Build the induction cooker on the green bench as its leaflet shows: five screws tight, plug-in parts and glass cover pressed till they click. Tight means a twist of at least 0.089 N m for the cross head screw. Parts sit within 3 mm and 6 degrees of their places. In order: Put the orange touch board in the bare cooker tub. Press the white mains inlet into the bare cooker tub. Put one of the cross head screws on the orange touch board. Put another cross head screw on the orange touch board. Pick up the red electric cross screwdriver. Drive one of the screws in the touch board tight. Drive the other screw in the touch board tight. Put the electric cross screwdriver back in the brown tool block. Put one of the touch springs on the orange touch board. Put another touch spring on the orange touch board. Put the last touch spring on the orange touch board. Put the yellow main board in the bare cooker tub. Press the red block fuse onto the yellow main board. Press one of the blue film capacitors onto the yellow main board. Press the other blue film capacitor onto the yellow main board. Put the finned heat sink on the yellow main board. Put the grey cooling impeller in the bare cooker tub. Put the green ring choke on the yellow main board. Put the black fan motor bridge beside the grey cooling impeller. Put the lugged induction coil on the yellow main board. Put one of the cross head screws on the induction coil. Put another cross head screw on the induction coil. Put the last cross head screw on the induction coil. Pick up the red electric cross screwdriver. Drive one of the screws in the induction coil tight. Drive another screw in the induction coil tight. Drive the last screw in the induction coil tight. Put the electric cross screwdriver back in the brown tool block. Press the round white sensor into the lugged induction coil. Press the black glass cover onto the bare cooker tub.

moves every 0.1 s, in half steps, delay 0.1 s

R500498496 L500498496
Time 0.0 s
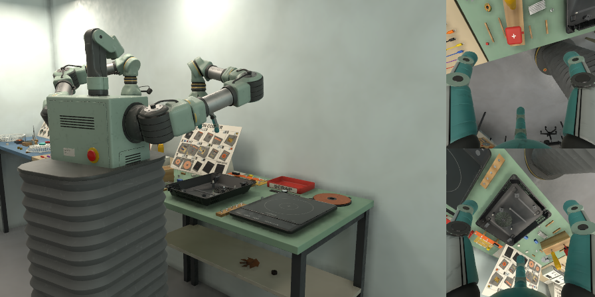C511 R477552627500600500412500548142t500418647i571541647m429541647e524509577 L396546687500600500588500452142t500582647i571459647m429459647e332503661

B502503502
B508510507
R498498500 B516519515
B524529523
B531538529
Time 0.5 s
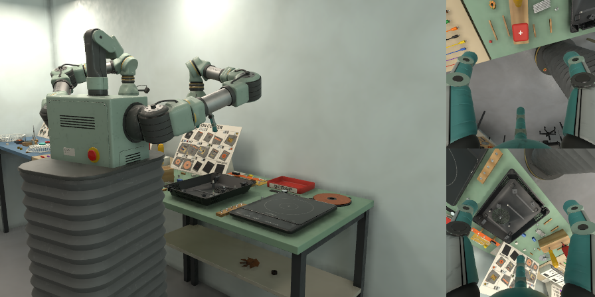C511 R474552633500600500411499546142t500418647i571541647m429541647e522509584 L390545691500600500589500454142t500582647i571459647m429459647e328503664

B536546534
B540551538
B542553541
B542554541
B540552539
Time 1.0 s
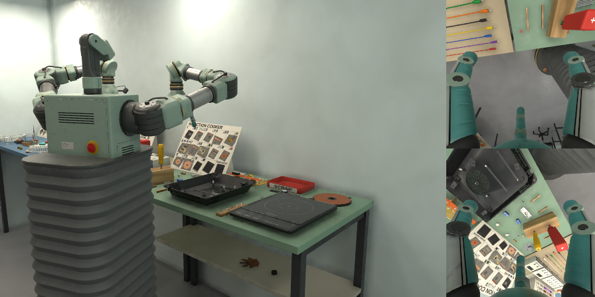C511 R447552673500600500406500534142t500418647i571541647m429541647e504509626 L357546719500600499594500466142t500582647i571459647m429459647e302503682

B538548536
B534542533
B528535527
B521526520
L507492491 B513516512
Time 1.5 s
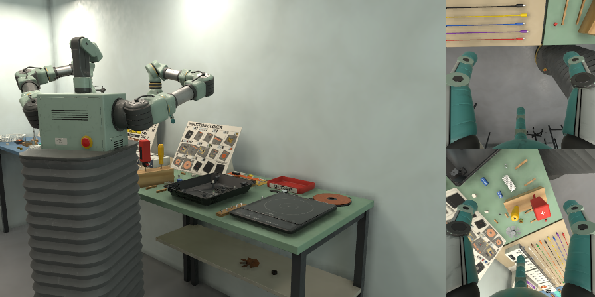C511 R420552703500600499403501523142t500418647i571541647m429541647e481509664 L325546739501600499597499477142t500582647i571459647m429459647e273503695

hold
hold
hold
hold
hold
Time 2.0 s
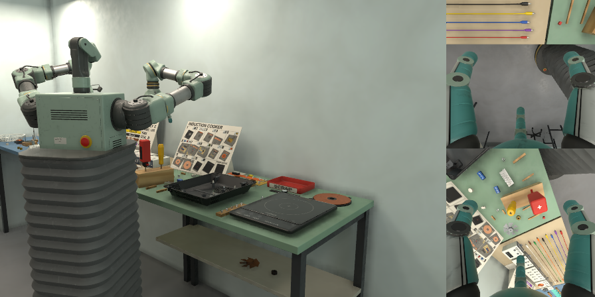C511 R418552704500600500402500522142t500418647i571541647m429541647e477509670 L323545739500600500598500479142t500582647i571459647m429459647e268503697

hold
hold
hold
hold
hold
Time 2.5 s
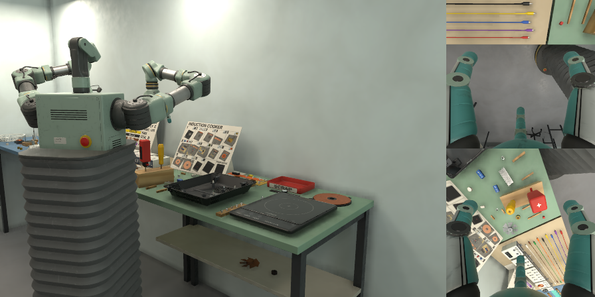C511 R417552706500600500402500521142t500418647i571541647m429541647e476509671 L322546740500600500598500479142t500582647i571459647m429459647e268503697

hold
hold
R524504498500502500500t500502500i499499500m501499500
R550510498500504500500t500510500i492495500m509495500
R586518498500508500500t500512500i490494500m510494500
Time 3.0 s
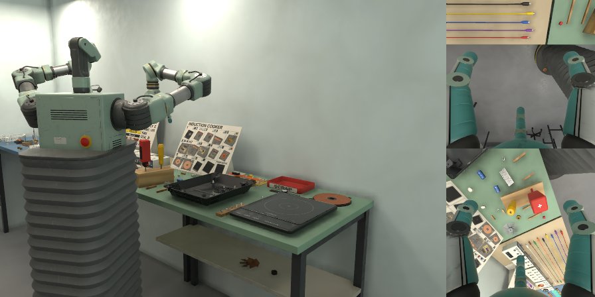C511 R419552706500600500402500522142t500420647i570540647m430540647e477509671 L322546740500600500598500479142t500582647i571459647m429459647e268503697

R612524498500512500500t500510500i491495500m509495500
R634528500500516500500t500507499i491495499m509495499
R646532501500518500500t500506500i491495500m509495500
R652534501500520500500t500505500i490495500m509495500
R654534501500520500500t500506500i490494500m510494500
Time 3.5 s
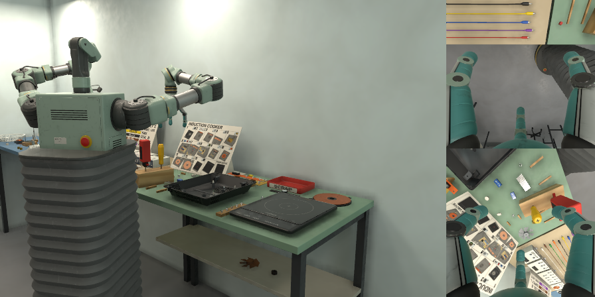C511 R442558706500600500405500531110t500435647i554531647m446531647e489513659 L322546740500600500598500479142t500582647i571459647m429459647e268503697

R654534501502522498500t500507500i490494500m510494500
R654534501502524498500t500508500i490494500m510494500
R652534501502524498500t500508500i490494500m510494500
R654534499500524498500t500508500i490494500m510494500
R654534501500524498500t500508500i489494500m511494500
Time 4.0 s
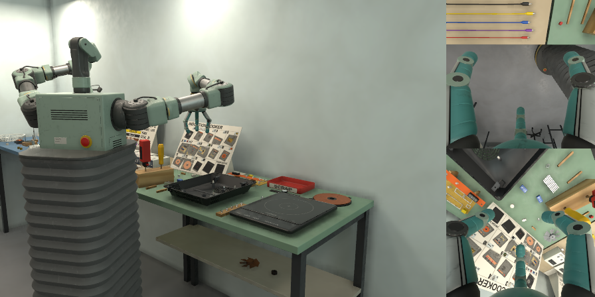C511 R473565707499600500411500545080t500446647i539522647m461522647e501518645 L322546740500600500598500479142t500582647i571459647m429459647e268503697

R654534501500524498500t500508500i489494500m511494500
R652538501500524500500t500512500i489494500m511494500
R648544499500522498500t500512500i490494500m510494500
R638562500500522498500t500512500i495497500m505497500
R622582499502520498500t500512500i496498500m504498500
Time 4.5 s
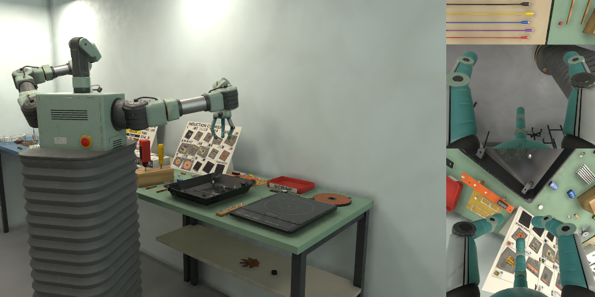C511 R503573708499600499419500559046t500462647i524514647m476514647e505523638 L322546740500600500598500479142t500582647i571459647m429459647e268503697

R592610499502518498500t500509500
R564628499502514498500t500506498i489494496m511494496
R534636499502510498500t500503500i499499500m501499500
R516632499t500506498i494496497m507496497
R502612498t500513496i488493494m512493494
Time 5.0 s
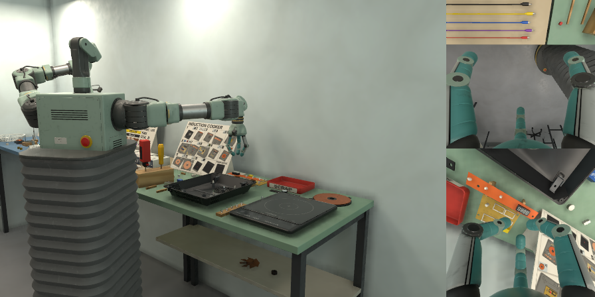C511 R520596708500600500426500567028t500473646i518510646m482510646e506533638 L323546740500600500598500479142t500582647i571459647m429459647e268503697

R498588496t500501500i501501500m499501500
R496554496t500497502i507504503m492504503
hold
R498508498500500500500
hold
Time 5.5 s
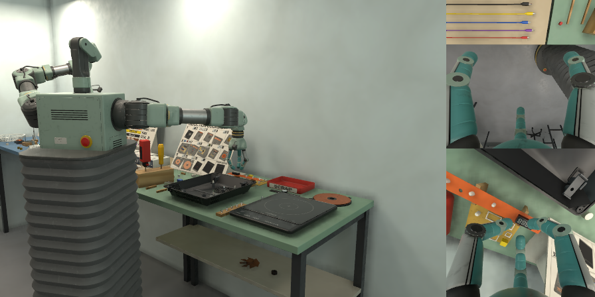C511 R520611708500600500426500568030t500476646i520511646m480511646e505542639 L323546740500600500598500479142t500582647i571459647m429459647e268503697

hold
hold
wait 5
R496492496
hold
hold
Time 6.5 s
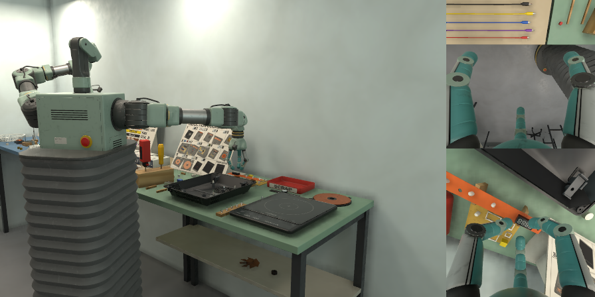C511 R520611708500600500426500567032t500476647i521512647m479512647e505542639 L323546740500600500598500479142t500582647i571459647m429459647e268503697

hold
hold
R498512498
R498526498
R496536498
R498534498
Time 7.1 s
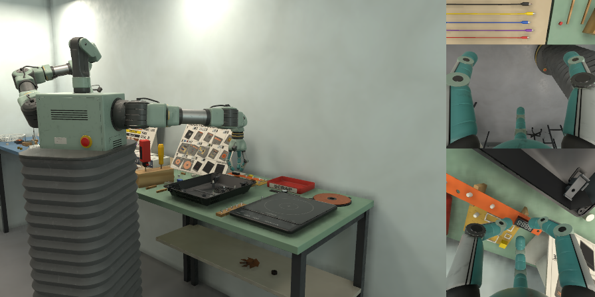C511 R519613708500600500426500568032t500476647i521512647m479512647e505542639 L323546740500600500598500479142t500582647i571459647m429459647e268503697

R498524498
hold
hold
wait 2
Rt500505500i496498500m504498500
hold
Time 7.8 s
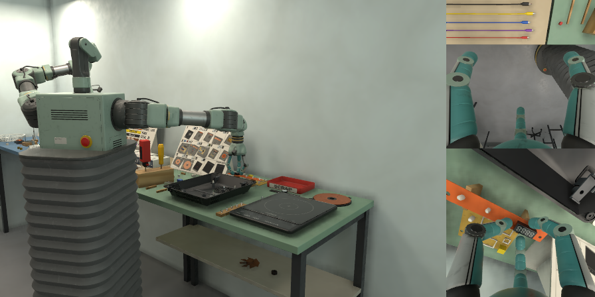C511 R519618708500600500426500567032t500476647i521512647m479512647e505545639 L323546740500600500598500479142t500582647i571459647m429459647e268503697

Rt500505500i496498500m505498500
Rt500505500i496497500m505498500
Rt500505500i496497500m505498500
Rt500505500i496497500m504497500
R498486496t500502499i496498498m503498498
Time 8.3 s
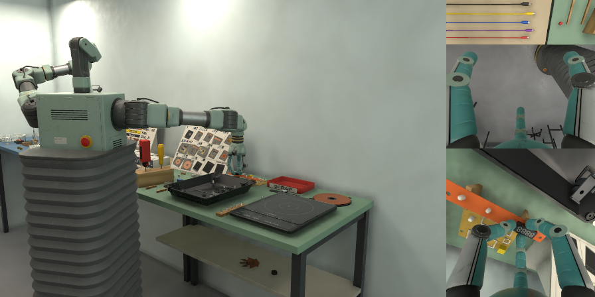C511 R519618708500600500426500567019t500483647i516509647m484509647e505545639 L323546740500600500598500479142t500582647i571459647m429459647e268503697

R498470498t500507496i489495494m511494494
R498452498t500512493i483491489m517491489
R498438498t500514493i481490489m519490489
R498442496
R498460498t500512494
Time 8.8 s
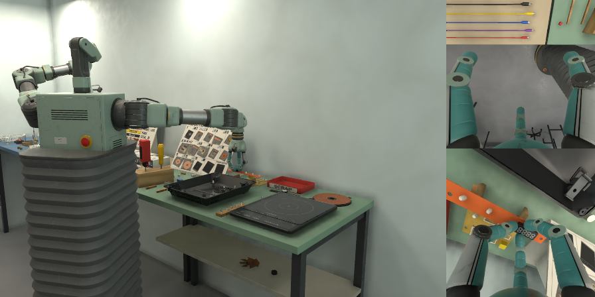C511 R519612708500600500426500568014t500486645i514507646m486507646e505542639 L323546740500600500598500479142t500582647i571459647m429459647e268503697

hold
Ri482491489
hold
hold
R483496481
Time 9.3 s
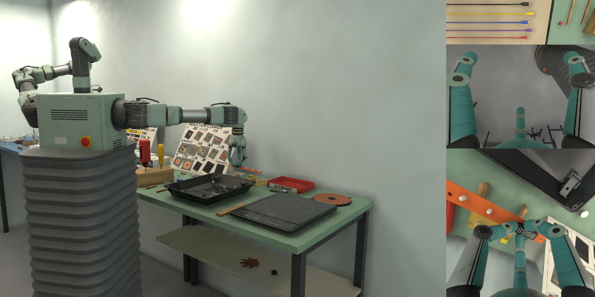C511 R520608708500600500426500568013t500486645i514507646m486507646e505540638 L323546740500600500598500479142t500582647i571459647m429459647e268503697

R467494462m519492490
R447496440498500500500
R434498423498500498500
R428506417
R430514421
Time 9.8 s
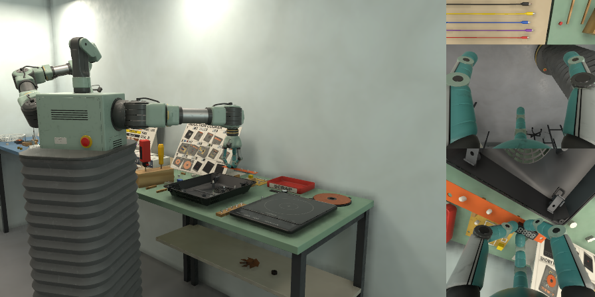C511 R512608699501600499426501567013t500486645i514507646m486507646e508540630 L323545740500600500598500479142t500582647i571459647m429459647e268503697

R447526440498500500500
R465532460i481492489m519492489
R482526479
hold
hold
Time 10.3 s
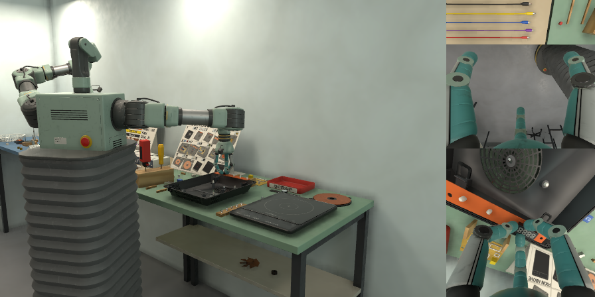C511 R503613689501600498426502567013t500486645i514507646m486507646e511542621 L323546740500600500598500479142t500582647i571459647m429459647e268503697

R498498498
hold
hold
R498500498498500500500
R498504498496500502500
R500508500496500504500i481493489m519493489
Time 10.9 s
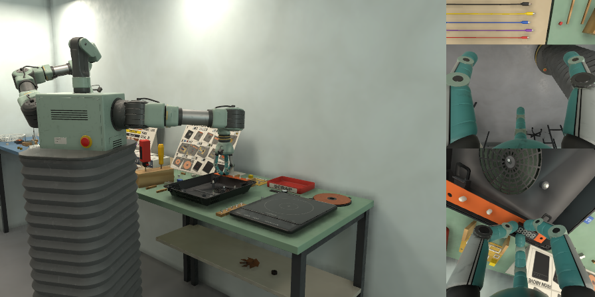C511 R503613689501600498426502567013t500486645i514507646m486507646e511542621 L323545740500600500598500479142t500582647i571459647m429459647e268503697

R500510500496502506500
R500512500
R498512498498500502500e497500514
R498512498
R498508498
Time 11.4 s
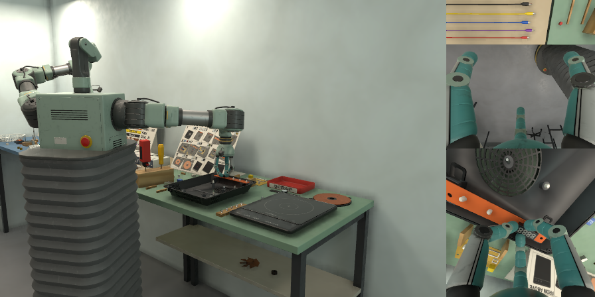C511 R503616689498600496426501568013t500487645i514507646m486508646e510543622 L323546740500600500598500479142t500582647i571459647m429459647e268503697

hold
hold
hold
R498498498t500506497i489496495m511496495
R498496498t500501500i499500500m501500500
Rt500499500i501501500m499501500
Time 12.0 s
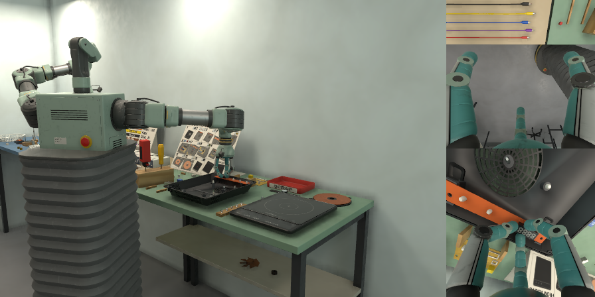C511 R503617689498600496426501568014t500486645i514507646m486507646e510543623 L323545740500600500598500479142t500582647i571459647m429459647e268503697

Rt500498500i502501500m498501500
R498496498t500497499i502501499m498502499
R498494498m498501500
R498480498
R500466498t500499500i500501500
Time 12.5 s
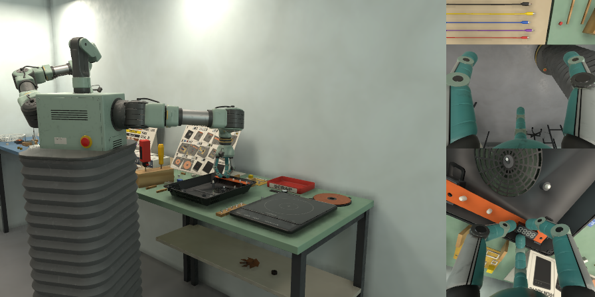C511 R503617689498600495426501568021t500483645i517509646m484509646e510543623 L323546740500600500598500479142t500582647i571459647m429459647e268503697

R500450498t500498501i500501501m499501501
R498446498t500497502i501501501
R498456498
Ri501501500m499501500
hold
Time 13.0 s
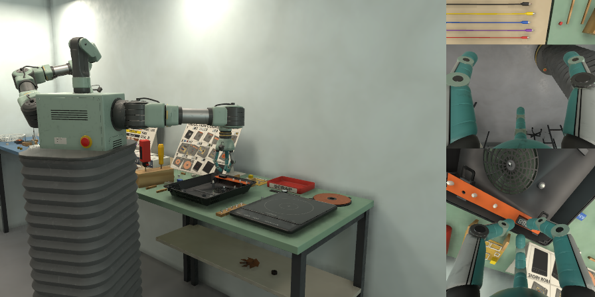C511 R503609689498600496426501568024t500479647i518510646m483510647e511540622 L323545740500600500598500479142t500582647i571459647m429459647e268503697

hold
hold
R481496517500480500500t500496499i503502500m497502500
R465496539502456502500t500495499i504503500m496503500
R444496562502422502500m496502500
R432496577504396504500t500498500
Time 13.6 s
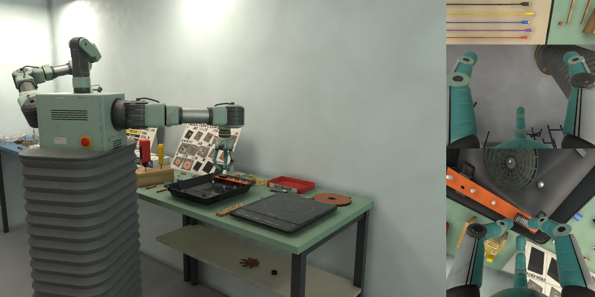C511 R502608691498600495421501561031t500476646i520512646m480512646e510539624 L323545740500600500598500479142t500582647i571459647m429459647e268503697

R426494582504378504500
R428494582504368504500
R432494577504366504500
R433494573506364504500
R435496571506364504500
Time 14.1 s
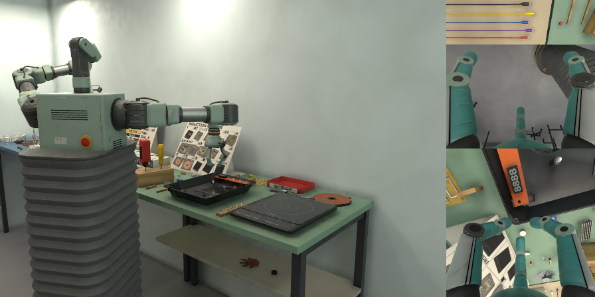C511 R488608707498600496401498487035t500474646i522513646m477513646e504538641 L322546740500600500598500479142t500582647i571459647m429459647e268503697

R437496571506364502500
R437496573504364502500
R435496575504362500500
R432500577504362500500
R428506580504364500500
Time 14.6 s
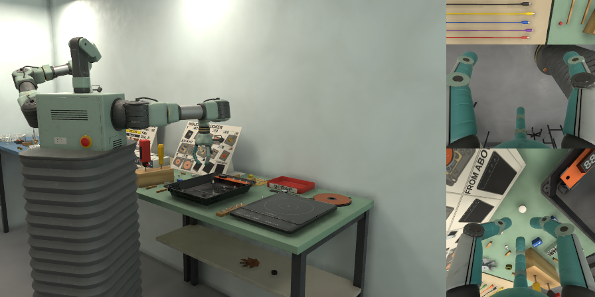C511 R476608722499600498452498412035t500474646i522513646m477513646e496536656 L322546740500600500598500479142t500582647i571459647m429459647e268503697

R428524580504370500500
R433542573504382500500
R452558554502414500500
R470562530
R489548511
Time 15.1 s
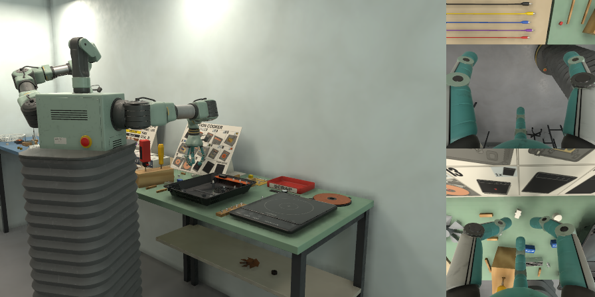C511 R463613737500600499534499406035t500474646i522513646m477513646e482538671 L322546740500600500598500479142t500582647i571459647m429459647e268503697

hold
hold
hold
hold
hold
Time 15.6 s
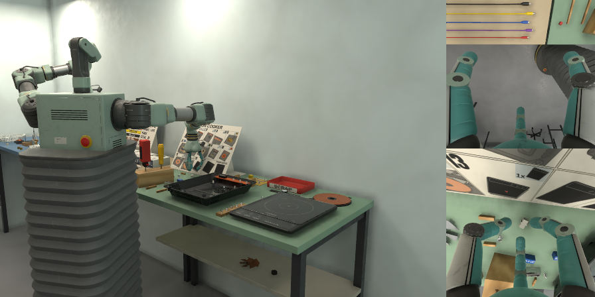C511 R461620739500600500542500409035t500474646i522513646m477513646e479542673 L322546740500600500598500479142t500582647i571459647m429459647e268503697

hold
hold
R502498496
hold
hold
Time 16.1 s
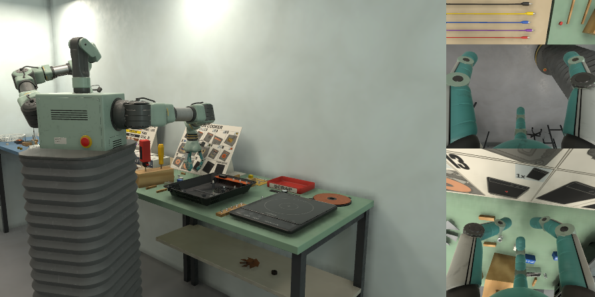C511 R461620739500600500542500409035t500474646i522513646m477513646e479542673 L322546740500600500598500479142t500582647i571459647m429459647e268503697

hold
R487492483508498505500
R472484468519496511500
R458478451533494518500
R450474442544494521500
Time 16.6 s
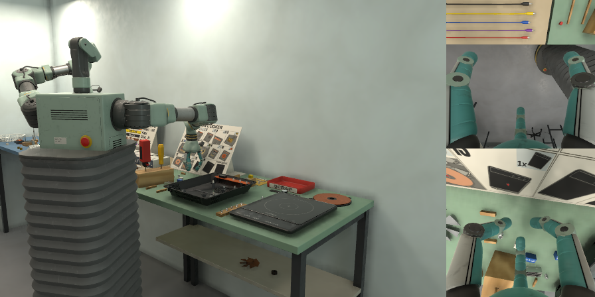C511 R459619737497600505543506410035t500474646i522513646m477513646e483542671 L322546740500600500598500479142t500582647i571459647m429459647e268503697

R443476434548492525500e583520398
R441482432548492525500e571526400
R448500444538494521500
R461516459525496514500
R476520476513498509500
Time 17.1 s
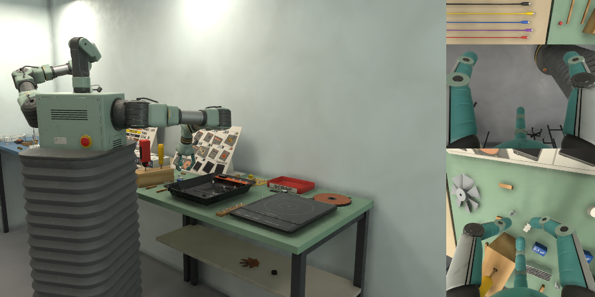C511 R448616726482592534544538419035t500474646i522513646m477513646e498545651 L322545740500600500598500479142t500582647i571459647m429459647e268503697

hold
hold
hold
hold
R498516498
R498532498
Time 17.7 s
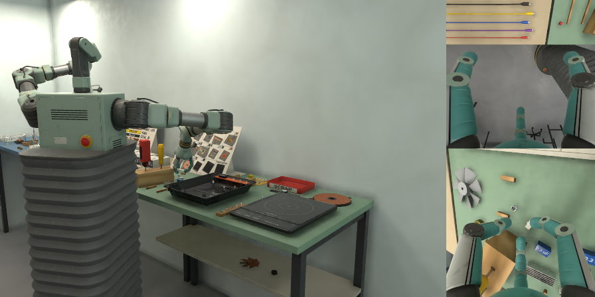C511 R446618724479591537543542420035t500474646i522513646m479513646e500548648 L322546740500600500598500479142t500582647i571459647m429459647e268503697

R498546498
R498544498m498500501
R498530498
Rm497500501
R498504498
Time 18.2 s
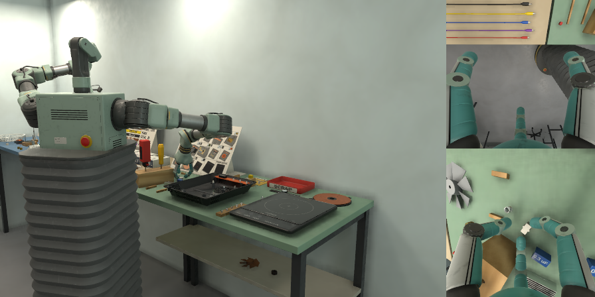C511 R446626724479591537543542420035t500474646i522513646m478514647e499552648 L322546740500600500598500479142t500582647i571459647m429459647e268503697

hold
Rm497499500
hold
Rt500481501i493496501m501499500
Rt500477502m507495501
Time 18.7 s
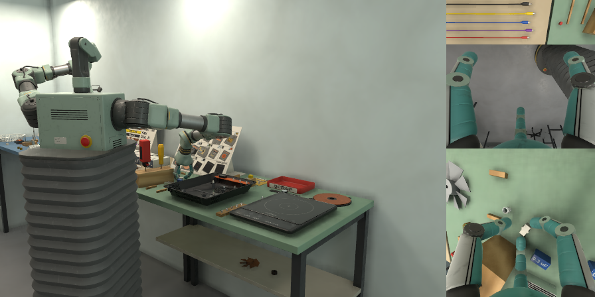C511 R446627724479591537543542420036t500474646i522513646m478513647e499553648 L322546740500600500598500479142t500582647i571459647m429459647e268503697

Rt500477501i493496501
Rt500481499i493495501
Ri493496501
Ri492497500m505498500
Ri490498499m505497500
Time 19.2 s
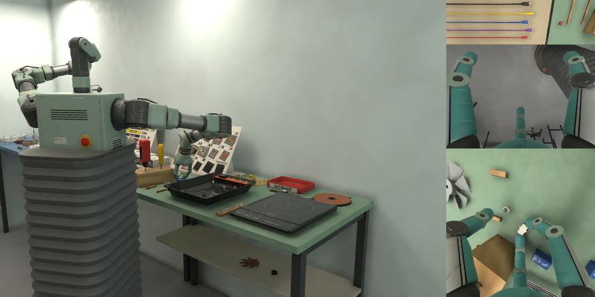C511 R446627724480591537543542420048t500442647i516507650m481509649e499553648 L322546740500600500598500479142t500582647i571459647m429459647e268503697

Ri489498498m506497499
R500498498
Rm508499498
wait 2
R500490498
R500482498
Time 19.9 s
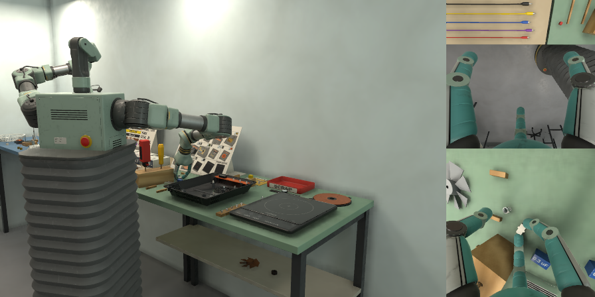C511 R446626724480591537543542420047t500441647i513506651m480507650e499553648 L322546740500600500598500479142t500582647i571459647m429459647e268503697

R500472498
R500462498
R500450498
R500436498
R498418498
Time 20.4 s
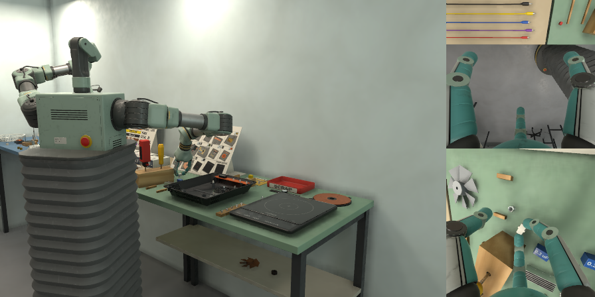C511 R446620724480591537543542420047t500441647i513506651m480508650e500550648 L322546740500600500598500479142t500582647i571459647m429459647e268503697

R498404498
R498404498
R500416498
R500446496
R500470498
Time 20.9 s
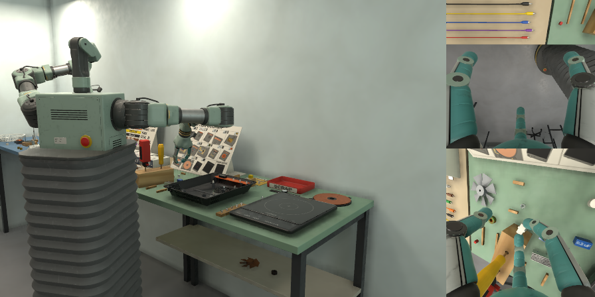C511 R446603724480591537543542420047t500441647i513506651m480508650e501542647 L322546740500600500598500479142t500582647i571459647m429459647e268503697

hold
hold
hold
hold
B500500497
B500500489
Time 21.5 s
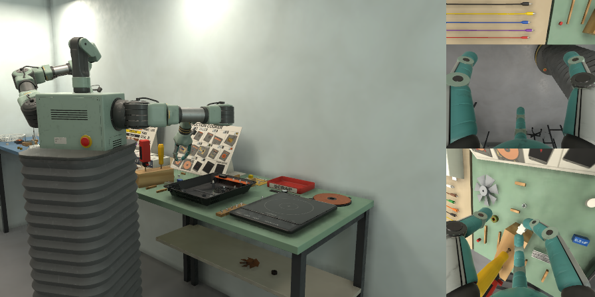C511 R446601724480591537543542420047t500441647i513506651m480508650e501540647 L322546740500600500598500479142t500582647i571459647m429459647e268503697

B500500478
B500500465
B500500454
B501499443
B501499435
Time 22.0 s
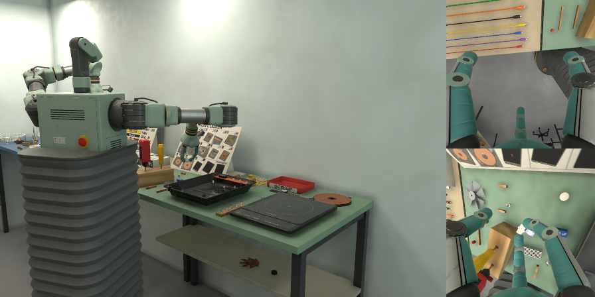C511 R459601715484591539534542416047t500441647i513506651m480508650e504540635 L337546744500600500595500468142t500582647i571459647m429459647e277503706

B500499427
B500500422
B500500418
B501500417
B500499417
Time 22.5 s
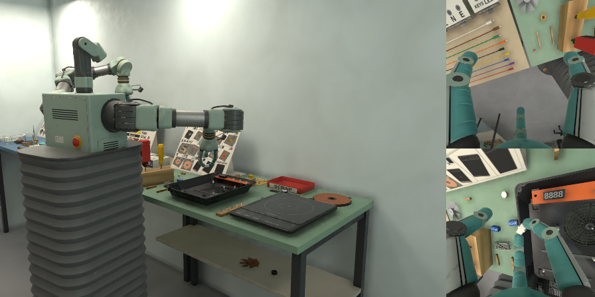C511 R485601686495591542510542410047t500441647i513506651m480508650e508540598 L376546747500600500583500444142t500582647i571459647m429459647e306503725

B501499419
B500499424
B501500430
B500500438
B500500447
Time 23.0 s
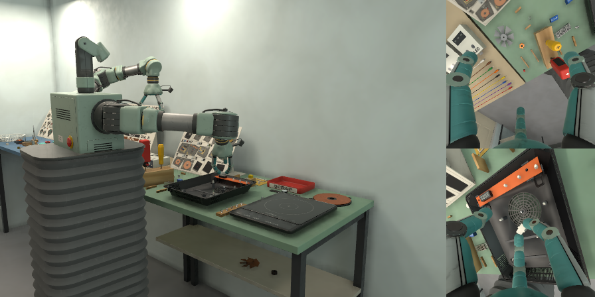C511 R503602651506591542486542410047t500441647i513506651m480508650e501540560 L414545739500600500565500424142t500582647i571459647m429459647e342503737

B500500458
B500500470
B500500482
hold
hold
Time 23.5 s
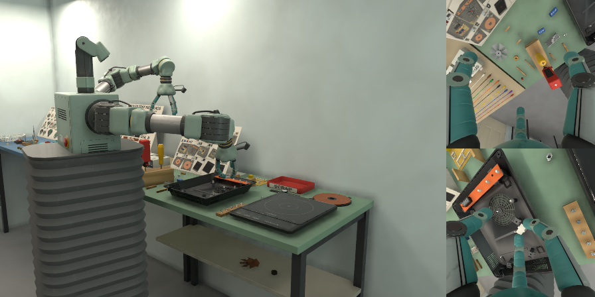C511 R508601635511591541476542413047t500441647i513506651m480508650e494540542 L430545732500600500555500417142t500582647i571459647m429459647e361503739

hold
hold
hold
hold
R476498502498492500500
R450500506496484500500
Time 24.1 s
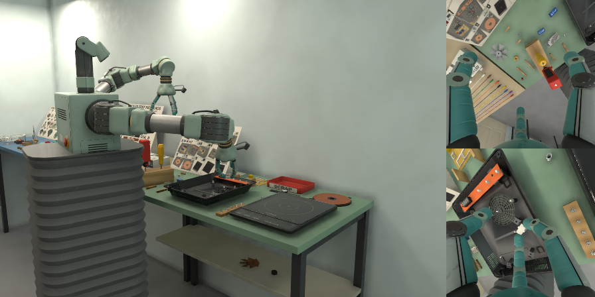C511 R508601635511591541476542413047t500441647i513506651m480508650e494540541 L429546732500600500556500417142t500582647i571459647m429459647e361503739

R417502512492468501500
R395504516490454501500
R373506519488438501500
R361508520488424503500
R353508521492416505500
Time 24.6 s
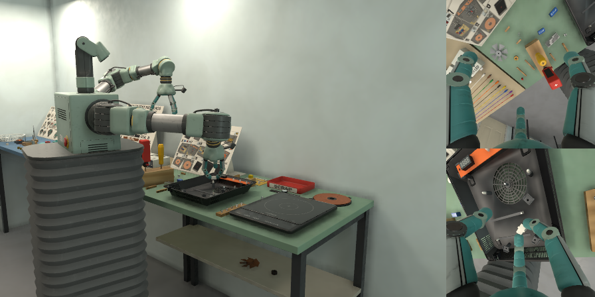C511 R490603638500593537500537407047t500441647i513506651m480508650e495540546 L429546733500600500556500417142t500582647i571459647m429459647e361503739

R351508523494412506500
R351510523499414508500
R353512523503418508500
R363518520505430510500
R381524515507442508500
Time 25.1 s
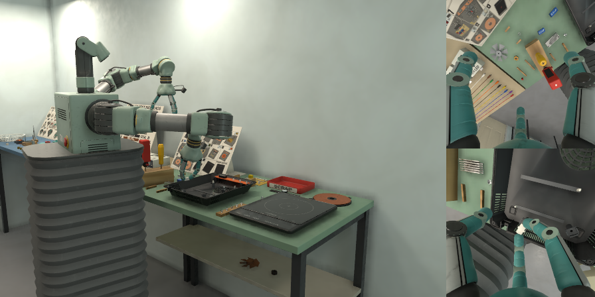C511 R460605643477593528551536421047t500441647i513506651m480508650e496540559 L429546733500600500556500417142t500582647i571459647m429459647e361503739

R413534510504462506500
R444538504502478504500e497528536
R472528502e497520520
R490516499e499510508
Re500506500
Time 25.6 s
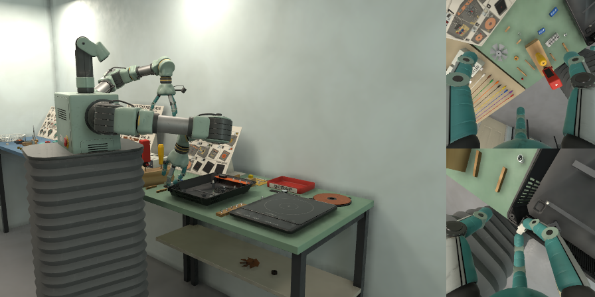C511 R446611645468592523565539435047t500441647i513506651m480508650e496545569 L429546733500600500556500417142t500582647i571459647m429459647e361503739

hold
hold
hold
R500504496504502504500
R502512496507502508500
R502520494507502508500
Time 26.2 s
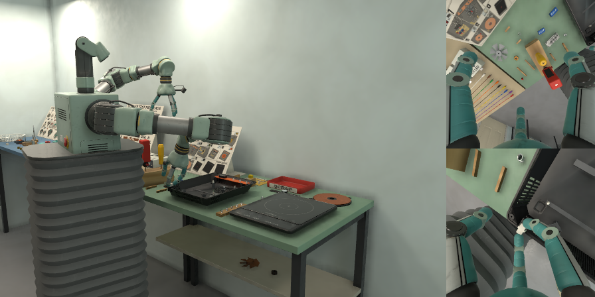C511 R446612645468592524565540435047t500441647i513506651m480508650e496546569 L429546733500600500556500417142t500582647i571459647m429459647e361503739

R500522494506502506500
R500522496504502504500
R498520498
hold
R498506498
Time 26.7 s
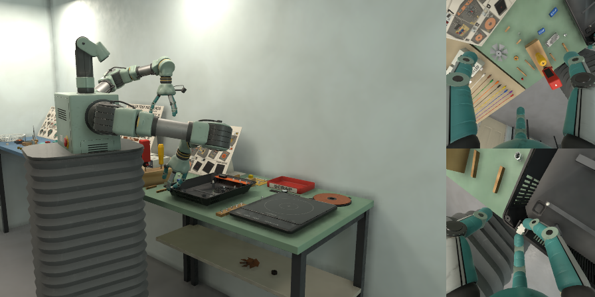C511 R446616644465589528562545436047t500441647i513505651m480508650e496551565 L429546733500600500556500417142t500582647i571459647m429459647e361503739

hold
hold
R498500498
R498496498
hold
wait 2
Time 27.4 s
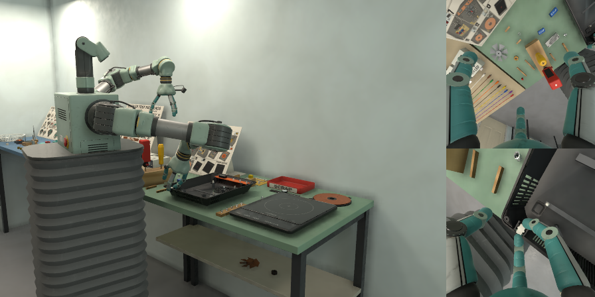C511 R446617644465589528562545436047t500441647i513505651m479508650e496551565 L429546733500600500556500417142t500582647i571459647m429459647e361503739

Ri507504500m496510499
Rm498512499
Ri507505499m499514498
Ri507504500m497511497
Ri502502501m499499498
Ri500500501m501492498
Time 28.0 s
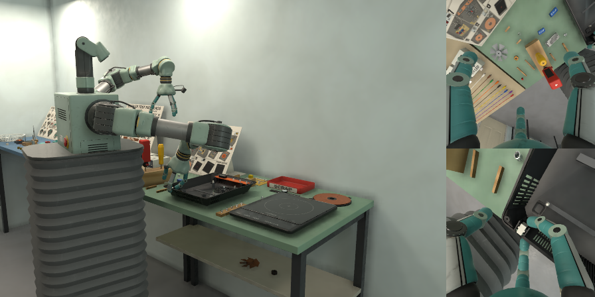C511 R446617644465589528562545436060t500441647i521510650m477523648e495551565 L429546733500600500556500417142t500582647i571459647m429459647e361503739

Ri499500499m502490499
Ri501502498
hold
Ri500501498m503496499
Rm504496499
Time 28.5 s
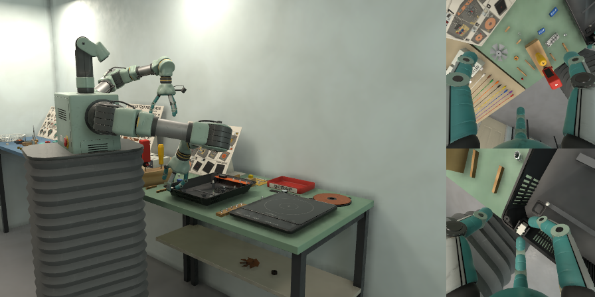C511 R446617644465589528562545436056t500441647i521511648m478512647e496551565 L429546733500600500556500417142t500582647i571459647m429459647e361503739

Rm505496499
Rm505497499
Rm505499499
Rm504500499
Rm503502499
R500488500m502504498
R500474500m502505498
R500458500m501504498
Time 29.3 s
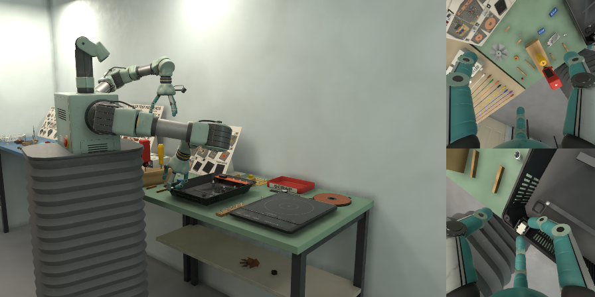C511 R446616644465589528562545436055t500441647i521511648m479513646e496551565 L429546733500600500556500417142t500582647i571459647m429459647e361503739

R498448498m500502500
R498452498i501501500m498498501
R498466496i501501499
Rm499497501
hold
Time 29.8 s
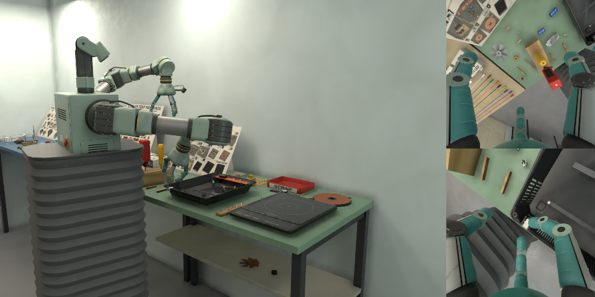C511 R446608644465589528562545436056t500441647i521511647m479514646e496546565 L429546733500600500556500417142t500582647i571459647m429459647e361503739

R498498498
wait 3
Rt500498500i502502501m498501501
Rt500493501i514509504m486508504
Rt500485501i532519504m468518504
Rt500481500i542525500m460523501
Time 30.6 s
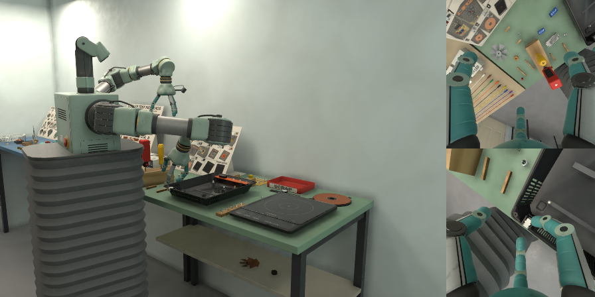C511 R446608644465589528562545436071t500436647i529517650m471517649e496546565 L429546733500600500556500417142t500582647i571459647m429459647e361503739

Rt500485499i536521496m463521496
Rm478513495
hold
hold
hold
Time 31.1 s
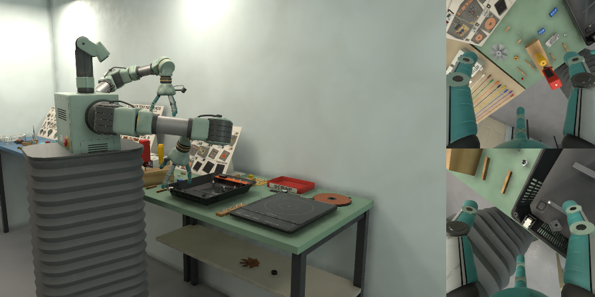C511 R446608644465589528562545436142t500418647i570541647m430541647e496546565 L429546733500600500556500417142t500582647i571459647m429459647e361503739

hold
R515496483498500498500t500512500i493496500m507496500
R534496465496500494500t500513500i490494500m510494500
R560496441493500490500t500511499m509494499
R578496422489500487500t500507499i492495499m508495499
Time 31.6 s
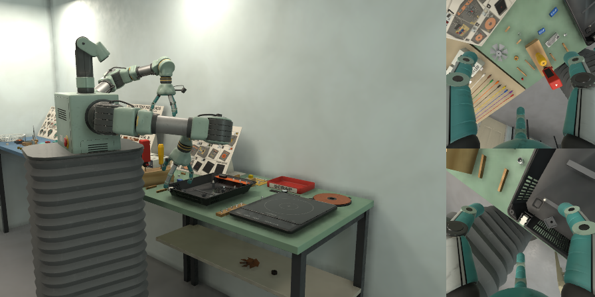C511 R449608642466590527563543435127t500429647i562536648m438536647e496545563 L429546733500600500556500417142t500582647i571459647m429459647e361503739

R593494407487498483500t500506500i492495499m509495500e494456416
R603494398484498479500t500505500i491495499m510494500e490448419
R607494396482498475500t500505500i490494500m511494500
R608494394480498475500t500506500i490494500m510494500
R608494394480498473500t500507500i489494500m510494500
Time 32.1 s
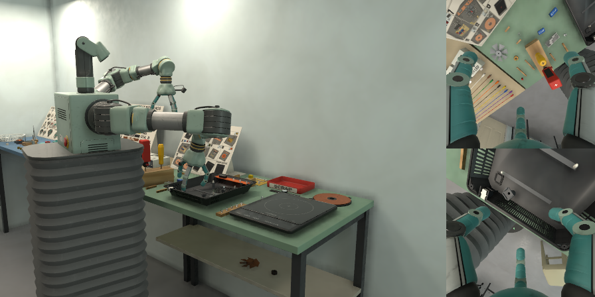C511 R468608623478596518568528433100t500438646i549528647m452528647e495537547 L429546732500600500556500417142t500582647i571459647m429459647e361503739

R608496394480498473500t500508500i490494499m510494498
R608500394480500475500t500509500i490494495m510494494
R607508396480500477500t500509500i490494491m510494490
R595526407482500479500t500508500i489493487m511494488
R580546420487498483500t500512494i490494491m510494492
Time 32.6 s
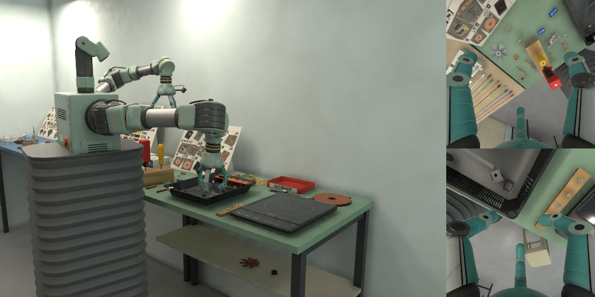C511 R491608602494600505572508431066t500451646i533519640m468518639e490531532 L429546732500600500556500417142t500582647i571459647m429459647e361503739

R552560446t500512491i490495495m510495496
R530562470t500512488i491495498m509495498
R509544487498500496500t500511491i493496499m505497499
R502524496t500509495m505497500
Rt500507498i496498500m504497500
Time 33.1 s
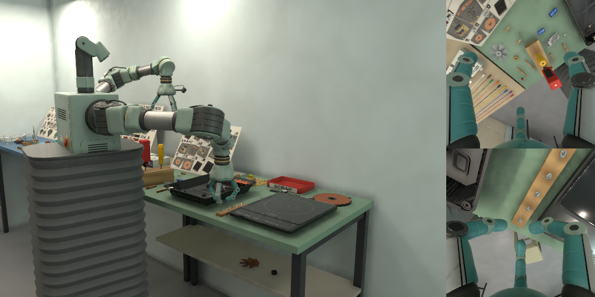C511 R500619593500600500572500431034t500470633i519511632m480511632e489535528 L430546732500600500556500417142t500582647i571459647m429459647e361503739

Rt500505500i497498500
R498498498500500500500t500504500m502499500
Rt500507500
Rt500503499i498499499m503499499
R498496500t500506497i492496496m508495495
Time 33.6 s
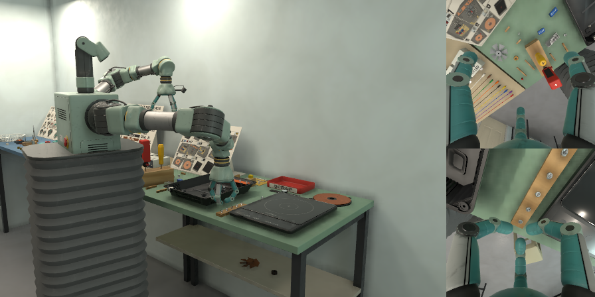C511 R500620593500600500572500431022t500479633i516509632m484509633e489535528 L429546732500600500556500417142t500582647i571459647m429459647e361503739

Rt500501499i499499499m502499499
Rt500504498i495497497m504497497
R498496502t500500502i504502503m495503503
hold
hold
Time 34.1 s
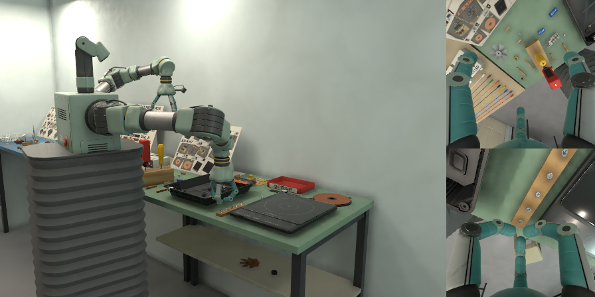C511 R500620593500600500572500431015t500483632i513507631m487507631e489535528 L429546732500600500556500417142t500582647i571459647m429459647e361503739

R498496500i502501501
hold
hold
R496514498
R496532498
R496544498
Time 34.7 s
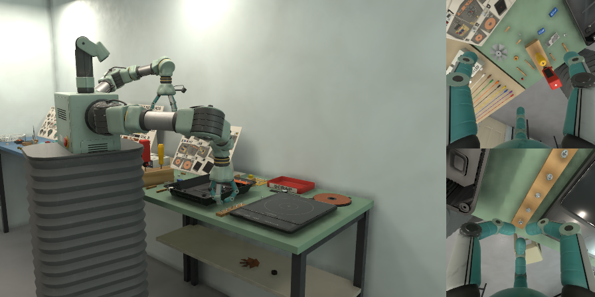C511 R500620593500600500572500431020t500482633i515509633m484509633e489535528 L429546732500600500556500417142t500582647i571459647m429459647e361503739

R498544498
R498530500
hold
hold
hold
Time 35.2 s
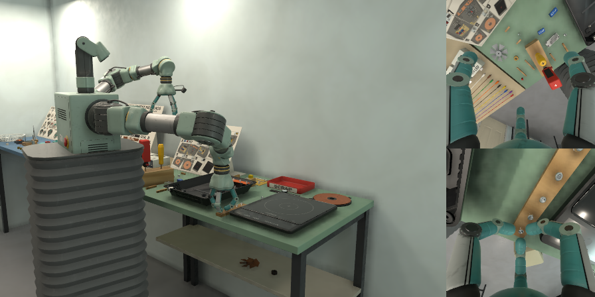C511 R500627593500600500572500431020t500482633i516509633m484509633e490539530 L430546732500600500556500417142t500582647i571459647m429459647e361503739

hold
hold
R498498498
hold
R498498496
hold
R498498498
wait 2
Rt500506500i495497500m505497500
hold
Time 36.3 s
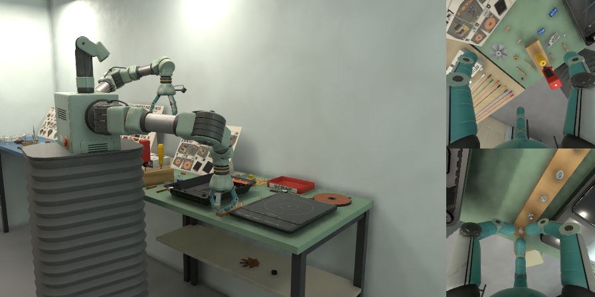C511 R500628593500600500572500431020t500482633i515509633m484509633e490539530 L429546732500600500556500417142t500582647i571459647m429459647e361503739

Rt500505500i495497500
Rt500505500i495497500m505497500
Rt500504500i495497500m505497500
Rt500505500i495497500m505497500
Rt500505500i495497500m505497500
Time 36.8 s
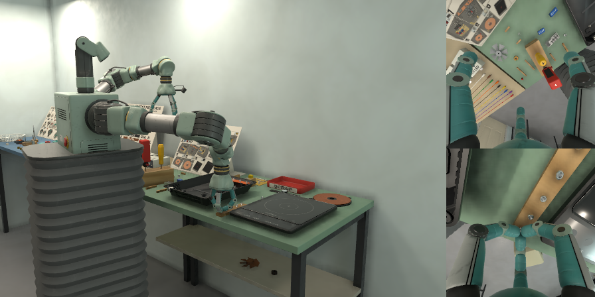C511 R500628593500600500572500431003t500490633i508504634m491505633e490539530 L429546732500600500556500417142t500582647i571459647m429459647e361503739

Rt500503497i495497496m505497496
R498496498t500503496i494497494m506497494
R498490498
R498478498t500504496m506497494
R498468498t500505496m507496494
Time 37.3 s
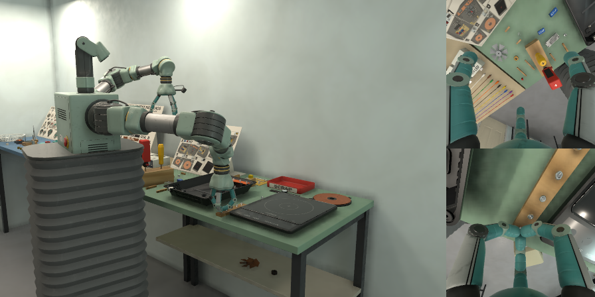C511 R500627593500600500572500431002t500490633i508504633m491505633e490539530 L430546733500600500556500417142t500582647i571459647m429459647e361503739

R498456500i493496494m508496494e502476498
R498444500t500506496i492496494m509495494e498468496
R498426500i491495493m509495493
R498410500
R498402500
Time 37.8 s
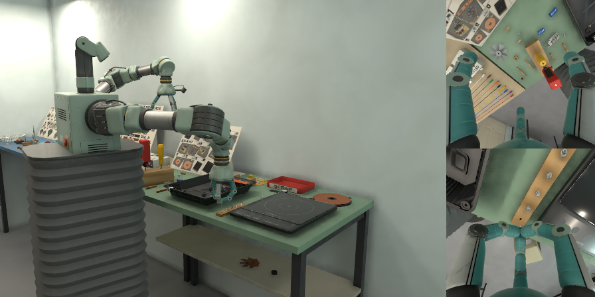C511 R500617593500600500572500431002t500491633i508504633m491505633e489534528 L429546732500600500556500417142t500582647i571459647m429459647e361503739

R498408500
R496430498
hold
hold
hold
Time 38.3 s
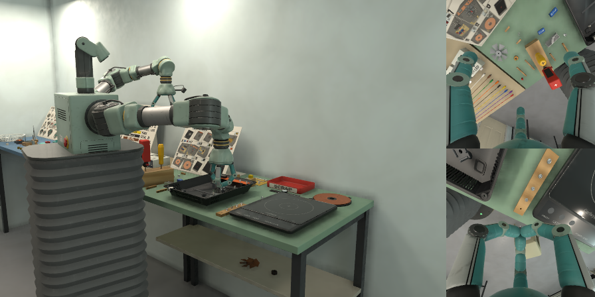C511 R500603593500600500572500431002t500491633i508504633m491505633e487527525 L429545732500600500556500417142t500582647i571459647m429459647e361503739

R500496500
hold
B500500501
B500500510
B500499527
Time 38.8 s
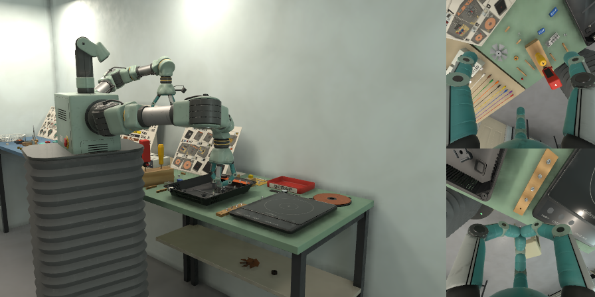C511 R500603593500600500573500431002t500491633i508504633m491505633e487527526 L429546733500600500556500417142t500582647i571459647m429459647e361503739

B501498546
B501498558
B501498561
Rt500507495m510495492 B501498556
B501499543
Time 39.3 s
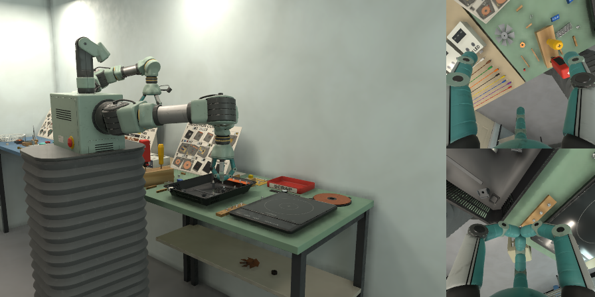C511 R501603616500600500583500445002t500491633i508504633m491505633e499527545 L407546741500600500569500428142t500582647i571459647m429459647e341503736

R498498496 B500500525
hold
hold
hold
hold
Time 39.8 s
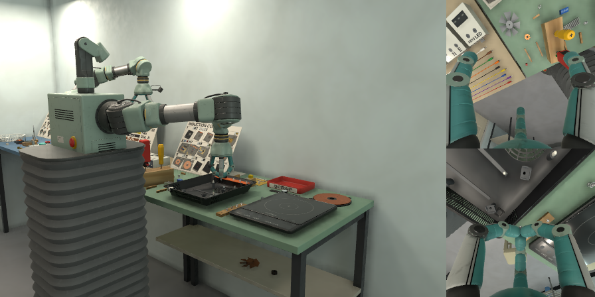C511 R500603624500600500587500450002t500491633i508504633m491505633e504527556 L398545743500600500574500432142t500582647i571459647m429459647e330503734

hold
hold
hold
hold
R498498502
R497500520500502500500
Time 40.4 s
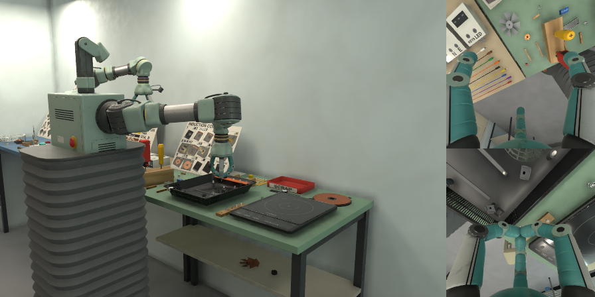C511 R500603624500600500587500450002t500491633i508504633m491505633e503527556 L398546743500600500574500432142t500582647i571459647m429459647e330503734

R495502546
R492504579500504500500
R492506605500508500500
R489508627500510500500
R488510639500512500500
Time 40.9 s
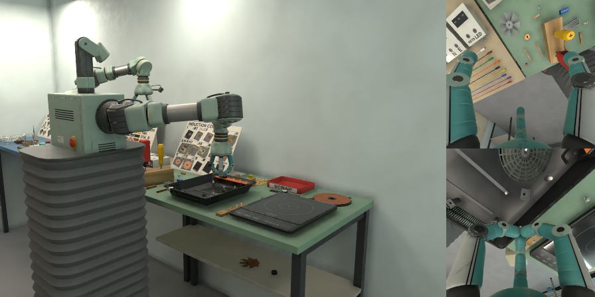C511 R499604637500600500585500448002t500491633i508504633m491505633e505527566 L399546743500600500574500432142t500582647i571459647m429459647e330503734

R487510647502514500500
R487512649502514498500
R485510650502516498500
R487512649502514498500t500508495i489494492m511494491
R487512647502514500500t500509494i488494491m512493490
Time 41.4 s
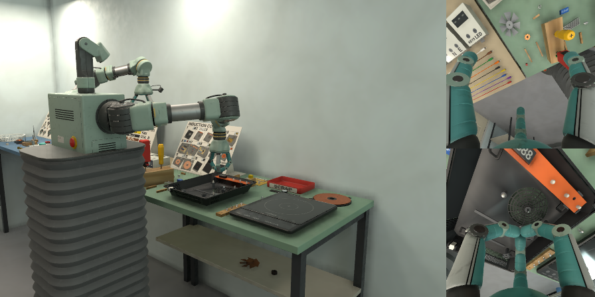C511 R497606666500600499580500440002t500491633i508504633m491505633e503529595 L398546743500600500574500432142t500582647i571459647m429459647e330503734

R489514645502514500500t500509493i487493489m513492488
R488520631502512500500
R488526615
R492534581502506498500
R496538548
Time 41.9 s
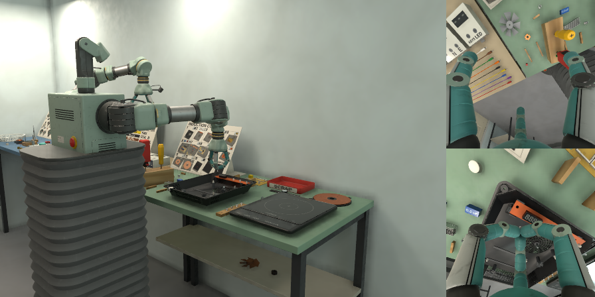C511 R495611693499600499575500433002t500491633i508504633m491505633e493534622 L398546743500600500574500432142t500582647i571459647m429459647e330503734

R499530520
R500516506t500507495i491495492m510494492
hold
hold
hold
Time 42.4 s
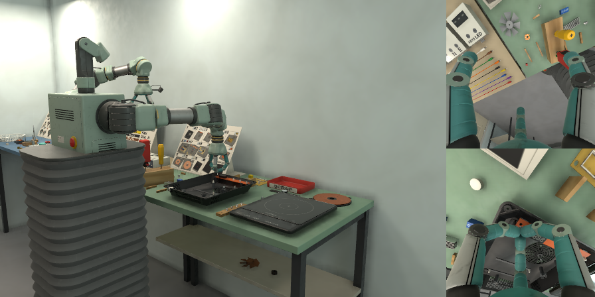C511 R495616698500600500574500432002t500491633i508504633m491505633e488539629 L398546743500600500574500432142t500582647i571459647m429459647e330503734

hold
R500500498
R502504498
R502508498
R500510498
R500510498
R500510496
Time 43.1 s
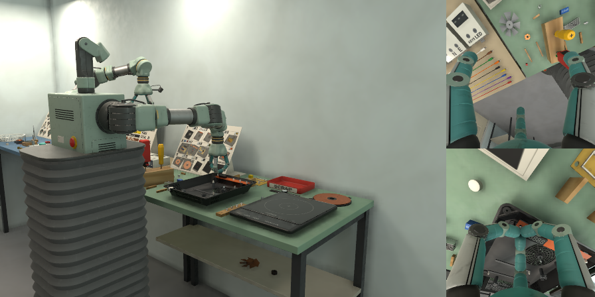C511 R495617698500600500574500432002t500491633i508504633m491505633e488540630 L398546743500600500574500432142t500582647i571459647m429459647e330503734

R500506496
hold
Ri489494492m511494491
Rt500508494i488493491m513493490
Rt500509494i487493490m514493489
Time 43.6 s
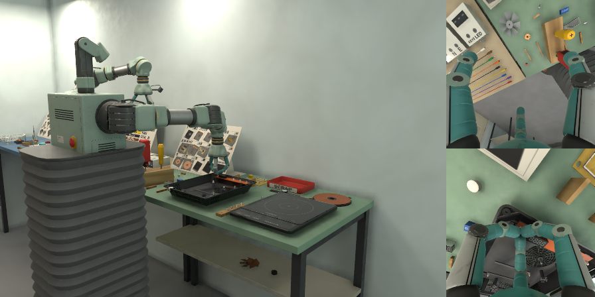C511 R495618699501600500574500432002t500491633i508504633m491505633e487540630 L398546743500600500574500432142t500582647i571459647m429459647e330503734

Rt500509493
R500500496i487493489
R500496496
R500490496
R498482496
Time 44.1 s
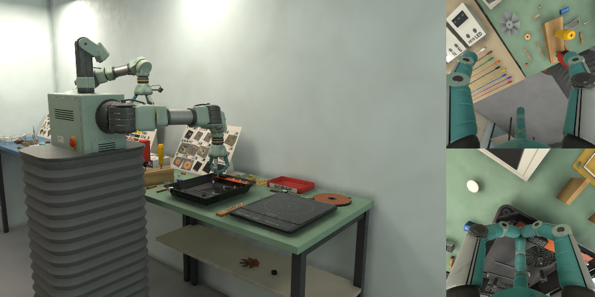C511 R495618699500600500574500432002t500491633i508504633m491505633e487540630 L398546743500600500574500432142t500582647i571459647m429459647e330503734

R498478496
hold
Rt500508494i489494491m512494490
R500494496t500506495i490495492m510495492
hold
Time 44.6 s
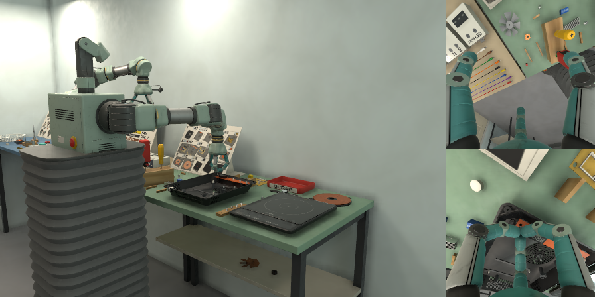C511 R495615698501600500574500432002t500491633i508504633m491505633e488539630 L398546743500600500574500432142t500582647i571459647m429459647e330503734

hold
Ri490495493
hold
R500498494
hold
hold
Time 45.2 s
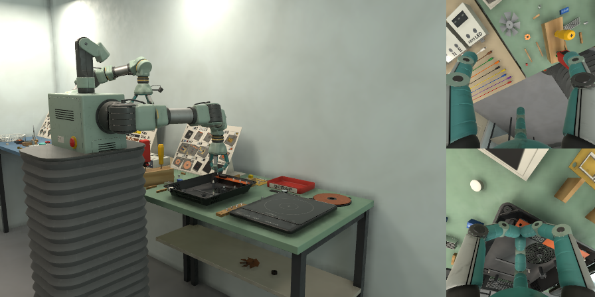C511 R495615698500600500574500432002t500491633i508504633m491505633e488539630 L398546743500600500574500432142t500582647i571459647m429459647e330503734

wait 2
R498500496
R498506498
R498510498
R500510498
R500510498
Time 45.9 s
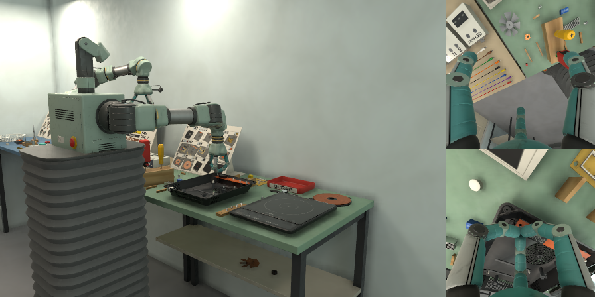C511 R495616698500600500574500432002t500491633i508504633m491505633e488539630 L398546743500600500574500432142t500582647i571459647m429459647e330503734

R500510496
hold
R500502496500502500500
Rt500507495i489494491m511494491
Rt500508494i488494490m513493490
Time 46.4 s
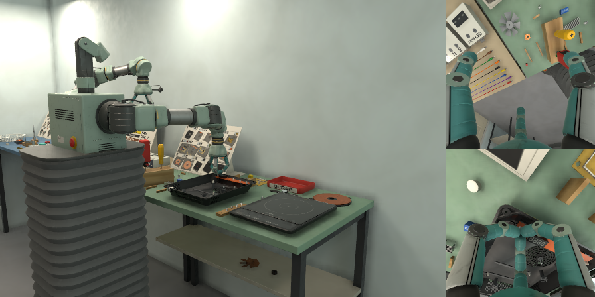C511 R495618698501600500574500432002t500491632i508504633m491505633e487540630 L398546743500600500574500432142t500582647i571459647m429459647e330503734

Rt500509494i487493489m514493489
hold
R500500496
R500494496
R500488496
R498480496
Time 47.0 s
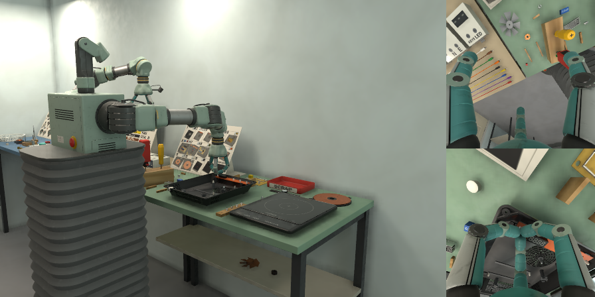C511 R495618698500600500573500432002t500491633i508504633m491505633e487540630 L398546743500600500574500432142t500582647i571459647m429459647e330503734

R498478496t500506495i490495492m510495492
hold
Rt500506496
hold
hold
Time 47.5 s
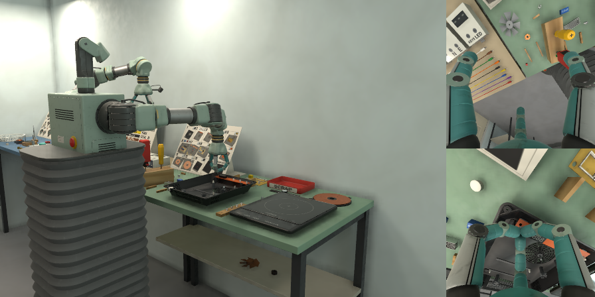C511 R495615698500600500573500432002t500491633i508504633m491505633e488539630 L398546743500600500574500432142t500582647i571459647m429459647e330503734

R500498496
R500502496
R500506494
R500510494
R500510496
R500510496
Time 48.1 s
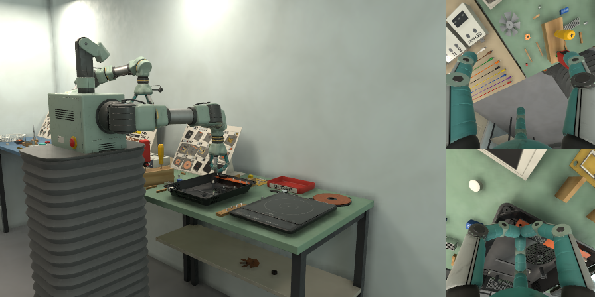C511 R495616698500600500573500432002t500491633i508504633m491505633e488539630 L398546743500600500574500432142t500582647i571459647m429459647e330503734

R500510496
hold
hold
hold
hold
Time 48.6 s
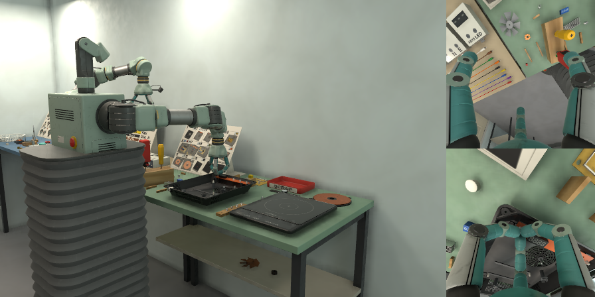C511 R495618698500600500573500432002t500491633i508504633m491505633e488541630 L398546743500600500574500432142t500582647i571459647m429459647e330503734

hold
Rt500503498i495497496m505497496
Rt500501500i499500500m501500500
Rt500498500i501501500m499501500
Rt500497500i503502500m497502500
Rt500495500i504502500m496502500
Rt500495500i505503500m496502500
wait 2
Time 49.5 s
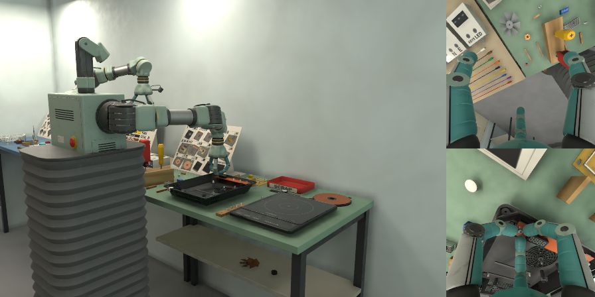C511 R495618698500600500573500432012t500485633i512507633m488507633e488541630 L398546743500600500574500432142t500582647i571459647m429459647e330503734

Rm499501500
hold
R498490498
R498474496
R500458496
R500446496
R500450496
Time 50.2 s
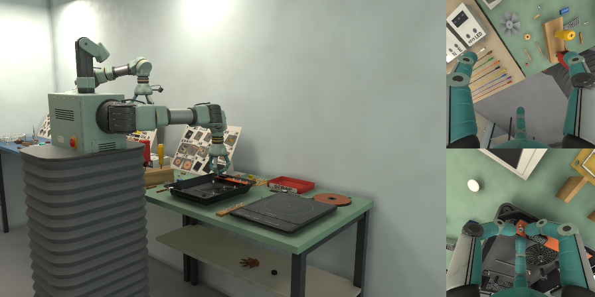C511 R495616698500600500573500432015t500484633i514508633m486508633e488539630 L398546743500600500574500432142t500582647i571459647m429459647e330503734

R500466496
R500482496
hold
hold
hold
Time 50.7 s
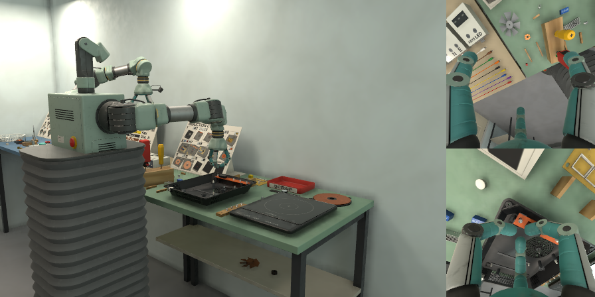C511 R495610698500600500573500432015t500484633i514508633m486508633e488535629 L398546743500600500574500432142t500582647i571459647m429459647e330503734

R502498472t500498500i502501500m498501500
R504498442
R509500401
R513502373
R515502350
R514504339
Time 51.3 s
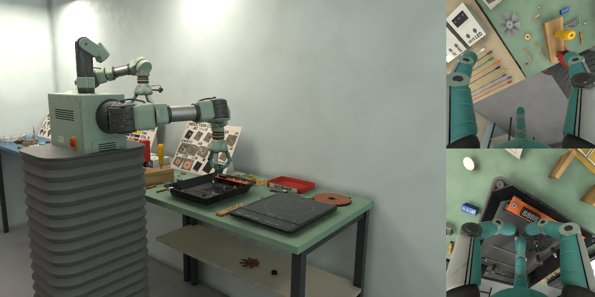C511 R496610687501600500573499432019t500482633i515509633m485509633e496533617 L398546743500600499574500432142t500582647i571459647m429459647e330503734

R514504333
R514504331
R514502331
R514504331
R514504331498502502500
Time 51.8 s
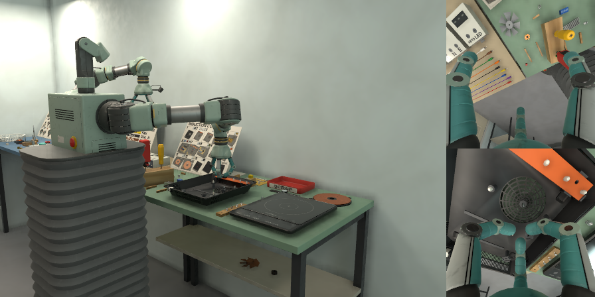C511 R500611654501600501573500432019t500482633i515509633m484509633e505532586 L398546743500600500574500432142t500582647i571459647m429459647e330503734

R514504331
R514504331
R514506333
R512510341
R511518353
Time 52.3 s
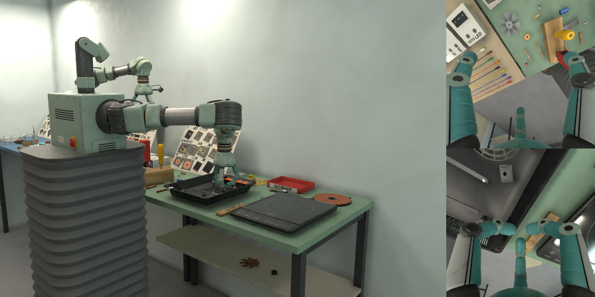C511 R503612621500600500573500431019t500482633i515509633m484509633e503532553 L399546743500600500574500432142t500582647i571459647m429459647e330503734

R508532385
R504540421
R501532458
hold
hold
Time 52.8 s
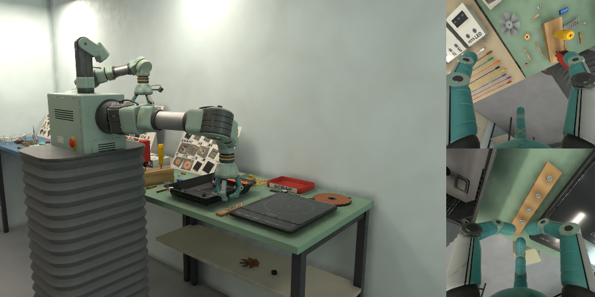C511 R505619599500600500573500431019t500482633i515509633m484509633e496536533 L399545743500600500574500432142t500582647i571459647m429459647e331503734

hold
hold
hold
R498498500
hold
hold
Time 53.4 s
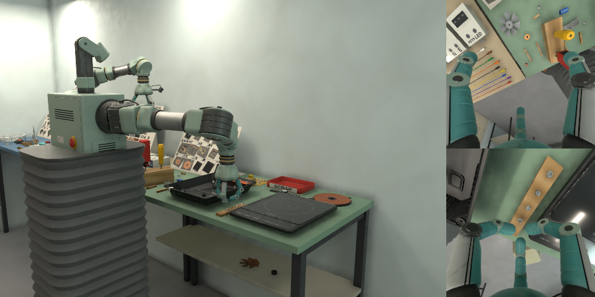C511 R505619598500600500573500431019t500482633i515509633m484509633e496536532 L399546743500600500574500432142t500582647i571459647m429459647e330503734

hold
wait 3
R496496502
hold
hold
R498498500
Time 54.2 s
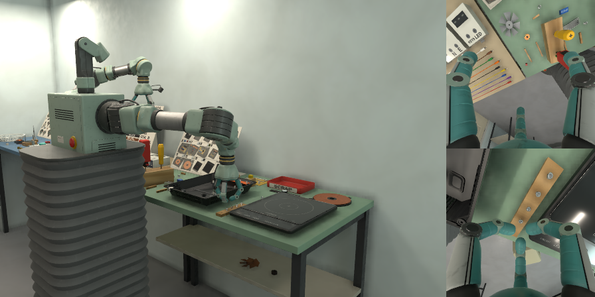C511 R505619599500600500573500431019t500482633i515509633m484509633e496536533 L399546743500600500574500432142t500582647i571459647m429459647e330503734

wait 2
R498514500
R498532500
R498544500
R498542500
R498528500
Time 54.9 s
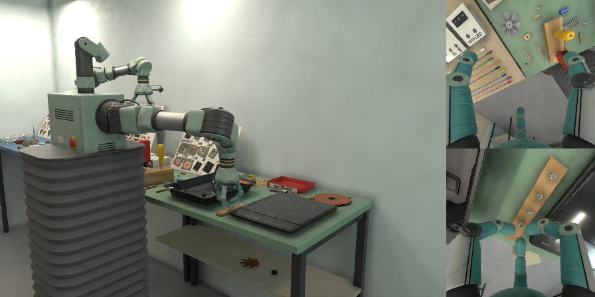C511 R505623599500600500573500431019t500482633i515509633m484509633e497538534 L399546743500600500574500432142t500582647i571459647m429459647e330503734

hold
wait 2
R498498498
hold
Rt500506500i495497500m505497500
hold
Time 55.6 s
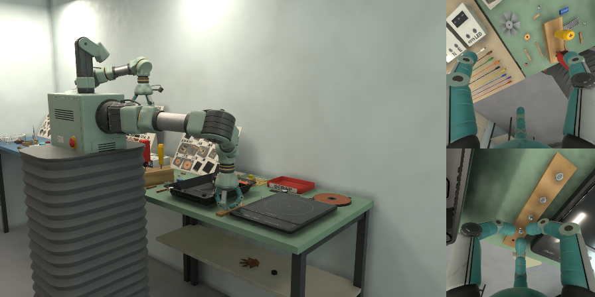C511 R505627599500600500573500431019t500482633i515509633m484509633e497539535 L399546743500600500574500432142t500582647i571459647m429459647e330503734

Ri495497499
Rt500505500i495497499m505497499
Rt500505500i495497500m505497500
Rt500505500i495497500m505497500
Ri498499500m502499500
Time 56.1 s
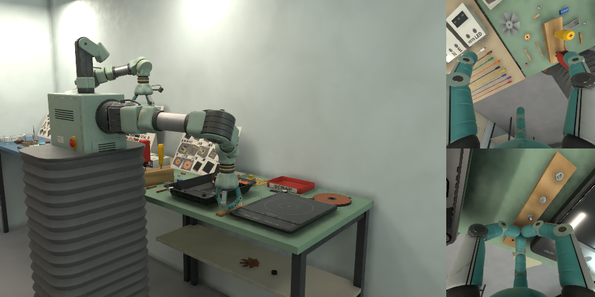C511 R505627599500600500573500431003t500491633i508505633m491505633e497539535 L399546743500600500574500432142t500582647i571459647m429459647e330503734

Rt500504496i495497495m505497495
Rt500507494i490494491m510494491
Rt500510492i487492488m513492488
R498488500
R498472500
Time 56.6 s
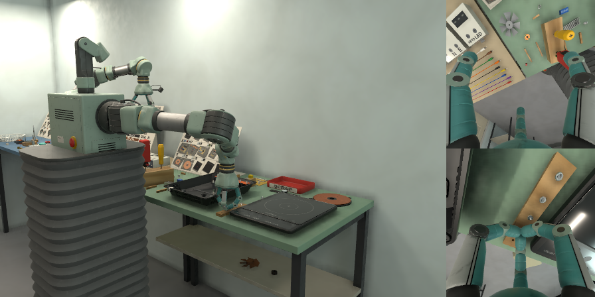C511 R505627599500600500573500431002t500491633i508505633m492505633e497539535 L399546743500600500574500432142t500582647i571459647m429459647e330503734

R498452500
R498438500
R498442498
hold
hold
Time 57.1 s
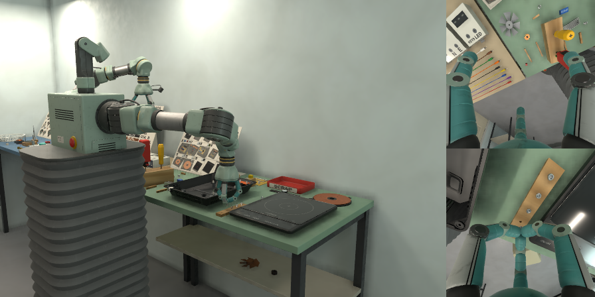C511 R505620599500600500573500431002t500491633i508505633m492505633e496537533 L399546743500600500574500432142t500582647i571459647m429459647e330503734

R498492500
hold
hold
R498472502500502500500
R501450510500504500500
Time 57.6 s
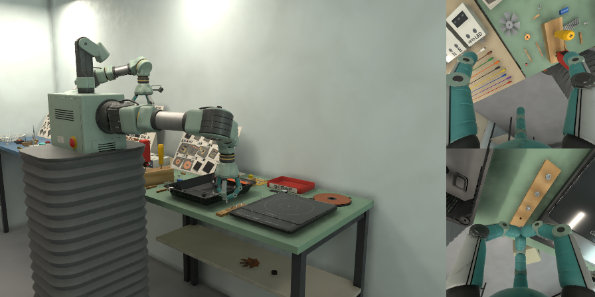C511 R505617599500600500573500431002t500491633i508505633m492505633e496536532 L399546743500600500574500432142t500582647i571459647m429459647e330503734

R511432541500510500500
R522434577500516500500e534468576
R532452614500522500500e547468617
R538474640500528500500e549470641
R541492651500532498500
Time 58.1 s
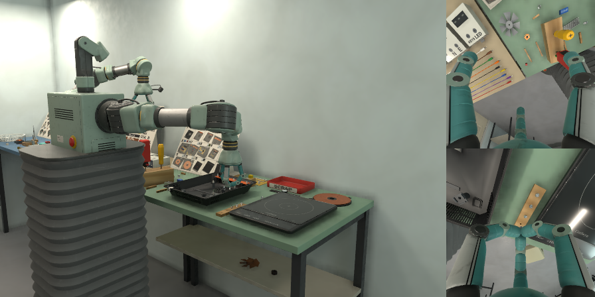C511 R509607611499600500566500425002t500491633i508505633m492505633e499532540 L399545743500600500574500432142t500582647i571459647m429459647e330503734

R542500655500534498500
R542502655500534498500
R542506655502534500500
R544508655502534500500
R541512653502532500500
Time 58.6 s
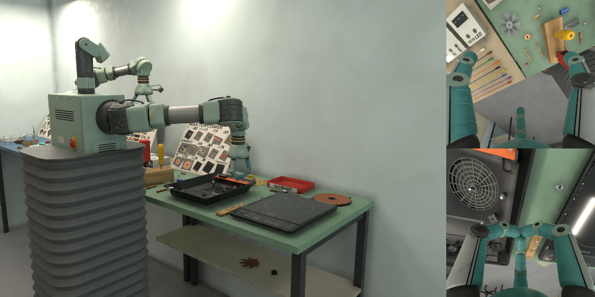C511 R518608642499600499547500412002t500491633i508505633m492505633e506530572 L399546743500600500574500432142t500582647i571459647m429459647e330503734

R539516642502528498500
R533522626502522498500
R525532590502516498500
R516538555
R508530525
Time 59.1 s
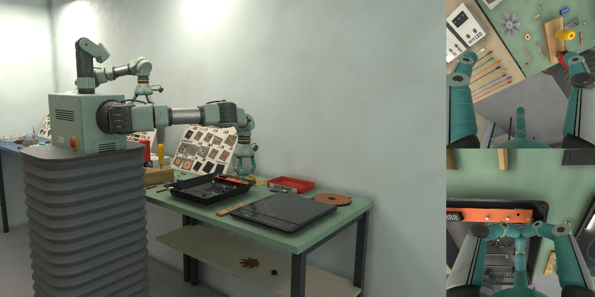C511 R525612668499600499531500405002t500491633i508505633m492505633e502536601 L398546743500600500574500432142t500582647i571459647m429459647e330503733

R503518508
hold
hold
hold
hold
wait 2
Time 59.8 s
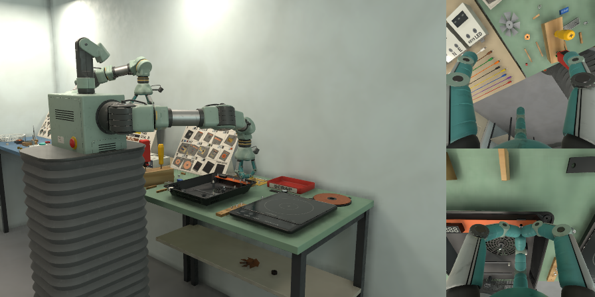C511 R526616670500600500530500405002t500491633i508505633m492505633e501539606 L398546743500600500574500432142t500582647i571459647m429459647e330503733

R500496496
R500496494
hold
hold
Rm514494488
hold
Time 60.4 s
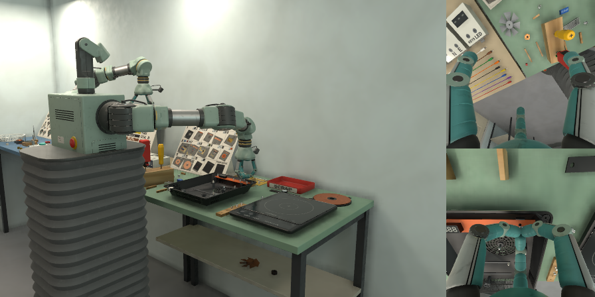C511 R526616670500600500530500405002t500491633i508505633m492505633e501539605 L398546743500600500574500432142t500582647i571459647m429459647e330503734

hold
R498500500
R496502500
R496506500
R496508500
R498510500
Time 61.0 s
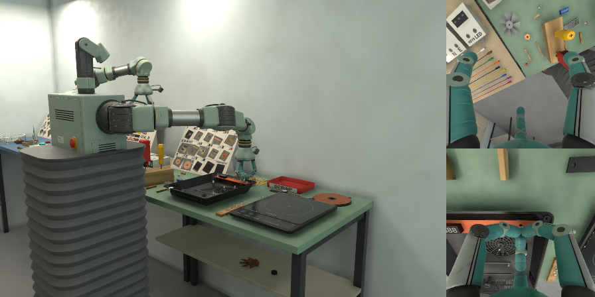C511 R526616670500600500530500405002t500491633i508505633m492505633e501539606 L398546743500600500574500432142t500582647i571459647m429459647e330503734

R498510498
R498508498
R498504496
hold
hold
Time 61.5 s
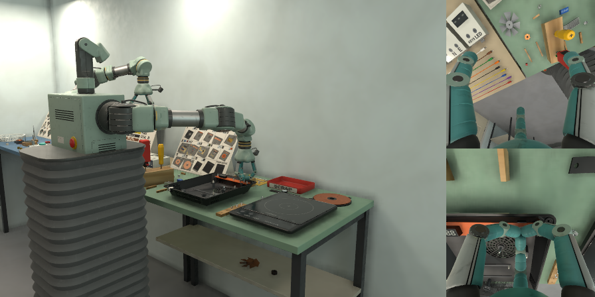C511 R526618670500600500530500405002t500491633i508505633m492505633e500540606 L398545743500600500574500432142t500582647i571459647m429459647e330503734

R498500496
R498494496
R498486496
R498480496
R498480496
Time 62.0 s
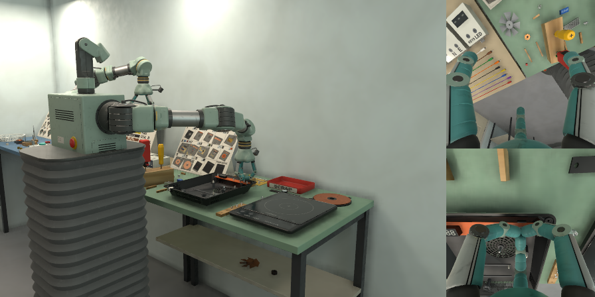C511 R526617670500600500530500405002t500491633i508505633m492505633e500540606 L398546743500600500574500432142t500582647i571459647m429459647e330503734

hold
R498492498
hold
hold
hold
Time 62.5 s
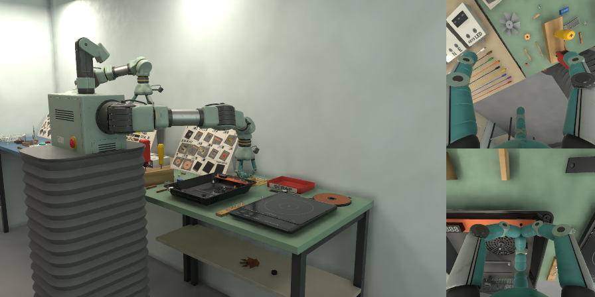C511 R526615670500600500530500405002t500491633i508505633m492505633e501539606 L398546743500600500574500432142t500582647i571459647m429459647e330503733

R498500496
R498504496
R500508496
R500512498
R500512498
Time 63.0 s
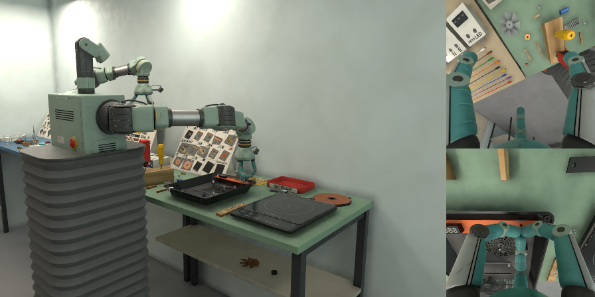C511 R526616670500600500530500405002t500491633i508505633m492505633e501539606 L398546743500600500574500432142t500582647i571459647m429459647e330503734

R498512498
R498508498
hold
Rt500507494i488494490m512494491
Rt500508493i487493489m513494490
hold
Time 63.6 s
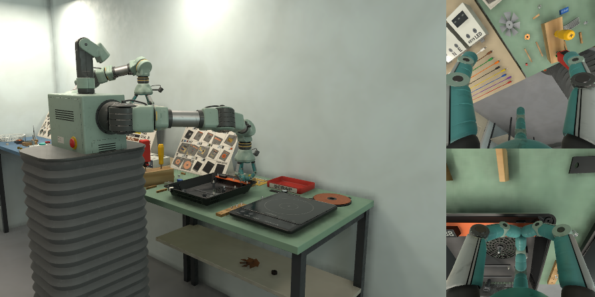C511 R526618670500600500530500405002t500492633i508505633m492505633e500541606 L398546743500600500574500432142t500582647i571459647m429459647e330503733

Rt500509493i486493488m514493489
Rt500507495i489494492m511495492
R498498498t500502498i496498497m504498497
R498496496t500499500i501500500m499500500
Rt500498500i502501500m498501500
Rt500496500i503502500m497502500
Rt500493500i505503500m494503500
R498494498m496502500
R498482498t500497500
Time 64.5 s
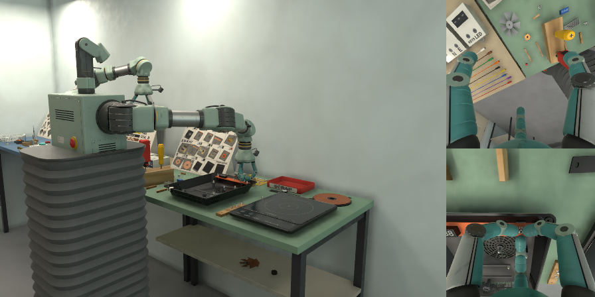C511 R526618670500600500530500405012t500486633i512507633m488507633e500540606 L398546743500600500574500432142t500582647i571459647m429459647e330503734

R498466498
R498452498
R500446498
R498458496
hold
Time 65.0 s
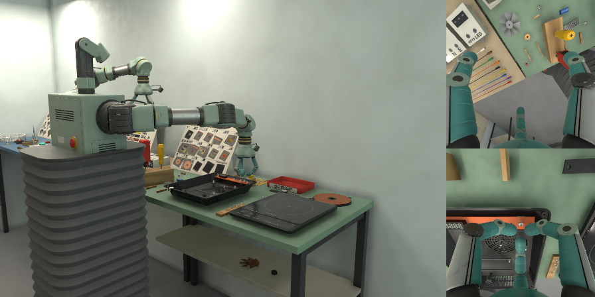C511 R526612670500600500530500405015t500484633i514508633m486508633e501537605 L398546743500600500574500432142t500582647i571459647m429459647e330503733

hold
hold
R500496498
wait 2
L502506478500502500500t500492500i493504500m507504500
L507514455500504500500t500488500i489506500m511506500
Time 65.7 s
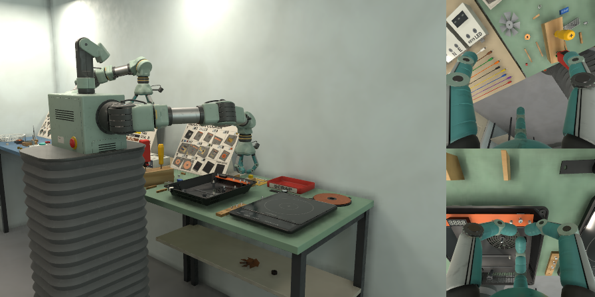C511 R526610670500600500530500405015t500484633i514508633m486508633e501535605 L398546743500600500574500432142t500582647i571459647m429459647e330503734

L511526427500508500500t500489500i490506500m510506500
L515534407500510500500t500491500i491505500m509505500
L518542388500514500500t500494500i490506500m510506500
L521548374500516500500t500495500i490506500m510506500
L522552368500516498500t500495500i491506500m509505500
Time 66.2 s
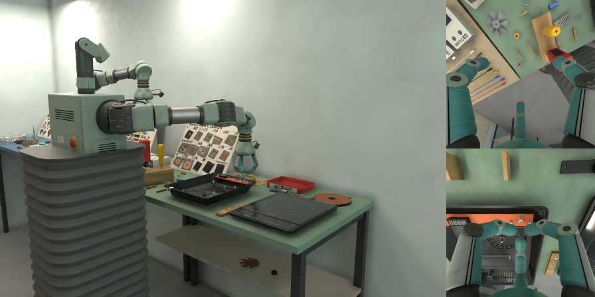C511 R526609670500600500530500405015t500484633i514508633m486508633e501535605 L401552728500600500569500428111t500565647i554469647m446469647e332506735

L522554368500516498500t500493500i490506500m510506500
L519556378498516498500t500492500i490506500m510506500
L516558393498514500500t500492500i491505500m509505500
L510558421t500492500i496502500m504502500
L506554447t500491500i497502500m503502500
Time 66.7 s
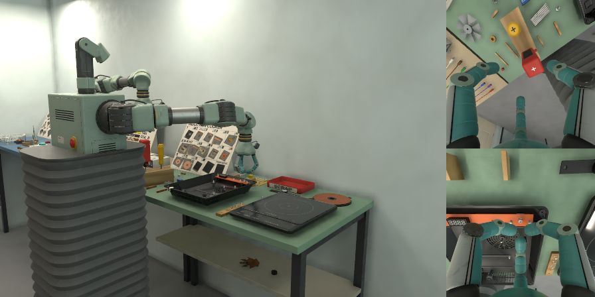C511 R526610670500600500530500405015t500484633i514508633m486508633e501535605 L406563704500600500561500421083t500555647i540477647m460477647e343513736

L502538474t500492500
L499520488t500499499i494503499m505503499
Lt500491498i484509496m516509496
Lt500496499i496502499m504502499
Lt500498501i505497501m496497501
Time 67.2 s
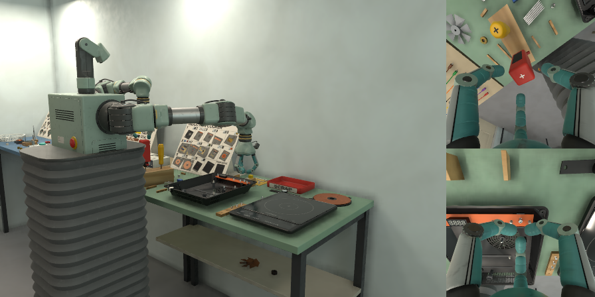C511 R526610670500600500530500405015t500484633i514508633m486508633e501535605 L406570699500600500560500420060t500544646i530483645m469482645e348517737

hold
hold
Lm498499500
L496496498
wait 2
L498496498
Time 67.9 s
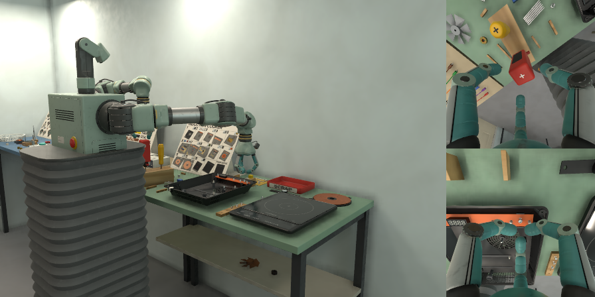C511 R526610670500600500530500405015t500484633i514508633m486508633e501535605 L406570699500600500560500420072t500544647i538478647m462478647e348517737

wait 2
L496520498
L494544498
L492576499
L494598498
L496610498
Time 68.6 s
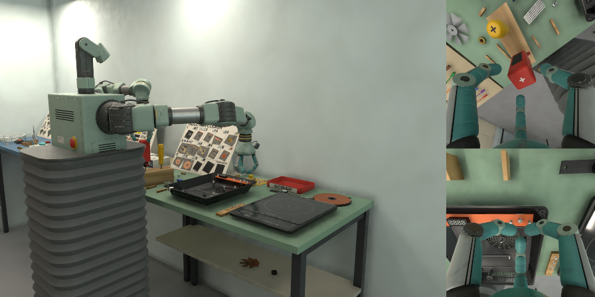C511 R526610670500600500530500405015t500484633i514508633m486508633e501535605 L406575699500600500560500420072t500544647i538478647m462478647e348521738

L496610498
L498592498
L498570498
L498540498
hold
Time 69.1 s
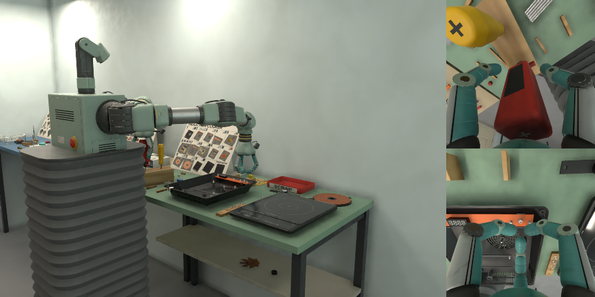C511 R526610670500600500530500405015t500484633i514508633m486508633e501535605 L406595699499600500560500420072t500544647i538478647m462478647e348533739

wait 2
L498498498
hold
Lt500494500i495502500m504503500
hold
Lt500494500i495503500m504503500
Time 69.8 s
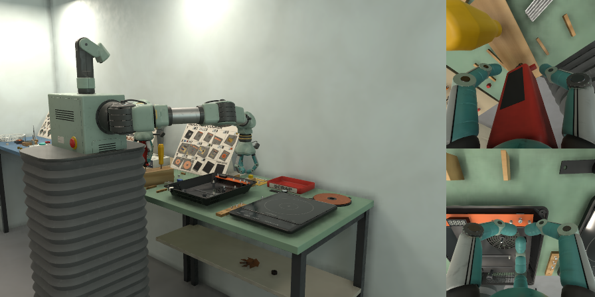C511 R526610670500600500530500405015t500484633i514508633m486508633e501535605 L406598699500600500560500420068t500542647i536479647m464479647e348535739

Lt500494500i496503500m504502500
Lt500494500i495503500m504502500
Lt500494500i495503500m505502500
Lt500494500i495503500m504502500
Lt500494500i495503500m504503500
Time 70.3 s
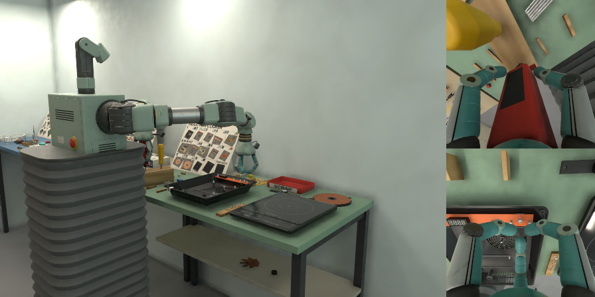C511 R526610670500600500530500405015t500484633i514508633m486508633e501535605 L406598699500600500560500420052t500532647i529483647m470482647e348535739

Lt500493500i499500500m504503500
Lt500499499m504503500
L498490498m505502500
L498476498t500488495i485509494m513507495
L498454498t500477491i472516487m524514488
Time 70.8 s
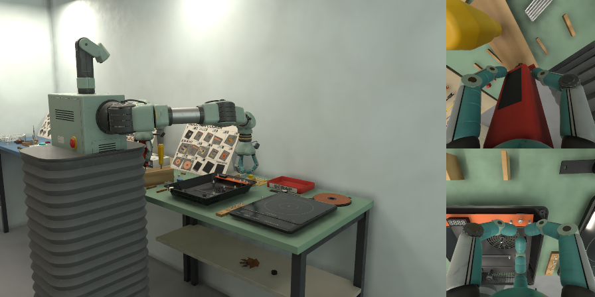C511 R526610670500600500530500405015t500484633i514508633m486508633e501535605 L405597699500600500560500420046t500529647i529483647m474485647e348535739

L498432498t500470486i463521478m533518479
L498412498
L498400498m533518479
L498402498t500474487
L498414498
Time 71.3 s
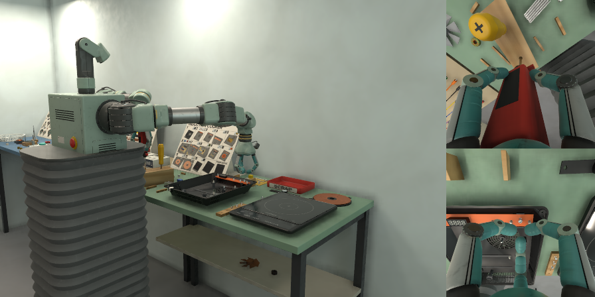C511 R526610670500600500530500405015t500484633i514508633m486508633e501535605 L405583699500600500560500420040t500525646i527484646m475486646e347527739

L498436498
hold
hold
hold
Lm533517479
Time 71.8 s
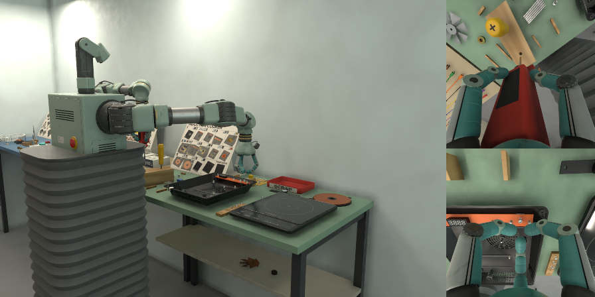C511 R526610670500600500530500405015t500484633i514508633m486508633e501535605 L405574699500600500560500420040t500525646i527484646m475486646e347520738

hold
B500500499
B501498492
B501494480
B502490464
L506494494m534516479 B503486450
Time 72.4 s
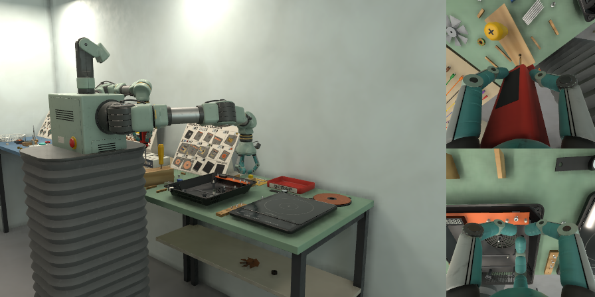C511 R528609666500600500528500404015t500484633i514508633m486508633e502535602 L408574698500600500558500419040t500524646i527484646m475486646e351520738

B504482438
B504479430
B505478424
B505478422
B504478424
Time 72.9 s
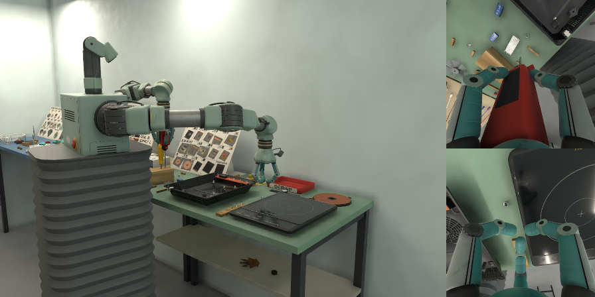C511 R546610624500600500507500400015t500484633i514508633m486508633e506535567 L436574681500600500539500408040t500524646i527484646m476486646e388520733

Lt500475488i464519478 B504479429
B504482436
B503485447
B502489461
B501493476
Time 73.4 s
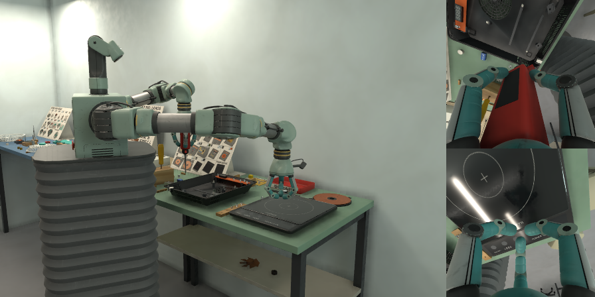C511 R554610575500600501483500402015t500484633i514508633m486508633e501535530 L461574657499600500516500401040t500524646i527484646m476486646e427519718

hold
hold
hold
hold
hold
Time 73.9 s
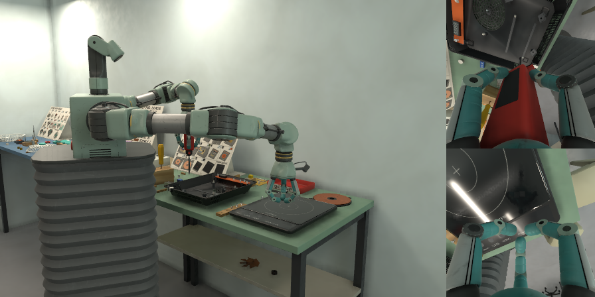C511 R554609567500600500479500402015t500484633i514508633m486508633e499535523 L464574653500600500512500401040t500524646i527484646m476486646e433520715

hold
hold
L496496500
Li463519478m534515479
hold
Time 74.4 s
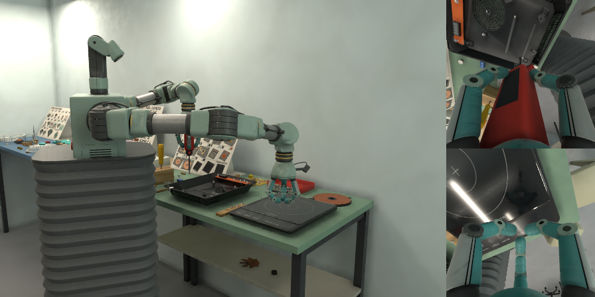C511 R554610567500600500479500402015t500484633i514508633m486508633e499535523 L464574652500600500512500401040t500524646i527484646m476486646e433520715

hold
hold
R477496512500498500500 L511496519
R454496525 L527498544
R423494544500494500500 L550500577
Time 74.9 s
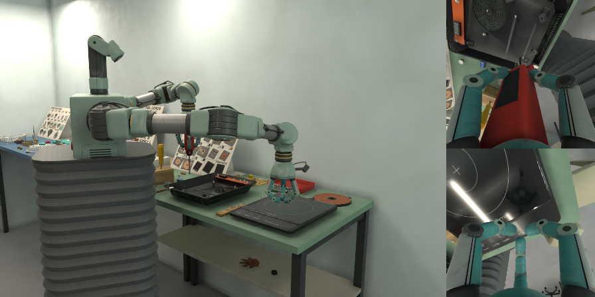C511 R553610567500600500479500402015t500484633i514508633m486508633e499535523 L465574654500600500512500401040t500524646i527484646m476485646e432520715

R400492558500492500500 L564502600
R381492569500488500500 L575502619t501477489i463519477m535515478
R369492576500488500500 L584504628
R363494578500486500500 L588504634
R361492578500486500500 L588506634
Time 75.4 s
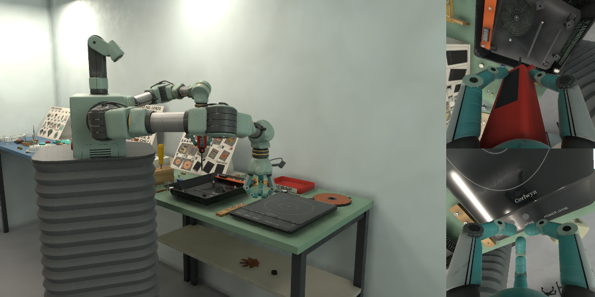C511 R532609580500600500485500401015t500484633i514508633m486508633e498533520 L479575674499600499512499401040t500524646i527484646m476485646e426519720

R361494578500484500500 L582512626502500498500
R361492578500484502500 L572518611
R362494580500484502500 L552530580
R363494578500486502500 L534536552
R369500576500488502500 L516528523
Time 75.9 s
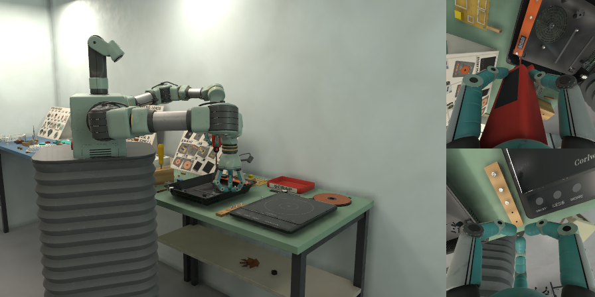C511 R505608596500600500496500400015t500484633i514508633m486508633e500532526 L494579697499600499512499401039t500523646i527484646m476485646e426520720

R379508567500490500500 L505514508
R404524551500492500500
R432536535 L498496496t501478490i462518477
R461542519
R482540507502498502500
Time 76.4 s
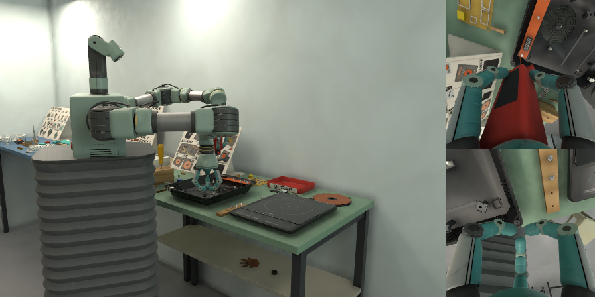C511 R485612608501600499502499400015t500484633i514508633m486508633e501535541 L495583700500600500512500401039t500523646i527484646m476485646e427523720

R494534500
R498526496
R498520496
R498514498
R498510498
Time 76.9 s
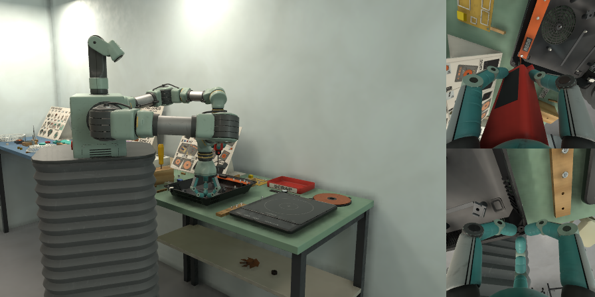C511 R484618608500600500502500400015t500484633i514508633m486508633e501540543 L495583699500600500512500401039t500524646i527484646m476485646e427523720

R498506498
hold
R500502496
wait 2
Lt501479490i462517477
hold
L500494494
hold
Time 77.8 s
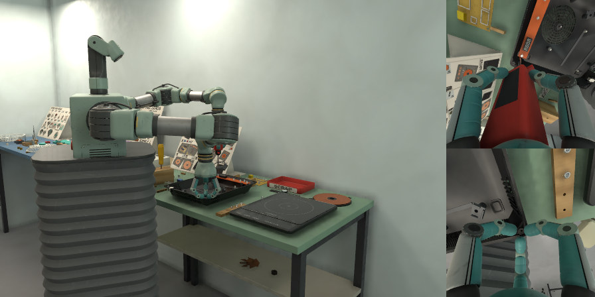C511 R484619608500600500503500400014t500484633i513508632m487507632e501541543 L495583699500600500512500401040t500524646i527484646m476485646e427523720

hold
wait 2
L495498490502500500500
L495502486t501480491
Rm500501501 L495508486
L497510490502500500500
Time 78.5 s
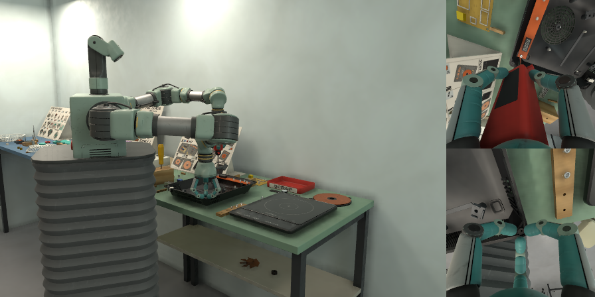C511 R484619608500600500503500400014t500484633i513508632m487507632e501541543 L495583698500600500512500401040t500524646i527484646m476486646e427523719

Ri501501501 L498508494
hold
Ri502501501
Lt501480491i461516477m536515477
hold
hold
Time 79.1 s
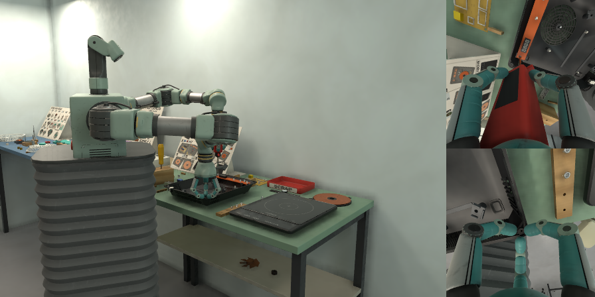C511 R484619608500600500503500400014t500484633i513508632m487508632e501541543 L495585698500600501512501401040t500524646i527484646m476486646e428524719

Rm500501502 L498498496
L498504496
Rm499501502 L498508496
L498512498
Ri501500501 Lt501481492i462516478m536514478
hold
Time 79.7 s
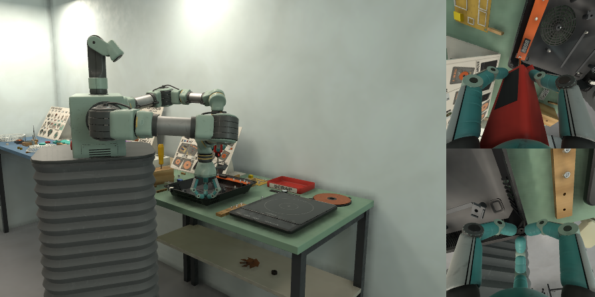C511 R484619608500600500503500400015t500484633i514508632m487507632e501541543 L495585697501600501512501401039t500523646i527483646m476486646e428524720

Rt500501499
Rm498502502
hold
Ri500500502
L496512498
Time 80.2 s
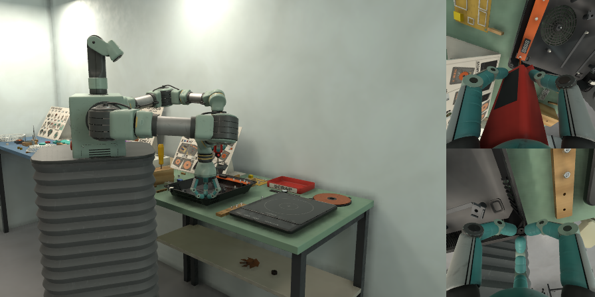C511 R484619608500600500503500400015t500484633i514508633m487507633e501541543 L495586697501600501512501401039t500523646i527483646m476486646e428524719

R498502498t500501499
Rm498502501 L496510498
hold
Ri501501501 Lt501482492i462516477
Rt500499501 L498510498
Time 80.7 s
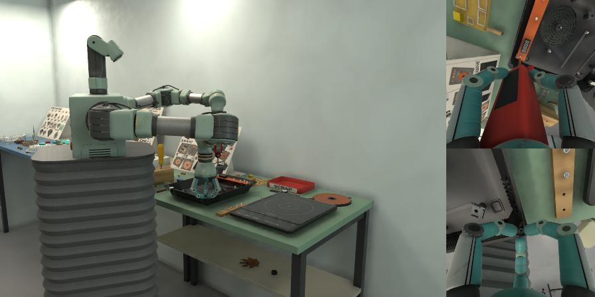C511 R484619608500600500502500400014t500485632i513508633m486508633e501541543 L495586697501600501512501401039t500523646i527483646m476486646e428525720

hold
L498510498
hold
L496510500t501482492m537513477
L496510500
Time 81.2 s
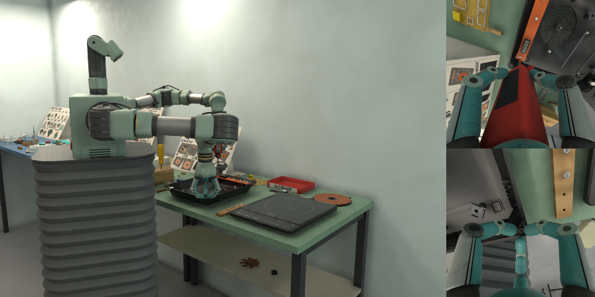C511 R484619608500600500502500400015t500484633i513508633m486508633e501541543 L495586697501600501512501401039t500523646i526483646m476486646e428525719

hold
L496510498t501483493
Rm499501502
Ri501500501 L498510498
L498510500
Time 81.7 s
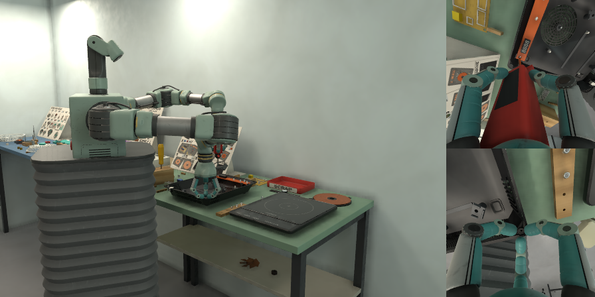C511 R484619608500600500502500400015t500484633i513508633m486508633e501541543 L495587697501600501512501401039t500523646i527484646m476485645e428525720

L498510500
hold
Rm499501501 L496512498
Ri500501500
Rm499500501
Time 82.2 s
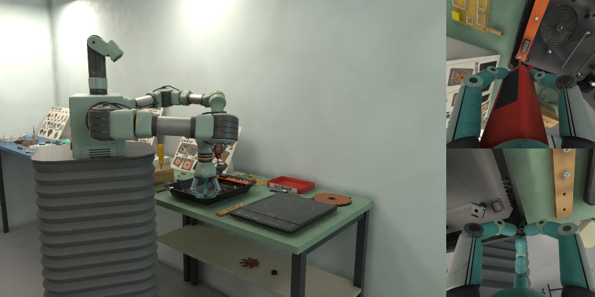C511 R484619608500600500502500400015t500484633i514508633m487508633e501541543 L495587697501600501512501401039t500523646i527484646m476485645e428525720

hold
L498510500
Rm498500502
L498510500
hold
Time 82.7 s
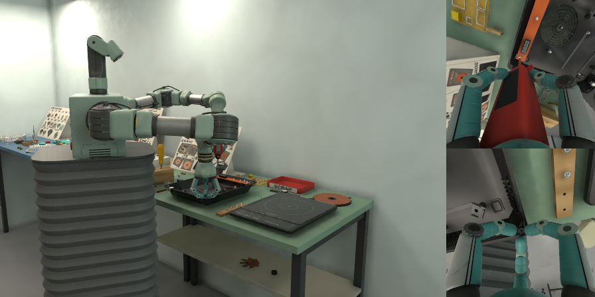C511 R484619608500600500503500400015t500484633i513508633m487508632e501541543 L495587697501600501513501401040t500523646i526483646m475486645e428525720

Lt501484493i462519475m539510477
Lt501484493i463523474m541508477
Rt500501500 L496510498t501484493i466527475m543504477
Ri501500501 Li471529477m544501478
Li473530479m544500478
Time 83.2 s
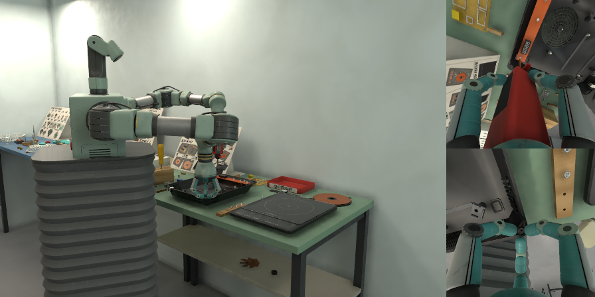C511 R484619608500600500503500400014t500485633i513508633m487508633e501541543 L495588697501600501514501401040t500523646i518476644m470493645e428526720

L496512500
Rt500499500 Lt500483493i472532477m544499478
hold
Ri500500501m497500502 Lt500482492i473533476
hold
L496510498500504502500t500481492i474534477m544498479
L496510498500490502500
L496510498500476502500t500481491i474536476m545497479
L496512498500464502500t500480491i475535477
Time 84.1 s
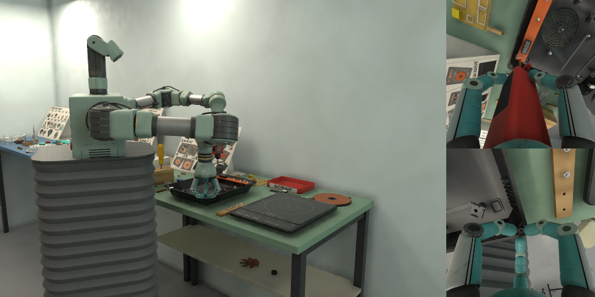C511 R484619608500600500502500400014t500484633i513508633m487508633e501541543 L495588697501600501517501401040t500523646i519478645m471492645e428526720

L498512498500456500500i476534479m544498479
L498512498500454500500
L500512498500454500500
L500510502502468500500i465524476m539505480
Ri501500501 Li465521477m536507480
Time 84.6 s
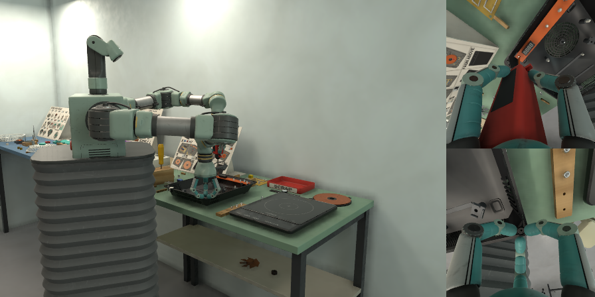C511 R484619608500600500502500400014t500484633i513508633m486507633e501541543 L495588697500600501546501411038t500522646i529489645m477485644e428527720

L500510502i465518479
Rm498501502
Ri501500500 Li464516479m535510480
hold
L500510502502492500500t500482492i463515479
Rm498502502 L500510502502478500500
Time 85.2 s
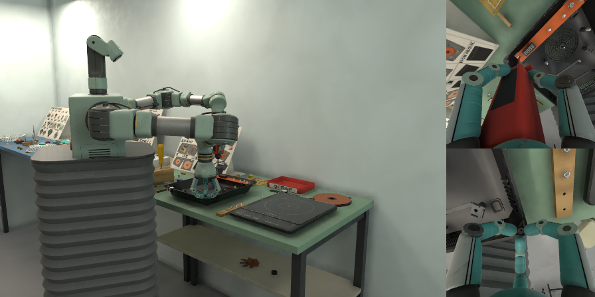C511 R484619608500600500502500400015t500484633i514507632m487507632e501541543 L495588697500600501552501415038t500522646i530490645m479484644e429527719

Ri501501501 L500510502502474500500i462514479m534511480
L498510502502478500500
Lt500483492i461513479m534513480
hold
Li460512479m534514480
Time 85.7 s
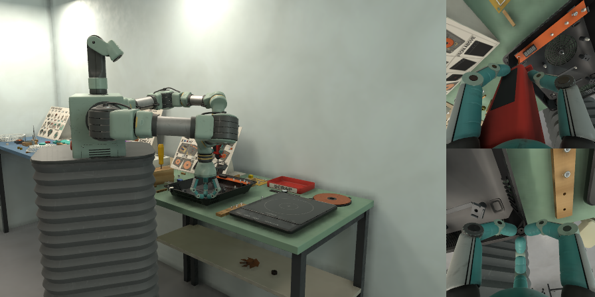C511 R484619608500600500502500400015t500484633i514508633m487508632e501541543 L495588697499600501563501422037t500522646i530490645m479484644e429528719

hold
R500502498 Li460510479
L498508502502502500500
Rm497502502 L498504502502504500500t501484493i459510479m533515480
L498498502t501484493i459509478
L498492502
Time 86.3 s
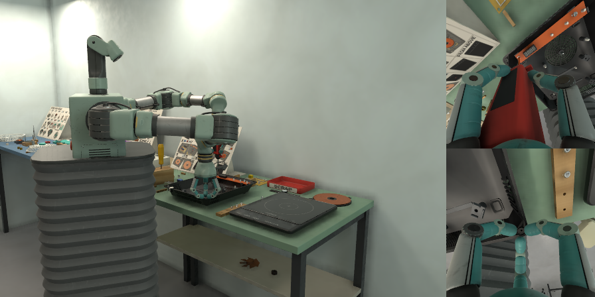C511 R484619608500600500503500400015t500484632i514508632m486508632e501541543 L495588697500600501562501422037t500522646i529489645m478484644e429528719

Ri501500501m498502502 L498486502
L496480502t501484493i458508478m534515479
L498480500
hold
L498490496t501485493i458509477m534515480
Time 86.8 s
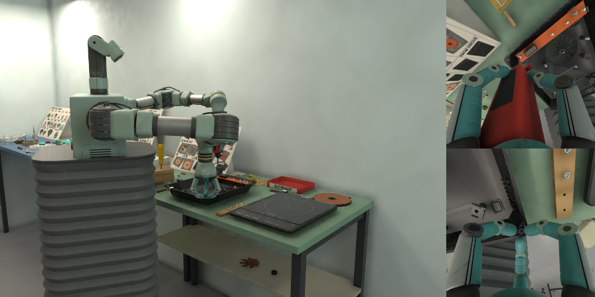C511 R484619609500600500503500400015t500484632i513508632m486508632e501541543 L495586698500600501562501421037t500522646i528487646m477485645e428526720

Lt501485493
Rm499501502 Lt501485493
Lt501486493i459510477
L502486494500502500500t501486494m536513479
L507470489500504500500t501486494
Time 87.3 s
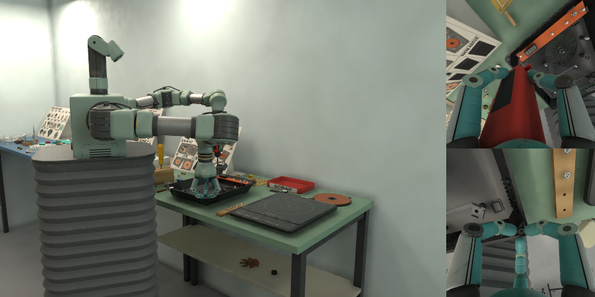C511 R484619609500600500502500400015t500484632i513508633m486508632e501541543 L495586697500600502562502421038t500522646i526485646m475487645e428526719

L524458474500510500500t501486494
Rm499500502 L545456455500518500500t501486494m536512479
L569462433500528500500t501487494
L586470415500536500500t501487494
Rm499500502 L596478409500540500500t501487494m537512479
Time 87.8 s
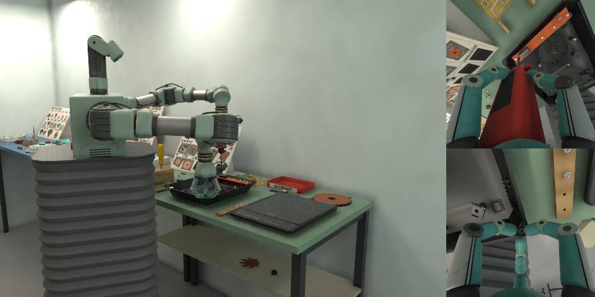C511 R484619609500600500502500400015t500484632i514508633m486508633e501541543 L501580692500600501555501416038t500521646i526484646m475487645e434522714

L599484404500542500500t501487494
L594492409500538500500t501487494
Rm500501502 L584500418500534498500t501487494
L565512435500524498500t501488494i460510477
L543524457t501488494m537511478
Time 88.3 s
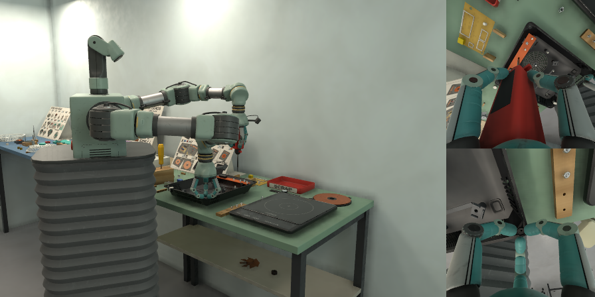C511 R484619608500600500503500400015t500484632i514507633m486507633e501541543 L520578675499600501531501405038t500521646i526484646m475487645e452520694

L522526476t501488495m537511479
L507518489t501488495
L500506496500502498500t501489495
Ri500501501 Lt501489495m538510478
Lt501489495
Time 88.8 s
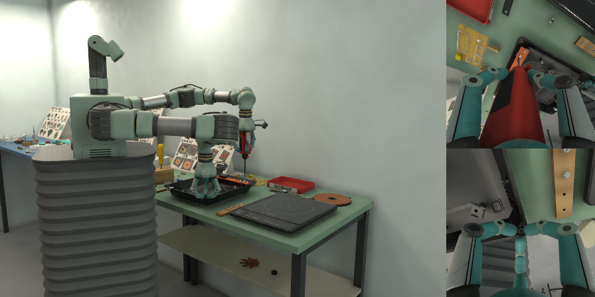C511 R484619608500600500503500400015t500484632i514507633m487507633e501541543 L526582669500600501525501403038t500521646i526484646m475487645e457523686

Lt501489495
Ri500501501 Lt501489495
Lt501489495
L496496500t501490496
Rm499502502 Lt501490496
Lt501490496
L496496500t501489495
Lt501489495
Lt501489495
Lt501489496
L496496498t501490496
Ri501502501 L496502494t501490496
L495506492500500502500t501490495
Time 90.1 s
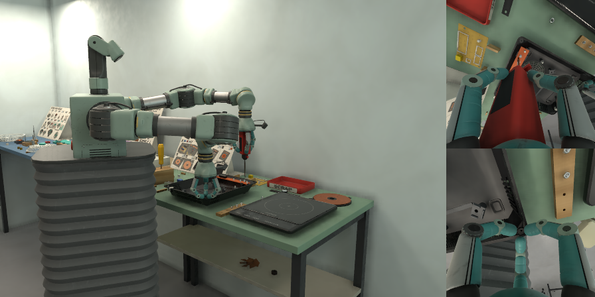C511 R484619608500600500503500400015t500484632i513508633m487508633e501541543 L526582669500600501524501403038t500521646i526484646m475486645e457523687

L495512492t501489495
L498514494t501490495
Lt501490496
L498504496t501490496
Ri501501501 Lt501490496
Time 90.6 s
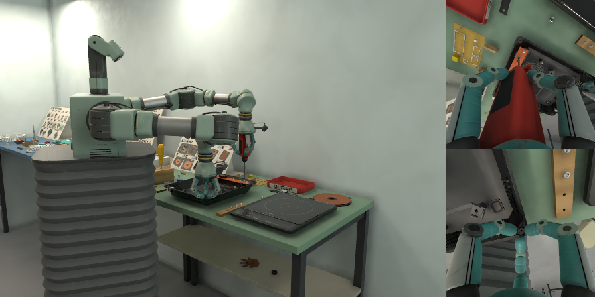C511 R484619608500600500503500400015t500484632i513508633m487508633e501541543 L526585668499600501524501403038t500521646i526484646m475486645e458525686

Lt501490495
Lt501490495
Lt501490496
L496500498t501490496
L496504498t501490496
L496508498t501490496
Rm498502501 L498510500t501490496
L498510500t501490496
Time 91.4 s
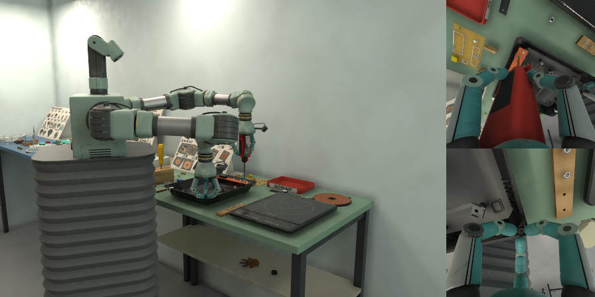C511 R484619608500600500503500400015t500484632i514508633m487508633e501541543 L526586668500600501524501403038t500521646i526484646m475486645e458525686

L498512500t501490496
Ri500500501 Lt501490496
Lt501490496
Lt501490496
L496512500t501490496
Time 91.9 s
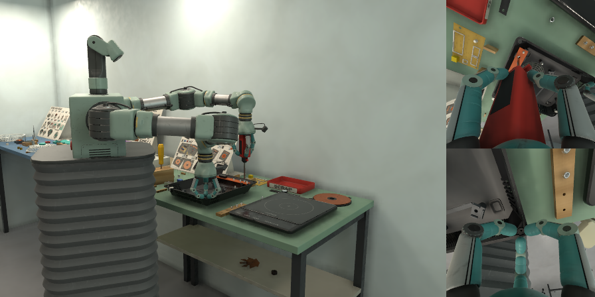C511 R484619608500600500503500400015t500484632i513508633m486508632e501541543 L526586668500600501524501403038t500521646i526484645m475487645e458525686

Rm499501502 Lt501490496
L496512500t501490496
Ri501501501 Lt501490496
L498512500t501490496
Lt501490496
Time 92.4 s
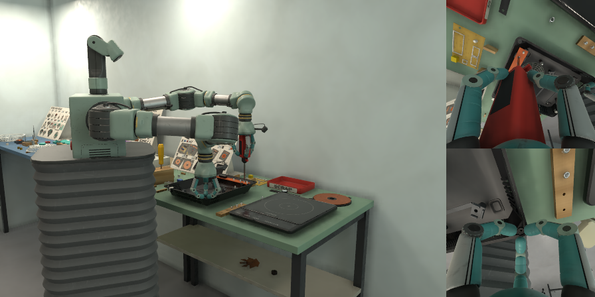C511 R484619608500600500503500400015t500484632i513508633m487508633e501541543 L526586668500600501524501403038t500521646i526484645m475487645e458525686

Lt501490496
L496512498t501490496
Lt501490496
Lt501490496
L496512500t501490496
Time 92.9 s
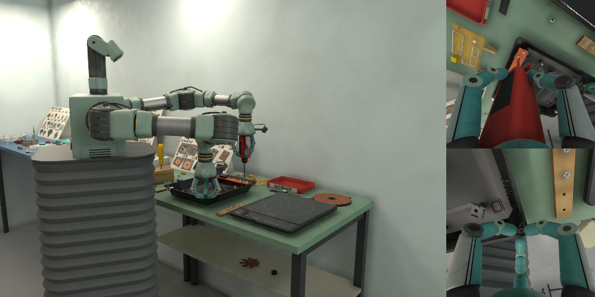C511 R484619608500600500503500400015t500484632i513508633m487508633e501541543 L526587668500600501524501403038t500521646i526484645m475486645e458526686

Lt501490496
L498512500t501490496
Rm499500502 Lt501490496
L498512500t501490496
L496512500t501490496
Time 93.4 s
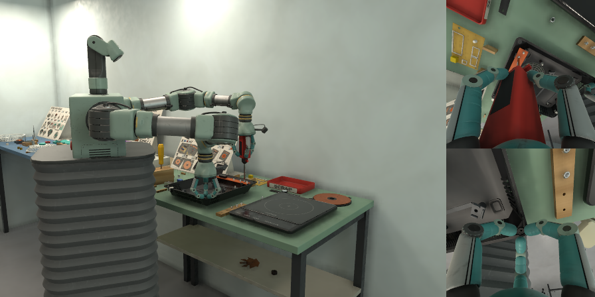C511 R484619608500600500503500400015t500484633i513508633m487508633e501541543 L526587668500600501524501403038t500521646i526484645m475486645e458526686

Lt501490496
Rm498501502 L496512500t501490496
Lt501490496
L496512500t501490496
L496512500t501490496
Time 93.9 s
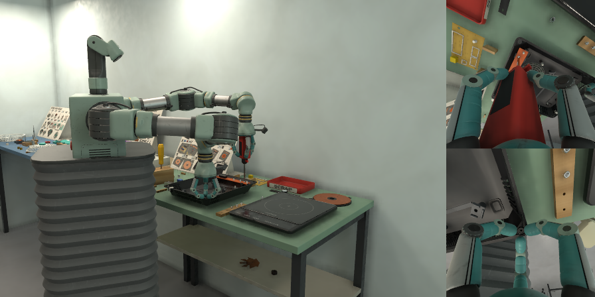C511 R484619608500600500503500400015t500484632i513508633m487508633e501541543 L526587668500600501524501403038t500521646i526484645m475486645e458526686

L496512500t501490496
Lt501490496
L498512500t501490496
L496512500t501490496
Lt501490496m539509478
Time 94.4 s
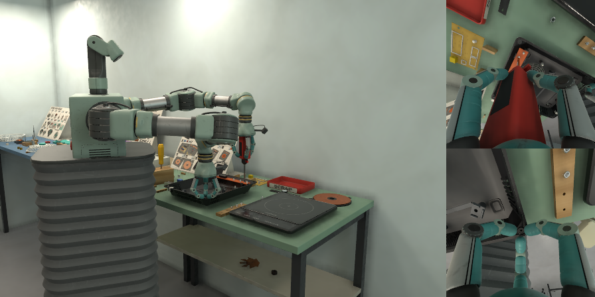C511 R484619608500600500503500400015t500484632i513508633m487508633e501541543 L526588668500600501525501403038t500521646i525482645m474488645e458526686

L496512500t501490496i462514477m540507478
Lt501490496i464517478m541505478
Rm498501502 Lt501490496i466521479m542503478
Ri501502501 L494512500t501489495i467525477m543501478
Lt501489495i467526477
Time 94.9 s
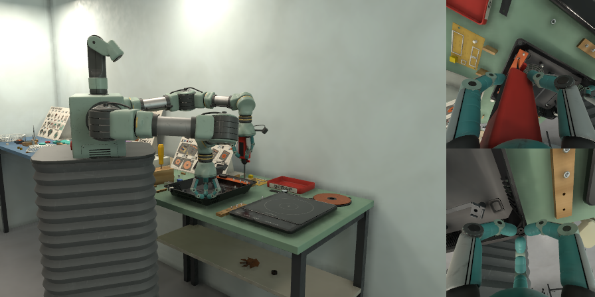C511 R484619608500600500503500400015t500484632i513508633m487507633e501541543 L526588668501600501526501404039t500521646i520475645m472493644e458527686

L494514500
Ri500500499 Lt500488495i468527478m543500479
Ri499499499
Lt500487494i469528478
Ri500499500m497502502
Li470529478
L494514500498504502500t500486494i470530478m543499478
L494514500498490502500
L496514500500476502500i471531478
L496514500500462502500i472531479m543499479
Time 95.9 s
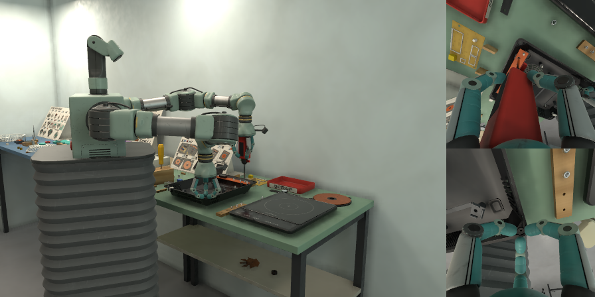C511 R484619608500600500503500400015t500485632i513508632m487508632e501541543 L526588668500600501530501405039t500521646i522477645m472492644e458527686

L498514500500456502500
Ri500499500 L498514500498452502500t500485493
L500514500500454502500
Rm497502503 L500514502500466500500
hold
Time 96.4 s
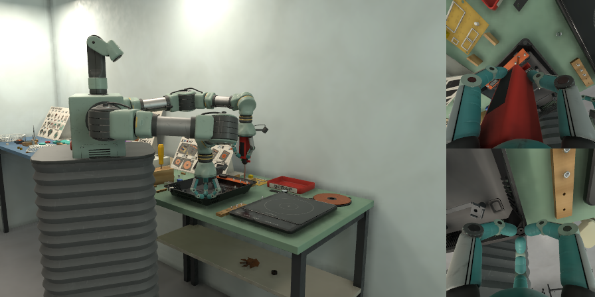C511 R484619608500600500502500400015t500484632i513508633m487508632e501541543 L526588668499600501558501419038t500521646i529484646m477487644e459527685

Rt500500501 Li463521478m537506480
Lm536506480
hold
hold
L498510502500490500500i462520478m536507480
L500506502500480500500i462519478
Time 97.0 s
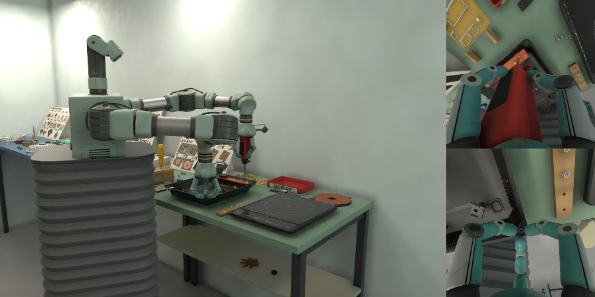C511 R484619608500600500502500400015t500485633i513508633m487508632e501541543 L527588668499600501563501422037t500521646i529485646m478486644e459527685

Ri500498500 L500498502500478500500
L498492502t500486494
L498484500i461518478
L498480500i461517478
Rm498502503 L498478500m535508480
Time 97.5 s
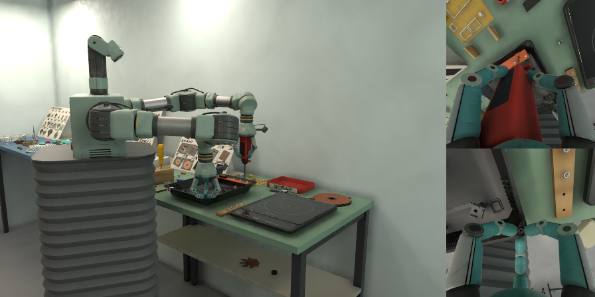C511 R484619608500600500502500400014t500485633i513508633m486508633e501541543 L527587668498600501570502429037t500521646i530486646m478485644e459527684

hold
Rt500499500 Lt501487494i460516478m535509480
Lt501487494i460515477
Lt501487494
Lt501487494i459515477
L496500498500502500500t501487494i459514477
L496504498500504500500t501487494
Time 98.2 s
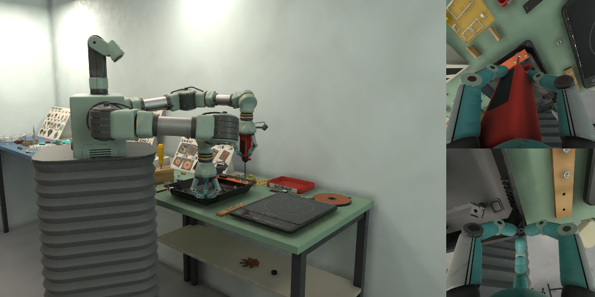C511 R484619608500600500502500400015t500484633i513508633m486508633e501541543 L527585668499600501570501429037t500521646i530486646m478485645e459526685

L496510498500508500500t501488494
L496510498500514500500t501488495i459514477m535510480
L496506498500514500500t501488495i458513477
Lt501488495
Ri501498499 Lt501488495
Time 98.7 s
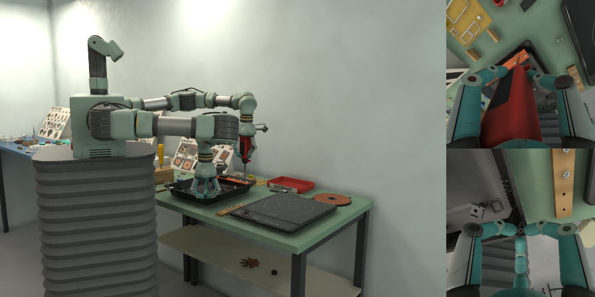C511 R484619608500600500502500400015t500484633i513508633m486508633e501541543 L527587668498600501565502424037t500521646i529485646m478485645e459527685

L496498500t501489495i458513477
Lt501489495
Lt501489495
Ri500501501 Lt501489495i458512477
L498498500500498498500t501489495
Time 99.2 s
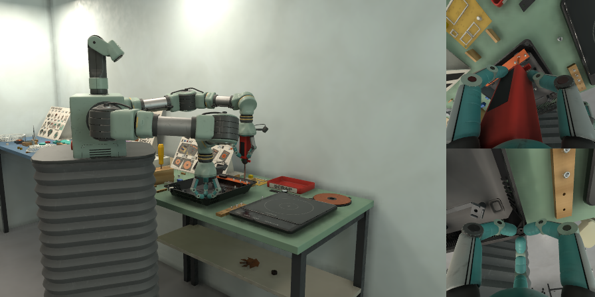C511 R484619608500600500502500400015t500484633i514506632m487508633e501541543 L527588668498600501564501423037t500521646i529485646m478486645e459527685

L498496498500496498500t501489495
Ri499501500 L498494498t502489495m535510480
L498492498t502489495
Ri499501500 L498486498502498500500t502489495i458512476
L498480498t502489495
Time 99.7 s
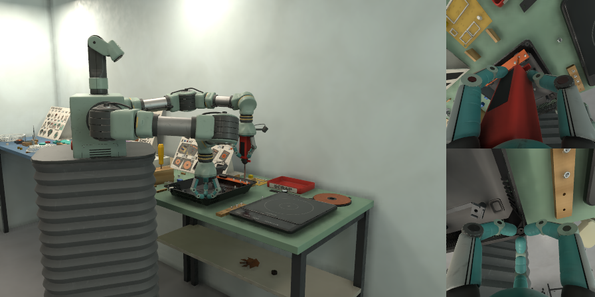C511 R484619608500600500503500400015t500484633i513507633m486508633e501541543 L527587668499600500566501425038t500521646i529485646m478486645e459527685

Ri500501500 L496480498t502489495i457511476m536511479
Lt502489495
Ri501500500 Lt502489495m535510480
Lt502490495
Ri500499500m498502502 Lt502490495
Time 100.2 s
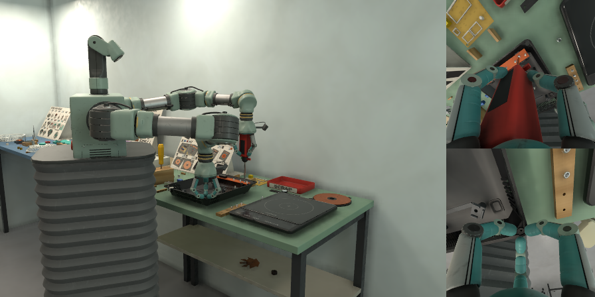C511 R484619608500600500503500400015t500484633i513508633m486508633e501541543 L527585668499600501566502425038t500521646i528484646m477486645e459525685

Lt502490495
R498492498t500493500i506503500m491506502 L498488500t502490495
R496474498i507504500m490506502 L498472500t502490496i457511476
R496448498m490506502 L496458498t502490496
R496422498m497501500 L496450498t502490496
R496410498i501501500m502498498 L494456498t502490495
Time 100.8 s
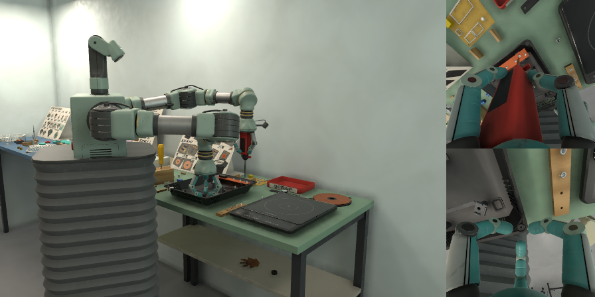C511 R484615608500600500503500400032t500477633i520511632m477514634e501539543 L527582669499600501566502425038t500521646i528483646m477487645e458524684

R496414498 Lt502490495
R498424500 Lt502490495
R498432500 Lt502490496
R500446500 Lt502490496
R498466498 Lt502490496
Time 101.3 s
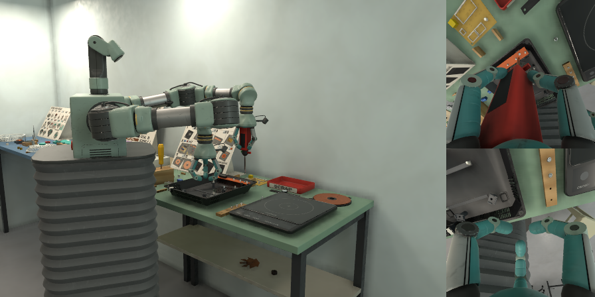C511 R484600608500600500502500400030t500477633i520512632m480512633e501529541 L527578669499600501566502425038t500521645i528483646m477487645e458521684

Lt502490495
Lt502490495
R498496500 Lt502490495
Lt502490496
Lt502490496
Lt502490496
Lt502490495 B500501503
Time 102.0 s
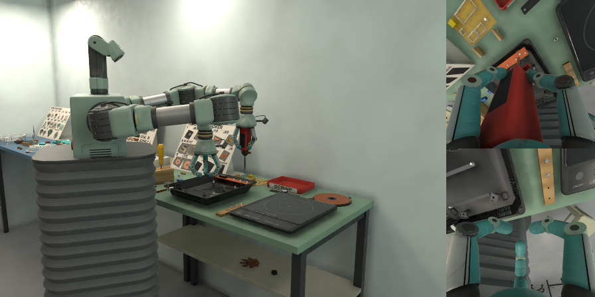C511 R484597608500600500503500400030t500477633i520512632m480512633e500526541 L527578669499600501566502425038t500521645i528483646m476487645e458521684

Lt502490495 B499504513
Lt502490495 B498508528
Lt502490496 B497512543
Lt502490496 B495516555
Lt502490496 B494520565
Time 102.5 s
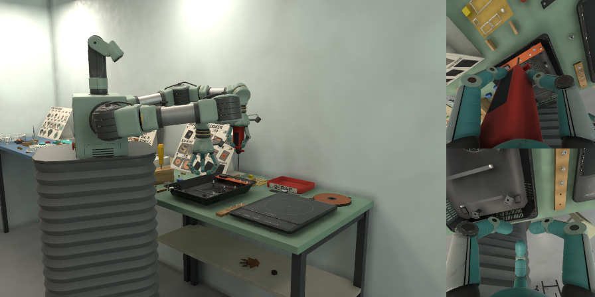C511 R480597620500600500511500401030t500477633i520512632m480512633e502526552 L518578683498600501573502431038t500521645i528483646m476487645e450521691

L492494501t502489495 B494522573
Lt502489495 B494523577
Lt502490495 B493522578
Lt502490495 B493522575
Lt502490495 B494520570
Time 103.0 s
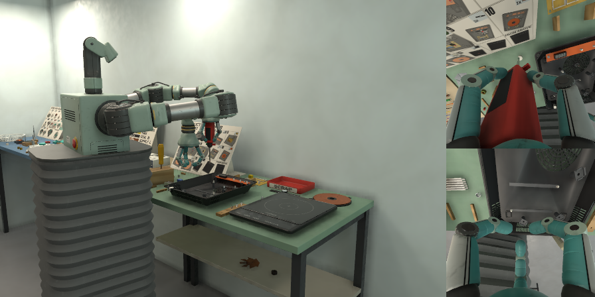C511 R462597654500600500537500407030t500477633i520512632m480512633e501526592 L481578725498600500588501452038t500521645i528483646m476487645e415521714

Lt502490496 B495518561
Lt502490496 B496514550
Lt502490496 B497511536
Lt502490495 B498506521
Lt502490495
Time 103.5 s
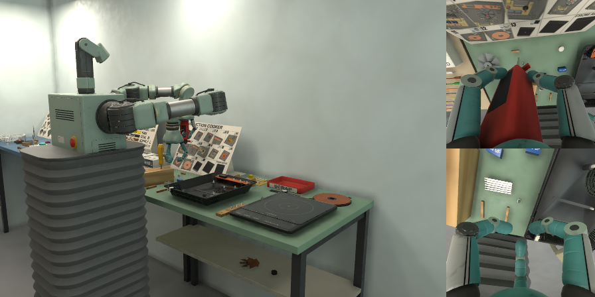C511 R444597673500600500553500415030t500477633i520512632m480512633e493526622 L450578747499600500595501469038t500521645i527483646m476487645e385521724

Lt502490495
Lt502490496
Lt502490496
Lt502490496
Lt502489495
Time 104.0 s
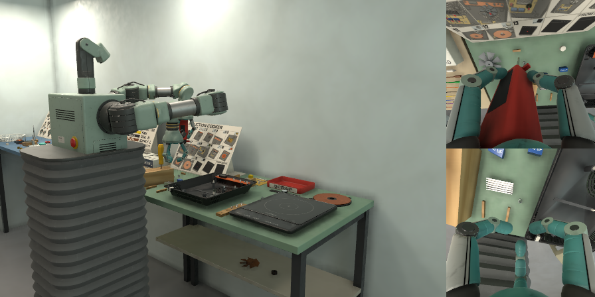C511 R444597673500600500553500415030t500477633i520512632m480512633e492526624 L450578747498600500595502470038t500521645i527483646m476487645e383521725

Lt502489495
Lt502490495
Lt502490495
Lt502490495
Lt502490496
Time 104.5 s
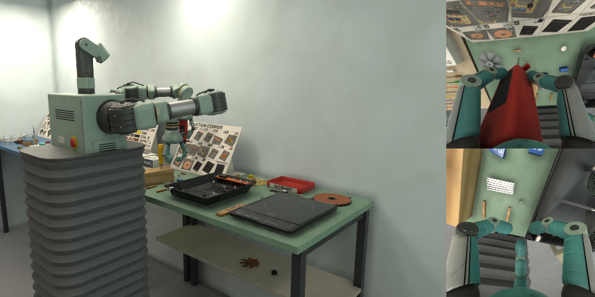C511 R444597673500600500553500415030t500477633i520512632m480512633e492526624 L450578747498600500595502470038t500521645i527483646m476487645e383521725

Lt502490496
Lt502490496
R500496496 L496492496t502489495
R513490485 L498474496t502489495
R532484470 L498448496t502490495
R556472450 L498412496500504500500t502490495
R579464434 L495384492500510500500t502490495
R594456419 L487362483500518500500t502490496
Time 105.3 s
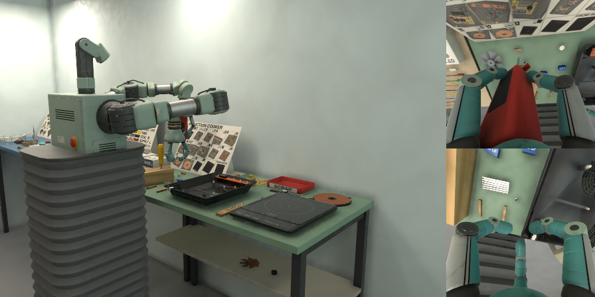C511 R448595670500600500553500415030t500477633i520512632m480512633e495524619 L450572747498600500595502469038t500521645i527482646m476487645e383517724

R606454410 L476356470500526500500t502490496
R607452408 L454372449500530500500t502490496
R606452410 L434398427500534500500t502489495
R604452412 L415434408500536500500t502489495
R606452412 L402462393500540500500t502490495
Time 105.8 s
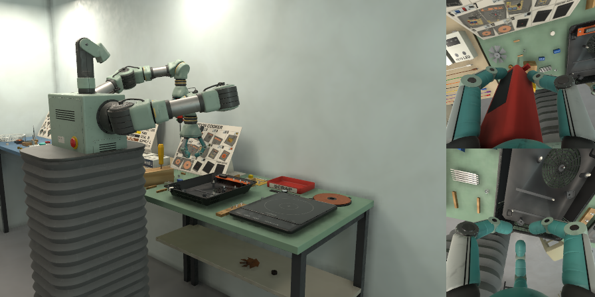C511 R468587653500600501553501415030t500477633i520512632m480512633e503519593 L445547741499600500589501454038t500521645i527482646m476487645e378501721

R604458412 L393482386500542500500t502490495e397492542
R602464416 L391492380498542500500t502490496e404502537
R583486430 L391500378498542500500t502490496
R560508447 L391506380498542500500t502490496
R534520469 L395526385498540500500t502490495
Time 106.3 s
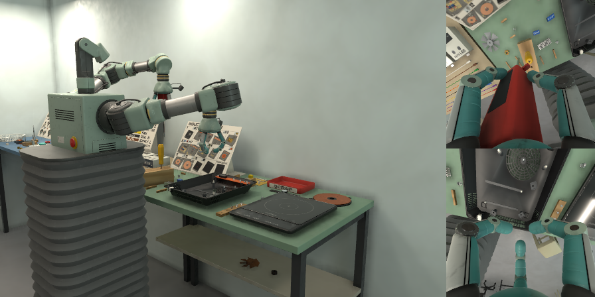C511 R489579637499600501553501415030t500477633i520512632m480512633e503516567 L425543719499600501573501431038t500521645i527482646m476487645e357497728

L404552395498538500500t502490495
L422588416498534502500t502490495
L446618442498530502500t502490496i459514476
L467632466498522500500t502490496
L485630483498512500500t502490496
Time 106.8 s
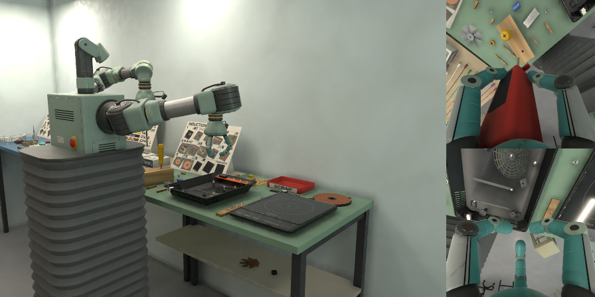C511 R494582633500600500553500415030t500477633i520512632m480512633e503518563 L408555699499600502553502415038t500521645i527482646m476488645e348504734

L491610491t502490495
L496586494t502490495
L496556496t502490495
Lt502490496
Lt502490496
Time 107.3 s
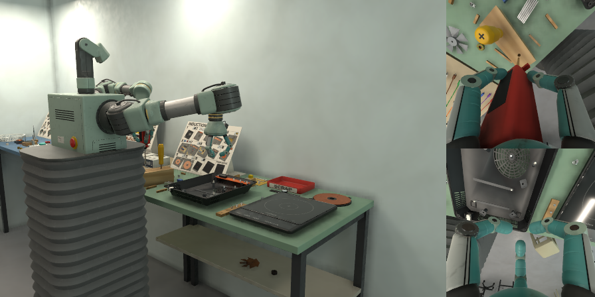C511 R494582633500600500553500415030t500477633i520512632m480512633e503518563 L407576697499600501548501412038t500521645i527482646m476488645e350518737

Lt502490496
Lt502490495
Lt502490495
Lt502489495
Lt502490496
L498496500t502490496
R496496500 Lt502490496
Lt502489495
Lt502489495i459515476m536508480
Lt502489495
Lt502489495
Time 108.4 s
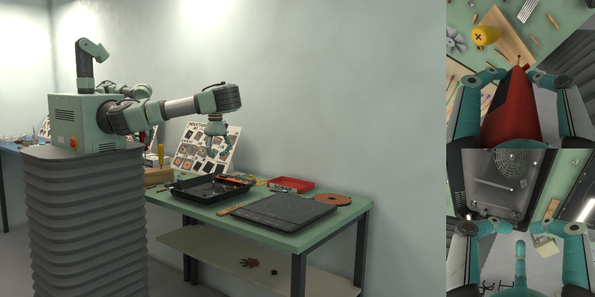C511 R493582633500600500553500415030t500477633i520512632m480512633e503518563 L407578697499600501548501412037t500521645i527482646m476488645e350519738

Lt502489495
L496498498500502500500t502489495
L496506496502508498500t502489495
L494514496502512498500t502489495
L494522496t502489495
L496522498t502489495
Lt502489495
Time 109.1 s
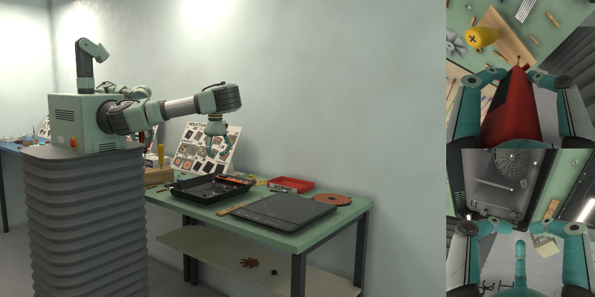C511 R493582633500600500553500415030t500477633i520512632m480512633e503518563 L406581697500600501544501410037t500521645i527482646m476488645e350520738

L498506498500500498500t502489495
Lt502489495
Lt502489495
Lt502489495
Lt502489495
L498510500t502489495m536507480
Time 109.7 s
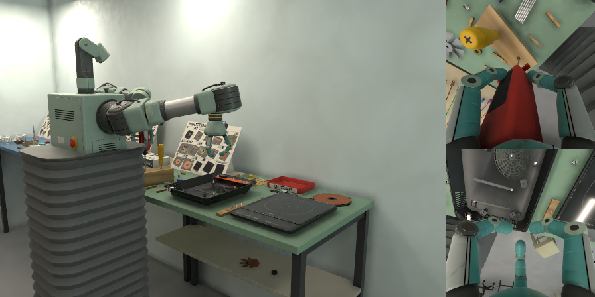C511 R493582633500600500553500415030t500477633i520512632m480512633e503518563 L406583697501600501544501410037t500521645i527482646m476488645e350522738

L498530500t502489495
L496550500t502489495i460515476
L496562498t502489495
L496562498t502489495
L498554498t502489495
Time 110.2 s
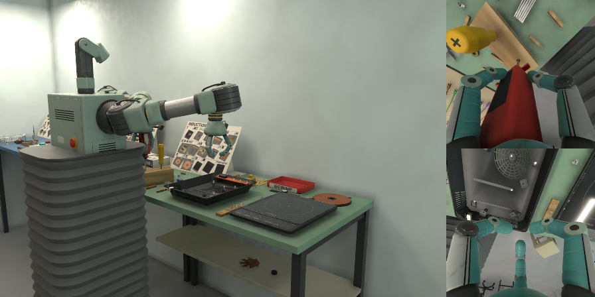C511 R493582633500600500553500415030t500477633i520512632m480512633e503518563 L406589697501600501544501410037t500521645i527482646m476488645e350526739

L498538498t502489495
Lt502489495
Lt502489495
Lt502489495i460516476
Lt502489495
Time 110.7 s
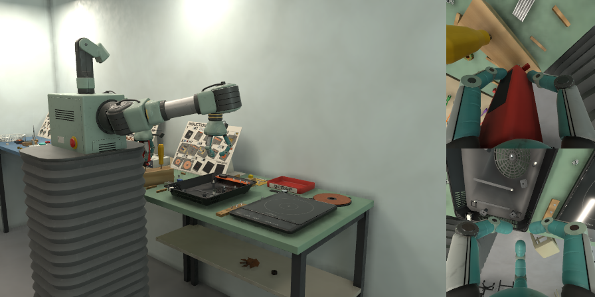C511 R493582633500600500553500415030t500477633i520512632m480512633e503518563 L406598697501600501544501410037t500520645i527482646m476488645e351531739

Lt502489495
L498498500t501493497i473513487m525508488
Lt500498499i493503498m506501498
Lt500501500i500499500m499499500
Lt500502500i501498500m498498500
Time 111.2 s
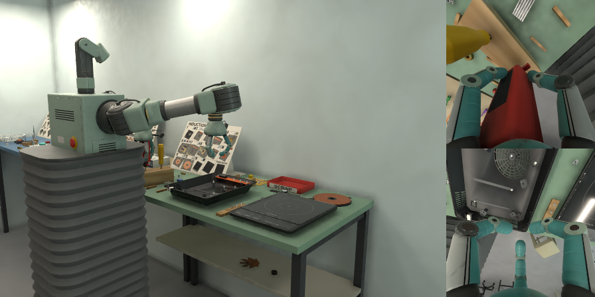C511 R493582633500600500553500415030t500477633i520512632m480512633e503518563 L406598697501600501544501410039t500522646i528482646m475488645e351532739

Lt500503500i502498500m498498500
Lt500507500i504497500m496497500
Lt500518501i513493500m487491501
Lt500517501i511495500m489492501
Li506499500m494495500
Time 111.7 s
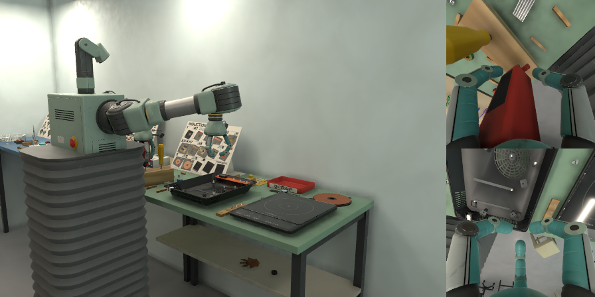C511 R493582633500600500553500415030t500477633i520512632m480512633e503518564 L406598697501600501544501410062t500535646i537477646m466481646e351532739

Lt500505500i499502500m499499500
L496492498i497503500
L496476498
L498452500
L498424500
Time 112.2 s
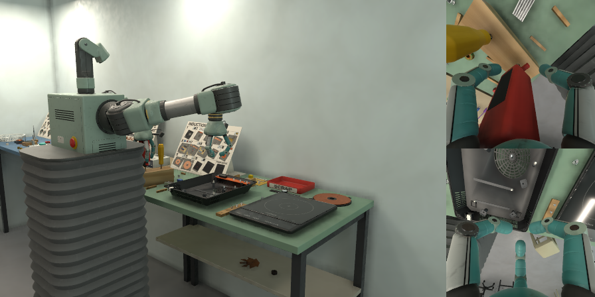C511 R493582633500600500553500415030t500477633i520512632m480512633e503518564 L406596697501600501544501410070t500543647i538478646m463479646e350531739

L498402500
L498388498
L498388498
L498402498
L496424498
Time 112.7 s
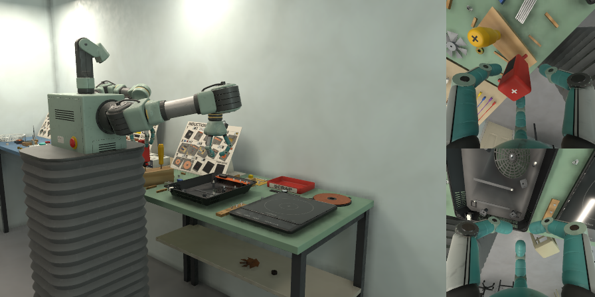C511 R493582633500600500553500415030t500477633i520512632m480512633e503518564 L406577697501600501544501410070t500543647i538479646m463479646e349519738

L496454498
hold
hold
L498496500
hold
hold
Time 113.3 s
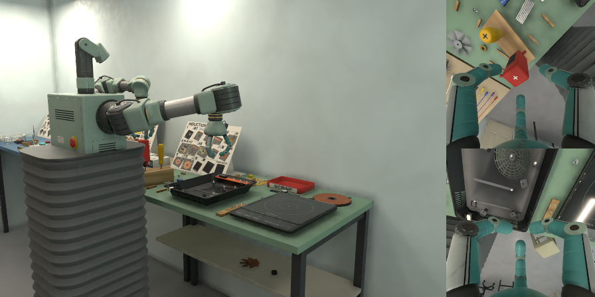C511 R493582633500600500553500415030t500477633i520512632m480512633e503518564 L406570697501600501544501410070t500543647i538479646m463479646e348513737

Rt500496504i503502504m497502504
Rt500482512i516509513m484509513
Rt500462516i535520516m466520516
Rt500452510i542524510m458525510
Ri535520501m465521501
Rt500477497
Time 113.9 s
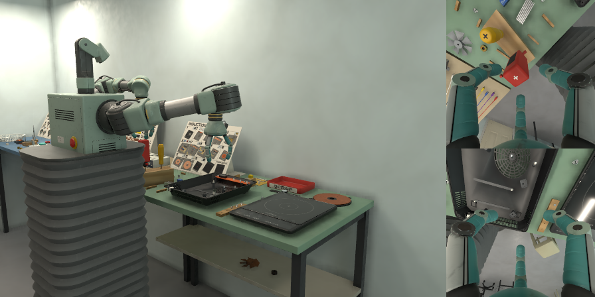C511 R493582633500600500553500415102t500441649i551530649m449529650e503518564 L406569697501600501544501410070t500543647i538479646m463479646e348513737

hold
Rm497501499
R498498500t500501500i499499500m501499500
R510506501t500514500i491495500m509495500
R528518504500498500500i490494500m510494500
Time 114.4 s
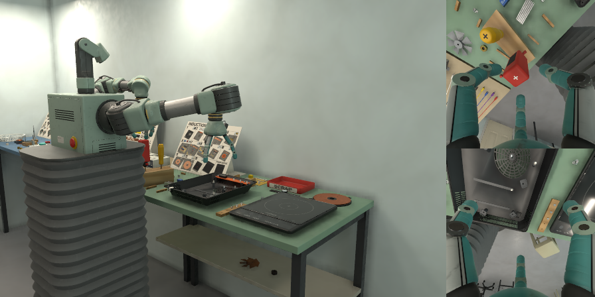C511 R493582633500600500553500415142t500419647i570540647m430541647e503518564 L406569697501600501544501410070t500543647i538479646m463479646e348513737

R553534506500494500500t500510500i491495500m509495500
R575548509500490500500t500506500i491495500m509495500
R595560511500486498500t500504500i490495500m509494500
R609568512500484498500t500505500i491495500m509495500
R617572513500482498500t500505500i491495500m509495500
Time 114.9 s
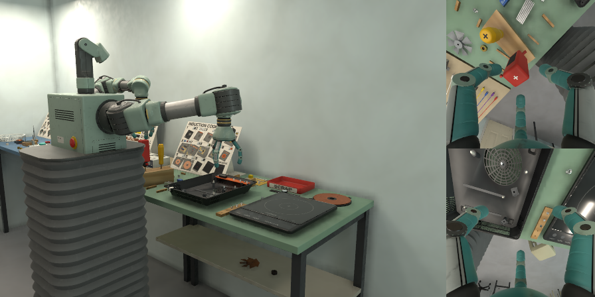C511 R504589635499600500557500418111t500435647i554532647m445532647e504522565 L406569697501600501544501410070t500543647i538479646m463479646e348513737

R621574513502482498500t500507500i491494500m509495500
R621576513502480498500t500508500i490494500m509494500
R619578513502480498500t500508500i490494500m510494500
R609578514500482498500t500508500i490494500m510494500
R597576513500486498500t500508500i490494500m511494500
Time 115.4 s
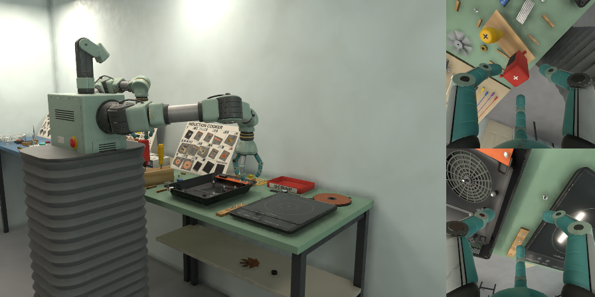C511 R528604638499600500567500426083t500446647i541523647m458524647e505529573 L406569697501600501544501410070t500543647i538479646m463479646e348513737

R573570511500490498500t500508500i489494500m511494500
R549564506502494498500t500511500i489494500m511494500
R524546502t500512500i489494500m511493500
Rt500513499i489493499m511493499
R500508500t500513499i494497499m506497499
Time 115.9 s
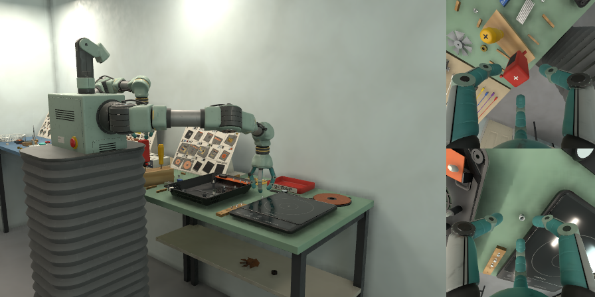C511 R543619640499600500572500431049t500460647i525515647m474515647e506538583 L406570697501600501544501410070t500543647i538479646m463479646e348513737

Rt500513500i495497500m505497500
Rt500512500i497498500m504498500
Rt500501500i496497499m504498499
Rt500502500i498499500m502499500
R496502500t500503499i497498499m503498499
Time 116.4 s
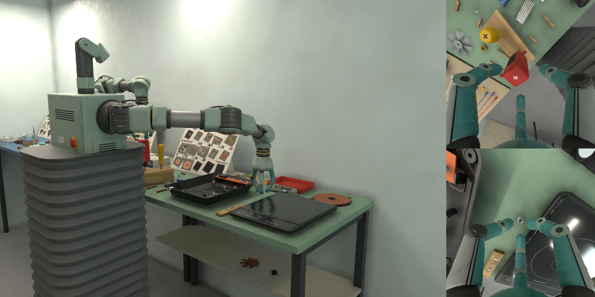C511 R544620640500600500572500431025t500478647i517510647m483510647e505539584 L406569697501600501544501410070t500543647i538479646m463479646e348513737

R496516498t500510497i491495496m509495496
R496532498t500503500i501501500m499500500
R496540498m497502501
R496538500
R496526500
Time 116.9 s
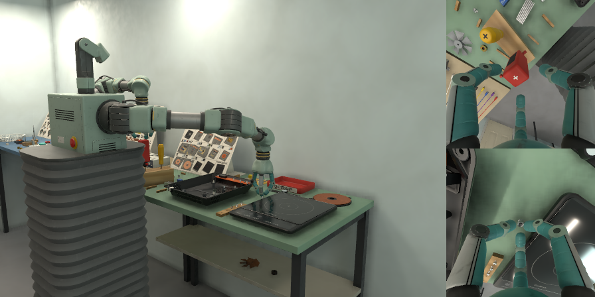C511 R544625640500600500572500431018t500482646i514508645m486508645e505542585 L406569697501600501544501410070t500543647i538479646m463479646e348513737

hold
hold
hold
Rt500501500i499500500m501500500
R498496498t500505500i497498500m504498500
hold
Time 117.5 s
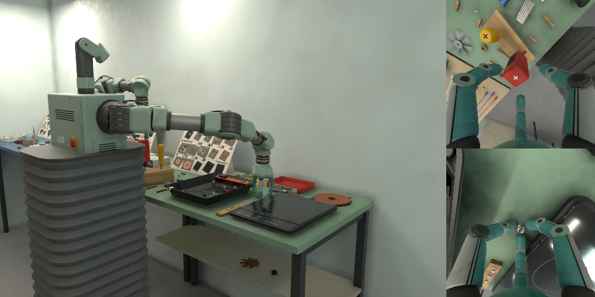C511 R543628640500600500572500431022t500481646i516510646m484510646e505544585 L406569697501600501544501410070t500543647i538479646m463479646e348513737

Rt500505500i497498500m504498500
Rt500505500i496498500m504498500
Rt500505500i496498500m504498500
Rt500505500i496498500m504497500
Rt500501499i499499499m502499499
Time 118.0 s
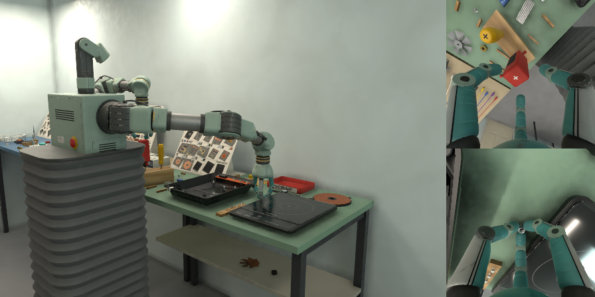C511 R544628640500600500572500431009t500489647i512507647m489507647e505544585 L406569697501600501544501410070t500543647i538479646m463479646e348513737

Rt500504497i494496496m506496496
Rt500508495i489493493m511494493
Rt500509495i488493493m512493493
R496484500m511494494
R496466500
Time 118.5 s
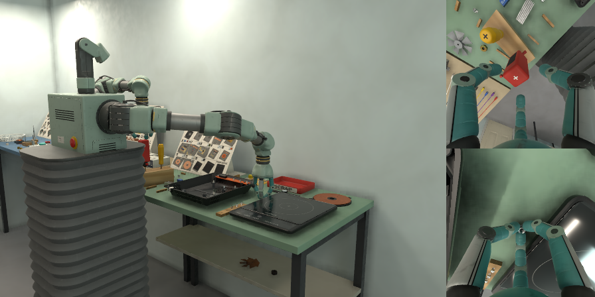C511 R544628640500600500572500431006t500490646i511506646m490506646e505544585 L406570697501600501544501410070t500543647i538479646m463479646e348513737

R496446500
R496436498
R498444498
hold
hold
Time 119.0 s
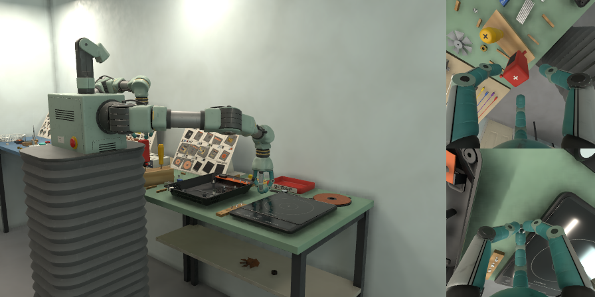C511 R544620640500600500572500431006t500490646i511506646m491505646e506539583 L406569697501600501544501410070t500543647i538479646m463479646e348513737

hold
hold
R496496500
hold
hold
R496494500
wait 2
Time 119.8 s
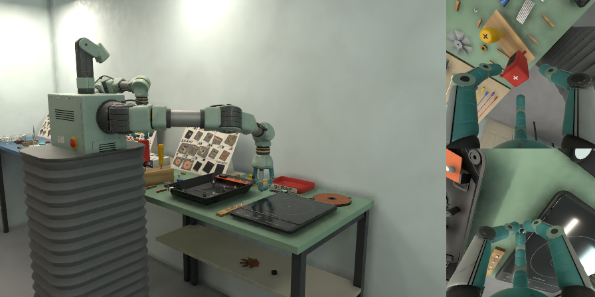C511 R544618640500600500572500431006t500490646i511506646m491505646e506538583 L406569697501600501544501410070t500543647i538479646m463479646e348513737

Ri488493493m511496494
hold
hold
R494472500
R489448509
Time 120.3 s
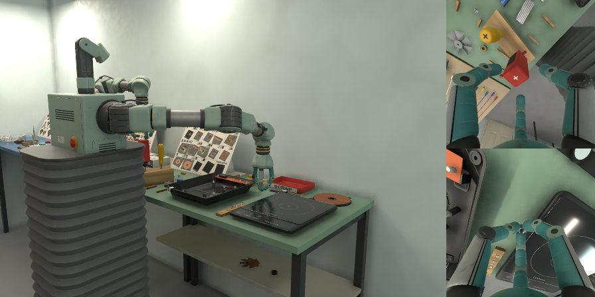C511 R544618640500600500572500431006t500490646i512506646m491506646e506538583 L406569697501600501544501410070t500543647i538479646m463479646e348513737

R470428534
R447428564498498500500
R423446596
R408466615
R399486626500498500500
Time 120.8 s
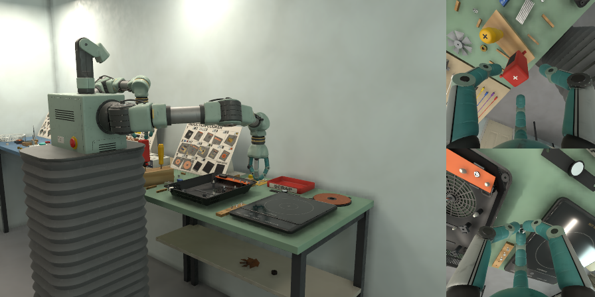C511 R537607648500600500573500431006t500490646i512506646m491506646e505532587 L406569697501600501544501410070t500543647i538479646m463479646e348513737

R397496628
R403506622
R414514607500498500500
R436526579
R456536549
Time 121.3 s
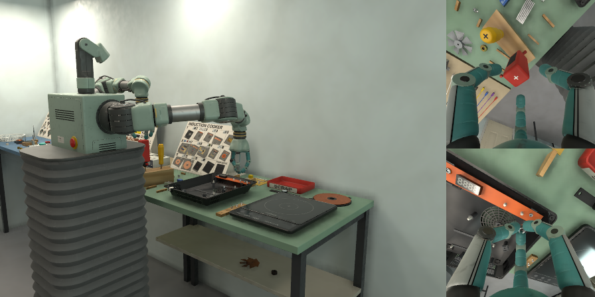C511 R519607672500600500573500432006t500490646i512506646m491506646e501531606 L406570697501600501544501410070t500543647i538479646m463479646e348513737

R478530524
hold
R496504500502500500500
hold
hold
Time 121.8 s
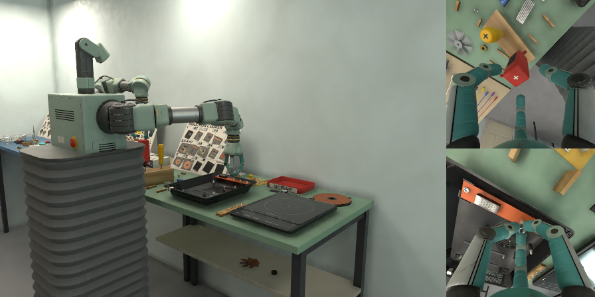C511 R513612679500600499574500432006t500490646i512506646m491506646e499535612 L406570697501600501544501410070t500543647i538479646m463479646e348513737

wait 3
R500498498
hold
hold
Rt501507496i487493492
hold
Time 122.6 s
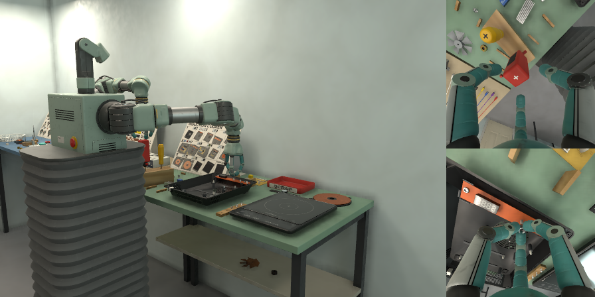C511 R514612679500600500574500432006t500490646i512506646m491506646e499535612 L406570697501600501544501410070t500543647i538479646m463479646e348513737

hold
R498500498
R500504496
R500508496
R500512496
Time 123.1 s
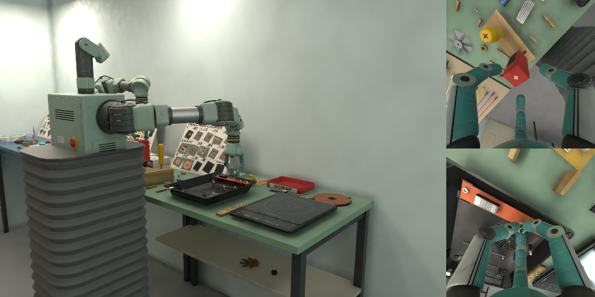C511 R514613679500600500574500432006t500490646i511506646m491506646e499535612 L406570697501600501544501410070t500543647i538479646m463479646e348513737

R498512498
R498514498
R498512498
R498512498
R498510498
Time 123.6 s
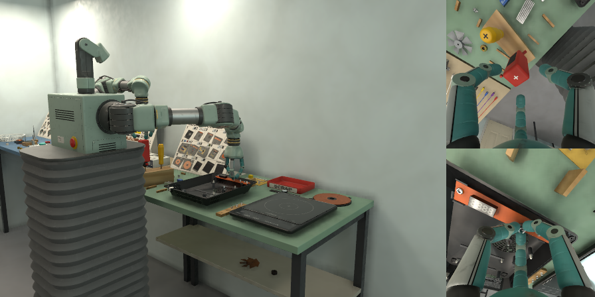C511 R514616679500600500574500432006t500490646i511506646m491506646e499537612 L406570697501600501544501410070t500543647i538479646m463479646e348513737

hold
hold
hold
Rt501507497i488494493m509496495
R498498498500498500500t500503499i494497497m505498498
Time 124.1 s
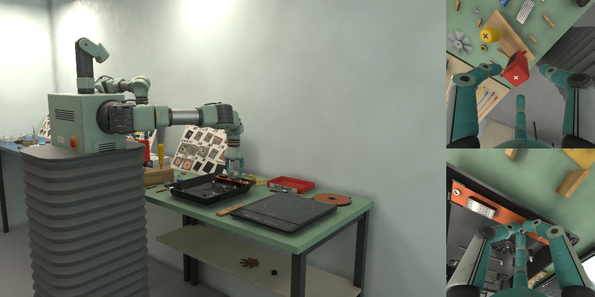C511 R514617679500600500574500432006t500490646i511506646m491506646e499538612 L406570697501600501544501410070t500543647i538479646m463479646e348513737

Rt500499500i501500500m500501500
Rt500499500i501501500m499501500
Rt500497500i502501500m498502500
Ri502501500m498501500
hold
hold
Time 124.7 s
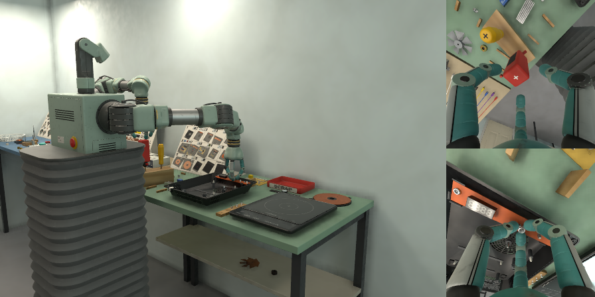C511 R514617679500600500574500433012t500487646i514508646m488507646e499538612 L406570697501600501544501410070t500543647i538479646m463479646e348513737

R498496498
R498486498
R498472498
R498456498t500498500i499500500m499501500
R498444498t500497500m498501500
R498450498i500501500
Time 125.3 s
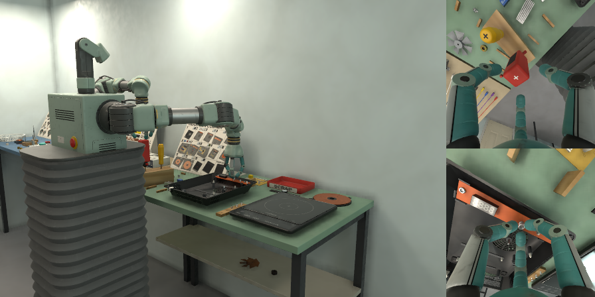C511 R514613679500600500574500433014t500485646i514508646m487508646e499536612 L406570697501600501544501410070t500543647i538479646m463479646e348513737

hold
R498484498
hold
hold
R494496498t500498501i502501501m498501501 L498496500
R472496498 L492482507
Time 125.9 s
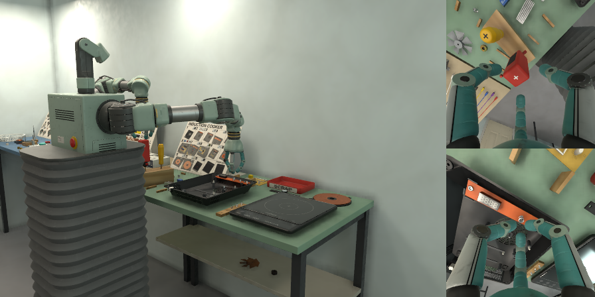C511 R514608679500600500574500433017t500483646i514509646m486508646e499533611 L406570697501600501544501410070t500543647i538479646m463479646e348513737

R444496496500502498500 L484468521
R405496495t500499500 L464468549500500500500
R375496493502502496500 L445480576
R351494493502502494500 L427496600
R337494494502502494500 L418510614498500502500
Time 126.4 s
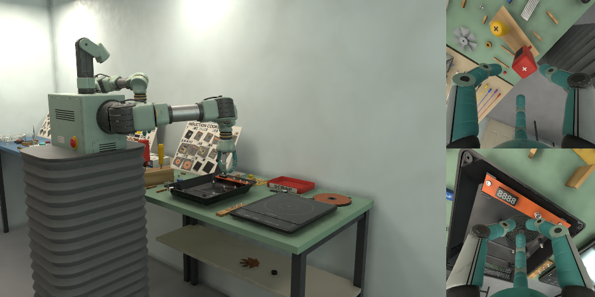C511 R502608678501600500574499432020t500481647i516509647m484509647e499531610 L402566703501600501544501410070t500543647i538479646m463479646e340511737

R331496494502502494500m499500500 L415520619
R331498492502502494500 L419532618
R331500492 L427548604
R335506490502502496500 L442564585
R347524491502502496500 L460570553
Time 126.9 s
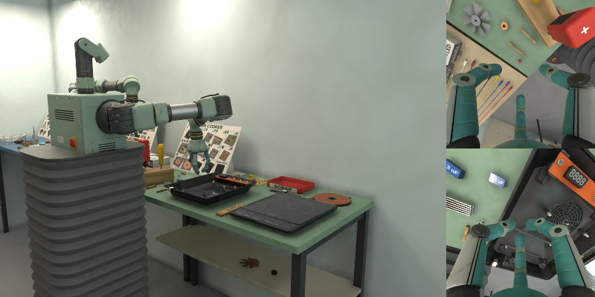C511 R470608678506600501573496432021t500481647i516509647m484509647e497530616 L386570726500600500544500410070t500543647i538479646m463479646e317516737

R367544492 L478566528
R409560493 L493544509
R449564494502500500500
R480548495 L502506496
R494528494 L502500496500500500500
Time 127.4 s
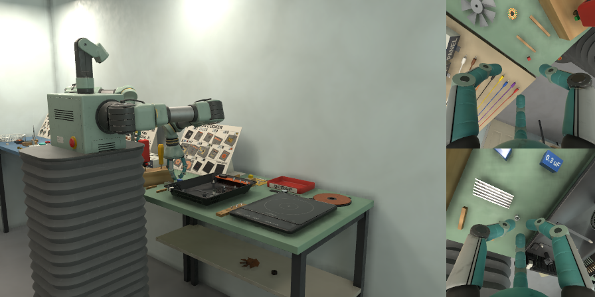C511 R446616677508600502572495431021t500481647i516509647m484509647e490537629 L381582734500600500544500410070t500543647i538479646m463479646e311522737

L500498496
R500502496500500500500
R500498498
hold
hold
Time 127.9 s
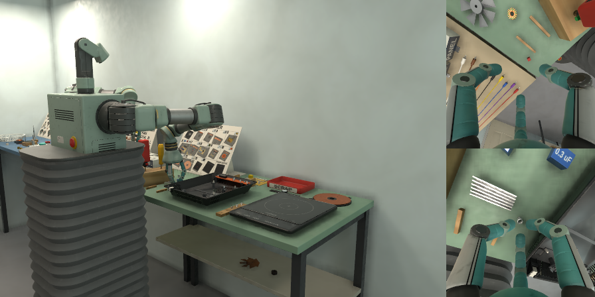C511 R445620677508600502572496431021t500481647i516509647m484509647e489539629 L381582734500600500544500410070t500543647i538479646m463479646e311523737

hold
R502496498 L504496494
hold
R502498498
hold
hold
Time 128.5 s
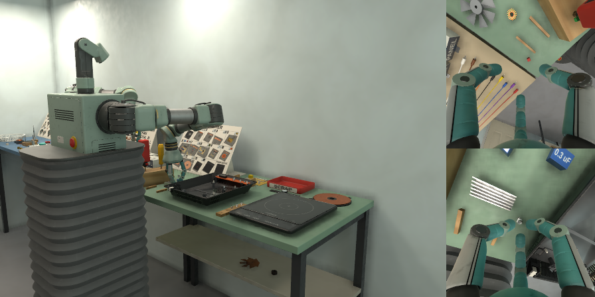C511 R445620677508600502572496431021t500481647i516509647m484509647e489539629 L382582733500600500544500410070t500543647i538479646m463479646e311523737

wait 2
R500514496
R500530494
R500544494
R500542494
R500530496
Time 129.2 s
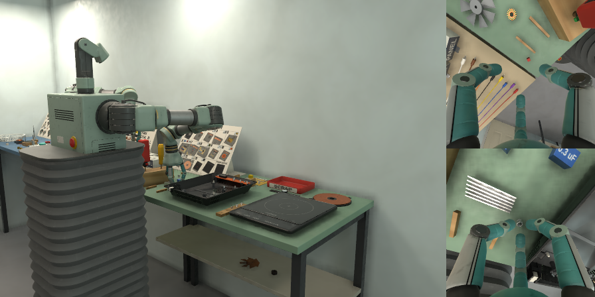C511 R446624676508600502572496431021t500481647i516509647m484509647e489542629 L382582733500600500544500410070t500543647i538479646m463479646e311523737

hold
hold
hold
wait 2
Rt500504500i496497500m504498500
Rt500505500i495497500m505497500
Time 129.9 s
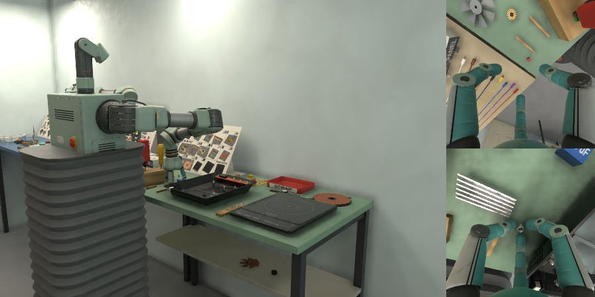C511 R446628676508600502572496431021t500481647i516509647m484509647e489545630 L382582733500600500544500410070t500543647i538479646m463479646e311523737

Rt500505500i495497500m505497500
Rt500505500i495497500m505497500
Rt500505500i495497500m505497500
Rt500501500i498499499m502499499
Rt500504498i493496496m507497496
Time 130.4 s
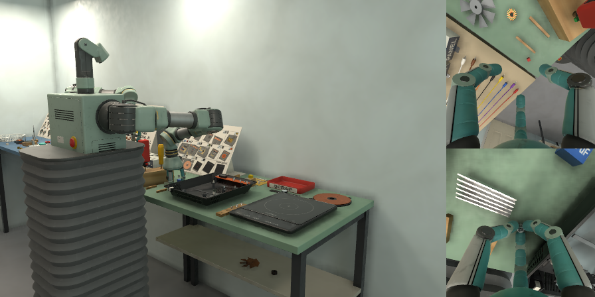C511 R445628676508600502572496431009t500488647i511506648m489506648e489545630 L382582733500600500544500410070t500543647i538479646m463479646e311523737

Rt500508495i489493492m511494493
R500496498t500510494i486492491m513493492
R500480498i487493492
R500462496
R500444496
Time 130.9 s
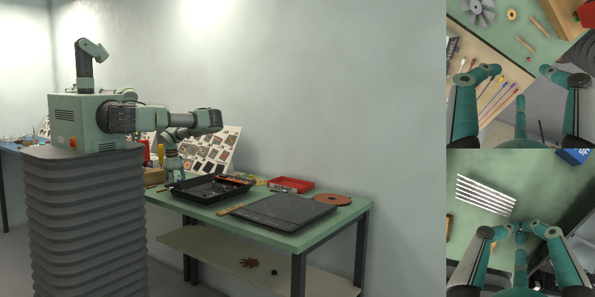C511 R446628676508600502572496431006t500489646i510505647m490505646e489544630 L382582733500600500544500410070t500543647i538479646m463479646e311523737

R500438496
R500452498
hold
R500488498
hold
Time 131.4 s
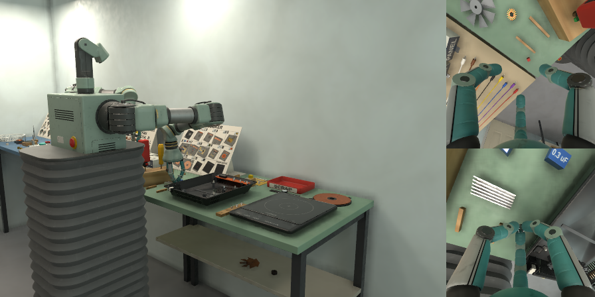C511 R446618676508600502572496431006t500489646i510505647m490505646e489538629 L382582733500600500544500410070t500543647i538479646m463479646e311523737

hold
hold
R502474498500504500500
R512448497500512500500
R544430495500530502500
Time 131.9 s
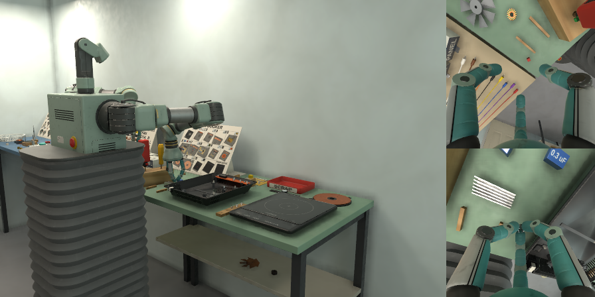C511 R446617676508600502572496430006t500489646i510505647m490505646e489537629 L382582733500600500544500410070t500543647i538479646m463479646e311523737

R584430492500548502500
R624448491500568504500
R648466489500584504500
R662484490500596502500
R666492488500604502500
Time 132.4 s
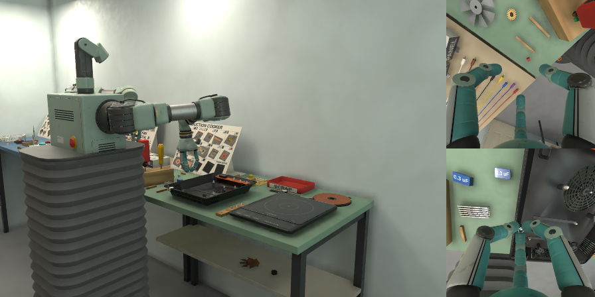C511 R465606675506600499539497408006t500489646i510505647m490505646e496531618 L382582733500600500544500410070t500543647i538479646m463479646e311523737

R666496488500608500500
R666498488498608498500
R666500488498604498500
R666502488498598496500
R654508489498586496500
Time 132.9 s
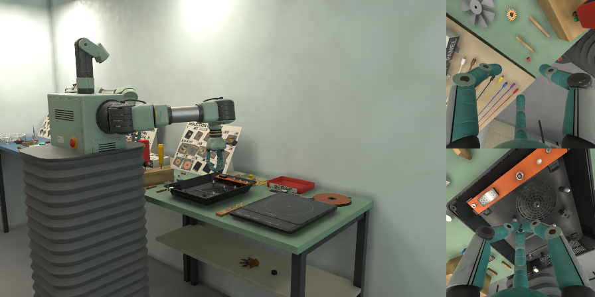C511 R498606674504600494468496405006t500489646i510505647m490505646e500533608 L382582733500600500544500410070t500543647i538479646m463479646e311523737

R638514490498570496500
R602526490498548496500
R566536493500528496500
R532530496
hold
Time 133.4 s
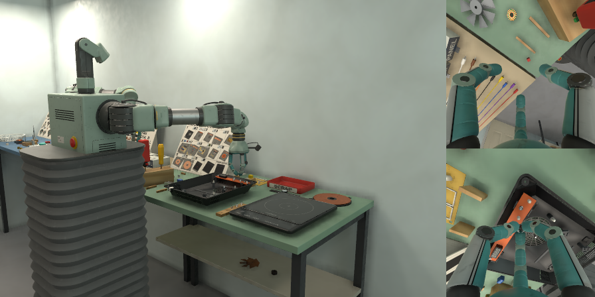C511 R521610672502600491433495426006t500489646i510505647m490505646e499537610 L382582733500600500544500410070t500543647i538479646m463479646e311523737

hold
hold
R498498498500500500500
hold
hold
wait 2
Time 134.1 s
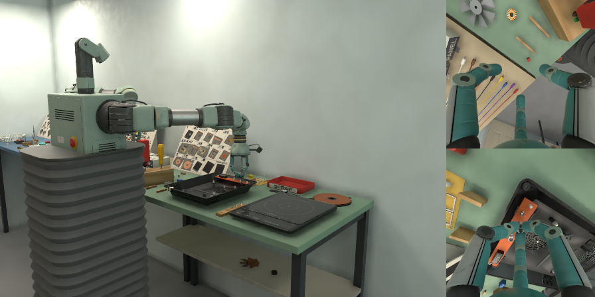C511 R522612672503600491433496426006t500489646i510505647m490505646e499539611 L382582733500600500544500410070t500543647i538479646m463479646e311523737

hold
R496496496
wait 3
R498498498
R498504498
R498508498
R498512498
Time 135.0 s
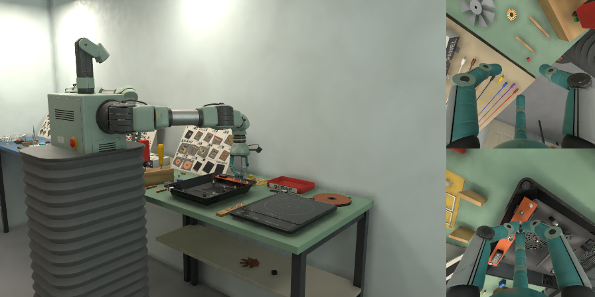C511 R522612672503600492433496426006t500489646i510505647m490505646e499539611 L382582733500600500544500410070t500543647i538479646m463479646e311523737

R498512498
R498512498
R498514498
R498514498
R498514498
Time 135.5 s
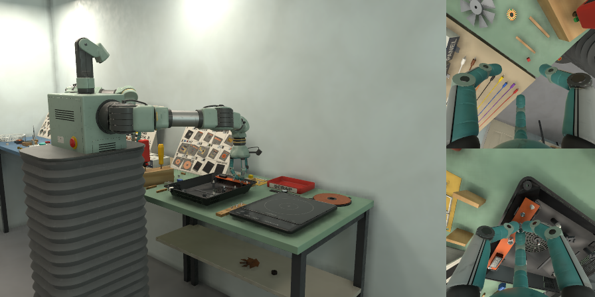C511 R521615672503600491433495426006t500489646i510506647m490505646e499541611 L382582733500600500544500410070t500543647i538479646m463479646e311523737

hold
hold
hold
hold
Rt500504498i493496497m507497497
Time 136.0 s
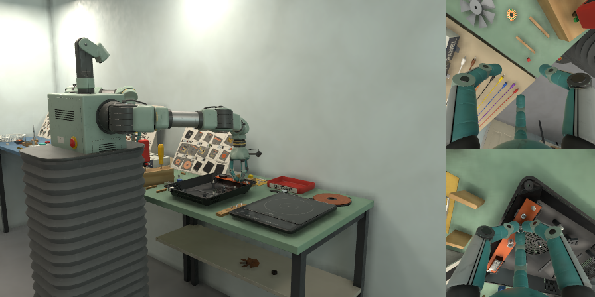C511 R521617673503600492433496426006t500489646i510506647m490505646e499542611 L382582733500600500544500410070t500543647i538479646m463479646e311523737

Rt500501500i499500500m501500500
Rt500499500i501501500m499501500
Rt500497500i502501500m497501500
Rt500496499i503502499m497502499
hold
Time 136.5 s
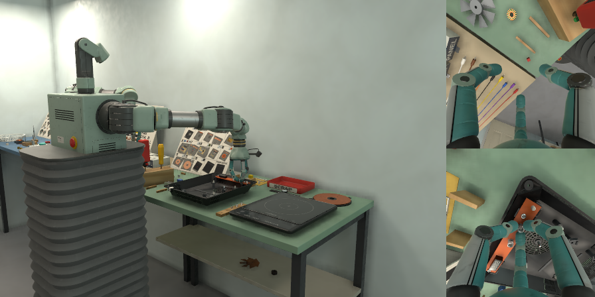C511 R521617673503600492433496426011t500486646i512507647m488506647e499542611 L382582733500600500544500410070t500543647i538479646m463479646e311523737

Rm498501500
Rm498501500
R500488498t500500501
R500474498m499501501
R498456498
R498446498
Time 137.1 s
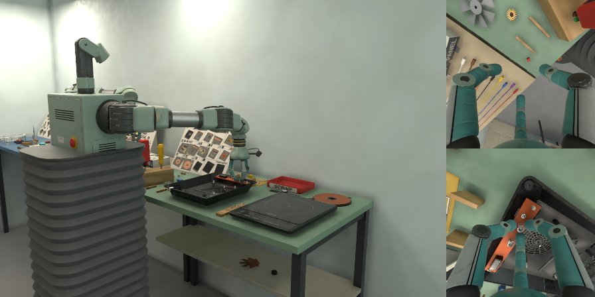C511 R521616673503600491433496426017t500483646i514508646m486508646e499541611 L382582733500600500544500410070t500543647i538479646m463479646e311523737

R498450496
R498466496
hold
hold
R500496498
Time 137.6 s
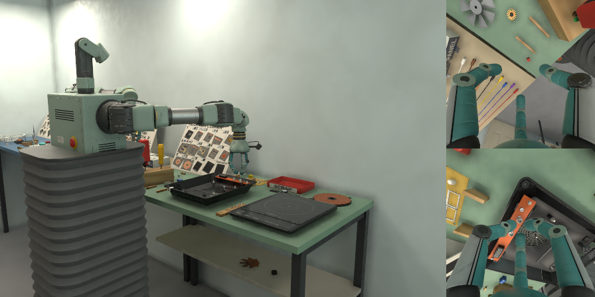C511 R521608673503600492433496426017t500483647i514508646m485508647e499536611 L382582733500600500544500410070t500543647i538479646m463479646e311523737

hold
hold
hold
Lt500506502i505497502m495497502
Lt500515503i515491503m484491503
Lt500532502i526485502m475486502
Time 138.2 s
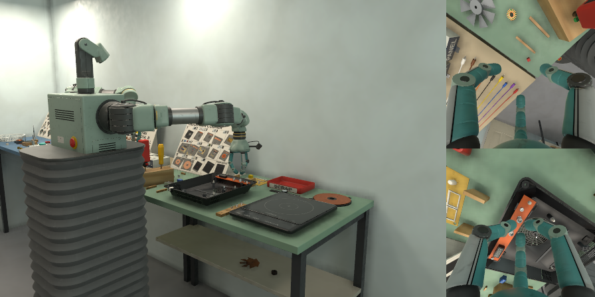C511 R521608673503600492433496426017t500483647i514508646m485508647e499536611 L382582733500600500544500410076t500546648i540477648m460477647e311523737

Lt500530499i527484498m474485499
Lt500522497i519489497m480488497
Lt500510497
hold
hold
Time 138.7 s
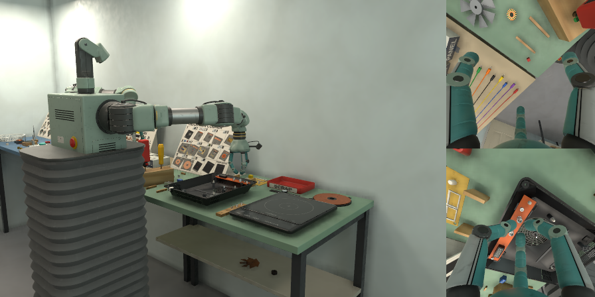C511 R521608673503600492433496426017t500483647i514508646m485508647e499536611 L382582733500600500544500410142t500581647i570460647m430459647e311523737

hold
L521502507500492500500t500495500i497502500m503502500
L543506515500484500500t500487500i490506500m510506500
L574512529500470500500t500488500m510506500
L597516537500456500500t500491499i491505499m509505499
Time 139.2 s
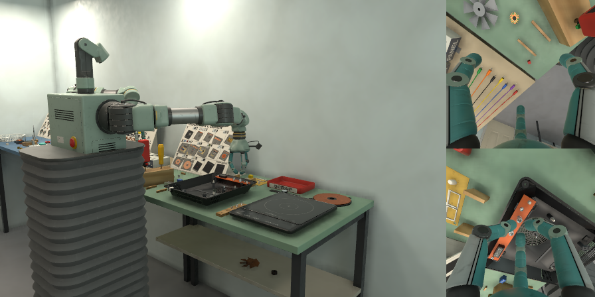C511 R521608673503600492433496426017t500483647i514508646m485508647e499536611 L385583735500600500548500412131t500573647i564463647m436463647e314523738

L616520546502442500500t500494500i491505500m509505500
L628522549502430500500t500495500i491505500m510506500
L634524550502420500500t500495500i490506500m510506500
L638526546502414498500t500494500i490505500m510506500
L641532532502412498500t500493500i490505500m510506500
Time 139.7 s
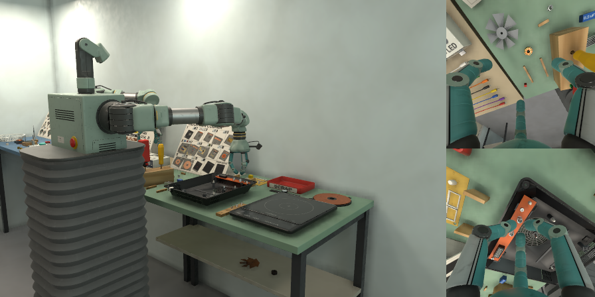C511 R521608673503600492433496426017t500483647i514508646m485508647e499536611 L409587745499600499580500440102t500563647i550471647m450471647e336525740

L639536514502410498500t500492500i490506500m510506500
L629546478502412498500t500492500i490506496m510506496
L614556447502416498500t500491500i490506492m510506492
L591578429502422498500t500491500i490506488m511506487
L567598431502430500500t500489496i490506489m510506489
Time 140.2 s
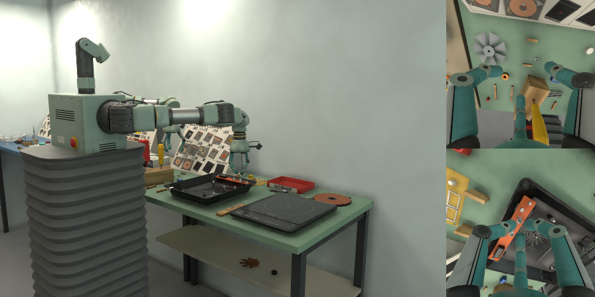C511 R522608673503600492433496426017t500483647i514508646m485508647e499536610 L435596744500600500600500496069t500550647i534480641m467481641e363532736

L542614447500444500500t500488492i490506494m510505494
L522616466500462500500t500488489i491505497m509505498e534594475
L509604483500478498500t500488489i493504499m509505499e519584481
L501582492t500490494i495503500m505503500
L498552498t500493497i496503500m504502500
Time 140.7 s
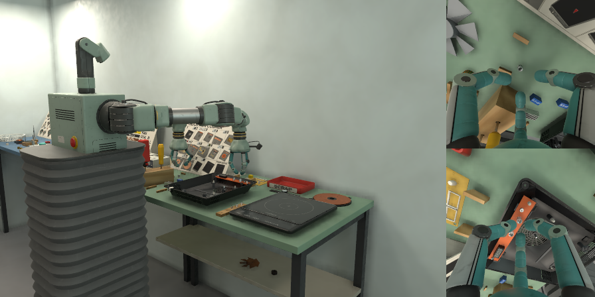C511 R522608673503600492433496426017t500483647i514508646m485508647e499536610 L443618735499600500596501528035t500531634i520488633m481489633e373548731

Lt500495499i497502500
Lt500496500
Lt500496500
Li498501499m501501499
Lt500495497i494503496m506504496
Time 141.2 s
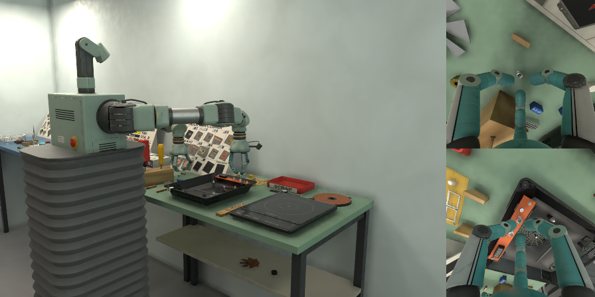C511 R522608672503600492433496426017t500483647i514508646m485508647e499536610 L443623735500600500596500528025t500523633i517490633m483490633e373553730

Lt500499499i498501499m501501499
Lt500496498i495503497m505503497
L494498498t500499501i503498502m497498502
L494498500
Lt500500502
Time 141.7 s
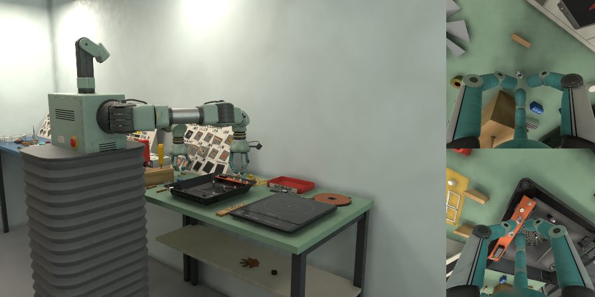C511 R522608673503600492433496426017t500483647i514508646m485508647e499536610 L443623735500600500596500528018t500519631i514492631m486492631e373553730

hold
hold
hold
L498514496
L496530494
L496542494
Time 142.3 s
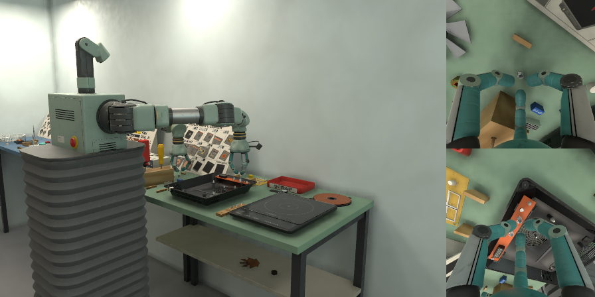C511 R522608673503600492433496426017t500483647i514508646m485508647e499536610 L443624735500600500596500528022t500519633i516491632m484491632e373553730

L498542496
L498530498
hold
hold
hold
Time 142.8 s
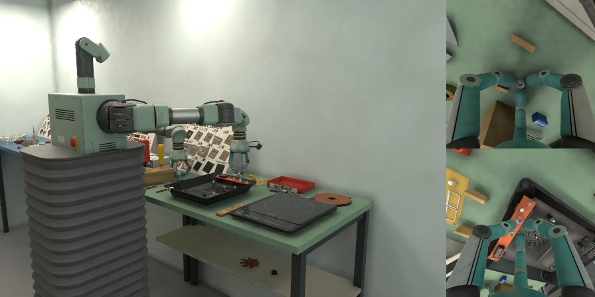C511 R522608673503600492433496426017t500483647i514508646m485508647e499536610 L443631735500600500596500528022t500519633i516490632m484491632e373558729

hold
Lt500494500i496502501m504502501
hold
Lt500495500i496503500m504503500
Lt500495500i495503500m505503500
Lt500496500i495503500m505503500
Lt500500499i499500499m501500499
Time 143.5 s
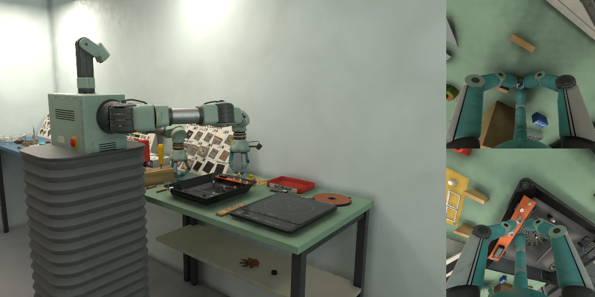C511 R522608673503600492433496426017t500483647i514508646m485508647e499536610 L443631735500600500596500528011t500512633i512493633m488493633e373558729

Lt500498497i496503496m504503496
Lt500495495i492505492m508505492
Lt500492495i489506492m511506492
Li490505493
L498492498t500493496m509505494
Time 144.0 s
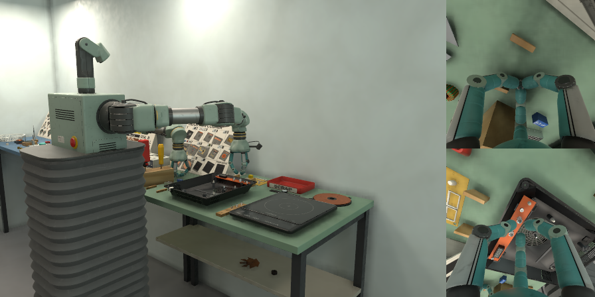C511 R522608673503600492433496426017t500483647i514508646m485508647e499536610 L443631735500600500596500528007t500511632i510494631m490494632e373558729

L498486498
L498476498
L498468498
L498456498
L498444498
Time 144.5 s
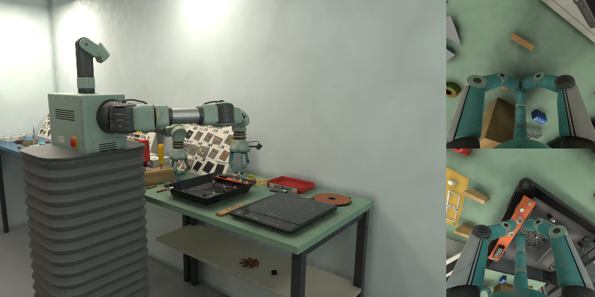C511 R522608673503600492433496426017t500483647i514508646m485508647e499536610 L443629735500600500596500528007t500511632i510494632m490494632e373556729

L496426498
L496410500
L496402500
L498408500
L498430498
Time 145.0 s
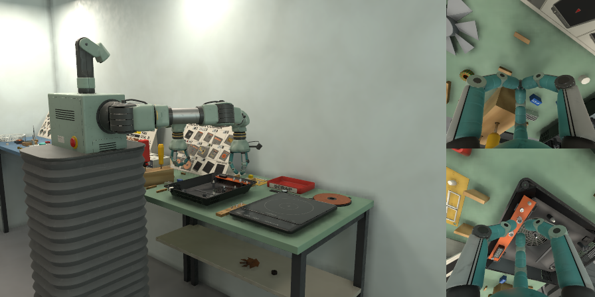C511 R522608673503600492433496426017t500483647i514508646m485508647e499536610 L443615735500600500596500528007t500511632i510494632m490494632e372547732

L498458498
hold
hold
hold
hold
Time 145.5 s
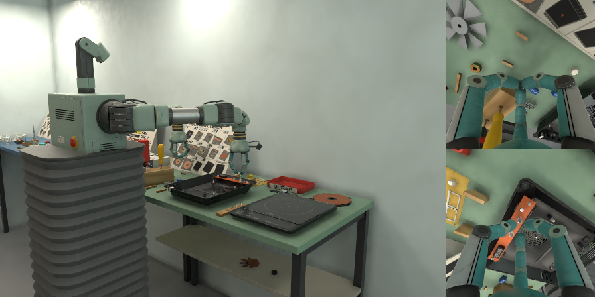C511 R522608673503600492433496426017t500483647i514508646m485508647e499536610 L443606735500600500596500528007t500511632i510494632m490494632e372542732

B500500497
B500499488
B500498475
B501498461
B501497449
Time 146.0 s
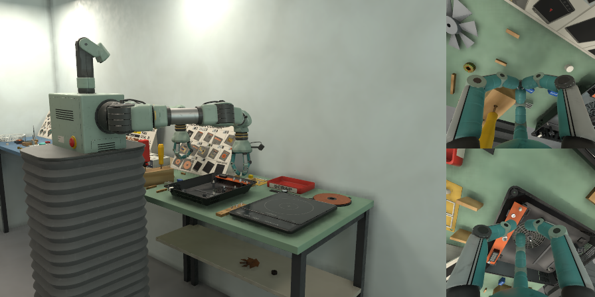C511 R524608665502600491429496429017t500483647i514508646m485508647e500536606 L449606731500600500597500524007t500511632i510494632m490494632e376542732

Li491506494m509506493 B501496438
B501496430
B501496424
B501495420
B501495419
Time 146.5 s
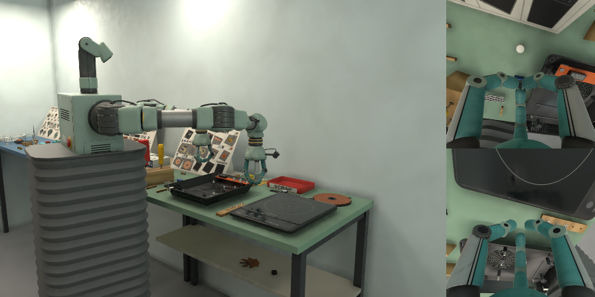C511 R536608626500600491415495448017t500483647i514508646m485508647e498536576 L478606708500600500600500500007t500511632i510494632m490494632e405542726

B501495420
B500495424
B500496430
B501497439
B501497450
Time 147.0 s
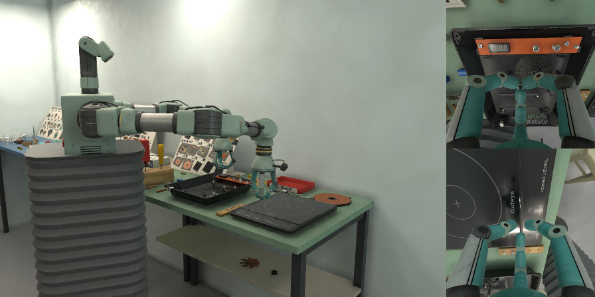C511 R537608578498600492404496472017t500483647i514508646m485508647e487536540 L503606673500600500597500474007t500511632i510494632m490494632e438542710

B501497462
B500498476
B500500488
B500500491
B501499483
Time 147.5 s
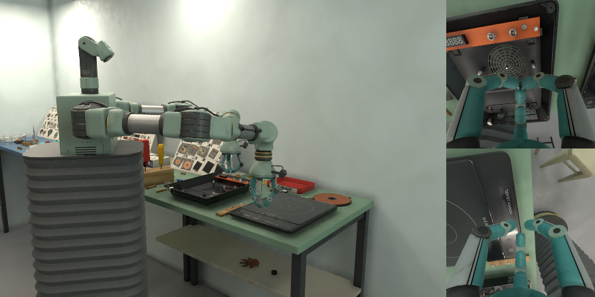C511 R534608561497600492402496482017t500483647i514508647m485508647e479536525 L510606658500600500593500464007t500511632i510494632m490494632e451542700

B502499470
B502499456
B502498445
B503497435
B504497428
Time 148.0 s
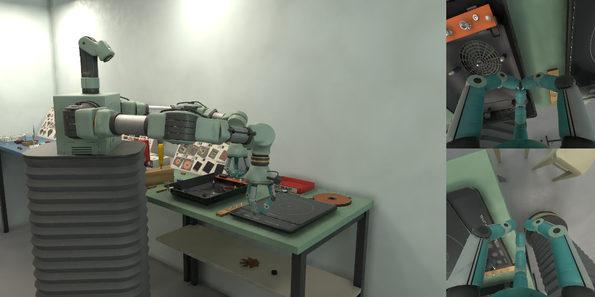C511 R528608538496600492400495496017t500483647i514508647m485508647e470536513 L517606638500600500588500452007t500511632i510494632m490494632e463542689

B504497422
B503497419
B503497419
B504497421
B504497426
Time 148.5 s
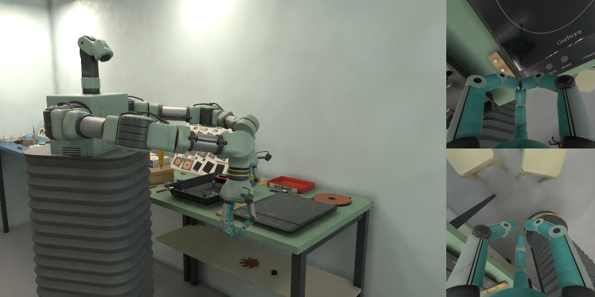C511 R507608496494600494403496524017t500483647i514508647m485508647e444536488 L524606595500600500571500429007t500511632i510494632m490494632e486542660

B503497432
B502497442
Li492507493 B502498452
B502499464
B501500477
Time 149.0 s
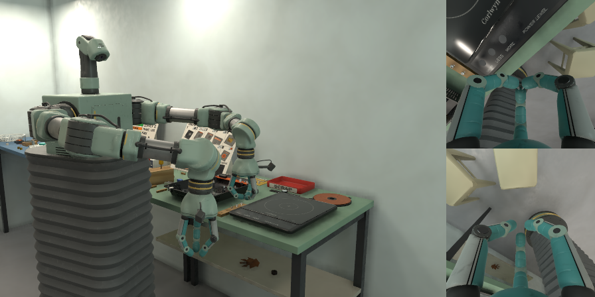C511 R483608468493600495410496544017t500483647i514508647m485508647e419536473 L520606562500600500554500416007t500511632i510494632m490494632e497542631

B501501491
B503509499
B505521501
B507527500
B505521500
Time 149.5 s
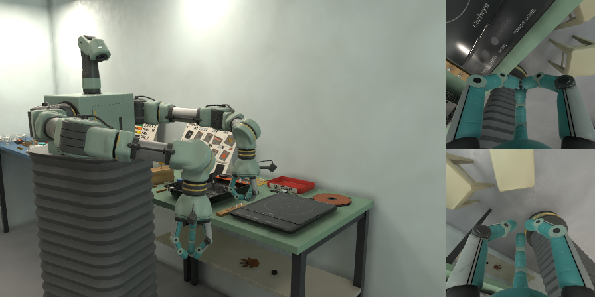C511 R482608469493600496411496546017t500483647i514508647m485508647e416536474 L522606561500600500552500414007t500511632i510495632m490494632e501542629

hold
Lm508507494
hold
hold
hold
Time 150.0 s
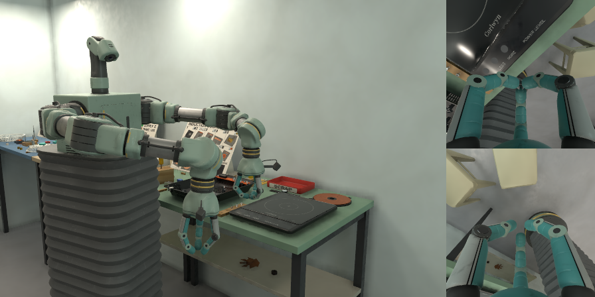C511 R485608472493600495411496546017t500483647i514508646m485508647e419536478 L525606564500600500552500414007t500511632i510495632m490495632e505542633

hold
hold
hold
hold
hold
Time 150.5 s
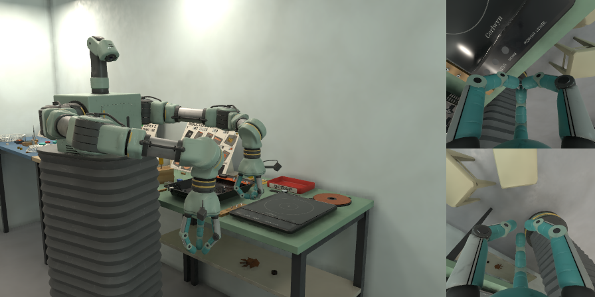C511 R486608473492600495411495546017t500483647i514508646m485508647e420536478 L526606566500600500552500415007t500511632i510495632m490495632e505542633

hold
hold
hold
L500498526500492500500
L500498552500482500500
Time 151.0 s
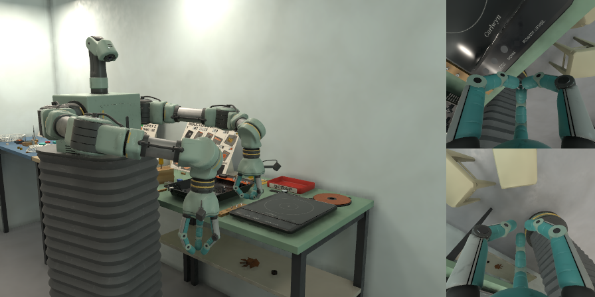C511 R486608473493600495411496546017t500483647i514508647m485508647e420536478 L526606565500600500552500415007t500511632i510495632m490495632e505542633

L500500586500468500500
L500500612500454500500
L502502634500440500500
L503502648500428500500
L503502654500418500500
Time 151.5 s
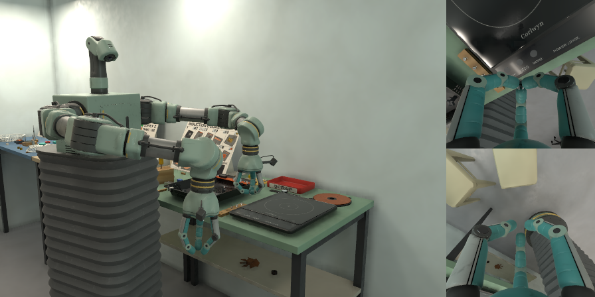C511 R485608473493600495411496546017t500483647i514508647m485508647e420536478 L526606583500600500573500432007t500511632i510495632m490495632e506543649

L504502656500410500500
L504502656500406500500
L504502656500404502500
L503502654500404502500
L501502654500404502500
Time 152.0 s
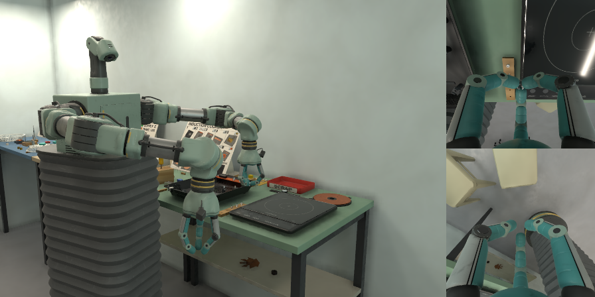C511 R486608473493600495411496546017t500483647i514508647m485508647e420536478 L527607614500600499599500487007t500511632i510495632m490495632e501546677

L501502654500406500500
L502502656502408500500
L504504656502414500500
L503506652502420500500
L502510640502432500500
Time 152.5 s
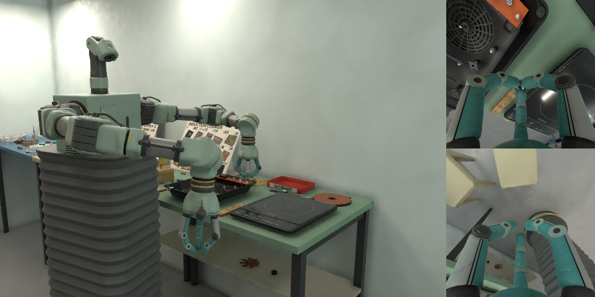C511 R486608473493600495411496546017t500483647i514508647m485508647e420536478 L528609645500600500587500548007t500511632i510495632m490495632e489546701

L501518622502444500500
L501528588500462500500t500493495i492506494m509505494
L498536556500478500500
L498528526
hold
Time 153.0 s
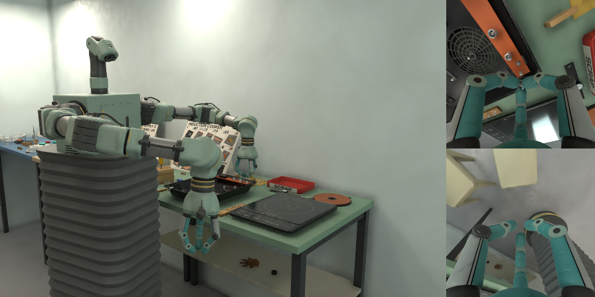C511 R486608473492600495411496546017t500483647i514508647m485508647e420536478 L529614665500600500568500573007t500511632i510495632m490495632e478545714

hold
L498498500
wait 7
L496496496
L496496494
hold
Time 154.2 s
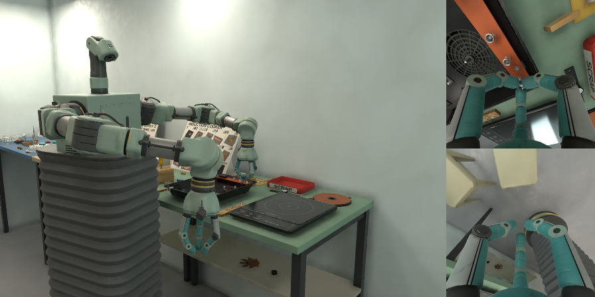C511 R486608473492600495411496546017t500483647i514508647m485508647e420536478 L529615666500600500568500574007t500511632i510495632m490495632e478546714

hold
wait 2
L498498500
L498504500
L496508500
L496512500
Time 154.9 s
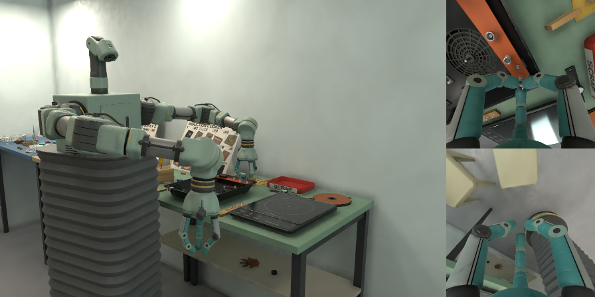C511 R486608473492600495411496546017t500483647i514508647m485508647e420536478 L529615666500600500568500574007t500511632i510495632m490495632e478546714

L496512500
L496514498
L496512498
L496510498
hold
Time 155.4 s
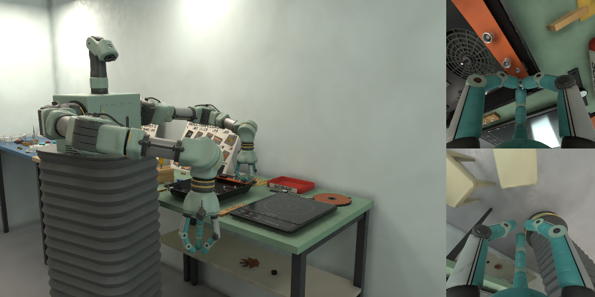C511 R486608473492600495411496546017t500483647i514508647m485508647e420536478 L529619666500600500568500574007t500511632i510495632m490495632e478547714

hold
L498498500
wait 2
Lt500495496i494504496m506504496
Lt500498499i498501499m502501499
Lt500501500i501500500m499500500
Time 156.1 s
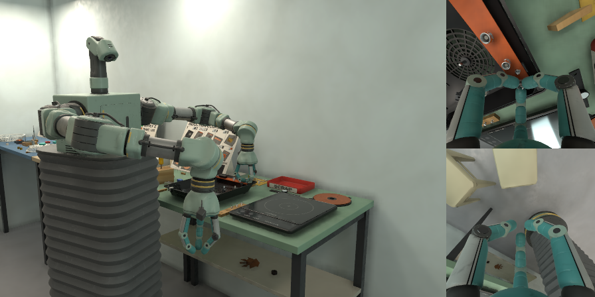C511 R486608473492600495411496546017t500483647i514508647m485508647e420536478 L529620666500600500568500574007t500511632i510495632m490495632e478547714

Lt500502500i502499500m498499500
Lt500503500i503499500m497499500
Lt500503500m497499500
Lm498499500
Lt500502500i501499500m499499500
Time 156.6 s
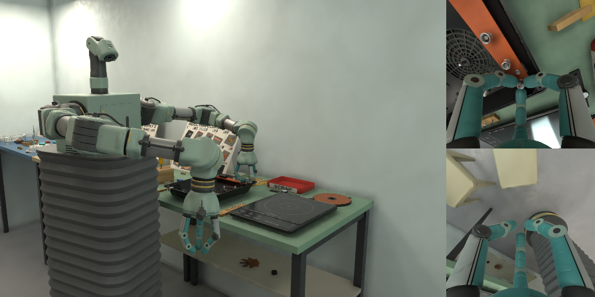C511 R486608473492600495411496546017t500483647i514508646m485508647e420536478 L529620666500600500568500574014t500515632i513493632m487493632e478547714

L498492498m499499500
L498480498i501499500
L498464498
L498450498m500499500
L496444498i500499500
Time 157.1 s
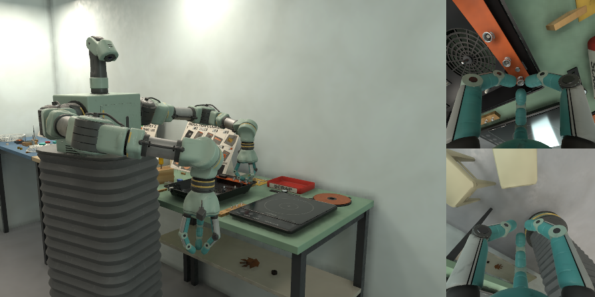C511 R486608473492600495411496546017t500483647i514508647m485508647e420536478 L529617665500600500568500574017t500517632i515492632m485492632e478547714

L496458500
hold
hold
hold
L498496498
Lt500504503i503498503m497498503
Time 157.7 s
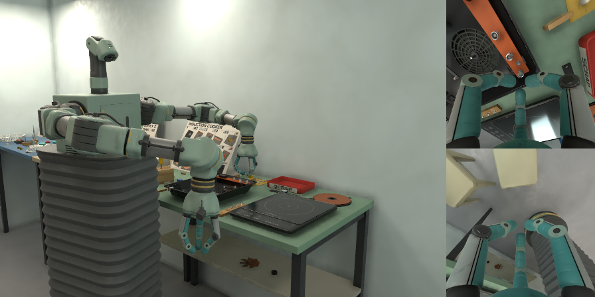C511 R486608473492600495411496546017t500483647i514508646m485508647e420536478 L529611666500600500568500574018t500517632i515491632m486492632e478545714

Lt500518512i516491512m484491512
Lt500541517i537479517m463479517
Lt500551512i545474512m455474512
Lt500542503i538478503m462478503
Lt500527497i524486497m475486497
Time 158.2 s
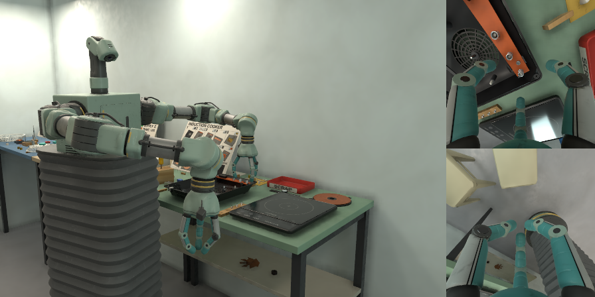C511 R486608473492600495411496546017t500483647i514508646m485508647e420536478 L529611665500600500568500574109t500563650i554469650m446469650e478545714

hold
Li505497498m495497498
Lt500501499
L499486508t500488499i493504499m508504499
L501472520t500487500i490506500m510506500
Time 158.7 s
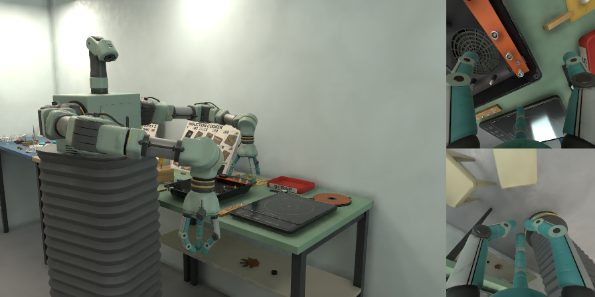C511 R486608473492600495411496546017t500483647i514508647m485508647e420536478 L529611665500600500568500574142t500581647i570459647m430459647e478545714

L508466550t500489500i491505500m509505500
L514474583t500493500i491505500m509505500
L521490617t500495500i491505500m509505500
L526504636t500496500i491505500m509505500
L529514648t500495500i491505500m509505500
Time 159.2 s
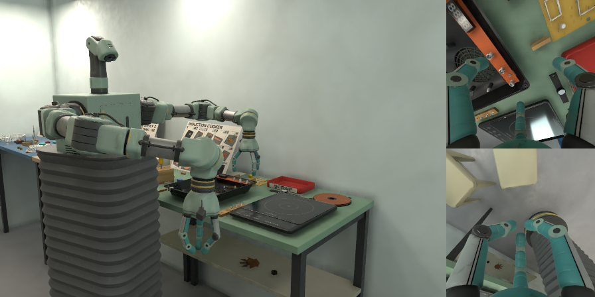C511 R486608473492600495411496546017t500483647i514508646m485508647e420536478 L532607679500600500567500574111t500564647i554468647m446468647e474542718

L529518652t500494500i491505500m509506500
L529520652t500492500i491506500m509506500
L527522652t500492500i491506500m509506500
L525524647t500492500i490506500m510506500
L520528637t500492500i490506500m510506500
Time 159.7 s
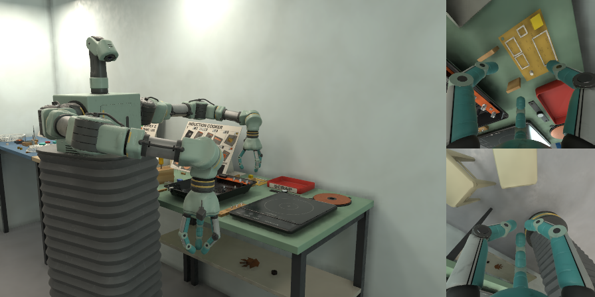C511 R486608473493600495411496546017t500483647i514508647m485508647e420536478 L538611709500600499568501574084t500554647i541476647m459477647e469541722

L510534614t500492500i489506500m511506500
L498540584t500489500i489506500m511506500
L492534551t500488500i488506500m512506500
L490520525t500488500i489506500m510506500
Lt500487499i494503499m506503499
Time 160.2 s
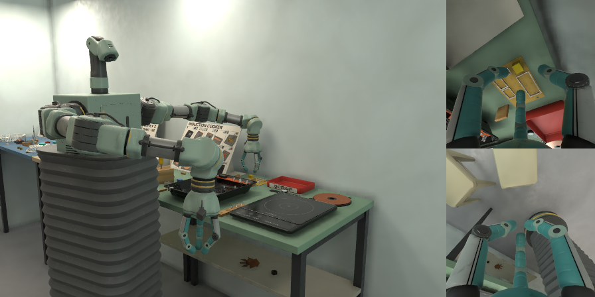C511 R486608473492600495411496546017t500483647i514508647m485508647e420536478 L540619728500600499568501574049t500539647i525485647m475485647e471544720

Lt500487499i496502499m504502499
Lt500498499i495503498m505503498
L498498498t500496498i491506496m510506496
Lt500500501i500501500m501500500
Lt500494499i496502499m504502499
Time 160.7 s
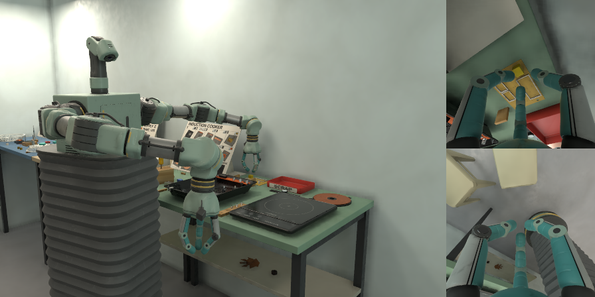C511 R486608473492600495411496546017t500483647i514508647m485508647e420536478 L539620729500600500568500574026t500527645i516491644m485491644e471544720

Lt500502501i505497502m495497502
L496500498t500501500i502498501m497499501
L492514501t500496499i497502499m503502499
L488528503t500497501i502499501m498499501
L490538503t500497500i497502499m503502499
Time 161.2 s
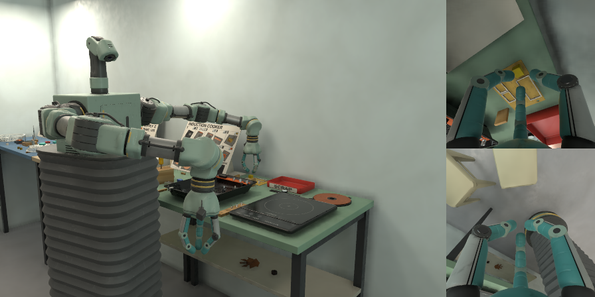C511 R486608473492600495411496546017t500483647i514508646m485508647e420536478 L539621729500600500568500574025t500524646i516490645m484491645e471544720

L492538503t500500501i504498501m496498501
L496526500
L496512498i503498501
hold
hold
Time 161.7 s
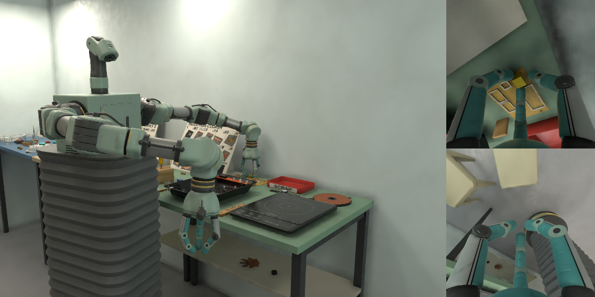C511 R486608473492600495411496546017t500483647i514508647m485508647e420536478 L538627729500600500567500574029t500523647i520489646m481489646e471546719

Lm499499501
Lt500499500
Lt500495500i496502500m503502501
hold
Lt500495500i496502500m504502500
Lt500495500i498501500m505503500
Lt500497499i496503498m505503498
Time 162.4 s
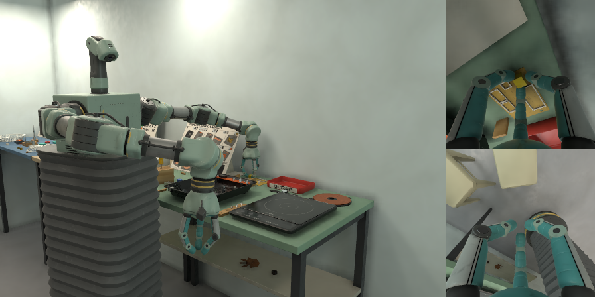C511 R486608473492600495411496546017t500483647i514508647m485508647e420536478 L538627729500600500567500574022t500517647i517490647m483491647e471546720

Lt500491495i486508492m515508492
Lt500484490i477513485m523513484
Lt500483490i475513484m525513483
Lt500481489i472514481m528514480
Li471514480m528514479
Lt500484491i475512484m525513483
Lt500488493i479509488m521510487
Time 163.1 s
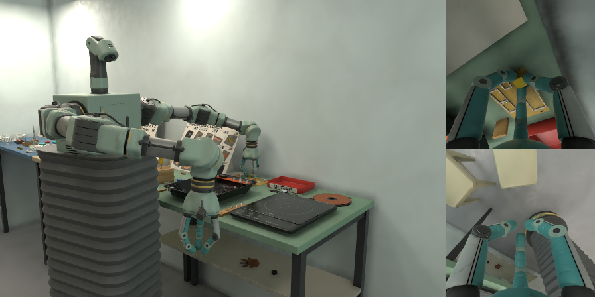C511 R486608473492600495411496546017t500483647i514508647m485508647e420536478 L538627729500600500568500574015t500513644i516493645m485493646e471546720

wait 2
L496492500
L496484498
L498474498
L498466498
L504454496
L511442491
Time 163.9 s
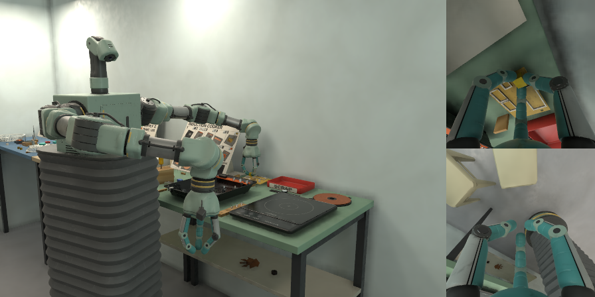C511 R486608473492600495411496546017t500483647i514508647m485508647e420536478 L539624729500600500568500574015t500513644i515493645m485493646e471545720

L525420484
L538400475t500487493i477510486m523510486
L548380470t500485491i474512483m526511483
L556364466t500483490i472513481m528513480
L557356464t500482489i471514480m530513479
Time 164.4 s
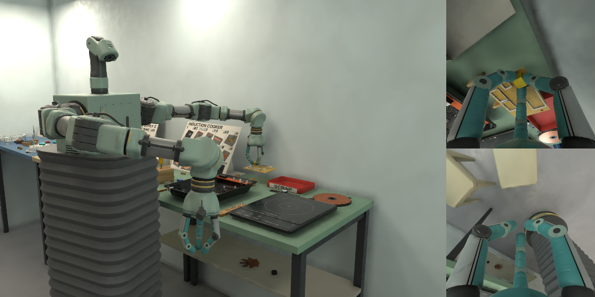C511 R486608473492600495411496546017t500483647i514508647m485508647e420536478 L545607726500600500568500574014t500513644i515493645m485493646e474542718

L555350464
L544346465
L528342466e555412428
L504338470e529404452
L480336475e502400478
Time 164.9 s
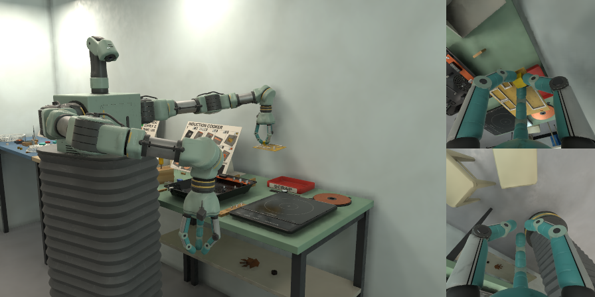C511 R486608473492600495411495546017t500483647i514508647m485508647e420536478 L555578719500600499568501574014t500512644i515493645m486493645e486532706

L456338481e478402504
L439344482t500483490i470513479e459406519
L425352486
L419354488
L413374486
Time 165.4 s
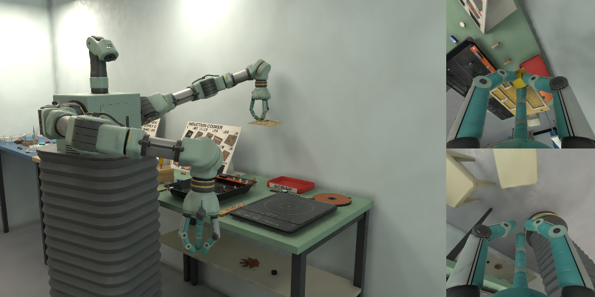C511 R486608473492600495411496546017t500483647i514508647m485508647e420536478 L547547716501600500568500574014t500512644i515492645m486493646e481513707

L409404485
L419472486
L443550490
L470614496t500484491m531512478
L488648499
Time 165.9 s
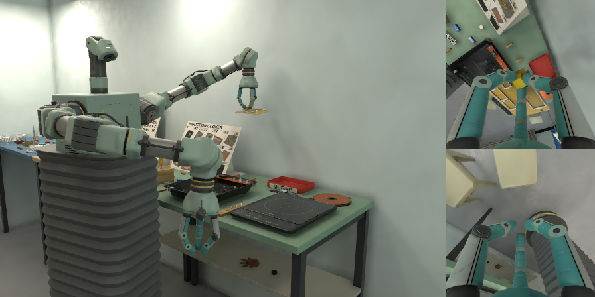C511 R485608473493600495411496546017t500483647i514508647m485508647e420536478 L532539713501600500568499574014t500512643i515492645m486493646e469509717

L494652498
L494644498
L492622499
L492600499
L494568498
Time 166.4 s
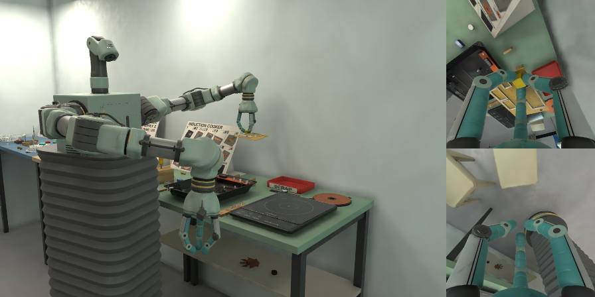C511 R486608473492600495411495546017t500483647i514508646m485508647e420536478 L532568713499600500568500574014t500511644i515492645m486493646e466529724

hold
Lt500485491i469513478
L496500500
hold
hold
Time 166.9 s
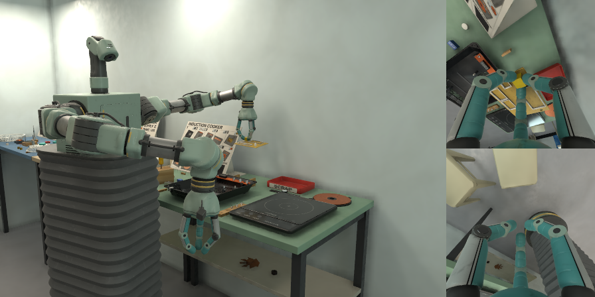C511 R486608473492600495411496546017t500483647i514508647m485508647e420536478 L532575713500600500568500574014t500511644i515492645m486493646e464533726

hold
hold
hold
L496494500t500486492m532512477
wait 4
B500499505
Li468513477 B501498512
B502496521
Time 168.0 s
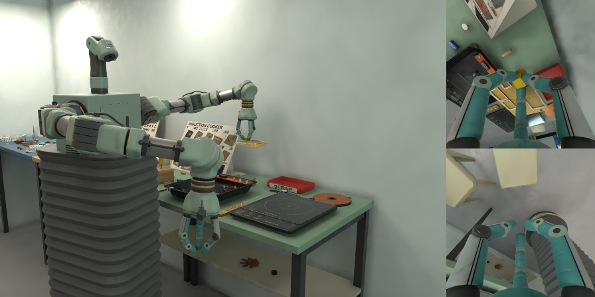C511 R486608473492600495411496546017t500483647i514508647m485508647e420536478 L531575714500600500567500574014t500512644i515492645m486493645e463533726

B503494529
B503493537
B504492545
Lt500487493m532512476 B504491552
B505489559
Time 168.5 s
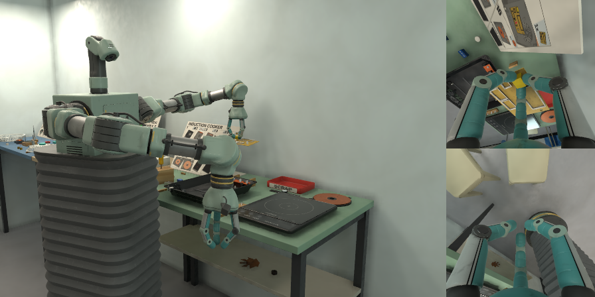C511 R500608482493600494407496536017t500483647i514508647m485508647e434536480 L518575726500600500559500581014t500512644i515492645m486493646e450533731

B506488566
B506487572
B507486576
B507485579
B508485583
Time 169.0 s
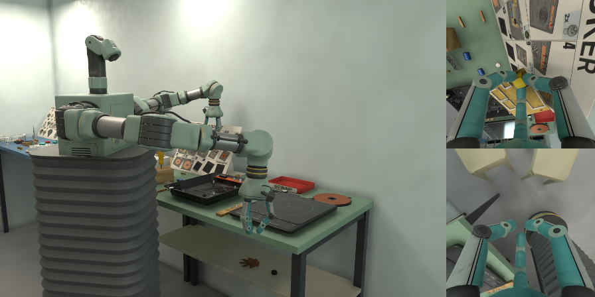C511 R525608507495600493401495513017t500483647i514508646m485508647e462536489 L486575748500600500538500592014t500512644i515492645m486493645e418533737

B508484586
L496496498 B508484588
Lt500487493i467512476m533512476 B508484589
B508484589
B508484588
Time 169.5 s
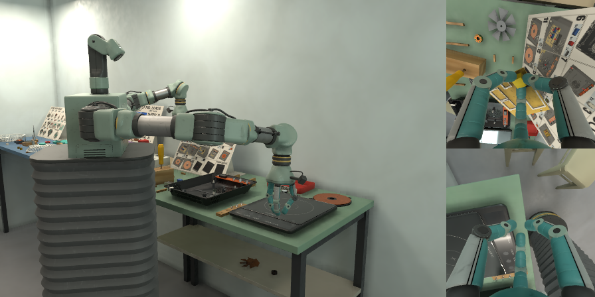C511 R549608546497600492402495482017t500483647i514508647m485508647e494536510 L438575764500600500509500600014t500512644i515492645m486493645e377533733

B508484586
B508485584
B507485581
B507486576
B506487571
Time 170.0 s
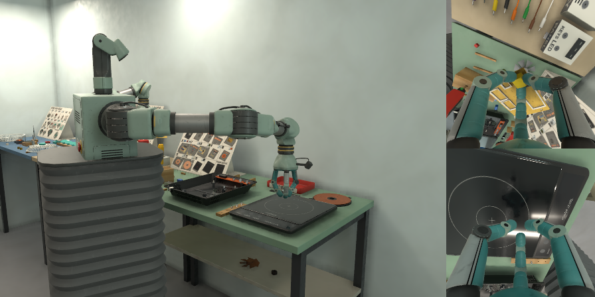C511 R559608590500600491411495454017t500483647i514508647m485508647e517536540 L389575765500600500478500598014t500512644i515492645m486493645e340533717

B506488566
B505489560
Lt500488494m533511476 B505490553
B504492545
B503493538
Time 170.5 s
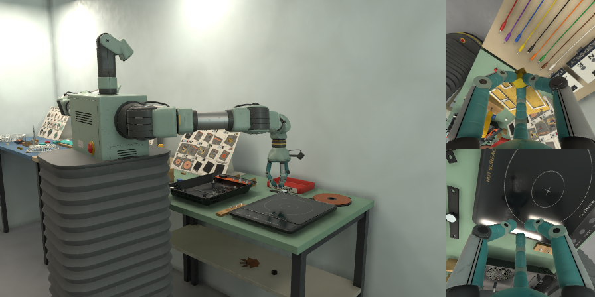C511 R558608624502600491424495435017t500483647i514508647m485508647e529536565 L352575756500600500457500590014t500512644i515492645m486493645e316533698

B502495530
B502496522
B501498513
hold
hold
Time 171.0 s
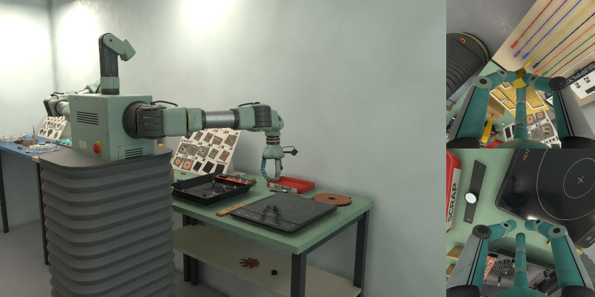C511 R555608639503600491431496428017t500483647i514508647m485508647e532536577 L337575750500600500448500585014t500512644i515492645m486493645e307533688

hold
hold
L509472491
L523448484
L544420471500506500500
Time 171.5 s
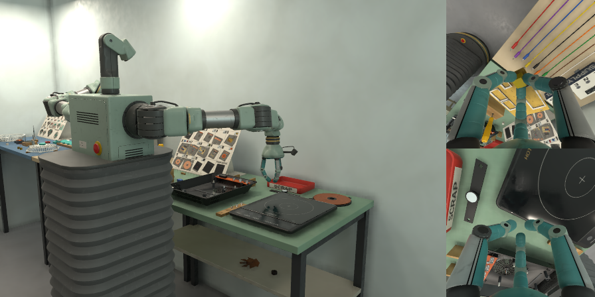C511 R555608639503600491431496428017t500483647i514508646m485508647e532536577 L337574749500600500448500585014t500512644i515492645m486493645e306533688

L563406457500512500500
L588410443498520500500
L609424430498524500500
L624452419498528500500
L634474412498530500500
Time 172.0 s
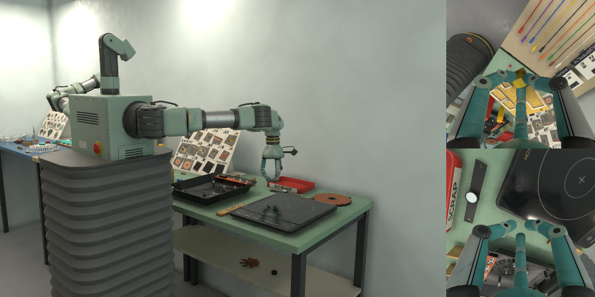C511 R555608639503600491431496428017t500483647i514508646m485508647e532536577 L353558740500600500457500590014t500512644i515492645m486493645e310527690

L636494410496532500500
L638502410496532500500t500489494i466512475
L638508410496534500500e565466535
L638508408496536498500
L640508407496536498500
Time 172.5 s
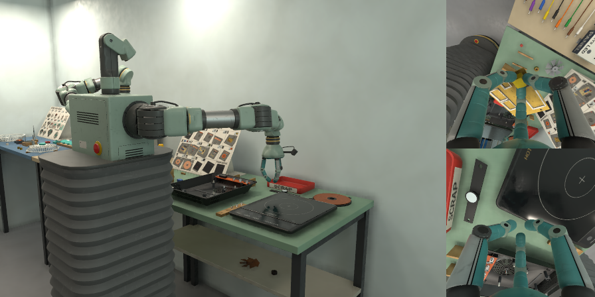C511 R555608639503600491431496428017t500483647i514508647m485508647e532536577 L380557724498600499478501598014t500512644i515492645m486493645e319521696

L640508407496538498500
L640510407496538498500
L640510409494540496500
L640510409494540496500
L640508409494540496500
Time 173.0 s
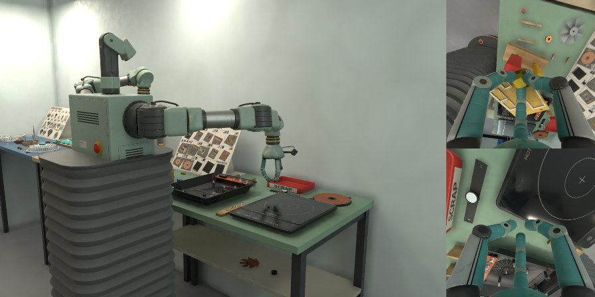C511 R555608639503600491431496428017t500483647i514508647m485508647e532536577 L407559706497600497504503600014t500512644i515492645m486493645e337515703

L640508407496540496500e648484521
L640508407496538496500e653482511
L640510407496538496500e657488502
L640508409496538498500
L638510410496536498500
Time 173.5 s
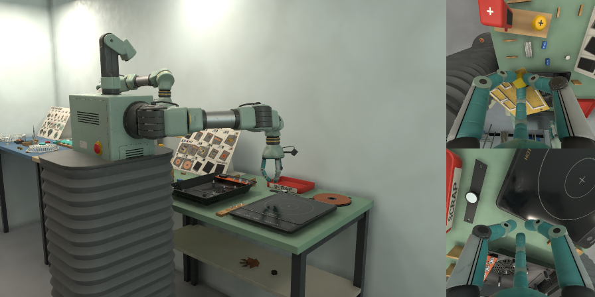C511 R555608639503600491431496428017t500483647i514508647m485508647e532536577 L435561689497600495531506595014t500512644i515492645m486493645e366511707

L638510412496536498500
L634522412496534496500
L628538416496534496500t499490495i467512476m533510477
L609570426496532496500
L586602441496528496500
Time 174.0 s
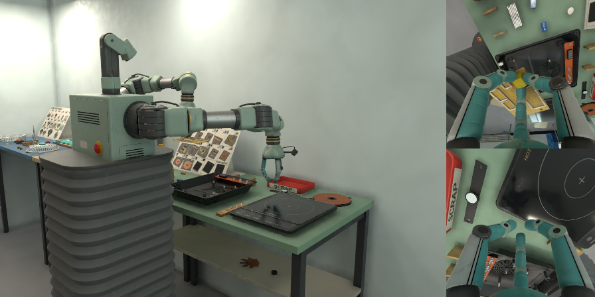C511 R556608638502600492431496428017t500483647i514508647m485508647e532536577 L462566672496600493553508584014t500512644i515492645m486493646e396511702

L553632462496526498500
L527650480498524498500
L510656493498518498500
L500658498
L496648498
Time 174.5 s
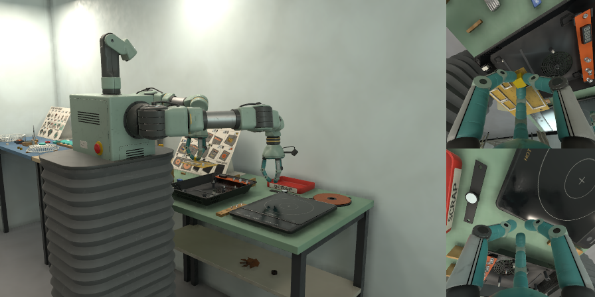C511 R556608638502600492431496428017t500483647i514508647m485508647e532536577 L472593665495600492566510574014t500512644i515492645m486493646e411527699

L496636498500502498500
L496610498
L496584498
L496550500
hold
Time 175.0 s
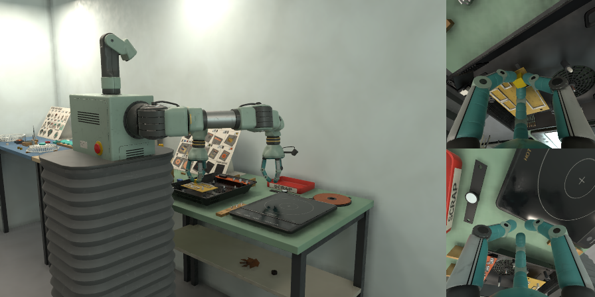C511 R556608638502600492431496428017t500483647i514508646m485508647e532536577 L472617665495600492567509573014t500512644i515492645m486493646e412544699

hold
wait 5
L496498502t499490495i466511475m534510476
hold
hold
Lt499490495i467511476
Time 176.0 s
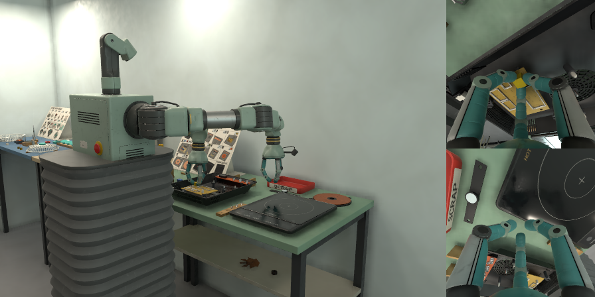C511 R556608638502600492431496428017t500483647i514508647m485508647e532536577 L472620666495600492567509573014t500512644i515492645m486493646e411546699

Lt499490495m534509476
Lt499490495
Lt499490495
L498502498500500498500t499490495
L498506498502500496500t499490495
L496510496502500494500t499490495
L496512496t499491495
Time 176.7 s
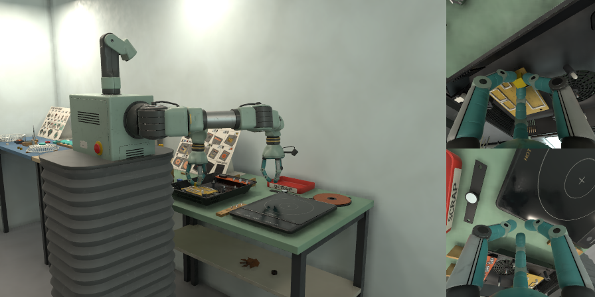C511 R556608638502600492431496428017t500483647i514508647m485508647e532536577 L472620666497600492567508573014t500512644i515492645m486493645e411547699

L496512498t499491495
L496514500502500498500t499491495
Lt499490495
L496508498t499490495
L498500498t499491495
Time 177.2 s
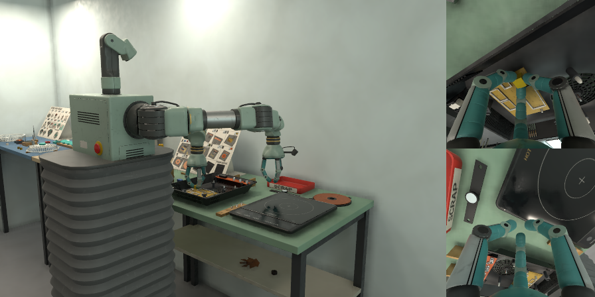C511 R556608638502600492431496428017t500483647i514508647m485508647e532536577 L471623666498600493567506574014t500513644i515492645m486493645e410549699

Lt499491495
Lt499491495
hold
Lt499493497i475509484m525508484
Lt500498500i492502497m508502497
Lt500501500i501500500m499500500
Lt500502500i502499500m499499500
Lt500503500i502498500m498498500
Lt500503500
hold
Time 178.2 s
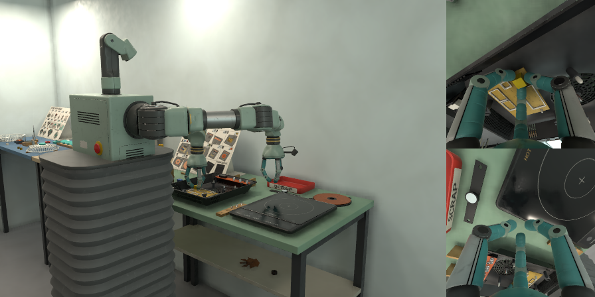C511 R556608638502600492431496428017t500483647i514508647m485508647e532536577 L471623666498600493568506573020t500516645i518491645m483492646e410549699

Lm498498500
L498496500
L498484500
L498470500
L498450500t500502500m499499501
L496438498t500503501i501499501m499499501
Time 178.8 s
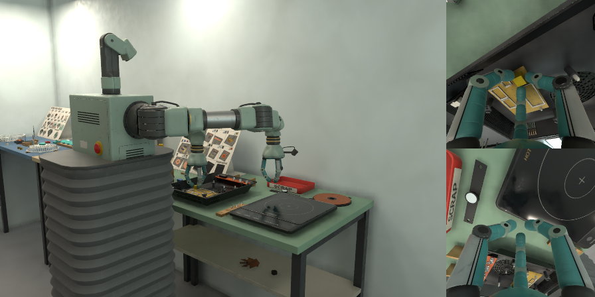C511 R556608638502600492431496428017t500483647i514508647m485508647e532536577 L471621666498600493568506574023t500517645i518490645m482490645e410548699

L496436498t500504501m499499501
L498444498t500503501m499499500
L498464498t500503501
L498480500i501499500
hold
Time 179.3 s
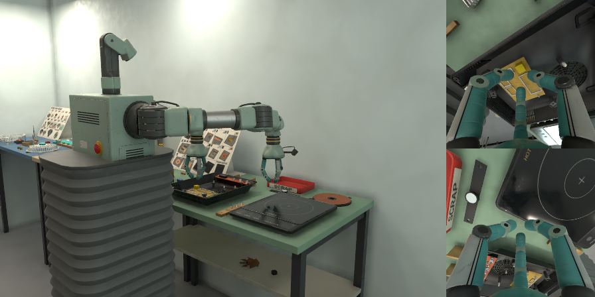C511 R556608638502600492431496428017t500483647i514508647m485508647e532536577 L471611666499600493567506574029t500522646i519489646m480489646e410541700

hold
hold
L498492498
L498472498t500498499i498501499m502501499
L498442498500498500500t500490496i488507494m512506494
L496404500500494500500t500499500i498501500m501500500
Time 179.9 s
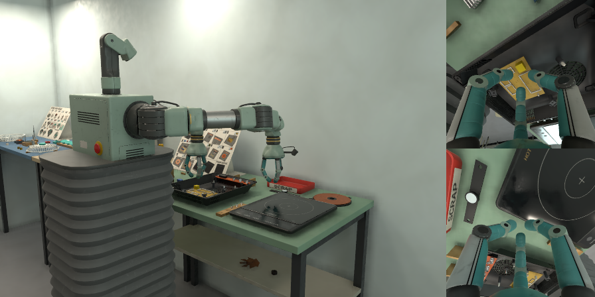C511 R555608638502600492431496428017t500483647i514508647m485508647e532536577 L471610666498600493567506574029t500523646i520489646m480489646e410540700

L494376502500490502500t500492497i489506495m511506495
L485356517502484502500t500503502i503498503m497498503
L473352536504478502500t500496499i495503499m505503499
L451370568504474502500t500505502i505497503m494497503
L431396595504470502500t500503501i504498502m496498502
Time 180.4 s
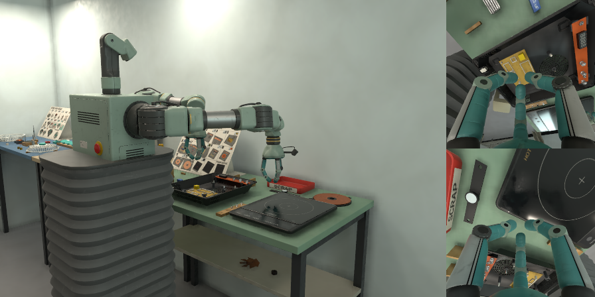C511 R556608638502600492431496428017t500483647i514508647m485508647e532536577 L470587668498600494562505579015t500517645i513493644m487493644e407525701

L415432619504468502500t500503502
L407458631504466502500
L404474637504464504500
L402480638506462504500
L395480632506460504500
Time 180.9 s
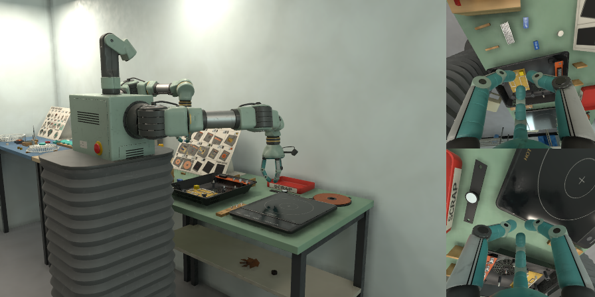C511 R555608638502600492431496428017t500483647i514508647m485508647e532536577 L455573690499600497543504590022t500520647i516491646m483491646e387515706

L387480621508460501500
L373480606508460501500
L360482589508460501500
L349482567506460502500
L339482550506460500500
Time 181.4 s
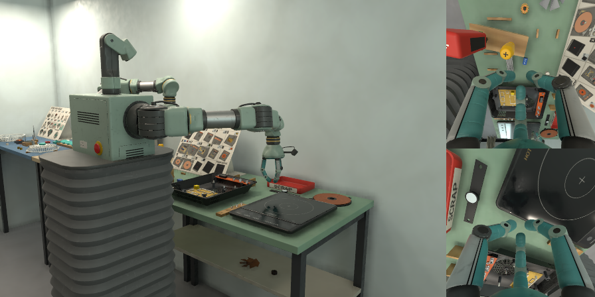C511 R555608638502600491431496428017t500483647i514508647m485508647e532536577 L432569714498600500517500599022t500519647i516491646m483491646e363514708

L336482534506462500500
L334482528506462500500
L333486524506462502500
L335496522506464502500
L347526521506466502500
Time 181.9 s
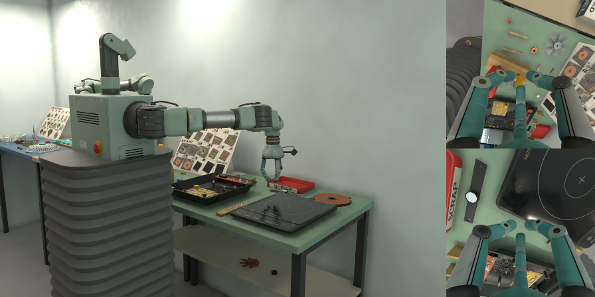C511 R555608639503600492431496428017t500483647i514508647m485508647e532536577 L400566723498600504490496599022t500519647i516491646m483491646e333518703

L365562518506468500500
L403604513506470500500
L438636507504472500500
L472656502504478500500
L490662497502484500500
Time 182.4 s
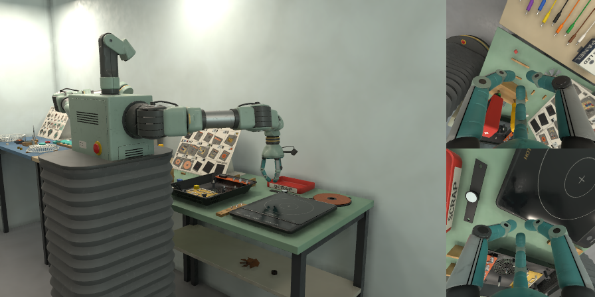C511 R555608639503600491431496428017t500483647i514508647m485508647e532536577 L375580727497600507468492595022t500519647i516491646m483491646e313530693

L498658496
L498648494
L500624496
L500598494
L500560496
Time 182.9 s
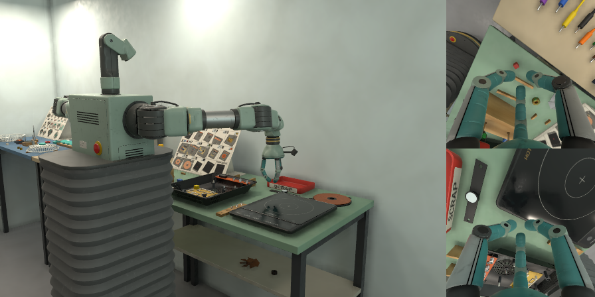C511 R555608639503600491431496428017t500483647i514508647m485508647e532536577 L374611727496600507462492592022t500519647i516491646m483491646e314536694

hold
hold
hold
hold
hold
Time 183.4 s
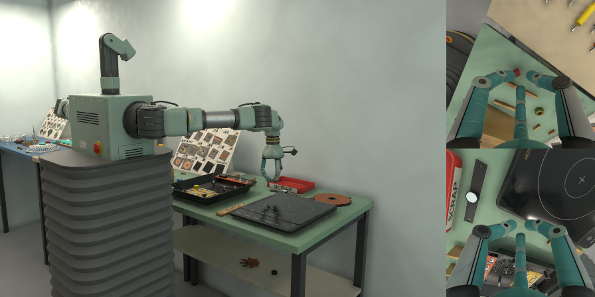C511 R555608639503600491431496428017t500483647i514508647m485508647e532536577 L374619727497600508462492592022t500519647i516491646m483491646e315537695

hold
L502496496
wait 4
L502514496502502500500
L502532496502506500500e515500513
L500544496
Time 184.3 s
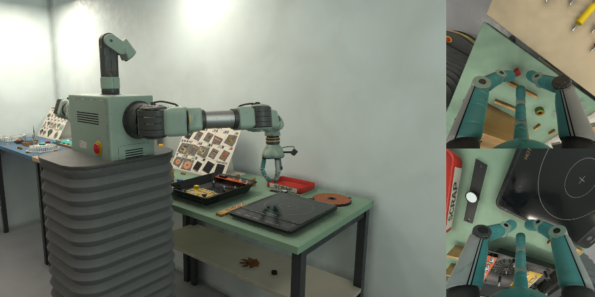C511 R555608639503600491431496428017t500483647i514508647m485508647e532536577 L374619727497600508462492592022t500519647i516491646m483491646e315538695

L500542496500504500500
L500528498
hold
hold
hold
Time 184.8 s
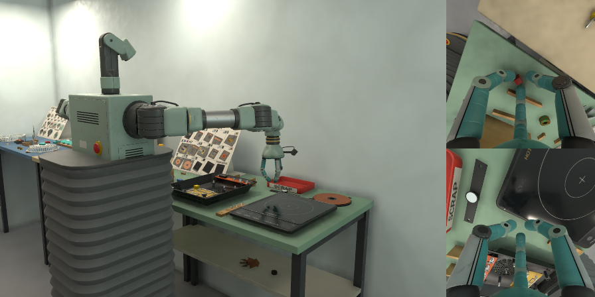C511 R555608639503600491431496428017t500483647i514508647m485508647e532536577 L374627727497600508464491593022t500519647i516491646m483491646e317538696

hold
Lt500495500i496502500m504502500
hold
Lt500495500i496502500
Lt500495500i496502500m504502500
Lt500495500i496502500m504502500
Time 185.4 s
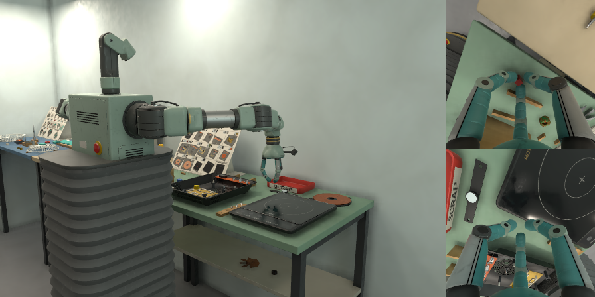C511 R555608639503600491431496428017t500483647i514508647m485508647e532536577 L374627727497600508464491593014t500514647i513493647m487492646e317538696

Lt500498498i497502498m503502498
Lt500494496i490505494m509505494
Lt500490494i484508490m516508490
L500488496t500487493i481510488m519509488
L500470496t500488493i481510487m519509488
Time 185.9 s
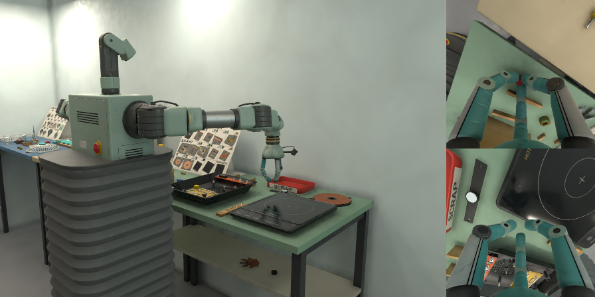C511 R555608639503600491431496428017t500483647i514508646m485508647e532536577 L374627727497600508464491593007t500509645i511495646m488495645e317538696

L500452496i481509487
L500438498m519509488
L500442498
L500460498
hold
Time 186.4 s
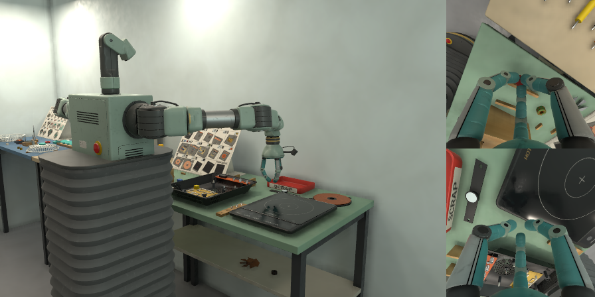C511 R555608639503600491431496428017t500483647i514508646m485508647e532536577 L374618727497600508464491593006t500508644i511495645m489495645e315537695

hold
hold
L500472498
L500444496
L500408496500504500500
L502382496500510502500
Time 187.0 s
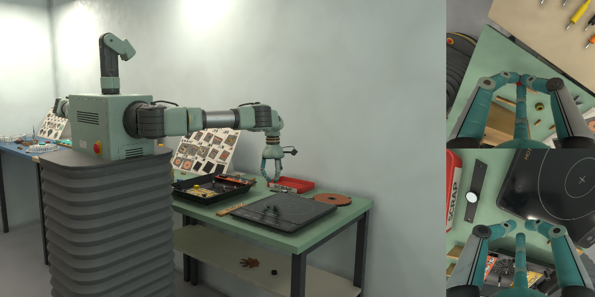C511 R555608639503600491431495428017t500483647i514508647m485508647e532536577 L374614727497600508464491593006t500508644i511495645m489495645e314536694

L500360498498532502500
L502346498496554504500
L504340496496578506500i480508488m520508488
L509340489495590508500e523456512
L530350474495602508500e536442519
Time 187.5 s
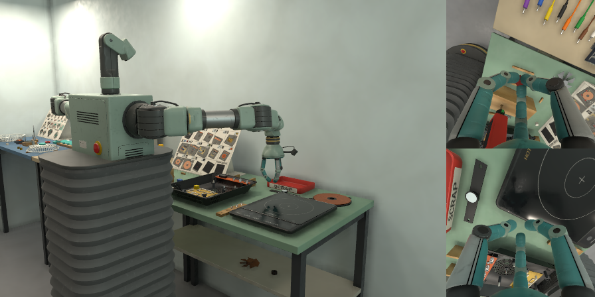C511 R555608639503600491431496428017t500483647i514508647m485508647e532536577 L374588727497600508487492599006t500508644i511495645m489495645e312532692

L553366456495610508500
L583398436495618508500
L604432418495622508500
L618466409494628506500
L623486403494630506500
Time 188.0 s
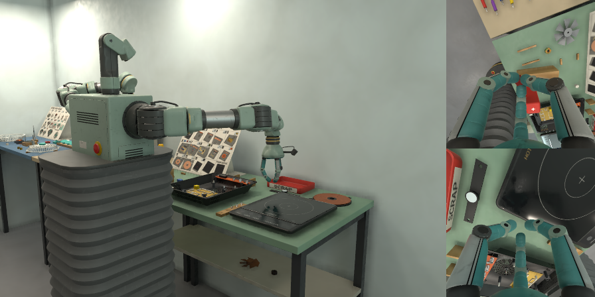C511 R555608639503600491431496428017t500483647i514508647m485508647e532536577 L385564719497600507558496581006t500508644i511495645m489495645e321521697

L625496402494632506500
L625500402494634504500
L625502402492634505500e626456529
L623502403492634505500e632458522
L623502403494634504500e640462516
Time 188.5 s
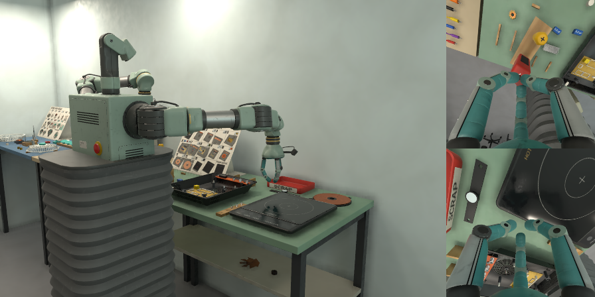C511 R555608639503600491431496428017t500483647i514508647m485508647e532536577 L410562701498600505600502504006t500508644i511495645m489495645e342511704

L623502403494634502500t500490494i480507487e645466507
L625502402494634500500
L627502402494632500500
L627502402494632500500
L627506402494628500500i480507488m521507487
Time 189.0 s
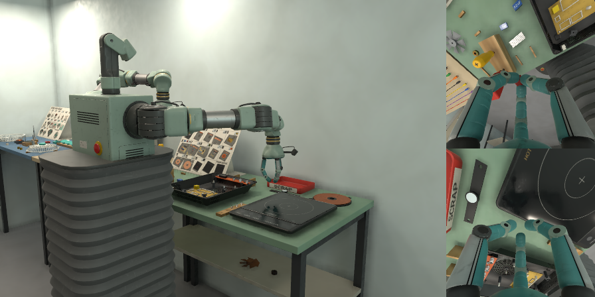C511 R555608639503600491431496428017t500483647i514508647m485508647e532536577 L435563682498600503563504423005t500508644i511495645m489495645e370503705

L623518405496624500500
L617536407496620500500
L598570421496612500500
L578602438496606498500
L547632460498598498500
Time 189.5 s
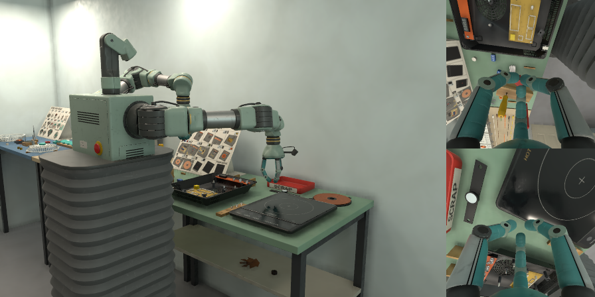C511 R556608638502600492431496428017t500483647i514508647m485508647e532536577 L459568663499600501483501401005t500508644i511495645m489495645e400502698

L523646480498588498500
L505654492498564498500
L498654498498538498500t500491495i479506487
L496646498500518498500
L496632498
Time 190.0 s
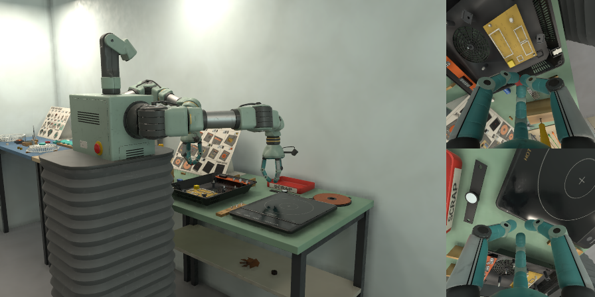C511 R555608638502600492431496428017t500483647i514508647m485508647e532536577 L466597659499600500435499424005t500508644i511495645m489495645e411519698

L496606498
L496580498
L498548500
L498524500
hold
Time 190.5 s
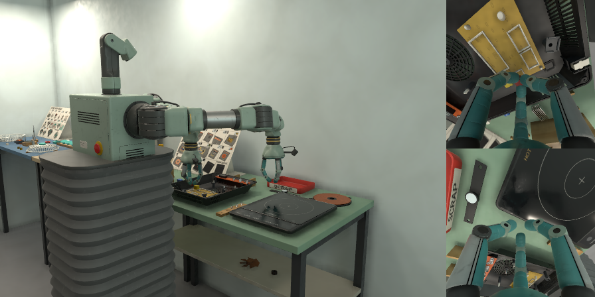C511 R556608638502600492431496428017t500483647i514508647m485508647e532536577 L466618658499600500432500426005t500507644i511495645m489495645e414533698

hold
hold
Lt500492496i478506487m522507486
hold
L496498500
hold
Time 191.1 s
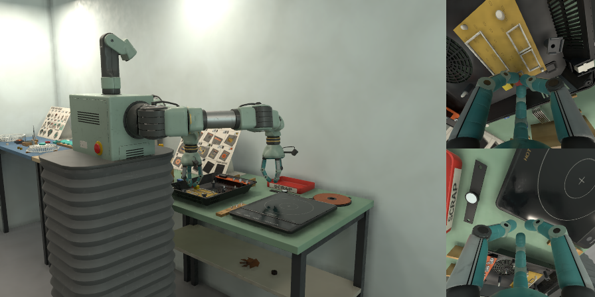C511 R556608638502600492431496428017t500483647i514508646m485508647e532536577 L466619658500600500432500426005t500508644i511495645m489495645e414534698

hold
L496498500
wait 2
L494506502
L492514503
L492522503
L494522502
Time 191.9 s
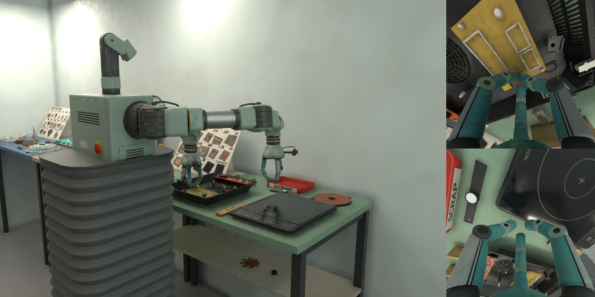C511 R556608638502600492431496428017t500483647i514508647m485508647e532536577 L465620659500600500432500426005t500508644i511495645m489495645e414534698

L496516500
hold
L496504500
hold
hold
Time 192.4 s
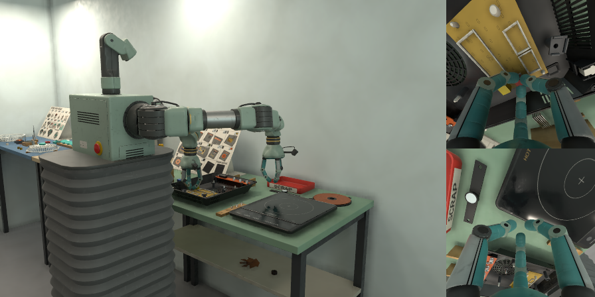C511 R556608638502600492431496428017t500483647i514508647m485508647e532536577 L465623659500600500432500426005t500508644i511495645m489495645e414536698

L496500500t500496498i489503494m512503494
L498496500t500499500i499500500m501500500
Lt500501500i501499500m499499500
Lt500503500i502499500m498499500
hold
L498494498
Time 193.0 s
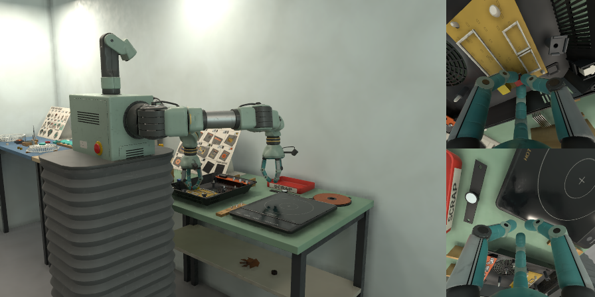C511 R556608638502600492431495428017t500483647i514508646m485508647e532536577 L465623659500600500432500426010t500509645i513494645m487494645e414536698

L498480498i500499500
L498458498
L496430498
L496408498t500502500
L498404500t500504501i501499501m500499501
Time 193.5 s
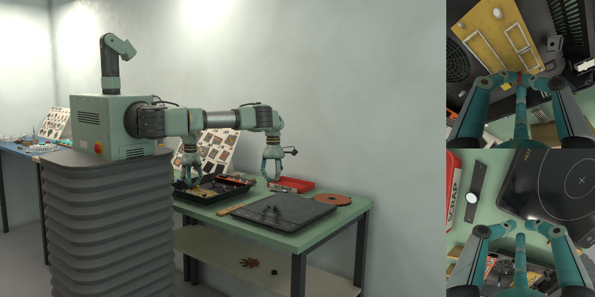C511 R556608638502600492431496428017t500483647i514508647m485508647e532536577 L465618659500600500432500426012t500511644i513493645m486493645e413533698

L498414500t500505502m499498501
L498442498i501498501
Lt500503501
hold
hold
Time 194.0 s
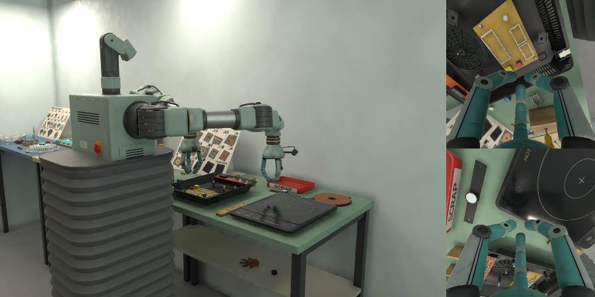C511 R556608638502600492431496428017t500483647i514508647m485508647e532536577 L465603659500600500432500426017t500516646i514492646m486492646e411523698

Li501500500
hold
L498488500
L498472500
L498450500
L496434500
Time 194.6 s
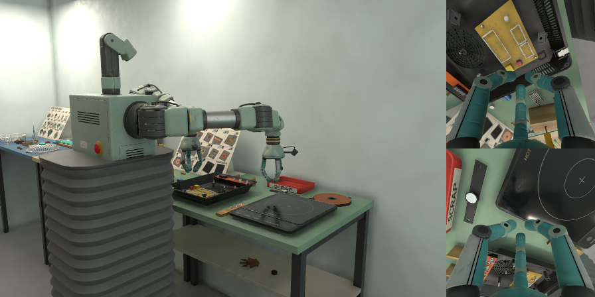C511 R555608638502600492431496428017t500483647i514508646m485508647e532536577 L465601659500600500432500426018t500517646i515492646m485492646e411522698

L496428500
L496432498
L498448498
hold
L498486500
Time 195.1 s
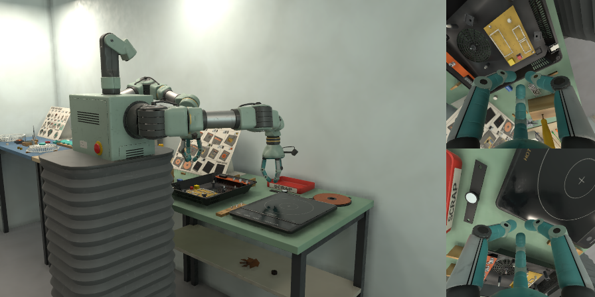C511 R555608638502600492431496428017t500483647i514508647m485508647e532536577 L465589659500600500432500426018t500517646i515491646m485492646e409513698

hold
hold
B500501500
B500508501
B500521501
B500537502
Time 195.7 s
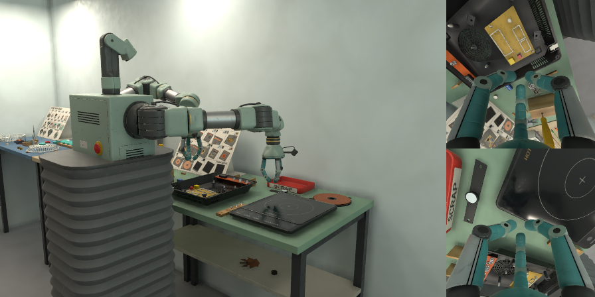C511 R555608639502600492431496428017t500483647i514508647m485508647e531536578 L465588659500600500432500426018t500517646i515491646m485492646e408512698

L487498509 B500550502
B500558503
B500561503
B500560503
B500553503
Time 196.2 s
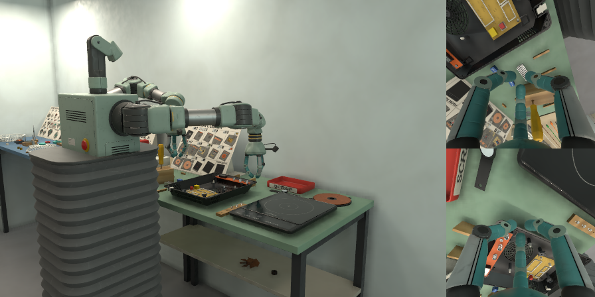C511 R535608658503600491432496427017t500483647i514508647m485508647e513536596 L445588678500600500433500426018t500517646i515491646m485492646e388512715

B500542502
B500528502
B500513501
hold
hold
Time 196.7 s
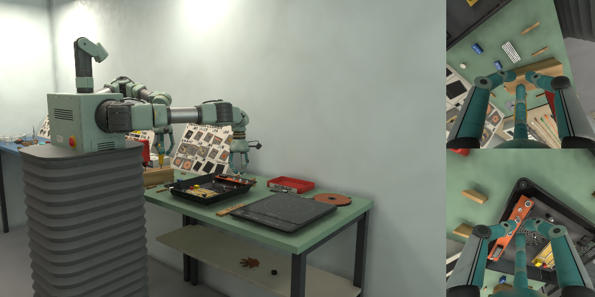C511 R521608672503600491432496427017t500483647i514508647m485508647e499536609 L430588691500600500434500425018t500517646i515491646m485492646e375512728

hold
hold
hold
hold
hold
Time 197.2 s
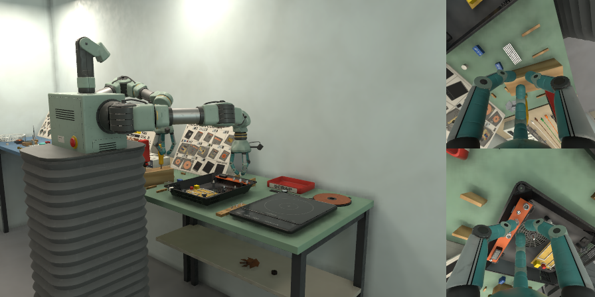C511 R522608671502600492432496427017t500483647i514508647m485508647e499536609 L431588690500600500434500425018t500517646i515491646m485492646e374512728

hold
hold
R477496508500488502500t500494500i505503500m495503500 L498474498
R449496522500474502500 L496446500
R417494540502448504500 L496410500500492500500
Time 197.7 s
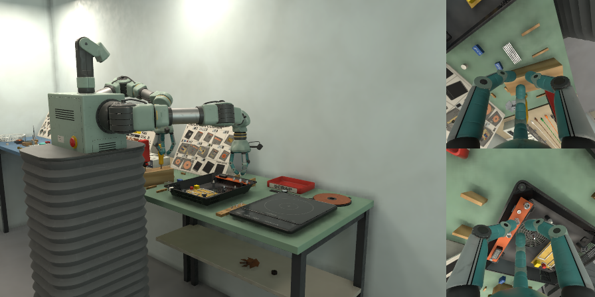C511 R522608671502600492433495426019t500482647i515509646m485509647e499536609 L431588690500600500434500425018t500517646i515491646m485492646e374512728

R395492550502426506500 L492384503500484500500
R376492559503404508500 L481368511500472500500
R366492562503386508500 L466366527500462500500
R361494566505376508500 L436398553500454500500
R361494566505372508500 L409442575500446500500
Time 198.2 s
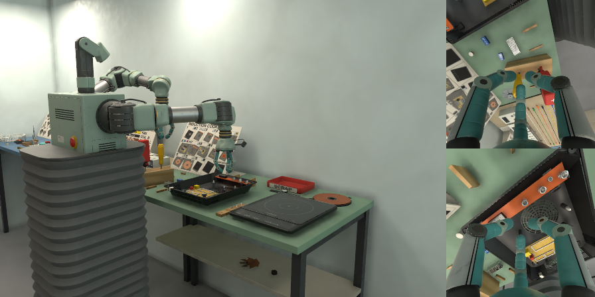C511 R502607681502600494477495403028t500478647i519511647m480511647e497534615 L430567692500600500443500418018t500517646i515491646m485492646e368499725

R359498569505372508500 L390490590500442500500
R359504567504378506500 L385524599500440500500
R370524562504392504500 L383542599500440500500
R389542550504412504500 L383550599500440500500
R426560532504442502500 L385550595500442500500
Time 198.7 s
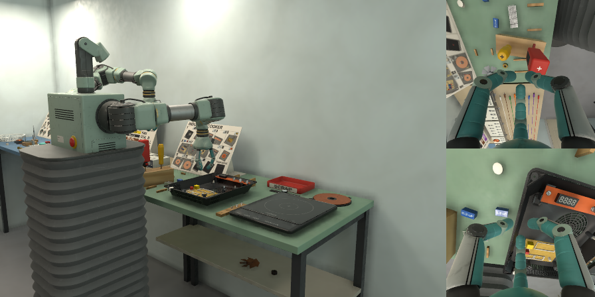C511 R475608695501600498559498419028t500478647i519511647m480511647e489533628 L410563709500600500479500402018t500517646i515491646m485492646e344499732

R459562517 L387552593500444500500
R484546503 L394554586500452502500
R496524498 L405558577500458502500
L430558557502472502500
L455556537502482500500
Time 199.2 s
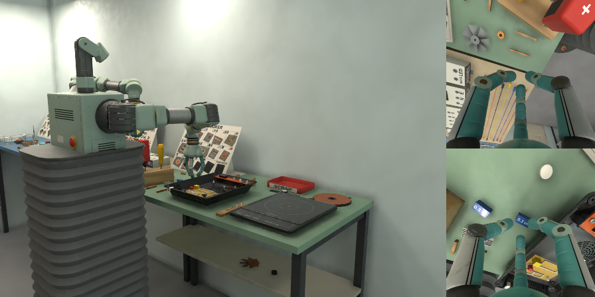C511 R465619699501600500577499436028t500478647i519511647m480511647e485539634 L388574728500600499515499401018t500517646i515491646m485492646e318510735

L477540518
L490522505
hold
hold
hold
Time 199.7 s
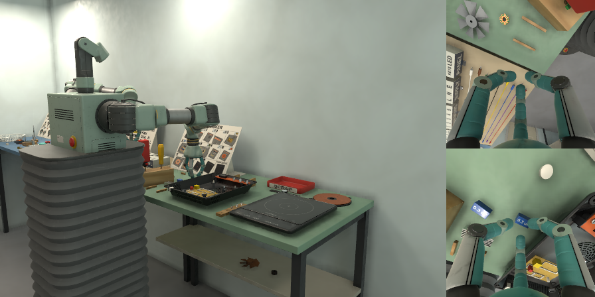C511 R465619699500600500577500436028t500478647i519511647m480511647e485540634 L382582733500600500523500403018t500517646i515491646m485492646e312515735

hold
hold
hold
L502496496
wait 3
L500498496500498500500
hold
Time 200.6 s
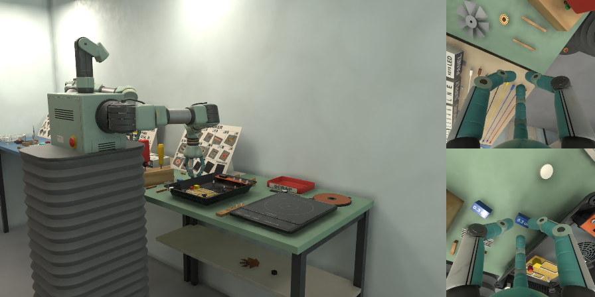C511 R465619699500600500577500436028t500478647i519511647m480511647e485540634 L382582733500600500523500403018t500517646i515491646m485492646e312515735

R500500498
R500514498500498500500
R500532498
R500542496500496502500
R500542496
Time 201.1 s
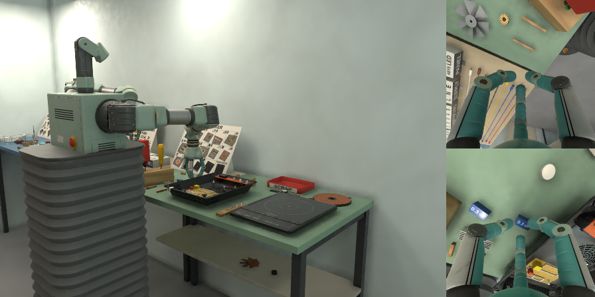C511 R465622699500600500578500437028t500478647i519511647m480511647e484541635 L382582733500600500524500403018t500517646i515491646m485492646e312516735

R500528496
R500516496500500500500
hold
hold
hold
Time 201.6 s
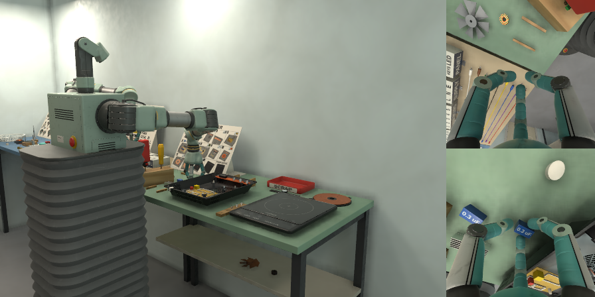C511 R465627699500600500578500438028t500478647i519511647m480511647e484545635 L382582733500600500524500403018t500517646i515491646m485492646e312516735

Rt500504500i496498500m504497500
Rt500505500m505497500
Rt500505500i496498500m505497500
Rt500505500i496497500m505497500
Rt500505500i499500500m501500499
Rt500504498i493496497m508496496
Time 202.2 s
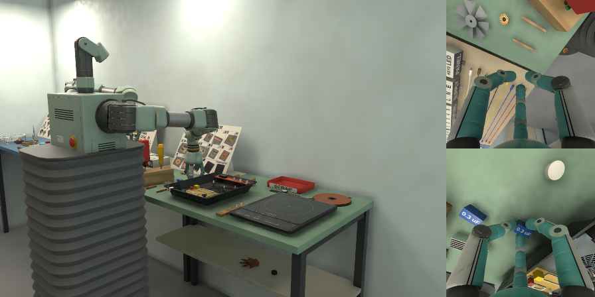C511 R465627699500600500578500438019t500484647i516509647m485508648e484545635 L382582733500600500524500403018t500517646i515491646m485492646e312516735

Rt500513493i481490489m520489488
Rt500520487i472484479m529484479
R500494498t500521487i471484478m529484478
R500480498t500521487i470484478m530484478
R500460498
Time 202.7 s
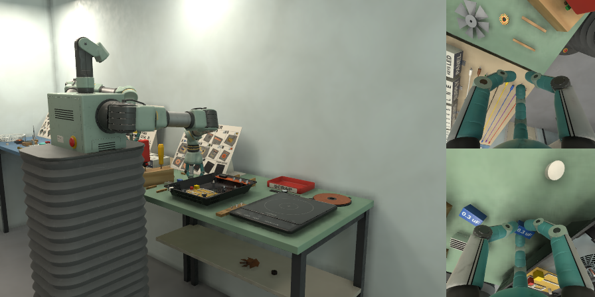C511 R465627699500600500578500438013t500487645i514507646m487507646e484545635 L382582733500600500524500403018t500517646i515491646m485492646e312516735

R500444498
R500438496
R498452496
hold
hold
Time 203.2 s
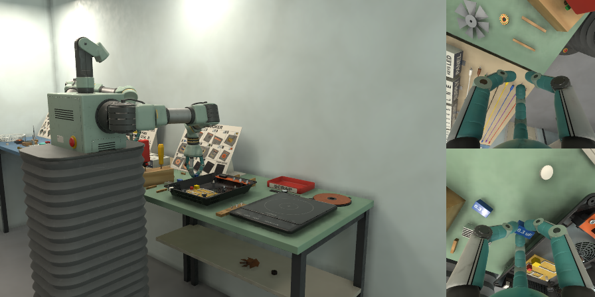C511 R465617699500600500578500438013t500487645i514507646m487507646e485539634 L382582733500600500524500403018t500517646i515491646m485492646e312516735

R500494496
hold
hold
R500476494
R501454488i470485478m530485478
R503440462500502500500
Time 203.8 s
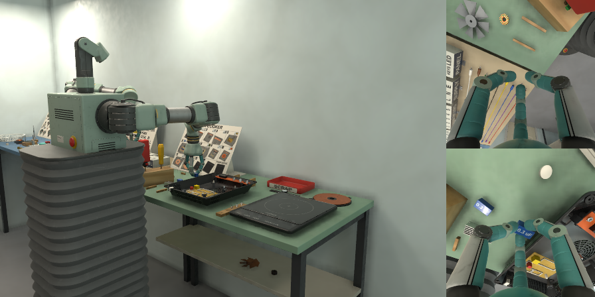C511 R465616699500600500578500438013t500487645i514507646m487507646e485538634 L382582733500600500524500403018t500517646i515491646m485492646e312516735

R507442427500504500500
R508462391500506500500
R510482367500506500500e563490397 L502496496
R511502353500506500500e564506383
R511514349500506500500
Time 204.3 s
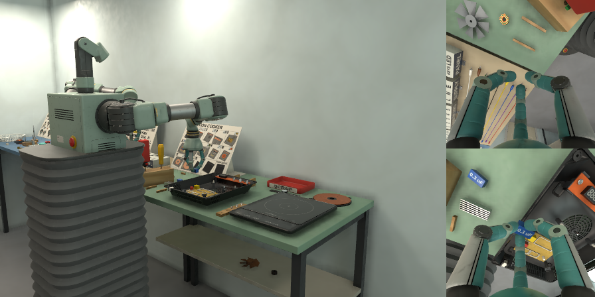C511 R467608683500600500576500435013t500487645i514507646m487507646e493531622 L382582733500600500524500403018t500517646i515491646m485492646e312515735

R511522351500508500500
R509526353i469486477
R508530365498506502500
R507534383498504502500
R504540415t500519489m531486478
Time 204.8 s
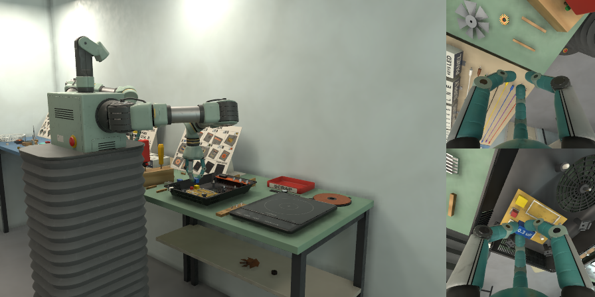C511 R469612654500600500573500432013t500487645i514508646m487507646e503534598 L383582733500600500524500403018t500517646i515491646m485492646e312515736

R502542448
R500532474
hold
hold
hold
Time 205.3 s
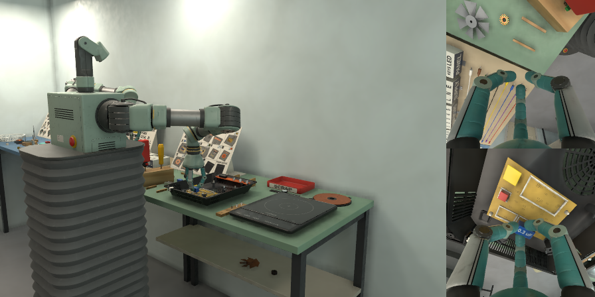C511 R469619646499600500573500432013t500488645i514508646m487507646e505538589 L383582733500600500524500403018t500517646i515491646m485492646e312515736

hold
R500508496
R502516496
R502524496
R500524496m531487477
R498518496
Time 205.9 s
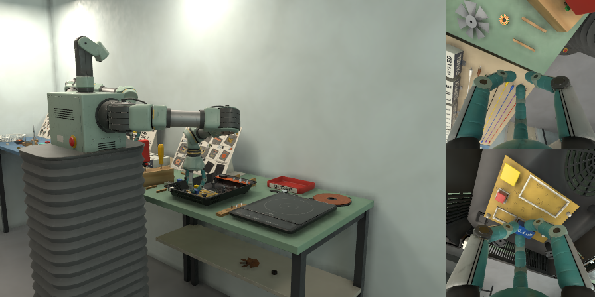C511 R470622645500600500573500431013t500488645i514508646m487507646e505540589 L383582733500600500524500403018t500517646i515491646m485492646e312515736

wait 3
R500506496500500500500
Rt500518489i469487478m531488478
hold
R500504496t500509495i483493491m517493491
R500500496t500500501i499500500m501500500
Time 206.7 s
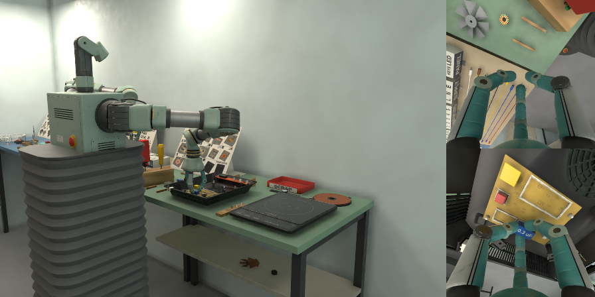C511 R470623645500600500573500432013t500487645i514508646m486507646e505541589 L382582733500600500524500403018t500517646i515491646m485492646e312515736

R498496496t500499500i501500500m499501500
Rt500498500i502501500m498501500
Rt500497499i502502499m498502499
R500498498m498501500
R500492498i501501500
R500482498
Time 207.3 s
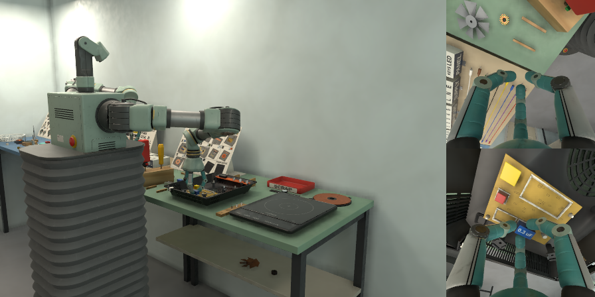C511 R470623645500600500573500432021t500483645i518510645m483509646e505541589 L383582733500600500524500403018t500517646i515491646m485492646e312515736

R500466498
R498450498t500498501m499501500
R498442498t500496502i500501501
R498442498m498502501
R500454498t500497501
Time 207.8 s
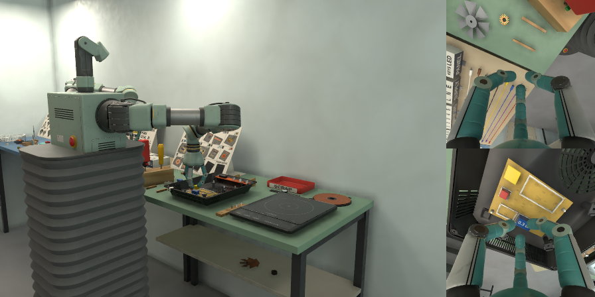C511 R470615645500600500573500431024t500480646i518510646m482509646e505537588 L383582733500600500524500403018t500517646i515491646m485492646e312515736

hold
R500486498i501500500
hold
hold
hold
R499480510t500499500
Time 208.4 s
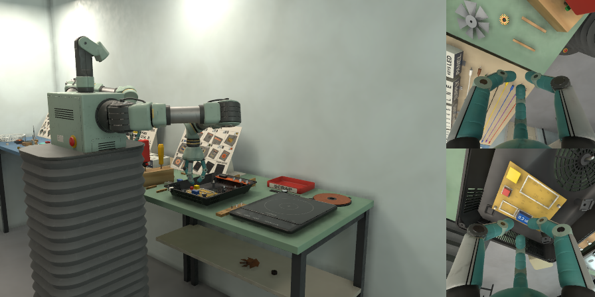C511 R470611645500600500573500431027t500478646i519511647m481511647e505533587 L383582733500600500524500403018t500517646i515491646m485492646e312515736

R498466528500502502500
R497464564498504502500
R497474596496506504500
R495488627494508506500
R495498645494508506500
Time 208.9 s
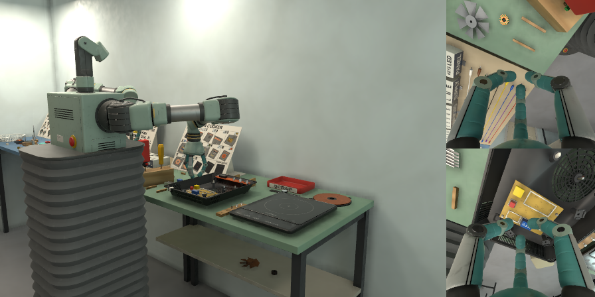C511 R469606656498600499571500430028t500478646i519511647m481511647e504531594 L383582733500600500524500403018t500517646i515491646m485492646e312515736

R493504653495510508500
R491508653495510508500
R485510652493512509500
R473512648493510509500
R448514636494510506500
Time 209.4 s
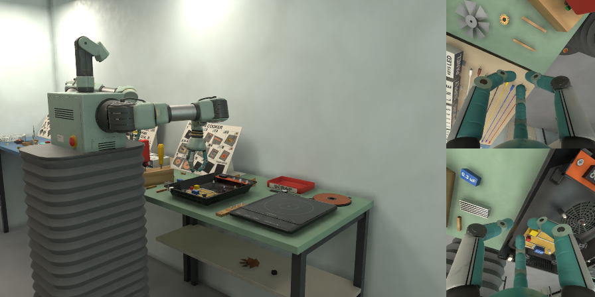C511 R468608686492599493566500425028t500478646i519511647m481511647e494533621 L383582733500600500524500403018t500517646i515491646m485492646e312515736

R423518620494510506500
R403526593496510506500
R397532568496508504500
R417544540498506504500
R443546522
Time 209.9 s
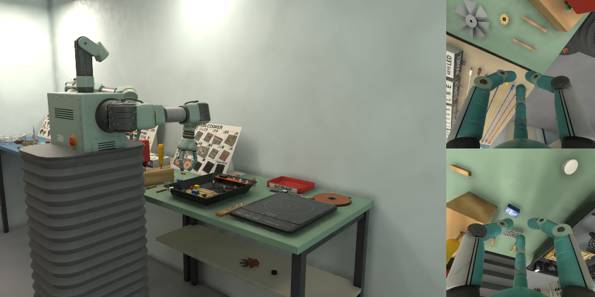C511 R452613707487599489561500421028t500478646i519511647m481511647e475539644 L382582733500600500524500403018t500517646i515491646m485492646e312515736

R473538508
hold
hold
hold
hold
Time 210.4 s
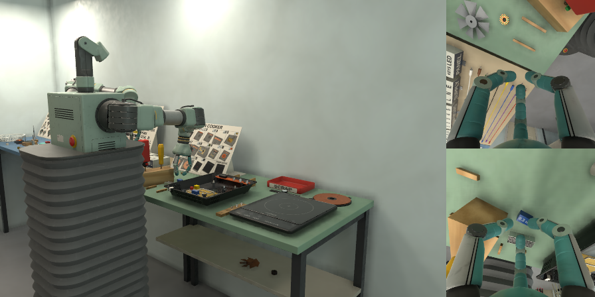C511 R446619710486598489561500420028t500477646i519511647m481511647e470544648 L383582733500600500524500403018t500517646i515491646m485492646e312515736

R500514496500498500500
R500530494500496500500
R500544494
R500542496
R500530496
hold
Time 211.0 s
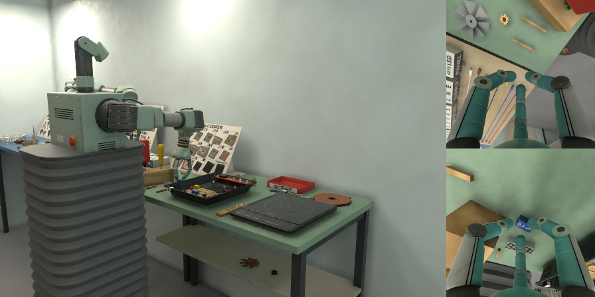C511 R446625709486598489562500421028t500477646i519511647m481511647e468547649 L382582733500600500524500403018t500517646i515491646m485492646e312515736

hold
hold
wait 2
Rt500504500i496498500m504498500
Rt500510500m505497500
Rt500505500i495498500
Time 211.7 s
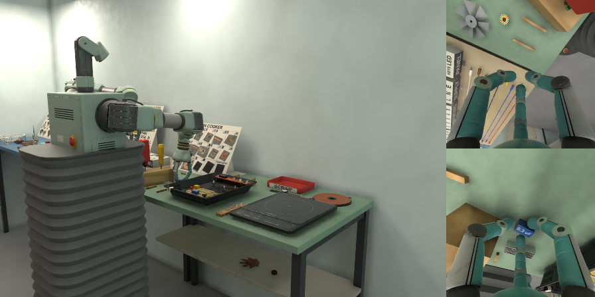C511 R446627709486598489562500422027t500478646i519511647m481510647e468549649 L382582733500600500524500403018t500517646i515491646m485492646e312515736

Rt500505500i495498500m505497500
Rt500504498i493496497m507496497
Rt500514493i482489489m519490488
R500494496t500522486i472484479m529484478
R500480496
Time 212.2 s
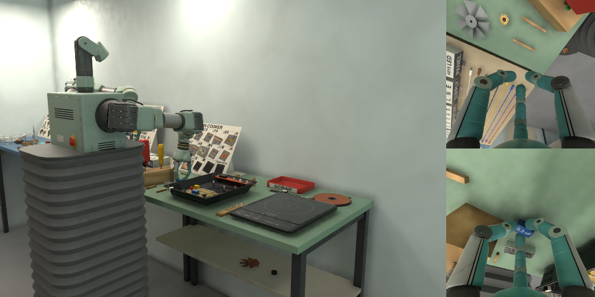C511 R446627709486598489562500422016t500485646i515508647m486508647e468549649 L382582733500600500524500403018t500517646i515491646m485492646e312515736

R500462496t500521487i471485478m528485479
R500444496
R498438496i470484478
R500450496
R498470496
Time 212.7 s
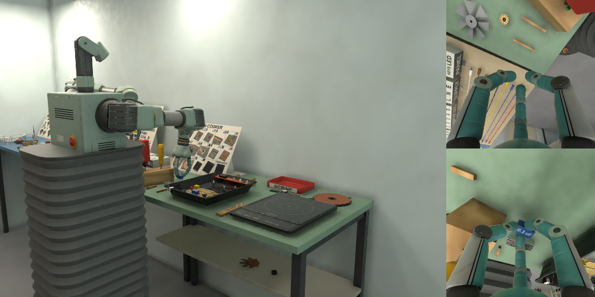C511 R446620709486598489562500421013t500487645i515507646m487507646e470544648 L382582733500600500524500403018t500517646i515491646m485492646e312515736

hold
hold
hold
R502472494
R503448486500498500500
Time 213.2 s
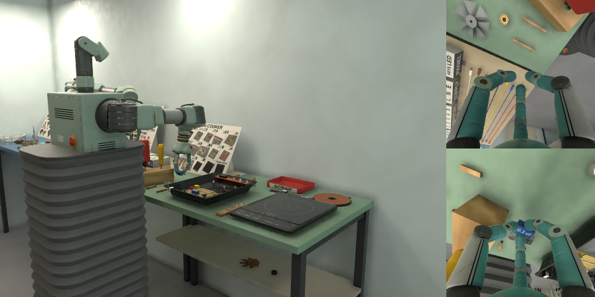C511 R446617709486598489562500422013t500487645i515507646m487507646e470542648 L382582733500600500524500403018t500517646i515491646m485492646e312515736

R513430453500496498500
R522432414500494498500
R535452375500492498500
R541474351500490498500
R544492338500488498500
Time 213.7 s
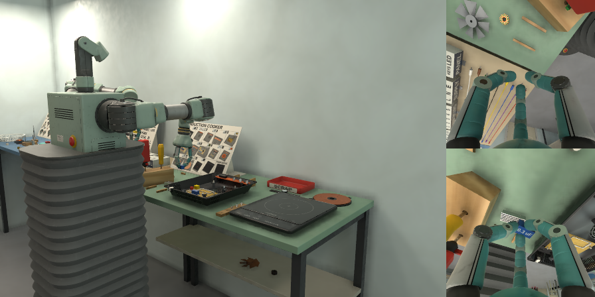C511 R450606697488599489565499424013t500487645i515507646m487507646e480534640 L382582733501600500524500403018t500517646i515491646m485492646e312515736

R544502334500488496500e585496375
R544508334500488496500i470485477m529485478
R542518338500488496500
R538536357498490498500
R531556381498490498500
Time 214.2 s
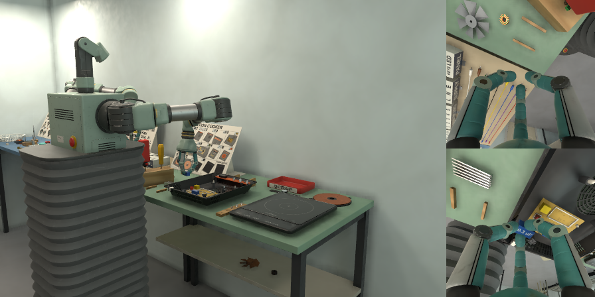C511 R459607665492599489570498429013t500487645i515507646m487507646e497532615 L382582733500600500524500403018t500517646i515491646m485492646e312516735

R520568420
R511564455
R503544482
hold
hold
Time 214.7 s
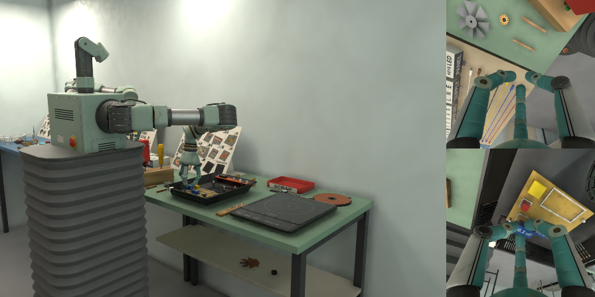C511 R463619652492599488573497432013t500487645i515507646m487507645e502538602 L383582733500600500524500403018t500517646i515491646m485492646e312515736

hold
hold
R500498498
hold
Ri469486477m529486479
R500500500
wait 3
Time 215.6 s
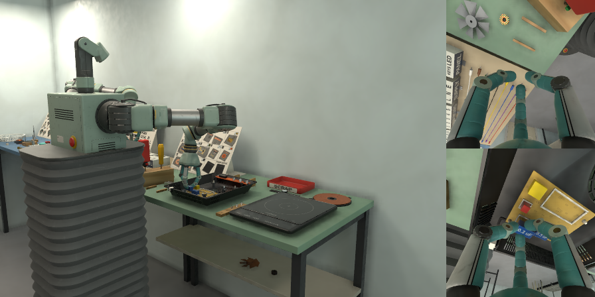C511 R462619652492599488573497432013t500487645i514508646m487507646e502539602 L383582733500600500524500403018t500517646i515491646m485492646e312515736

R500506496504498498500
R500514496506498496500
R498522494506498496500
R498522496
R498516496
Rt500519489i468486476m530487478
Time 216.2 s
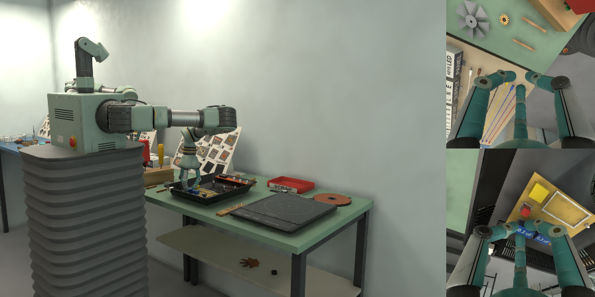C511 R463622652495599490574497432013t500488645i514508646m487507646e502540602 L383582733500600500524500403018t500517646i515491646m485492646e312515735

hold
R500510496502500500500
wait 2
R500504498t500510495i482492490m516493491
R500498498t500501500i499500500m501500500
Rt500499500i501501500m499501500
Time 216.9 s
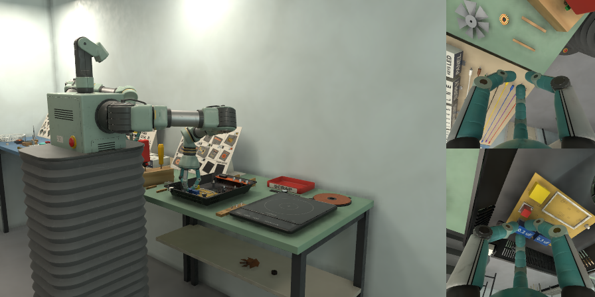C511 R463622652495599490574497433014t500487645i515508646m486507646e502540602 L382582733500600500524500403018t500517646i515491646m485492646e312516736

R500498498t500497500i502501500m498501500
Rt500497499i503501499m497501499
R500496498i502501500
R498482496m498501500
R498462496t500499500m498501500
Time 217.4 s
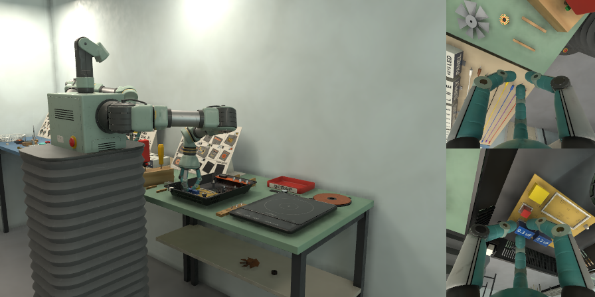C511 R463622652495599491574498433020t500483644i518510646m484509645e502540602 L383582733500600500524500403018t500517646i515491646m485492646e312515736

R498432498m498501501
R500410498t500498501
R500406498t500497501i500501500
R500416498t500496501m499501500
R500444498t500497501i501501500m499501500
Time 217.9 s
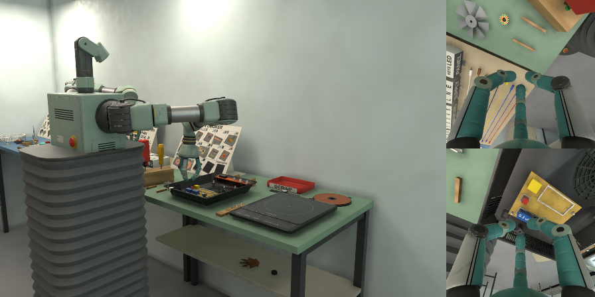C511 R463608652495599491574498432024t500481645i518510646m482510646e502533601 L383582733500600500524500403018t500517646i515491646m485492646e312515735

Rt500498501
R500488498
hold
hold
hold
hold
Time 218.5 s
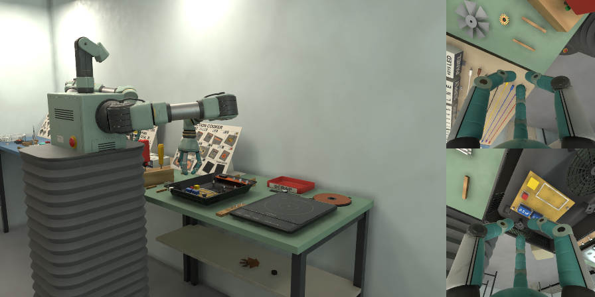C511 R463603652495599491574498432027t500478646i519511646m481511646e502528600 L383582733500600500524500403018t500517646i515491646m485492646e312515736

hold
R498498496
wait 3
L500480498
L500462498
L500440498
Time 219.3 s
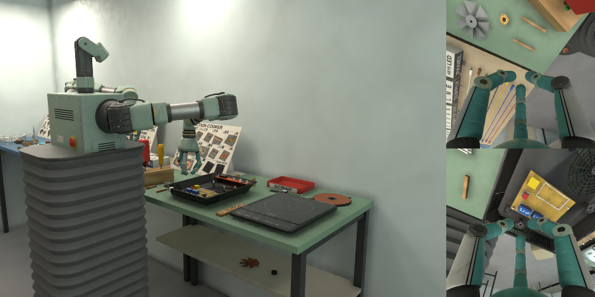C511 R462603652495599491574498432027t500478646i519511646m481511646e502528600 L383581733500600500524500403018t500517646i515491646m485492646e312515735

L500428496
L500428496
L500436496
L498458496
L500476498
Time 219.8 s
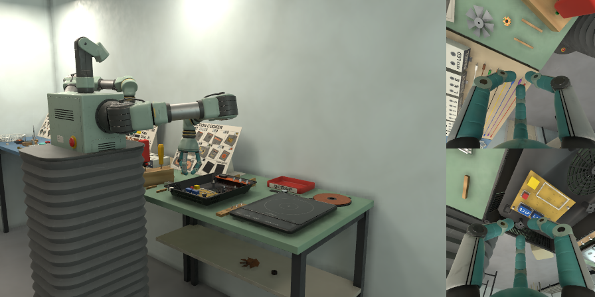C511 R462603652495599491574498432027t500478646i519511646m481511646e502528600 L383569733501600500524500403018t500517646i515491646m485492646e312510734

hold
L500496498
hold
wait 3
B501492494
B502479483
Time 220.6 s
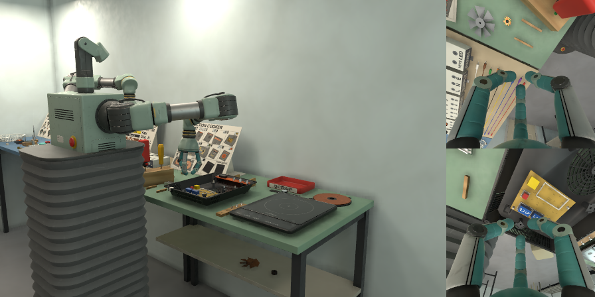C511 R462603652495599491574498432027t500478646i519511646m481511646e502528600 L383567733500600500524500403018t500517646i515491646m485492646e312508733

B504464471
R513502487 B505452461
B505442454
B505438451
B505439452
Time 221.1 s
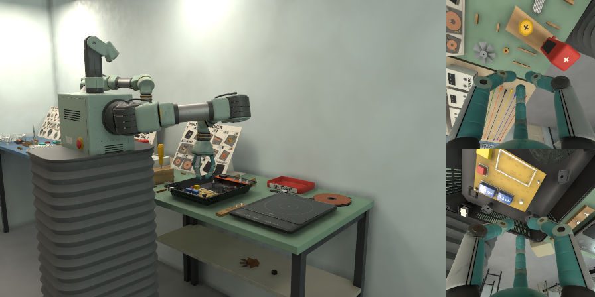C511 R482604630494599491566498425027t500478646i519511646m481511646e516529573 L411567719500600500513500401018t500517646i515491646m485492646e342508727

L488498503500500500500 B505445456
B504455464
B503468474
L492500507 B502483486
hold
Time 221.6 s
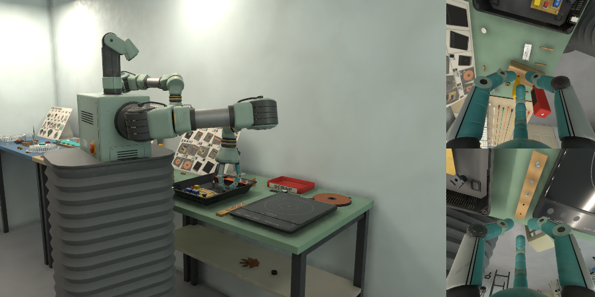C511 R505604597492599493555498417027t500478646i519511646m481511646e530528537 L447567694500600500499500400018t500517646i515491646m485492646e377508713

hold
hold
hold
hold
hold
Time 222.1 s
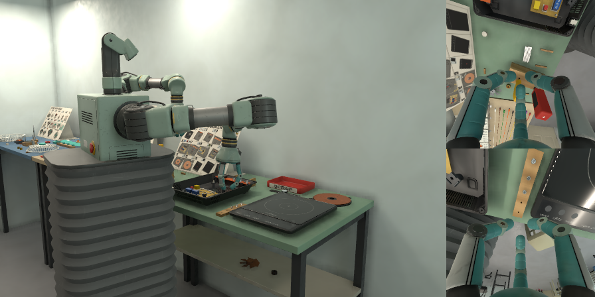C511 R505603597493599492554497416027t500478646i519511646m481511646e530528535 L447567695500600500498500400018t500517646i515491646m485492646e380508713

hold
hold
hold
L496518496500492500500t500506500i506497500m494496500
L493542492500484500500t500511500i509495500m490494500
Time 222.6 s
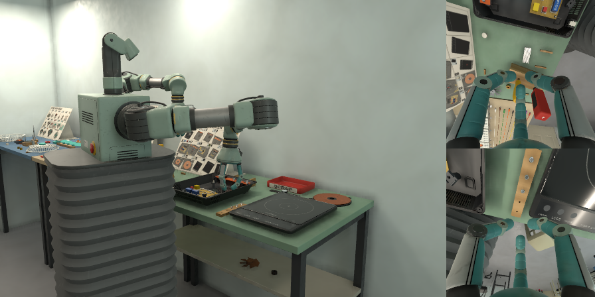C511 R505603596493599492554498416027t500478646i519511646m481511646e530528535 L448567694500600500498500400018t500517646i515491646m485492646e380508712

L491574489500468500500i508495500
L489596489500454500500t500505500
L485616485500438500500
L483628485500426498500
L483636483500418498500
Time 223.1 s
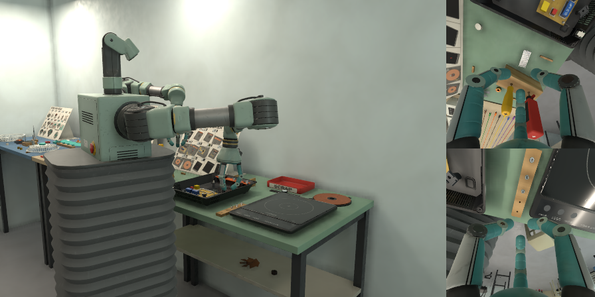C511 R505603596493599492554498416027t500478646i519511646m481511646e530528535 L447581693499600500520500402040t500528646i524486646m476486646e380516715

L483638483500418498500
L483632483500424498500
L485620485500434500500
L487598487500450500500
L489576489500464500500
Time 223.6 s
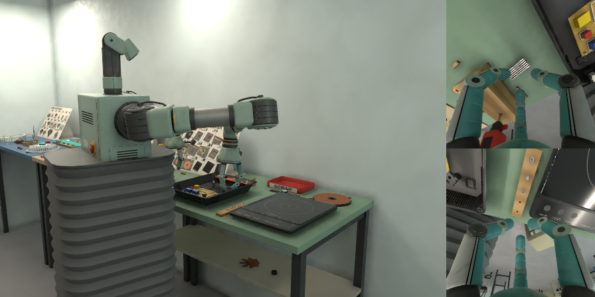C511 R505603596493599492554498416027t500478646i519511646m481511646e530528535 L444608690500600500567500426040t500528646i524486646m476486646e381532717

L491548493
L496524494502490498500
hold
hold
L498496498500500500500
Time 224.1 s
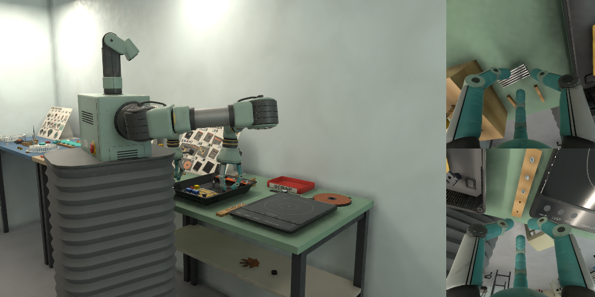C511 R505603596493599492554498416027t500478646i519511646m481511646e530528535 L442619689500600500578500438040t500528646i524486646m476486646e381538717

hold
hold
hold
L500514496
L502532496e520510499
L502544496e520518499
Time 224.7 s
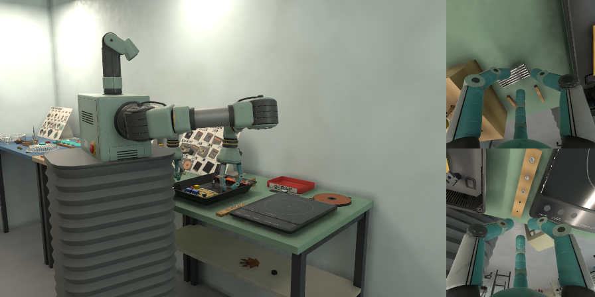C511 R505603596493599492554498416027t500478646i519511646m481511646e530528535 L442620689500600500578500438040t500528646i524486646m476486646e381538717

L500542496
L500528496
hold
hold
L498498498
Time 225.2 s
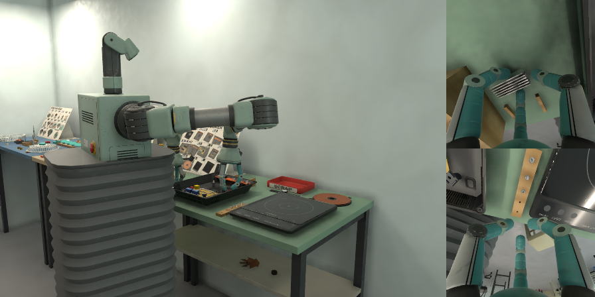C511 R505603596493599492554498416027t500478646i519511646m481511646e530528535 L443627688500600500578500438040t500528646i524486646m476486646e384541717

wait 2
Lt500495500i496502500m506504500
Lm508505500
Li496502500m504502500
Lt500495500i499501500m500499500
Lt500499500i497501499m503501499
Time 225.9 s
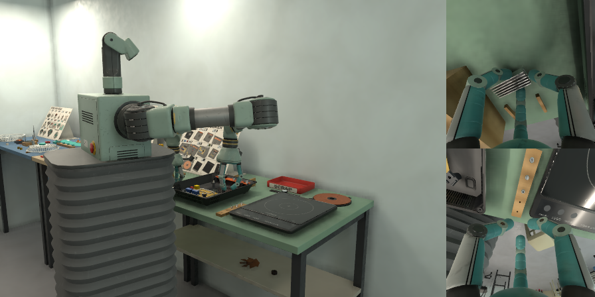C511 R505603596493599492554498416027t500478646i519511646m481511646e530528535 L443627688500600500578500438031t500523646i522488647m480489647e383541717

Lt500494497i491505496m510506496
Lt500489495i483509492m518510492
Lt500485493i478512489m522512488
L500488498i479511489
L500472498t500490495i479509489m522508488
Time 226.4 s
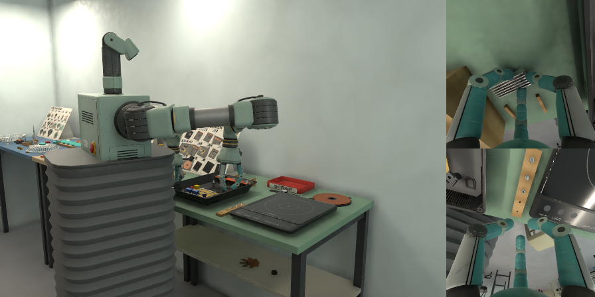C511 R505603596493599492554498416027t500478646i519511646m481511646e530528535 L443627689500600500578500438023t500517644i520491646m481492646e383541717

L500452498t500494497i478506489
L498438498m522505489
L498442498m522504489
L498460496
Li478506489m523503489
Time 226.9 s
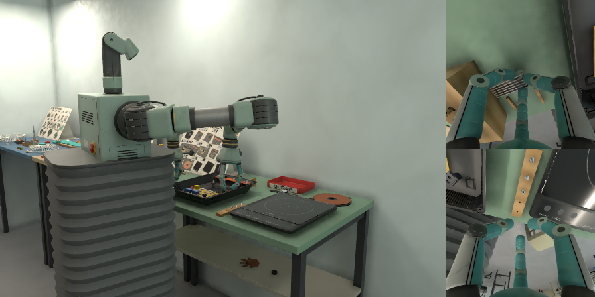C511 R505603596493599492554498416027t500478646i519511646m481511646e530528535 L443619689500600500578500438020t500514643i519492645m482494645e382537717

hold
Lt500495498m523502489
Lt500496498i477505489
L500494498
L505478492
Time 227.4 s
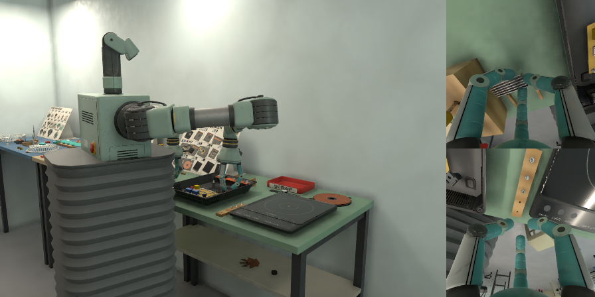C511 R505603596493599492554498416027t500478646i519511646m481511646e530528535 L443617688500600500578500438020t500513643i520492645m482493645e381536717

L517460483502500502500t500497498m524502488
L539448463i477505488
L564446441502502504500t500498499
L586450421504504506500
L602454408504506506500i476505488m524502488
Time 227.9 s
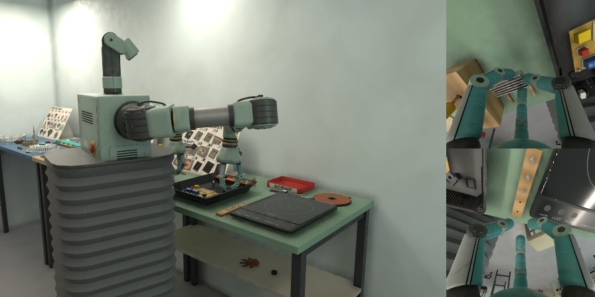C511 R505603596493599492554498416027t500478646i519511646m481511646e530528535 L447610684499600500578501438020t500513643i520492645m482493645e388533716

L609458402504506506500t500499500i476504488m525502488
L611462400504506506500
L611466398505504508500m525501488
L609474400504504506500
L605502404504504506500t500499500i475504488
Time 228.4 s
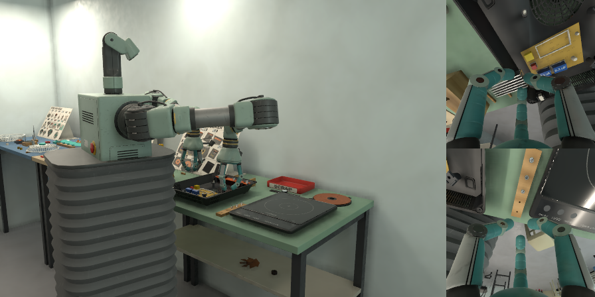C511 R505603596493599492554498416027t500478646i519511646m481511646e530528535 L469603666495600504575506435021t500514643i520492645m482493645e419529708

L594534413504504504500
L569568435502504504500
L541588459t500500499
L517584483500502500500t500501500
L504570494i474503487
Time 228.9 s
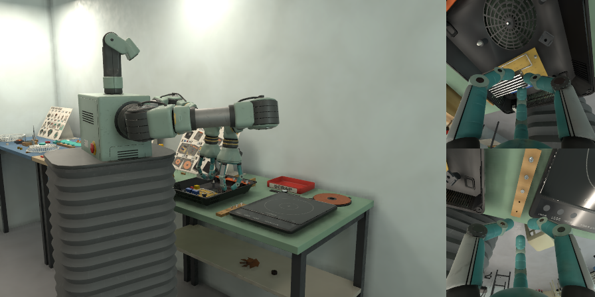C511 R505603596493599493554498416027t500478646i519511646m481511646e530528535 L486610651491599506573511433021t500514643i520491645m482493645e441533693

L498542500
L498522498t500492495i480509489m520509489
L498506500
Lt500493496m520508489
Lt500494497i479507490m521506489
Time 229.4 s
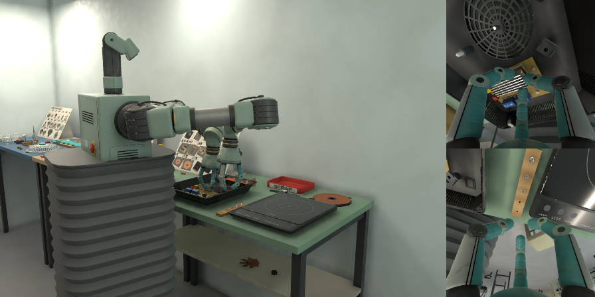C511 R505603596493599492554498416027t500478646i519511646m481511646e530528535 L487619650491599506573511433020t500513642i520493645m482494645e443540692

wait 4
L496498500
Li479506490
hold
Lm522505489
L498496500
Lt500494498
L498498500502500502500
L498504500502500504500
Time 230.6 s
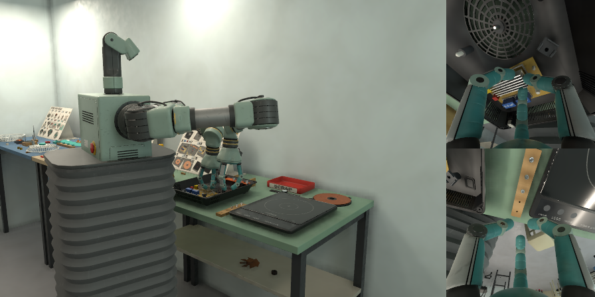C511 R505603596493599492554498416027t500478646i519511646m481511646e530528535 L487619650491599506573511433020t500514642i520492645m482494645e442540692

L500510500504500506500t500494497i478506490
L500512500m522505489
L500514498
L498512500i478506489
hold
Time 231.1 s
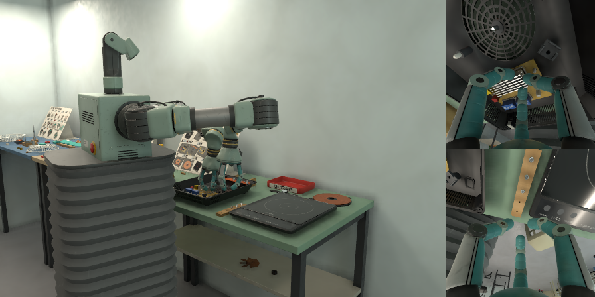C511 R505603596493599492554498416027t500478646i519511646m481511646e530528535 L487621650488599508573514433020t500513643i520492645m482494645e444541690

hold
Lm523504489
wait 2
L498500500t500496498i485505493m515505493
Lt500499499i495501498m505501498
Lt500501500i501500500m499500500
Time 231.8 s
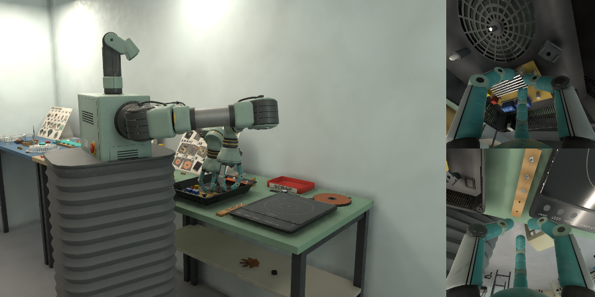C511 R505603596493599493554498416027t500478646i519511646m481511646e530528535 L487623650489599508573514433020t500513643i520492645m482494645e444541690

Lt500502500i502499500m499499500
Lt500503500i503498500m498498500
Lt500504500i503498500m498498500
Lm498498500
Li499500500
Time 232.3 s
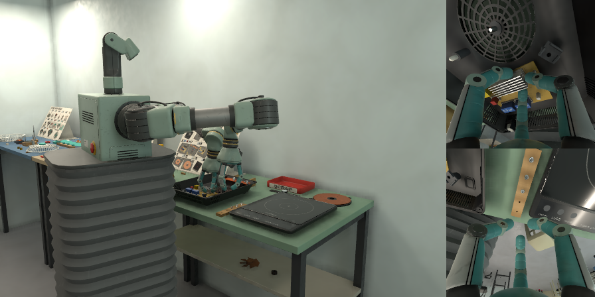C511 R505603596493599492554498416027t500478646i519511646m481511646e530528535 L487623650489599508573514433028t500517643i524490645m478492646e444542690

L496494500i499500500
L496484498
L496470498t500501501
L498454500t500504502i500499500m500498500
L498442500t500506503i501498501m499496501
L498442500t500507503i501497501
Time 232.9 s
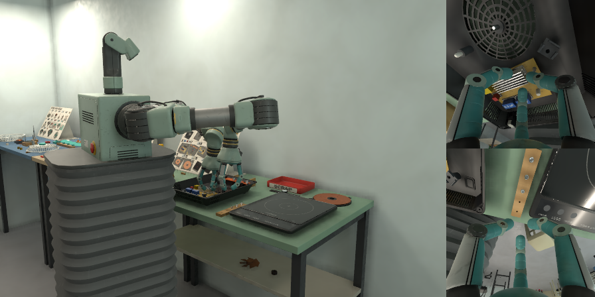C511 R505603596493599492554498416027t500478646i519511646m481511646e530528535 L487620650489599508573514433030t500520644i523490645m477491646e444539691

L498448500m499497501
L496466500t500503501
L498480500
Lt500501500i500499500
hold
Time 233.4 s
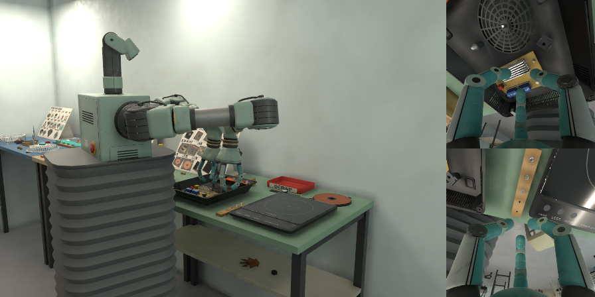C511 R505603596493599493554498416027t500478646i519511646m481511646e530528535 L487611650489599508573514433038t500527647i524487646m476487647e443533691

hold
Lt500501500i501499500m499499500
Lt500510503i508495503m492495503
Lt500524505i524486505m476486505
Lt500540503i535480503m462478502
Lt500544497i537479497m462478497
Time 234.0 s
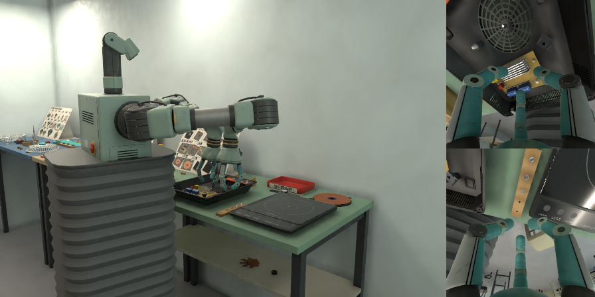C511 R505603596493599492554498416027t500478646i519511646m481511646e530528535 L487611650489599508573514433059t500538650i532481650m468482650e444533691

Lt500529496i527485495m474485495
Lt500516496
Lt500506498
hold
L496492500t500493500i496502500m504502500
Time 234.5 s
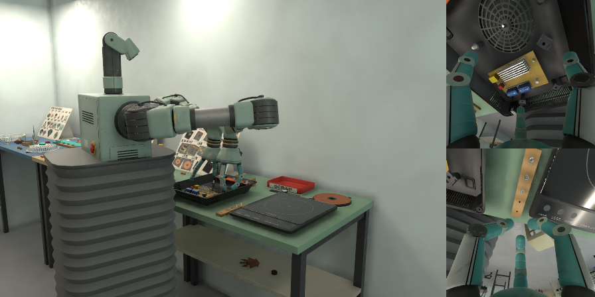C511 R505603596493599492554498416027t500478646i519511646m481511646e530528535 L487611650489599508573514433142t500582647i571460647m430460647e444533691

L496470502500498500500t500486500i490506500m510506500
L493448515i490506500
L485434547500494498500t500491499i491505499m508505499
L476438586500492498500t500494499i491505499m508505499
L467456623500488496500t500495500i490505500m509505500
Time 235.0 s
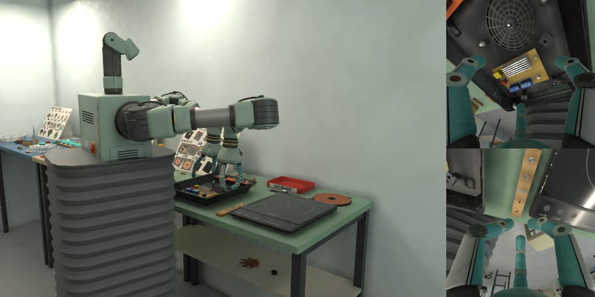C511 R505603596492599493554498416027t500478646i519511646m481511646e530528535 L486605652489599508574514434121t500568647i560466647m440466647e442529693

L461478647498486496500t500495500i489506500m510505500
L458496660498486496500t500494500i489506500m510505500
L456504662500484496500t500493500i490506500m510505500
L456508662500484494500t500492500i490506498m510506500
L456508660500482494500t500492500i490506494m510506496
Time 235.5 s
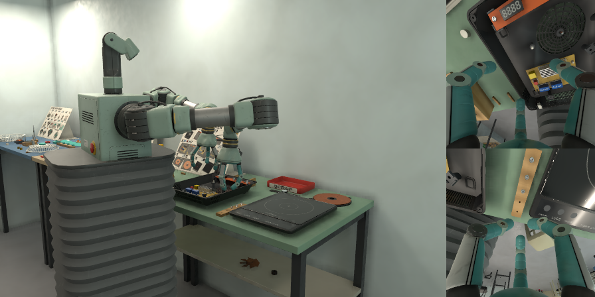C511 R505603596493599492554498416027t500478646i519511646m481511646e530528535 L480600680491599506579511440093t500559646i544474647m454473647e423525705

L454510660500482494500t500491500i490506491m510506493
L452510658500480494500t500491500i488507488m511506488
L441510655500480496500t500488495i496502494m510506489
L431510650500480496500t500488491i497502495m504502494
L414510641500480496500t500489489i498501498m503502497
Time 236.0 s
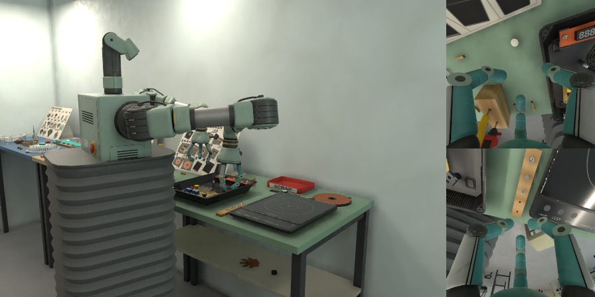C511 R505603596493599492554498416027t500478646i519511646m481511646e530528535 L471603711494600504587507451057t500544645i528484635m471483636e405527713

L397510630500480494500t500490493
L382510617500482494500t500493500i493504496m507504496
L373510606500482494500t500501501i499500500m501500500
L367510598498482496500t500500497
L365512596498482496500t500499495
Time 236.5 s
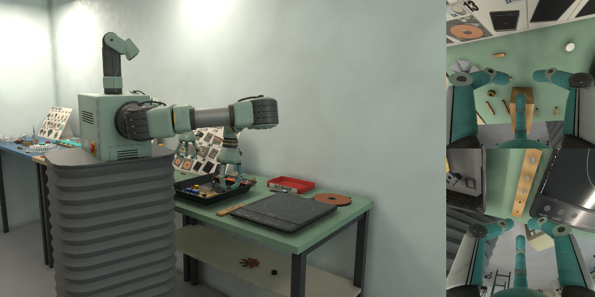C511 R505603596493599492554498416027t500478646i519511646m481511646e530528535 L451605738497600502593504463041t500531637i523486631m477486631e387530716

L365514594498484496500t500498498i496503498m504502498
L368522592500486496500t500500499i501500500m499500500
L380538583500488498500t500500499
L397556570500490498500t500500499
L431566545
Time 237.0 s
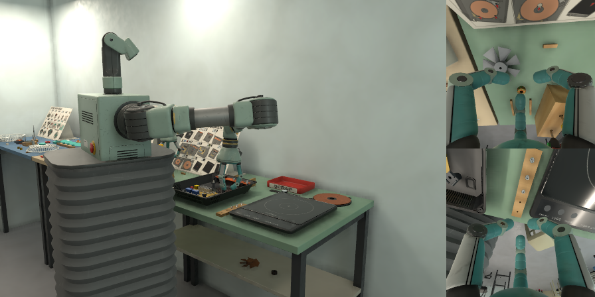C511 R505603596493599492554498416027t500478646i519511646m481511646e530528535 L425610757500600500596500473042t500531633i525486632m476486632e369534716

L462566523
L484546507
hold
R500498496
hold
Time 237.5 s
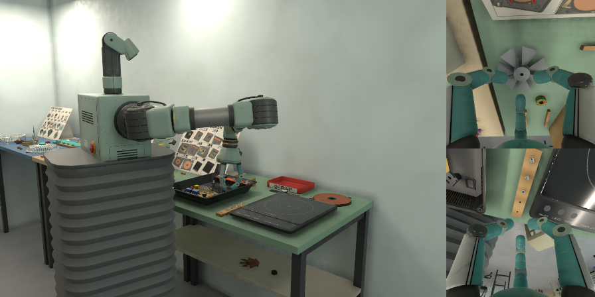C511 R505603596493599492554498416027t500478646i519511646m481511646e530528535 L416621763500600500597500476044t500530632i526485632m474485633e368539716

hold
hold
hold
L502496496
L504496494
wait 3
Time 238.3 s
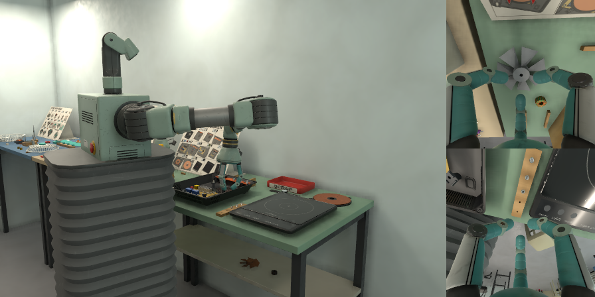C511 R505603596493599492554498416027t500478646i519511646m481511646e530528535 L417621763500600500597500476044t500530632i526485632m474485633e368539716

hold
L500512496
L500530496
L498542494
L500542496
L498528496
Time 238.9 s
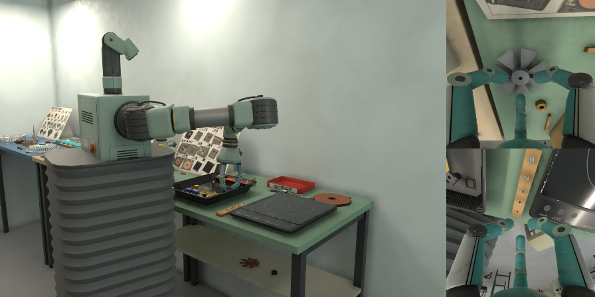C511 R505603596493599492554498416027t500478646i519511646m481511646e530528535 L417625762500600500597500476044t500530632i526485632m474485633e369541716

hold
hold
hold
hold
Lt500497500i496502500m504502500
hold
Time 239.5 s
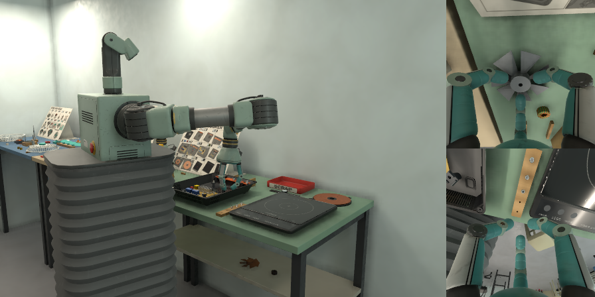C511 R505603596493599492554498416027t500478646i519511646m481511646e530528535 L417629762500600500597500476044t500530632i526485632m474485633e370543716

Lt500495500i496502500m504503500
Lt500495500i496502500m504503500
Li496502500m504503500
Lt500497500i496503500m504502500
Lt500497500i496503500m505502500
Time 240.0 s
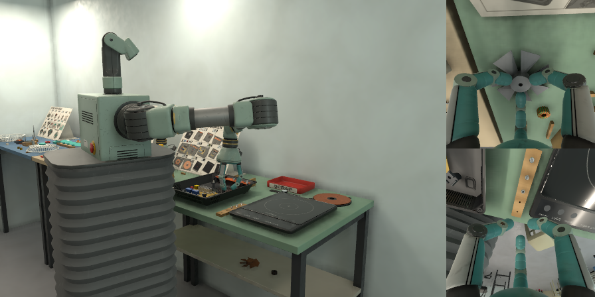C511 R505603596493599492554498416027t500478646i519511646m481511646e530528535 L416629762500600500597500476030t500524632i520488633m480489633e370543716

Lt500500501i500501500m501500500
L500488496t500498498i495502497m505502497
L500472496t500495496i491505493m509505493
L500452498t500492494i487507491m512507491
L500438498t500492496i489506493m510506493
L498442496i489507493m511506493
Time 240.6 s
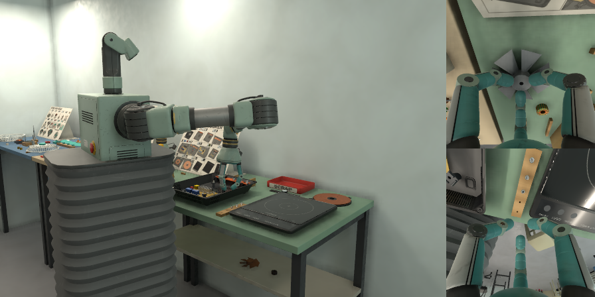C511 R505603596493599492554498416027t500478646i519511646m481511646e530528535 L417626762500600500597500476026t500523632i518489632m483490632e369541716

L500460496
Lt500492495
hold
hold
L511476491
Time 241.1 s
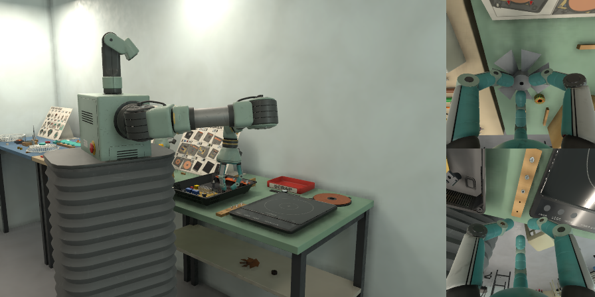C511 R505603596493599492554498416027t500478646i519511646m481511646e530528535 L417619762500600500597500476026t500523632i518489632m483490632e367539716

L525460482
L558452466500498500500
L589458449
Re500502502 L618468437e577482506
L633478428i490507493m510507493
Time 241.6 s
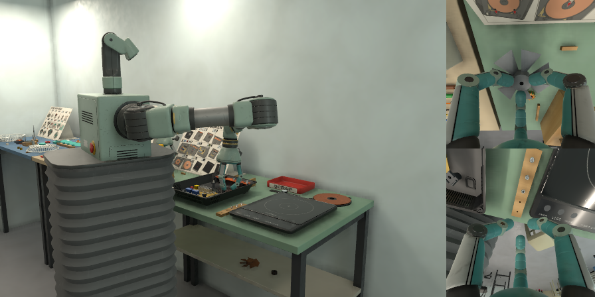C511 R505603596493599492554498416027t500478646i519511646m481511646e530528535 L424614759500600500597500477026t500523632i518489632m483490632e370536716

L641482425
L643486421
L643484421
L640486417
L636486412
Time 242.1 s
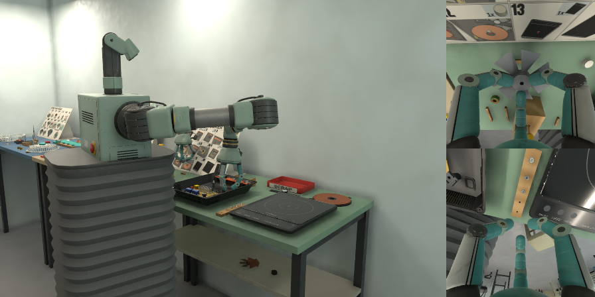C511 R505603596493599492554498416027t500478646i519511646m481511646e530528535 L451611745500600500597500477026t500523632i517489632m483491632e388534716

L629488400
L616488387500498500500
L603486374
L586486363i491508494
L573486354
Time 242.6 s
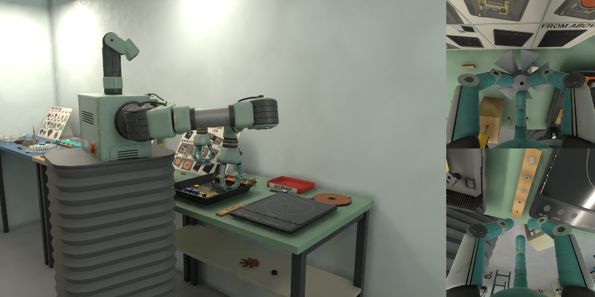C511 R505603596493599492554498416027t500478646i519511646m481511646e530528535 L476609725500600500597500477026t500523632i517489632m483491632e409533712

L563488349500500498500
L559488347
L557488347
L555490348500498500500
L555494346
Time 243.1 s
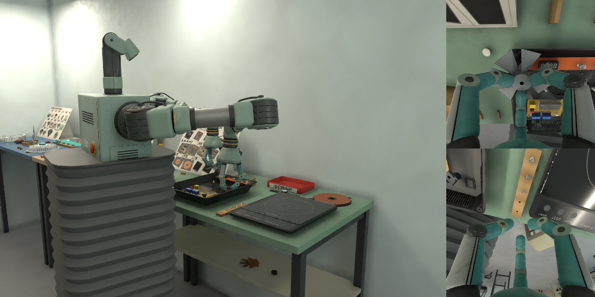C511 R505603596493599492554498416027t500478646i519511646m481511646e530528535 L490607696500600500597500478026t500523632i517490632m483491632e422532707

L553502350
L548522366
L540544391
L525558428t500491494i491509493m509507494
L511558461
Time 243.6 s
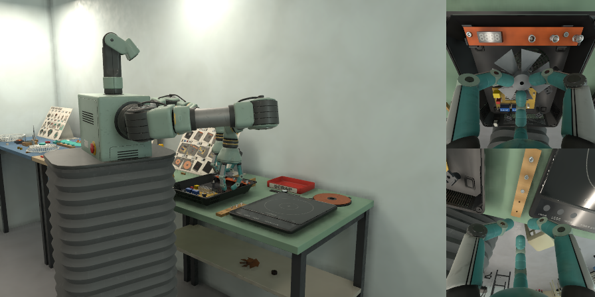C511 R505603596493599492554498416027t500478646i519511646m481511646e530528535 L501609668500600500598500478026t500523632i517490632m483491632e438535696

L501540488
L498522496
hold
hold
hold
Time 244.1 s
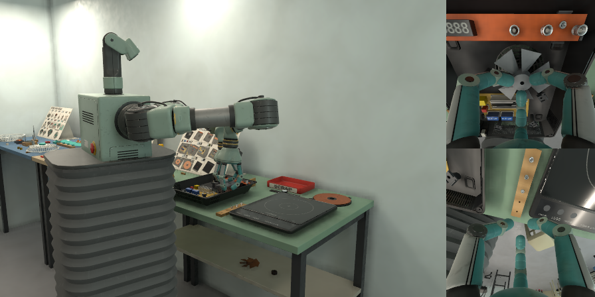C511 R505603596493599492554498416027t500478646i519511646m481511646e530528535 L503617664500600500598500479026t500524632i517490632m483492632e441540693

hold
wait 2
L496498502
hold
L496498502i492509494m509506495
hold
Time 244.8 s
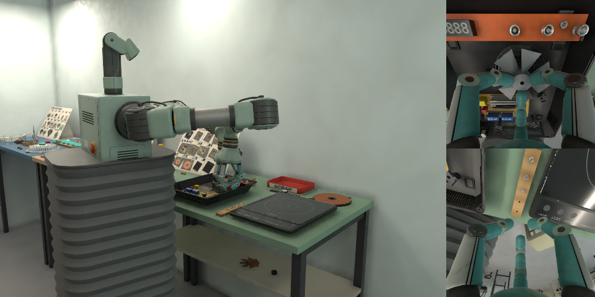C511 R505603596493599492554498416027t500478646i519511646m481511646e530528535 L503618664500600500598500479026t500524632i517490632m483492632e441540693

L496496500
hold
hold
L496500500t500489493m508506494
L496504500
L496510500
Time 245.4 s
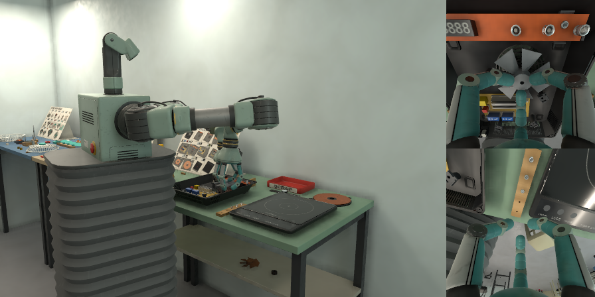C511 R505603596493599492554498416027t500478646i519511646m481511646e530528535 L502618664500600500598500478026t500524632i518490632m483491632e441540694

L494512498
L496512498
L496512498
L496512500
L496514500
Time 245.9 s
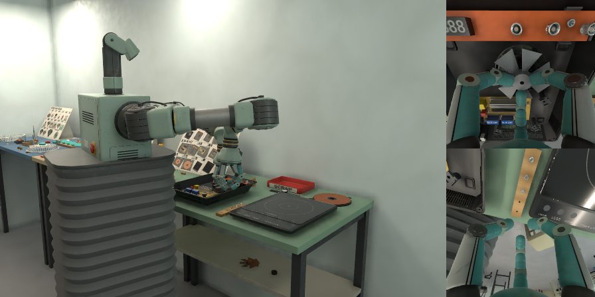C511 R505603596493599492554498416027t500478646i519511646m481511646e530528535 L502620664500600500598500479026t500524632i518490632m483491632e441542694

L498514500
L498514500
L498512500
hold
hold
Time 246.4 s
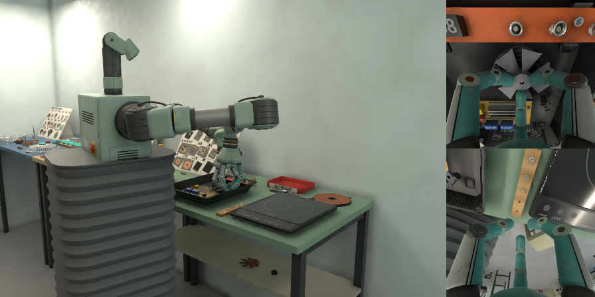C511 R505603596493599492554498416027t500478646i519511646m481511646e530528535 L502624664500600500598500478026t500524632i518490632m483491632e441544693

hold
Lt500492495i493507495m506505496
Lt500497498i498503498m502502498
Lt500501500i501500500m499500500
Lt500502500i502499500m498499500
Lt500504500i503498500m497498500
Lt500505500i504497500m496497500
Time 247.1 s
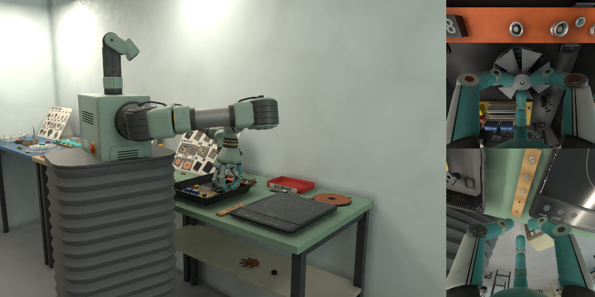C511 R505603596493599492554498416027t500478646i519511646m481511646e530528535 L502624664500600500598500479027t500524632i518490632m483491632e441544693

Lt500503500i505497500m494496500
Lt500501500
L498496498
L498486498i501499500
L498472498
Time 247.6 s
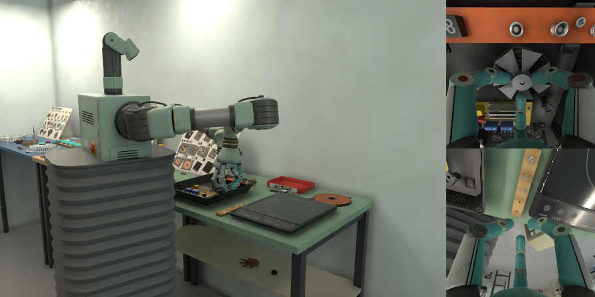C511 R505603596493599492554498416027t500478646i519511646m481511646e530528535 L502624664500600500598500479039t500529632i524487632m476487632e441544693

L498452500
L496438500
L496436500
L498440500
L498458498
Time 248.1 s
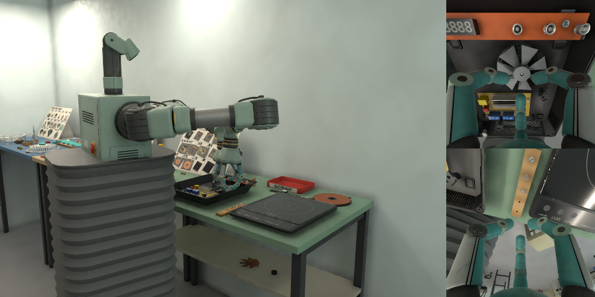C511 R505603596493599492554498416027t500478646i519511646m481511646e530528535 L502616664500600500598500478040t500529632i524486632m476487632e440539694

hold
hold
hold
hold
Lt500501502i501499502m499498502
Lt500511509i510494510m490493510
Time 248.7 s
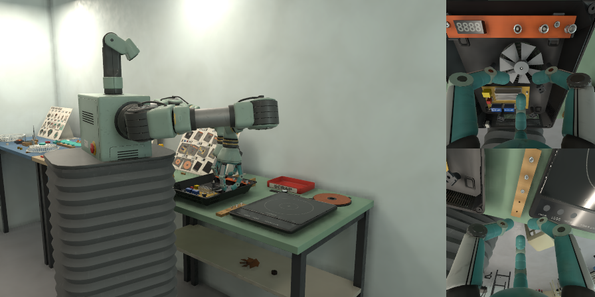C511 R505603596493599492554498416027t500478646i519511646m481511646e530528535 L502611664500600500598500479040t500529632i524486632m476487632e440536694

Lt500530516i527484516m473484516
Lt500544513i535479513m464480513
Lt500541504i532481505m468482505
Li523487498m477487498
Lm488493498
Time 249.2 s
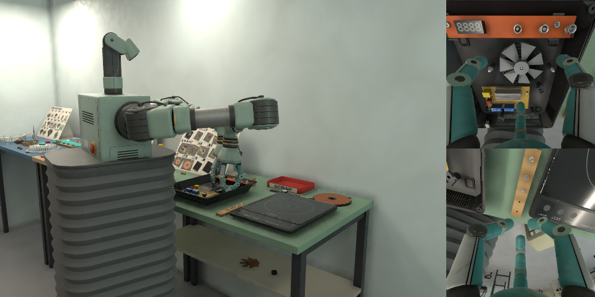C511 R505603596493599492554498416027t500478646i519511646m481511646e530528535 L502611664500600500598500479131t500576648i562464649m438464649e440536694

hold
Li502499500
hold
L496486500t500489500i492504500m507504500
L494464502t500487500i489506500m510506500
L483438511t500488500i491506500m509505500
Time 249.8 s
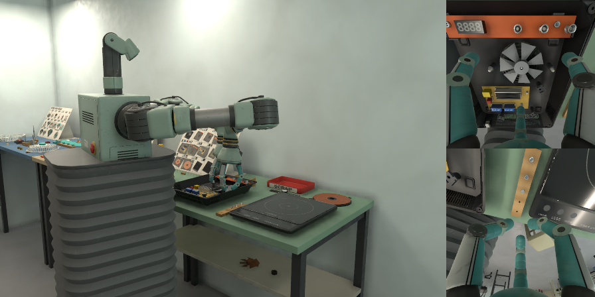C511 R505603596493599492554498416027t500478646i519511646m481511646e530528535 L502610664500600500598500478137t500576647i566462647m433462647e440536694

L462418529t500493500i491505499m509505499
L434412551t500495500i491506500m509505500
L409420573t500495500i490506500m509505500
L390432586t500495500i490506500m510506500
L381444593t500493500i490506500m510505500
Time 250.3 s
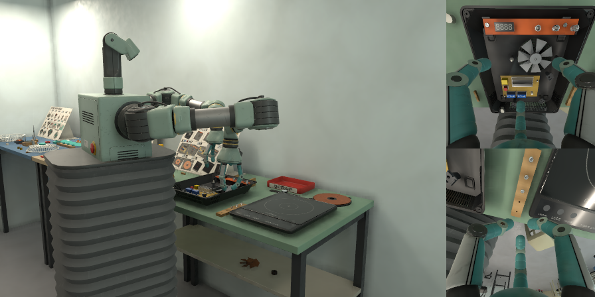C511 R505603596492599493554498416027t500478646i519511646m481511646e530528535 L492595672500600500598500478106t500563647i551471647m448470647e431526701

L377450595t500492500i490506500m510505500
L377452597t500492500i490506500m510506500
L377452597500502502500t500492500i490506500m510506500
L377452597t500492500i489506500m510506500
L377454595t500492500i489506500m511506500
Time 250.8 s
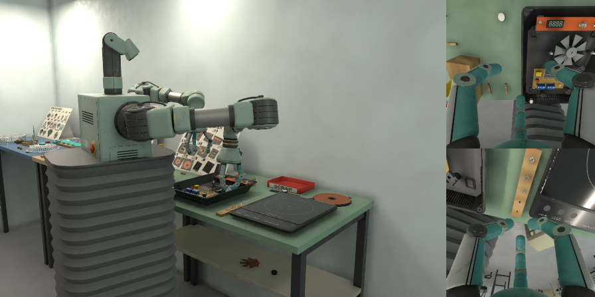C511 R505603596493599492554498416027t500478646i519511646m481511646e530528535 L468586692500600500598500478075t500552647i537479647m462478647e404520712

L377454595t500489500i489506500m511506500
L379454595t500488500i495503500m510506500
L379452595t500488500i495503500m505503500
L379452595t500487500m503502500
L379454595t500498499i495503498m505503498
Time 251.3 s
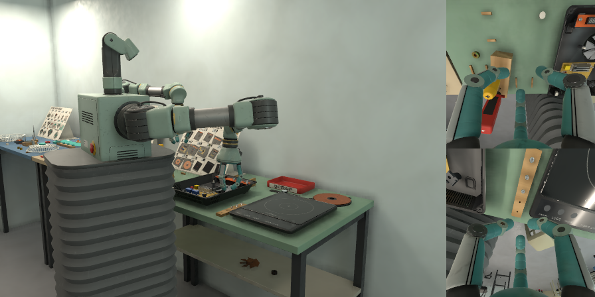C511 R505603596493599492554498416027t500478646i519511646m481511646e530528535 L444577712500600500597500478046t500535647i525486647m475486647e376518715

L379456595500502500500t500494498i490506496m510506496
L377462595t500498500i499501500m501501500
L380484591t500492498i495503498m505503498
L392526584t500488497i490505496m510506496
L413572567t500499501i504497502m496497502
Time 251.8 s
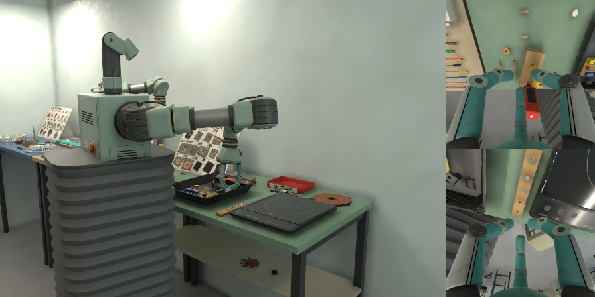C511 R505603596493599492554498416027t500478646i519511646m481511646e530528535 L420570731501600499597499477029t500526645i518490644m482490645e354521712

L443614544m492496503
L470640522
L486652507i504498501
L496652498t500501500
L498646496502500500500
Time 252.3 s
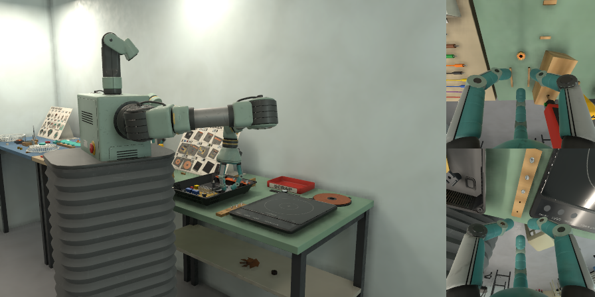C511 R505603596493599492554498416027t500478646i519511646m481511646e530528535 L411595739500600499597500477037t500526647i523487647m477487647e346530710

L498630496m500499500
L498608496
L498578496
L500544496
hold
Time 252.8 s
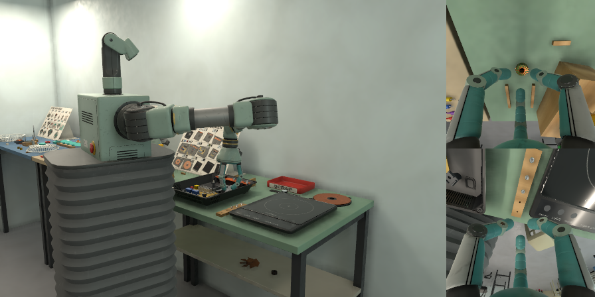C511 R505603596493599492554498416027t500478646i519511646m481511646e530528535 L410618739500600500597500477038t500527647i523487647m477486647e349535711

L500502496
hold
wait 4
L502494496
hold
hold
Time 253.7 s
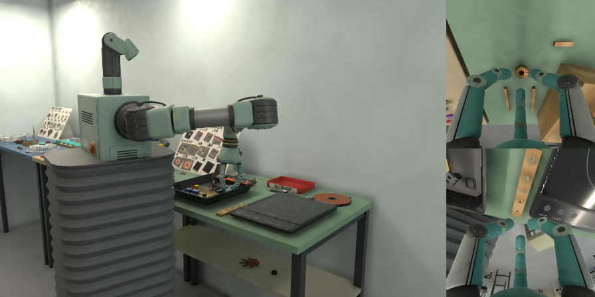C511 R505603596493599492554498416027t500478646i519511646m481511646e530528535 L411620738500600500597500477038t500527647i523487647m477486647e350536712

hold
hold
L500514494
L500532494
L498544494
L498542496
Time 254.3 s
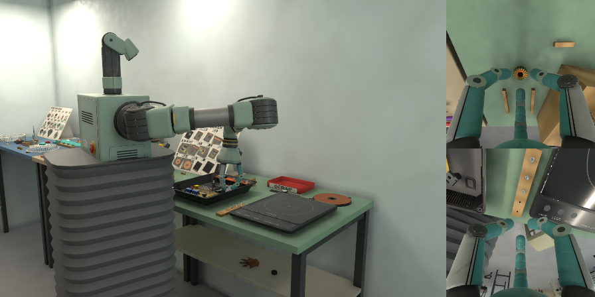C511 R505603596493599492554498416027t500478646i519511646m481511646e530528535 L411623738500600500597500477038t500527647i523487647m477486647e350536712

L498528496
hold
hold
hold
hold
Lt500495500i495503500m505503500
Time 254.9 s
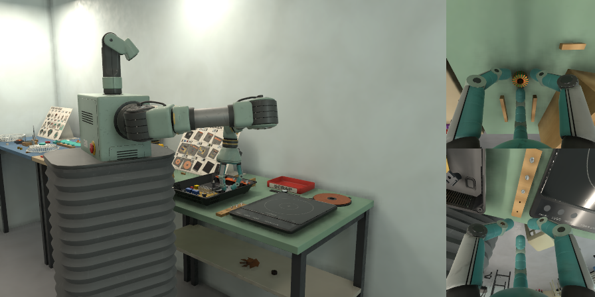C511 R505603596493599492554498416027t500478646i519511646m481511646e530528535 L411628738500600500597500477038t500527647i523487647m477486647e352538712

hold
Lt500495500i495503500
Lt500495500i495503500m505503500
Lt500495500i495503500m505503500
Lt500500499i499500500m502502500
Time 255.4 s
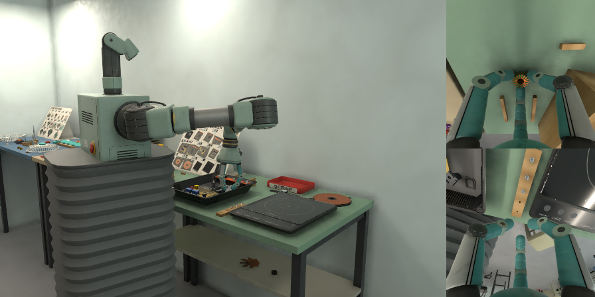C511 R505603596493599492554498416027t500478646i519511646m481511646e530528535 L411628738500600500597500477026t500521647i518490647m482489647e352538712

L500488498t500494497i492505496m507505496
L500472498t500488494i485509491m514509491
L500452498t500486494i482510490m517509490
L500438498t500489495i486508492m513507493
L500442496i487508493m512506494
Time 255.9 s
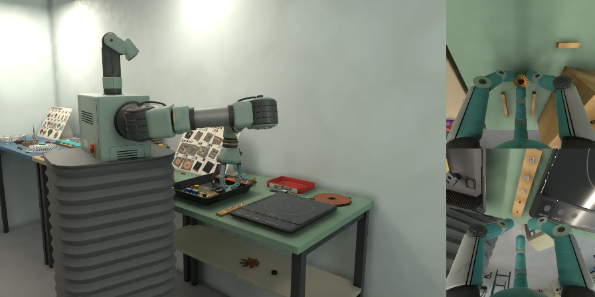C511 R505603596493599492554498416027t500478646i519511646m481511646e530528535 L411624738500600500597500477022t500520646i516490646m484491646e351537712

L500460496
Lm513506494
hold
hold
hold
L500472498t500490496i488509493
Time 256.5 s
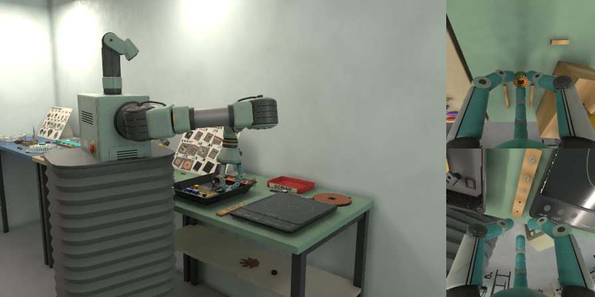C511 R505603596493599492554498416027t500478646i519511646m481511646e530528535 L411618738500600500597500477023t500520646i516490646m483491646e349536711

L500444498
L500406498
L498380498500502500500
L498360496
L500346496500504500500t500488495i486510492m515507492e500464496
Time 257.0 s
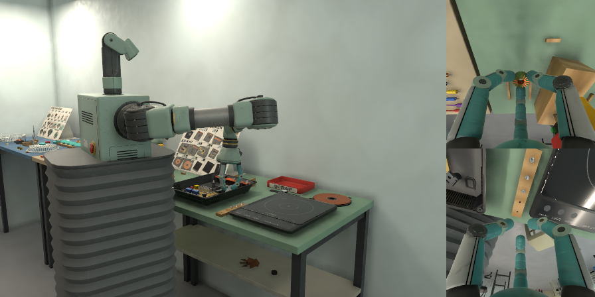C511 R505603596493599492554498416027t500478646i519511646m481511646e530528535 L411607738500600500597500476023t500520646i516491646m483491646e346534710

L504340494500504502500t500486494i484511491m517508491
L511340489500506502500t500485493i482512489m518509490
L538360473
L569390455500506500500
L598442437500506500500
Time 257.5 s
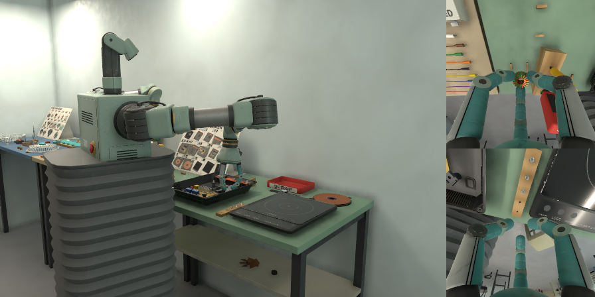C511 R505603596493599492554498416027t500478646i519511646m481511646e530528535 L412577737500600500596500473022t500519646i516491646m484491646e347527710

L617490425500508500500
L624528419498508502500
L626548418498508500500
L626556416498508500500
L624558415500508498500
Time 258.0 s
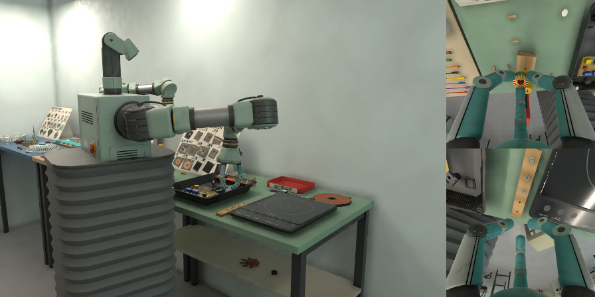C511 R505603596493599492554498416027t500478646i519511646m481511646e530528535 L434573724499600500595501469022t500519646i516491646m484491646e365520714

L620558409500508498500e625508505
L613558399500508498500e622512499
L600558388500508498500
L587556377500508498500
L568556367500508498500
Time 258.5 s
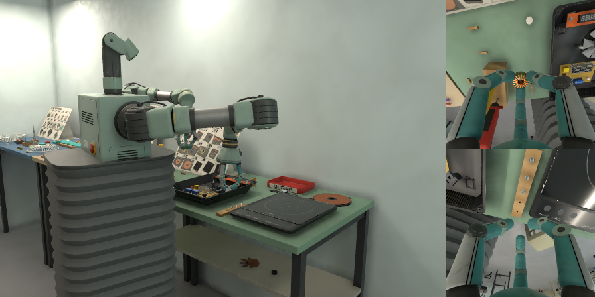C511 R505603596493599492554498416027t500478646i519511646m481511646e530528535 L458586706499600500593501464022t500519646i516491646m484491646e388521715

L556554359500506498500
L543552354500506498500
L539550353500506498500
L535550351498508498500
L533552349498508500500
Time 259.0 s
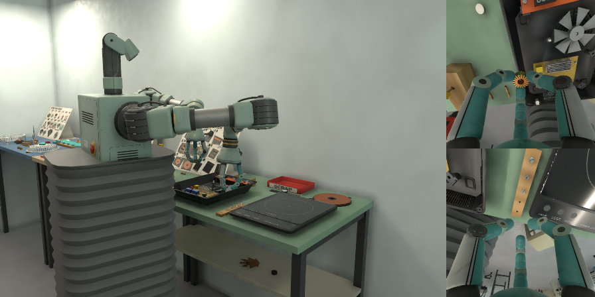C511 R505603596493599492554498416027t500478646i519511646m481511646e530528535 L470597679500600501591501459022t500519646i516491646m484491646e409527712

L533554351
L533554353500506500500
L530556365
L525558382500504498500
L516558417
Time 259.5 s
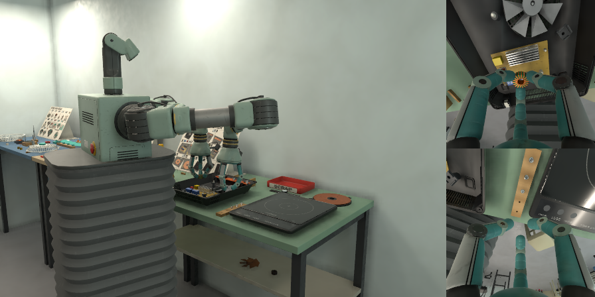C511 R505603596493599492554498416027t500478646i519511646m481511646e530528535 L477608650499600500589501455022t500519646i516491646m484491646e431536701

L508552447i482513489
L502536476
hold
L498506498
hold
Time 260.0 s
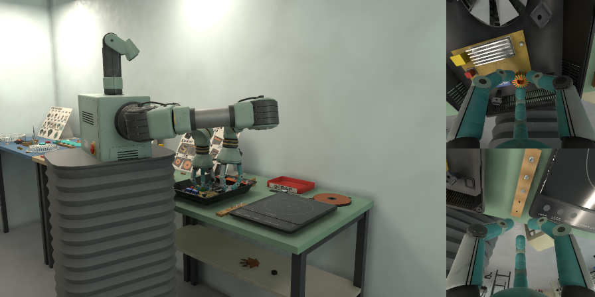C511 R505603596493599492554498416027t500478646i519511646m481511646e530528535 L480618639500600500589500455022t500519646i517491646m484491646e440544694

L498498500500502500500
hold
hold
hold
L498500498
L496504498
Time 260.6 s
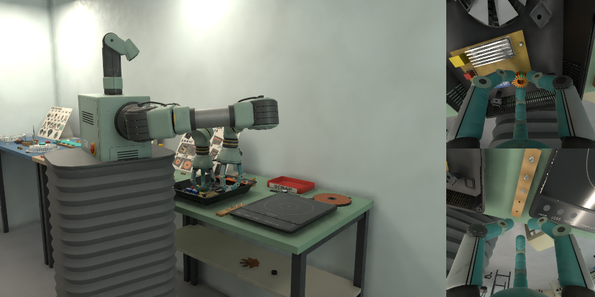C511 R505603596493599492554498416027t500478646i519511646m481511646e530528535 L480618639500600500589500454022t500519646i517491646m484491646e440544694

L496508498
L494512500
L496514500
L496514500
L496514498
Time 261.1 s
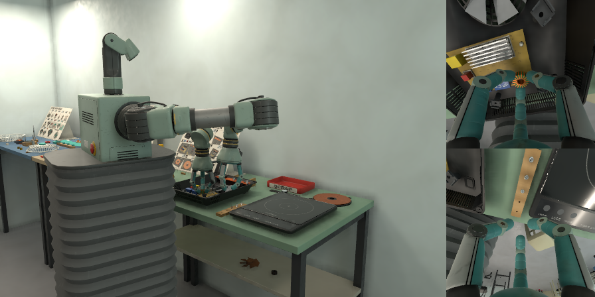C511 R505603596493599493554498416027t500478646i519511646m481511646e530528535 L479620638500600500589500454022t500519646i517491646m484491646e440545694

L496512498
L498512498
L498510500
hold
hold
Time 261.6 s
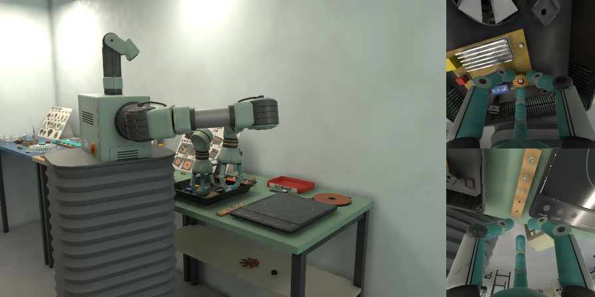C511 R505603596493599492554498416027t500478646i519511646m481511646e530528535 L479623638500600500589500454022t500519646i517491646m484491646e440547694

Li483512490m517508492
L498498498t500493497i491506495m508504496
L500496498500498500500t500501500i500500501m499500500
Lt500502500i501499500m499499500
L500496498t500503500i502499500m498499500
Lt500503500i502499499m498499500
L498494498
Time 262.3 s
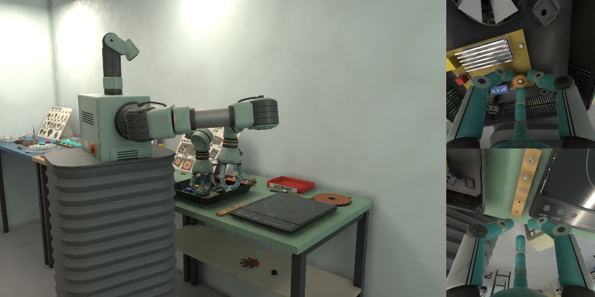C511 R505603596493599492554498416027t500478646i519511646m481511646e530528535 L479623638500600500589500454027t500522646i519490647m482489646e440547693

L498478500t500501500
L498458500i502499500m499499500
L498428500m499499500
L498408500t500501500m498499500
L498404500
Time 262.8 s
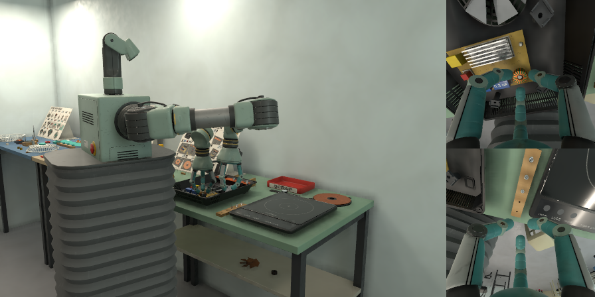C511 R505603596493599492554498416027t500478646i519511646m481511646e530528535 L480618638500600500589500455031t500524646i521488646m480488646e440544694

L496414500i500499500
L496442498
hold
hold
hold
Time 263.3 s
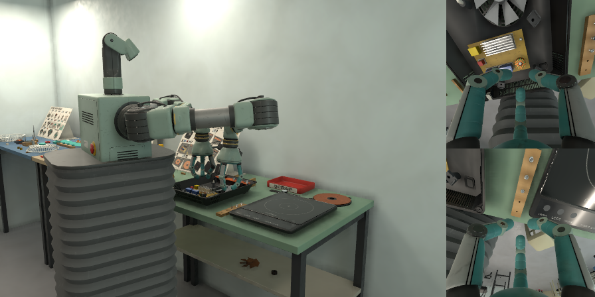C511 R505603596493599493554498416027t500478646i519511646m481511646e530528535 L480603638500600500589500454033t500525646i521487647m479488646e440534695

hold
hold
hold
L496498500
L496498502
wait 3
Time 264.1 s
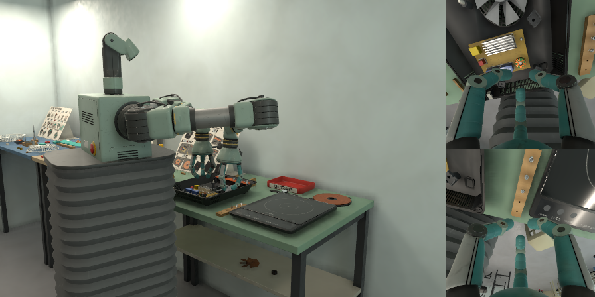C511 R505603596493599492554498416027t500478646i519511646m481511646e530528535 L479603638500600500589500454033t500525646i521487647m479488646e439534695

hold
B500499502
B500498510
B499495523
B499493535
L496498498 B499491546
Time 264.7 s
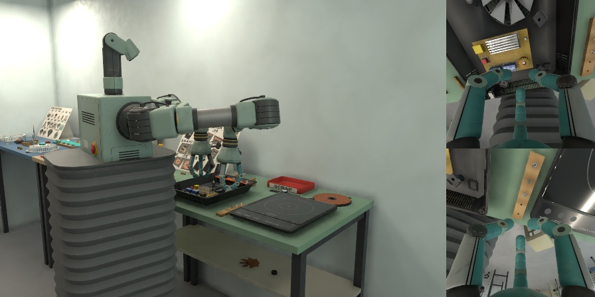C511 R505603599493599492558498418027t500478646i519511646m481511646e532528538 L477603641500600500591500458033t500525646i521487647m479488646e436534695

B499489556
B498487566
B498485573
B499484578
B499483582
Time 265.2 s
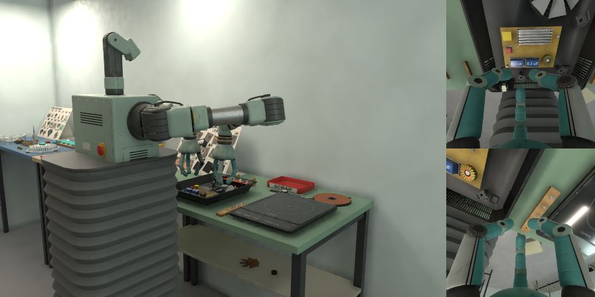C511 R500603615495599491574498433027t500478646i519511646m481511646e539528560 L464603650500600500598500479033t500525646i521487647m479488646e414534694

B498483584
B498484583
B499484580
B499485576
B498486570
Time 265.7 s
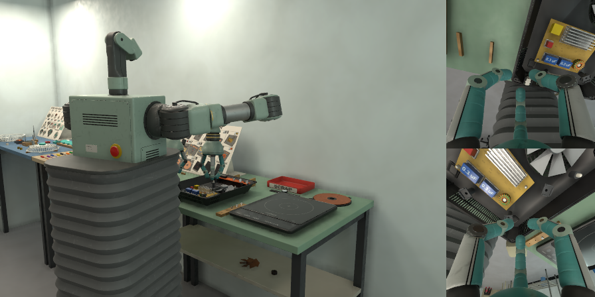C511 R489603635498599490590498457027t500478646i519511646m481511646e542528593 L444603657500600500600500508033t500525646i521487647m479488646e383534686

B498488562
L498498498 B499489552
B499491542
B499494530
B499497518
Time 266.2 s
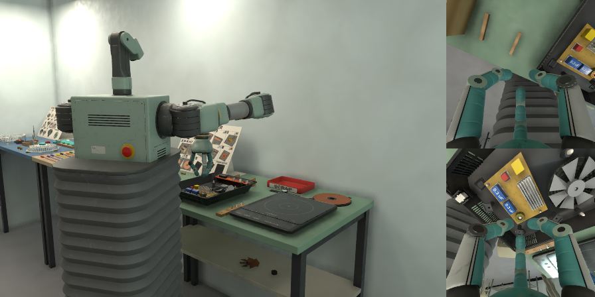C511 R478603646500599489597498475027t500478646i519511646m481511646e538528617 L430603659500600500596500527033t500525646i521487647m479488646e363534674

hold
hold
hold
hold
R524498502500506500500t500495500i504502500m496502500
R553500506502512498500
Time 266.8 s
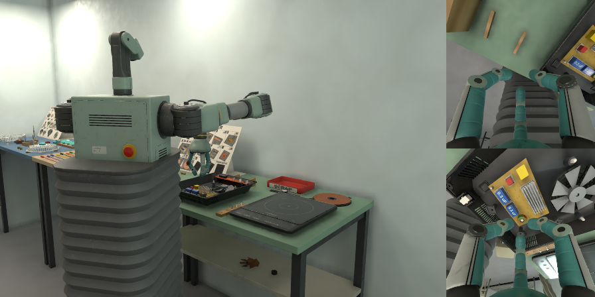C511 R477603647500599489597498477027t500478646i519511646m481511646e537528620 L428603659500600500596500529033t500525646i521487647m479488646e361534672

R593500513502522498500
R621502515504530496500
R646502519504538496500
R658502520506546496500
R664502522506552496500
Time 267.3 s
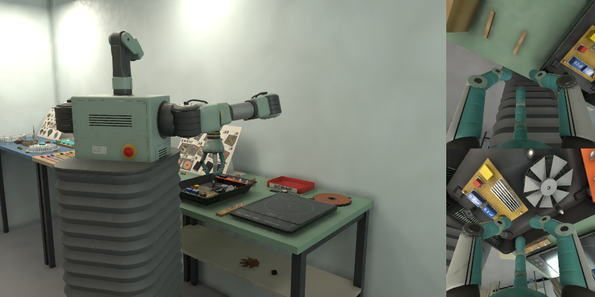C511 R494604649500600491593497463036t500473646i523513646m477513646e546528610 L428603659500600500596500529033t500525646i521487647m479488646e361534672

R664504522506556496500
R664504524506556496500
R664504524508558495500
R664502524508558495500
R664502522508556495500
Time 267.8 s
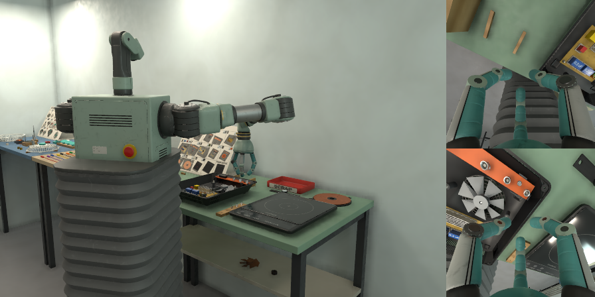C511 R527605655499600494573497432036t500473646i523513646m477513646e555530595 L429603659500600500596500529033t500525646i521487647m479488646e361534672

R664504522506554496500
R662512522506550496500
R648530521504544498500
R630548516504536498500
R587562512504524498500
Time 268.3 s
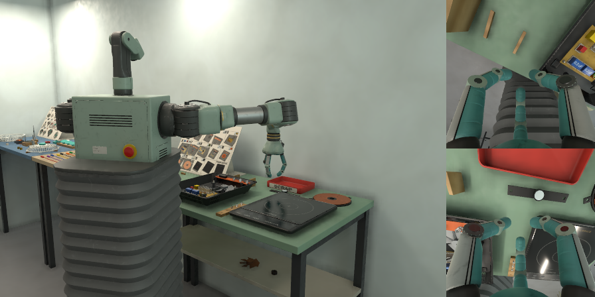C511 R560608660499600499543499410036t500473646i523513646m477513646e556533591 L429603659500600500596500529033t500525646i521487647m479488646e360534672

R548566504
R516548501
R502526500
R498508498
R498500498
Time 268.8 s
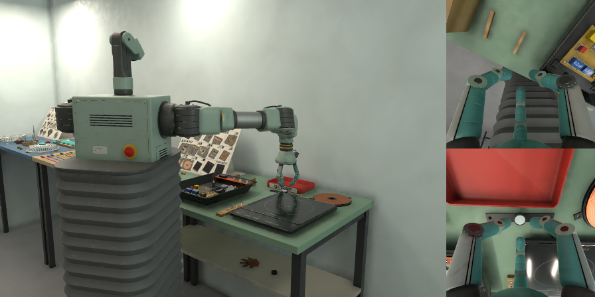C511 R572619661500600500533500406036t500473646i523513646m477513646e555540595 L429603659500600500596500529033t500525646i521487647m479488646e360534672

hold
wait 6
R494494498
hold
R494494498
hold
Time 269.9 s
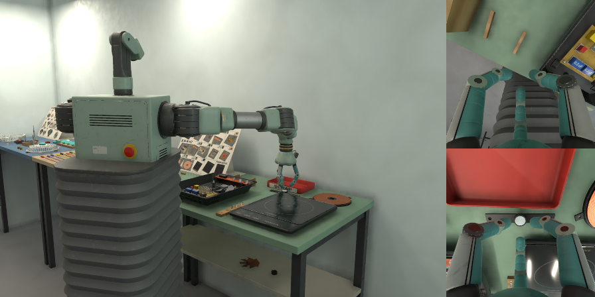C511 R572619662500600500534500406036t500473646i523513646m477513646e555540595 L429603659500600500596500529033t500525646i521487647m479488646e360534672

hold
R496514498
R496530498
R496544498
R496542498
R496530498500500500500
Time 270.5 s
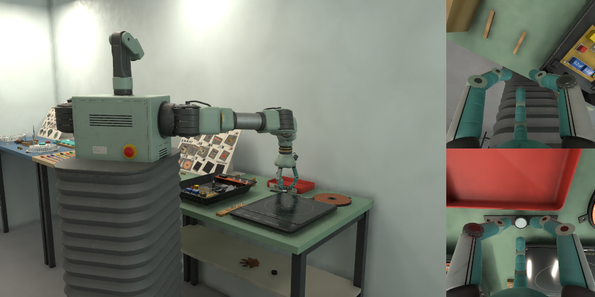C511 R571623662500600500534500406036t500473646i523513646m477513646e554542596 L429603659500600500596500529033t500525646i521487647m479488646e360534672

hold
hold
hold
hold
Rt500504500i496498500m504498500
hold
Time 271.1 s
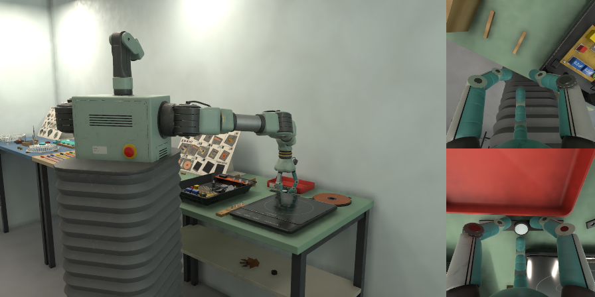C511 R571627662500600500534500406036t500473646i523513646m477513646e554545597 L429603659500600500596500529033t500525646i521487647m479488646e360534672

Rt500504500
Rt500504500i496498500m504498500
Rt500504500i496498500m504498500
Rt500504500i496498500
Rt500502500i501500500m500501500
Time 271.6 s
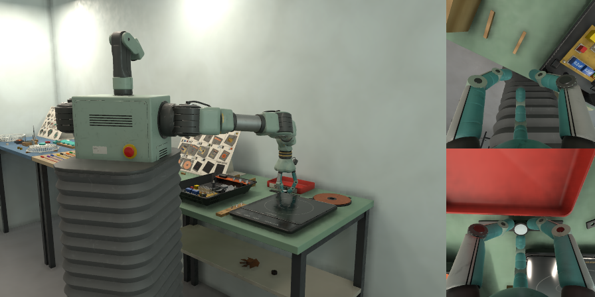C511 R571627662500600500534500406025t500480646i518510647m482510646e553545597 L429603659500600500596500529033t500525646i521487647m479488646e360534672

Rt500505498i493496497m507496497
Rt500510495i486492492m514492492
Rt500514493i480489489m519488489
R498486498
R498468498i482490490m518490490
R498450498
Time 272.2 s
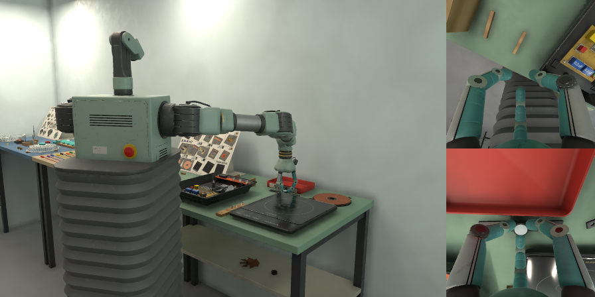C511 R571627662500600500534500406021t500482646i516509646m484509646e554545597 L429603659500600500596500529033t500525646i521487647m479488646e360534672

R498436498
R496442496
hold
hold
hold
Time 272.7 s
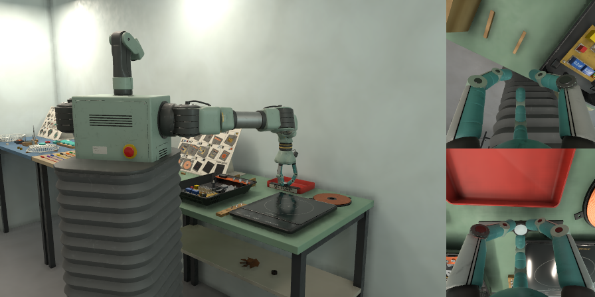C511 R571618662500600500534500406021t500482646i516509646m484509646e555539595 L429603659500600500596500529033t500525646i521487647m479488646e360534672

R498494498
hold
R496490498
R494474498
R488452499
R462436499500502500500
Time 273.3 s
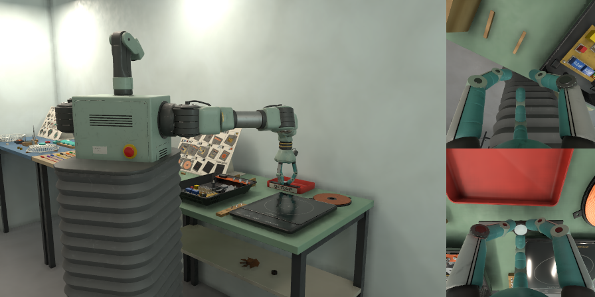C511 R571616662500600500534500406021t500482646i516509646m484509646e555539595 L429603659500600500596500529033t500525646i521487647m479488646e360534672

R428432499
R390446502502502500500
R366464504502504500500e498478502
R350484503e493488515
R344494504502504500500e486492531
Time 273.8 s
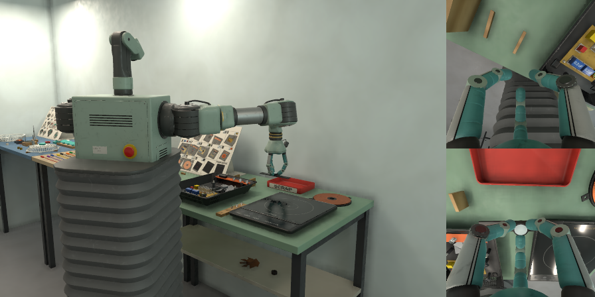C511 R557606662500600501532501405021t500482646i516509646m484509646e556533592 L429603659500600500596500529033t500525646i521487647m479488646e360534672

R342502504
R344502504502504500500
R344502504
R346506503502504502500
R358512503
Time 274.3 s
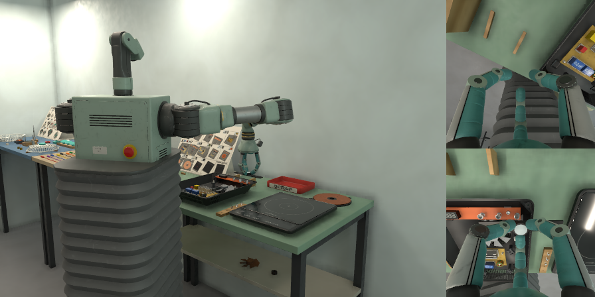C511 R527606663501600502530502405021t500482646i516509646m484509646e553532598 L429603659500600500596500529033t500525646i521487647m479488646e360534672

R376520503
R410528501500502500500
R442536500500502500500i482491490m518492490
R470528498
hold
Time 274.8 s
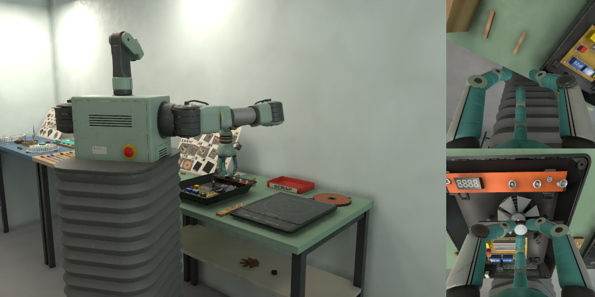C511 R504611664501600502528502404021t500482646i516509646m484509646e547536609 L428603659500600500596500529033t500525646i521487647m479488646e361534672

hold
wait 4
R500498498
hold
R500498498
hold
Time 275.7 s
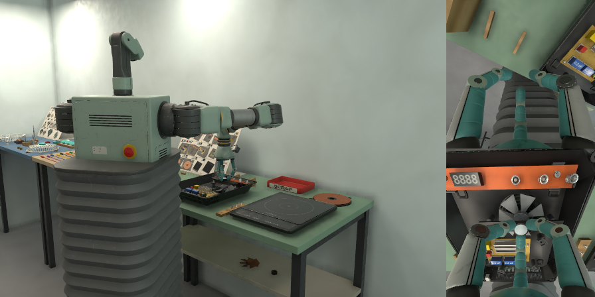C511 R503613664500600502528502404021t500482646i516509646m484509646e546537610 L429603659500600500596500529033t500525646i521487647m479488646e361534672

hold
R498500498
R498504498500502500500
R498508498500504500500
R498512500
R498512498
R498514498
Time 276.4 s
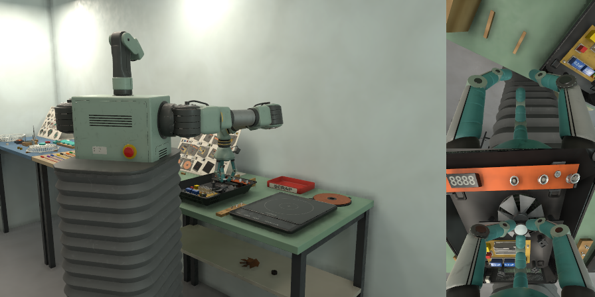C511 R503615664500600502527502404021t500482646i516509646m484509646e546538610 L429603659500600500596500529033t500525646i521487647m479488646e361534672

R498512498i481492490m518491491
R498512498
R498510498
R498508496500500500500
R498498498
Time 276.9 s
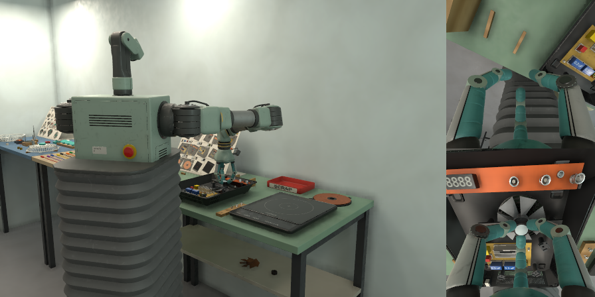C511 R503617665500600503526503404021t500483645i516511646m484510646e546540610 L428603659500600500596500529033t500525646i521487647m479488646e361534672

hold
hold
R498498498
Rt500511495i481490489m518490490
hold
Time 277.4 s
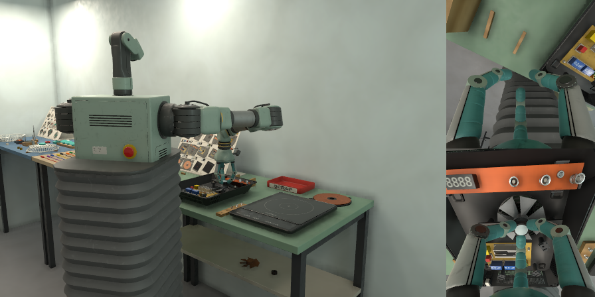C511 R503617665500600503526503404021t500483645i516511646m484510646e546540610 L429603659500600500596500529033t500525646i521487647m479488646e361534672

R498494498
R498484498
R498474498
R498476498
R498482498
hold
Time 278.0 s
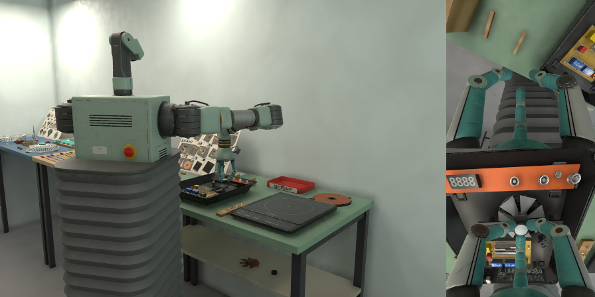C511 R503614665500600503526503404021t500483645i516510646m484510646e546538610 L429603659500600500596500529033t500525646i521487647m479488646e361534672

hold
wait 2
R498500498
R498504498498500500500
R498510498496500498500
R498512498496498498500
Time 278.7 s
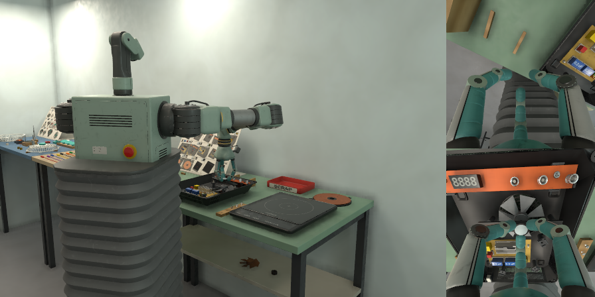C511 R503614664500600503526502404021t500483645i516510646m484510646e546538610 L429603659500600500596500529033t500525646i521487647m479488646e361534672

R496512498
R496512498
R498512498
R498510498
R498508498
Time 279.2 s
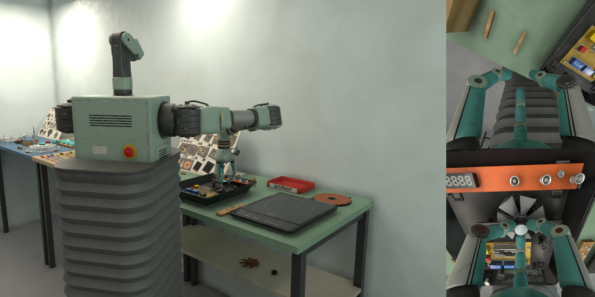C511 R503617665500600501527501404021t500483645i516510646m484510646e545539611 L429603659500600500596500529033t500525646i521487647m479488646e361534672

hold
R498498500500500500500
R498498498
hold
Rt500510496m519491490
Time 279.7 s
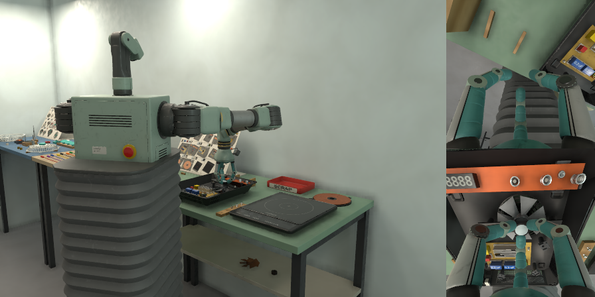C511 R503617665500600501527501404021t500483645i516511646m484510646e545539611 L429603659500600500596500529033t500525646i521487647m479488646e361534672

R498498498498500498500
hold
R498498498
R498488498
R498476498i480489488
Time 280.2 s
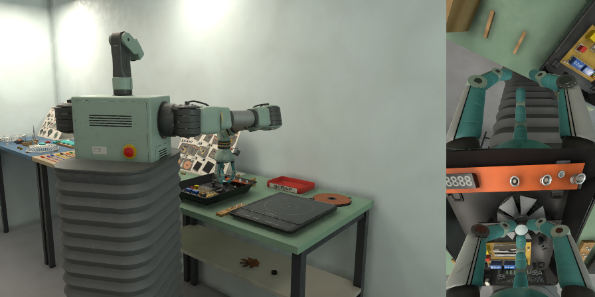C511 R503617665500600501527501404021t500483645i516511646m484510646e545539611 L429603659500600500596500529033t500525646i521487647m479488646e361534672

R498472498
hold
hold
hold
hold
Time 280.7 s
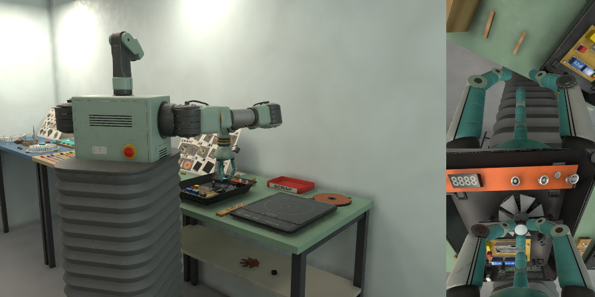C511 R503614665501600501527500404021t500482646i516510646m484510646e545537611 L429603659500600500596500529033t500525646i521487647m479488646e361534672

hold
R498500498
R498504496
R498510496502502500500
R498512496
R500512496i480491489
R500512498
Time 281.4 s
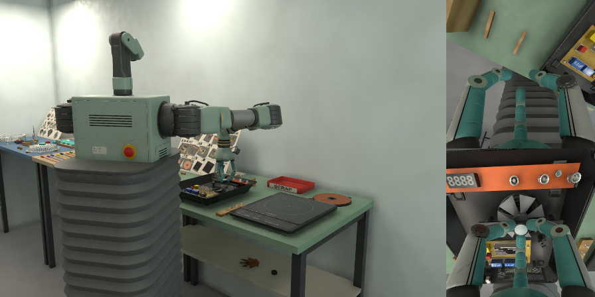C511 R503615664500600501526501404021t500482646i516510646m484510646e545538611 L429603659500600500596500529033t500525646i521487647m479488646e361534672

R498512498
R500512498
R500508498
hold
hold
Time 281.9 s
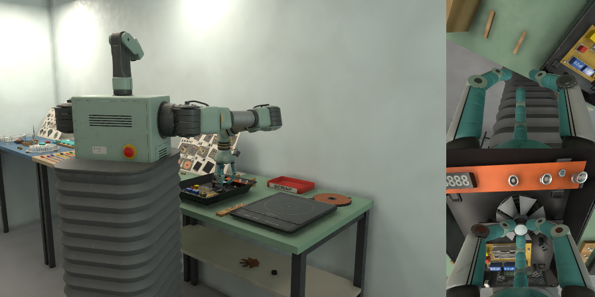C511 R503618664500600501526501404021t500482646i516510646m484510646e545540611 L428603659500600500596500529033t500525646i521487647m479488646e361534672

hold
Rt500507497i488495494m512494494
Rt500501499i498499499m502499499
Rt500499500i501501500m499501500
Rt500498500i502501500m498501500
Rt500497500i503502500m498502500
R498498498t500497500
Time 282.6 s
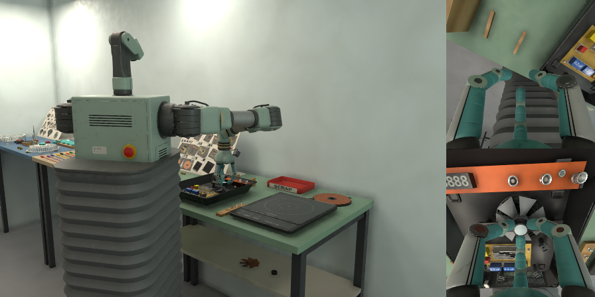C511 R503618664500600501526501404025t500480646i518510646m482511646e545540611 L429603659500600500596500529033t500525646i521487647m479488646e361534672

Rm499501500
hold
R496490498
R496476498
R496460500
R498446500t500499500i501500500m499500500
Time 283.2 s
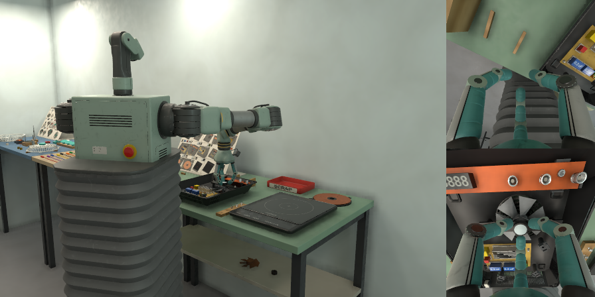C511 R503617664500600501526501404030t500477646i520512646m480512646e545540611 L429603659500600500596500529033t500525646i521487647m479488646e361534672

R498446498t500498500
R498460498m499500500
Rm499500500
R498492498
hold
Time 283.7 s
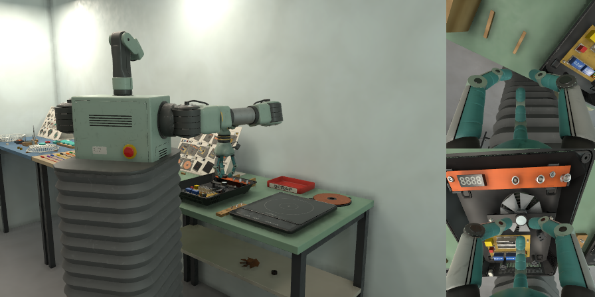C511 R503609664500600501526501404032t500475646i521512646m479512646e546535610 L429603659500600500596500529033t500525646i521487647m479488646e361534672

hold
B500500498
B500499492
B500498483
B500497471
B500497460
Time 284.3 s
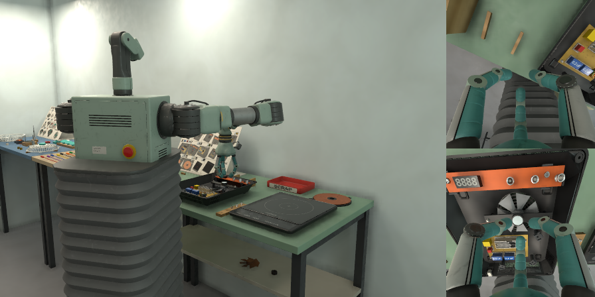C511 R505609663501600501524501403033t500475646i521512646m479512646e547535607 L431603659500600500596500527033t500525646i521487647m479488646e363534673

B500496450
B499495442
B499494434
B499493427
B500493422
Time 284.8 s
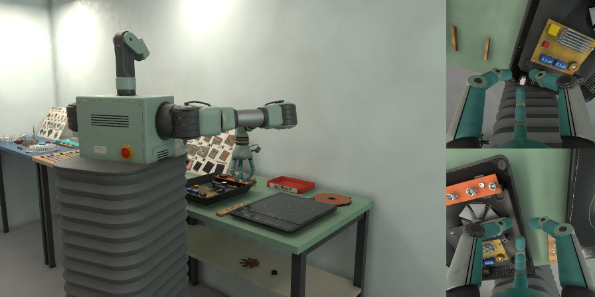C511 R525609644501600501506501400033t500475646i521512646m479512646e556535582 L451603654500600500600500509033t500525646i521487647m479488646e387534680

B499493418
B499493416
B499492414
B500492415
B499492417
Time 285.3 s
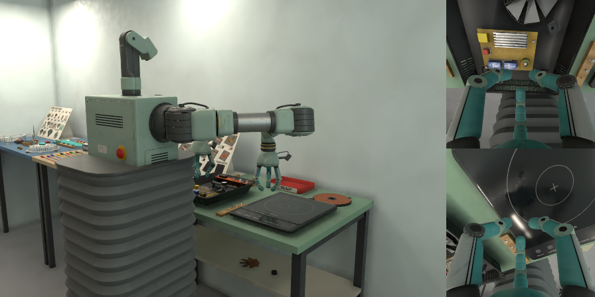C511 R548609608501600501477501403033t500475646i521512646m479512646e560535539 L480603639500600500598500480033t500525646i521487647m479488646e427534682

B499493421
B499493425
B500494432
B500495439
B500496448
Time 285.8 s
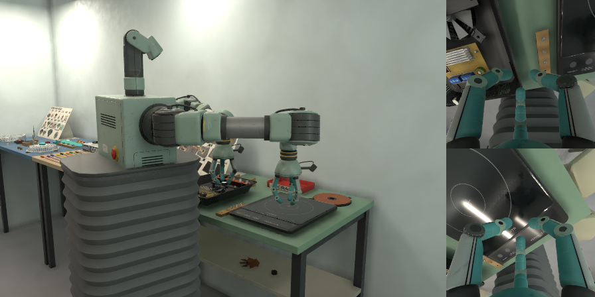C511 R560609569501600501452501412033t500475646i521512646m479512646e553535500 L503603617500600500589501454033t500525646i521487647m479488646e463534674

B499496457
B499497468
B500498479
B500499490
B500499493
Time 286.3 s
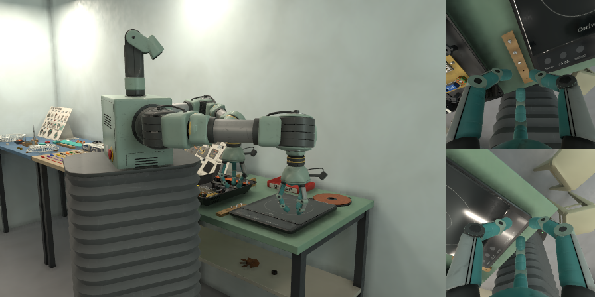C511 R561609548501600501440501420033t500475646i521512646m479512646e545535481 L512603603500600501582501442033t500525646i521487647m479488646e480534665

B501499488
B502499477
B503498467
B503498456
B503497447
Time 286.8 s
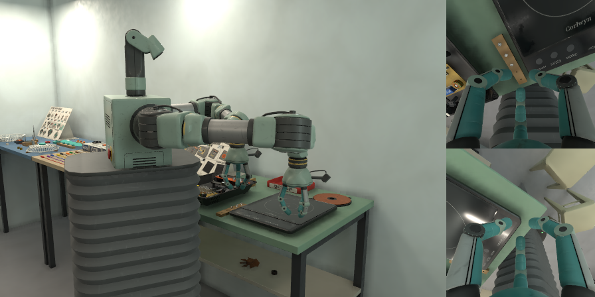C511 R561609540501600500435501424033t500475646i521512646m479512646e541535473 L516603598500600500578500437033t500525646i521487647m479488646e488534661

B504496438
B505495431
B505495425
B505495420
B505495417
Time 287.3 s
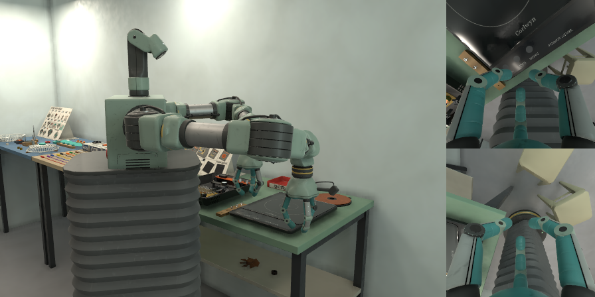C511 R558609508501600500420501440033t500475646i521512646m479512646e523535448 L526603576500600500562500421033t500525646i521487647m479488646e514534643

B505495415
B505495414
B506495415
B506495418
B505495422
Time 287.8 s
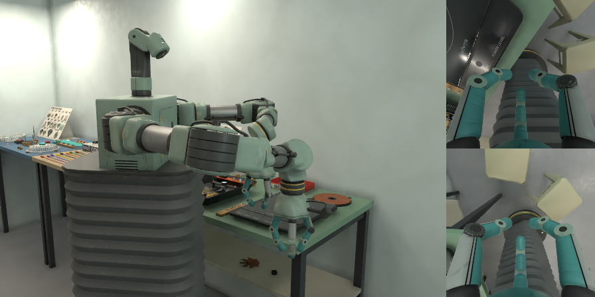C511 R543609469501600500406501467033t500475646i521512646m479512646e492535422 L532603543500600500536500407033t500525646i521487647m479488646e540534612

B504495427
B504496434
B504497441
B503497450
B503497460
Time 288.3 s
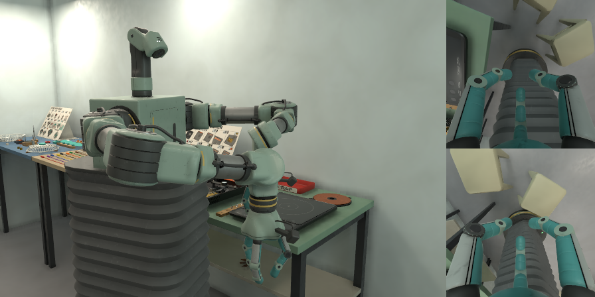C511 R521609441501600500400501491033t500475646i521512646m479512646e460535409 L530603515500600501511501401033t500525646i521487647m479488646e555534580

B502498471
B501499481
B501501491
B503509498
B505520501
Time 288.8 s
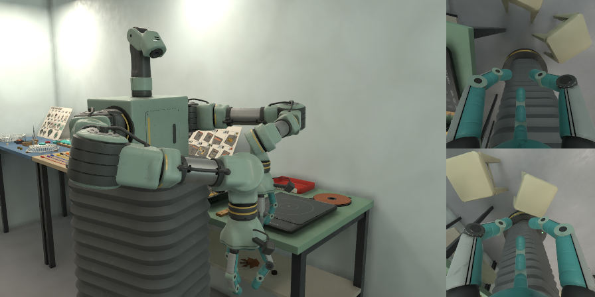C511 R512609432501600499400501501033t500475646i521512646m479512646e448535406 L527603505500600501502501400033t500525646i521487647m479488646e558534567

B506526500
B505521500
hold
hold
hold
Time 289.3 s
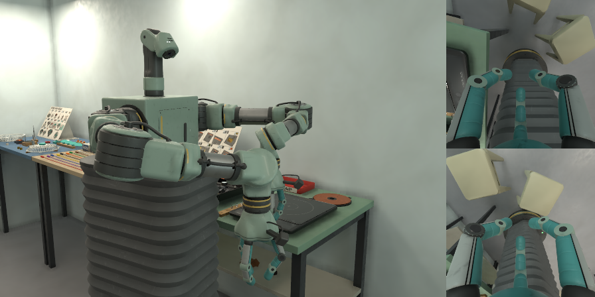C511 R520609441500600498400500501033t500475646i521512646m479512646e455535413 L535604514499600500502500400034t500525646i521487647m479488646e564534574

hold
hold
hold
hold
hold
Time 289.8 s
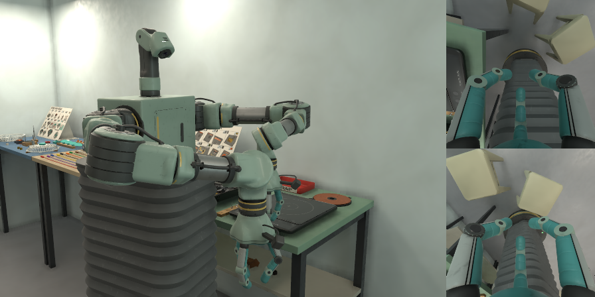C511 R518609439501600499400501501033t500475646i521512646m479512646e454535412 L533603511500600501502501400034t500525646i521487647m479488646e564534574

hold
hold
hold
hold
hold
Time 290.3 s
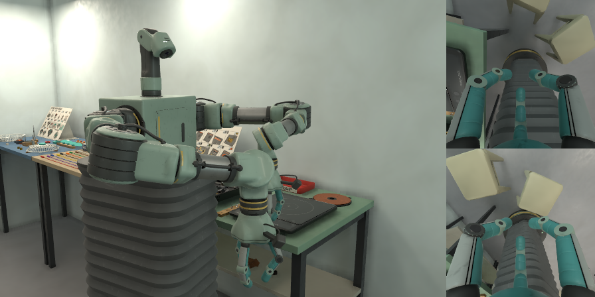C511 R518609439501600499400501501033t500475646i521512646m479512646e454535412 L533603512500600500502500400034t500525646i521487647m479488646e564534574

Li501500500
Lt500511503i510495503m490494503
Lt500539503i534481503m466481503
Lt500561496i554469495m446469495
Lt500563484i560465481m439465481
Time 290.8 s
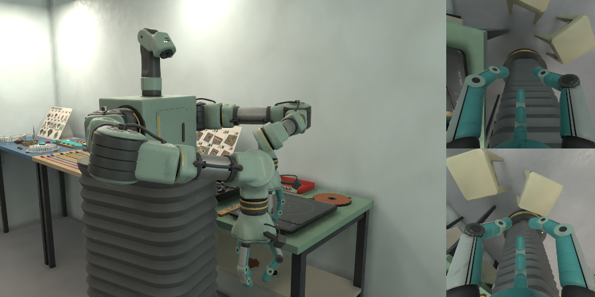C511 R518609439501600499400501501033t500475646i521512646m479512646e454535412 L533603512500600500502500400060t500539650i533481650m468481650e564534574

Lt500547479i545474478m455474478
Lt500526483
Lt500511491
Lt500506494
Lt500504496
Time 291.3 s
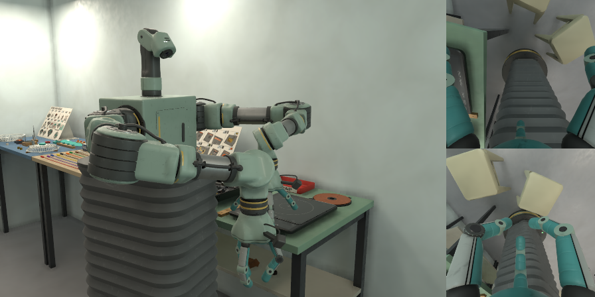C511 R518609439501600499400501501033t500475646i521512646m479512646e454535412 L533603512500600500502500400142t500604633i595445630m405446630e564534574

Lt500501497
L500498504t500497502i497502502m503502502
L512500521500492500500t500489509i489506508m511506508
L527502544500482500500t500488511
L548506577500466500500t500489509i490505507m510506508
L566508601500454500500i494503504m502501501
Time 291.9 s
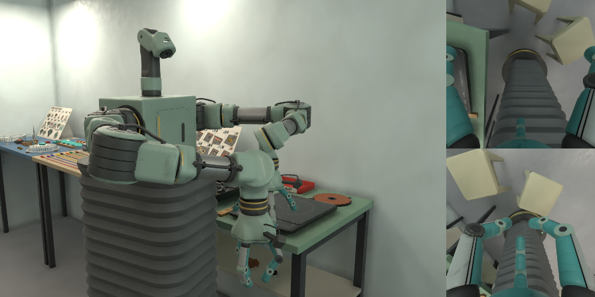C511 R518609439501600499400501501033t500475646i521512646m479512646e454535412 L535604514500600501505501400142t500600635i587450635m413450635e565534576

L579510622500440500500m504502503
L588512632500428500500t500499500
L590512638500418500500
L591512640500412500500
L591512640500408498500
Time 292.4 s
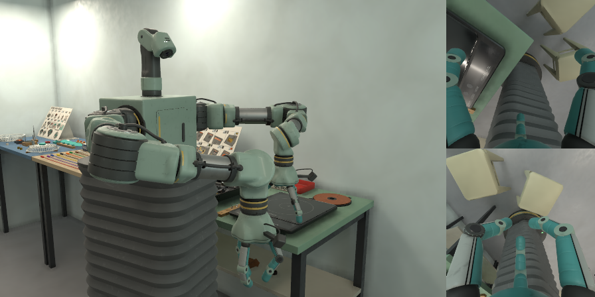C511 R518609439501600499400501501033t500475646i521512646m479512646e454535412 L550606536500600500545500410142t500594639i582452639m418453639e566537604

L593512640500404498500
L593512640500400498500
L593512640500398500500
L593512640500396500500
L591512640502396500500
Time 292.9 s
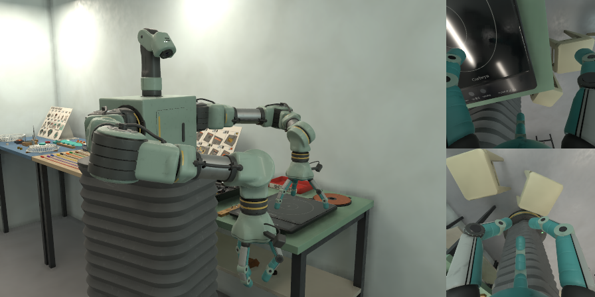C511 R518609439501600499400501501033t500475646i521512646m479512646e454535412 L569609564500600499590500457142t500594639i582452639m419453640e557540633

L590512638502396500500
L590512638502396500500
L590512638500398498500
L591512640500400498500
L591512640502404498500
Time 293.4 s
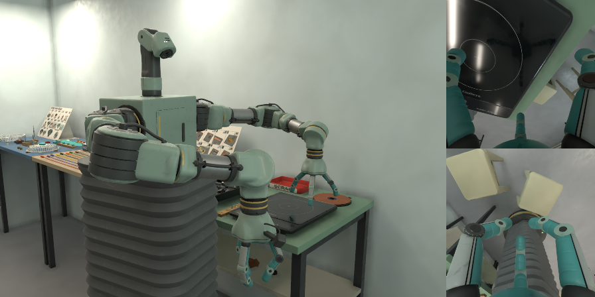C511 R518609439501600499400501501033t500475646i521512646m479512646e454535412 L587612591499600500596501527142t500594639i582452639m419453640e547542649

L590512638502406500500
L590512638502412500500
L590512636500418500500e511504485
L586516632502426498500
L579522620502436498500
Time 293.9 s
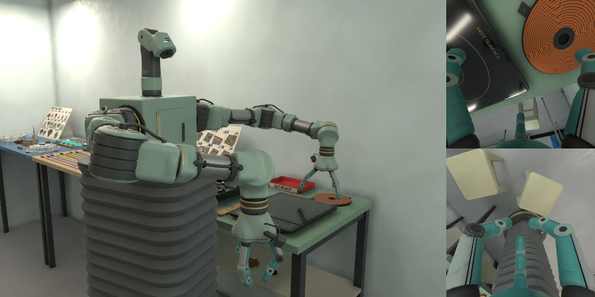C511 R518609439501600499400501501033t500475646i521512646m479512646e454535412 L606615619499600499561501579142t500594639i582452639m419453640e545543652

L561532594502452498500
L541542565502470498500
L521534535
L509520515502494498500
hold
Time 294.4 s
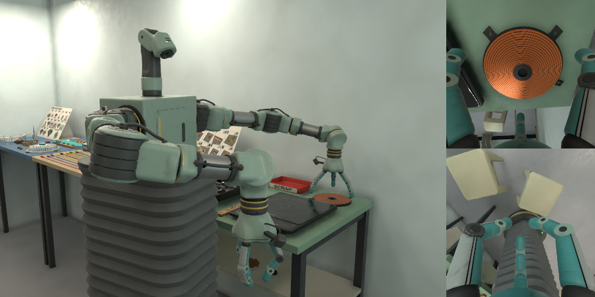C511 R518609439501600499400501501033t500475646i521512646m479512646e454535412 L618622637499600499532501595142t500594639i582452639m419453640e550547645

hold
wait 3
L496496498
L496494496
L496494496
hold
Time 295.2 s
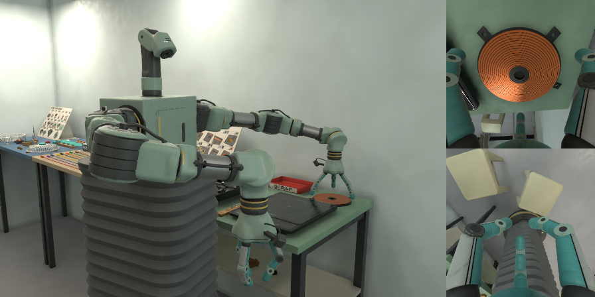C511 R518609439501600499400501501033t500475646i521512646m479512646e454535412 L619623638500600500532500595142t500594639i582452639m419453640e550547644

hold
L496512496
L496528494500498500500
L496540494
L496540496
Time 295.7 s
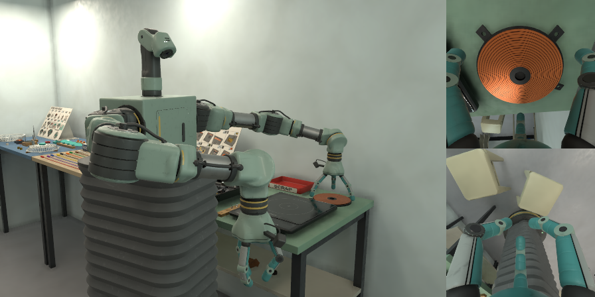C511 R518609439501600499400501501033t500475646i521512646m479512646e454535412 L619626637500600500531500595142t500594639i582452639m419453640e550548644

L496526498
hold
L496502498
hold
hold
hold
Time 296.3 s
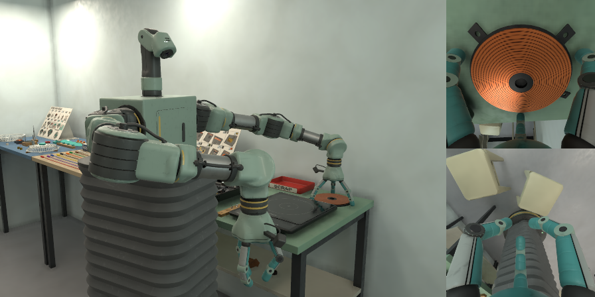C511 R518609439501600499400501501033t500475646i521512646m479512646e454535412 L618630637500600500531500595142t500594639i582452639m419453640e551551642

Lt500493505i493505506m505503504
Lt500489507i490506507
Li495503504m506504504
Lt500496502i493504504m507504504
Lt500498500i493504503m507504503
Lt500489503i481511507m518510507
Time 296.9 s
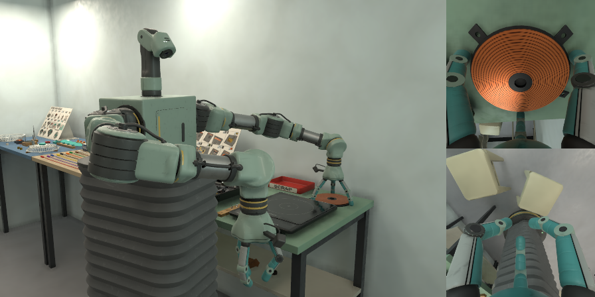C511 R518609439501600499400501501033t500475646i521512646m479512646e454535412 L618630637500600500531500595142t500588643i577456643m423456643e551551642

Lt500480506i469518509m530517509
Lt500477506i466520508m533519508
L498502500t500478506
L498500500
L498498500
L496494500
L496486500
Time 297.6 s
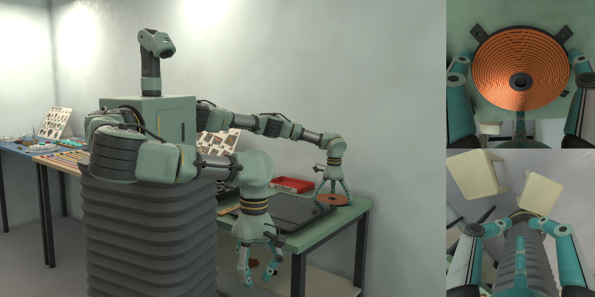C511 R518609439501600499400501501033t500475646i521512646m479512646e454535412 L618629636500600500531500595142t500586644i573458645m426457644e551551642

L496472500
L496454500t500481506i472516508m527517508
L496438498t500485505i478513507m521513507
L496418498t500488504i482510506m518511506
L496400498t500489504i485508506m515509506
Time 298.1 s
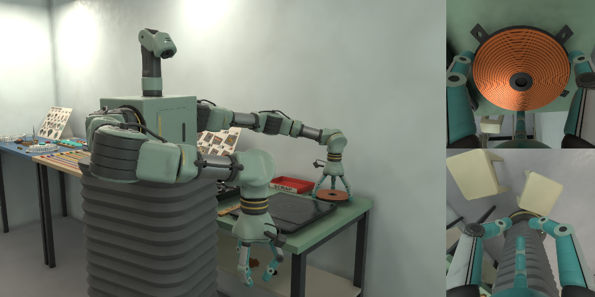C511 R518609439501600499400501501033t500475646i521512646m479512646e454535412 L618623637500600500531500595142t500587644i573458645m426458644e550548644

L498380498t500491503i488507505m512507505
L498364500t500488504i485508505m515508505
L498354498t500483506i478513507m522513507
L496348500t500483506i477514507m523514507
L496346498t500481506i475515507m525515507
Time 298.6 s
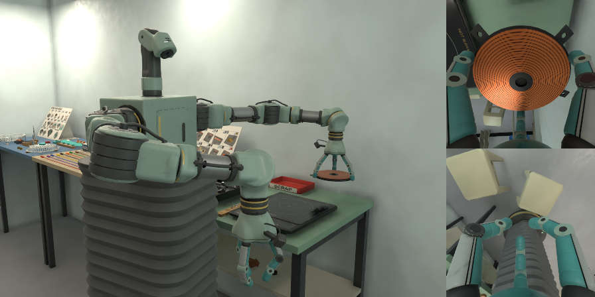C511 R518609439501600499400501501033t500475646i521512646m479512646e454535412 L619600637500600500531500595142t500587644i573458645m426458644e548538648

L496346498
L496352496
L496362498
L496380498
L496400498
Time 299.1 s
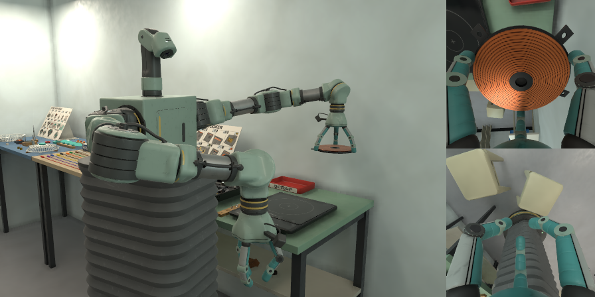C511 R518609439501600499400501501033t500475646i521512646m479512646e454535412 L619571637500600500531500595142t500587644i573458645m426458644e549526646

L496428498
L496456498
hold
hold
Li476514506m524516507
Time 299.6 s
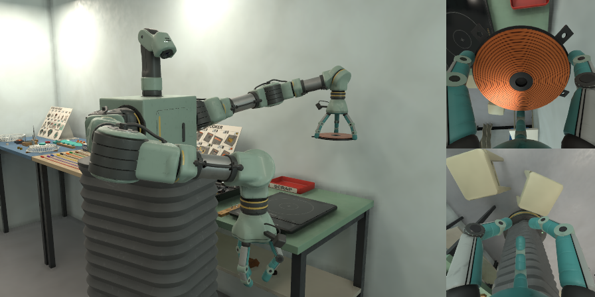C511 R518609439501600499400501501033t500475646i521512646m479512646e454535412 L619560637500600500531500595142t500587644i573458645m426458644e550518642

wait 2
Lt500483505i480512506m522514507
L494494498t500486505i484510506m518511507
Lt500488504i487508505m515509506
Lt500490503i489507504m513508505
Lt500487504i487509505m514510505
L494496498t500482506i480513507m521514507
Lt500480506i477514507m524516507
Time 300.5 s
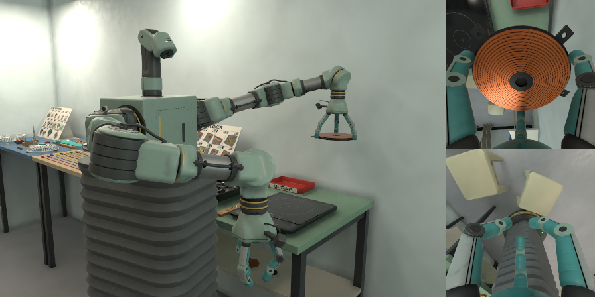C511 R518609439501600499400501501033t500475646i521512646m479512646e454535412 L618560637500600500531500595142t500587643i573458645m426458644e550518642

Lt499479506i475515507m525517507
Li476514507m525516507 B500499500
Lm524516507 B498492500
B495481500
L492490495t499481506i477514507 B494475500
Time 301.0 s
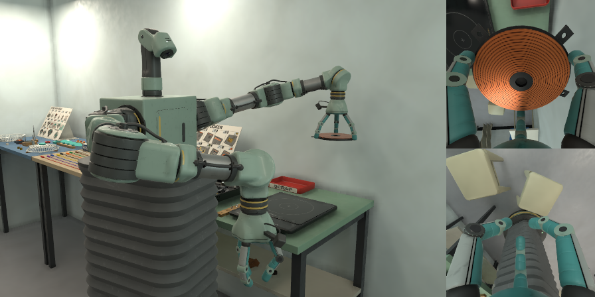C511 R518609439501600499400501501033t500475646i521512646m479512646e453535411 L618561636500600500531500595142t500586644i573458645m426458644e549519642

B495480500
Lt499481506i479513507m522515507 B498491502
Lt499485505i485510505m516512506 B499499508
Lt499486505 B500502517
Lt499485505i484511506m517512506 B500501527
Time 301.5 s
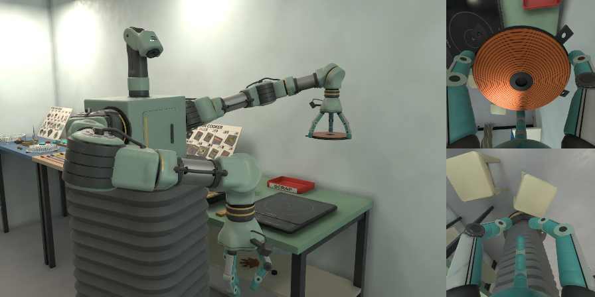C511 R512609432502600500400502500033t500475646i521512646m479512646e449535406 L610559629500600501530499595142t500587644i573458645m426458644e543518637

Lt499483505m518513506 B501501537
Lt499481506i482511506m520513507 B500500546
Lt499481506 B500500554
Lt499481506i481512506m520514507 B500499561
Lt499482506 B500500568
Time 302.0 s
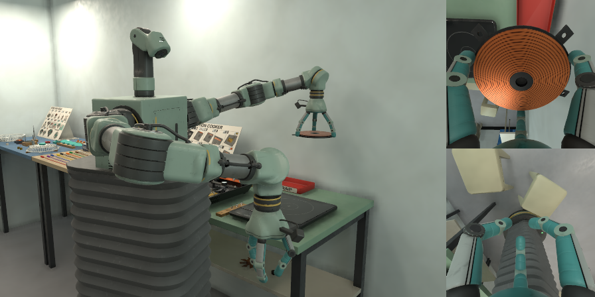C511 R528609445501600499401501486033t500475646i521512646m479512646e468535409 L598560655500600500517500599142t500587644i573458645m426458644e529518652

B500501574
B500501579
B500500583
Lt499482506i483512506 B500500585
Lt499483505m519514506 B500501586
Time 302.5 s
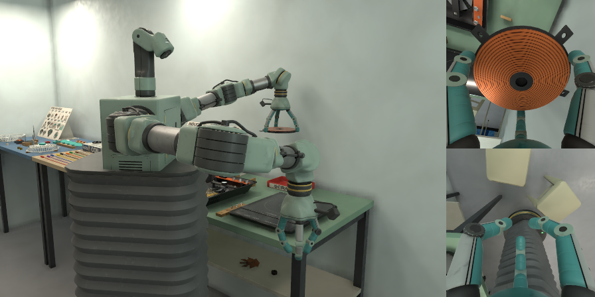C511 R551609474501600499408501461033t500475646i521512646m479512646e502535423 L564561695500600500490500600142t500587644i573458645m426458644e498519673

B500501587
B500500587
Lt499482506i483511506 B500500585
Lt499481506i481512506m520515507 B500500582
Lt499480506 B500501577
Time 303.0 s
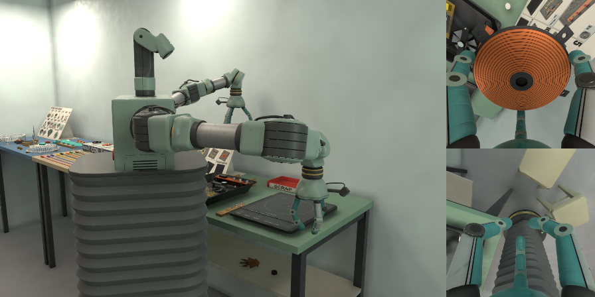C511 R566609513501600500424501435033t500475646i521512646m479512646e536535450 L512561727500600500461500592142t500587644i573459645m426458644e456519686

B500500572
B500500567
B500500560
B500501552
B500500544
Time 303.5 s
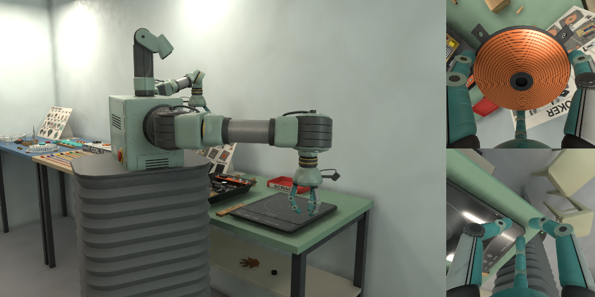C511 R570609547501600500443501418033t500475646i521512646m479512646e556535478 L464560741500600500439500579142t500587644i573459645m426458644e420518688

B500500535
B500500525
Lt499480506i482511506 B500500515
Lt499480506m520516507 B500500507
Lt499480506
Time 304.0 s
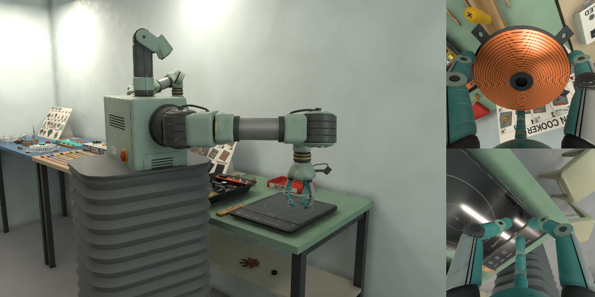C511 R569609562501600500452501412033t500475646i521512646m479512646e563535493 L442561743500600500430500572142t500587644i573459645m426458644e404518685

Lt499480506i483512506
Lt499480506
Lt499480506
Lt498481506m519516507
Lt498481506
Lt498480506
Lt498481506i484511506
Lt498481506m519515507
Lt498481506
Lt498481506i485510505
Lt498482506i486510505m518514507
Lt498482505i487509504m518514506
L505500482500512500500t498482505i488509504m517514506
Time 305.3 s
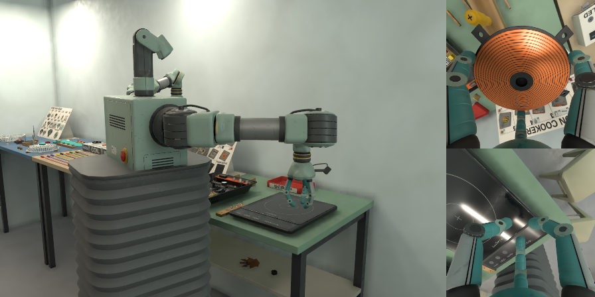C511 R569609563501600500453501412033t500475646i521512646m479512646e563535493 L441560743500600500430500572142t500587644i573458645m425458644e404518685

L513510461500530500500t498483505m517513506
L527524432500558500500t498481506i486510505m518515506
L537536405500588500500t498485505i491507504m514512505
L544542388500612500500t499488504i494505503m511510505
L545546382500628500500t499491503i496504502m509508504
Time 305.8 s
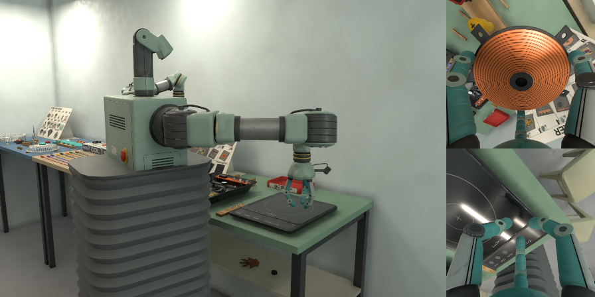C511 R569609563501600500453501412033t500475646i521512646m479512646e563535493 L446565733500600500457500590142t500587644i573458645m425458644e398521685

L546544384498634500500t499487504i492506503m512511505
L544544388498638498500t499481506i481512506m521517507
L542542393498638500500t500483505i476512506m523511506
L538544397498640500500t500509498i507494498m492491497
L496494504500492500500t500514497
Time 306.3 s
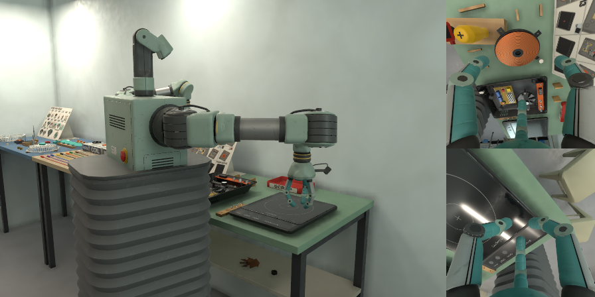C511 R569609562501600500453501412033t500475646i521512646m479512646e563535493 L455574711500600501547500588111t500567650i554470651m446472651e390526684

hold
hold
Lt500502499i502499499m497498499
hold
L500496496502496500500
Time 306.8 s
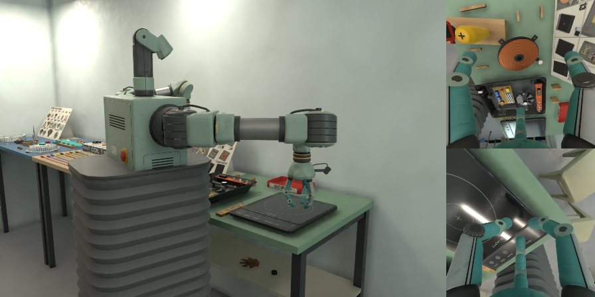C511 R569609563501600500453501412033t500475646i521512646m479512646e563535493 L453573714500600500535500594142t500583646i572459646m428459646e390527684

L505512492502482504500t500508495i507496495m493496495
L513532487505462510500t500511493i510495493m491495493
L519552483509436517500m492495494
L524564478516418523500
L524568478522404524500t500501500
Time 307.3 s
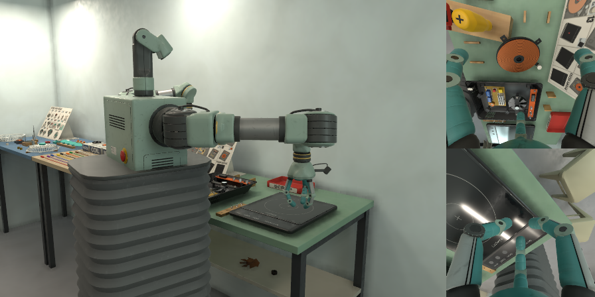C511 R569609562501600500453501412033t500475646i521512646m479512646e563535493 L455579713494600503514498599142t500594639i581454640m420454640e393528685

L524566476526400524500i500499500
L522564478530398524500
L521564480534400522500
L517568483540400521500
L515574485544402519500
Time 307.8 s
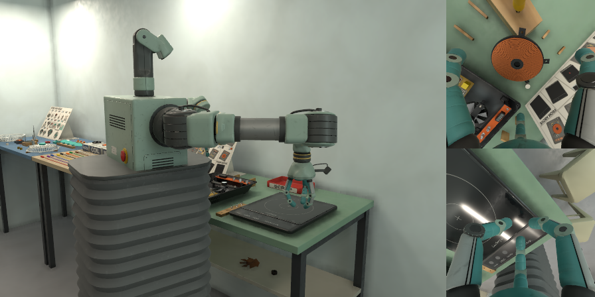C511 R569609562501600500453501412033t500475646i521512646m479512646e563535493 L459592709472596509450478584142t500594640i581453639m419453639e405532687

L509580487543412517500e572534501
L503584492539428513500e560536498
L496576496529452508500e540536497
L492564501516474503500e526534498
L490540501
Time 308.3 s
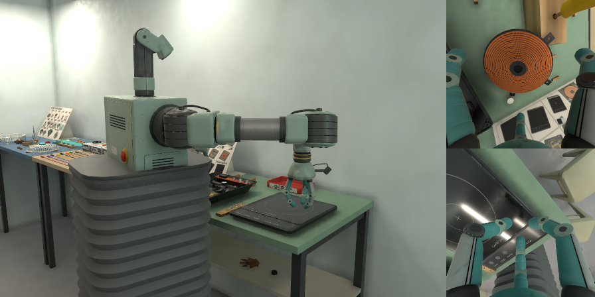C511 R569609562501600500453501412033t500475646i521512646m479512646e563535493 L460608708456589514421454540142t500594640i581453640m419453639e417539687

L494520500
L496506498
hold
hold
L500496498500500500500
hold
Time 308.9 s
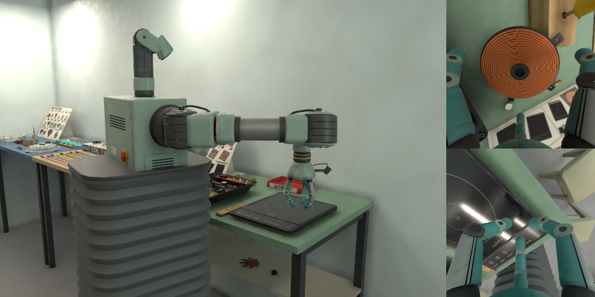C511 R569609562501600500453501412033t500475646i521512646m479512646e563535493 L459613708456589515419454537142t500594640i581453640m419453639e418542687

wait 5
L498498500
hold
hold
hold
L494508498498502500500
L488520499
L482530499498502500500
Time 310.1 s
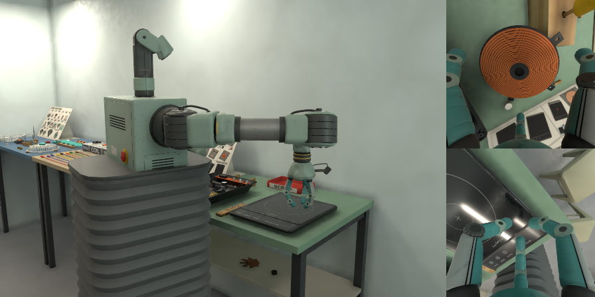C511 R569609562501600500453501412033t500475646i521512646m479512646e563535493 L459613709456589515420454538142t500594640i581453640m419453639e418542687

L480536501498502500500
L478534502
L482532503
L486520501
L492510501
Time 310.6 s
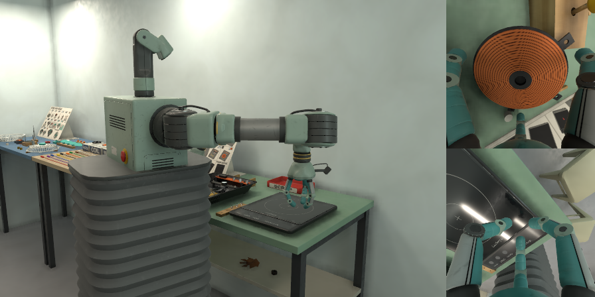C511 R569609562501600500453501412033t500475646i521512646m479512646e563535493 L456620709456589514420454539142t500594640i581453640m419453639e416546687

hold
hold
hold
Lt500494504i496503503m503502503
Lt500493504i491506507m509505507
Lt500493503i495503503
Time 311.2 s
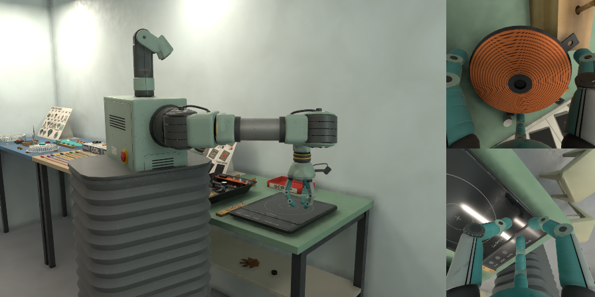C511 R569609562501600500453501412033t500475646i521512646m479512646e563535493 L455621710456589514420454539142t500591642i579454641m420454641e415547687

Lt500495502i495503503m506504504
Lt500502499i497501502
Lt500494502i485509506m516509506
Lt500483505i471516509m529516508
Lt500474507i461522509m540522508
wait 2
Lm537521507
Li463521508
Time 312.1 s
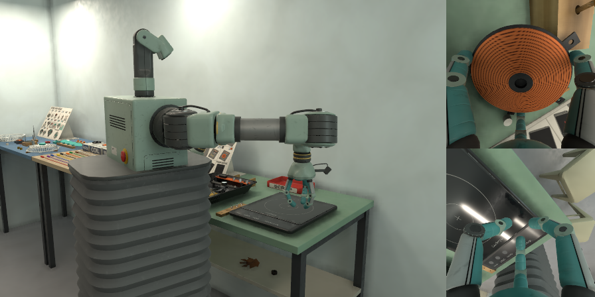C511 R569609562501600500453501412033t500475646i521512646m479512646e563535493 L455621710456589514420454539142t500586644i575457644m427458645e415546687

Lt500477506i465520508m535520507
Lt500479506i468518508m532518508
Lt500481505i471517508m529516507
Lt500483505i472516508m527515507
Lt500486505i477513508m523512507
Lt500492503i485508506m514507505
L498494498t500495502i489506504m510505504
L498492498t500493503i488506505m511506505
L498488498t500487505i480511507m520511507
L500482498t500479507i470517509m530517508
L500478498t500479506i469518508m531517507
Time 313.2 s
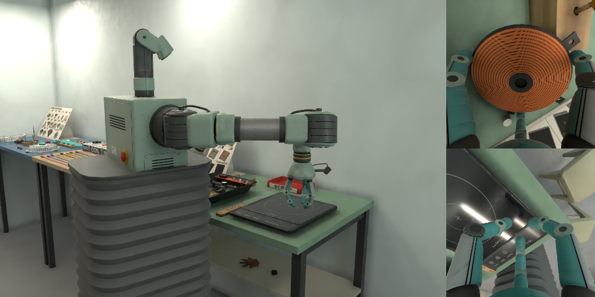C511 R569609563501600500453501412033t500475646i521512646m479512646e563535493 L455621710456589514420454539142t500587643i575457644m426458645e415546687

L502468496i470518508
L502456496m529516507
L507440489496506494500m529517507
L513428481489518487500t500481506i471516508m527516507
L522426470478532478500
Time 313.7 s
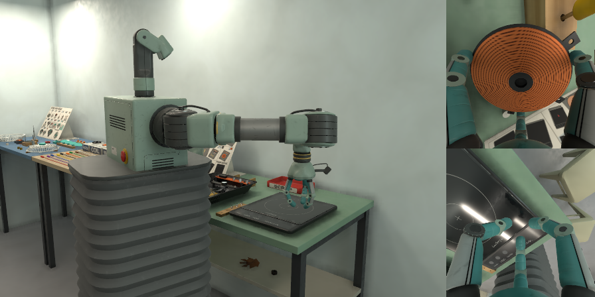C511 R569609563501600500453501412033t500475646i521512646m479512646e563535493 L456614709457589514420456541142t500587643i575458644m428459645e414543687

L531432460471548466500i472516508m526515507
L538440451467558460500t500482506i473515508m525514507
L544446447469564454500i474515508m524514507
L542452447475560456500t501483506i475515508m523513507
L538456451481550461500
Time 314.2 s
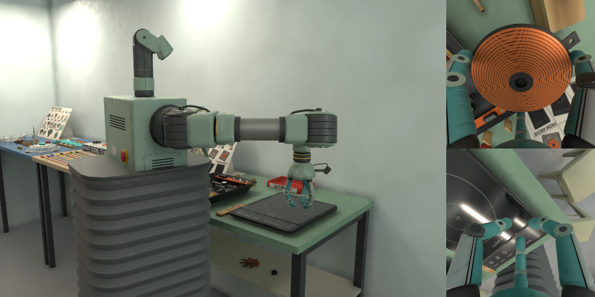C511 R569609562501600500453501412033t500475646i521512646m479512646e563535493 L463602701484599505433485573142t500587643i575458644m427459645e404538687

L529466462488536473500
L518476477493520484500
hold
hold
hold
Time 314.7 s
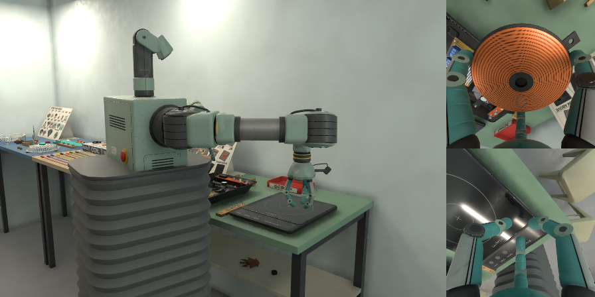C511 R569609562501600500453501412033t500475646i521512646m479512646e563535493 L469598695500600500448500585142t500587643i575458644m427459645e399538686

hold
L504502474500528500500
L510508449500556500500
L516514425500592500500t501482506i476514508m522513507
L520516416500614500500
L520516414500628500500
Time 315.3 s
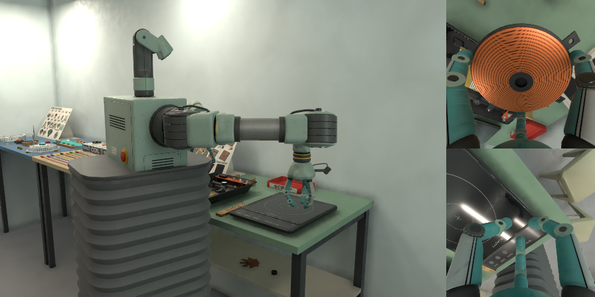C511 R569609563501600500453501412033t500475646i521512646m479512646e563535493 L470599690500600500469500595142t500587643i575458644m427459645e399538686

L518516416500634500500
L518514420500636500500
L516514423500636500500t501483505i477515507m521512506e540494503
L516514425500636500500t501483505i478515507e546490503
L516514425500636502500t501483505e546486505
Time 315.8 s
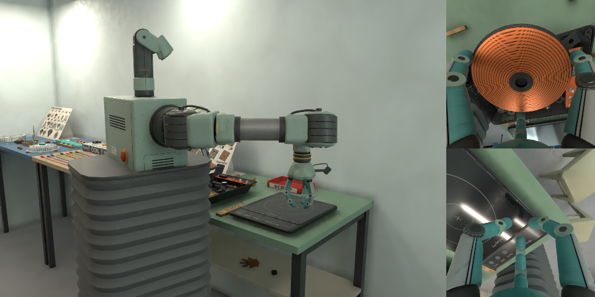C511 R569609562501600500453501412033t500475646i521512646m479512646e563535493 L474603674500600500556500583142t500587643i575458644m427459645e405539687

L516518423500636502500t501481506i476515508m522513507
L516520421500636502500t501484505i480513507m518511506
L518526416498634502500t501486505i482511507m515509506
L518534416498628500500t501487505i484510506m514508505
L513542431498598500500t501484506i481512507m517510506
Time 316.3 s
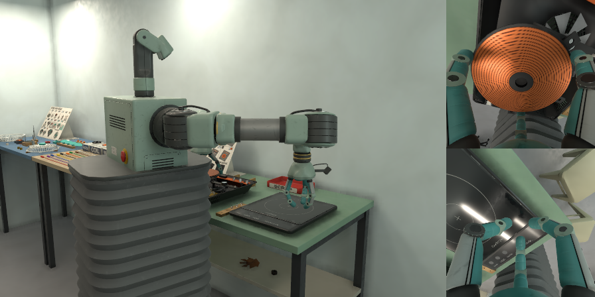C511 R569609562501600500453501412033t500475646i521512646m479512646e563535493 L478608659499600501600501504142t500588643i575458644m427459645e415537687

L508544451500564500500t501481506i477515507m521513506
L504532474500532500500t501481506m521513507
Lt501481506
Lt501481506i476516508m522513507
L498498498t501480506
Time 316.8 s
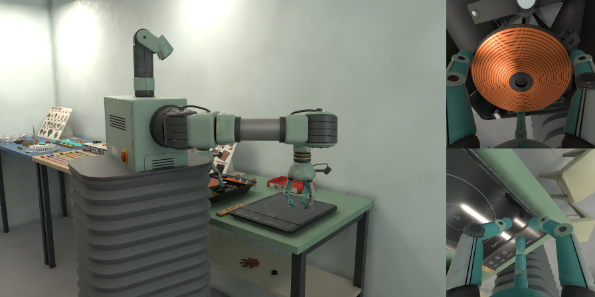C511 R569609562501600500453501412033t500475646i521512646m479512646e563535493 L480615650499600501591501458142t500587643i575458644m427459645e423540687

Lt501480506
Lt501481506
Lt501481506
Lt501481506i477516508m521513507
L498500498t501482506
L498506500500500498500t502482506
L498510500502498496500t502482505i478515507m520513506
L498512500t502482505m519512506
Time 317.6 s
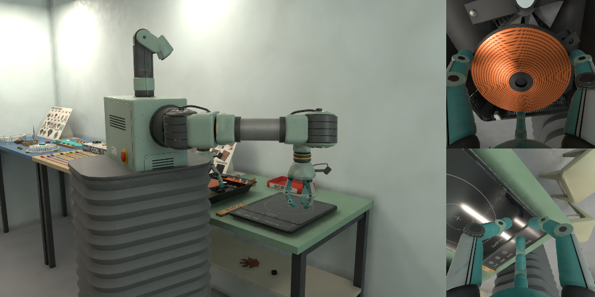C511 R569609562501600500453501412033t500475646i521512646m479512646e563535493 L480616650499600501591501458142t500587643i575458644m427459645e423540687

L498512498t502483505i479514507m518512506
L498512498t502482506
L498512498t502482506i479515507m519512506
L498508498t502482506
Lt502482506
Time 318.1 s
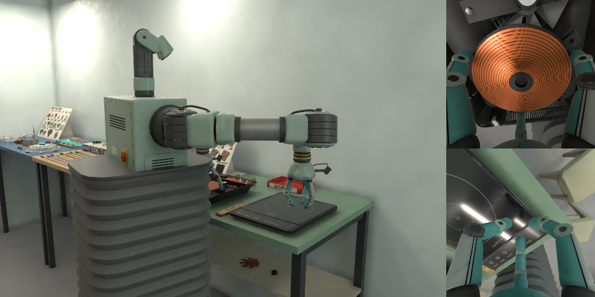C511 R569609562501600500453501412033t500475646i521512646m479512646e563535493 L480619650501600501591500459142t500587643i575458644m427459645e423542687

Lt502482506
Lt502481506i478515507
Lt502481506m520512506
Lt502480506
Lt501486505i484511506m514509505
Lt500496502i496503502m504502502
L498496498t500501500i501500500m499500500
Lt500502499i502499499m498499499
Lt500503498i502499498m497499498
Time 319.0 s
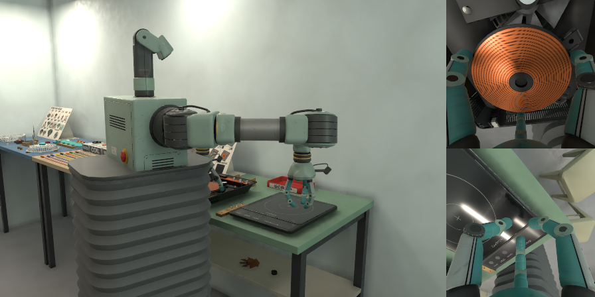C511 R569609562501600500453501412033t500475646i521512646m479512646e563535493 L480620650500600501591500459142t500589643i577457643m426458645e423543686

Lt500504496i503498497m496498497
L500494498t500503498i503497497m496497497
L500480498t500501500i501498499
L500464498m499498499
L498448498t500499501
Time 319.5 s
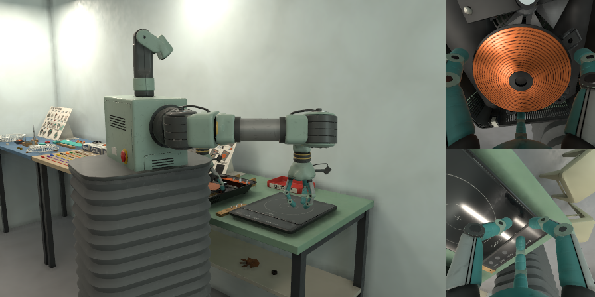C511 R569609562501600500453501412033t500475646i521512646m479512646e563535493 L480619650501600501591500459142t500593640i580455641m421456642e423542687

L498444498
L498456498
hold
hold
L498496500
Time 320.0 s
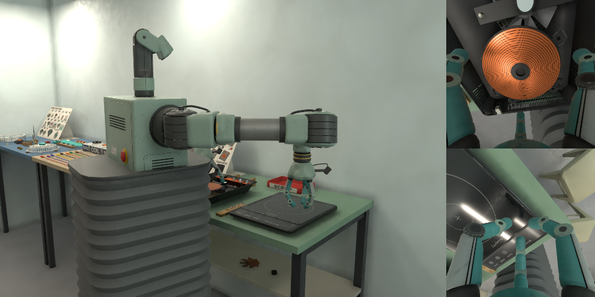C511 R569609562501600501453501412033t500475646i521512646m479512646e563535493 L480611649501600502591500459142t500592641i579455641m421455641e422538687

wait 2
Lt500499500
Lt500496502i497501502m502501502
Lt500493504i494503504m505503504
Lt500492505i493504505m507504505
Lt500494504i494503504m506504504
Lm504502502
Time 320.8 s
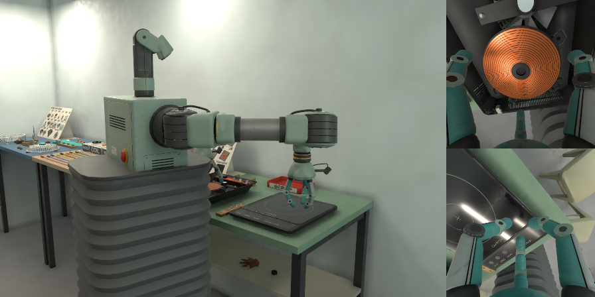C511 R569609562501600501453501412033t500475646i521512646m479512646e563535493 L480611650501600502591500459142t500586644i575457644m425457644e422538687

Li498501501
Lt500499500
Lt500499500i499501500m501501500
L503488492500498500500t500491500i492505500m508505500
L512472479500492500500t500488500i489506500m511506500
L531468452500482500500t500489500i490506500m510506500
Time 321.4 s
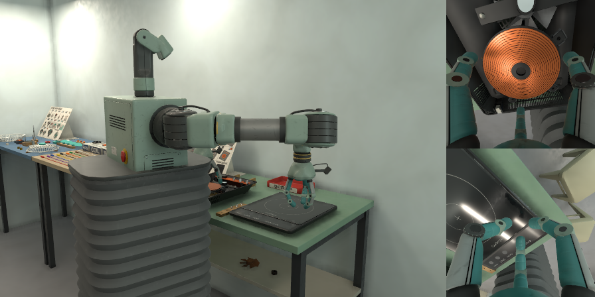C511 R569609562501600500453501412033t500475646i521512646m479512646e563535493 L480611650501600501591500459142t500579647i569460647m432461647e422538687

L550476420500468500500t500492500i490506500m510505500
L570494393498456500500t500494500i490506500m510506500
L583510376498444500500t500495500i490506500m510506500
L588518367498436500500t500495500i490506500m510506500
L588524363498432500500t500493500i490506500m510506500
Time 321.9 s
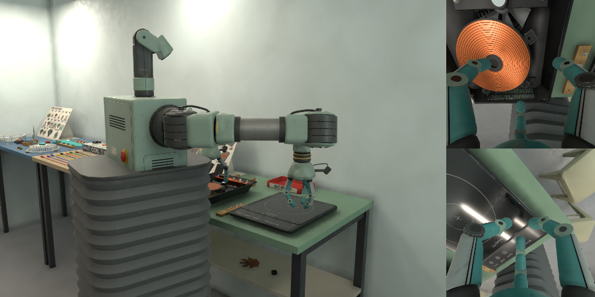C511 R569609562501600500453501412033t500475646i521512646m479512646e563535493 L490607635500600501598500480107t500564647i552470647m448470647e440539683

L584528365498436498500t500492500i490506500m510506500
L579532374498442498500t500491500i490506497m510506497
L565540397498456498500t500491499i490506492m510506492
L545548427498470500500t500491499i489506488m510506488
L525544458500484498500t500491499i489506489m510506489
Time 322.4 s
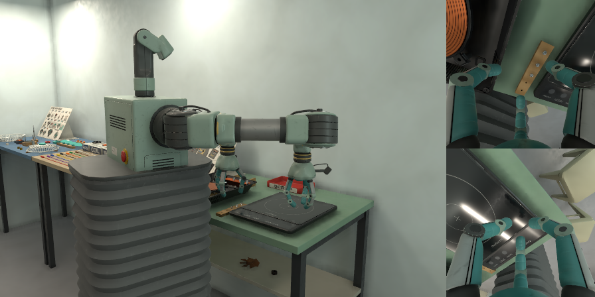C511 R569609562501600501453501412033t500475646i521512646m479512646e563535493 L507614609500600500598500521074t500552647i536479644m464480644e468550667

Lt500488493i490506493m510505493
L502512494500498498500t500488490i491505497m510505497
Lt500488488i490506499m509505499
Lt500489493i495503500m505503500
Lt500491496i496502500m504503500
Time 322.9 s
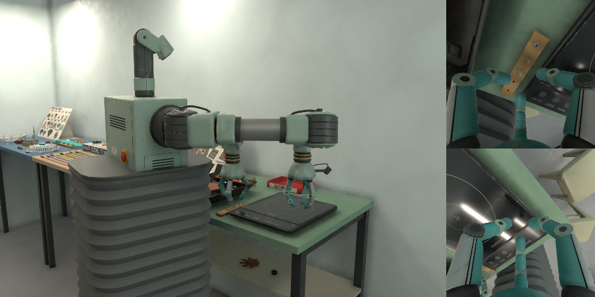C511 R569609562501600501453501412033t500475646i521512646m479512646e563535493 L510620604500600500596500528039t500534637i521488633m479488633e472555663

Lt500493499i497502500m504502500
Lt500495499
L496498502t500496500m502501500
L494498502m501501499
Lt500495498i495503497m505503497
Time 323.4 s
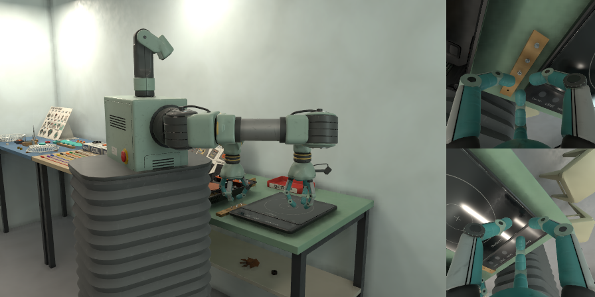C511 R569609562501600501453501412033t500475646i521512646m479512646e563535493 L511620604500600500596500528024t500523633i516491633m484491633e472555663

L496498502t500496500i500499500m500500499
Lt500497498i497502498m503502498
Lt500495497i494503496m506503496
Lt500499501i502499501m498499502
L498500500
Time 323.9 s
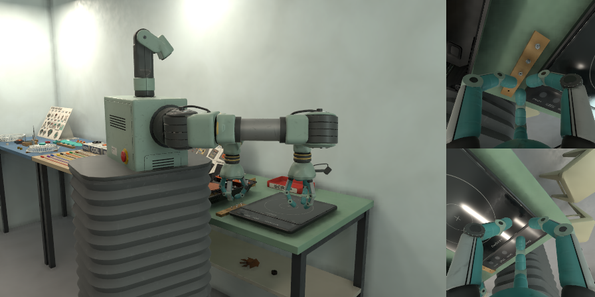C511 R569609562501600501453501412033t500475646i521512646m479512646e563535493 L510620604500600500596500528014t500518631i512493630m488493630e472555663

L496516498m495497503
L496532498500498500500
L496544498
L498542500
L498528500
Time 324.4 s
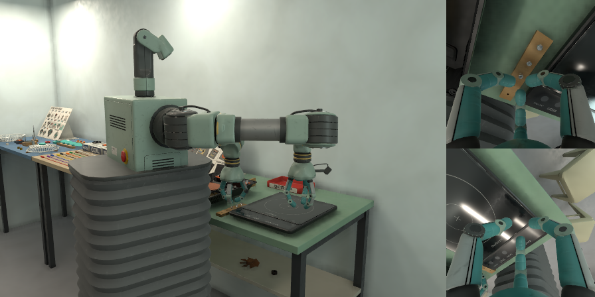C511 R569609562501600501453501412033t500475646i521512646m479512646e563535493 L510624604500600500596500529020t500518633i515491632m485491632e472558662

hold
hold
hold
Lt500498500
Lt500494500i496502500m504502500
hold
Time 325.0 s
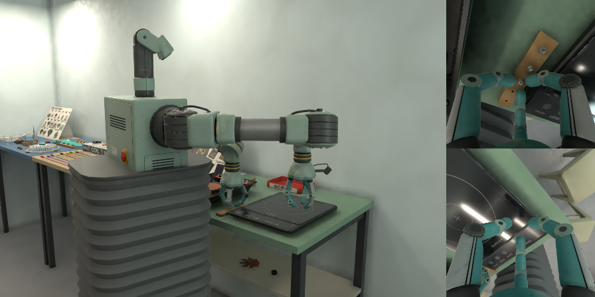C511 R569609562501600501453501412033t500475646i521512646m479512646e563535493 L510627604500600500596500529019t500517633i515491632m485491632e471561662

Lt500495500i496502500m504503500
Lt500495500i496503500m504503500
Lt500495500i496503500m504503500
Lt500495500i496503500m504502500
Lt500495500i496502500m505502500
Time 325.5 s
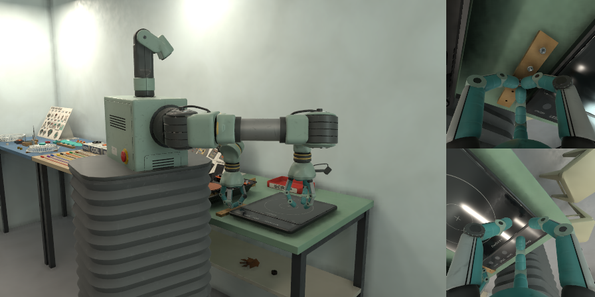C511 R569609562501600501453501412033t500475646i521512646m479512646e563535493 L510627604500600500596500529005t500509633i510495633m490495633e471561662

Lt500498498i497501498m503501498
Lt500495495i492504493m508505493
Lt500492493i488507489m512507489
L496494500t500491493i487508489m513508488
L496486500
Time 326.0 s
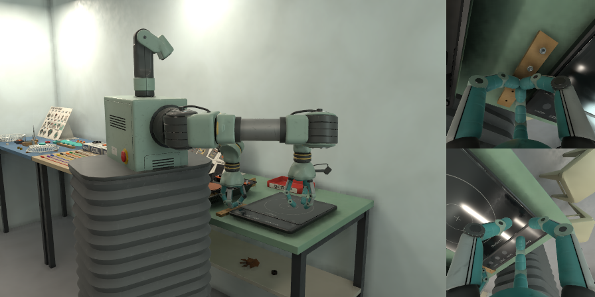C511 R569609562501600501453501412033t500475646i521512646m479512646e563535493 L510627604500600500596500529003t500507633i509495633m491495633e471560662

L496476500i487507489
L498468500
L498456500
L498444500
L498426500
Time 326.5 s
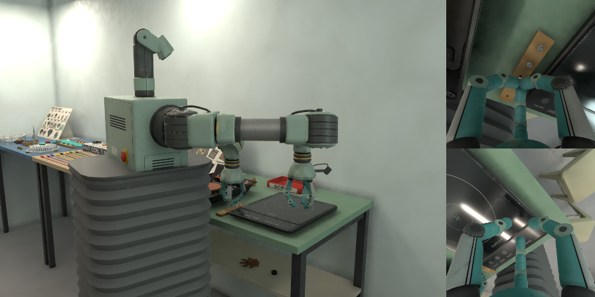C511 R569609562501600501453501412033t500475646i521512646m479512646e563535493 L510623604500600500596500529003t500507633i509495633m491495633e472558662

L498408500
L498404500
L496410500
L496434500
L496460500
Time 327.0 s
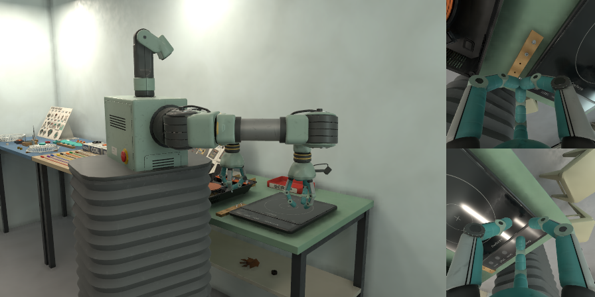C511 R569609562501600501453501412033t500475646i521512646m479512646e563535493 L510607604500600500596500529003t500507633i509495633m491495633e473547664

hold
hold
hold
hold
B500500504
B500500515
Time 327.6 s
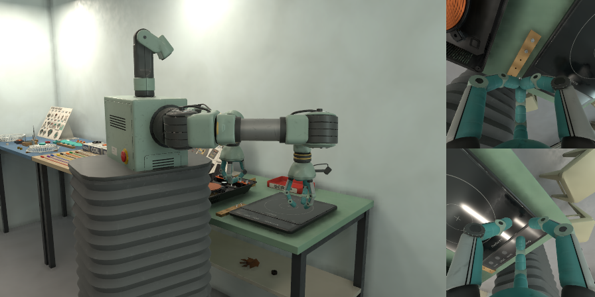C511 R569609562501600501453501412033t500475646i521512646m479512646e563535493 L510602604500600500596500529003t500507633i509495633m491495633e473544664

B499500530
B499500545
B499500557
B499500567
B499500574
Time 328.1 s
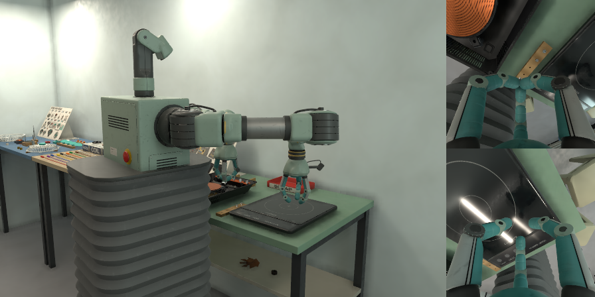C511 R566609578501600501463501407033t500475646i521512646m479512646e568535508 L502602612500600500592500540003t500507633i509495633m491495633e459544668

B498500577
B498500577
B498501573
B499501566
B499500555
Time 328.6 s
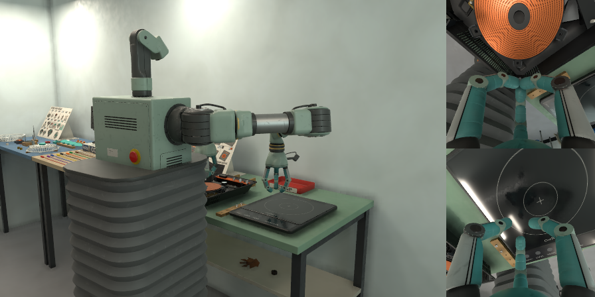C511 R552609611501600501489501401033t500475646i521512646m479512646e572535544 L482602628500600500578500563003t500507633i509495633m491495633e425544669

B500500543
B500500528
hold
hold
hold
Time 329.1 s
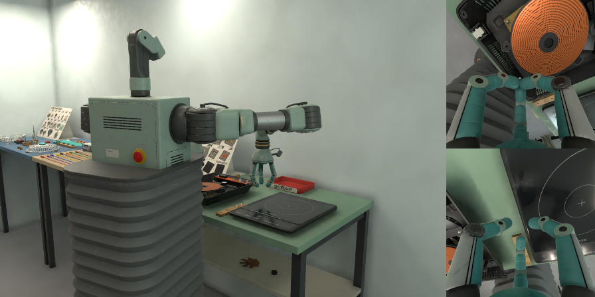C511 R542609626501600501503501400033t500475646i521512646m479512646e571535563 L470603633500600500569500572003t500507633i509495633m491495633e408544667

L481510511500518500500 B500500501
L464522527500540500500
L445542542500568500500
L439554547500582500500
L449560538500572500500
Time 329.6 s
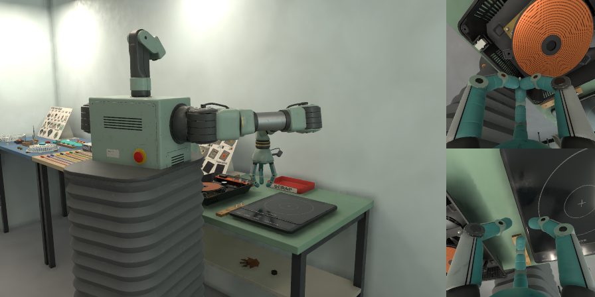C511 R542609626501600501503501400033t500475646i521512646m479512646e571535563 L466606636500600500580500560003t500507633i509495633m491495633e403544668

L466558523500548500500
L483540509500524500500
L492522503
hold
hold
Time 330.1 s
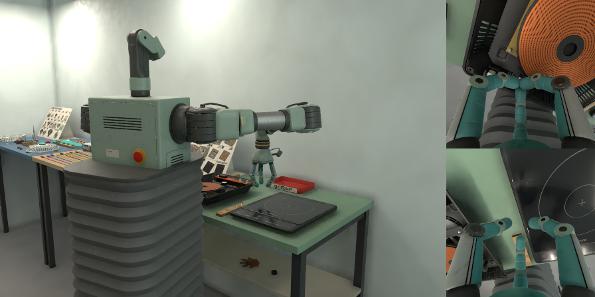C511 R542609626501600501503501400033t500475646i521512646m479512646e571535563 L459616642500600500595500530003t500507633i509495633m491495633e395546668

hold
hold
L500500498m514507487
L500504498
L502508498
L500510498
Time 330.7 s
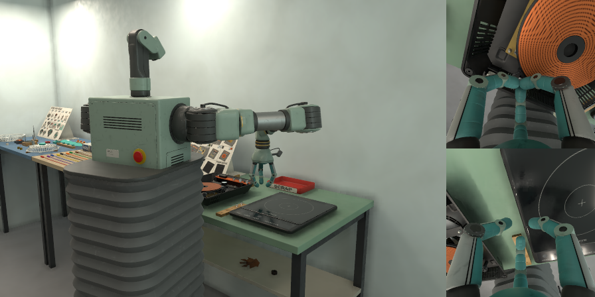C511 R542609626501600501503501400033t500475646i521512646m479512646e571535563 L459617642500600500595500530003t500507633i509495633m491495633e396547668

L500510498
L498510498
hold
hold
hold
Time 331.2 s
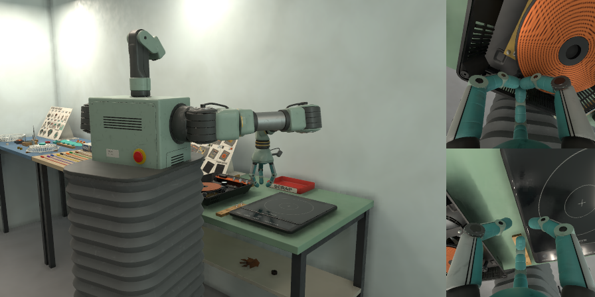C511 R542609626501600501503501400033t500475646i521512646m479512646e571535563 L460619642500600500595500530003t500507633i509495633m491495633e396548668

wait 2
Lt500493495i489505492m510506491
Lt500498498i496502497m504502497
Lt500501500i501500500m499500500
Lt500502500i502499500m498499500
Lt500504500i503498500m497498500
Lt500505500i504497500m496497500
Lt500506500
hold
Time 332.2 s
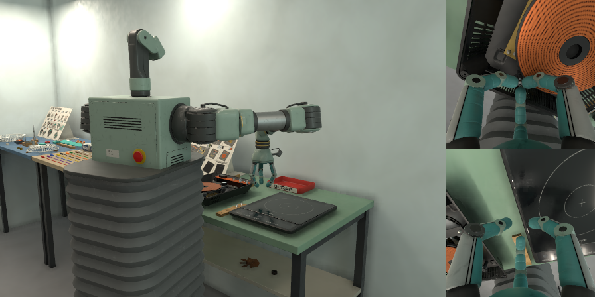C511 R542609626501600501503501400033t500475646i521512646m479512646e571535563 L460619641500600500595500530011t500512633i512493633m488493633e396548668

hold
hold
L498496500
L498482500
L498466500
L498450500
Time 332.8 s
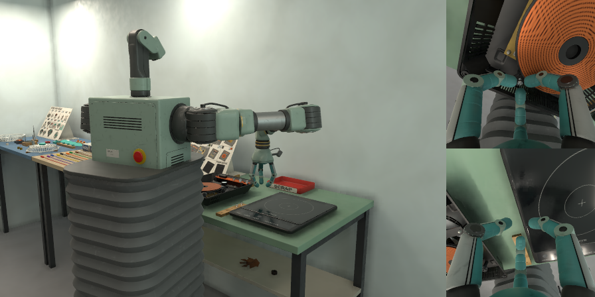C511 R542609626501600501503501400033t500475646i521512646m479512646e571535563 L460618642500600500595500530015t500515633i514492633m487492633e396548668

L498446498
L498456498
hold
hold
hold
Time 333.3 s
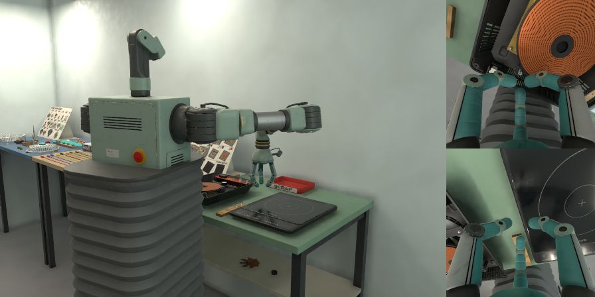C511 R542609626501600501503501400033t500475646i521512646m479512646e571535563 L460610642500600500595500530015t500515633i514492633m487492633e395542669

hold
Rt500499501i501501501
Rt500492503i508505503m493505503
Rt500473506i524514506m477514506
Rt500456503i539522503m462522503
Rt500456497i540523497m459523497
Rt500469494i528517494m471517494
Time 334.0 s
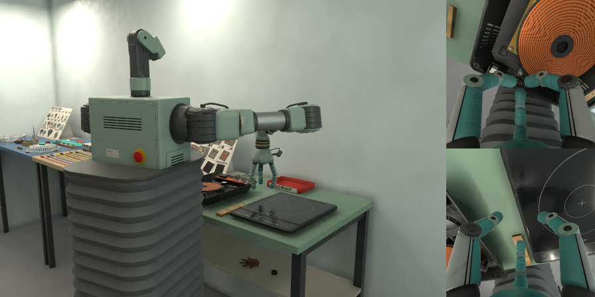C511 R542609626501600501503501400082t500449652i543524652m458524652e571535563 L460610642500600500595500530015t500515633i514492633m487492633e396542669

Ri515509495
hold
hold
hold
Rm499500500
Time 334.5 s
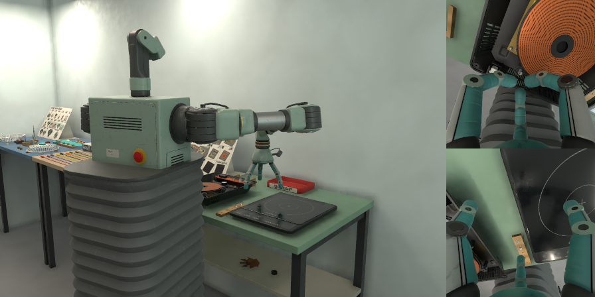C511 R542609626501600501503501400142t500418646i571541647m430541647e571535563 L460610642500600500595500530015t500515633i514492633m487492633e396542669

R496498496500498500500t500506500i496498500m504497500 L496496500
R479500488500488500500t500513500i490494500m511493500 L483486509
R460502475500476500500t500512500i490494500 L465472521
R437506463500456500500t500510500i490494500m510494500 L442456534
R422508454498438500500t500506500i490494500m510494500 L425442546
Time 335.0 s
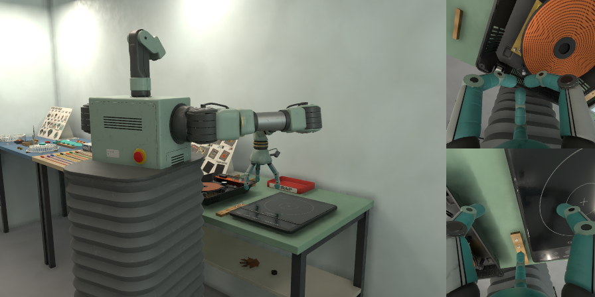C511 R539610624501600501510501400123t500431647i561535647m440535647e571535563 L457608644500600500595500530015t500515633i514492633m487492633e393541669

R414512448498424500500t500505500i490494500m510494500 L410432555
R412514446498418500500t500504500i490494500m510494500 L400424562
R414520446498420500500t500506500i490494500m510494500 L395422566
R418526448498428500500t500507500i490494500m510494500 L393420568
R435536459500446500500t500509500i490494499m510494498 L393420568
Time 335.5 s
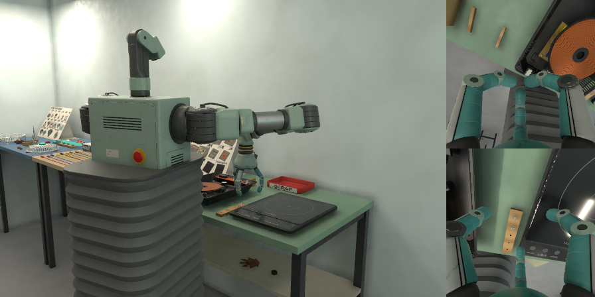C511 R522613614501600500557500418094t500440647i546527647m455526647e570535565 L439594655500600500595500530015t500515633i514492633m487492633e372531667

R454542471500464502500t500509500i490494495m510494494 L393420566
R475534484t500509500i490494491m510494490 L398428562
Rt500508500i489494487m511494488 L406442557
Rt500512494i490494490m510495491 L425472546
R500500496t500512491i491495495m509495496 L448498532
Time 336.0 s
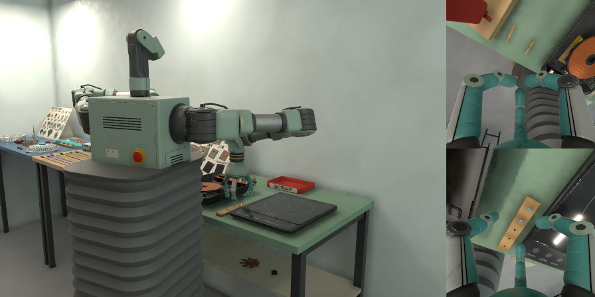C511 R515619610500600500573500432059t500453647i529517636m472516635e568539569 L419581668500600500595500530015t500515633i514492633m487492633e350523659

Rt500511489i491495499m509495499 L471510516
Rt500512491i490495500m509495500
Rt500509495i495497500m505497500
Rt500507497i496497499m504498499
Rt500505499
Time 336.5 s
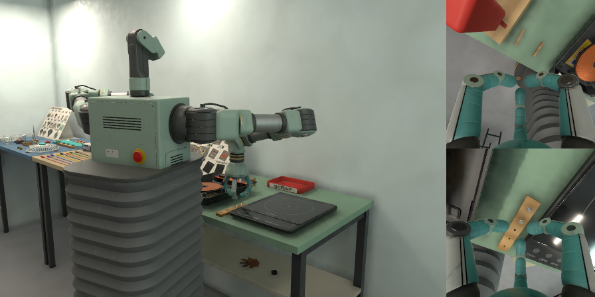C511 R515620610500600500573500431029t500472633i517510633m483510633e568539569 L414582672500600500595500530015t500515633i514492633m487492633e345524657

Rt500505500m501499500
Rt500505500i499500500
Rt500502499i498499499m501499499
R502498496t500504498i494497497m506497497 L504496496
Rt500501499i499500499m501499499
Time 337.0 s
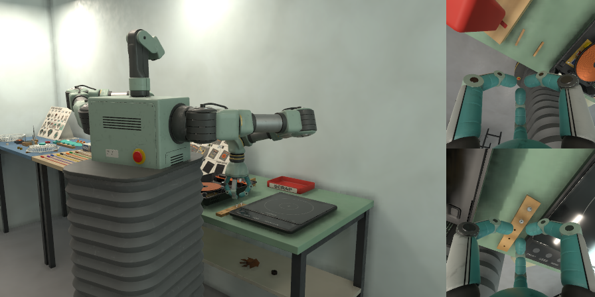C511 R515620610500600500573500431021t500478632i515509632m485509632e568539569 L414582672500600500595500530015t500515633i514492633m487492633e345524657

Rt500504499i496498498m505497498
R502498498t500502502i503502502m497502502
Rt500501500i499499500m501500500 L500498498
Rt500500501i503502502m496502502
R500498498m498501501
R500508498
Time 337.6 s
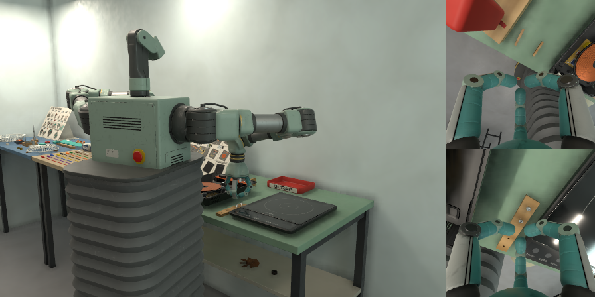C511 R515620609500600500573500431016t500482632i513508631m487508632e568539568 L414582671500600500595500530015t500515633i514492633m487492633e345523657

R500524500
R500538500
R500544500500502500500
R500536498
R500522498
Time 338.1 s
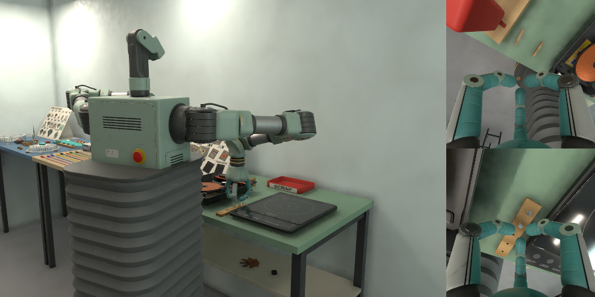C511 R515624610500600500573500431019t500482632i515509633m485509632e568543569 L414582672500600500595500530015t500515633i514492633m487492633e345524657

hold
hold
hold
hold
Rt500505500i496497500m504498500
hold
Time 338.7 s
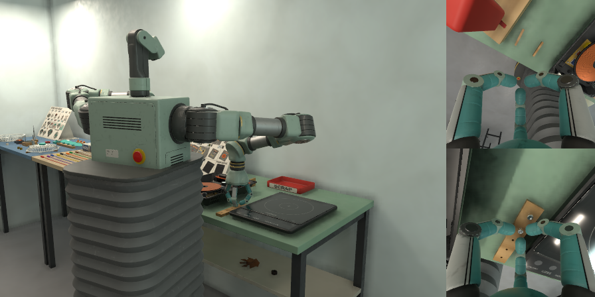C511 R515628610500600500572500431019t500482632i515509633m485509632e568545569 L414582672500600500595500530015t500515633i514492633m487492633e345524657

Rt500505500i496497500m504498500
Rt500504500i495498500m504497500
Rt500504500i496498500m504497500
Rt500504500i495498500m504497500
Rt500504500i496497500m505498500
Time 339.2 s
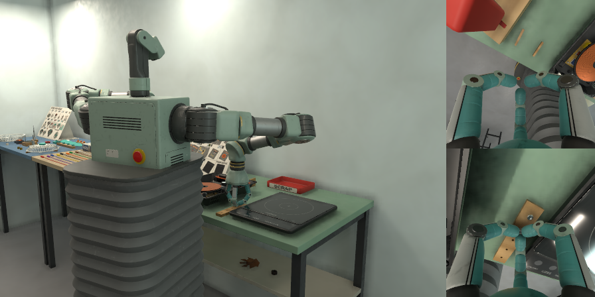C511 R515628610500600500572500431004t500489632i509505633m491505633e568545569 L414582672500600500595500530015t500515633i514492633m487492633e345524657

Rt500502500i498498500m502499500
R500490498t500503498i495497496m505497496
R500474498t500506494i491494491m510495491
R500454498t500509492i487492488m513493488
R498440498
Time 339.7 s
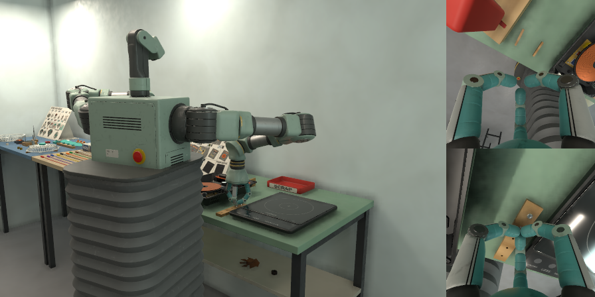C511 R515626610500600500572500431002t500490633i508504633m492504633e568544569 L414582672500600500595500530015t500515633i514492633m487492633e345524657

R498444498i487493489
R500462498
hold
hold
hold
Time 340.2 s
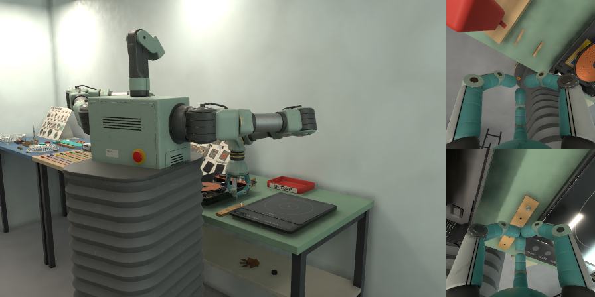C511 R515618610500600500572500431002t500490633i508505633m492504633e568538568 L414582672500600500595500530015t500515633i514492633m487492633e345524657

hold
R498476498
R492456501
R473440512500498500500
R450440524
R419456540
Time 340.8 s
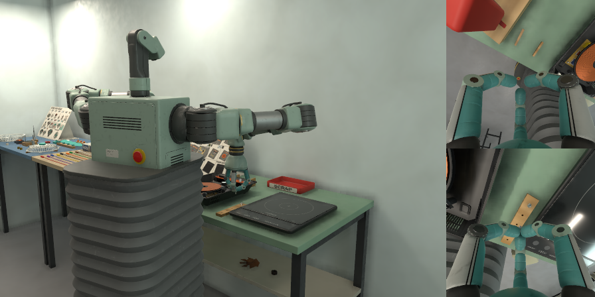C511 R513612611500600500572500431002t500490633i508505633m492504633e568535569 L414582671500600500595500530015t500515633i514492633m487492633e345524657

R396474554
R382496561500498500500
R380512559
R390522554
R407530545
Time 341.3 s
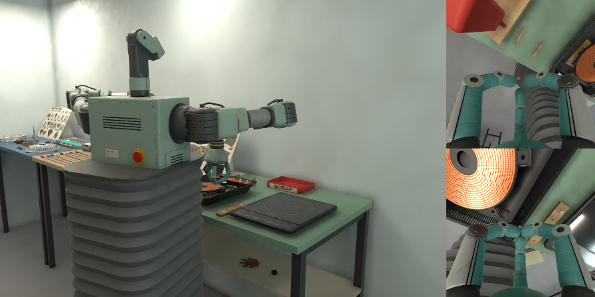C511 R493609622500600499573500432002t500490633i508505633m492504633e556534588 L414582672500600500595500530015t500515633i514492633m487492633e345524657

R436536531
R461538517
R482530505
R494516500
hold
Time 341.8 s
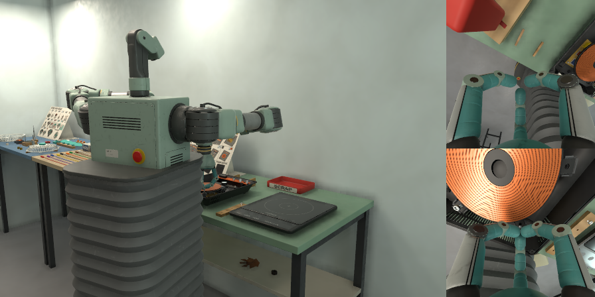C511 R482616627500600500573500432002t500490633i508505633m492504633e544540599 L414582672500600500595500530015t500515633i514492633m487492633e345523657

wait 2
R500500498
R502504498
R502510498
R502512496
R502512496
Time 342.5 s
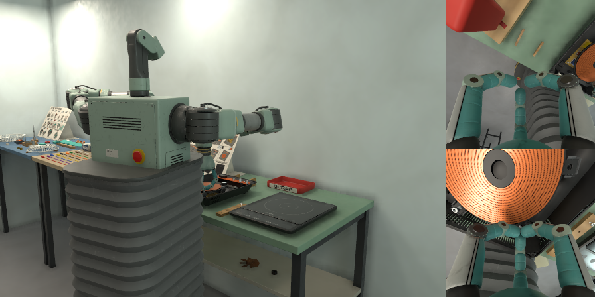C511 R482617628500600500573500432002t500490633i508505633m492504633e544541599 L414582672500600500595500530015t500515633i514492633m487492633e345523657

R502508496
R502504498
hold
hold
hold
hold
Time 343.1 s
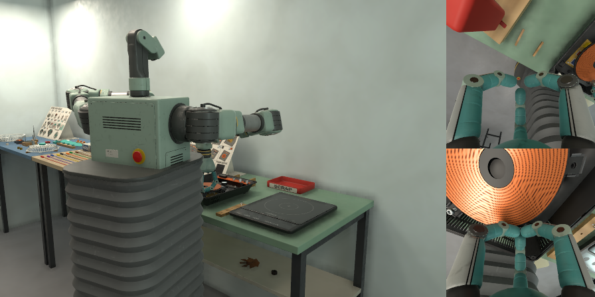C511 R482619627500600500573500432002t500490633i508505633m492504633e544543599 L414582672500600500595500530015t500515633i514492633m487492633e345523657

hold
R502500498
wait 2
Rt500505496i492496494m508496494
Rt500501500i499499500m501500500
Rt500499500i501501500m499501500
Rt500497500i503502500m497502500
R502500498t500495500i504502500m496502500
Rt500494500i506503500m494503500
Rt500495500i504502500m496502500
Rt500496500m498502500
R500490498
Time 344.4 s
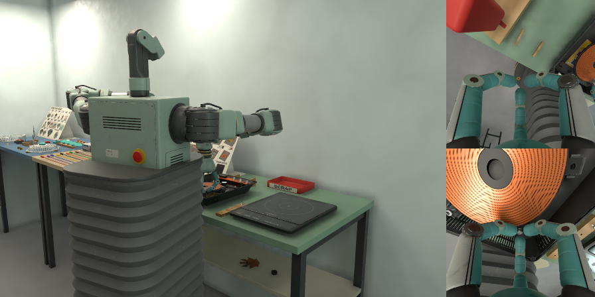C511 R482619628500600500573500432014t500484632i513507633m486507633e544543599 L414582672500600500595500530015t500515633i514492633m487492633e345523657

R500476498
R500458498t500501500i500500499
R500446496t500502500
R500448496500498500500
hold
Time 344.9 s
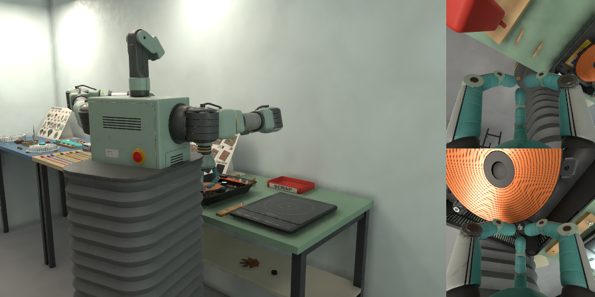C511 R482614628500600500573500432016t500483633i514508633m486508633e545540599 L414582672500600500595500530015t500515633i514492633m487492633e345523657

Rt500501500
R500494498500500500500
R500496498
hold
hold
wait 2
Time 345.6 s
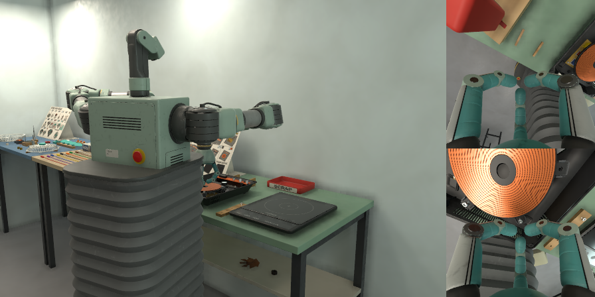C511 R482610628500600500574500432015t500485632i514508632m486508633e545537599 L414582672500600500595500530015t500515633i514492633m487492633e345523657

hold
R523500490t500497500i502501500m498501499
R547502482
R580504472t500498500
R604506464500502500500
R625510459
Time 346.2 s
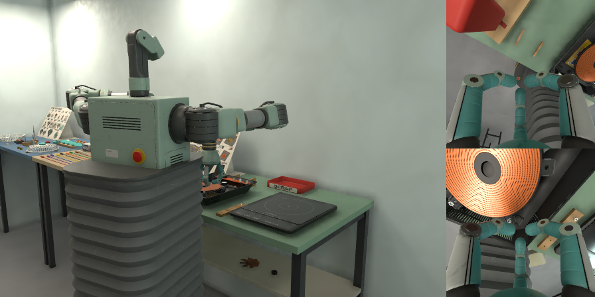C511 R489611625500600500574500432019t500482632i515509632m484509632e549536595 L414582672500600500595500530015t500515633i514492633m487492633e345523657

R635512454
R633518454500502500500
R621524457
R592536467
R561542477
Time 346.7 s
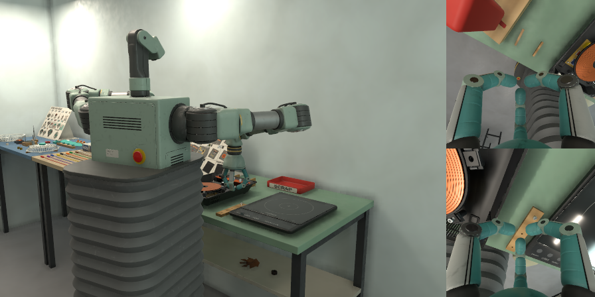C511 R515614617500600500573500431020t500482632i515509632m484509632e565536575 L414582671500600500595500530015t500515633i514492633m487492633e345524657

R531534488
hold
hold
hold
hold
hold
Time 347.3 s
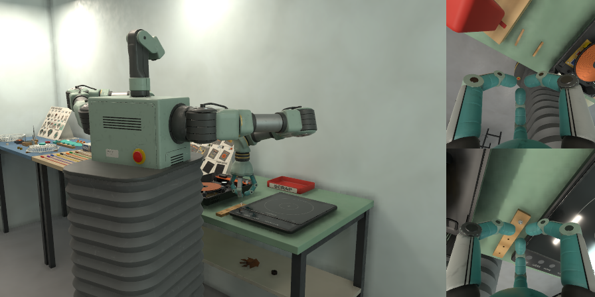C511 R521620615500600500573500431020t500482632i515509632m484509632e568539569 L414582672500600500595500530015t500515633i514492633m487492633e345524657

hold
hold
R498496498
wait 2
R498514498
R498532496
R498544496
R498544496
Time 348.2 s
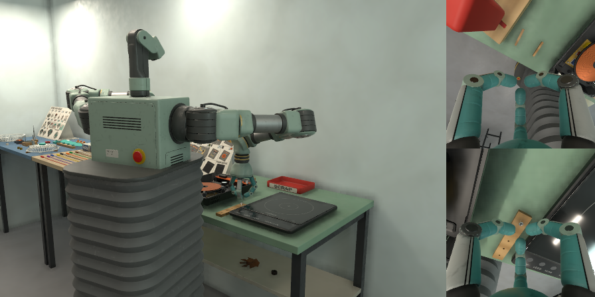C511 R520622615500600500573500431020t500482632i515509632m484509632e568540569 L414582672500600500595500530015t500515633i514492633m487492633e345524657

R500530498
hold
R500504498
hold
hold
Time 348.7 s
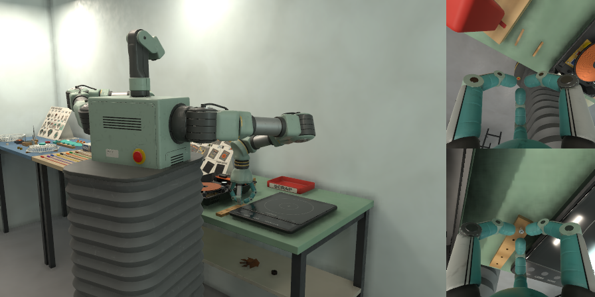C511 R520628615500600500573500431020t500482632i515509632m484509632e568544570 L414582672500600500595500530015t500515633i514492633m487492633e345524657

hold
Rt500505500i496498500m504498500
hold
Rt500505500i496498500m504498500
Rt500504500i496498500m504498500
Rt500504500i496497500m504498500
Rt500504500i496497500m504498500
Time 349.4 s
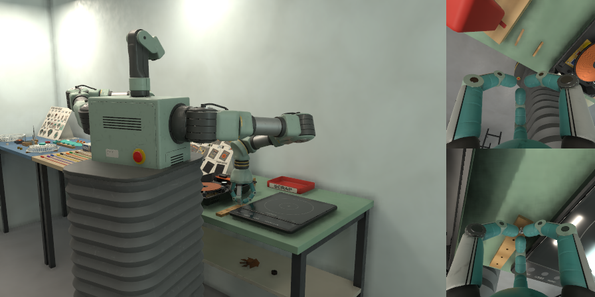C511 R520628615500600500573500431009t500488632i511507633m488507632e568544570 L414582672500600500595500530015t500515633i514492633m487492633e345524657

Rt500504500i496497500m504498500
Rt500505500i496498500m504497500
R500488498t500502499i497499498m503498498
R500474496t500505495i492496493m508495493
R500454498t500507492i489493489m511493489e502470500
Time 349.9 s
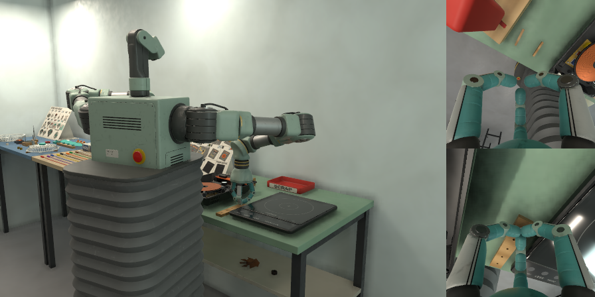C511 R520627615500600500573500431002t500492634i508505634m491505634e568544570 L414582672500600500595500530015t500515633i514492633m487492633e345524657

R500440498t500506494i491495492m509495491e504458498
R500442498m509495492
R500462496t500507495i491495493
hold
hold
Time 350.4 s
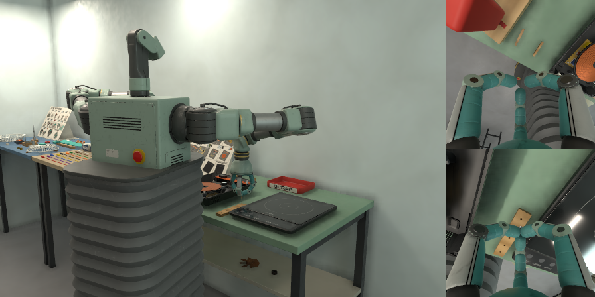C511 R520618615500600500573500431002t500491633i508504633m491505633e568537569 L414582671500600500595500530015t500515633i514492633m487492633e345524657

hold
hold
R494480506
R486464521
R470456550
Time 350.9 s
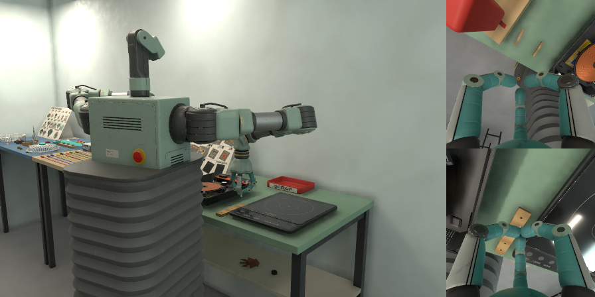C511 R520617616500600500573500431002t500491633i508504633m491505633e568537569 L414582672500600500595500530015t500515633i514492633m487492633e345524657

R452462578
R437472603
R428484616500498500500
R430496613
R437510601
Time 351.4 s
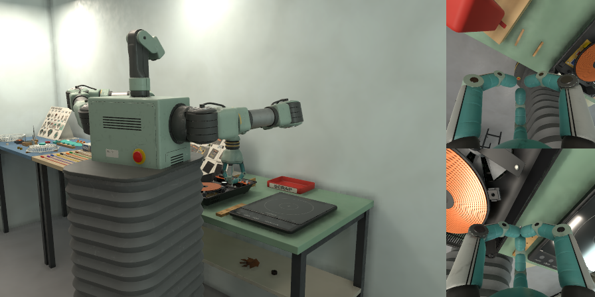C511 R510611633500600499573500432002t500491633i508504633m491505633e560533583 L414582672500600500595500530015t500515633i514492633m487492633e345524657

R455524573502498500500
R471532544
R487526519m511496492
R496516504
R500504500
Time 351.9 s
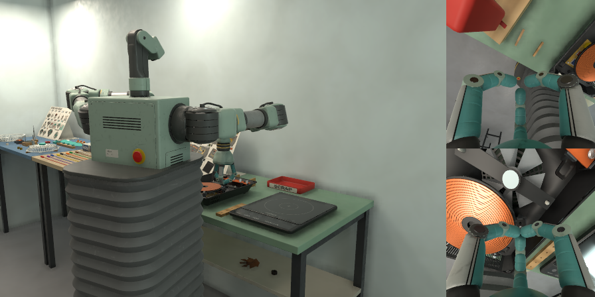C511 R502616645500600499574499432002t500491633i508504633m491505633e548537596 L414582672500600500595500530015t500515633i514492633m487492633e345524657

Ri491494493
hold
hold
R500500498
R502502498
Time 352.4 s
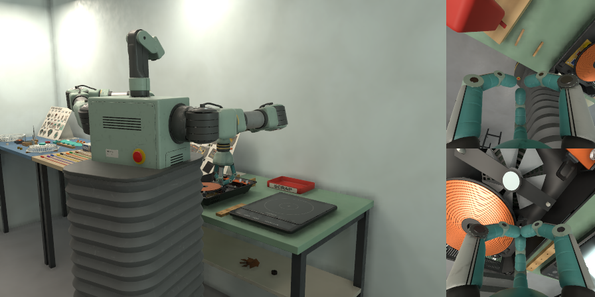C511 R502616646500600500574500432002t500491633i508504633m491505633e548538596 L414582672500600500595500530015t500515633i514492633m487492633e345524657

R502506498
R502508498
R502510498
R502510498
R502508498
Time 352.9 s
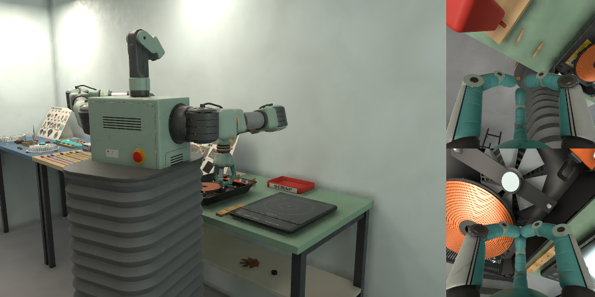C511 R502618646500600500574500432002t500491633i508504633m491505633e548539596 L414582672500600500595500530015t500515633i514492633m487492633e345524657

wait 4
Rt500505497i493496495m508496494
Rt500502499i498499498m503499498
Rt500499500i501500500m499500500
Rt500497500i502501500m498501500
Rt500496500i503502500m497502500
R500498496t500495500i504503500m496503500
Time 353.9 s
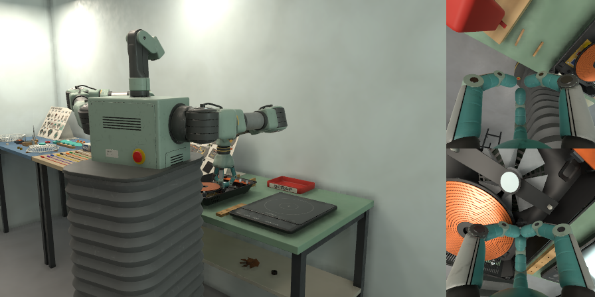C511 R502619646500600500574500432004t500490633i509504633m491505633e548540596 L414582672500600500595500530015t500515633i514492633m487492633e345524657

Rt500496500i504503500m497502500
hold
hold
hold
R500496498
R500482498
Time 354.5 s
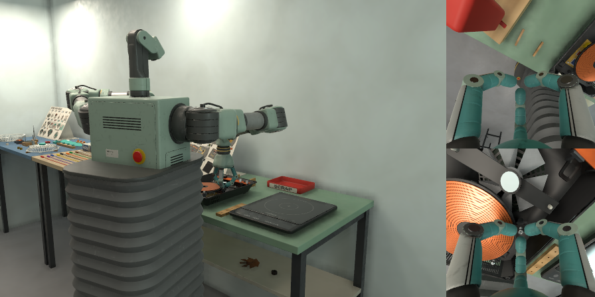C511 R502619646500600500574500432014t500485633i514508633m487508633e548540596 L414582672500600500595500530015t500515633i514492633m487492633e345524657

R500466498
R500450498
R500446496
R500458496
R500474496
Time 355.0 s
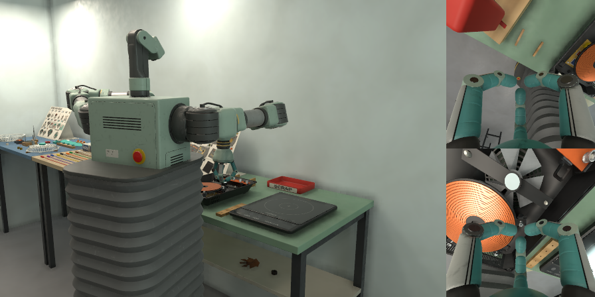C511 R502612646500600500574500432015t500485633i514508633m487508633e548536596 L414582672500600500595500530015t500515633i514492633m487492633e345524657

hold
hold
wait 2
Lt500503502i502499502m497499502
Lt500517511i514492511m485492511
Lt500540516i535480517m465480517
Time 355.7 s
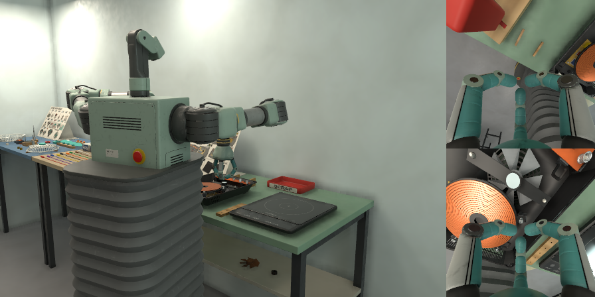C511 R502610646500600500574500432015t500485633i514508633m487508633e548534596 L414582672500600500595500530018t500517635i515492634m485491634e345524657

Lt500552511i545474512m455474512
Lt500544503i540477503m460477503
Lt500529497i527484497m473484497
hold
hold
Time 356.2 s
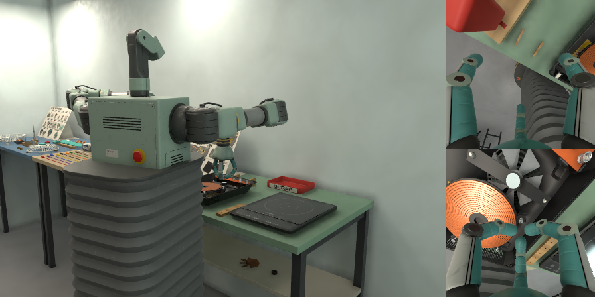C511 R502610646500600500574500432015t500485633i514508633m487508633e548534596 L414582672500600500595500530140t500578647i567461648m433461648e345524657

hold
Lt500501500
L502484498500494500500t500488500i493504500m507504500
L500462498500484500500t500487500i490506500m510506500
L499438508502458500500t500489500m510506500
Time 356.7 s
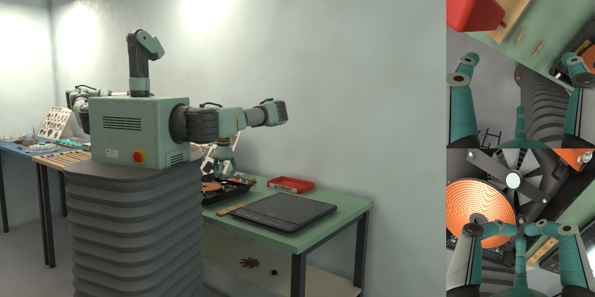C511 R502610646500600500574500432015t500485633i514508633m487508633e548534596 L414581672500600500595500532136t500575647i566462648m434461647e345523657

L493424521502424500500t500493500i492505499m509505500
L491424535500394500500t500495500i491505499m509506500
L487432547500376500500t500495500i491505500m509506500
L486444555500370500500t500495500i490506500m509505500
L484454559500368500500t500493500i490506500m509505500
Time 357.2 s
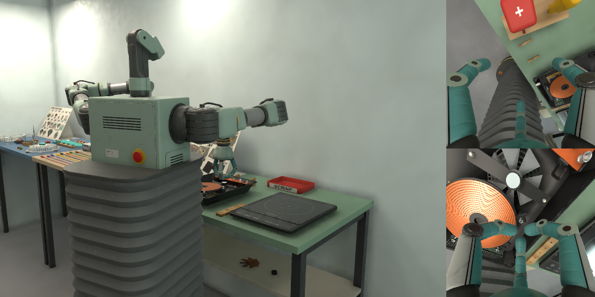C511 R502610646500600500574500432015t500485633i514508633m487508633e548534596 L412568678500600500561500579106t500563647i552470647m448471647e346519656

L482462561500368500500t500493500i490506500m510505500
L481466566500368500500t500492500i491505500m510506500
L479480570500370502500t500492500i496502500m504502500
L479500574500372502500t500492500i496502500m504502500
L483524563500392502500t500492500
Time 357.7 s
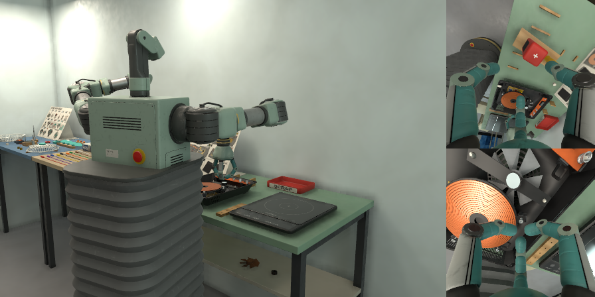C511 R502610646500600500574500432015t500485633i514508633m487508633e548534596 L408562691500600499476501597081t500552647i540477647m460477647e348518657

L487546541502428500500t500500499i496502499m504502499
L493548519t500495499i490506498m510506498
L498532504502488500500t500498500i498501500m502502500
L500512498t500491499i493504499m507504499
Lt500499500i505497501m495497501
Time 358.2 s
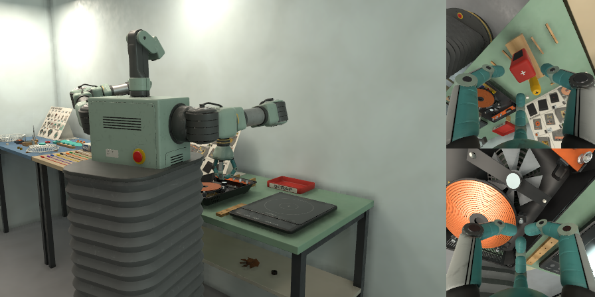C511 R502610646500600500574500432015t500485633i514508633m487508633e548534596 L406569699500600500439500580066t500545646i534480646m467481646e349523659

hold
hold
L498520498
L498544500
L498576498
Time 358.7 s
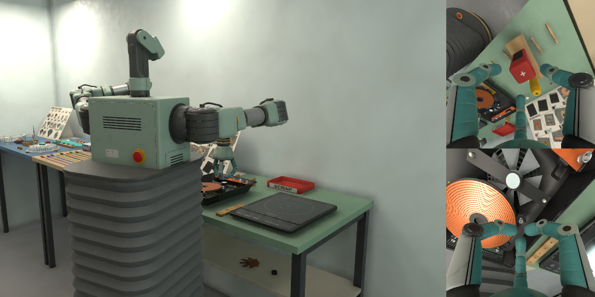C511 R502610646500600500574500432015t500485633i514508633m487508633e548534596 L406571699500600500439500580072t500544646i538478647m462478647e349524659

L498596498500502500500
L500608496
L500608496
L502590496
L500568496
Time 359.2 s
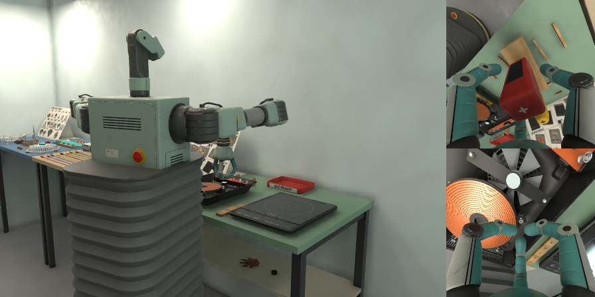C511 R502610646500600500574500432015t500485633i514508633m487508633e548534596 L406590699500600500440500580072t500544646i538478647m462478647e348533659

L500538496
L500518496
hold
hold
hold
Lt500495501i496503500m504503500
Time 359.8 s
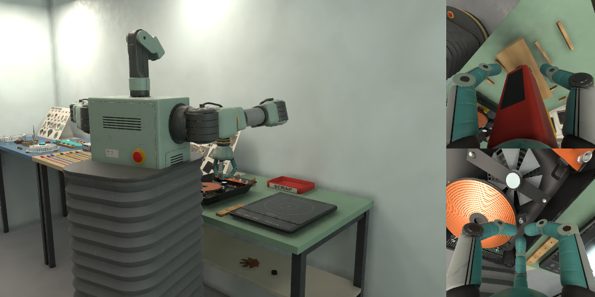C511 R502610646500600500574500432015t500485633i514508633m487508633e548534596 L406598699500600500440500580072t500544646i538478647m462478647e347538659

hold
Lt500495500i496503500m505503500
Lt500494500i496502500m505502500
Lt500494500i495502500m505503500
Lt500495500i495502500m505503500
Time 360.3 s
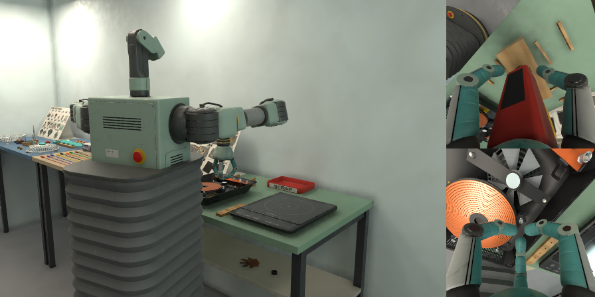C511 R502610646500600500574500432015t500485633i514508633m487508633e548534596 L406598699500600500440500580059t500537647i533481647m468481647e347538659

Lt500494500i496503500m505503500
Lt500494500i496503500m505503500
Lt500494500i496503500m501500500
Lt500497500i495502500
L500490498t500495498i494503498m508504497
L502476498t500484494i481511492m522513491
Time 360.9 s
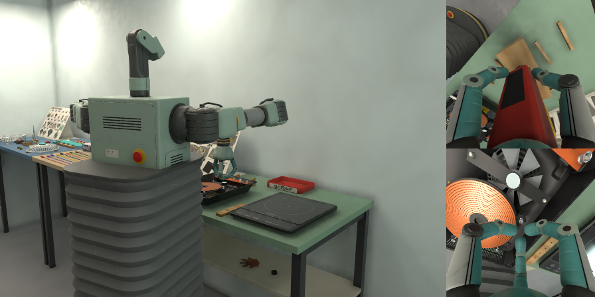C511 R502610646500600500574500432015t500485633i514508633m487508633e548534596 L406598699500600500440500580046t500529647i527485647m471483647e347538659

L502454498t500474488i470517483m533519482
L502428498t500472486i466519479m535520478
L502410496
L502398496m534519479
L502400496i467517480
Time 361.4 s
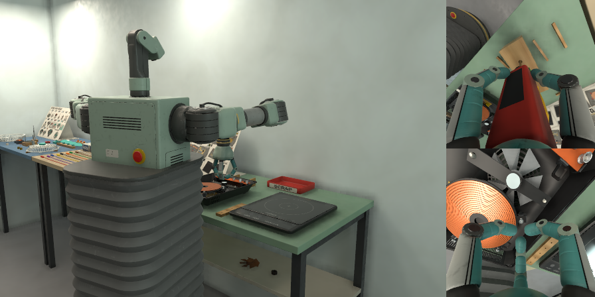C511 R502610646500600500574500432015t500485633i514508633m487508633e548534596 L406587699500600500440500580041t500526646i526486646m474485646e347534659

L502412496
L502436496
L502460496
hold
hold
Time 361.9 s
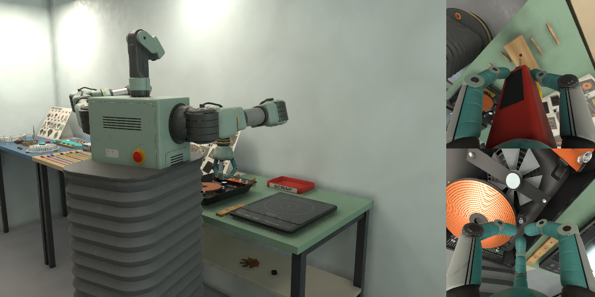C511 R502610646500600500574500432015t500485633i514508633m487508633e548534596 L406574699500600500440500580041t500526646i526486646m474485646e348526659

hold
hold
R517486483 L516496479500504500500
R536472467 L535498459500510500500
R560454445 L561498431500520500500
R577442428 L580498412500528500500
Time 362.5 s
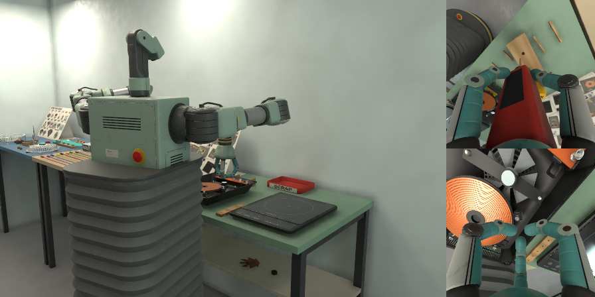C511 R505608644500600500574500432015t500485633i514508633m487508633e550533594 L409574696500600500442500582041t500526646i526486646m474485646e349526659

R590432413 L594498395500536500500
R597426407 L602500386500544500500i466516479
R601422402 L606502382500550500500
R603420402 L607504380500552500500
R603420402 L607502380500552500500
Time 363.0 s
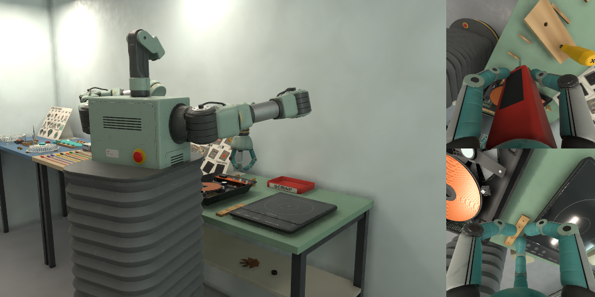C511 R523595627500600500574500432015t500485633i514508633m487508633e564524575 L428575676500600500467500594041t500526646i525486646m474486646e357527663

R603422404 L607502380500552500500
R599428406 L607502380500550500500
R592442411 L605506380498548498500
R573470428 L598512388498542498500
R550498448 L585520403498534498500
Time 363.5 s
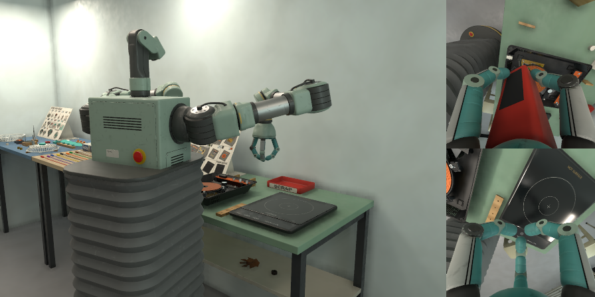C511 R543581609500600501574501432015t500485633i514508633m487508633e573517547 L449577652500600500501500600041t500526646i525486646m474486646e379527668

R526510472 L561528429500522500500
R511508487 L537534455500514500500
L514528479
hold
L498504496
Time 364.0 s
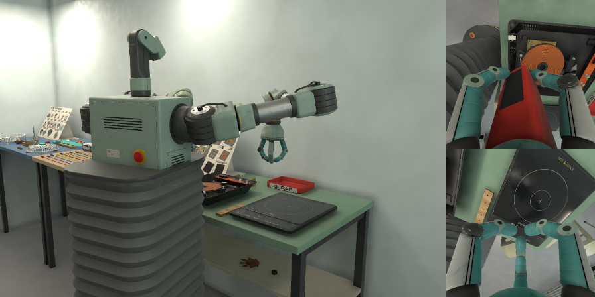C511 R548582604500600500574500432015t500485633i514508633m487508633e575518539 L460583641499600500514500599041t500526646i525486646m474486646e396531669

L498496496500500498500
hold
hold
L496500502504500502500
L492506505508500503500m535518479
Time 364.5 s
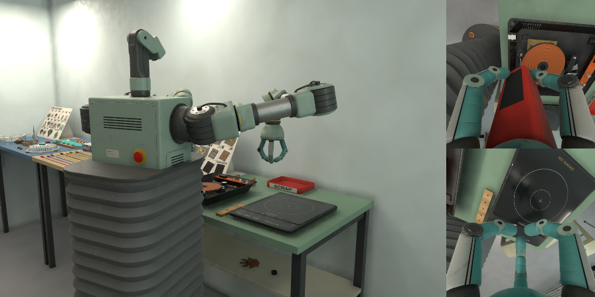C511 R548582604500600500574500432015t500485633i514508633m487508633e575518539 L460583640500600500514500599041t500526646i525486646m474486646e396531669

L492512505
L494512502
L496508500
hold
hold
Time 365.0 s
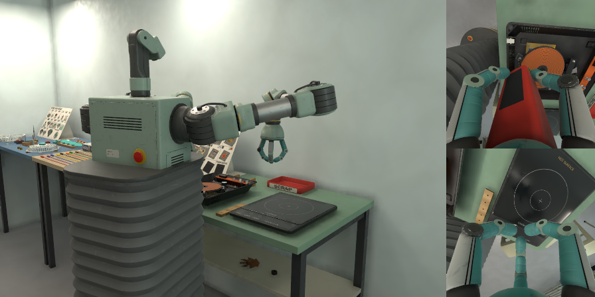C511 R548582604500600500574500432015t500485633i514508633m487508633e575518539 L459586641498600504514497599041t500526646i525486646m474486646e397532669

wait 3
L496496498t500475487i465515479m535517479
L494496500
hold
hold
L496498498500500502500
hold
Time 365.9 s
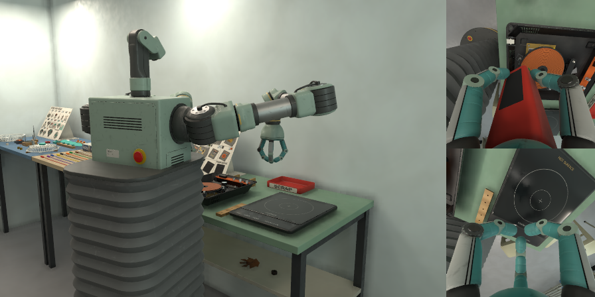C511 R548582604500600500574500432015t500485633i514508633m487508633e575518539 L459586642499600504514497599041t500526646i525486646m474485646e396532669

hold
hold
L496502498
L496504498
L496506498
L496506498
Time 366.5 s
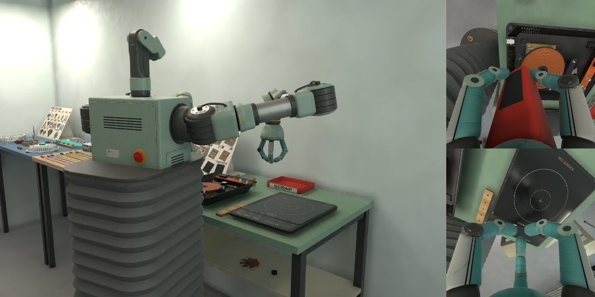C511 R548582604500600500574500432015t500485633i514508633m487508633e575518539 L459586641498600504514496599040t500526646i525485646m474486646e397532669

L496506500
L496508500t500475488m536516479
hold
hold
hold
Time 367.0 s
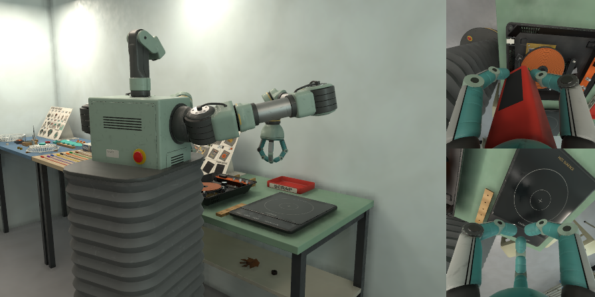C511 R548582604500600500574500432015t500485633i514508633m487508633e575518539 L459586641498600504514496599040t500526646i525485646m474485646e396532669

hold
L494508498
hold
L494508498
hold
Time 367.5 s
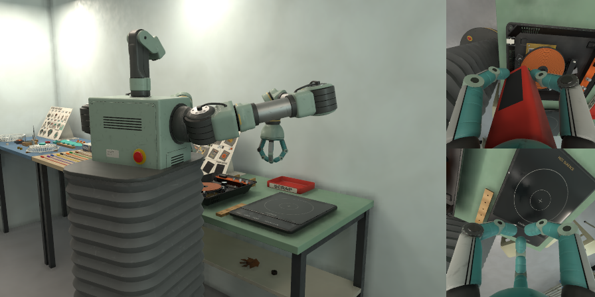C511 R548582604500600500574500432015t500485633i514508633m487508633e575518539 L459586641498600504514496599040t500526646i525485646m474485646e396532669

L496508498
hold
L496508498
hold
L496508498
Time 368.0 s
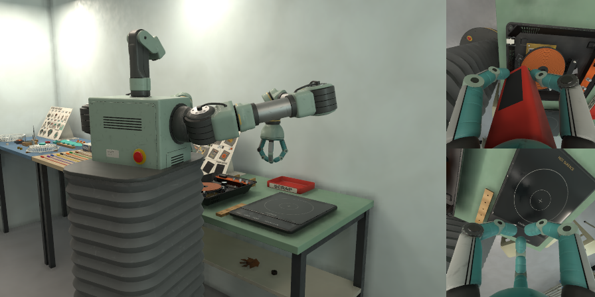C511 R548582604500600500574500432015t500485633i514508633m487508633e575518539 L459587641498600504514496599040t500526646i525485646m474485646e396533669

hold
Lt500476489i466516479m537515479
L496508500
hold
hold
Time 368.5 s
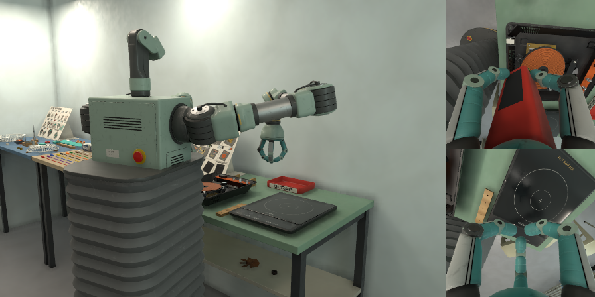C511 R548582604500600500574500432015t500485633i514508633m487508633e575518539 L459587641498600504514496599040t500525646i525485646m474485646e396533669

L494508498
L494508498
hold
hold
L496508498
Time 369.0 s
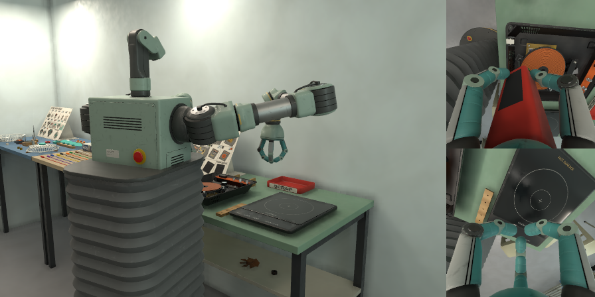C511 R548582604500600500574500432015t500485633i514508633m487508633e575518539 L459587641499600504514496599040t500525646i525485646m474485646e396533669

hold
hold
hold
L496508498
hold
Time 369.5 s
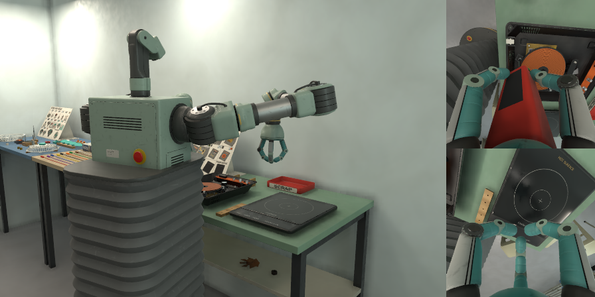C511 R548582604500600500574500432015t500485633i514508633m487508633e575518539 L459588641498600504514496599040t500525646i525485646m474485646e396533669

hold
L494508500
hold
hold
L496508498
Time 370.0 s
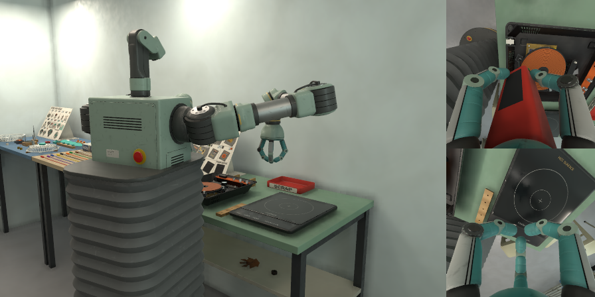C511 R548582604500600500574500432015t500485633i514508633m487508633e575518539 L459588642499600504514496599040t500525646i525485646m474485646e396533669

hold
hold
hold
hold
Lt499477489i466517478m538513479
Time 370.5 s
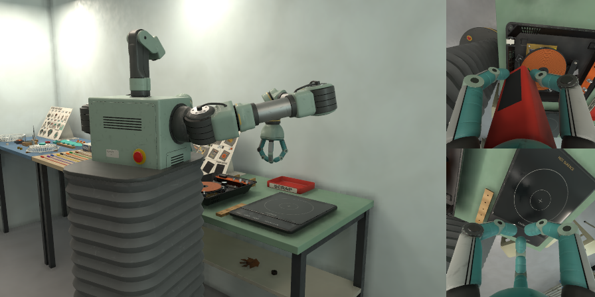C511 R548582604500600500574500432015t500485633i514508633m487508633e575518539 L459588642498600504514497599040t500525646i524484646m473486646e396534669

L496508498
Li468520479m540511479
Lt499478489i471523479m542508478
hold
Lt499479489i472525479m544506478
hold
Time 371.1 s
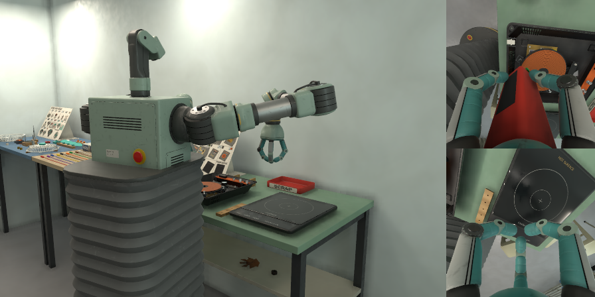C511 R548582604500600500574500432015t500485633i514508633m487508633e575518539 L459588642498600504512497599040t500524645i521480645m470489646e397534669

Lt499479490i472526479m544505478
hold
Lt499479490i473527479m545504478
Lt499479490i473528479m545503478
Lt499479490m546503477
Lt498479490m546503477
Lt498480490m546502477
Lt498480491i473526479
L496508498500500500500t498480491
L496508498500486500500t498480490i473527478
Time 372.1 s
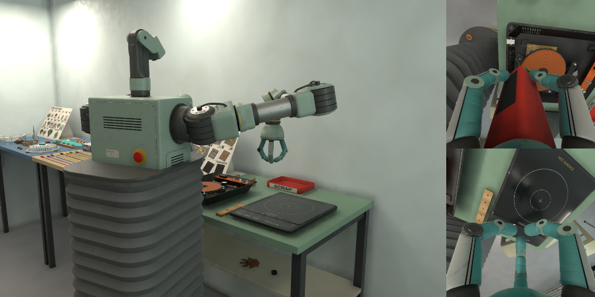C511 R548582604500600500574500432015t500485633i514508633m487508633e575518539 L459588642498600504512496599040t500524645i522484645m471488646e397534669

L496508498500470502500t498480490m546502476
L496508498500460502500t498480491m546502477
L496508498498454502500t498480491i471524479m545504477
L496508498498452502500t498480491i470522479
L494508496498458504500t498480491i468520479m541508478
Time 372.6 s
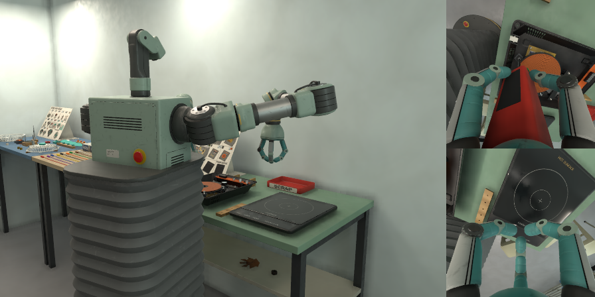C511 R548582604500600500574500432015t500485633i514508633m487508633e575518539 L460588642498600504488496599039t500524645i527490645m476482646e397535669

L492508497498472504500t498480491i465517479m539511478
Lt498481491i464514479m537515477
Lt498481491i463513479
Lt499481491i463512480m536516478
Lt499481491i463511480m535516478
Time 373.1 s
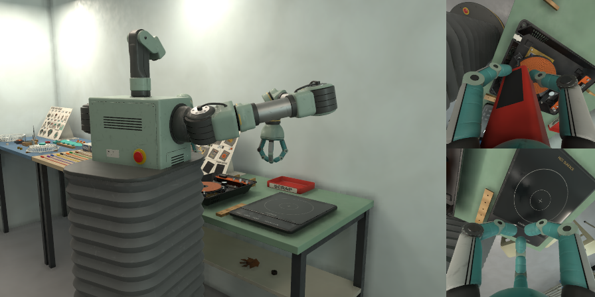C511 R548582604500600500574500432015t500485633i514508633m487508633e575518539 L460588642499600503472496596039t500524645i529492645m479480646e397537669

L492506497498498506500t499481491m535517478
L494504496498494506500t499481491i462510480
L494502496498488504500
L494496496498486504500t499481492i462509480m534518479
L492490497
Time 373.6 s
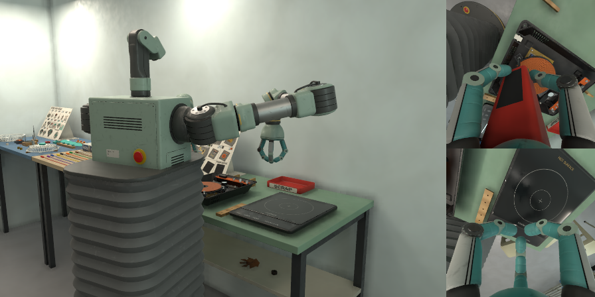C511 R548582604500600500574500432015t500485633i514508633m487508633e575518539 L460588642498600503469496595039t500524645i528491645m478481646e397537669

L494484496t499481491i461508479m534519478
L494478496
L496480496
Li460508479m536520476
hold
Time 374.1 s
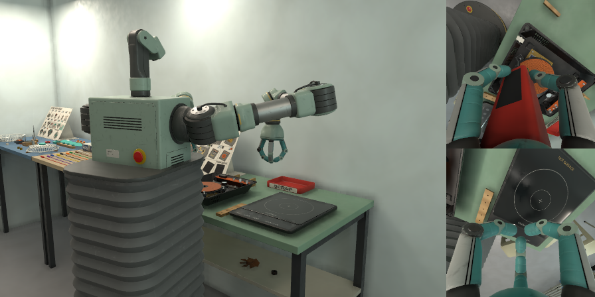C511 R548582604500600500574500432015t500485633i514508633m487508633e575518539 L459586641496600503466496594039t500524646i528490645m477482646e398536669

L498494500t499482491i460507478m535521476
Lm534521477
Li459506478
L504492494500504500500t499482492m534519478
L521486482500510500500m534518479
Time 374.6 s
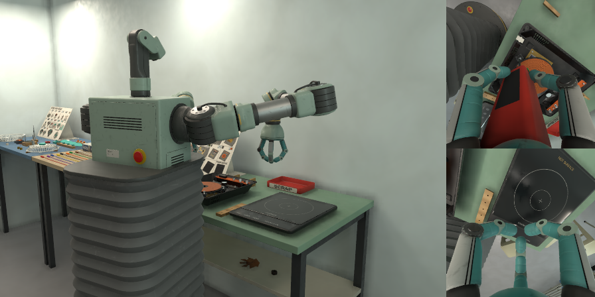C511 R548582604500600500574500432015t500485633i514508633m487508633e575518539 L459586641496600503466496594039t500524645i526487646m475484646e398535669

L544478469500524500500
L571470453500540500500
L590468443500552500500
L598470437500556498500t499484492m537518478
L588484441500550498500
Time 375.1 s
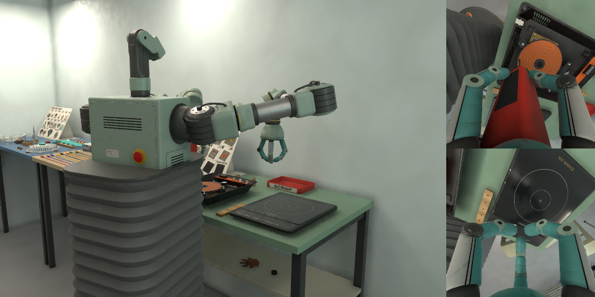C511 R548582604500600500574500432015t500485633i514508633m487508633e575518539 L471582634496600503487496599039t500523645i525486646m474484646e409531667

L563502455500534498500
L536516471500520500500
L515516487
hold
Lt499484493i461509477m537517478
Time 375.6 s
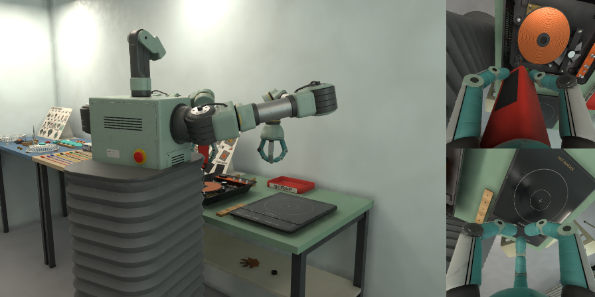C511 R548582604500600500574500432015t500485633i514508633m487508633e575518539 L482583627497600504507496600039t500523645i525486646m474485646e424530662

L498498498500500498500
L498496498
hold
L498494502498500500500
L498496506496500500500
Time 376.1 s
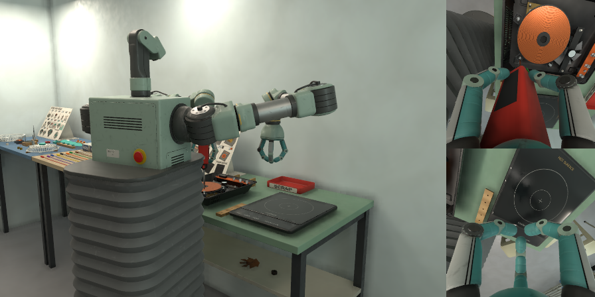C511 R548582604500600500574500432015t500485633i514508633m487508633e575518539 L482583627498600504507496600039t500523645i525485646m474485646e424530662

hold
hold
L498496500
hold
Lt499485493m537516478
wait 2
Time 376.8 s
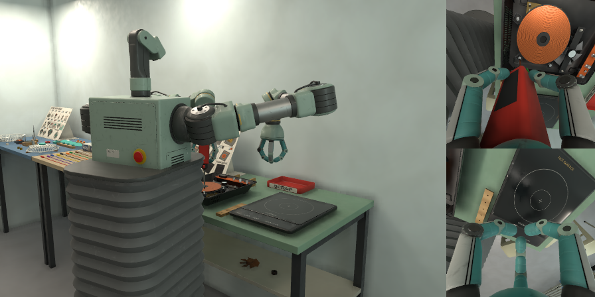C511 R548582604500600500574500432015t500485633i514508633m487508633e575518539 L482584628497600502507498600039t500523645i525485646m474485646e423531662

L496502498
L496508498
L496512498
L496510498
hold
Lt499486494i461510477m538515478
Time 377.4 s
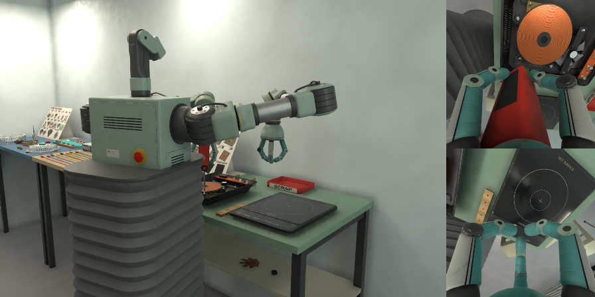C511 R548582604500600500574500432015t500485633i514508633m487508633e575518539 L482586628497600502507498600039t500523645i525485646m474485646e423532662

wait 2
L498498500
L498502500
L498506500
L496508498t499486494i462510478m538515478
Lt499486494
Lt499486494
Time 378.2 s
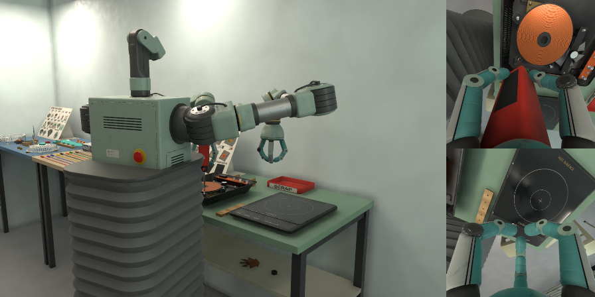C511 R548582604500600500574500432015t500485633i514508633m487508633e575518539 L482586628497600502507498600039t500523645i525485646m474484646e423533663

L498508500t499486494m538514478
Lt499486494
hold
L496508498t499486494
L496508498t499486494
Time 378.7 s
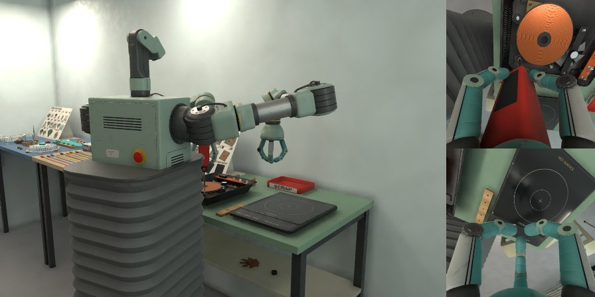C511 R548582604500600500574500432015t500485633i514508633m487508633e575518539 L482586628497600502507498600039t500523645i525485646m474484646e423533662

Lt499486494
Lt499486494
L496508498t499486494
hold
L496508498
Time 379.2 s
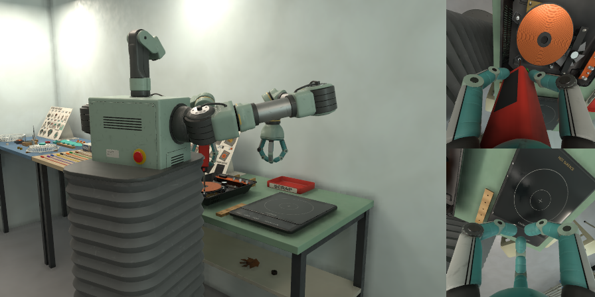C511 R548582604500600500574500432015t500485633i514508633m487508633e575518539 L482587628497600502507498600039t500523645i525485646m474484646e423533663

hold
hold
L498508500
hold
hold
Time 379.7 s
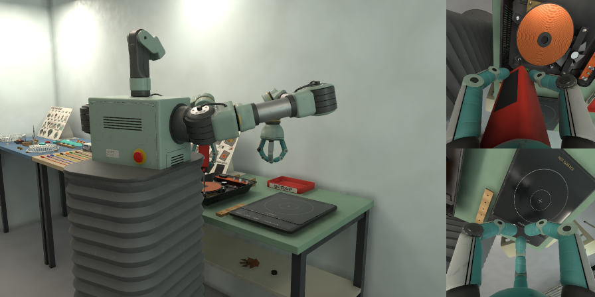C511 R548582604500600500574500432015t500485633i514508633m487508633e575518539 L482587628497600502507498600039t500523645i525485646m474484646e423533663

L496508498t499487494
Lt499487494m539514477
Lt499487494
L496508498t499487494
Lt499487494
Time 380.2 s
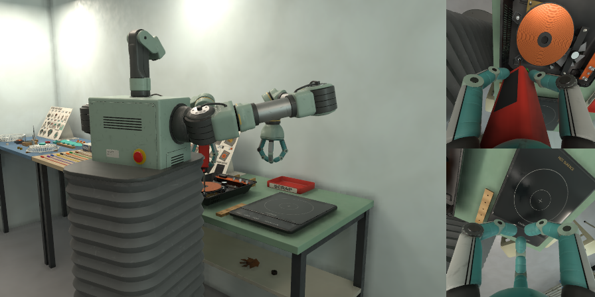C511 R548582604500600500574500432015t500485633i514508633m487508633e575518539 L482587628497600502507498600039t500523645i525485646m474484646e423533663

Lt499487494
hold
L498508500
hold
hold
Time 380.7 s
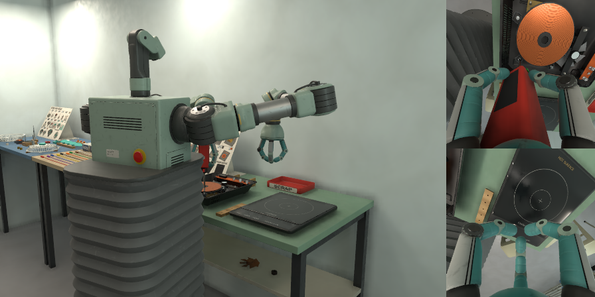C511 R548582604500600500574500432015t500485633i514508633m487508633e575518539 L482588628498600502507498600039t500523645i525485646m474484646e423534663

L496508498t499487495m539513477
Lt499487495
Lt499488495
Lt499487494
L496506498t499487494
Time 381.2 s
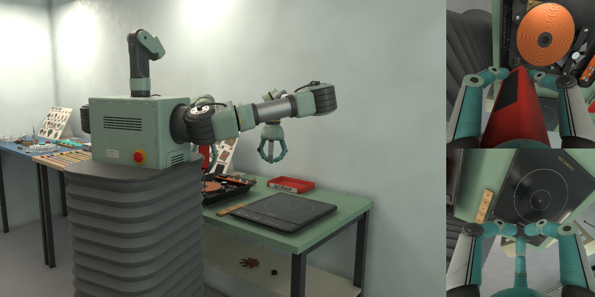C511 R548582604500600500574500432015t500485633i514508633m487508633e575518539 L482588628497600502507498600039t500523645i525485646m474484646e423534663

Lt499488494
L496508498t499488495
Lt499488495
Lt499488495
Lt499488495i462513477m541511477
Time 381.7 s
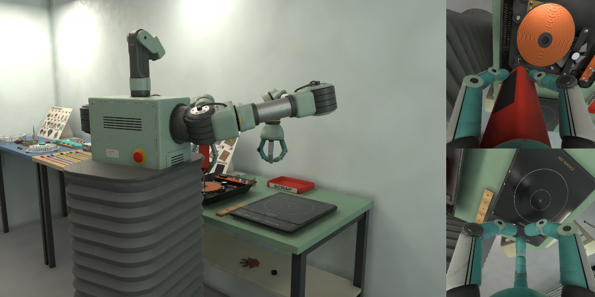C511 R548582604500600500574500432015t500485633i514508633m487508633e575518539 L482588628498600502506498600039t500523645i523482645m472487646e423534663

L498508498500502502500t499488495i464518477m543507477
Lt499488495i467523477m546503476
Lt498488495i470527478m547500476
Lt498487495i471527478m548499476
Lt498487495i471527478
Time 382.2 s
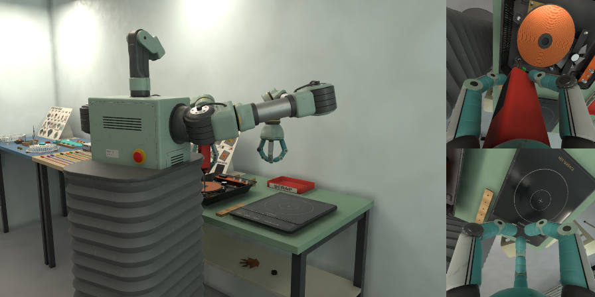C511 R548582604500600500574500432015t500485633i514508633m487508633e575518539 L482588629497600502504498600041t500523645i518476645m469492646e423534663

Lt498486494i471528478
L496508496500494500500t498486494i472528478
L496508498500478500500t498486494i472529478
L496508498500464500500t498485494m548498476
L496508498500456502500t498485494i474528480
L494508498500452502500t498484493
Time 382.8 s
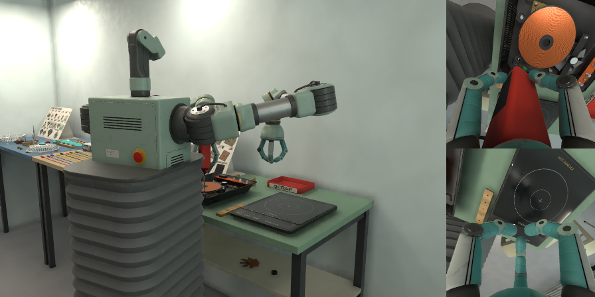C511 R548582604500600500574500432015t500485633i514508633m487508633e575518539 L482588628497600502494498600040t500523645i521479645m471490646e423535663

L492508499500452502500t498484493m545502476
L492508497498462502500t498484493
Lt498484493i466521479m541505477
L492508497t498485493m540507477
Lt498485493i464518479m539508477
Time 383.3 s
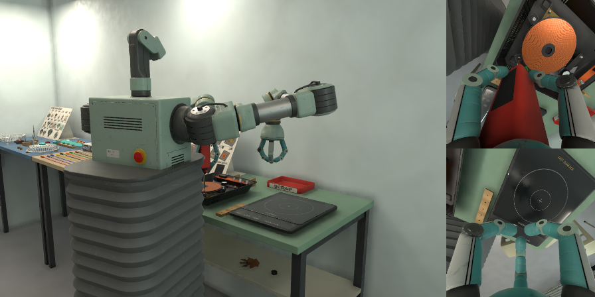C511 R548582604500600500574500432015t500485633i514508633m487508633e575518539 L482588628498600501466498594039t500523645i528486646m477484646e423538663

Lt498485493
Lt498485493
L492506497498494504500t498485493
L492504497498482504500t498485493i463517479
L492500497498474504500t498485494
L492492497498478504500t498485494
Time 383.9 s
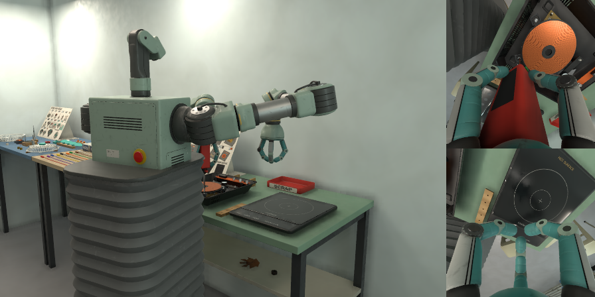C511 R548582604500600500574500432015t500485633i514508633m487508633e575518539 L482588628498600501461498592039t500523645i528486646m477484646e423538663

L494486496t498486494
L494480496t498486494i463516479
L494476496t498486494m538509478
Lt498486494m540511475
Lt498486494
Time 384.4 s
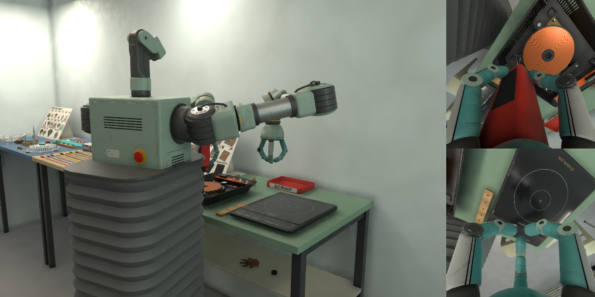C511 R548582604500600500574500432015t500485633i514508633m487508633e575518539 L481586628496600500454498589039t500523646i529486646m477484646e423537663

Lt499486494i461515479m539511476
Lt499486494i461514478m538510477
Lt499486494
L498494498t499486494m538511476
L511490509500506500500t499487494i461514478
L528482526500514500500t499487494i460513478m538511477
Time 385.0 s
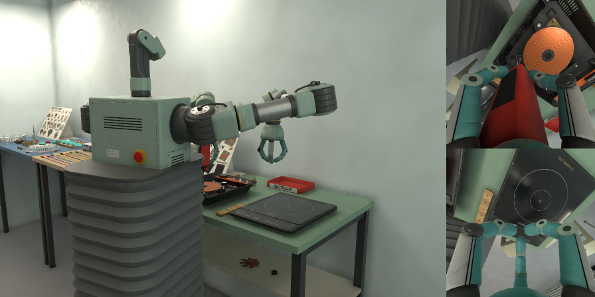C511 R548582604500600500574500432015t500485633i514508633m487508633e575518539 L482586628496600500454498589039t500523646i529486646m478484646e423537662

L552474548500532498500t499487494
L571468565500546498500t499487494
L584468576500554498500t499487495i460513478m537511478
L584474578502554500500t499487495
L569492563502542500500t499487494m537511477
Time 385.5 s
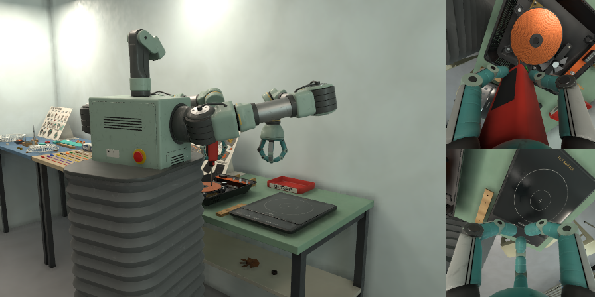C511 R548582604500600500574500432015t500485633i514508633m487508633e575518539 L492582637496600500473499596039t500523645i529486646m477484646e428530660

L545512543502528498500t499487494i460512477
L522518522t499488494
L507512510500506498500t499488495m537511478
Lt499488495i459512478
L498498498t499488495
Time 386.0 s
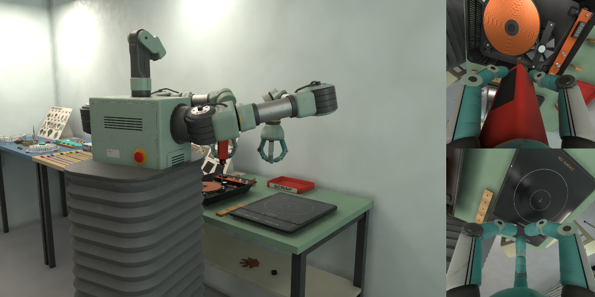C511 R548582604500600500574500432015t500485633i514508633m487508633e575518539 L502583646497600501493499600039t500523645i528486646m477484646e434527657

Lt499488495i459511477
hold
L498498498
L500502498502500498500i459511477m537511478
L502506500
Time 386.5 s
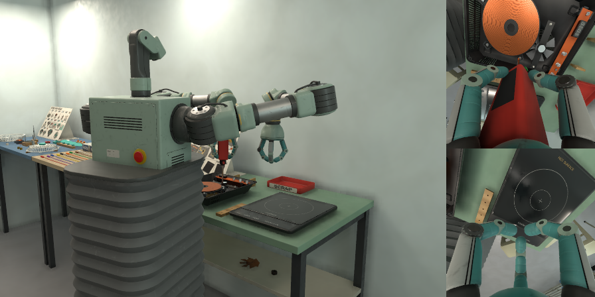C511 R548582604500600500574500432015t500485633i514508633m487508633e575518539 L502583646497600501493499600039t500523645i528485646m477484646e434528657

L502510500t500489495
L500510500500500498500i459510477
hold
hold
hold
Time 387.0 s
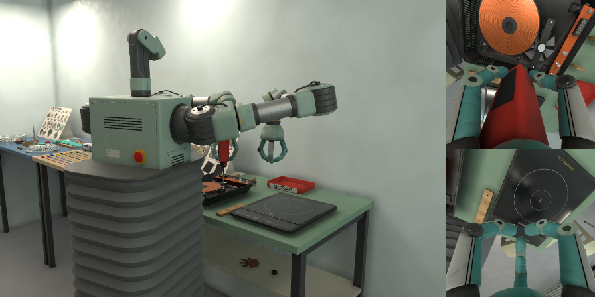C511 R548582604500600500574500432015t500485633i514508633m487508633e575518539 L503586647498600502493498600039t500523645i528485646m477484646e434529657

hold
L496500498
L498504498
L498508498
L498508498
hold
L496510498
hold
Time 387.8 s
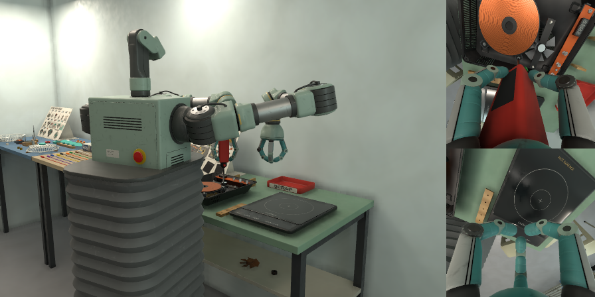C511 R548582604500600500574500432015t500485633i514508633m487508633e575518539 L503586647498600502493498600039t500523645i528485646m477484646e435530657

Li458510477
hold
hold
hold
hold
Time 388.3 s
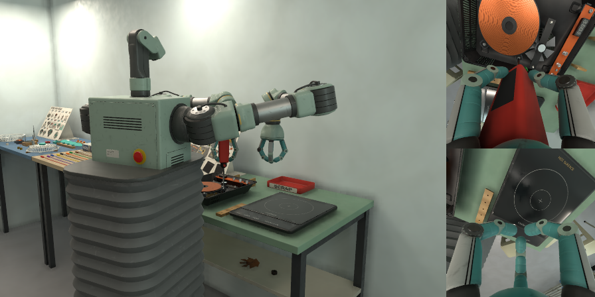C511 R548582604500600500574500432015t500485633i514508633m487508633e575518539 L503587647498600502493498600039t500523645i528485646m477484646e434530657

L498508498
L498510498
hold
hold
hold
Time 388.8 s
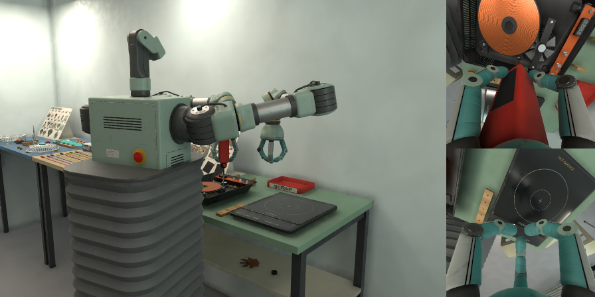C511 R548582604500600500574500432015t500485633i514508633m487508633e575518539 L503587646498600502493498600039t500523645i528485646m477484646e435530657

hold
hold
L496508498
hold
L496508498
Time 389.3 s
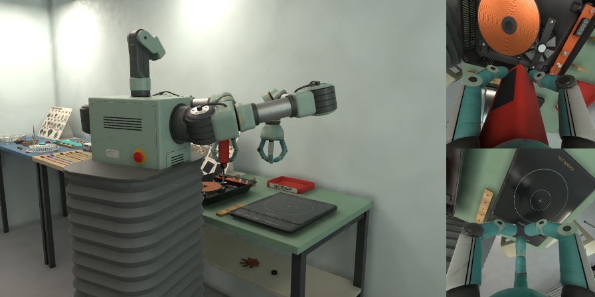C511 R548582604500600500574500432015t500485633i514508633m487508633e575518539 L503587646498600502493498600039t500523645i528485646m477484646e435530657

hold
L498508498
hold
L498508498t501489496m536511479
Lt501489496
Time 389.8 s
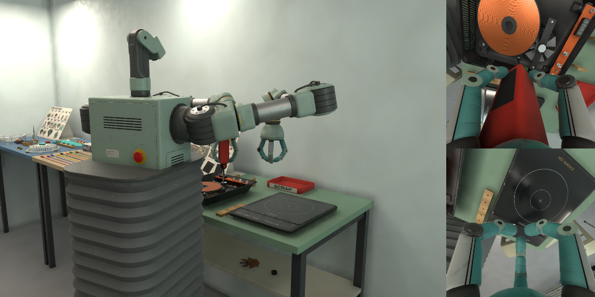C511 R548582604500600500574500432015t500485633i514508633m487508633e575518539 L503587646498600502493498600039t500523645i528485646m477484646e435531657

L496508498t501489496
Lm537512478
L496508500
Lt501489495
L498508498t501489495
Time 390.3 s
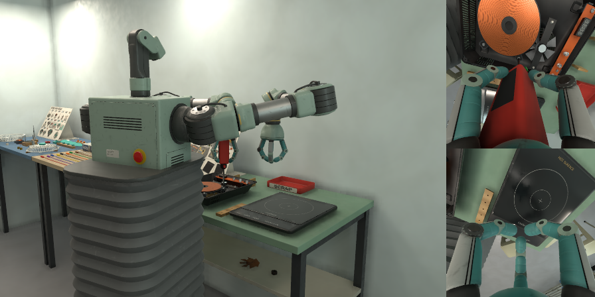C511 R548582604500600500574500432015t500485633i514508633m487508633e575518539 L503588646498600502493498600039t500523646i528485646m477485646e435531657

L498508498t501489496
L498508498t501489496
Lt501489496
L496508498t501489496
Lt501489496
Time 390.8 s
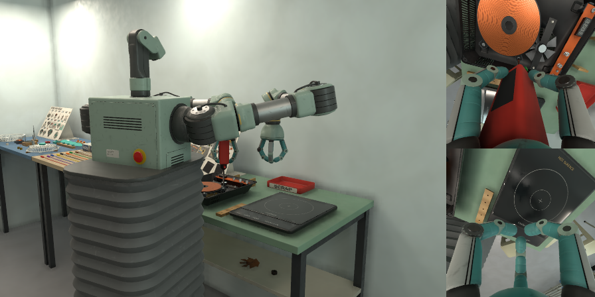C511 R548582604500600500574500432015t500485633i514508633m487508633e575518539 L503588646498600502493498600039t500523646i528484646m476485646e435531657

Lt501489495
Lt501489495m537510478
Lt501489495
Lt501489495i461514477m539508478
L500508498t501489495i463518476m541506478
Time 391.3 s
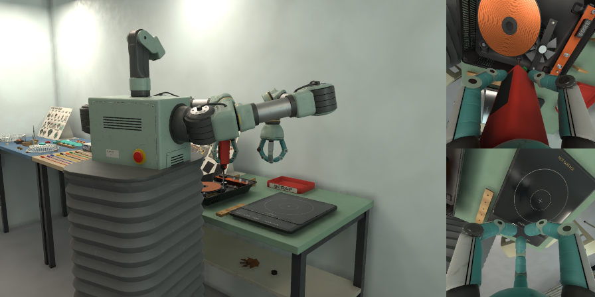C511 R548582604500600500574500432015t500485633i514508633m487508633e575518539 L502588647498600502492498600040t500523645i523479645m473489646e434531657

Lt501489495i465523475m543503477
Lt501488495i467526476m544501478
Li469526478
hold
L500508498500500500500t500487495i469527478m544500478
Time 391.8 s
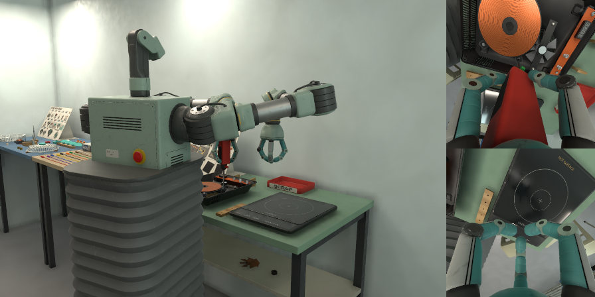C511 R548582604500600500574500432015t500485633i514508633m487508633e575518539 L502588647497600502491498600040t500523645i520476645m471492646e434531657

L500508498500486500500
L498508498500472498500t500486494i470528478
L498508498500460498500i471528479
L496508500500454498500
L494508500500452500500
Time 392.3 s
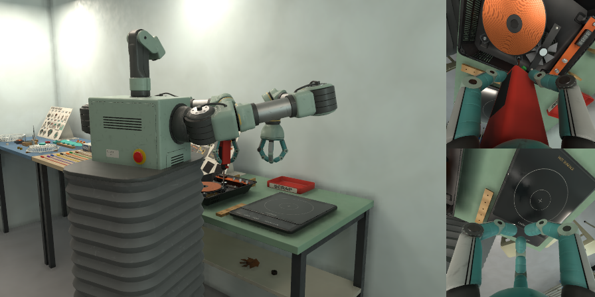C511 R548582604500600500574500432015t500485633i514508633m487508633e575518539 L503588646498600501475498597039t500523646i524480645m474490646e435532657

L492508501500456500500
Lt500485493
Li464520478m538506478
L494508498500494502500i463518478
Lm537508478
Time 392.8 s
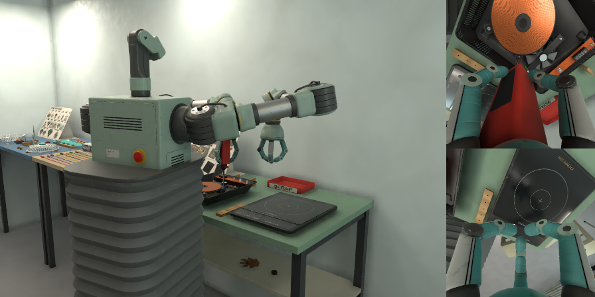C511 R548582604500600500574500432015t500485633i514508633m487508633e575518539 L503588647498600501454498589039t500523645i529485645m477485646e434534657

Lm537508479
hold
L494506498498488502500i462517478
L494502498498476502500
L494498500498476502500t501486494
L494492498500482502500
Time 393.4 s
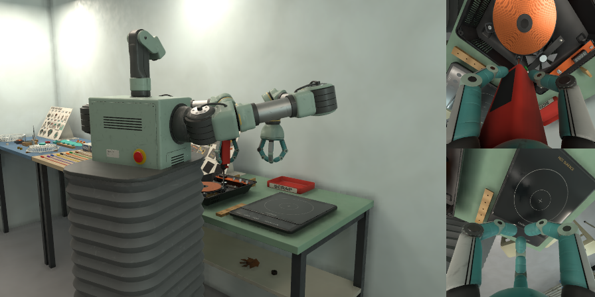C511 R548582604500600500574500432015t500485633i514508633m487508633e575518539 L503588647498600500450499586039t500523645i529485645m477485646e434534657

L494484498t501486494
L494478496t501486494i462516478m537509479
L496478498t501486494
Lt501486494i461516478
L498490498t501486494
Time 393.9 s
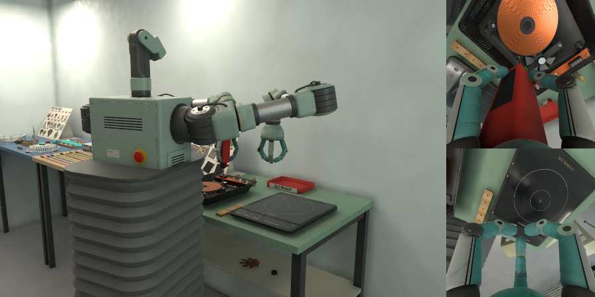C511 R548582604500600500574500432015t500485633i514508633m487508633e575518539 L502586647497600500443498582039t500523645i529485646m477485646e434533657

Lt501487494i461515478m536509479
Lt501487494
L496496498t501487494
L492490501t501487494
L482472505t501487494
L465458517t501487494
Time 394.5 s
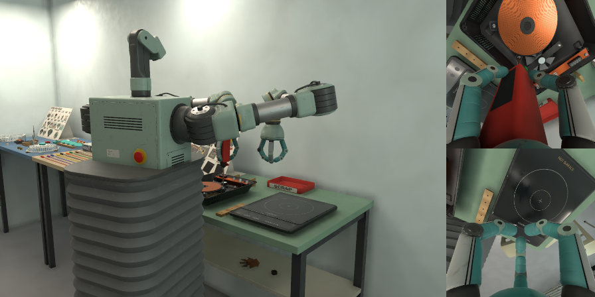C511 R548582604500600500574500432015t500485633i514508633m487508633e575518539 L502586647497600500443498582039t500523645i529485646m477485646e434532657

L436454533t501487494i460514477
L407460549t501487494
L382470563t501487494
L369476570500502500500t501487494
L363482572t501487494
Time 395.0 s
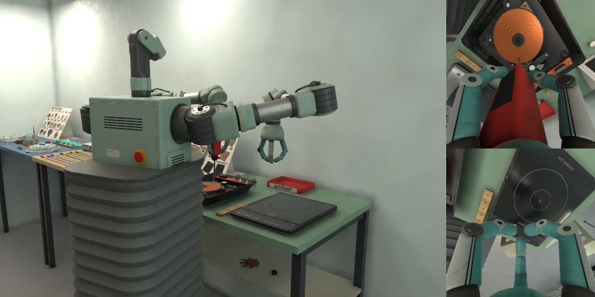C511 R548582604500600500574500432015t500485633i514508633m487508633e575518539 L490579654497600501443498582039t500523645i528485646m477485646e422527663

L361484572t501488494m536510479e366498528
L363486572t501488494i460514477
L363484572t501488495
L363484572t501488495i460513477
L361484572t502488495
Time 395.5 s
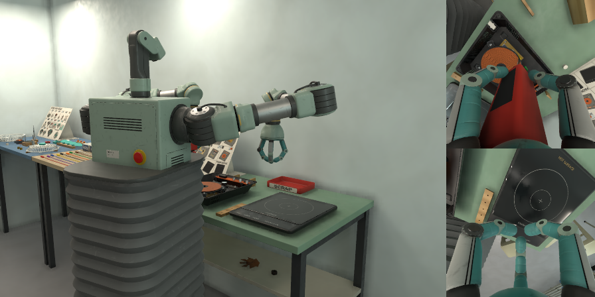C511 R548582604500600500574500432015t500485633i514508633m487508633e575518539 L463577669497600501444498583039t500523645i528485646m477485646e395526668

L361486574t502488495
L361486574500502500500t502488495
L363486574t502488495
L363486572t502488495i459513477
L363486572t502488495
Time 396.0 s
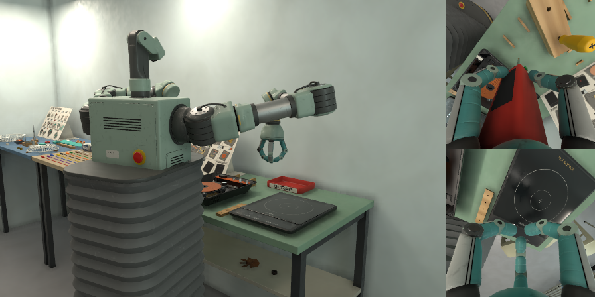C511 R548582604500600500574500432015t500485633i514508633m487508633e575518539 L436574684498600500444498583039t500523645i528485646m477485646e370524666

L367490570t502488495
L378498563t502488495i459512477
L398510554t502488495
L429522537t502488495
L457528521t502488495
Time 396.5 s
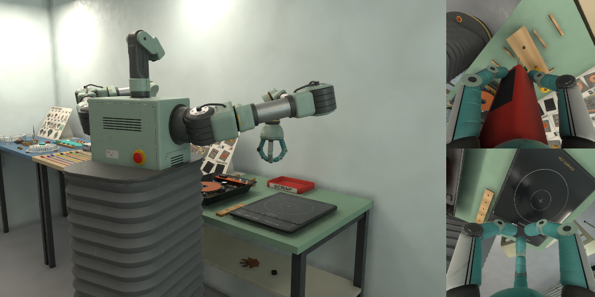C511 R548582604500600500574500432015t500485633i514508633m487508633e575518539 L411574697498600500445499583039t500523645i528485646m477485646e353524660

L480520507t502489496
Lt502489496
Lt502489495
L500496496t502489495
Lt502489495i459512477
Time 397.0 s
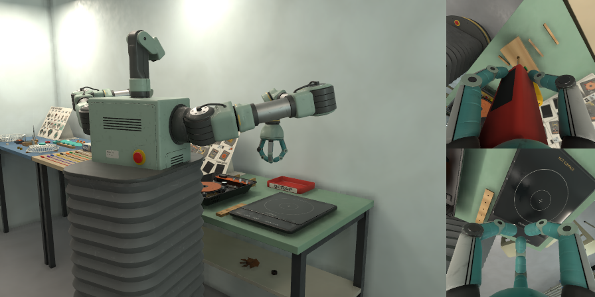C511 R548582604500600500574500432015t500485633i514508633m487508633e575518539 L406578701498600500445498583039t500522645i528485646m477485646e350526659

Lt502489495
Lt502489495
Lt502489495
L502494496t502489495i459511477
L504494496t502489495m536511480
Lt502489495
Lt502489495m536511479
L500496498t502489495
Lt502489495
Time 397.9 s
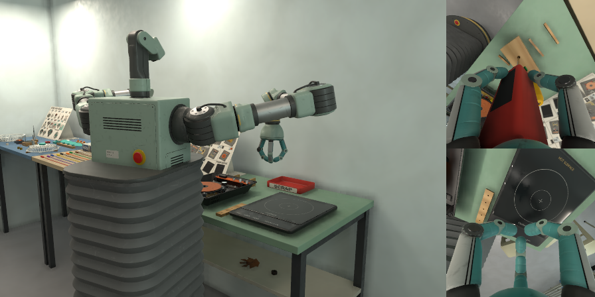C511 R548582604500600500574500432015t500485633i514508633m487508633e575518539 L406578700497600501445498583039t500522645i528484646m476486646e350526659

Lt502489495
L500502498500506500500t502489495
L502510498500512498500t502489495
L502518498498512498500t502489495i459511476
L500520496t502489495
L500516496t502489495
L500508496500502500500t502489495
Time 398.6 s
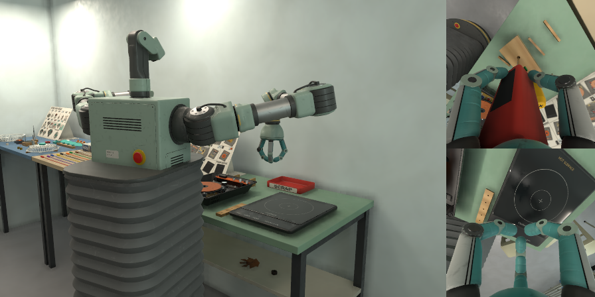C511 R548582604500600500574500432015t500485633i514508633m487508633e575518539 L406581701498600500449499586039t500522645i527484646m476486646e350527660

L500500498t502489495
Lt502489495
Lt502489495
Lt502489495
L500502496t502489495
L500522496t502489495
L500542496t502489495i458511476
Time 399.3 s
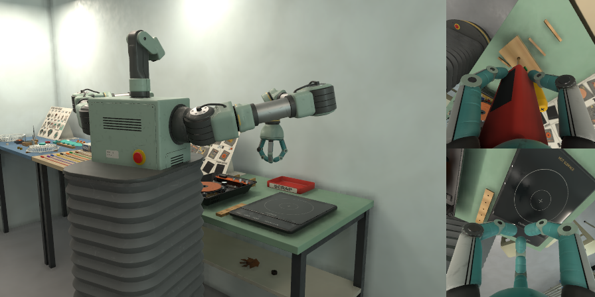C511 R548582604500600500574500432015t500485633i514508633m487508633e575518539 L406583700498600500450499586039t500522645i527484646m476486646e350528660

L498558498t502489495
L500562498t502489495
L500558496t502489495
L500544496t502489495
L500526496t502489495
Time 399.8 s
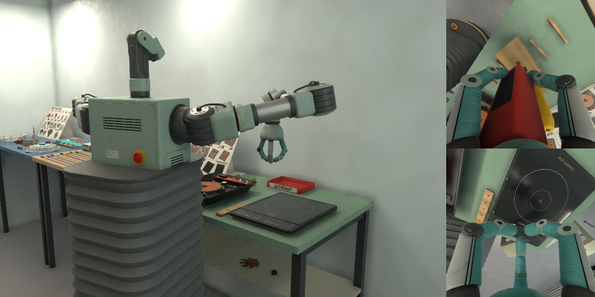C511 R548582604500600500574500432015t500485633i514508633m487508633e575518539 L406594700498600500450499586039t500522645i527483646m476486646e349534660

Lt502489495
Lt502489495
Lt502489495
Lt502489495
L500496498t501491496i463511481m532510483
Lt501496499i484506495m514505495
Lt500501500i500500501m500499500
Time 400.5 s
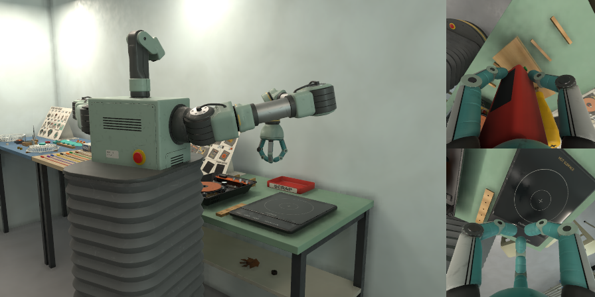C511 R548582604500600500574500432015t500485633i514508633m487508633e575518539 L406598700498600500450499586039t500522645i527483646m476486646e349536660

Lt500502500i501499500m499499500
Lt500503500i502498500m498498500
Lt500504500i502498500m498498500
Lt500513501i509495500m492494500
Lt500516501i511494500m489493500
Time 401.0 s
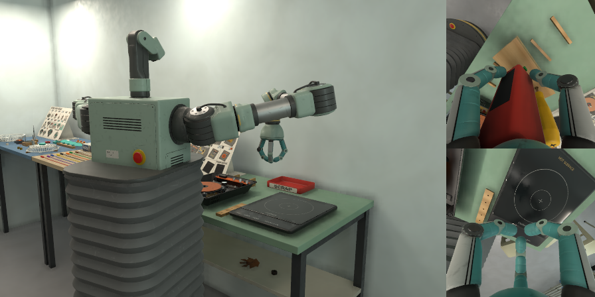C511 R548582604500600500574500432015t500485633i514508633m487508633e575518539 L406597700498600500450499586046t500526646i530482647m473484647e349536660

Li508496500m492495500
Li502499500
Li498501500
L498484498t500501500
L498466498
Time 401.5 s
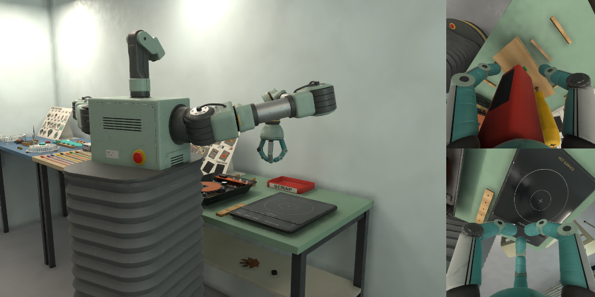C511 R548582604500600500574500432015t500485633i514508633m487508633e575518539 L406597700498600500450499586070t500542647i538478647m463478647e349536660

L498440498
L500418498
L500396498
L500382496
L500380496
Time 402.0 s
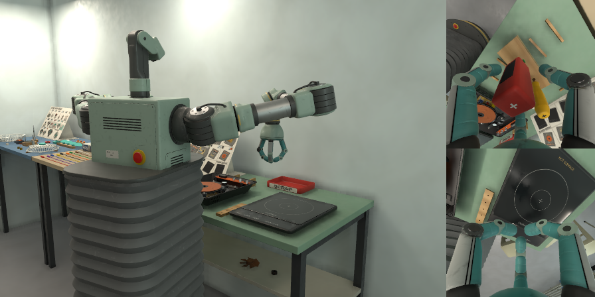C511 R548582604500600500574500432015t500485633i514508633m487508633e575518539 L406584701498600500450499587070t500542647i537478647m463478647e349530660

L500384496
L500402498
L500420498
L498448498
L498470498
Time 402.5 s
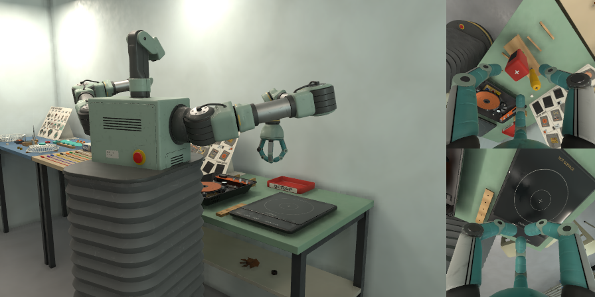C511 R548582604500600500574500432015t500485633i514508633m487508633e575518539 L406564700498600500450499587070t500542647i537478647m463478647e351519659

hold
hold
hold
hold
B500500494
B500500482
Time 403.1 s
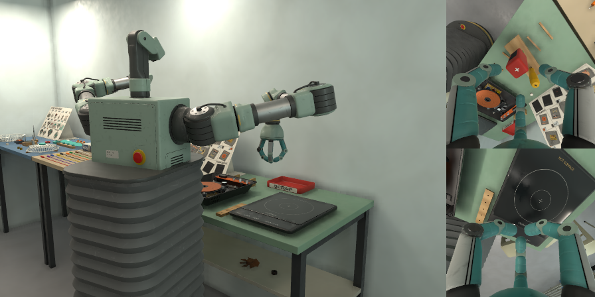C511 R548582604500600500574500432015t500485633i514508633m487508633e575518539 L406562700498600500450499587070t500542647i537478647m463478647e352517659

B500500467
B500500453
B501500441
B501500431
B500500425
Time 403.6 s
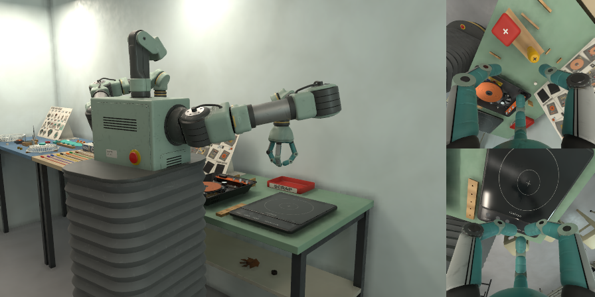C511 R556582586500600500563500422015t500485633i514508633m487508633e573518521 L430562703498600500463499593070t500542647i537478647m463478647e367517668

B500500422
B501500423
L498496496 B501500427
B500500435
R498498500 B500500445
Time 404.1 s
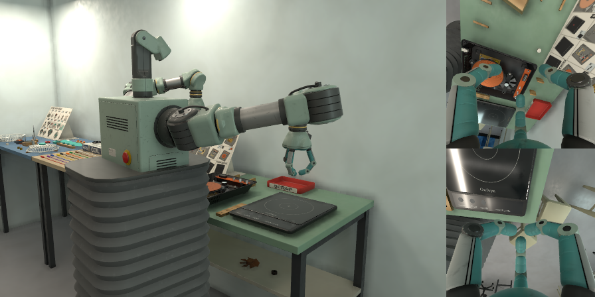C511 R563582552500600500540500408015t500485633i514508633m487508633e562518485 L472562698498600501489499599070t500542647i537478647m463478647e402517681

B500500458
B500500473
B500500488
hold
hold
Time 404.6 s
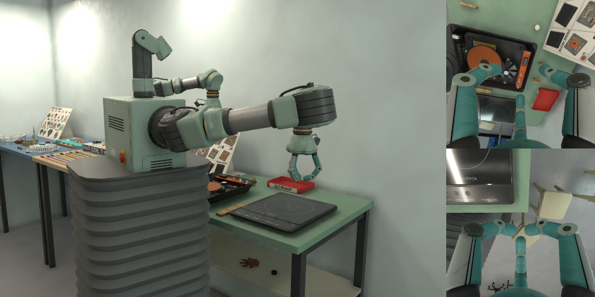C511 R563582538500600500530500405015t500485633i514508633m487508633e553518469 L489562693498600501500499600070t500542647i537478647m463478647e421517684

hold
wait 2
Lt500501500m499500500
Lt500506501i505498501m495497501
Lt500518503i516491503m484491503
Lt500529502i527485502m473485502
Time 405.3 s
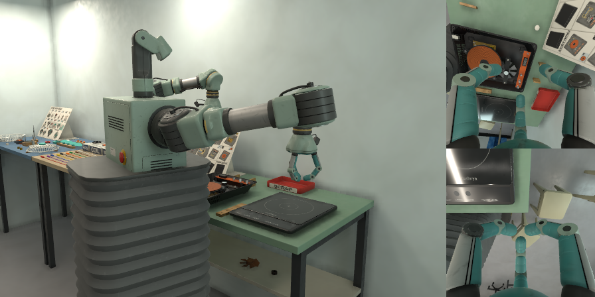C511 R563582539500600500530500405015t500485633i514508633m487508633e553518469 L489562693498600501500499600072t500544647i538478647m462478647e420517684

Lt500532499i528484499m472484499
Lt500521497i519489497m481489497
Lt500511497
hold
hold
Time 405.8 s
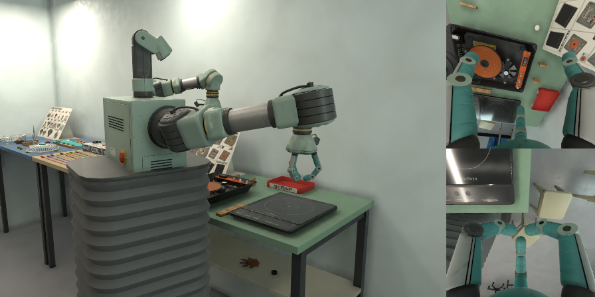C511 R563582539500600500530500405015t500485633i514508633m487508633e553518469 L489562693498600501500499600142t500581647i570460647m430460647e420517684

L495518508500510500500t500495500i497502499m503502499
L489540519500524500500t500487500i490506500m510506500
L484570533500546500500t500488500
L479592542498564500500t500490500i491505500m509505500
L476610552498586500500t500494499i491505499m509505499
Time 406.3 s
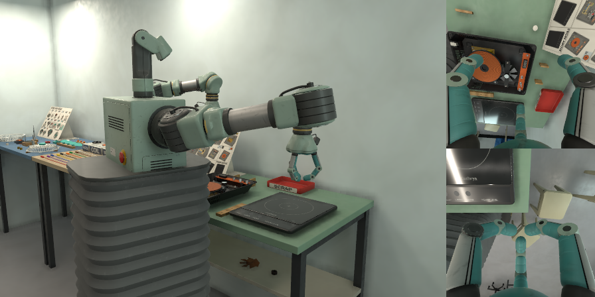C511 R563582539500600500530500405015t500485633i514508633m487508633e553518469 L488567695498600501510499599127t500571647i562464647m438464647e419519685

L474622558498604498500t500495500i491505500m509505500
L474628560498616498500t500495500i491505500m510506500
L474630560500622498500t500494500i490506500m510506500
L474630560500622498500t500493500i490506500m510506500
L472630558500616498500t500492500i490506500m510506500
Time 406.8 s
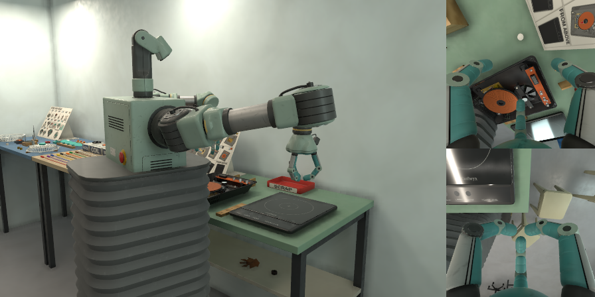C511 R563582539500600500530500405015t500485633i514508633m487508633e553518469 L483591707499600500571501570100t500562647i549472647m452472647e416530687

L476624554500602498500t500492500i490506497m510506496
L479616546500586498500t500492500i490506493m510506492
L484598533502560498500t500492500i490506489m511506487
L489578519502538498500t500489497i490506489m510506490
L494548506t500488493i490505493m510505494
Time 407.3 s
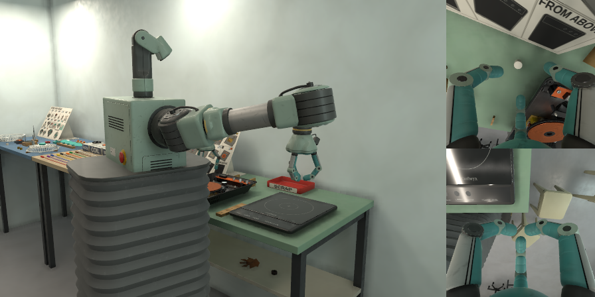C511 R563582539500600500530500405015t500485633i514508633m487508633e553518469 L479616717500600499599500510066t500549647i533481640m468482639e418540687

Lt500488489i491505496m509505497
L498506498t500488489i493504499m506503499
Lt500490492m504502499
Lt500492497
Lt500494499m501501500
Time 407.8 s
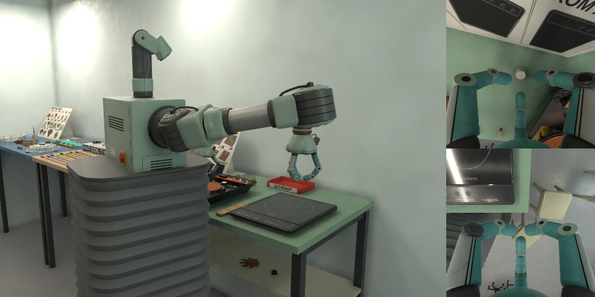C511 R563582539500600500530500405015t500485633i514508633m487508633e553518469 L479622718500600500600500502036t500530633i521488633m480488632e418543687

Lt500495500
Lt500506502i497502498m503502499
L498502498t500498500i500500499m500500501
L500518498m499500500
L500534498i501499501
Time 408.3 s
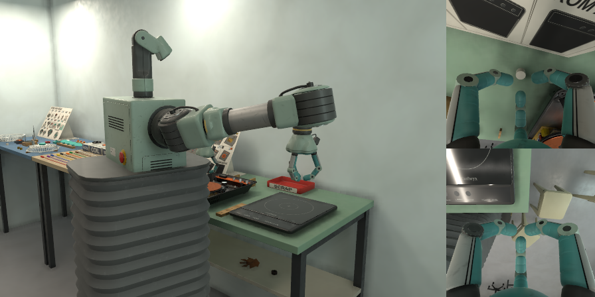C511 R563582539500600500530500405015t500485633i514508633m487508633e553518469 L479622719500600500600500502031t500528634i518489632m482490632e418544687

L500544496
L500540496
L498526496500500500500
L498510498
hold
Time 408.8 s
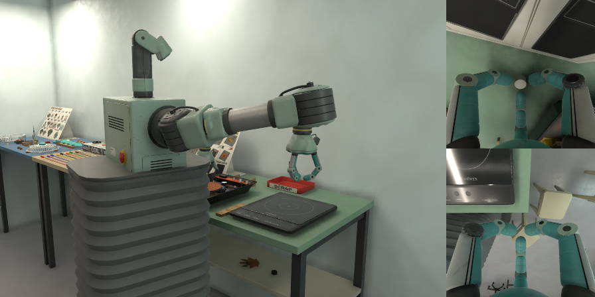C511 R563582539500600500530500405015t500485633i514508633m487508633e553518469 L479630718500600500600500502029t500523633i520489633m480489632e420547686

hold
Lt500498500i498502500m502501500
Lt500495500i495503500m504502500
hold
Lt500496500i495503500m504502500
Lt500496500i495503500m504502500
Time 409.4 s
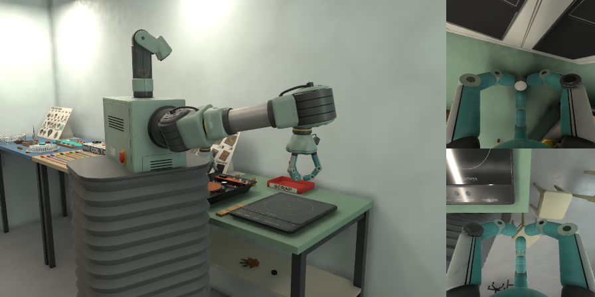C511 R563582539500600500530500405015t500485633i514508633m487508633e553518469 L479630718500600500600500502022t500519633i516491633m483491632e420548686

Lt500496500i495503500m504502500
L500496498t500501500i500500499m502501500
L500482498t500498498i496502496m503502497
L500466498t500495496i492505493m507504494
L498446498t500493495i490506493m509505493
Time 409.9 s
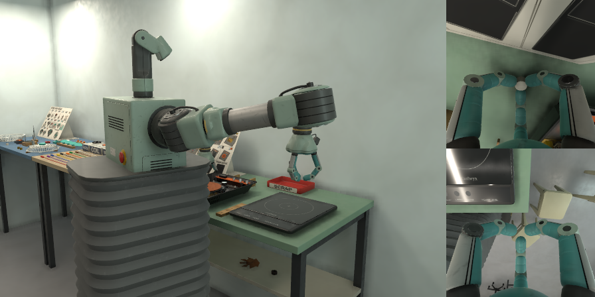C511 R563582539500600500530500405015t500485633i514508633m487508633e553518469 L479630718500600500600500502017t500517633i513492633m486492633e420548686

L498438498t500495497i493504496m506503496
L498446498m506503497
hold
hold
L498494498
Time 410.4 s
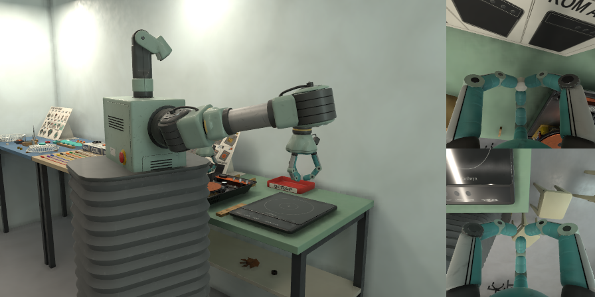C511 R563582539500600500530500405015t500485633i514508633m487508633e553518469 L479621718500600500600500502014t500516632i512493632m486493631e418543687

hold
hold
L498474496
L499452488
L499434462
L501432428
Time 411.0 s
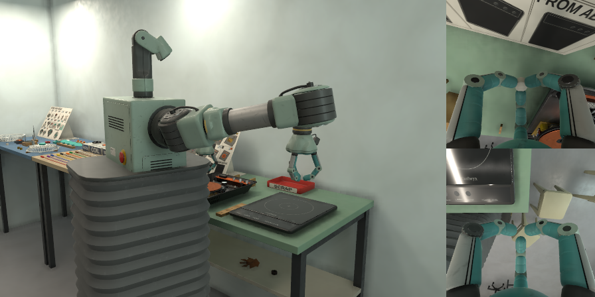C511 R563582539500600500530500405015t500485633i514508633m487508633e553518469 L479618718500600500600500502014t500516632i512493632m487493631e417541687

L500448392
L502466365
L501484350500498502500t500495497i492505495m507504496
L503496345t500494496i491506494m508504495
L502500343498498500500t500493496i490506493m509505494
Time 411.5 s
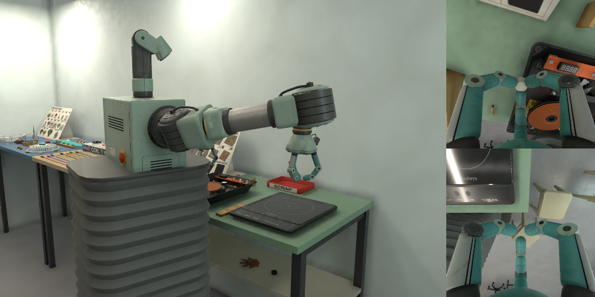C511 R563582539500600500530500405015t500485633i514508633m487508633e553518469 L479609698500600501600500502014t500516632i512493632m487493631e410537687

L502502343498498500500
L500504344t500495497i492505495m508504495e534508499
L501506346i493505496m507503496e546504501
L499512358t500496497m506503496e552512498
L501520376e554520498
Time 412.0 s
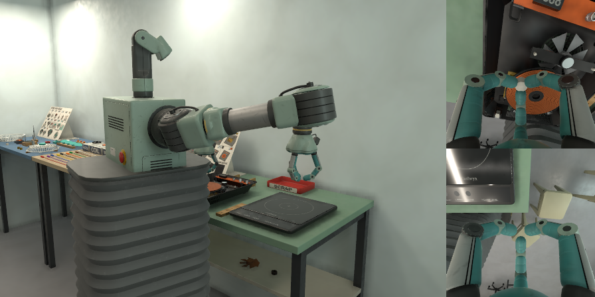C511 R563582539500600500530500405015t500485633i514508633m487508633e553518469 L480610668500600501600500504014t500516632i512493632m487493631e413538687

L499530410t500495497i492505495m507504496e546526497
L500536444498498500500i493504496m506503497
L498530472
hold
hold
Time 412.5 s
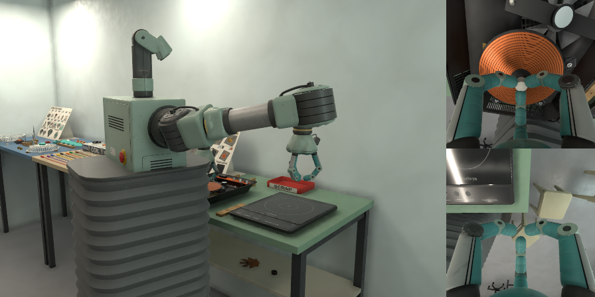C511 R563582539500600500530500405015t500485633i514508633m487508633e553518469 L480615650500600500600500504014t500516632i512493632m487493632e422542686

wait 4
L498498502
hold
hold
hold
L496506498i492506494m507504495
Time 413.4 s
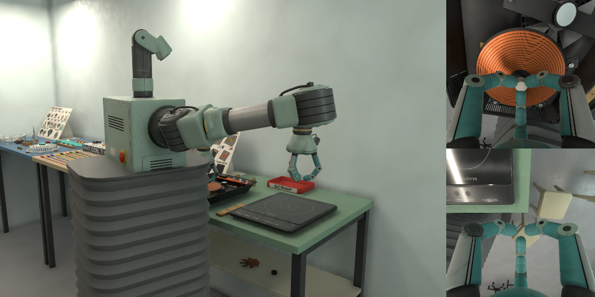C511 R563582539500600500530500405015t500485633i514508633m487508633e553518469 L480616650500600500600500504014t500516632i512493632m487493632e422543686

L496514498t500492496i489507492m510506493
L496520498t500492495i489508491m511506492
L496522500
hold
L498508500t500491495i488508491m511507492
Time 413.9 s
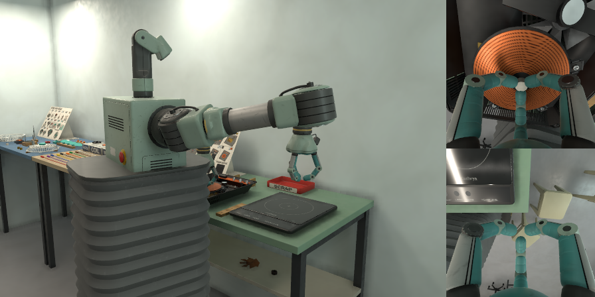C511 R563582539500600500530500405015t500485633i514508633m487508633e553518469 L480620650500600500600501505014t500516632i512494632m487493631e422544686

Lt500492496i489507492m510506493
Lt500491494i487508490m512507491
Lt500490494i486509489m514508490
Lt500488492i484510487m515509488
L498500500t500494497i491505495m508505495
L498498500t500501500i499500500m501500500
L498496500t500502500i501499500m499499500
Lt500503500i503499500m498499500
Lt500504500i504498500m497498500
Lt500503500
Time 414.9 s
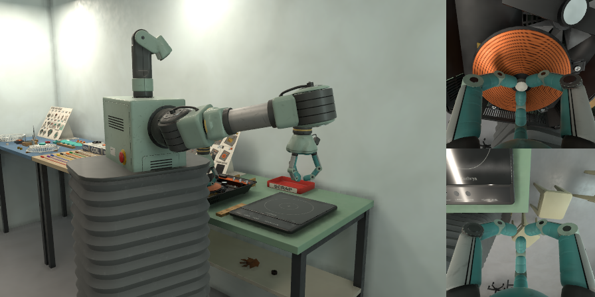C511 R563582539500600500530500405015t500485633i514508633m487508633e553518469 L480620650500600500600500504019t500518632i514492632m485492632e422545686

L498488498
L498474498
L498458498i502499500
L498446500
L498450498i501499500m499499500
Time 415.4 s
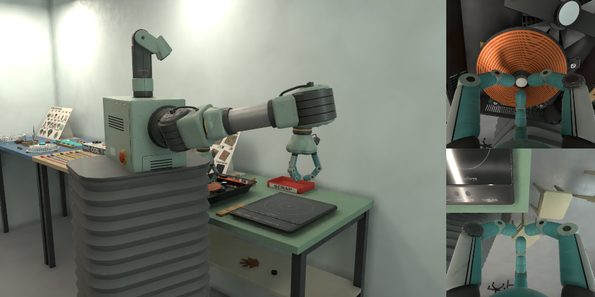C511 R563582539500600500530500405015t500485633i514508633m487508633e553518469 L480616650500600500600500505024t500521632i517491632m483490632e421543686

L498464498t500500501
hold
hold
hold
hold
B500500497
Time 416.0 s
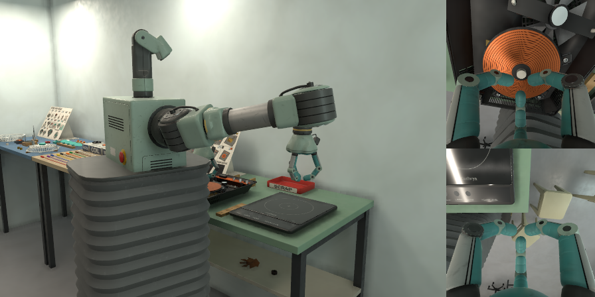C511 R563582539500600500530500405015t500485633i514508633m487508633e553518469 L480611650500600500600500505026t500521633i518490632m482490632e421540687

B500500489
B500500478
B500500466
B500500454
B500500443
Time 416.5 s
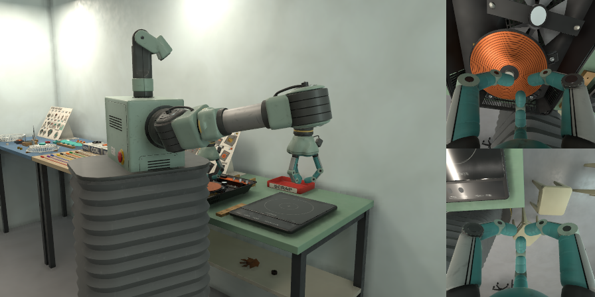C511 R562582530500600500523500403015t500485633i514508633m487508633e549518462 L487611647500600500600500497026t500521633i518490632m482490632e429540687

B500500435
B500500428
B500500422
B500500418
B500500417
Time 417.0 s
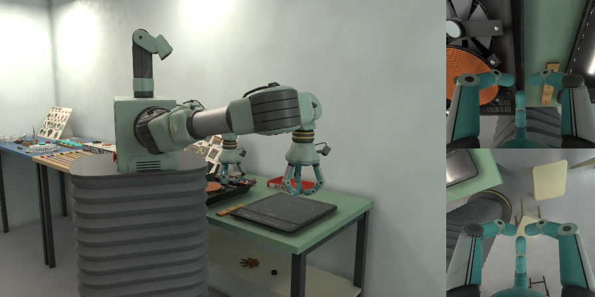C511 R554582498500600500498500400015t500485633i514508633m487508633e527518438 L511611630500600500596500473026t500521633i518490632m482490632e462540684

B500500417
L498498500 B500500419
B500500423
B500500430
B500500437
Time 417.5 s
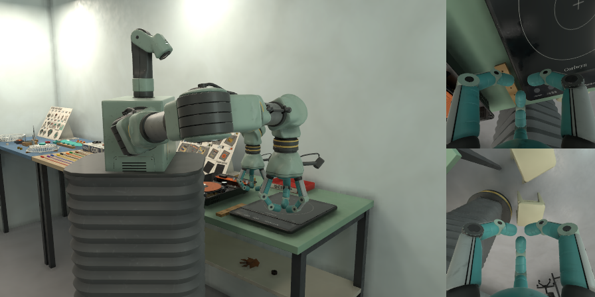C511 R537582466500600500470500405015t500485633i514508633m487508633e492518415 L532611605499600500585501447026t500521633i518490632m482490632e501540670

B500500446
B500500456
B500500468
B500500480
hold
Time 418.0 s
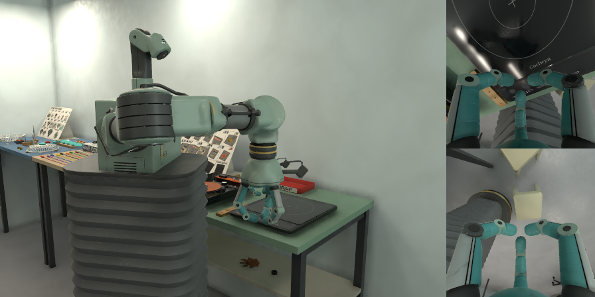C511 R522582450500600500455500411015t500485633i514508633m487508633e468518407 L540611588500600500575501434026t500521633i518490632m482490632e522540656

hold
hold
hold
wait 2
Lt500503502i503498503m497498503
Lt500516511i515491512m485491512
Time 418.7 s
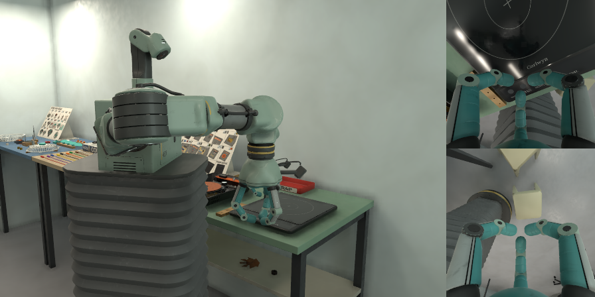C511 R522582450500600500455500411015t500485633i514508633m487508633e466518406 L540611588500600500575500433026t500521633i518490632m482490632e524540655

Lt500539516i535480517m466480517
Lt500552511i542476512m459476512
Li535479503m465480503
Lt500524497i523487497m477487497
hold
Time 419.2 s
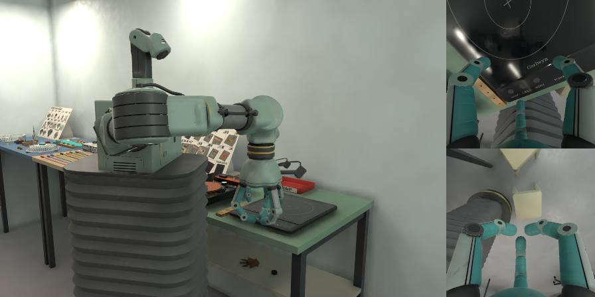C511 R522582450500600500455500411015t500485633i514508633m487508633e466518407 L540611588500600500575500433124t500572649i560466649m441466649e524540655

hold
hold
hold
Rt500497503i503502503m497501503
Rt500481512i516509512m483509512
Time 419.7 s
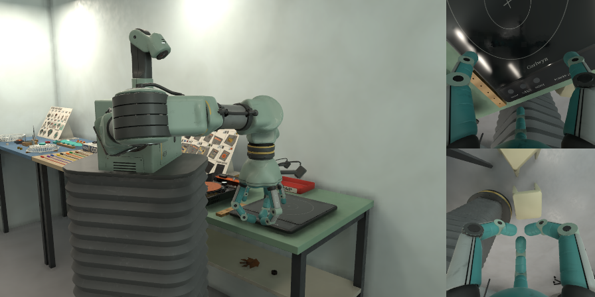C511 R522582450500600500455500411015t500485633i514508633m487508633e466518407 L540611588500600500575500433142t500582646i571460647m429459647e524540655

Rt500458517i537521517m462521517
Rt500446511i548527511m452528511
Rt500454501i542524501m458524501
Rt500473496
hold
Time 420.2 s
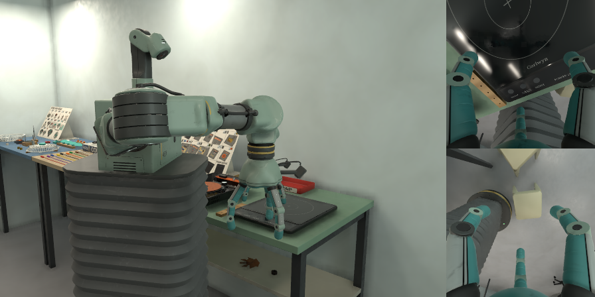C511 R522582450500600500455500411123t500430649i560534650m440535650e466518407 L540611588500600500575500433142t500582646i571460647m429459647e524540655

Rt500496499
Rm499501500
hold
Rt500501500i499500500m501500500 Lt500499500i499500500m501501500
R499500516t500512500i491495500m509495500 L509498509498508500500t500489500i492504500m508505500
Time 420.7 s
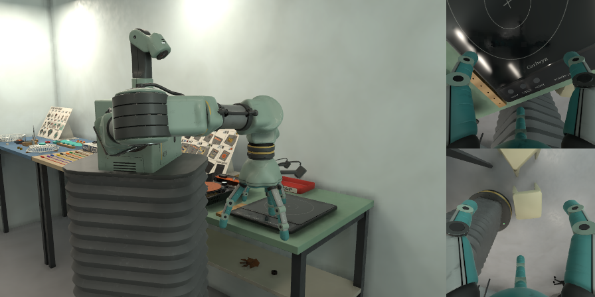C511 R522582450500600500455500411142t500418646i571541646m429541647e466518407 L540611588500600500575500433142t500582646i571460647m429459647e524540655

R501506538502502498500t500513500i489494500m510494500 L526496524498518502500t500487500i490506500m510506500
R505514572502504498500t500511500i490494500m510494500 L551496542494538504500t500489500i491505500m510506500
R508520602504506496500t500507500i492495500m509495500 L573494561492560505500t500493500i491505499m509505499
R511526624504506496500t500505500i496498500m503498500 L588494574488580505500t500495500i497502500m504502500
R510528634506508496500t500504500i496498500m503498500 L594492579484592505500t500496500i497502500m503502500e485476515
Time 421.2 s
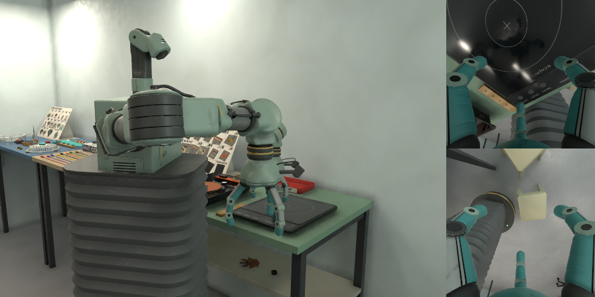C511 R523585461501600501453501412116t500434647i557533647m443533647e472519409 L548610594497600498558500419116t500566647i557467647m443467647e521539658

R510528636508508495500t500497500i496498500m504498500 L594492579482600503500t500502501i495503501m506503501e496480504
R510528634510508493500t500497500i499499500m501500500 L592492575480602501500t500504500i499500500m501501500e506482494
R510528632510510493500t500499500i498499500m502499500 L588494572480600499500t500499500i497501500m503502500
R508528630510510493500t500510501i490494501m510494501 L588494572478598498500t500487500i487508500m514508500
R509526628510510493500t500503500i498499500m501499500 L588494572478596498500t500497500i498501500m502501500
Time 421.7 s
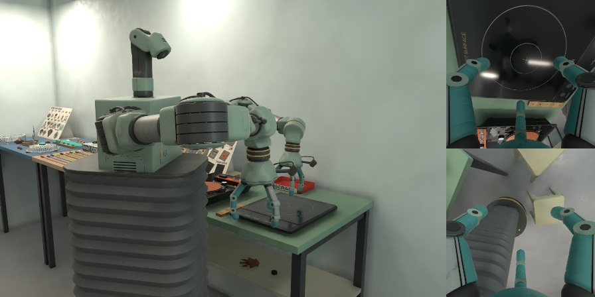C511 R526591488505600505448507415111t500434647i553531647m446531647e491522420 L567610609489599489496489401109t500565647i554469647m447470647e520535659

R510526630510510493500t500501500i503502500m498501500 L590496572478594496500t500500499i503498500m496497500
R510530638510510493500t500498499m495503499 L590504572478588496500i507496499
R511532646510512493500 L581514564479574493500
R511532652512512493500 L560528550486552495500t500501500
R511534654512512493500 L536532531492530497500
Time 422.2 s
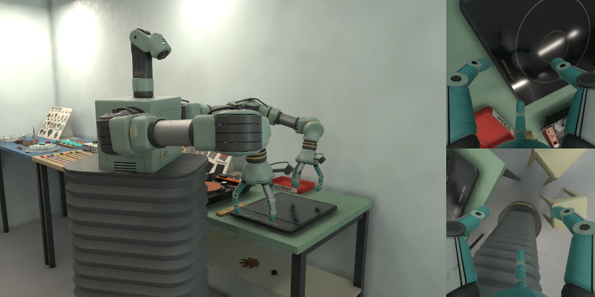C511 R529597515510599510442514420109t500437647i554531647m446531647e508529438 L585611623483597481442475423109t500563646i554469647m446469647e527536651

R511532654512512493500
R511532654510510493500
R511532654510510493500
R509536650510508493500
R510542640510508493500
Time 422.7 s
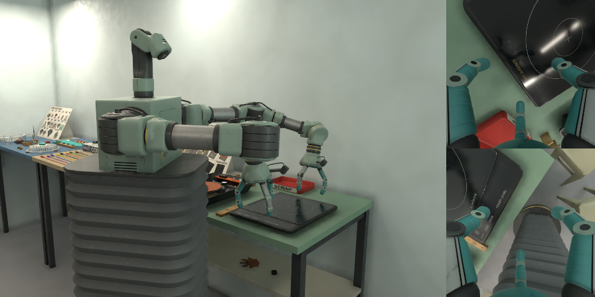C511 R532604546515598516437521425109t500437646i554532647m446531647e521537464 L588615626482596481435473429110t500563646i554469646m446468647e530539646

R509546618508506495500
R504552584
R502546550504504498500
R500530522
R499514508
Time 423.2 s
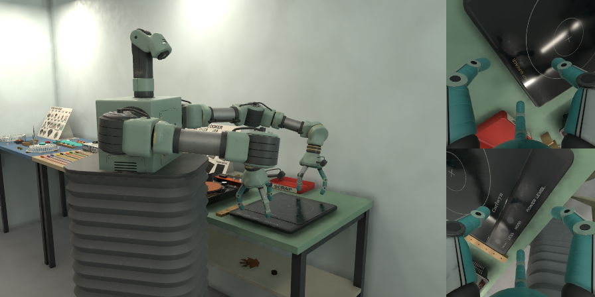C511 R534614566517597518435525429109t500437646i554532647m446531647e524546485 L588615626482596481435474429110t500563646i554469646m446468647e530539646

hold
hold
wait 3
R498496496
L494496494
hold
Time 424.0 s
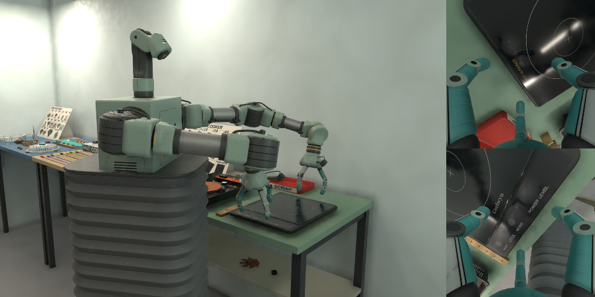C511 R534615567518597519434526429109t500437646i554532647m446531647e523548486 L588615626482596481435474429110t500563646i554469646m446468647e530539646

hold
hold
R496514496500498500500 L496514498
R496532496 L496530498
R496546494 L494544498
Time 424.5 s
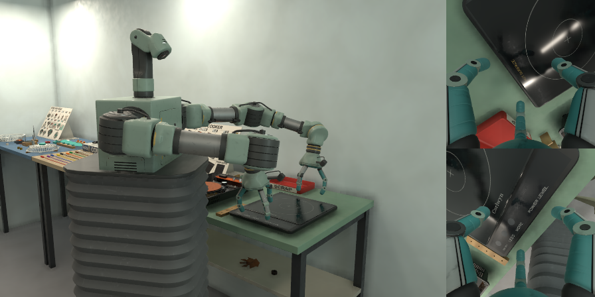C511 R534615566518597519435526429109t500437646i554532647m446531647e523548485 L588615625482596481435474429110t500563646i554469646m446468647e530539646

R496546496 L496544498
R498538500 L494538498
R500528502 L494528494
R502516506 L489516493
R507506510 L487504487
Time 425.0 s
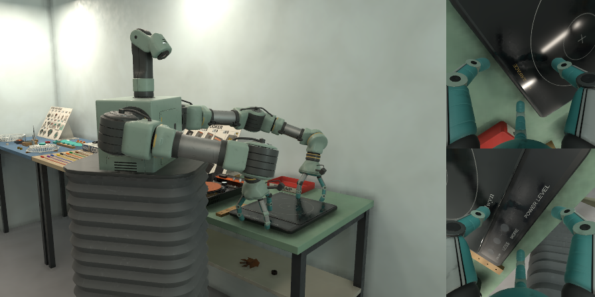C511 R534624566517597519435526429109t500437646i554532647m446531647e523554486 L588624625482596481435474429110t500563646i554469646m446468647e531544644

R509500511 L483498485
R511498513 L483496483
R511498513 L483496483
R511496513 L483496483
R511496513i500498500 L483496483
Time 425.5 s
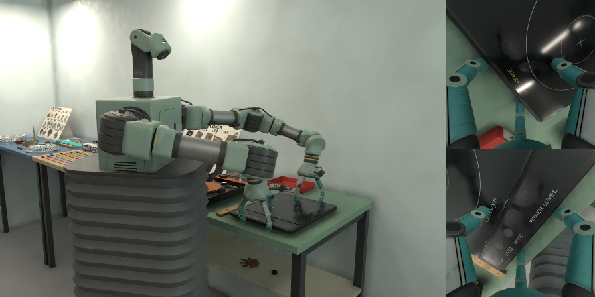C511 R536625568517597519435525429111t500437646i555534647m446533646e522555488 L586625623482597481435474429111t500563646i554467646m446467647e530544646

Ri499495500m500496500 L485498485i500504501m499504500
Ri499494500 Li499506501m500506500
Ri498493501m501493501 Li498507501
R504496506i497492501 Li498508501m499510500
Ri497491501m501492501 Li497509501m499511500
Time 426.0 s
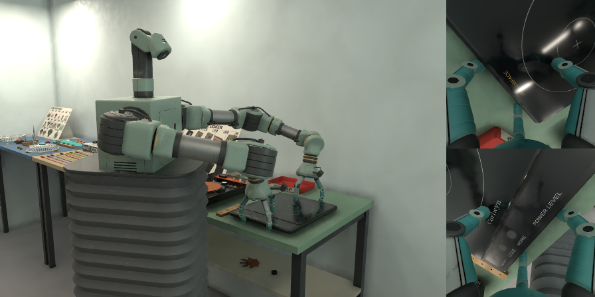C511 R537625569516597518435524428115t500437646i555539646m446538646e523555490 L585625622483597482435475428115t500563646i555462646m446462646e529544648

Ri497490501m502491502 Li497510502m499513501
Ri496489501m502490502 L489498489498500502500i497511501m501511501
Ri496488501m502489502 Li497512501m501512501
Ri496487501m502488501 L489498489i497512501m501513501
R504490506i496486501m503487501 L489492489i497513501m501514501
R504480506i496485502m503486501 L489480489i497514501m501515501
R504462506i496484502m502486501 L489462489i497515501m501515501
R506440506i496484501m502485501 L489442487m502516501
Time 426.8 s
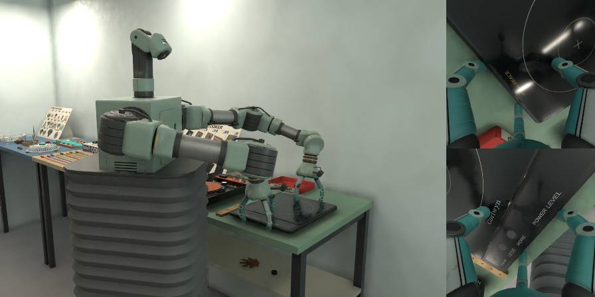C511 R536625569516597518434524428113t500437646i555537646m446537646e523555490 L585624622484597482435475428114t500563646i554463646m445463646e528544648

R506422502i496483501m503484501 L487426483i498516501m502517501
R508410497502496496500i496482501m503483501 L484412479498498502500i498516501m502518501
R511408481502492496500i496482501m503482501 L478410472498492502500i498517501m502519501
R515412459504484496500i496481500m503482501 L469416460498484502500i499518501m502519501
R519426434504478496500i497480500m503481501 L458432445496478504500i499518501m503520501
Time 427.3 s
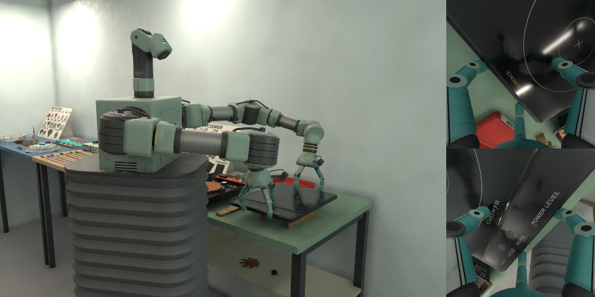C511 R536612568516597518435524427112t500437646i554535647m445536646e524546487 L584612622484597482435476427113t500563646i553465647m444465646e527537651

R522446416504472496500i497480500m503480500 L449450432496474504500i500519500
R525464406504470496500i497480500m503480500 L446468420496472504500i500519500m503520500
R525478404504468498500i497480500m503480500 L442482416496470504500m503521500
R527484404504468498500m502480500 L439488412496468504500i500519499
R527488406504466496500i496479500m502479500 L439492412496468502500i500520499m503522499
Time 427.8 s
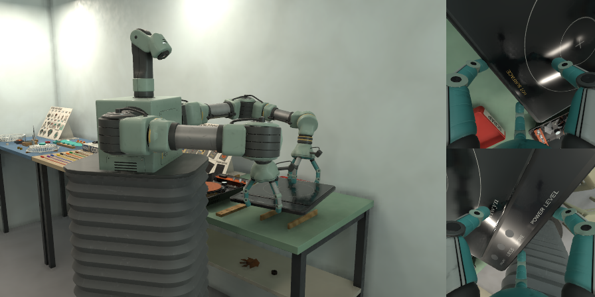C511 R539604550512597520448524418111t500437646i555533647m445534647e522539469 L578603613488597480449476417112t500563646i554466647m445466647e522533656

R525490410504468496500 L439492410496470502500
R522490414504470496500m503478500 L443492408496474502500
R519490426506476496500i496478499 L449492413494478502500i499519499m503522499
R514490443506480496500m503478499 L458494423494484502500m502523499
R509490465m503477499 L469492438494490502500i499520499
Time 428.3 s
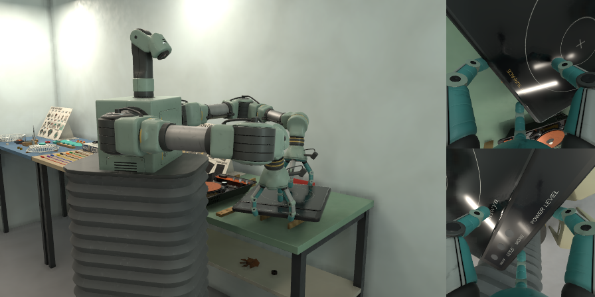C511 R543604530508597522465524409111t500437646i555533647m445534647e516537451 L569603599492597478467476409111t500563646i555468647m446466646e521534658

R505490488504490498500 L477492456m502524499
Ri496478499
Rm503477499
Lm502525499
Rm503477499
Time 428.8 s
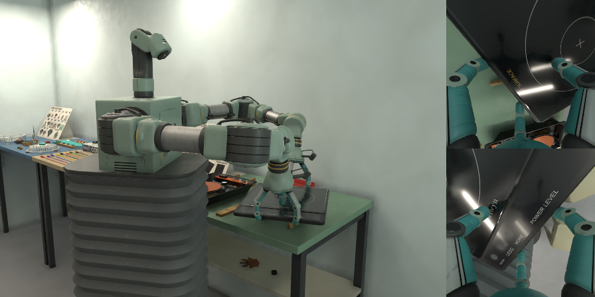C511 R544604524506597523470524408110t500437646i555532646m445533646e513536446 L566603594493597477472476407111t500563646i555468646m446467646e521534658

Ri497477499m503476499
Li498520500m502525499
Ri496477500 B500500502
Lm502526499 B500500504
B500500506
Rm503476499 B500500507
Li499521499 B500500509
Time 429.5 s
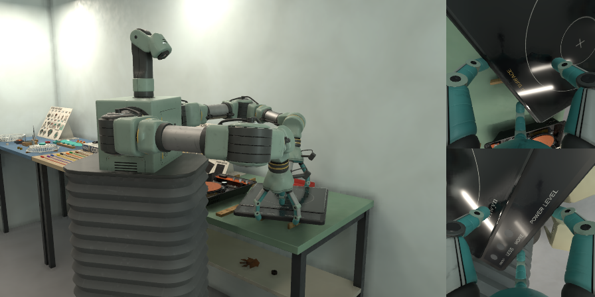C511 R544604524506597523471523407110t500437646i555532647m445532646e514536446 L565603595493597477472476407111t500563646i555468647m445468646e520534659

Ri496477499 Lm503526499 B500500510
Rm503475499 B500500512
B500500513
B500500514
Lm503527498 B500500515
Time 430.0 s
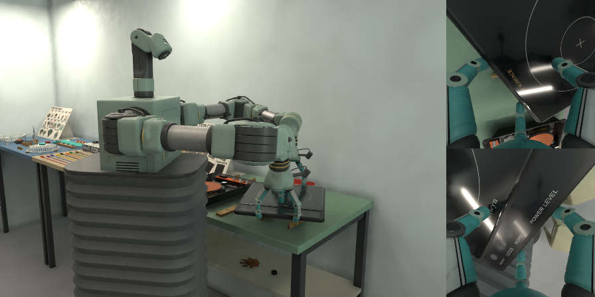C511 R545604529505597523474523406110t500437646i555532647m445532646e518536450 L563603600494597476476476406111t500563646i554468647m445468646e516534662

B500500516
B500500517
Rm503475499 Lm503527499 B500500517
B500500518
B500500519
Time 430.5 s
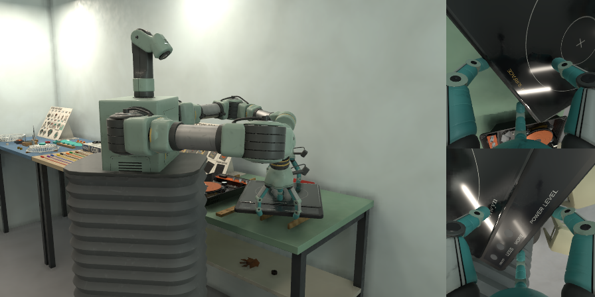C511 R545604535504597523480523405110t500437646i555532647m445532646e523536455 L560603608495597476481476405111t500563646i555469647m445468646e509534666

B500500519
Rm503474499 B500500519
B500500519
B500500519
B500500518
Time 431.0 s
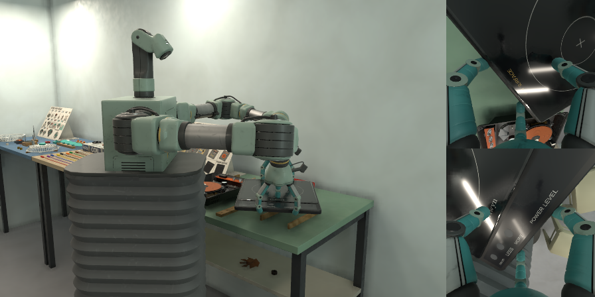C511 R546604543502597523486523404110t500437646i555532647m445532647e529536461 L555603616497597476488476404111t500563646i554469647m445468647e500534671

B500500517
B500500517
Lm504528498 B500500516
Rm504474498 B500500515
Ri496477498 B500500514
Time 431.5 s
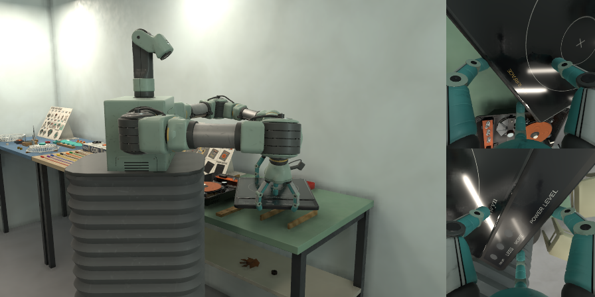C511 R546604549501597523492523403110t500437646i555532647m445532647e534536467 L551603624498597476494476403111t500563646i554469647m445468647e492534675

B500500514
B500500512
Ri496477499 B500500511
B500500509
B500500508
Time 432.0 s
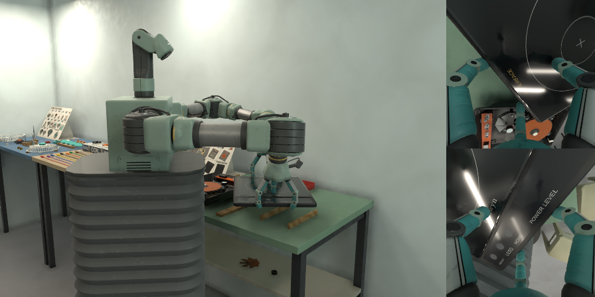C511 R545604555500597523497523403109t500437646i555531646m446531647e537536471 L547603629499597476498476403111t500563646i555469647m445468647e486534678

B500500506
B500500504
B500500502
hold
Ri496478500 B500500501
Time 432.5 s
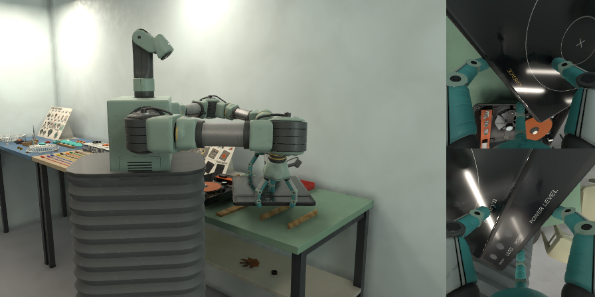C511 R545604557499597523499523403109t500437646i555531646m446531647e539536473 L545603631500597476500476403111t500563646i555469647m445468647e484534679

B500500502
B500500504
Rm503475498 Lm504528498 B500500505
B500500506
Ri495478499 B500500507
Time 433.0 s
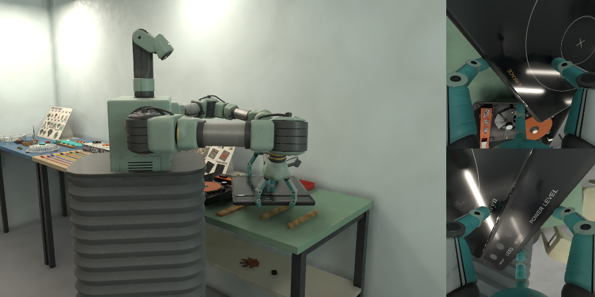C511 R545604558499597523500523403110t500437646i555531647m446531646e539536475 L544603632500597476501476403111t500563646i555469647m445468647e483534679

Li499520499 B500500509
Rm503475499 B500500510
B500500511
B500500512
Rm503475499 B500500514
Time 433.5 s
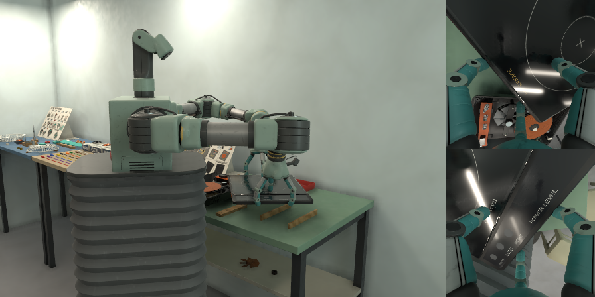C511 R544604562498597523503523403110t500437646i555531647m445531646e541536478 L541603636501597476504476403111t500563646i555469647m445468647e478534681

Lm504529498 B500500515
B500500515
Ri495479500 B500500516
B500500517
B500500517
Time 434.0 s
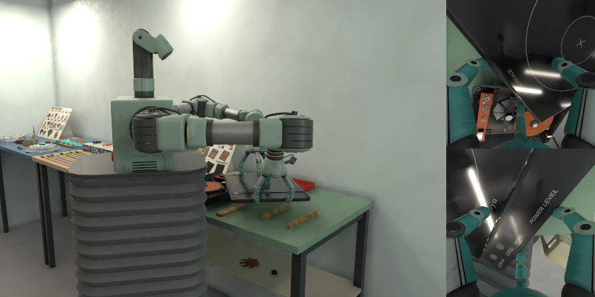C511 R543604568497597523508523403110t500437646i555531647m445532647e545536484 L536603642502597476509476403110t500563646i554469647m445469647e471534683

Lm505528498 B500500518
B500500518
B500500519
Ri495479499 B500500519
B500500519
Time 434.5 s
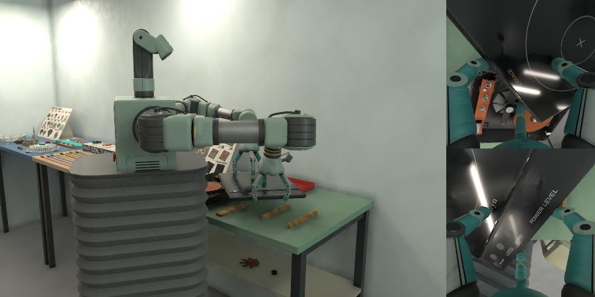C511 R542604575495597523515523404110t500437646i555531647m445532647e548536491 L530603648504597476516476404110t500563646i554469647m445469647e462534685

B500500519
B500500519
Ri495479499 B500500519
B500500518
B500500518
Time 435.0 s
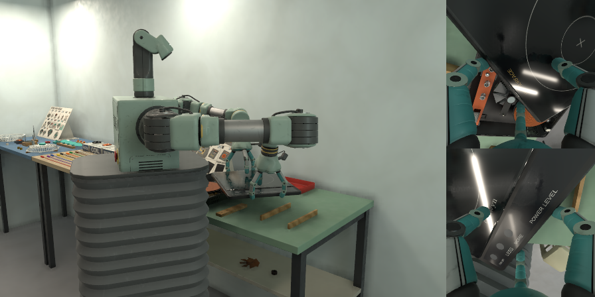C511 R539604582494597522521523405110t500437646i555531647m445532647e552536499 L523603654505597476522476406110t500563646i554469647m445469647e453534686

Li500520499 B500500518
B500500517
B500500516
B500500515
B500500515
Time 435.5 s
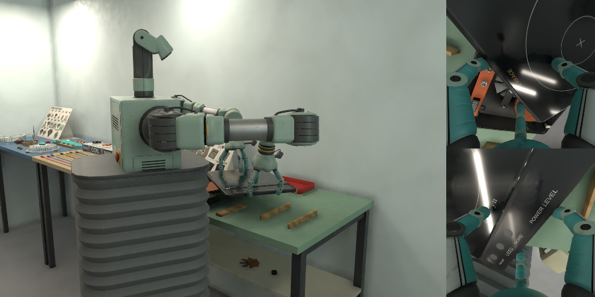C511 R537604588493597522527523406110t500437646i555531647m445532647e554536506 L516603660507597477528476407110t500563646i555469647m445469647e444534687

B500500514
Ri495480499 B500500513
B500500511
B500500510
Li500519499m506528498 B500500509
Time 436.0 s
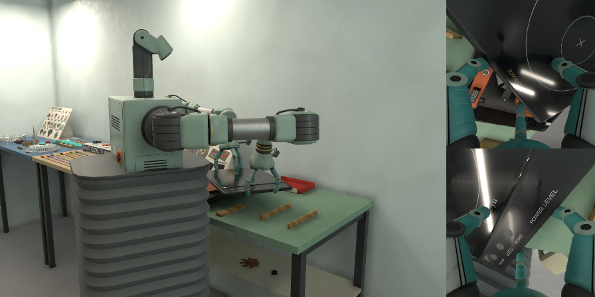C511 R535604593492597522531523408110t500437646i554531646m445532647e556536512 L510603663508597477532476408110t500563646i555469647m445469647e437534688

Rm504474498 B500500508
B500500507
B500500505
Li499519499 B500500504
hold
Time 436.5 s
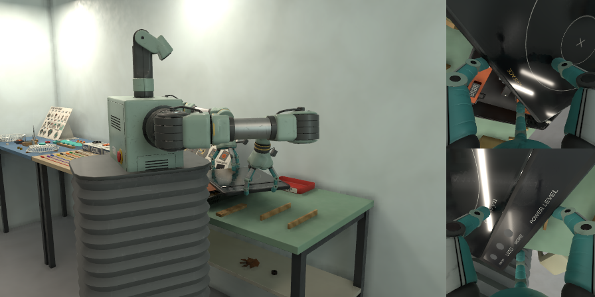C511 R534604596491597521533523409110t500437646i555531646m445531646e557536515 L507603665508597477534476409110t500563646i555469647m446469647e433534688

Ri495480500
Lm505528498 B500500501
B500500503
B500500504
B500500506
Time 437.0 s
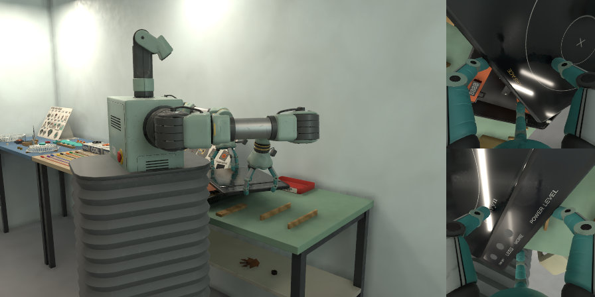C511 R533604596491597521534523409110t500437646i555532646m445531646e557536516 L507603666508597477535476409110t500563646i555469646m445469646e432534688

B500500508
B500500510
Rm504475499 B500500511
B500500512
B500500513
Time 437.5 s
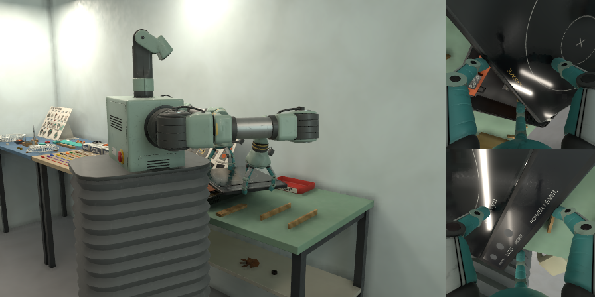C511 R531604599490597521537523410110t500437646i555532646m446532647e558536520 L503603668509597478538476411110t500563646i555469646m445469646e428534688

B500500515
Ri494479500 B500500516
B500500517
B500500517
Li499519500 B500500518
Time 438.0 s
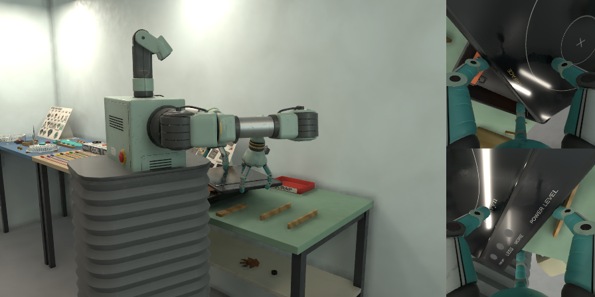C511 R528604605489597520542523412110t500437646i555532647m445532647e559536526 L496603672510597478542476413110t500563646i555469646m445469646e420534687

B500500519
B500500519
B500500519
B500500518
Li498519499 B500500518
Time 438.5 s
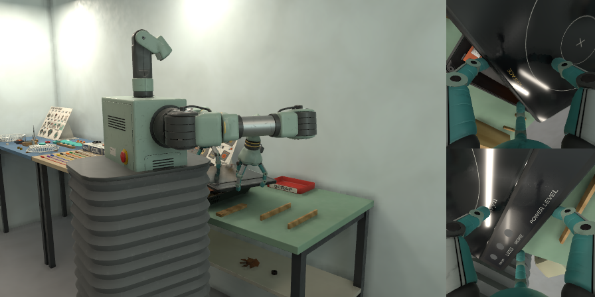C511 R524604611488597520548523415110t500437646i555532647m445532647e560536535 L487603676512597479548476416110t500563646i555469647m445469646e411534686

B500500518
B500500517
B500500516
B500500515
B500500514
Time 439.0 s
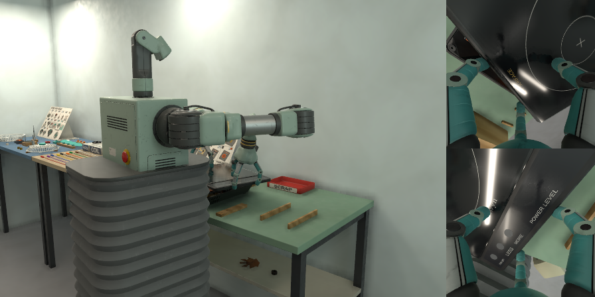C511 R520604616487597519553523418110t500437646i555531647m445532647e560536543 L479603679513597480553476419110t500563646i555469647m445469646e402534684

B500500513
B500500511
B500500510
B500500508
B500500506
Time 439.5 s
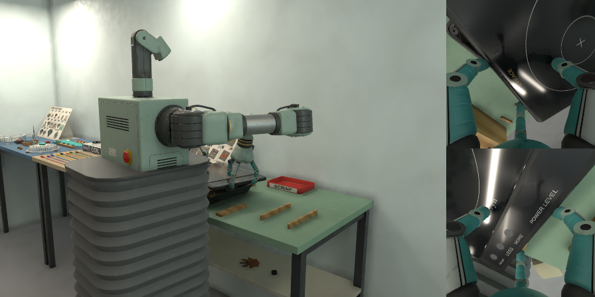C511 R517604620486597518556523420110t500437646i555531647m445532647e560536548 L474603680514597480557476421110t500563646i555469647m445469646e396534683

B500500504
B500500503
Lm505527498
hold
hold
R497488508 L522492470498498498500
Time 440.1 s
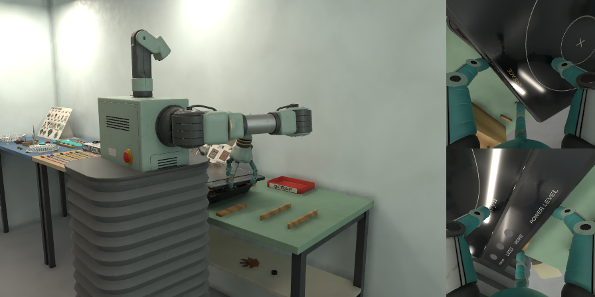C511 R516604621486597518557523421110t500437646i555531647m445532647e560536550 L472603681514597480557476422110t500563646i555469647m445469646e394534682

R510490503506496502500m504474498 L529492464
R528490496506492502500 L542492451498494496500
R543490489506490502500 L552492440496492496500i498518499
R561490481506486502500 L563492425496488496500i498518499
R572488477506482504500i494480499 L570492415496484496500i498518500
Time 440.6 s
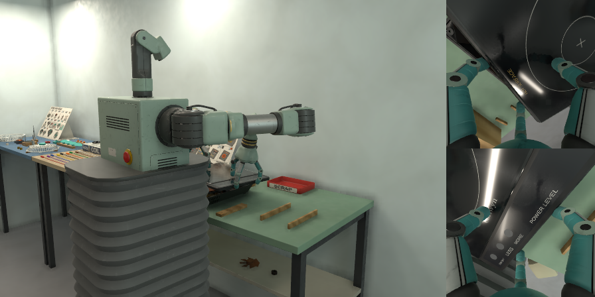C511 R522604618485597518559523423110t500437646i555531647m445531646e562536546 L476603677515597481560476424110t500563646i554469646m445468646e397535683

R582490472506480504500 L575492406498480496500
R586490470506478504500 L575492400498478496500
R586490468506476502500 L575492396498478496500i498518500
R584490468506474502500m504474499 L574492394498476496500
R580490468504472502500 L572492390498476496500
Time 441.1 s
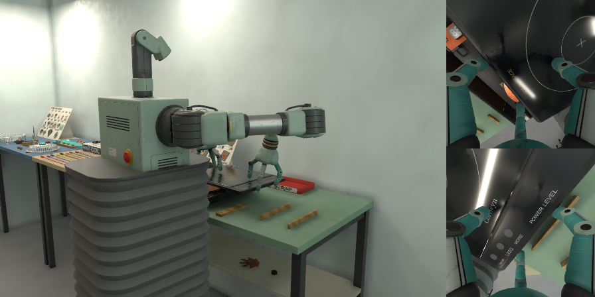C511 R542603610482597516569524432110t500437646i554531646m445532646e566535533 L488603662517597483570476433111t500563646i555469647m445468646e408536683

R578492466504472502500 L570492387498474494500
R574492464504472502500 L568490385498474494500
R569492463504472502500 L565490381498472494500m506528499
R565492461504470502500i495480500m505474499 L565490379498472494500
R561492459504470504500 L563490375498472494500
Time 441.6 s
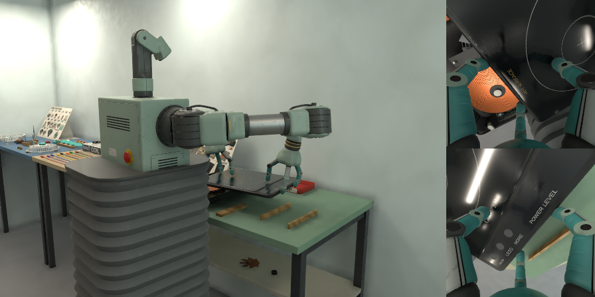C511 R561603601480597514580524445110t500437646i554531646m445532646e568533524 L499603643519597487581477446110t500563646i555469647m445469647e422538681

R557492458502470504500 L563490375498472494500
R551492456502472504500 L561490373499472492500
R547492454502472504500 L561490373499472492500m505528498
R540494451502472504500 L559490371499472492500
R536494449502472504500 L557488369497474492500m505527498
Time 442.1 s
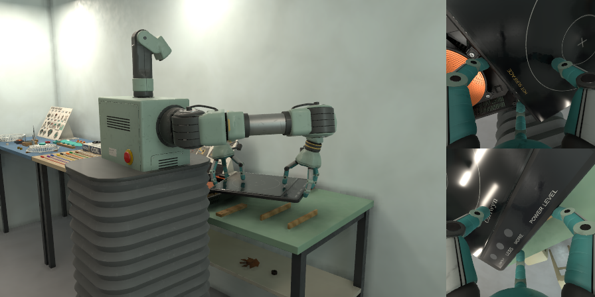C511 R576603591479597510589524462109t500437646i554531647m445531646e568532519 L508604620521597491590477462110t500563646i555469647m446469647e442540675

R530494448502474504500 L555488370497474492500
R526494444500474504500 L553488370497474492500
R522494442500476504500m506475499 L553488372499474492500
R518492441500476506500i496480499 L553488374499476492500m505527497
R514494439500478506500 L551490376499478492500
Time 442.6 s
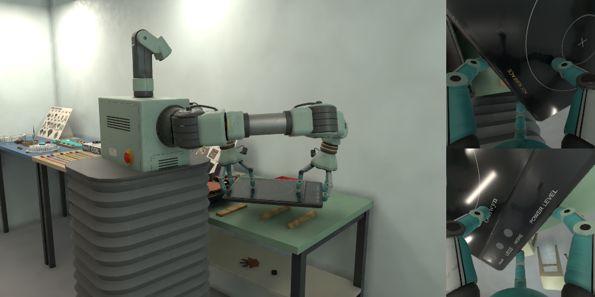C511 R587603579478597506595523478109t500437646i554531647m445531647e569531513 L515604596522597495595477478110t500563646i555469647m446469647e464542661

R510494441500482506500m506476499 L550490386497480492500
R504496446500484506500 L545490398497484492500
R497496456500488506500 L540488417497486490500i497518500
R492494467500490506500 L535488435499490490500
R485494481 L531490460
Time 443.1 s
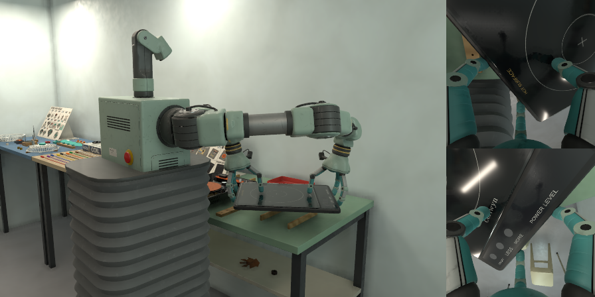C511 R594603567478597504597523489109t500437646i554532647m445531647e569531507 L520604576523597498597477488110t500563646i555468647m446469646e480542643

Lm504526498
Rm506477499
R472496504 L520490499497498492500
L520490499
Li496518499
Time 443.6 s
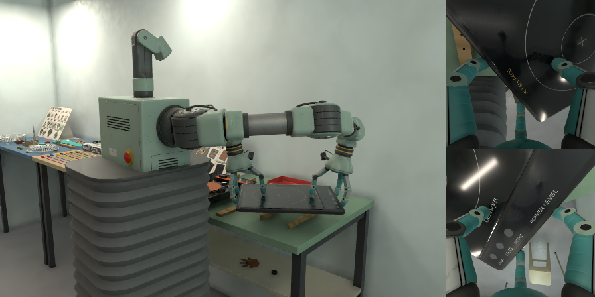C511 R595603565478597503597523491110t500437646i555532647m445531647e568530506 L521604572523597499597477489110t500563646i555468647m446469646e483542638

B500500502
B500500509
Li496518500m504525499 B500500520
B500500531
Rm506478499 B500500540
B500500550
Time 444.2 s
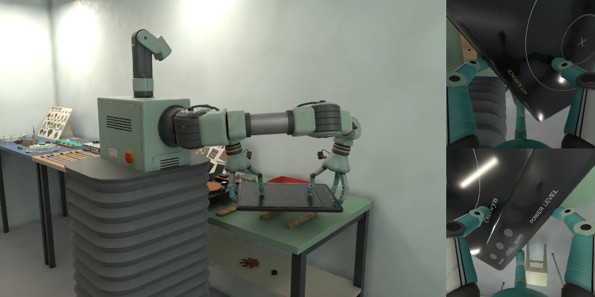C511 R594603572478597502597523496109t500437646i554532646m445531647e570530512 L520604576523597500597477494111t500563646i555468646m445469646e478543641

Ri496479499 B500500559
B500500566
B500500572
B500500578
B500500582
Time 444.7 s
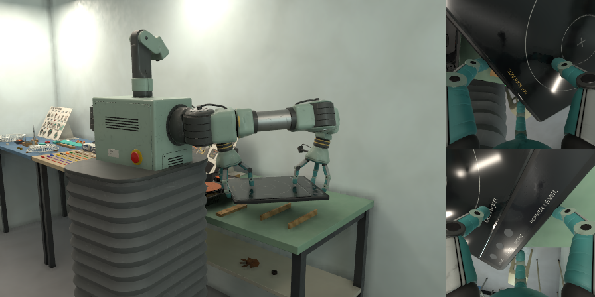C511 R585603606477597497596523516109t500437646i555532646m445531647e574530542 L511604594523597504596477515111t500563646i554468646m445469646e457543648

Li497519500 B500500584
B500500585
Rm506479499 B500500586
B500500584
Lm505525499 B500500581
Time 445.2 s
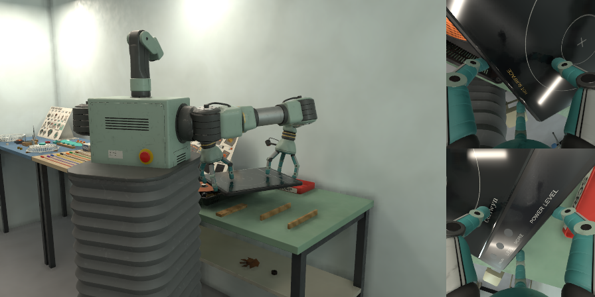C511 R560603647479597491587523544109t500437646i555532646m445531647e569530583 L493604614521597511587477543111t500563646i555468646m445469646e425543650

Ri496479500 L517490511504498494500 B500500576
Li496520501 B500500571
B500500564
Ri495478500 B500500556
B500500547
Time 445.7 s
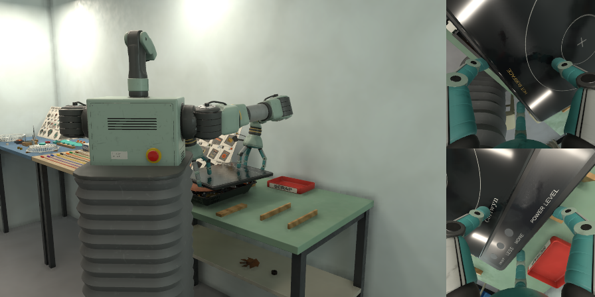C511 R528603677482597486573523565110t500437646i555532647m446532646e554530617 L473604628517597516573477564111t500563646i555468647m445469647e398543644

B500500537
Ri494478499 B500500527
Rm504479500 Li496520499 B500500516
hold
hold
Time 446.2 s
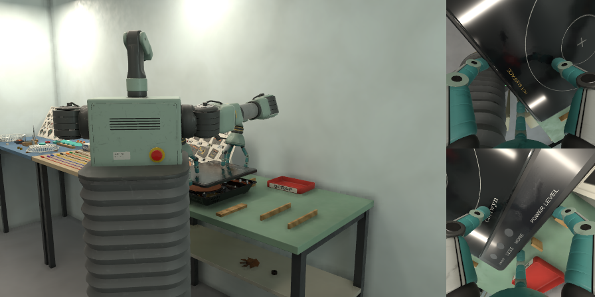C511 R512603688484597484564523573110t500437646i555532647m446531646e544530631 L462604632515597518565477573111t500563646i555468647m445469647e386543639

Ri494477499
Li497520499m506525499
L511490515
hold
Rm505478499
hold
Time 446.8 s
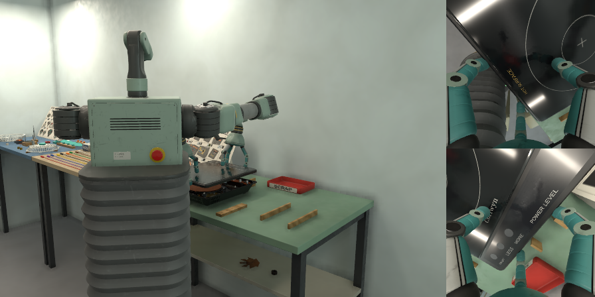C511 R512603688484597484564523573110t500437646i555532647m446532647e544530631 L462604632515597518565477573110t500563646i554468647m445469647e386543639

hold
R482506477494500504500 L513498513
R484516473492500505500 L515506509504500494500
R488526471 L517516507
R488530471492502505500 L517520509502502496500i497520499
R486532473m504478499 L515522511
R484530473 L513520511
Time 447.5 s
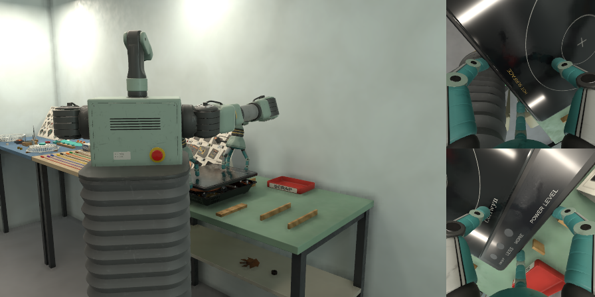C511 R513607686484597483565524572110t500437646i555532647m446532647e545532631 L463607631515598516565478572110t500563646i554468647m445469647e387545639

R482520477 L513512513m506524499
hold
hold
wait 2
R481500481 L513496515506498494500
R481502481 L513500517
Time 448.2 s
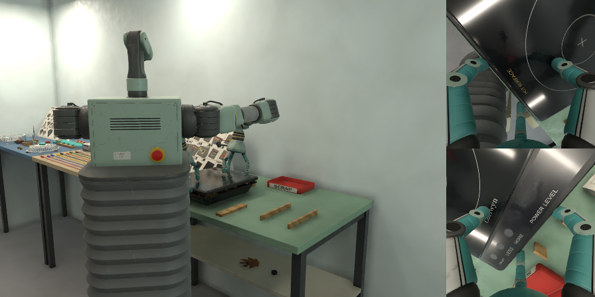C511 R513611686484597483565524572110t500437646i555532647m445532647e545535631 L463611630514598516566479572110t500563646i555468646m445469647e387548639

R481506481 L511504517
R479508482 L511504517
R479510482 L511504517
R479510482 L511504515
R479510482 L511504515
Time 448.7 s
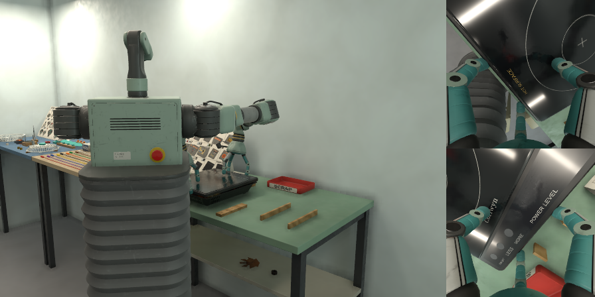C511 R513613686484597483565524572110t500437646i555532647m445532646e545536631 L463613630515598516565478572110t500563646i555469646m445469647e387549639

R479508482 L511502515
R479508482m504478500 L511502515
R481506481 L511500517
R481508481 L513500517
R481508481 L513502517i497520500m506523499
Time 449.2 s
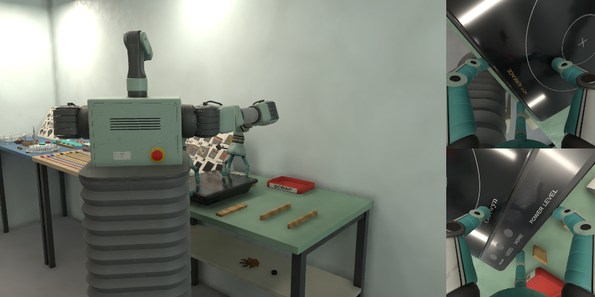C511 R513615686484597483565524572109t500437646i554531647m445531647e544537631 L463615630515598516565478573110t500563646i555469646m445469647e387551638

Ri495478499
R480508479
Li497519500
L511498517
Ri496478499
Rm505479500
R485504483t500495500i501481500m500481500 L509498513508500493500t500505500i501516501m500520500
R495502490i502482501m500482501 L505498508i502515501m499519500
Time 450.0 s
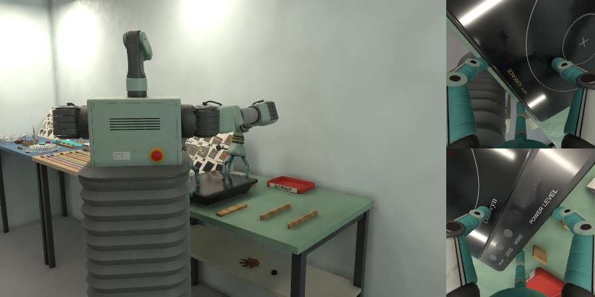C511 R513615686484597483565523572109t500437646i554531646m445531646e544537632 L463615630515598516565478573110t500564646i555469646m446469646e387551638

R504500498i502482501m499482501 L498496500510502495500i502515501
R510498503i503484500m498484501 L492496495t500501500i503514501m498518500
R511486507m497487500 L489484493m497515500
R509464507i504488499m494490499 L489462491i505509500m496512500
R509432507i504493499m493494499 L489432489i506508499m495510500
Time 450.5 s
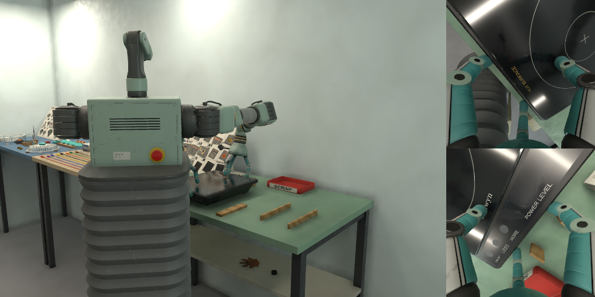C511 R516615688483597481565526572109t500432646i558521647m444521648e543537633 L462615629516597518566476571111t500568646i557475648m443477647e386551638

R509402507i503498499m494498499 L489400487i504503499m496506499
R511382507i501508500m498508500 L487384485i502497499m499495500
R511374509i500514500m500513499 L487374485i500490499m501485500
R509382509i500513500m501512499 L487384487i499490499m501485499
R504400506i499510499m502510499 L489402489i498490499m501490499
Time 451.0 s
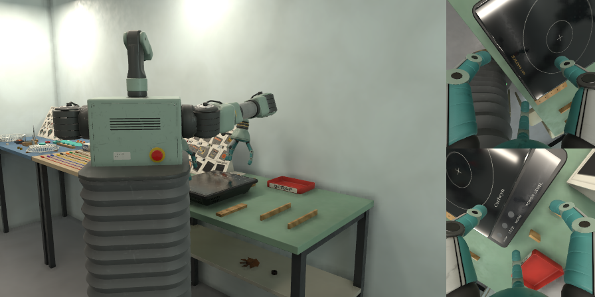C511 R518595690482596481565527572116t500432646i560526647m440526647e543529632 L460595627517596520565474571117t500568646i561474647m440474647e385538640

R502430502i499506500 L491430491m500494499
R500458500m501504500 Lm500497500
R500480498
hold
L500496498
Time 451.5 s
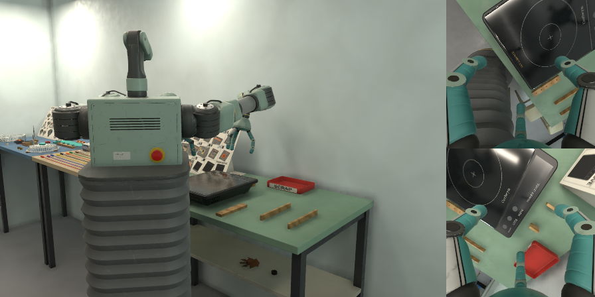C511 R519584691482596480564527572120t500432646i559534647m441534646e541522632 L459584626517597520565474571120t500568646i559466646m441466647e384529639

hold
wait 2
R496496494 L496498496
R494498494 L494498496
R494496494
hold
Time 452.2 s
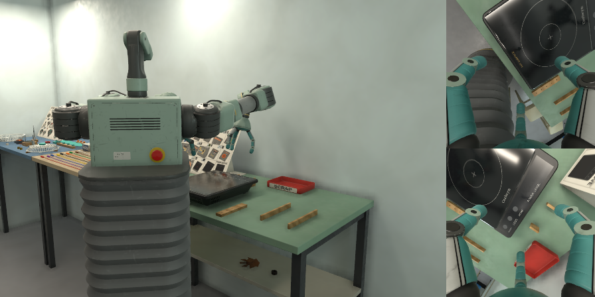C511 R518584691482596480565527572120t500432646i559534647m441534646e541521632 L459584626517597520566474571120t500568646i559466646m441466647e384529639

L496498498
hold
R498498496
hold
hold
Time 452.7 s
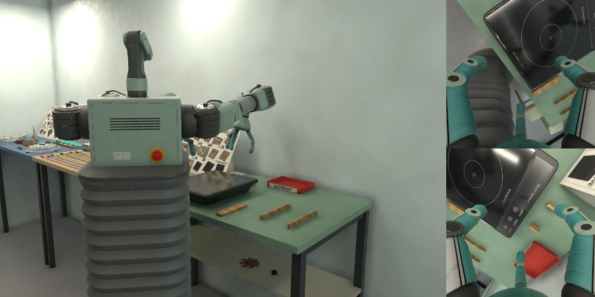C511 R518584691482596480565527572120t500432646i559534647m441534646e541521632 L458584626517597520566474571120t500568646i559466646m441466647e383529639

hold
hold
hold
hold
hold
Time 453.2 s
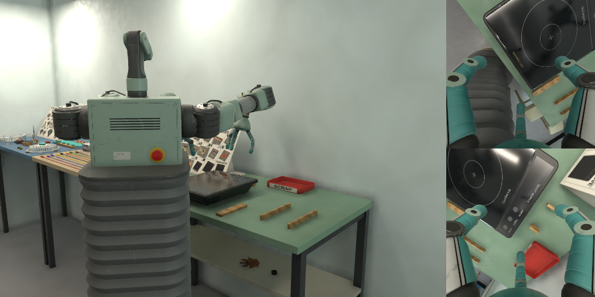C511 R518584691482596480565527572120t500432646i559534647m441534646e541521632 L458584626517597520566474571120t500568646i559466646m441466647e383529639

done
